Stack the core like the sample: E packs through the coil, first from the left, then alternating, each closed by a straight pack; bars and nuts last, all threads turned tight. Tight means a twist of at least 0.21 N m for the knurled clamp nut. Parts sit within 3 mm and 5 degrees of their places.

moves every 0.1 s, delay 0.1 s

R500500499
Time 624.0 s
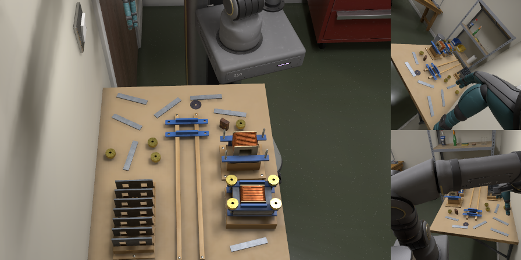C557 R454731497500600500528500404081t513490603i518589604m503590605e516690550

B500501498
B500505493
B501510485
R502499499 B502515476
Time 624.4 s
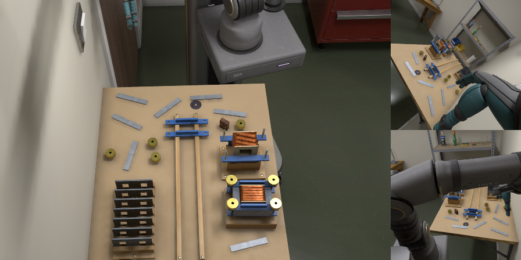C557 R454731498500600500527500404081t513490603i518589604m503590605e517690550

B502520468
B503525461
B504529454
B505533447
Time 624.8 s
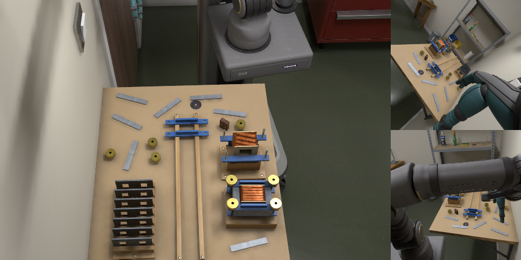C557 R459731507500600500517500401081t513490603i518589604m503590605e525690552

B505537440
B505541435
B506544430
B507547425
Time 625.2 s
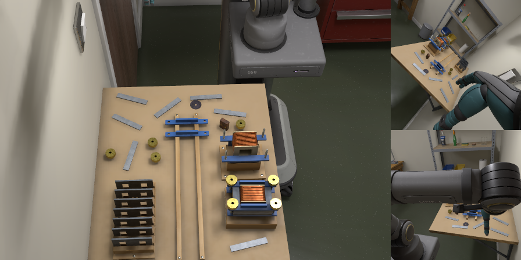C557 R469731522500600500500500400081t513490603i518589604m503590605e541690555

B508550420
B508552417
B509553415
B509554413
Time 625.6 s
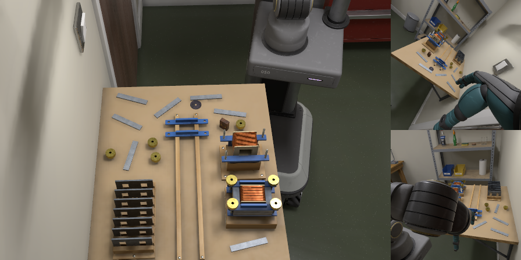C557 R488731540500600500474500403081t513490603i518589604m503590605e569690553

B509555412
B509555412
B509555412
B509554413
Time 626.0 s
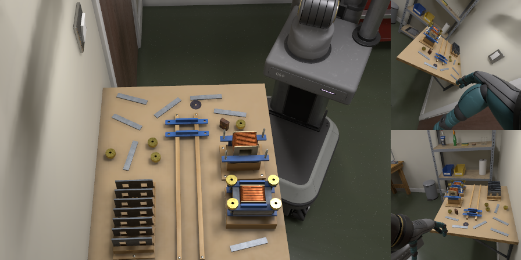C557 R508731551500600500453500412081t513490603i518589604m503590605e586690547

B509553415
B508552418
B508550421
B507547425
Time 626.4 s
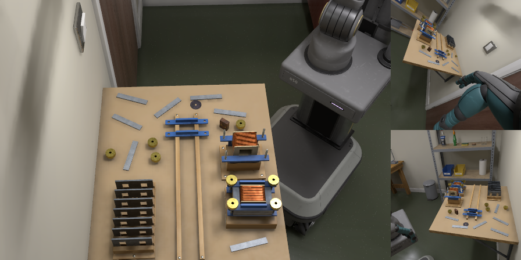C557 R532731558500600500433500425081t513490603i518589604m503590605e607690535

B507543430
B506540436
B505537441
B504533448
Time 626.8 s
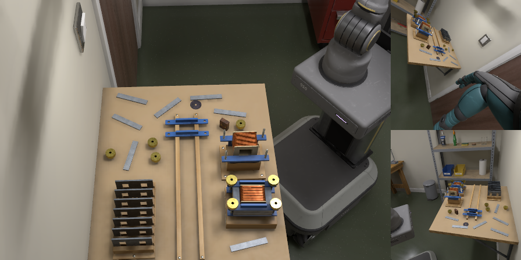C557 R551731559500600500420500440081t513490603i518589604m503590605e621690521

B503528455
B503524462
B502519469
B502514477
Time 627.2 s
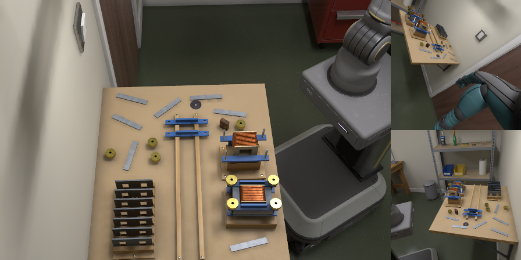C557 R564731558500600500413500450081t513490603i518589604m503590605e630690511

B501509485
B501505493
B503506493
B508514484
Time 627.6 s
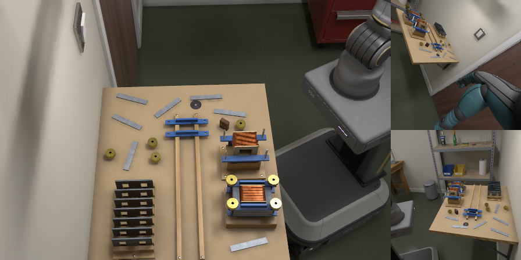C557 R568731557500600500411500454081t513490603i518589604m503590605e632690506

B515525470
B522536457
B528545447
B532551439
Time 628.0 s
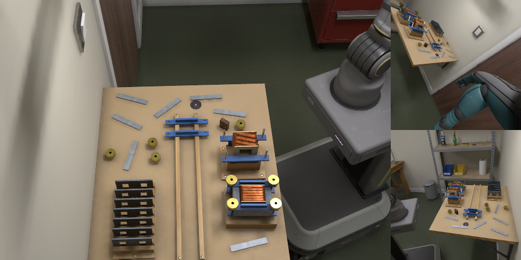C557 R573731550500600500407500462081t513490603i518589604m503590605e632690496

B535555434
B536557432
B535556433
B533552437
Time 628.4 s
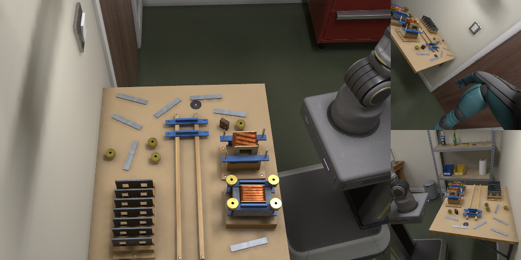C557 R582731532500600500402500480081t513490603i518589604m503590605e630690470

B529546444
B524539454
B517529466
B510518479
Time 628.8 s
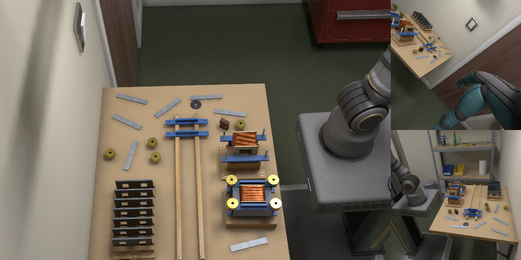C557 R586731518500600500400500495081t513490603i518589604m503590605e624690447

hold
hold
hold
hold
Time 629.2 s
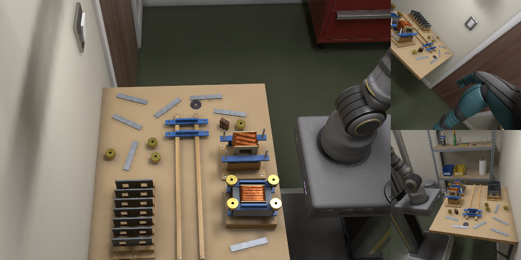C557 R587731516500600500400500498081t513490603i518589604m503590605e622690442

hold
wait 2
R499502500
R499508500e500508500
R499516500e500517500
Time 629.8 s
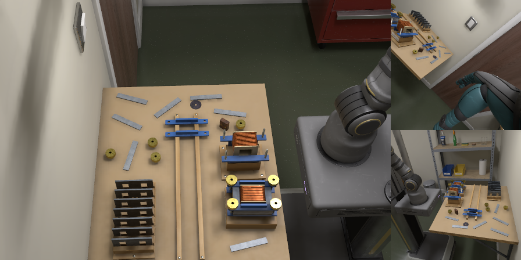C557 R587731516500600500400500498081t513490603i518589604m503590605e622690442

R499525500e500525500
R498531500e501528500
R498533500e501528500
R499531500e501528500
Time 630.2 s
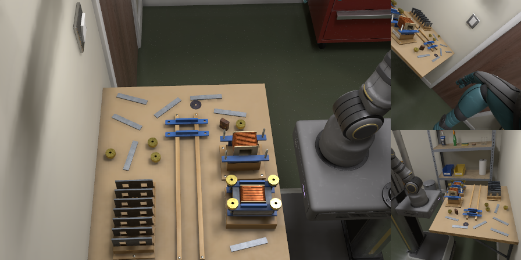C557 R587738516500600500400500497081t513490603i518589604m503590605e622696442

R499529500e500528500
R499529500e500528500
R499528500e500528500
R499528500e500528500
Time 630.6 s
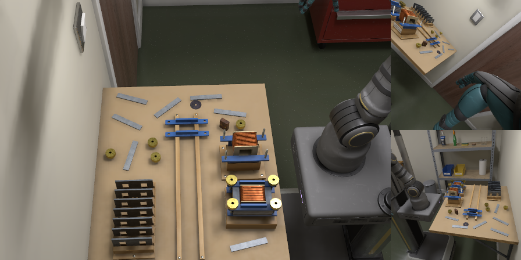C557 R587748516500600500400500497081t513490603i518589604m503590605e623706442

R499526500e500528500
R499526500e500528500
R499525500e499528500
R499521500e499528500
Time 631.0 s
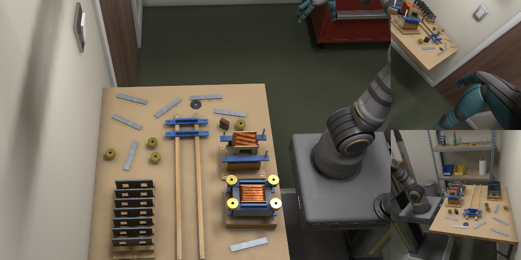C557 R587757516500600500400500498081t513490603i518589604m503590605e623715442

R499514500e499520500
hold
hold
hold
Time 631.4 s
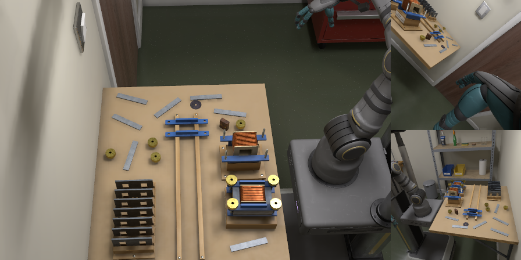C557 R587762516500600500400500498081t513490603i518589604m503590605e622722442

hold
Rm500498500
Ri498500500m500483498
Ri496500500m500460486
Ri495500500m501452466
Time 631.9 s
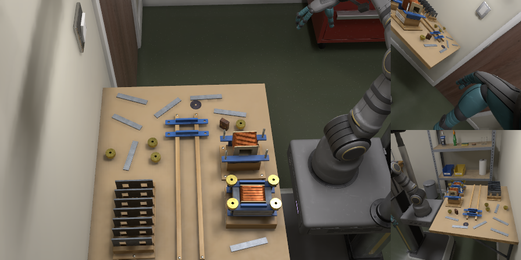C557 R587762516500600500400500498081t513490603i517589604m503580605e622722442

Rm502464461
Rm502484470
hold
Rm500499495
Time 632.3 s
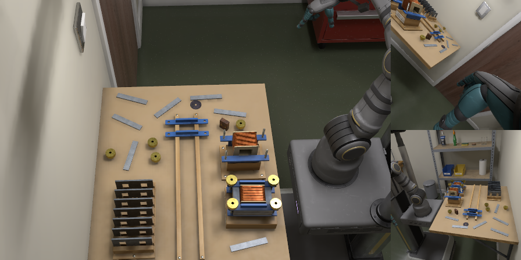C557 R587762516500600500400500498060t513490603i513587604m505537565e622722442

hold
R498496500
R498491500
R498482500
R499475500
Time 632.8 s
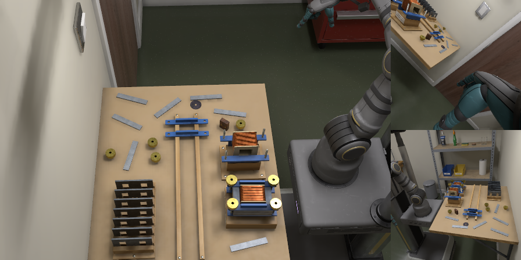C557 R587761516500600500400500497060t513489603i513587604m505536563e622722443

R499473500
R499476500
R499484500
hold
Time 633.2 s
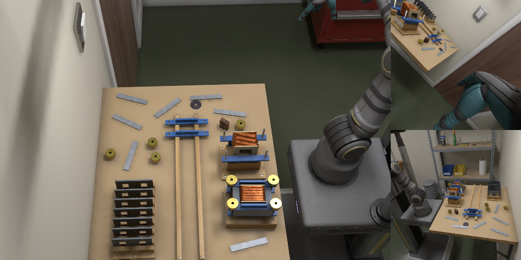C557 R587753516500600500400500498060t513489603i513587604m505536563e622722444

hold
R499499500
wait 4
R498500500
hold
hold
hold
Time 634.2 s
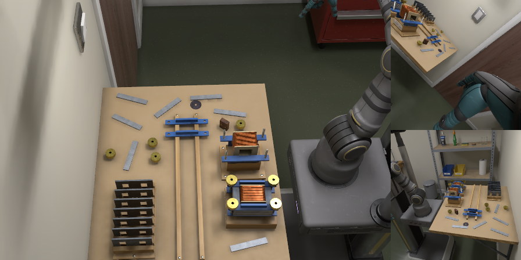C557 R587751516500600500400500498060t513489603i513587604m505536563e622722444

hold
R496499499
R489499497499500499500
R476499492497499498500e496499501
R461498484495499496500e496499502
R445497475493499494500e495499503
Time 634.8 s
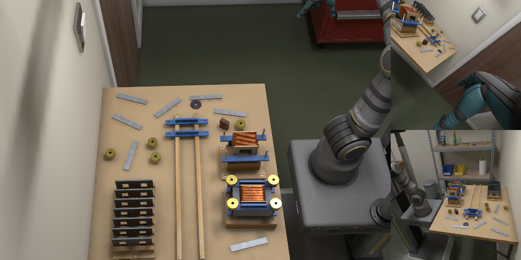C557 R584751515501600499400501497060t513489603i513587604m505536563e621722444

R431496464493499492500e494499502
R421495450493499490500e492498502
R415494435495499489500e492498502
R414493420497500489500e492498501
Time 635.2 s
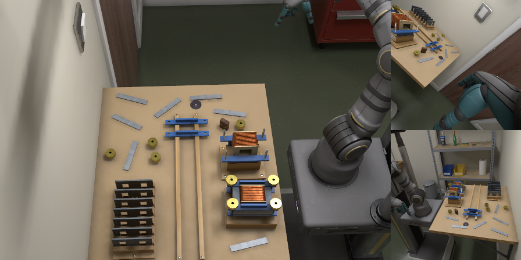C557 R565750505509599492400508496060t513489603i513587604m505536563e619721445

R417492404500501490500e493498500
R425492390503501492500e493498499
R436492379505502495500e494498498
R451493372507502499500e496498497
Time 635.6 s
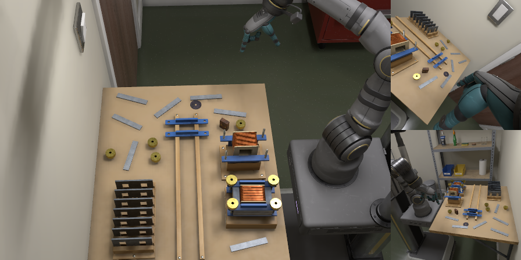C557 R535747473522597491402522496060t513489603i513587604m505536563e615720445

R467494369507502503500e498499497
R484496370507501507500e500499497
R498498376505500510500e502500498
R510499386503499512500e503500499
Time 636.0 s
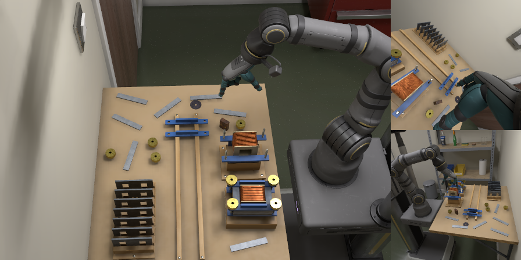C557 R525746437521598498402521500060t513489603i513587604m505536563e614720444

R518500400501499513500e503501499
R523501415500498512500e503501500
R523501432499498511500
R520501450498498508500
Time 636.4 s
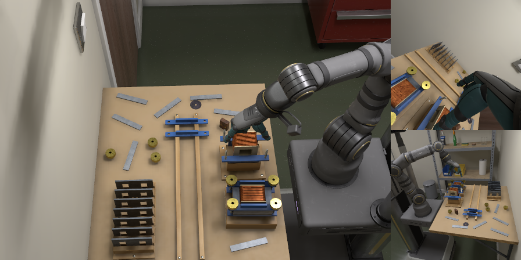C557 R528746403508600502400508500060t513489603i513587604m505536563e615720443

R514501468498498506500
R508500484
hold
hold
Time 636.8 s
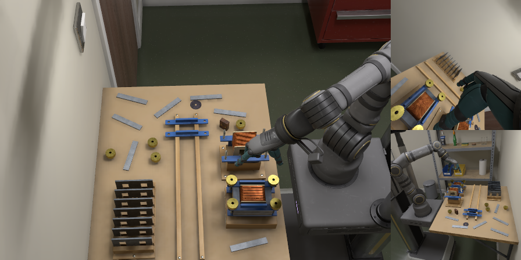C557 R533746389500600501400500498060t513489603i513587604m505536563e616720443

hold
R494504498t500502501i500498501
R488509495t500507501i500493499
R477517489500501499500t500510498i500488493
R468523484500502499500t500512494i500488489
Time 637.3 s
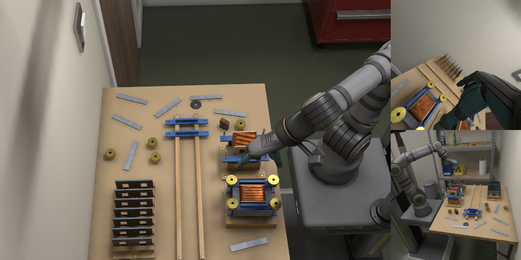C557 R532747388499600501400499497057t513491604i513585605m505536563e615720442

R461527477500507499500i500489487
R459528471500514499500i501490492
R463525466500524499500t497499492i501489496
R468521463501533499500i501491499
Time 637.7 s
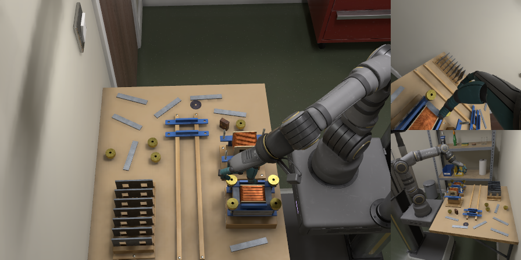C557 R522755382501600501400501504031t514509605i513568592m505536563e606717434

R477520462501540499500t499499488i501495500
R485522463502544498500t499505492i500497500
R494532467503546498500t501510495
R501543472503547498500t501510497
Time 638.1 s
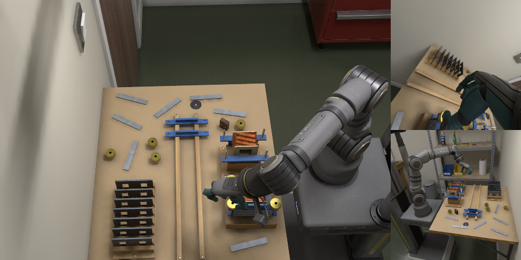C557 R513763368504600502412503548026t513509593i514560591m505536563e584720414

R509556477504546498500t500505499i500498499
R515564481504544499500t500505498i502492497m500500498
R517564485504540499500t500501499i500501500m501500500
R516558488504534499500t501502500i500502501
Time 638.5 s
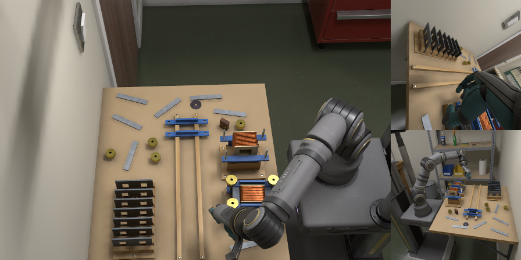C557 R516780360508600503447502585016t513518590i515555590m505536562e574730400

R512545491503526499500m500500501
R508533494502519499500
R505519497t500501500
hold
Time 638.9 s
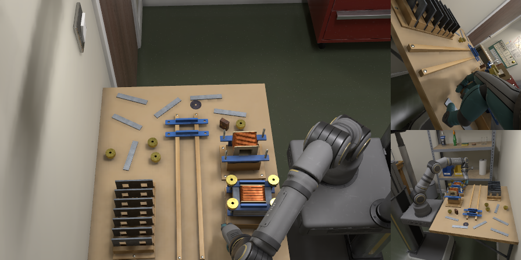C557 R519794357509599504472499596016t514519591i514559591m505536562e570736394

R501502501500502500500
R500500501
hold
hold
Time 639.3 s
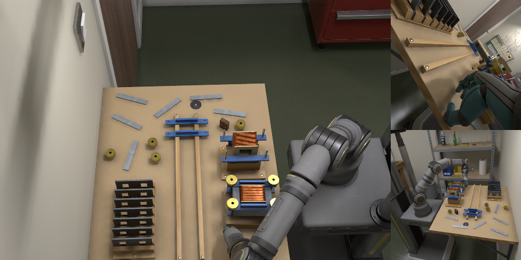C557 R520796357510599504477499597016t514519591i514559591m505536562e570737393

R501497501t499494500i499506500
R502494500t498490501i498511501
R506490499t499485506i499516507
R510488499t499485511i499517513
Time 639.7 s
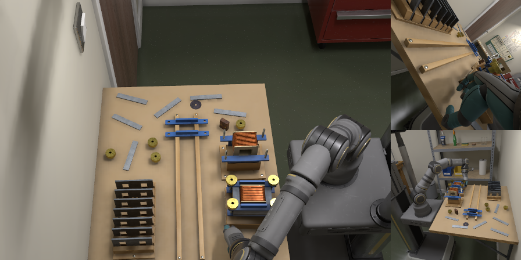C557 R520795357510599504477499597026t513513591i513566592m505536562e570737393

R515488499499500502500t501486512i500512512
R519491499499500503500t502491508
R523494499498500505500t501496504i501502502
R525497499498500505500t499499501i500501500
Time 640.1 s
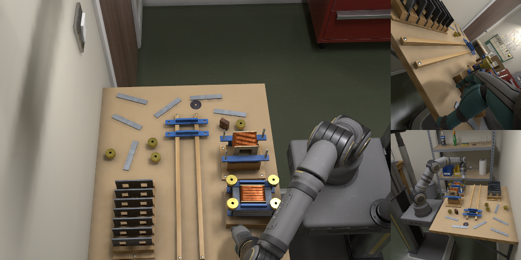C557 R525792356508600503477499597049t514497604i513582605m505536562e572734395

R526498499498500505500t499499500
R524499499498500505500t499499500
R519500500
R514500500499500503500
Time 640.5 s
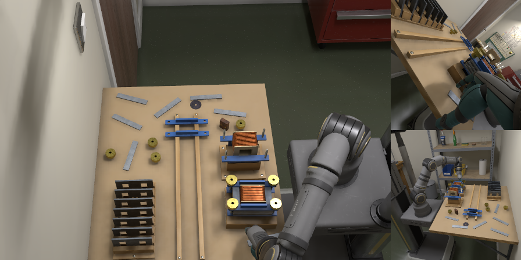C557 R534792355501600500477500597051t513496604i513583605m505536562e579729398

hold
R504499501
R501499501
hold
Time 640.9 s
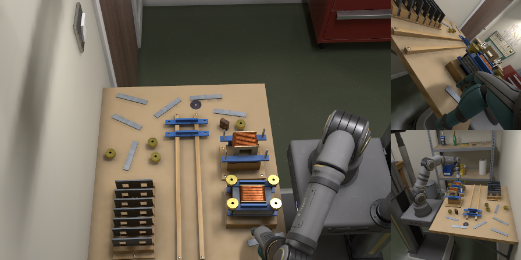C557 R536792355499600500477500597051t513496605i513583605m505536562e580728398

hold
hold
hold
hold
R500499502
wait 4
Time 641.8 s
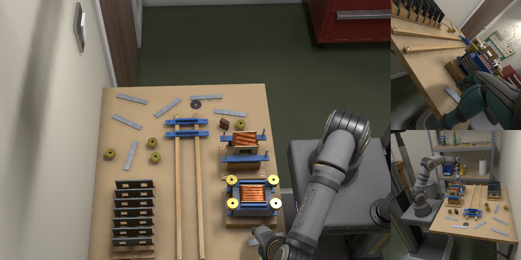C557 R536792355499600500477500597051t513496605i513583605m505536562e580728399

R500501501
R500502501
R499505501
R499506501
R499507501
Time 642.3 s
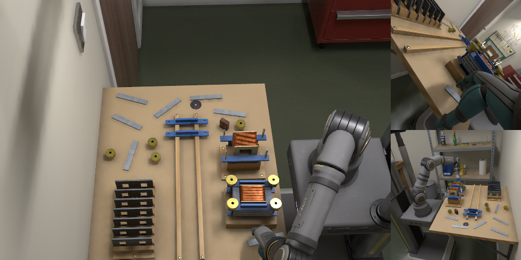C557 R536793355499600500477500597051t513496605i513583605m505536562e580728399

R499507501
R500507501
R500506501
R500506501
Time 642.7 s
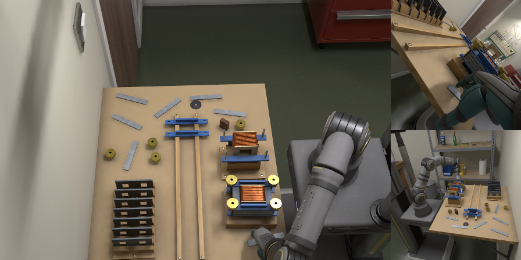C557 R536795355499600500477500597051t513496605i513583605m505536562e580729398

R499506501
R500499501
R499499501
hold
Ri500499501
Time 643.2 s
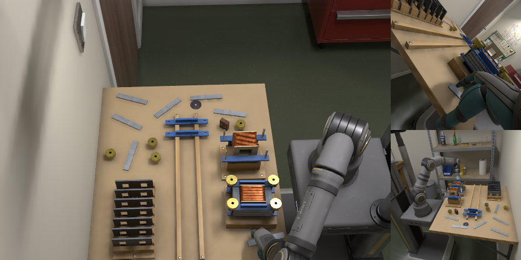C557 R536796355499600500477499597051t513496605i513583605m505536562e579729398

hold
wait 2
R500500500
R500500499
R501500498i501500499
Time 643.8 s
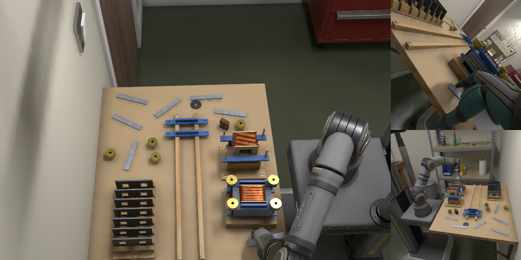C557 R536795355499600500477500597051t513496605i512582606m505536562e579729398

R501499496i501499499
R502499494
R503499493
R503499493
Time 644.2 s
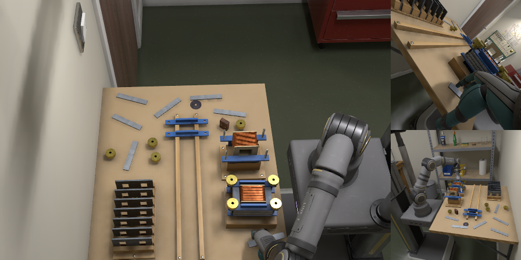C557 R536795354500600500477500597051t513496605i513582605m505536562e579729397

R502500494i499501501
R501500495
R501500496
hold
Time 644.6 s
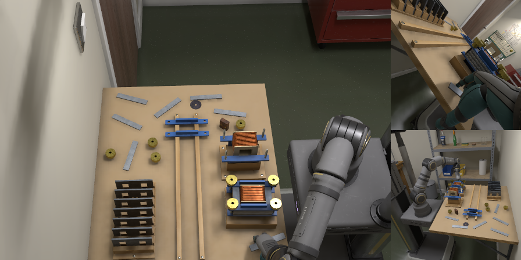C557 R537795351499600500477500597052t513496605i513584605m505536562e579730395

Ri500498500
hold
Ri500498499
hold
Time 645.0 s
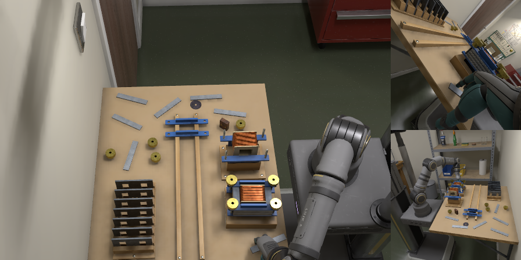C557 R537796351499600500477500597051t513496605i513583605m505536562e579731395

hold
hold
R499497501i500501501
R499495502
R498492503500499499500
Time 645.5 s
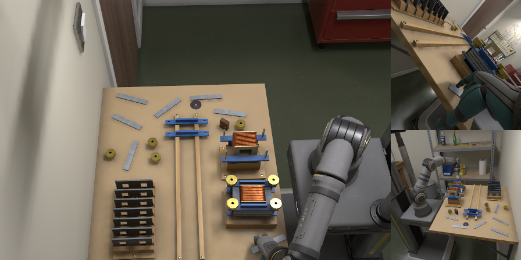C557 R537795351500600500477500597051t513496605i512583605m505536562e579731395

R498490504501497499500
R496491506501494498500
R495494508502490497500
R494498510502488496500
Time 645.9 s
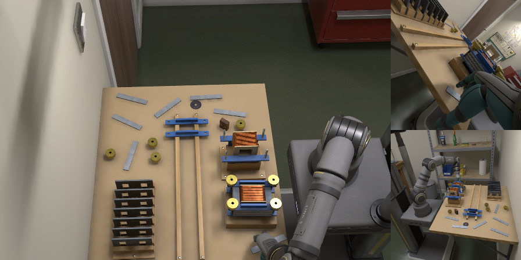C557 R537793352501600501473499596051t513496605i512583606m505536562e579729397

R493501511503486495500
R493502511502485495500
R494503510502485495500
R495502509502488496500
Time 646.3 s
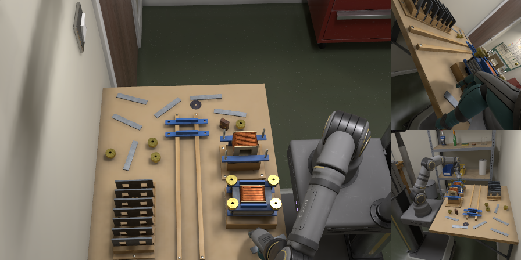C557 R535793355505600504460499592051t513496605i512583606m505536562e580728399

R496501507501492497500
R497501504501495499500
hold
R499499501500499500500
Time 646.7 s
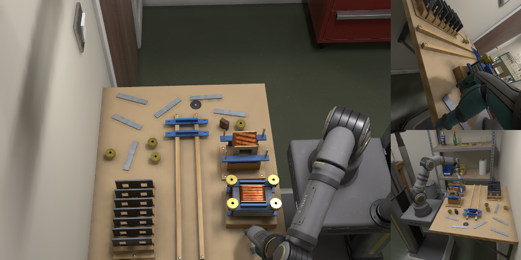C557 R534793357509599506450499587051t513496605i512583606m505536562e580727400

R500499501
hold
hold
R500500501t500503498i500496497
R500501501t500508493i500490489
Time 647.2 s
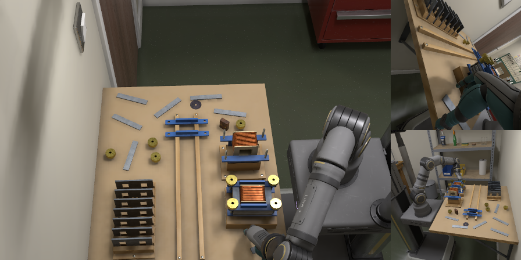C557 R534793357508599506450499586051t513496605i512582606m505536562e580727401

R500502501t500512487i500489487
R499503501t500511487i501491488
R499503501t500510491i501491494
R499503501t500510496i501490498
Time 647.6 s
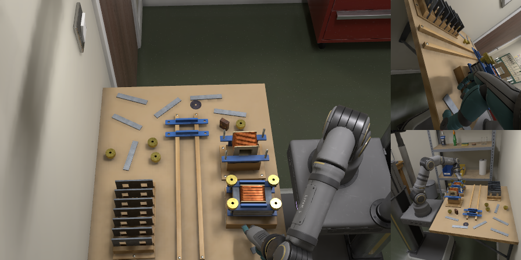C557 R534794357508599506449499586031t513509593i513569593m505536562e580727400

R500503501t500506499i500497499
R500504501t501509498i501492497m500500498
Rt500502500i500497500m500501500
R499502501
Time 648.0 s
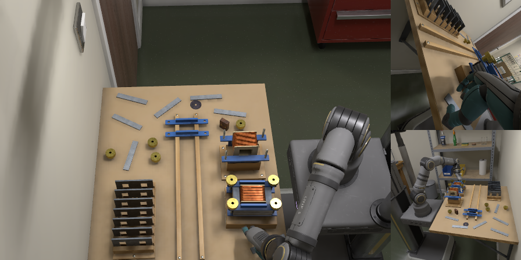C557 R534795357508599506450499586018t514518590i514560590m505536562e580727400

R499501501t500500501m500500501
Rt500501499i500497499
Rt501509497i502490496m500500498
Rt501501500i500501500m500500501
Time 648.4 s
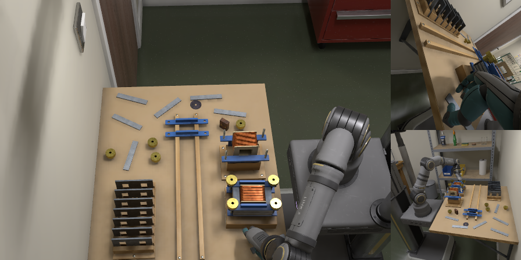C557 R534796357508599506450499586015t513519590i514558591m505537562e580727400

Ri499503501m500500501
Ri499506502m500500501
R500500501500502500500
R499500500500505500500
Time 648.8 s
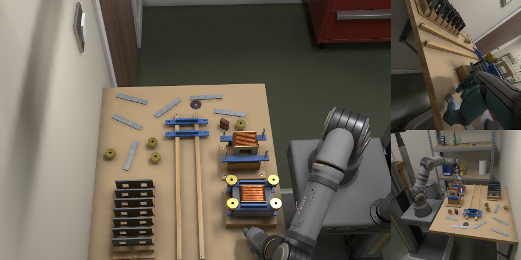C557 R534796357508599506450499586015t514520590i514559591m505537562e580727400

R499501500500508500500
R499501499500510500500
R499501500500509500500
hold
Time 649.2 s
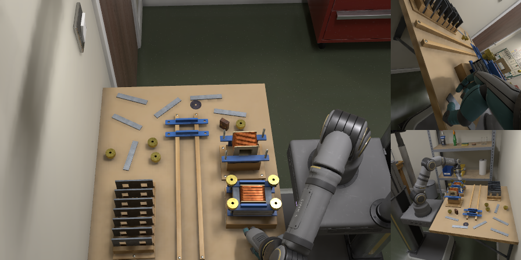C557 R534796357509599506458499591015t514520590i514559591m505537562e578729398

hold
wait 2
R500500501
R500503501
R500505501499500500500
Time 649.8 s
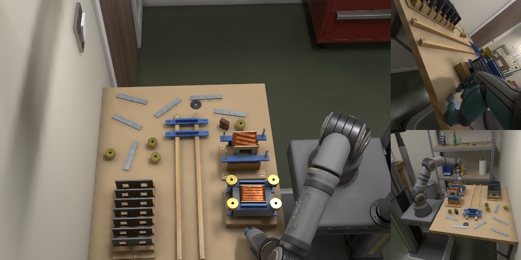C557 R534797357509599505460499592015t514520590i514559591m505537562e578729398

R500507501
R500507502
R500506501
R500505501
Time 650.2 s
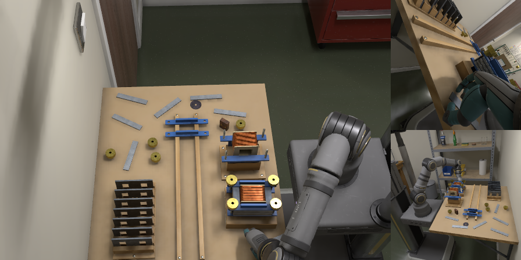C557 R534799357509599505460499592015t514520590i514559591m505537562e578729398

R500505501
Ri500500501
Rt499499501
hold
Ri499500502
Rt499499501
Ri499500503
Rt500502501i500498502
Rt500505500i500496501
R500504500
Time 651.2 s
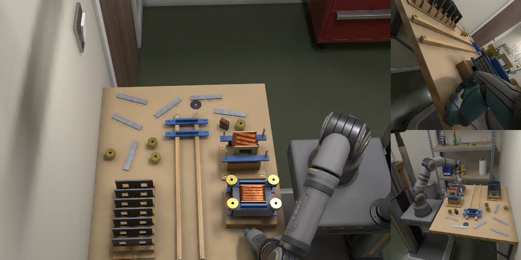C557 R534799357508600505461499592015t514520590i514558591m505537562e578729398

R500503500500500499500i500496501
Ri500496501
R500503500i500496501
Rt500502500i500496501
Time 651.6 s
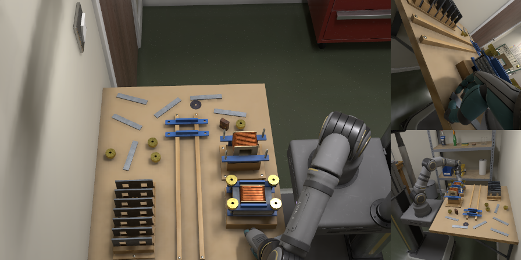C557 R534799357509600505461499592009t514524590i515555591m505537562e578729398

Ri500496501
R500504500t500503500i500496501
hold
Ri500498500
R500503500m500500499
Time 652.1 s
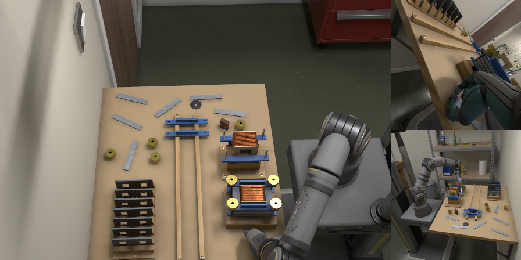C557 R534799357509600505461499592005t514526590i515551590m505537561e578729398

Rt501503499i501497499m500500498
hold
R500504500m500500498
hold
R500503500t500504499i500496499m500500498
hold
Rt501505499i501494499
R500504500
Rt501506498i501493498m500500499
R500504500t501507497i501492497
hold
Rt501509497i501491497m500500499
hold
Rt502510496i502490496m500500498
hold
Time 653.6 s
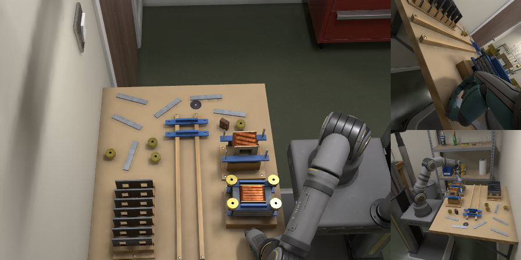C557 R534799357509600505461499592005t514526590i515551590m505537557e578729398

Rt502511495i502489495
hold
Rt501513494i501488494
hold
hold
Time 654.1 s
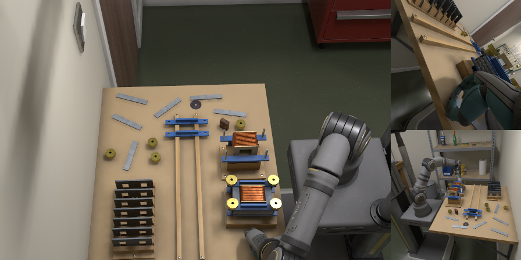C557 R534799357509600505461499592005t514526590i515551590m505537556e578729398

Rt502514493i503486493m500501499
hold
Rt502516492m500501498
Ri503485492
hold
R499500501500500500500
R500501500
hold
R500497500500500499500
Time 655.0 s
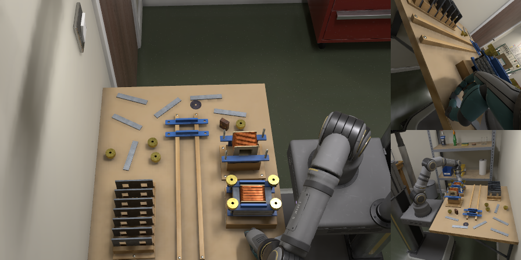C557 R534799357508600505461499592005t515527590i515551591m505538553e578729398

R500491500
R498481501t502517491i503484491m500500499
R496471502500501500500
R491461503500502500500
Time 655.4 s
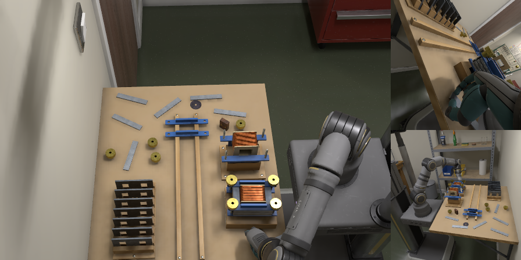C557 R534794357509599505461499592005t515526591i515551592m505538553e579729399

R487454503500504500500
R482449505500505500500
R478448508500506500500
R475453514500507500500
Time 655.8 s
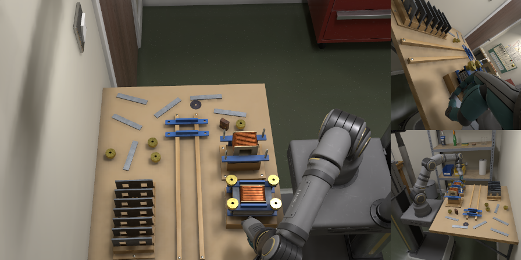C557 R530781357509599504465499593005t515526591i515550592m505538553e578729399

R474459520500508500500e493505496
R473465528500509500500e498503497
R473470536500509500500e502500499
R475476545500509500500e503495507
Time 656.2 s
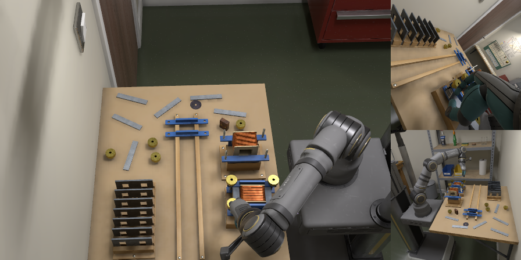C557 R521768364510599503473500596005t515526591i515550592m505538553e576730398

R478482552500508500500
R484488557500507500500
R489493561501507500500
R493496563501506500500
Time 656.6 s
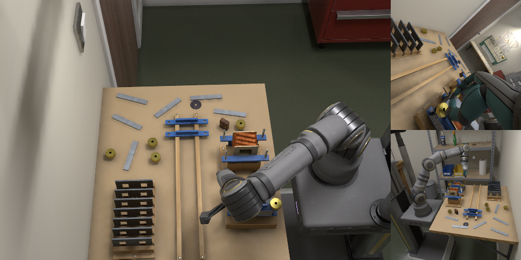C557 R515762380510599502482500598005t515526591i515550592m505538553e577727402

R495498564501506500500
R496499564500506500500
R496500564500506500500
R496499564500506500500
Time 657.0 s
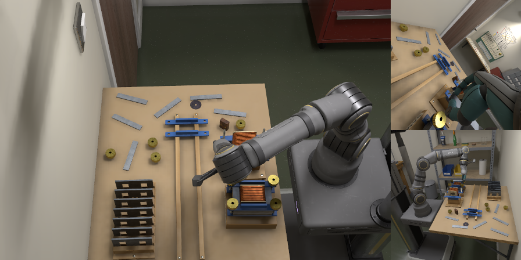C557 R513762400510599502489500599005t515526591i515550592m505538553e581722412

R496499564500506500500
R497500564500506500500
R498503563500506500500
R500508562501506500500
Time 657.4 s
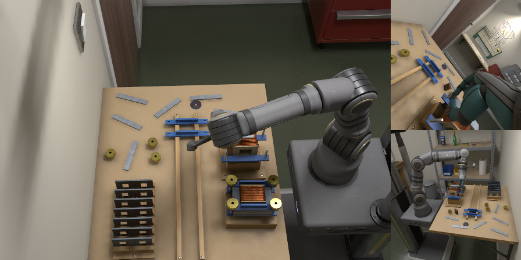C557 R512762421510599501495500600005t515526591i515550592m505538553e585719420

R503512560501506500500
R506518559501506500500
R508522558500505500500
R509526557500505500500
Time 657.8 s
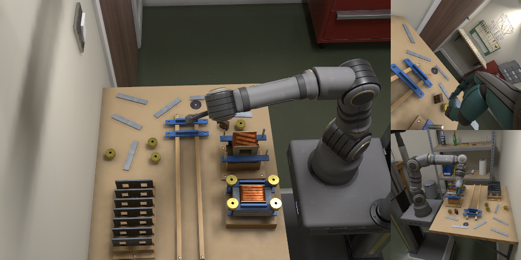C557 R514766440510599501502499600005t515526591i515550592m505538553e588718425

R510527556500505500500
R511527554500505500500
R513527551500505500500
R514528547500505500500
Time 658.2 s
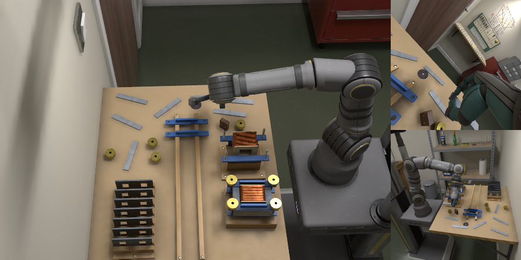C557 R517775458511599500508500600005t515526591i515550592m505538553e590717429

R516529541501504500500
R517530536501504500500
R519530531500504500500
R518528527
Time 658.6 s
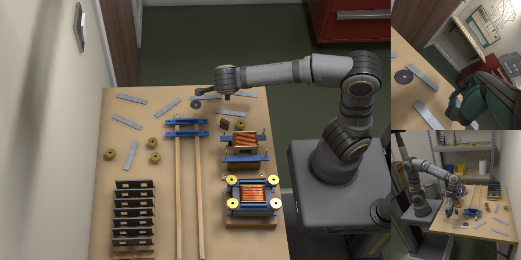C557 R523784471511599499513499599005t515526591i515550592m505538553e591717431

R517525523500503500500
R513519517
R510514513
R506508508500501500500
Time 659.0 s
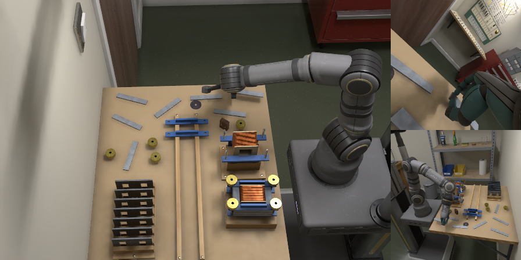C557 R528793478511599499516499599005t515526591i515550592m505538553e592717432

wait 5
R499500500
hold
hold
hold
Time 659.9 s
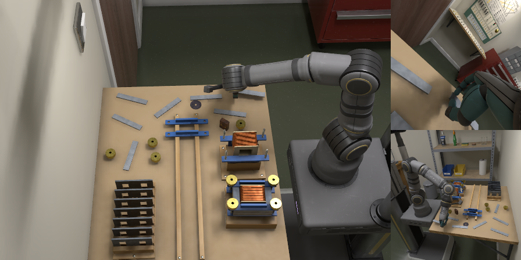C557 R529794479511599499516499599005t515526591i515550592m505538553e592717432

R500501500
R500503500
R499505500
R499506500
R499507500
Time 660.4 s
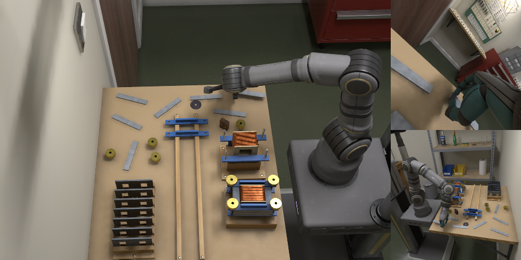C557 R529795479511599499516499599005t515526591i515550592m505538553e592717432

R499507500
R499507500501500500500
R499507500
R499506500
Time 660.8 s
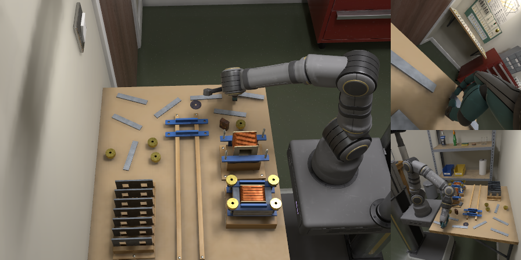C557 R529797479511599499516499599005t515526591i515550592m505538553e590718431

R499504500
hold
hold
hold
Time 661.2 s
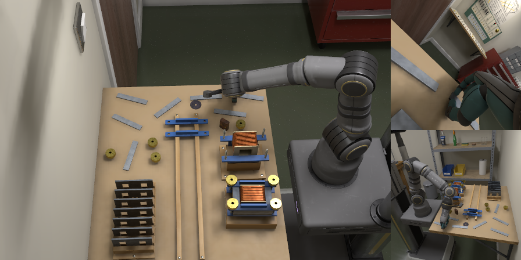C557 R529798479511599500516499599005t515526591i515550592m505538553e589718431

Rt501512494i502489494
Rt500503499i500497499
Rt500499500i500501500
Rt500498500i500502500
Rt500497500i500503500
Rt500497500i500503500
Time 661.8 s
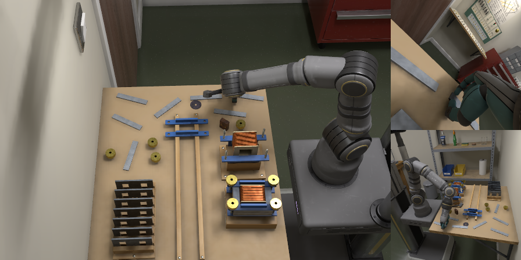C557 R529798479511599500516499599006t514526591i515551592m505538553e589718431

Rt499494500i499507500m500499502
Rm500500505
Rt500497500m500500505
Rm500500505
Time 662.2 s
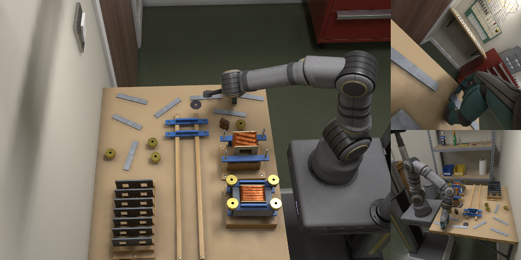C557 R529798479511599500516499599014t514520591i514557592m505537554e589718431

Rm500500505
R500498500m500499504
R500494500m500499503
R500486500
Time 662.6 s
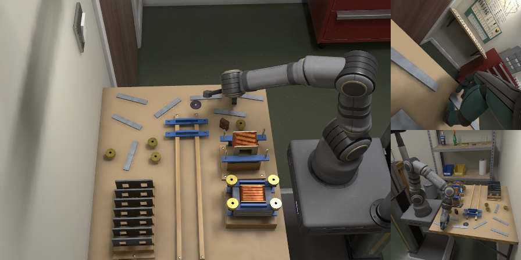C557 R529798479511599500516499599016t514520591i514559592m505537561e590718431

R499480500m500500501
R499478500
R500481501
R500487501
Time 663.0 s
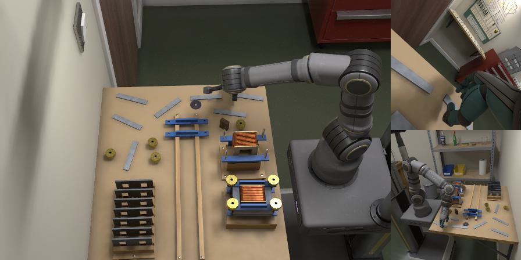C557 R529793479510599500516499599016t514520591i514559592m505536562e592717432

hold
R500498500500500500500
hold
hold
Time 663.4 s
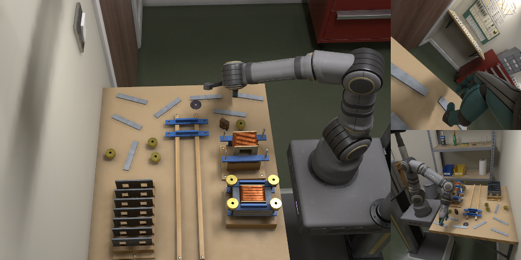C557 R529790479510599500516499599016t514520591i514559592m505537562e593717433

hold
Rt500499501i500502502m500500501
Rt500493508i500509509m499502513
Rt501482513i501521513m498514531
Rt501475511i502523510m498540540
Rt499476505i504519504m499550530
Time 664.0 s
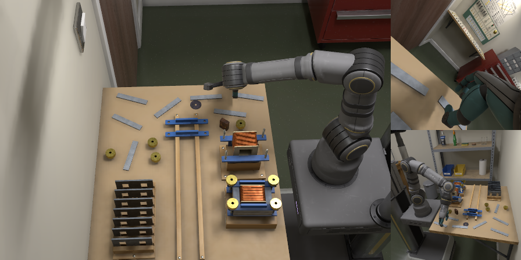C557 R529790479510599500516499599027t515513598i514568601m505538575e593717433

Rm500537514
Rt498493499i502505499m500520501
Rm500509500
hold
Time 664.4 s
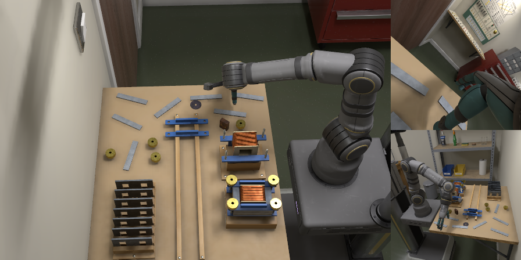C557 R529790479510599500516499599081t514490603i517588605m503584606e593717433

Rm500503500
hold
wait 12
R499497496499495500500t500501501i500499501m500498500
R500494490499489501500
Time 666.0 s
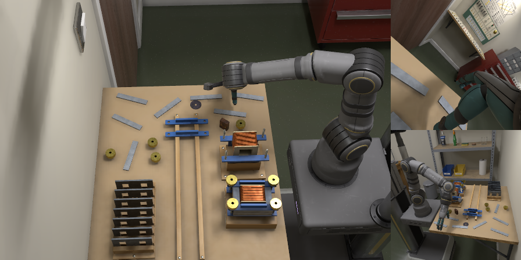C557 R529790479510599500516499599081t513490603i517589604m503589605e593717433

R500488480498479501500
R501483470497470501500e545502523
R502477460496461501500
R502474453496454501500
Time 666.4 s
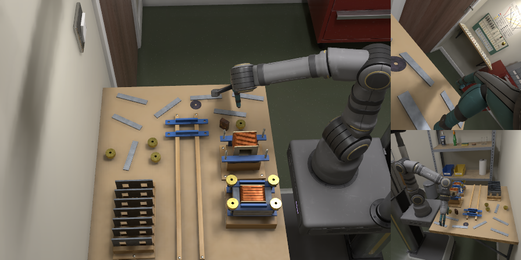C557 R529786472509600500493501600081t513491604i517588605m503588605e602717436

R503472449496450502500
R503471448496448502500
R503470447496447501500e536525540
R502470447496446501500e524526541
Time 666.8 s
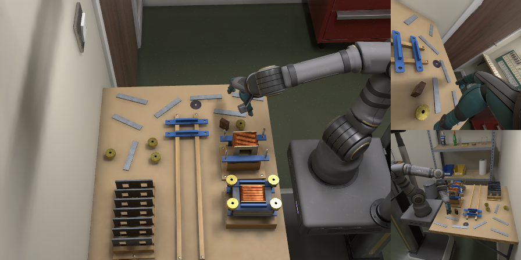C557 R530777456507600500441504581081t513491604i517588605m503588605e619722447

R502470447496446501500e512525542
R502470447496446501500e502522540
R502469446496447501500e491519538
R502469446496447501500e481515535
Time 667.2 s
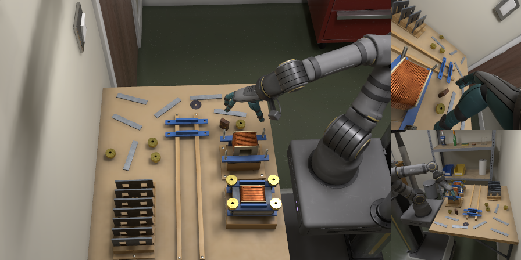C557 R530768439506600501406505534081t513491604i517588605m503588605e626730460

R502470446497446501500e472512532
R502470447497446501500e463509528
R502474447497446501500e456506524
R502478446497446501500e450504518
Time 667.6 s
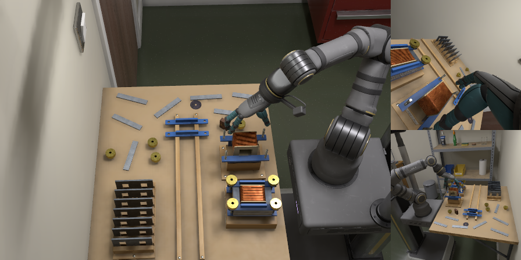C557 R531758422504600501403504475081t513491604i517588605m503588605e618734470

R502490446498446501500e446504514
R502502446498447501500e442506509
R502516446498447501500e440509506
R502527447498448501500e437511501
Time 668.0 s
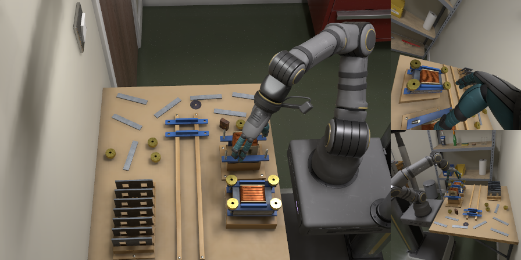C557 R532755404502600501434502425081t513491604i517588605m503588605e601735475

R502532451498451501500e439512496
R502531457499457502500e444512492
R501525467499466501500
R501518476499476501500
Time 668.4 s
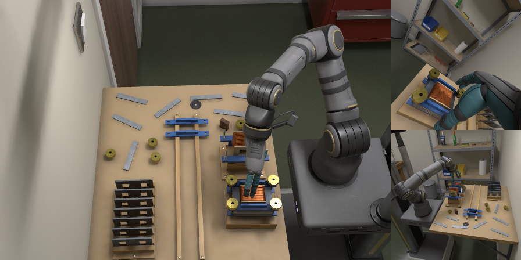C557 R532765389500600501481501402081t513491604i517588605m503588605e582739475

R500510486
R500505494500494501500
hold
R500500500
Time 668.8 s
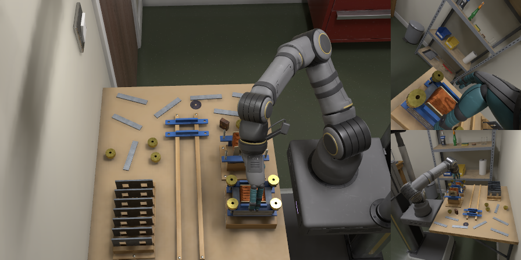C557 R532768384500600500497500400081t513491604i517588605m503588605e574740473

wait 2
R500502501
R500506501499499499500
R500511501
R499515500
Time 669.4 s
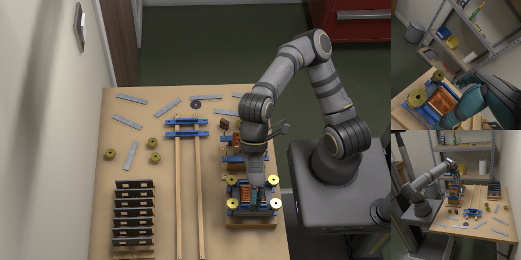C557 R533769384499600500498500400081t513491604i517588605m503588605e574741473

R499515500500499500500
R500513500500499500500
hold
hold
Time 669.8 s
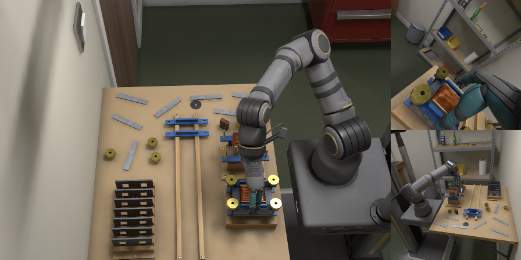C557 R533774384500600500499500400081t513491604i517588605m503588605e573742474

hold
hold
Rt500505501i500497501m500497500
Rt500508501i500495501m500495500
Rm500495500
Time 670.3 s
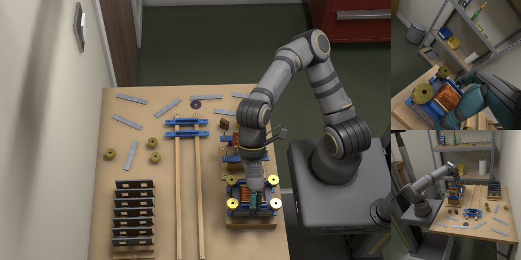C557 R533775384500600500499500400081t513493604i517587605m503586605e573742474

Rt500505500i500497500m500495500
Rt500499500i500497499m500495500
Ri500497500m500495500
Ri500496500m500495500
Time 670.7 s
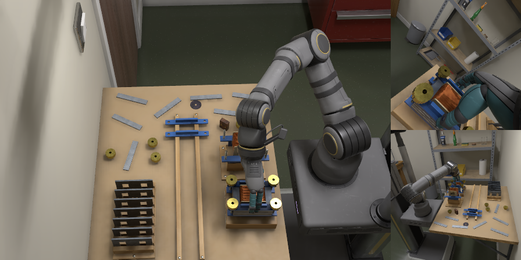C557 R533775384500600500499500400071t513497604i517581605m503580605e573742474

Ri500495500m500495500
Rm500495500
R499500501i500496500m500501500
Rt500514502i500493501m500496500
Rt501530500i500483500m500491499
Rt502542496i500475498m500485498
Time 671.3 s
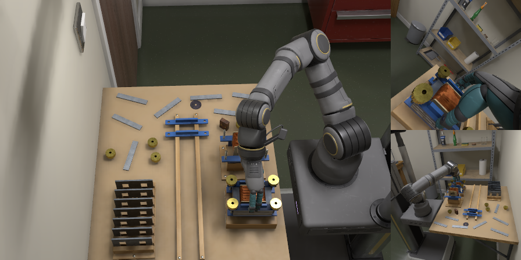C557 R533775384500600500499500400067t513498605i517576606m503577605e573742474

Ri499474497
Rm500485498
hold
Ri500474497
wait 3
R499499499500501500500
R498499496500503500500
R496498493500506500500
R494498490500508500500
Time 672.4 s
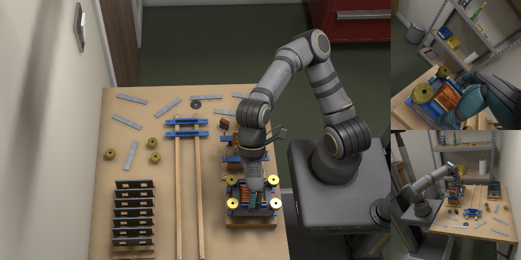C557 R532775384500600500499500400064t513499605i518576606m503576605e573742474

R492498487500510500500
R492498486500511500500
R492498485500511500500
R492498486500511500500
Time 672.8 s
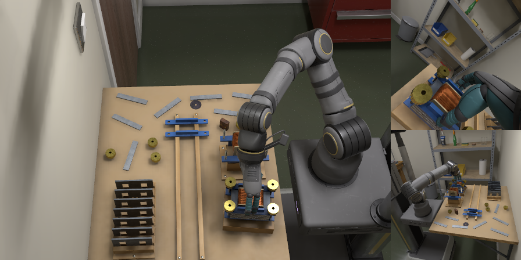C557 R531775381500600500489500401064t513499605i518575606m504576605e574739471

R492498486500511500500
R492499487500510500500e501490489
R493499489500509500500
R494499492500507500500
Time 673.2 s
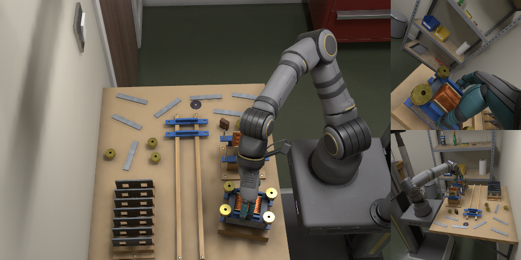C557 R529775377501600500478500402064t513499605i518575606m504576605e575735468

R495500494
hold
hold
hold
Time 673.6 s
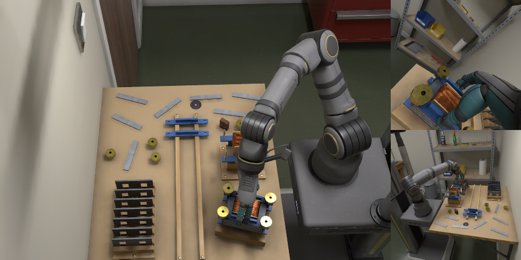C557 R528775375501600499473500404064t513498605i519574606m504575605e575734466

hold
R499500500500500500500
hold
Rt504540496
hold
R499500500
hold
hold
hold
R499500500500500500500
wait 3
Rt503532498i498481499m500490499
Rt501512501i499493500m500496500
Rt500499500i500501500m500501500
Rt500499500m500501500
Rt500499500i500502500m500502500
Rt500499500i500502500m500502500
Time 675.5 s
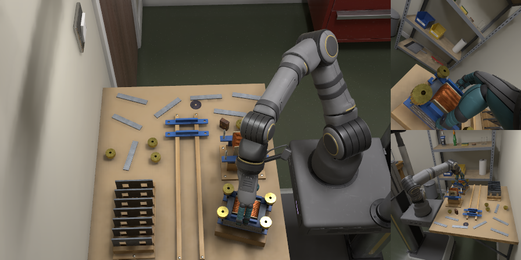C557 R528775375501600499473499404070t513495604i518577605m504577605e575734466

Rt500496499i500506500m500506500
Rt500495499i500509500m500510500
Rt500495499
Ri500505499
Rt499500500
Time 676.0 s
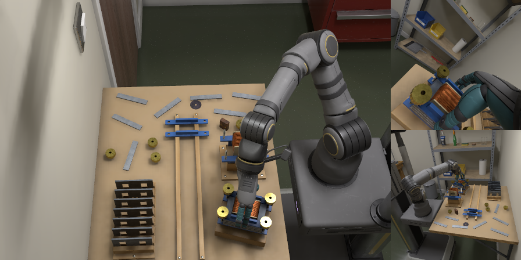C557 R527775375501600499473500404081t513490603i518586605m504587605e575734466

Rt500502501
R500499500
R499493500500501500500
R499486499
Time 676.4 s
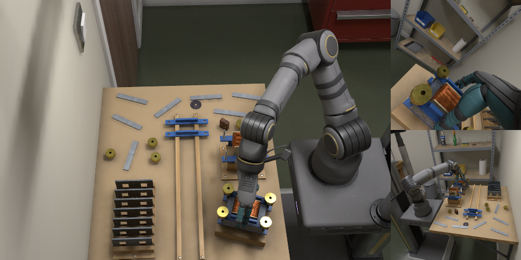C557 R527775375501600499473500404081t513491604i518584606m504587605e575734466

R498481499
R499480499
R499484500
hold
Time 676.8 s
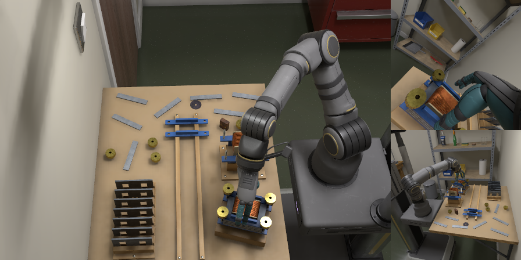C557 R527770374500600499472500404081t513492604i518584606m504587605e576733465

hold
hold
hold
R494498499500499503500t500507501i500498500m500495500
R486496497500498506500t500513501i500493500m500489500
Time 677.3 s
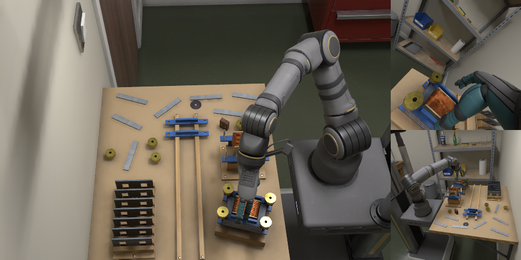C557 R527768374500600499472500404081t513492604i518584606m504587605e576732464

R474494493500496512500t500513500i500492499m500488500
R462494489500494518500t500510500m500488500
R449497485500492524500t500509500i500494499m500488500e483500484
R439502482501491529500t500512500i500490500m500488500e478502482
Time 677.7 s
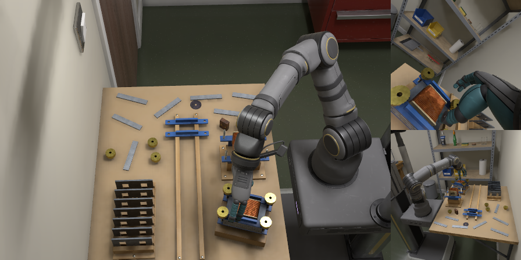C557 R520766373490599499476497403058t513505605i518575606m504575605e574732462

R432509481502490532500t500512500i500488500m500488500
R429515480503490534500t500510500i500489500m500488500
R428519479504490534500t500510500i500488500m500488500
R429521479505491534500t500502499i500496499m500499499
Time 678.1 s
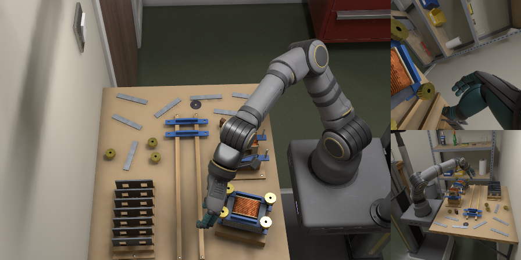C557 R499768367459591499488493401033t513517605i518564605m504561605e566733456

R435521481505492531500t501514496i499489497m500495498
R444519484505493528500t500503500i500496500m500497500
R457515488503495522500i500498501m500496501
R469510492502497516500t499499501i500499501
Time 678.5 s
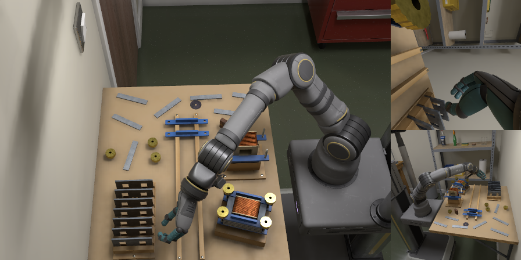C557 R476774361431573499499497400014t513527603i517553604m504554604e557736448

R482506495501498510500t501510497i500493498m500496499
Rt500501500i500498500m499500500
Rt501508498i500495499m500497499
Rt499495501i500503501m500502500
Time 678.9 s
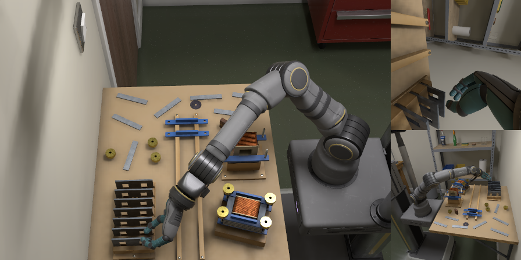C557 R468776358422562498502499400007t514531603i518550604m504551605e554738444

Rm500501500
Ri500503501
R500501500
R500503500
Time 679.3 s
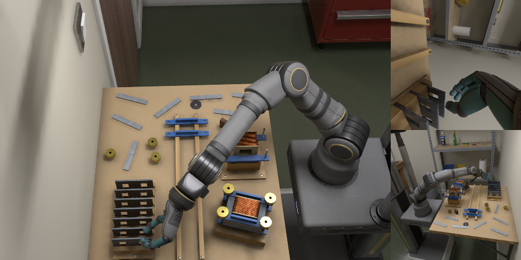C557 R468776358421562498502499400013t513527604i518552605m503552605e554737444

R500507499t500500501
R499512499501501500500
R499514499
R500513499
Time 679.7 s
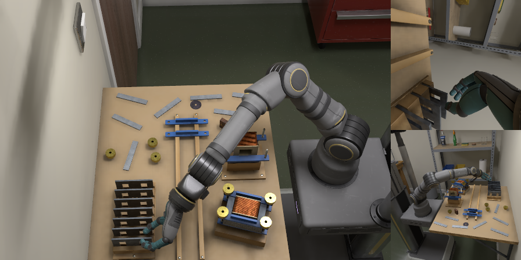C557 R468778358421562498502500400014t513526605i518553605m503552605e554737443

R500510499
hold
hold
hold
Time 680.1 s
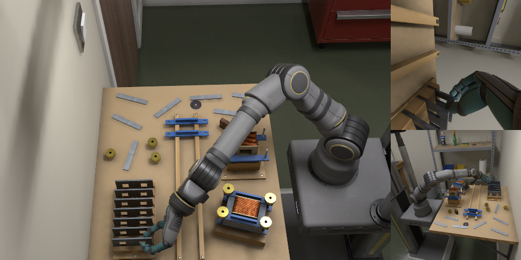C557 R468782358421561499502500400014t513526605i518553605m503552605e554737442

R500500501
hold
Rt500504500i500497500m500498501
Rt500506500i500495500m500496501
Rt500506500i500494500m500495500
Rt500506500i500494500m500494500
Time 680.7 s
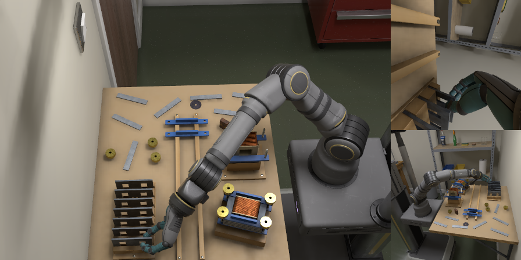C557 R468782358421562499502500400008t513529605i518550606m503550606e554737442

Rt500500499i500494500m500494500
Ri500494500m500494500
R500499500t501510497i500495498m500498499
R500496501t503525490i499488493m500495496
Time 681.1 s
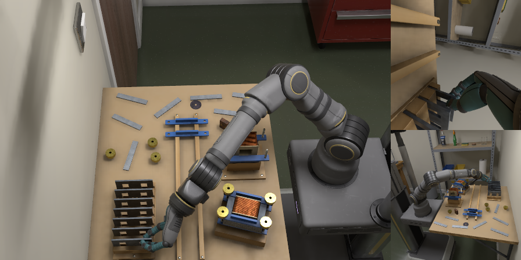C557 R468782358421562499502500400002t513529605i518544606m503544606e554737442

R500492501t505537481i498482489m501492494
R500486501t505537478i498479486m501489493
R501479500i497477486m501488493
R502472500t505534479
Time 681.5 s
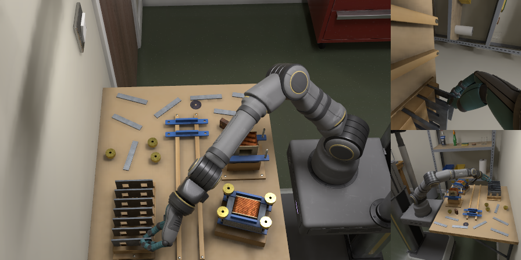C557 R468781358421562499502500400000t513534604i518544605m504545605e554737442

R503468501
R508468503503500501500
R514469506506499502500
R525471509509499502500
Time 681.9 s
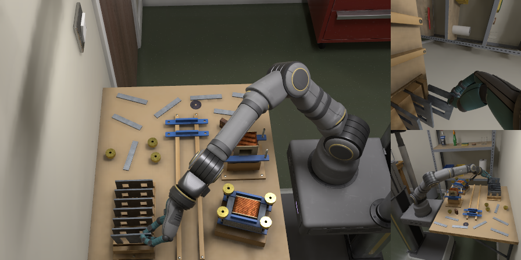C557 R469772358421562499502501400000t513535604i518544605m505545605e555737443

R534474512512499503500
R542476514515499503500
R547478515518499503500
R549479516519499503500
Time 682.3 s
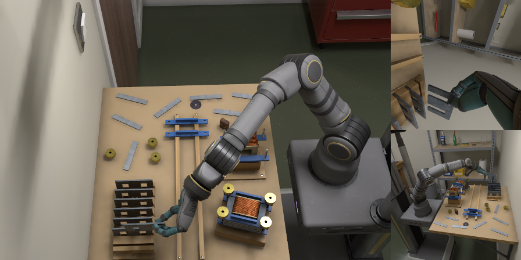C557 R478763361419559505503513401000t513535604i518544605m505545605e563730445

R550480516519499503500e535483505
R550481516519499503500e531487507
R549481516519500502500e527491508
R549481518520500502500e523493507
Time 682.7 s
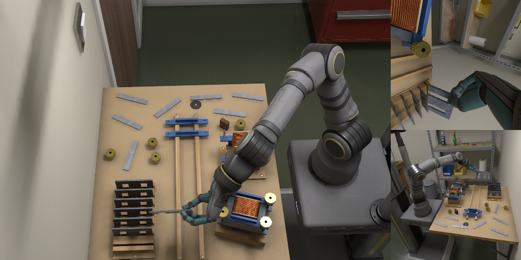C557 R494756366417554516503533406000t513535604i518544605m505545605e575724447

R549482519522500502500e519496506
R548484521525500502500e516496504
R547488524529501502500t505534480m500487492e514496500
R545493528534501502500e513495495
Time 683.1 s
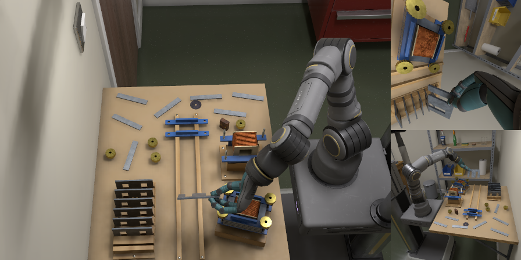C557 R510750372416547527503554416000t513535604i518544605m505545605e582723449

R544497532538502501500e512494492
R543499534541503501500e512494489
R542502535542504500500m503489494e511494487
R540505533540505500500e510494486
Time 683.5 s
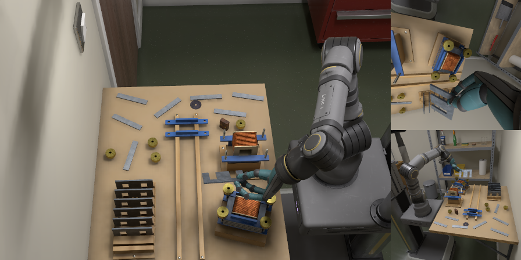C557 R524748382416532543501582442000t513534604i518544605m501544604e585721448

R536510530536506499500e508495487
R528519524529506499500
R520529519521505499500
R512540512513503499500
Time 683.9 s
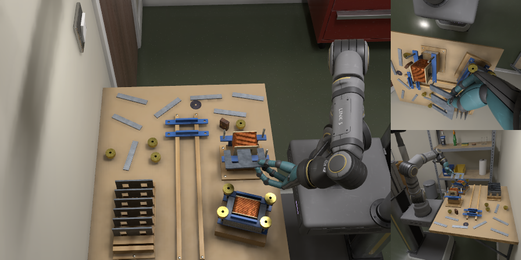C557 R538752392419510557500598483000t513534604i518544605m501544604e589719444

R506548507
R502549503
R500545501
R500535501500500500500
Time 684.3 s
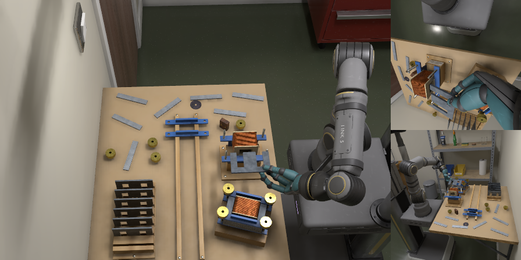C557 R540766394420506560500600491000t513534604i518544605m501544604e590718440

R500525501
R499514501
R499506501
hold
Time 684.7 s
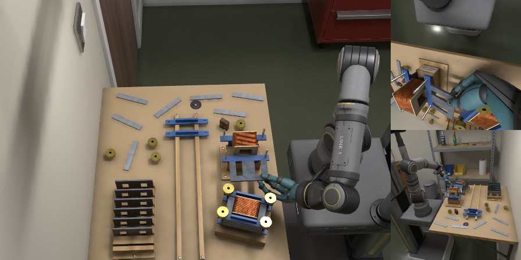C557 R540774394420505560500600491000t513534604i518544605m501544604e591718438

hold
hold
R499500501501500500500
R499500501502500501500t504535479m503488493
R499501502504499503500
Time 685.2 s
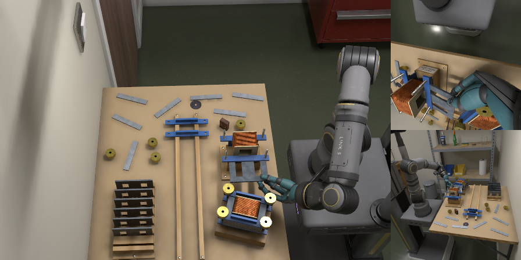C557 R540775394420506559500600491000t513534604i518544605m501544604e591718438

R498502503506498505500
R498502504506498505500m500489494
R498502505505498504500
R499502506503499502500
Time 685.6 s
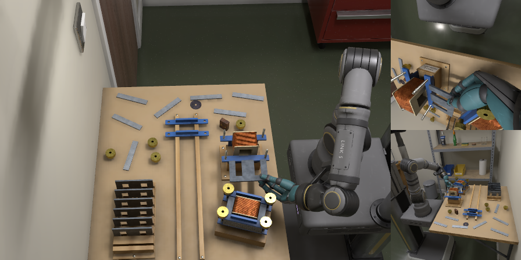C557 R540775395419498558496600497000t513534604i518544605m507545605e592717436

R499503507e495501504
R499503507
R499504507
R499503507501500500500
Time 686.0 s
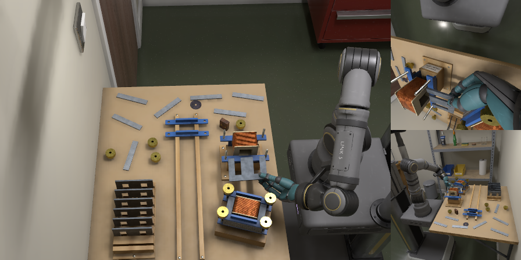C557 R539776397418496558495600499000t512534604i518543605m508546605e591718437

R499503508t507534479m496487493
R499502508502500500500
R499502508502500500500
R500501508503500500500
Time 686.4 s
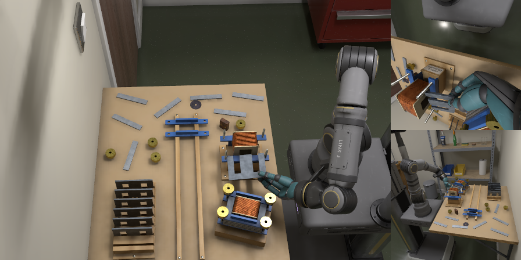C557 R539777399418496558495600500000t511534604i518543605m508546605e591718438

R500501508
R499500508502501500500t509534479i498479488m496486492
R499500508502501500500
R499500508
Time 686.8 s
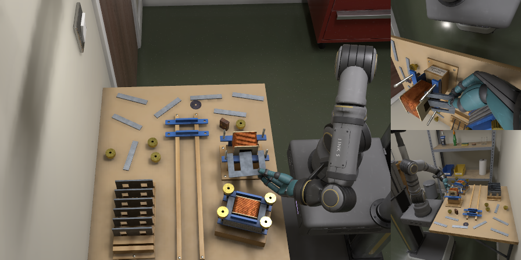C557 R539777401418494557495600503000t511534604i518543605m508546605e590718439

R499501508
R499501508501500500500
R499501508
R499500507502500500500
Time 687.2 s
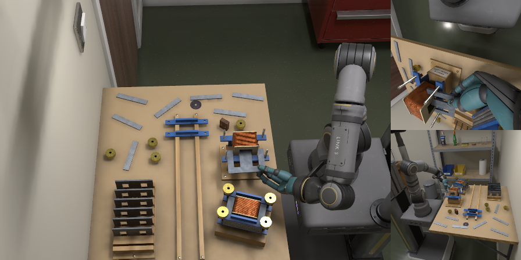C557 R539778403419493558495600504000t512535604i517544605m505546605e590718441

R499500506
R499500505t509534479i498477487
hold
hold
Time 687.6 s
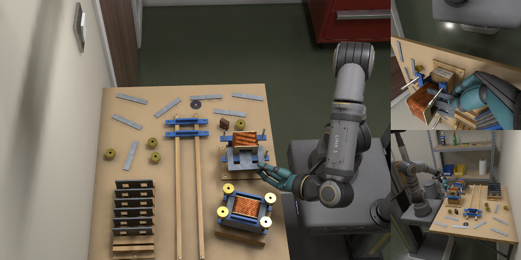C557 R539778405419492558495600506000t512534604i518544605m505546605e590719442

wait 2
Rt504519492i499488494m499493497
Rt499500500i500499500m500499500
Rt500499500i499501500m500501500
Rt500499500i499502500m501502500
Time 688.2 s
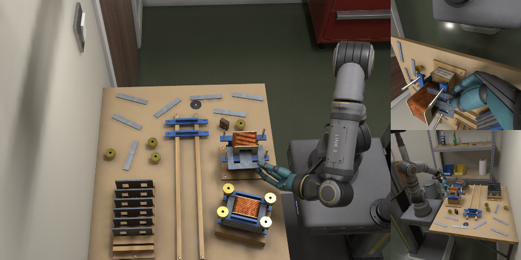C557 R539778406419492558495600506000t513533605i520544605m505546605e590719442

Rt500499499i499502499m500503499
Rt500498500i500502500m500503500
Rt500494499i500507499m500506500
Rt500494500i499506500m499504501
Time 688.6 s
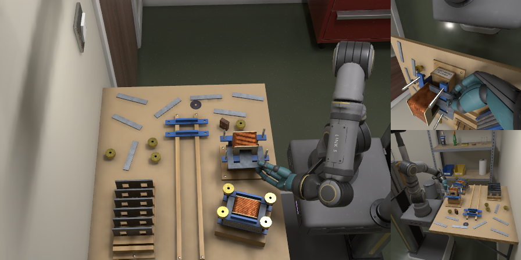C557 R539778406419492558495600506004t513531604i518547605m505549604e590719443

Rt500496500i499504500
Rm498501500
R499499498499500499500m499500500
R499499493498500498500
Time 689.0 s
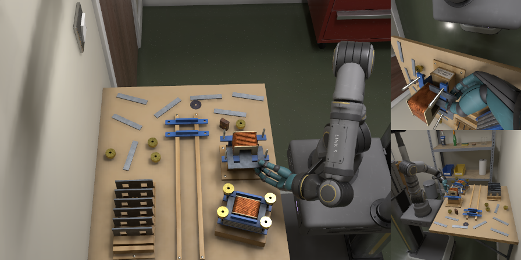C557 R539778406419492558495600506014t513526604i517553605m504553605e590719443

R499498487497501497500
R500498481495502496500
R499495482495502496500
R499492487
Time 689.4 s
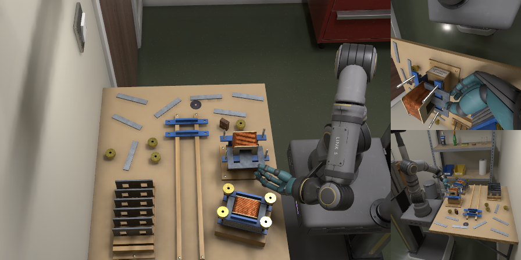C557 R539777401420498559498600502014t513526605i517553605m504553605e591718439

R498491495498501498500
R495492503
R491494509
R487496512
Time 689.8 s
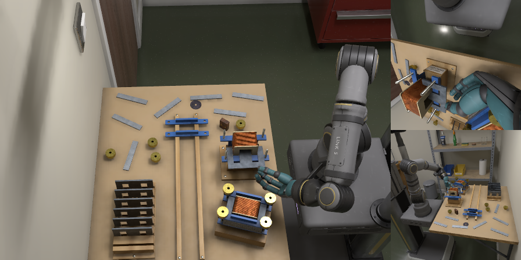C557 R539775400420500560500600500014t513526605i517553605m504553605e591718439

R485498514e494503513
R485500514
R488500512
R492500510
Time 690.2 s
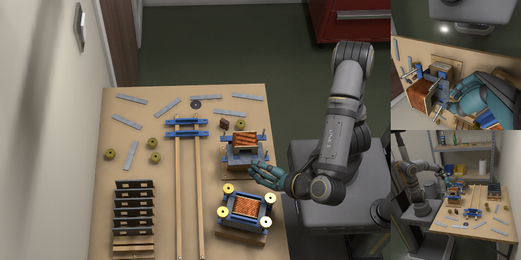C557 R534775404420500560500600500014t513526605i517552605m504553605e589719443

hold
hold
R499500502i501500500
hold
hold
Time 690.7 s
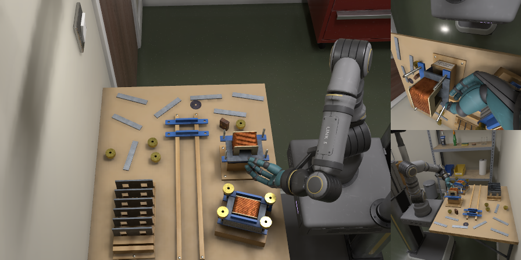C557 R533775406420500560500600500014t513526605i518552605m504553605e589719445

hold
R500495496
R500489492
R500482490
R500478490
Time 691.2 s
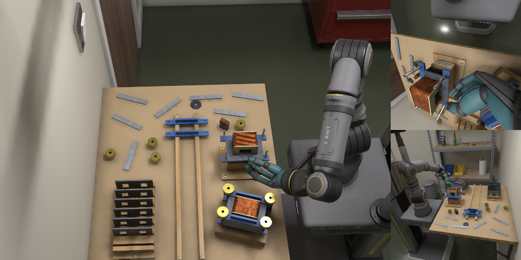C557 R533773405420500560500600500014t513526605i518552605m504553605e589719444

R500483493i499500500
hold
R499496499
hold
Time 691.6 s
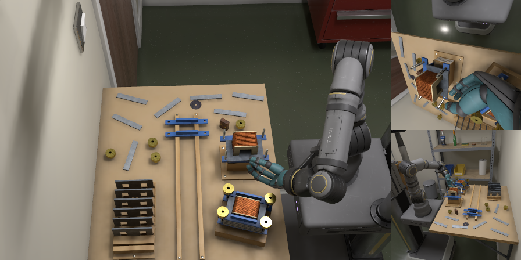C557 R533768402420500560500600500014t513526605i518552605m504553605e590719443

R499499501
hold
Rt500499500i500502500
Rt500492501i500511502m500494495
Rt500479502i498524502m501485480
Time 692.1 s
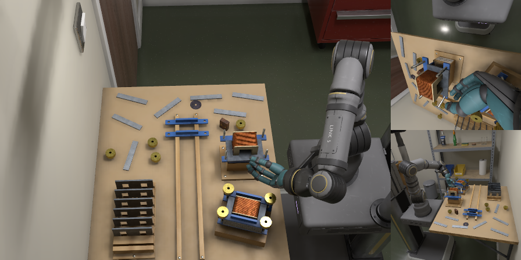C557 R533768402420500560500600500016t513524605i517555606m504552604e590719443

Rt500469500i496530499m501484466
Rt500471497i496526496m501492467
Rm501498479
Rm500499491
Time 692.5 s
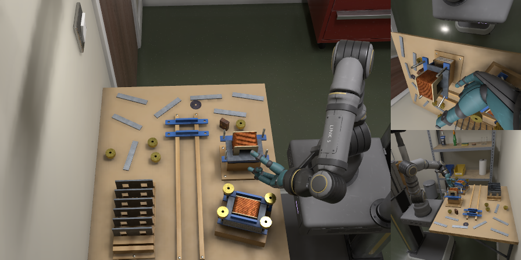C557 R533768402420500560500600500053t513495605i514584605m505537570e590719443

Rt500497499m500499495
Rm500500496
hold
hold
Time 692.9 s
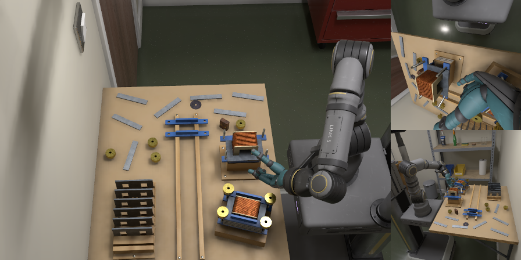C557 R533768402420500560500600500060t513490603i513589604m505536563e590719443

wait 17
R497499501496500500500t500508501i499492500
R495498501490500501500t500512497i499484492
R491496502481501502500t500516491i500482488e492509526
R487494503473503503500t500514487i501488488e490514535
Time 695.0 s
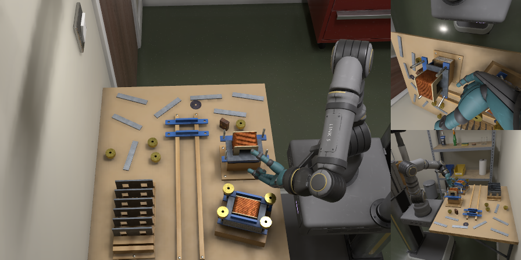C557 R532767402420503560500600494045t513498603i512576601m505537563e589720447

R482491504464505504500t500511489i501490493e490518543
R478490504457508505500t501511494i501490498e493522546
R476489504453511506500t501510498i500495500e496524545
R476489505452514506500t500505499i500495500e499524541
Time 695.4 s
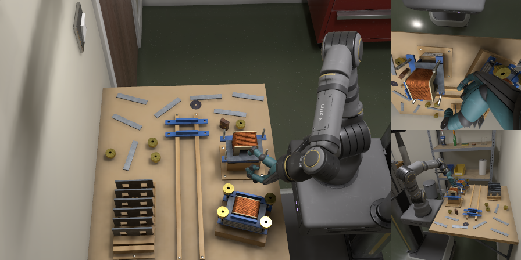C557 R528766403422520560495592462026t513512591i513564591m505537563e586724457

R475489505453517505500i500498500e502522535
R475489505454520505500e504520528
R473490505456523504500t500501500e505516521
R472492506457526503500e506512515
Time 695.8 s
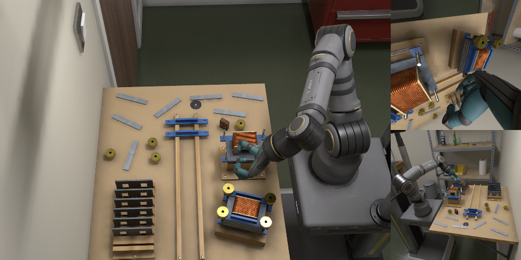C557 R520763404431546556479561423019t513517590i514560591m505537563e587731469

R465498507458528502500t501502500i501496499m500500499e505505508
R458506508460530501500i500499500m501500500e503500501
R448516509462532500500t500503499i500497499m500500499e498493492
R440525511465534499500t500501500i500502500m500500501e491488482
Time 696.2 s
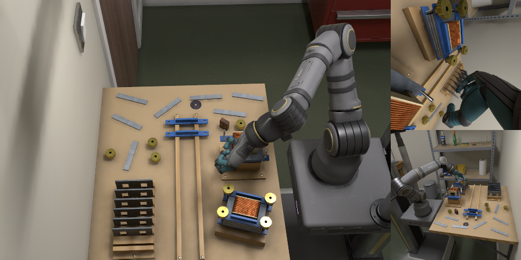C557 R509764406447571546448516416016t514519590i514558591m505537562e588733472

R432533512467536498500e482484471
R428537513469538497500i500502501e472484463
R426538513471540496500e460490460
R425537514473541495500e448503463
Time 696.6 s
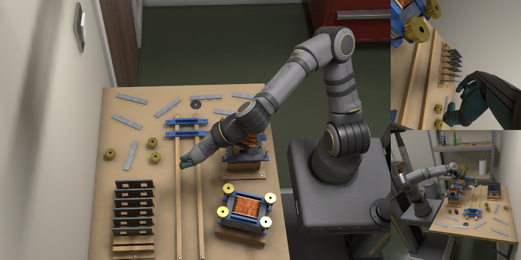C557 R491773409464586536422493438016t514520590i514559591m505537563e583729465

R425537514476542493500e436518469
R426537514479542492500m500500499e430533471
R432537512484540491500
R441534510488535491500
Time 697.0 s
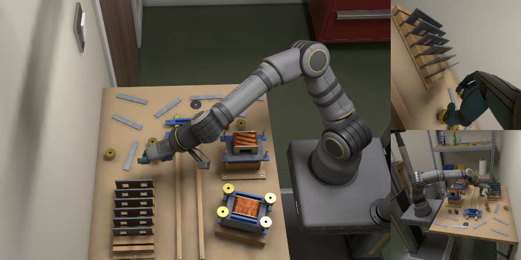C557 R468785413485597521402488483016t514520590i514559592m505537563e564733455

R456527507492527492500
R469520505495519494500
R483511502497512497500
R492505501
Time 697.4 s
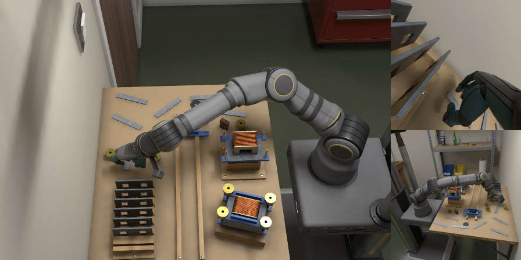C557 R452794416500599511402498518016t514520590i514559592m505537562e548747446

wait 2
R500500500
hold
R500502500
R501505500500499500500
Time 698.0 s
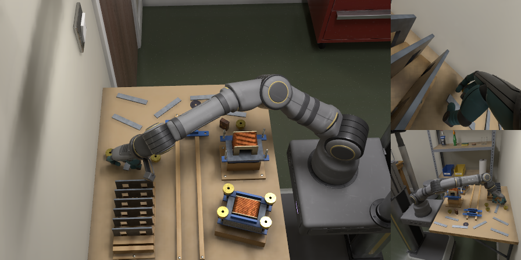C557 R450796416502599510403499523016t514520590i514559592m505537562e545749443

R501508501
R501510501
R501509501
R500508501
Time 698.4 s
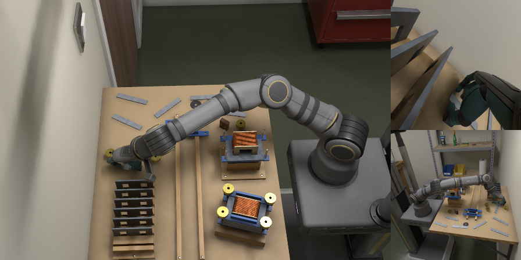C557 R450798416501599510403499522016t514520590i514559592m505537562e545749444

R501507501
R500507501
hold
Ri499500501
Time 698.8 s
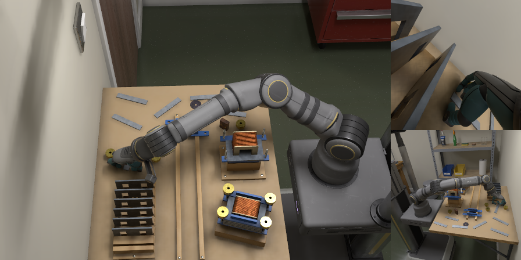C557 R450799416501599510402498522016t514520590i514560591m505537562e545749444

R500506501
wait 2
Rt501504501i500496501
R500505501
R500504501
Ri500496501
Ri500496501
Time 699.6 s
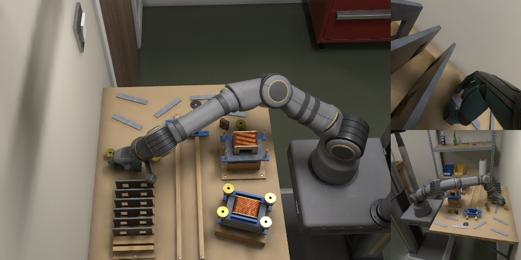C557 R450799416501599510402499522012t514522590i514557591m505537562e545749444

Rt500502500
Rt500503500i500496501
Ri500496501
Rt500503500
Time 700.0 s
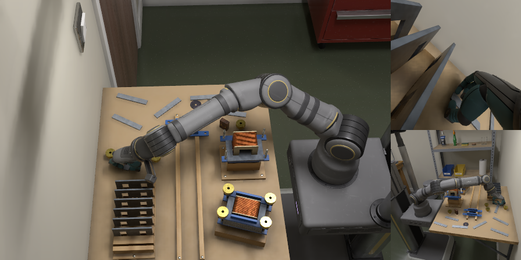C557 R450799416501599510403499522007t514525590i515553591m505536562e545749444

Ri500496501
Rt500501500i500498500
Rt501502499i501497499m500500499
Rt501503499m500500498
hold
Ri500496499m500500498
hold
Rt500504499i500495499m500500498
R501505500t501505498
Rt501506498i501494498
hold
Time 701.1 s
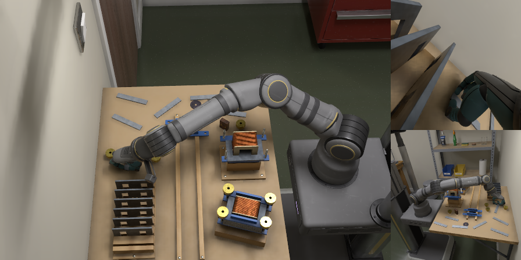C557 R450799416501599510403499522005t514526590i515551590m505537558e545749444

R500504500t501507498i501492498m500500499
hold
Rt501508497i501491497m500500499
Rt502510496i502491496m500500499
hold
Rt502511495i502490495m500501499
hold
Rt501512495i501488495m500500499
hold
Rt502513494i503487494m500500499
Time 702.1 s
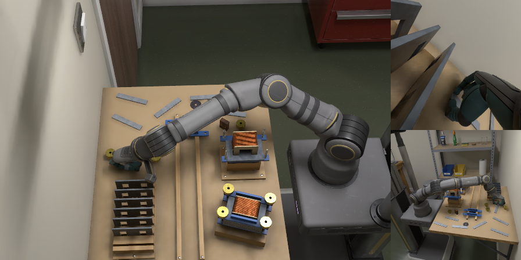C557 R450799416501599510403499522005t514526590i515551591m505537556e545749444

hold
Rt502515493i503486493m500501499
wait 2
R500501500t502516492i503485492m500500499
hold
R501498500t502517491i503484491m500500498
R501492500
R503482501500501500500
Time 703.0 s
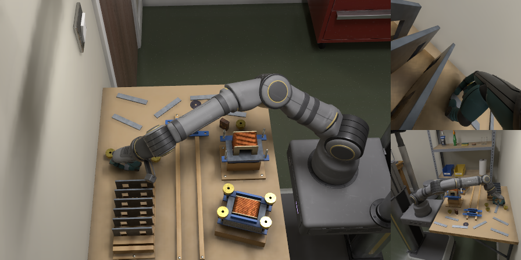C557 R450799416501599510403499522005t515526590i516550591m505538554e545749444

R506470502500503500500
R512460503500506500500
R518453505499510500500
R523449506499513500500
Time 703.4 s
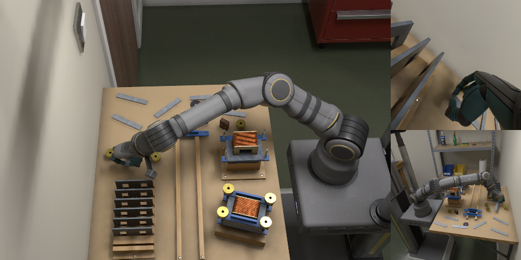C557 R452791417501599510403499525005t514526591i516550592m505538553e547747444

R528446507498515500500
R531446507498517500500
R533448508498518500500
R534456508498519499500
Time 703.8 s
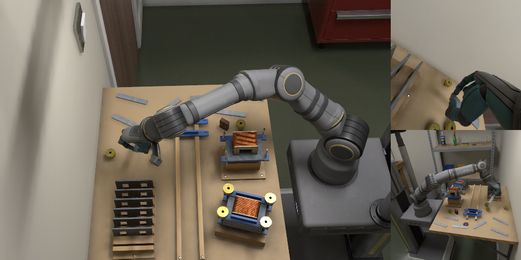C557 R460775418502600508408499539005t514526591i516550592m505538553e553739443

R536465509498519499500
R538477509498521499500
R540487510498522499500
R542494510498523498500
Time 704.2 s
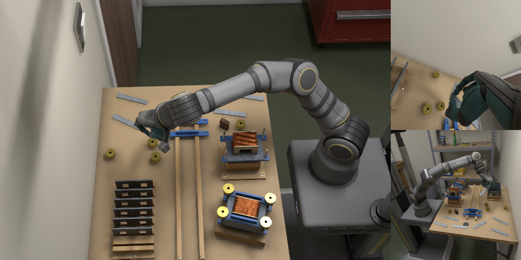C557 R471762421504600504418500558005t514526591i516550592m505538553e560732442

R542498510498523498500
R543499511498524498500
R543500511498524498500
R543501511498524497500
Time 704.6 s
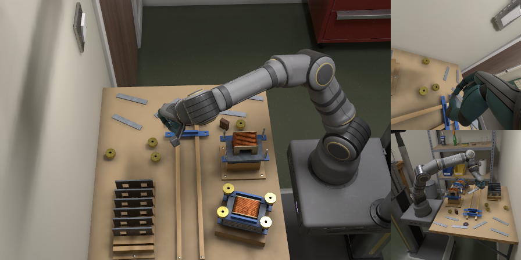C557 R484761424505600501436503576005t514526591i516550592m505538553e568726443

R543502511499524497500
R543505511499524497500e531486487
R543509511499524497500e533486483
R543513511498523496500e535487477
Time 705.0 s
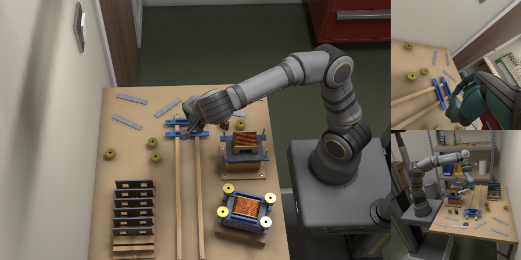C557 R500762427507600497461506592005t514526591i516550592m505538553e581720439

R542516511498523496500e535489468
R539518510499521496500
R534518509499519496500
R526514507499515497500
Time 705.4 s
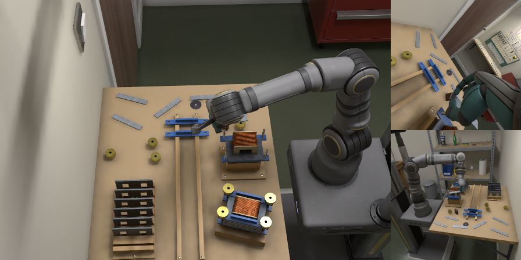C557 R512766430509599493482508598005t514526591i516550592m505538553e590718431

R518510506499511498500
R510505503
R505502502
Rt504517490i503484489
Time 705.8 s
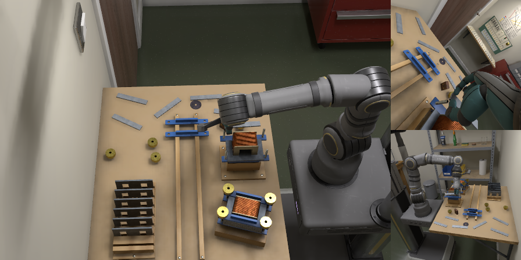C557 R519770431510599491496509599005t514526591i516550592m505538553e596718419

hold
hold
hold
hold
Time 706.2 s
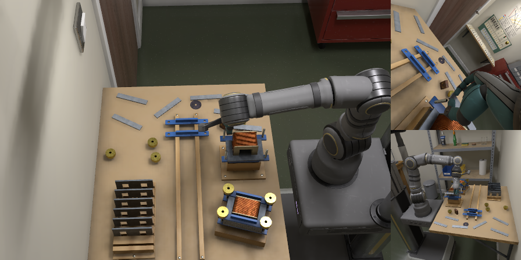C557 R520770431510599491497509600005t516526591i515550591m505538553e596718419

R500501501500500499500
R500502501500500498500
R500504501500499497500
R499505501499498496500
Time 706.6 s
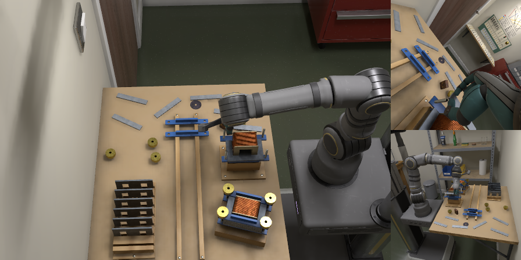C557 R520770431511599491497509600005t516526591i515550591m505538553e596718419

R499507501499497495500
R499507501499497494500
R499507501499497494500
R499507501499498495500
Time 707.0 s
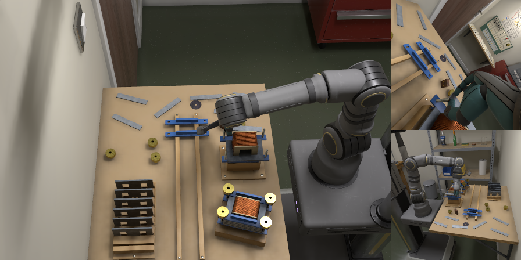C557 R520772431517598491495510599005t517526591i515550591m505538553e593717425

R499508501499500496500
R499508500499502497500t500518490i503485490
R500508500500504498500
R500507500500505499500
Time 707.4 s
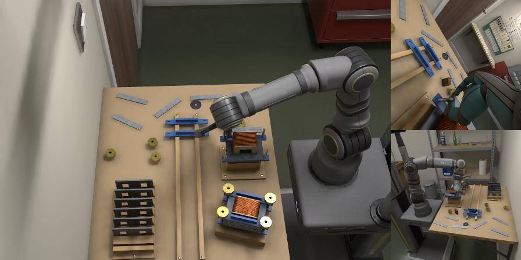C557 R520775431522597490495512599005t516526591i515550591m505538553e587718436

R501506499
R501504499
R501503497499499500500
R500503495499496500500
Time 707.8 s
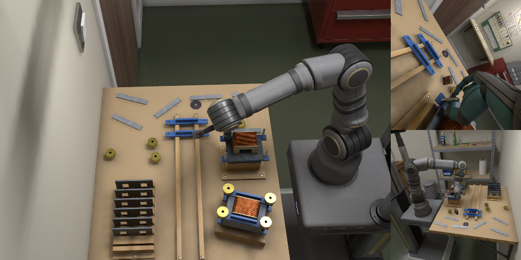C557 R520777431522597489499511599005t516526591i516550592m505538553e586719438

R499503495500494500500
R499503495500494500500
R499502496500494500500
R499501497
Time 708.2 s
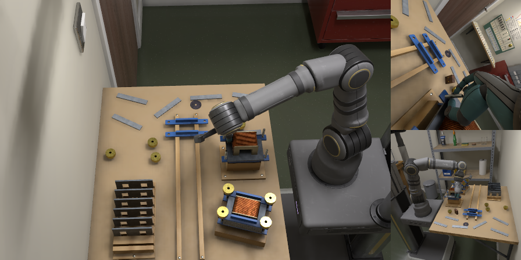C557 R520778429522597490494512599005t516526591i516550592m505538553e586719437

R499501498500497500500
hold
hold
hold
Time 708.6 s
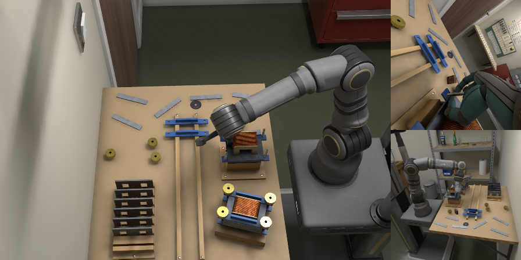C557 R520778428522597491490512599005t515526591i516550592m505538553e587718436

Rt501509495i501492495
Rt501500500i500499500
Rt500499500i500501500
Rt500498500i500502500
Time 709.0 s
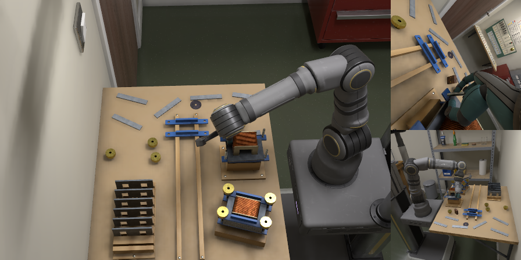C557 R520778428522597491490512599005t515526591i516550592m505538553e587718436

Rt500497500i500503500
Rt500496500i500503500
Rt499492502i499507500m500499504
Rt499492501i498506500m500500505
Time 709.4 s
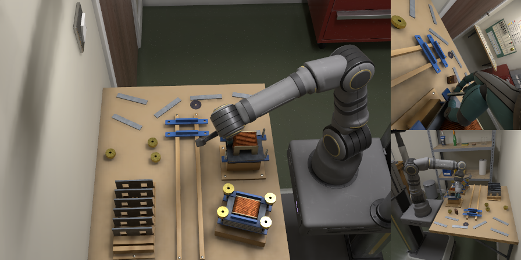C557 R520778428522597491490512599008t515524590i516553592m505538553e587718436

Ri498504500m500500505
Rt499496500m500500505
R500499500m500500504
R500497500t499498500m500499504
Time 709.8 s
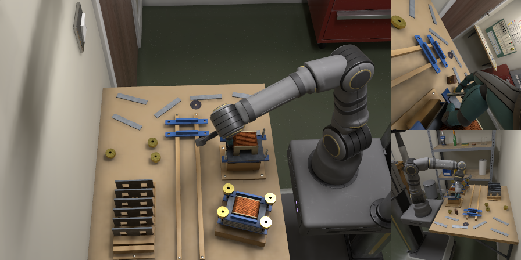C557 R520778429523597491490512599017t515518591i514558592m505537558e587719437

R500493500t499499500
R500488501
R500482503t498501500
R500475505
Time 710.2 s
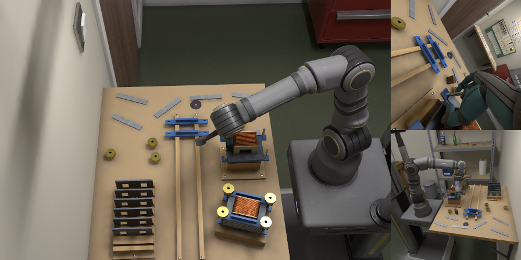C557 R520777428523597491490512599018t515517590i514558592m505536562e587718436

R500470507t498502500
R499466510
R499469513t499502500
R499474513t501502500
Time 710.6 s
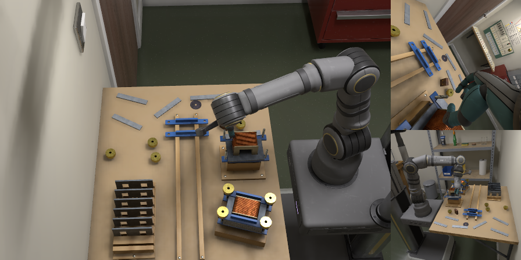C557 R520768430522597491490512599016t513519591i514558592m505536562e589718434

R500482510
R500490506
hold
hold
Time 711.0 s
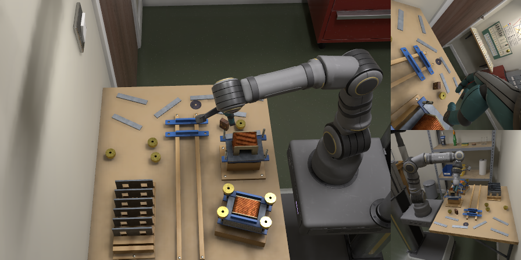C557 R520761434522597491490512599014t514521591i514558592m505536562e590718432

hold
hold
Re497501508
Re495502515
R499499501500499500500t500497500i499503500e495502518
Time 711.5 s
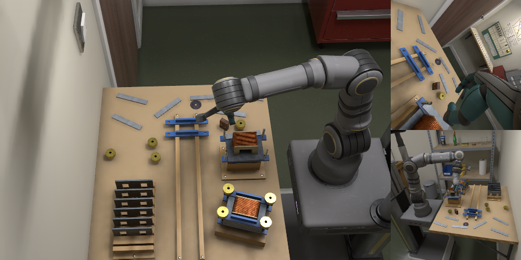C557 R520761434523597491490512599014t514521591i514558592m505536562e590718433

R500501502499496501500t500495500i499505500e503500511
R502504501497491502500
R504507502495482504500
R507509502493474506500
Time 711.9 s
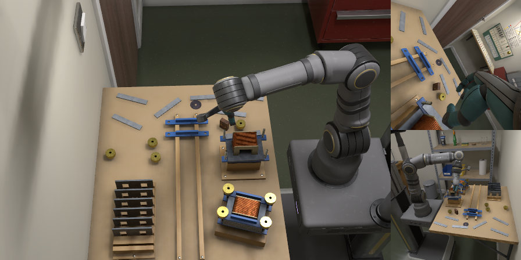C557 R520761434522597491486512598020t514517591i514562592m505536562e590718437

R509510503492465509500e519523575
R511511503491458512500e523533578
R512513503491454513500e525542577
R512514503491452514500e526550571
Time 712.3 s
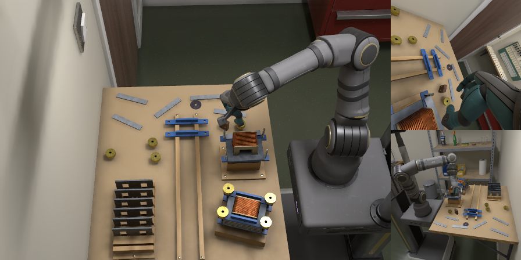C557 R523765435517598490447518583021t514516591i513563592m505536562e598727465

R512515503493451514500e525556564
R511516503494451514500e523563557
R511517503495453513500
R510518502496457512500e525557533
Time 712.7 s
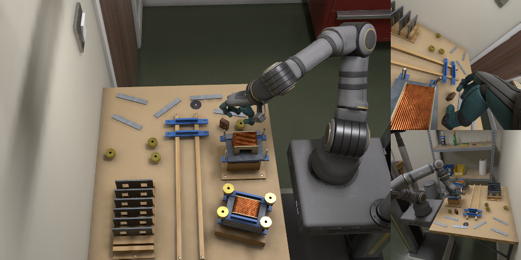C557 R527770436507599489410511541021t514516591i513563592m505536562e606746484

R508519501497465510500e527543519
R506519499498473507500e526528509
R504518497499483505500e520515502
R502515495499490502500e514504499
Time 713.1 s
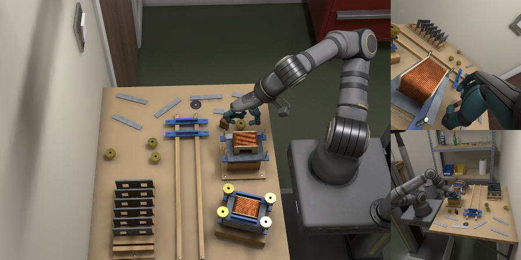C557 R529776436501599487400502506021t514516591i513563592m505536562e612756489

R501511493e510496496
R500506492e507490494
R499503492500500500500e505488493
R499501493e505488493
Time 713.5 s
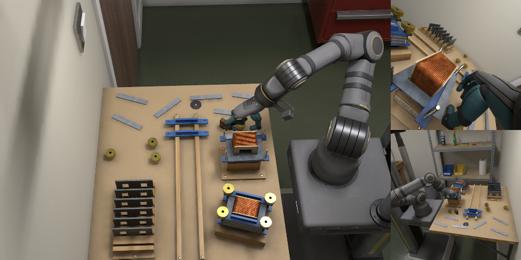C557 R530780434501599487400500498021t514516591i513563592m505536562e616756488

R499500495e505489493
R500500496e506490493
hold
hold
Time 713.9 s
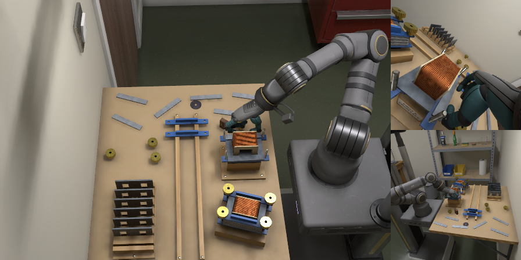C557 R530780432500599487400500498021t514516591i513563592m505536562e618753485

R499500500
hold
hold
R499495503
R499489506
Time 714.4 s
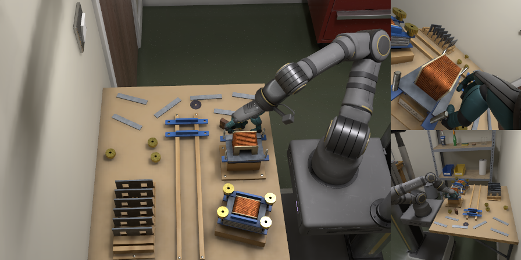C557 R530780432500599487400500498021t514516591i513563592m505536562e618752485

R499474508
R499462509e495495499
R499458508e492493498
R499464506
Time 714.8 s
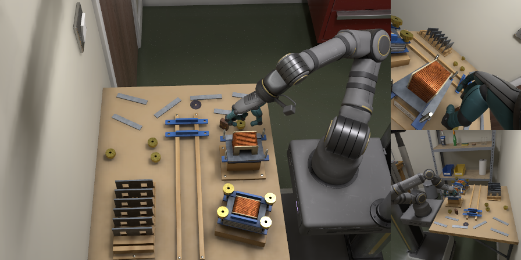C557 R530772434500599487400500498021t514516591i513563592m505536562e618751485

R499476503
hold
hold
hold
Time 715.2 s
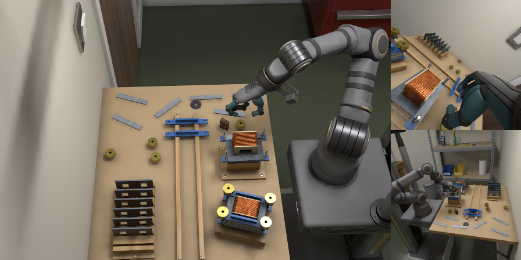C557 R530764435500599487400500498021t514516591i513563592m505536562e616749484

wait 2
Rt500499503i500503504m500500504
Rt500492510i500511511m499501517
Rt501482513i501520512m498519535
Rt499476510i503522508m498546539
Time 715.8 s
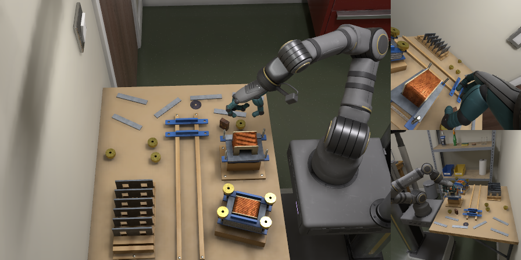C557 R530764435500599487400500498034t514509599i513574602m504537579e616749484

Rt500481504i505514503m499546527
Rt499489500i504506500m500537510
Rm500519500
Rm500509499
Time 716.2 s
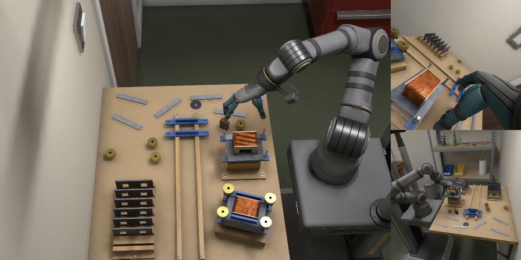C557 R530764435500599487400500498081t513490604i518589604m503584606e616749484

R499499500t499504501i500495501m500498499
R493496497500504501500t500509501i500490501m500489500
R486492493500509502500t500514501i500488501m500488500
R472487485501518504500t500513500i500488500m500488500
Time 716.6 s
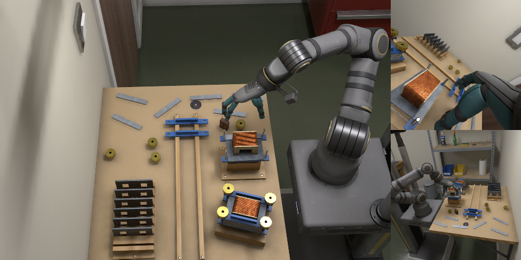C557 R529763435500599487400500500074t513495605i518581606m503582605e616748484

R460483478501526505500t500511500i500489500m500488500e481451463
R446485470500535507500t500511500i500490500m500488500e473440445
R437491464499541509500t500514500i500489500m500488500e466438427
R431503461497544511500t500512500i500489500m500488500
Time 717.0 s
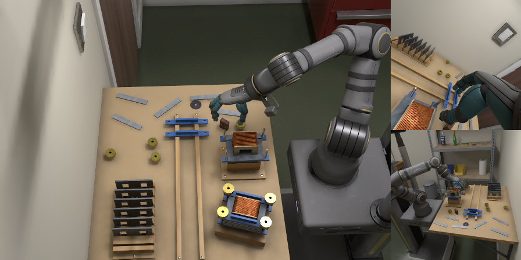C557 R513758427490599489406494535042t513512605i518567606m503566605e608729467

R429514460495546512500t500510500i500488500m500488500
R429522460494545513500t500510500i500494500m500495500
R431524462492544513500t500503500i500493500m500494500
R431526462491544514500t500504500e446517374
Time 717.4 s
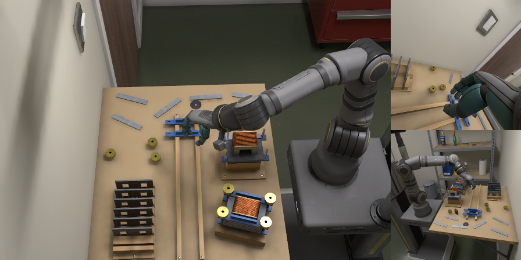C557 R490763414474596493436488576021t513523605i518556606m503556605e594717430

R429528462488544515500t500502499i500496499m500498499
R431531463487541514500t501512496i500492497m500496498
R437532466486537513500t500501500i500499500m500499500
R450527473488529510500t500507499i500495499m500497500
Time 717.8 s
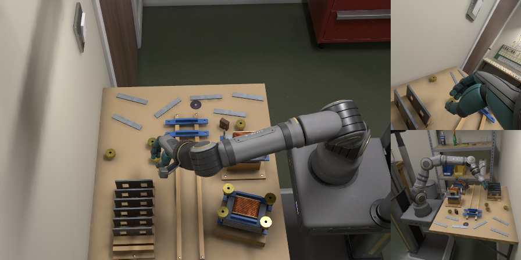C557 R470770404459591497474491596010t513529603i518550604m503552604e578726404

R464520480490521508500t501511497i499492498m500496499
R478512489494512505500t499498501i500502501m500501501
R489506495i500505501
R496502499m500503501
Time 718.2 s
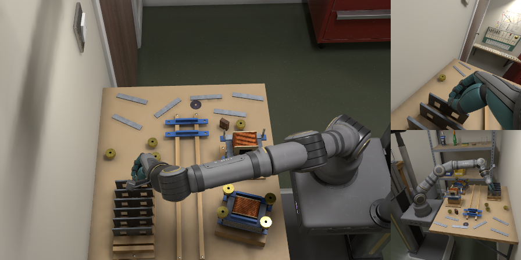C557 R459776398451587499497499600003t513533603i517547604m503550605e560743396

hold
Rt500498500
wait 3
R501499501
hold
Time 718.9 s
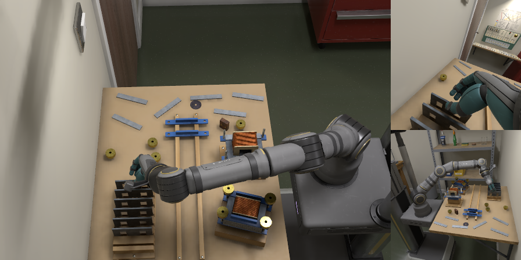C557 R458777397450587499498500600014t512526604i518552605m503553605e559744395

hold
hold
R500502501
R500505501
R501510501499500500500
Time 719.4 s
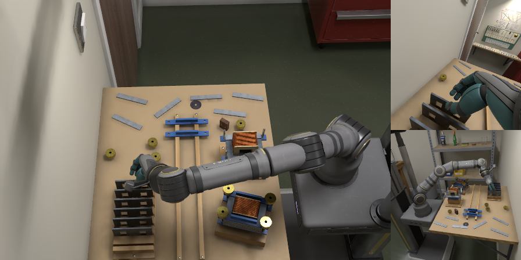C557 R458777397450587499498500600014t512526604i518552605m503553605e559744395

R501514501
R501514501
R500511501499500500500
R500507501
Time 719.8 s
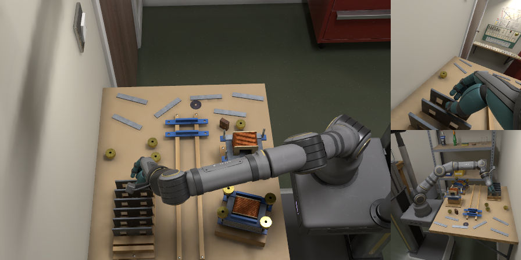C557 R459780397450587498498500600014t512526604i518552605m503553605e560744395

R500503501
hold
hold
Rt500502500i500498500m500497500
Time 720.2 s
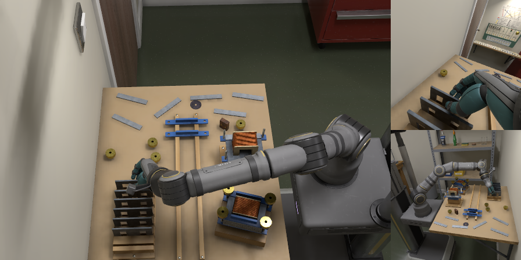C557 R459782397450587498498501600013t513526604i518552605m503553605e560744395

Rt500504500i500496500m500495500
hold
Rt500504500i500496500m500495500
Rt500504500i500496500m500495500
Rt500504500i500496500m500495500
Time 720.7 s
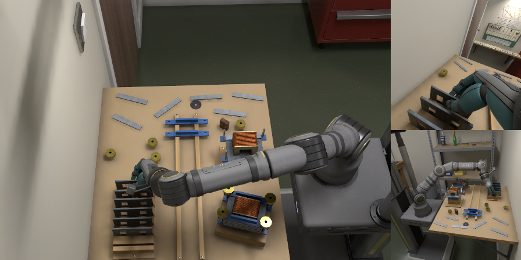C557 R459782397450587498498501600005t513530604i518548605m503548605e560744395

Rt500502500i500495500m500499500
Rt500501500i500497500m500499499
Rt501514495i499492497m500494497
Rt503527486i499485491m501490494
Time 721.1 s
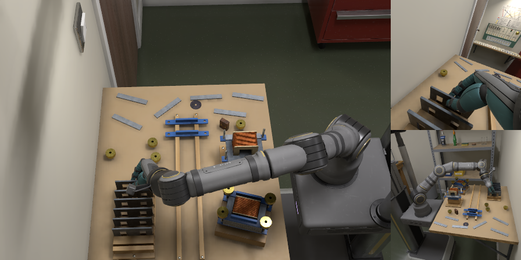C557 R459782397450587498498501600002t513531605i518545606m503546606e560744395

Rt505535479i498479487m501487493
R500497501
R500492501m500487493
R500486501i498479488
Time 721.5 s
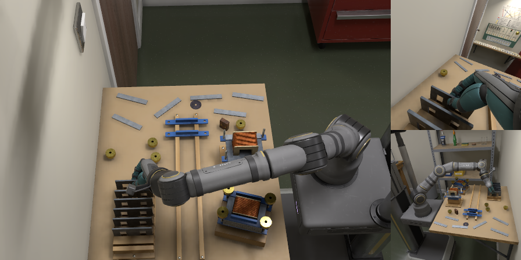C557 R459782397450587498498501600000t513534604i518544605m504545605e560744395

R500479501
R500473501499499500500
R501468502498500500500
R503466506492500501500
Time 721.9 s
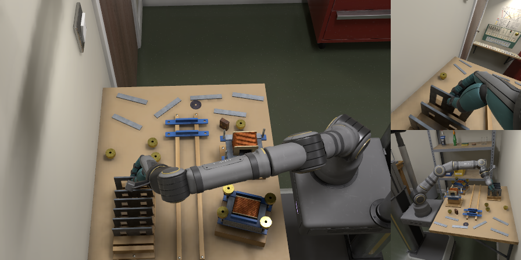C557 R459777397450587498498501600000t514534604i518544605m506545605e560744396

R506466512485501502500
R510466520474501503500
R514466527465502503500
R517466533456502502500
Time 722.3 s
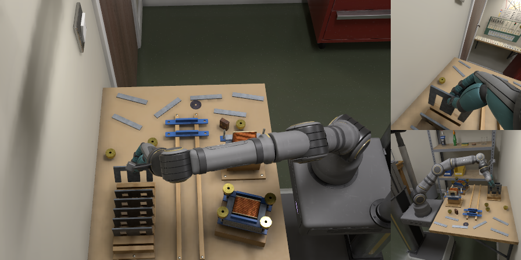C557 R460765400448584482498519598000t514534604i518544605m506545605e563735404

R519467536451501501500
R522469537449501500500
R525471538451500499500
R534475538456499499500t505532481m499486492
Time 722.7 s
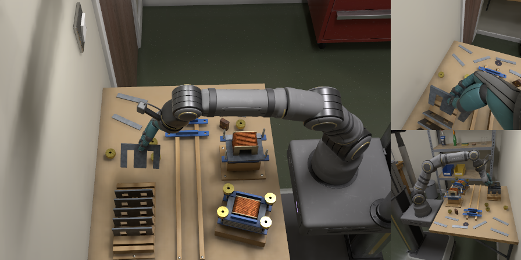C557 R466756409446567448499561579000t514534604i518544605m506545605e570726416

R543480538462498499500
R555487539470498499500
R565493539476498499500
R572498540481498499500m502488493
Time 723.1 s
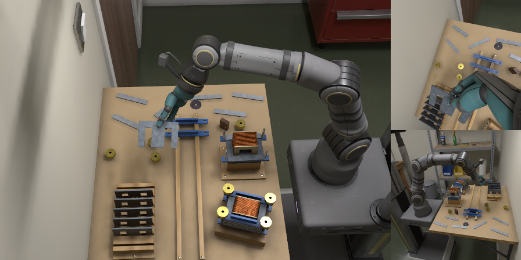C557 R478748420447538424499589545000t514534604i518544605m502544605e582719428

R576500540484497498500
R577502540485497498500
R577503539486497498500
R573509537487497498500e551508514
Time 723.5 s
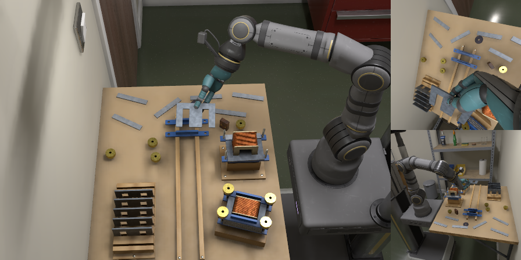C557 R502747433449522417499597526000t514534604i518544605m503544605e602717435

R566516533488497498500
R552531526490497498500
R538544520493498498500
R523555512
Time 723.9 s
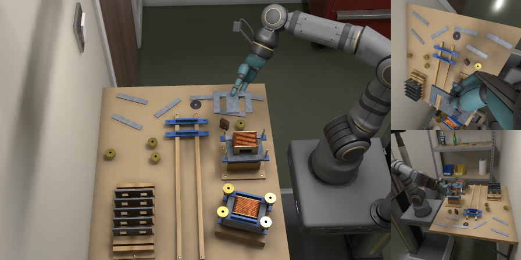C557 R526752444451509413499599511000t514534604i518544605m504544605e618720439

R511558506498499499500
R504550502
R501538501
R500522500
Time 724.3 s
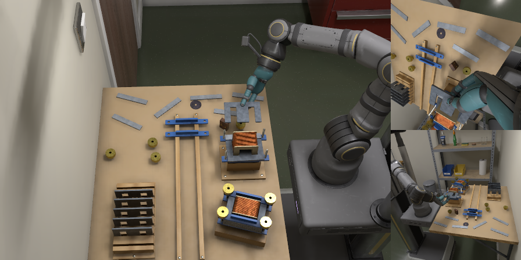C557 R530768446452507412499600508000t514534604i518544605m504544605e617720439

hold
hold
hold
hold
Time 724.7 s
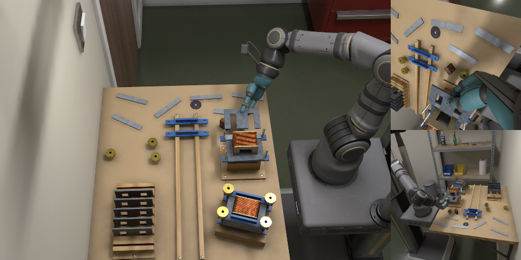C557 R530774446452507412500600508000t514534604i518544605m504544605e615719439

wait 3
R499500500
hold
Rt503532481m501487493
hold
hold
R499500500501500500500
R499500499502500501500
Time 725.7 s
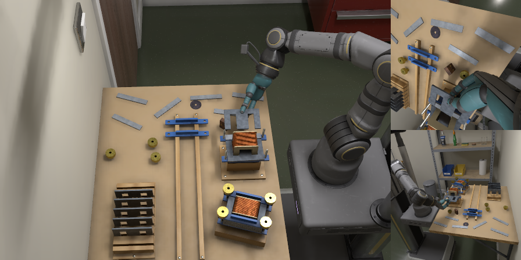C557 R530774446452507412500600508000t513534604i518544605m502544605e615719439

R499500497503499501500
R500500495504499502500
R500501494504498502500
R500502494
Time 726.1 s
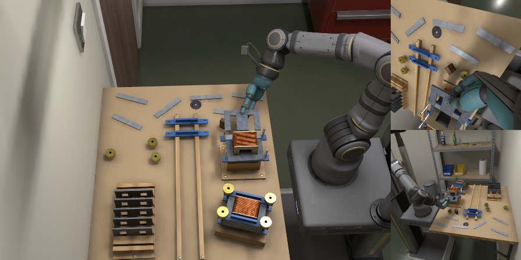C557 R530774445453510412498599512000t513534604i518544605m502544605e616719439

R500502494
R499503494
R500503494
R499503494
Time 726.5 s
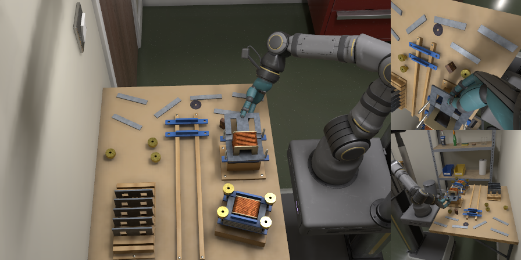C557 R530775443454511412497599514000t513534604i518544605m502544605e618720439

R500503494499500500500
R499503493498500500500
R500502493
R499502493497500500500
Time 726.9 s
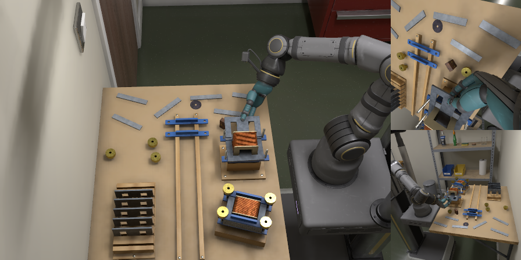C557 R530776440454509412497599512000t513534604i518544605m502544605e619720439

R500501493
R500501493497500500500
R500501493
R499501493
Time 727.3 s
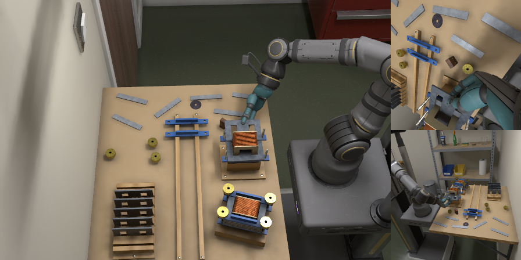C557 R530776438454507412497599510000t513534604i518544605m502544605e619720439

R499501493499500500500e505502503
R499500493498500500500
R500500493
R500500493
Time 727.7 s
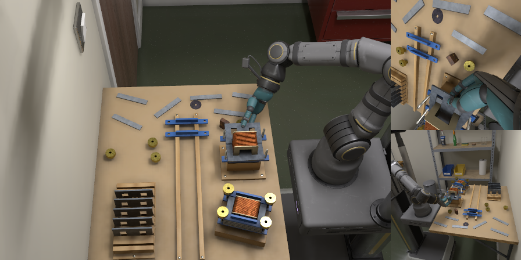C557 R530776436454506412497600508000t513534604i518544605m502544605e620721440

R500501493499500500500
R499500495t503531481i498478487m502486492
R499500496499500500500
hold
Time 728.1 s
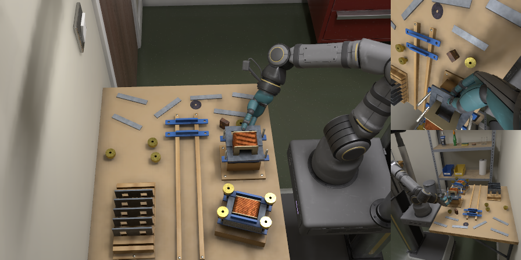C557 R530777434453505412497600507000t513534604i518544605m503544605e621721440

hold
Rm500487492
hold
hold
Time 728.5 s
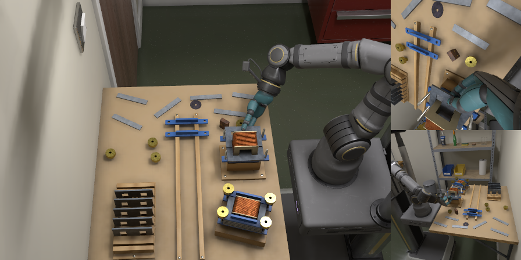C557 R530777434453504412497600507000t513534604i517544605m504544605e622721440

Rt501517493i499488495m501493497
Rt501500500i501500500m502500500
Rt500499500i500501500m502501500
Rt500499500i501502500m501502500
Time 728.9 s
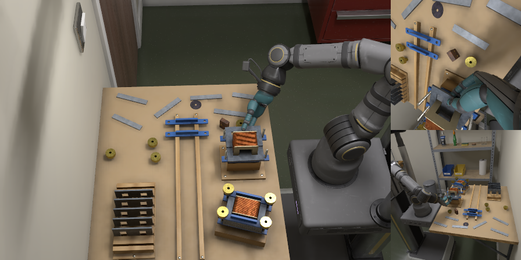C557 R530777434454504412497600507000t513532604i517545605m504545605e622721440

Rt500499500i500502500m500502500
Rt500498500i500502500m500503500
Rt500494500i500506500m500508500
Rm499509500
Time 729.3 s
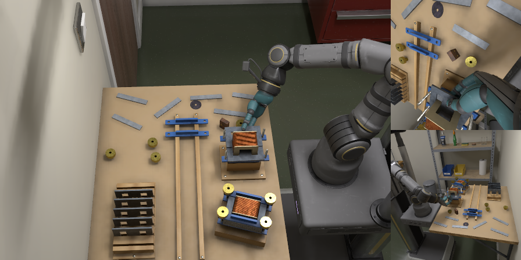C557 R530776433454504412497600507004t513531604i517548605m504547605e622721440

Ri500504500m499509500
Rt499499500
R499500502499500499500m499500500
R499501506m500497500
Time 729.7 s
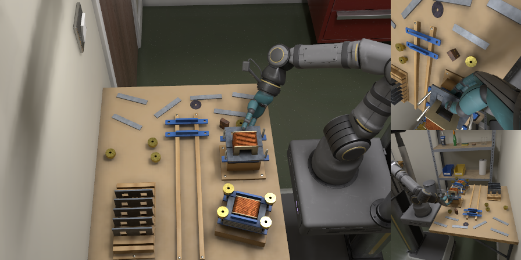C557 R530777433454504412497600507016t513526604i517553605m503556605e621721440

R499501512497501498500
R499501518495502498500
R499498519495502498500
R499494516496501498500
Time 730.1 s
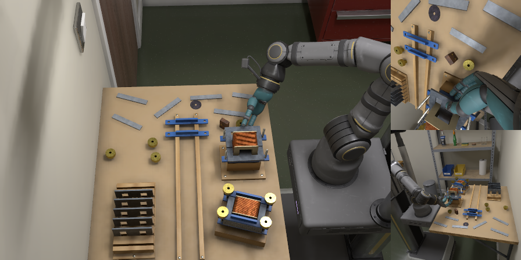C557 R530777437453502412499600503014t512526604i517553605m503553605e619720440

R499492509
R499491502
R498493494499500500500
R497495488
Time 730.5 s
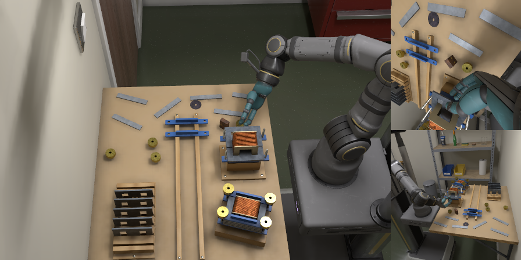C557 R530774440452501412500600501014t512526604i517553605m503553605e616720440

R496497485
R496499484
R496500487
R497500490
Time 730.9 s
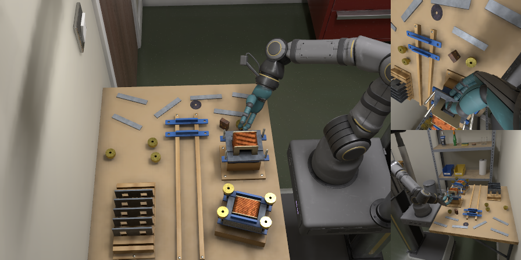C557 R529773435452500412500600500014t512526604i517553605m503553605e618720440

Rm500500501
R499500497
hold
hold
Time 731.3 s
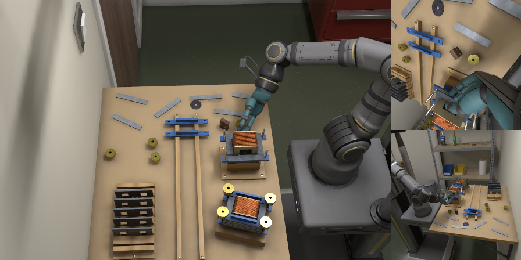C557 R529773434452500412500600500013t512526604i517553605m503552605e619720440

R499498502
R499495504m500501500
R499489508
R499483510
R499482510
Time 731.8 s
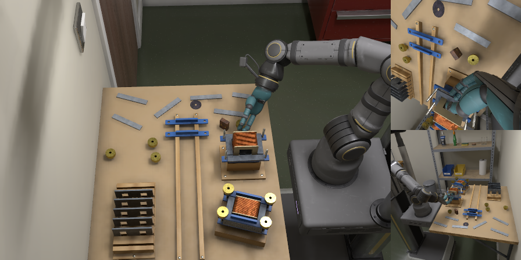C557 R529772434452500412500600500014t512526604i517553605m504553605e619720440

R499484507
R499489504
R499494502
hold
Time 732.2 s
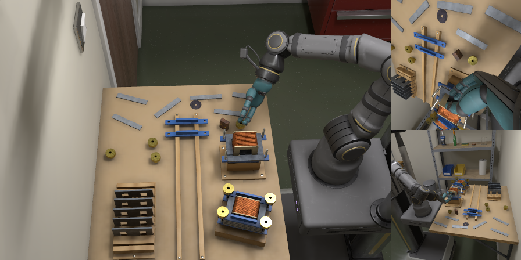C557 R529767437452500412500600500014t512526604i517553605m504553605e620720440

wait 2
Rt500499501i500502501
Rt500491502i500511502m500494495
Rt500478502i498524502m501484480
Rt500469499i496531498m501483466
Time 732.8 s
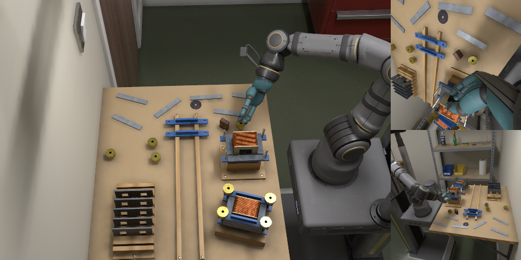C557 R529766437452500412500600500017t512525605i517556606m504552604e620720440

Rt501471497i496526496m501492467
Ri497515496m501498479
Rm501500491
Rt500496499m500499495
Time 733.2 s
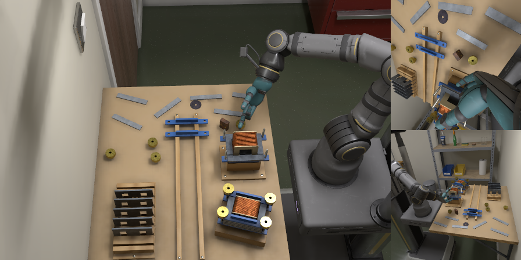C557 R529766437452500412500600500056t513493604i514587604m505537568e620720440

Rm500500496
hold
hold
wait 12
R493502501504500502500t500504501i500492500
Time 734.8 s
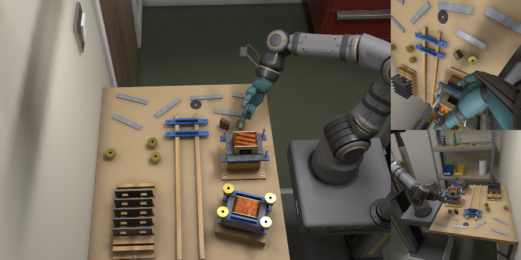C557 R529766437452500412500600500061t513489603i513589604m505536563e620720440

R485504502508500506500t500509500i500485492
R472508504517500512500t500511496i500483488
R459511505524499517500t500513491i500488488
R446515507532497523500t500512487i500490493
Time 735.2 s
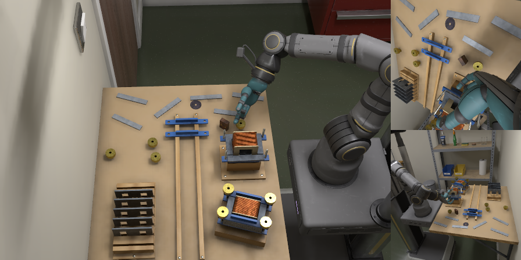C557 R522769438452508413490598514039t513501601i513570594m505536563e617720439

R436518508537494527500t500511490i501490498
R430520509541491529500t501511494i501493500
R427520509542489530500t501510498i501495500
R427521509543486530500t500503499i500496499
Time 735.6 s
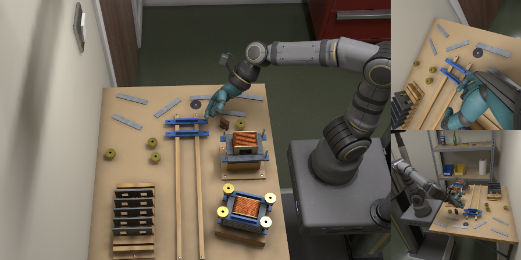C557 R504774441454527415464581546023t514513591i514561592m505536563e608718438

R427521509542484529500t500507498i502490496m500500498
R427522509542481527500t500501500i500499500m500501500
R428522509542479526500t500502500m500501500
R434520509541475525500i499502501m500500501e432524480
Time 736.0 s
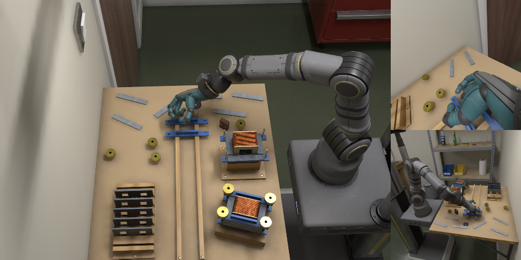C557 R481782444458551425433539564015t514519590i515556590m505537562e587718431

R443518507540473524500t500501500i499502501
R456515506539470522500
R468512505538468520500
R479509504537466518500
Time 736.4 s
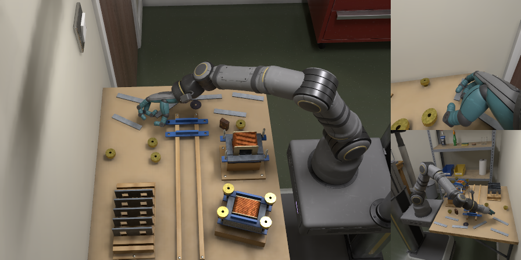C557 R464788446464572441411494546016t514519591i514559592m505537563e567726426

R487507503536464516500
R491506502535462513500
R493506502534460510500
R493506502533459507500
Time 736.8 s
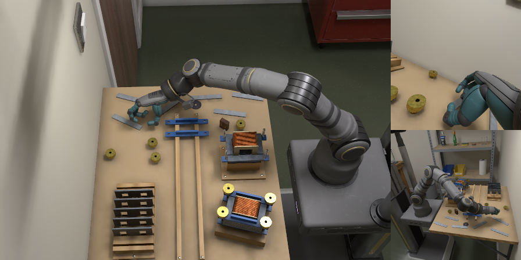C557 R459791448471587460405469499016t514520591i514559592m505537563e559731428

R494506502531458505500e474526509
R494507502530457502500
R495507501529457499500
R495507501526459497500
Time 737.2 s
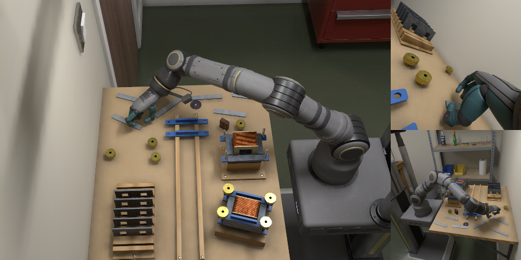C557 R457793449481596482420474446016t514520591i514559592m505537563e551739431

R496506501522464496500
R497504501517472496500
R497503501512480496500
hold
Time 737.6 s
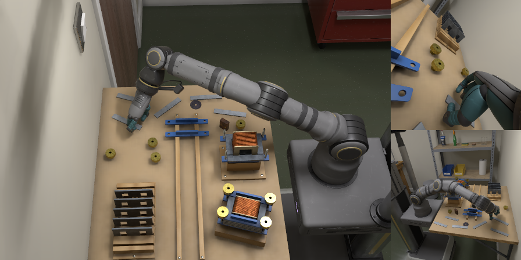C557 R456795450489599500447494416016t514520591i514559592m505537563e543751437

hold
R500500500501498500500
hold
hold
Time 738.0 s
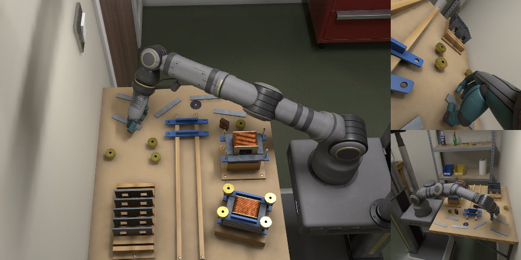C557 R456796450491599504452499412016t514520591i514559592m505537563e541756441

R500499500
hold
hold
R501499500
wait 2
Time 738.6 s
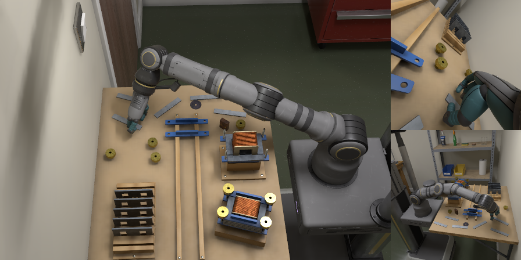C557 R456795450490599504453499412016t514520591i514559592m505537563e541756441

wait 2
R500501500
R501505500
R501508499
R501510499
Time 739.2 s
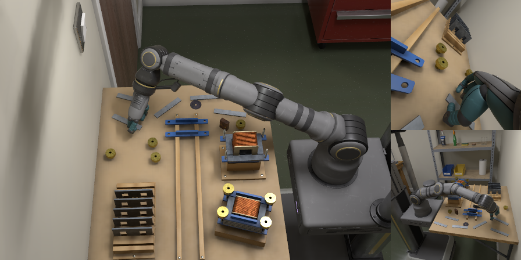C557 R456796450490599504453499412016t514520591i514559592m505537563e541755440

R500509500
R499508500
R499506501
R499506501
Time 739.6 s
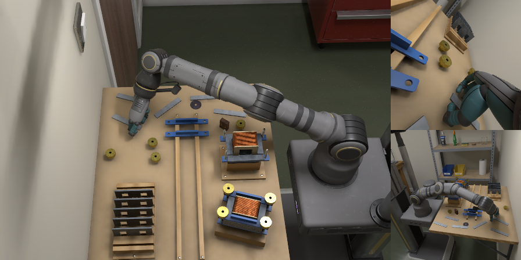C557 R456799450490599504453499412016t514520591i514559591m505537563e541755439

hold
Ri500501501
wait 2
Rt501505501i501496501
hold
R500504501i500496501
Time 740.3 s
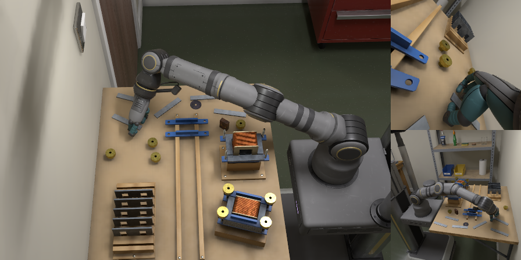C557 R456799450490599504453499412014t514521590i514558591m505537563e541755439

Ri500496501
Ri500496501
Ri500496501
Rt500502500i500496501
Rt500503500i500496501
Ri500496501
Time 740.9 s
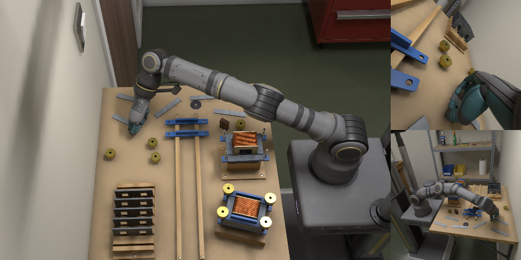C557 R456799450490599504453499412007t514525590i515552591m505536562e541755439

Rt500498500i500500501
Rt501502499i501497499m500500499
Rm500500498
Rt501503499
R500504501m500500498
Rt500504499i500496499m500500498
hold
Rt501505499i501495499m500500498
hold
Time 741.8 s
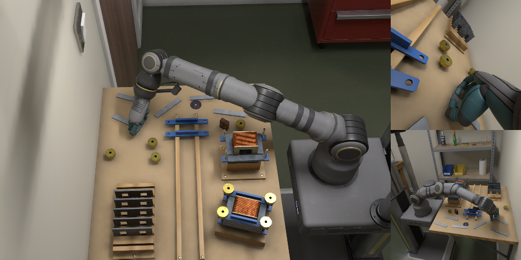C557 R456799449490599504453499412005t514526590i515551591m505537559e541755439

Rt501507498i501494498
R500505501
Rt501508497i501492497m500500499
R500504501
hold
Rt501510496i501491496m500500499
hold
Rt502511495i502490495m500501499
hold
Rt502512495i502488495m500500499
hold
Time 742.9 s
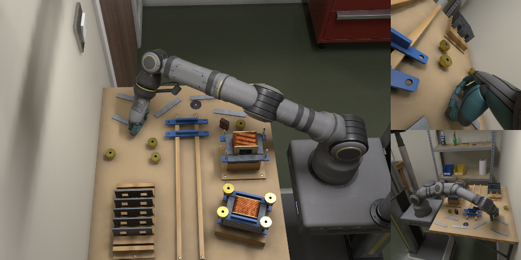C557 R456799450490599504453499412005t515526590i517551590m505537556e541755439

Rt502513494i501488494m500500499
hold
Rt502515493i501487493m500501499
hold
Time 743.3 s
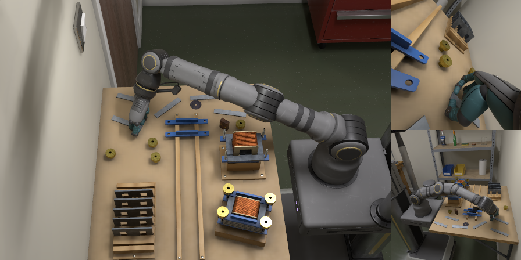C557 R456799449490599504453499412005t515526590i520550591m505537555e541755439

Rt502516492i497486492m500500499
hold
Rt503517491i499485491m500500499
hold
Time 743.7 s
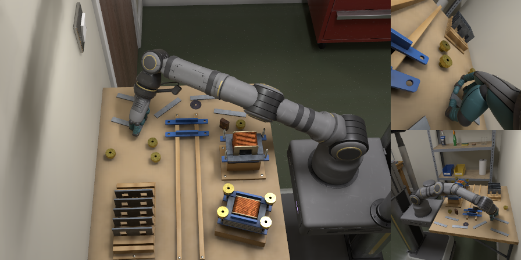C557 R457799449490599504453499412005t514526590i518550591m505538554e541755439

R499501501
R499502501
R499499501
R499495501
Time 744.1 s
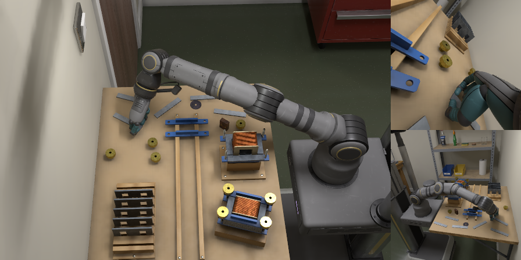C557 R456799449490599504453499412006t515526590i515550591m505538554e541755439

R501487500500499500500
R506479497
R515473493501497500500
R525470488501496500500
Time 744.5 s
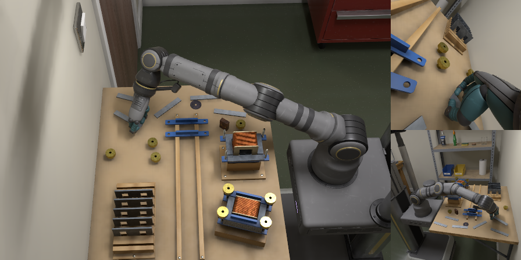C557 R457796449490599504453499412005t515526591i515550591m505538554e542755440

R535469483501494500500
R544470478501492500500
R550471475502491499500
R553471474502490499500e543457474
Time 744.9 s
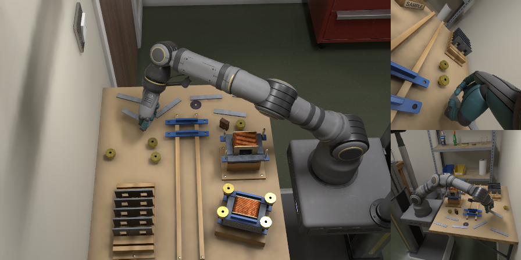C557 R466786445490599504458500409005t515526591i515550591m505538554e549742432

R554471474502490499500
R554471474502490499500
R553472475502491499500
R553472475502491498500
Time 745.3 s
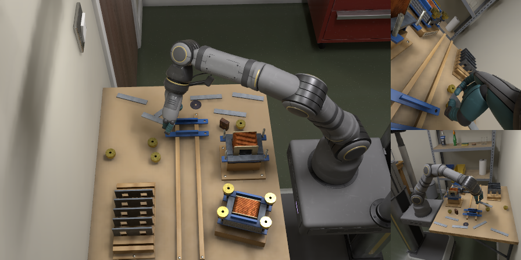C557 R483777436489599506468502405005t516526591i515550591m505538554e563728425

R553472475502490498500
R553471474502490498500
R553471474502490499500
R553471474502491499500
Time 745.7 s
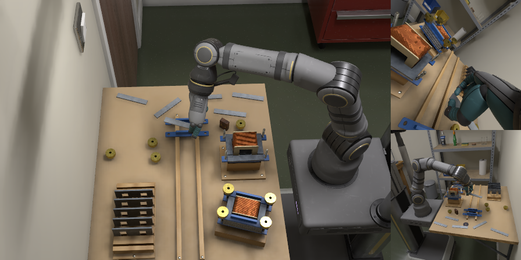C557 R502767427489599507479504402005t516526591i515550591m505538554e586718428

R553472475502491499500
R553471475502491499500
R553471475502490499500
R553472475502490499500
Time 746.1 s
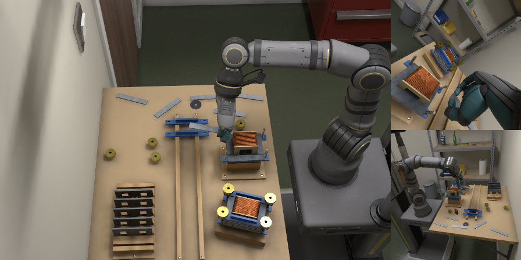C557 R519758418489599508489507401005t516526591i515550591m505538554e603717439

R549477477502491499500
R544487479502493499500
R535502483501494499500
R525520488
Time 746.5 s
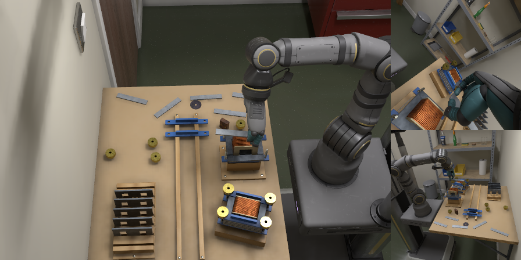C557 R534752410489599509499509400005t516526591i515550591m505538554e613720446

R515534493500497499500
R507542497
R502540499
R500533500
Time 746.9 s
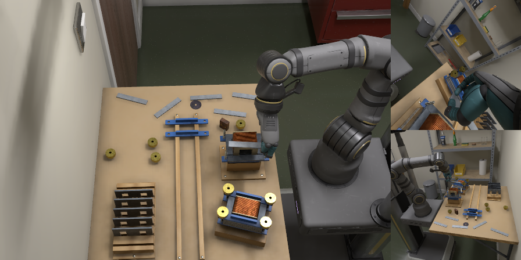C557 R540762408489599509502509400005t516526591i515550591m505538554e617721448

R500521500
R500511500
hold
Rt500517490m500500499
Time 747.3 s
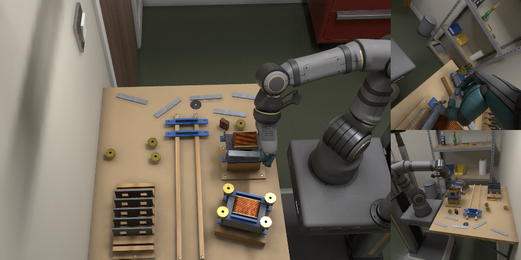C557 R540769408489599509502509400005t516526591i515550591m505538554e617721448

hold
hold
hold
hold
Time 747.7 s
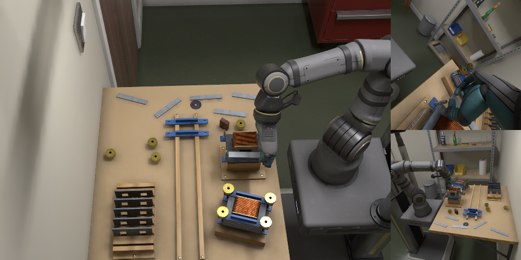C557 R540770408489599509502509400005t515526591i515550591m505538553e617721448

R498500501
hold
hold
hold
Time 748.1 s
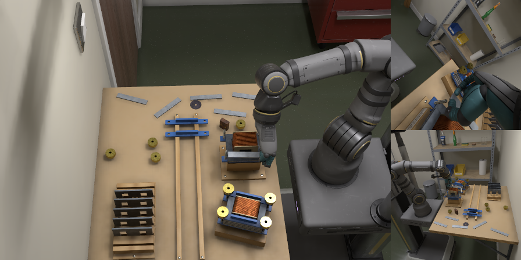C557 R540770408489599509502509400005t515526591i515550591m505538553e617721448

hold
R499501500501500500500
R499502500
R499504500503499500500
R500505501503498500500
R500507501504498500500
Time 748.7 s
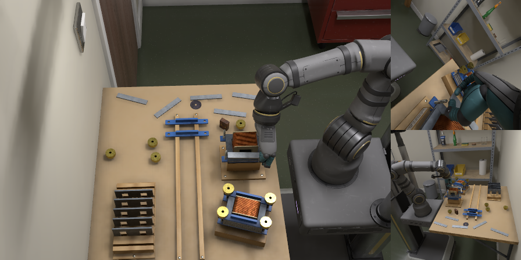C557 R540770408489599510503510401005t515526591i515550591m505538553e617721448

R500507501504498501500
R500508501504500501500
R499507501503502501500
R499507501502504500500
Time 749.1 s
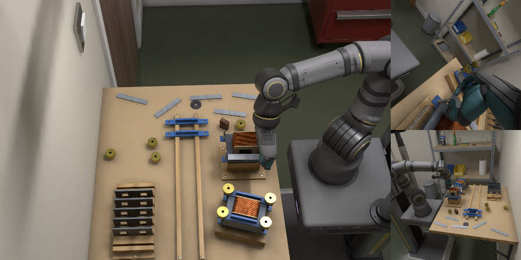C557 R540773408488598514505515401005t515526591i515550591m505538553e616721447

R499507501501505500500
R499506501
R498505502
R498504503500500500500
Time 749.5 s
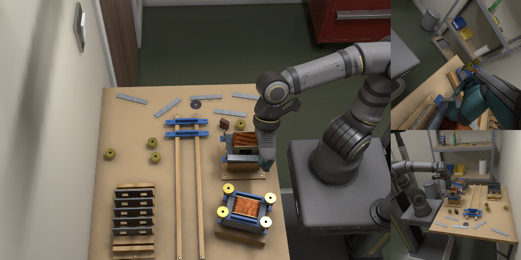C557 R540775408489598516500516401005t515526591i515550591m505538553e617721447

R499504505500497500500
R500503506500495500500
R500503506500494500500e496501505
R500502505500494500500
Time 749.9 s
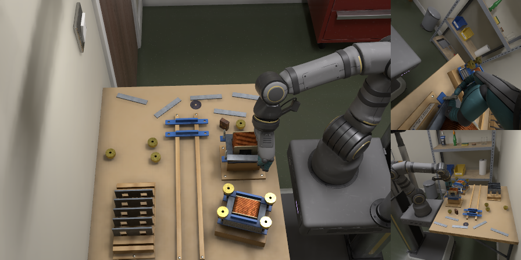C557 R539776410488598516502516401005t515526591i515550591m505538553e617721447

R499501504500495500500
R500501503
hold
hold
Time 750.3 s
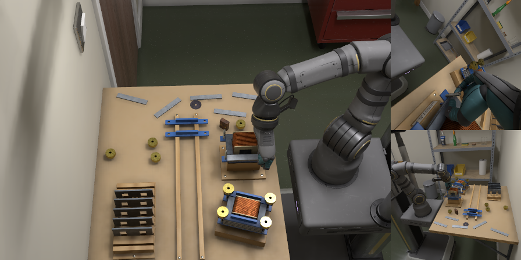C557 R540777411487598515508516402005t515526591i515550591m505538553e616721449

R499500501
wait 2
Rt500510495i502491495
Rt500501500i500499500
Rt500499500i500501500
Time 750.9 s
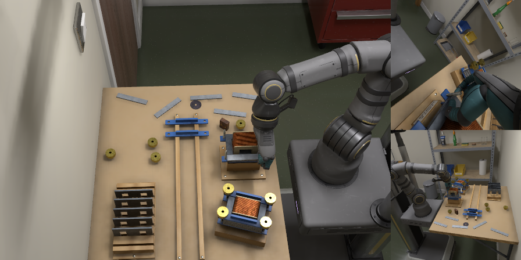C557 R540777411487598515508516402005t515526591i515550591m505538553e616721449

Rt500498500i499502500
Rt500497500i500503500
Rt499495500i499506500m500499502
Ri499506500m500499506
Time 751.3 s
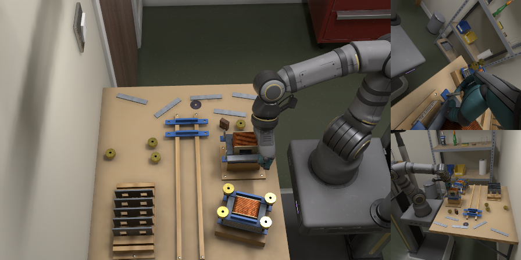C557 R540777411487598515508517402009t515524591i515552592m505538553e616721449

Ri499505500m500499507
Rm500499506
Rm500500504
R499499500m500500503
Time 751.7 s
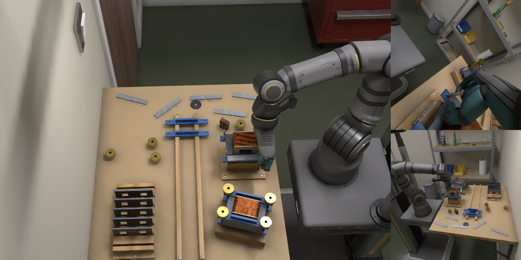C557 R540777411487598515508517402014t514521591i514558592m505536559e616721449

R499497500
R499494500
R500489500
R500484499
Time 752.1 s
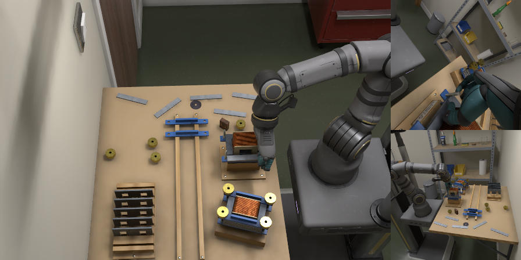C557 R540776411487598515508517402014t514521591i514558592m505536562e616721449

R500477496
R499472493
R499469490
R500470488
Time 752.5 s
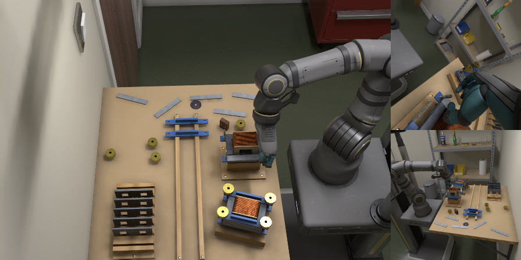C557 R540769410487598516508517402014t514521591i514558592m505536562e616721448

R500475488
R500482490
hold
hold
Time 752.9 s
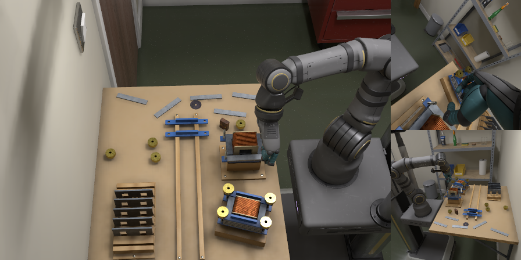C557 R540761406487598516508517402014t514521591i514558592m505536562e615721447

hold
R499499500
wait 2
Rt500498503i500503504m500500503
Rt500491510i500512511m499503517
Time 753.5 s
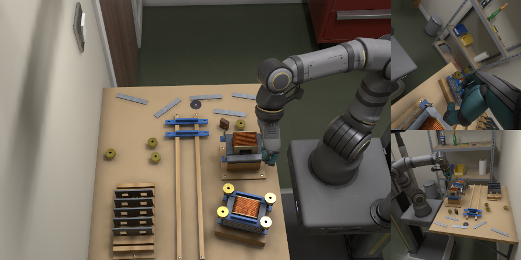C557 R540760405487598515508517402014t514521591i514558592m505536562e614720447

Rt500479513i501523513m498521536
Rt500474510i502527508m498542539
Rt500477504i504517503m499550527
Rt499487499i503507499m500533509
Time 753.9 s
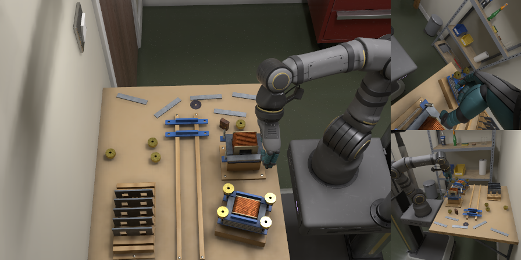C557 R540760405487598515508517402050t514503604i514580605m504552596e614720447

Rt499494499i502502500m500519501
Rm500507499
hold
R499500500t500504501i500495501m500499499
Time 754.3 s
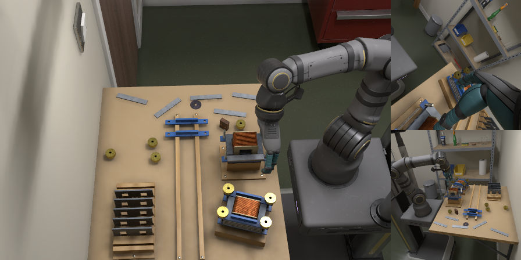C557 R540760405487598515508517402081t513490603i517589604m503588606e614720447

R494501497499500503500t500509501i500489501m500492500
R487502493498500508500t500514501i500486501m500488500
R474505486496499516500t500513500i500488500m500487500
R462508478494499524500t499512500i500489500m500488500
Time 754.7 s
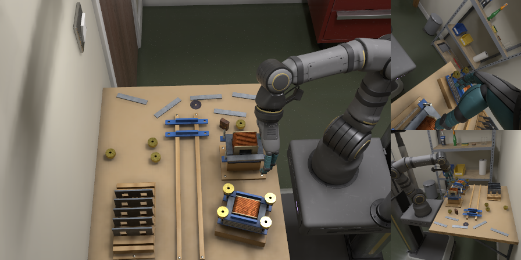C557 R538761405485598515507516402070t513498605i517579606m503582605e614720447

R449511470492499529500t499512500i500489500m500488500
R439514464492500531500t500514500i500489500m500488500
R432516460492500528500t500513500i500488500m500488500
R429517459494500524500t500511500i500487500m500488500
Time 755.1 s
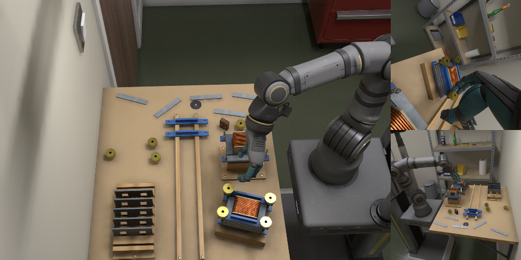C557 R523763396458591508505511401041t512512605i517565606m503567605e612720446

R427518459495500521500t500509500i500494500m500489500
R427519459495500519500t500503500i500495500m500495500
R426519458495500518500t500504500m500496500
R427519459496500517500t501505498i500494498m500498499
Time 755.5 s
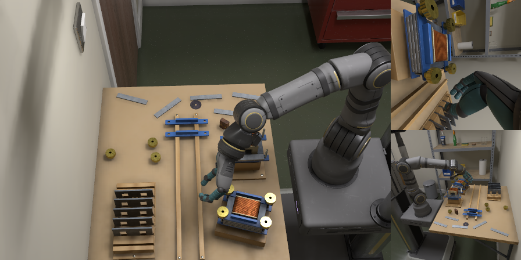C557 R497770381437577502503505400019t513524605i517554606m503555605e594717430

R431518462496500516500t500501500i500499500m500498500
R439516466496500514500t501505499i500496499m500498499
R452513473496500511500t501511497i500493498m500496499
R465509481497500508500t500500501i500501500m500500501
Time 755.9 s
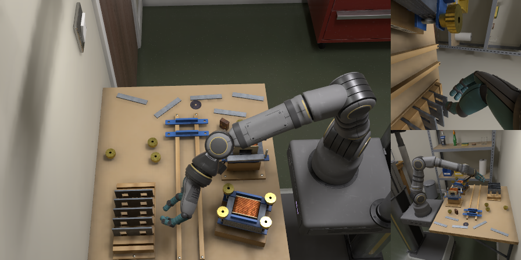C557 R477774370426567500503502400013t513526604i517552605m503553605e583721416

R479505489t499497501m500501501
R490502495499500503500
R496500498
R499499500
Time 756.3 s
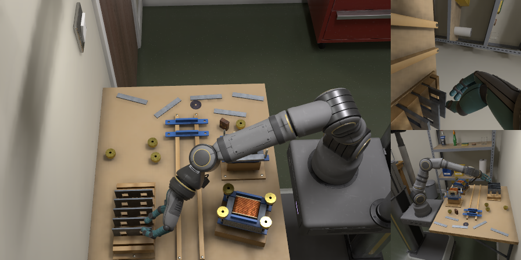C557 R468777365422562498502501400013t513527604i517552605m503553606e576725410

Rt500499500
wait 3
R500499501
hold
hold
R500502501
R500505501
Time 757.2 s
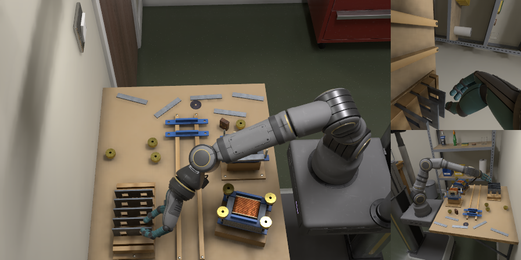C557 R468776365421562498502500400014t512526604i517552605m503553606e576725410

R500510500
R499514500500501500500
R499514500
R499512501
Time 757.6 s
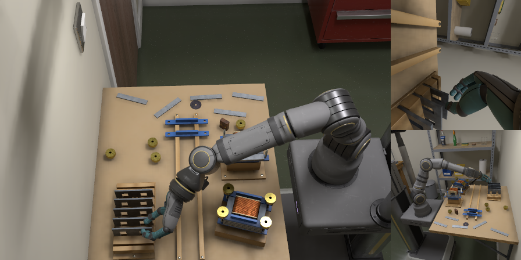C557 R468779365421562498502500400014t512526604i517552605m503553606e575725410

R499507501500500501500
hold
hold
hold
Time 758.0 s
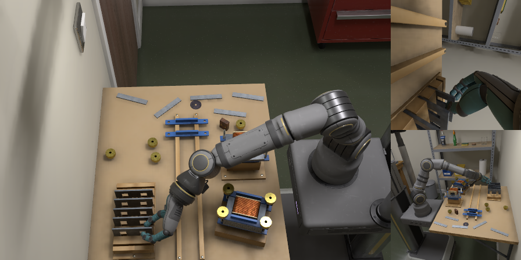C557 R468782364421561499502500400013t512527604i517552605m503553606e574725410

Rt501499500
hold
R500500501t501504500i500496500m500494499
hold
Ri500496500m500495500
Rt500504500i500495500m500495500
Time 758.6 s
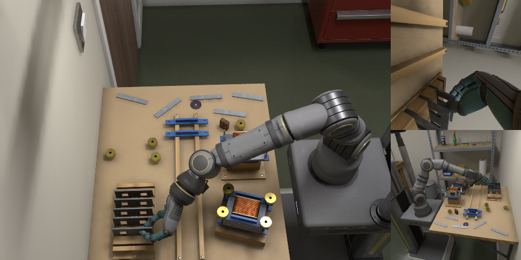C557 R468782365421561499502500400008t513529604i517550605m503549605e574725410

Rt500504500m500496500
Ri500495500m500495500
Rt500501500m500499500
Rt501514494i500492496m501495497
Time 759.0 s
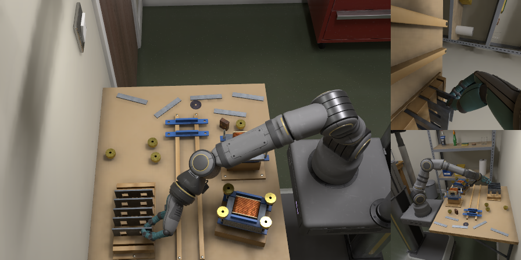C557 R468782365421561499502500400002t513531605i517546606m503545606e574725410

Rt503527486i499484491m501491494
Rt505535478i498479487m501488492
R500498501t505533480
R500495501
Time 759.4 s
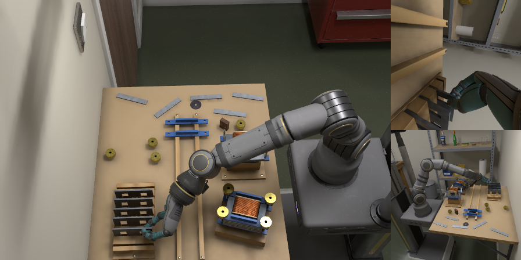C557 R468782365421561499502500400000t513534604i517544605m504544605e574725410

R500490501
R500484500
R500478501
R500472501
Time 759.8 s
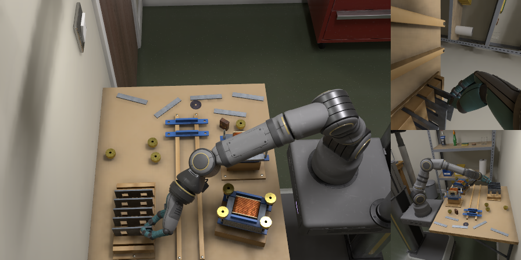C557 R468780365421561499502500400000t513534604i518544605m502544605e575725410

R503468502502500500500
R508465504504500501500
R516464506509499502500
R524462510514499503500
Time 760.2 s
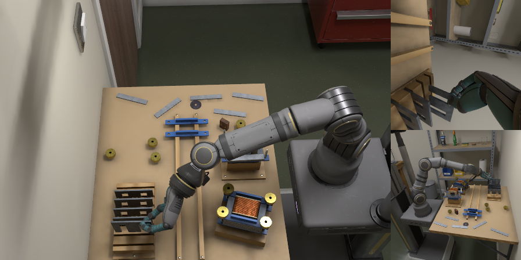C557 R469771365421561500502502400000t513534604i518544605m502544605e577723411

R533460513519499504500
R540459516523499504500
R544459519526499504500
R546460520528499504500
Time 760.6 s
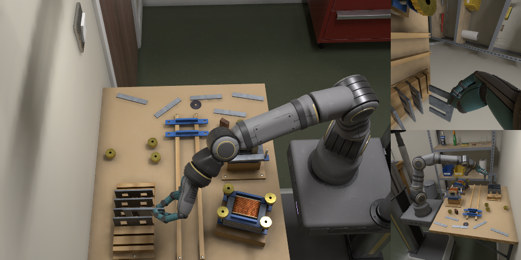C557 R478759368419557509504520402000t513534604i518544605m502544605e587719417

R547463522529500504500
R549468523530500504500
R551475524532501503500
R554482524534501503500
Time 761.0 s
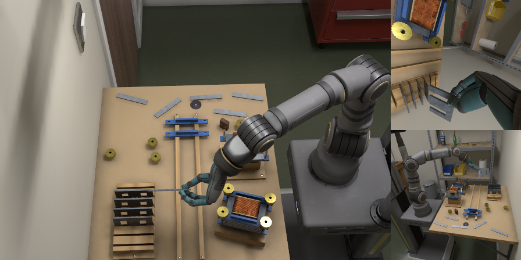C557 R494747375416549524504549413000t513534604i518544605m502544605e594717429

R557489525535502502500e507502525
R559495525536502502500
R560499526537503501500
R561501526537504501500
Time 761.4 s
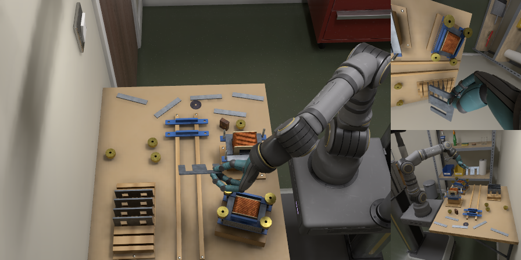C557 R511742383416535540502577437000t513534604i518544605m502544605e597717438

R559504525536505500500
R554509523533505499500
R545519519528505499500
R535530515522504499500
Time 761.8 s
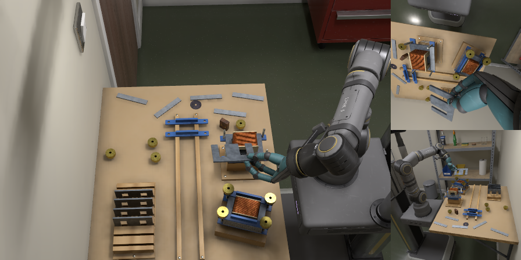C557 R530742391417516554499596471000t513534604i518544605m502544605e599718442

R523543511515503499500
R513553507
R505557504
R502555502501501499500
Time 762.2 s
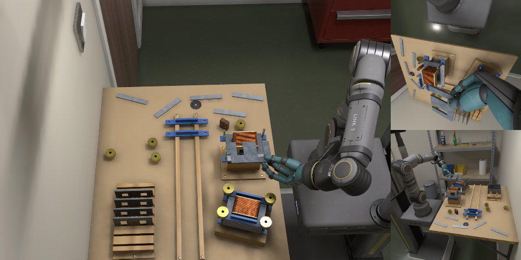C557 R540754395419505559499600490000t513534604i518544605m502544604e600718441

R500546501
R500534501
R500522501
hold
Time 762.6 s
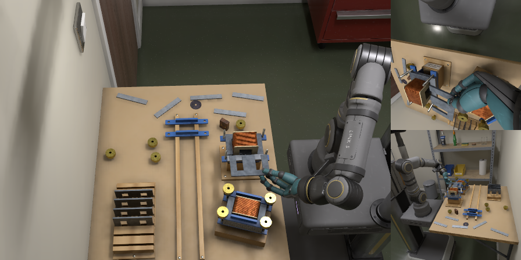C557 R540770395420505560499600491000t513534604i518544605m502544604e600717438

hold
R499501501
hold
hold
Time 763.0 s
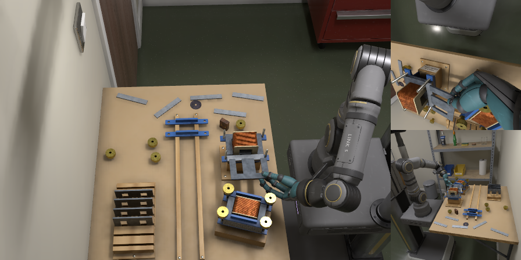C557 R540773395420505559500600491000t513534604i518544605m502544604e600717437

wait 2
R499500501501500500500t504532481i498478488m502488494
R499500501503500501500
R498502503504500501500
R498503504505500502500
R498503506504500502500
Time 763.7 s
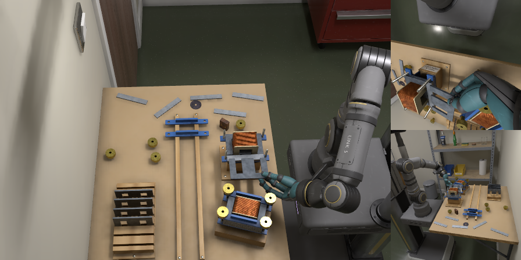C557 R540773395420504560499600493000t513534604i517544605m503544605e600717436

R498503506503500501500
R499504507
R499504507
R499503507501500500500
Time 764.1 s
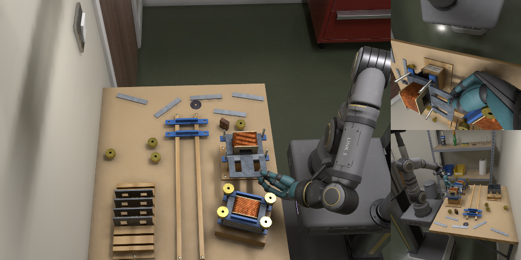C557 R540774397420500560498600497000t513534604i517544605m503544605e600717436

R499502507
R499502508502500500500
R499501508503500500500e497500504
R499501508
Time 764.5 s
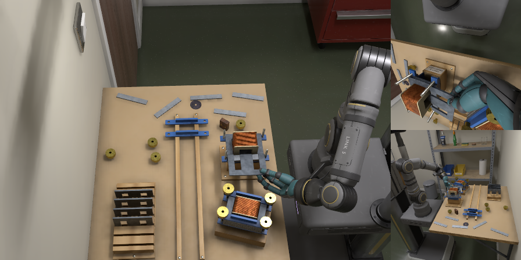C557 R540775399420500560498600498000t513534604i517544605m503544605e600717437

R499501508502500500500
R499501508502500500500
R499501508
R499500508
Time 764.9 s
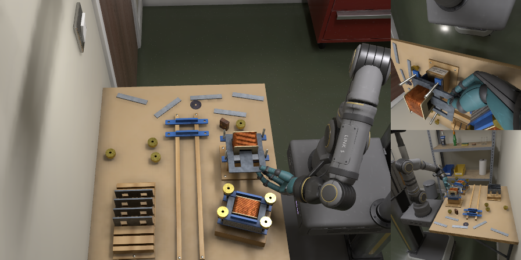C557 R540775401420498559498600501000t513534604i517544605m503544605e599717438

R499500508501500501500
R499500508502500501500
R499501508t503532481i499478487m502487492
R499501507
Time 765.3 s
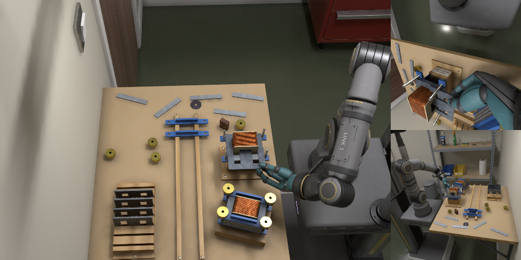C557 R540775404420497559498600502000t513534604i517544605m503544605e599717440

R499500506501500500500
R499500505
hold
hold
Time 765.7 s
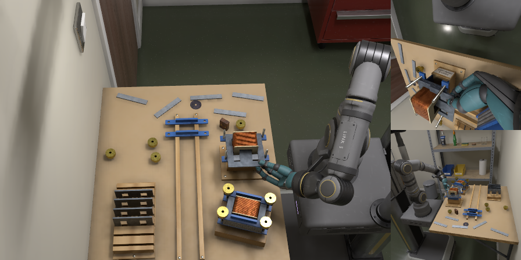C557 R540776406420496559498600504000t512534604i517544605m503544605e600718441

hold
hold
Rt501518493i500489495m501494497
Rt501500500i500499500m500499500
Rt500499500i500501500m500501500
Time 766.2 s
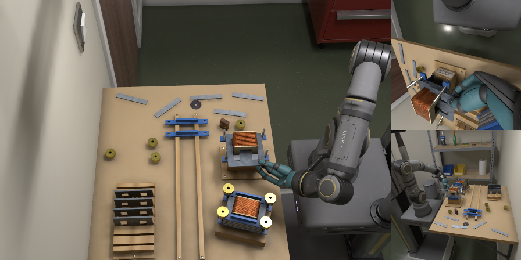C557 R540776406420496559498600504000t512533604i517544605m503544605e600718441

Rt500499500i499502500m500502500
Rt500499499i499502499m500502499
Rt500498499i500503499m500503499
Rt500495500i500506500m500507500
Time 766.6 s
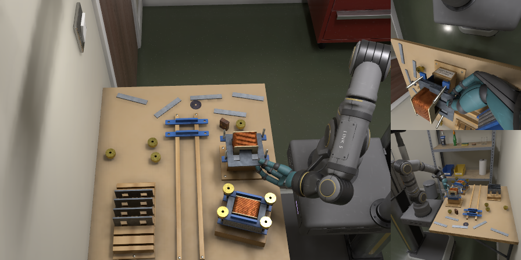C557 R540776406420496559498600504003t513531604i517546605m503546605e600718441

Ri501507500m500507500
Ri501504501m501504501
hold
R500500498
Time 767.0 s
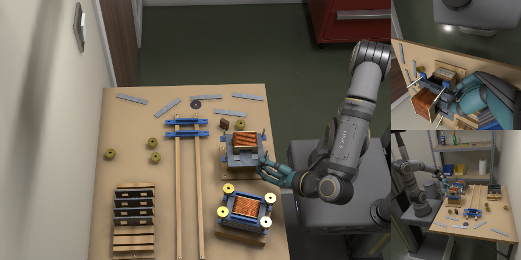C557 R540776406420496559498600504014t513526604i518553605m503553605e600718441

R500499493499500499500
R500499487498500498500
R500497482496500498500
R500495483
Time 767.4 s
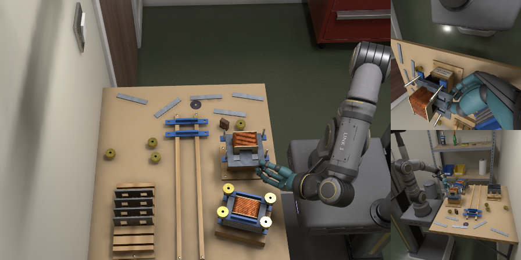C557 R540776403420497559499600503014t513526604i518553605m504553605e599717440

R499491488497500499500
R498490496
R495492503
R491494509
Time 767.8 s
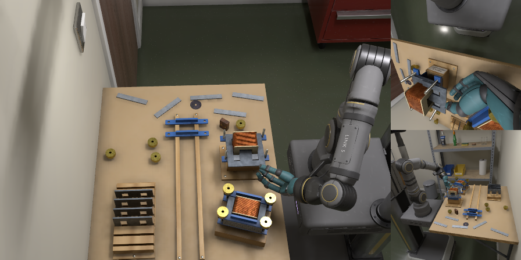C557 R540773400420500560500600500014t513526604i518553605m504553605e599717437

R486497512
R484499513
R485500513
R488500512
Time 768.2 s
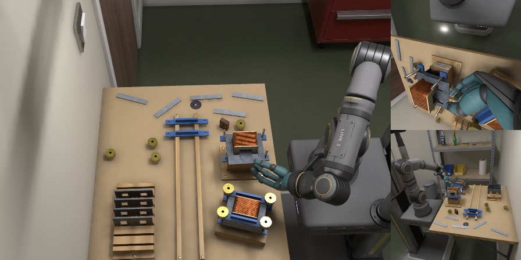C557 R536772403420500560500600500014t513526604i518552605m504553605e600717440

R493500509
R496499507
hold
hold
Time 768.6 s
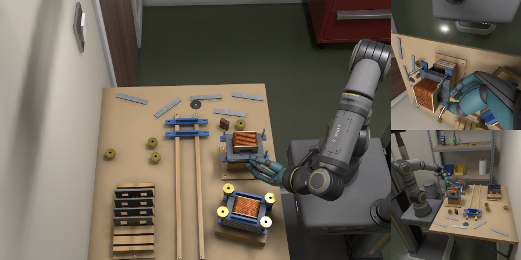C557 R533772406420500559500600500014t513526604i518552605m504553605e600718442

R499500501
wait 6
R499499498
R499496496
R499489493
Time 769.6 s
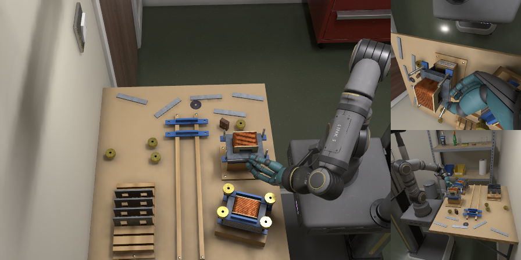C557 R533772405420500560500600500014t513526604i518552605m504553605e600718441

R499483491
R499482492
R500484494
R500489497
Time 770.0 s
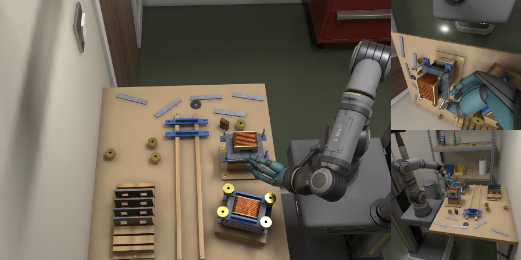C557 R533767403420500560500600500014t513526604i518552605m504553605e600718441

hold
hold
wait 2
Rt500499501i500502501
Rt500491502i499511502m500494495
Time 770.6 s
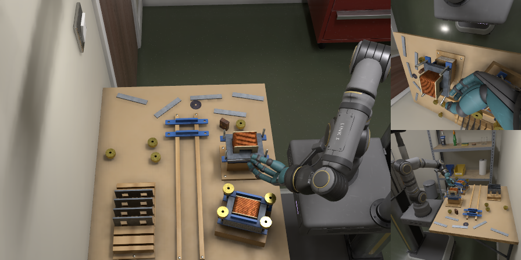C557 R533765402420500560500600500014t513526604i518553605m504553605e600718441

Rt500479502i498524502m501484480
Rt500469499i496531498m501484466
Rt500471497i496526496m501492467
Rm501498479
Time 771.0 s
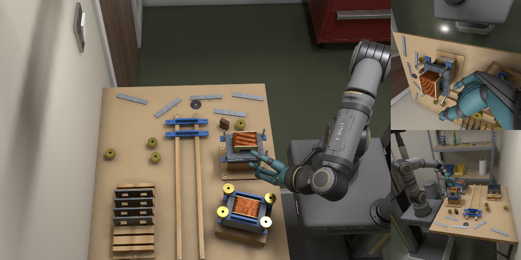C557 R533765402420500560500600500041t512504606i515578607m505536580e600718441

Rm500499491
Rm500499495
Rm500500496
hold
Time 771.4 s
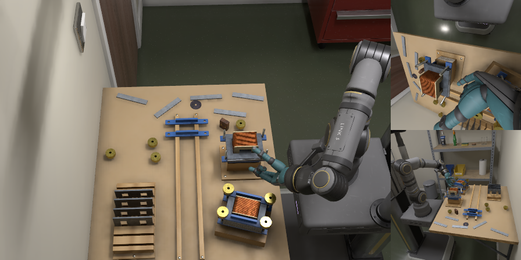C557 R533765402420500560500600500059t512490603i513588604m505536565e600718441

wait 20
R498499501496500501500t500508501i499491500
R497498503490501503500t500512497i499484491
R494496506480501505500t500515491i500483488e502506528
R492494509470502508500t500512488i500489488e505511541
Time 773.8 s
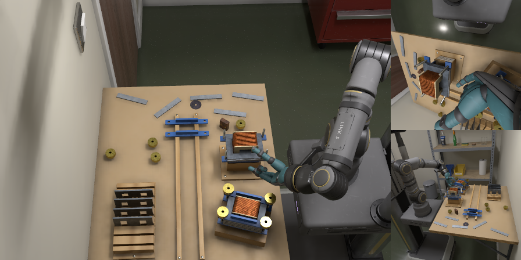C557 R533765403420502560498600494044t513499603i512575601m505536563e601718444

R490492512461504510500t500510489i501491494e508517551
R489491515455507512500t501511493i501490498e513523555
R488490516451510513500t501511497i501495500e517527553
R487489516450512513500t501507499i501495500e520530548
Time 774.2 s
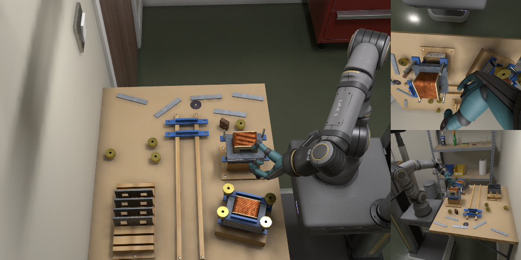C557 R531764406421516560488591460027t513511592i513565592m505536563e603722456

R487489515450515513500e522529540
R487489515451517513500e524528532
R487490516452520512500e525524524
R487490516453522512500t500501500e526519516
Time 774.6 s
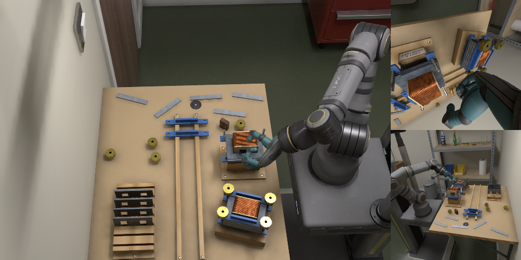C557 R526761411427539556464548420018t514518591i514560592m505536563e611733472

R487490516454525511500t500501499i500496499m500500499e526513507
R487490516455527510500i500499500m500501500e526507498
R487491516456530509500t500502499i500497499m500500499e525501490
R487492518458532508500t500501500i500502500m500500501e522496485
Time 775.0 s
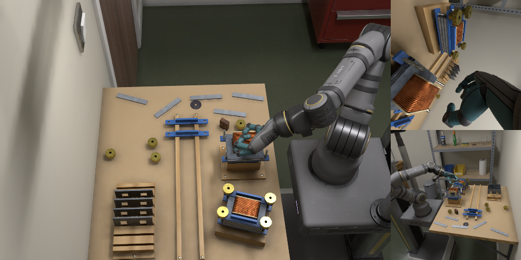C557 R523758416436558550438499422016t514519590i514558591m505537562e620736472

R489497521459534507500e520493481
R491502526461536507500e519493480
R495511533463539506500e519494480
R499519539465540504500e514496484
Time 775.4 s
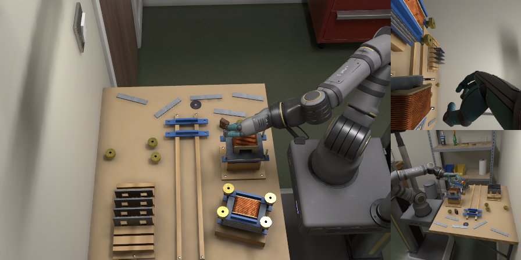C557 R520758422447573543418468453015t514520590i514559591m505536563e624735468

R502525545466542503500m500500499e508497490
R504529548468544502500e501496494
R504531550470546500500e496492491
R505533550473547499500e493486484
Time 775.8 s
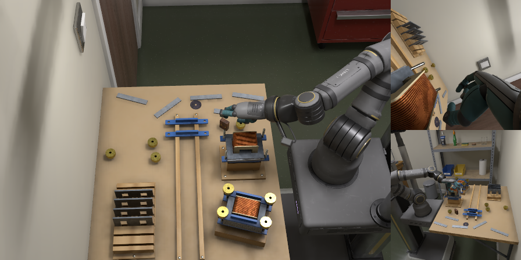C557 R521765435462586533410457508015t514520590i514560591m505536562e628734464

R505533550475548497500e488481478
R505533550477549495500e482476473
R505533550479549494500e473474470
R505533551482550492500e465473467
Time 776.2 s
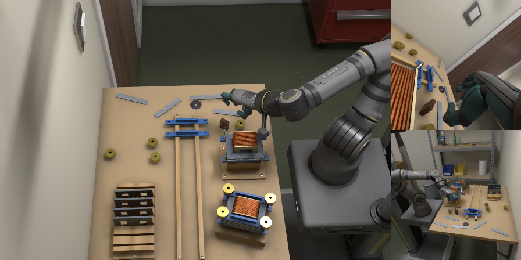C557 R523776450478595521429469563015t514520590i514560591m505536562e625729458

R505533551484551491500e455473463
R505532550487550489500e445476458
R504530546490547489500
R504526541492542489500
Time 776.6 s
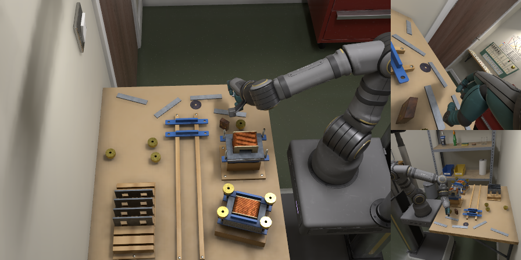C557 R526787466496600509473491596015t514520590i514560591m505536562e612720447

R503520532495532492500
R502514523497523494500
R500508513499513497500
hold
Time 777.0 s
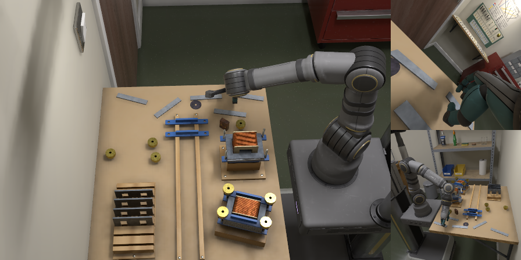C557 R528794477509600500513499599015t514520590i514560591m505536562e593717433

hold
R500500501
hold
hold
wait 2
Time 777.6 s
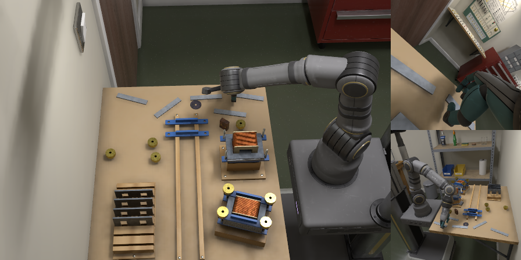C557 R528795479510600499518499598015t514520590i514560591m505536562e590717430

R500504500500501499500
R501507499
R501509499
R501509500
R501508501
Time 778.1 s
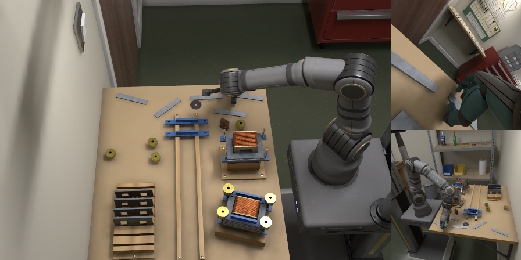C557 R528797479511599499519499598015t514520590i514560591m505536562e588718429

R500507501
R500506500
R500505500
R500505500
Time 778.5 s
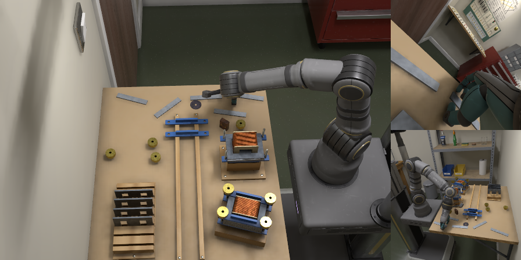C557 R529799479510599500519498598015t514520590i514559590m505536562e587718429

R500505500t500499501i499500502
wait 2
Rt501504501i500496502
R500504500i500496501
R500503499
Ri500496501
Ri500496501
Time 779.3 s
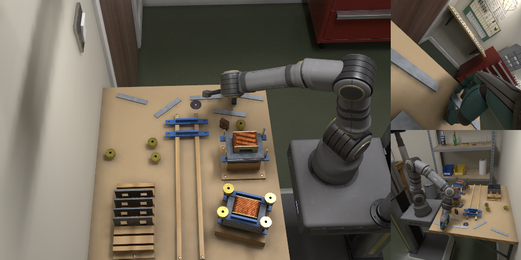C557 R529799479510599500519499598012t514522590i514556590m505536562e588718429

Rt500502500
Rt500503500i500496501
Ri500496501
R499502500t500503501
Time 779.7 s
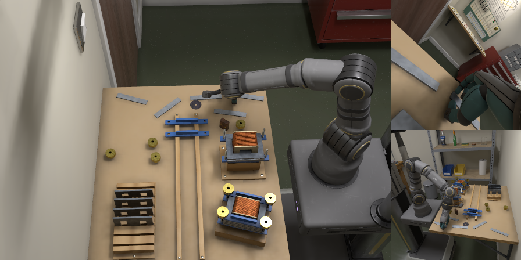C557 R529799479510599499519499598008t514524590i515553591m505536562e588718429

R499503500t500503501i500496501
Rt500501500i500499500
Rt501502499i501498499m500500499
Rt501503499i501497499m500500498
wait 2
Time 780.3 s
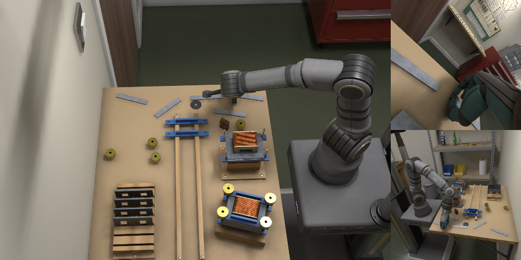C557 R529799479510599499519499598005t514526590i516551590m505536560e588718429

Rt501504499i500496499m500500499
hold
Rt501505498i501495498m500500498
hold
Rt501506498i501493498
hold
R499503500t501508498m500501499
Rt501508497i501492497
hold
Rt502510496i502491496m500500499
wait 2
Rt501512495i501489495m500500499
hold
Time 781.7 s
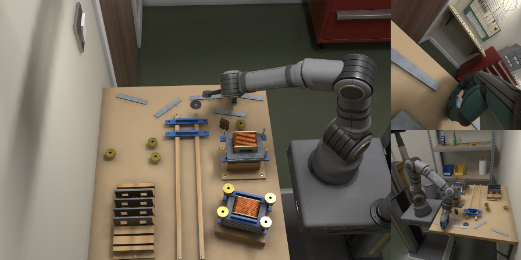C557 R529799479510599499519499598005t515526590i516551590m505537556e588718429

Rt502513494i502488494m500500498
hold
hold
R499501500t502514493i501487493
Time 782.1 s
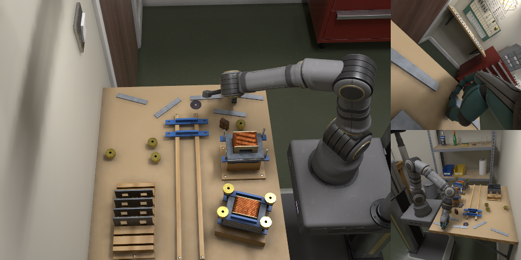C557 R529799479510599500519498598005t515526590i518551590m505537555e588718429

hold
R499496500t502516492i501486492m500501499
R500490499
R499482495499499500500
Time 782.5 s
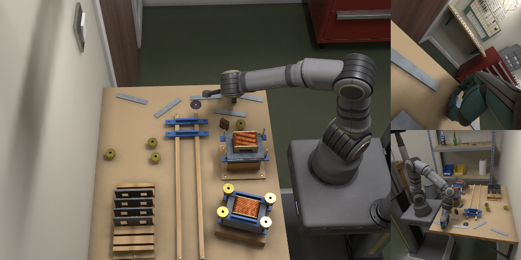C557 R529798479511599499519499598005t515526590i515551591m505537554e588718429

R497476488
R495472477498497500500
R493470467498496499500
R492470456497494499500t501517490i503485491m500500499
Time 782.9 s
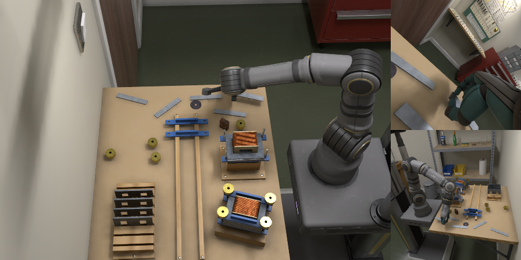C557 R528791474510599498517500599005t515526591i515551591m505538554e592717432

R491471449497493499500
R490473444496493500500
R490473442496493500500
R489473442495493500500
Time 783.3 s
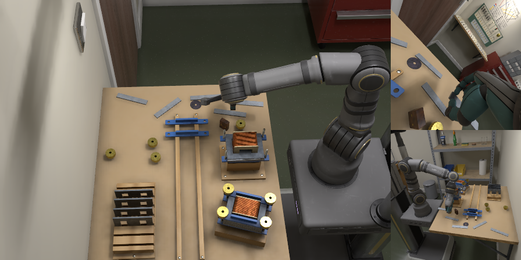C557 R525782458511599496510503599005t515526590i516550591m505538553e596717434

R490473442496492500500
R490476446496493500500
R491479452496493500500
R493484464
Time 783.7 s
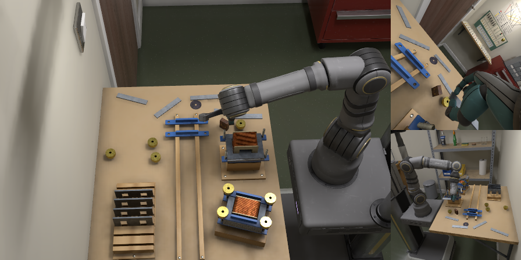C557 R521773440510599493501507600005t515527590i516551591m505538553e596717433

R495488475498496500500
R497493486
hold
R499499498
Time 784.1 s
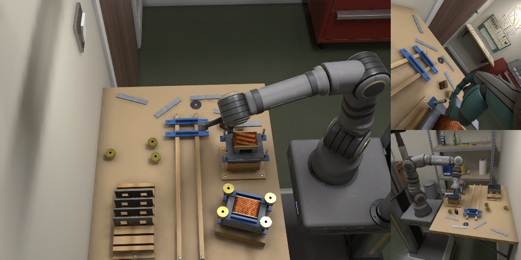C557 R520770431511599491497509600005t515527590i516551591m505538553e594717430

hold
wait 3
R500502501500501500500
R500503500500502500500
R500505500500503501500
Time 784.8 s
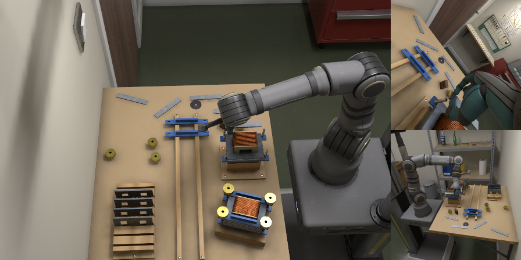C557 R520770431511599491497509600005t515527590i516551591m505538553e594717430

R500506500500504501500
R501507500500505501500
R501507500500506501500
R500507500500506500500
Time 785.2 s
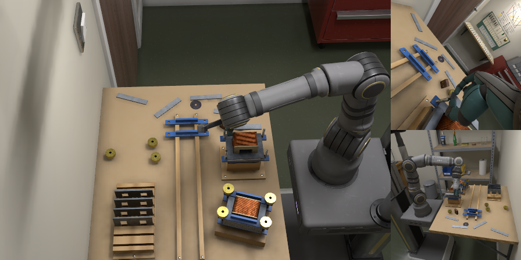C557 R520771431509599491501509600005t515527590i516551591m505538553e593717429

R500507500500506500500
R500506500500505500500
R501505499
R501504498
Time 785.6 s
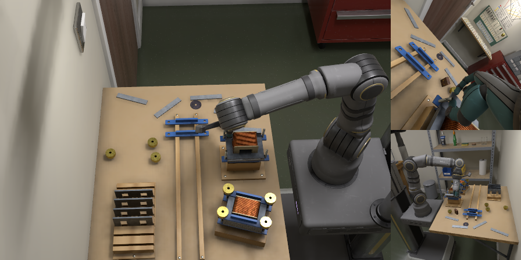C557 R520774430508599490508509599005t515527590i516551591m505538553e592717428

R500504496500498500500
R500503495500496500500
R499503495500494500500
R499502496500494500500
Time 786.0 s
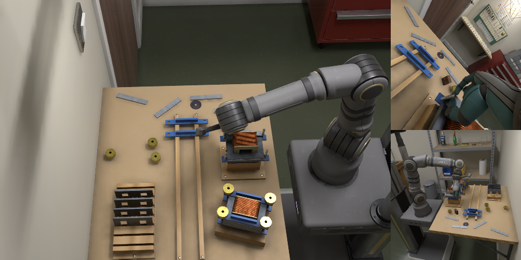C557 R520775429508599490507509599005t515527590i516551591m505538553e592717428

R499502497500494500500
R499501497
hold
hold
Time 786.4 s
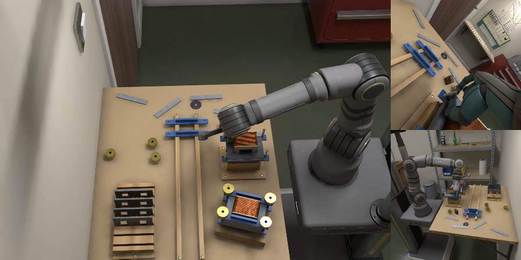C557 R520776428509599491501509600005t515527590i516551591m505538553e593717429

R499500500500499500500
hold
hold
R500500501
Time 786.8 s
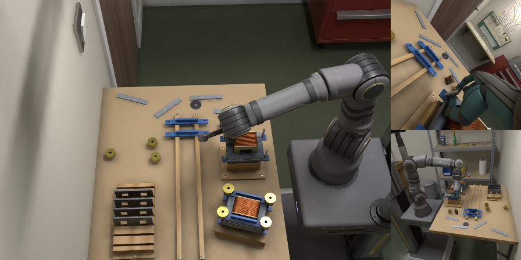C557 R520776428509599491500509600005t515527590i516551591m505538553e593717429

Rt502513493i501488493
Rt501505498i500496498
Rt500499500i501500500
Ri500501500
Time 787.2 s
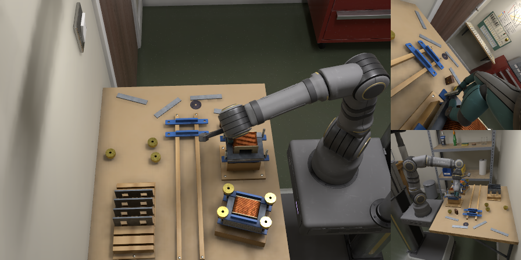C557 R520776428509599491500509600005t514526590i515551591m505538553e593717429

Rt500498500i501502500
Rt500497500i500504500
Rt500494501i500506500m500500501
Ri499505500m500499505
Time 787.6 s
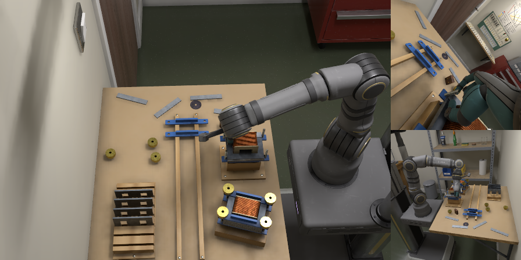C557 R520776428509599491500509600009t515524590i516553591m505538553e593717429

Rm500500505
Rt499498500m500500505
Ri499501500m500500505
R499498500
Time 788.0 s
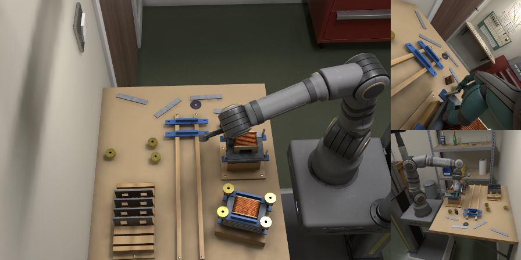C557 R520776428509599491500509600015t514520591i515558591m505537559e593717429

R500494501m500499503
R500487502t500499499
R500479504t500500499m500500501
R499471508m500500501
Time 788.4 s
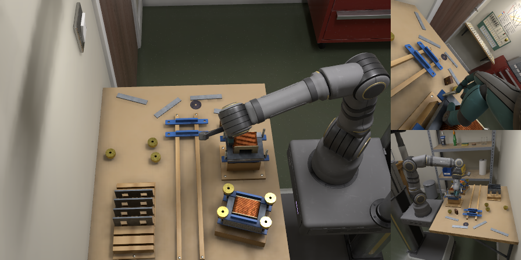C557 R520773428509599491500509600015t514520590i514558591m505537562e594717429

R499466512t500501500
R499467514
R499473514
R499482510
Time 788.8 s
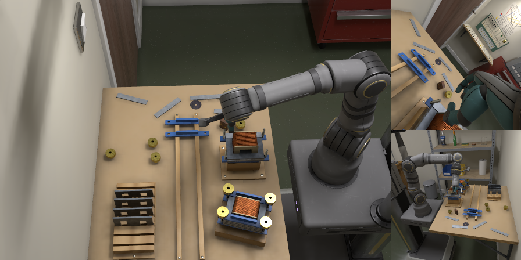C557 R520763432509599491500509600014t514521590i514558591m505537562e594717430

hold
hold
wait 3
Rt500498504i499504505m500500504
Rt500490511i500513512m499502517
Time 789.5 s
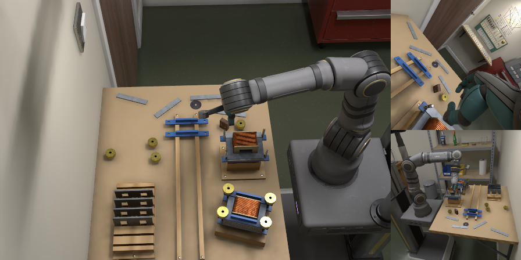C557 R520760433509599491500509600014t514521590i514558591m505537562e595717431

Rt500479514i501524513m498519535
Rt500474510i502526507m498546538
Rt499478504i504517502m499546527
Ri503508499m500536509
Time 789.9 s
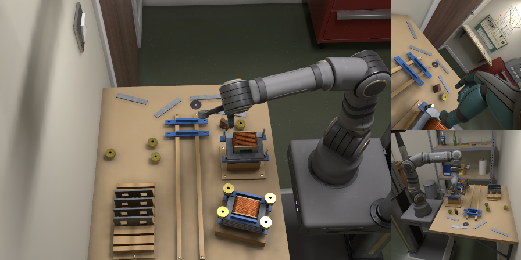C557 R520760433509599491500509600051t514503604i514581605m504551596e594717430

Rt499494499m500518501
Rm500509499
hold
R498500499t500504501i500493501m500496499
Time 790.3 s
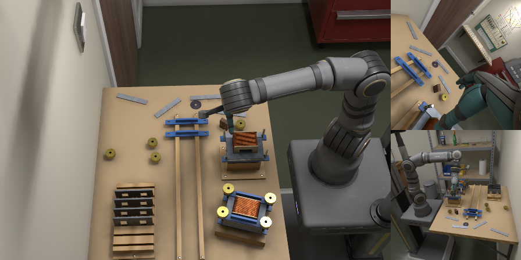C557 R520760433509599491500509600081t513490603i517589604m503589606e595717431

R492502495500500502500t500510501i500487501m500489500
R483504488500500505500t500515501i500485501m500488500
R470508478501500510500t499513500i500488500m500488500
R459512468501500515500t499511500i500488500m500488500
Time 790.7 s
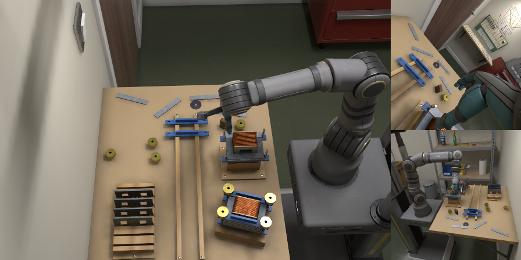C557 R518761432507599491500509600068t513498605i517577605m503581605e593717429

R447516459502501520500t500512500i500488500m500488500
R439518453502501523500t500513500i500488500m500488500e472512459
R434520449502500525500t500512500i500488500m500488500
R432520447502500525500t500510500i500489500m500488500
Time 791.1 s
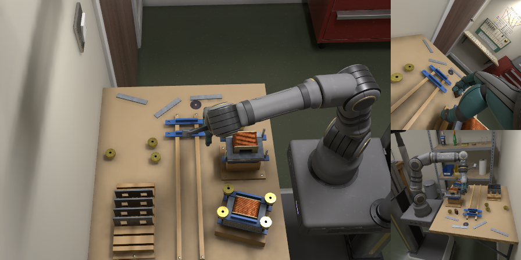C557 R502765421489599494499506600040t513513605i517563605m503567605e586719420

R432520446502500526500t500510500i500495500m500489500
R433520448502500525500t500504500i500496500m500495500
R438519452502500524500t500504500m500497500
R446517458502500521500t500504499i500495499m500498499
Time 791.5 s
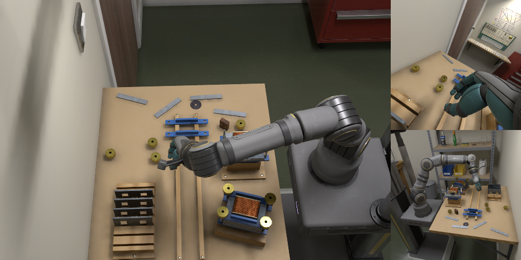C557 R480771404462593497498503600018t513524605i517554605m503554605e574727405

R458514468501500516500t500501500i500499500m500499500
R471510478501499511500t500501500
R484505488500499507500
hold
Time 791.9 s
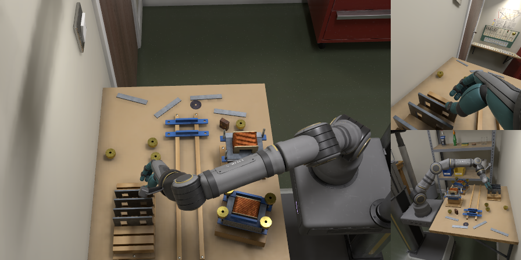C557 R463776392445583499498500600014t513526605i517552605m503553605e564739395

hold
hold
hold
hold
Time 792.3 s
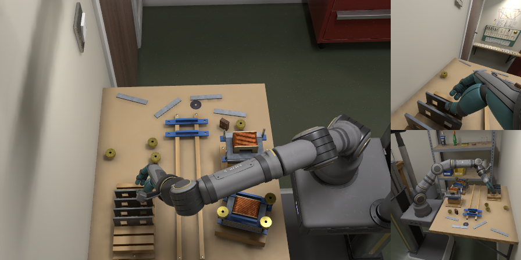C557 R462776391443582499497500600014t513526605i517552605m503553605e564739395

hold
hold
R500499502
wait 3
R500502501
R500506500501500500500
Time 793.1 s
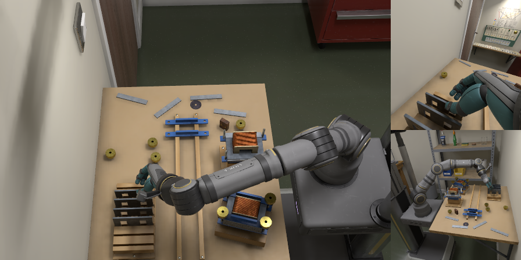C557 R462776391443582499497500600014t513526605i517552605m503553605e565739395

R500511500502500500500
R500515500503500500500
R500514500
R500511500
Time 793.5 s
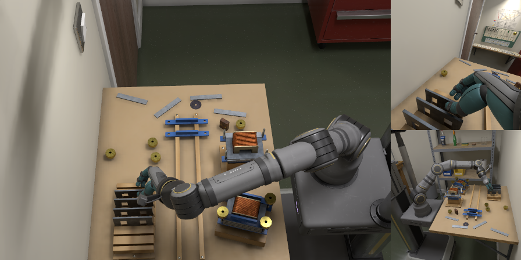C557 R462780391443582500497498600014t513526605i517552605m503553605e565740394

R500507500501500500500
hold
R500503500
hold
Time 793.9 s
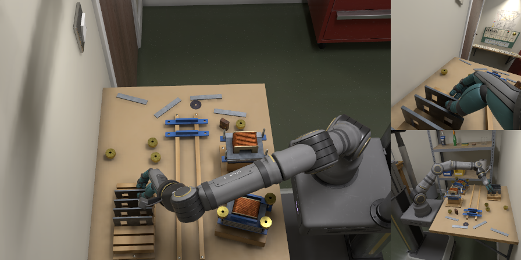C557 R462782391443582501497497600012t514528604i517552605m503553605e565741394

hold
Rt498497500
Rt499504500i500495500m500495500
hold
Ri500494500m500495500
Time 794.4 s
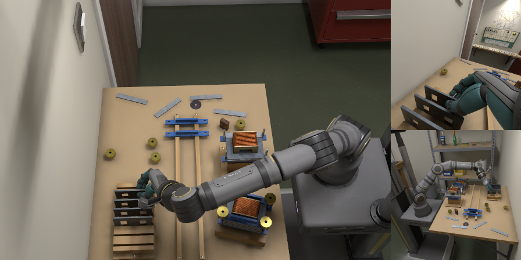C557 R463782391443582501497497600009t514529604i517550606m503551605e565741393

Rt499504500i500494500m500494500
Rt500504500i500494500m500495500
Rt500501500i500498499m500494500
Rt501512495i499490495m500496497
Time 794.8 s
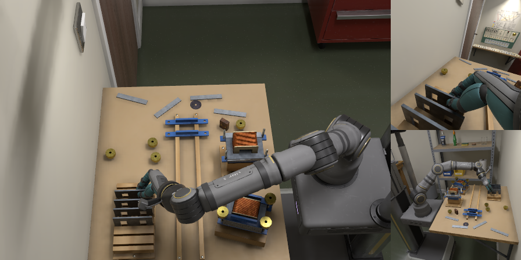C557 R463782391443582501497496600001t513532605i518545606m503546606e565741393

Rt503525487i499482490m501492494
Rt505535478i498476485m501489492
Rt505533479
R500497501t505532480
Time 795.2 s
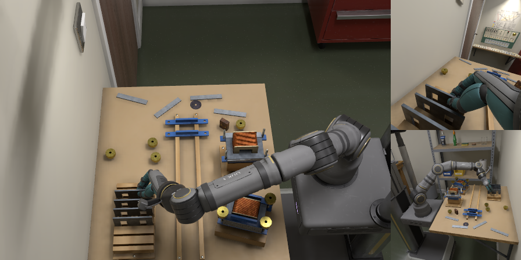C557 R462782390443582501497496600000t513534604i517544605m502545605e565741393

R500495501
R500490502t504530481i497474485
R500484502
R501477502
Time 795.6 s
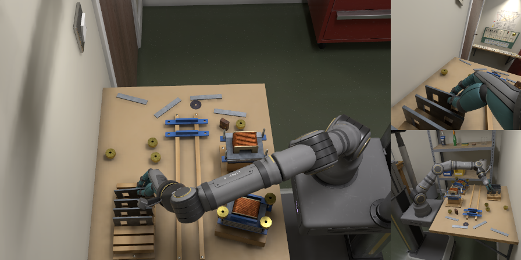C557 R462781390443582501498497600000t514536603i518545606m502542604e565741393

R501471502t503530482m502493496
R506469506497500501500
R512469512492500502500
R524471522485501502500
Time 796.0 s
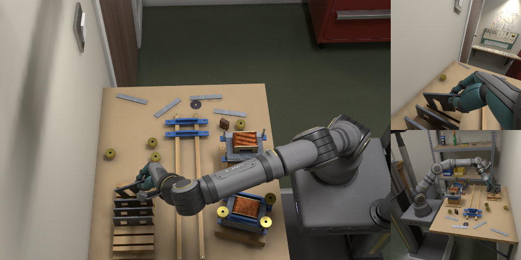C557 R464771392442582499498499600000t512537603i518545606m502541603e566737396

R537474533477501503500
R549477542470502503500i497473484
R559481550464502502500
R564484554461501501500
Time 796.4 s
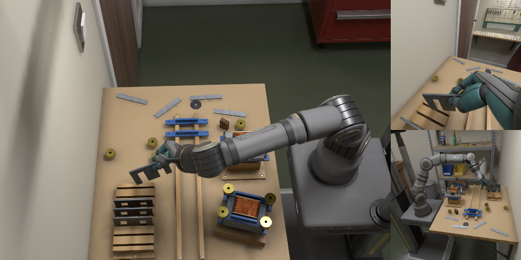C557 R477763402439576477499528596000t512537603i518545606m502542603e583721413

R566487556459501500500
R567487556459500500500
R567487556459500499500e568523600
R567486555459499498500e567539591
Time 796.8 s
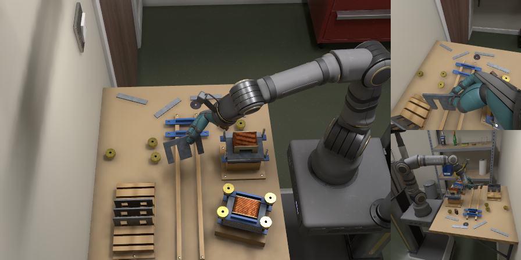C557 R496759417438560450498563578000t512537603i518545606m502542603e600717438

R566487555459498497500e564552579
R564489554459496497500e559560565
R562492551461495497500t506528483i497472483e553563550
R555502546465495497500e545561536
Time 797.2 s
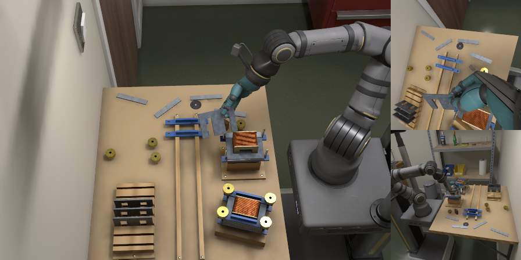C557 R518754433440533427499591542000t512537602i518545606m502542603e621731465

R545516538472495497500e538555524
R532531527480496498500e529546515
R520543516488497498500e523528503
R510544508e517514496
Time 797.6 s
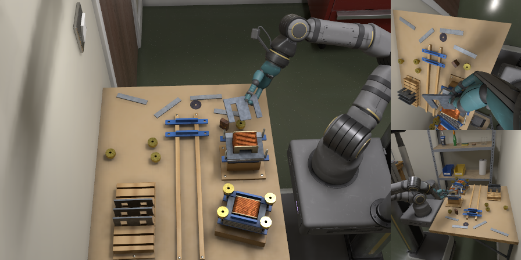C557 R532759445444510418499599512000t512537603i518545606m502542603e635750475

R504538504497500499500e511505494
R501526502
R499514501
R499506500
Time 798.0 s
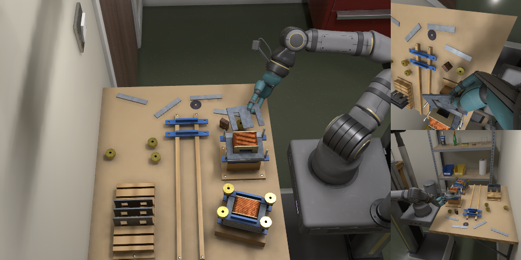C557 R534770446444507417500600508000t512537603i518545606m502542603e639754474

hold
hold
Ri497471482
hold
hold
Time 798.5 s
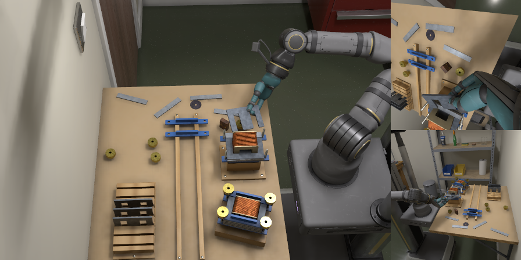C557 R534771446444507417500600508000t512537603i518545606m502542603e639754474

R499500500
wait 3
R498499501
R499497501499502498500
R499495501498504496500
R499493500496507493500e500497498
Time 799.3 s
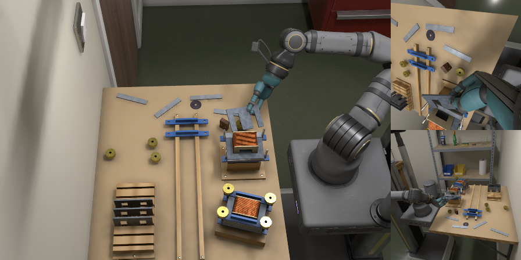C557 R534771446444507417500600508000t511537603i518545606m502542603e639754474

R499493499495509490500e499500501
R500495498492512488500t507528483i498471481m503493497e500505503
R500498497490514487500e502505502
R500502496490514489500
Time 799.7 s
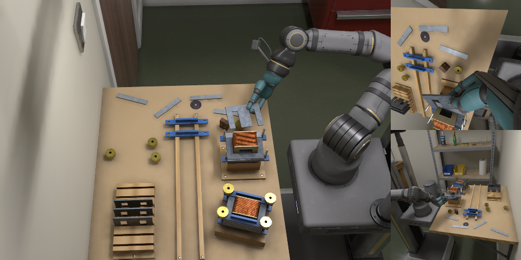C557 R534769446437509423510599503000t512537603i518545606m502542604e639753474

R500505496490513490500t507529483i498472482m500494497e505506499
R500506496492510493500e504506499
R500505497494507495500
hold
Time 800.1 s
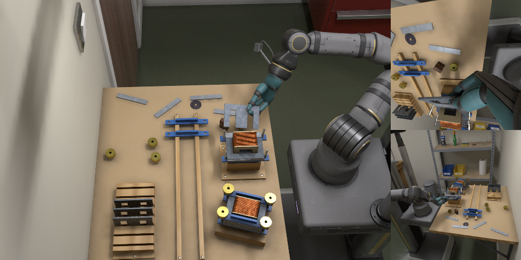C557 R534770445427508432521597489000t511536603i518543605m504543604e641755474

Rt509530482
hold
hold
R499500500499500499500
R499500500497500499500
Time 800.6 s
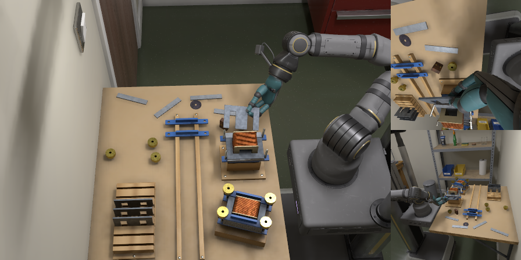C557 R534771445425508434523596486000t511536603i518543605m504543604e641755473

R499500500495499498500t510530482
R499501500493498498500e496498502
R499501500491497497500e495494501
R499501499489497496500e494490499
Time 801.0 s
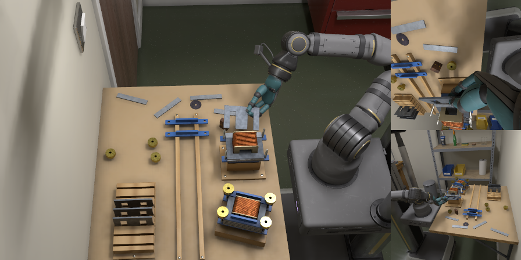C557 R534771445426506433525595481000t511536603i518543605m504543604e640755474

R499500499487497496500e492489499
R499500500487496495500t511530481
R499500500488496496500
R499501500490497496500
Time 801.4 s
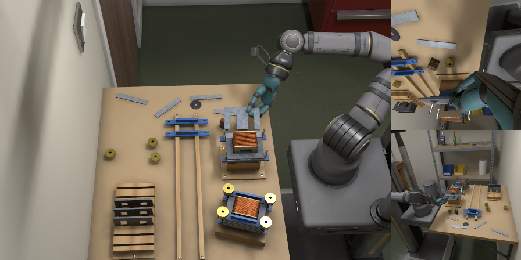C557 R534771444429501430529591471000t511536603i518543605m504543604e638752474

R499501499492498497500
R499501499494499498500
R499500500497499499500
hold
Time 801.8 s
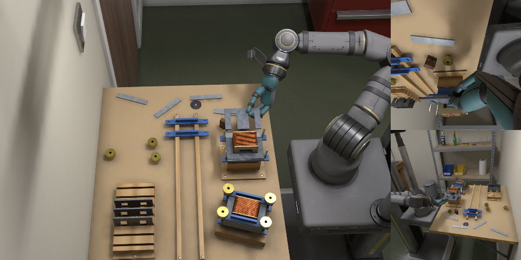C557 R534772444431496428534587463000t511536603i518543605m504543604e636753476

hold
Rt512530481i498472482
hold
hold
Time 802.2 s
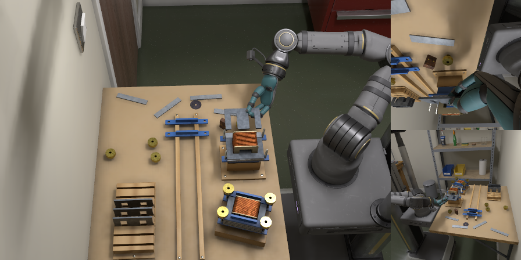C557 R534772444431496428534586462000t511536603i518543605m504543604e636753476

R499500499
R499500498
R499501497
R499501495501501501500
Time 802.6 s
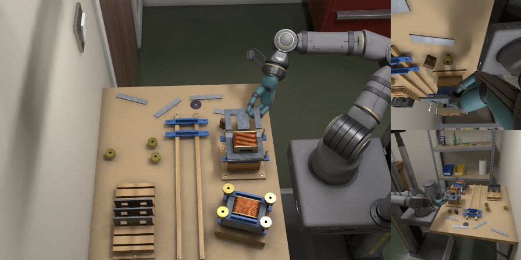C557 R534772444431496428534586462000t511536603i518543605m504543604e636753476

R500502494
R500502493
R500503493500500500500t513531481
R499503493
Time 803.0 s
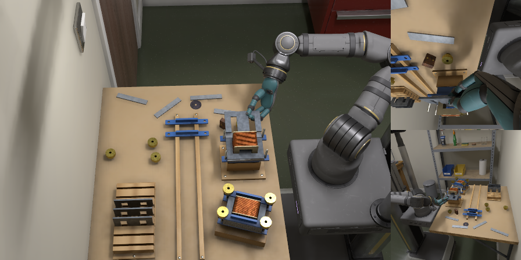C557 R534772442431496428533587463000t512536603i518543605m504543604e637753475

R499503493499500500500
R499502493498500500500
R500502493
R500502493497500500500
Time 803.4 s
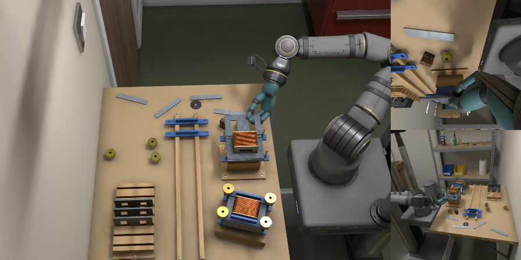C557 R534773440431495428533586462000t512536603i518544605m504543604e637753475

R500502493
R499501493497500500500e500505503
R499501492e500505503
R499501492498500500500
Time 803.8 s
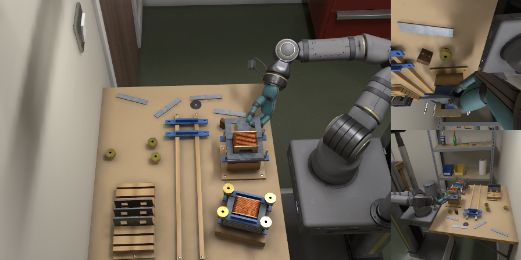C557 R534774437431493428533585459000t512536603i518544605m504543604e637754476

R500501492498500500500
R499501493498500500500
R499501493t514531480i498472481
R499501494
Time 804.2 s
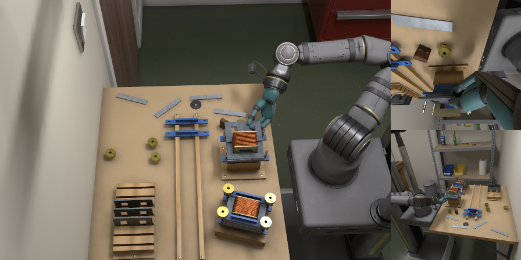C557 R534774435431491428533584458000t512536603i518544605m504543604e638755476

R500500496499500499500
R500500498
hold
hold
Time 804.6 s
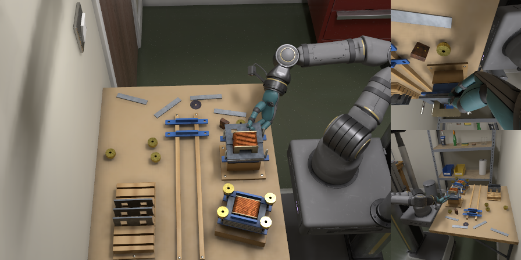C557 R534774434431491429534584457000t512535603i518543605m504543604e638755476

Rt508517493i498485493m500497499
Rt500501500i500499500m500499500
Rt500499500i500501500m500501500
Rt500499500i498502500m500502500
Rt501498499i499502499m500503499
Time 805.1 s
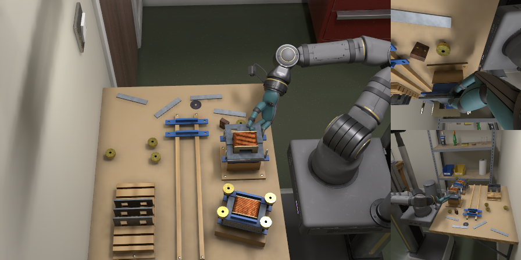C557 R534774434431491429534584457000t512534604i519545606m504543605e638755476

Rt501498500i499502500m500503500
Rt501494500i500505499m500508500
Ri500506500m500509502
Rt500496501m500510502
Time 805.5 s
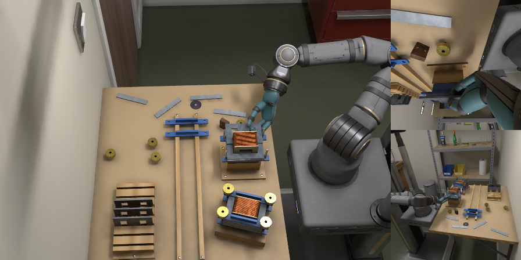C557 R534774434431491429534584457003t512531604i518548605m504545604e638755476

Rm499510503
Ri499500500
Ri500499500m499510503
R499501499
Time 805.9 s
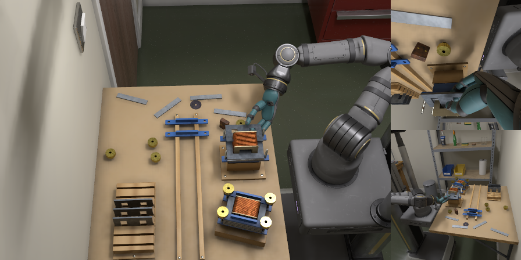C557 R534774434431491429533584457012t512527605i518553605m504550604e638755476

Rm499509503
R499501499m499509503
Rm499510503
hold
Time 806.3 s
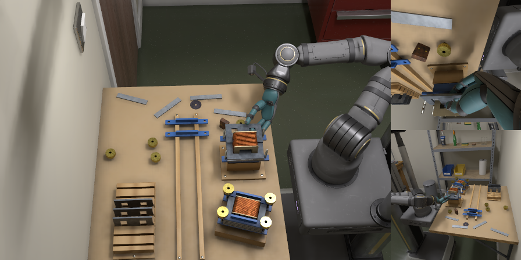C557 R534774435431491429534584457012t512527605i518552605m503550604e637755476

hold
hold
hold
R500501498t500494500i500505500m500514502
Rm500515502
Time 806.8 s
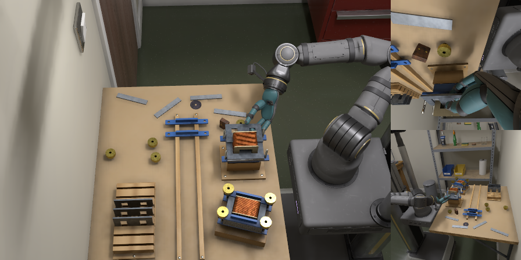C557 R534774435431491429534584457012t512527605i518552605m503552605e637755476

R500502499m500516502
R499502499
R499502499
hold
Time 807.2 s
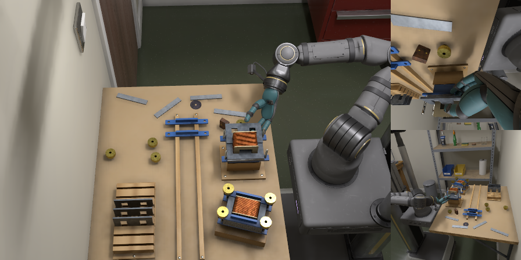C557 R534774435430491429533584457024t512522605i518557605m504559605e638755476

hold
R499501498m499507502
hold
Rm499506502
Rm499505502
hold
Rm499504502
hold
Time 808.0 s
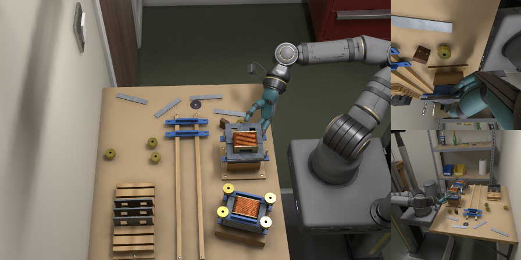C557 R534775436431491429534584457025t512521605i518557605m503560606e637755476

Rm500503501
Rm500503501
Rm500502501
Rt500501500i500499500m500501501
Rt500505500i500496500m500494500
Rt501503500i500498500m500498499
R499500498t501513497i499492498m500494498
Rt503524491i499484494m500491496
R500500502t503527488i499482493m500490496
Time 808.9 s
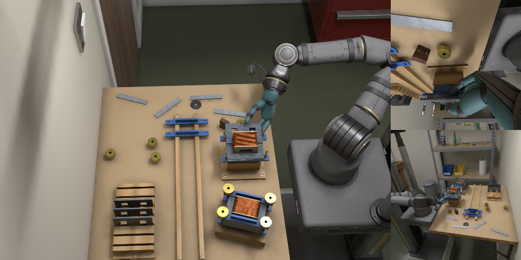C557 R534775435431491429534584457016t513526604i518554605m504555605e637755476

R499500505t502518491i500488495
R499500511t501507497i500494498m500496499
R499500516t500499501i500499500m500500501
R498500518501499501500t500496502i499500501m500501501
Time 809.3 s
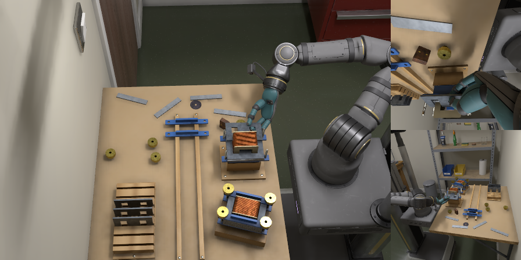C557 R534775436431491429534584457000t513537601i518547603m503550604e637755476

R498500518502499502500t500495502i499501501m500501501e497504504
R498498514507498505500t500497501m500499500e499503502
R499497509513496510500t500498501
R499496504518495514500t500494502i501504501m500501500
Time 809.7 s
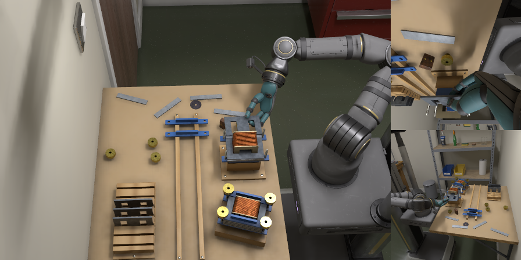C557 R534775442432491428532585459005t513532603i517549605m503552605e637756477

R499495500520493517500i501505501
R499496499517494514500t500495501m500502500e504494494
R499497499510496509500i500502500e503495495
hold
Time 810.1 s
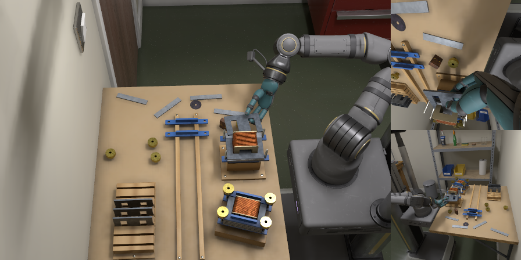C557 R534774443438497422518596481014t513527605i518554606m503553605e638754475

hold
Ri500499500
Ri500498500
hold
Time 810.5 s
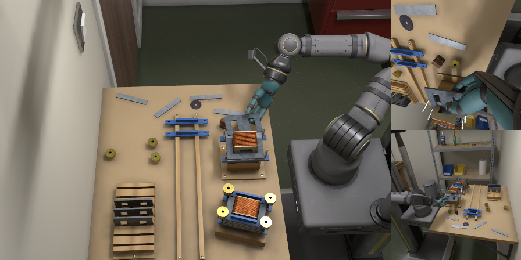C557 R534773443439497421517597483016t513526605i518555606m503553605e638754475

Ri499497500
hold
Ri499497499
hold
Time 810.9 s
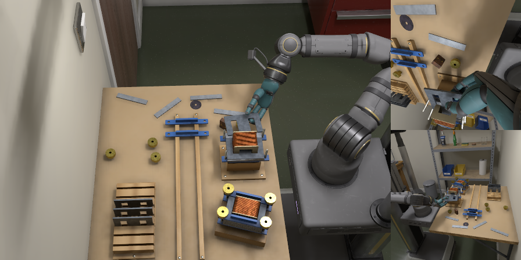C557 R534773443439497421517597483015t513526605i517554606m503553605e638754475

hold
hold
Ri501498499
hold
Ri501499500
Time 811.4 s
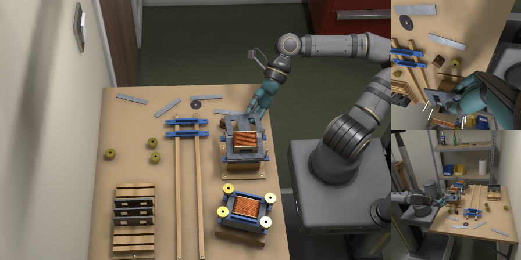C557 R534773443439497421517597483014t513526605i518552605m503553605e638754475

hold
hold
hold
hold
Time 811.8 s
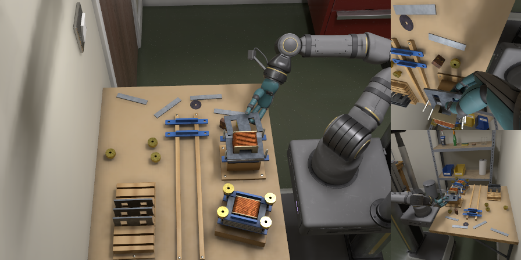C557 R534773443439497421517597483014t513526605i518553605m503553605e638754475

Ri499499500
hold
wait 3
Rt501512498i500501499
Ri500485495
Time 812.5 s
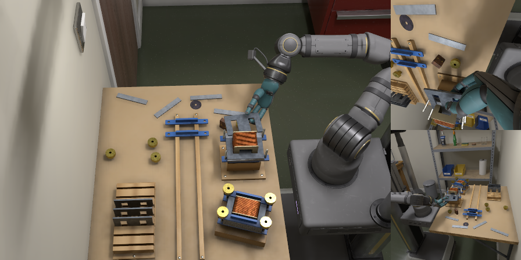C557 R534773443439497421517597483014t513526605i517553606m503553605e638754475

hold
hold
Rt501505499
Rt501508498
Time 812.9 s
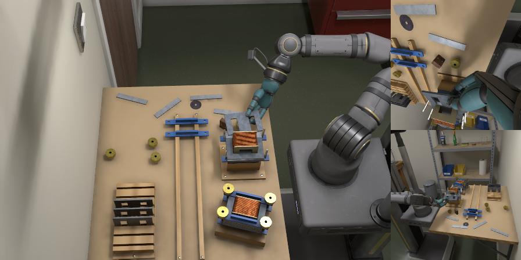C557 R534773443439497421517597483003t513534604i518545604m503553605e638754475

hold
hold
Rt501507498
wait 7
Re500508505
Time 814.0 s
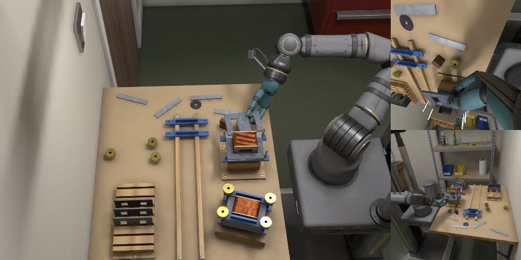C557 R534773443439497421517597483002t513534604i518546604m503553605e638754475

Re499516510
Re499520512
R499500500500501500500
R499500499500502499500
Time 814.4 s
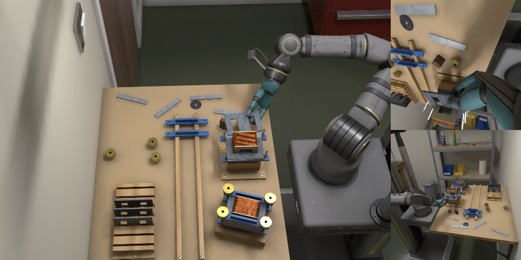C557 R534773443439497421517597483002t513534604i518546604m503553605e638759478

R500500499500504499500
R500500498500505499500
R500500498500506499500
R500500498500506499500
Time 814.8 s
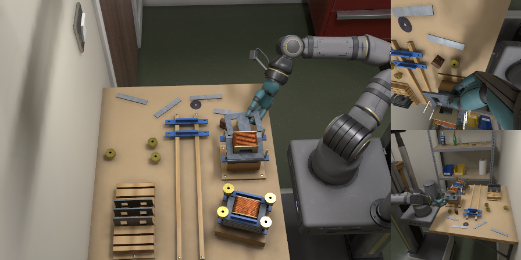C557 R534774442436497424517597482002t513534604i518546604m503553605e639759477

R500500498499506499500
R500500498499505499500e506502496
R500500498499504499500
R499499499499504499500e503507501
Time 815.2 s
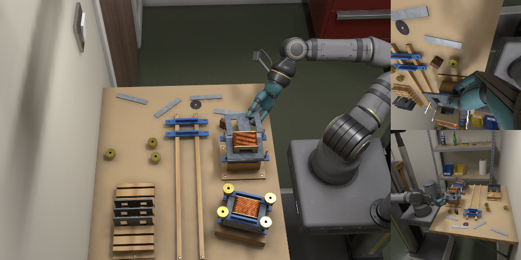C557 R534774442431497428517597480002t513534604i519546604m503553605e641758475

R499499499
hold
hold
hold
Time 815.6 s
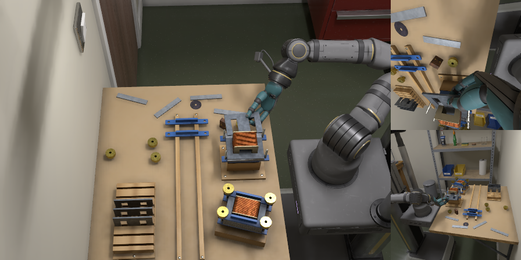C557 R534773441429497430517596479002t513534604i519546604m503553605e642760475

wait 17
Rt503515493i498488494
Rt503517491i498487493
hold
Rt504515492
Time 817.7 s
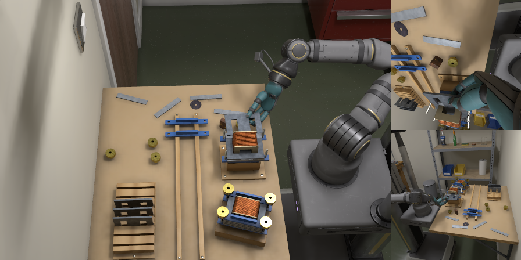C557 R534773441429497430517596479001t512536603i516546604m503553605e642760475

Ri501486493
hold
hold
hold
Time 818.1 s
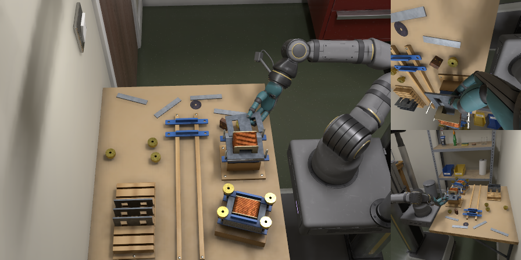C557 R534773441429497430517596479002t511535603i514546603m503553605e642760475

hold
hold
R499500500501501500500e501504501
R499500500501502501500e502507501
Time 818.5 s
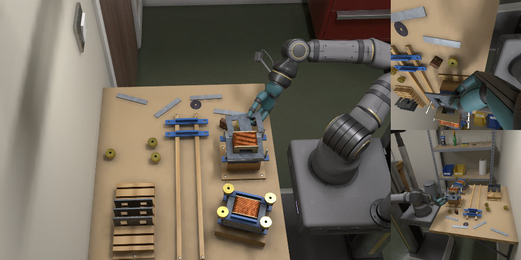C557 R534773442429497430517596479002t511536603i514546603m503553605e642760475

hold
hold
R499500500500501500500
hold
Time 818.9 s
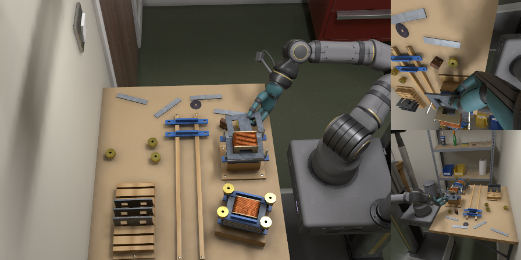C557 R534773442427497431515597480002t511536603i514546603m503553605e643762475

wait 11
R497500500 B498500500
R494500500 B495500500
R491499500 B492500500
R487499499 B490500500
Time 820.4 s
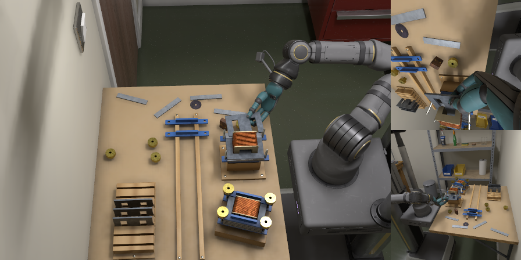C557 R534774442427497431515597480002t511536603i514546603m503553605e643761475

R484499499 B487500500
R482500499 B486500500
R482500499 B485500500
R481500500e483494509 B486500500
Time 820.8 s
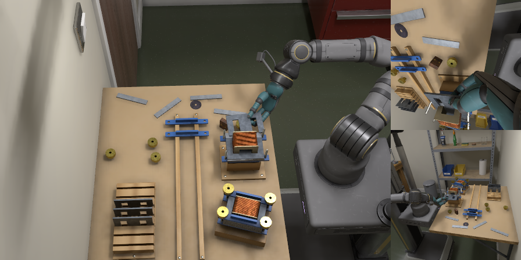C557 R535773441427497431516597480002t511536603i514546603m503553605e644759478

R482500500e484496509 B487500500
R484500500 B489500500
R487500499 B491500500
B494500500
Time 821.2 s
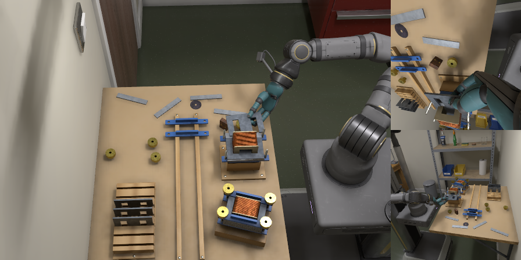C557 R534773442427497431515597480002t511536603i514546603m503553605e644757481

R495500500
hold
hold
hold
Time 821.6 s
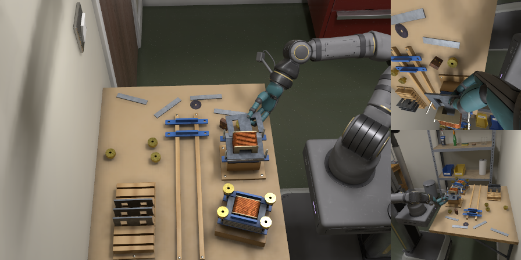C557 R534774442427497432515597480002t511536603i514546603m503553605e644756481

hold
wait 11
R499500500500501500500e502495496
R499500500500502500500e504491493
R499500500501504501500e506489490
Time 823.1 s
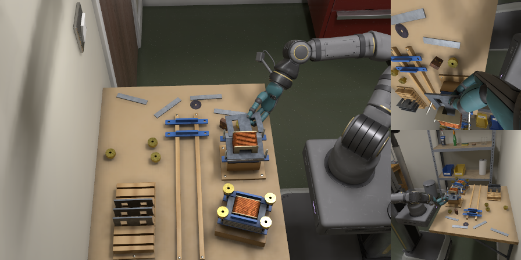C557 R534774442427497432515597480002t511536603i514546603m503553605e644756481

R499500500501505501500
R498500500501506501500
R499500500500506501500
R498499500500506501500
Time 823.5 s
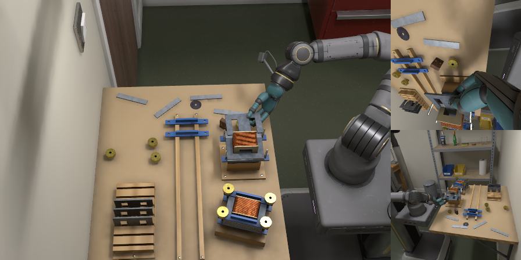C557 R534774442424497435513597480001t511536603i514546603m503553605e646753478

R499499500500505501500
R499500499500504501500
hold
R499500500
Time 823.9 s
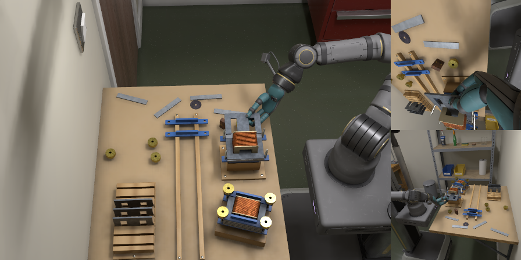C557 R533774442420497440511597480002t511536603i514546603m503553605e648752476

hold
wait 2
R499500499
R499500497499499500500
R499501495
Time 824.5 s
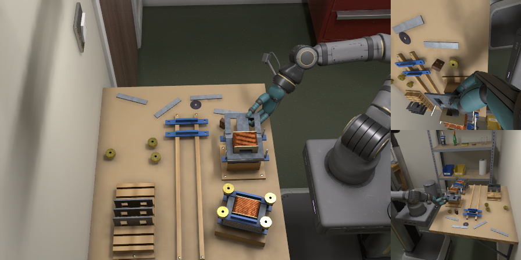C557 R533774442420496441511597479002t511536603i514546603m503553605e648752476

R499501494499499501500
R499501494499499501500
R499500494
R499500494498500500500
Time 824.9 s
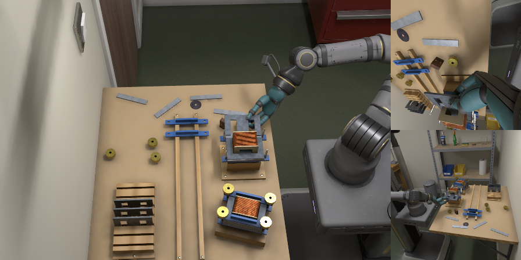C557 R534774440420495440510597478001t511536603i514546603m503553605e648752477

R498500493
R498501493
R497501492
R498500500
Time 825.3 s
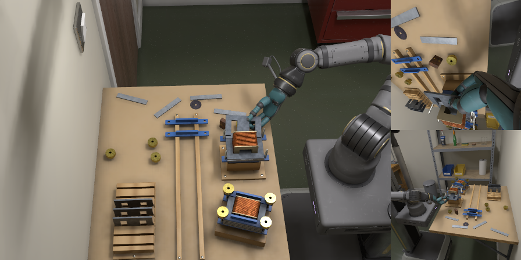C557 R534774439420494440510597477001t511535603i514546603m503553605e648752476

hold
hold
hold
hold
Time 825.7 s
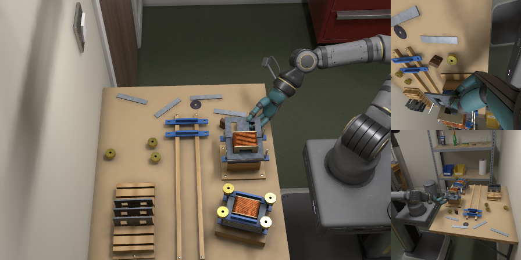C557 R534774439420494440510597477002t511535603i514546603m503553605e648752476

hold
R498500500
R498500501499499500500
R499500501499498500500
R499500502
R500500501499498500500
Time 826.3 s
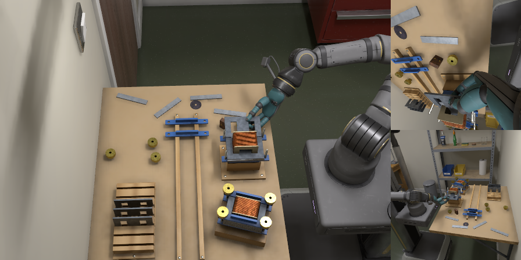C557 R533774439421493439510597476002t511535603i514546603m503553605e647753477

R499500500
R499500498
R499500496499500500500
R500500495
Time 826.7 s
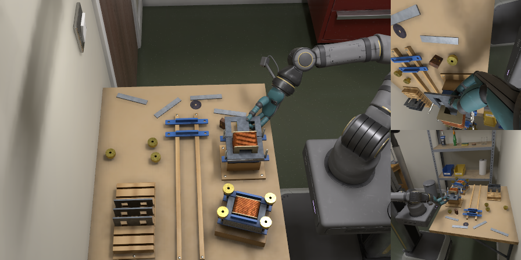C557 R533774439422493438511596476002t511535603i514546603m503553605e647753478

R500500495499500500500
R500500495
R499500495499500500500
R499500495500499500500
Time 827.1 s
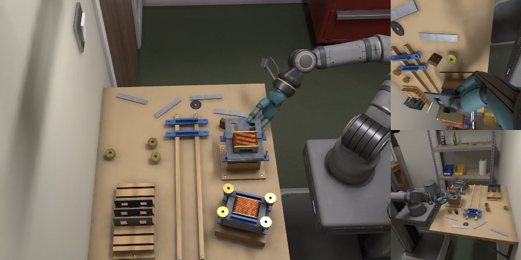C557 R534774438422492438511596475002t511535603i514546603m503553605e647753477

R499500495501497499500
R499499496503494499500
R498499498504491498500
R498499500505489498500e483498509
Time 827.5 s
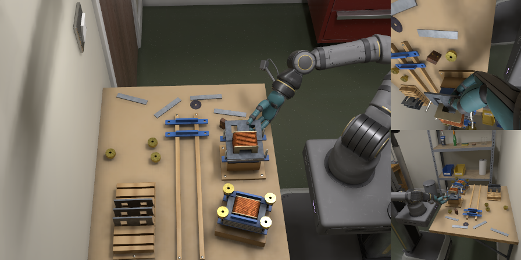C557 R534774436423493436512596476002t511535603i514546603m503553605e646752478

R497499500505487498500
R498499500505486498500
R497499500504485499500
R498500500504485499500
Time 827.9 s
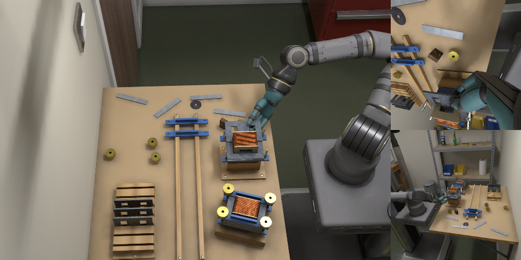C557 R533774436433499426517597483002t511535603i514546603m503553605e640752481

R497500500503485500500
R498500500502485501500e479506511
R498500500501485501500
R498500500500485502500
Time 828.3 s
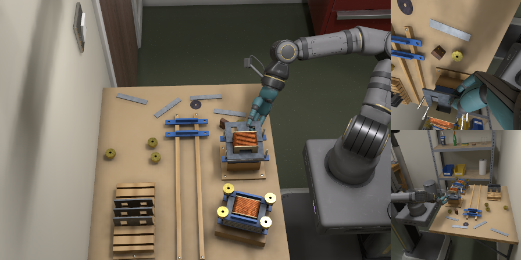C557 R533774435446502416519598490002t512535603i514546603m503553605e634752484

R497500500499485502500
R497500499498486502500
R498500499498489502500
R499500499498492502500
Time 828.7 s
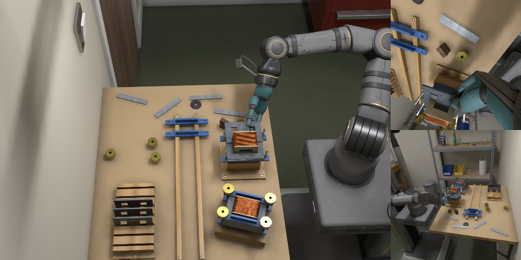C557 R533774435460500408519598492002t512535603i514546603m503553605e627754488

hold
hold
hold
hold
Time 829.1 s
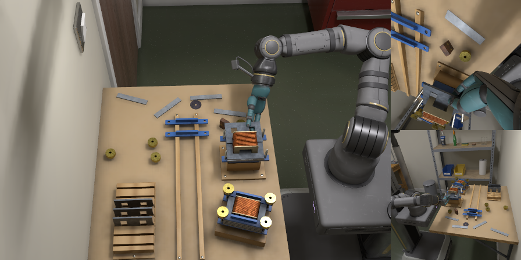C557 R533774435467498406517598492002t512535603i514546603m503553605e624756489

hold
hold
R500499500
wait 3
R500500499
R500500498
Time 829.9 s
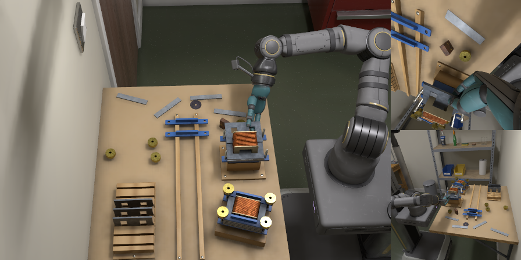C557 R533774435467498406517598492002t512535603i514546603m503553605e624756489

R500500497
R500500497
R500500497
hold
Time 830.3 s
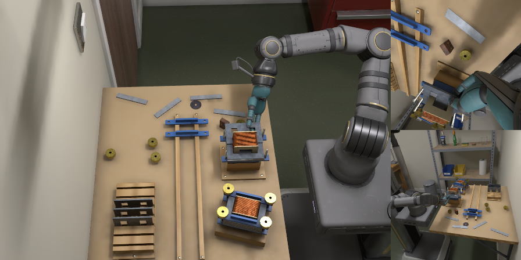C557 R533774434467498406517598492002t512535603i514546603m503553605e624756489

hold
hold
Rt503512495i502490496
Rt501504499i500496499
Rt500499500i500501500m500501500
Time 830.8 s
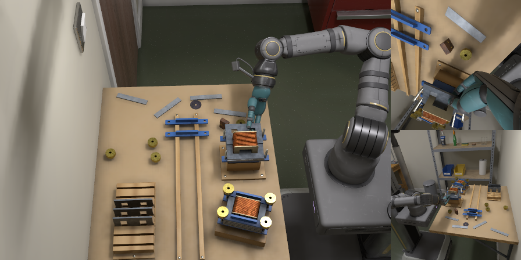C557 R533774434467498406517598492002t512535603i515546603m503553605e625756489

Rt500499500i499501500m500502500
Rt500498500i500502500m500503500
Rt500498500
Ri500501499
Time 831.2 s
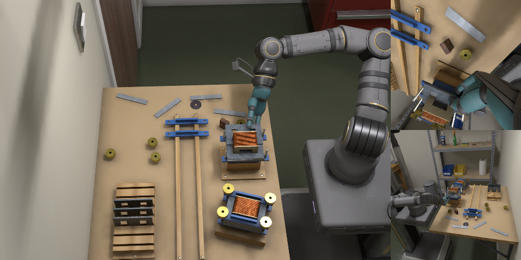C557 R533774434467498406517598492006t512533603i514549604m503555605e624756489

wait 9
R499500500
R499500501
R499501503e500504502
R499501507
R499501511t500496500i501501501m500498500
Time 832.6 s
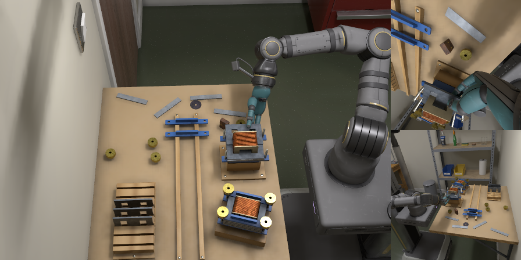C557 R533774434467498406517598492008t512532603i514550603m503556605e624756489

R499501515t501494501i502502502e502497498
R499500516501500501500i503503502e504494497
R500499516502501503500t501496501e506492495
R500497512504504508500i502502501
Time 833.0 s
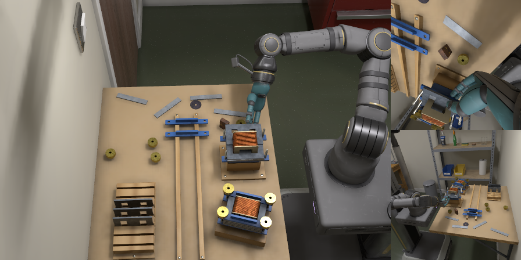C557 R533775438467498406517598492013t513527604i516552605m503554605e625756489

R502496508507506513500
R502493503507506514500t500499500
R502491499506505511500
R499491495
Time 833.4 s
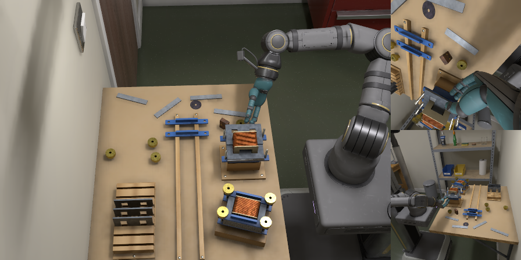C557 R534773441462500408504600498016t513525604i518554606m503554605e632754486

R496493491
R493495487
R490498485
R490499484
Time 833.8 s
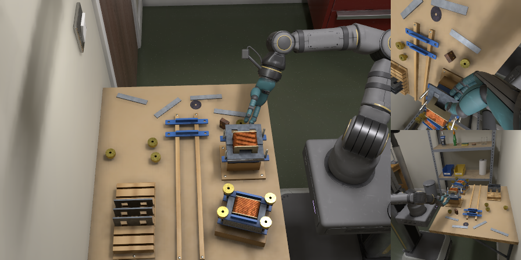C557 R533771439460500408501600500016t513525604i518554606m503554605e631752485

R491500485
R493500488
R496500492
R498500495
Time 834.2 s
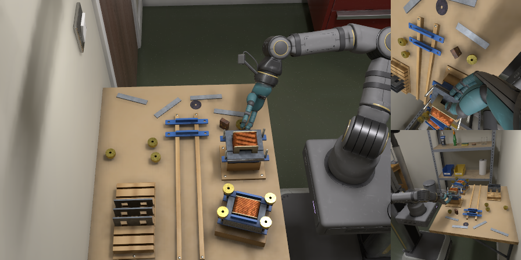C557 R530771434460500408501600500016t513525604i518554606m503554605e629751485

R499500498500500501500m501501501
hold
hold
hold
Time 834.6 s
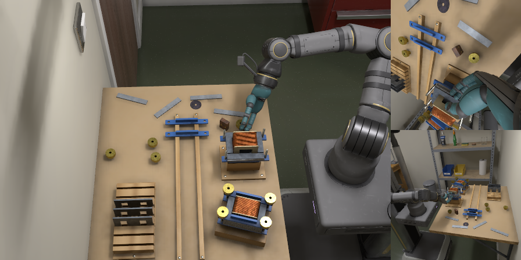C557 R530771433460500408500600500016t513525604i518554606m504554605e629751485

R499495504e500503502
R499489508m499501500
R499482510m499500500
R499479510
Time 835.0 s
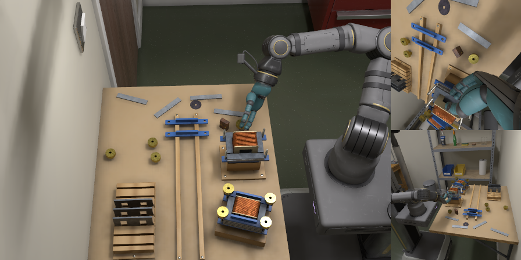C557 R530769435460500408500600500017t513525604i518554606m504555606e629751486

R499483507
hold
hold
R499498500
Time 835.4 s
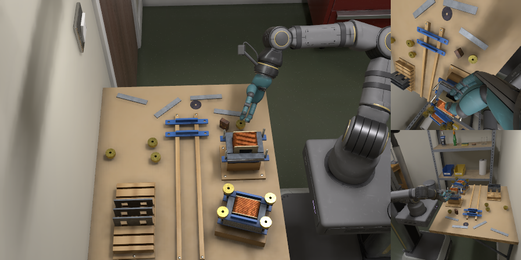C557 R530764437460500408500600500016t513525604i518554606m503554606e628750485

hold
hold
Rt500498500i500502500m500499499
Rt499491502i499511502m500493495
Rt500479502i498523501m501484480
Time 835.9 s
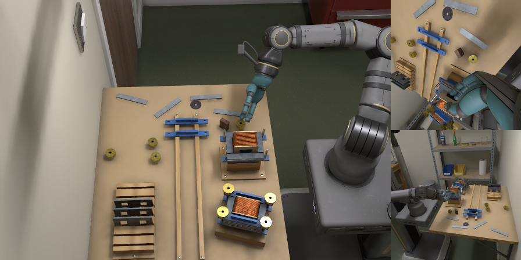C557 R530764437460500408500600500017t513525604i518554606m503554605e628750485

Rt500471500i496530499m502483467
Rt501472497i496525496m502490464
Rm501499477
Rm500500489
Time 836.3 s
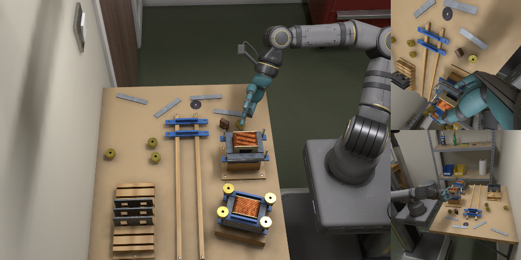C557 R530764437460500408500600500053t513496605i514585605m505536569e628750485

Rt500496499m500500496
hold
hold
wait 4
R499501502503500503500t500508501i500497500
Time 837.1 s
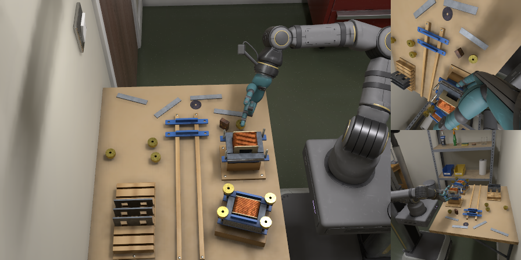C557 R530764437460500408500600500060t513489603i513585605m505537562e628750485

R498503503507500506500t500511498i500492496
R497505507514500513500t500515493i500489491
R496506509520499519500t500514487i500492489e513501496
R495508513526497526500t500511489i500492488e517503496
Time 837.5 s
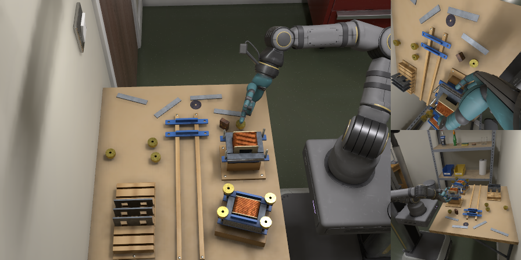C557 R529765438460505409492599509040t513502600i513574601m505537562e629750484

R494509515531495530500t500511493i500491493e519506497
R493511517534493533500t501510497i501489496
R493511517536490534500t500507499i500496499
R493511517536488534500t500506498i501495498m500500499
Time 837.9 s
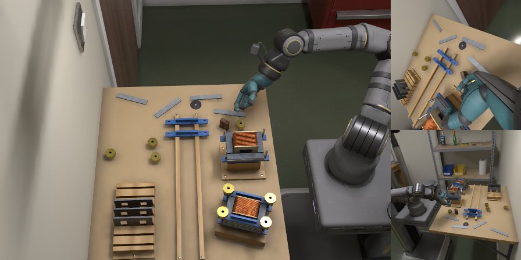C557 R528769443461523411459583539022t514515591i514563592m505537562e635751483

R493511516536485533500t500498500i500498500m500499500
R493512516535483532500t501500500i500496500m500499500e515512499
R493512516535481531500t500500501i500498501m500500501e512510499
R493512517534479531500t500503500e510509499
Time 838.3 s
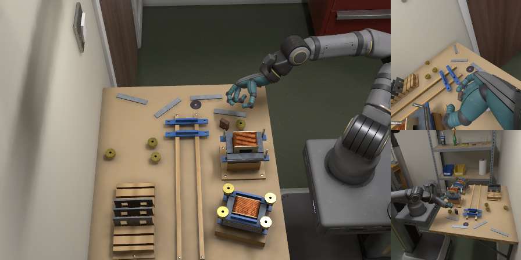C557 R526773449463543418428542555019t514517591i514560591m505536562e640755483

R493512517534477530500t500506498i501493498m500500499e505511502
R493512517534474528500t500501500i500499500m500500499e500515507
R493512517534473526500i500501500e494519511
R492512517534470525500e487523515
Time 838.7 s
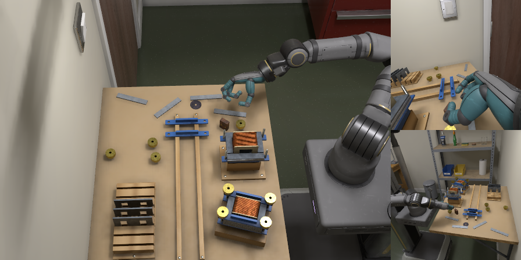C557 R524777455466561429408496540013t514521590i514556591m505536562e642759483

R492513517533469524500m500500501e484523515
R492513516532466522500e478518515
R492513516532465520500e474510513
R492513516531463518500e470501511
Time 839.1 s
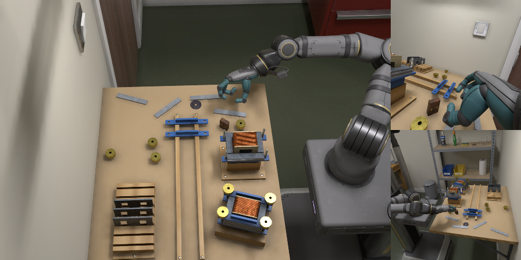C557 R522782460471577443407464499016t514519591i514559591m505536563e638766488

R492513516531462517500e466492508
R492513516530460514500e460483505
R492512515529459512500e455477501
R492512515528458510500e451481500
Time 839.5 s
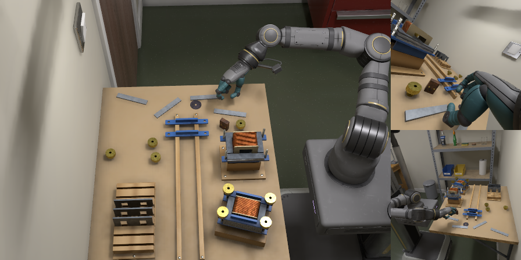C557 R520788467478590463429459443016t514519591i514559591m505536563e624763492

R492512515527457508500
R492512515527456506500
R493513515526457503500
R493512513523460501500
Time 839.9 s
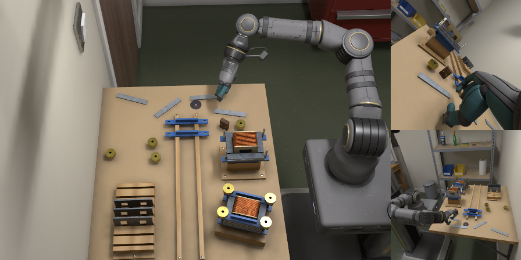C557 R518791472483596479463474411016t514519591i514559591m505536563e611760492

R494511512520465499500
R495508509515472498500
R497506507511480498500
R498503504
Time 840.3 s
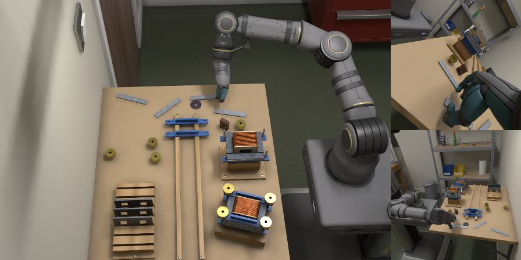C557 R516795476489599494500494400016t514519591i514559591m505536563e595760489

R499502502504495499500
hold
hold
hold
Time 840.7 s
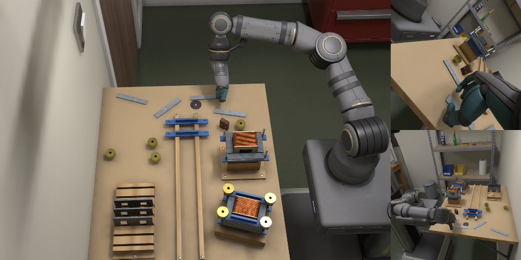C557 R516795477490599498507499400016t514519591i514559591m505536563e591760488

hold
R499503499500501500500
R499507499
R499509499500502501500
R499509499
R499508499
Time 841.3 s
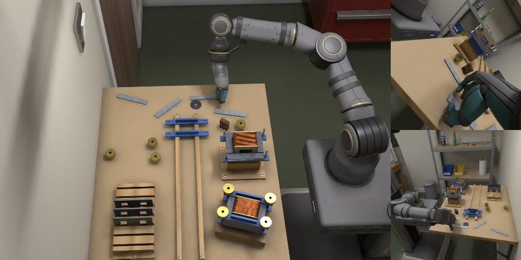C557 R516797477490599498506499400016t514519591i514559591m505536563e592760488

R499507499500500500500
R499506500
R500505500
hold
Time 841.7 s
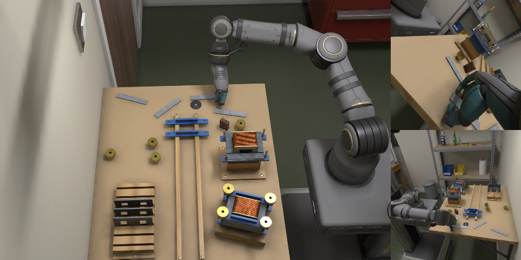C557 R516799477489599499505499400016t514519590i514559591m505536563e592761488

R500505500i500500501
Rt501500500
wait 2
Rt501505500i500496501
R500504500
hold
R500503501i500496501
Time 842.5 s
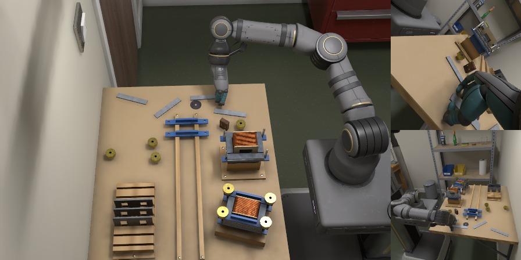C557 R516799476489599498505499400012t514522590i514557590m505536563e592761488

Rt500502501i500496501
hold
R499504501t500502501i500496501
Rt500502500i500496501
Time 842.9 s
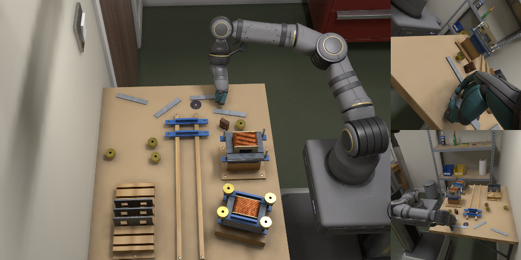C557 R516799477489599498505499400008t514524590i515554591m505536563e592761488

Rt500503500
R499503500t500498500i500501501
Rt501504498i501496498m500500498
R499504501t501511495i502490495m500500497
Rt502516492i503486492
Rt502515493m500500497
Rt502516493i503485493m500500497
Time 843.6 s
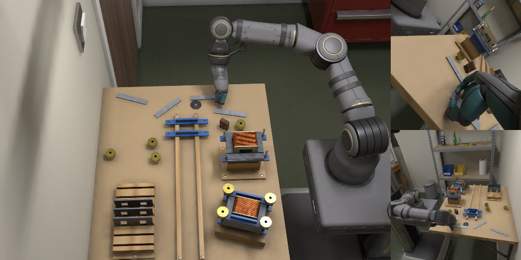C557 R516799477489599498505499400005t514526589i515551590m505536560e592761488

hold
Ri503485492m500500497
hold
hold
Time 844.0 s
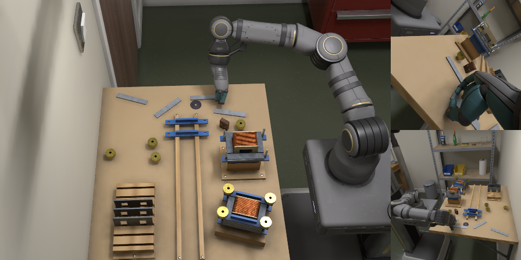C557 R516799477489599498505499400005t514527590i515551591m505536557e592761488

Rt502515492m500500498
hold
hold
Rm500501498
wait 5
R500501500
Re500496499
R500497500
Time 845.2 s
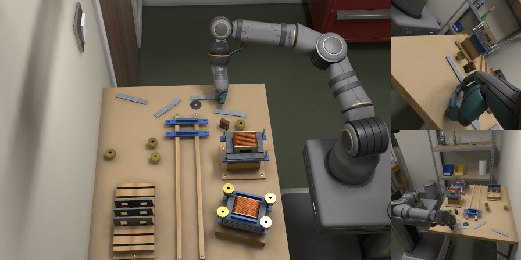C557 R516799477489599498505499400005t515527590i515551591m505537553e592761488

R500491500e500488495
R502481495
R504473489
R508468478501500500500
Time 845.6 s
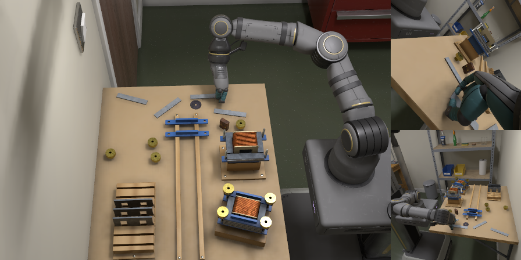C557 R516797476490599498505499400005t515527590i516551591m505537553e592758487

R511466469
R514465459502501500500
R517465452
R518465448502501500500
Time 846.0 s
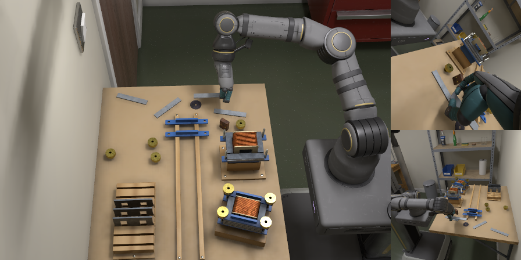C557 R519786468489599500505500400005t515527590i516551591m505537553e596751485

R519466446502500500500
R519466446502500500500
R519466445502500500500
R520466446502500500500
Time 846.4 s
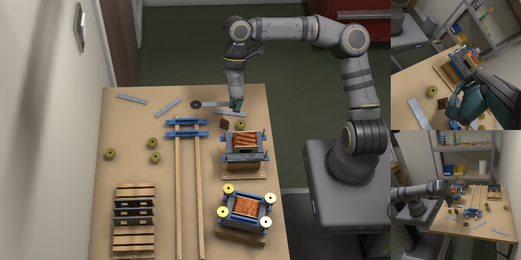C557 R524775451489599503504503400005t515527590i516551591m505537553e602743481

R519466446502501499500
R519466446
R519466446502501500500
R519466446
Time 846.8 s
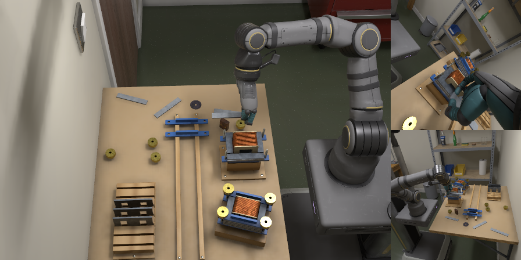C557 R531764434489599506503506400005t515527590i516551591m505537553e605736475

R519468447502500500500
R517476452
R515487458501500500500
R511506468501500500500
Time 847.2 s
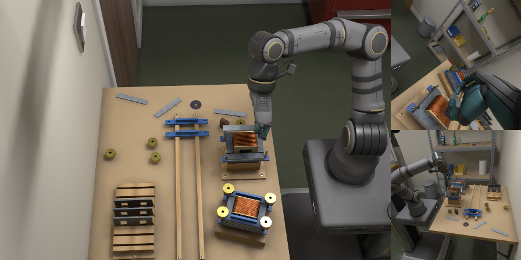C557 R537754417489599508503509400005t515527590i516551591m505537553e606730468

R508523478e503501502
R504538488
R502543495
R500538499
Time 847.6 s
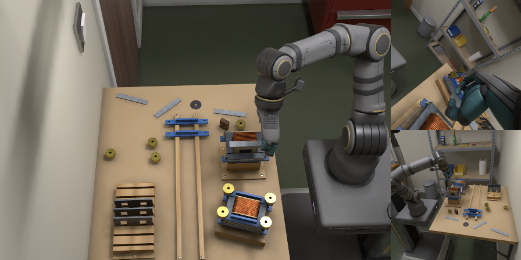C557 R540760408489599509503510401005t515527590i516551591m505537553e607729468

R500528500
R500517500
hold
hold
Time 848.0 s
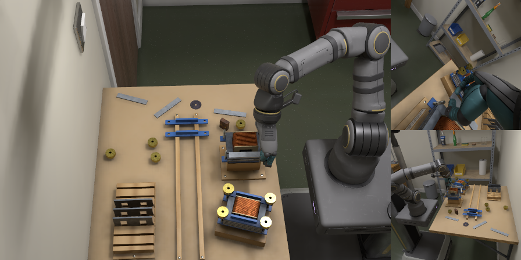C557 R540769407489599509503509400005t515527590i516551591m505537553e607730469

R499500501
hold
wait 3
R499500500502500501500
R499501500503500502500
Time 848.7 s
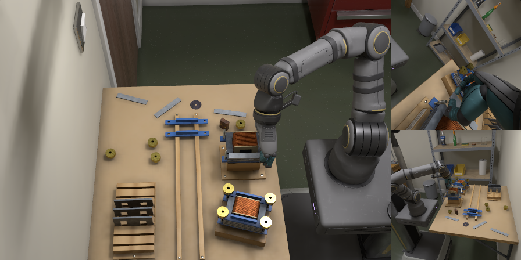C557 R540770408489599509503510401005t515527590i516551591m505537553e607730469

R499502501506500504500
R499503502507499506500
R499504502508500507500
R500504501507500506500
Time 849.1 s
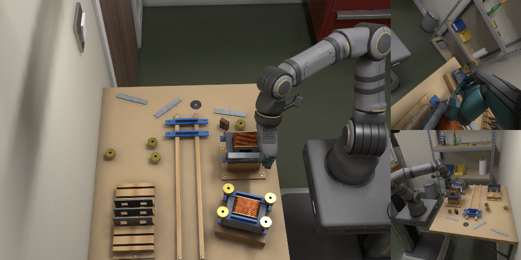C557 R539771408485598515503516401005t515527590i516551591m505537553e608729468

R500505501506503504500
R500506501503504502500
R499506501502505501500
R499506502500505500500
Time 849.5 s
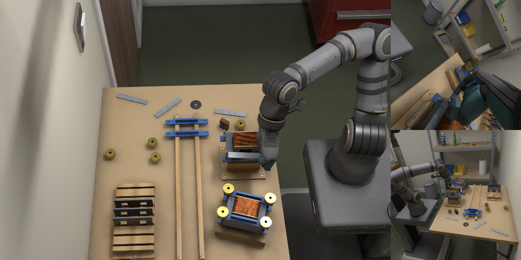C557 R539772409481596521499522402005t515527590i516551591m505537553e611728467

R498505502500502500500
R498504503500500500500
R499503505500497500500
R500503505500495500500
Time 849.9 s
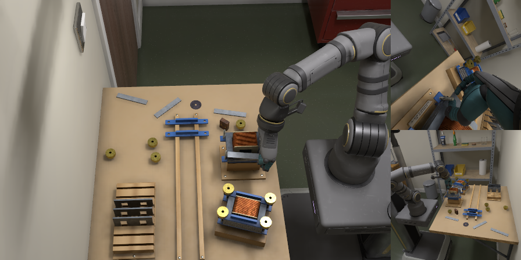C557 R539774409481596522497522402005t515527590i516551591m505537553e611728466

R500503506500494500500
R500502505500494500500
R500502504500495500500
R500501503
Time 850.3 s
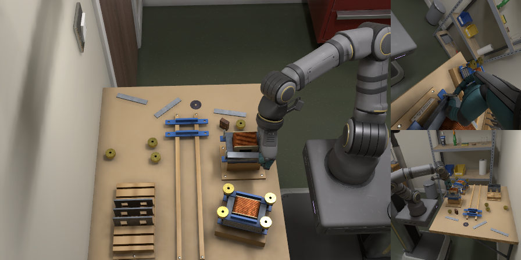C557 R539775411480596521503522402005t515527590i516551591m505537553e611729468

R499500502500498500500
R499500501
hold
hold
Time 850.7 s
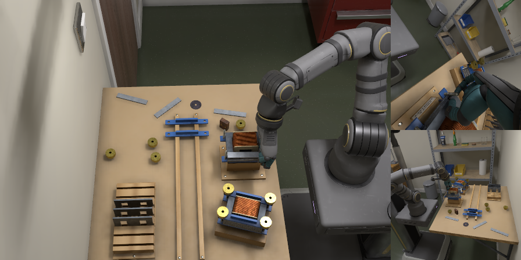C557 R539775411480596520505522403005t515527590i516551591m505537553e610730469

Rt500512494i502488494
Rt500504498i501496498
Rt500499500i500501500
Rt500498500
Rt500497500i499503500
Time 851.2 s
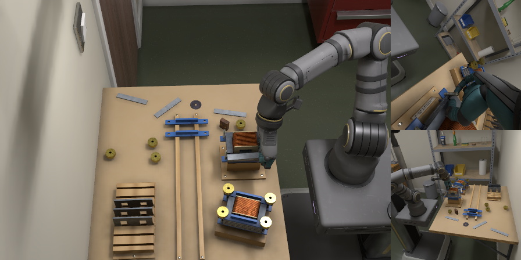C557 R539775411480596520505522403006t515526590i516551591m505537553e610729468

Rt500497500i499503500
Rt500495500i499506500m500499504
Rt499496500i499505500m500500505
Rm500500505
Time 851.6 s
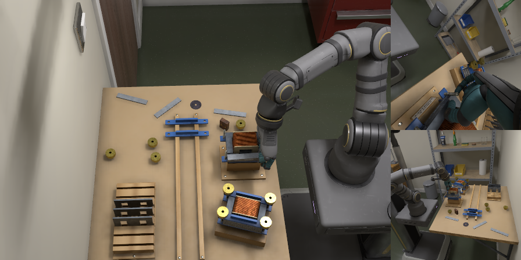C557 R539775411480596520505522403011t515522590i515555591m505537554e610729468

Rt499499500m500500505
Rm500500505
R500497501
R500494500m500500502
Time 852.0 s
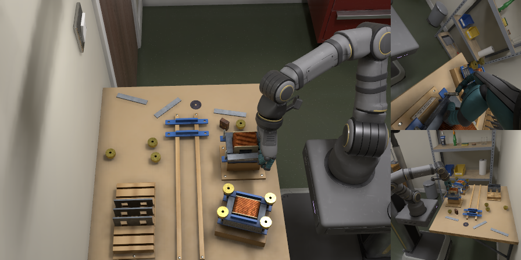C557 R539775411480596520505522403014t514520590i514558591m505537561e610729468

R500487499
R499481497
R500473492e495497495
R500468488
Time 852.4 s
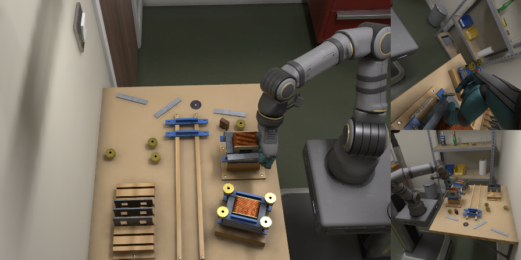C557 R539772411479596520505522403014t514520590i514558591m505537562e610729468

R500469486
R500474487
R500484491
R500492495
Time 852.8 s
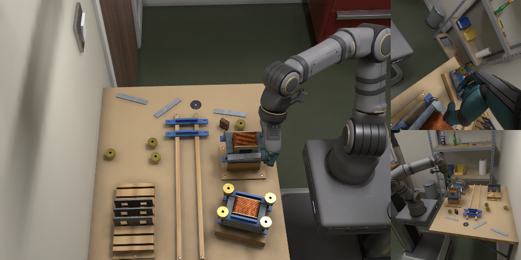C557 R539762407479596521505522403014t514520590i514558591m505537562e608727465

hold
R499499500
hold
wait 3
R499500501
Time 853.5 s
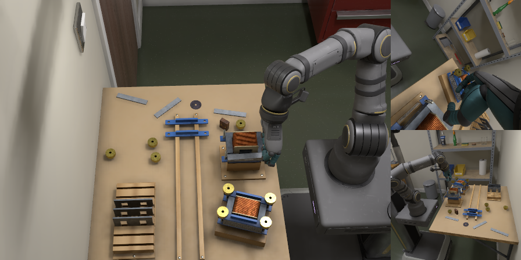C557 R539760406480596520505522403014t514520590i514558591m505537562e608727464

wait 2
R498501501499504500500t499496500i499505500
R497502500498509501500
R495504500495518501500
R494506500494527502500t500498500
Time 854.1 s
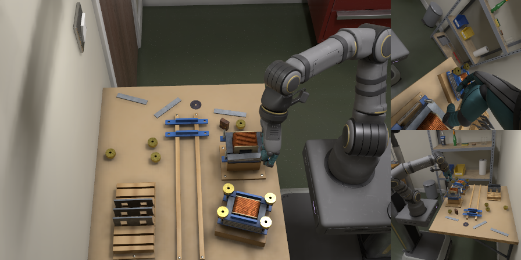C557 R539761406480596520500521402020t513517590i514562591m505537562e609727464

R492509501492537503500
R490510500491544503500
R489511500491548503500e530495487
R488512500491549503500
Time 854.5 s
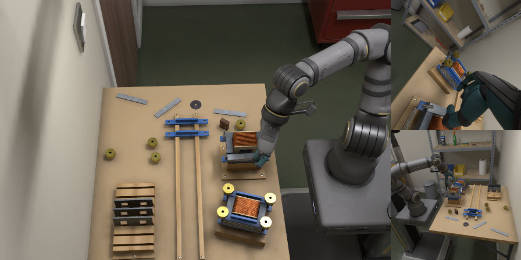C557 R537763406486597519460512409021t513516590i514563591m505537562e616726463

R488512500492550503500
R489512500493550503500
R489512500494550503500
R489513500494549502500
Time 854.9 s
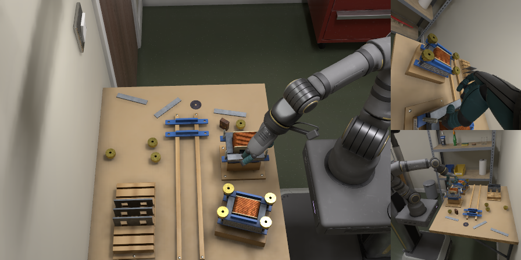C557 R533767406493598517418504443021t513516590i514563591m505537562e624723455

R490515501495543502500
R491517502497536501500
R493518503498526501500
R496517504499517501500
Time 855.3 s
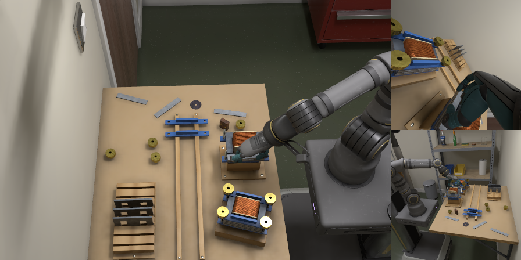C557 R530773406499599515401500490021t513516590i514563591m505537562e625719442

R498513505
R499509506500504500500
R499505505
R499502505
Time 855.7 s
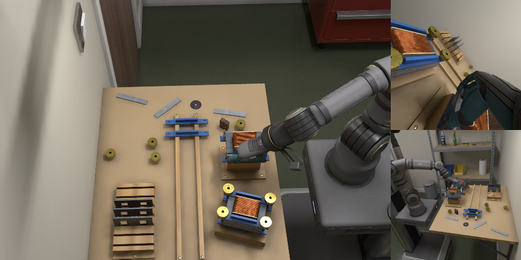C557 R530776407499599514400500498021t513516590i514563591m505537562e625719441

R499501503
R499500502
hold
hold
R499496498
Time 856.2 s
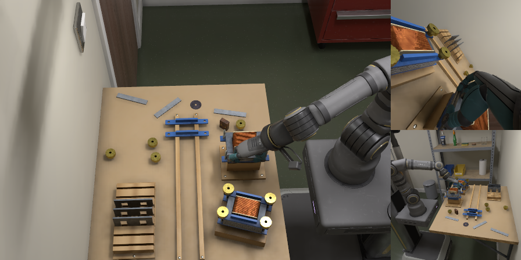C557 R530777408500599514400500498021t514516590i514563591m505537562e625719441

R500491496
R500479493
R500469492
R500466492e497499503
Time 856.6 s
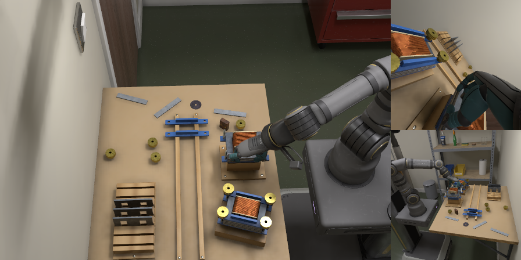C557 R530773407500599514400500498021t514516590i514563591m505537562e625719441

R500471494
R499481496
R499490499
hold
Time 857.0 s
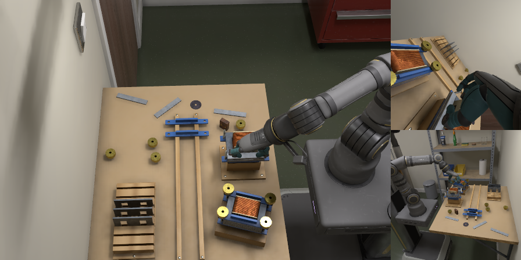C557 R530764405500599514400500498021t514516590i514563591m505537562e624719441

hold
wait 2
Rt500498503i500503505m500500504
Rt500492510i500511511m499501517
Rt501482514i501520513m498519536
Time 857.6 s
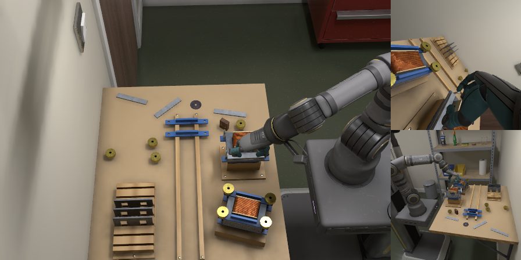C557 R530764405500599514400500498022t514516591i513564592m505537563e624719441

Rt500477510i503522508m498546539
Rt499481504i505514503m499546527
Ri504506499m500537509
Rt499496499m500518500
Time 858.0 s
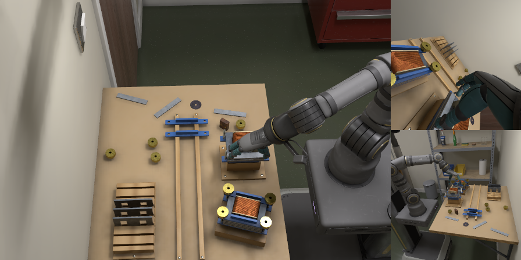C557 R530764405500599514400500498073t514494604i516588605m503571605e624719441

hold
R498500500500499500500t500503500i500498500m500498499
R494501497499496502500t500508501i500493500m500490500
R488502494499491504500t500513501i500491500m500488500
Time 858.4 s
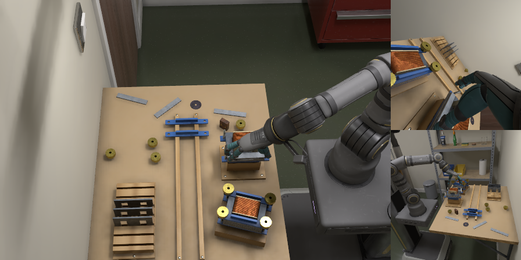C557 R530764405500599514400500498081t513491604i518585606m503588605e624719441

R477505488499482508500t500514500m500488500
R466507482500473511500t500512500i500492499m500488500
R454510475501464516500t500512500i500490500m500488500
R447512471503459518500t500513500i500490500m500488500
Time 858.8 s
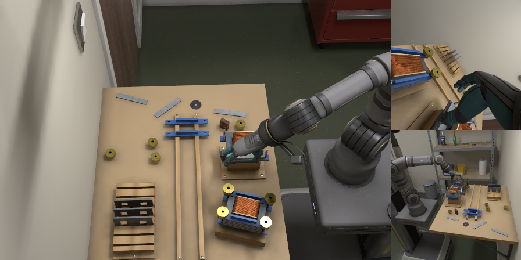C557 R524765401491599513402493482056t513506604i518575606m503573605e622718441

R449511472505461519500t500512500i500489500m500488500
R455509476506467517500t500510500i500488500m500488500
R461508480506472516500t500510500i500487500m500495500
R466508483506476514500t500505500i500494500m500494500
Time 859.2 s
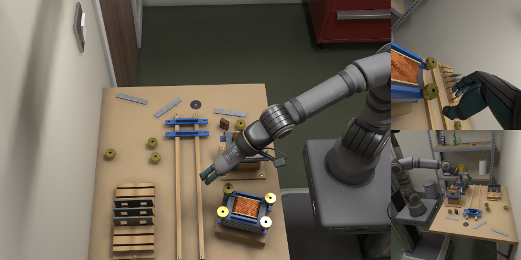C557 R506769391467594508424478439026t513520605i518560606m503557606e610717436

R470507486506479512500t500503500i500495500
R474504488506483511500i500497499m500498499
R477501489506485511500t501510497i500491497m500496498e490504455
R478501489506485511500t500501500i500498500m500499500
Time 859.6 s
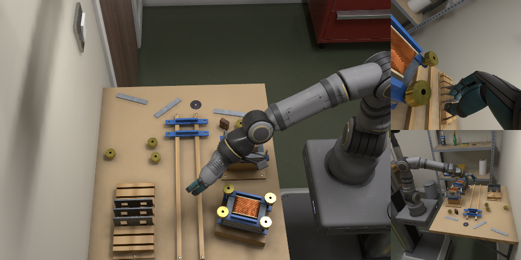C557 R497771387455589506440475424017t513524605i518554606m503554605e605717428

R478501488506485511500t500508498i500495499m500497500
R472504485509482512500t499497501i500504501m500501501
R461508479514475517500
R451512474519470520500
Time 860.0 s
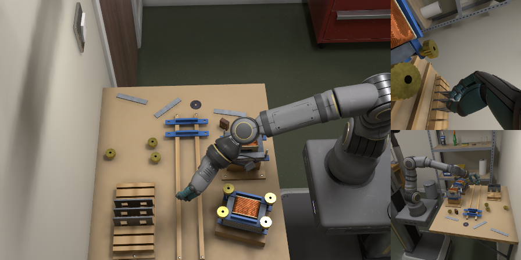C557 R488772382443582504460477411009t513529604i518550605m503552605e597721412

R448514473521470522500
R455513476519474519500
R466510482515481515500
R478506488510487511500
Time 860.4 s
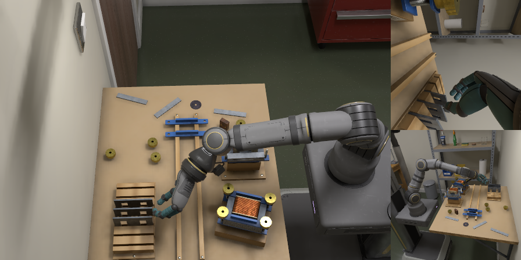C557 R474775375427569501490491401014t512526604i518553605m503553605e585729403

R488503494
hold
R499499499501499501500
hold
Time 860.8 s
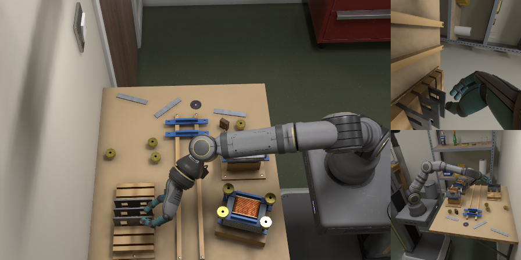C557 R468776372421562498502500400014t512526604i518553605m503553605e579734402

R500499501
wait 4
R500499501
hold
hold
R500502501
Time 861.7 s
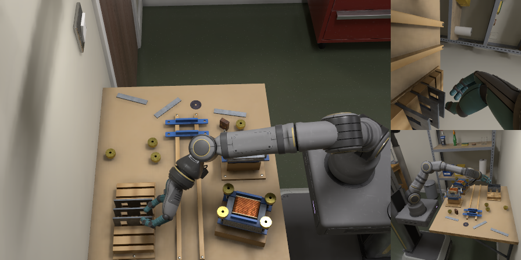C557 R468776372421562498502500400014t512526604i518553605m503553605e580734402

R499506501499500500500
R499511502498501500500e498503497
R498514502497501500500
R499514501
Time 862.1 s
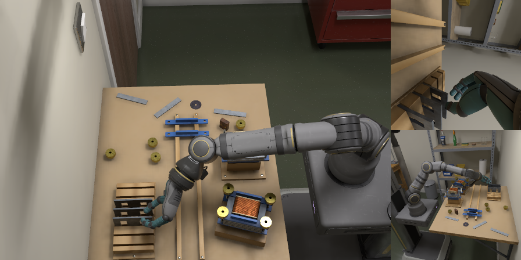C557 R468778372421562498502499400014t512526604i518553605m503553605e579734401

R499512501498500501500
hold
R499505502499500500500
Rt503499501
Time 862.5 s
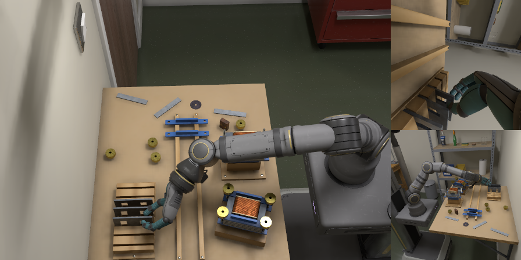C557 R468781372421561497502497400013t510527604i518553605m503553605e579735401

Rt504498501
Rt505496501
hold
Rt503503501i500496500m500495500
Rt502502501
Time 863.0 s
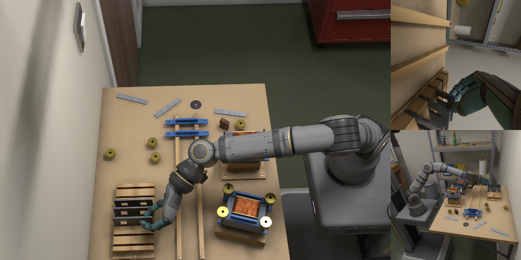C557 R468782371421561497502497400011t511529604i518553605m503553605e578735401

Rt501503501i500496500m500495500
Rt500504500i500495500m500495500
Rt500504500m500495500
R500499500t500501500i500495500m500499500
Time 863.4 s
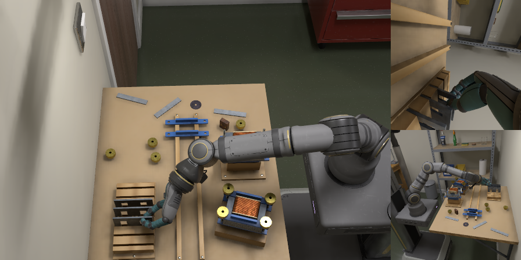C557 R467782372421561497501497400002t513533605i518548605m503547606e578735401

Rt501506498i500496499m500497499
Rt502521491i499488495m501493496
Rt504532481i498481489m501488493
Rt505535478i498478487m501487492
Re500498504
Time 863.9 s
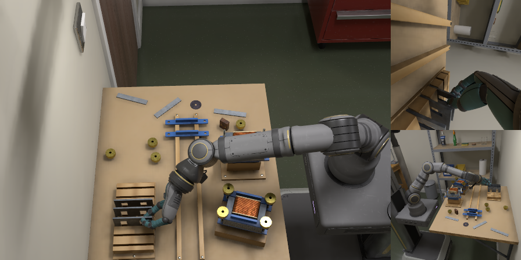C557 R467782372421561497502497400000t513535604i518545605m504546605e578735401

Rt505533480e499494511
Rt505533479m502487493e498492518
R500499501e497491523
Re496492524
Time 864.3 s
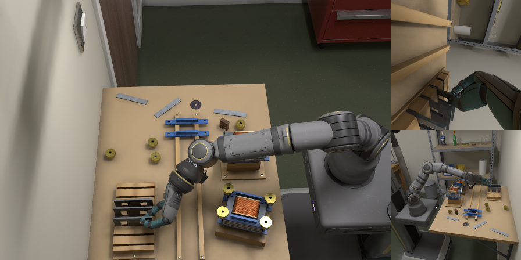C557 R467782372421561497502497400000t512535604i518545605m502546605e578734403

Re496493523
R500498501e496494522
R500496501e497495517
R500492501e499496511
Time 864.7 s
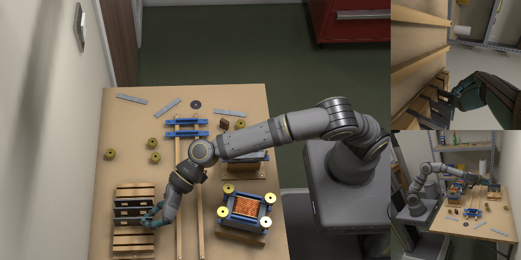C557 R467783372421561497501497400000t513535604i518545605m503546605e577731411

R500487501
R500481501
R501475501
R502470501
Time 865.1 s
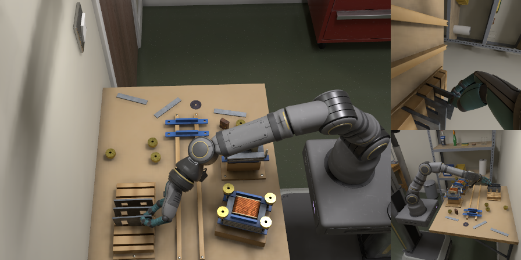C557 R467779372421561497502497400000t513535604i518545605m503546605e577730414

R508466502503500501500
R516463504506500502500
R529460506511499503500
R541458508515499503500
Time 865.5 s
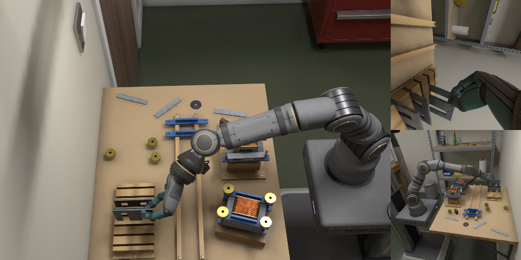C557 R469769372421561498502499400000t513535604i518545605m503546605e580728414

R553455511520499504500
R561454512523499504500
R565453514525499504500
R566454515526499503500
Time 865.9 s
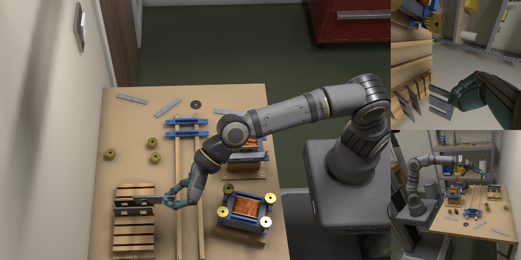C557 R484756375418557508503519402000t513536604i518545605m503546605e595720419

R565457517528499503500
R564461518530500503500
R561469519535501503500
R558477521539502503500
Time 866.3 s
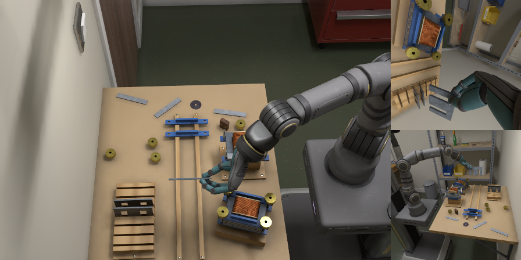C557 R506742380416550522504547412000t513536604i518545605m503546605e608717430

R555486523544503503500
R553494524547504502500
R550502524548505501500
R545510523545506500500
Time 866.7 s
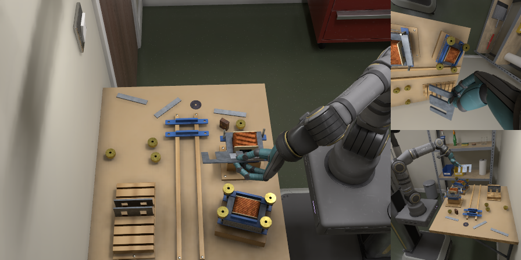C557 R524736387416533543501581441000t513536604i518545605m503546605e614717435

R538522519539506499500
R529536515530505499500
R519553510520504499500
R510565506512502499500
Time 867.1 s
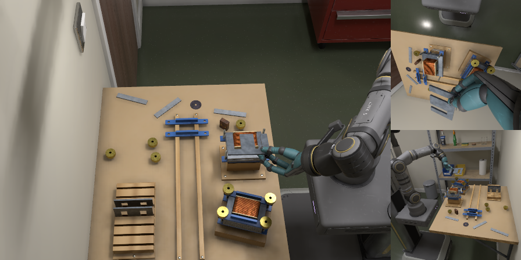C557 R537741394419510557499598481000t513536604i518545605m503546605e615717435

R504568504
R502563502t506532480i498478487m501486492
R500550502
R500536501
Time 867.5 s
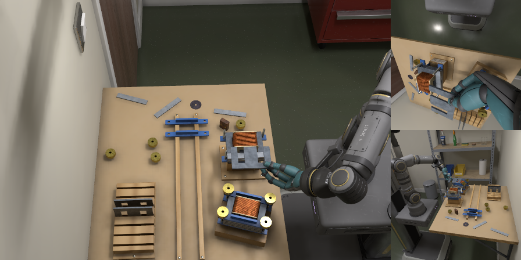C557 R540761395420504559499600492000t513536604i518545605m503546605e614717433

R499521501
hold
hold
R500500501
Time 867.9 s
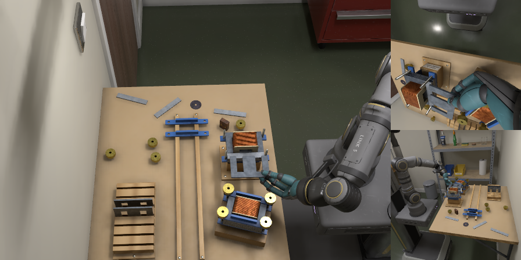C557 R540771395420505559500600492000t513535604i518545605m505546605e613717431

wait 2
R499499501
R498500502
R497500503500499501500
R496501505500498502500
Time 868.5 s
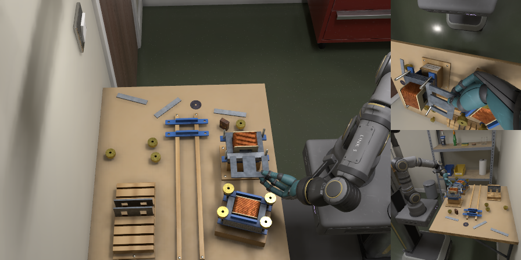C557 R540771395420505559500600492000t513535604i518545605m505546605e613717431

R497502506
R497503507
R498503507
R499503507
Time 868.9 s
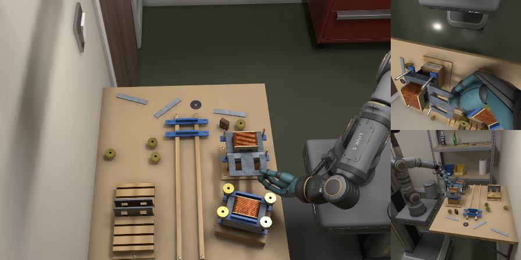C557 R539771397419504558498600492000t513535604i518545605m505546605e614717432

R499503507
R499503507501500500500
R499502507502500500500
R499501508503500500500
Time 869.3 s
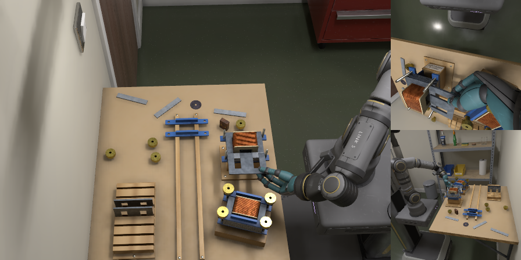C557 R539773399418503558499600492000t513535604i518545605m505546605e615717433

R500501508503500500500
R499501509
R499501508502500500500
R499500508
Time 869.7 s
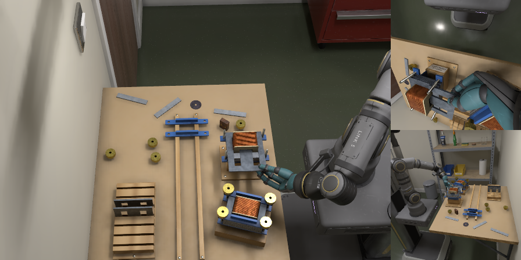C557 R539773401418502558499600495000t513535604i518545605m505546605e615717434

R499500508502500500500
R499500508
R499501508
R499501508501500500500
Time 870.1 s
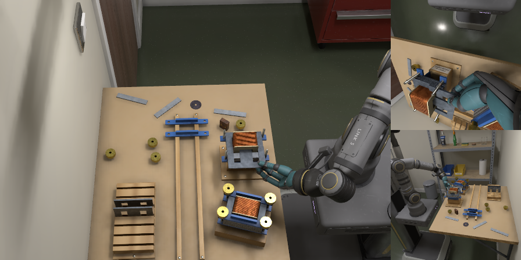C557 R539773404418501558499600497000t513535604i518545605m505546605e616717435

R499500508e499501506
R499500507501500500500
R500500505501500500500
hold
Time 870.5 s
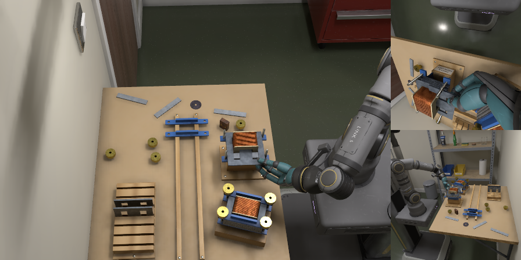C557 R539773406418500558499600498000t513535604i518545605m505546605e616717437

hold
hold
R499500501t504526487i498483492m499489494
Rt501509497i499494498m500496498
Rt500499500i500501500m501500500
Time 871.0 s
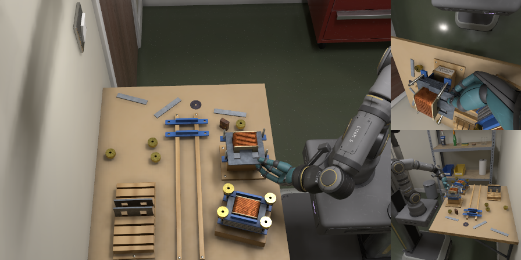C557 R539773406418500558499600498000t513535604i519545605m503546605e616717437

Rm501502500
Rt500499500i500502500m501502500
Rt500499500i500502500m500503500
Rt500494500i500506500m501506500
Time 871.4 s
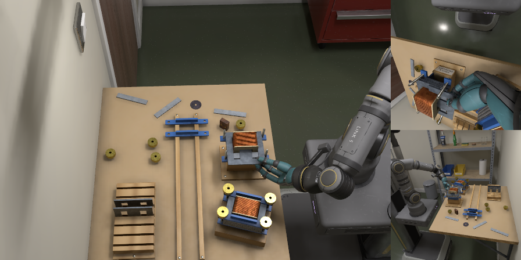C557 R539773406418500558499600498003t513532605i518548605m505549606e616717437

Rt500492500i500507500m500505500
Rt500494500i500508500m499503500
Rt500497500i500507501
R499500500i500506501
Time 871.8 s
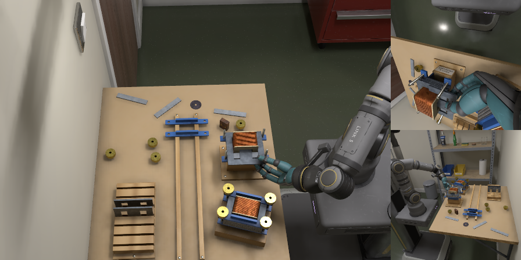C557 R539773406418500558499600498015t513526605i518554605m504553606e616717437

R499500496
R499500492501501500500
R500499485501502499500i500498500
R500498481502502499500i500495500
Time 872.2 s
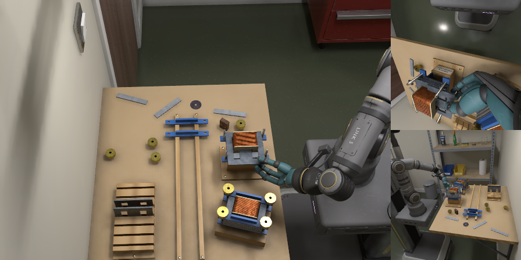C557 R539773405419500558499600499017t513526605i518558606m504553606e615717436

R499495484
R499492491501501499500
R496492500
R494493506
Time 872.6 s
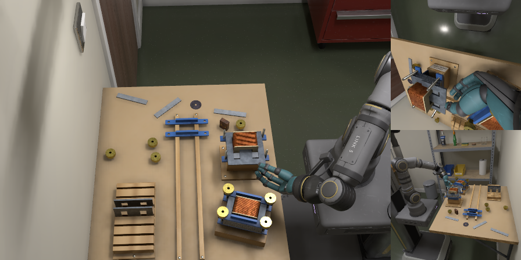C557 R539772400420500560500600500015t513526605i518553606m504553606e613717431

R489495510
R486497512
R485499513i500499500
R487500513
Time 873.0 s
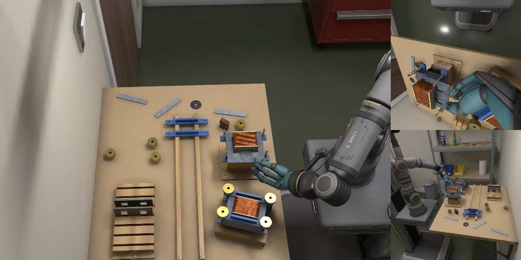C557 R536770403420500560500600500015t513526605i518554606m504553606e613717432

R491500511i500498499
R495500508
hold
hold
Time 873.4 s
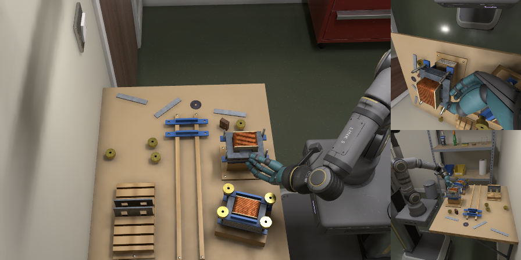C557 R533770406420500560500600500015t513526605i518553605m504553606e614717433

hold
R499499501
hold
hold
R499498499i500498500
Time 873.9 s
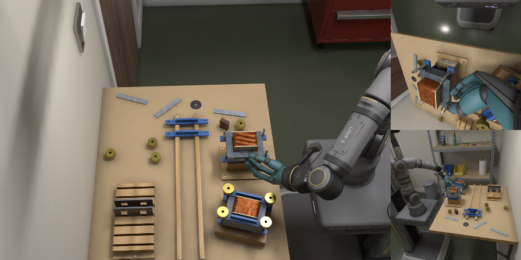C557 R533770406420500560500600500015t513526605i518553605m504553606e614717433

R499495496
R500489493
R500484491
R500482492i500501500
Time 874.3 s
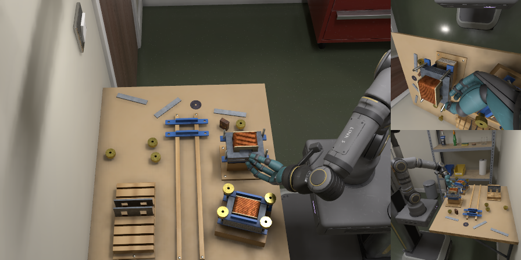C557 R533768405420500560500600500014t513526605i518551605m504553606e613717433

R499484494
R499489496
hold
hold
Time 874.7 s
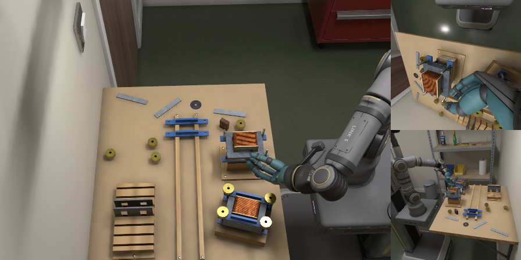C557 R533764402420500560500600500015t513526605i518552605m504553606e613717433

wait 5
R499500501
hold
hold
Rt500499500i500502500m500499499
Rt499492501i499511502m500493495
Rt499479502i497524502m501484480
Rt500469500i497530500m501485467
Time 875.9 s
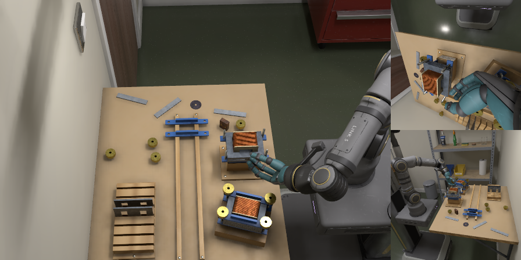C557 R533763402420500560500600500016t513524605i518555606m504551604e613717432

Rt501471498i496526497m502490467
Rm501498476
hold
Rt500496499i499503499m500501494
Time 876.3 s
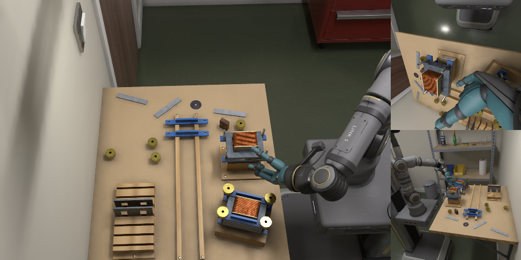C557 R533763402420500560500600500055t513493604i514586605m505536568e613717432

hold
Rm500500499
hold
R498497502498500501500t500505501i500494501
R495492504493500502500t500509500i500489498
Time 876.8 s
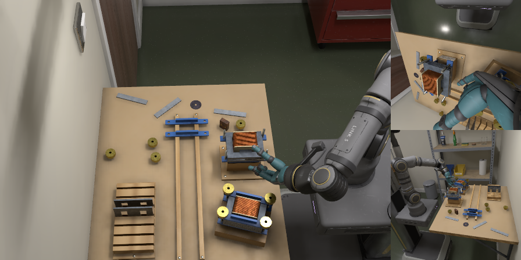C557 R533763402420500560500600500061t513490603i513589604m505537562e613717432

R490484507485501504500t500512496i500489496
R485476512476502506500t500513489i500489489
R482471517466503509500t500512487i500489488
R481470521458505512500t500510490i500490491
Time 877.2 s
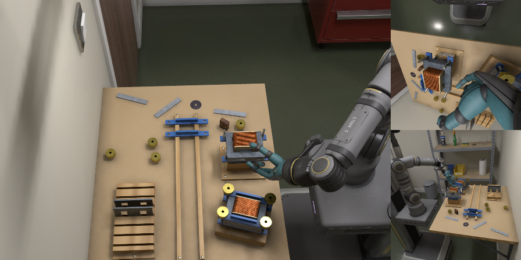C557 R530759404421507560495598483038t513505598i513573598m505536562e617718439

R483475524453508513500t501511495i501490496e523512540
R486483526451511514500t501510498i501492499e524514539
R489491526450513513500t500506498i501495498m500500499
R490495526451516513500t499500499i500498500m499500500
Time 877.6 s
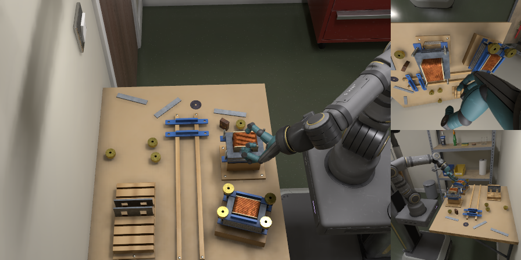C557 R525752411423523560481580444022t514515591i514563592m505536562e623720448

R490497526451518513500t499500500i500498501m500500501
R490497526452521512500i500499501m500500501
R491497526453524512500t501503500
R491497526455526511500t501506499i501494498m500500499
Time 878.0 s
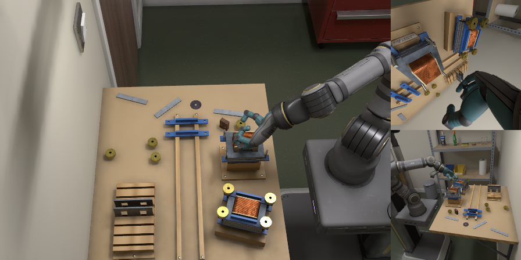C557 R522752419429544555457536417018t513517591i514560592m505536563e631725456

R491498526456528510500t501512496i502488495m500500497
R490498526458530509500t500501500i500501500m500500499
R490498526459533508500t500497501m500500501
R490498526460535507500e507492462
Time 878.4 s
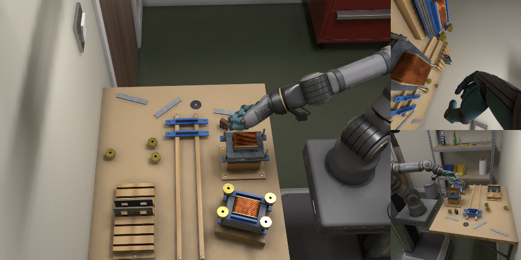C557 R520751427439562549431489428006t514525588i515552589m505536561e639726451

R489498527462537506500e500491460
R489498527463539505500
R489499527465541503500
R489499526467543502500
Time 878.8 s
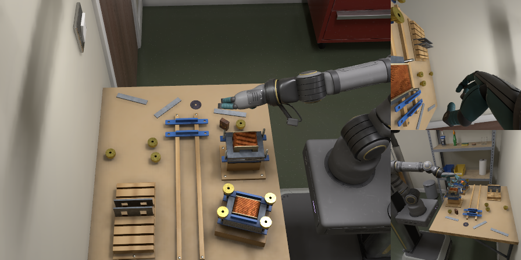C557 R517751436454580539411459479016t514520590i514559591m505536563e639723436

R489499526469544501500
R489499526472546500500
R489499527474547499500
R489499527476548497500
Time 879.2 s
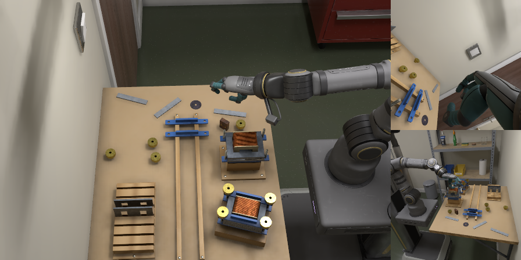C557 R515751443468590529413460530016t514520590i514559591m505536563e632720430

R490499527478549496500
R490500527480549494500
R491506525483548493500
R492515524486545491500
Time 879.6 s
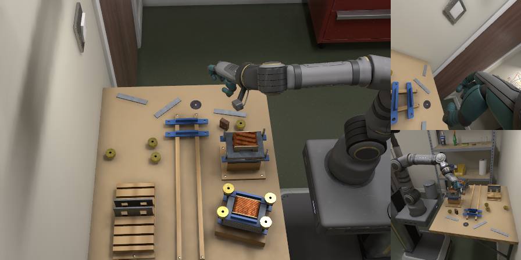C557 R512751453486598516448480583016t514520590i514559591m505536563e610717429

R495530521489540491500
R498546518492534492500
R501562516495528493500
R504574514496524493500
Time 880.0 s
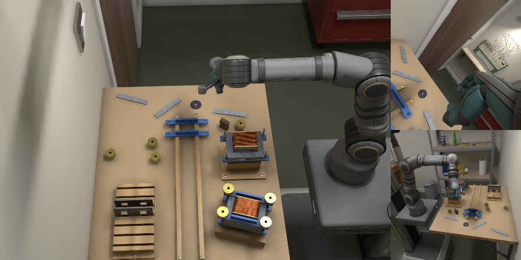C557 R511761459500600506487494599016t514520590i514559591m505536563e594720431

R505578512497520494500
R506574510497517495500
R505562508498513496500
R504546506499510497500
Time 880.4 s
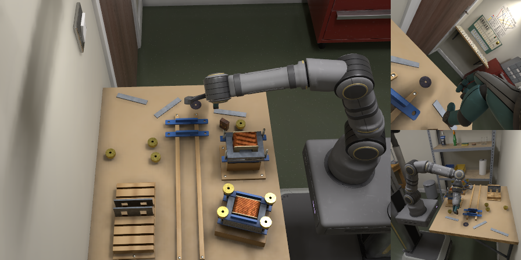C557 R513785463508600501510498599016t514520590i514559591m505536563e585723433

R502530503499506498500
hold
R500506501
hold
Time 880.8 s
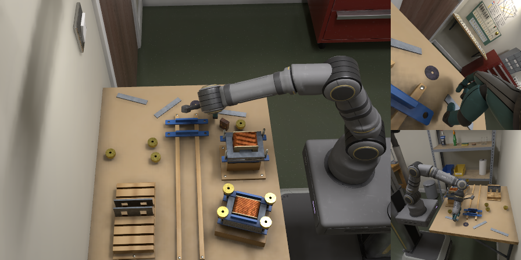C557 R514795463510599500517499599016t514520590i514559591m505536563e582725434

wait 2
R500500500
R500504500
R500508500
R500510500
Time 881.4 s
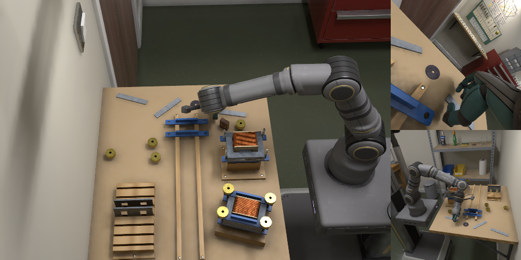C557 R514796464510600499517499599016t514520590i514559591m505536563e582725434

R501509500
R501508500
R501506500
R500506500
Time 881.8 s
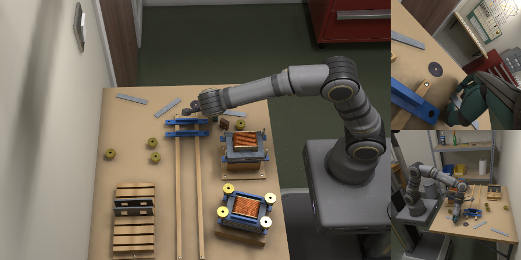C557 R514799463510599499517499599016t514520590i514559591m505536563e581725434

R500506500
Ri500500501
hold
Rt500500501
Rt500503500i500498500m500500499
Rt500506499i500495499m500500497
Rt501507499i501494499
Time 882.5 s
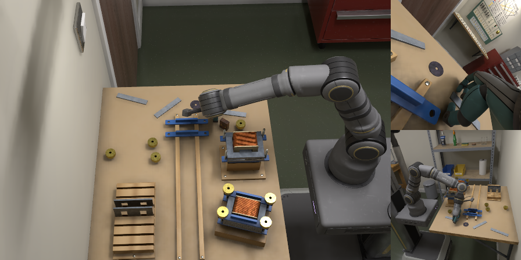C557 R514799463509600500517499599015t514520590i514559590m505536562e581725434

Rt501511498i501491498m500500497
Rt502515495i502487495m500500497
R500503501t502514496
Rt502513496i502489496m500500497
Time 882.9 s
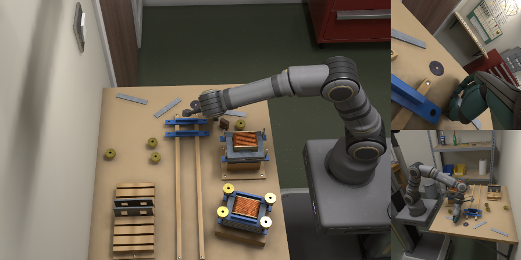C557 R514799463509600500517499599005t514527588i515553589m505537558e581725434

Rt502513495i502488495
Rt502513494i502486494m500500497
hold
hold
Rt502514493m500501498
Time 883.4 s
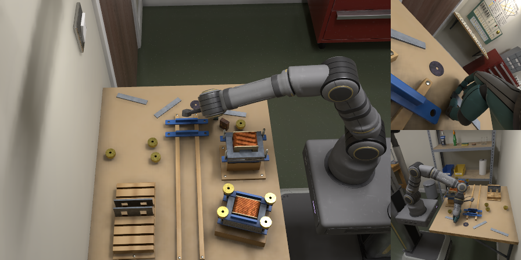C557 R514799463510600500517499599004t514528589i515553590m505537555e581725434

hold
hold
R500503500
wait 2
R500501501
R500500501
R500496501
R500490500
R500479500t502516492i503485492
R500469498
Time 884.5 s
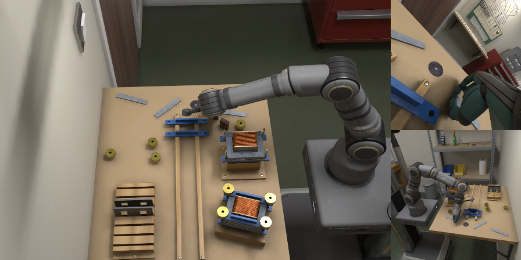C557 R514798463510599499517499599005t514528590i515553590m505538553e582725434

R501458497
R501450495499499499500
R502447491499498499500t502517490i503485491
R503449485498497499500
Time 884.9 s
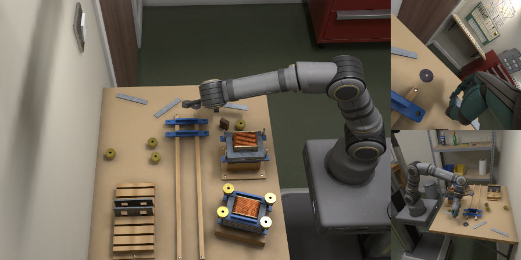C557 R514786463510600499517499599004t514528590i515552591m505538553e585723433

R505459474497496500500
R506469464497494500500
R508481453496492500500
R509490446495490500500
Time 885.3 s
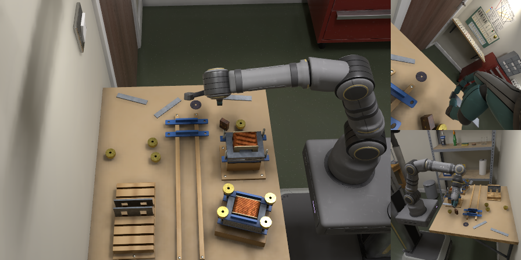C557 R516772455510599497513502599004t514528590i517552591m505538553e589722431

R510496446495491500500
R509498451495491500500
R507498462496493500500
R505499473497495500500
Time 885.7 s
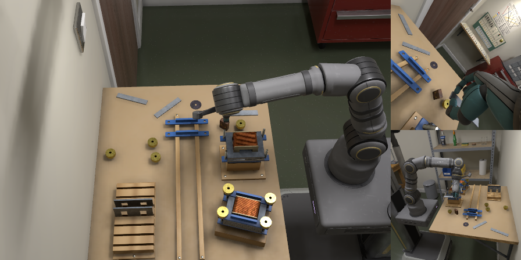C557 R518770438510599493502506600004t514528590i517552591m505538553e593720429

R503499485
hold
R500499498499500499500
hold
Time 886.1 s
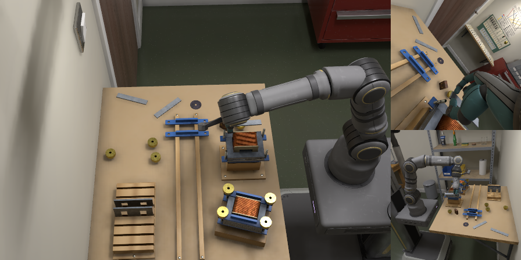C557 R520769431510599491498509600004t514528590i517552591m505538553e595720428

hold
R500500501
R500500501500501500500
R500501500500502501500
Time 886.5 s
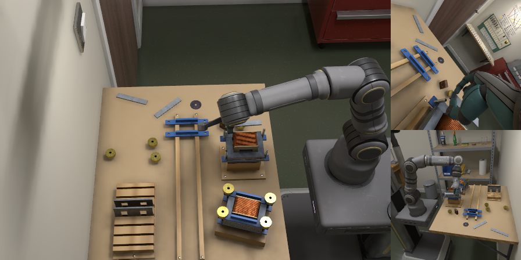C557 R520769431511599491498509600004t514528590i517552591m505538553e594720428

R499502499499505501500
R499503498499508501500
R499504499499510500500
R500505499499509500500
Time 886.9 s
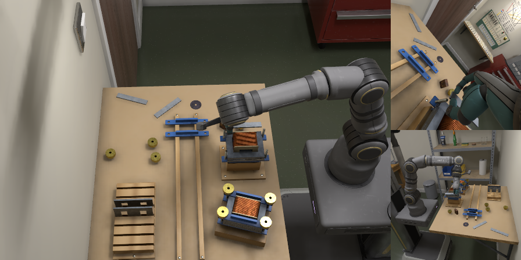C557 R520770430509599490504510599004t514528590i517552591m505538553e594720428

R501506499499508500500
R501506499500507500500
R501505499
R501504498500501500500
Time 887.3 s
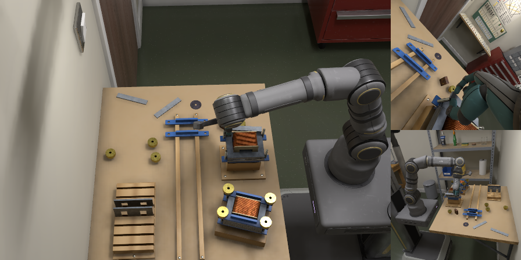C557 R520772430508599488513511599004t514528590i517552591m505538553e592720427

R500503497500498500500
R500503495500495500500
R499503495500494500500
R499503495500494500500
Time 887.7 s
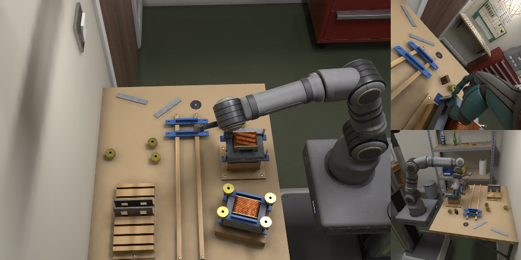C557 R520773429509599489510510599004t514528590i517552591m505538553e592720427

R499502496500495500500t504516490
R500501497500496500500
hold
hold
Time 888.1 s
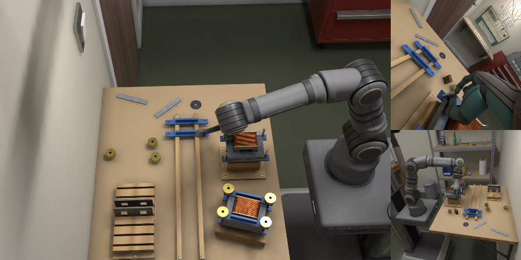C557 R520774427509599489505510599004t515528590i517552591m505538553e592720427

R499500500
hold
hold
Rt502513493i501488494
Rt501504498i500496498
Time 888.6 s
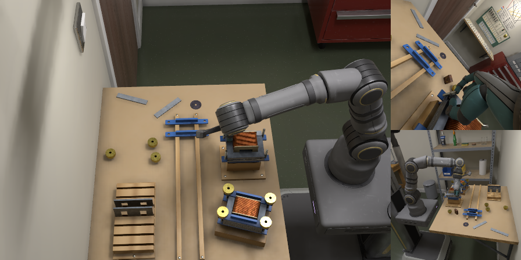C557 R520774427509599489505510599004t515528590i517552591m505538553e593720427

Rt500499500i500501500
Rt500498500
Rt500497500i500502500
Rt499493501i499505500m500499502
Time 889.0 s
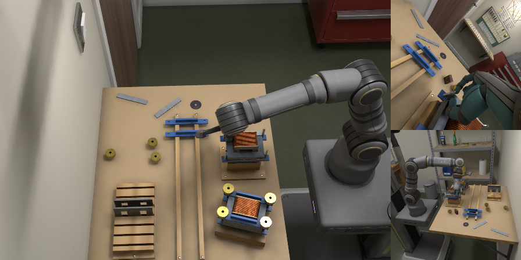C557 R520774427509599489505510599006t515527590i517553591m505538553e593720427

Ri498505500m500500505
Rm500500505
Rt500498500m500500505
Ri499500500m500500505
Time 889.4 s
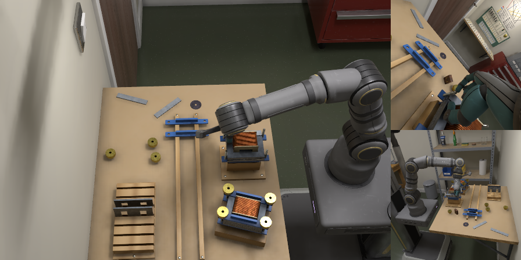C557 R520774427509599489505510599014t514521591i515558591m505537557e593720427

hold
R500498501m500500503
R500494501
R500489502
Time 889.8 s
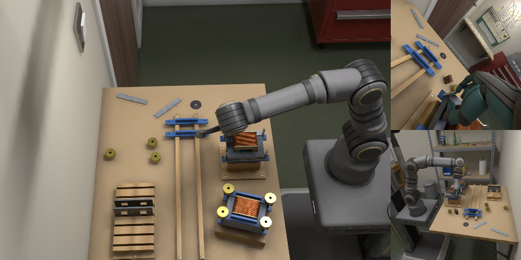C557 R520774427509599489505510599014t514521591i514558591m505537562e593720427

R500483504
R499476509
R499470513
R499471515
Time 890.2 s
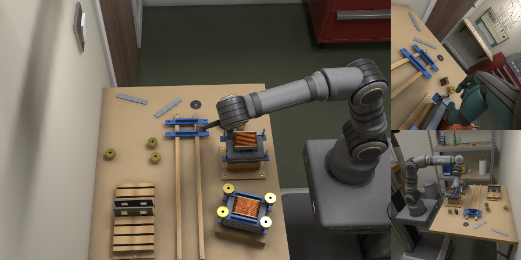C557 R520768429509599489505510599014t514521591i514558591m505537562e593720427

R499476513
R500485509
hold
hold
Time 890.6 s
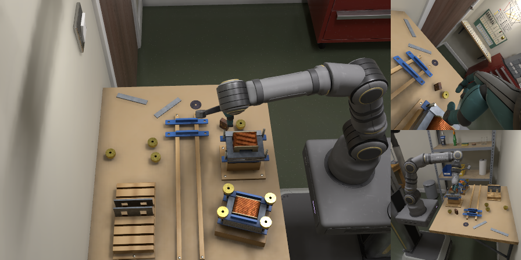C557 R520761432509599489505511599014t514521591i514558591m505537562e593720428

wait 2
R499500501t500499500i500501502
Rt500495507i499508509m500500510
Rt500484513i500519514m499509527
Rt501475513i502525511m498533540
Rt501473506i503521505m498551533
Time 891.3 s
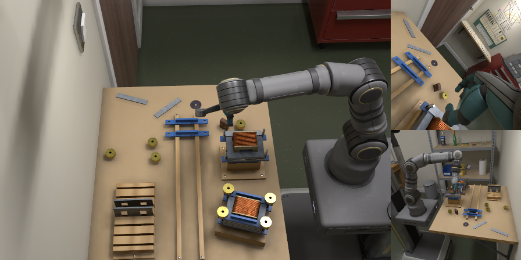C557 R520760433509599489505510599023t514516597i513566600m505537573e593720428

Rt498482500m499545517
Ri503506499m500524503
Rm500510499
hold
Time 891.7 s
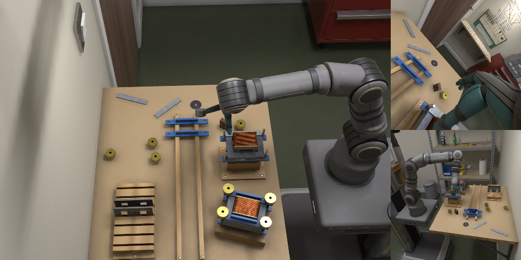C557 R520760433509599489505510599081t514490604i517588605m503586606e593720428

Rm500503500
hold
R498500498500499501500t500510501i500495501m500494500
R493502493500499504500t500515501i500490501m500488500
R484505484500499508500t500515501i500488501m500488500
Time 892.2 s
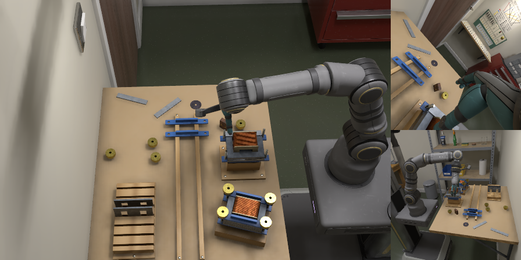C557 R519760432509599489504510599080t513494604i518586605m503587605e593720428

R472509473501500514500t500513500i500488500m500488500
R460512461502500520500t500513500i500489500m500488500
R451516451502500525500t500513500i500489500m500488500
R445518444503499528500t500514500i500489500m500488500
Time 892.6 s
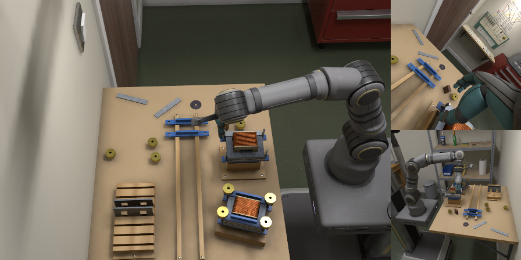C557 R512763426497599491503510600052t513509604i518573605m503573605e590721426

R441520441503499530500t500511500i500488500m500488500
R440520439503499531500t500510500i500488500m500488500
R439521439503499532500t500501500i500498500m500499500
R442520441503499531500t501511497i499492498m500496499
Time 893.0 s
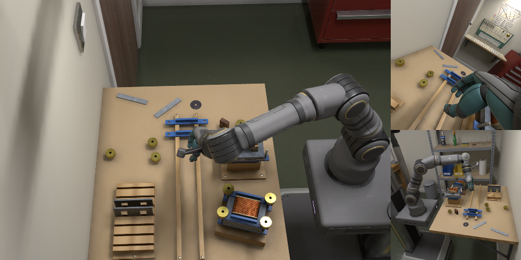C557 R493769408466594495500506600024t513523605i518559606m503559605e581726420

R446519446503499529500t500501500i500495500m500496500
R454516455502499524500t501507498i500493498m500496499
R465512466502499519500t500496501i500501500m500499500
R477508478501500513500t500501500i500498500m500499500
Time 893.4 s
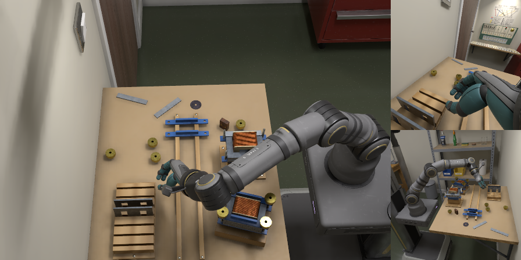C557 R474774390439579498498502600013t513528604i518553605m503554605e571737408

R488504488t501510497i499493498m500496499
Rt500498500i500501500m500500501
Rt500508498i500496499m500497499
Rt499493502i501504502m500501501
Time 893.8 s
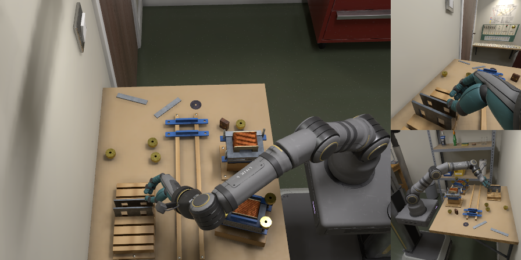C557 R468776384431572498498500600005t514533602i517548603m503552604e567743404

hold
Ri500503501
Rt500497501
R500499501
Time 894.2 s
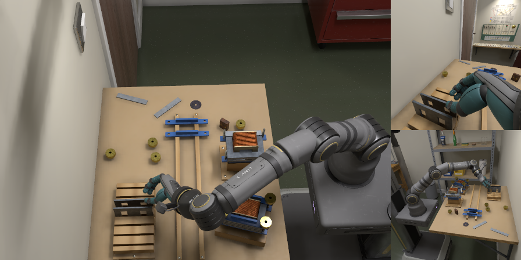C557 R468776384431572498498500600013t513527604i518552605m503553605e567743403

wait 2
R500502501501500500500
R500505501
R500511500502499500500e498502502
R500515499502499500500e497503501
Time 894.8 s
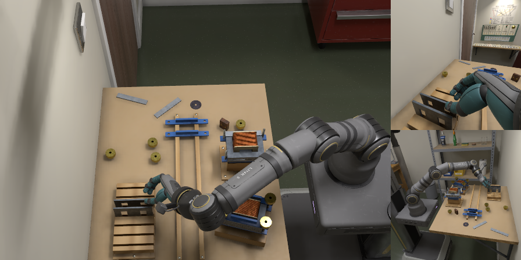C557 R468777384431572499498500600014t513526605i518553605m503553605e567743403

R500515499503499500500
R500512499
R500507500
hold
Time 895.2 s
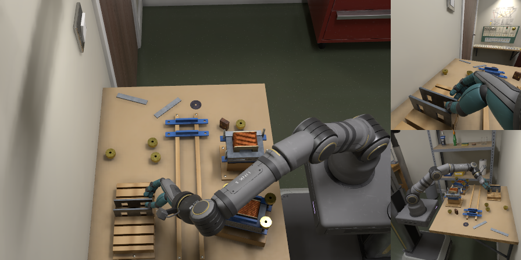C557 R468781384431572500497497600014t514527605i518553605m503553605e567744403

R500503500500500500500t498499500
Rt497498500
hold
Rt496496500
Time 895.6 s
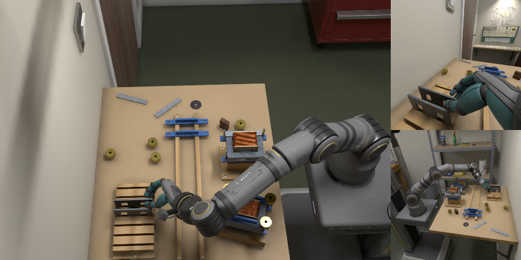C557 R468782384430572500497497600012t515529604i518553605m503553605e567744404

Rt498503500i500495500m500495500
hold
Ri500495500m500494500
Rt499502501i500495500m500494500
Rt499502501i500495500m500494500
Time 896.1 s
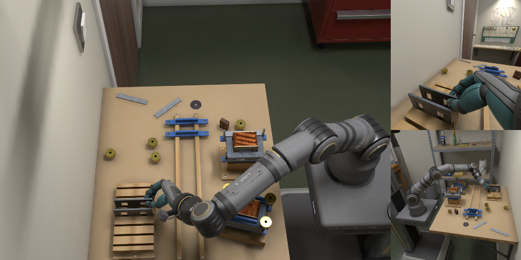C557 R468782384431572500497497600003t513532604i518548605m503548606e567744403

Rt500503500i500495500m500499499
Rt500501499i500498499m500498498
Rt502515494i499490496m501494497
Rt503527486i498482490m501489494
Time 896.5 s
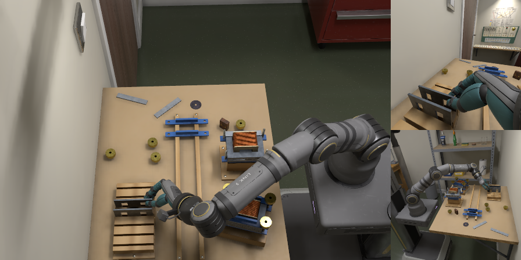C557 R468782384431572500497496600001t513532605i518546606m503546605e567744403

Rt505534479i498476486m501486492
Rt505533480m501486493
Re497501503
Rm500487493
R500498500e495501506
R500495501
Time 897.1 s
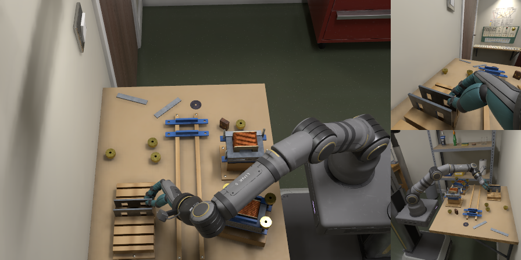C557 R468782384431572500497496600000t513534604i518544605m503545606e566745404

R500490501
R500484501
R501477501
R501472501
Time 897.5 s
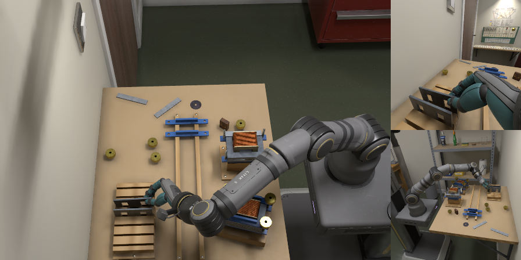C557 R468780384431572500497496600000t513534604i518544605m505545605e565745405

R505468504497500501500
R511466511493501501500
R521465521487501502500
R533465533480501503500
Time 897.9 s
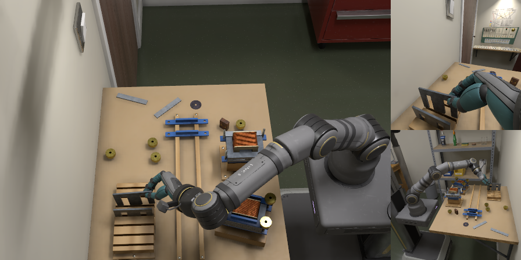C557 R469771385430572499497499600000t513534604i518544605m505545605e567742406

R544466543473502503500
R554468550468502503500
R559471554464502502500
R562476557463502501500
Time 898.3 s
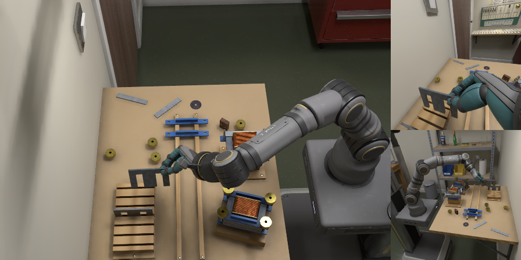C557 R481760396428567482498525597000t513534604i518544605m505545605e584725420

R563482559462501500500
R563488559461501500500
R562493560460500499500
R562496560459499499500
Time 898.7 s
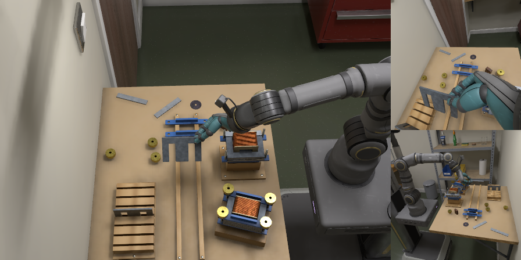C557 R501754413426553458499561579000t513534604i518544605m505544605e614717428

R562499560459497498500
R562501558459496498500
R558507554462494498500
R551516547467494498500
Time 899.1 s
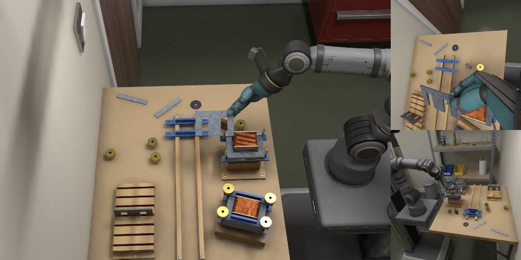C557 R522753432427530438499590544000t514534604i518545605m505544605e634721431

R540528538474495498500
R528537526482496498500e501502511
R517540516489497499500e496499510
R508536508e495498508
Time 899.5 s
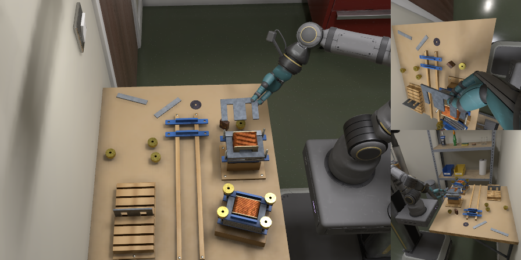C557 R537759444431509428499599514000t514534604i518545605m505544605e640723435

R503527503e494498504
R500516501e496499502
hold
hold
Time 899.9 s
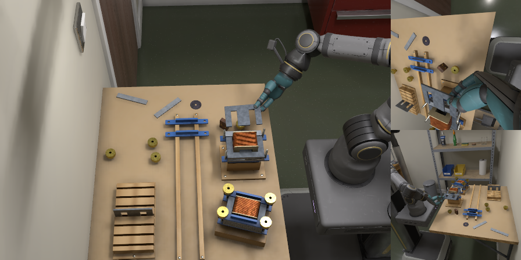C557 R539769446432506426499600509000t514534604i518545605m505544605e638722436

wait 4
R499500500
R498500499499500500500
hold
Rm499489494
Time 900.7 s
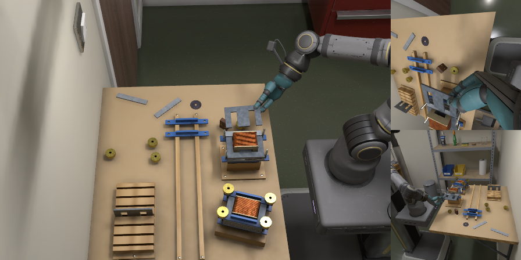C557 R539770446432506427499600509000t514534604i518545605m505544605e638722437

hold
hold
hold
Re496498494
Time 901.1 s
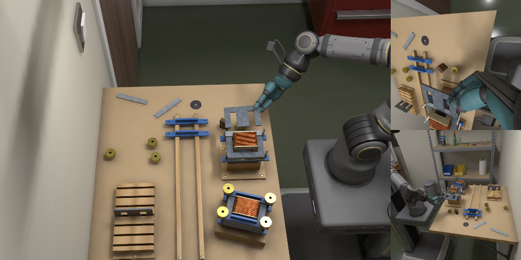C557 R539770446432506427500600508000t514534604i518544605m506544605e638722437

Re493497490
Re492496487
R500500499501500502500
R500501497501500505500m498488494e501500492
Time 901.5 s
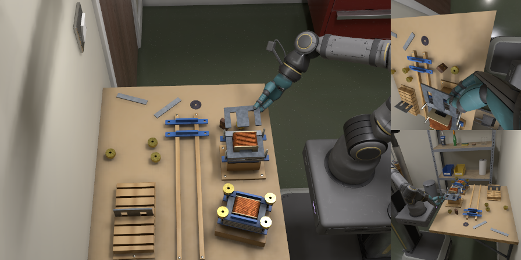C557 R539770446432506427500600509000t514534604i518544605m506544605e636721434

R500502495502500507500
R500502494502501507500
R500502493502501506500
R500502493
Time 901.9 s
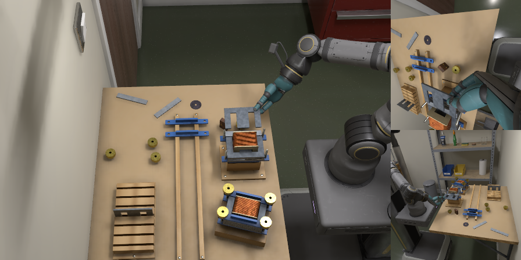C557 R539770445432503427494599510000t514534604i518545605m505544605e637722432

R500503494
R500504494
R499504494499500500500
R499503493e498499496
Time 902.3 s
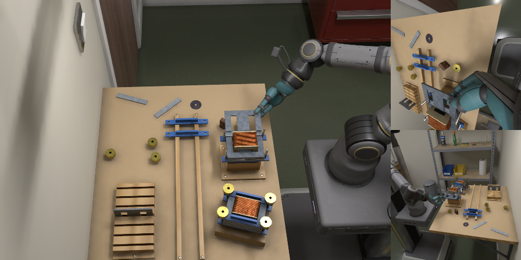C557 R539771442431502427491599512000t514534604i518545605m505544605e640723431

R499503493498500500500e497498495
R500502493497500500500e497498494
R500502492
R500501493497500500500
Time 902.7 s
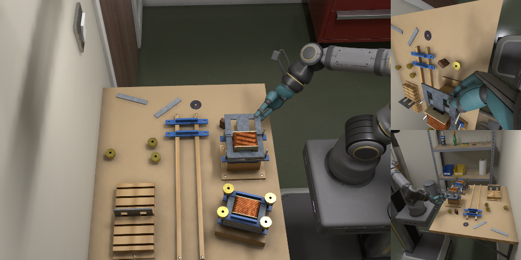C557 R539772440431501427491599510000t514534604i518544605m505544605e639722430

R499501492
R499501492498500500500e499500496
R499501492498499500500e498500494
R500501493498500500500e498500493
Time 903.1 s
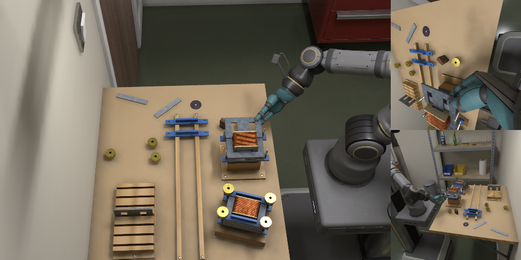C557 R539772437431499427491599507000t514534604i518544605m505544605e639722429

R500501493498500500500
R500500493498500500500
R499500494
R499500495
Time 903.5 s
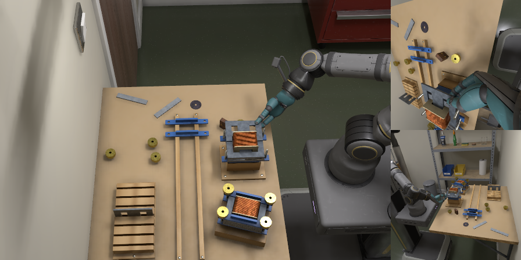C557 R539773435431497427491599505000t514534604i518544605m505544605e640723428

hold
hold
hold
hold
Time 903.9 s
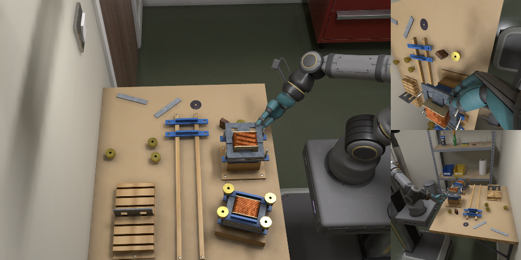C557 R539773434432497427491599505000t514534604i518544605m505544605e640723427

Rt502523489i499485493m499492496
Rt500506498i500496499m500498499
Rt500499500i500501500m500501500
Rt500499500i501501500m501501500
Rt500498500i500502500m500502500
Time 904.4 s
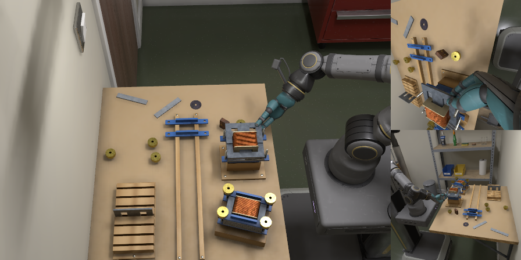C557 R539773434432497427491599505000t514533604i517546606m505545606e640723427

Rt500498500i500502500m500502500
Rt500494500i500506500m500507500
Rt499495500m500508500
Rm499508500
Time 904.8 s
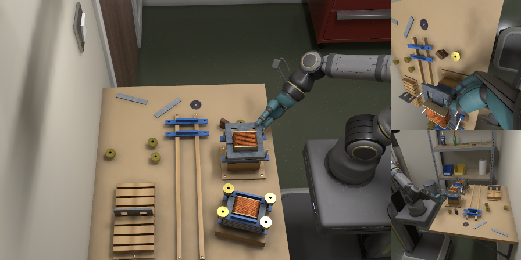C557 R539773434432497427491599504008t514529604i518550606m506549605e640723428

Rm498504500
R499500502500500499500m498500500
R499500505499500498500
R498500510498500496500m499498500
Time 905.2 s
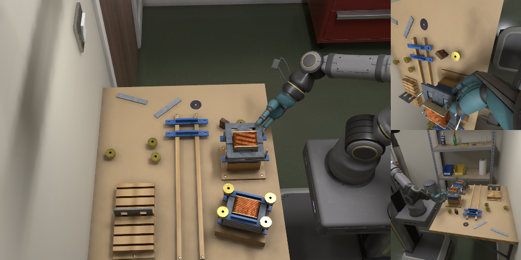C557 R539773434432497427491599504015t513526604i518553606m504554605e640723428

R498500516497499494500m500499500
R497499520497499493500
R498496518497499494500
R498492513
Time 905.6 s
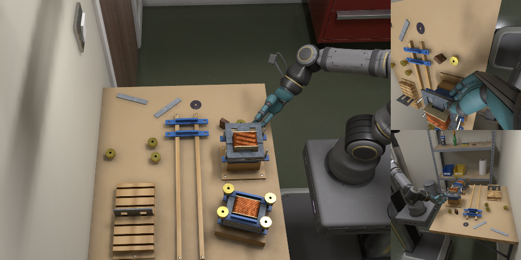C557 R539773439432499427497600501014t513526604i518553606m504553605e635721429

R498491505499500498500
R496491498
R492494493
R489496490
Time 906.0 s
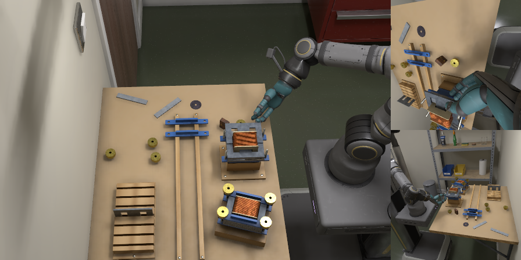C557 R538770440432500427500600500014t513526604i518553606m504553605e633720429

R486499488
R485500488
R486500488
R488500490
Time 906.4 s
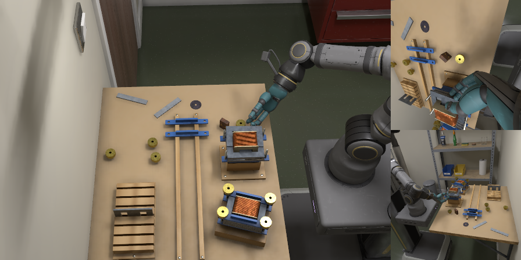C557 R534769436432500427500600500014t513526604i518553606m504552605e631720430

R492500491
R495500494
hold
hold
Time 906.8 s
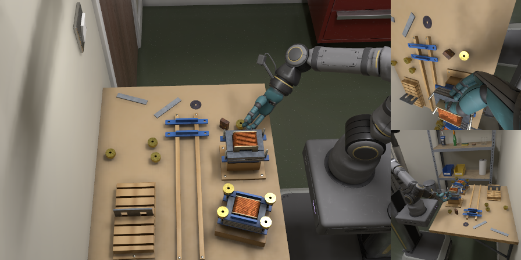C557 R532769434432500427500600500014t513526604i518553606m504552605e631719430

hold
R499495504
R499489508m499501500
R499482511m500501500
R499478511
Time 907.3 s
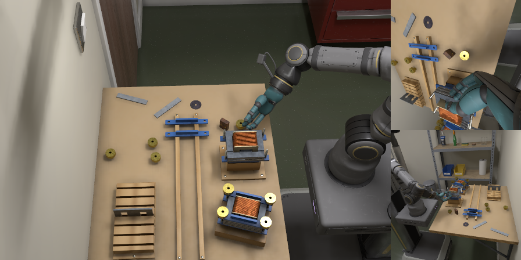C557 R532768435432500426500600500014t513526604i518553606m503553605e631719430

R499483508
R500490504m500499500
hold
hold
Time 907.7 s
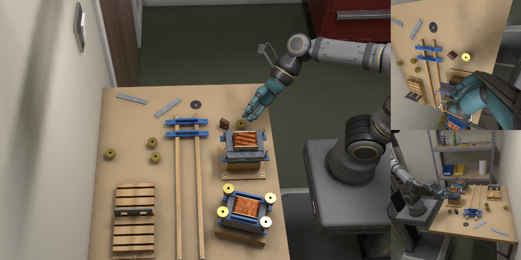C557 R532763437432500427500600500014t513526604i518553606m504553605e631719430

hold
hold
B502497500
B507487500
B515473500
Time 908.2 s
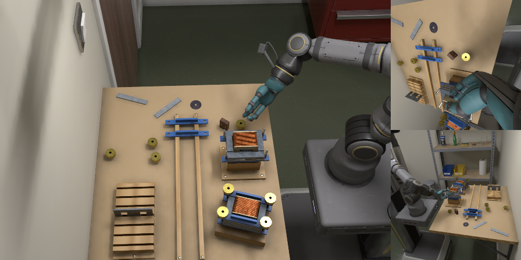C557 R532762437432500427499600500014t513526604i518553606m503552605e631720430

B522460499
B527452499
B529449499
B528450499
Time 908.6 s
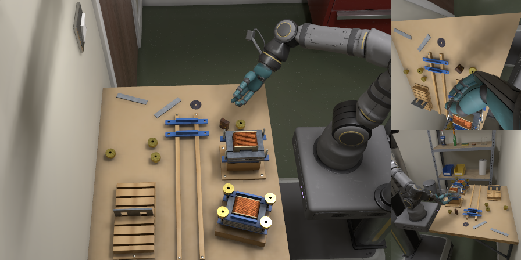C557 R523762452432500427500600500014t513526604i518553606m503552605e622719444

R499500500 B525455499
B519465500
B512478500
hold
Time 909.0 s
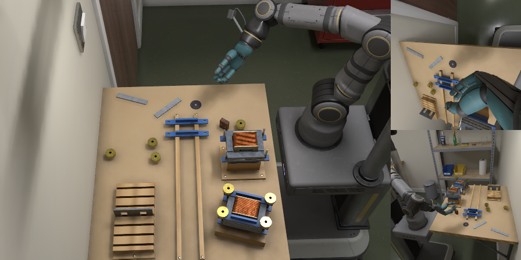C557 R512763471432500427500600500014t513526604i518553606m503552605e612719462

hold
hold
hold
hold
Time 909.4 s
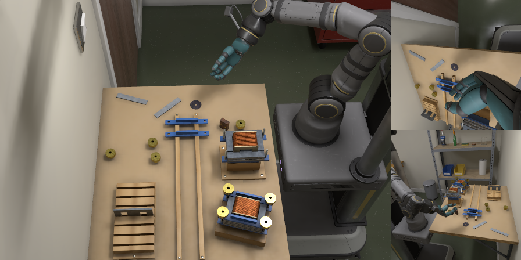C557 R511762472432500427500600500014t513526604i518553606m503552605e611719465

Ri500501500
Rt499493501i499508501m500495496
Rt499481502i498521502m501486483
Rt499470500i496530499m501486470
Rt501469498i496528497m502489465
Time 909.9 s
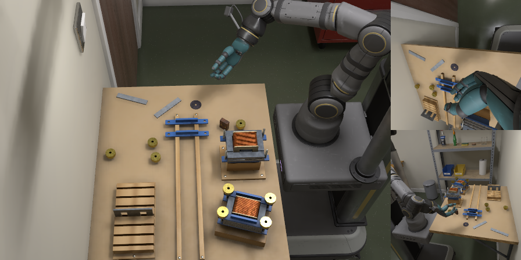C557 R511762473432500427500600500021t512520605i517561607m503547600e611719465

Rm501497474
Rm500500487
Rt500496499m500501494
hold
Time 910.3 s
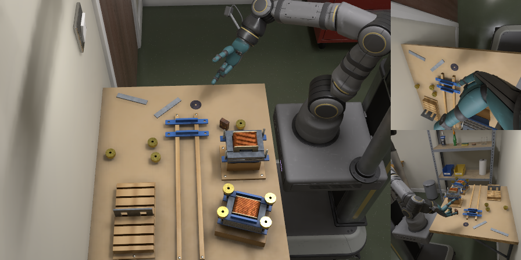C557 R511762473432500427500600500060t513490603i513588604m505537564e611719465

R499500500501500501500t500507501i500496501
R497501500504500502500t500511497i500491499
R494503500510500506500t500511495i500489496
R490506501518499510500t500512489i500488489
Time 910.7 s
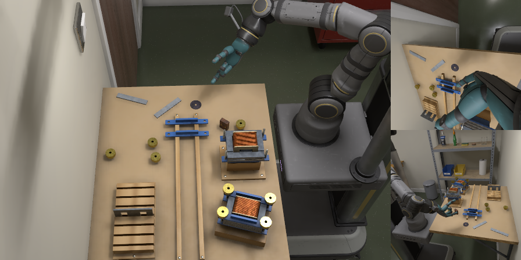C557 R511763473432501427498600502049t513498604i513581605m505537562e611720465

R486509501526498515500t500511488i500489487
R482511501533497519500t500512491i500490491
R480513501539495522500t500511495i500490496
R478513501542493524500t500508499
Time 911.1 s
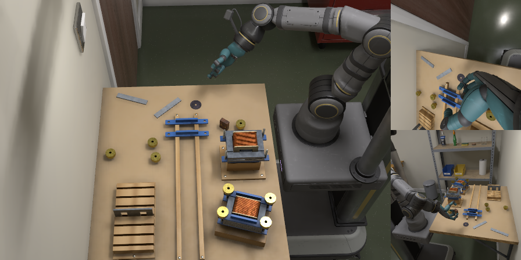C557 R507766473433510427482594530028t513512591i513567592m505537562e613720464

R478514501543491525500t500504499i501495499
R478514500543489526500t500498500i500499500
R479513500542488525500t501500500i500497500
R482511501539488522500
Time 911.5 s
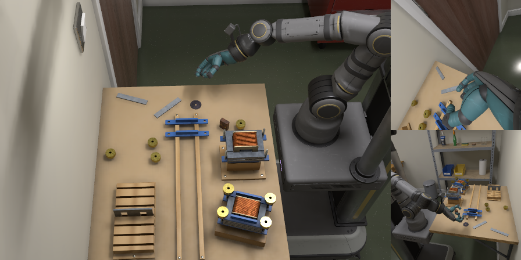C557 R500771473436527428454562564021t513516591i514562591m505537562e615721466

R486510502535488520500t500503500
R489509502534486519500t500504499i501495499
R491511501535484518500t501511496i502489495m500500497
R492513500536481518500t500501499i500498499m500499500
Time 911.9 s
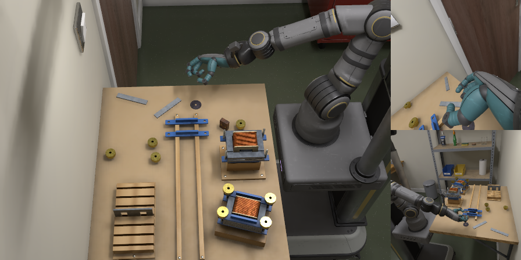C557 R495774474438542433432514572013t514521590i515555590m505537562e617727490

R492514498538478519500t500499501i499504501
R492512498538476520500m500500502
R492511498538474520500
R492510499538472519500
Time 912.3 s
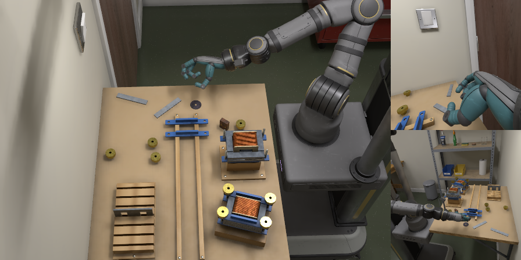C557 R493778473444555439419477554015t514520591i514559591m505536562e615739508

R493510499537470518500
R493510499537468517500
R493510499535466516500
R493510499534465514500
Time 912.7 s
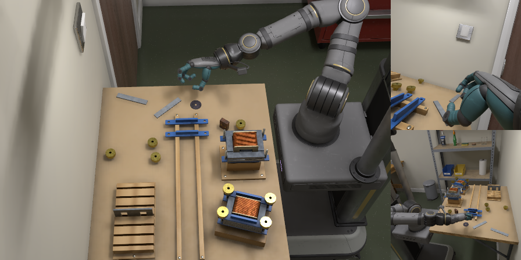C557 R491781473451569447416446508016t514520591i514559591m505537563e611750519

R493510500533464513500
R493510500532462512500e466511511
R493510500531461511500
R493509499530459510500
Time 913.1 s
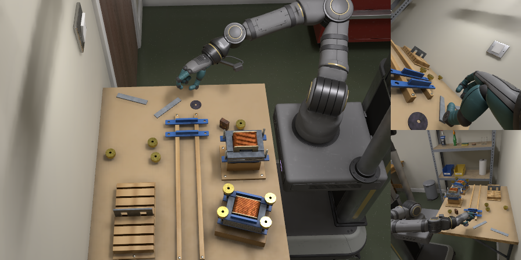C557 R490785473460580456432442455016t514520591i514559591m505537563e602757524

R494509499528458509500
R493509499527457507500
R493510499526456505500
R493510499525456504500
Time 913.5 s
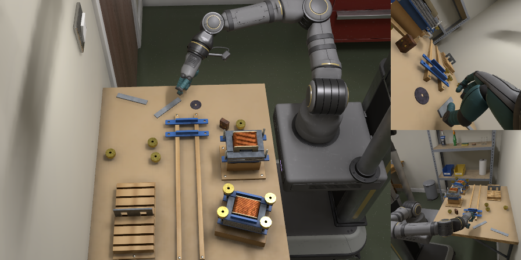C557 R488788473469589467469458415016t514520591i514559591m505537563e587759526

R493510498524455503500
R494510498522454501500
R494510498521453500500
R494510498519455498500
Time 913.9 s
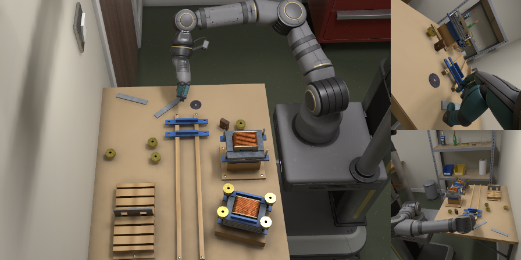C557 R486792473480596478518482403016t514520591i514559591m505537563e567758520

R494508498517459497500
R495507499513465497500e458498461
R497505499510474497500e470495467
R498503499506483498500
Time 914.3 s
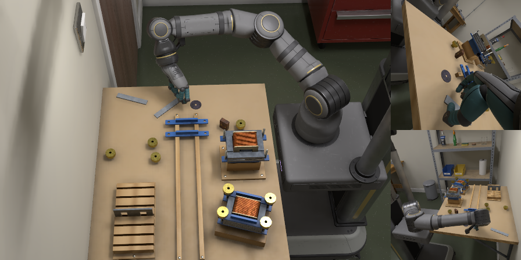C557 R485795473490599489558496419016t514520591i514559591m505537563e549759509

R499501499504491499500
hold
hold
hold
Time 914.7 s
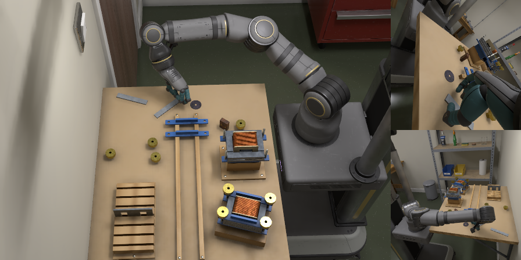C557 R484795473493599492567499426016t514520591i514559591m505537563e545758503

hold
hold
hold
R501500500
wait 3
R500500500
R500503501
R500507501
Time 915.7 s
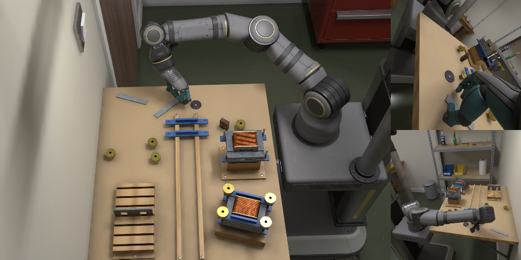C557 R484796473493599492567499426016t514520591i514559591m505537563e545758503

R500509501
R500509500
R500507500
R500506500
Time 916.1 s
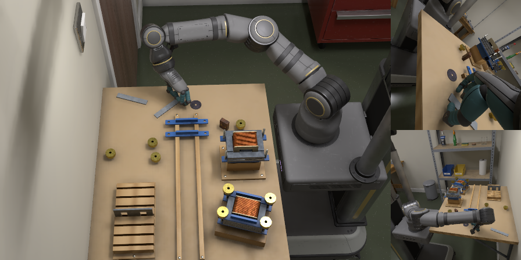C557 R484798473493599492567499426016t514520591i514559591m505537563e545759504

R500505500
R500505500
R500505500
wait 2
Rt500505500i500496501
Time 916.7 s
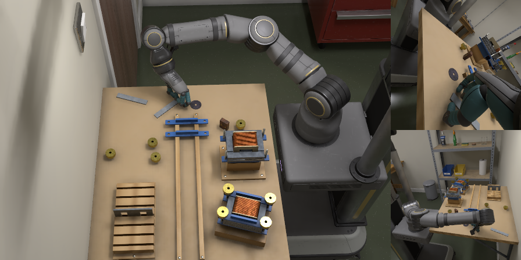C557 R485799473493599492567499426016t514520590i514559590m505537563e545759504

hold
R499503500
R499503501i500496501
Ri500496501
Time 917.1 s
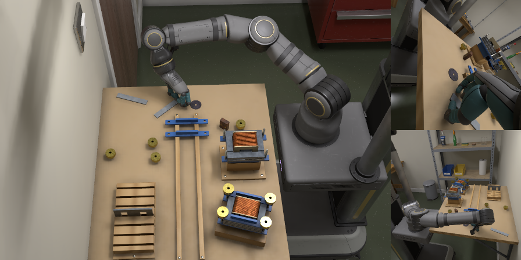C557 R485799473493599492567499426010t514524590i515556590m505537563e545759504

hold
Rt501502500i500496501
hold
Rt501503501i500496501
Rt500501501
Rt500501500i500499500
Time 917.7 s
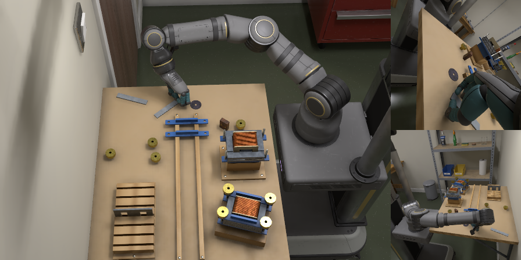C557 R485799473493599492567499426005t514526590i515551591m505537563e545759504

Rt500502499i500498499m500500498
Rt501503499i501497499
Rm500500498
Rm500500498
hold
Rt500504499i500495499m500500498
R499504501
Rt501506498i501494498
hold
R499503500
Rt501508497i501493497m500500498
hold
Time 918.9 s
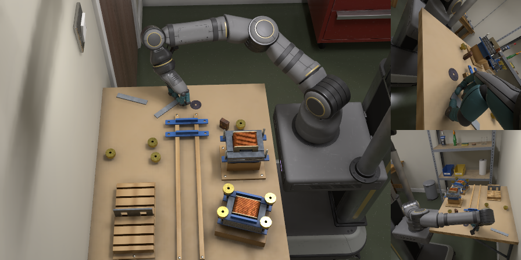C557 R485799473493599492567499426005t514526590i515551590m505537557e545759504

Rt501509497i501491497
hold
Rt501510496i501490496m500500499
hold
Rt502511495i502489495
hold
Rt502513494m500500499
Ri502488494
hold
Rt502514493i502487493m500501499
hold
Rt502516492i502486492m500501499
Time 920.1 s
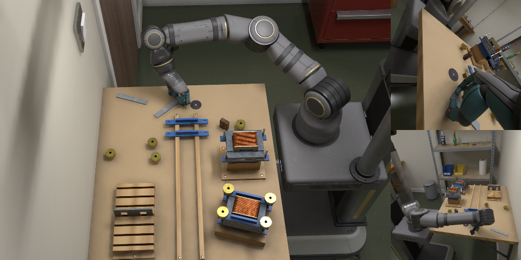C557 R485799473493599492567499426005t514526590i516551590m505537555e545759504

hold
Rt504517491i495486492m500500499
R499500500
R499501500
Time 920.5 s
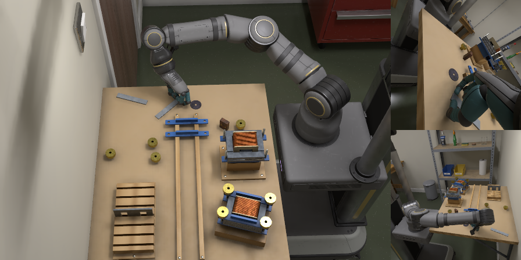C557 R485799473493599492567499426005t513526590i516551591m505538554e545759504

R499500500
R499495501
R500488500
R503479497
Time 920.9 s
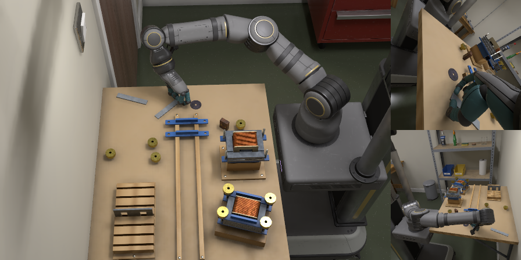C557 R485799473493599492567499426005t513527590i517551591m505538553e545759504

R507470492500502500500
R511463487501504500500
R516458481501506500500t505517490m500500499
R521455476501507499500
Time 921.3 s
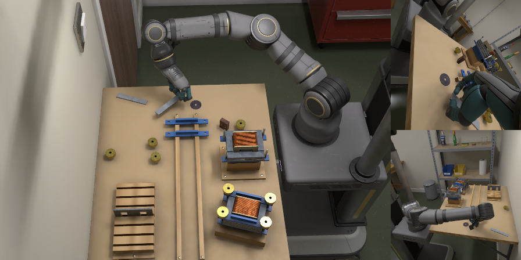C557 R486791472493599493566499425005t513527590i517550592m505538553e546756503

R525453472501509499500
R526452470501509499500
R527452469501510500500
R527452468501510500500
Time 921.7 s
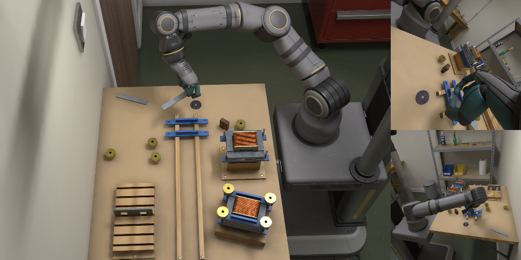C557 R493776463492600495559501419005t515527590i517550592m505538552e552747503

R528454468501510500500
R528456467501510500500
R530461466501510500500
R532468463502511500500e528474489
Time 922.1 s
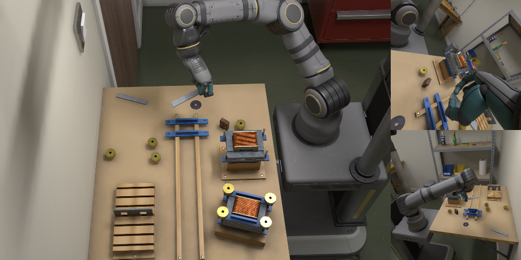C557 R502761453491600498549502413005t515527591i517550592m505538552e560738501

R535478459502512500500e532475490
R537487456502514500500
R539494454501514500500
R540498453501515501500
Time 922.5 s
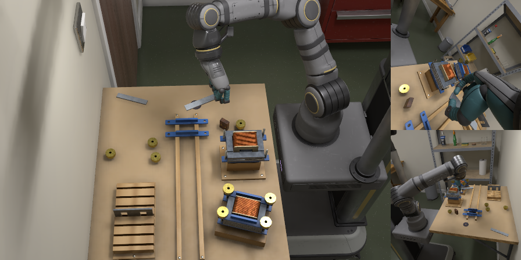C557 R513752440491600501537505407005t515527591i517550592m505538552e569730497

R541500452501515501500
R541501452502515501500
R540502453502514501500
R538504455502514502500
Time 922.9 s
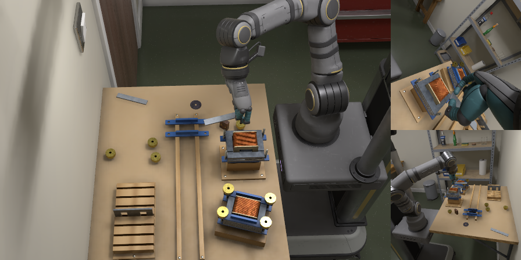C557 R526752425490599505521507402005t515527591i517550592m505538552e580725494

R534510460501512502500
R528520468500510501500e510499499
R520529477500507501500e506501502
R512535487500505500500
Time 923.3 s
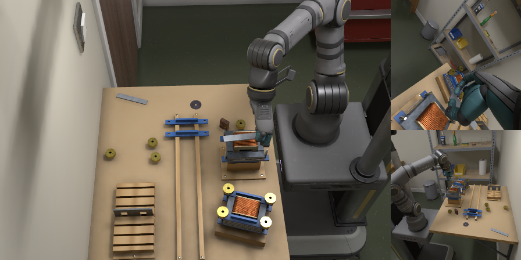C557 R537754411489599509507510401005t515527591i517550592m505538552e586723492

R506535494
R502529498
R500520500
R500511500
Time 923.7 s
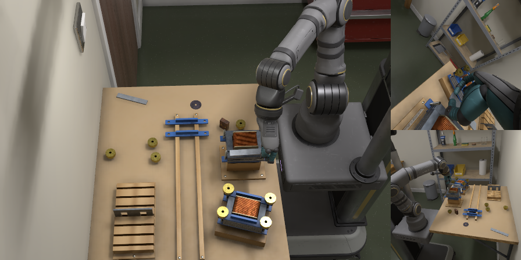C557 R540765408490599510502510401005t515527591i517550592m505538552e587723492

hold
hold
R499500501
hold
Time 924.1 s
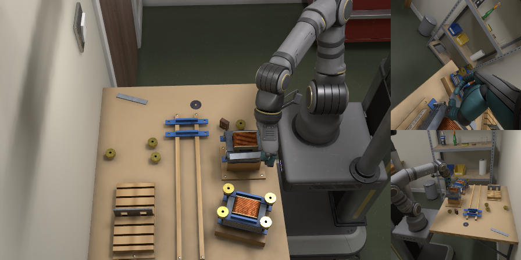C557 R540768407489599509503510400005t515527591i517550592m505538552e587724493

hold
R499500501500500501500
R498501501501501502500
R498502502502502503500
R497503502502503504500
R498505503502505503500
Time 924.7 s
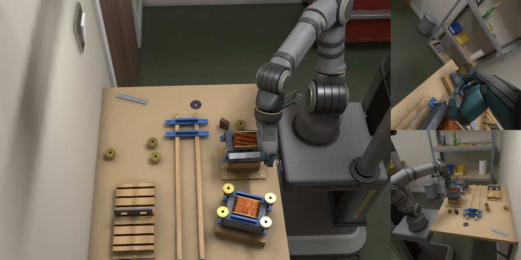C557 R540769408488599510502510401005t515527591i517550592m505538552e587723493

R498506502501506502500
R499506502501506501500
R498505502500505501500
R498504503500502500500
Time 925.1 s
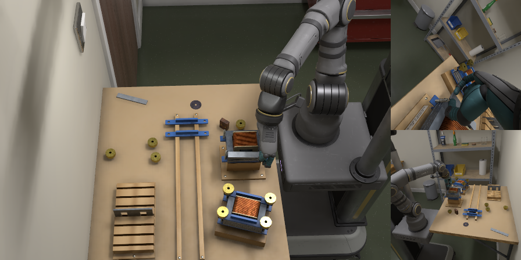C557 R539770408486598513495512401005t515527591i517550592m505538552e589723493

R498503504500499500500
R499503505500496500500
R500502505500494500500
R500502505500494500500
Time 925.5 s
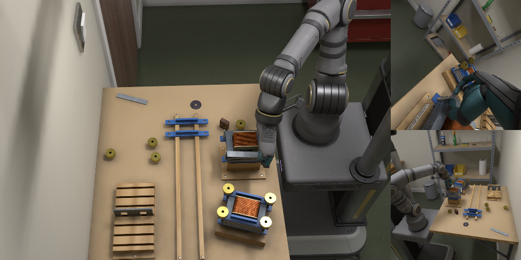C557 R539772409486598513495512401005t515527591i517550592m505538552e589724493

R500502505500495500500
R500502504500496500500
R500501503500497500500
R500500502500498500500
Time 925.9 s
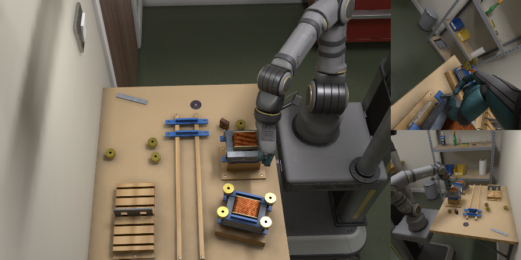C557 R539773411485598512501512401005t515527591i517550592m505538552e589724495

hold
R499500501
hold
hold
hold
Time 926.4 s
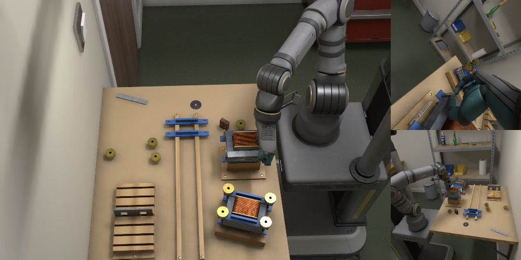C557 R539773411485598512503512401005t515527591i517550592m505538552e588725495

Rt503514493i501487492
Rt501506498i500495498
Rt500499500i501500500
Ri501501500
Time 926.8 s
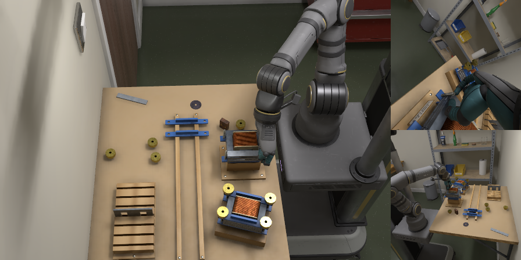C557 R539773411485598512503512401005t516526591i516550592m505538552e588725495

Rt500498499i501503500
Rt500497500i500504500
Rt499494501i498507500m500499504
Rt499495500m500498506
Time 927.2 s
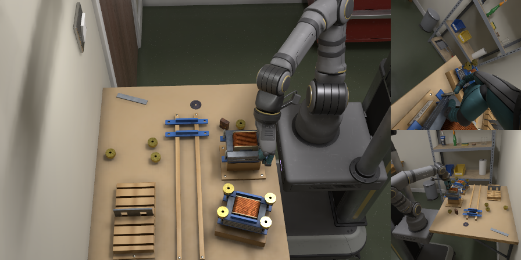C557 R539773411485598512503512401009t516524590i517553592m505538552e588725495

Rt499497500i498504500m500499507
Rm500500505
Ri499501500m500501504
R500498501m500500503
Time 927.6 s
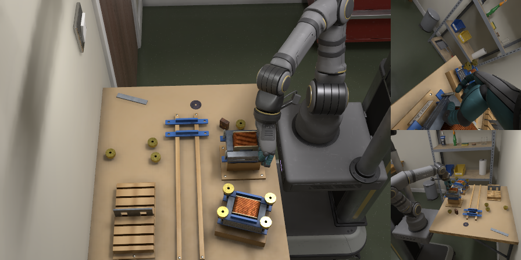C557 R539773411485598512503512401014t515520591i515558592m505536560e588725495

R500495501m500500502
R499490499
R499485497
R500478492
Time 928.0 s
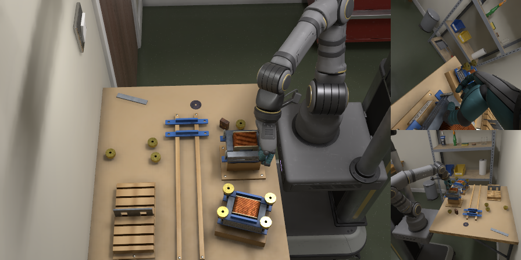C557 R539771411485598512503512401014t514520591i514558592m505536562e588725495

R500473488
R500473486e494495488
R500477487
R500485492
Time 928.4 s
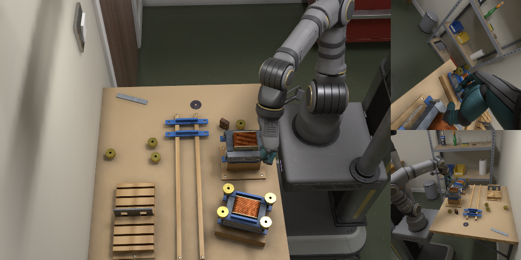C557 R539763407485598512503512401014t514520591i514558592m505536562e588723492

R500492496
hold
hold
hold
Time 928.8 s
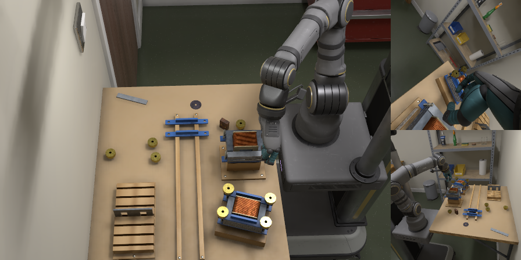C557 R539760406485598512503512401015t514520591i514559592m505536562e587722490

hold
Rt500498503i499503504m500500503
Rt500491510i500511511m499503517
Rt499480513i501523513m498521536
Rt501474510i502526508m498542539
Rt500477504i504517503m499550527
Rt499486500m500533509
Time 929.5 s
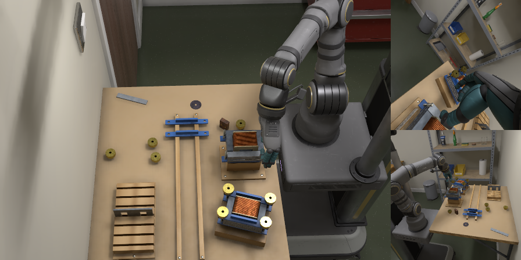C557 R539760406485598512503512401050t514503604i514580605m504552596e587722490

Rt498494499i502503500m500519501
Rm500507499
hold
R498500500t500502501i500498501m500498500
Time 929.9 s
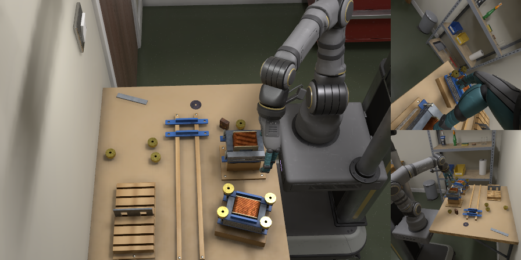C557 R539760406485598512503512401081t513490603i517588605m503588606e587722490

R493500498499500502500t500507501i500492500m500492500
R486501495499499504500t500511501i500489500m500488500
R474503490498499509500t500512501i500489500m500488500
R462506485498499513500i500490500m500488500
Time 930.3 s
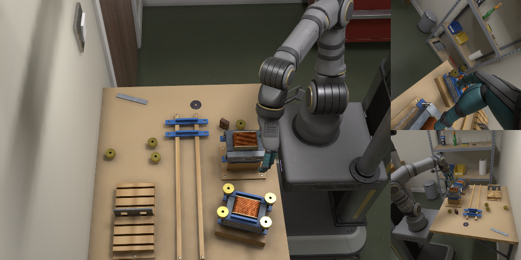C557 R537760405482598511503512401070t513496604i517578605m503580605e586722488

R448508479497499518500t500507499i500488500m500488500
R437510475496499522500t500504498i500489500m500488500
R430511472495498524500t499507499i500489500m500488500
R427512471495498525500t500511500i500488500m500488500
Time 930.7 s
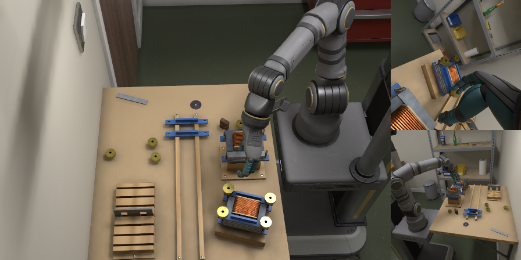C557 R523763399467594508502510400049t513505605i517566605m503568605e585720481

R431512473495499524500t500512500i500489500m500489500
R437510476496499523500t500511500i500494500m500494500
R441508478496500522500t500511500i500496500m500496500
R438511477496499523500t500500499
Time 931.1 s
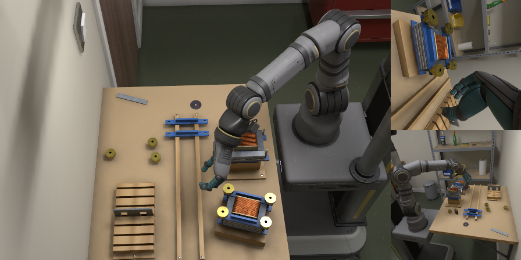C557 R501767390445583503502506400025t513517605i517554606m503555606e585718462

R434518476495499524500t500507498i500492498m500495499
R435524477495499522500t500502500i500499500m500499500
R443525481496500519500t500503501
R456521486497500515500t500502501
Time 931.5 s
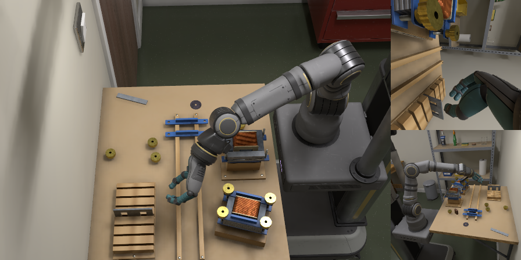C557 R481770382426567499503502400015t513523603i517549605m503551605e582722442

R470515491498500511500t500505499i500498499m500499499
R483508495t500502500i500501500m500501500
Rt500501500
R497500500499500501500m500501500
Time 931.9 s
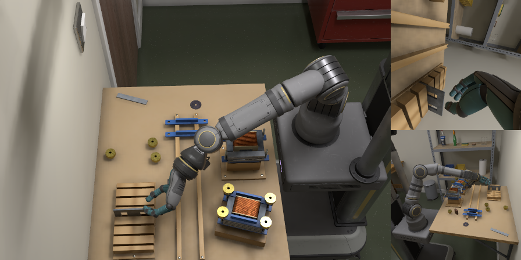C557 R469776378418557498503501400012t513526604i517550605m503552605e574727436

hold
hold
hold
R499502500501500500500
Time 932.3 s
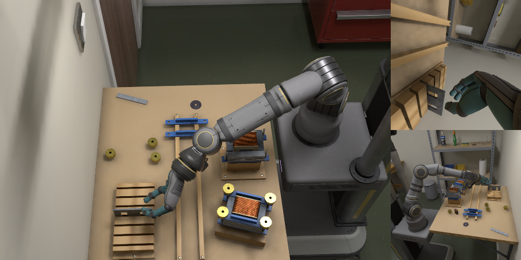C557 R468776378417556498503500400014t513526604i517552605m503553605e573727436

R498505499502501500500
R498510498503501500500
R498515498503501501500
R498515498
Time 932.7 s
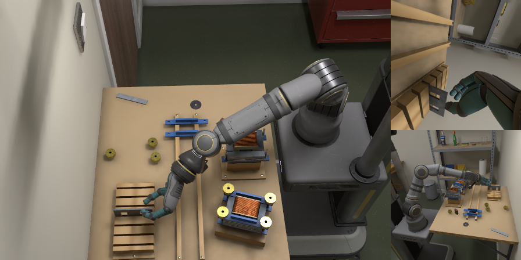C557 R467778377417556500502502400014t513526604i517552605m503553605e573728435

R499514500
hold
hold
R499501501
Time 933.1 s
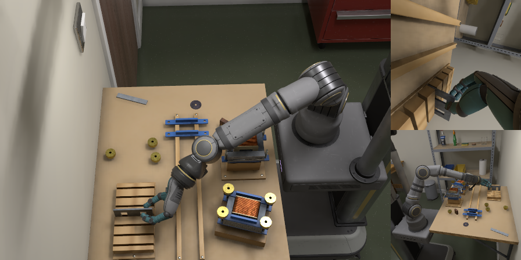C557 R467782377417555501502504400014t513526604i517552605m503553605e572729434

hold
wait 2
Rt500505500i500495500m500496500
hold
Rt500505500i500494500m500496500
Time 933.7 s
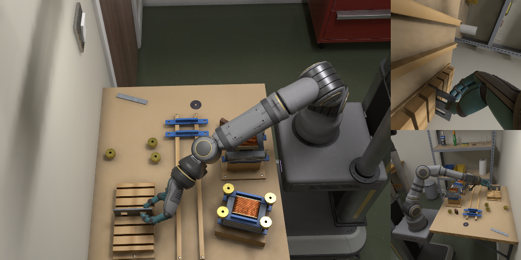C557 R467782377417555501502504400011t513527605i517551606m503551605e572729434

Rt499500500i500494500m500495500
Rt500499500i500494500
Rm500495500
Rm500495500
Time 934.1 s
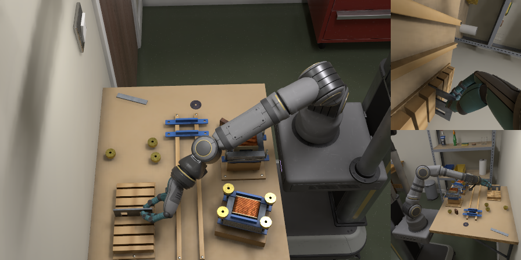C557 R467782377417555501502504400005t513528605i517544606m503546605e572729434

Rt501511497i500493497m500498499
Rt502524491i499485493m501495497
Rt504535481i498478487m501492493e496497507
Rt505535480i497477486m501490494e492496513
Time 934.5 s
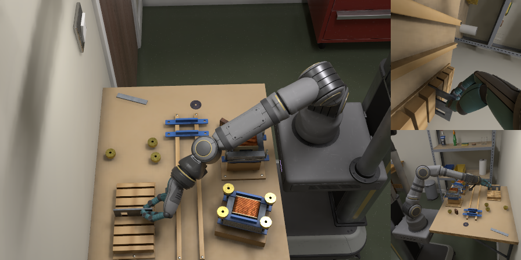C557 R467782377417555501502504400000t513531604i517542605m504543604e571729434

Ri498476486e489495518
Re488496519
Re488496518
Re489497517
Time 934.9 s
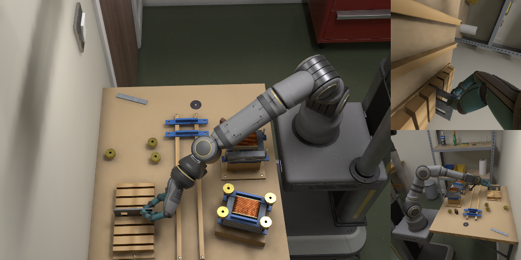C557 R467782377417555501501504400000t513532604i518542605m504543604e569727438

Re490498516
R500496501
R500493501
R501486500
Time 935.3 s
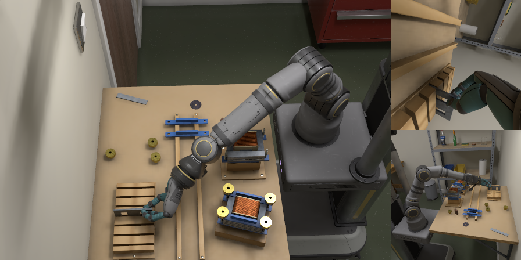C557 R467782377417555501501504400000t513532604i517542605m504543604e566727443

R501480500
R501473501
R502468502
R508464504501501500500
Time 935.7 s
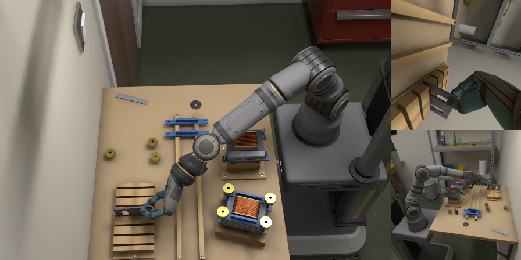C557 R467777376417555500502503400000t513532604i518542605m504543604e568726442

R517460506502500500500
R531454508503500501500
R542450512504500501500
R553448514506500501500
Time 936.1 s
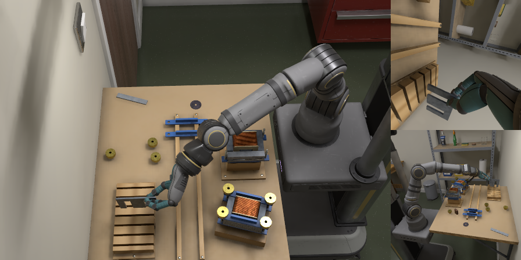C557 R472765378417555501502505400000t513532604i518542605m504543604e575723443

R559450516508500501500
R561456517514499502500
R560464517521499503500
R558475517531499505500
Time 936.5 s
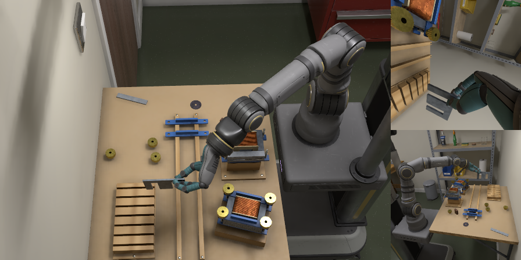C557 R490749381416554504503514401000t513532604i518542605m504543604e586718457

R558484516539500506500
R559491515546500507500
R560496514551500505500
R560500513553501504500
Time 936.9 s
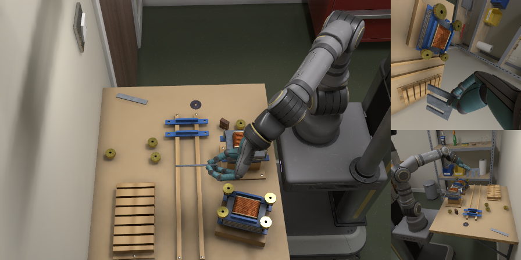C557 R511743387413542525503555417000t513532604i518542605m504543604e588717463

R559502513554503502500
R556508512551504500500
R552515511547505499500
R542529509538505498500t505533481i497475485
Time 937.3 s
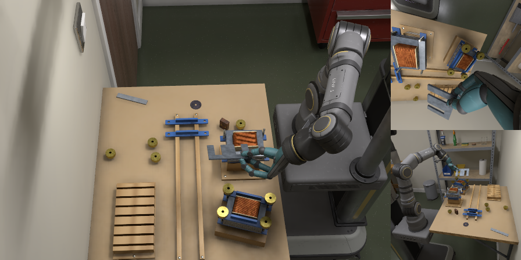C557 R527742391413522543500589454000t513532604i518542605m504543604e590718455

R531543508529505499500
R519554505518503499500
R509559504510502499500
R504551502
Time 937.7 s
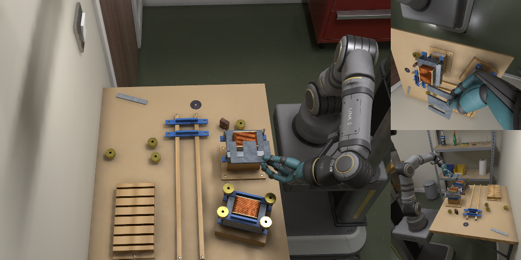C557 R540756394415505553499599489000t513532604i518542605m504543604e593720446

R500539502
R500523502
hold
hold
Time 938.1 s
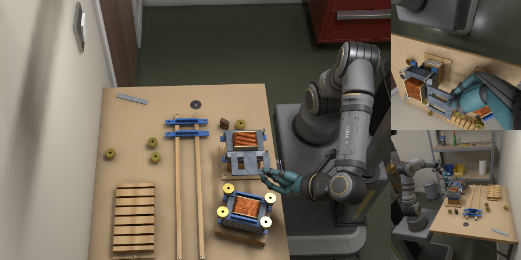C557 R540767394416504554500600492000t513532604i518542605m504543604e593721444

hold
R499500501
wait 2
R498500501499499501500
R497501502498499502500
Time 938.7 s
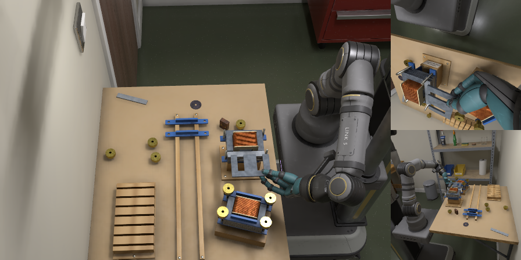C557 R540769394416505553500600491000t513532604i518542605m504543604e593721443

R496502503498498503500
R496503504498498503500
R496503506
R497502507
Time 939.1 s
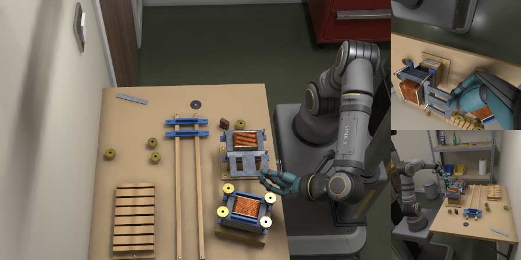C557 R539769395415504552498599490000t513532604i518542605m504543604e593720445

R498503507499500501500
R499503507
R499503507
R499502508501500500500
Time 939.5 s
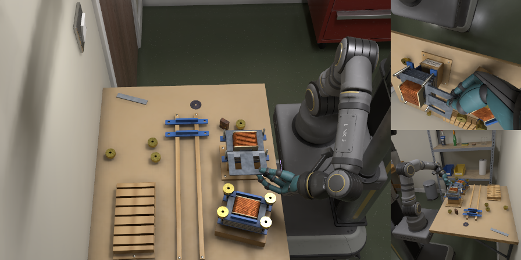C557 R539771397414503551497599488000t513532604i518542605m504543604e593720446

R499502508
R499502509502500500500
R499502509503500500500
R499501509
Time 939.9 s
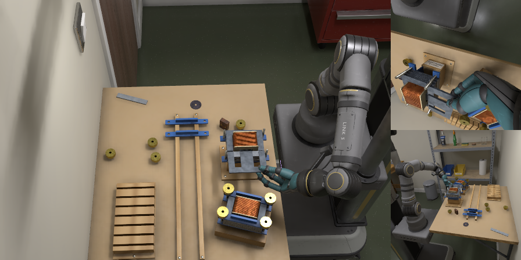C557 R539771399414502551497599489000t513532604i518541605m504543604e592719448

R499500508502500500500
R499500508502500500500
R499500508
R499500509
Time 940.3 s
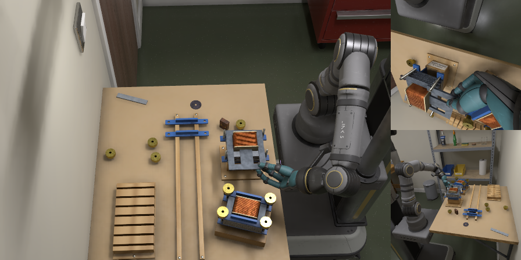C557 R539772401414501551497600492000t513532604i518541605m504543604e592719450

R499500509501500500500
R499500509
R499500508502500500500
R499500508
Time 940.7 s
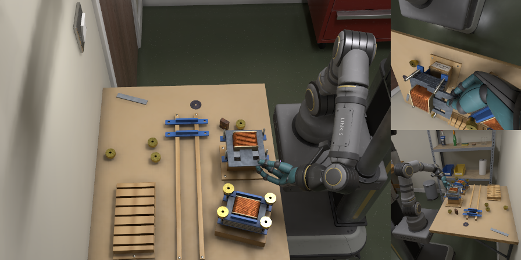C557 R539772404414500551497600493000t513532604i518541605m504543604e592718451

R499500507
R499500505
hold
hold
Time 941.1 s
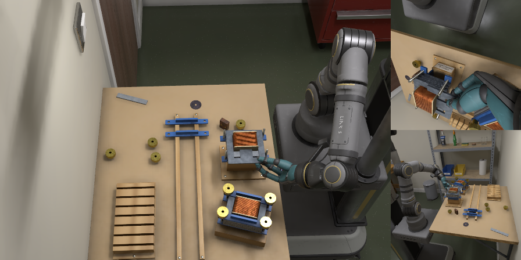C557 R539772406414500551497600495000t513532604i518541605m504543604e592718452

hold
hold
hold
R499499502
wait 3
Rt503520492i498485493m500495498
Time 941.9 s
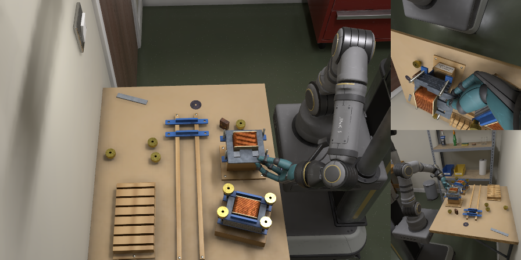C557 R539772406414500551497600495000t513532604i518541605m504543604e591718453

R499500501t500502500i500499500m500499500
Rt500499500i500501500m500501500
Rt500499500i500502500m500502500
Rt500499499i500502499m500502499
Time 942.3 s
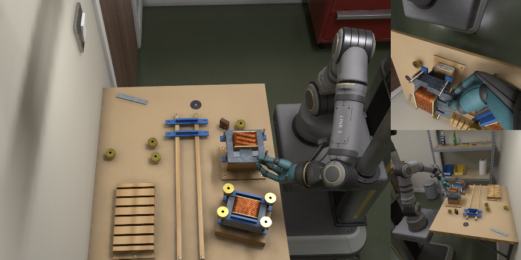C557 R539772406414500551497600495002t513529605i518543606m504544605e591718453

Rt500498499i500503499m500503499
Rt500494500i500511500m500507500
Rt500495500i500510500
Rt500498500i500507500m500505501
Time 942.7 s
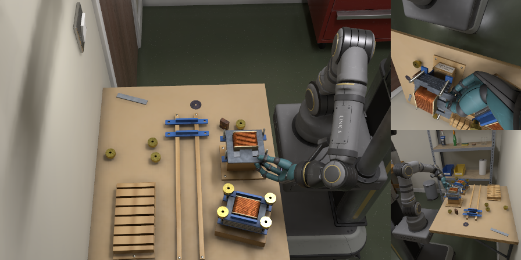C557 R538772406414500551497600495010t513526604i518549605m503549604e591718453

Rt500501500i500501500
R499499499
R499500496501501499500
R499500491502502498500
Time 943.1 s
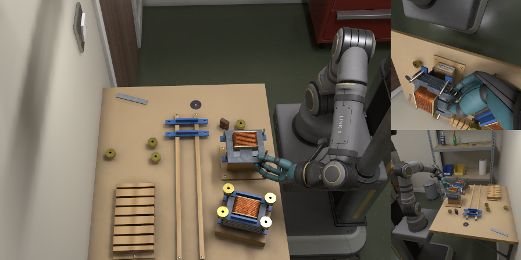C557 R538772406414500551497600495014t513526604i518553605m503552605e591718453

R499500485503502498500
R499497482504502498500
R500494485503501498500
R500491491
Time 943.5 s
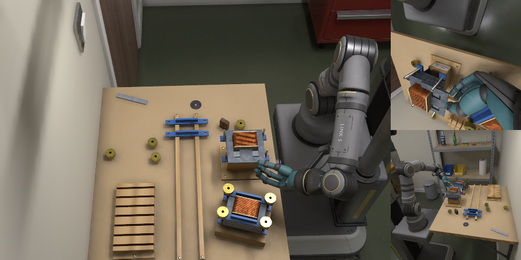C557 R538772401415500553499600499014t513526604i518552605m503552605e592719447

R499489498501500499500
R497490503
R493493508
R489496511
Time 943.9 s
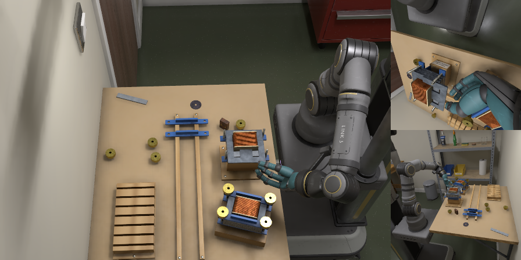C557 R538769400416500553500600500014t513526604i518552605m503552605e592720445

R486498512
R486499512
R488499512
R491500511
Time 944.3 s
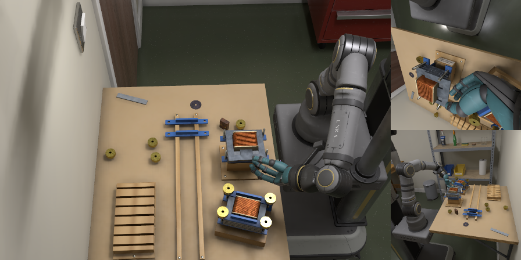C557 R534768403415500553500600500014t513526604i518552605m503552605e591719448

R494500509
R497500506
R498499504
hold
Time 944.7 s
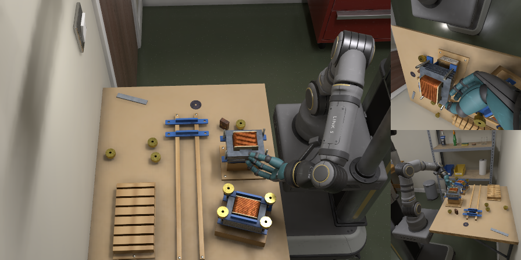C557 R533768406415500553500600500014t513526604i518552605m503552605e591719450

hold
hold
R500498499i499501500
R500495496i499501500
R500489493
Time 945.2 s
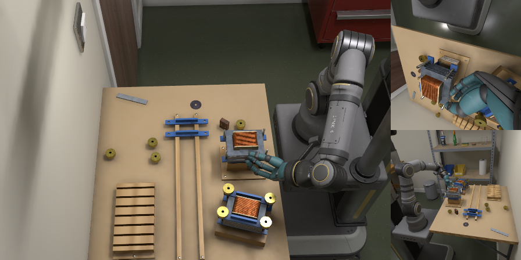C557 R533768406416500554500600500014t513526604i518553605m503552605e591719450

R500483491
R499482492i501500500
R499483494
R499489497
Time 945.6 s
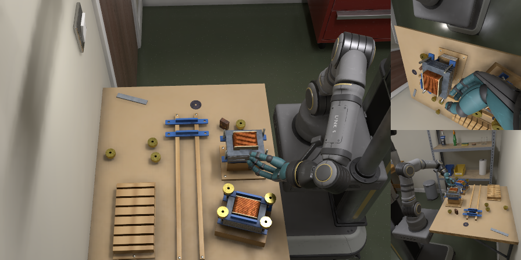C557 R533763403416500554500600500014t513526604i517553605m503552605e591719449

hold
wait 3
Rt500499501i500501501
Rt500491502i499510502m500495497
Rt500479502i497523502m501485480
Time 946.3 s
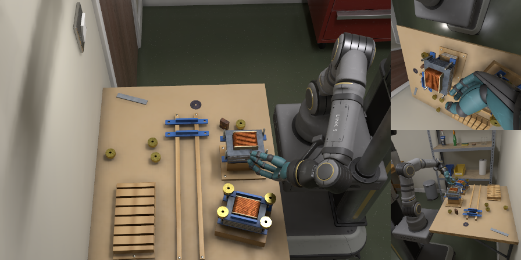C557 R533761402416500553500600500015t513525605i518554606m503552605e591719449

Rt500469500i496531499m501484466
Rt500471497i495527496m501492466
Rm501498479
Rm501499491
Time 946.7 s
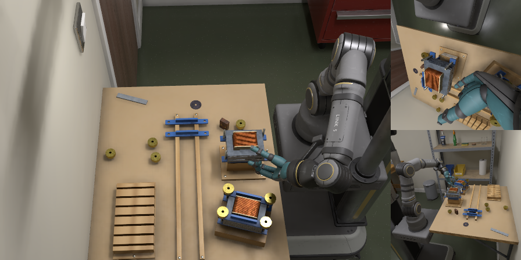C557 R533761402416500553500600500048t513499606i514583606m505536574e591719449

Rm501499495
Ri500503499m500500496
hold
hold
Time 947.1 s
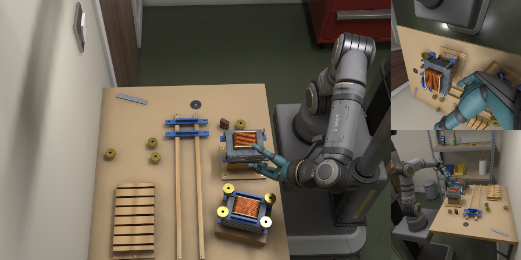C557 R533761402416500553500600500059t512490603i512587605m505536563e591719449

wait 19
R495495505497500499500t500509500i500494501
R489489510493500498500t500513496i500489494
R480478519485501496500t500516489i500488491
R471469527479502494500t500513488i500492489
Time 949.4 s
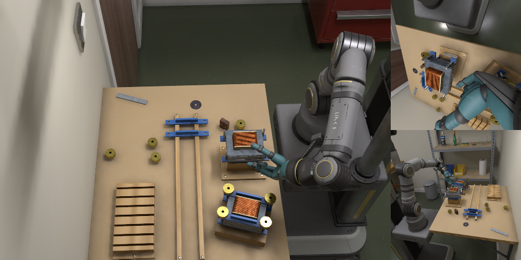C557 R532760403416502553501600498049t513497603i512581606m505536563e591719450

R461463536472503492500t501511490i501492489e489496552
R454463543468504491500t501511495i501490494
R450475548465506490500t501510498i501489496
R448490550464508489500t501506499i501492499
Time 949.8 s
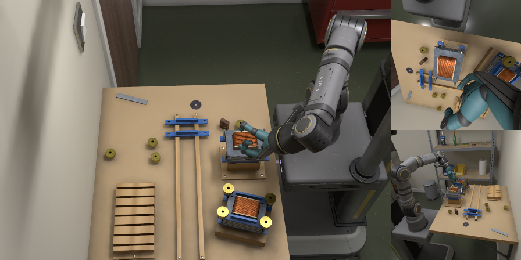C557 R521750413418523552508595471027t513512591i513568593m505536563e588717465

R447510550464510488500t500502500
R446526550464512488500
R446537550465514487500i500499500e491507528
R446543550466516486500t500501500e485508522
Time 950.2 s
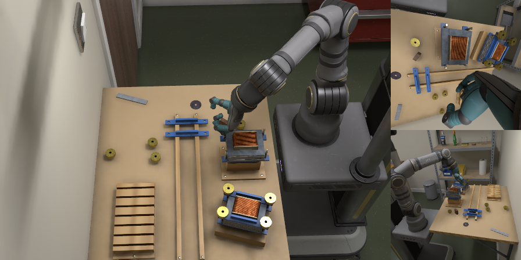C557 R505752429428552545514575435018t514518591i514560592m505536563e586719479

R446545550467518486500t500499499i500498499e476510520
R445545551468519485500t501504498i501494498m500500498e465515523
R445546551470520484500t500501500i500500501m500500499e455524530
R444547551471521483500i499502501m500500501e447534535
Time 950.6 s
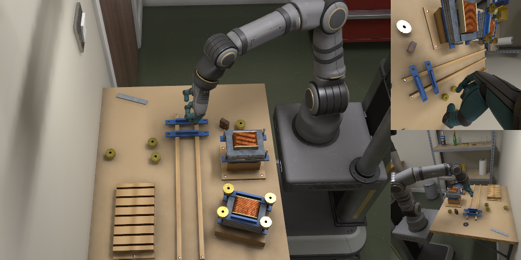C557 R489766444446577533508543410016t514518590i514558591m505536562e579722486

R445549550473522482500i499503501m500500501e443543534
R445550549476523481500
R450547545479522481500
R456542540483520483500
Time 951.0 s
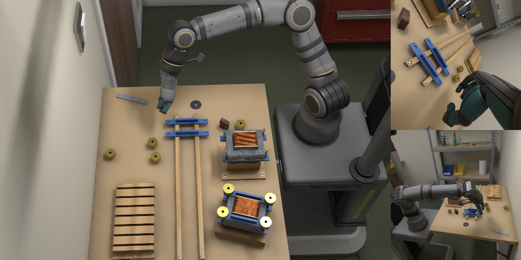C557 R472782460468594516490513401016t514519591i514559592m505536562e562734497

R466532530487516486500
R476523521492511490500
R487513512495507494500
R494506506
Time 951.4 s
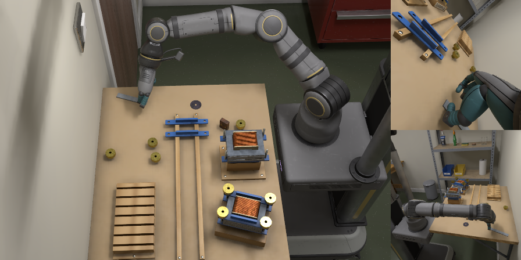C557 R459794472488599503471500404016t514519591i514559592m505536562e547750499

hold
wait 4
R500499499
hold
R500498499
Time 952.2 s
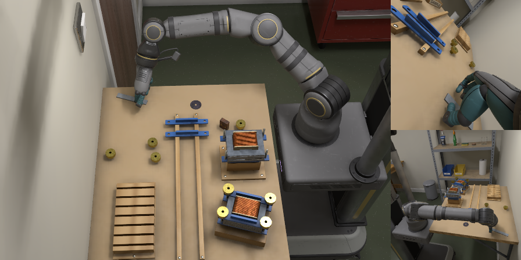C557 R459795473490599502469499405016t514519591i514559592m505536562e547751500

hold
R500499500
hold
hold
R501503500
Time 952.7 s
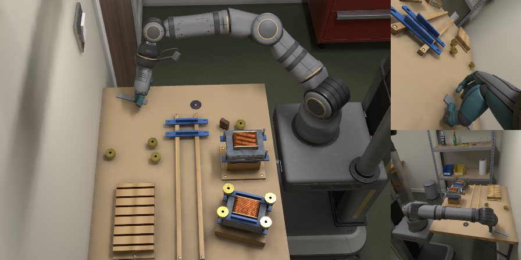C557 R459795472490599502469499405016t514519591i514559592m505536562e547750499

R502507500500499500500
R503510500
R502511500
R501510500
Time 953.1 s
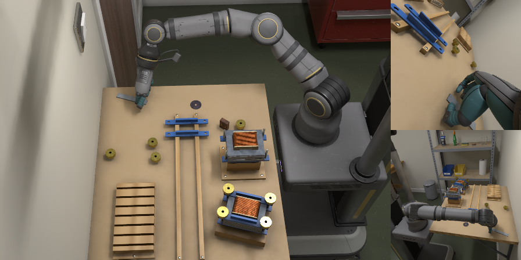C557 R459797472489599502470499405016t514519591i514559592m505536562e547751500

R500508500
R499506501
R499505501
hold
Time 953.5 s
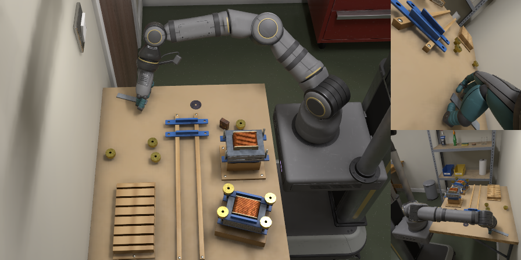C557 R459799472489599502470498405016t514519590i514559591m505536562e547751501

hold
Rt500502501i500498501
Rt501505501i501496501
hold
R500504500i501496501
R500504500i500496501
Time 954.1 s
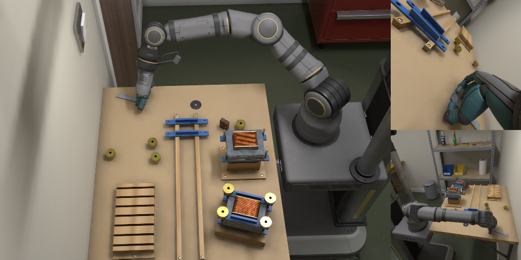C557 R459799472489599502470498405011t514523590i515556591m505536562e547751501

Ri500496501
Rt500502500i500496501
R500503501t500502500i500496501
Rt500503500i500496501
R500504501t500503500i500496500
Rt500501499i500498499
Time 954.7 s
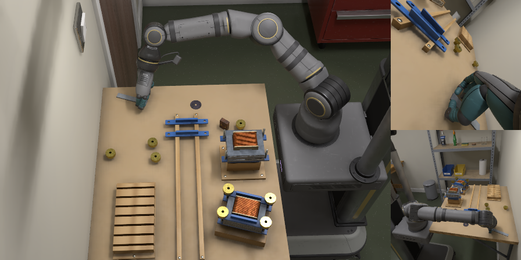C557 R459799472489599502470498405005t514526590i515551591m505536562e547751501

Rt501502499i501497499m500500499
Rt501503499i501496499m500500498
R500503501
Rm500500498
Rt500504499i500495499m500500498
R500504501t501505498
Rt501506498i501494498m500500498
hold
Rt501507497i501493497
hold
R500503501t501509497i501492497m500500499
hold
Rt502510496i502491496m500501498
hold
Rt502511495i502489495
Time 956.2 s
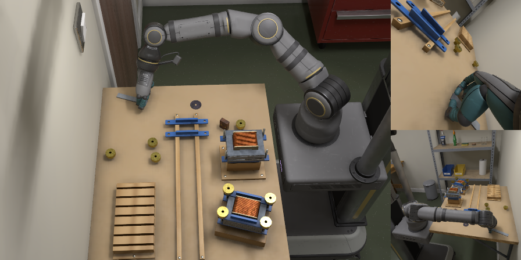C557 R459799472489599502470498405005t515526590i516551591m505537556e547751501

hold
Rt501512494i501488494m500500499
hold
Rt502514494i503487494
hold
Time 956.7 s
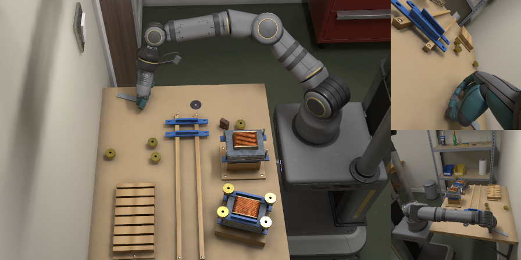C557 R459799472489599502470498405005t514526590i515550591m505537555e547751501

Rt502515493i503486493m500500499
hold
Rt502516492i503485492m500500499
hold
Rt502517491i503484491m500500499
hold
R500500500
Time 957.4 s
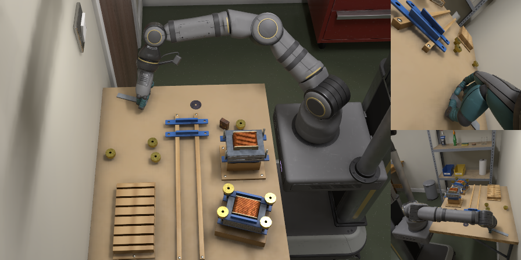C557 R459799472489599502470498405005t515526590i516550591m505537553e547751501

R500501501
hold
R500497501
R500491501
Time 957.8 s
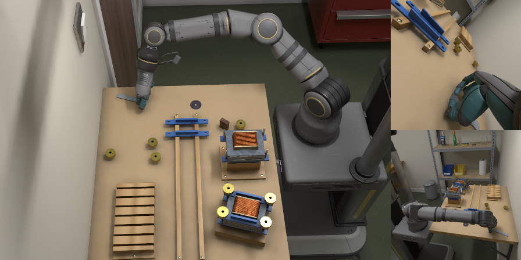C557 R459799472489599502470499405005t515526590i516550591m505537553e547751501

R502484500500502500500
R504479498500505500500
R507479495499509499500
R510481493498513499500
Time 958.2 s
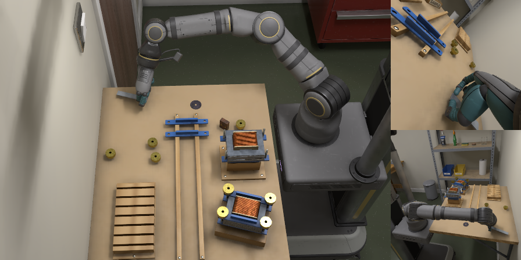C557 R460793472490599502466499406005t515526591i516550592m505537553e549748500

R513485491497518499500
R516488490497521499500
R518491489497523498500
R518492488497523498500
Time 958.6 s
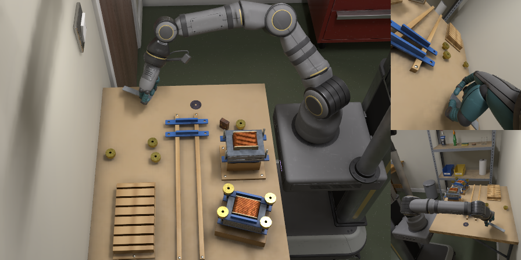C557 R464789469491600501449497414005t514526591i516550592m505537553e555742501

R518493488497523498500
R518493488497523498500
R518493488498523498500e529470474
R518493488498524498500
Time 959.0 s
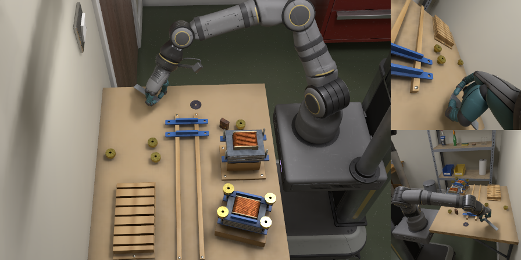C557 R470787465493600500429495430005t514526591i516550592m505537553e565733497

R517493488498524498500
R517493488498524498500
R518493488498523498500
R518493488498523498500
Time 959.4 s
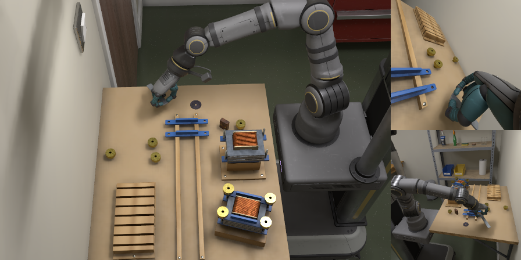C557 R476785461495600499413495451005t514526591i516550592m505537553e574724487

R518494489498524497500
R518494489499524497500
R517495489499524497500e522496417
R517495488499524497500
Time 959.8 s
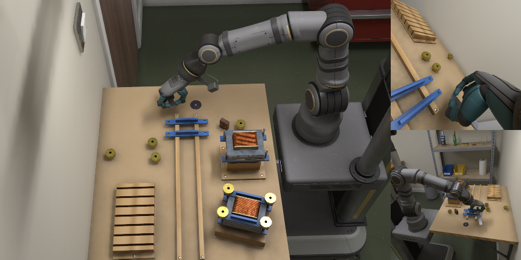C557 R482782457497600498403497476005t514526591i516550592m505537553e583718470

R517494488499523497500
R517492489499524498500
R517492489499524498500t503518490i502485489
R518493488499524498500
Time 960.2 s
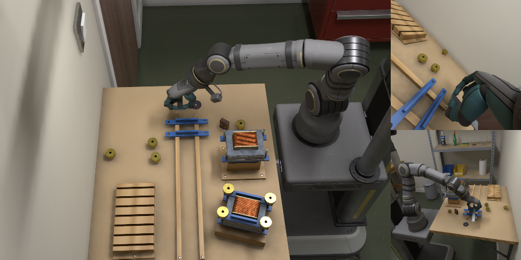C557 R488780453500600497400500506005t514526591i516550592m505537553e590721441

R518493488499523497500
R518493489500523497500
R517493489500524497500
R517493489500524497500
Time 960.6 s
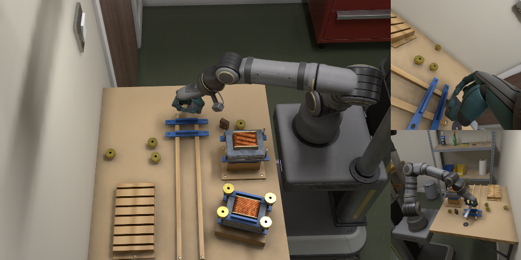C557 R493778449501600496404502528005t515526591i516550592m505537553e594727431

R517492489500524497500
R517492489500524496500
R517493489500524496500
R517493489500524496500
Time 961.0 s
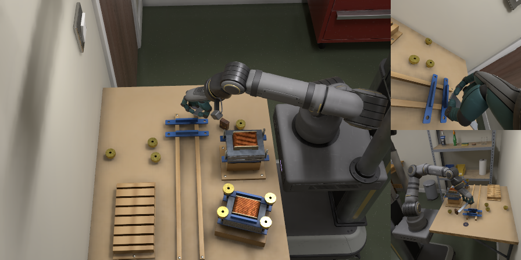C557 R499776445503600495415505553005t515526591i516550592m505537553e597735420

R517493489500523497500
R517493490500523497500
R517493490500523496500
R517492489500524496500
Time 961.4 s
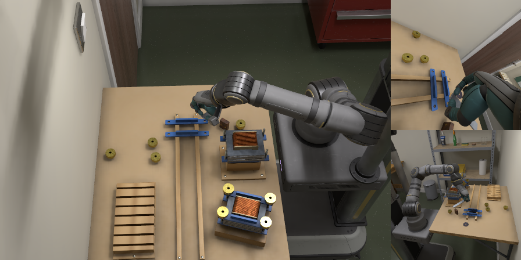C557 R505774441505600494432507573005t515526591i516550592m505537553e597742413

R517492489501524496500
R517492489501524496500
R517493489501523496500
R517493489501523496500
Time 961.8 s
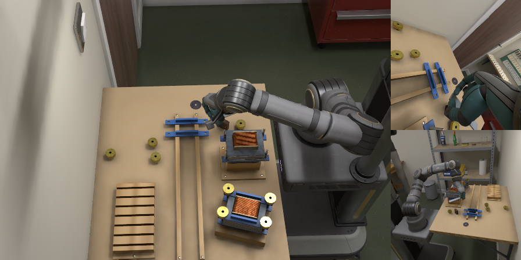C557 R510771437507600493454509588005t515526591i516550592m505537553e595747410

R517493490501524496500
R517493489501523496500
R515493490501522496500
R513494491501519496500
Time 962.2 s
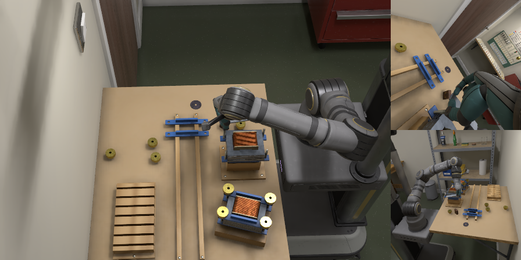C557 R516769434509599492479509597005t515526591i516550592m505537553e592750408

R510495494501515497500
R507496496500510498500
R504498499500506499500e499497502
R502499500
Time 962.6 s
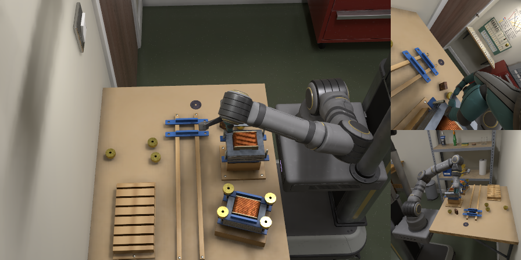C557 R520767431510599492496509600005t515526591i516550592m505537553e590751407

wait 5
R499500502
hold
hold
hold
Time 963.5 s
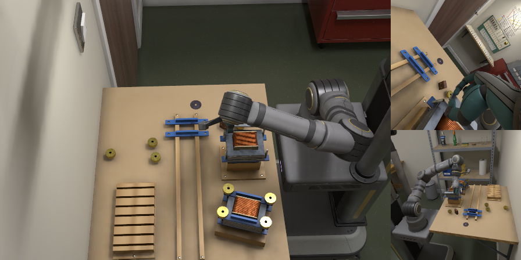C557 R520768431510599492497509600005t515526591i516550592m505537553e590750408

hold
R499500502499502498500
R498502502498503498500e496493504
R497504502498505497500
R498505501498506498500e496492505
R499506501499507498500e496496503
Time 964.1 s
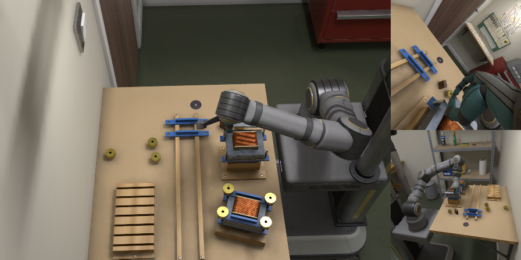C557 R520768431512599489501511599005t515526591i516550592m505537553e588749409

R500505500500506499500
R501505499
R501504498500501500500
R500503497500498500500
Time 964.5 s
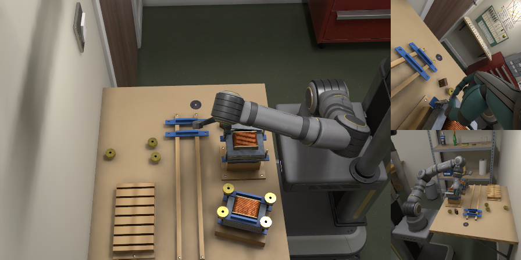C557 R520770431513599489507511599005t515526591i516550592m505537553e588749409

R499503496499495500500
R499503495500494500500
R499502496500494500500
R499502497500495500500
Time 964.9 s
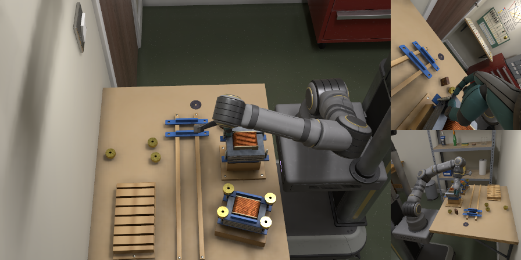C557 R520771429513599489502511599005t515526591i516550592m505537553e589749409

R499501498500496500500
hold
hold
hold
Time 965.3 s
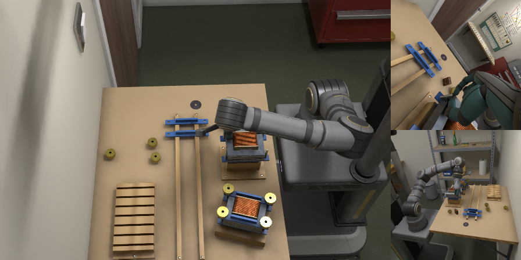C557 R520772428513599490498511599005t515526591i516550592m505537553e590749409

Rt502514492i501488493
Rt501505498i500496498
Rt500499500i499500500
Rt500498500i498502500
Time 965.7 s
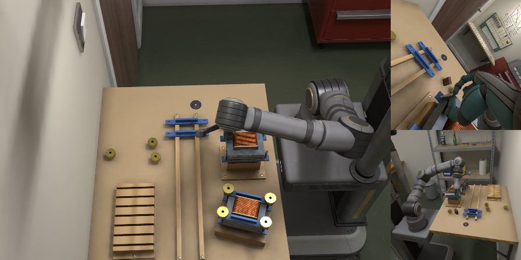C557 R520772428513599490498511599005t515526591i519549592m505537553e590749409

Rt500497500i499503500
Rt500497500i500503500
Rt499494500i498507500m500499504
Rt499496500m500499506
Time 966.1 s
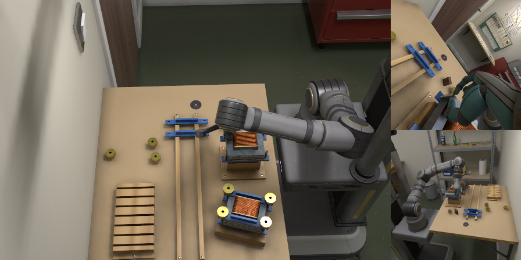C557 R520772428513599490498511599009t515523591i516552592m505537553e590749409

Rt499498500i498505500m500499506
Rm500500505
Rm500500504
R499498501
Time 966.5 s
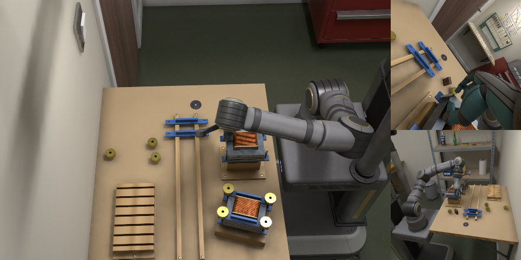C557 R520772428513599490498511599014t514520591i514558592m505536560e590749409

R499495502
R499490503
R499486505
R499479510
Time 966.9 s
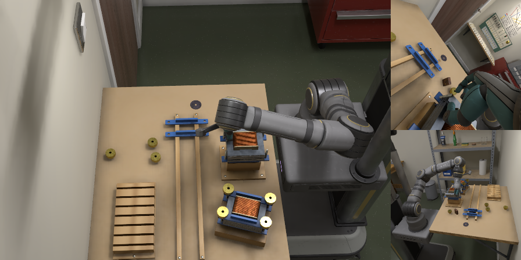C557 R519771428513599490498511599014t514520591i514558592m505536562e590748409

R499475514
R499475516
R499479514
R499486509
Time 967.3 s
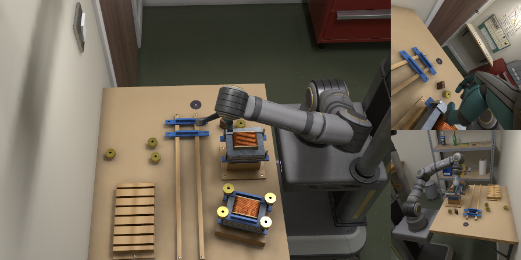C557 R519764432513599490498511599014t514520591i514558592m505536562e588745411

hold
hold
hold
hold
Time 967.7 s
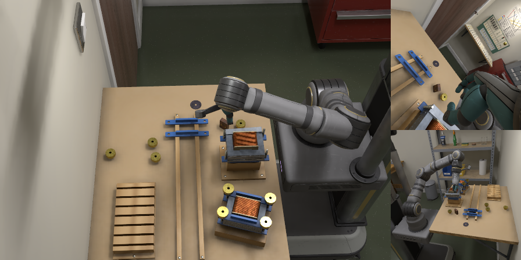C557 R519760434513599490498511599014t514520591i514558592m505536562e587744412

Re504493505
R500500502e508480515
Re511469526
Re511463535
Re507463540
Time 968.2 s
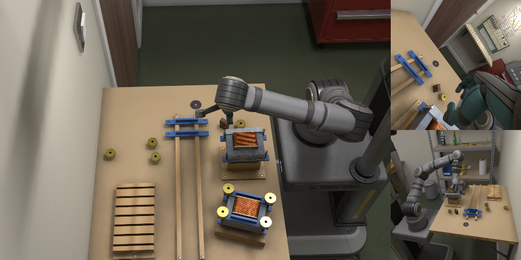C557 R519760434514599490498511599014t514520591i514558592m505536562e589739416

Re503465544
Re499469546
R499499500e494472547
Re490477546
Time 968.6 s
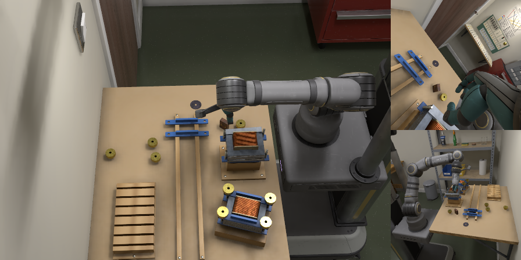C557 R519760434514599490498511599014t514520591i514558592m505536562e591728429

Re488481544
Re486486540
Re487490534
Re488493528
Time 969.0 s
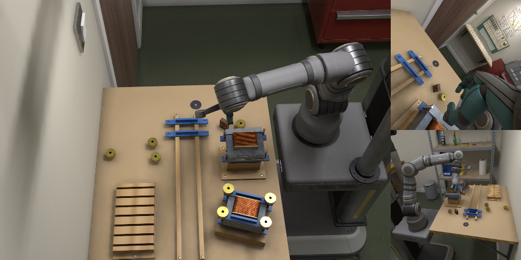C557 R519760434514599490498510599014t514520591i514558592m505536562e588721443

Re490495522
hold
Re494498513
hold
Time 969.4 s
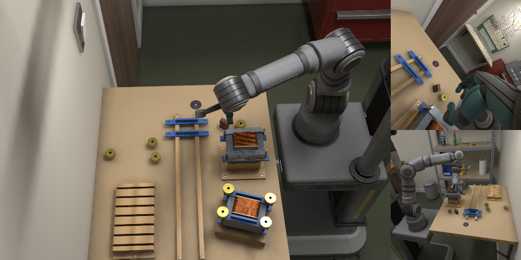C557 R519760434513599490498511599014t514520591i514558592m505536562e584719451

Re494499511
R500500500499499500500t500497500i500503500
R501500501499495501500t499496500i499505500
R503501501498489502500
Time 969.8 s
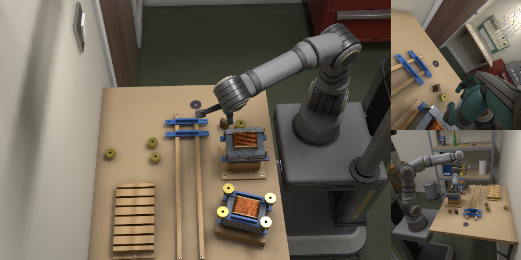C557 R519760434513599490498511599015t514520591i514559592m505536562e582719454

R505503501497479504500
R507505501495470506500t500499500
R509507501494460508500e527498545
R511508502494454509500
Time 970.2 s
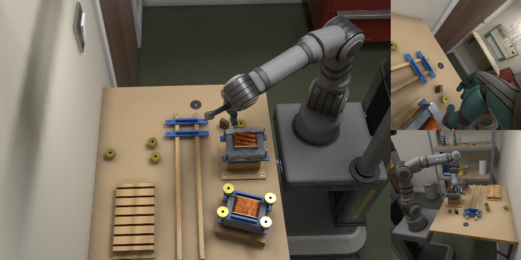C557 R521761434512599489479513597020t513517591i513563592m505536562e586717461

R512508502494451510500
R512508502495449511500
R512508501495448511500e525518563
R512509502496449511500e521524563
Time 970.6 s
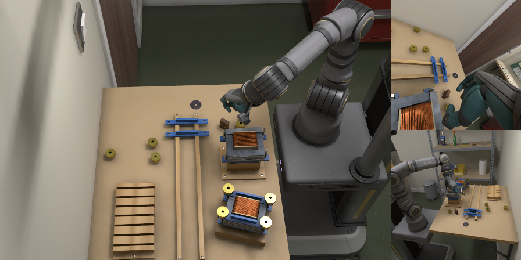C557 R524764434508599488432514572021t513516591i513563592m505536562e596719478

R511510501496451510500e515528561
R510512501497455510500e510530554
R508514499498463508500e506528544
R506516498498472506500
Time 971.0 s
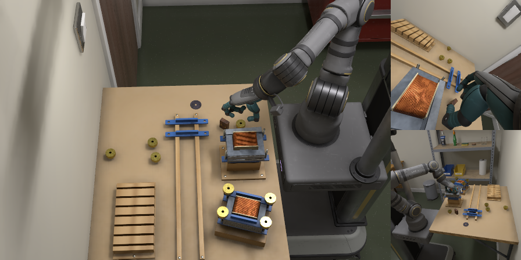C557 R528767434503599487403506524021t513516591i513563592m505536562e602727497

R504516496499482503500
R501514495
R500510494500496501500
R500506494
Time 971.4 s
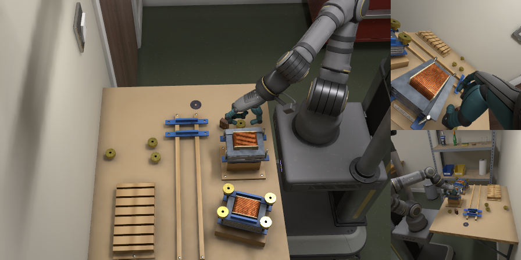C557 R529772433501599486400501499021t513516591i513563592m505536562e603732505

R500502495
hold
R499500498
hold
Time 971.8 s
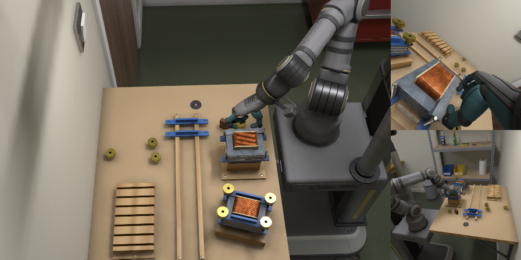C557 R530774432500599486400500498021t513516591i513563592m505536562e602732505

hold
hold
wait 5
R499497502
R499494504
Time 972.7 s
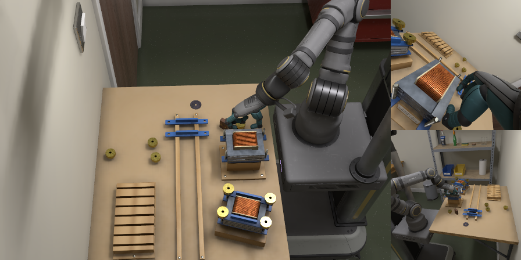C557 R530774431500599486400500498021t513516591i513563592m505536562e602731504

R499484508
R499477510
R499474509e498503505
R499476507
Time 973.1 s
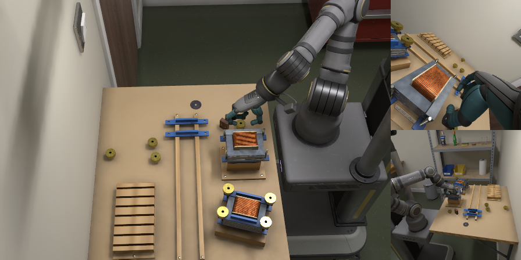C557 R529770433500599486400500498021t513516591i513563592m505536562e603732505

R499484504
hold
hold
hold
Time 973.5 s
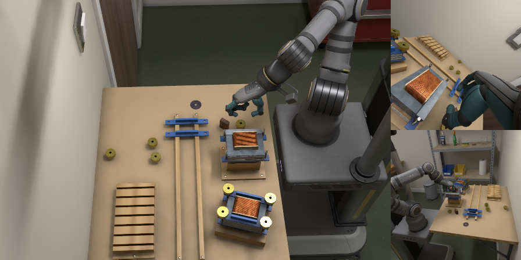C557 R529764435500599486400500498021t513516591i513563592m505536562e602733506

hold
Ri500501501
Rt501496506i499506507
Rt501486512i499516512
Rt501478513i499521511
Rt499478508i500516506
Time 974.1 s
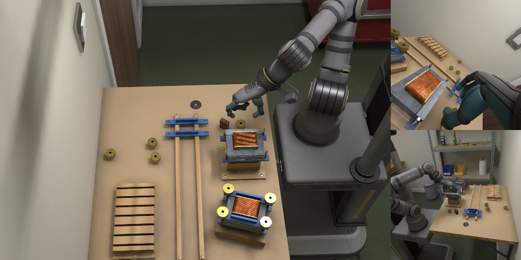C557 R529764435500599486400500498040t515505602i512579604m505536562e602733506

Ri501508501
Rt498493498i501504499
Rt499497499
hold
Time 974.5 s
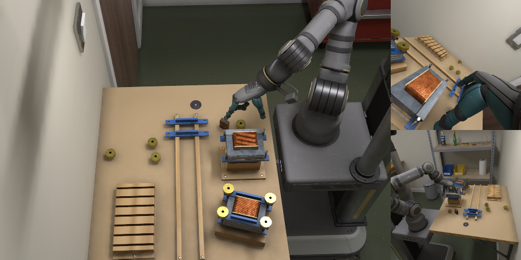C557 R529764435500599486400500498058t513491604i513587605m505536562e602733506

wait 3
R494502503t500502501i500498501
R488506505501500500500t500503501i500497501
R477512510502500500500t500513503i500487503m500500498
R467517514503500500500t500503501i500499500m500501500
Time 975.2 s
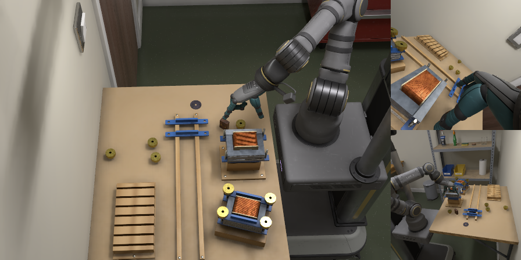C557 R527765436500599486400500498057t513491604i513585605m505536562e602732506

R456524518504500500500t500509502i500491502m500500499e487489488
R447528522505500500500t500497499i500506498m500500501e482486483
R441532524506500500500e477484478
R440533525507500501500e474483474
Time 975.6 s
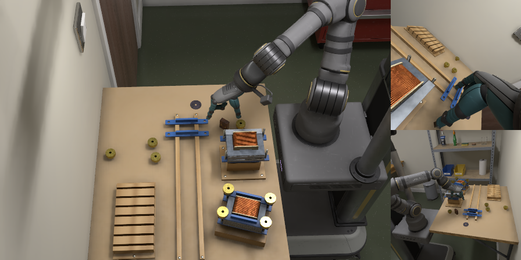C557 R514772442501600491400501498048t513498605i513580607m505536562e599729502

R444530524506500501500
R452525521505500501500
R463519516504500501500
R473513511
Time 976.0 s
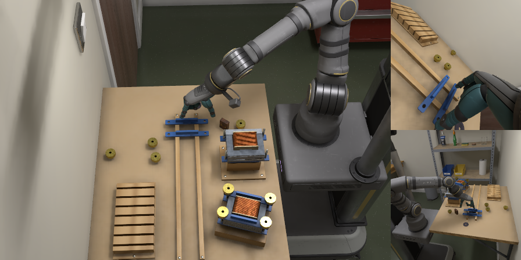C557 R497782449502600497400502497052t513494604i513581606m505536562e590724494

R484508507
hold
hold
hold
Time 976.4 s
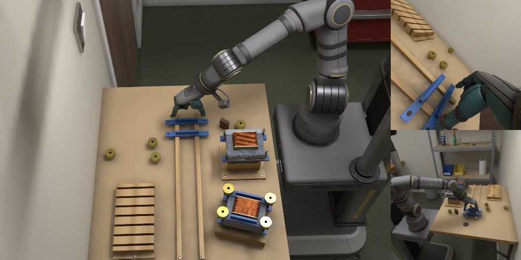C557 R492784452501600499400501497052t513494604i513581606m505536562e586722490

hold
R500502500
R500505500501500501500
R500511500
R500514500
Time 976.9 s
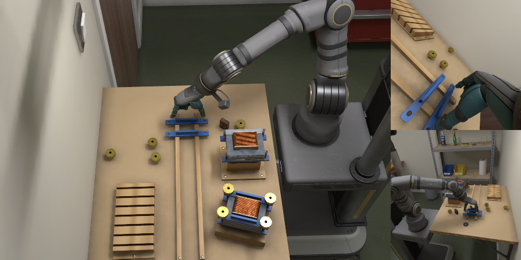C557 R492785452500600499400500498052t513494604i513581606m505536562e586722490

R499514500
R499511500
R499507500
hold
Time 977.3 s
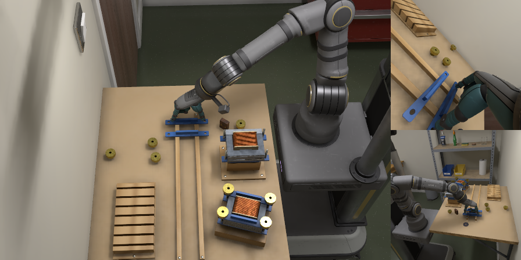C557 R491789451500600500400500497052t513494604i513581606m505536562e586721487

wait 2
Rt500503500i500502499
Rt500505500i500500499
Rt500505500i500500499
Rt500505500i500501499
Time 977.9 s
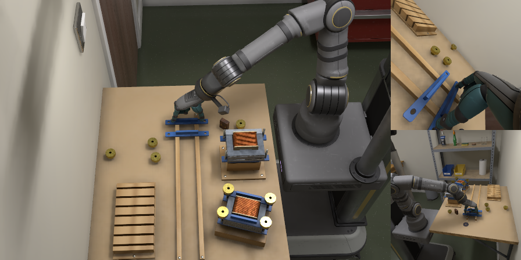C557 R491790451500600500400500498048t513498605i513579607m505536562e586721487

R500500500t500505500i500507498
Rt500505500i500507498
Rt500501500
Rt500507501i500496501m500500499
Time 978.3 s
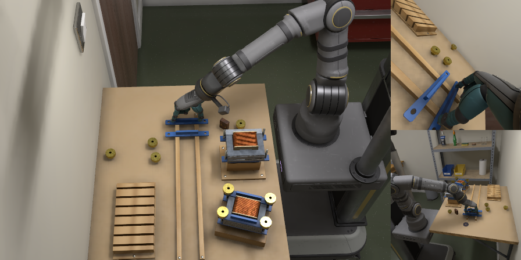C557 R491790451500600500400500498043t513503604i513581606m505536562e586721487

Rt500515500i500487502m500500497
Rt501521499i501481502
Ri501482501m500500497
Rm500500497
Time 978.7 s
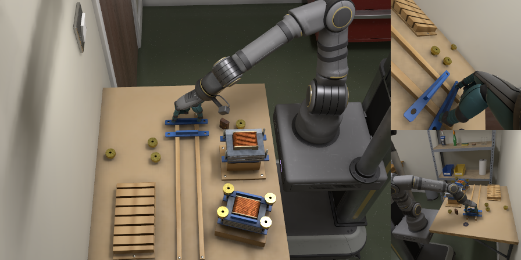C557 R492790451500600500400500498039t513506605i513578607m505536560e586721487

Rt501519498
Rm500500497
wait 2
Rm500500498
R499499500
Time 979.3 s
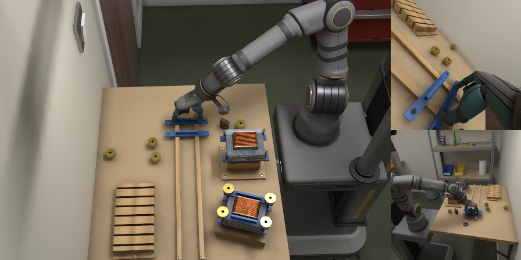C557 R492790451500600500400500498038t512506605i513577607m505536555e586721487

R499496500
R501491499t502518499m500501498e501502506
R503483497e503503509
R508473493e506504511
R514462485e509504511
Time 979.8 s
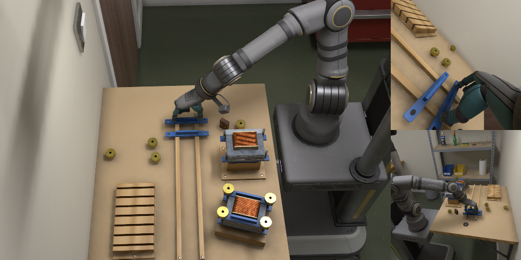C557 R492788451500600500400500498039t513506605i513577607m505537553e586722488

R522451477e510504510
R529442470e509503508
R535438465e507501504
R538438461e505499498
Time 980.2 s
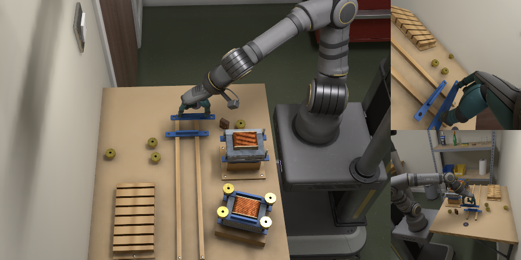C557 R498774445499600500400499498039t513506605i513577607m505537553e589723492

R541447457e503497493
R545462454e501496490
R548482450e501495488
R550501448e500494487
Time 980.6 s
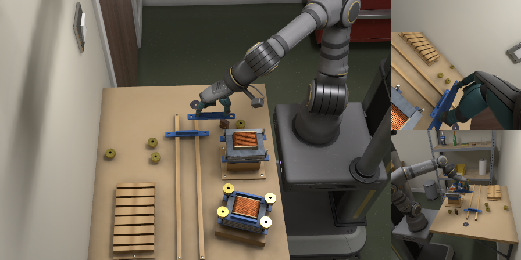C557 R510756432499600500400499498039t513506605i513577607m505537553e591722490

R547514451e500494486
R540520459e499495486
R529518470500500500500
R518514482
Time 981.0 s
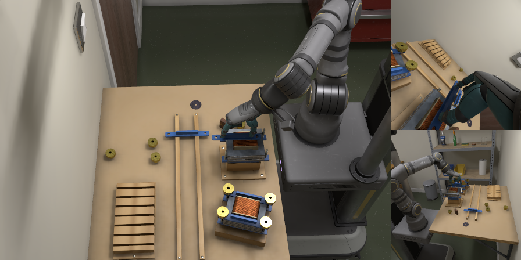C557 R525758416499600500400499498039t513506605i513577607m505537553e591721486

R509509491
hold
hold
hold
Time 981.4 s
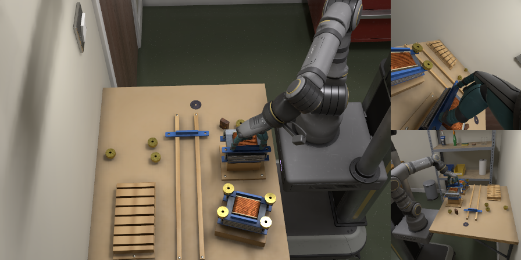C557 R530762411499600500400499498039t513506605i513577607m505537553e591720485

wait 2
R500500501499500499500
R500501502
R500502503499499499500
R500502503
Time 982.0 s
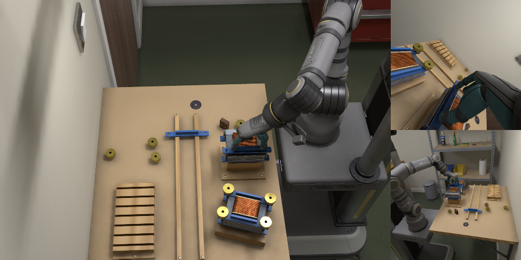C557 R530763411500600500400500498039t513506605i513577607m505537553e591720485

R499502502
R499503502
R499503501
R499504501
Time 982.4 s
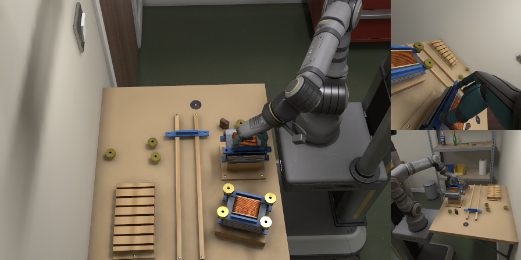C557 R530763411500600499400500497039t513506605i513577607m505537553e591720486

R500505500
R500506501
R500507501
R499506501
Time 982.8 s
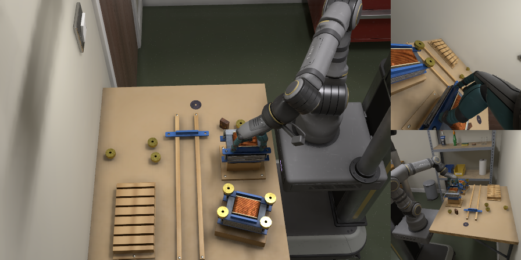C557 R530765411500600499400500497039t513506605i513577607m505537553e591720486

R499505500
R499503500
hold
hold
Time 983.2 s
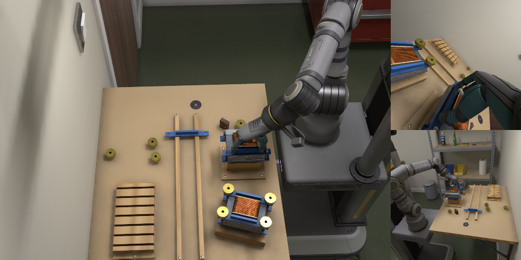C557 R530767411500600499400500497039t513506605i513577607m505537553e591720486

Rt501514499i500488501
Rt501505500i500496500
Rt500499500i500501500
Rt500499500i500501500
Rt500499500i500501500
Rt500499500
hold
R499494501
R499488501i500499500
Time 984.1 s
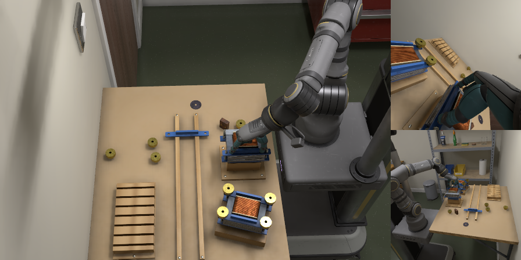C557 R530767411500600499400500497044t513503605i513580606m505537553e591720486

R499482501
R500481500i500499500
R500486500t500497500i500501500m500499502
Rt500494500m500500505
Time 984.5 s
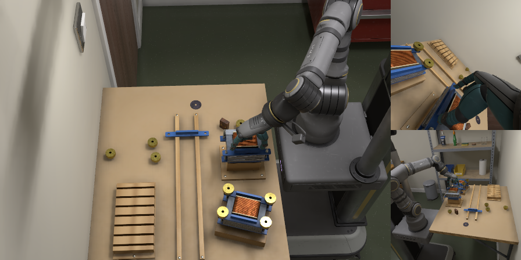C557 R530763411500600499400500497043t513503605i513579607m505537553e591720486

R499497501i500501499m500500505
Ri500501499m500500505
Rm500500505
Ri500503499
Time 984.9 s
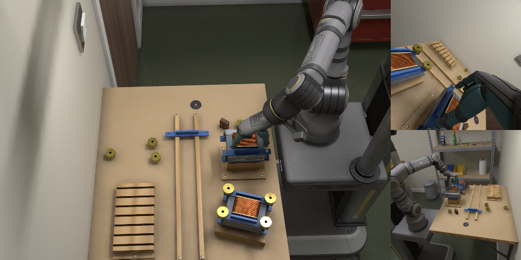C557 R530761411500600499400500497048t513497605i513578607m505537558e591720485

R497499503t500497500i500507498m500500503
R494499508
R487498518e499504511
R479496530e499506516
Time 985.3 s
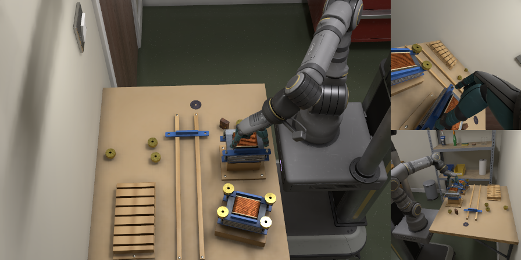C557 R529761412500600499400500497052t513494605i513580606m505537562e592721487

R470497540e500508519
R462500548501501500500e501508519
R455508549
R452518545
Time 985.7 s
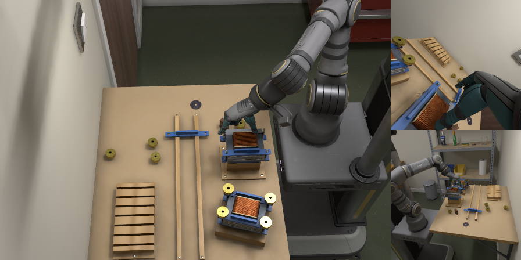C557 R522760423500600499400500497052t513494605i513581606m505537562e592723491

R450530537
R449542528e490495489
R451548521e486493481
R456548516
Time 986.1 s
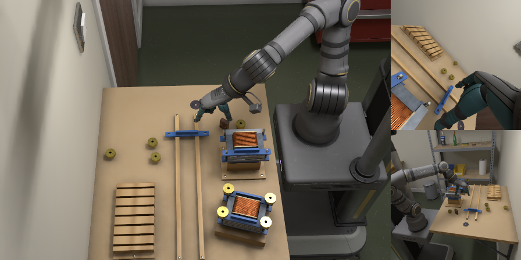C557 R504770437501600500400501498053t513494605i513581606m505537562e589722490

R464540512
R473530509
R482519506
R491510503500500501500
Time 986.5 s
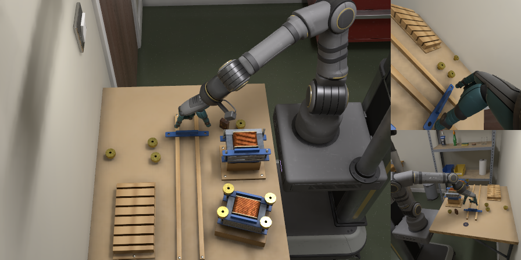C557 R494781440501600500400501498053t513494605i513581606m505537562e586720484

hold
hold
R499500500
hold
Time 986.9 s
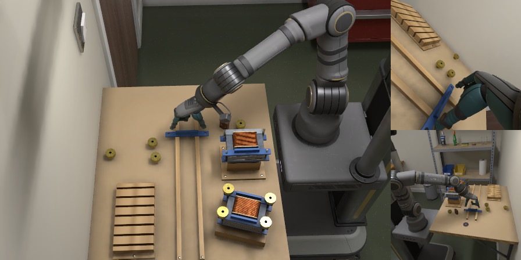C557 R492784441500600500400500498053t513494605i513582606m505537562e585720482

hold
R500503500
R500506500
R500512500
R499515500
R499515500
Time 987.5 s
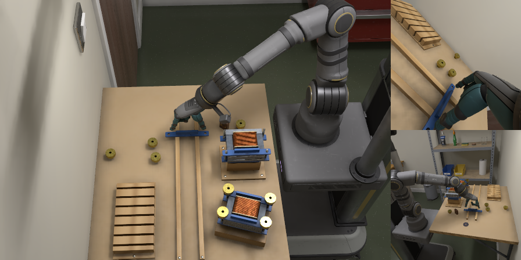C557 R492786441500600500400500498053t513494605i513582606m505537562e585719481

R499512501
R500507501
hold
hold
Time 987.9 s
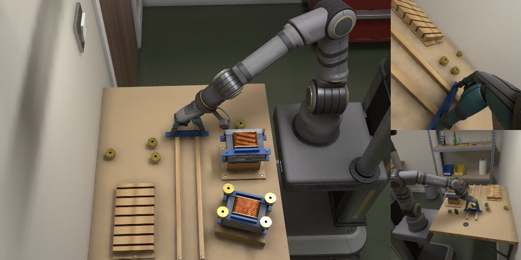C557 R492790441500600500400500498053t513494605i513582606m505537562e584719478

hold
Rt500502500i500501499
Rt500504500i500498499
Rt500504500i500499499
Rt500504500i500500499
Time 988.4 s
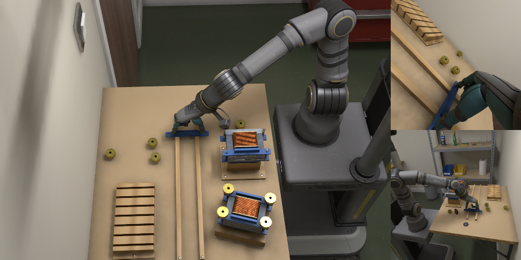C557 R492790441500600500400500498049t513497605i513579607m505537562e584719478

Rt500504499i500507498
Rt500504500
Rt500504500
Rt500505500
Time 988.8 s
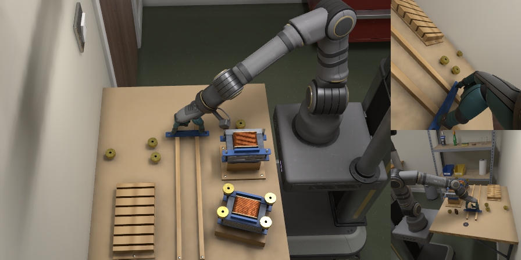C557 R492790441500600500400500498045t513501604i513581606m505537562e584719478

hold
Rt500504500
Rt500499500
Rt500507500i500495501
Rt500515499i500486502m500500497
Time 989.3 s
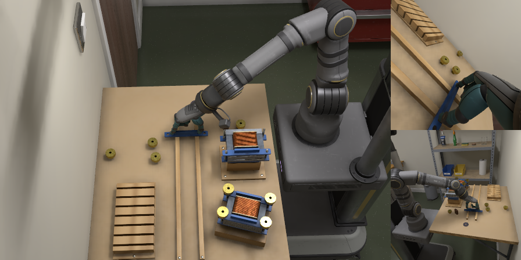C557 R492790441500600500400500498042t513505604i513583606m505537562e584719478

Rt500521498i500480502
Rt501521498i500483501
Rt501522498m500500497
hold
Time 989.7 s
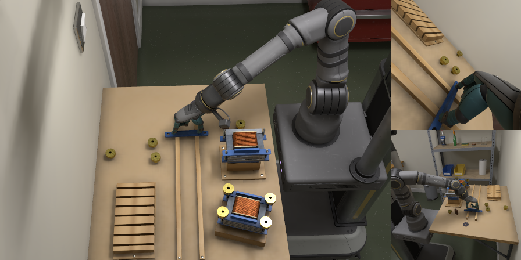C557 R492790441500600500400500498040t512505605i513578607m505537559e584719478

Rm500500497
hold
Rt502523498m500500498
hold
R500500500m500500498
R500498500
R501492500
R503485500m500501498e501503513
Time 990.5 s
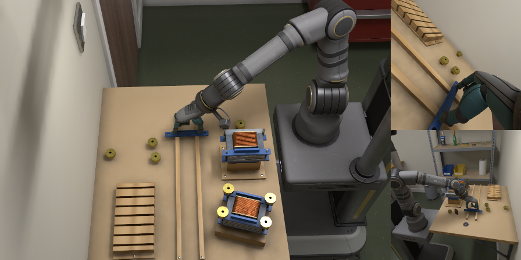C557 R492790441500600500400500498040t513505605i513578607m505537554e584719478

R508474497e504504520
R515462495e508506525
R524450492e511508527
R533440490e513509527
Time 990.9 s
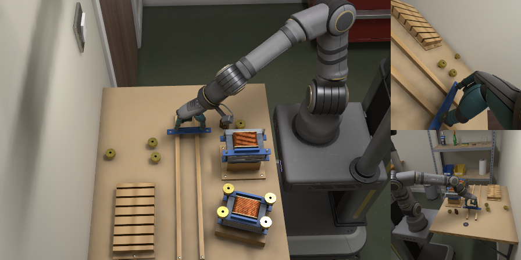C557 R494783440500600500400500498040t513505605i513577607m505538552e586720483

R541439487t501517497i501488499e513509525
R548444485t501526493i503474489e513508521
R552458483t499496502i500492498m500499510e512507517
R540475487t498494502i500488497
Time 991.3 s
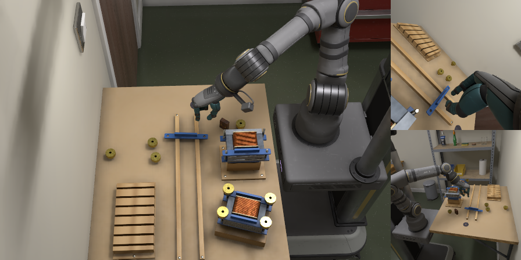C557 R506765436499600500400499497003t514531602i514554608m505538552e590723492

Rt498493503i499499501
Rt499500501i500496500
Ri501497500
Rt500505500i500498500
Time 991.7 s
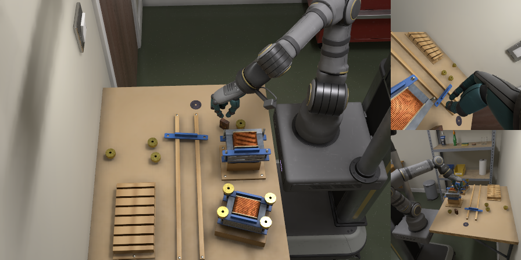C557 R516758433500600500400500498000t512528604i514544605m505537562e593724495

R499500501500500500500t500505500
Rt500505500
Rt500505500
Rt501503499i501496499
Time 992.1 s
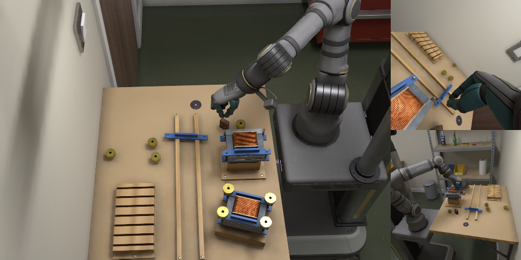C557 R516758433500600500400500498000t512532605i514543606m505537562e593724495

Rt501511496i502488495m500500498
Rt501506498i501492498m500500497
Rt500493502i499507502m500500498
Rt500476503i498527503m500500501
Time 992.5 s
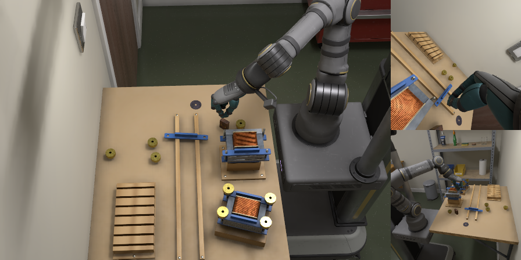C557 R516758433500600500400500498000t512533605i514543605m505537560e593724495

Rt500459499i497543499m500500502
Ri500536498m500500502
Rt501475496
Rt500488497i501513497
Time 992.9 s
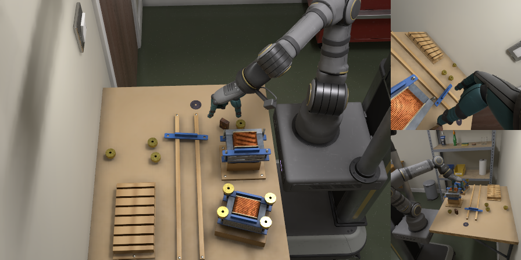C557 R516758433500600500400500498047t512498605i512578607m505537562e593724495

Ri500509497
hold
hold
Rt500499500
R498501500t500504501i500499500
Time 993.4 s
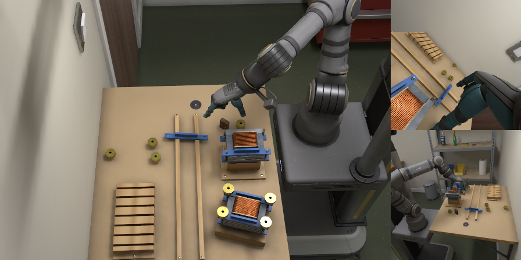C557 R516758433500600500400500498059t512490603i513585605m505537562e593724495

R494506501
R487513503500501500500
R478523506500502500500
R468532508500504500500
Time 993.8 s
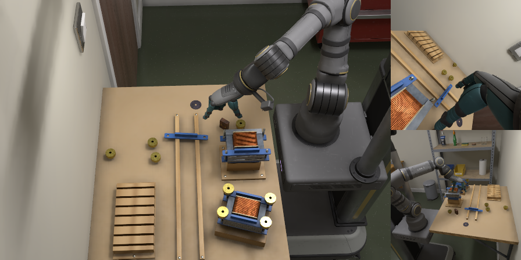C557 R513761433500600500400500498053t513493604i513581606m505537562e592724494

R459542510500504500500
R454547510500505500500e486489469
R456546510499504500500
R461540509499504500500
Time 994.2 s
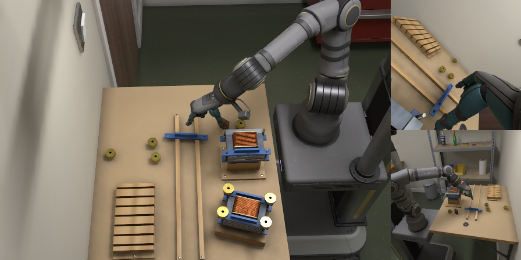C557 R501774436501600501400501503052t513494605i513581606m505537562e590721487

R470529508500503501500
R479519506
R488510504
hold
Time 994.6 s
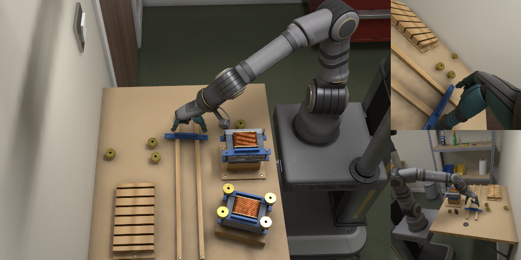C557 R492783438501600500400501506052t512494604i513581606m505537562e585718476

hold
hold
hold
R500503500
R500506500
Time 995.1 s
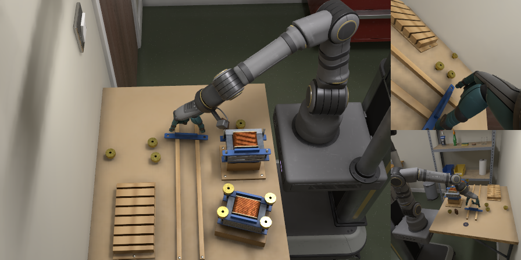C557 R491784439500600500400500506052t512494604i513581606m505537562e585718474

R500511500
R499514501
R500514501
R500512501
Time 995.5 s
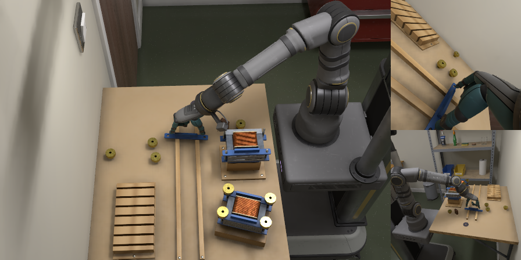C557 R491788439500600500400500506052t512494604i513581606m505537562e585718473

hold
hold
R499501500
hold
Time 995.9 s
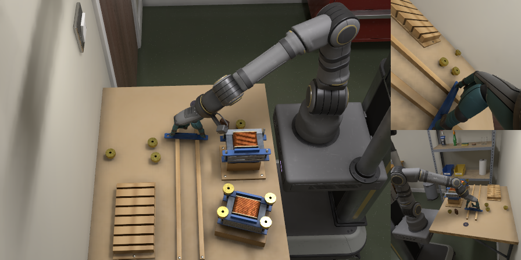C557 R491790439500600500400500506052t512494604i513581606m505537562e585718471

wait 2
Rt500506500i500500499
Ri500500499
R500500501i500500499
Rt500505500i500506498
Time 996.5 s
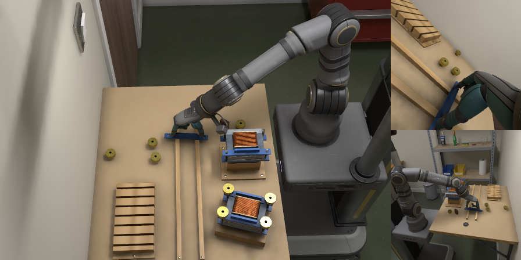C557 R491790439500600500400500506046t513499604i513579607m505537562e585718471

Rt500505500
Rt500505500
Rt500505500
Rt500501500i500503499
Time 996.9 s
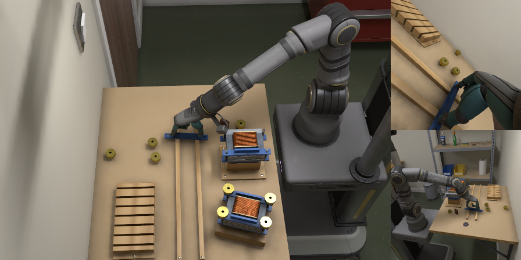C557 R491790439500600500400500506043t513503604i513581606m505537562e585718471

Rt500508500i500495501m500500499
Rt501516500i500486502m500500497
Rt501521499i500481502
Rm500500497
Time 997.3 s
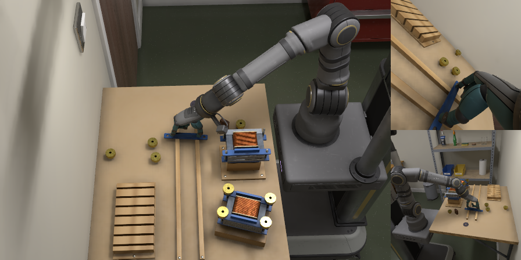C557 R491790439500600500400500506040t512505604i513579607m505537561e585718471

Rt502522498i501484501m500500497
hold
Rm500500497
hold
hold
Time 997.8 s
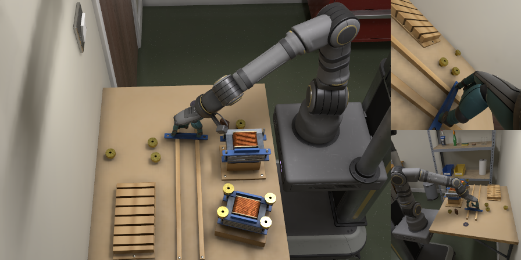C557 R491790439500600500400500506040t513505605i513577607m505537556e585718471

R500499500t501522498m500500498
R500495500
R501488500
R503479500t501521498m500501498
R508465498e503504527
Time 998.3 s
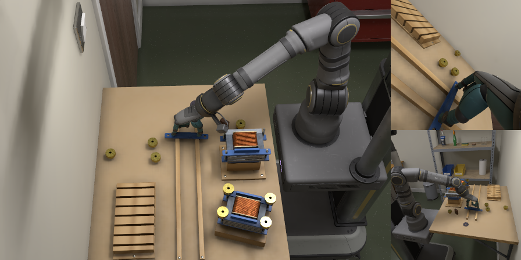C557 R491788439500600501400500506040t513505605i513577607m505537554e585718472

R513452497e505505533
R522442494500499500500
R530438492500498500500
R542444489500497500500
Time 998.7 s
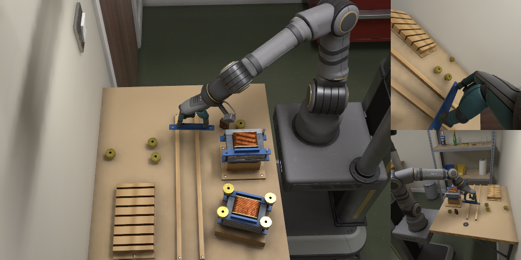C557 R496773437500600500400500505041t512504605i513576607m505538552e587719481

R553456487500496499500
R562473484500496499500e514513531
R566488483500496499500e512514529
R561499484500496499500t502523498i500487501e510512525
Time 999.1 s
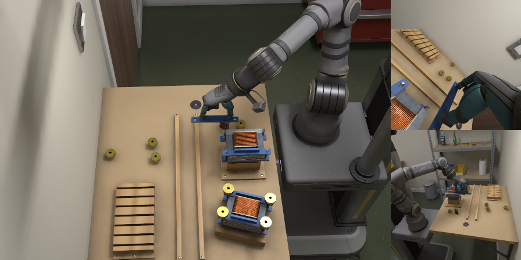C557 R513760432500600500400500501041t512504605i513576607m505538552e591722491

R550504487e508509518
R533506492500498499500
R519506495
R509505498500499499500
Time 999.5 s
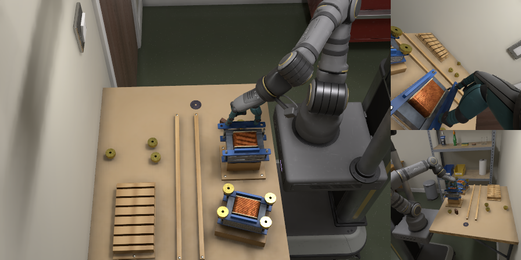C557 R529761428500600500400500498040t513504605i513576607m505538552e594726498

hold
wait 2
R499499500
hold
hold
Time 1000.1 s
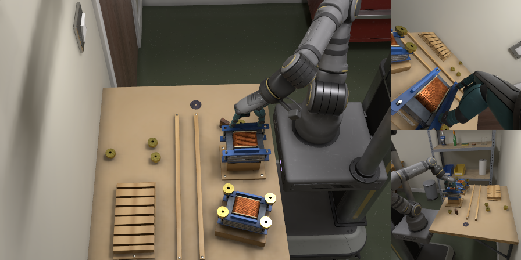C557 R530762428500600500400500498040t513504605i513576607m505538552e595726499

R499501501499500501500
R499502501498500502500
R500502501497500503500
R500502500497500503500
R500502499
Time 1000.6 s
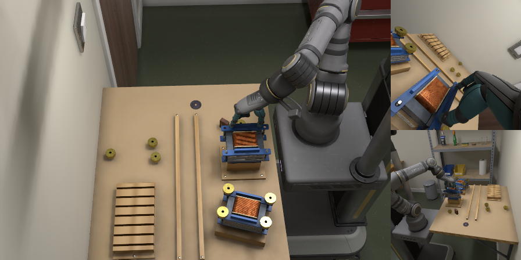C557 R530763428498600498400498498040t513504605i513576607m505538552e595727500

R499503499
R499503500
R499505501
R499505501
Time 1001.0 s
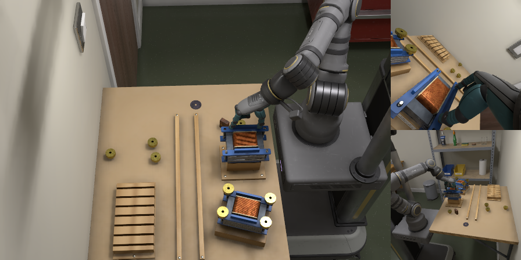C557 R530764427497600496400497498040t513504605i513576607m505538552e596727500

R499506501
R499506500
R500506500
R500506500
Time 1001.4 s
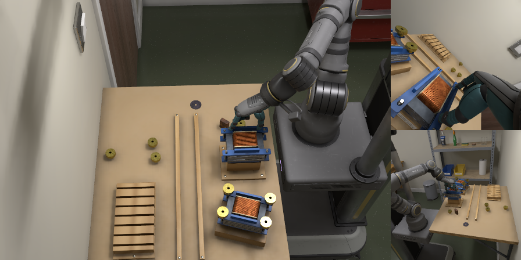C557 R530765427497600496400497498040t513504605i513577607m505538552e596728500

hold
R499502501
R499499500
hold
hold
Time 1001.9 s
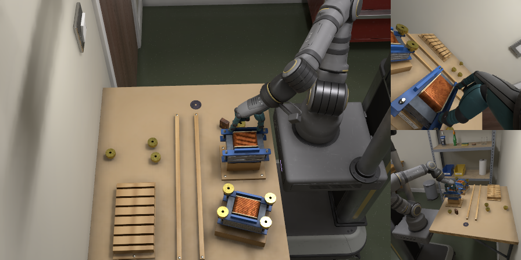C557 R530766427497600496400497498040t513504605i513577607m505538552e596728500

R499500501
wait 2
Rt500518499i500490501
Rt500506500i500497501
Rt500499500i500501500
R500494500t500499500i500501500
R500488500
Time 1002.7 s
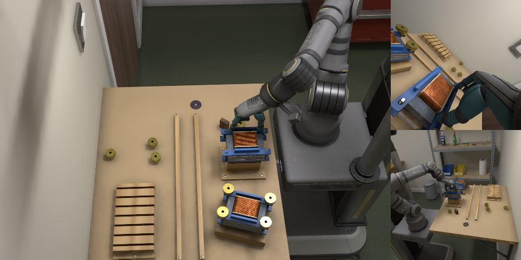C557 R530766427497600496400497498042t513503605i513577607m505538552e596728500

R500482500
R499481500
R499486501t500495500i500503499m500499504
R499492501t500494500i500504499m500500505
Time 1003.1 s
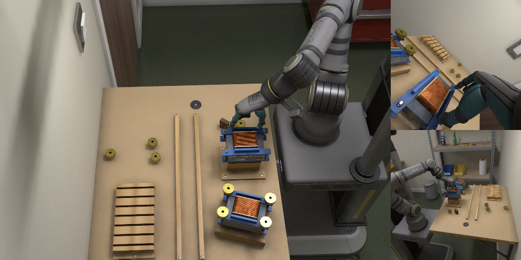C557 R530762427497600496400497498043t513503605i513578607m505538552e596727500

Rm500500505
Ri500503499m500500505
Rm500500504
Ri500503499m500499504
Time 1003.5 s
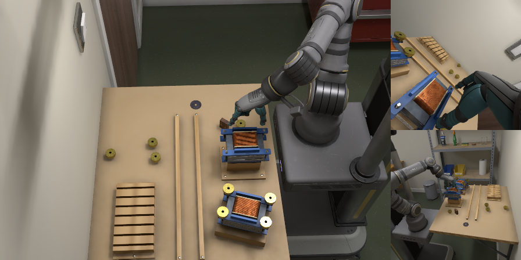C557 R530760427497600496400497498049t513497605i513579607m505538558e596727500

R496500500500501500500t500505500i500502499m500499503
R490500501500503500500t500511500i500496499
R479500502500508499500t500511500
R467500503500513499500t500510499i500496498e493487476
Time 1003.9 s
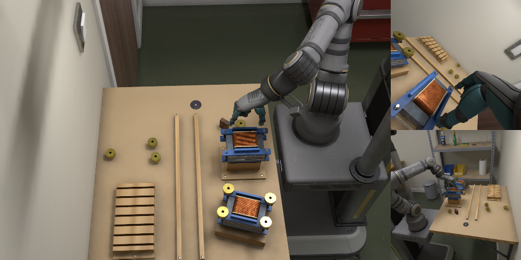C557 R529760427497600496400497499043t513501605i513577607m505536562e596727499

R452501504500519498500t500502500i500496499e489481462
R439502506500524498500t500502500i500493499e485478447
R430505507501528499500t500503500i500496500e481479432
R426509508501530499500t500503500i500496500
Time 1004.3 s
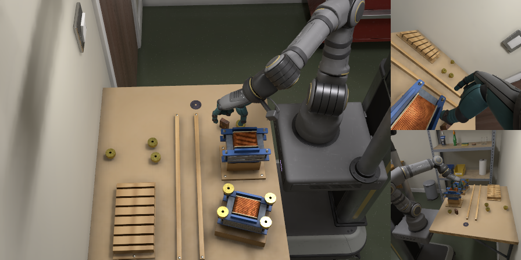C557 R516760429499600497401499516032t513509605i513571606m505536562e593721488

R427517508501529500500t500500499
R430525507501528500500t500505499i500493499m500500499
R435535507501526500500t500501500i500499500m500501500
R439545506501524500500
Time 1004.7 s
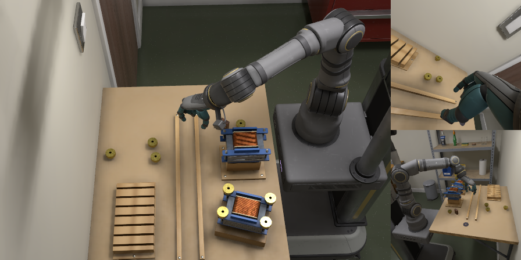C557 R493765431500600498412501547028t513511604i513566605m505536562e585717462

R445549507501522501500
R451548506501519501500
R461540505500515501500m500499500
R472531504500511500500
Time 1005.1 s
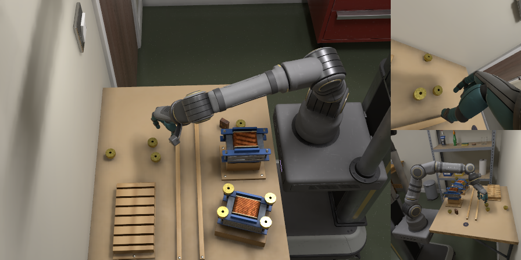C557 R475779433500600500426500568027t513512604i513566606m505537562e571726439

R482520503500507500500
hold
R496504501
hold
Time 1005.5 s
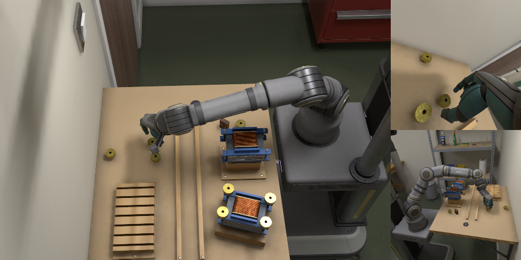C557 R468787434501600501434500575027t513512604i513566606m505536562e563733434

hold
R500503501
R500506501
R500511501
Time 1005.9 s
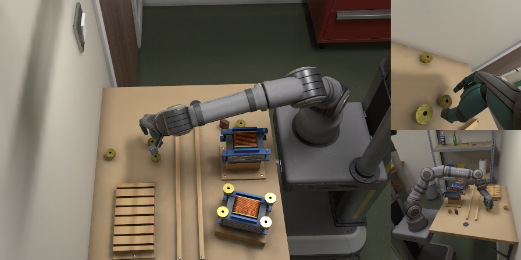C557 R467787434500600500434500575027t513512604i513566606m505536562e563733434

R500515501
R499514501
R499512501499500500500
R500507501
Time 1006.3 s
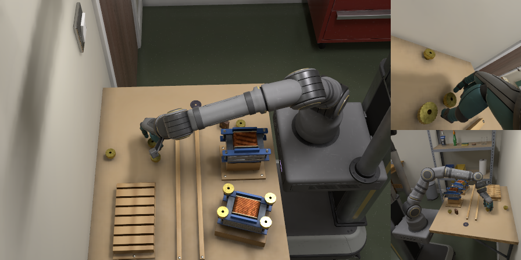C557 R467792434500600501434500575027t513512604i513566606m505536562e563733433

hold
hold
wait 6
Rt500505500i500495500
hold
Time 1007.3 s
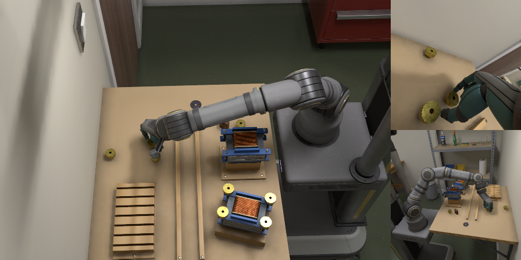C557 R468793434500600500434500575027t513512604i513566606m505536562e563734433

Rt500505500i500495500
Rt500504500i500494500
Rt500504500i500494500
Rt500504500i500494500
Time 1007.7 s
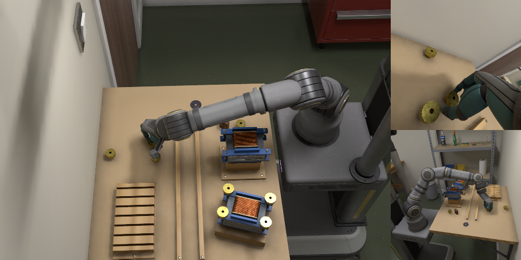C557 R467793434500600500434500575017t513518605i513559606m505536562e563734433

Rt500504500i500494500
Rt500504500i500499500
Rt500504499i500495498
Rt500510498i501489497m500500498
Rt501515495i502483494m500500497
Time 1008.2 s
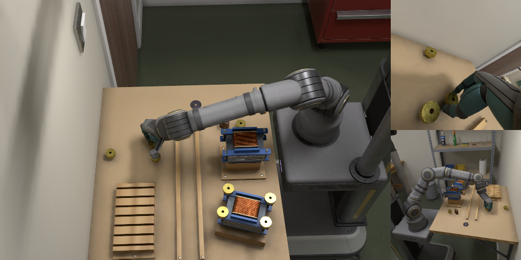C557 R468793434500600500434500575014t513520605i513556606m505536562e563734433

Rt501516496
Rt502517495i503483494m500500497
Ri503484495m500500497
hold
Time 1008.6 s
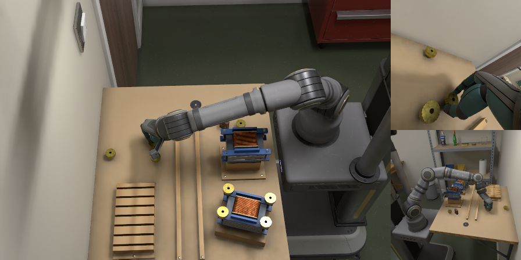C557 R467793434500600500434500575012t513521604i513554605m506536559e563734433

Rm500500497
hold
hold
R500497501m500500498
R500494501
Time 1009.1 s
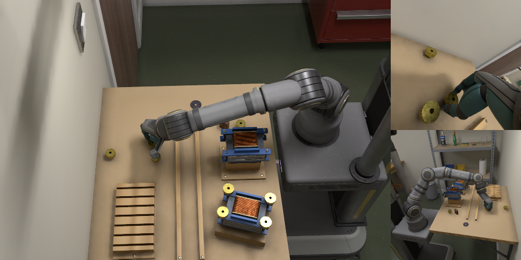C557 R467793434500600500434500575012t513521604i514555605m506536556e563734433

R502489500500496500500
R505485499500491500500m500501499
R510481496500482500500
R515479494500473500500
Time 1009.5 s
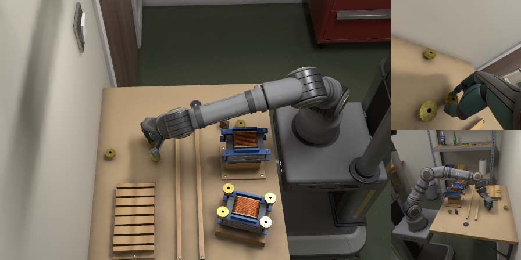C557 R468791434500600500431500573012t513521604i514555605m506537554e564732434

R519478492500463500500
R523479490500456500500
R526479489500452500500
R527480489500450500500
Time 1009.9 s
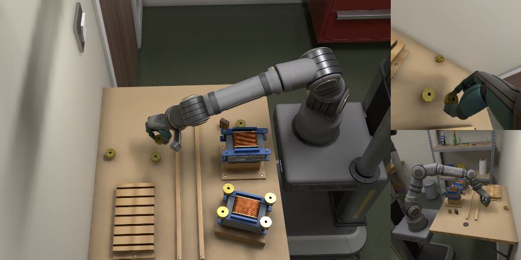C557 R473784431500600500410500544012t513521604i514555605m506537553e572724443

R528480489499449500500
R527479489499449500500
R527479489499449500500
R527479488500449500500
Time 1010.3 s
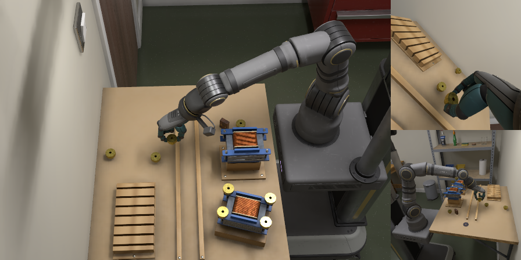C557 R482778427500600500401500490012t513521604i514555605m506537553e581718458

R527480488499449500500
R527480488499448500500
R527479488499448500500
R526479488499448499500
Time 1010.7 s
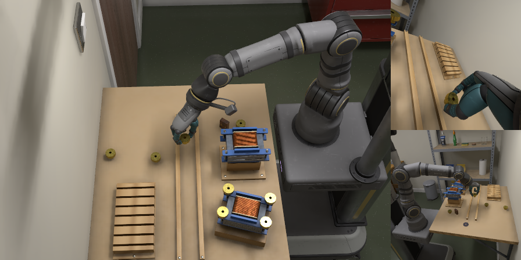C557 R491772423500600501421500438012t513521604i514555605m506537553e585717463

R526480488499448499500
R526481488499448499500
R527483488499448499500
R527485488499448499500
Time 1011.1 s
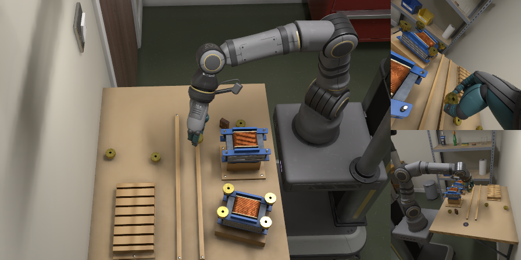C557 R500765419499600501468500405012t513521604i514555605m506537553e582718461

R527489488499448499500e478507477
R527492488500449499500
R526495488500451499500
R525497489500454498500
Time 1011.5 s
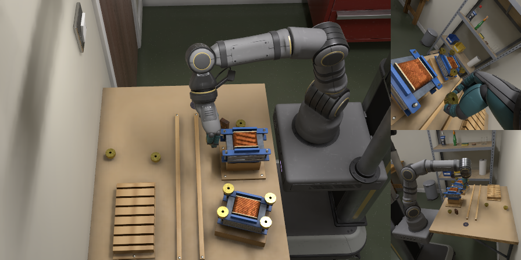C557 R509761415499600500531500405012t513521604i514555605m506537553e575720454

R521499491500461498500
R516501493500469498500t503516496m500501499
R510503496500480499500
R505503498500488499500
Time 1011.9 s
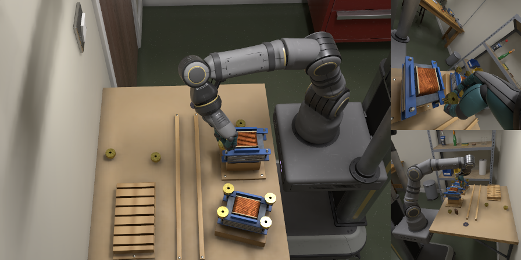C557 R516761412500600500565500424012t513521604i514555605m506538553e571722450

R502503500
hold
hold
hold
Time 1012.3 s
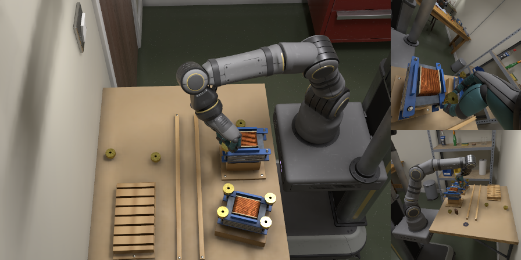C557 R517762411500600500572500431013t514521604i514554605m506538552e570723449

hold
R500500501
R500501501499500500500
R500503501498500501500
R500504501
R500504501498500500500
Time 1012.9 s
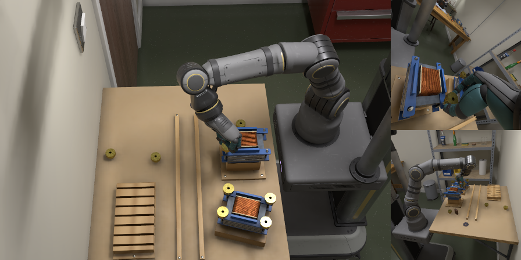C557 R517763411500600499572499431013t514521604i514554605m506538552e570723449

R499504501
R499504501
R499504501
R500504500
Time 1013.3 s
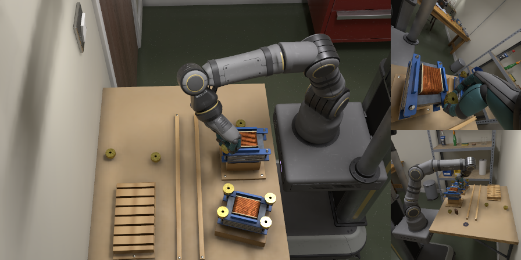C557 R517764411500600497572498431013t514521604i514554605m506538552e571722450

R500503500
R500503500
R500499501
hold
hold
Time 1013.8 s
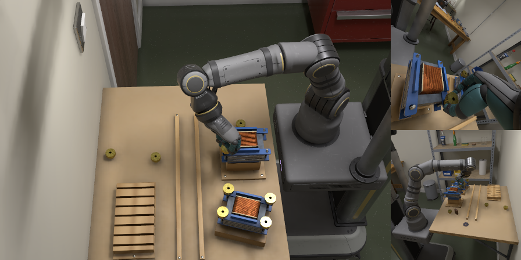C557 R517765411500600497572498431013t514521604i514554605m506538552e571722449

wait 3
R500500501500507500500
R500500500500516500500
R500500500500528500500
R500500501500537500500
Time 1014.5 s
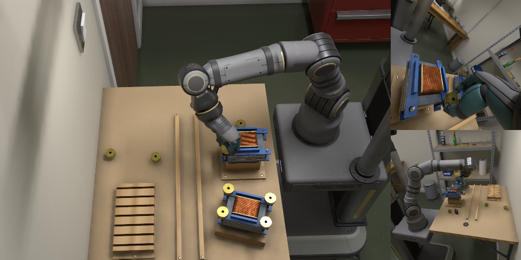C557 R517765411500600498568498427013t513521604i514554605m506538552e572722450

R500500501500543500500
R500500501500546500500
R500500501500546500500
R500500501499545500500
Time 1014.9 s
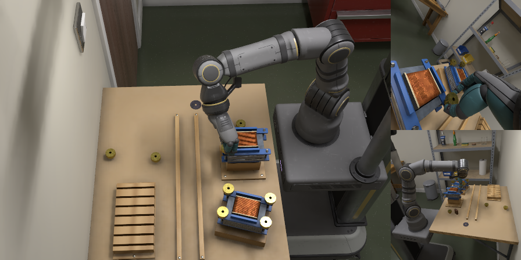C557 R517765411499600498531499405013t513521604i514554605m506538552e581718459

R500500501499540501500
R500499501499532501500
R500499501499520501500
R499500501500510500500
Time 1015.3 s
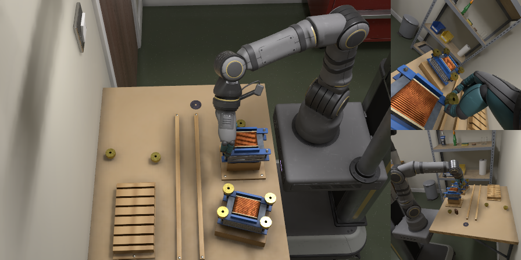C557 R517765411498600498486498401012t512521604i514554605m506538552e590717469

R500500501500504500500
hold
hold
Rt505516495
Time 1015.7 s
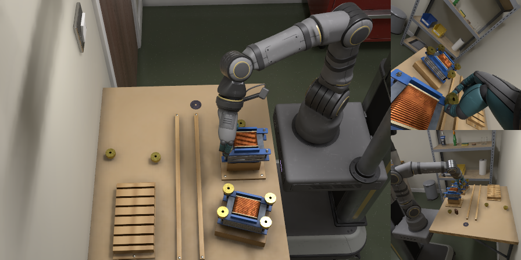C557 R517765411498600498477498403012t512521604i514554605m506538552e592717470

Rt503508498i501492498
Rt499500500i500499500
Rt500499500i500501500
Rt500498500i500501500
R499500500t500498500i500502500
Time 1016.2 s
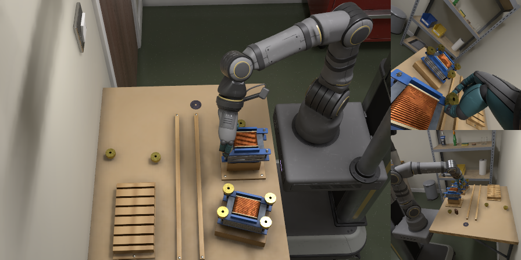C557 R517765411498600499477498403016t512519604i514557606m506538552e592717470

Rt500497500i500502500
Ri500502500
Rt501499500i500502500m500499503
Rt501501500m500500505
Rt501501500m500500505
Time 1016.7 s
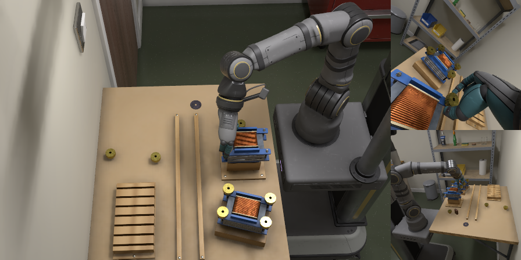C557 R517765411498600499477498403019t512517604i514559606m506538554e592717470

R501499501500496500500i499501499m500500505
R504499501501489499500m500499504
R507498502501482498500m500499504
R508498501501478498500
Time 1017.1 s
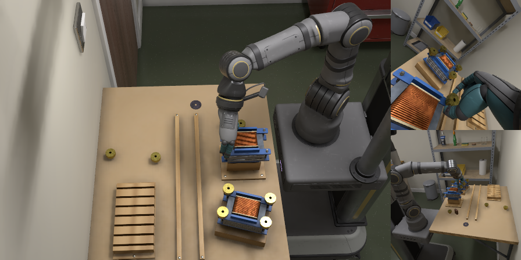C557 R518764411498600499483499402018t512518604i513560605m506537560e592717470

R510498501501481498500
R512499501501488499500m500500501
R510499506
R504499513
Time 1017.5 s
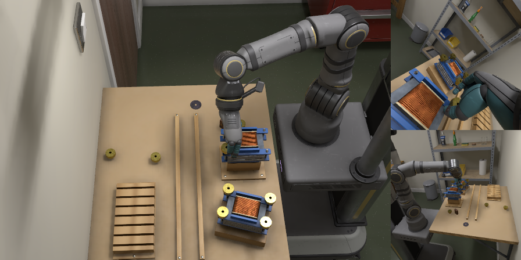C557 R522764411500600500502500400018t512518604i513560605m506537562e590717468

R494499514
R484500509
R477500503
R473500502
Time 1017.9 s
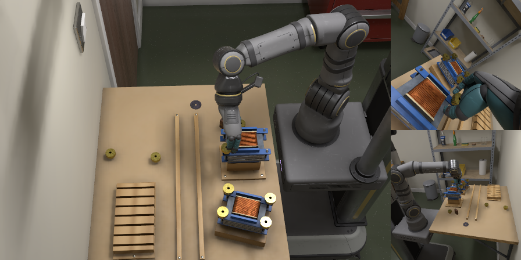C557 R520764414500600500503500400018t512518604i513561605m506537562e590717468

R472500499i499497500
R479501493i499493500
R489500485i500491500
R498500478i500496500
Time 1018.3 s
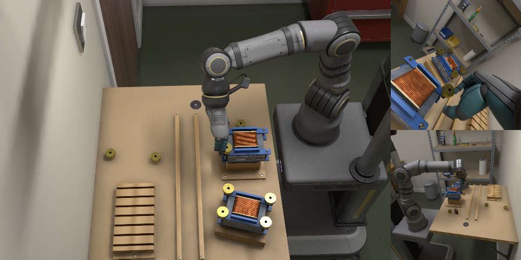C557 R512764412500600500503500400018t512518604i512560605m506537562e583718461

R506499481i500499500
R515500491i500501500
R523500498
R527500500i500501500
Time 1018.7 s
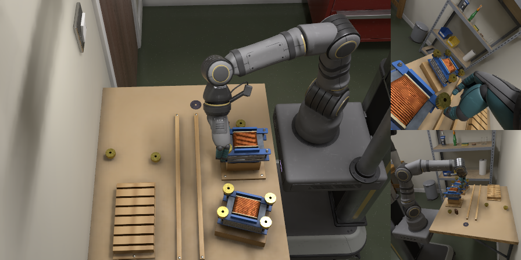C557 R514764408500600500502500400019t509517604i513559606m506537562e583718461

R527499502t507503501
R520499508t509508500
R510500516t508511500
R501500523t502505500
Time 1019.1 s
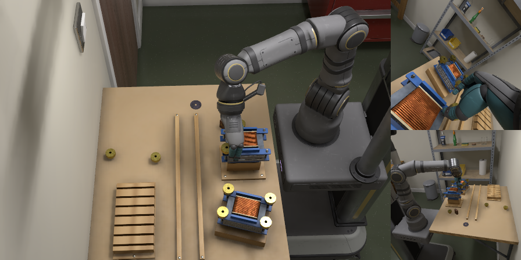C557 R522764409500600500502500400019t513517605i513560606m506537562e589717467

R492500520t499501500
R484500511t498498500
R477500503
R473500502
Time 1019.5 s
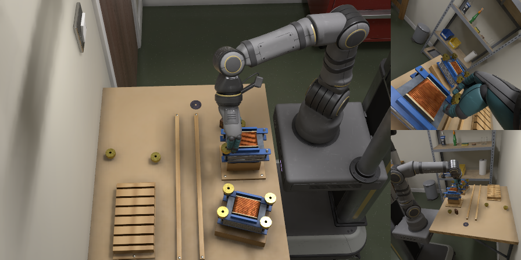C557 R519764414500600500503500400018t513519605i514562606m506537562e589717467

R472500500
R478500493i499493499
R489500485i500492499
R498500478
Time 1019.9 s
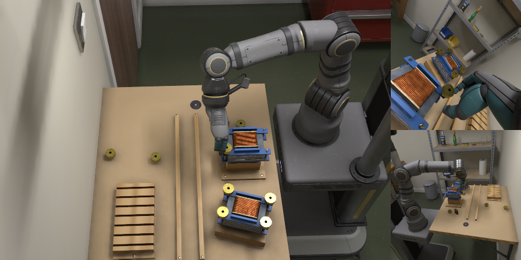C557 R512764413500600500503500400018t513518605i512561605m506537562e584717462

R507500481i500499500
R516500490i500501500
R523499498
R527499500t502502500
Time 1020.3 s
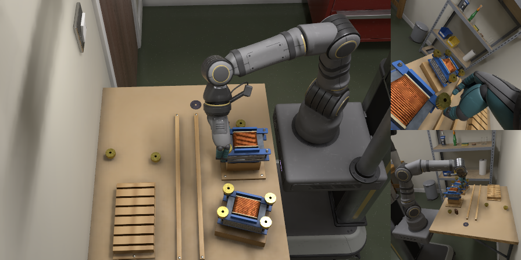C557 R514764408500600500502500400020t509516605i513559605m506537562e583718461

R526499502t506504500
R520500508t509509500
R510500516t507511499
R501500523t502505499e506500513
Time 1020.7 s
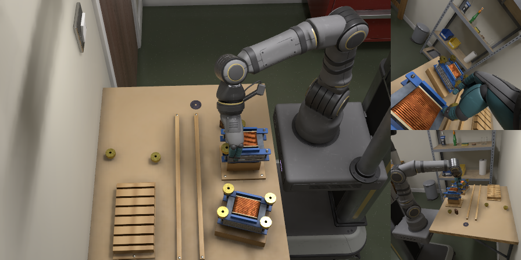C557 R522764410500600500502500400017t514519605i513560605m506537562e590717468

R492499520t499500500
R484500511
R477500504
R473500502t499499500
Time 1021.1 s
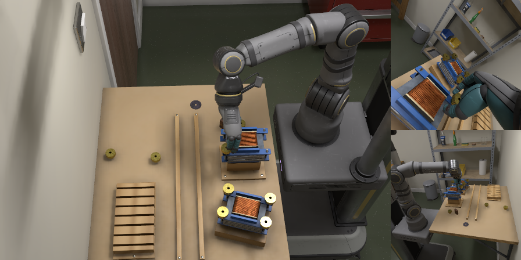C557 R519764414500600500503500400018t513519605i514562606m506537562e588717467

R472500500
R478500493i499493499
R489500485i500491499
R498500478i500496500
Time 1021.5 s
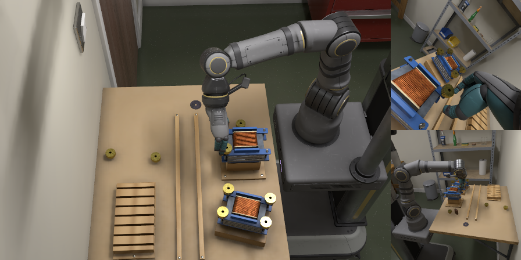C557 R512764413500600500503500400018t513519604i513561605m506537562e584717462

R507500481i500499500
R515500490i500501500
R523500498
R527499500
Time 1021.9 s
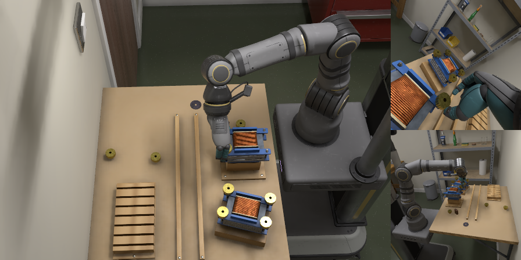C557 R515764408500600500502500400020t507516604i513559605m506537562e585717462

R527499502t507503500
R520499508t509508500
R511500516t508511499
R501500523t502505500
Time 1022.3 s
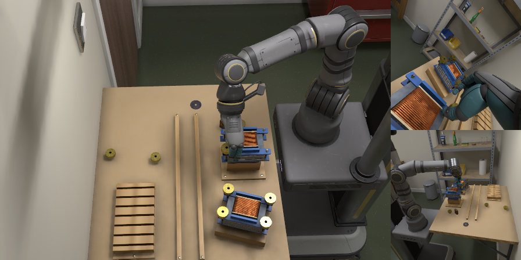C557 R522764409500600500502500400019t513517604i513560605m506537562e589717467

R492500520t499501500
R483500511t498498500
R477500504
R473500502t499499500
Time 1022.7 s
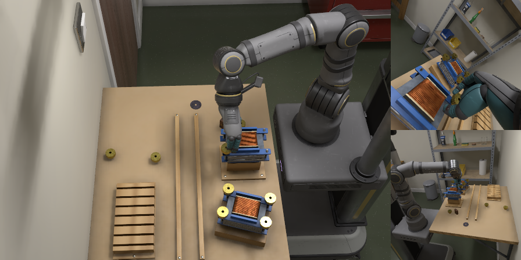C557 R520764414500600500503500400017t514519604i513560605m506537562e590717469

R472500500i499498500
R478500493i499493499
R489500485i500492499
R498500478i500496500
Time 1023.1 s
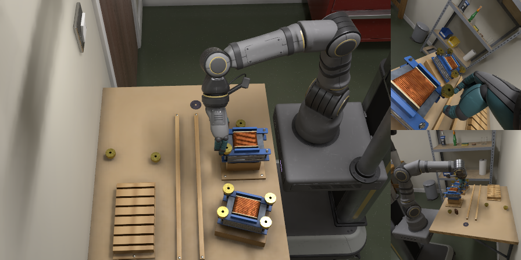C557 R512764413500600500502500400018t513519604i513561605m506537562e584717462

R507500481i500499500
R515500491i500501500
R523500498i500501500
R527499499
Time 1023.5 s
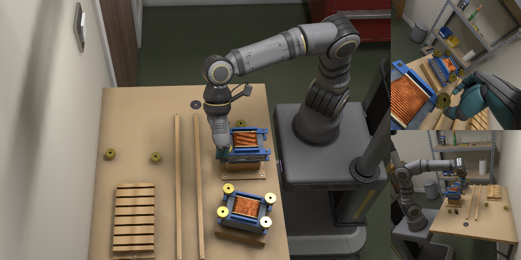C557 R514764408500600500502500400019t509517604i513559605m506537562e583717461

R527499502t506503500
R520499508t509508500
R512500512t508510500
Rt503505500
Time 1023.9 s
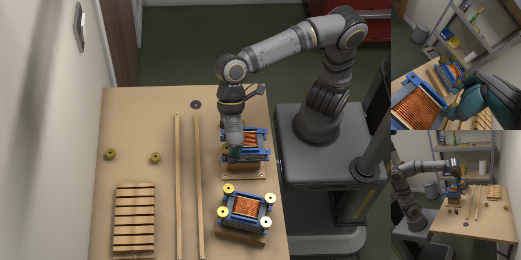C557 R522764410500600500502500400018t514518604i513560605m506537562e590717468

R501500507t499501500
Rt498499500
hold
Rt499499500
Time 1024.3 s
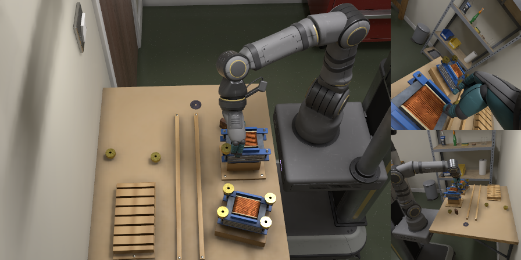C557 R523764411500600500502500400017t513519604i513560605m506537562e590717469

R499500502
R497500508
R494500514
R487499512
R480499506
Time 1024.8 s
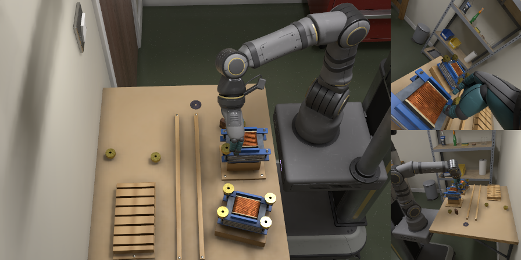C557 R521764414500600500502500400017t513519604i513560605m506537562e590717469

R474500501
R471500501
R475501496i499495500
R484500489i499492499
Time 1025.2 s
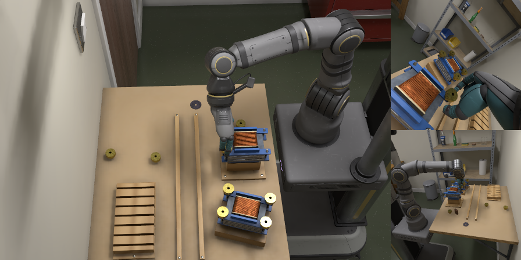C557 R515764414500600500503500400020t513519604i513566606m506537562e586717464

R495500481i500492499
R502500478i500498500
R511500486i500501500
R519500495
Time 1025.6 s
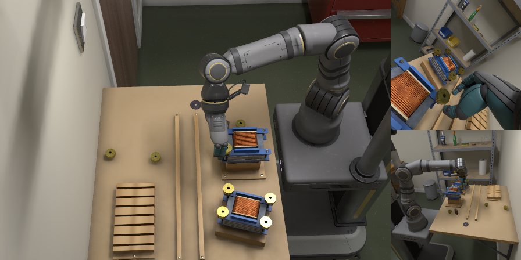C557 R512764409500600500502500400017t513519604i513559605m506537562e583718460

R525499500
R528499500
R524499505t508505500
R516500512t509510500e511501521
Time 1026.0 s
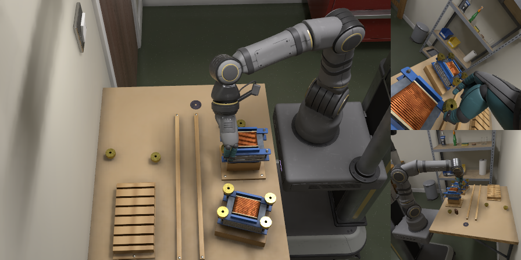C557 R519764408500600500502500400025t508511605i513560605m506537562e587717465

R505500520t506510499
R497500523t500502500
R488500515
R480499506
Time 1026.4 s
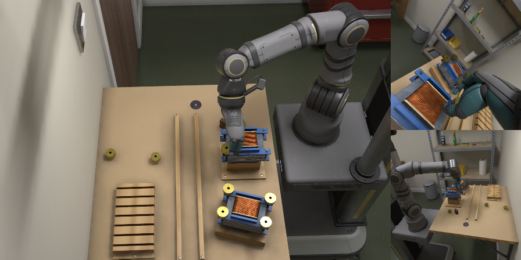C557 R522764414500600500502500400015t515520604i513560605m506537562e590717470

R474500502
R471500501t499499500
R475500497i499495500
R484500489i499492500
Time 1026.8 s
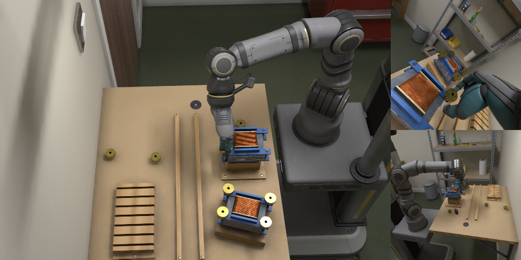C557 R515764414500600500503500400020t513519605i513566606m506537562e586717465

R494500481i500493499
R502500478i500498500
R511500486i500501500
R519500495
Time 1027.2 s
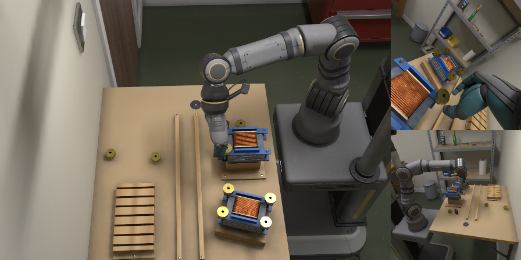C557 R513764408500600500502500400017t512518605i512559605m506537562e583718460

R525500500
R528499500t505502500
R524499505t508505500
R516499512t509510500
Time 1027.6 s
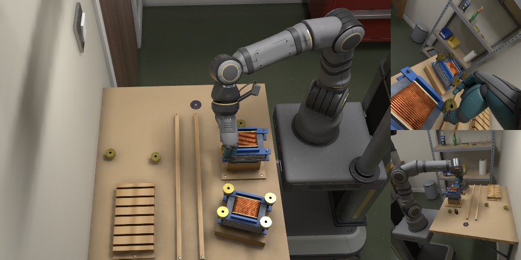C557 R519764408500600500502500400025t508511605i512560606m506537562e587717465

R505500520t506509499
R497500523t500502500
R488500516
R480499506
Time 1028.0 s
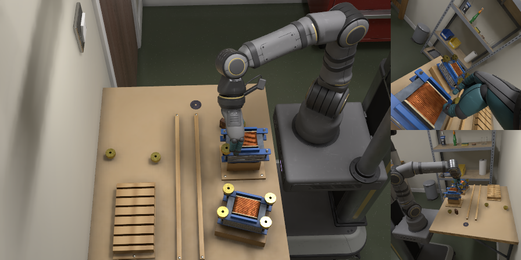C557 R521764414500600500502500400016t514520604i512560606m506537562e590717470

R474500502
R471500501t499499500
R475501497i499495499
R484500489i500492499
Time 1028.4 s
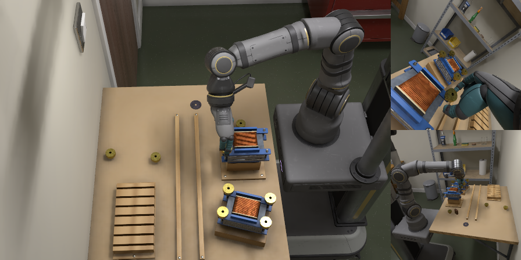C557 R515764414500600500503500400020t513519605i512566606m506537562e586717465

R494500481i501492499
R502500478i500498500
R511500486i500501500
R519500495
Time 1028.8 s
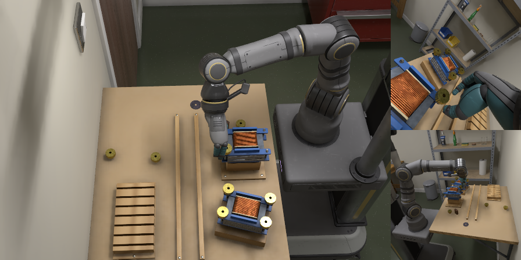C557 R513764408500600500502500400017t512518605i513559605m506537562e583718460

R525499500
R528499500t505502500
R524499505t508505500
R516499512t510510500
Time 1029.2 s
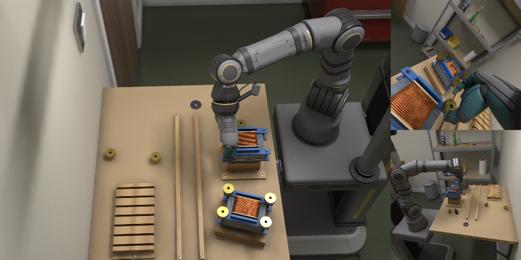C557 R521764408500600500502500400023t510513605i513560605m506537562e588717467

R505500520t506509499
R497500523t501502500
R488500515t498499500
R480499506
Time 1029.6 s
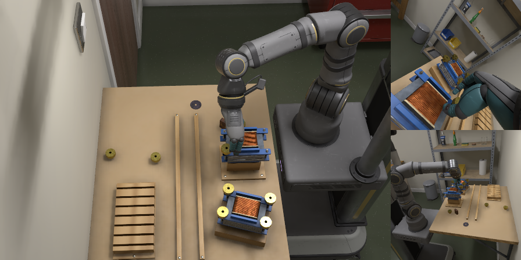C557 R522764414500600500502500400016t515520604i513560605m506537562e590717470

R474500502
R471500502
R475500497i499496500
R483500489i499491499
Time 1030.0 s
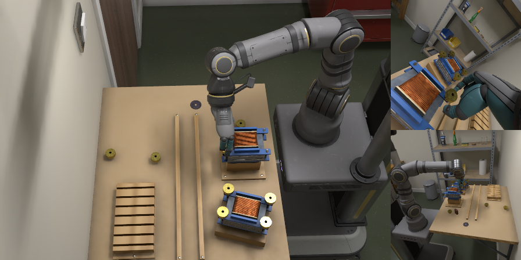C557 R515764414500600500503500400021t513519604i513567606m506537562e586717465

R494500481i500492499
R502500478i500498500
R511500486i500501500
R519500495
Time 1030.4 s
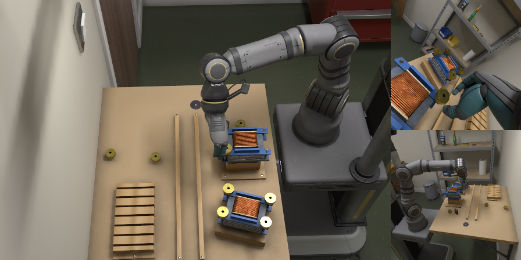C557 R512764409500600500502500400017t513519604i513558605m506537562e583718460

R525500500
R528500500
R523499505t509504500
R516499511t513508500e509500521
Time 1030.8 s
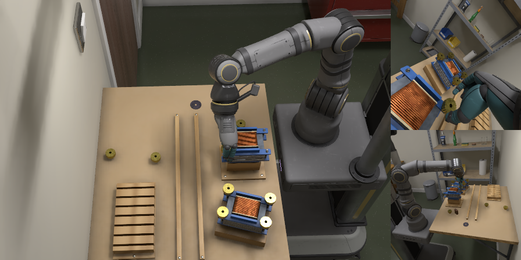C557 R520764408500600500502500400024t507512604i513560605m506537562e588717467

R505499512t510510499
R498500509t502504500
Rt498500500
R497500501
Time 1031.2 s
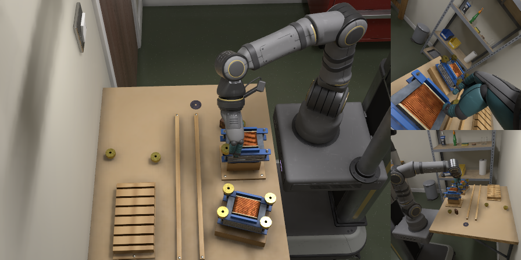C557 R522764411500600500502500400016t516520604i513560605m506537562e589717470

hold
hold
hold
hold
R498500501499492500500t500498500i500502500
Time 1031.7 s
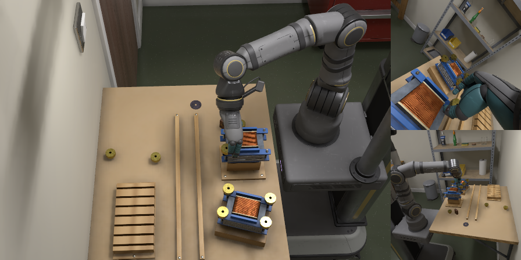C557 R521764411500600500502500400017t513519604i513560605m506537562e589717469

R495500501499483500500
R491501501498469499500
R488502500498460499500
R488503500497460499500
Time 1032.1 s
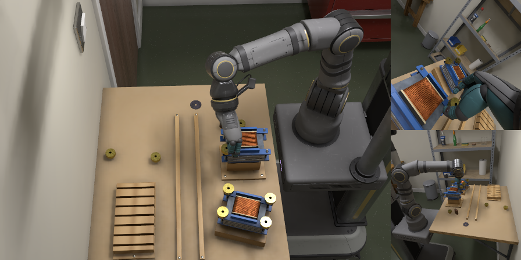C557 R520764411500600499523499403020t513517604i513562605m506537562e586717464

R491503500497466499500
R494502501498479499500
R497501501499489499500
hold
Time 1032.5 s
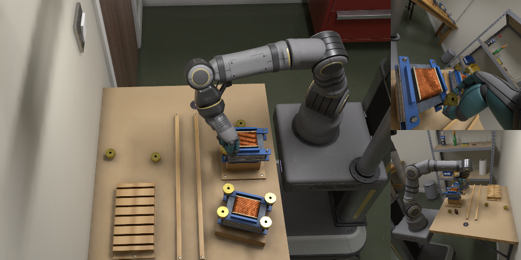C557 R517765411502600497556496417020t513517604i513562605m506537562e575721450

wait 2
Rt500502500i500498500
Rt500505500i500496500
Ri500496500
Ri500496500
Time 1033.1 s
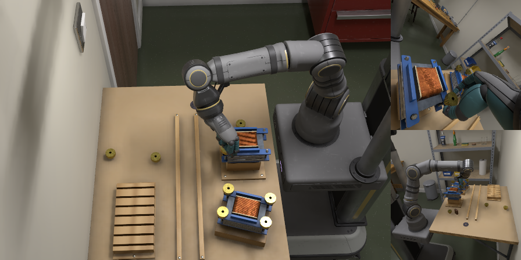C557 R517765411502600497557496418016t513520604i513560605m506537562e574721449

Rt500501500i500496500
Rt500498500i500496500
Rt500503499
Rt500511498i501491498m500500498
Rt501517496i502485495m500500497
Ri503484494
Rt501517495i503482494m500500497
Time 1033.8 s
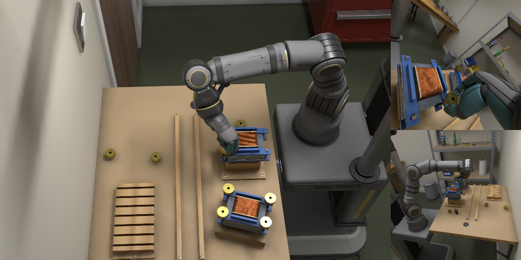C557 R517765411502600497556496418011t513522604i512556605m506537560e574721449

Rm500500497
hold
Rm500500497
hold
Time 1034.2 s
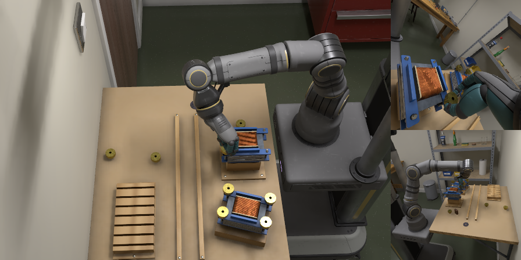C557 R517765411502600497556496417011t513522604i513556605m506537556e574721449

hold
R500499501500507500500m500500498
R500499501500514500500
R500499501500521500500
R500499501500523500500m500501498
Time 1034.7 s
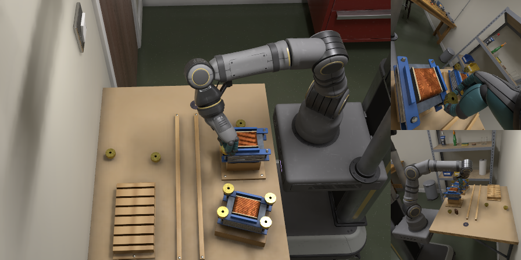C557 R517765411502600497549496413011t512522604i513555605m506537554e576721451

R500499501500524500500
R500499501499523500500
R499499501499523501500t505517495
R499499501500523501500
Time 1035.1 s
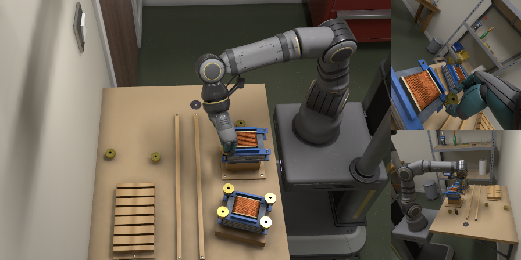C557 R517765411501600496525496403011t509523604i514555605m506538552e581718458

R499499501500524501500t507517495
R499499501500523500500
R499499501499519500500
R499499501500514500500t508517495i501484495
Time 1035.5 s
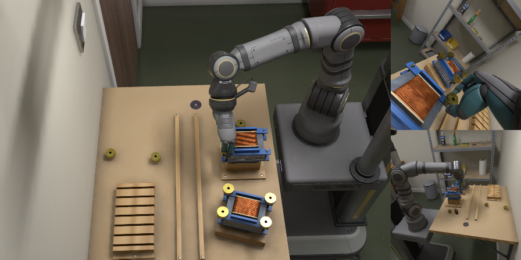C557 R517765411500600496497496400011t509523604i514555605m506538552e587717468

R499499501500510500500
R499499501500509500500
R499499501500509500500
R499499501500508500500
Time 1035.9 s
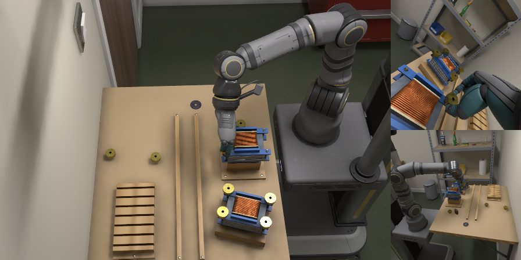C557 R517765411499600496488496401011t510523604i513555605m506538552e589717470

R500499501500508500500t509518495
R500499501500508500500
R500499501500508500500
R500499501499508500500
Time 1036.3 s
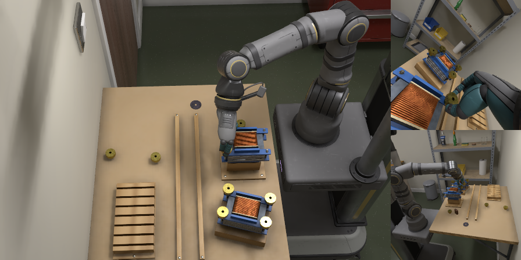C557 R517765411499600497479496402011t511523604i512555605m506538552e590717472

R500500501500500500500
hold
hold
hold
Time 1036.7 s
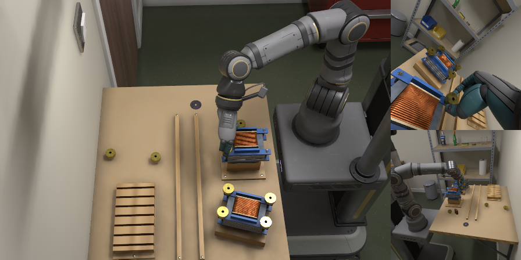C557 R517765411499600497478496402011t511523604i512556605m506538552e591717473

hold
Rt508517495i502485495
Rt504508498i501493498
Rt500499500i500501500
hold
Rt500498500i500501500
Rt501498500i500502500
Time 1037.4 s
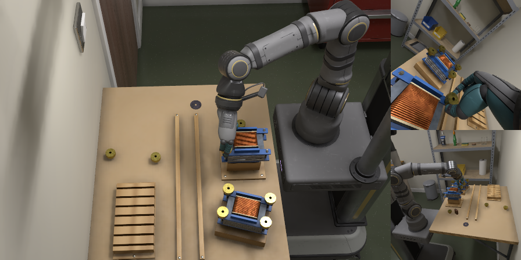C557 R517765411499600497479496402014t511521604i512557605m506538552e591717473

Rt501497500i500503500
Rt501494500i500506500m500499504
Rt501495500m500499505
Ri500503500
R499499500m499500505
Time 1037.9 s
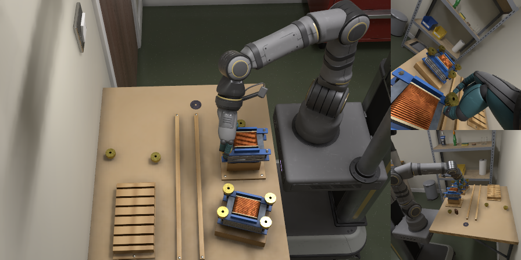C557 R517765411499600497478496402021t512516604i512563605m506537555e591717473

R499496500m499500505
R499491500
R499486501m500500503
R499484501
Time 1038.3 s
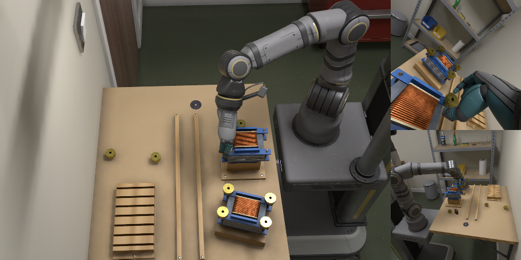C557 R517764411499600497478497402023t512515604i512564605m505537561e591717473

R499486501
hold
hold
hold
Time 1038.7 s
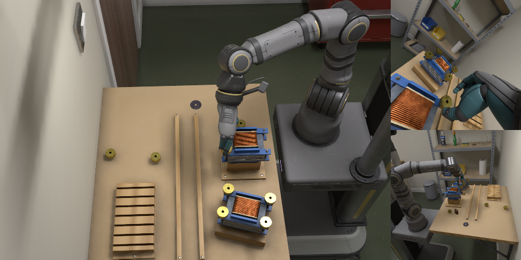C557 R517760411499600497478496402023t512515604i512564605m505537562e591717472

hold
R493502502500500501500t500497500i500503500
R484505503501501502500
R469511506501501503500
R455516508502502504500
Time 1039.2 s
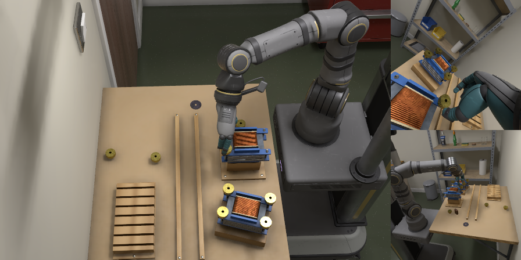C557 R514760412498600497478497403026t512513604i512566605m505537562e589717470

R440521510502503506500
R429525512503503508500
R422528514503504509500
R419529515504504509500
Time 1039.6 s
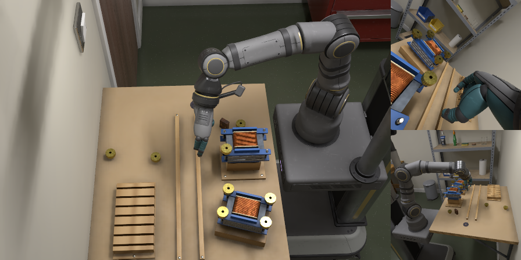C557 R499766414493600499476498403027t512512604i512567605m505537562e581718459

R419529515504504509500
R419530515503503509500
R419530515503503510500
R420530515502503510500
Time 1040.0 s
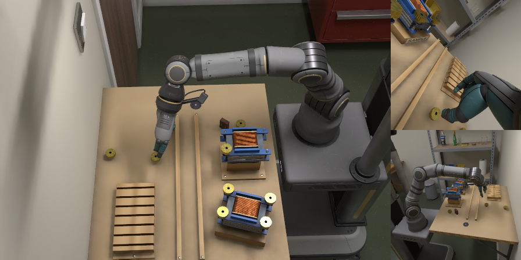C557 R473775419484599505472500404027t512512604i512567605m505537562e563727446

R426527513502503509500
R435523512502503508500
R450518509501503507500
R464513507
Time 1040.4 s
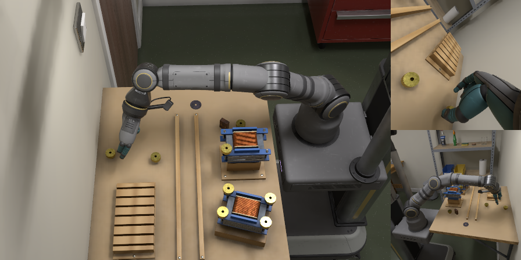C557 R448784424475596509470501405027t512512604i512567605m505537562e543743447

R479507504
R490503503500501502500
hold
R499499500500500501500
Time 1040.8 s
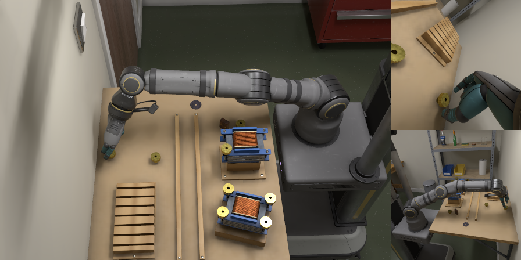C557 R439787426472595510468500405027t512512604i512567605m505537562e535753451

hold
hold
R500499501
hold
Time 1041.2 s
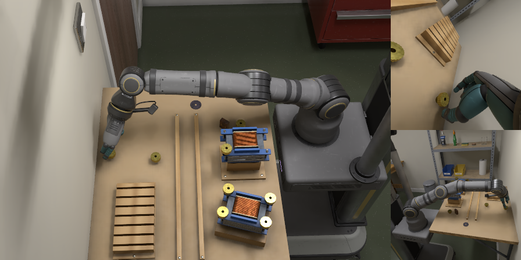C557 R439787425471595510468500405027t512512604i512567605m505537562e535753451

R500500501
R501503500
R501507500
R501512499
R501514500
R501513500e503499492
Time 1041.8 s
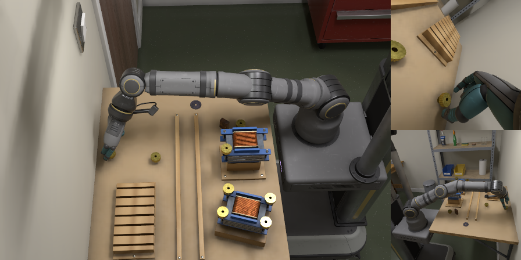C557 R439789425471595510468500405027t512512604i512567605m505537562e536753450

R501509500
hold
hold
hold
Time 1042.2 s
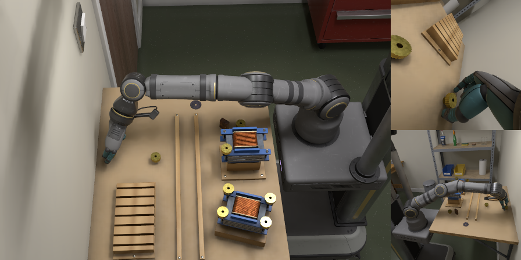C557 R439793425471595510468500405027t512512604i512567605m505537562e536752448

hold
Rt500506500i500495500
hold
Ri500495500
Rt500504500i500494500
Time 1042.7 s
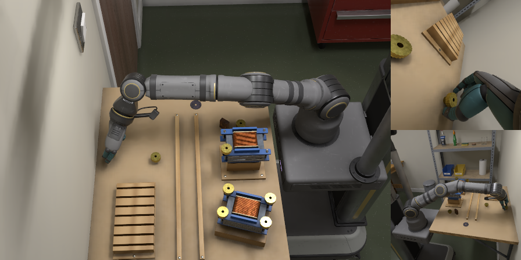C557 R439793425471595510468500405021t512517604i513563605m505537562e536752448

Rt500504500i500494500
Ri500494500
Rt500504500i500494500
Rt501500500i500497499
R500500501t501506499i501492498m500500499
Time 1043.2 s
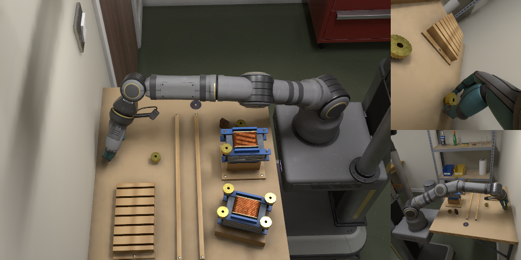C557 R439793425471595510468500405015t512520605i512557606m505537562e536752448

Rt501513497i502487496m500500497
Rt501517495i502484495
Rm500500497
Rt501511497i502489497m500500497
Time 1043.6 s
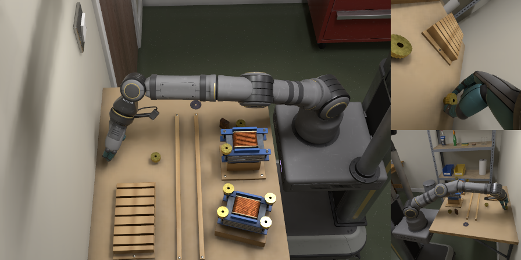C557 R439793425471595510468500405013t513521604i513556605m505537560e536752448

Rt500506499i501493499
Rm500500497
hold
Ri501492498m500500498
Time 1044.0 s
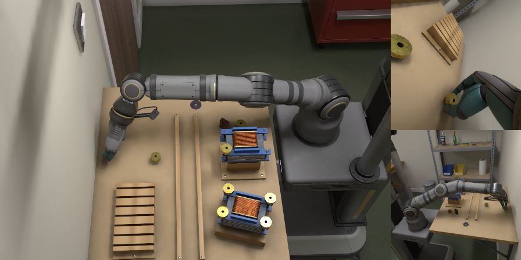C557 R439793425471595510468500405013t512521604i513556606m505537556e536752448

Rm500500498
R500499501
R500497501
R501494501500499500500
R506489501500496500500
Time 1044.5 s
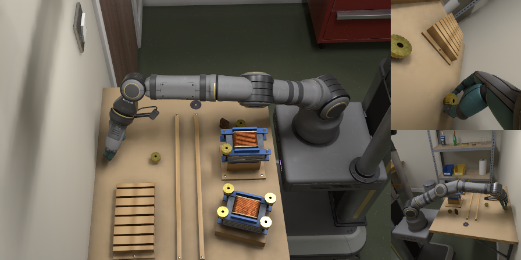C557 R439792425471595510468500405013t512520604i513555605m505537554e536753448

R513483501500492499500
R526478502500485498500
R540474503500478497500t501509498m500501499
R555471504500470497500t501511497i502491497
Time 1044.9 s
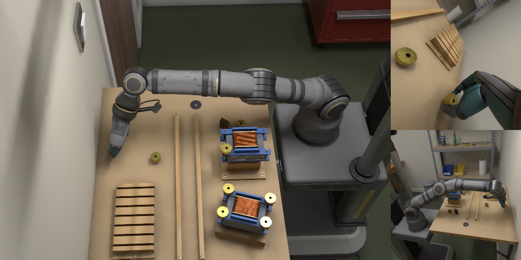C557 R444787425471595507478500403013t512520604i513555605m505537554e538750448

R566470504500464497500t501512497i502489497
R573470504499459497500t501514497i502487496
R577470505499457498500t501515496i501485495
R578470505499456499500t502516496i502484495e535469506
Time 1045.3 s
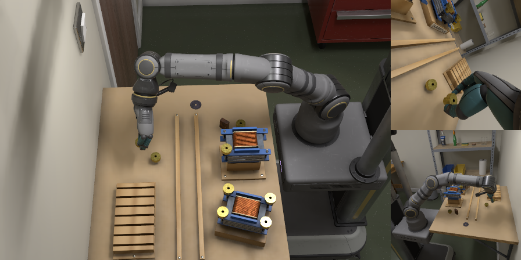C557 R464778426473596496516500401013t512521604i513556605m505538553e546738450

R579470505499457501500m500500499e538470506
R578471505499461501500e543471508
R578472505498467502500t501516496e549471514
R575474505499476501500e554472519
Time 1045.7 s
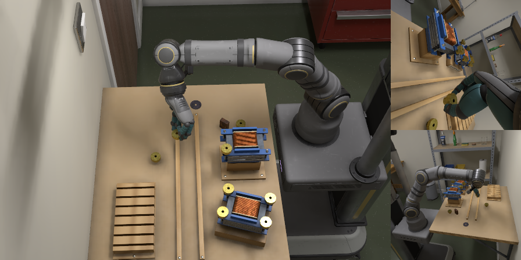C557 R489769426476596483558500418012t513522604i514555605m505538553e559727452

R571478504499483501500
R559483504500490500500
R546489503
R530495502
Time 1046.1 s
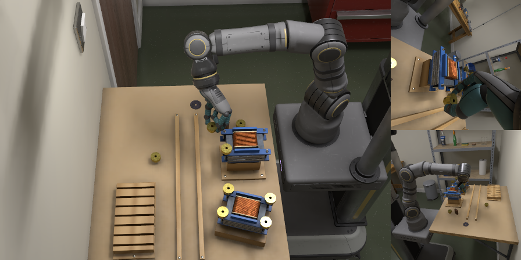C557 R511762427477595477572501430012t512522604i514555605m505538552e576719459

R517499501
hold
Rt502511497i501489497
Rt501506498i500493498
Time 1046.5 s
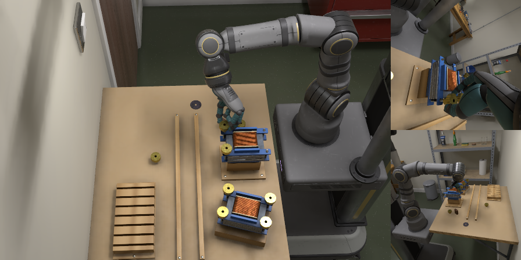C557 R517762427478595478572500431012t512522604i514555605m505538552e583718463

hold
Rm500500501
Ri501493498
R500500501499500500500
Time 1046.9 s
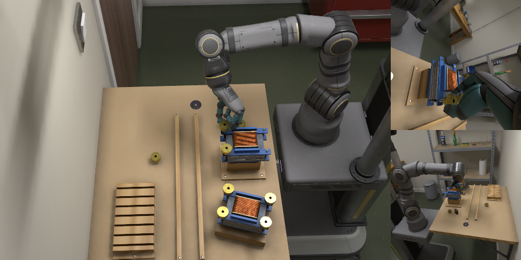C557 R517762427478595478572500431014t513520604i513555605m505538553e583718463

R501501502498500500500
R501502502497500501500
R501503502
R501504502498500501500
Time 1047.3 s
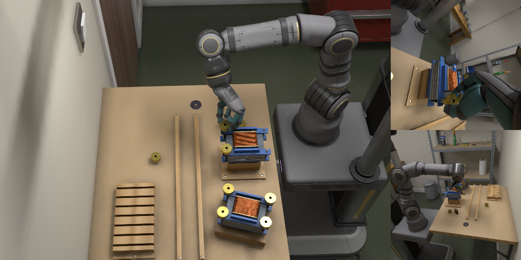C557 R517762428478595476573499431014t513520604i513555605m505538553e584717464

R500504502
R500504501
R500505501
R500504500
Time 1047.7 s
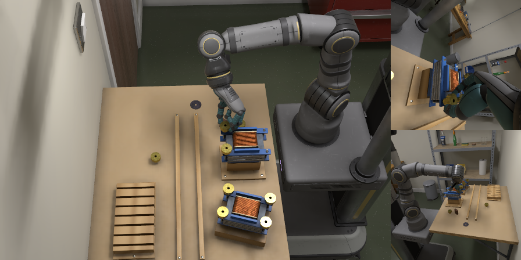C557 R517764428477594475572499431014t513521604i513555605m505538553e584717464

R500503501
R500499501t502510498i501493498
Ri501492498
R499499500
hold
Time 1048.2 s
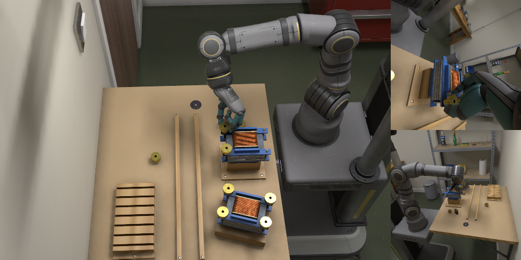C557 R518764428477594475573499431013t513521604i513555605m505538553e585717464

Rt501510498m500500499
hold
Rt501507499i501494499
R500500500500504499500
R500500500501510499500m500500501
R500500499501520498500i500494499
R500500498502528497500
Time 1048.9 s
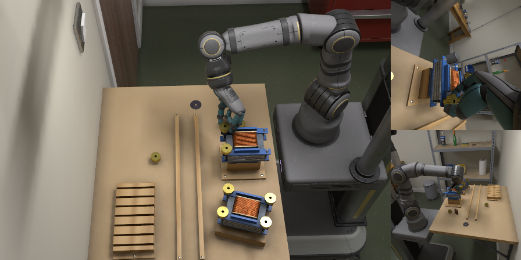C557 R517764428477594477568499427013t513521604i514555605m505538553e586717466

R500500498502534497500
R500500498502537498500
R500500498501538499500
R500500498500539501500
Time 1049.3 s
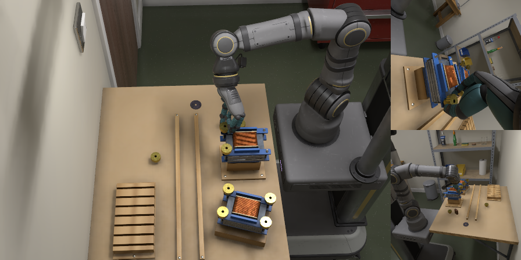C557 R518764428473595486542499409013t513521604i513555606m505538553e593717470

R500500498500539502500
R500500498500538503500
R499500499499533503500
R499500499499526503500i501493498
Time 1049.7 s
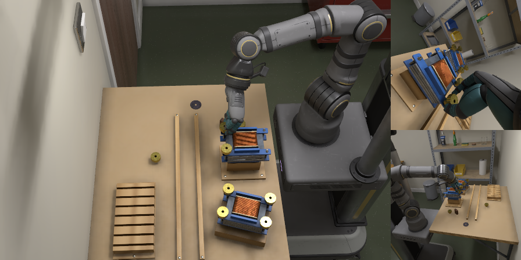C557 R518764427469595500501500400012t513522604i513555606m505538553e604719476

R499500500499517502500
Rt500508498i501491497
R499500501500503501500t501507498i501492498
hold
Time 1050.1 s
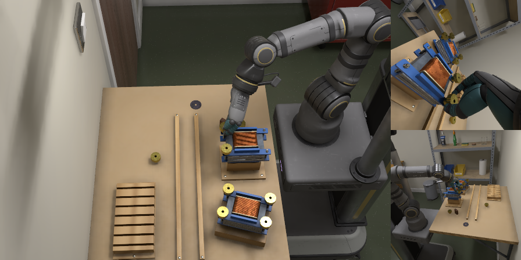C557 R518764427467594506477498403012t513522604i513555605m505538553e610720476

Rt501508498i501491498
Rt501510498i501489497
Rt500506499i500493498
Rt500501500i500499500
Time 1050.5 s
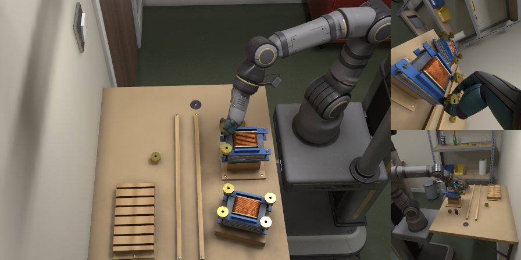C557 R518764427467594506477498403011t513523604i513556605m505538553e610720477

Rt500499500i500501500
Rt500498500i501502500
Rt500497500i500502500
Ri500502500
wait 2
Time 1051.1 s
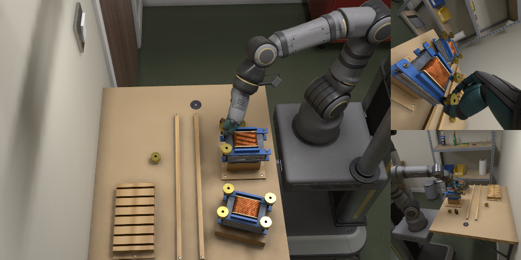C557 R518764427467594506477498403016t513520604i513559606m505538553e610720476

R500500500500498497500i500501500m500500501
R500500501500494491500m500499504
R501499501500490485500m500500505
R501498502500487482500m500500505
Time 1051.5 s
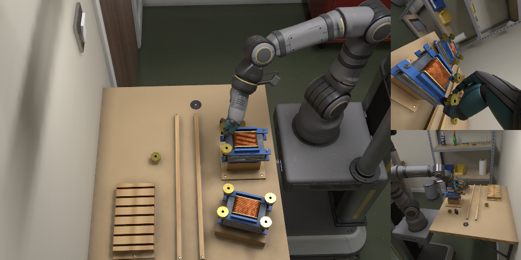C557 R518764427473596505481500402017t513519604i513560606m505537556e607719475

R501498502499485480500m500500505
R501498502498484480500m500499504
R503499502498486482500m500500502
R506499501498491488500m500500501
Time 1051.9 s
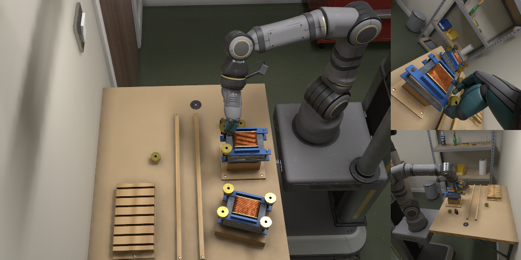C557 R519764427492600501496501400017t513519604i513560606m505537561e599718472

R508500504m500500501
R505500511
R497500515
R486500510500500499500
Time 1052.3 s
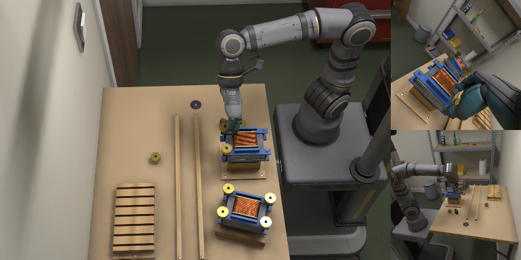C557 R522764429499600500502500400017t513519604i513560606m505537562e595717470

R478500504
R473500501
R472500500
R477501495i499494499
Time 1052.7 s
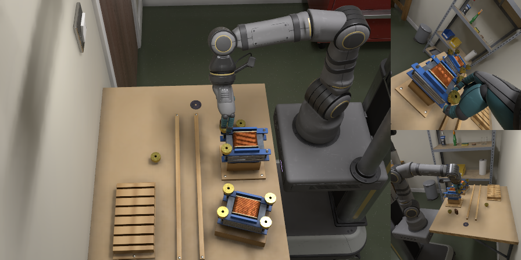C557 R516764430500600500503500400020t513519604i514567606m505537562e590717468

R487500487i499491498
R497500479i500493499
R505499479i500499500
R513500488
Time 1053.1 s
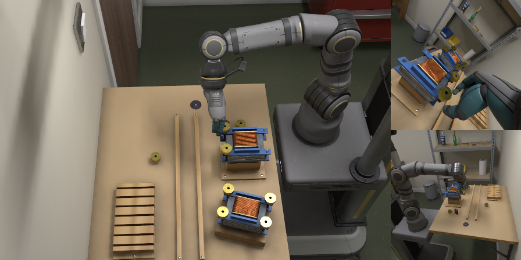C557 R512764425500600500502500400016t513519604i513559605m505537562e585717464

R521500497
R526500499
R527499501t506503500
R521499507t508507500
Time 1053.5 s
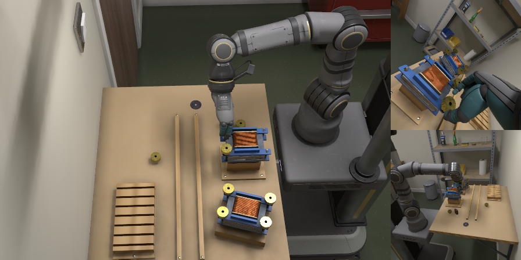C557 R518764425500600500502500400024t507511604i513560605m505537562e590717467

R512500514t507510500
R503500522t503505500
R495500521t500501500
R486500513t498499500
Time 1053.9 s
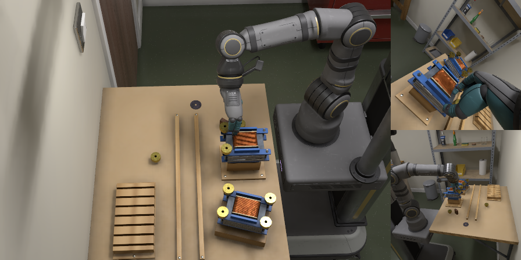C557 R522764428500600499502499400015t515520604i513560605m505537562e595717470

R478500505
R473500502
R472500500
R476500495
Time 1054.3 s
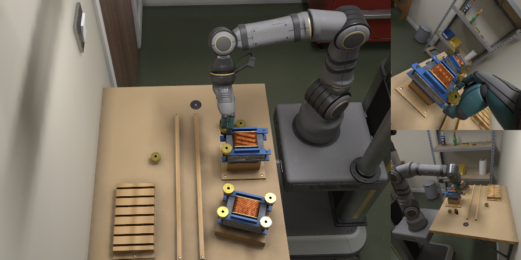C557 R516764430500600499503499400020t513519605i514567606m505537562e590717468

R486500486i499491499
R496500479i499493499
R505500479i500498500
R514500489i500501500
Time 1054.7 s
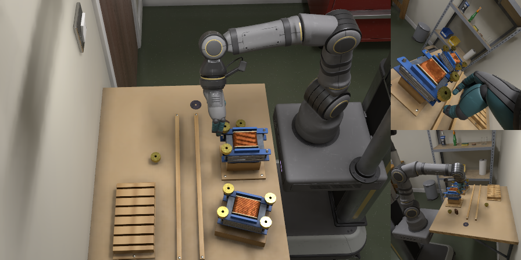C557 R512764426500600500502500400016t513519604i512559605m505537562e585717464

R521500497
R526499499
R527499501t506502500
R522499507t509506500
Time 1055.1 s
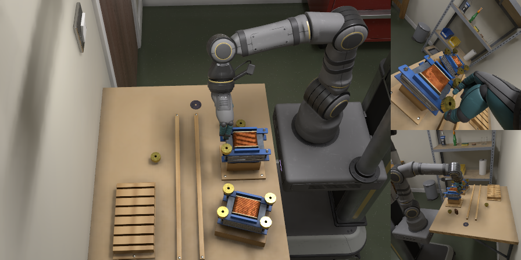C557 R517764425500600500502500400024t506512604i513560605m505537562e589717467

R513500514t508510499
R503500522t503506499
R494500521t499501500
R485500513
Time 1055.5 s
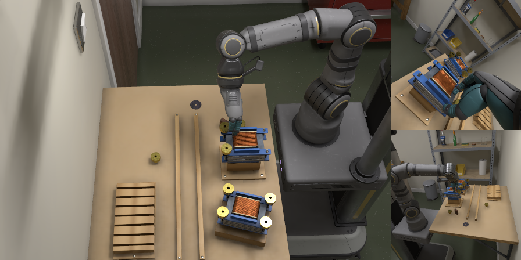C557 R522764429500600499502499400016t515520604i513560605m505537562e595717470

R478500505
R473500502
R472500500i499498500
R477500495i499493499
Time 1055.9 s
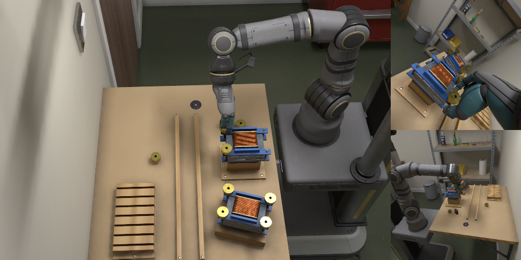C557 R515764430500600500503500400021t513519604i513567606m505537562e588717466

R487500486i500490499
R497500479i500493499
R505500479i500499500
R513500489
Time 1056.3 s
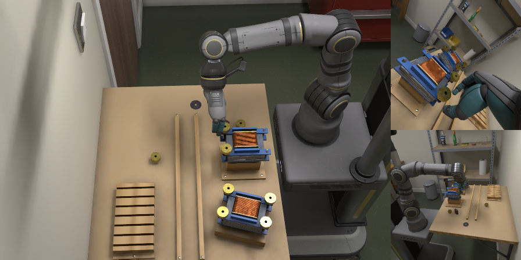C557 R512764425500600500502500400016t513519604i513558605m505537562e585717464

R521500497i500502501
R526499499
R527499501i500501500
R521499507t508507500
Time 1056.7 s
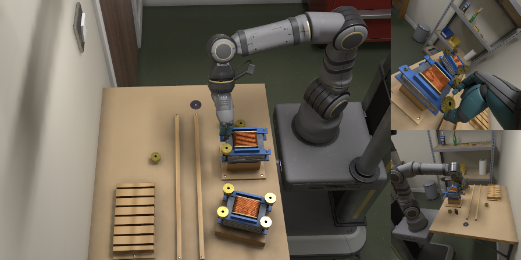C557 R519764425500600500502500400025t508511605i513560606m505537562e591717468

R512500514t507510500
R503500522t503505500
R494500521t500501500
R486500513
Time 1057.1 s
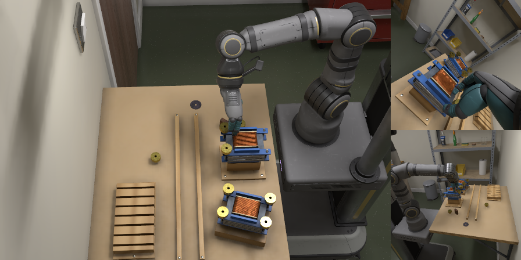C557 R522764429500600499502499400016t514520605i513560605m505537562e595717470

R478500505t498498500
R473500501t499499500
R472500500
R477500495i499493500
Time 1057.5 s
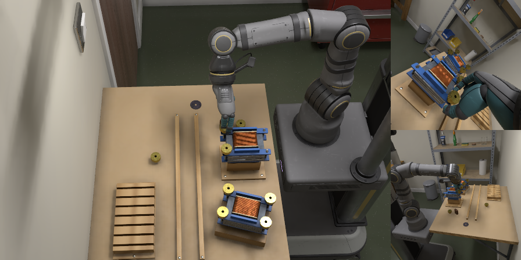C557 R515764430500600500503500400021t513519605i513567606m505537562e588717466

R487500487i499491499
R497500479i500493499
R505500479i500499500
R513500488
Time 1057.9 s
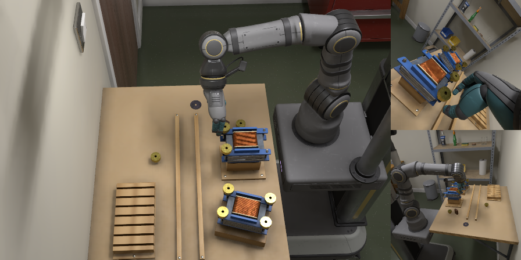C557 R512764426500600500502500400016t513519605i513558605m505537562e585717464

R521500497
R526499499i500501500
R527499498
Rt508507500
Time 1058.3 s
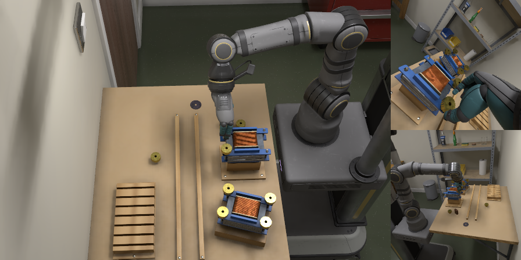C557 R518764425500600500502500400024t507511605i513560606m505537562e590717467

R510500497t507510499
Rt504508499
Rt500502500
Rt498499500
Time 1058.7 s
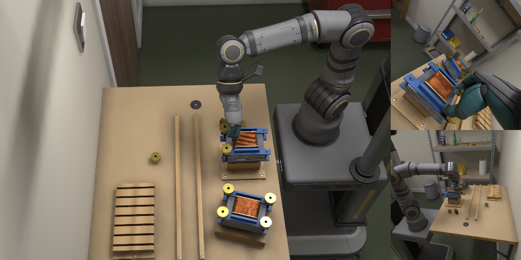C557 R521764423500600500502500400015t515521604i513560605m505537562e593717469

hold
R501500507
R502500515
R501499521
R497499524
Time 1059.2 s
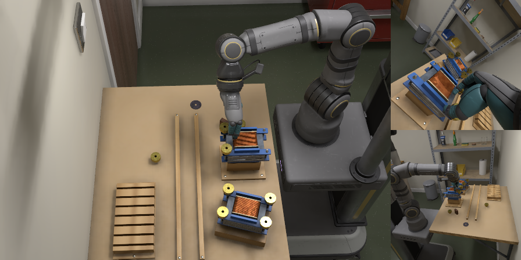C557 R522764426500600500502500400017t513519604i513560605m505537562e594717470

R489500517
R481500508
R475500502
R472500501
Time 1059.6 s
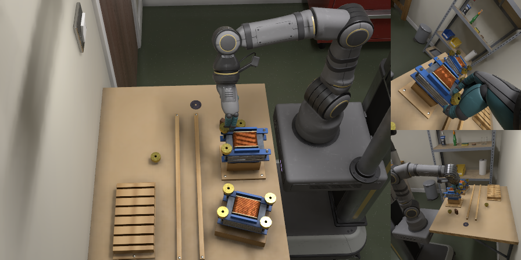C557 R519764430500600500503500400018t513519604i514562606m505537562e593717469

R474500498i499496499
R481500491i499491499
R492500482i500491499
R500500477i500496500
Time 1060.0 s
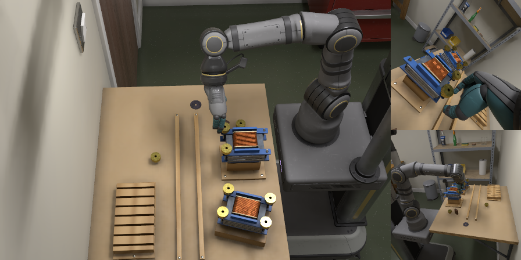C557 R512764428500600500502500400017t513519604i513560605m505537562e585717465

R510500483i499500500
R518500493i500501500
R524499499
R528499499i500501500
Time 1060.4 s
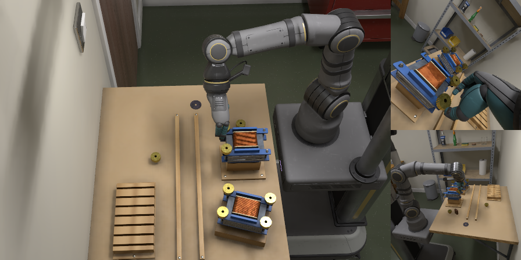C557 R514764424500600500502500400019t507516604i513559605m505537562e587717465

R525499504t508504500
R518500510t509509500e516501515
R507500519t506509500
R498500523t501503500
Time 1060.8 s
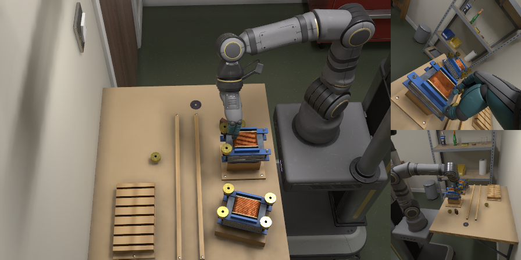C557 R522764427500600500502500400017t514519604i513560605m505537562e595717471

R489500518t499500500
R481500508t498498500
R475500502
R471500502
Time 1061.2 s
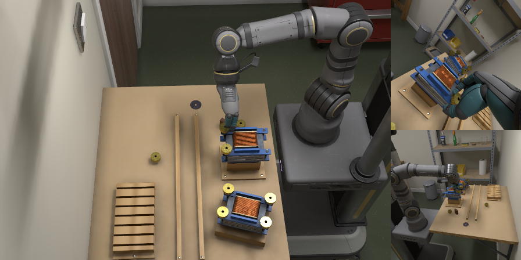C557 R519764430500600499503499400018t514519604i513562605m505537562e593717470

R474500498
R481500491i499491499
R492500482i500491499
R500500478i500497500
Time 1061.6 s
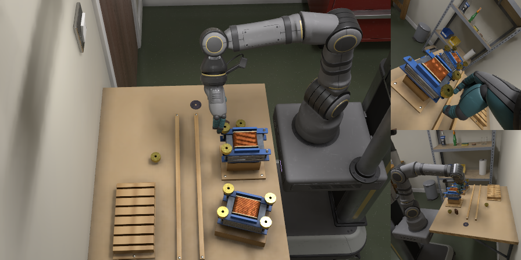C557 R512764429500600500502500400018t513518604i512560605m505537562e586717465

R510500484i501500500
R518500493i500502500
R524499499i500501500
R528499499
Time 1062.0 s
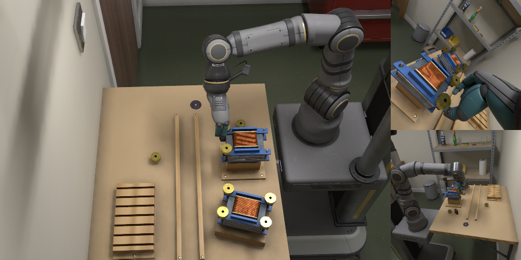C557 R514764424500600500502500400020t508516604i513560605m505537562e587717465

R525499503t507505500
R517500510t508509500
R507500519t505510499
R498500524t501503500
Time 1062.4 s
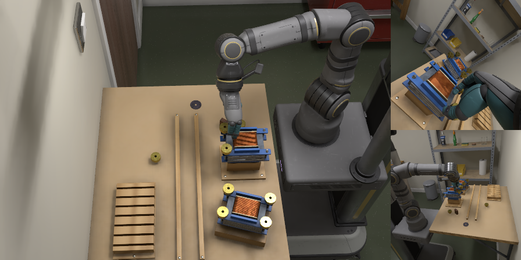C557 R522764426500600500502500400018t514518605i513560605m505537562e594717470

R490500518t499500500
R481500508t498498500
R475500502
R471500501
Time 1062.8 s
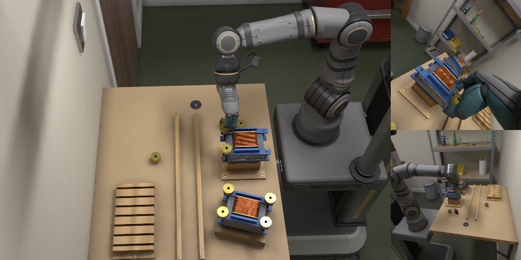C557 R519764430500600499503499400017t514519604i514561605m505537562e593717470

R474500498
R481500491i499492499
R492500483i500491499
R500500478i500497500
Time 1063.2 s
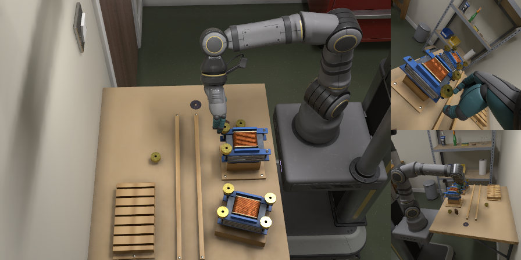C557 R512764429500600500502500400017t513519604i512561605m505537562e586717465

R510500484i500500501
R518500493i500501500
R524499499i500501500
R528499499
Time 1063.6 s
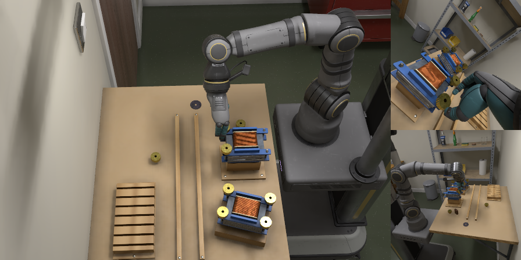C557 R514764424500600500502500400020t508516604i513560605m505537562e587717465

R525499503t507505500
R517500510t508509500
R507500519t506510500
R498500524t501502500
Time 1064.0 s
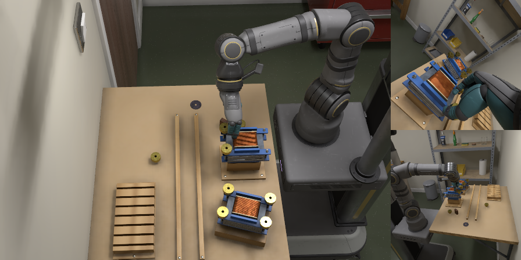C557 R522764426500600500502500400018t513518604i513560605m505537562e594717470

R490500517t499499500
R481500508t498498500
R475500502
R471500502
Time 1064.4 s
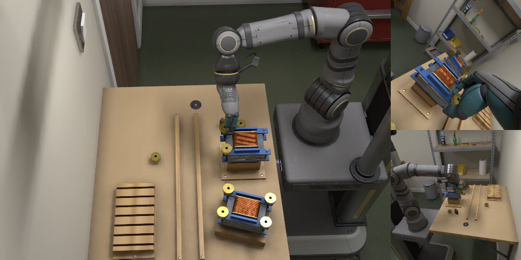C557 R519764430500600499503499400018t513519604i513562606m505537562e593717470

R474500498
R480500491i499492499
R492500482i500491499
R500499478i500496500
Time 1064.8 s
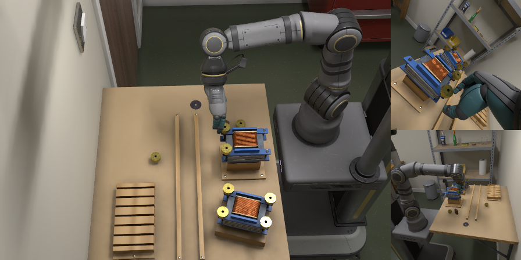C557 R512764429500600500502500400018t513519604i513561605m505537562e586717465

R510500484i500499500
R518500493i500502500
R524500499
R527500499
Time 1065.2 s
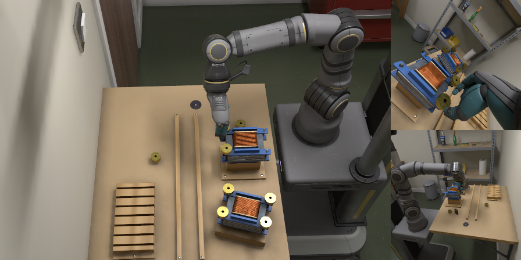C557 R514764424500600500502500400019t507517604i513559605m505537562e587717465

R524500504t509503500
R518499511t515506501
R509499512t515510500
R499499510t505505500
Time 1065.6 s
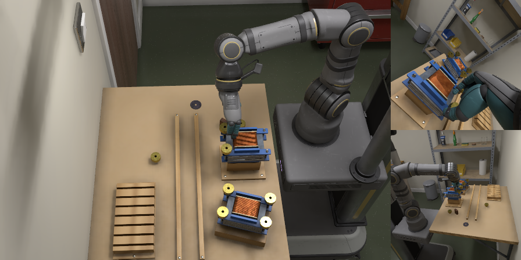C557 R521764426500600500502500400019t513517604i513560605m505537562e593717470

Rt499501500
hold
R498500501t497499500
Rt498499500
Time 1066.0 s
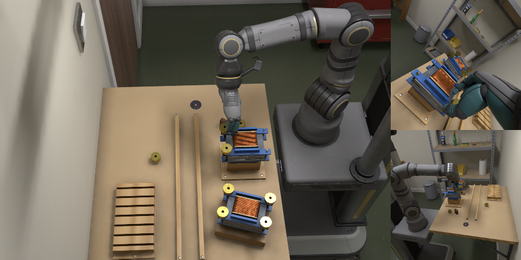C557 R521764427500600500502500400017t514519604i513560605m505537562e594717470

hold
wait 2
R495501500499489500500t500498500i500502500
R491502500498478500500
R487503500498469499500t500498500
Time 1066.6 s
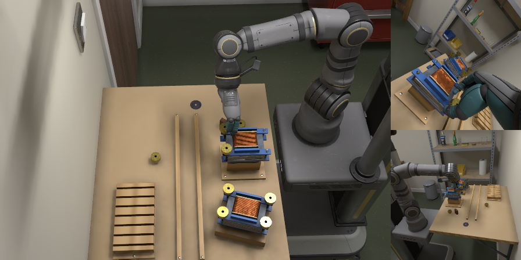C557 R520764427500600499507499400018t513518604i513561605m505537562e593717470

R487503500497468499500
R490502500498476499500
hold
hold
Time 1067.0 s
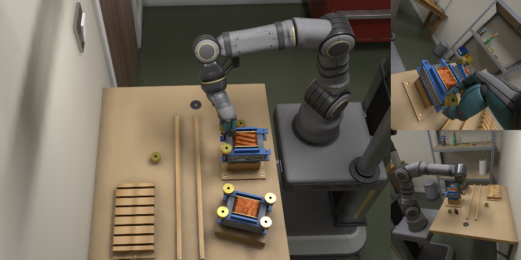C557 R517765427501600497538497408020t513517604i513562605m505537562e581718462

R499500501
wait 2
Rt500505500i500496500
hold
Rt500505500i500496500
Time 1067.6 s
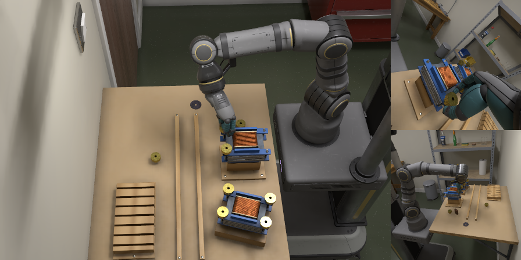C557 R516765427501600497540497408018t513519604i513561605m505537562e580718461

Rt500499500i500496500
Rt500499500i500495500
Rt500504499i500497499
Rt501511498i501491498m500500498
Rt501517496i502486496m500500497
Ri502486496
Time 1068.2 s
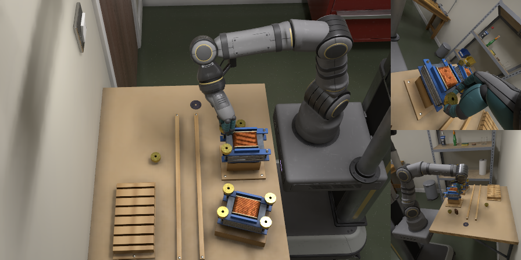C557 R516765427501600497540497408013t513521604i513557605m505537561e580718461

Rt502516496i502485496m500500497
Rt502510498i501491498m500500497
Rt502508498i501493498
Rm500500497
hold
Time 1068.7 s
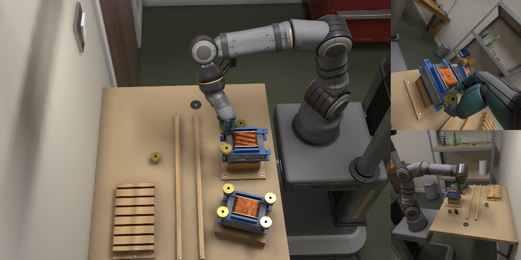C557 R516765427501600497540497408013t512522604i513557605m505537557e580718461

R500500501500501500500m500500498
R500500501500507500500m500500498
R500499501500514500500
R500499501500520500500
R500499500500523500500i500492498m500501499
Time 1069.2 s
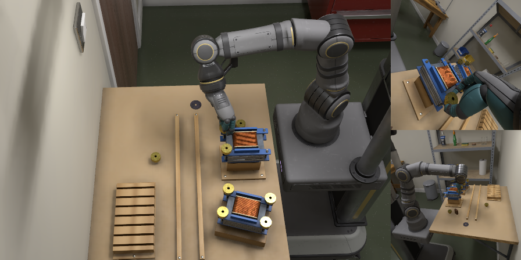C557 R516765427501600497535497406013t512522604i514557605m506537554e581718462

R500500500500524500500t503509498i500491498
R500500500500524500500m500501499
R500499501500524500500t504508499i501493499
R500499501500523500500
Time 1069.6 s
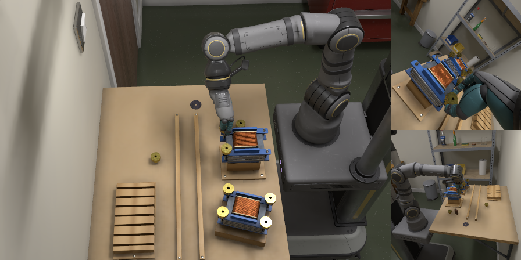C557 R516765427500600497506497400013t512522604i513556605m505538553e589717468

R500499501500523501500e521501518
R500500501499523501500i500493498
R499499500499524501500t503508498i500492498
R499500501500524500500t503510497i500490497
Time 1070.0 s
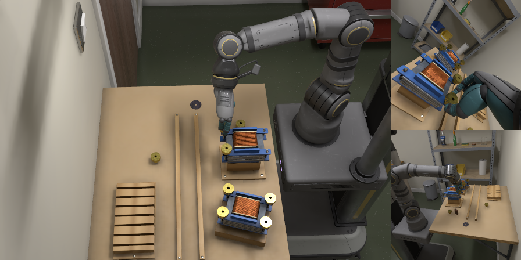C557 R517765427499600497484497401012t512522605i514556605m505538553e594717471

R499499501500524500500t504512497i501489497
R499499501500523500500t505514496i501487496
R499499501500519500500t506516496i502486496
R499500501500514500500t506517495i502484495
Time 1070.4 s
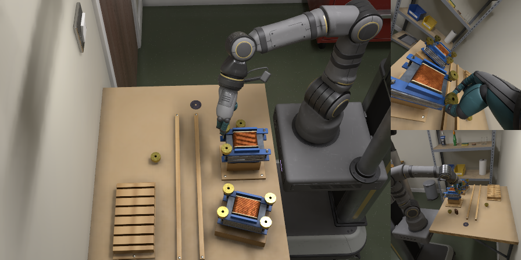C557 R517765427498600497459497409012t511522604i513556605m505538553e600718475

R499500501500510500500
R499500501500509500500
R499499501500508500500t507517495i501485495
R499499501500508500500
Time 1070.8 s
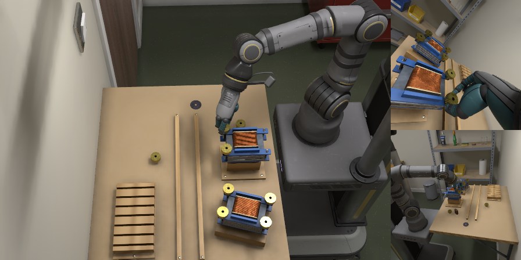C557 R517765427498600497446497416012t510523604i514556605m505538553e604719476

R499499501500508500500
R499500501500509500500
R499500501500509500500
R499500501500508500500
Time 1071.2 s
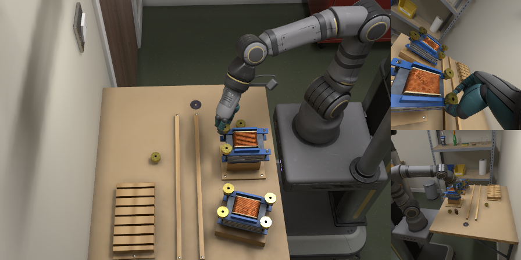C557 R517765427498600497440497420012t510523604i513556605m505538553e605719476

R499499501500508500500
R499499501500508500500
R499499501500509500500t509517495
R499500501500509500500
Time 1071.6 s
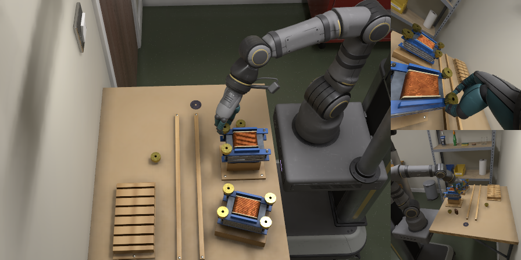C557 R517765427498600498433497426012t510523604i513556605m505538553e607719475

R499500501500508500500
R499500501500508500500
R499500501500508500500
R499500501500509500500
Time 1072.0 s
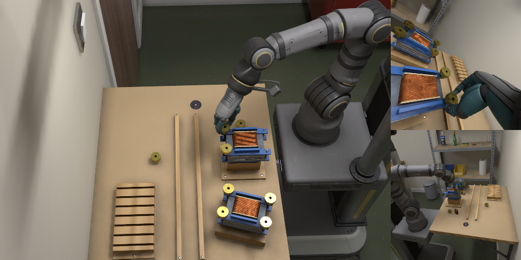C557 R516765427497600498427497432012t512523604i513556605m505538553e608720475

R499500501500514500500
R499500501500517500500
R500499501500516500500
R500499501500511500500
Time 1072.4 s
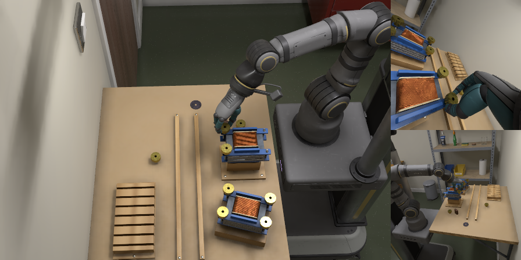C557 R516765427497600498419497442012t512522604i513556605m505538553e610720473

R499500501500507500500
R499500501500498500500
hold
Rt510518494
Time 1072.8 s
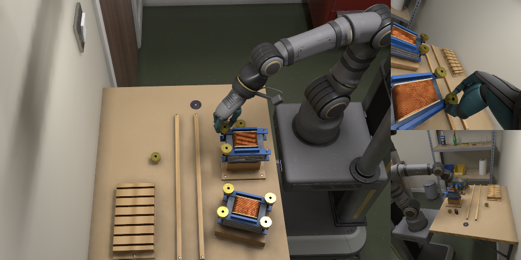C557 R517765427497600499415497448012t511523604i513556605m505538553e611720473

hold
hold
Rt505510498i500492498
Rt500501500i500499500
Rt500499500i500501500
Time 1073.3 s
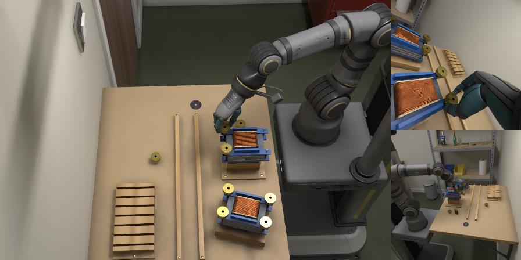C557 R516765427497600499416497446012t511522604i513556605m505538553e611720473

Rt500498500i500501500
Rt501498500i500502500
Rt501497500i500502500
Rt502494500i500506500m500499503
Rm500499506
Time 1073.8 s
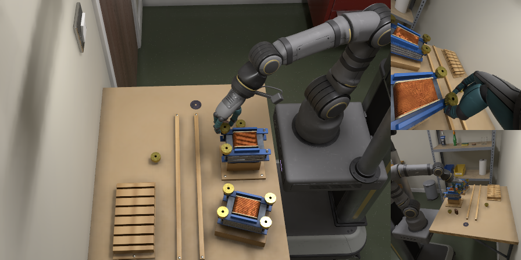C557 R516765427497600499416497447018t511518604i513560605m505538553e611720473

Rt501497500i500503500m500498506
Rt501499500m500499506
R499497501m500500504
R499492501
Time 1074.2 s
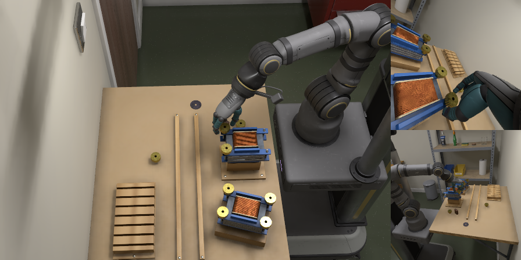C557 R516765427497600499416497447022t512515604i513563605m505536560e611720473

R499487501
R499484500m500500501
R499486500
R499491500
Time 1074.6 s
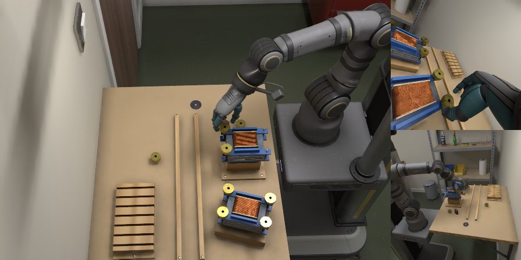C557 R516761427497600499416497447022t513515604i513563605m505536562e611720473

R499495501
hold
hold
hold
hold
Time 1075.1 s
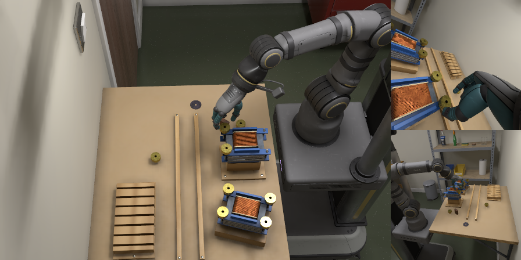C557 R516759427497600499416497447022t513515604i513563605m505536562e611720472

hold
R499500500
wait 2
R501500503500495500500t500497500i500503500
R503499507500490500500
R507497514500480500500
R511496520501472500500
R515495527501462499500
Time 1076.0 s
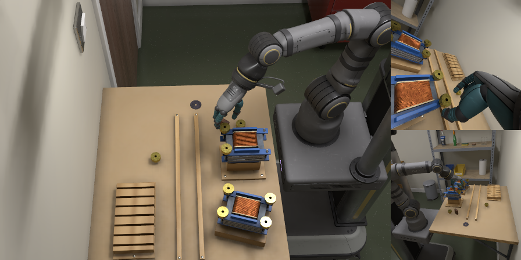C557 R517759429497600499421497439026t512513604i513566605m505536562e611720474

R518495531502455499500
R518500532501450499500
R518508530501448499500
R515521525501448499500
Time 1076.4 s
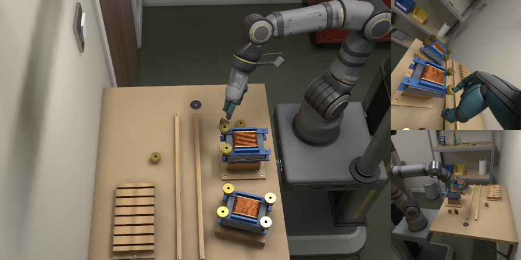C557 R523758438498600499455498410026t512512604i513566605m505536562e609721480

R512534521501448499500
R510546517501448499500
R508554514501448499500
R506553511500452499500
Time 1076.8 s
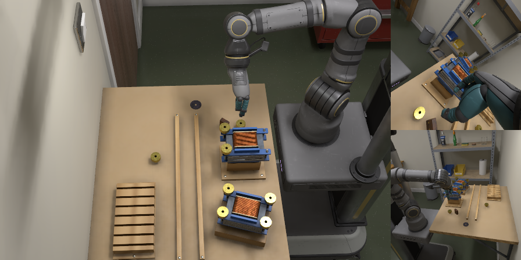C557 R528769446499600499519500402026t512512604i513566605m505536562e596718477

R505548509500458499500
R504538507500468500500
R503527505500477500500
R501516503
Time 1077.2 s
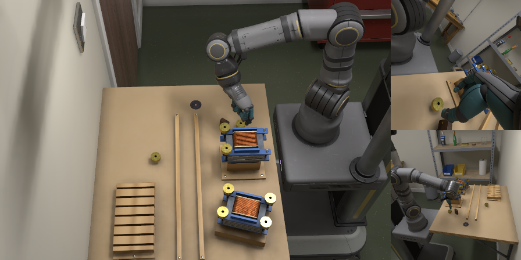C557 R530784448500600499560499420026t512512604i513566605m505536562e586717468

R500507502
R500502501501498500500
hold
hold
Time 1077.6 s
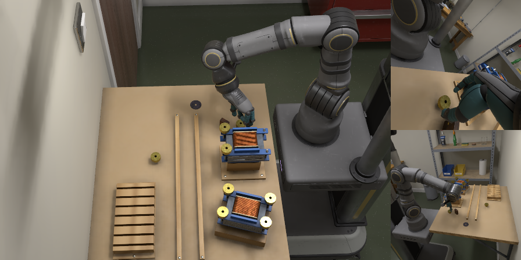C557 R530787449500600499566499425026t512512604i513566605m505536562e585717466

hold
R499502500
R499506501
R499511501
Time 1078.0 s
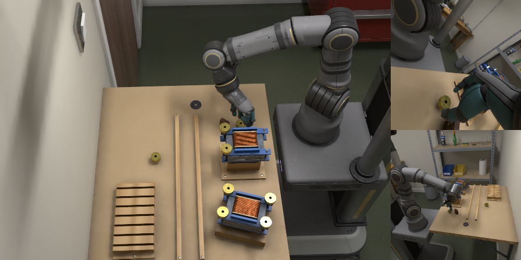C557 R530787449500600500566500425026t512512604i513566605m505536562e585717466

R500515501
R500514501
R500512501
hold
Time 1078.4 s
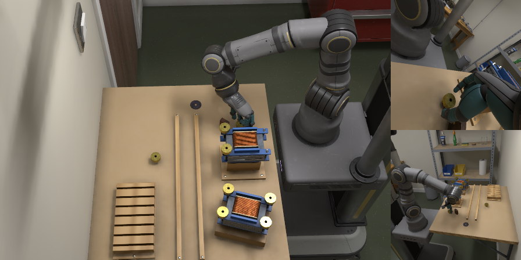C557 R530792449500600500566500425026t512512604i513566605m505536562e584717465

hold
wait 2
Rt500504500i500497500
Rt500506500i500495500
hold
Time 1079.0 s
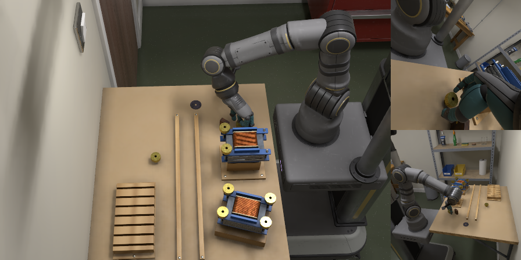C557 R530793449500600500566500425025t512514604i513565605m505536562e583717464

Rt500505500i500495500
Rt500504500i500495500
Rt500504500i500495500
Rt500504500i500495500
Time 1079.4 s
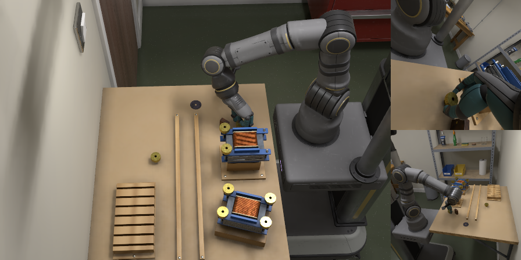C557 R530793449500600500566500425016t513519604i513559605m505536562e583717464

Rt500501500i500497500
Rt500505499i500494499
Rt501511497i502489497m500500498
Rt501516496i502484495m500500497
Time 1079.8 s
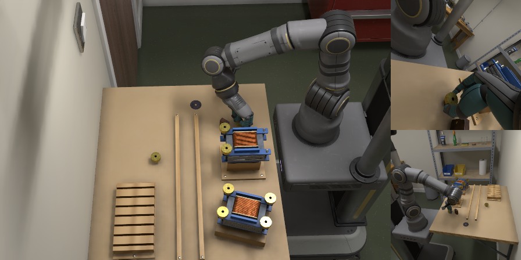C557 R530793449500600500566500425014t513521604i513557606m506536562e583717464

hold
Rt502516496i502484495m500500497
Rm500500497
hold
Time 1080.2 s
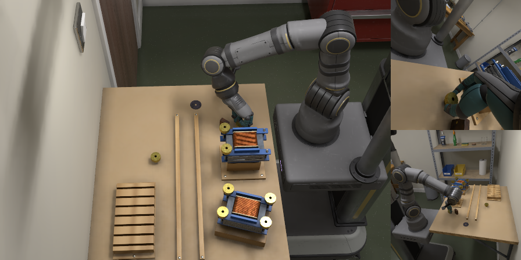C557 R530793449500600500566500425012t512522604i513556605m506536559e583717464

Rm500500497
hold
R500499500
R500496500t502516495m500500498
R500490499
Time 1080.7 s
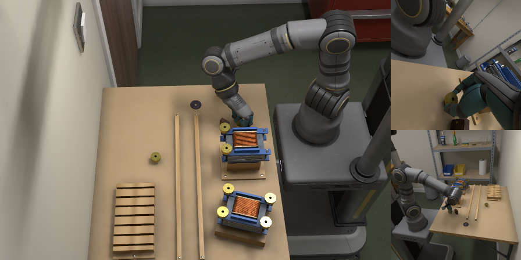C557 R530793449500600500566500425012t512522604i513556605m506537555e583717464

R501482497
R502471493500499500500m500501499
R504459487
R506448481
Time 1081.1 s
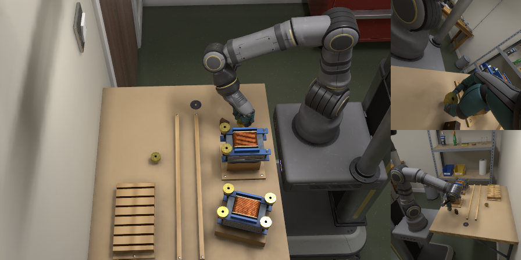C557 R531787448500600500566500425012t512522604i513556605m506537554e585717466

R509438474500498500500
R511434470
R512434467500497499500
R513443463
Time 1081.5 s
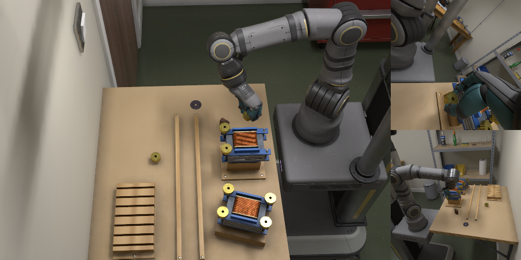C557 R533767439499600500568501426012t512522604i513556605m506537553e590717471

R514458458499497499500
R516478454499497499500
R516498451499496500500
R516512454
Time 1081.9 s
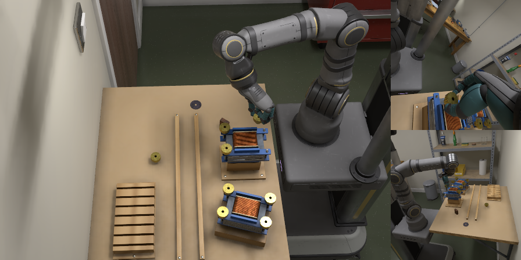C557 R538754426500600500570500429012t512522604i513556605m506537553e590717470

R514519460500497500500
R510519471
R506515483
R502509492
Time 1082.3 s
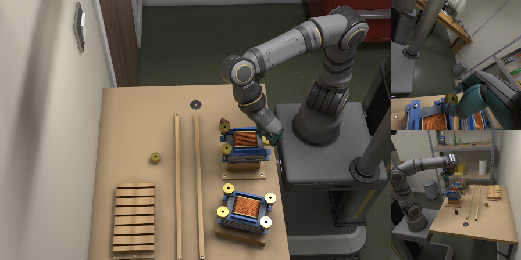C557 R542760413500600501572501431012t512522604i513556605m506537553e589717467

R501504497
R499501499499500500500
hold
hold
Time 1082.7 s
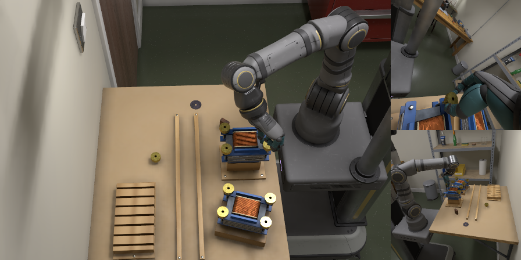C557 R543762412500600500572500431012t512522604i513556605m506537553e589717467

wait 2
R499501501499500499500
R499502501498500499500
R499503501
R499504501
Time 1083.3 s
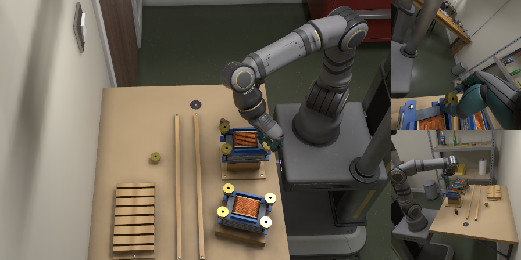C557 R542762411501600499572499431012t512522604i513556605m506537553e589717467

R499504501499500500500
R499504501
R499504501
R499499501
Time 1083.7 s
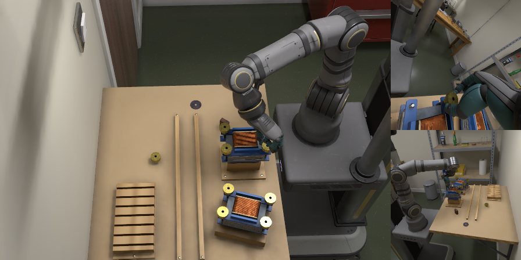C557 R542763412501600498572498431012t512522604i513556605m506537553e589717467

hold
Rt504516496m500500499
hold
hold
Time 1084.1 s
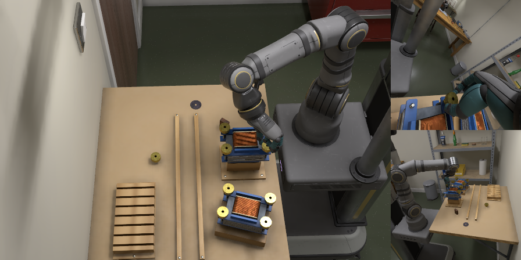C557 R542763412501600498572498431012t513522604i513556605m506538553e589717467

hold
R500499501
R500498501
R500497501
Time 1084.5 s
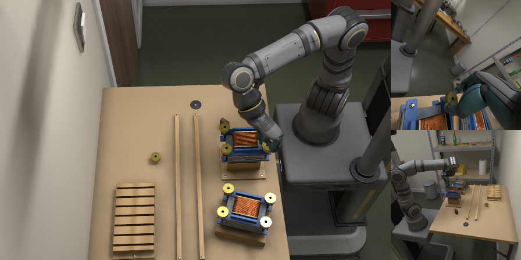C557 R542763412501600498572498431012t514522604i513556605m506537552e589717467

R499496501
Rt501516495
hold
hold
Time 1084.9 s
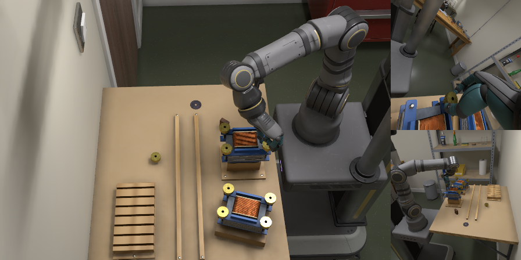C557 R542762412500600498572498431012t514522604i513556605m506537552e589717467

hold
R500500500
hold
R501501500
R501503500
R500504501500500501500
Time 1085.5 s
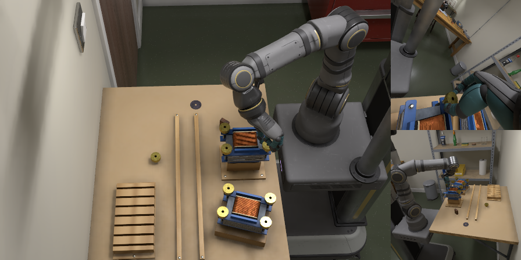C557 R542762412501600498572498431012t514522604i513556605m506537552e589717467

R500504501
R499503501
R500503501
R499503500
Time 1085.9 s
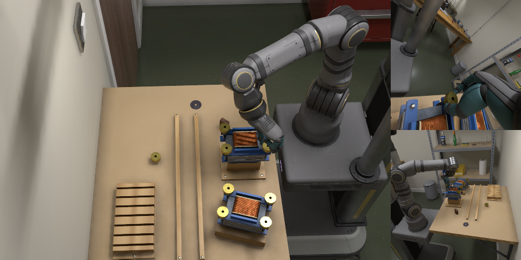C557 R543764412500600498572499431012t514522604i513556605m506537552e589717468

R499503500
hold
R499499501
Rt500516496
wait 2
R499500500
hold
R499500500500503500500
R499500500500510500500
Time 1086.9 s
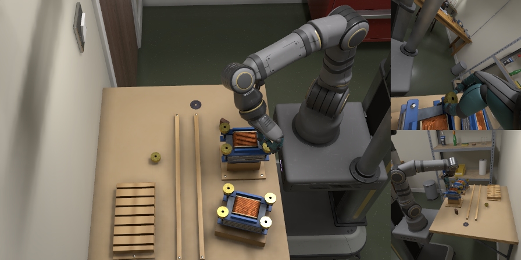C557 R543764412500600498572499431012t513522604i513556605m506537552e589717468

R500500500500519500500
R500500500500530500500
R500500501500539500500
R499500501499544499500
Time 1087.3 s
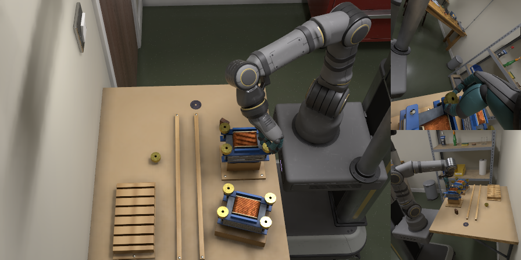C557 R543764412499600498555499417012t512522605i514555605m506537552e594717474

R499500501499546500500
R499500500499546500500
R499500501500544500500
R499500501500538500500
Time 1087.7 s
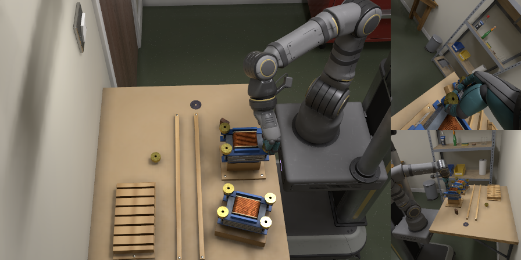C557 R543764412498600499508499400012t511522604i514555605m506537552e605720482

R499500501499528500500t504516495
R499500501499517500500
hold
hold
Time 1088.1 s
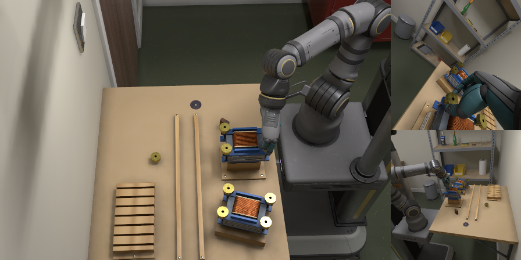C557 R543764412498600499479498402012t511522604i514556605m506537552e610722484

hold
hold
Rt503510498i501490498
Rt500502500i500498500
Rt500499500i500501500
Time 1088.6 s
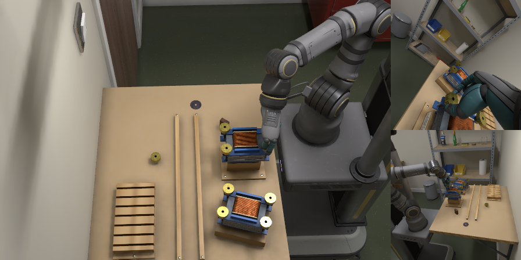C557 R543764412498600498476498403012t512522604i513556605m506537552e611722484

R499501500t500498500i500501500
Rt500498500i500502500
Rt500498500
Rt500498500i500502500
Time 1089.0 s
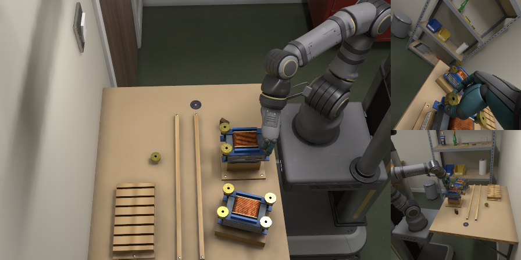C557 R543764412498600498476498403016t511520604i513559606m506537552e611722484

hold
Rt501499500m500499504
Rm500498506
R500499501500497500500t501500500m500498506
R503499501501491500500m500500505
R506498500501484499500m500501504
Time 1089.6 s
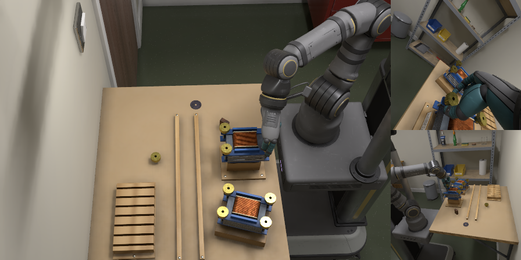C557 R543764412498600498477498403017t512518604i513560606m506536557e610722484

R508498500501479498500m500501504
R509498500501480498500
R511499501501486499500
R511499504
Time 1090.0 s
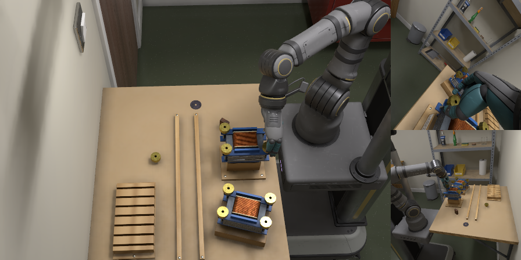C557 R545764412499600499496499400017t512518604i513560606m506536562e607721484

R506500511
R497500514500499499500
R486500510
R478500504
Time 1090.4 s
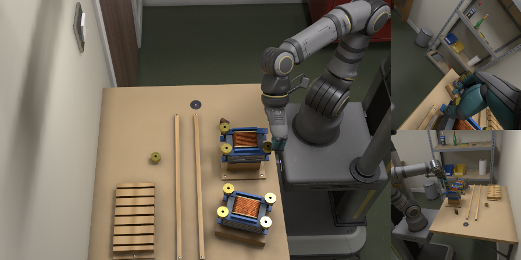C557 R548764414500600500502500400017t512518604i513560606m506536562e608722485

R473500501
R471500499
R476500494i499494499
R486500486i499491498
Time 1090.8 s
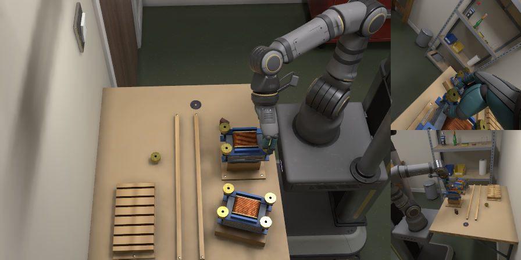C557 R541764415501600500503500400021t512518604i514567606m506536562e603720482

R496499479i499495499
R505500480i499499500
R514500489i500501500
R521500497
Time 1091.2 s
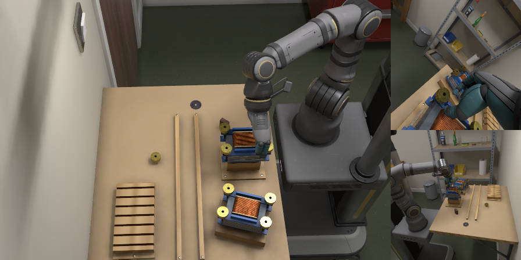C557 R538764409500600500503500400017t512518604i513559605m506536562e600719478

R526500499i500501500
R527500501t506502500
R522500507t510507500
R512500515t510511500
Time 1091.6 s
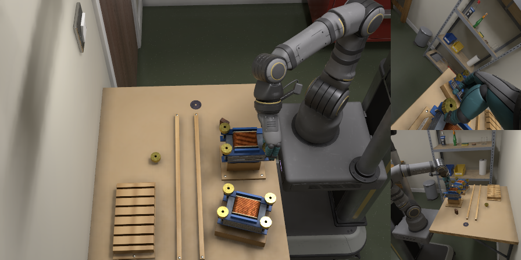C557 R546764409500600500503500400025t509511605i513560605m506536562e605721483

R502500522t505508499
R494499521t500502500
R485499512t498499500
R478500505
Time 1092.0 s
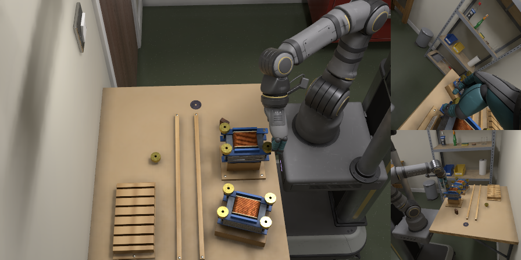C557 R548764414500600500502500400015t516520604i513560605m506536562e607722485

R473500502t498499500
R471500500t499499500
R477500494i499493499
R487500486i500491499
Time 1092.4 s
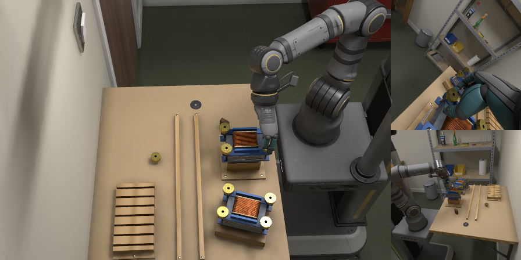C557 R541764415501600500503500400020t513519604i513567606m506536562e603720482

R497500479i500496500
R505500480i500499500
R513500488i500501500
R520500497i500501500
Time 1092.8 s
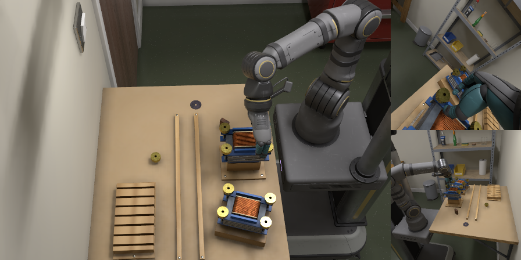C557 R538764409500600500503500400017t513518604i513559605m506536562e600719478

R526500499
R527500502t505503500
R522500507t509507500
R512500515t509512500
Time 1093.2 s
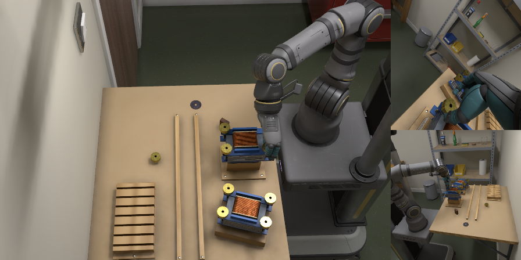C557 R545764409500600500503500400026t507510604i513560605m506536562e604720482

R502500522
R494499521t500502500e503504509
R486499512t498499500
R478500504
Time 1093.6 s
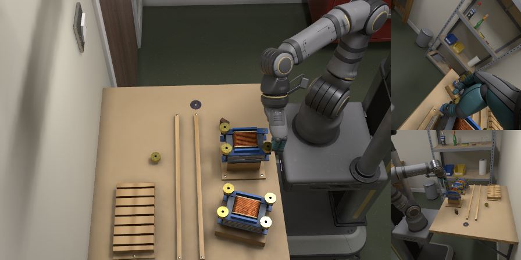C557 R548764414500600500502500400015t515521604i513560605m506536562e607722486

R473500502
R471500500t499499500
R477500494i499493499
R487500486i500491499
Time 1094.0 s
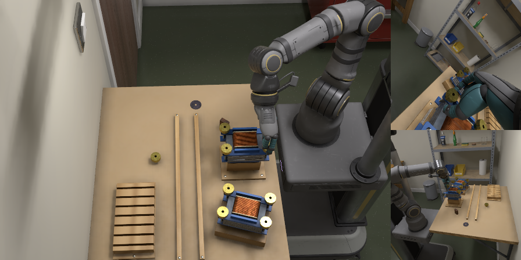C557 R541764415501600500503500400020t513519604i513566606m506536562e603720483

R497500479i500496500
R505500480i500499500
R513500489i500501500
R520500497i500501500
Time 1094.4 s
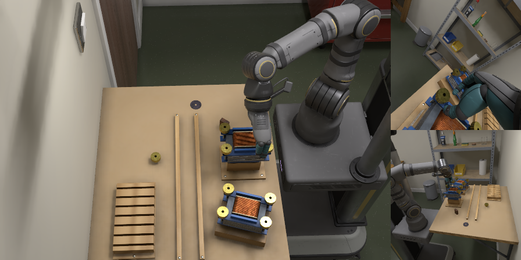C557 R538764409500600500503500400016t513519604i513559605m506536562e599719479

R526500500
R527500502t506502500
R522500507t509507500
R513500514t510511500
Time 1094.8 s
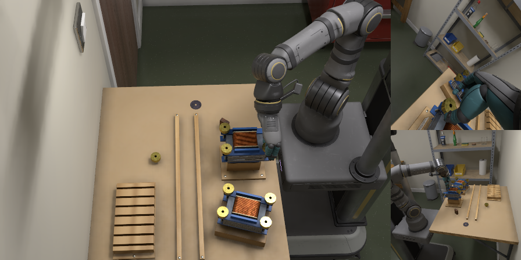C557 R545764409500600500503500400025t506510604i513560605m506536562e603720483

R502500522t504507500
R494499521t500501500
R485500513t498499500
R478500504
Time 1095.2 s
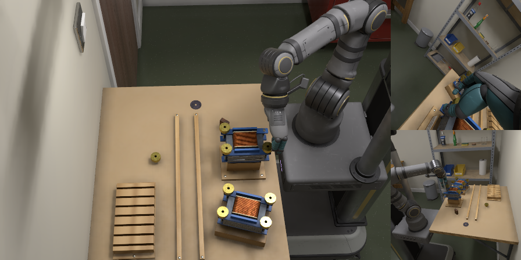C557 R548764414500600500502500400015t515520605i513560605m506536562e607722486

R473500502
R471500500
R477500494i499493499
R487500486i499491499
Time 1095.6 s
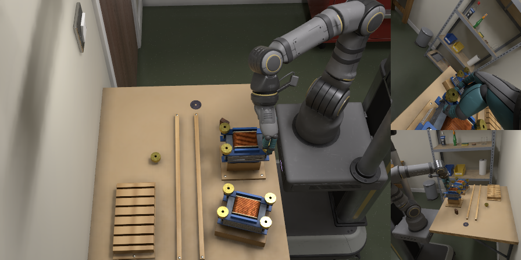C557 R541764415501600500503500400020t513519604i513567606m506536562e603720483

R496500479i500495500
R504500480i500499500
R513500489i500501500
R521499496
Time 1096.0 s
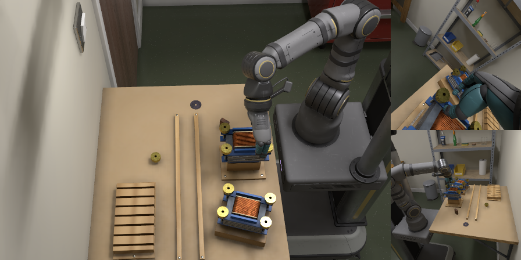C557 R539764409500600500503500400016t513519604i512559605m506536562e600719479

R526500499i500501500
R527500501
R522500507t509507500
R514500512t509511500
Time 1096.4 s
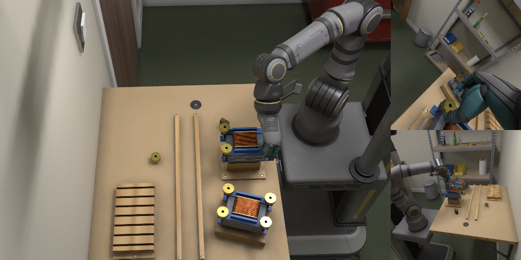C557 R546764409500600500503500400025t509511605i513560605m506536562e604721484

R506500512t505509499
Rt500502500
Rt498499500
hold
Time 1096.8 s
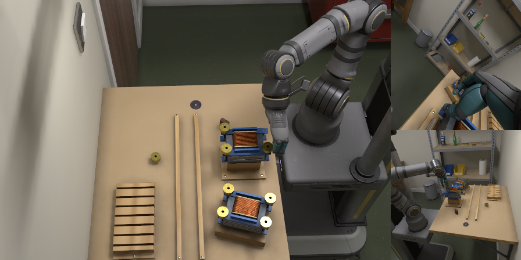C557 R549764412500600500502500400015t515521604i513560605m506536562e606722486

hold
R497499508
R493499514
R486500513
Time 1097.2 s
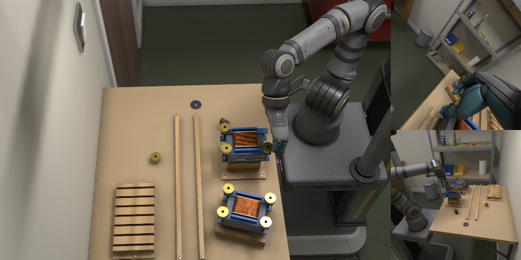C557 R548764413500600500502500400016t513519604i513560605m506536562e606722486

R479500506
R474500502
R471500501
R475500496
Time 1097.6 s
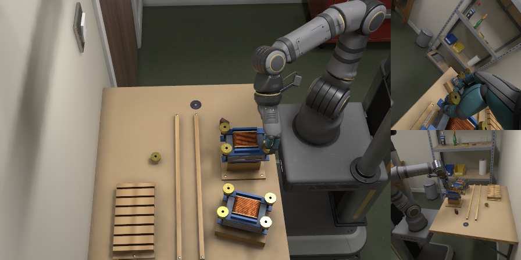C557 R543764415501600500503500400020t513519604i513567606m506536562e604721484

R484500488i500491499
R494500480i500493499
R502500478i500498500
R511500486i500501500
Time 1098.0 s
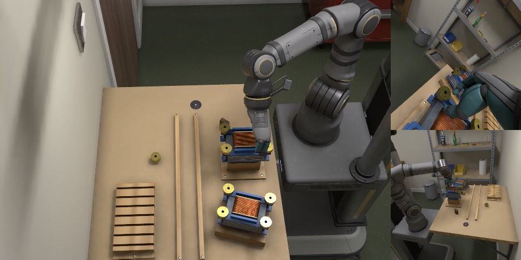C557 R538764410500600500503500400016t513519604i513558605m506536562e599719479

R519500495
R524500500
R527500500
R524499505t509505500
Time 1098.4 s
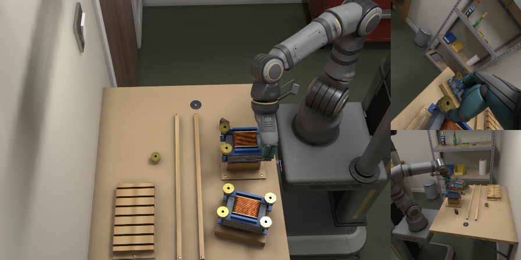C557 R543764409500600500502500400023t505513604i513560605m506536562e601720481

R517500512t511510500e511507518
R506500520t508511499
R497500523t501503500
R487500516t498499500
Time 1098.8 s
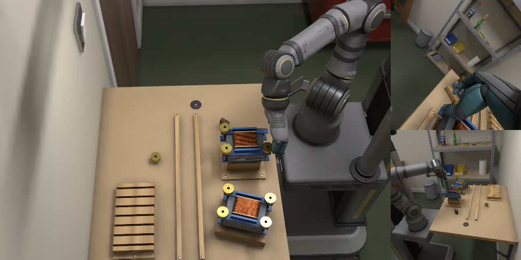C557 R548764412500600500502500400015t516520604i513560605m506536562e605722486

R480499506
R474499502
R471500501i499499500
R474500496i499495500
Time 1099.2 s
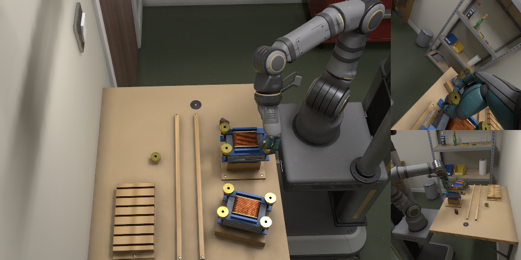C557 R542764415501600500503500400021t513519604i513567606m506536562e603720484

R483500489i499491499
R494500481i500493499
R502500478i500498500
R511500485i500501500
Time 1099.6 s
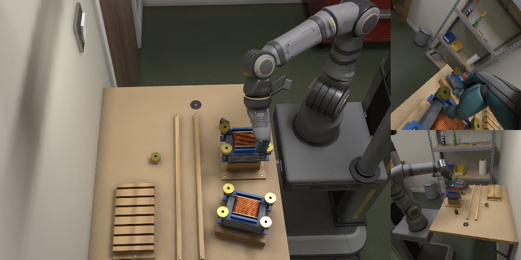C557 R538764411500600500503500400016t513518604i512559605m506536562e599719481

R519500494
R525500500i500501500
R528500500
R524499505t508506500
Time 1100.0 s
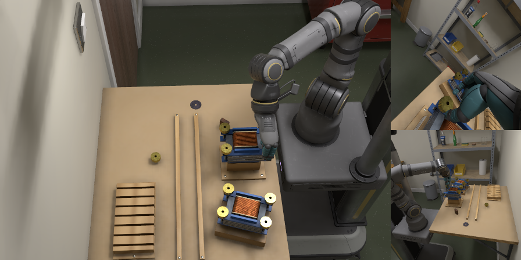C557 R543764409500600500502500400024t506512604i513560605m506536562e601719482

R516500512t509510500
R505500520t506511499
R496500523t501503500
R487500516t499500500
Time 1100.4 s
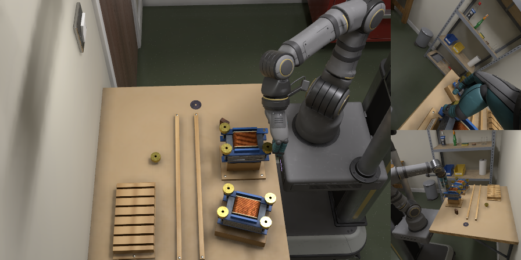C557 R548764412500600500502500400015t515520604i513560605m506536562e605722487

R480499507t498498500
R474499502
R471500501
R475500496i499494499
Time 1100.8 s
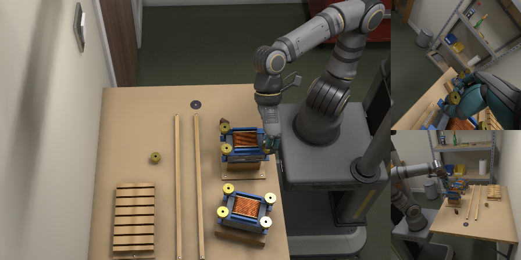C557 R543764415500600500503500400020t513519604i513567606m506536562e604721486

R483500488i499491499
R494500480i500493499
R502500478i500499500
R511500486
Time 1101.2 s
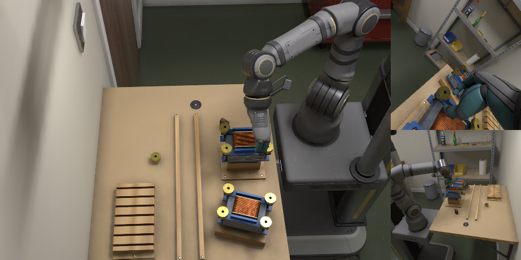C557 R538764411500600500503500400016t513519604i512558605m506536562e599719480

R519499495
R525500500i500501500
R528500500
R524500505t508505500
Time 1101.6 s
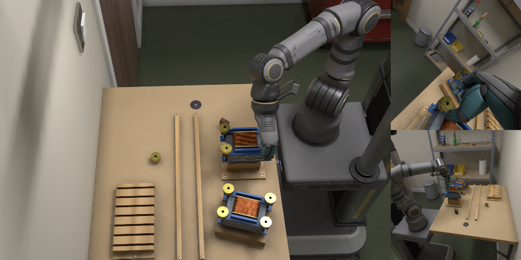C557 R543764409500600500502500400023t505513604i513560605m506536562e601719482

R516500512t511510500
R506500519t508511500
R497499523t501503500
R487499516t498499500
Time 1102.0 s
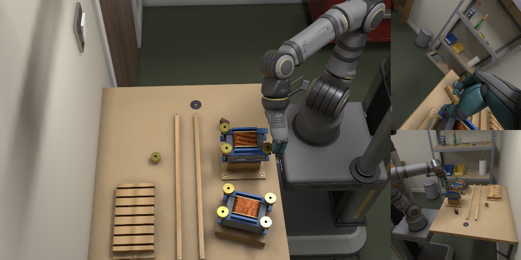C557 R548764413500600500502500400015t516521604i513560605m506536562e606722487

R479499507
R474500502
R471501501
R474501496i499495500
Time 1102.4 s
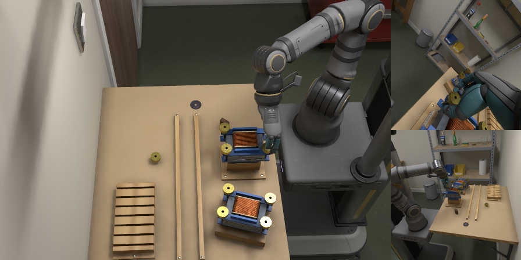C557 R543763415500600500503500400020t513519604i514566606m506536562e604721486

R482500489i499491499
R494500481i500494499
R502499478i500499500
R511500485
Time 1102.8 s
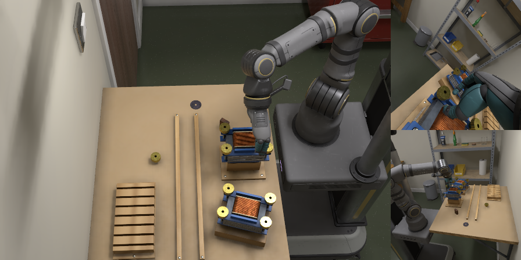C557 R538764411500600500503500400017t513518604i513559605m506536562e599719481

R519499494
R525500500
R527500500e512508519
R523500506t509504501
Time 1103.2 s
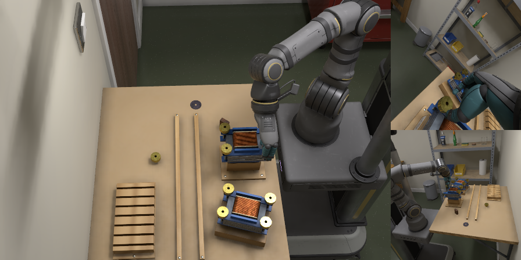C557 R542764409500600500502500400021t503514604i513560605m506536562e601719482

R516500511t515508501
R507500512t516512501
R498500509t506506500
Rt499500500
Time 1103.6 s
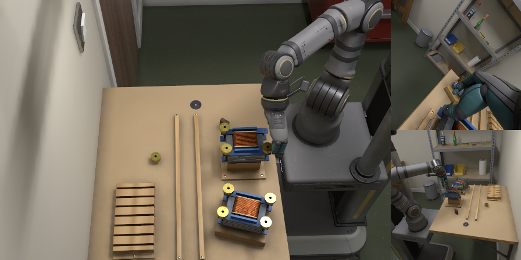C557 R548764411500600500503500400016t516520605i513560605m506536562e604722487

hold
Rt496498500
hold
hold
R495501500499489500500t500498500i500502500
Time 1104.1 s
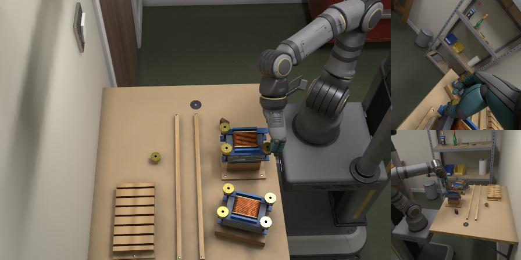C557 R547764412500600500502500400017t513519605i513560605m506536562e604722487

R491502501498479500500
R487503501497470499500t500498500
R486503501497469499500
R490502500498476500500
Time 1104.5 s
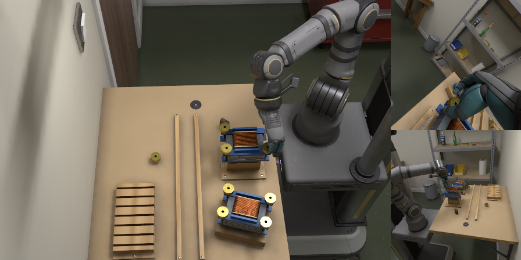C557 R545764412501600498524498403019t513517605i513562605m506536562e597719482

R494501500
hold
hold
hold
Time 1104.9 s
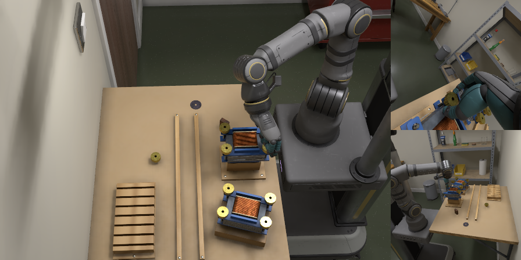C557 R543765412501600497540497408020t513517605i513562605m506536562e594719479

hold
hold
R500500501
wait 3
Rt500504500i500497500
Rt500506500i500495500
Ri500495500
Rt500505500i500495500
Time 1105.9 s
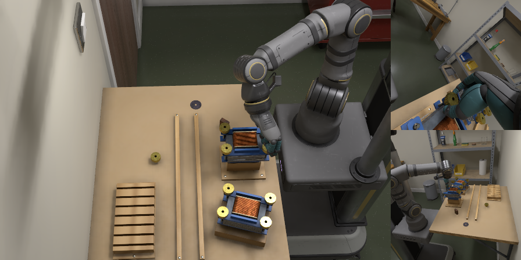C557 R543765412501600497540497408016t513519605i513560605m506536562e594719479

Rt500500499i500495500
Rt500505499i500495499
Rt501511497i502489497m500500498
Rt502518495i503484494m500500497
Rt502519494i503484494
Ri502483494m500500497
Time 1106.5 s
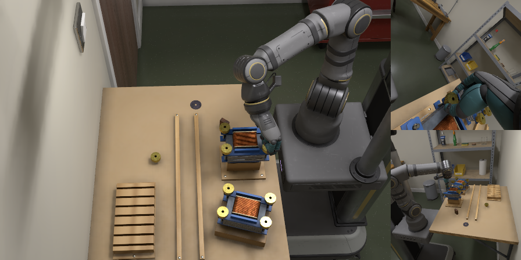C557 R543765412501600497540497408011t513522604i514555605m506536560e594719479

Rm500500497
hold
Rm500500497
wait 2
Rm500500498
hold
Re496501506
Rm500501498e491502512
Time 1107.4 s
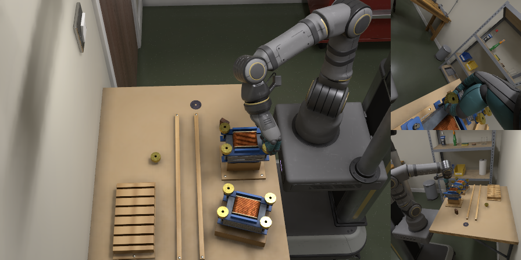C557 R543765412501600497540497408011t513523604i513556605m506537555e594719479

R499499501e487504518
Re484506520
Re482508522
Re481509523
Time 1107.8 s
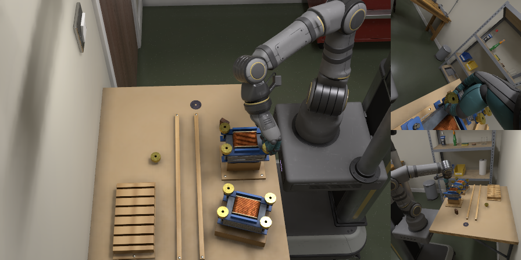C557 R543765412501600497540497408011t513523604i513556605m506538553e591720484

R499499501500502499500e481510523
R499499501500508499500e490509520
R500499501500515500500
R500499500500520500500
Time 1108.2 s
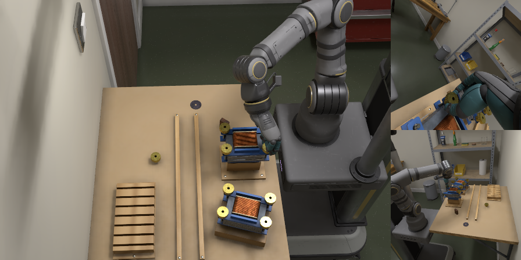C557 R543765412502600497538497407011t512523604i513556605m506538553e585722491

R500499501499522500500
R499499500499523500500
R499499500500524500500
R499499500500524500500
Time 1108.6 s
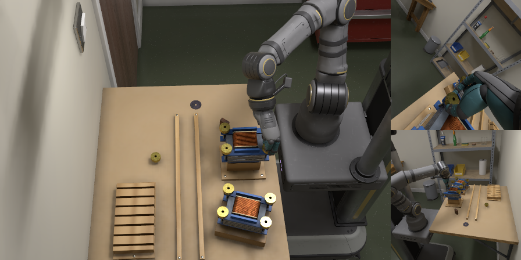C557 R543765412501600496516496401011t510523604i513556605m506538553e590724495

R499499501500523500500t506518495
R499499501500519500500
R499499501500514500500
R499499501500510500500t508518495
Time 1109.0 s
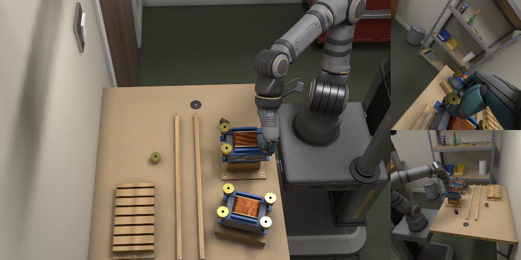C557 R543765412500600497491497400011t509523604i513556605m506538553e597725496

R499499501500509500500
R499499501500508500500
R499499501500509500500
R499499501500513500500
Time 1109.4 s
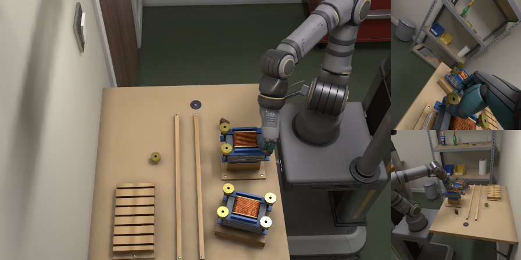C557 R543765412499600497480497402011t510523604i513556605m506538553e600725496

R499499501500517500500
R499499501500517500500
R499499501500514500500t509518494
R499499501500511500500
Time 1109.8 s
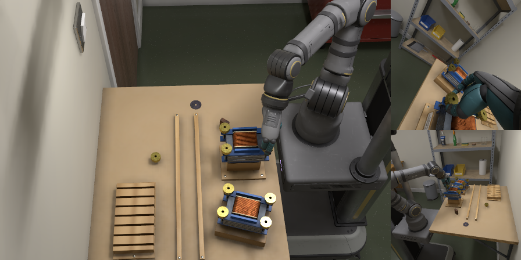C557 R543765412499600497464497407011t510523604i514556605m506538553e605725495

R499499501500509500500
R499499501500508500500
R499499501500508500500
R499500501500499500500
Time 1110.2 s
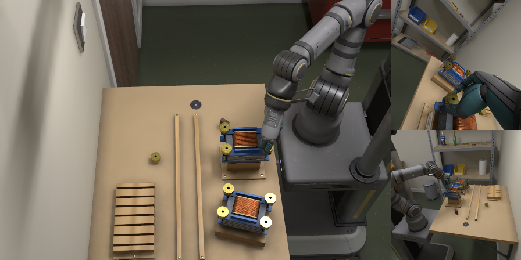C557 R543765412499600497455497411011t510523604i514556605m506538553e607726494

hold
hold
Rt510518494
hold
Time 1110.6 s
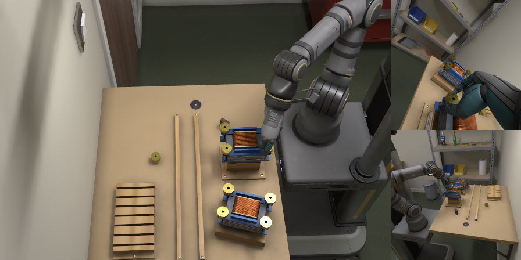C557 R543765412498600497457497410011t511523604i514556605m506538553e606725494

Rt506512497i500489497
Rt501503499i500497499
Rt499499500i500501500
Rt500499500i500501500
Rt501498500i500502500
Rt501498500i500502500
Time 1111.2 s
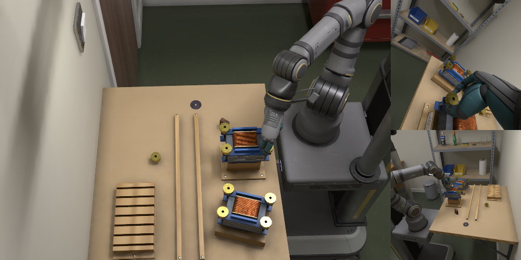C557 R543765412498600497457497410014t510521604i513558605m506538553e606725494

Rt501493500i500506500m500499502
Rt501494500m500500505
Rt501496500i499503500m500500506
Rm500500505
R499498500t501500500m499500505
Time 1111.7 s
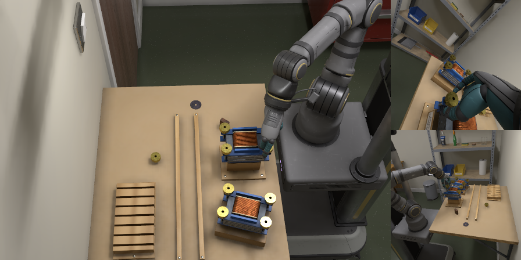C557 R543765412498600497457497410023t512515604i513564605m506537557e606726494

R499493500
R500488500
R500484501
R499485501m500500501
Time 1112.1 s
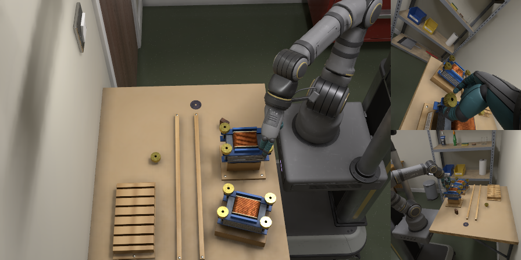C557 R543763412498600497457497410022t512515604i512563605m505537561e606725494

R499489501
hold
hold
hold
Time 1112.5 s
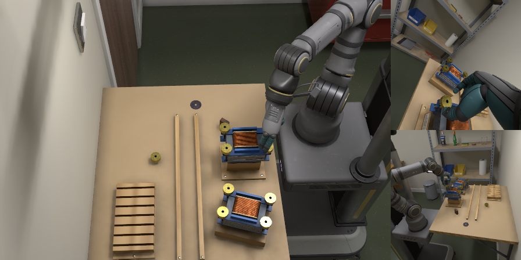C557 R543760412498600497457497410022t512515604i512563605m505537562e606725494

R493499501500504500500t500499500i500501500
R484499503500509499500t500497500i500503500
R470498505500519499500
R457497508500527499500
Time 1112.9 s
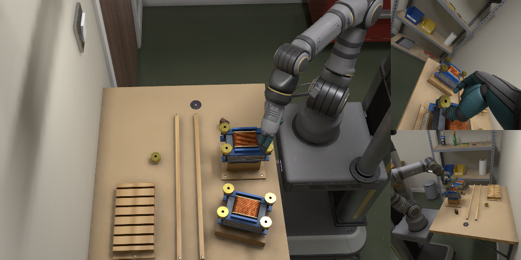C557 R541759412499600497452497412024t512514604i513565605m505537562e606724491

R443495510500537499500
R433495512500544499500
R427496513500549499500
R425500513500551499500
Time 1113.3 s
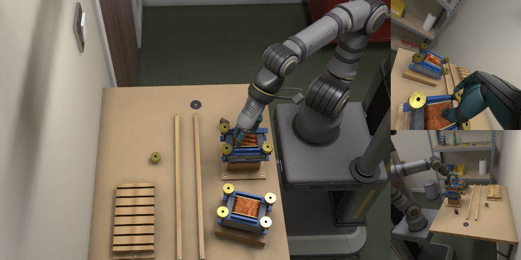C557 R526758415500600498426498433026t512513604i512566605m505537562e606721483

R427508512500551500500
R430518511500551500500
R435530508501551500500
R438540506501552500500
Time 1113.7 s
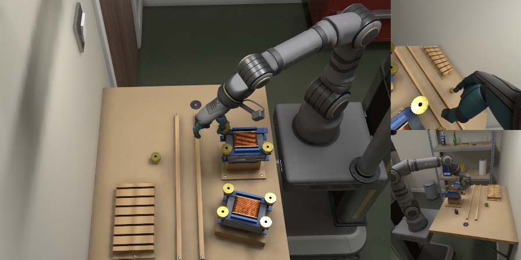C557 R503760419501600498401500483027t512513604i512566605m505537562e595717467

R441548505501552500500
R444551504501551501500
R449549504501547501500e440528455
R456543503501541501500
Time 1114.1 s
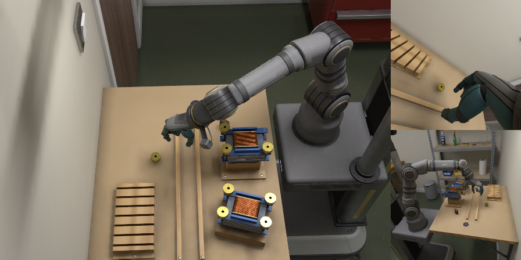C557 R484773421502600499408502539027t512512604i512566605m505537562e575720455

R467533502501531501500
R477524502501522501500
R487514501501513501500
hold
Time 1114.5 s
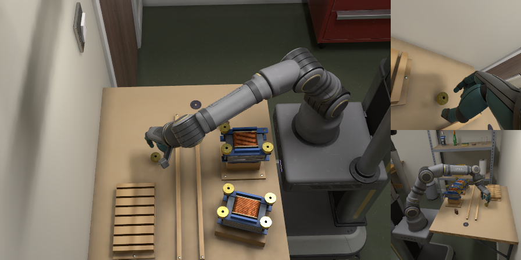C557 R471786422501600500431501573027t512512604i512566605m505537562e559731442

hold
R499500501
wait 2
R500502501
R500505501
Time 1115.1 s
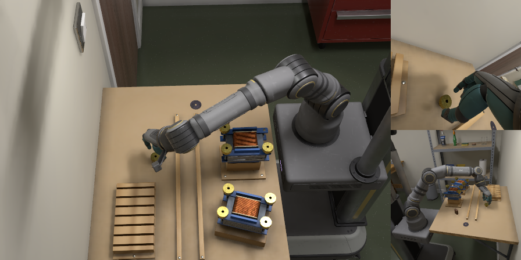C557 R470787422500600500434500575027t512512604i512566605m505537562e558732441

R500510501
R500514501
R500514501
R500512501
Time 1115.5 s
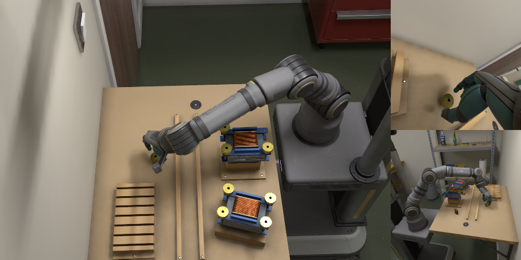C557 R470790422500600500434500575027t512512604i512566605m505537562e558732441

hold
hold
hold
hold
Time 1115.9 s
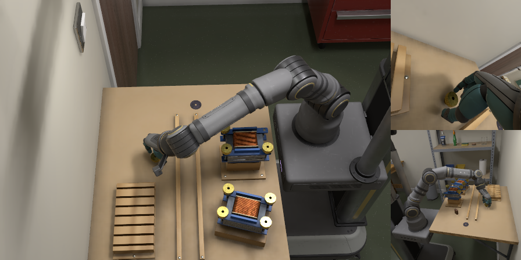C557 R470793422500600500434500575027t512512604i512566605m505537562e557732441

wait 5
Rt500505500i500495500
hold
Rt500505500i500495500
Rt500504500i500495500
Rt500504500i500495500
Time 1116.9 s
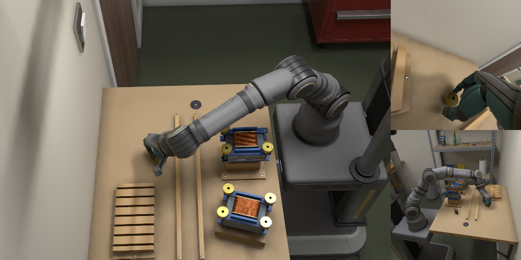C557 R470793422500600500434500575020t512517604i513562605m505537562e557732441

Ri500494500
Rt500503500i500494500
Rt500504500i500499500
Rt501503500i501495499
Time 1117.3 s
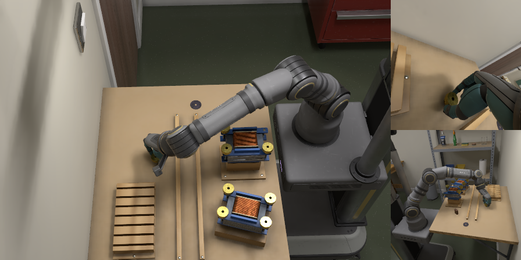C557 R470793422500600500434500575015t512519604i513557606m505537562e557732441

Rt501509498i502490497m500500498
Rt501515496i502483495m500500497
Ri502484495
Rt501516496i502483495m500500497
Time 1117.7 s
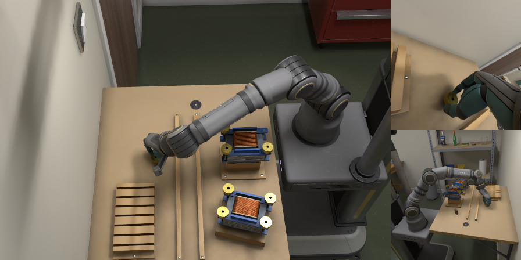C557 R470793422500600500434500575013t513521604i513556605m505537561e557732441

hold
Rt501516495i502484495m500500497
hold
hold
R500497501m500500498
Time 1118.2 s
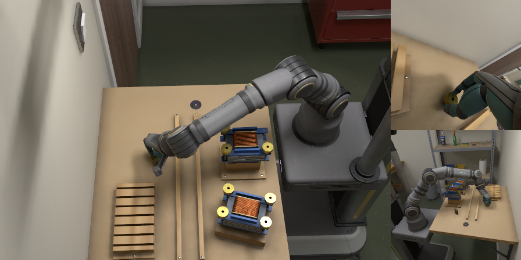C557 R470793422500600500434500575012t513521604i512555605m505537557e557732441

R500493501
R500487501
R500483501m500500498
R500482501
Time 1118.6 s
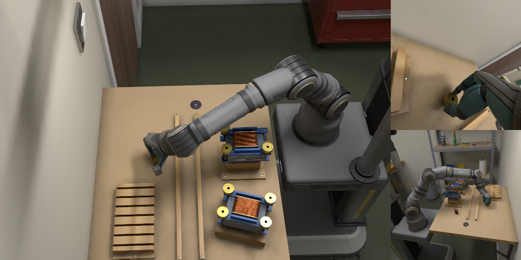C557 R470791422500600500434500575012t513521604i512555605m505537555e558732441

R500484501
R500489501
hold
hold
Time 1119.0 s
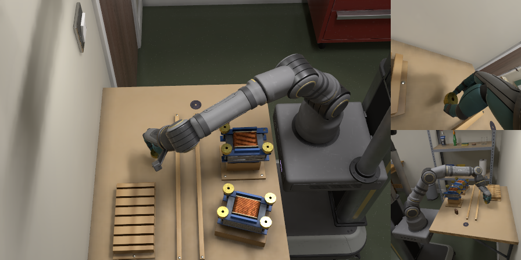C557 R470786422500600500434500575012t513521604i512555605m505537553e558731442

hold
hold
B496498500
B487492500
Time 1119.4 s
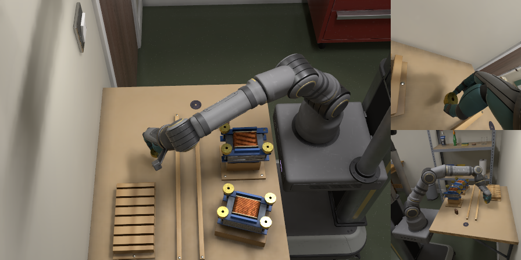C557 R470786422500600500434500575012t513521604i512555605m505537553e559731442

B476485500
B471482500
B477486500
B489493500
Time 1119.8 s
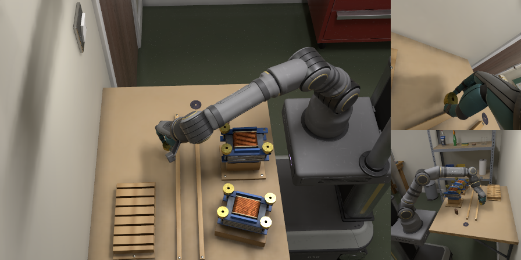C557 R480785428500600500434500575012t513521604i512555605m505537553e566731447

hold
hold
hold
hold
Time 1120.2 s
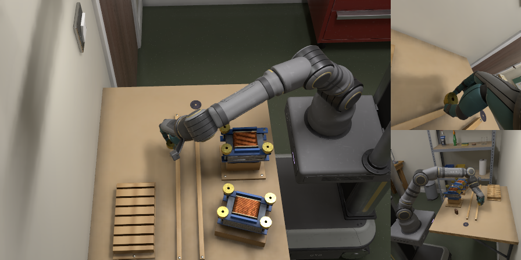C557 R481786429500600500434500575012t513521604i512555605m505537553e569731449

R503496501500496500500
R507492501500490500500
R514484500500481500500
R521477500500473500500
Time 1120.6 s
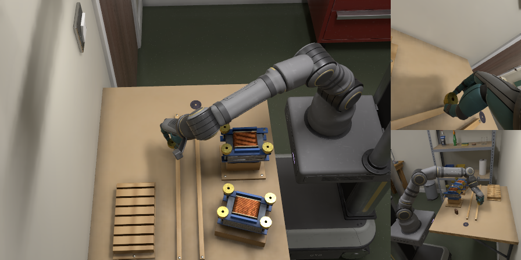C557 R482785429500600500430500571012t513521604i512555605m505537553e570730449

R527470500499463500500
R532465500499456500500
R536462500499452500500t500516496m500501499
R537460500500450500500
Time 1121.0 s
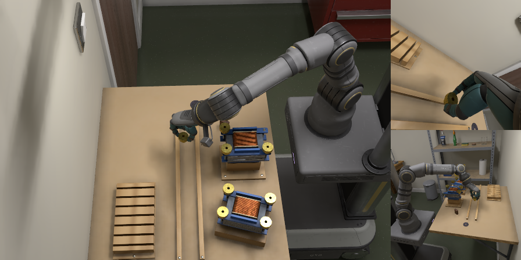C557 R491775428500600500407500537012t513521604i512555605m505537553e582722458

R537460500500449500500
R537460500500449500500
R536460500500449500500
R536462500499449500500
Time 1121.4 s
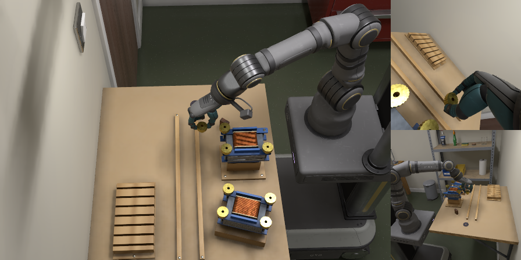C557 R503763428500600500402500482013t512521604i512555605m505538552e597717469

R535468500499449500500
R534476500499448500500
R533486500499448500500
R532495500499448499500
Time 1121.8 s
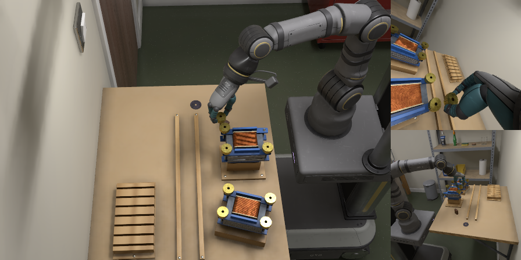C557 R514754428499600501426500432013t512521604i512555605m505538552e604717474

R531502500499448499500
R530506500500448499500
R530508500500448499500
R530509500500448499500
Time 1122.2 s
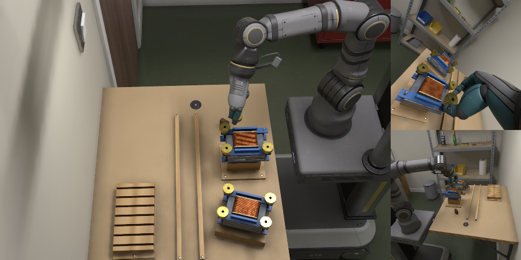C557 R524754428499600500475500403013t512521604i512555605m505538552e604717475

R530509500500448499500
R529509501500449499500
R528510501500451499500
R527510501500454498500
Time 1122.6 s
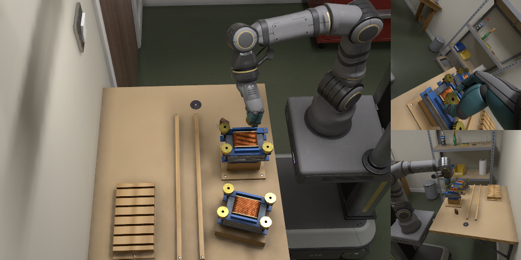C557 R534757428498600500531500405013t512521604i512555605m505538552e599717473

R523510500500461498500
R518509500501469498500
R511508501501480499500
R506506501500488499500
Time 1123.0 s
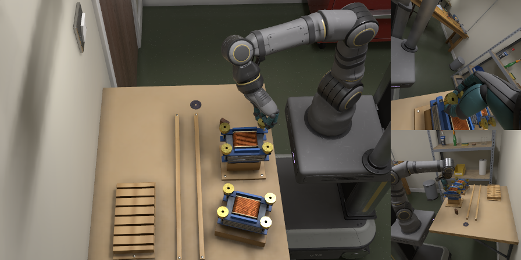C557 R541760427499600500567500426013t512521604i512555605m505538552e596717470

R502504501
R501502501500498500500
hold
hold
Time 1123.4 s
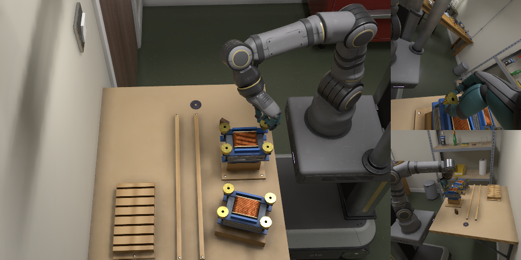C557 R543762428500600500572500431013t512521604i512555605m505538552e595717469

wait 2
R499500500
R499501500500500499500
R499502500
R499504501500500498500
R499504501
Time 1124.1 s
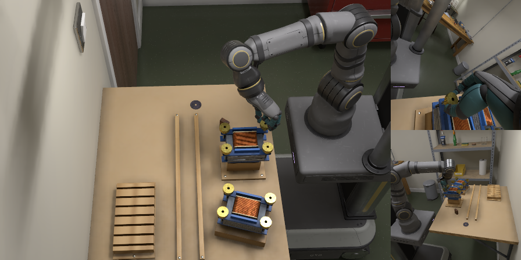C557 R543762427500600500572500431013t512521604i512555605m505538552e595717469

R500505501
R500504501
R500504501
R499504501
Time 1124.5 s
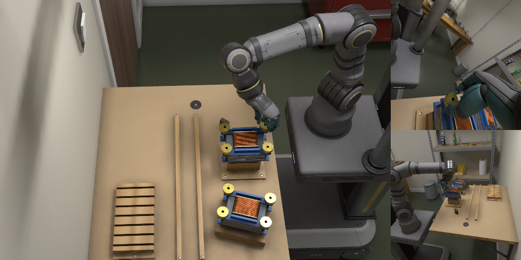C557 R543764428501600500572499431013t512521604i513555605m505538552e595717469

hold
R500503500
R500499500
hold
hold
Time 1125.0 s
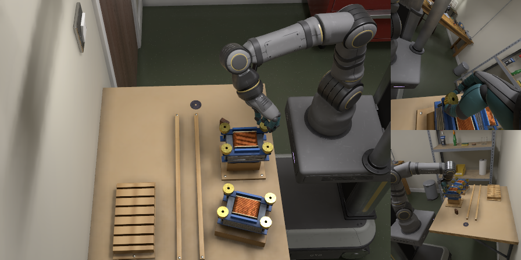C557 R543764428501600500572499431013t512521604i513555605m505538552e595717469

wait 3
R499500501500507500500
R499500501500516500500
R499500501500528500500
R499500501500537500500
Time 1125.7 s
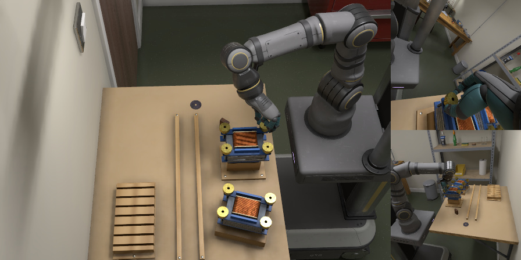C557 R543764428501600500568499426013t512521604i513555605m505538552e596717470

R499500500500543500500
R499500501499545500500
R499500501499546501500
R499500501499545501500
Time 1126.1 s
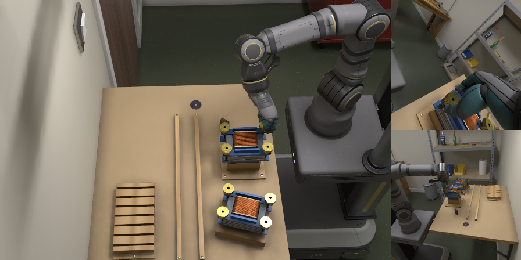C557 R542764428501600500530499405013t511521604i513555605m505538552e605717476

R499500501500540500500
R499500501500532500500
R499500501499520500500
hold
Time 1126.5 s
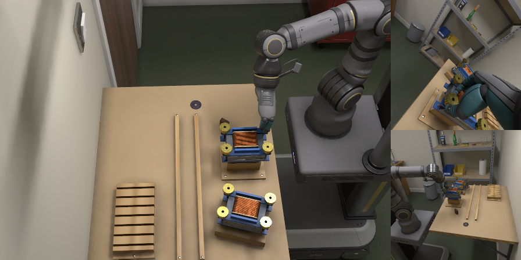C557 R542764428500600499485499401013t511521604i512555605m505538552e616719481

hold
R499500501500501500500t503517495i503485495
hold
hold
hold
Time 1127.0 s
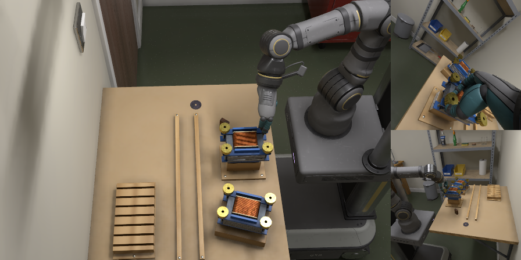C557 R542764428500600498476498403013t512522604i514556605m505538552e619719482

Rt501508498i500492498
Rt499500500i499500500
Rt500499500i500501500
Rt500498500i501501500
Rt500498500i501501500
Rt500498500i500502500
hold
Rm500500502
R501500500500496500500t501500500m500499505
R504499501501489500500
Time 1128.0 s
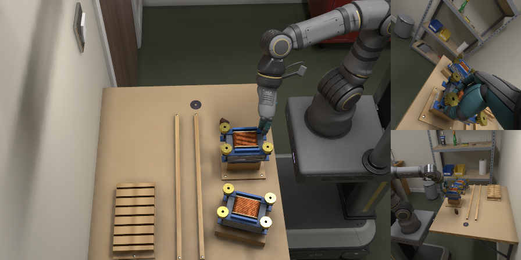C557 R542764428500600498476498403018t511518604i513560606m505538553e619719482

R507498501501482500500m500500505
R508498501501478500500m500500505
R510498501501481500500
R511499501501488500500m500500502
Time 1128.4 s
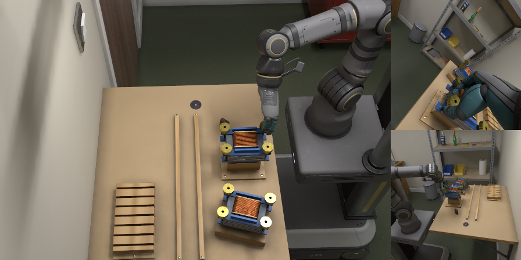C557 R545764428500600500497500400018t512518604i513560606m505537560e616719482

R510499505m500500502
R505500512
R495500514
R484500509
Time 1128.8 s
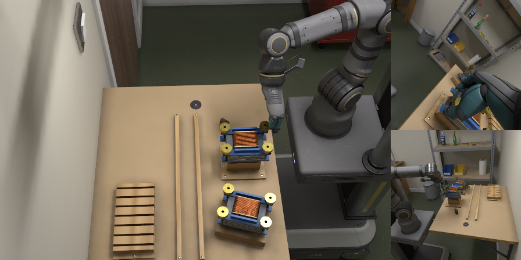C557 R547764430499600500502500400017t512518604i513560606m505537562e617719483

R476500503
R472500502
R472500499
R478500493i499493499
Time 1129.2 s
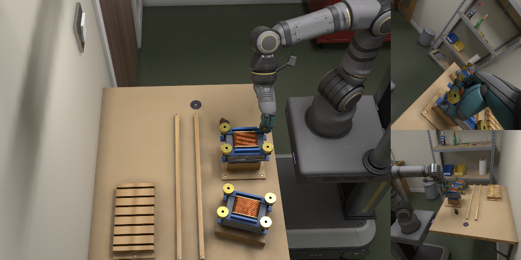C557 R541764431500600500503500400021t512518604i514567606m505537562e613718480

R489500484i499491498
R498500478
R507500481i499499500
R515500491i500501500
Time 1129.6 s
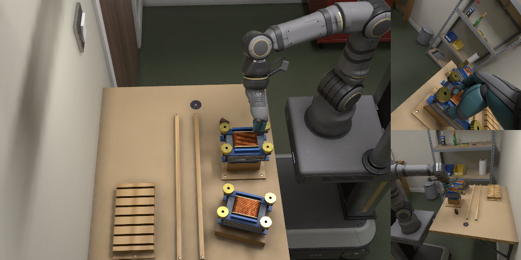C557 R538764426500600500502500400017t512518604i513558604m505537562e608717477

R522500498i500502501
R526500500t502501500
R526500502t507503500
R520500508t509508500
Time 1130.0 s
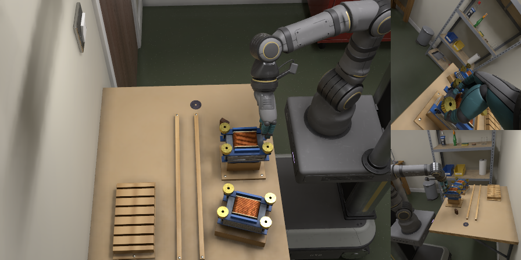C557 R544764425499600500502500400025t506511604i513561605m505537562e612718480

R510500516t508510500
R501500523t502505500
R492499520t499501500
R484500511t498499500
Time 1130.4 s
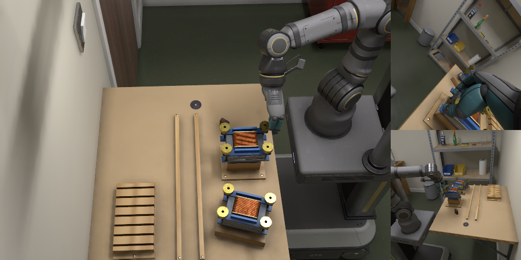C557 R547764429499600500502500400016t515520604i513561606m505537562e617719483

R477500504
R472500502t499499500
R472500499i499496499
R478500493i499491499
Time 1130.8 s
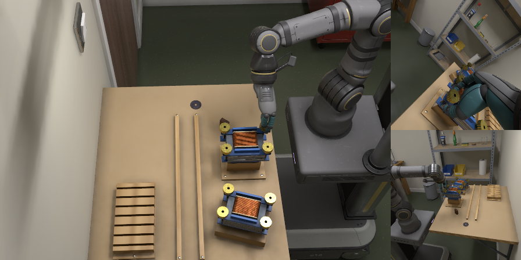C557 R541764431500600500503500400021t513519604i513568606m505537562e613718480

R489500484i500490499
R498500478i500496499
R507500481i500500499
R515500491i500502500
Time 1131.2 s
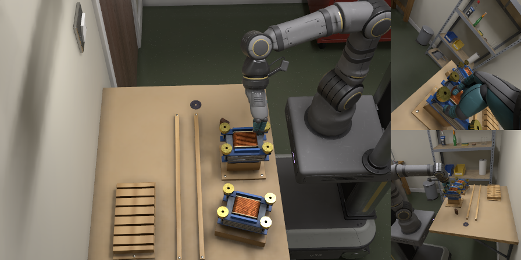C557 R538764426500600500502500400016t513519604i513558605m505537562e608717477

R522500498
R527500499
R526499502t506503500
R520499508t509507500
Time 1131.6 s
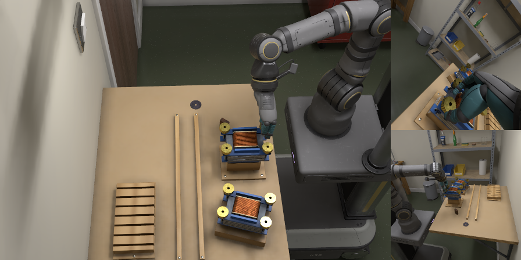C557 R544764425499600500502500400025t506511604i513560605m505537562e612718480

R510500516t508510499
R501500523t503505500
R492500520t499501500
R484500511
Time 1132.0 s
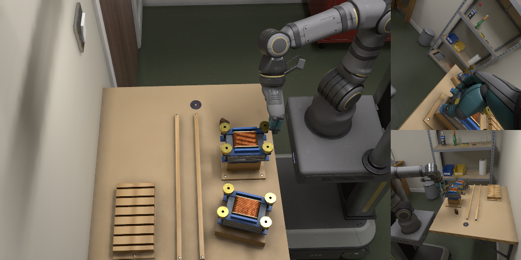C557 R548764430499600500502500400016t515520604i513560605m505537562e617719483

R477500503t498499500
R472500502t499499500
R472500499
R478500493i499492499
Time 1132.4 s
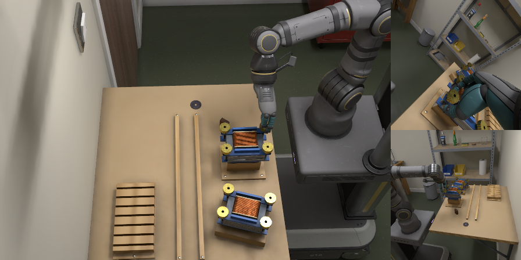C557 R541764431500600500503500400021t513519604i513567606m505537562e613718481

R489500485i500491499
R498500478i500496500
R507500481i500500501
R515500490i500501500
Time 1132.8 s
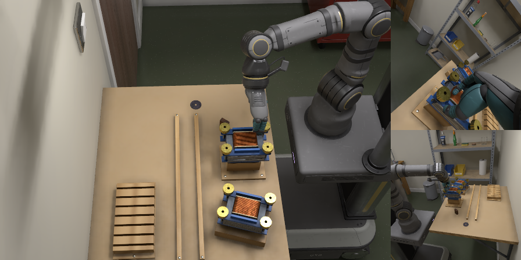C557 R538764426500600500502500400017t513519604i513559605m505537562e608717478

R522500498i500501500
R527500499
R526499502t506503500
R520499508t509508500
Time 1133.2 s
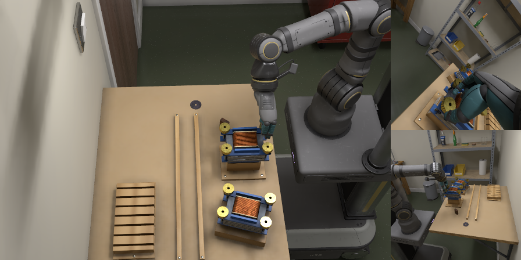C557 R545764425499600500502500400025t508511605i513560605m505537562e614718481

R510500516t508511500
R501500523t503505500
R492500520t499501500
R484500511t498498500
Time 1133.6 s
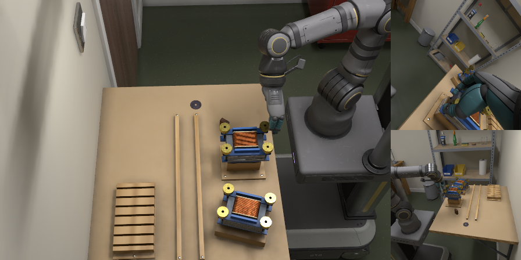C557 R547764430500600500502500400016t515520605i513560605m505537562e617719483

R477500504t498498500
R472500502
R472500499
R478500493i499492499
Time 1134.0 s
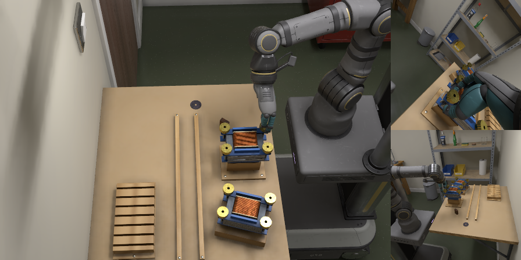C557 R540764431500600500503500400021t513518605i513567606m505537562e611718480

R489500485i499491499
R498500478i500496500
R507500481i500499500
R515500490i500501500
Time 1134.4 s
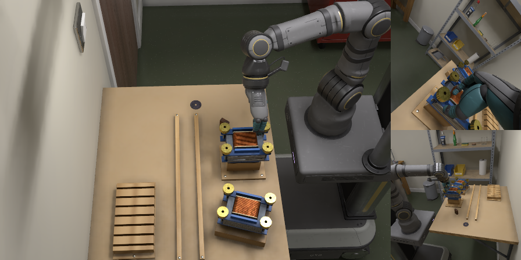C557 R538764426500600500502501400017t513518605i512559605m505537562e608717478

R522500498i500501500
R527500499
R526500502t506504500
R520500509t508509500
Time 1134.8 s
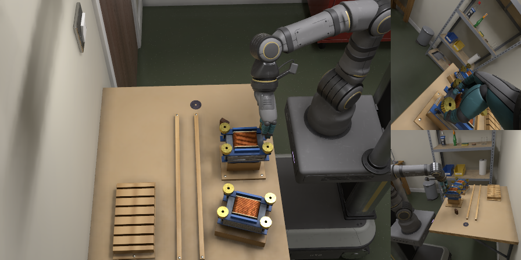C557 R544764425499600500502500400026t507510605i513560605m505537562e612718480

R511500512t507511499
R504500512t502505499
Rt499500500
hold
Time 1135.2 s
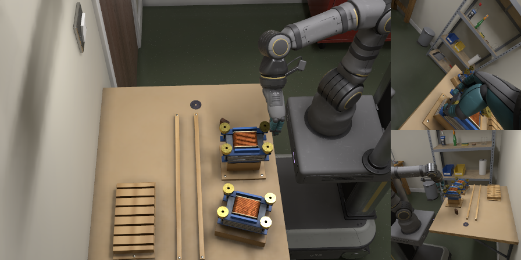C557 R548764428499600500502500400015t515521604i513560605m505537562e617719483

hold
hold
R497499508
R494499514
R487499512
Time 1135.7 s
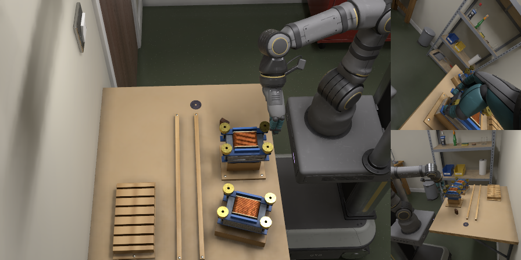C557 R548764429500600500502500400017t513519604i513560605m505537562e617719483

R480500506
R474500502
R471500501
R474500496
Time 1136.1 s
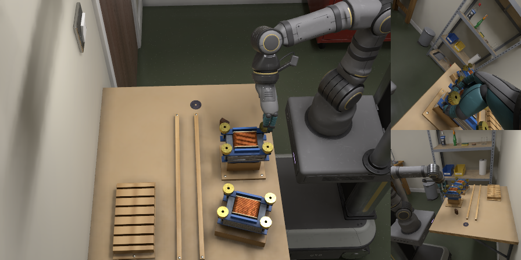C557 R543763431500600500503500400020t513519604i514567606m505537562e614718482

R483500489i499491499
R494500481i500492499
R502500478i500498500
R511500486
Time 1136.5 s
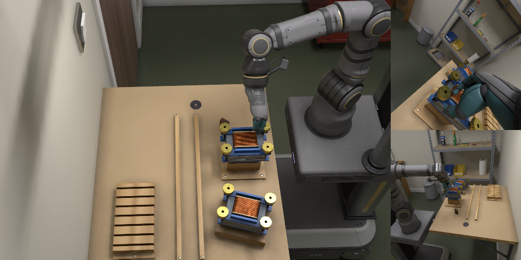C557 R537764427500600500502500400017t513519604i512559605m505537562e608717478

R519500495i500502500
R525500499i500501500
R528500500
R523500505t508505500
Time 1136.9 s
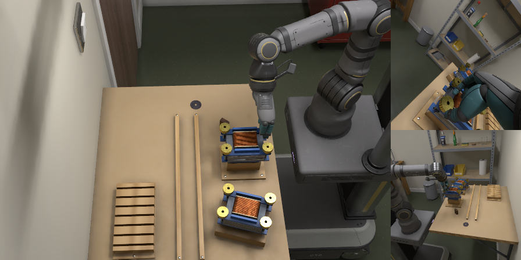C557 R543764425499600500502500400024t506512604i513560605m505537562e611718480

R515500512t509510500
R505500520t506509499
R497500523t501502500
R488500516t498499500
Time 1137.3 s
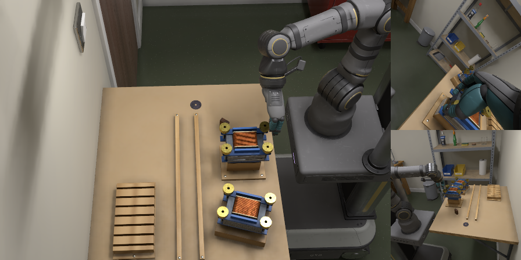C557 R547764429499600500502500400016t515520604i513560605m505537562e617719483

R480500506
R474500502
R471500501
R474500497i499494499
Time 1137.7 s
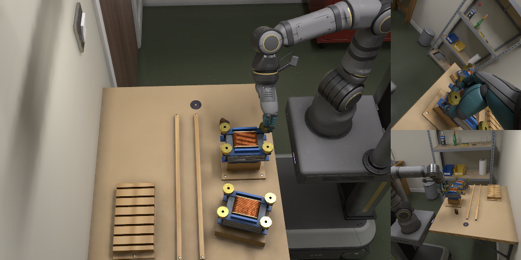C557 R543764431500600500503500400021t513519604i514567606m505537562e614718482

R483500489i499491499
R494499481i500492499
R502500478i500498500
R511500485i500501500
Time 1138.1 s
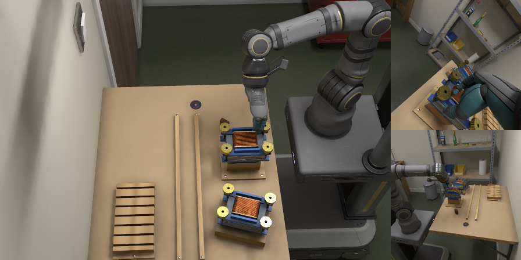C557 R537764427500600500502500400017t513518604i512559605m505537562e608717478

R519500494
R525499499
R528500500t504502500
R524500505t508505500
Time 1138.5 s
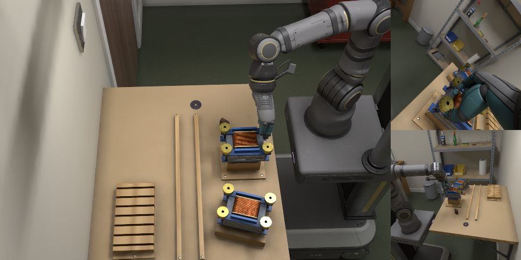C557 R542764425499600500502500400024t506512604i513560605m505537562e611718480

R516500512t509510500
R505499520t506510499
R496499523t501503500
R487500516t498499500
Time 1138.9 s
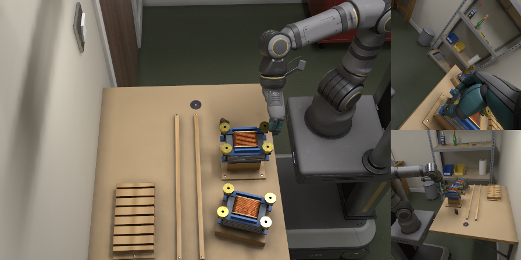C557 R548764429499600500502500400015t515521604i513560605m505537562e617719484

R480500507
R474500502
R471500501
R474500497i499494500
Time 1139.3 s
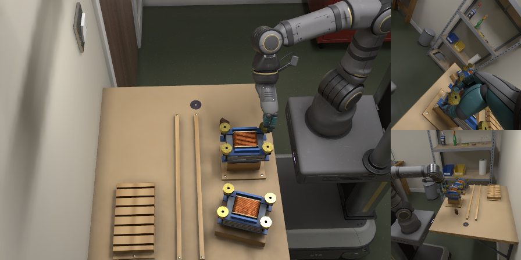C557 R541764431500600500503500400021t513519604i513567606m505537562e612718481

R483500489i499491499
R494500481i500493499
R502500478i500499500
R511500485
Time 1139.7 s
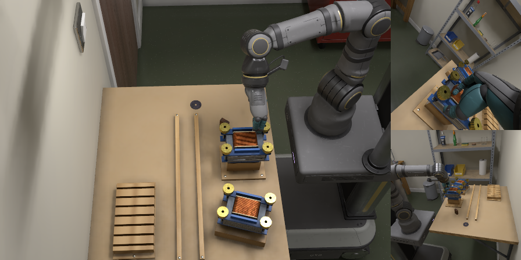C557 R537764427500600500502500400017t513518604i512559605m505537562e608717478

R519500494
R525500499
R528500500t504502500e519505518
R524500506t509505500
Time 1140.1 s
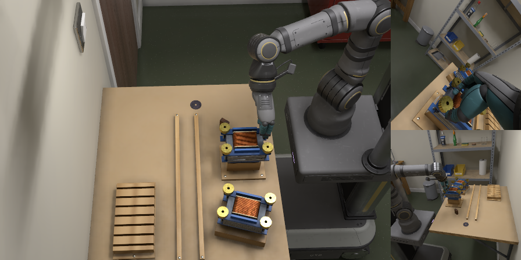C557 R542764425499600500502500400024t505512604i512560605m505537562e611718480

R516500512t511510500
R505499520t508511500
R497499523t501503500
R488499516t498499500
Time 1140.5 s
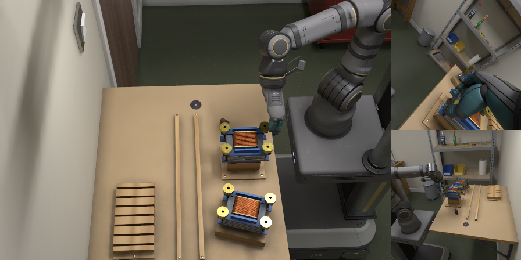C557 R548764428499600500502500400016t515520604i513560605m505537562e616719485

R480500507
R474500501
R471500501
R474500496
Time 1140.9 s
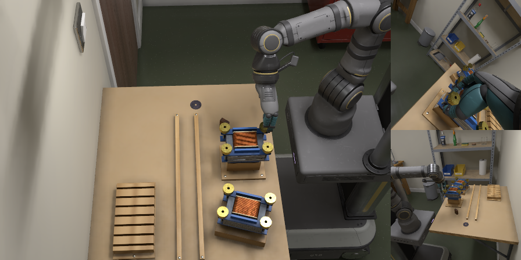C557 R543764431500600500503500400020t513519604i514566606m505537562e613718483

R482500489i499491499
R494500481i500493499
R502500478i500498499
R511500486
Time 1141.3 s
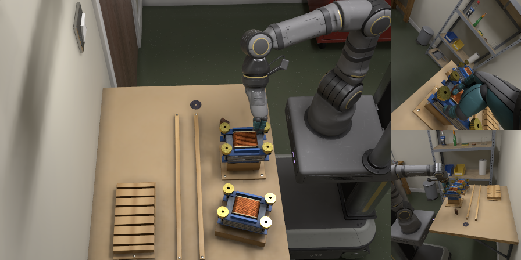C557 R538764427500600500502500400017t513518604i513559605m505537562e608717479

R519500495i500502500
R525500500
R527500500
R523500505t510502501
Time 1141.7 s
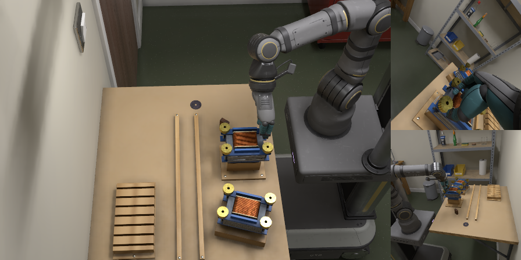C557 R542764425499600500502500400020t502516603i513560605m505537562e610718481

R517500512t516506501
R508501512t518509501
R498500509t507505500
Rt500501500
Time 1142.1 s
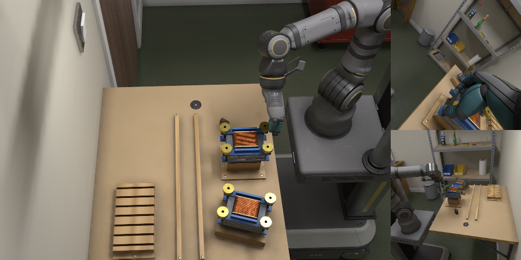C557 R547764428499600500502500400017t516520604i513560605m505537562e615719485

Rt497499500
Rt496499500
hold
hold
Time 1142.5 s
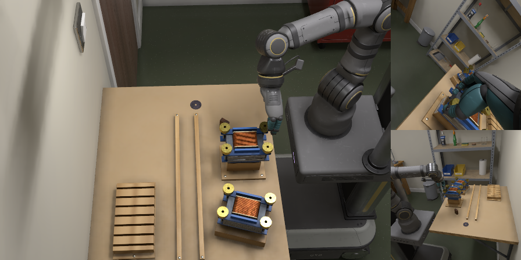C557 R547764428500600500502500400017t513519604i513560605m505537562e615719484

R497501500499492500500t500497500i500502500
R495501500499483499500
R491502500498469499500t500498500
R489503501498460499500
R488504501497460499500
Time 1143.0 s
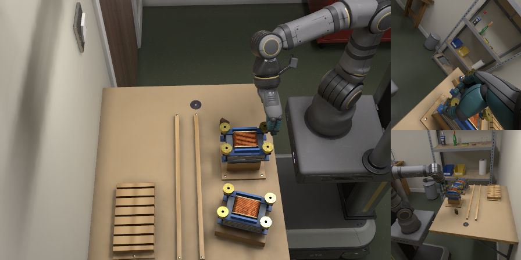C557 R546764428500600499517499401020t513517604i513562605m505537562e610718482

R490503500497466499500
R494502500498479499500
hold
R499500501500496500500
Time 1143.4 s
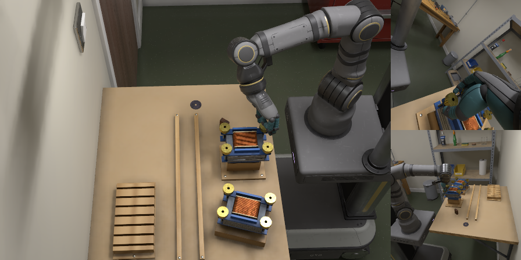C557 R542765428502600497554496416020t513517604i513562605m505537562e599717473

hold
hold
hold
Rt500506500i500496500
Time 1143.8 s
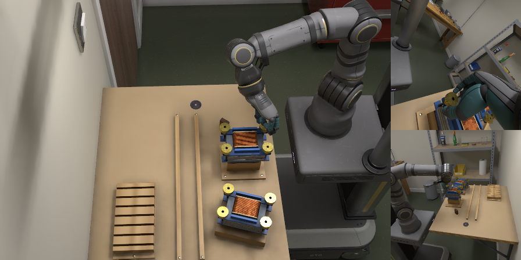C557 R542765428502600497557496418020t513517604i513562605m505537562e598717472

hold
Ri500496500
Rt500502500i500496500
Rt500499500i500496500
Ri500496500
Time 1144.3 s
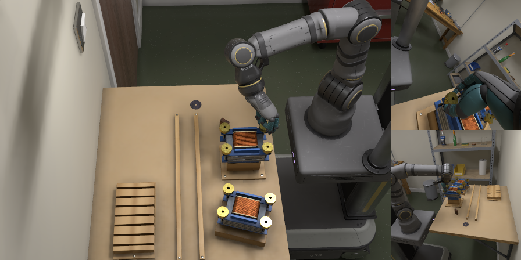C557 R542765428502600497557496418014t513520605i513557605m505537562e598717472

Rt500505499i500497499
Rt501512497i501491497m500500498
Rt501518495i502485495m500500497
Rt501518495i502484495
Rm500500497
Rt502517495m500500497
hold
Rm500500497
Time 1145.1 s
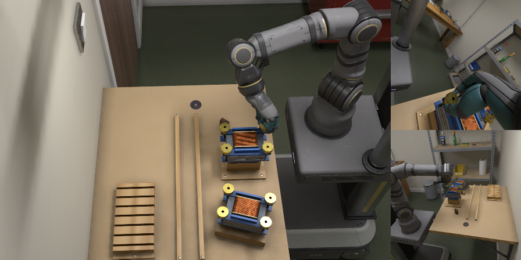C557 R542765428502600497557497418011t512523604i513556605m505537558e598717473

hold
hold
Rm500500498
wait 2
Rm500501498e499500504
R499500501500502500500
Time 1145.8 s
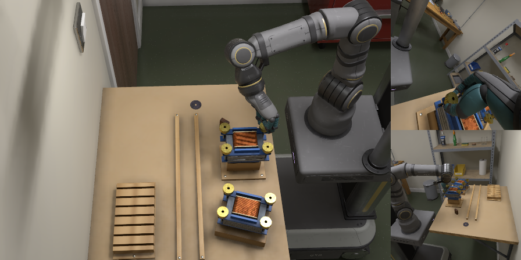C557 R542765428502600497557497418011t512523604i512556605m505537554e598717472

R499500500500507500500
R499499501500515500500
R500499500500520500500e512501522
R500499501500523500500
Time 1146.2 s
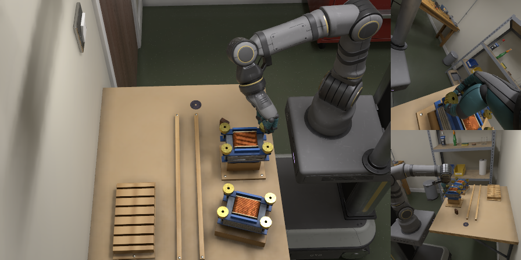C557 R542765428502600497549497413012t512523604i513556605m505538552e599717475

R499500500499523500500
R499499500499523500500
R498499500499519500500
R498499500500514500500t507517495
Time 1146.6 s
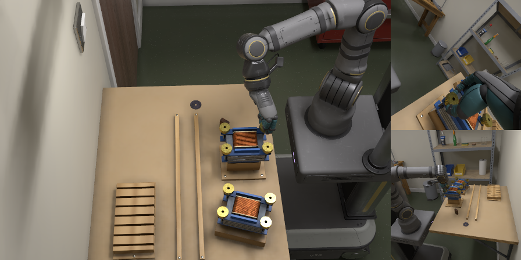C557 R543765428501600496526496403012t509523604i513556605m505538552e604717482

R498500500500511500500
R498500500500509500500
R499500501500509500500
R499499501500508500500
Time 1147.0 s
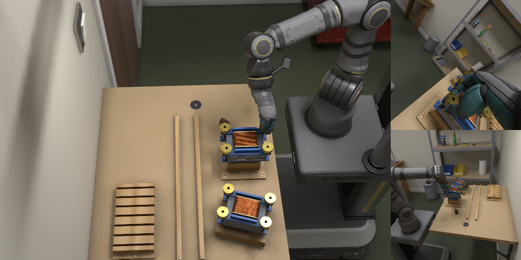C557 R543765428500600496513496401012t509522604i513556605m505538552e608718486

R499499501500508500500
R498499500500508500500t508518495i502485496
R498500500500508500500
R499500501500499500500
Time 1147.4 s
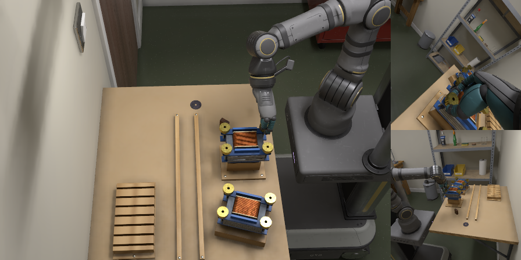C557 R543765428500600496505496400012t509522604i514556605m505538552e609719487

hold
Rt510518495i501485495
hold
hold
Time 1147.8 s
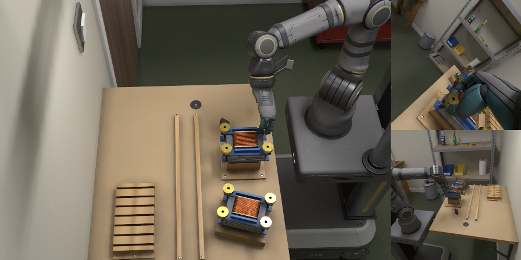C557 R542765428500600496508496400012t510523604i514556605m505538552e609719487

Rt507513497i500489497
Rt502505499i500496499
Rt500499500i500501500
Rt500499500i500501500
Rt501498500i500502500
Rt501498500i500502500
Rt501496500i500504500
hold
Rt501497500i500502500m500499502
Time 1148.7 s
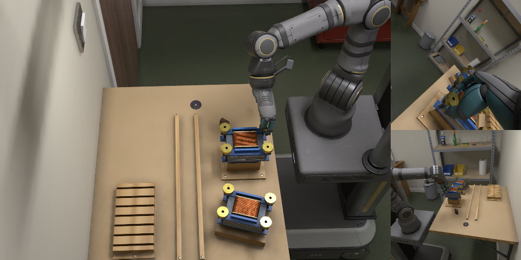C557 R542765428500600496507496400017t510519604i514560605m505538552e609719487

Rt502498500m500499506
R500500500499499501500t502499500i499500500m500499507
R500500501497495505500m500499506
R501500501495488512500t501500500m500500505
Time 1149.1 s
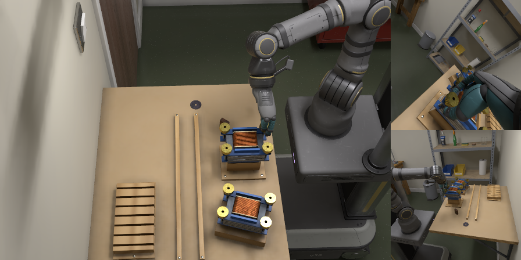C557 R543765428500600496508496400020t511517604i514562605m505537557e609719487

R503500503492478523500
R504500503490471532500
R504500503491472532500
R503500503493477527500
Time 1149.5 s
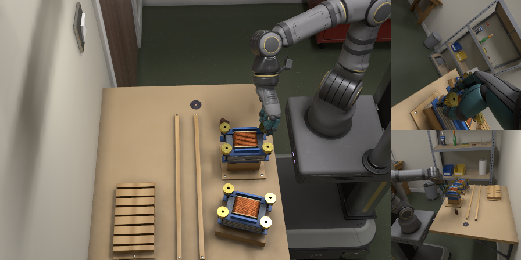C557 R543765428477596485532493406020t512517604i513562605m505537562e613722495

R502500502496486517500
hold
hold
R499500500
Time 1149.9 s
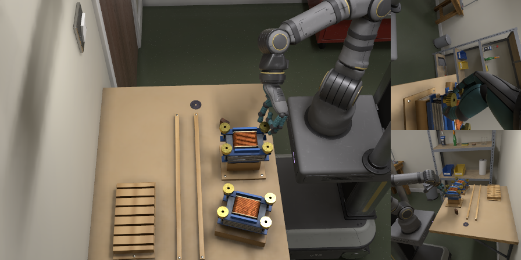C557 R543765428462589476548496412020t512517604i513562605m505537562e614723499

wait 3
Rt501502500i500497500
Rt501505500i500495500
Rt500505500i500495500
Ri500494500
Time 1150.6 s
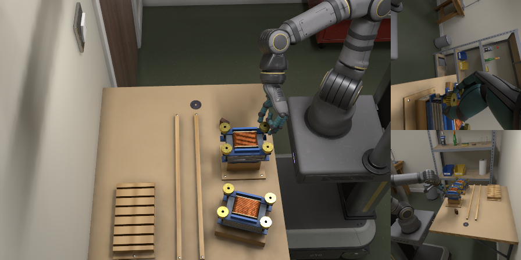C557 R543765428462589475548497413016t513519604i513559606m505537562e614723499

Rt500504500i500494500
Rt500505499i500494498
Rt502519494i503481493m500500498
Rt503531487i505470485m500500497
Rt504534484i507467482
Rt504534484i506466482m500500497
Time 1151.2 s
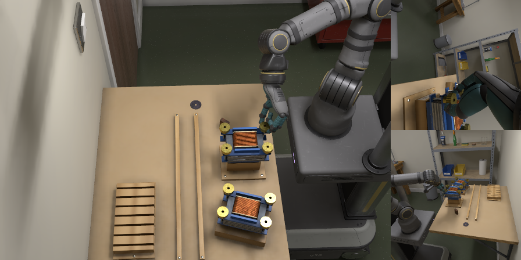C557 R543765428462589475548497413011t513523604i513555605m506537561e614723499

Rm500500497
hold
Rm500500497
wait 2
Rm500500498e497503507
Re490507517
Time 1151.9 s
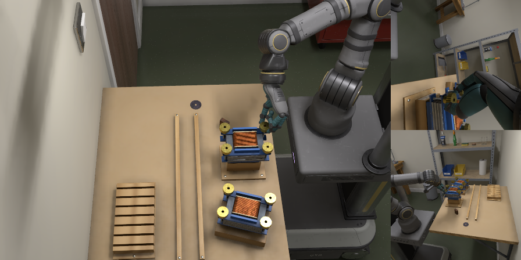C557 R543765428462589476548497412010t513523604i513555605m506537555e614723499

Re484511526
Re479515531
Re476517532
Re474520531
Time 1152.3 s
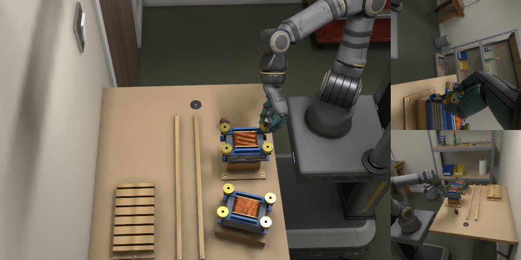C557 R543765428462589476548497412010t513523604i513555605m506537554e609728508

Re472522530
R500499501500501501500e474522526
R500499500500507501500e488515517
R500499500500513500500
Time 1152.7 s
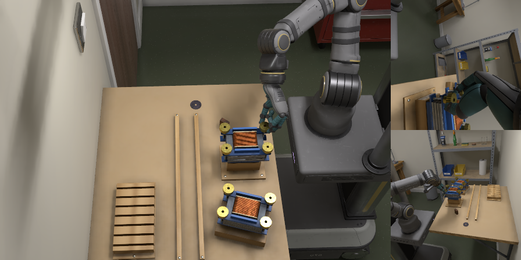C557 R543765428462589476548497412010t513523604i513555605m506537554e602733515

R500499499500519500500
R500499499500520500500
R500499499500519500500
R500499499500517500500
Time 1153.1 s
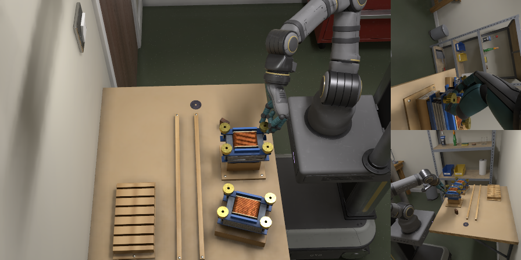C557 R543765428458589483533497406010t511523604i514555605m506537554e605734516

R499499499500516500500
R499499499500515500500
R499499500500515500500t509535483m500501499
R499499500500514501500
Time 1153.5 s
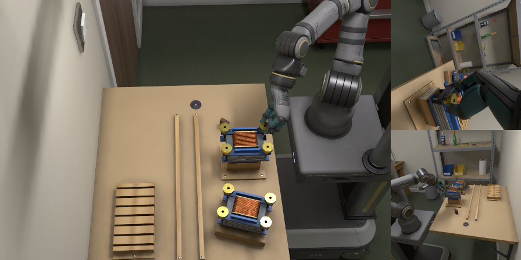C557 R543765428456589490516497401010t509523604i514554605m506537554e612732513

R499499500500512501500
R499499500500509500500
R499499500500507500500t511535483i505468483
R499499501500506500500
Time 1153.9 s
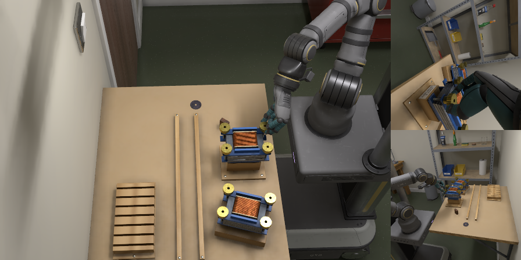C557 R543765428454589496502496400011t508523604i514554605m506538553e616731511

R499499501501505500500
R499499501501505500500
R499499501501505500500
R499499501500506500500t512535482
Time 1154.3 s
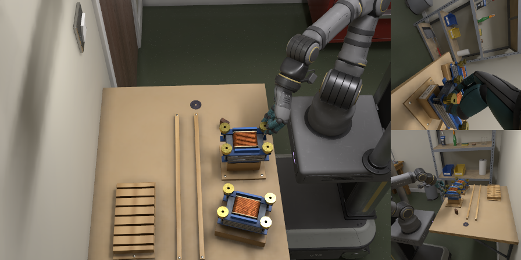C557 R543765428454589498497497400011t509523604i514554605m506538553e618731510

R499499501500506500500
R499499501500505500500
R499499501501505500500
R499499501501505500500
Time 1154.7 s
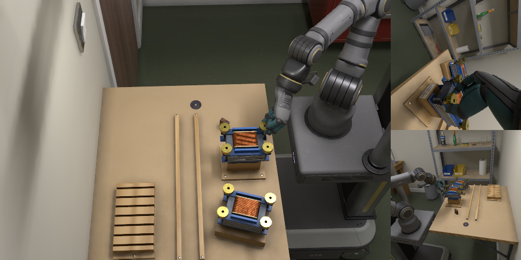C557 R543765428454589500492496400011t510523604i514554605m506538553e620730508

R499499501501506500500
R499499501500506500500
R499500501500506500500t512536482
R499500501500506500500
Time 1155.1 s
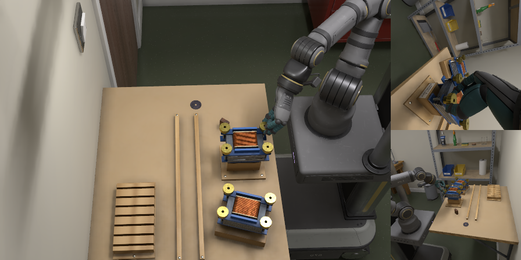C557 R543765428454589503487497401011t510523604i514554605m506538553e621730507

R499499501500505500500
R499499501500506500500t513536482i505469484
R499499501500508500500
R499500501500499500500
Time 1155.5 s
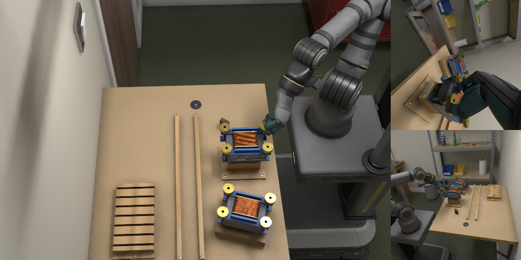C557 R543765428455589505482496402011t510523604i514554605m506538553e623730506

hold
hold
Rt513536481
hold
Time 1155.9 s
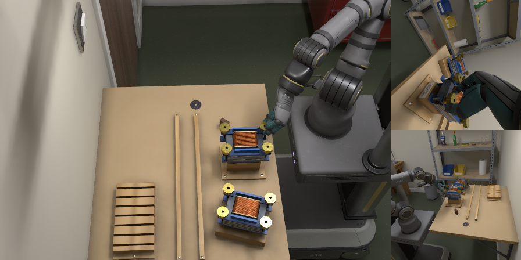C557 R543765428454589504483496401011t511522604i514554605m506538553e622730506

R499500501500502500500
R499500500500506500500
R499500500500511500500
R499500500500515500500
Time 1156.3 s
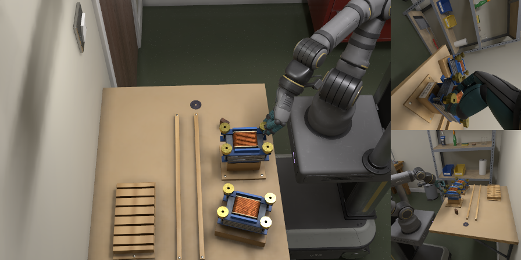C557 R543765427454589505481496402011t511522604i514554605m506538553e623730506

R499500500500516500500
R499500500500512500500
hold
hold
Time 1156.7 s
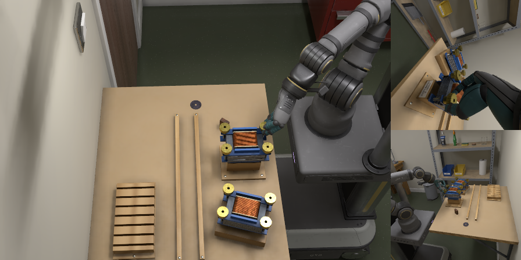C557 R543765427456589512467496406011t511522604i514554605m506538553e627728501

hold
Rt514536481
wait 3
Re495501505
Re491501509
R499500501500505500500
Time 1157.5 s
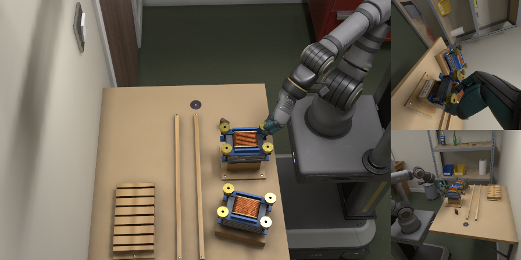C557 R543765427456589512466496406011t512522604i514554605m506538553e627728501

R499500500500512500500
R499500500500515500500
hold
R499500500499507500500t514537480i505470485
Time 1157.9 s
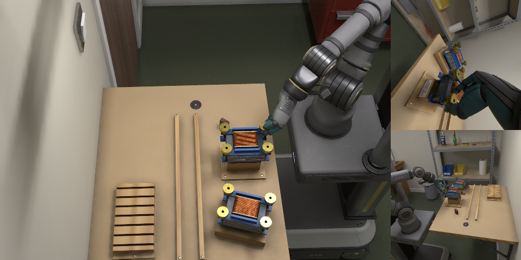C557 R543765427457589516459496409011t512522604i514554605m506538553e627728500

hold
hold
hold
R499500501500505499500
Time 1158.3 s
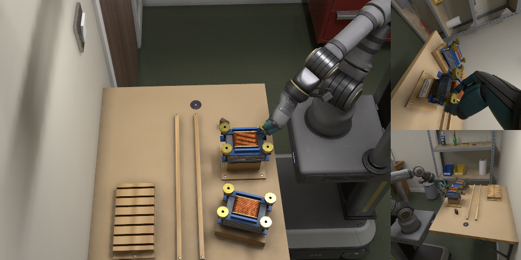C557 R543765427458589517455496411011t512522604i514554605m506538553e628728499

R499500500500509499500
R499500500500509500500
hold
hold
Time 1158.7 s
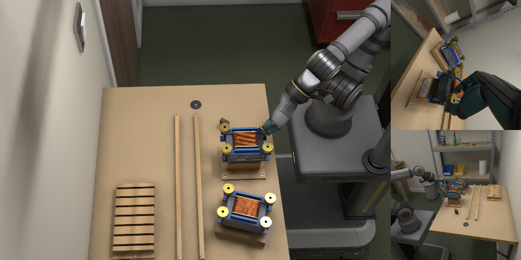C557 R543765427459589520449496414011t512522604i514554605m506538553e629727497

Rt506531483i506470485
Rt492508498i506469482
Rt491498505
hold
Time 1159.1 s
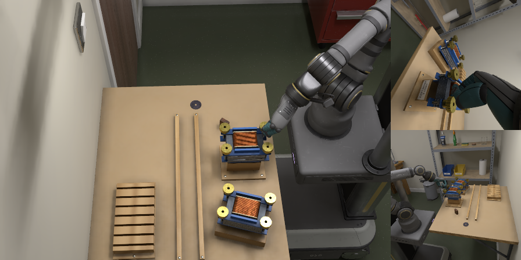C557 R543765425459589520448495415000t523555590i514547603m506538553e629727496

hold
Rt494499502
R500499502500500500500
hold
Rt494498502
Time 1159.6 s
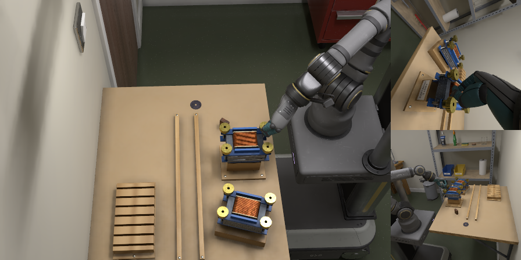C557 R543765425459589520448495415000t522555592i514546603m506538553e629727495

hold
Ri505475483
Rt494494504i504479486m500500498
Rt493488508i502486492
Rt492481510i500494496
Rt491475512i497501499m500501498
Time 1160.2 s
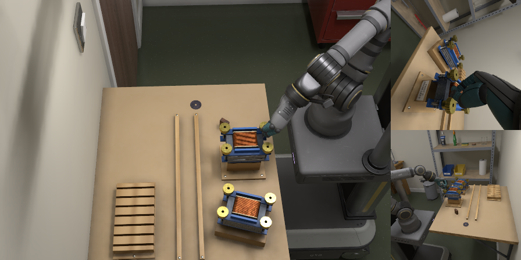C557 R542765425459589520447495415000t525551593i517546603m506538551e629726495

Rt489474512i495505500m500501500
Rm500499503
R499500504t494491504i500492497m500498505
R498496505t496505496i504478489
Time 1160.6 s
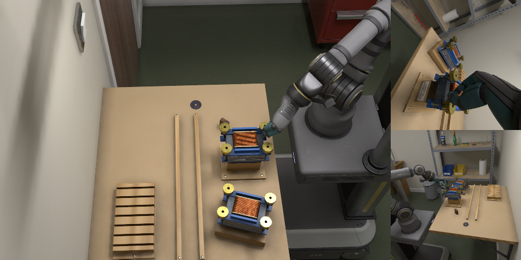C557 R543765425459589520448495415000t521543600i513550603m506538552e629727495

R498491505t497514490i506470483m500500502
R499488504m500501500
R499490504m500501499
R500495504t496511493i505476485m500501498
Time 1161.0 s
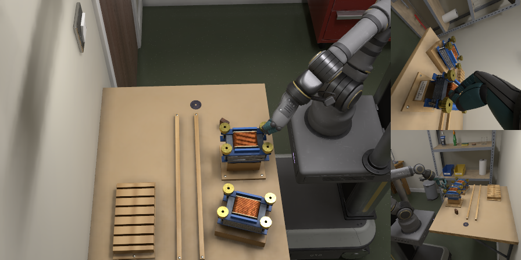C557 R543762425459589520447495415000t522545598i514543602m506537554e629726495

Rt495510494i504482489m500500499
Rt490486508i497514507m499499509
Rt490487508i498512507
Rt489487507i498510506
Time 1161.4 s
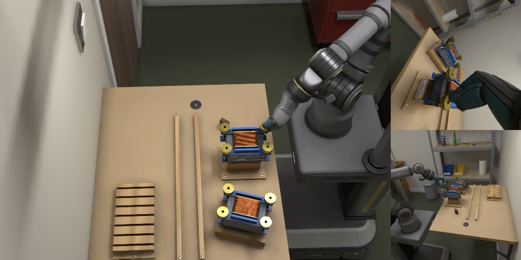C557 R543762426459589520448495415000t522542600i514542603m505536560e629727496

Rt491491504i499503503m500500503
Rt492493503i499499501
Ri500495499
Rt495496502
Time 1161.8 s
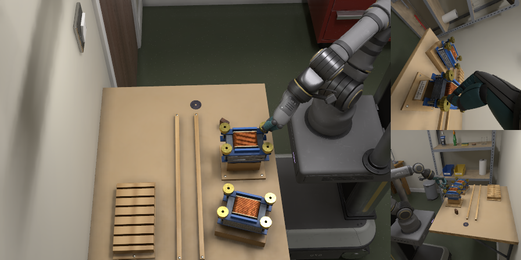C557 R543762426459589520448495415000t516538603i513547606m505536563e629727496

Rt498502499i501491497m500500499
Rt499504498i501490496m500500498
Rt500505498i502489496
Rt499499500i501495499m500500497
Ri501496499
R499500501m500500497
R499498501
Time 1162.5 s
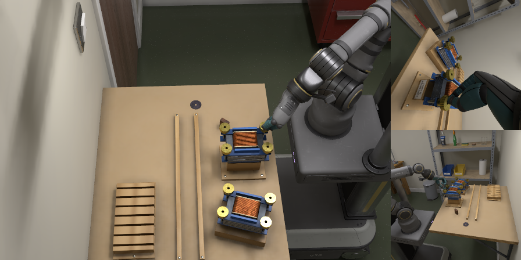C557 R543762426459589520448495415000t514535604i514544606m505537559e629727496

R499497501
R499495501t499502499
Rt499504499i500498499
hold
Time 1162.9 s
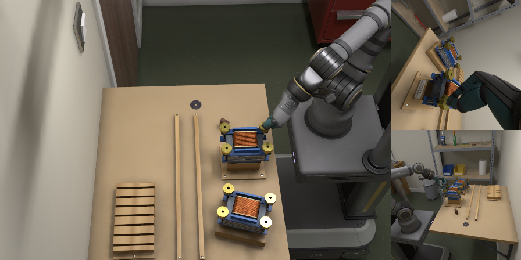C557 R543761426459589520448495415000t514533604i515542605m505537558e629727496

hold
Ri500499499
Rt499503499
Ri500500499
Rm500500501
hold
hold
R498500500t499503498
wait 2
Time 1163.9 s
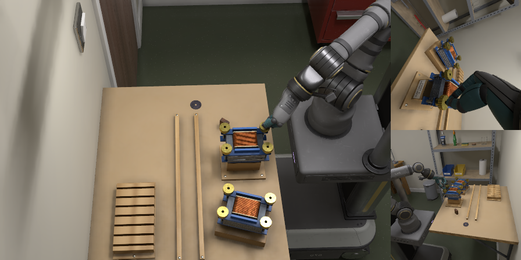C557 R543760426459589520448495415000t514532604i514541605m505537559e629727496

Rm500500499
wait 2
Ri500501499
Rt499496500i499507501m500500501
Rt499486501i499519502m500500503
Rt499480501i498525502m500500505
Ri498524500
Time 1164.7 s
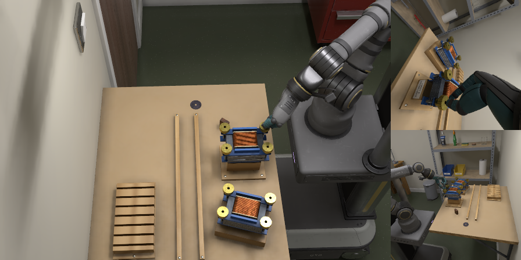C557 R543760426459589520448495415000t514529604i514545606m505536559e629726495

Rt500490500
Rt500497500i500507498
Ri500500499
Rt500501500i501498499
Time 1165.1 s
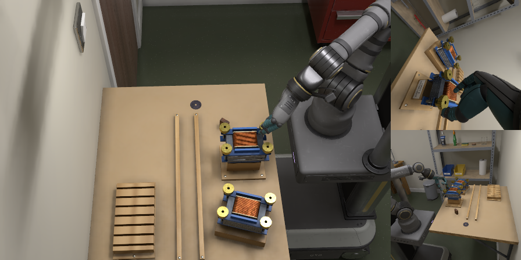C557 R543760426459589520448495415025t513513604i513566606m505536563e629726495

Ri500497499
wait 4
R499499501501497498500i500499500
R499499501501493495500t500505499i501494499m500500499
R498499502503485490500t499502500i500499500m500500499
R498498502504477486500t500506499i501494499
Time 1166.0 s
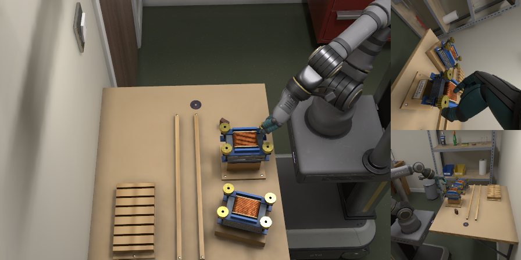C557 R543760426461590520451498413021t513516604i513562605m505536562e626726497

R497498503504468482500t500499500i500502500m500500501
R496498504503462479500m500500501
R496499504502457478500
R496500504500455478500
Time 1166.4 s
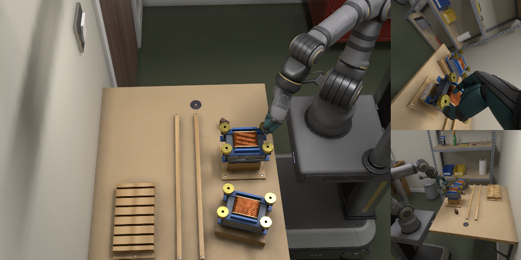C557 R543760427474596512484508402020t513516604i513562605m505536563e612723499

R496500504498454480500
R496501504496456482500e459489469
R496503503495462485500e467491466
R497507502495470489500
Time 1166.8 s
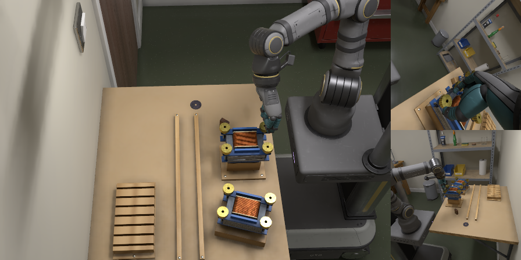C557 R543760428493600502535504406021t513516604i513563605m505536563e598719490

R498509502496480493500
R499511502498488496500
R499510502
R499508501
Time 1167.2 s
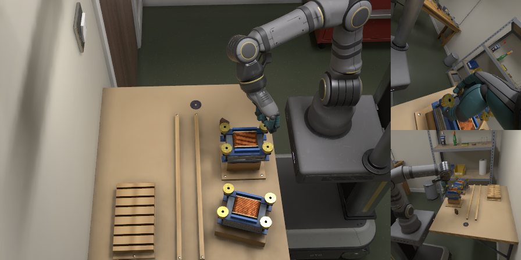C557 R542763428501600497555497416021t513516604i513563605m505536563e595718484

hold
hold
hold
hold
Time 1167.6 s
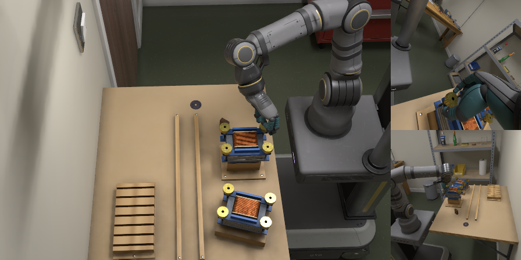C557 R542765428502600497556497417021t513516604i513563605m505536563e595718483

Rt500504501i500496501
hold
Rt500504500i500496500
Rt500505500i500494500
Rt500505500i500494500
hold
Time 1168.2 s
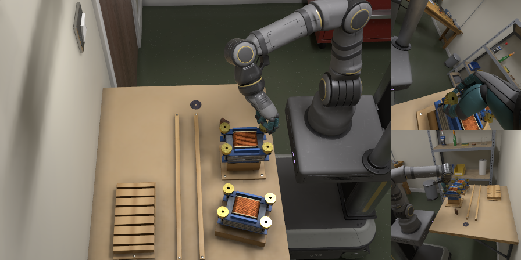C557 R542765428502600497556497417015t513520604i513559605m505536563e595718483

Rt500501499i500497499
Rt500507498i501491497m500500499
Rt501514496i502485495m500500497
Rt501518495i502482494
R499500501m500500497
Ri503482494m500500497
hold
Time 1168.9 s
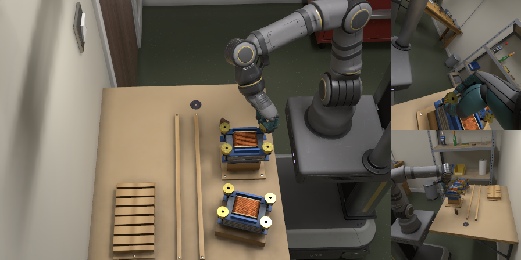C557 R542765428502600497556497417011t513523604i513556605m505537558e595718483

Rm500500497
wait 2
R500500501500507500500m500500498
R500500501500514500500
R500500501499520500500
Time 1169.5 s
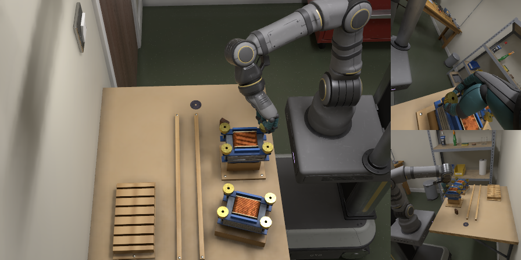C557 R542765428501600497553497416011t513523604i514556605m505537555e595718483

R500499501499522500500m500501498
R500499501499523500500
R499500500500524500500t505517495
R499500500500524500500
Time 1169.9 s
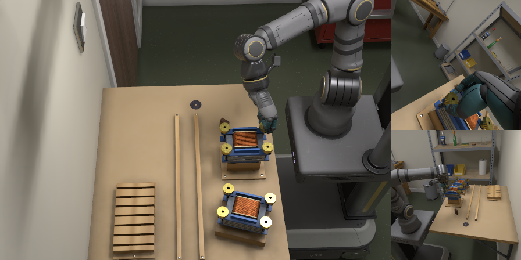C557 R543765428501600496532496405011t509523604i514556605m505538553e598720491

R499500500500524500500
R499499501500524500500t509517495
R499500501500523500500
R498500501499519500500t512517495i500483494
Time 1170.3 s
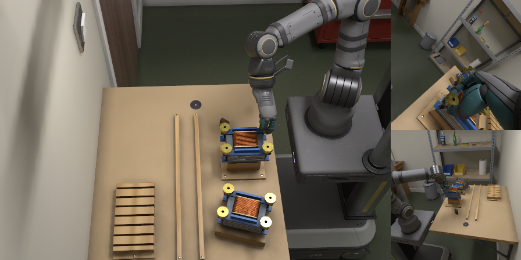C557 R543765428500600497506497400010t506523604i515555605m505538553e604721496

R499500501500497500500
Rt515517495
hold
Rt516518495i501484495
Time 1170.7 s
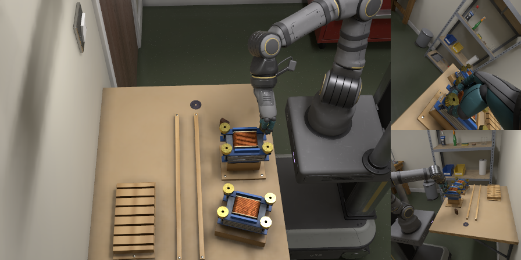C557 R543765428500600497504497400011t506523604i514555605m505538553e605721497

hold
Rt512514496i501488496
Rt504505499i500495499
Rt499500500i500500499
Rt500498500i500501500
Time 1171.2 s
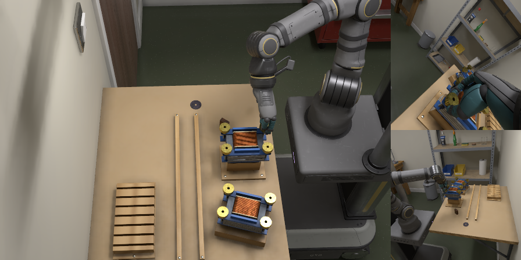C557 R543765428500600497506497400012t506522604i514556605m505538553e605721496

Ri500501500
Rt501497500i500502500
Rt501494500i499504500m500500501
Rt504495501i499505500m500499505
Rt505497501m500500505
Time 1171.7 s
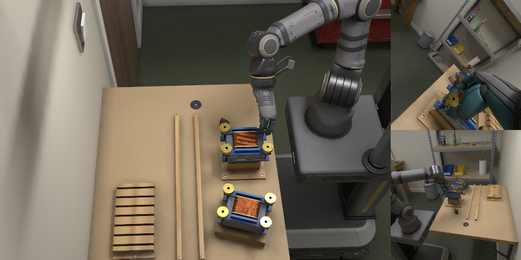C557 R543765428500600497506497400017t507519604i514559605m505538553e605721496

Ri499501500m500500505
R500500500499499501500t503501500m500500505
R500500501497493505500
R501500502493484512500
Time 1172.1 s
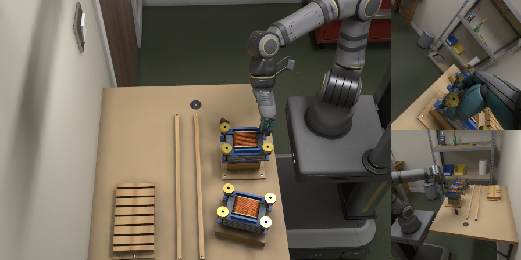C557 R543765428500600497506497400021t511516605i513562605m505537559e605721496

R502500503490471522500t501500500
R503500504488462530500m500500501
R502501504489463532500
R502501503492469528500
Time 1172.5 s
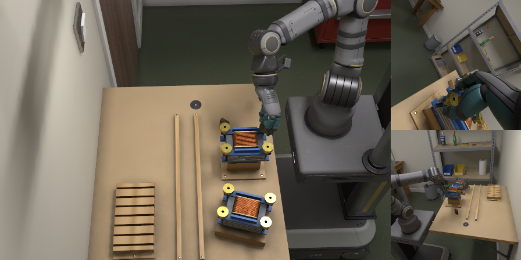C557 R543765428482597485532492406020t512517605i513562605m505537562e604724503

R501501502495481518500
hold
hold
hold
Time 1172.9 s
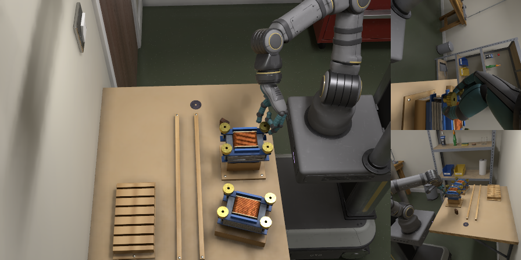C557 R543765429465589471558496418020t513517605i513562605m505537562e603729510

hold
R500499500501500500500
hold
hold
hold
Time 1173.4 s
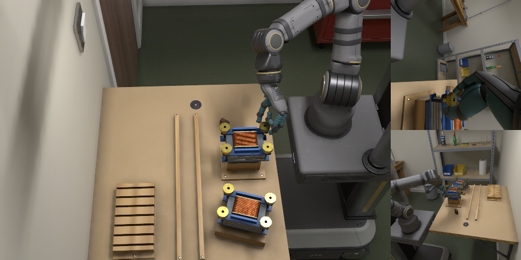C557 R543765428465589471558497419020t513517605i513562605m505537562e603728510

R499500500t500503500i500497500
Rt500505500i500495500
Rt500505500i500495500
Rt500505500i500495500
Rt500505500i500494500
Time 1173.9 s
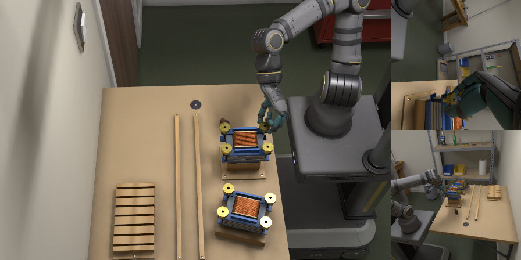C557 R543765428465589472558497419014t513521605i513558606m505537562e603728509

Rt500501500i500498500
Rt501514496i502485496m500500499
Rt503527489i505473488m500500497
Rt504535482i506465481
Rt504534483m500500497
Rt504535482i507465481m500500497
Rt504535483
Rm500500497
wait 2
R500500500500504500500m500500498
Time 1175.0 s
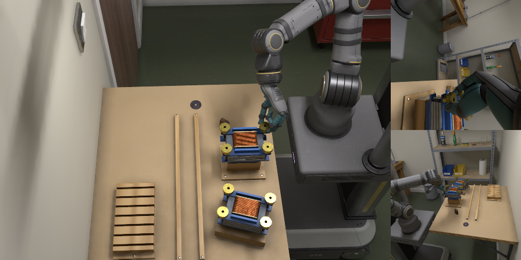C557 R543765428465589472558497419010t513524604i513555605m505537556e603728509

R500500500500509500500
R501500499500513500500
R501500499500515501500m500501498
R500500499500516501500
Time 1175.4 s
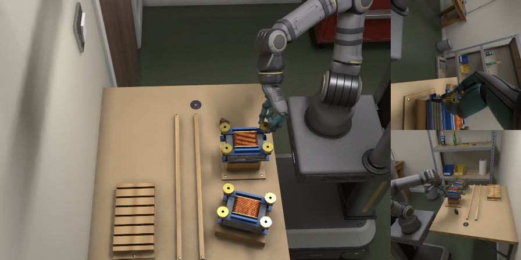C557 R543765428463589474552497415010t512524604i513555605m506537554e606728509

R500499499500516500500
R500499499500516500500
R500499499500515500500
R499499500500511500500t509536482i506467482
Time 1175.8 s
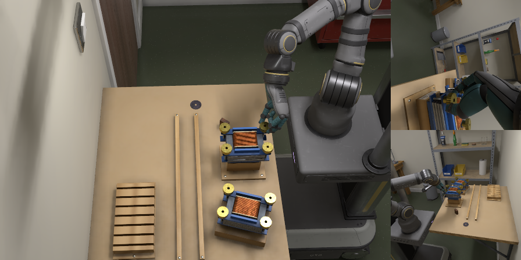C557 R543765428459589481536497407010t509523604i514555605m506538553e611729509

R499499500
hold
hold
hold
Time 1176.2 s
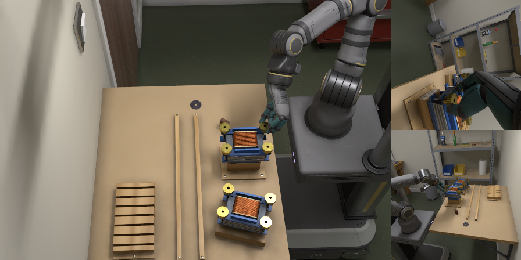C557 R543765428457589485528497404010t508523604i514554605m506538553e614729508

R499499500500508501500t512537481i506468483
R499499500500514501500
R499499500500515501500
hold
hold
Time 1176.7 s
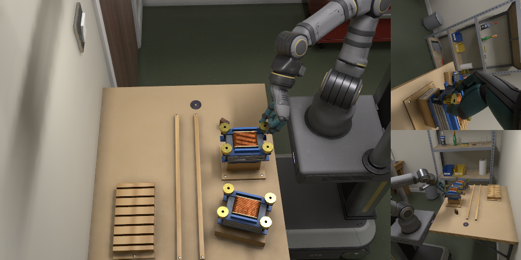C557 R543765428456589489518497402010t507523604i514554605m506538553e618729507

R498499501t515537481i505469484
hold
hold
R498499501501504500500t516537481i505469484
R498499501501506500500
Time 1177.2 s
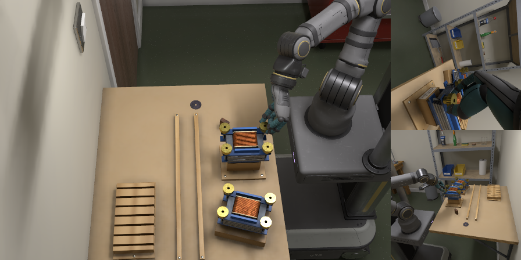C557 R543765428455589490515497401010t507523604i515554605m506538553e619729507

hold
R499499501t516538480
hold
hold
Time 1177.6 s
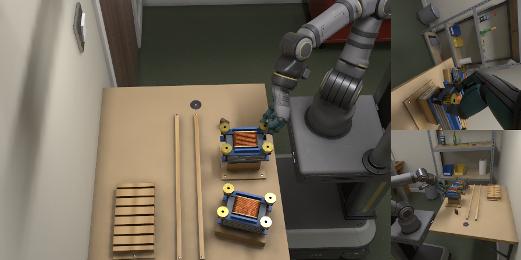C557 R543765428455589492511497401011t508523604i514554605m506538553e620729506

hold
R499499501500504500500t517538480
R499499501500506500500
hold
Rt517539479i505470485
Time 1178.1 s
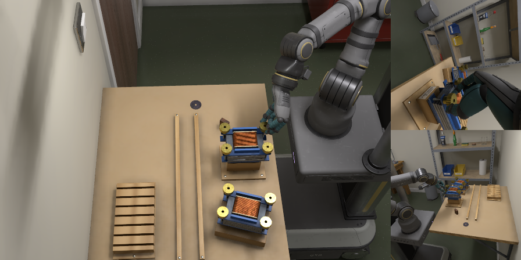C557 R543765428455589493509497400011t508522604i514554605m506538553e620729506

hold
hold
R499499501501504500500t518539479
R499499501501506500500
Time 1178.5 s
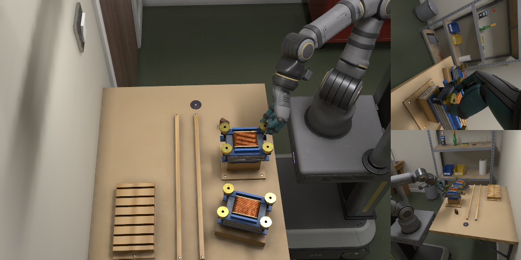C557 R543765428455589494507497400011t509523604i514554605m506538553e621729505

R499499501501507500500
R499500501500505500500
hold
hold
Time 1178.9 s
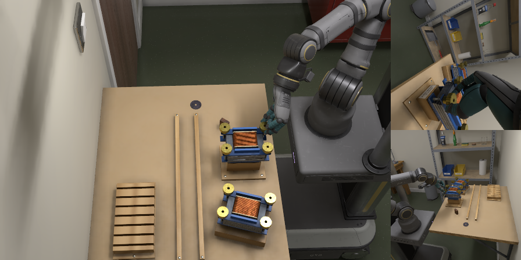C557 R543765428454589496503497400011t510522605i514554605m506538553e622728504

hold
R500499501500504500500
R500499501500506500500
hold
hold
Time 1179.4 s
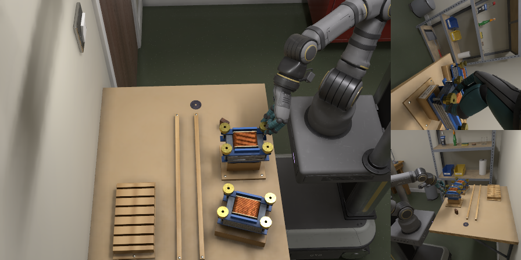C557 R543765428454589497501497400011t509522605i514554605m506538553e623728504

hold
hold
R499500501501505500500
R499500501501507500500
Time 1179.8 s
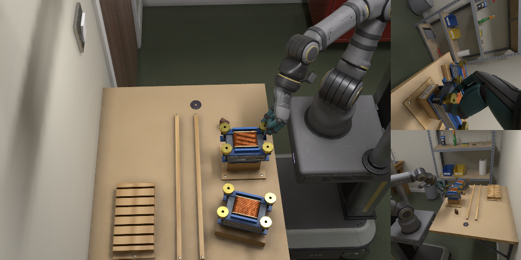C557 R543765428454589498499497400011t509522605i514554605m506538553e623728504

hold
hold
hold
R500499501500502500500
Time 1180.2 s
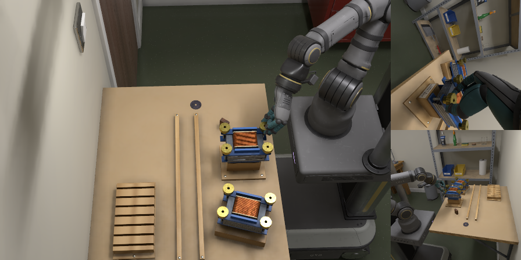C557 R543765428454589500494497400011t509522605i514554605m506538553e625728502

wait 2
Rt513531487i503475490
Rt506511498i500491498
Rt500499500i500501500
Ri500501500
R499500502t501499500i500502500
Rt501498500i500502500
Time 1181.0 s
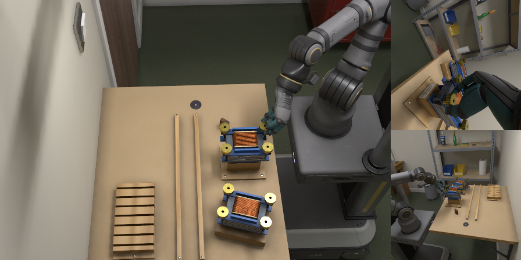C557 R543765428454589500493497400014t508520605i514556605m506538553e625728502

Rt502494499i500505500m500500501
Rt503492499i499509500m500499505
Rt503496500i499510500m500498506
R499500500i499504500m500499506
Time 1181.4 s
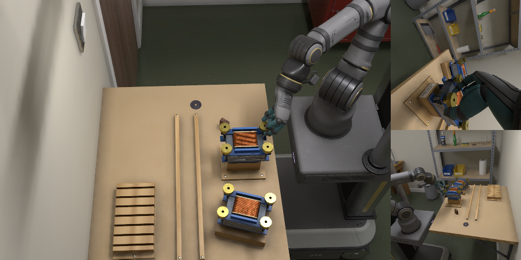C557 R543765428454589501493497400021t510516604i514561605m506538554e625728502

Rt501501500i499499500m500500505
R499497500i499496500
R497493500500499499500t501501500m500500503
R491490500501496496500i500499500
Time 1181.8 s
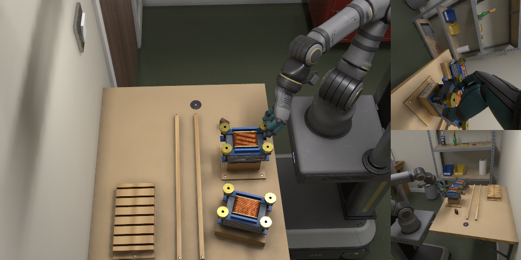C557 R543765428454589501493497400023t512515604i513564605m506537561e625728502

R483488500503493492500
R470488499504487485500
R459489499505482480500
R456493499505479479500
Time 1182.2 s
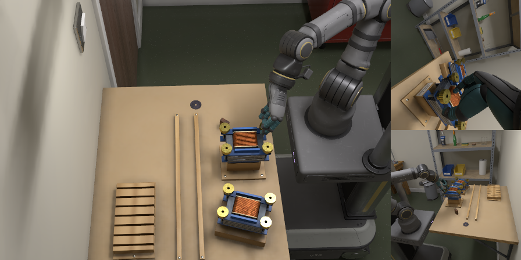C557 R539762428461592500499500400022t513515604i513563605m505536562e618724499

R457497500504480480500
R462499500503481483500
R464500499501483484500
R465503498500483486500
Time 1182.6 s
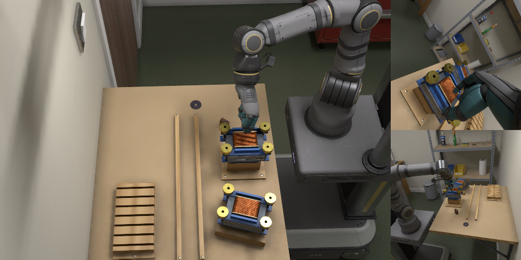C557 R527760428484599499522502402022t513515604i513563605m505536562e599717479

R470508499499486488500e448524424
R478513500499490491500
R488513501499494494500
R495510502
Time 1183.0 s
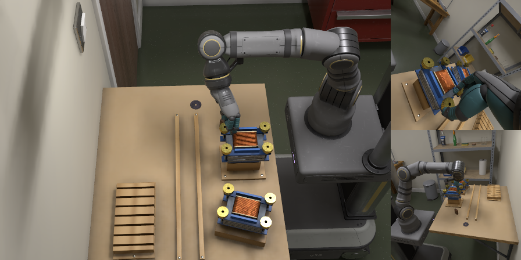C557 R517762427498600497538498407022t513515604i513563605m505536563e583722453

R498506502
hold
hold
hold
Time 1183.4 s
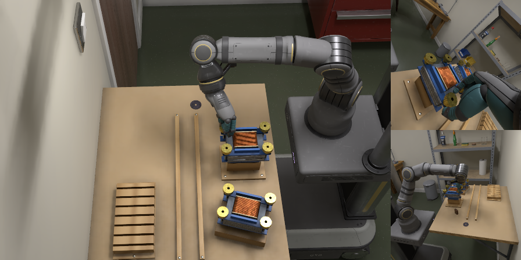C557 R516765427501600497540497408022t513515604i513563605m505536563e580724451

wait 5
R501500501
R501500501501501499500
hold
hold
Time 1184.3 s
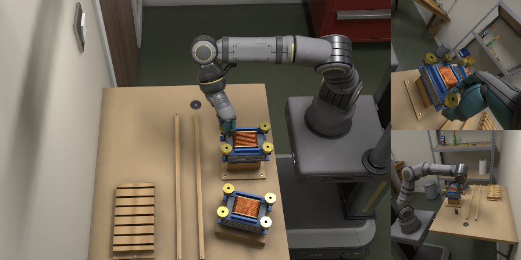C557 R517765427501600497539497408022t513515604i513563605m505536563e581724451

R500500501500500500500
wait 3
Rt500505500i500495500
hold
Ri500495500
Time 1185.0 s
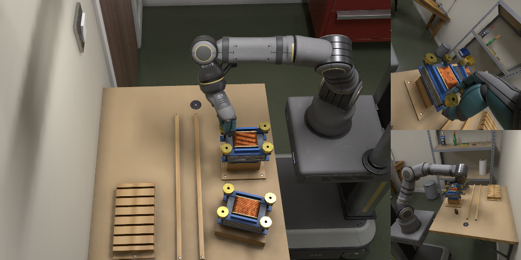C557 R517765427501600498539497408018t513518605i513560605m506536562e581724451

Rt500504500i500495500
Rt500504500i500495500
Rt500504500i500499500
Rt500503499i500496499
Rt500510497i501489497m500500498
Rt501516495i502482494m500500497
Rt501517495i503482494
Rt501517495i503482494m500500497
Rm500500497
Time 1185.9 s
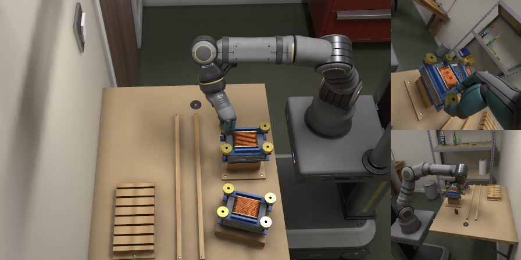C557 R517765427501600498539497408011t513522604i513556605m506536560e581724451

hold
Rm500500497
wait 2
R499499501500507500500t500517495m500500498
R500499501500514500500
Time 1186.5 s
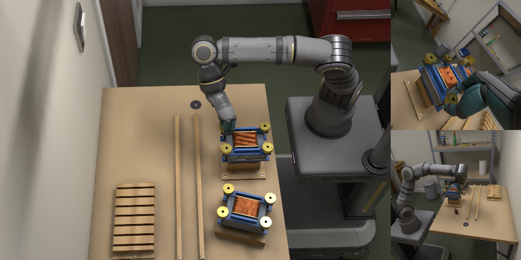C557 R517765427501600498539497408011t514522604i512556605m506536556e581724451

R500499501500520500500
R500499501500523500500m500501498
R499499501500524500500
R499499501500524501500
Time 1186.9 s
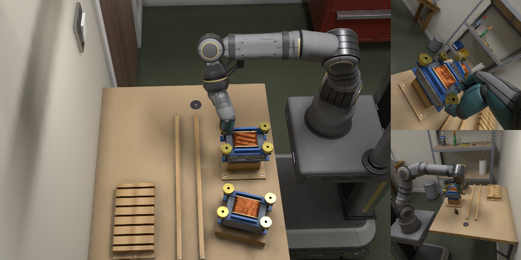C557 R517765427501600498519497402011t510522604i513555605m506537553e587720456

R499499501500523501500
R499499501500523500500t506517495
R499499501500524500500
R499499501500524500500
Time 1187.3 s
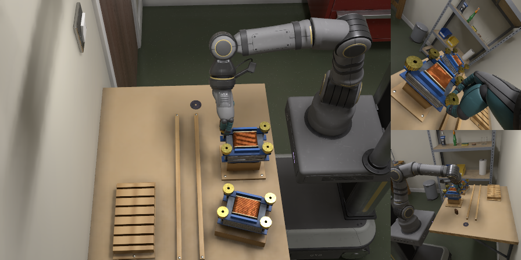C557 R517765427500600498496498400011t508523604i513555605m506538553e592718463

R499499501499524500500t509517496
R499499501499524501500
R499499502500524501500t512517496
R499499502500523501500
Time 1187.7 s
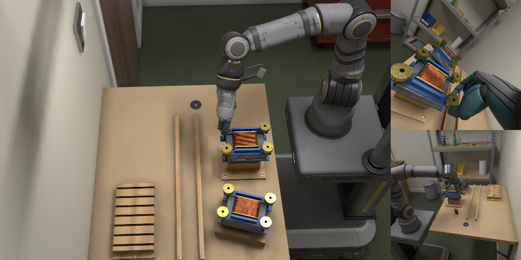C557 R517765427500600497471497404011t505523604i514555605m506538553e596717477

R499500501500500500500t514517495i501484495
hold
R499500501t515517495
hold
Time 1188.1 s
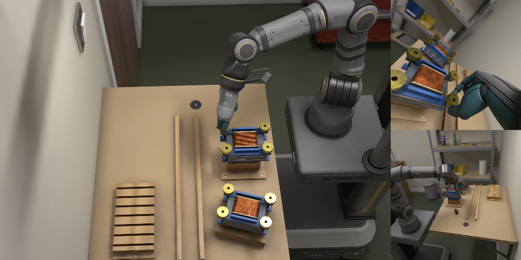C557 R517765427499600497462497408011t506523604i513555605m506538553e598717481

hold
Rt512517495i502485495
Rt507508498i501493498
Rt499500500i499500500
Rt500499500i500501500
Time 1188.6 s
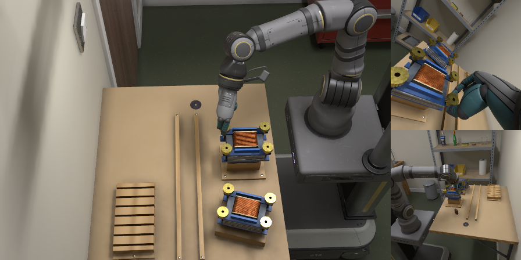C557 R517765427499600497465497406012t507522604i514556605m506538553e597717480

Rt500498500i499502500
Rt501498500i500502500
Rt501497500i500503500
Rt503495500i500505500m500499504
Rt504496501m500500505
Rt504498501i499502500m500500506
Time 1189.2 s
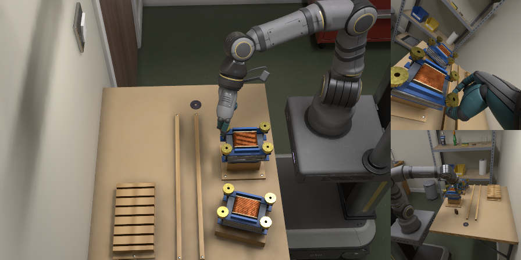C557 R517765427499600497464497407018t507518604i513560605m506537553e597717480

Rt503500500m500500505
R500500501500496504500m499500505
R501500501499490510500t502500500
R503500501500480520500
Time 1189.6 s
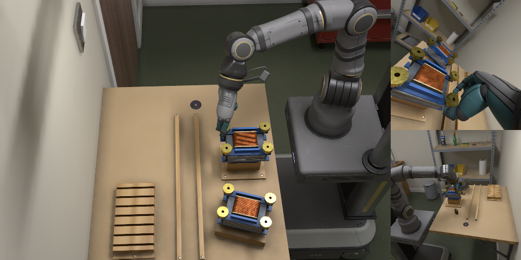C557 R517765427499600497465497406020t511517604i512562605m506537560e597717480

R505500502502471530500m500500501
R505500502504469534500
R504500502505472531500
R502500501504480522500
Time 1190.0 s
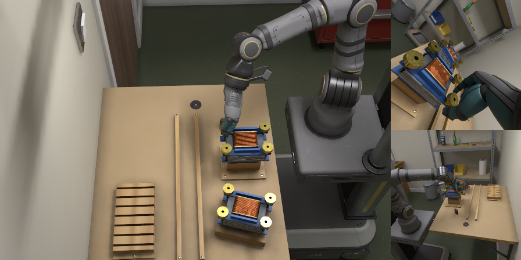C557 R517765428468595495497493400021t513516605i512562605m505537562e600720493

hold
hold
hold
hold
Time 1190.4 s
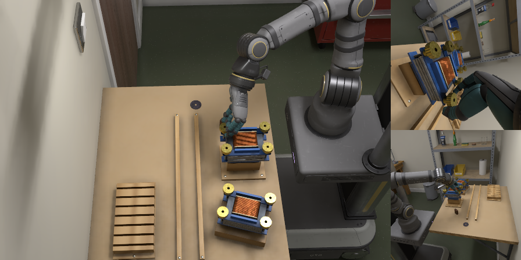C557 R517765427456589492511497401021t513516605i512562605m505537562e601721495

R500500500500500500500t500501500i500499500
Rt500505500i500494500
hold
Rt500505500i500494500
Rt500505500i500494500
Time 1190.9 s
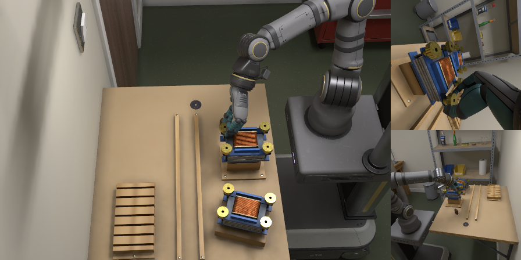C557 R517765427455589492511497401015t513520605i512558606m505537562e601721495

Rt500502500i500499500
Rt501514496i502485495m500500499
Rt503527489i505473488m500500497
Rt504535483i507465481
Rm500500497
Rt504534483m500500497
hold
Ri507465481m500500497
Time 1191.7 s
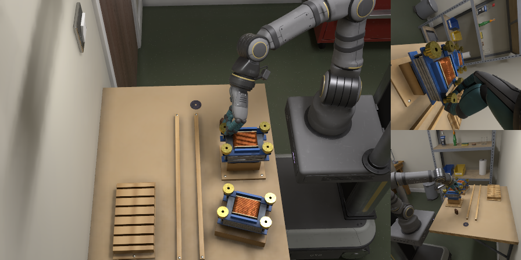C557 R517765427456589493511497401010t513524604i513555605m505537558e601721495

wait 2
R500499500500507500500m500500498
R500499500500514500500
R500499499500519500500
R500499499500521500500m500501498
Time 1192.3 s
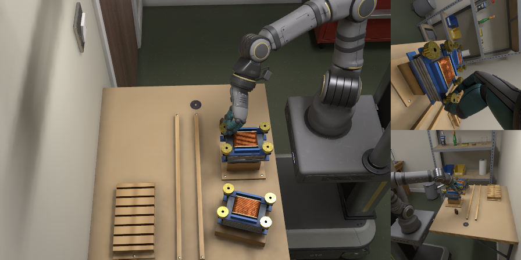C557 R517765427455589495505497400010t513524604i513555605m505537555e602721495

R499500499500519500500
R499499499500517501500
R499499500500516501500
R499499500500515500500t509535483i506467482
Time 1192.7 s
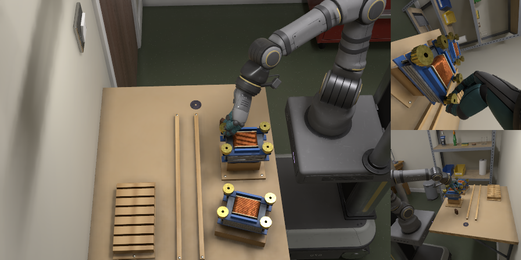C557 R518765427455589504484497401011t509523604i514554605m505538553e607720492

R499499500500515500500
R499499500500514500500
R499499501501512500500t512536483i505468483
R499500501500497500500
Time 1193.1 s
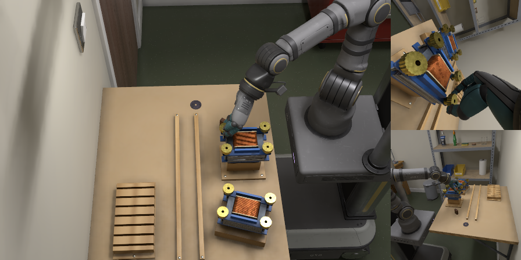C557 R518765427456589512467496406011t507523604i514553605m505538553e610719489

R499500502500493500500
Rt514536482
hold
hold
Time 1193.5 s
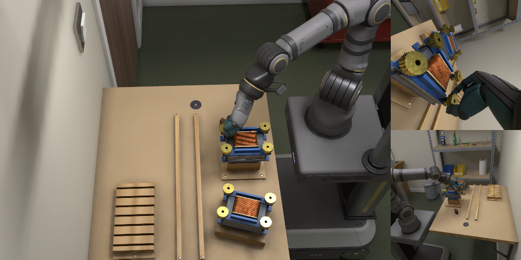C557 R517765427456589509471496404011t508522604i514553605m505538553e609719490

R500500501501508500500
R499500500501514500500
R499500500500514500500t514537481i505469484
hold
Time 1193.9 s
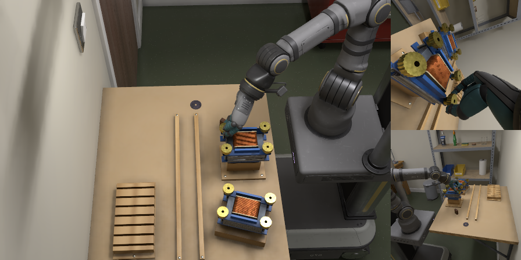C557 R517765427457589513464496407011t508522604i515553605m505538553e611719488

R499500501500505500500
hold
hold
hold
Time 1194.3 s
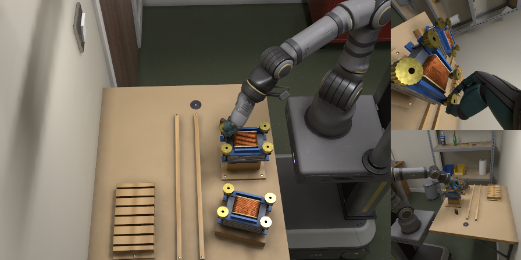C557 R517765426457589515460496409011t508522604i514553605m505538553e611719487

Rt516537481i506470485
hold
R499500501500503500500
R499500501500507500500
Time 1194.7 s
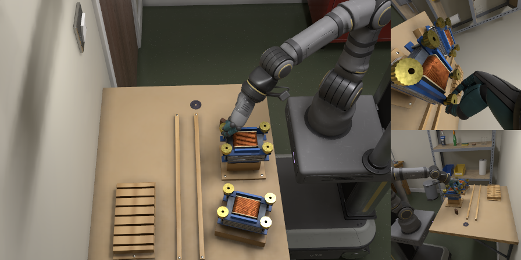C557 R517765426457589515460496409011t509522604i513553605m505538553e611719487

R499500501500508500500
R499500501500507500500
hold
Rt516538480i507471485
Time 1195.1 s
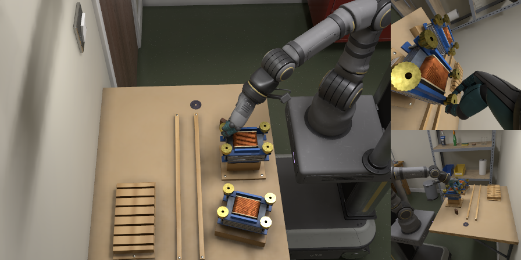C557 R517765426458589517455496411011t510522604i513553605m505538553e612719486

hold
hold
R499500501500508499500
R499500501500513499500
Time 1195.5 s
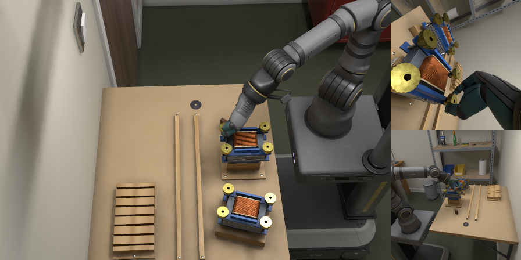C557 R517765426458589518454496411011t511522604i513553605m505538553e612719485

R499500501500513500500
R499500501
Rt507533482i507471485
hold
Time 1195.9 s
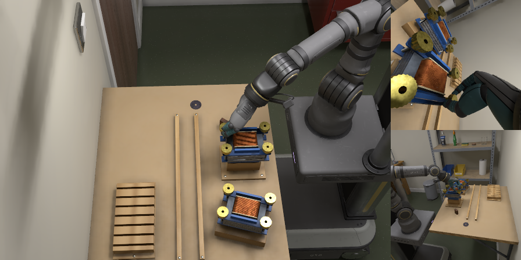C557 R518765426461589522445496417007t518526604i513553604m505538553e613718483

hold
Rt506532483
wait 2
R497500502500505500500
R497500502500508500500
R497500502500509500500
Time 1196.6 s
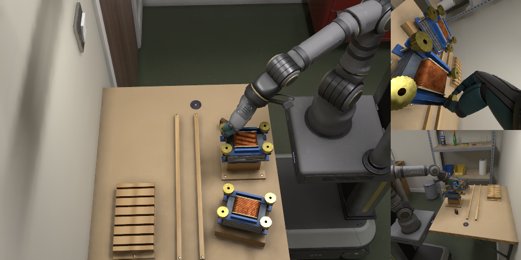C557 R518765426461589523444496418007t518526604i513553604m505538553e613718482

Rt505532483i507470485
hold
hold
hold
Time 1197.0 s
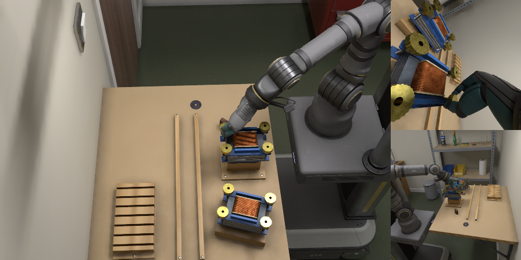C557 R518765426463589526438497421007t516526604i513553605m505538553e613718481

R499500501500500500500
hold
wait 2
R499500501500500500500
hold
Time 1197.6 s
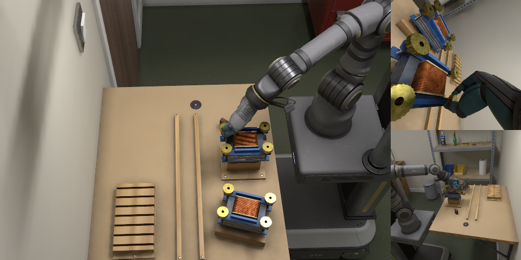C557 R518765426463589525439497421007t516526604i513553605m505538553e613718481

hold
Rt506532483i507469484
Rt505531484i506471485
Rt502516495i502485495
Rt501500500i500501500
Rt501499500
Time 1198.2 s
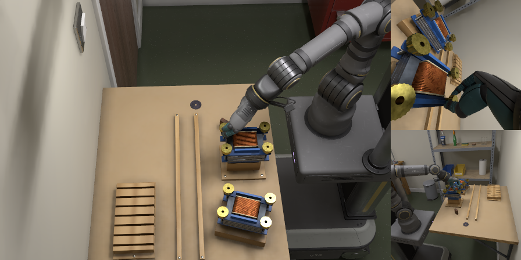C557 R518765426463589525439497421008t515525604i513553605m505538553e613718481

Rt501499500i500502500
Rt501499499i500501500
Rt501498499i500503500
Rt500492500i500507500m500499504
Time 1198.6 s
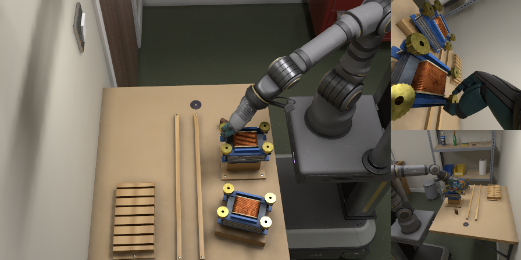C557 R518765426463589525439497421012t515522604i513557605m505538553e614718481

Rt499492500i500509500m500498506
Rt498492501i500505501m500499507
Rt498498500i500501500m500500505
R499499502499494499500i500498500m500500504
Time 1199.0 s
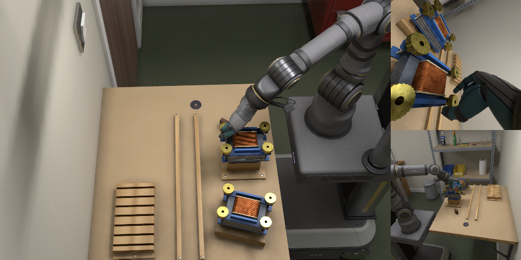C557 R518765426463589526439497421023t514515604i513564605m505536559e614718481

R497499504498483496500t499502500m500500503
R497499506498467494500
R497499507498453493500
R498499506498441495500
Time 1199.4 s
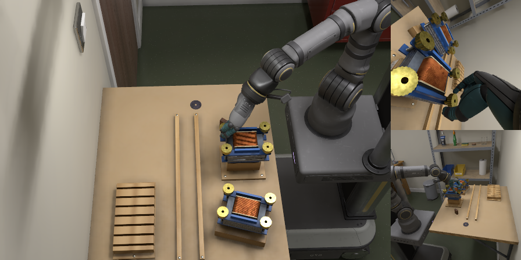C557 R518765427462591517456499410021t513516604i513562605m505536562e612718484

R498500506497433498500
R498500505497432503500
R498499504496440506500e467495461
R498497503496455508500e479496447
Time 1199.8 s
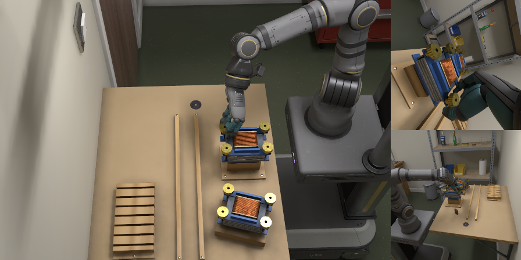C557 R517766428464592488525497403021t513516604i513562605m505536562e600718486

R499496502497473507500
hold
hold
R499500501500499500500
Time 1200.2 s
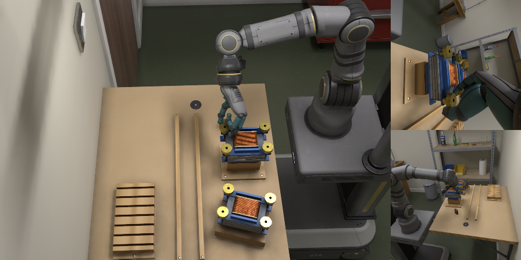C557 R517765428463589473554497416021t513516604i513562605m505536562e595717473

hold
hold
hold
R499500501500499500500
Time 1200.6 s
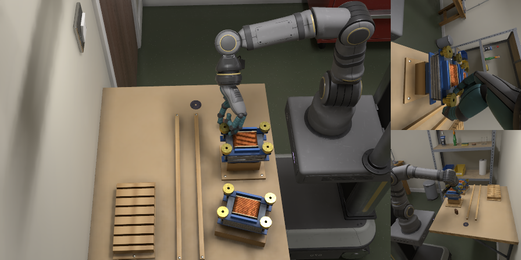C557 R517765428464589473554497416021t513516604i513562605m505536562e595717471

R499500501500498500500
hold
hold
hold
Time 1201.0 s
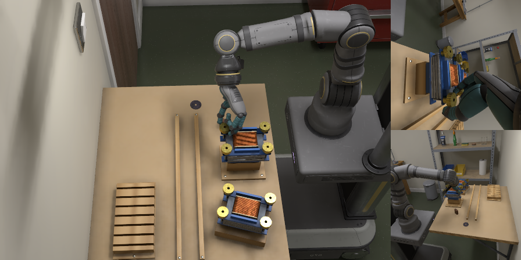C557 R517765428464589473556497417021t513516604i513562605m505536562e594717468

hold
Rt500502500i500498500
Rt500504500i500496500
Ri500496500
Rt500504500i500496500
Rt500503500i500496500
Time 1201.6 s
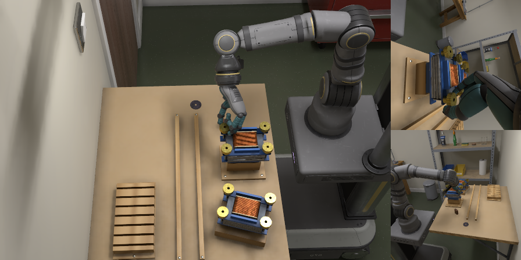C557 R517765428464589473556497417015t513520604i513558605m505536562e594717468

Rt500503500i500496500
Rt500504500i500501500
Rt500505499i501494499
Rt501518494i503481493m500500498
Rt503530487i505468485m500500497
Rt504533484i506466482
Rt504533484m500500497
Rm500500497
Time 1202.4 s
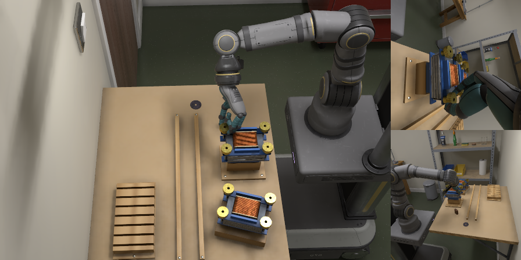C557 R517765428464589473556497417010t513524604i513556605m505536560e594717468

hold
Rm500500497
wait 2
R500500501500505500500i506466482m500500498
R500500501500510500500
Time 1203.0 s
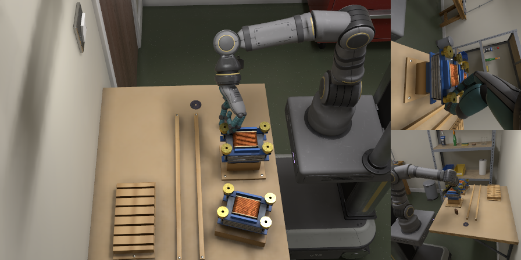C557 R517765428464589473556497417009t513524604i513556605m505536555e594717468

R501500500499514500500
R500500500500515500500
R500499500500516501500m500501499
R500499500500516501500
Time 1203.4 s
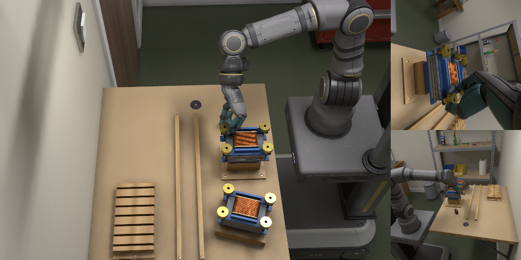C557 R517765428461589477545497411009t511524604i514555605m506536554e596718482

R500499500500516501500
R500499500500516500500
Rt509533484i505467483
R499499500500507500500
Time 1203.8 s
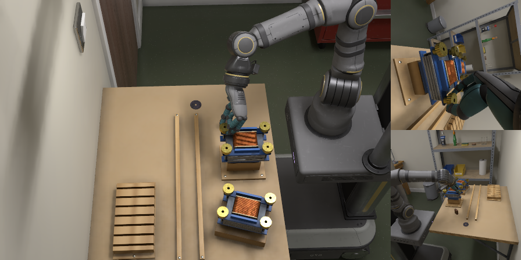C557 R517765428458589484529497404010t509524604i514555605m505537553e599719488

hold
Rt512534483
hold
hold
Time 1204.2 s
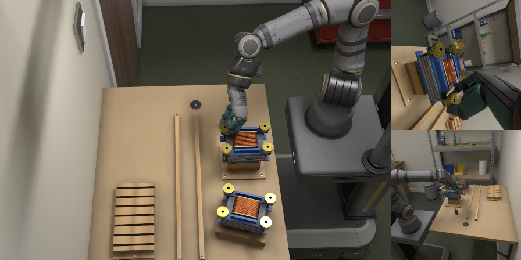C557 R517765427457589487524497403010t508523604i514554605m505537553e601719489

R499499501500505500500
R499499501500509500500
R499499501500513501500t513535483i505469484
R499499501501514501500
hold
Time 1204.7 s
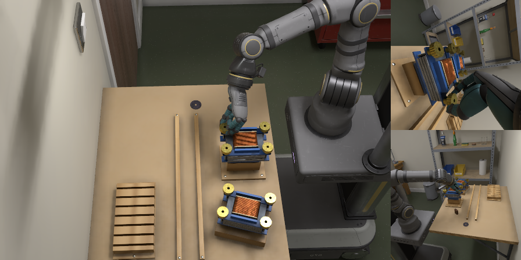C557 R517765427456589489518497402010t508523604i514554604m505537553e602719489

hold
R498499502500503500500t515535482
hold
hold
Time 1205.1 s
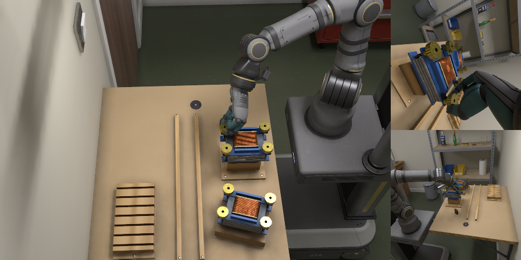C557 R517765427455589493510497401010t508523604i514554604m505537553e604719490

hold
R498499502501505500500t516536482i505470485
R498499501501508501500
R498499501500508501500
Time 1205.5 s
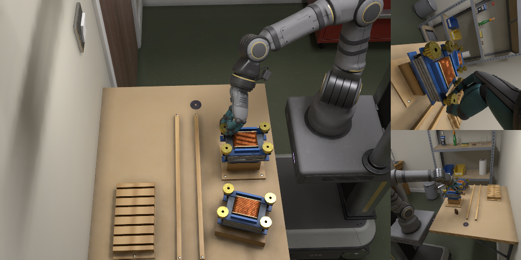C557 R517765427455589493508497400010t508523604i514554604m505537553e604719490

R499499502500506501500t517536481
hold
hold
R498499502
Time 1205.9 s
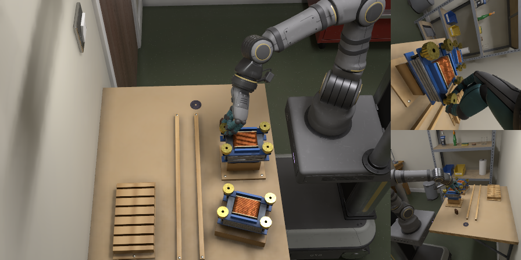C557 R517765427454589496504497400011t509522604i514554605m505537553e605719490

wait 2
R498499502500505500500
R499499501500507500500
R499499501500507500500t517537480
hold
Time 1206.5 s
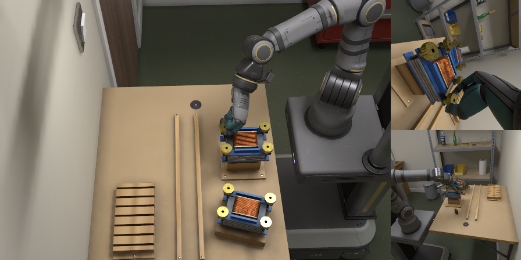C557 R517765427454589497501497400011t510522604i514554605m505537553e605719490

hold
hold
Rt505531484i506471486
Rt493522488i506468482
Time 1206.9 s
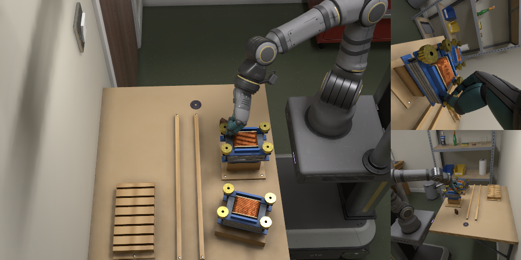C557 R518765427454589498498497400000t525535600i513552604m506537553e606719490

hold
hold
R495494504
R495489504
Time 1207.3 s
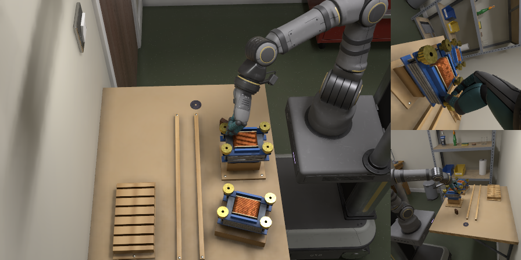C557 R518765427455589499498497400000t523534601i514551604m506537553e606719490

R495484504
R496480504
R496480505
hold
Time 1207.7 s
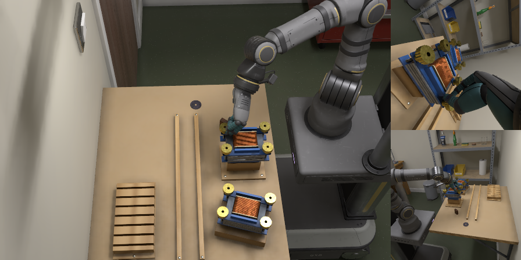C557 R518762426455589498498497400000t525540599i515545603m506537553e606719490

Rt493516491i504476486
Rt494513494i503486492
Rt490485509i497516508m500499509
Rt490487508i498512507
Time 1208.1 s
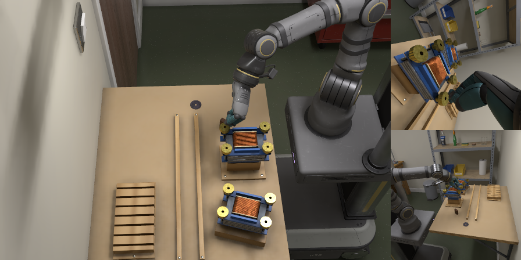C557 R517760428454589499497497400000t523546597i516536599m506537553e606719490

Rt489486507i498509506
Rt490490504i499503503
Rt494495502i500497500
Rt499500500i501495499
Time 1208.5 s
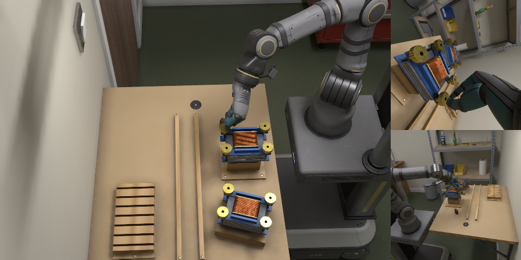C557 R517760428454589499497497400000t513533604i514546606m506536562e606719490

Rt500503500m500500501
Rt500505500
Rt501514495i502486494m500500499
Rt502519492i504480491m500500497
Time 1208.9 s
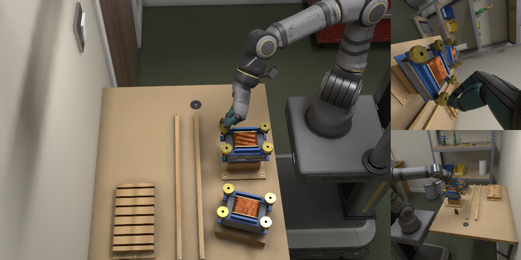C557 R517760428454589499497497400000t513534605i514544606m506536562e606719489

Rt501511495i501488495
Rt501503499i498496498m500500497
Rt502502499i500497499m500500497
Rt502502499
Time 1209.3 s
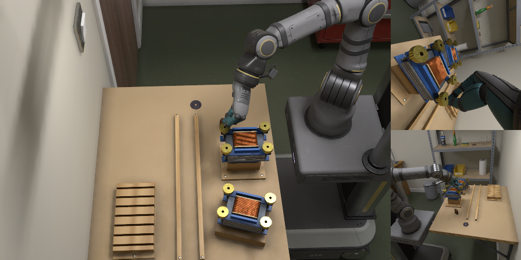C557 R517760428454589499497497400000t511535604i515542605m506536559e606719489

Ri500497499m500500498
Rt501497500i500502500m500500501
Rt501487501i499515502m500500503
Rt501481500i498522502m500500505
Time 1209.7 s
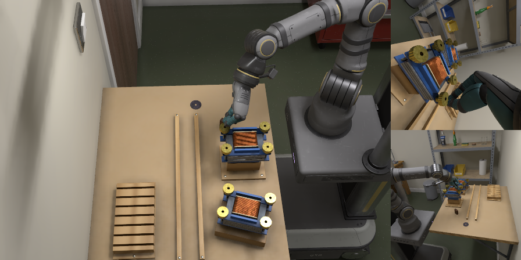C557 R517760428454589499497497400000t511532604i515542605m506536558e606719489

Ri498521501
Ri498515499
hold
Ri499503498
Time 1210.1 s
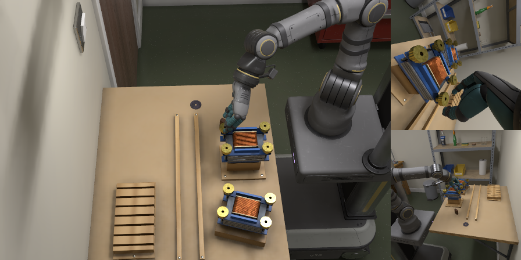C557 R517760428454589499497497400021t512515604i513562607m506536562e606719489

Rt501500500
hold
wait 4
R499500501500496500500t500501500i500499500
R499500501500490499500
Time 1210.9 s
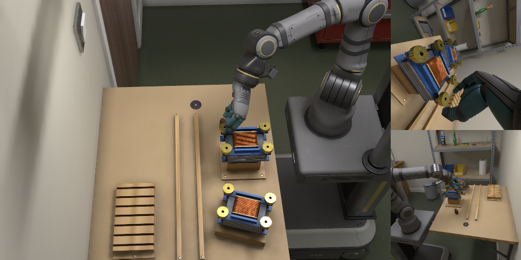C557 R517760428454589499498497400023t513515604i512564605m506536562e606719490

R499500502500481499500
R499501502500474498500
R498504502500471499500
R498507502500473500500
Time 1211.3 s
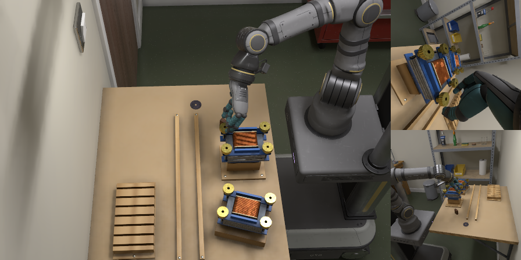C557 R517760428457590490517497402022t513516604i513563605m506536562e603719489

R499509501499479501500
R499510501499487501500
R499510501499493501500
R499508501
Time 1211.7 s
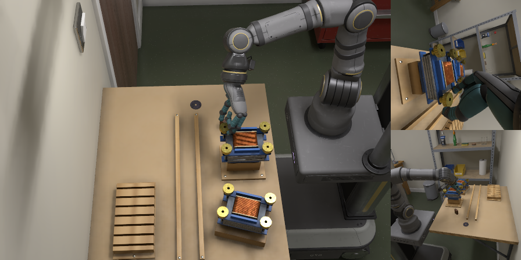C557 R517763428459589480539497408022t513516604i513563605m506536562e598718483

R500505501500499500500
hold
R500501500
hold
hold
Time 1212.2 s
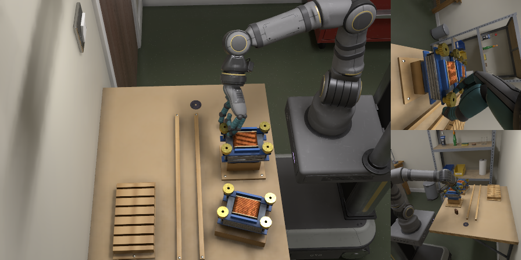C557 R517765428459589479541497409022t513516604i513563605m506536562e597718482

hold
Rt500502500i500497500
Rt500504500i500494500
hold
Rt499504500i500494500
Rt499504500i500494500
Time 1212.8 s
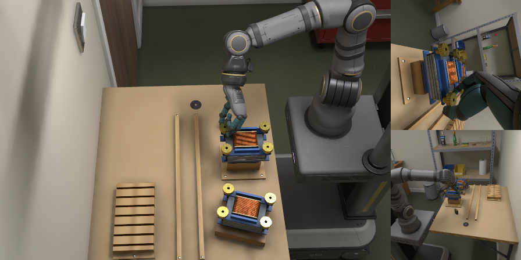C557 R517765428459589479541497409016t513519604i513558606m506536562e597718482

Ri500499500
Rt500504500
Rt501506499i502490498
Rt502520494i504476491m500500498
Rt504531486i507465482m500500497
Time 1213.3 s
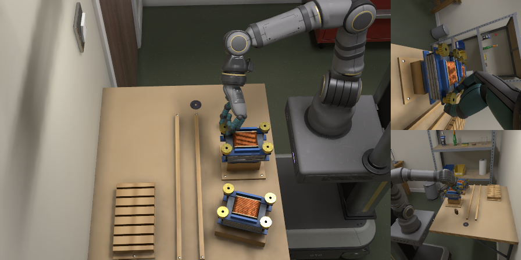C557 R517765428459589479540497409012t513522604i513556606m506536562e597718482

Rt504534484i507464480
Rt504534484i507464480m500500497
Rm500500497
hold
Rm500500497
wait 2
R499500501500505500500m500500498
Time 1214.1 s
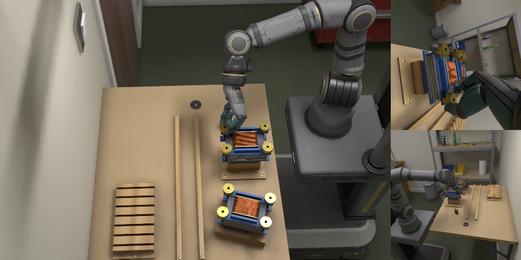C557 R517765427459589479540497409010t513523604i513555605m506537555e597718482

R500500500500510500500
R500499500500515500500
R500499500500517500500m500501499
R500499500500517500500
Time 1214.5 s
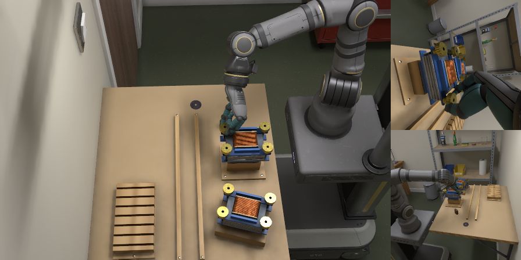C557 R517765427458589484531497405010t511523604i513555605m506537554e599718485

R499499500500517500500
R499499500500517500500
R499499500500517500500t509534483
hold
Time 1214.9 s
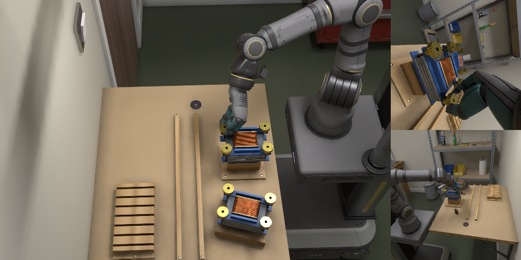C557 R517765427456589492513497401010t508523604i514554605m506538553e603719488

R498499501500507501500
R498499502t511535483i506467482
hold
hold
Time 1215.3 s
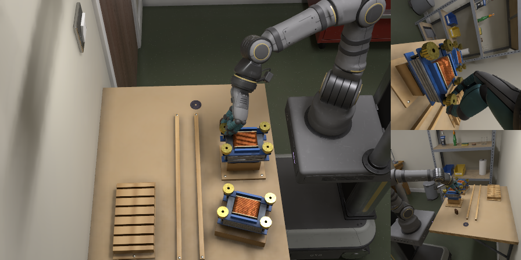C557 R517765427455589495505497400011t507522604i514553605m506538553e605719489

R498499502501505500500t513536482
R498499502501509500500
R498499502500512500500
R498499502500513500500
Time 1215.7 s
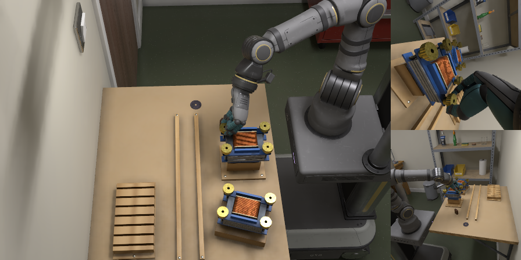C557 R517765427455589497500497400011t507522604i514553605m506538553e605719489

R498499502500510500500
Rt515536482
hold
hold
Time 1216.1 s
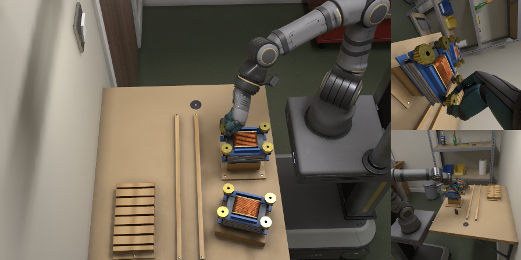C557 R517765427455589500492496400011t506522604i514553605m506538553e607719489

Rt517537482i506468483
R498499503
hold
Rt518537481i506469483
R498499503501503501500
R498499503501506501500
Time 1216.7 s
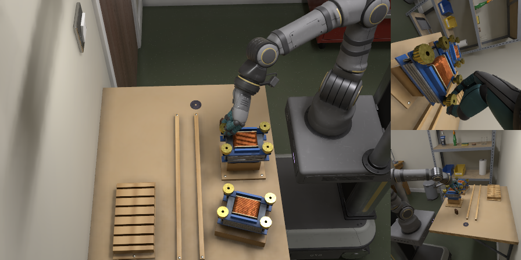C557 R517765427455589501491496400011t507522604i514553605m506538553e607719489

hold
R498499503501506500500
Rt518538480i506469484
hold
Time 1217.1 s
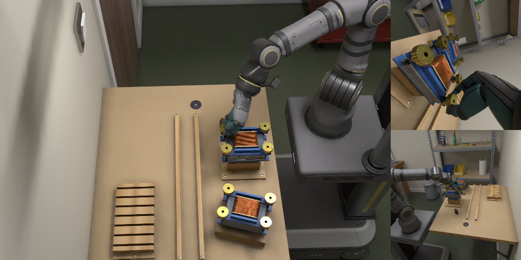C557 R517765427455589503487497401011t507521604i514553605m506538553e608719488

R499499503500502500500
hold
Rt519538480
hold
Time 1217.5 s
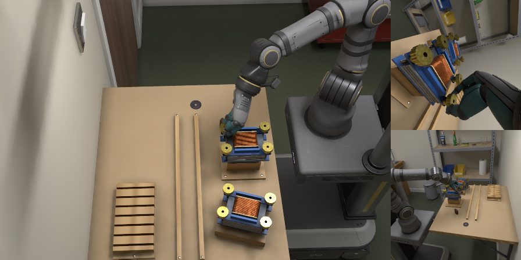C557 R517765427455589503487496401011t508521604i514553605m506538553e608719489

R500500501500500500500
hold
R499500501
hold
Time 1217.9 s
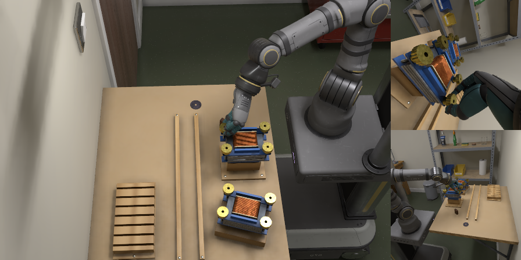C557 R517765427454589502488496401012t509521604i514553605m506538553e608719489

R500500501500500500500
hold
hold
hold
Rt517538481i506470485
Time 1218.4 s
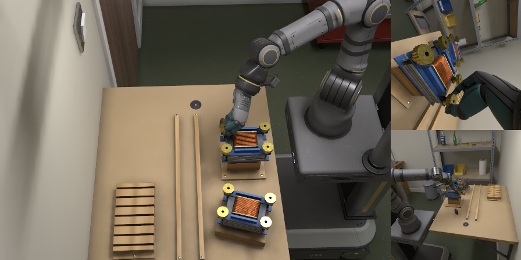C557 R517765427454589501490496401012t509521604i514553605m506538553e608719489

Rt510519495i502485495
Rt500499500i500500501
Ri500501500
Rt501499500i500502500
Rt501499499i500502499
Rt501497500i500503500
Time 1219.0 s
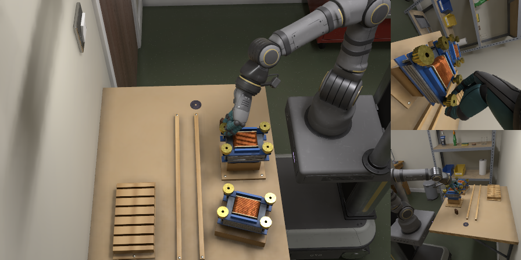C557 R518765427454589502489496401015t508519605i514555606m506538553e608719489

Rt503493500i500509500m500499504
Rt503495500i499509500m500499506
Rt503498500i499505500m500499506
R499499500t502501500m499500505
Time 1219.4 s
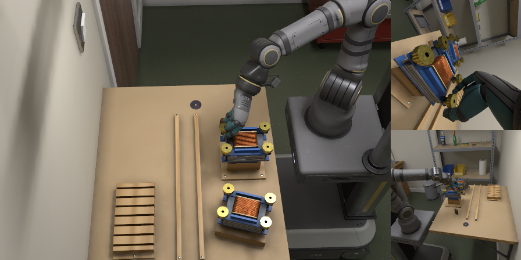C557 R518765427454589502489496401023t511514604i514562605m506537556e608719489

R498497501500501500500t501502500m499500504
R498494502501502500500i500499500
R498489500501498499500
R499485495501491498500
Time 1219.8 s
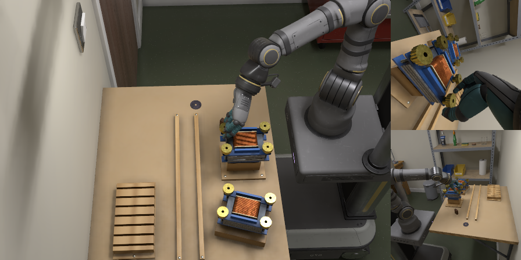C557 R517764427454589503488497401022t512515604i513563605m505536562e608719488

R499483489501479497500
R499484482501468496500
R499489477500458497500
R498495473499453499500
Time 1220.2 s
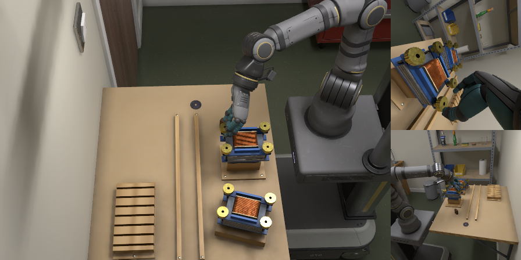C557 R517760424457590496505498400022t512515604i513563605m505536562e604718485

R499502474497454501500
R499509477496459503500
R499514483497469503500
R499516490498479503500
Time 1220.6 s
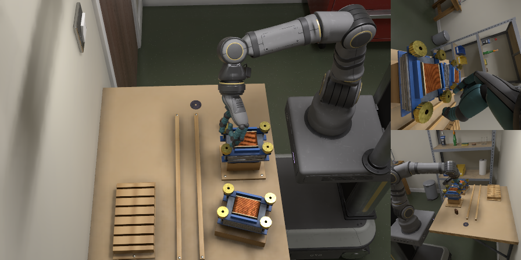C557 R517759415465590476552497415022t512515604i513563605m505536562e593717466

R499514495
R499511498499495501500
R499507500
hold
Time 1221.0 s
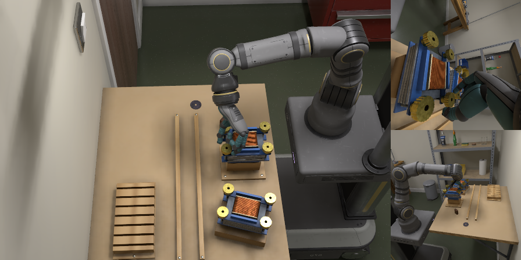C557 R517764412468589468567497426022t512515604i513563605m505536562e589719458

hold
hold
R500500501
R500500501500499499500
R501500501500497499500
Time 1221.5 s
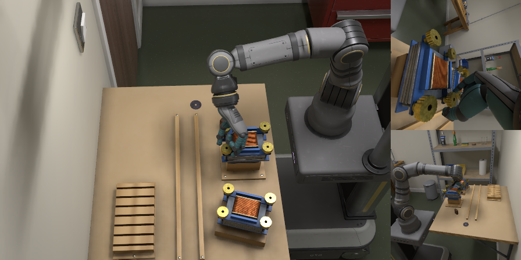C557 R517765412468589467567497426022t512515604i513563605m505536562e589719458

hold
hold
hold
hold
Rt500505500i500495500
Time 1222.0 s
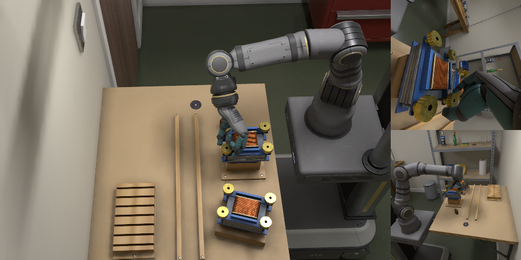C557 R518765412470589467569497428022t512515604i513563605m505536562e588720457

hold
Ri500495500
Rt500504500i500495500
Rt500504500i500495500
Rt500504500i500495500
Rt501505499i501494499
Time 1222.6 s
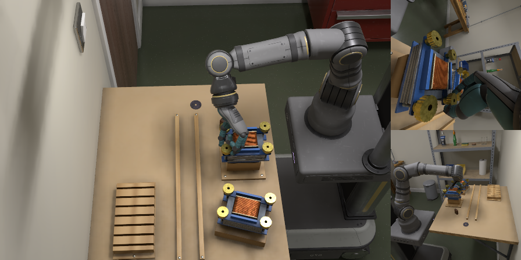C557 R518765412470589467569497428013t513521605i513557606m505536562e588720457

Rt502519494i503480493m500500498
Rt503531487i505469485m501500497
Rt504534484i506466482
Rt504535483i506465481m500500497
Rm500500497
hold
Rm500500497
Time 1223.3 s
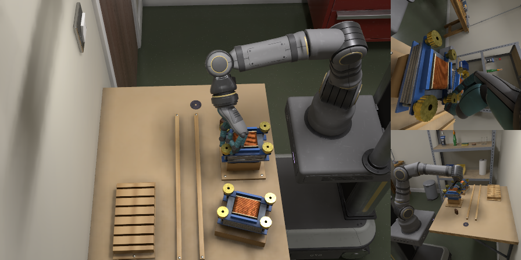C557 R517765412469589467569497428010t513523604i513555605m505536557e588720457

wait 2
R500500500500507500500m500500498
R500500500500514500500
R501499499500519500500
R501499499500521500500
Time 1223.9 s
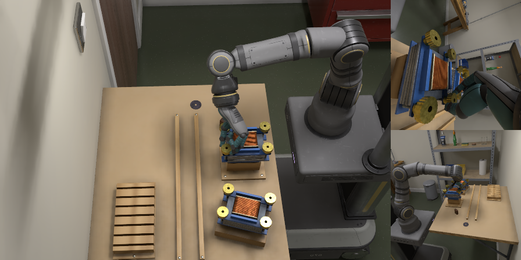C557 R518765412467589470563497422010t512523604i513555605m505536554e591718462

R500499499500519500500m500501499
R500499499500517501500
R499499500500515501500
R499499500500514501500
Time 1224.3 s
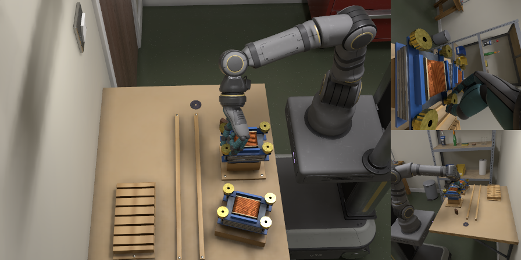C557 R518765412461589477546497411010t508523604i514554605m505537553e595717470

R499499500500512500500t510536483i505468482
R499500501500500500500
hold
Rt513536482i505469483
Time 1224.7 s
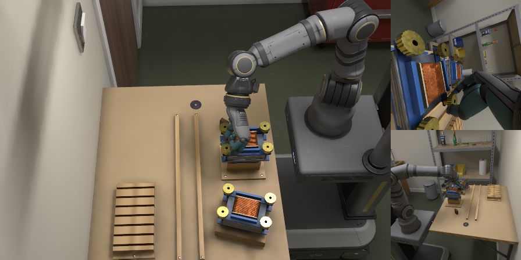C557 R518766411459589480537497407010t507522604i515553605m505537553e597717474

hold
hold
R499500501500502500500
R499500501500508500500
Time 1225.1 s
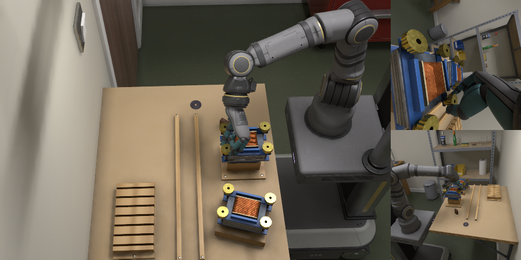C557 R518766411460589479541496409011t508522604i514553604m505537553e596717472

R499500500500514500500
R499499500500514500500t513537482i505470484
hold
hold
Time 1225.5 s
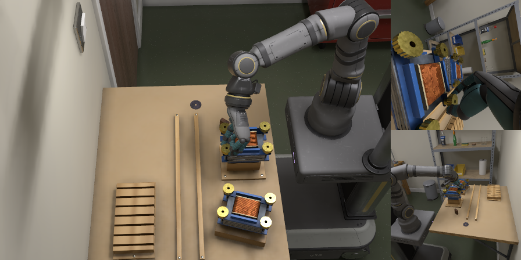C557 R518766411459589483532496405011t507522604i514553604m505537553e597717476

Rt515537481i505470484
hold
hold
R499500501501507501500
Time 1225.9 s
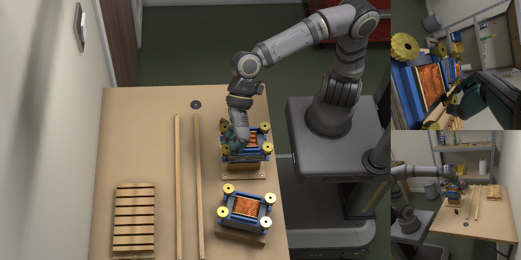C557 R518766411458589484529496404011t508522604i514553604m505537553e598717477

R499500500501512501500t515537481
hold
R499499501500507500500t516538481i505470485
hold
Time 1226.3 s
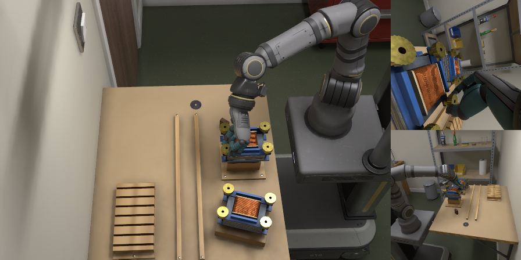C557 R518766411456589488521497402011t508522604i514553604m505537553e599717479

hold
hold
R499500501500509500500t516538480
R499500500500515500500
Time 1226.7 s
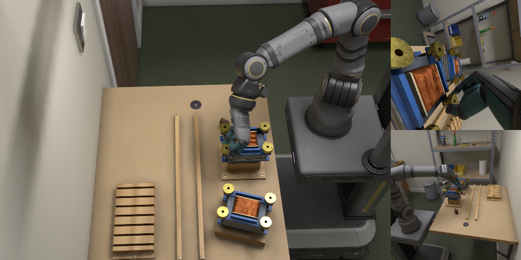C557 R518765411456589488520496402011t509522604i514553605m505537553e599717479

R499500500500515500500
hold
hold
Rt517538480
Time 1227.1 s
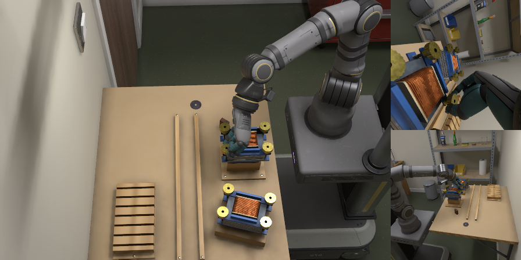C557 R518765411455589494507496400011t509522604i514553605m505537553e601717481

hold
hold
R499500501500507500500
R499500500500513500500
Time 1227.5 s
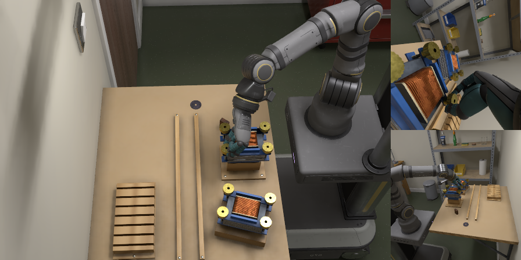C557 R518765411455589494506496400011t511522604i514553605m505537553e601717481

R499500500500513501500
hold
hold
R499500501500502500500
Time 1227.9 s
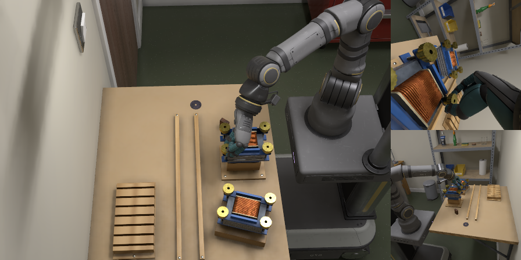C557 R518765411454589499496497400011t510522604i514553605m505537553e602717482

Rt517539479i506470485
Rt494525487i506468482
Rt493519490
hold
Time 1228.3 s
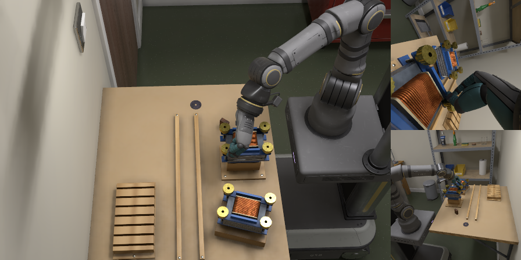C557 R519766410455589499495497400000t524539599i513550604m505537553e602717482

R496498504
R496496504
R496492504
R496486504
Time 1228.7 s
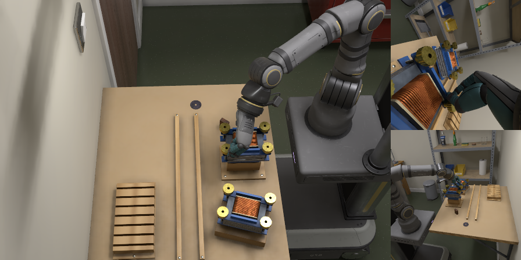C557 R519765410455589499495497400000t524539600i514549604m505537553e602717482

R496482504
R496480505
R497479505
hold
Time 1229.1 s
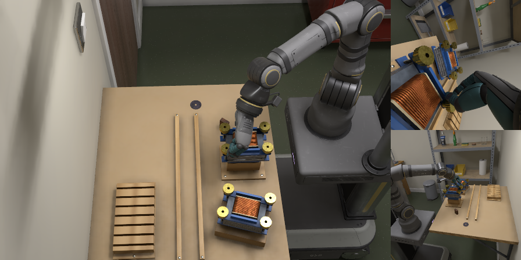C557 R518765410456590500495498400000t526537601i514548604m505537553e602717481

Rt492521487
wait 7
R501498503500500500500
hold
hold
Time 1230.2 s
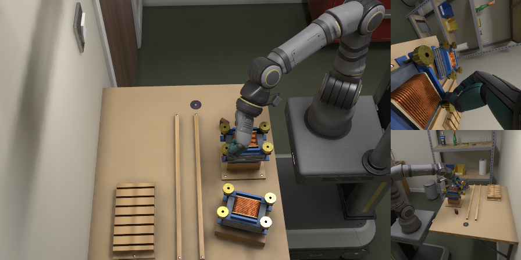C557 R518765410455589500495497400000t526537600i514548604m505537553e602717482

hold
R499497502
R500499501500500500500
hold
hold
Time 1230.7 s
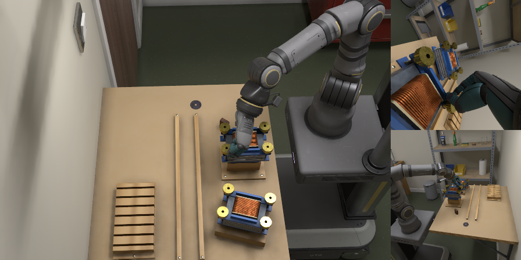C557 R519765410457590500495497400000t524538600i514548604m505537553e602717481

hold
R500499501500500500500
hold
hold
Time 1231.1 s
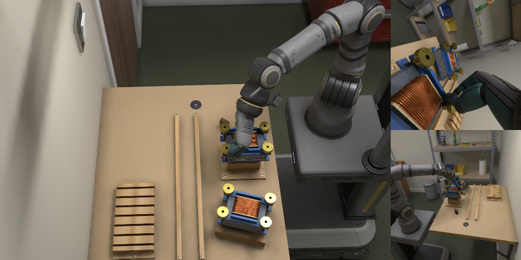C557 R519765410458591500494497400000t523537600i514547604m505537553e602717481

hold
Rt496521488
Rt496517491i505476486m500500501
Rt494502500i502492496m500500502
Rt491483504i499511501m500499506
Rt491478504i499517501m500499508
R499500502t489474503i498519501
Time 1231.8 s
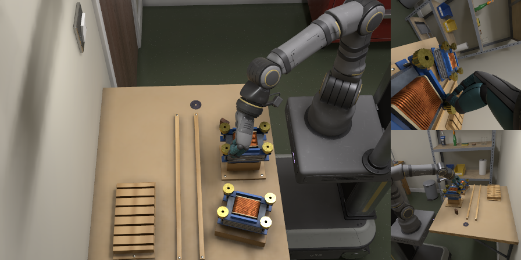C557 R519765409458591500494497400000t522536601i514550604m506537556e602717480

Rt487472503i499511501m500500504
Rt486470502i500503500m500500502
Rt484468501
Rt483465501
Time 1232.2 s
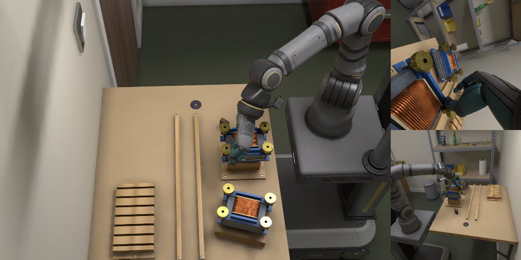C557 R520765408458591500494497400008t520529601i513564605m505536562e602717480

Rt482464499
Rt481463498
Rt480461497
Rt479461496
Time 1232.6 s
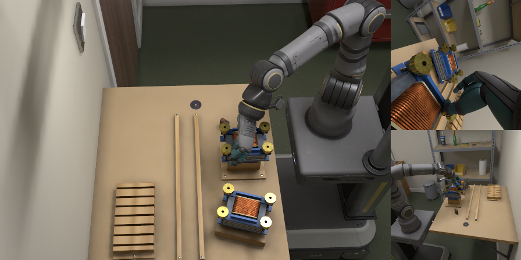C557 R520765407458591500494497400012t518526602i513564605m505536562e602717480

Rt479462496
Rt479464496
Rt478465496
Rt478468496
Rt478470497
Rt478472497
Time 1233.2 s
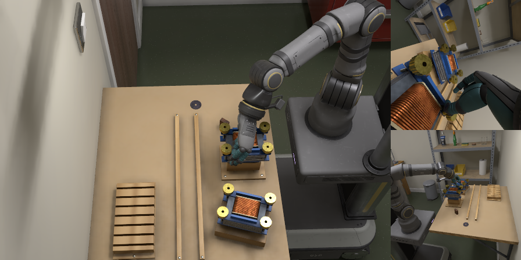C557 R521765407459591500494497400011t517526603i513564605m505536562e602717480

Rt478474497
Rt478476497
Rt478477497
Rt478479497
hold
Rt477479497
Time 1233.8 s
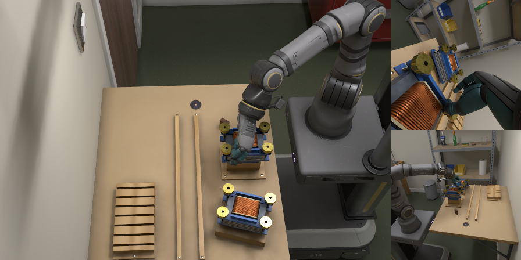C557 R520766408459591500494497400010t517528601i513564605m505536562e602717480

Rt477479498
Rt476479498
hold
hold
Rt476479498
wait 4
Rt475479498
hold
hold
Rt475480497
hold
hold
Rt474480497
Rt476477498
R492490508500499503500t491485504i500495501
R491480509499499505500t495492504i500489500
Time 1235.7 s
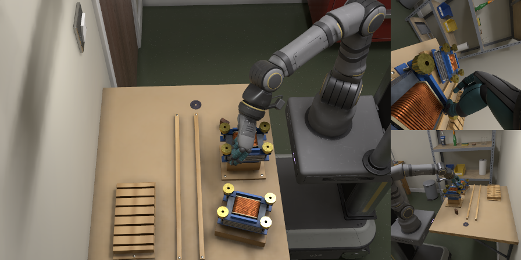C557 R521766408459591500493498400010t516528600i513564605m505536562e602717480

R491476508t496493504
R495477504499499505500t492493504i500494500
R498478502t489493503i500497500
R498478500t488494502i500496499
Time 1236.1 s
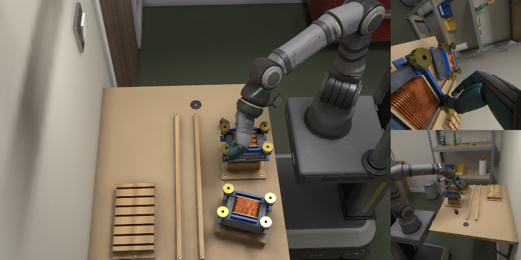C557 R519764409455589500495497400001t526531602i513554606m506536562e602717481

R499478499t488506498i502484495m500500498
R499477499t490516493i504476489m500500497
R499477499t490517493i504480491
R501499501500500500500t488494502i498511503m500500502
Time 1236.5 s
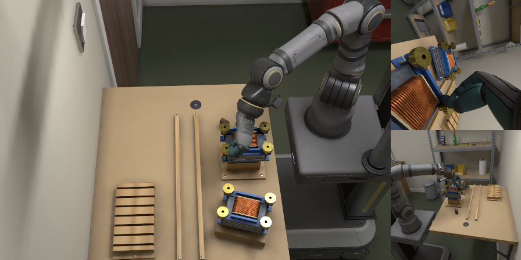C557 R518764408454589499495496400000t527530603i515543602m506536560e602717481

Rt486493502i497514504m500500502
R501499502t484493502i498516504
Rt483491502i499507501m500501501
Rt482491502i500499500
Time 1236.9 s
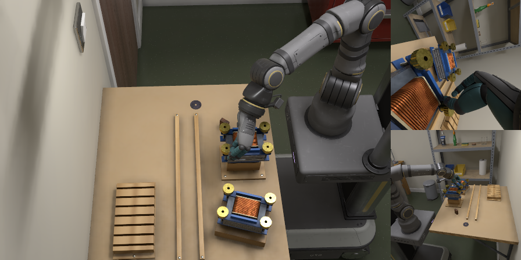C557 R519765408454589498495495400004t524529603i512556606m506536562e603717481

Rt480490501
R498496501501495501500t480490501
R499496500500490501500t478490501
R500495500500484501500t476490500
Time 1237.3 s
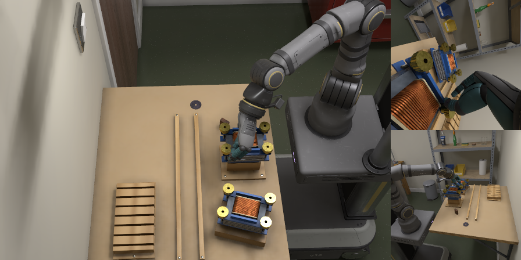C557 R520765408455589498497496400005t521528604i513554606m506537562e602717481

R501494499500482501500t475490499
R500494500501480502500t473491499
R500494500501479502500t472492498
R499494501501479502500
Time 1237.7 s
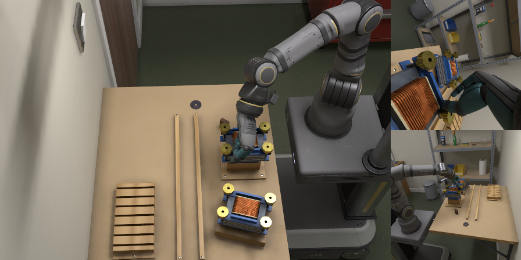C557 R521765407457590490514495401009t520524605i513554606m506537562e601717480

R499495502501479502500t470495496
R498495502500478503500
R498495502500478503500t469497495
R498495501500480503500t468497495
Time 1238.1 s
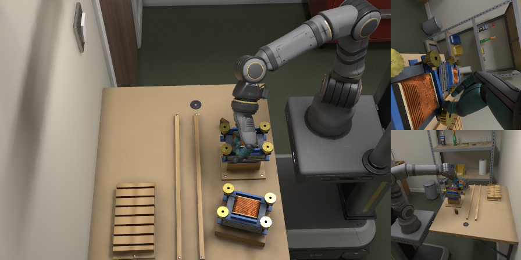C557 R522764407461590480536494407008t519525604i513554606m506537562e597717475

R496498501501485503500
R496501501501489502500
R500499501500491501500t513501503
R501499501500493501500t521504504
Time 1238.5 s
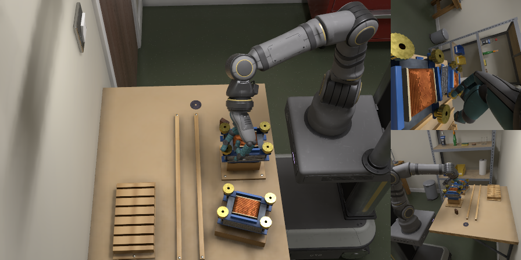C557 R521763407462589475549496413012t491520601i513554606m506537562e596717470

R500499501500493500500t521505504
R500500500500495500500t509504501
R500501500t511504501
Rt512504500
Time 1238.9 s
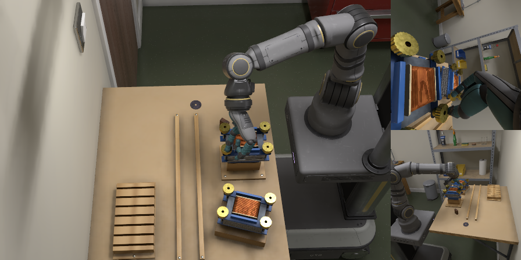C557 R521763407463589473554497416010t504522604i513554606m506537562e595717468

Rt514505500
Rt514505500
Rt515506499
R502502500t515503499i500503499
R502499500t516497499i500508500
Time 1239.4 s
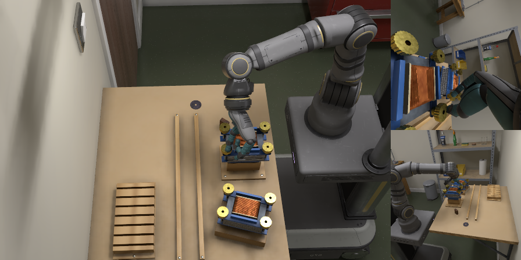C557 R521762407463589472555497416009t508524604i513554606m506537562e595717468

R502496500t516493499i500510500
R501494500t515491499
R500493501t511491500
Rt506492500
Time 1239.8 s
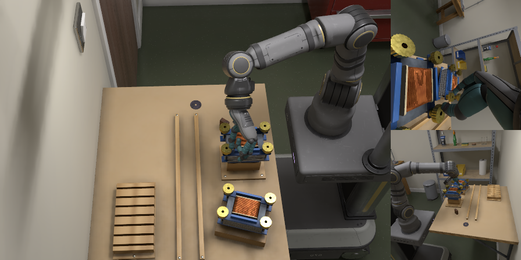C557 R522761406464589473555497416021t523517603i513563606m506537562e595717468

Rt496496501
Rt490500501
Rt489502501
hold
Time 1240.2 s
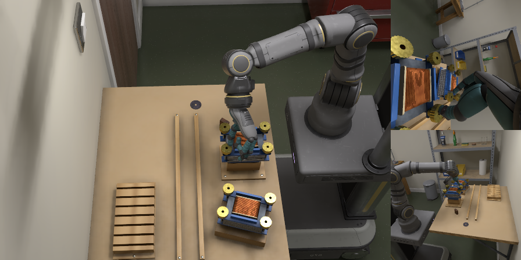C557 R522760407464589472555496416024t518513604i513564606m506537562e595717468

hold
hold
R498499502502502496500i500499500
R495499503504504491500
R491499506508509482500
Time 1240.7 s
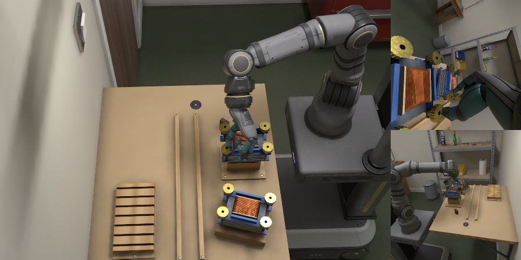C557 R522760407464589473554496416023t513515605i513564606m506537562e595717468

R487499508511513476500
R486502509513515473500
R486506509513515474500e470519460
R489510508511512480500
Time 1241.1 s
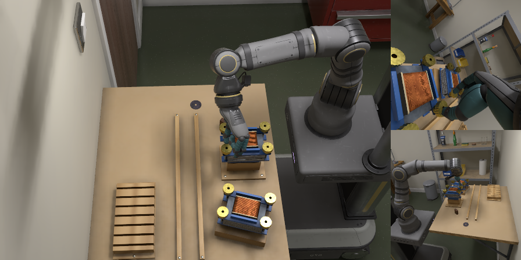C557 R519760409486598488541494409022t513515605i513563606m506537562e586721454

R493512505508508487500
R496510503
R498508502
R499505501
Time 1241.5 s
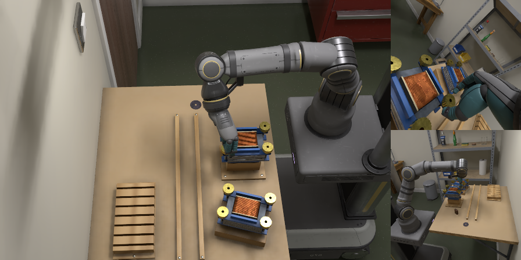C557 R517763411500600497532497405022t513515605i513563606m506537562e582724449

hold
hold
hold
Rt500503500i500496500
Rt500505500i500494500
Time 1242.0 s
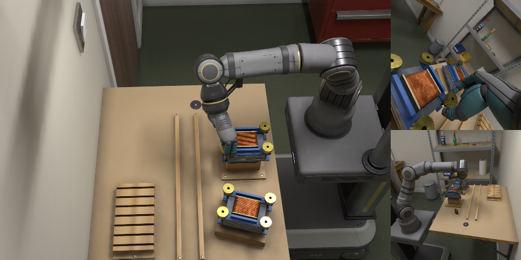C557 R517765411501600497531497405022t513515605i513563606m506537562e582724449

Ri500494500
Rt500505500i500494500
Rt499504500i500494500
Rt499505500i500498500
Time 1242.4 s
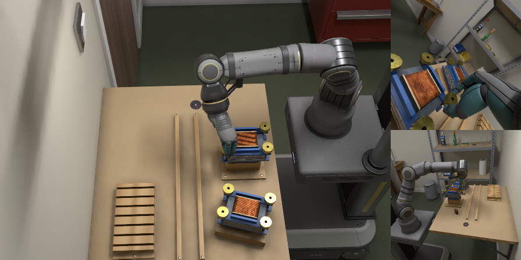C557 R517765411501600497531497405014t513520605i513557606m506537562e582724449

Rt500503499i501495498
Rt501509497i502488496m500500498
Rt502515495i503482494m500500497
Rt502517495i503481494
Rm500500497
Rm500500497
hold
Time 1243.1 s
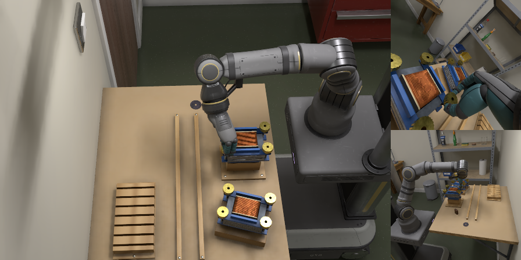C557 R517765411501600497531497405011t513522604i514555605m506537559e582724449

Rm500500497
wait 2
R500499502500507500500m500500498
R500499502500515500500
R500499502500521500500
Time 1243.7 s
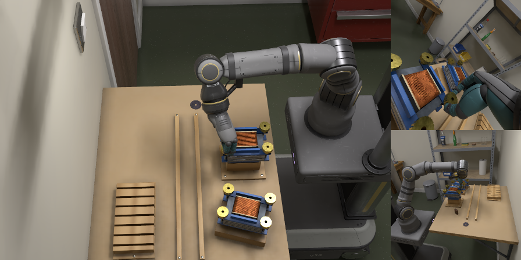C557 R517765411501600497530497405011t513522604i514555605m506537555e582724449

R500499502500523500500m500501498
R500499502500523500500
R500499501499523500500
R499499501499524500500t507516495
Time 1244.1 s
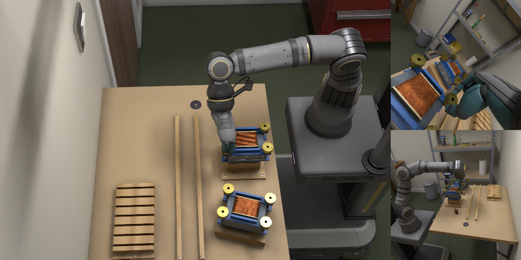C557 R517765411500600497507497400012t510522604i514555606m506538553e588721454

R499499501500523500500
R499499502500519500500t510517495
R499499502500515500500
R499500501500498500500t513517495
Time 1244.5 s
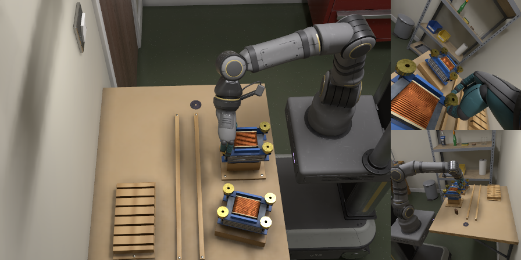C557 R517765411500600497483497402011t507523603i515554606m506538553e593718462

hold
Rt515517495
hold
hold
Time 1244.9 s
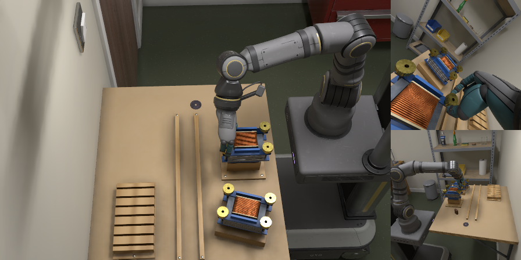C557 R517765411500600497485497401012t508522604i515554606m506538553e593718461

Rt511513497i500486495
Rt504504500i500495499
Rt500499500i500501500
Rt500499500
Rt501498500i500502500
Rt501498500i500502500
Rt502495500i500505500m500499501
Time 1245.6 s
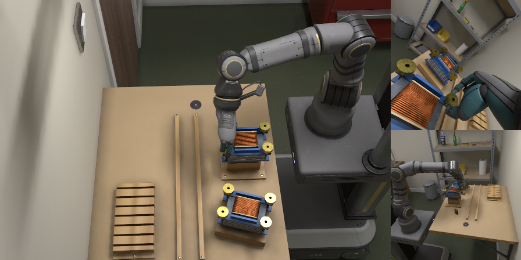C557 R517765411500600497485497401015t507520604i516557606m506538553e593718461

Rt503496500i499506499m500499504
Rt504498500i498504499m500500505
Rm500500505
R500499501499499500500i498500500m499500505
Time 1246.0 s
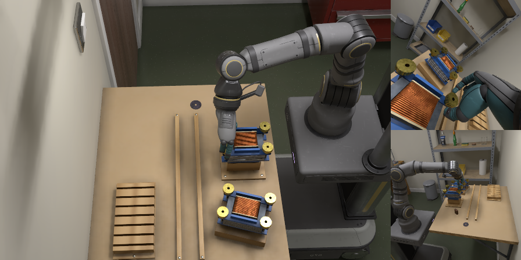C557 R517765411500600497485497401021t511516604i514562605m506538557e593718461

R500499501497491501500m499499504
R500500502494481503500t501500500m500499504
R500500502490466507500
R500501503487454511500
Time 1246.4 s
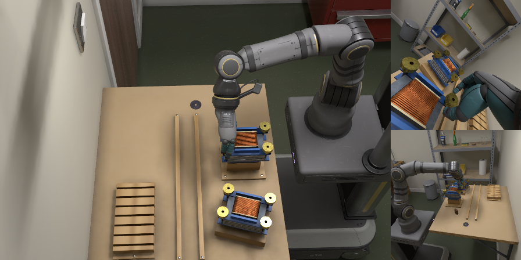C557 R517765411498600493496493400020t512517604i513562605m505536562e592719460

R499501504485445515500
R499501504485442518500
R499501505486441521500
R500502504487444523500
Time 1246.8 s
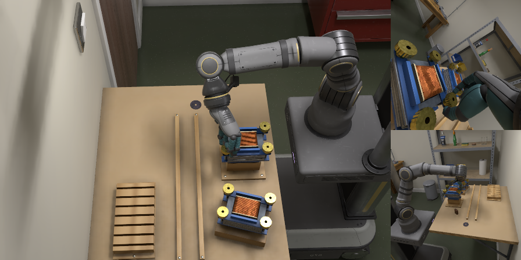C557 R517765411491597475554484417020t512516604i513562605m506536562e583723453

R500501504489452521500e480509499
R500501503492463518500e487504505
R500500502495478512500
hold
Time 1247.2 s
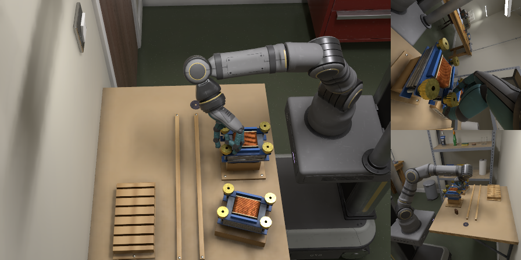C557 R517765412486590459590494457020t512516604i513562605m506536562e576726452

R500499501499496502500
hold
hold
hold
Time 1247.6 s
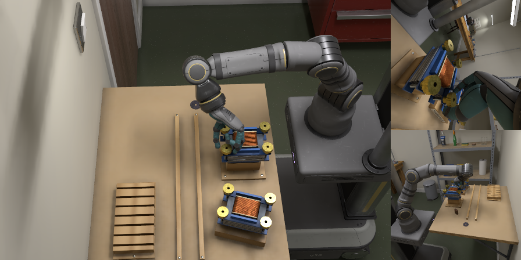C557 R517765412486589457593496463020t512516604i513562605m506536562e575726453

Rt500504500i500495500
hold
hold
Rt500503501i500495500
Rt500503501i500495500
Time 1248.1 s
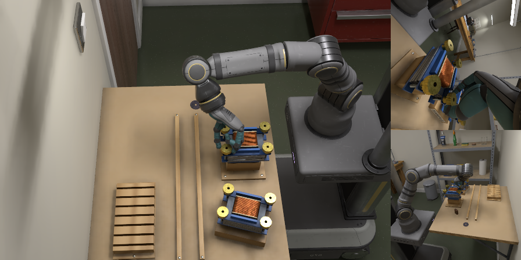C557 R517765412486589457593496463015t512520604i513558605m506536562e575726453

Rt500503500i500500499
Rt500501500i500498500
Rt501514496i502485496m500500499
Rt503526490i505472489m500500497
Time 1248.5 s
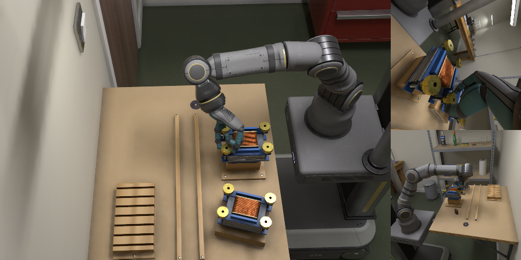C557 R517765412486589457593496463012t513522605i512557605m506536562e575726453

Rt504535483i507464481
Rm500500497
Rt504534483m500500497
Ri507465481
Rm500500497
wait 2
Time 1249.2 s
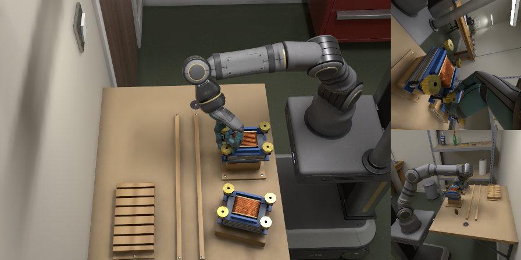C557 R517765412486589457593496463009t513524604i513556605m506536556e575726452

R501500501500505500500m500500498
R501500501500510500500
R501500500500514500500
R501500500500515500500m500501498
R501500500500515500500
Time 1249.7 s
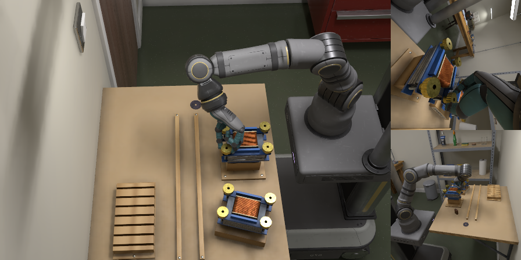C557 R517765412483589458589496455009t512524604i513555605m506537554e577724454

R501500500500515500500
R501499500500515500500
R501499500500515501500
R500499500500511501500t509535483i506467482
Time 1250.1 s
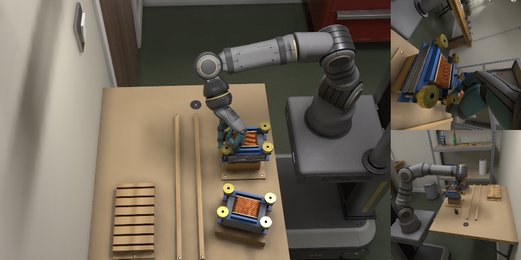C557 R517765412476589461581496441010t509523604i514554605m506538553e582722457

hold
hold
hold
Rt512536482i506468483
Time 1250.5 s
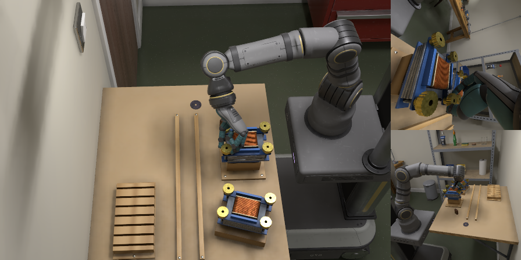C557 R518765412472589464575496434010t508523604i514554605m506538553e585720459

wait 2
R499499501500505500500
R499499500500509500500
R500499500500513500500
R500499500500513501500t513536482i506469484
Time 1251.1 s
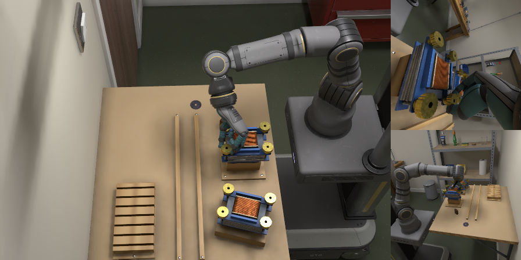C557 R518765412471589465572496431010t508522604i514554605m506538553e586720460

R499499500500510501500
hold
Rt515537481
hold
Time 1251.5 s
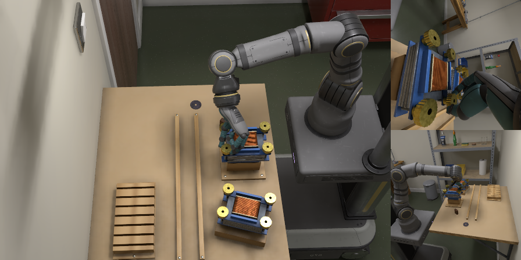C557 R518765412468589468565496424011t507522604i514553604m506538553e589719463

hold
R499499501501505500500
R499499501501507500500t516537481
hold
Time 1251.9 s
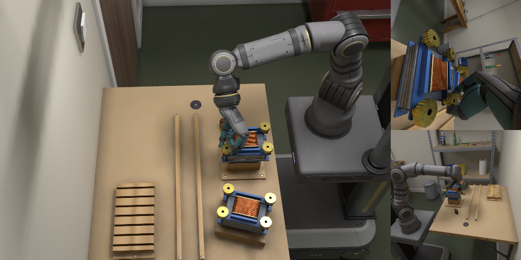C557 R518765412467589469564496423011t507522604i514553604m506538553e589719463

hold
R499499501500503501500
Rt517538481i506470485
hold
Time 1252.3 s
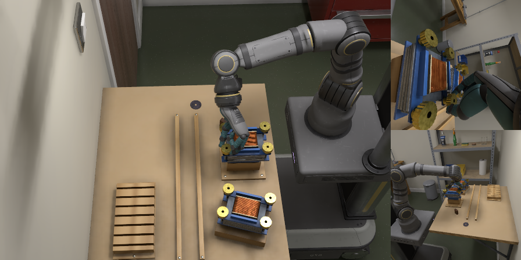C557 R518765412466589470561496421011t508522604i514553604m506538553e590718464

hold
R499499501500504500500
R499499501500507500500t517538480
hold
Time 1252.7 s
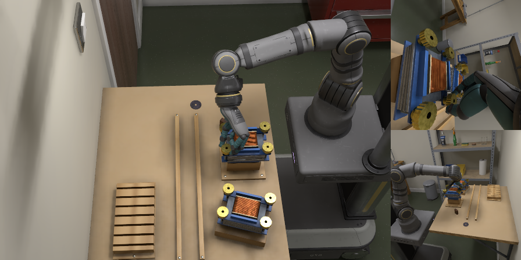C557 R518765411466589470560497420011t509522604i513553604m506538553e591718464

hold
hold
hold
R499499502500506500500t518538480i506471486
R499499501500508500500
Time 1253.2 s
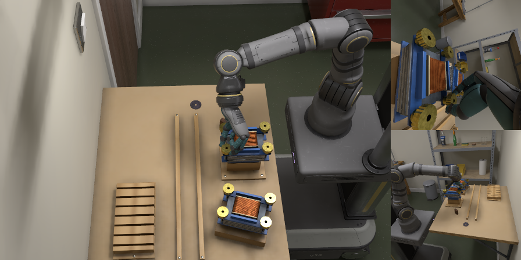C557 R518765411465589472557497418011t509522604i513553604m506538553e592718465

R499499502500508500500
hold
hold
hold
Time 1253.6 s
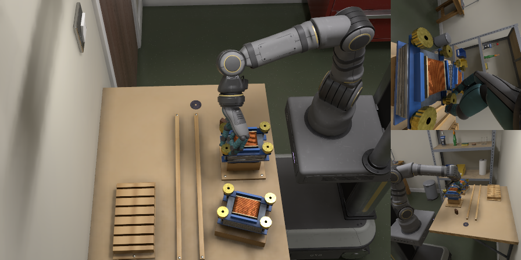C557 R518765411463589474553497415011t510522604i513554605m506538553e593717467

R500499502500506500500
R500499501500509500500
R500499501500509500500
hold
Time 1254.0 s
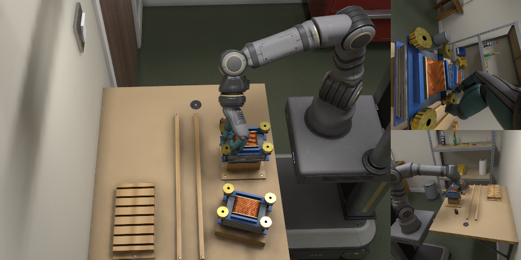C557 R518765411462589475550497413011t510522604i513554605m506538553e594717468

hold
hold
hold
R500499502500505500500
R500499502500508500500
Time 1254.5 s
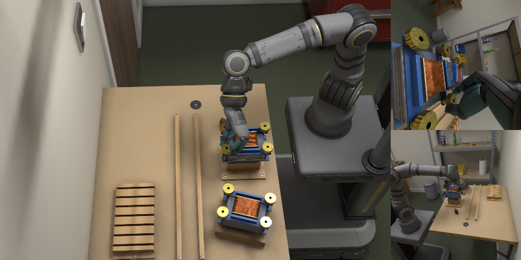C557 R518765411461589477546497411011t510522604i513554605m506538553e595717469

R500499502500508500500
hold
hold
hold
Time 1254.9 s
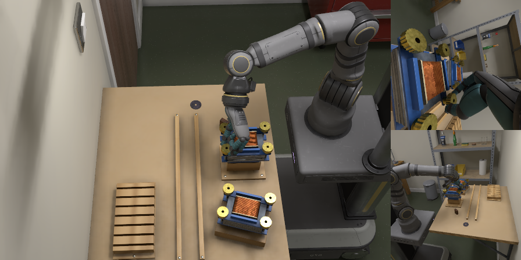C557 R518765411460589479541497409012t510522604i513554605m506538553e596717471

hold
R499499501500505500500
R499499501500507500500
R499499501500507500500
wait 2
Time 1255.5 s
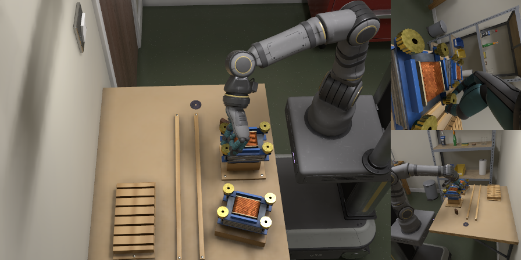C557 R518765411459589480538497407012t510521604i513554605m506538553e597717472

hold
R499500502499505500500
R500499501499507500500
hold
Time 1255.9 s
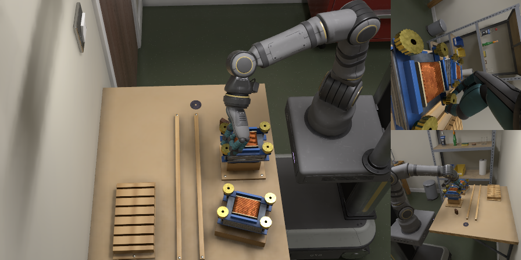C557 R518765411459589481535497407012t510522604i513554605m506538553e598717473

Rt514539479
R495500502t492520490i507469482
Rt492504500
Rt491497506i506473484
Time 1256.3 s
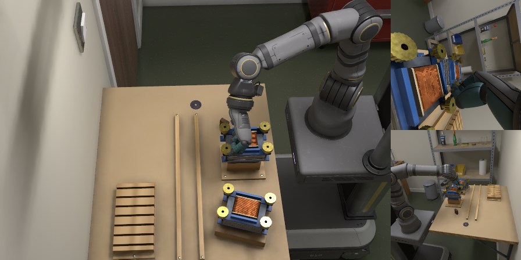C557 R519765410458589482532496405000t524557589i514545603m506537553e599717473

Rt493498504
hold
R498500502500500500500t493499502i506473483
Rt493499501
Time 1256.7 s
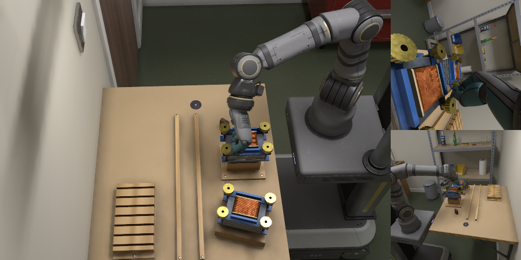C557 R519765410458589482532496405000t523556591i514546604m506538553e599717474

Rt494498501i506473482
Ri505475482
Rt494498502i505476483
Rt494497503i504478484m500501499
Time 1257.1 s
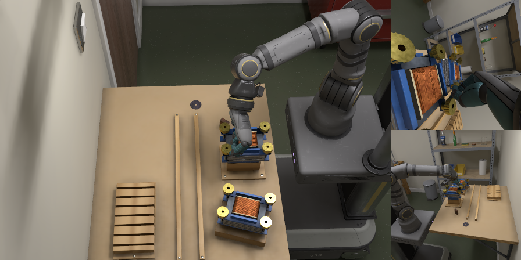C557 R519765409458589482532496405000t523555591i514543602m506538553e598717473

Rt493491507i502485490m500501498
Rt493484510i500492494
Rt492478512i498500498m500501498
Rt492473513i497507501
Rt493478509m500499502
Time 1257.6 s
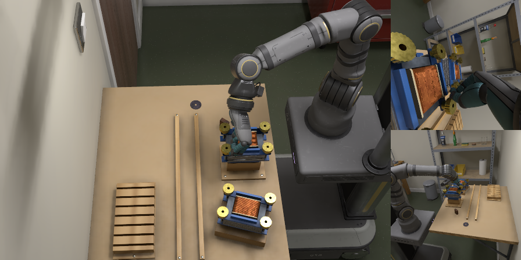C557 R519765410458589482532496405000t522547597i514546602m506539551e599717474

Rt494493503i500491496m500498504
R498499502t495506495i503477488
R499496501t497513490i506471483
R499494500m500501500
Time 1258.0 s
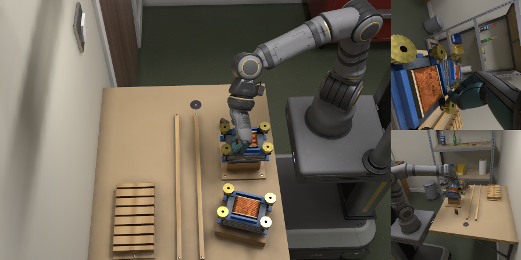C557 R519765410458589482531496405000t522545598i515545602m506537554e599717474

Ri504476485
R498496503t491485508i497514504m499499508
Rt490485509
R499500501i497515504
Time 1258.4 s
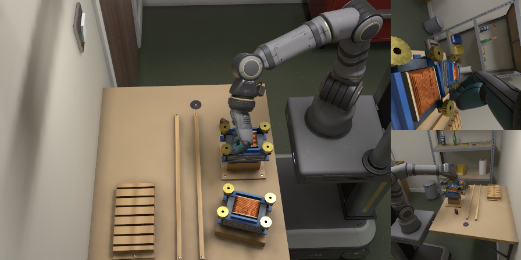C557 R520764409458589482532496405000t523547597i515541601m506537555e599717474

Rt492491505i499508502
Rt493493504
Rt494495503i500501501
Rt496504498i502487497m500500499
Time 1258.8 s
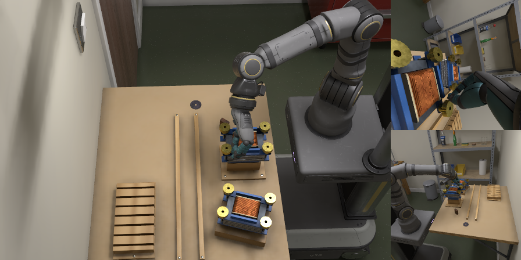C557 R520764409458589482531496405000t518542602i513555605m505536562e599717474

Rt498517490i504474489m500500497
R498500501t501526481i507465480
R499498501t500521486i504473485m500500497
R500495501t495488503i498504501m501500500
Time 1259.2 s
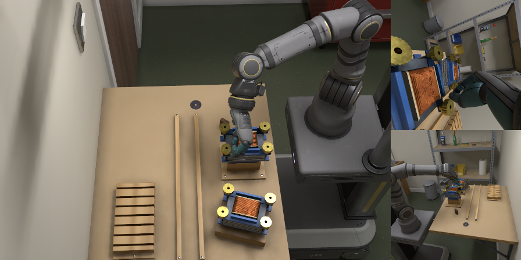C557 R519764409458589482531496405000t518546601i515550604m505536560e599717474

R500492501t494489504i499502502m500500503
R500490501t494490503
R499490501i499498501
R498492501i500495500
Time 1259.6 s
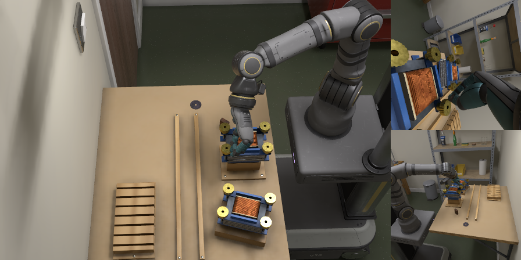C557 R520762409458589482532496405000t516540603i513551606m505536561e599717474

Rt499498501i500495500
Rt499498500i500495499
Rt501513494i503484492m500500499
Rt503527485i506472483m500500497
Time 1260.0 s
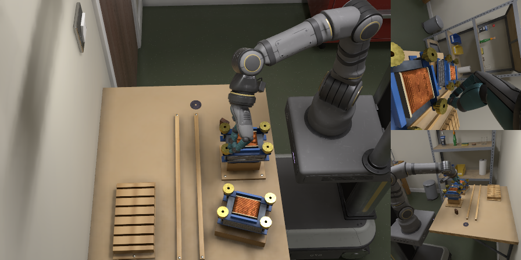C557 R519760409458589482532496405000t513535604i513547606m505536562e599717474

Rt505532480i507469478
Rt503525486i505476485
Rt504517490i504482490
Rt504496499i500502499m500500501
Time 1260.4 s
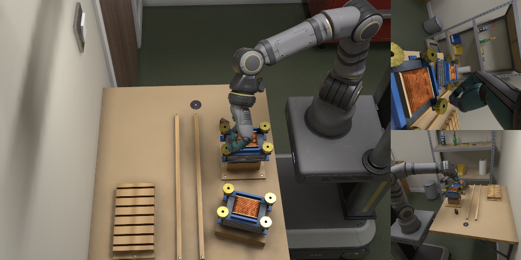C557 R519760409458589482532496405000t509540601i515542604m505536559e599717474

Rt503472504i497528506m500500502
Rt502469504i498533507
Rt502471504m500500503
Rt502485502m500500502
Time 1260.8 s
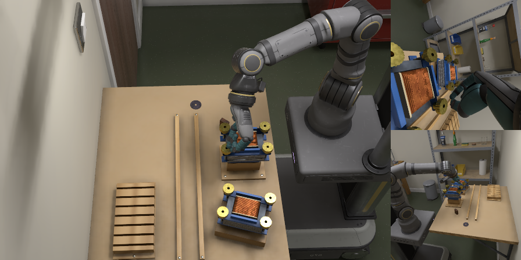C557 R519760409458589482532496405005t510528602i514553605m505536561e599717474

Rt502495501i500503500
hold
Ri499499499
Ri499499499
Rt500501500i499499499
hold
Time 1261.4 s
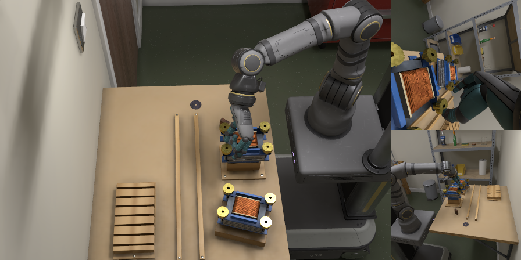C557 R519760409458589482532496405025t512513604i513565606m505536563e599717474

Rt501501501i500499500
hold
Rt501501501i500499500
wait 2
R499499502500495499500t500501500i500499500
R498499503500489499500
R496499505501479499500
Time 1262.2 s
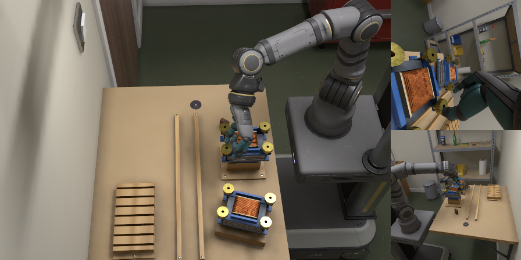C557 R519760409459589481534496406023t513515605i513564606m505536563e599717474

R494500507501471499500
R493503508500467500500
R493506508499467501500
R495510507499474501500
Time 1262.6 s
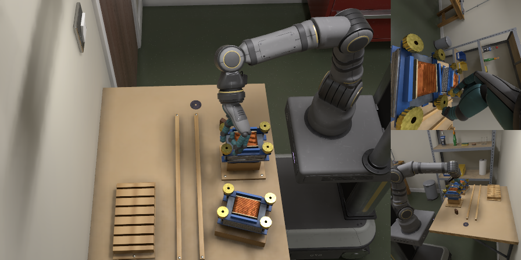C557 R518761411468590469564497423022t513515605i513563606m505536563e590718463

R497511505499483501500
R498511503
R499509501500496500500
hold
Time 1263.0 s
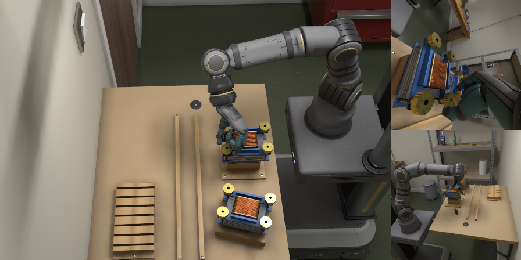C557 R517764412472589464575497433022t513515605i513563606m505536563e585720460

hold
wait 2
Rt500505500i500494500
hold
Rt500505500i500493500
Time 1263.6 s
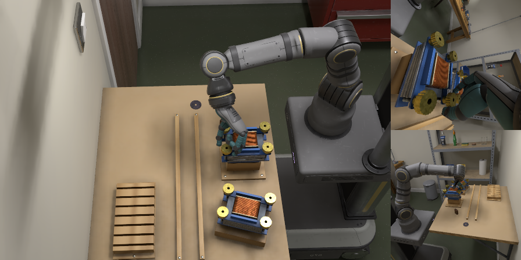C557 R517765412472589464575497434021t513516605i513563606m505536563e585720459

Rt500505500i500493500
Rt500505500i500493500
Rt500501499i500497499
Rt501514496i502485495m500500499
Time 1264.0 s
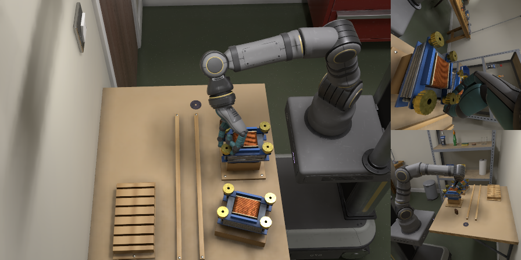C557 R517765412472589464575497434013t513521605i513556606m505536563e585720459

Rt503527489i505472487m500500497
Rt504536483i507465480
Ri507466481m500500497
Ri507465481m500500497
hold
Rm500500497
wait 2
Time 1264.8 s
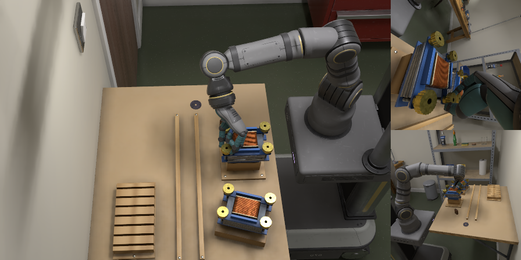C557 R517765412472589464575497434010t513523604i513555605m505537556e585720459

R500499501500506500500m500500498
R501499501500511500500
R501499501500515500500
R501500500500516500500m500501498
R501499500500517500500
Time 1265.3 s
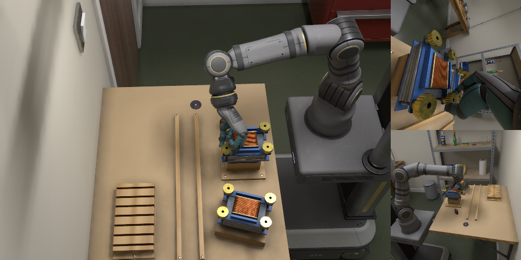C557 R517765412469589467569497428010t512523604i513555605m505537555e587719461

R501499500500517500500
R500499500500517500500
R500499500500516500500
R499499501500512500500t509535483
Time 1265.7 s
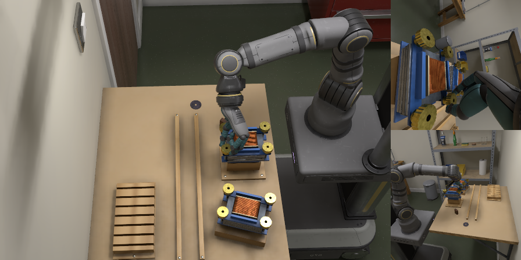C557 R518765411464589473555497416011t509522604i514553605m505538553e592718466

hold
hold
R499498501500502501500t512536483i506467482
hold
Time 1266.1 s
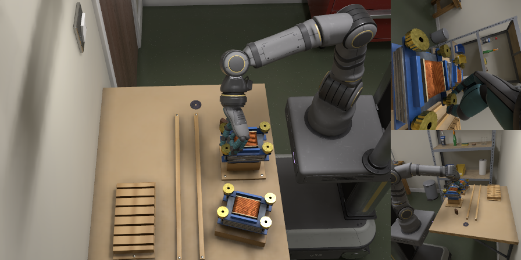C557 R518765411462590476546496411011t507522604i514553605m505538553e595717469

hold
hold
R499499501500508501500t513536482i506468482
R499498501500514501500
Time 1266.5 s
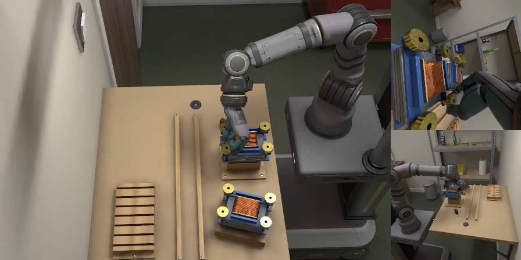C557 R518765411462589476546496411011t507522604i514553605m505538553e595717469

R499498501500514501500
Rt515537482i506469483
hold
R498498502
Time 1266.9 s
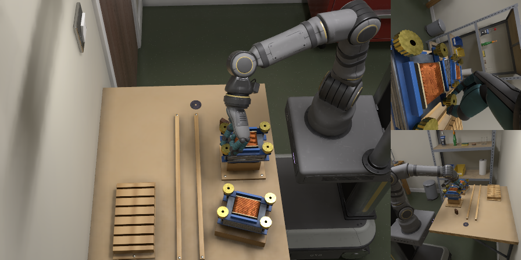C557 R518765411459589481535496407011t506521604i514552605m505538553e598717472

hold
Rt517538482
hold
hold
R499500501500500500500t518538481i506470484
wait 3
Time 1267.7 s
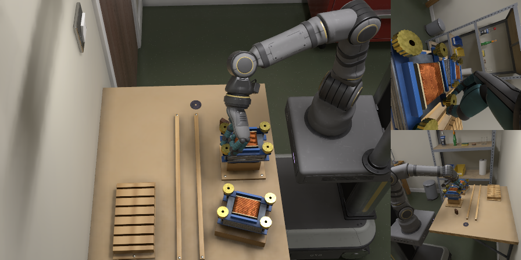C557 R518765411459589480536495407011t507521604i514552604m505538553e597717472

Rt513525492i503481493
Rt502504499i500497499
Rt500499500i499501500
Rt500498500i498501500
Rt501498500i499502500
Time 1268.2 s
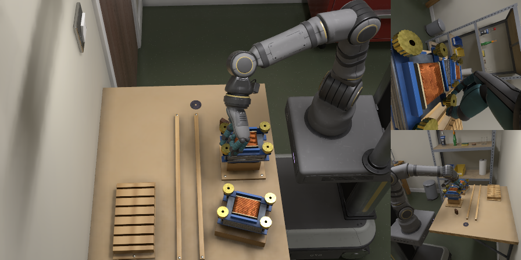C557 R518765411459589480535496407015t506519604i514554605m505538553e598717472

Rt501498500i500502500
Rt503493500i500507500m500499503
Rt504495500i499510500m500499506
Rt504497500i499509500m500499506
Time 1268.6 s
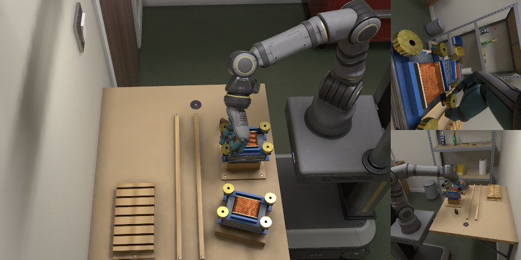C557 R518765411459589481535496406022t509514604i514560605m505537556e598717472

Rt503501500i499503500m500500505
R500498501t502502500m500500504
R500494502501501500500t502502500
R504489502501500500500m500500502
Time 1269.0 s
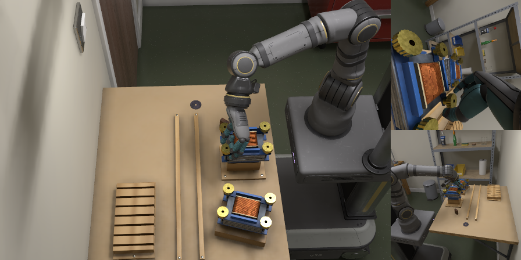C557 R518765411459589481535496406023t511515604i513564605m505536561e598717472

R514484502501496500500
R527483503501489500500
R543485504500482500500
R553492504500478500500
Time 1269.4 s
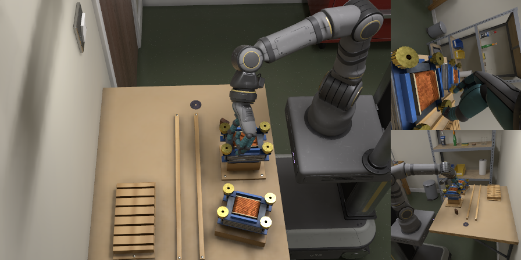C557 R523761412460589480540497408022t512515604i513564605m505536562e600717475

R555502504500477500500
R547510504500480500500
R533515503500485500500
R520515502500491499500
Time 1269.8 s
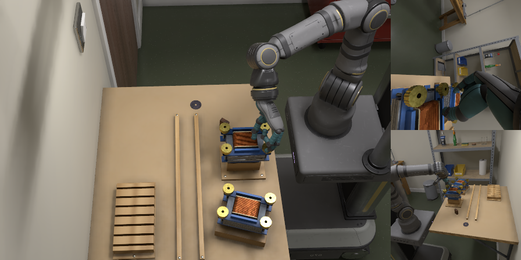C557 R541762412466589470562497421022t513515604i513564605m505536562e606718484

R509512501
R503508500
hold
R500502500
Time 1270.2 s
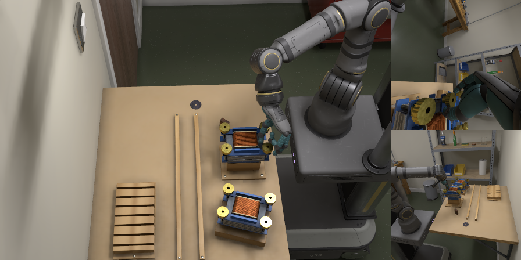C557 R543765412467589469565497424022t513515604i513564605m505536562e607718485

hold
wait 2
Rt500504500i500496500
hold
Rt500504500i500496500
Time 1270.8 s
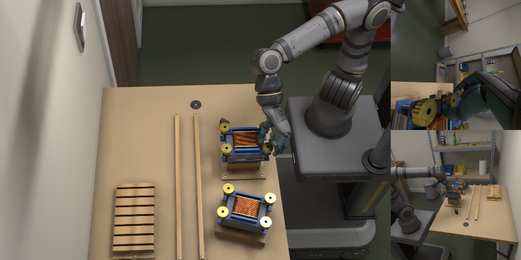C557 R544765412467589469565497424020t513517604i513562605m505536562e607718485

Rt500504500i500496500
Rt500504500i500496500
Ri500496500
Rt500499500i500496500
Rt500502500i500498500
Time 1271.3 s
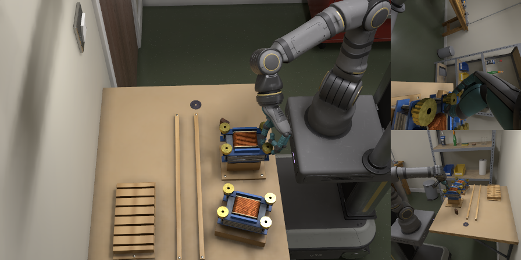C557 R544765412467589469565497424014t513520605i513557605m505536562e607718485

Rt501517495i502484495m500500499
Rt503531488i504473488m500500497
Rt504536483i506467483
Rt504534484m500500497
Rt504534483i505467482m500500497
Rt504534484
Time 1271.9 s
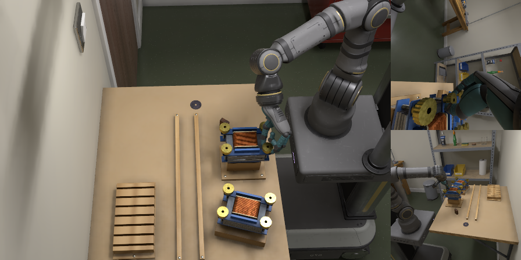C557 R543765412467589469565497424010t513523604i513555605m505537558e607718485

Rm500500497
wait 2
Rm500500498e498501504
hold
Re494502510
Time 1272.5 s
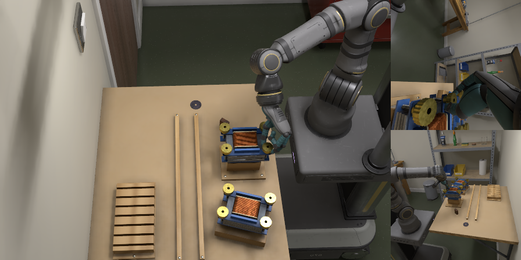C557 R543765412467589469565497424010t513523604i513555605m505537555e607718485

R500499500500504500500m500501498
R500499500500511500500
R500499500500517500500
R500499499499520500500
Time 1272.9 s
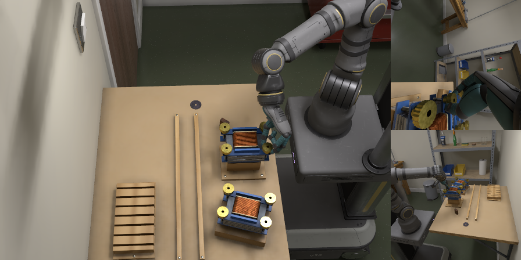C557 R543765412466589471560497420011t512523604i513555605m505537553e606719488

R500499499499520500500
R500499499499518500500
R500499499500516501500t507535483i506468483
R499499500500515501500
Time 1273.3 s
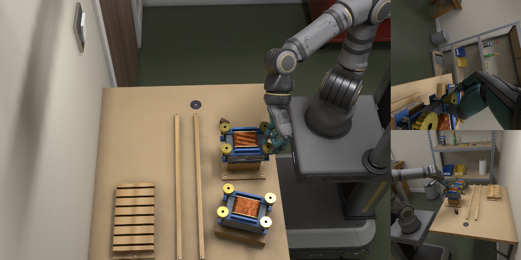C557 R544765412460589479540496408011t510523604i513554605m505538553e612720492

R499499500500513500500
R499499500500510500500
R499499500500507500500
R499499500500506500500
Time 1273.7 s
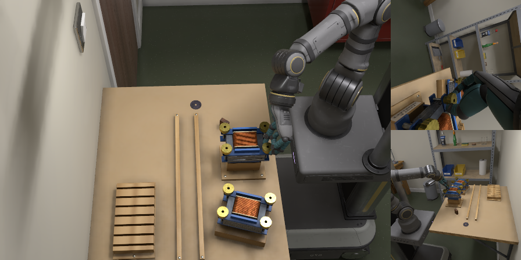C557 R544765412458589484529497404010t510523604i514554605m505538553e614721493

R499499500500505500500
R499499500500505500500t509535483
R499499500500505500500
R499499501500505500500
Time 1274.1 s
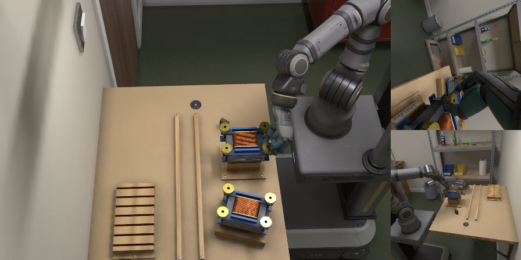C557 R544765412457589486524496403011t510523604i514554605m505538553e615721493

R499499501500505500500
R499499501500505500500
R499499501500505500500
R499499501500505500500
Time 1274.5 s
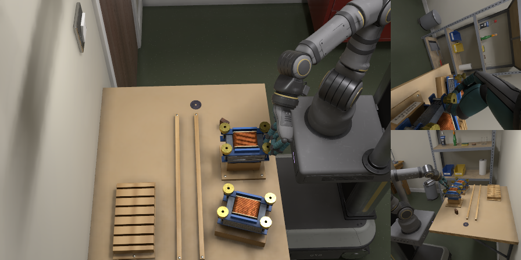C557 R544765412456589488519496402011t511523604i514554605m505538553e617721493

R499500500501505500500
R499500500501505500500
R499499501500505500500t510535483i506469484
R499499501500505500500
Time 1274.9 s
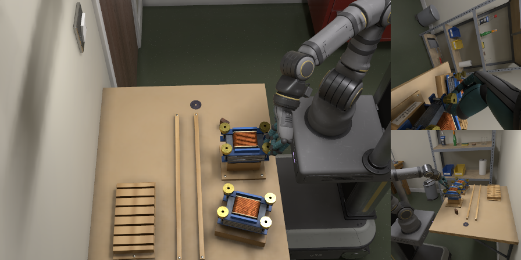C557 R544765412456589491514497401011t511523604i514554605m505538553e618722492

R499499501500506500500
R499499501500506500500
R499499501500507500500
R499499501500510500500
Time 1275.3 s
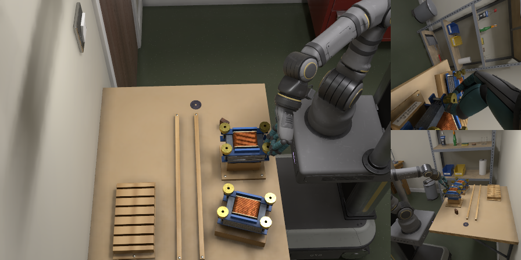C557 R544765412455589493509497400011t512523604i513554605m505538553e619722492

R499499500500512500500
R499499500500514500500
R499500500499513500500
R499500501499510500500
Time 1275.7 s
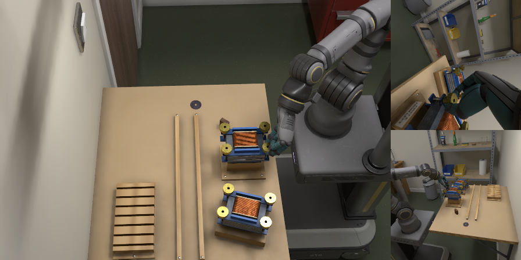C557 R544765412455589499496497400011t512523604i513554605m505538553e622722490

R499500501500508500500
R499499501500506500500
R499499501500506500500
R499500501500499500500
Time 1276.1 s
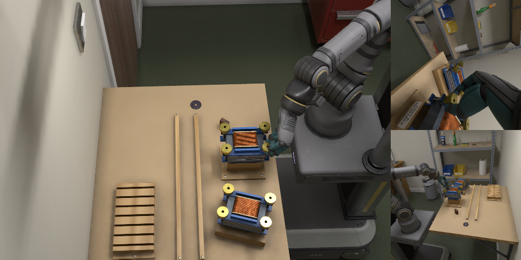C557 R544765412455589503488497401011t511523604i513554605m505538553e624722489

hold
hold
hold
hold
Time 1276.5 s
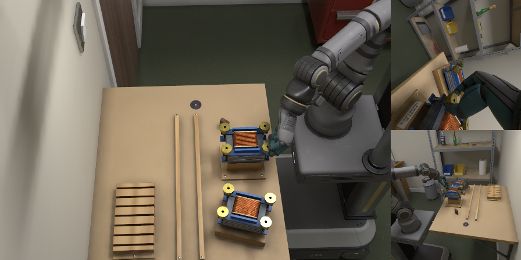C557 R544765412454589502490497401011t511523604i513554605m505538553e624722489

R499500501500506500500t510536482
R499500500500512500500
R499500500500517500500
R499500500499518500500
R499500500499514500500
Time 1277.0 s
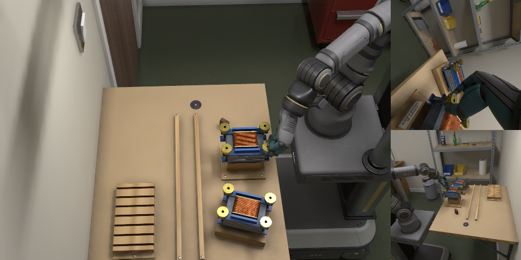C557 R544765412455589506481497402011t511523604i513554605m505538553e626722487

hold
R499500501500504500500
hold
hold
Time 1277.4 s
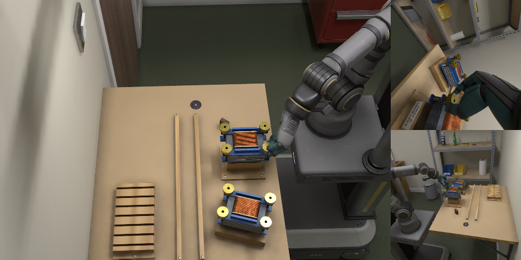C557 R544765411456589510470496405011t511523604i513554605m505538553e629723484

hold
hold
Re497499502
Re494499506
hold
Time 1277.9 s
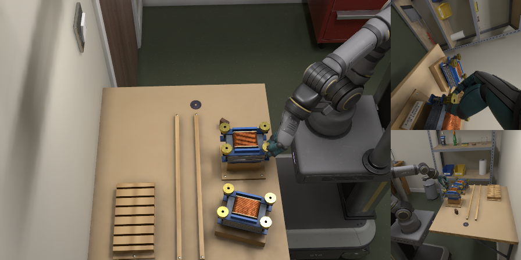C557 R544765411456589511470497405011t511523604i513554605m505538553e628723485

R499499501500505500500e497500502
R499499501500509500500
Rt512536482i506470485
R499500501500506500500
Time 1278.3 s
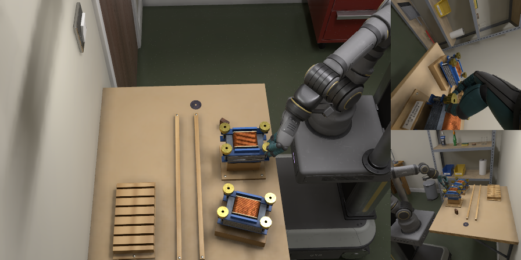C557 R544765411456589513465497406011t511523604i513554605m505538553e627723485

hold
R499500501
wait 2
Rt507520493i502483494
Rt500501500i500499500
Rt500499500i500501500
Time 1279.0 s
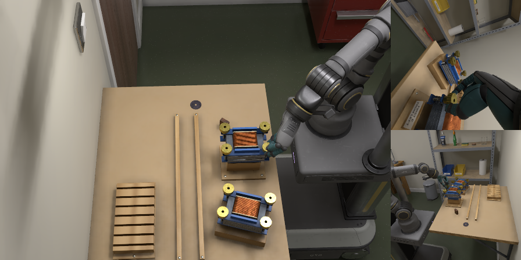C557 R544765411457589514463496407011t511523604i514555605m505538553e628723484

Rt501499500i500502500
Rt501498500i500502500
Rt501498500i500502500
Rt502493500i500506500m500499504
Rt501495500i499506500m500500505
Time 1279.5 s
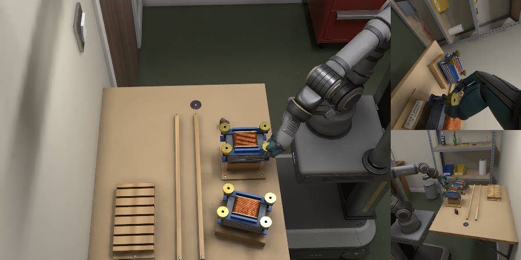C557 R544765412457589515462497408015t510520604i514558605m505538553e628723484

Rt501497500i499504500m500500506
Rt501500500i499500500m500500505
R499499501500495499500m500500505
R499499502500486497500t501501500
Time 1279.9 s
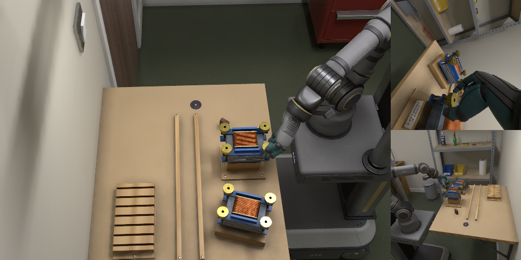C557 R544765412457589515462497408022t512516604i513563605m505537559e628723484

R499499503500472495500m500500502
R498499504500457494500
R498500504499446496500
R497500505498440499500
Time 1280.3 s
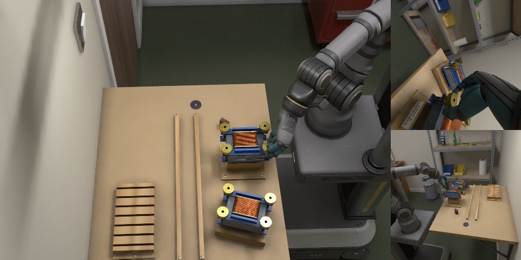C557 R544765412459591501493498400021t512516604i513562605m505537562e617721492

R498500504497443503500
R498500504497452505500
R498500503497467505500
R498500502498481503500
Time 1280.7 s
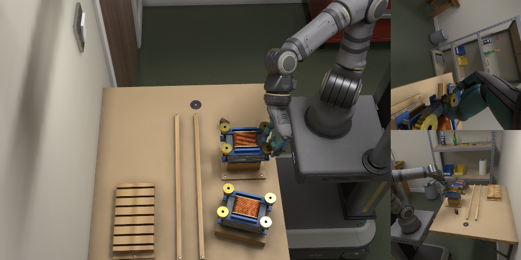C557 R544765412463590478546497411021t512516604i513562605m505537562e607720494

hold
hold
hold
hold
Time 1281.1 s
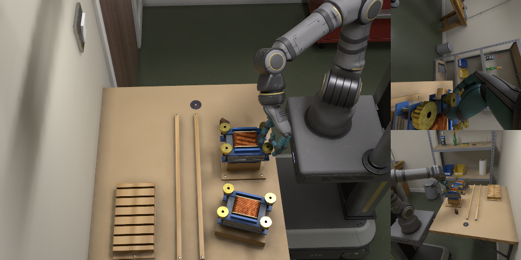C557 R543765412465589470560497420021t512516604i513562605m505537562e604720492

Rt500502500i500498500
Rt500505500i500496500
Ri500496500
Rt500504500i500496500
Rt500504500i500496500
Rt500499500i500496500
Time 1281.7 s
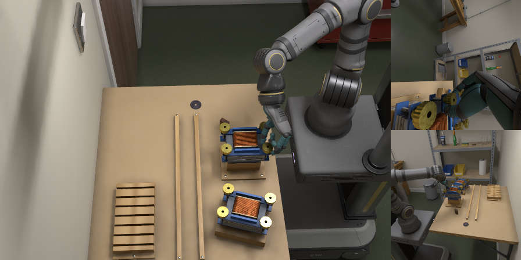C557 R543765412465589470560497420014t513521604i513558605m505537562e604720492

Rt500501500i500499500
Rt501514496i502487496m500500499
Rt503528490i504475490m500500497
Rt504536483i506467483
Rt504534484m500500497
Rt504534484i504467483m500500497
hold
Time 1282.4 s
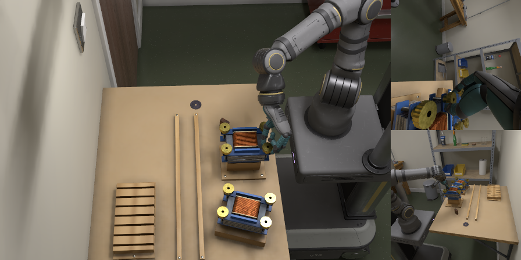C557 R543765412465589470560497420010t513524604i514555605m506537559e604720492

Ri506467483m500500497
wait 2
R500499500500507500500m500500498
R500499500500514500500
R501499499500519500500
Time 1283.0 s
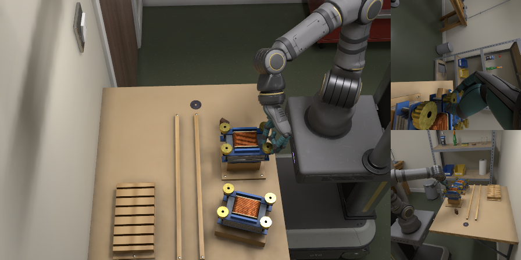C557 R543765412465589471559497419010t513523604i513555605m506537555e605720492

R500499499500521500500t505534483i506468483m500501498
R500499499500519500500
R500499500500517500500
R499499500500513500500t509535483
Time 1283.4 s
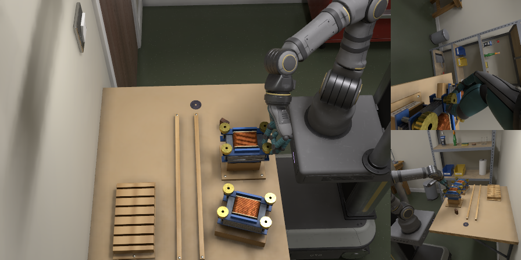C557 R544765412459589480538497408010t509523604i514554605m506538553e610721495

R499499500500509500500
R499499500500507500500
R499499501500506500500
R499500501500499500500t512536482i505470484
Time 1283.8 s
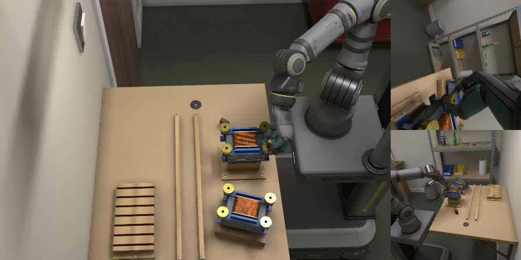C557 R544765412458589484529497404010t508523604i514554604m506538552e613722495

hold
hold
hold
Rt513536482i505471485
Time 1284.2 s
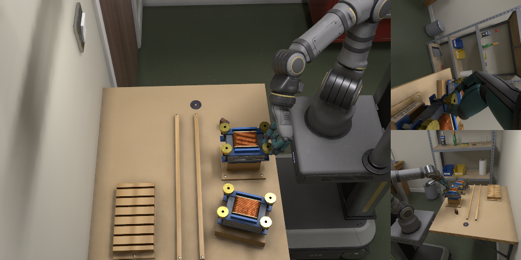C557 R544765412458589483531496405011t508523604i514554604m506538552e612722495

R499499500500503500500
R499499500500509500500
R499499500500513500500
R499500500500512500500
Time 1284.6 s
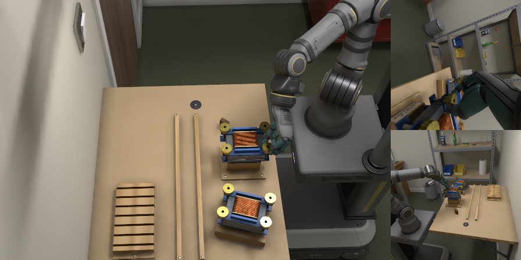C557 R544765412458589485527496404011t508523604i514554604m506538552e612722495

Rt514536481
hold
hold
hold
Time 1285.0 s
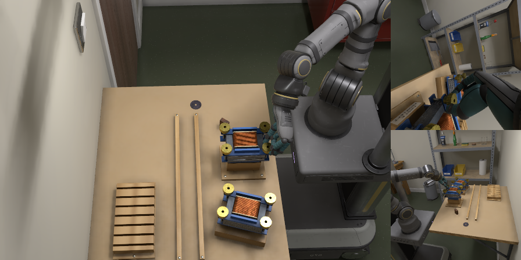C557 R544765412457589488520496402011t509523604i514554604m506538552e615722495

hold
Rt515536481i505471486
hold
hold
R499500500500508500500
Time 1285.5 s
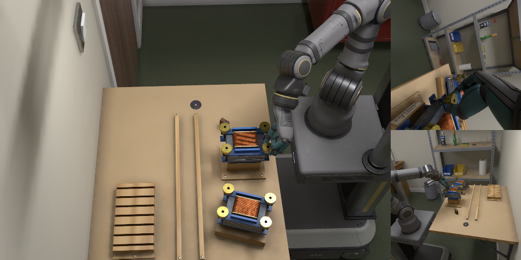C557 R544765412456589488520496402011t510523604i513554604m506538552e615722495

R499500500500513500500
R499500500500513500500
hold
Rt515537481i506472487
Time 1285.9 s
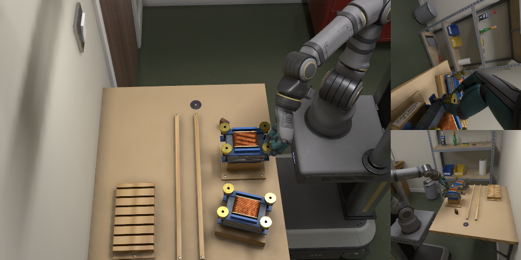C557 R544765412455589492510496401011t510523604i513554604m506538552e617722494

hold
hold
R499500500500508500500
R499500500500514500500
R499500500500514500500
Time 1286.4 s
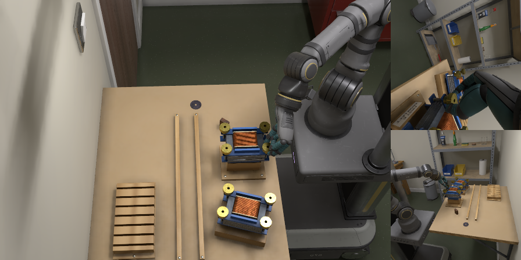C557 R544765412455589494507496400011t510523604i513554604m506538552e618722494

Rt516537480
hold
hold
R499500501
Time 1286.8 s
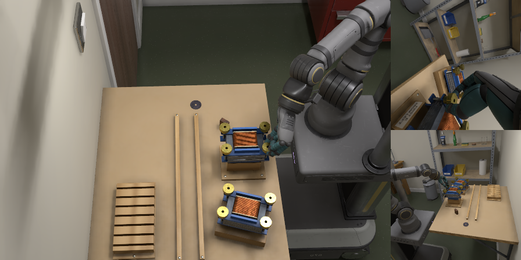C557 R544765412455589499496497400011t510523604i513554604m506538552e620722492

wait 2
Rt509520493i502485495
Rt499500500i500499500
Rt500499500i500501500
Rt501499500i500501500
Rt502499500i500502500
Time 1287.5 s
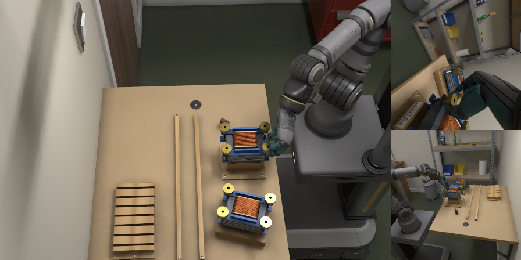C557 R544765412455589499496497400014t509520604i513556605m506538552e620722492

Rt501498500i500502500
Rt502493500i500507500m500499504
Rt502495500i500508500m500498506
Rt502497500i500505500m500498506
Rt501500500i500500501m500500506
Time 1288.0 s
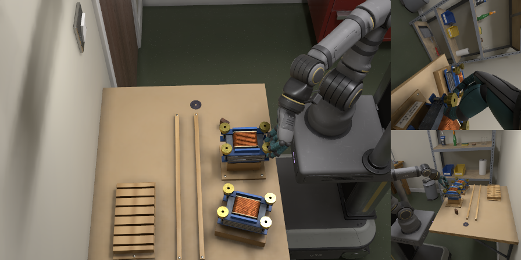C557 R544765412455589499495496400021t511516604i513562605m506537555e621722492

R499499501500495500500t501501500
R499499502500486500500i500498500m500501503
R498499503500478500500
R498499503500473501500
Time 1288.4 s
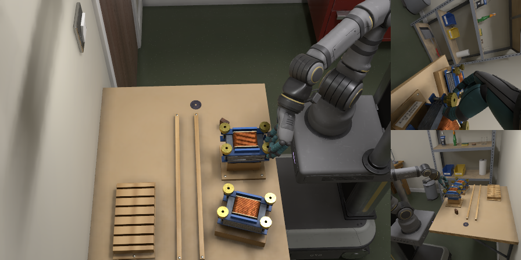C557 R544765412455589497500497400021t512516604i513563606m506537561e620722493

R498499503500476501500
R498499502500484501500m500500501
hold
hold
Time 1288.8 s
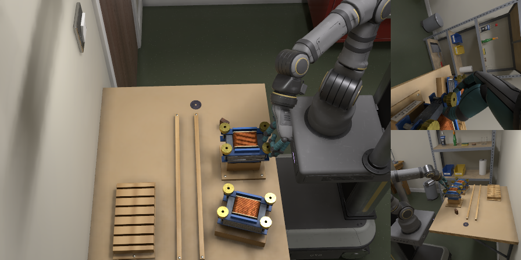C557 R543765412456589485526497403021t512516604i513562605m506537562e613722495

hold
hold
R500500500501499499500
R501501500501498499500
hold
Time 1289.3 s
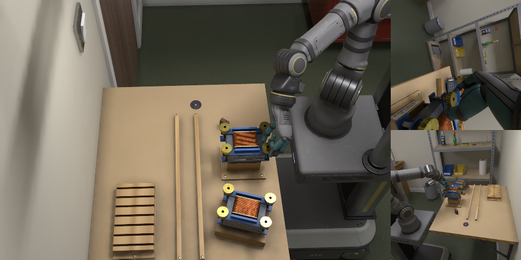C557 R543765412457589485528497404021t512516604i513562605m506537562e613722495

R500500500
R499500500500499500500
hold
hold
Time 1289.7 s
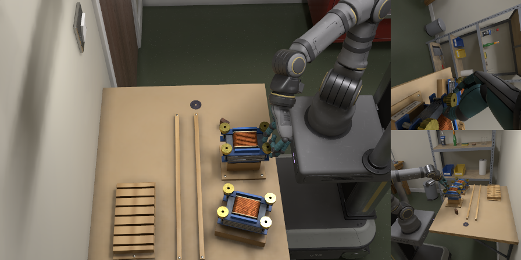C557 R544765412457589484530498405021t512516604i513562605m506537562e612721495

hold
Rt500505500i500496500
hold
Ri500496500
Rt500504500i500496500
Rt500504500i500496500
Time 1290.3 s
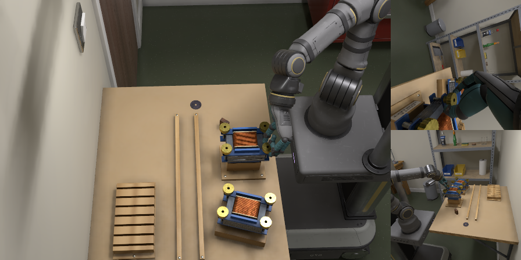C557 R543765412457589484530498405015t513520604i513559605m506537562e612721495

Rt500499500i500496500
Rt501506499i501495499
Rt502520494i503481494m500500498
Rt504533486i506470486m500500497
Rt504535483i506468483
R500499501t504535483i506467482m500500497
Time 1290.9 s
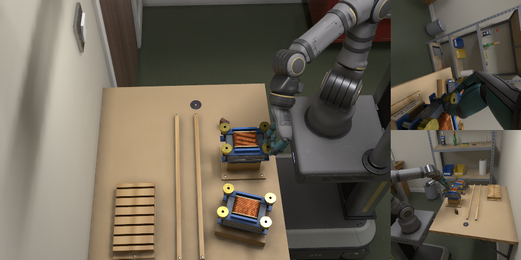C557 R543765412457589484530498405010t513523604i512555605m506537560e612721495

Rt504535483i507467482m500500497
hold
Rm500500497
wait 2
R500499500500505500500m500500498
R500499500500510500500
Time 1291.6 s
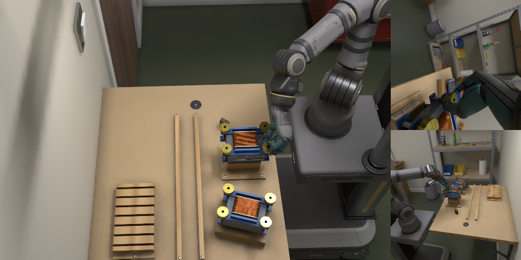C557 R543765412457589484530498405010t513524604i513555605m506537556e612721495

R500499499499514500500
R500499499499515500500m500501498
R500499499500515500500
R500499499500516500500
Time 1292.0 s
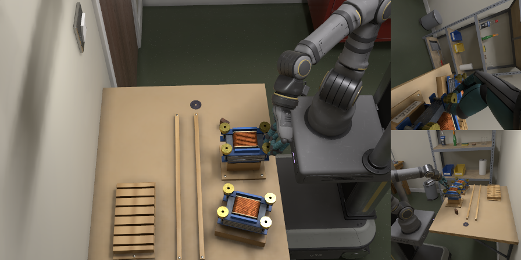C557 R544765412456589490516497401010t511523604i513555605m506538553e616722494

R499499500500516500500
R499499500500515500500
R499499500500511500500
Rt510536482i506468483
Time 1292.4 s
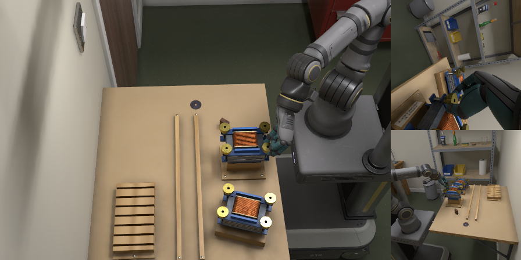C557 R544765412455589497501497400010t508523604i514554604m506538553e619722493

hold
hold
hold
R499499501500508500500t512536482i505469484
R499499500500514500500
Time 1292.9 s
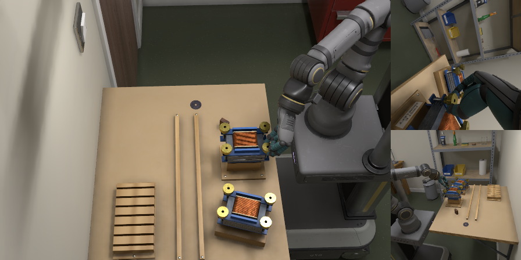C557 R544765412455589499496497400010t508523604i514554604m506538553e621722492

R499499500500514500500
hold
Rt514536482
hold
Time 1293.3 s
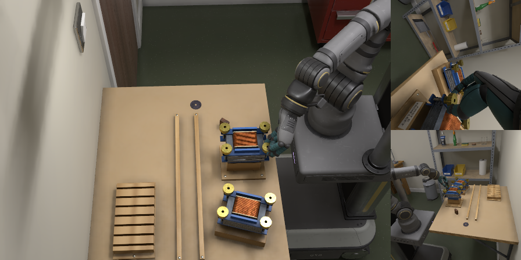C557 R544765412455589504485496401010t507523604i515554604m506538553e623722490

R499499501501502501500
Rt515537481
hold
Rt516537481
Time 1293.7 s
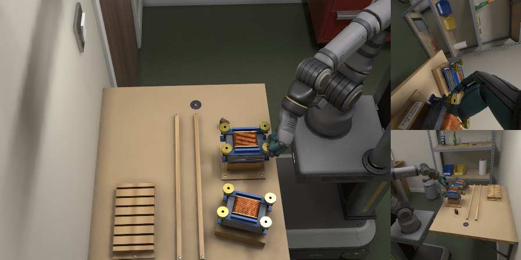C557 R544765411455589504484496401010t507523604i515553604m506538553e623722490

R499499501501503500500
R499499501501505500500
R499499501501506500500t517537481i504470485
hold
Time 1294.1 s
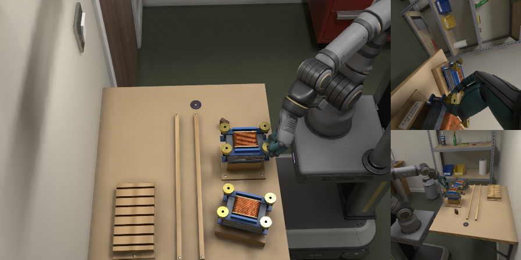C557 R544765411455589506482497402010t507523604i515553604m506538553e624722489

hold
Rt517538480
hold
hold
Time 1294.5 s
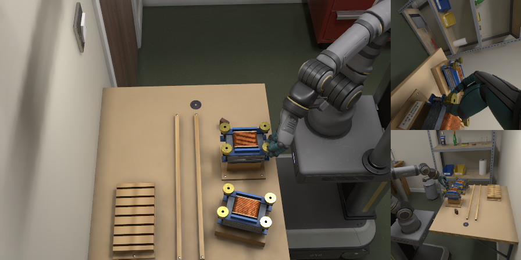C557 R544765411455589507480497402011t509523604i515554604m506538553e624722488

R499499501500504500500
R499499501500506500500
R499499501500506500500t518538479i505470485
hold
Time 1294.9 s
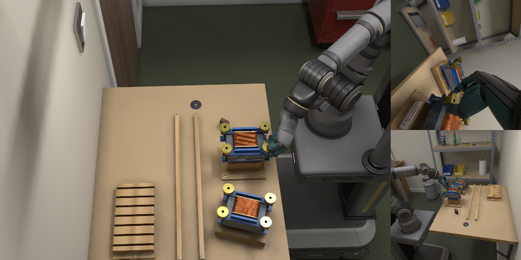C557 R543765411455589508477497403011t509523604i515554604m506538553e625722488

hold
Ri505471486
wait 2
R500499501500504500500
R500499501500507500500
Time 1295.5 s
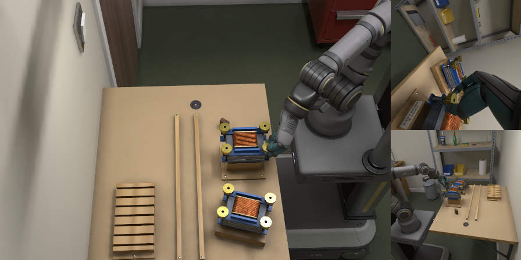C557 R543765411455589509476497403011t510522604i514554604m506538553e625722487

hold
hold
hold
hold
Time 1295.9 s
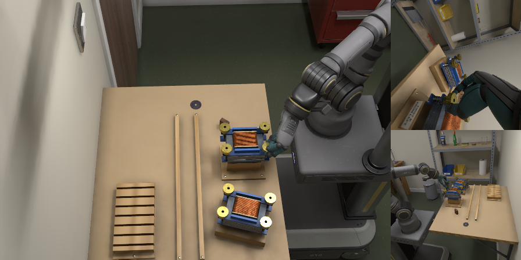C557 R543765411455589511471497404011t510522604i514554604m506538553e626723486

R500500501500504500500
R500500501500507500500
hold
hold
hold
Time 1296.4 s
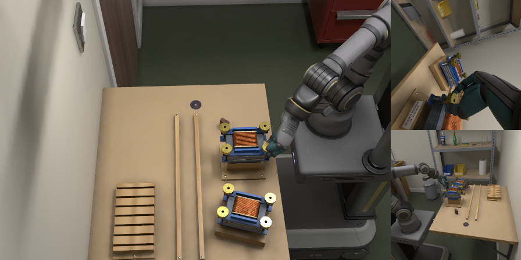C557 R543765411456589512467497406011t510522604i514554604m506538553e627723485

hold
R500499501500505499500
R500499501500507499500
hold
hold
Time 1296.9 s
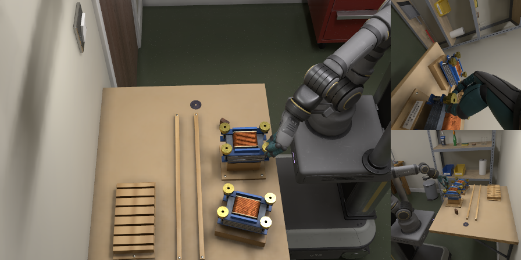C557 R543765411457589513465497406011t510522604i514554604m506538553e628723484

hold
hold
R500499501500505500500
R500500501500507500500
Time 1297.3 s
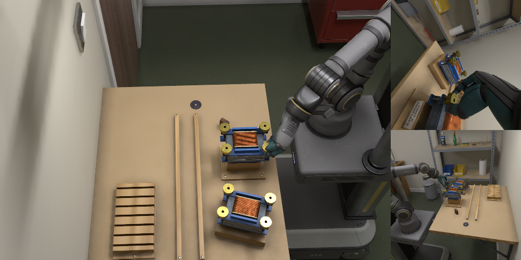C557 R543765411457589514463497407011t510522604i514554604m506538553e628723484

hold
hold
hold
hold
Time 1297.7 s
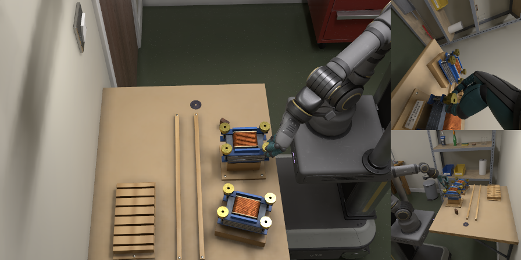C557 R543765411458589516459497409011t510522604i514554604m506538553e629723482

R500499501500504500500
R500499501500506500500
Re502500497
R499499501500505500500
hold
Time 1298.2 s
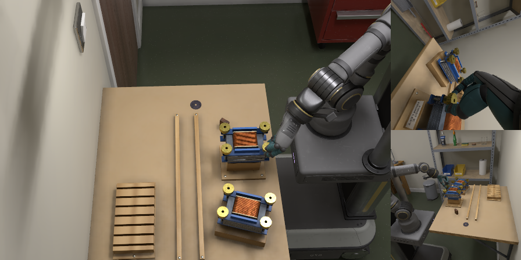C557 R543765411458589518456497410011t510522605i514554605m506538553e629723482

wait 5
R500499502
hold
hold
Rt513531487i503476490
Rt506511498i501491498
Rt500499500i499500500
R500499501t500498500i498501500
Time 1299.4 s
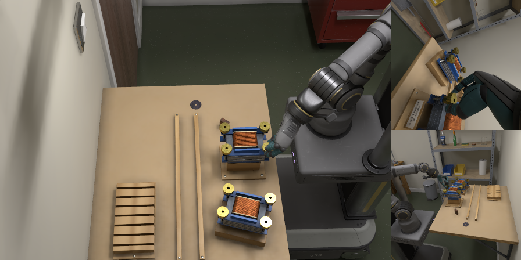C557 R543765411458589518455497411012t510522605i516555605m506538553e629723482

Ri499502500
Rt501498500i500502500
Rt501494500i500505500m500500501
Rt502489500i499513500m500499505
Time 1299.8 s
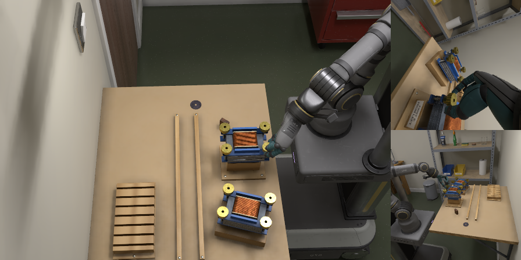C557 R544765411459589519454497411016t510519605i514558605m506538553e629723481

Rt502491500i499514500
Rt502495500i499508500m499500505
Ri499500500m499500505
hold
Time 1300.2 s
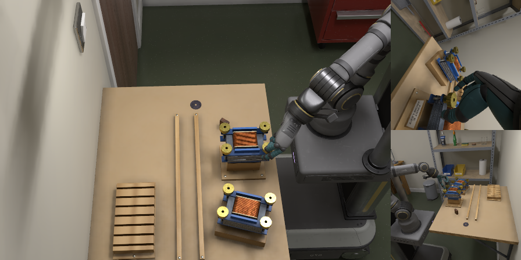C557 R544765412459589519454497411031t512510605i513571605m506537557e629723481

Rm500499504
R499496501t500501500
R500491501
R502481501
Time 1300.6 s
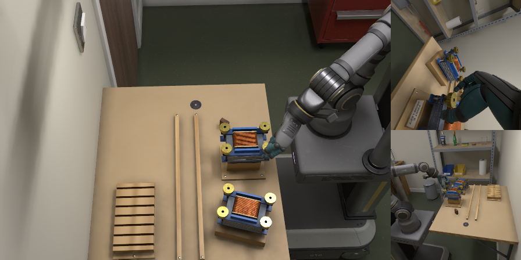C557 R544765412459589519454497411030t512510605i512568605m505536562e629723481

R506473501e498501506
R511466501e498501510
R514465501e499502510
R514470501500500500500e499501508
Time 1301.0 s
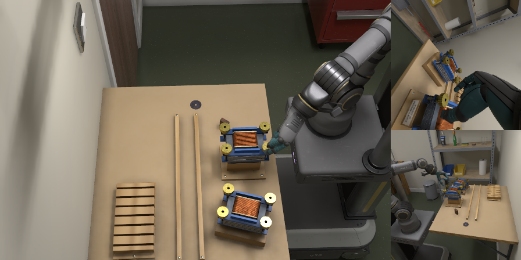C557 R546756412459589519454497411029t513511605i512568605m505536563e629723484

R511477501e499501506
R506486501
hold
hold
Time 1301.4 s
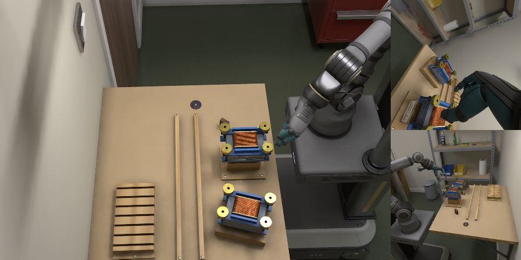C557 R550749412458589519454497411029t513511605i512568605m505536563e629723485

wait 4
R499501500
hold
hold
R499500500
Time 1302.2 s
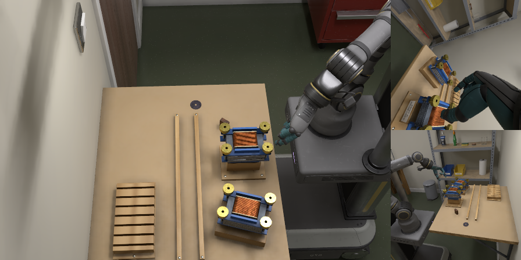C557 R550749412458589519454497411029t513511605i512568605m505536563e629723485

hold
hold
hold
hold
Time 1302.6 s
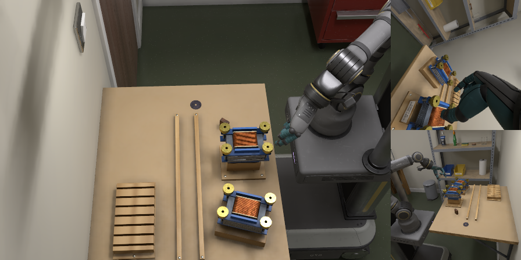C557 R550749411458589519454497411029t513511605i512568605m505536563e629723485

hold
hold
hold
hold
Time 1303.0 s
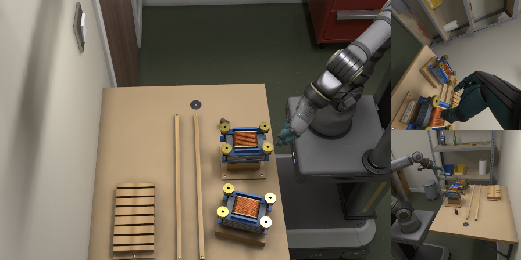C557 R550749411458589519454497411029t513511605i512568605m505536563e629723485

done
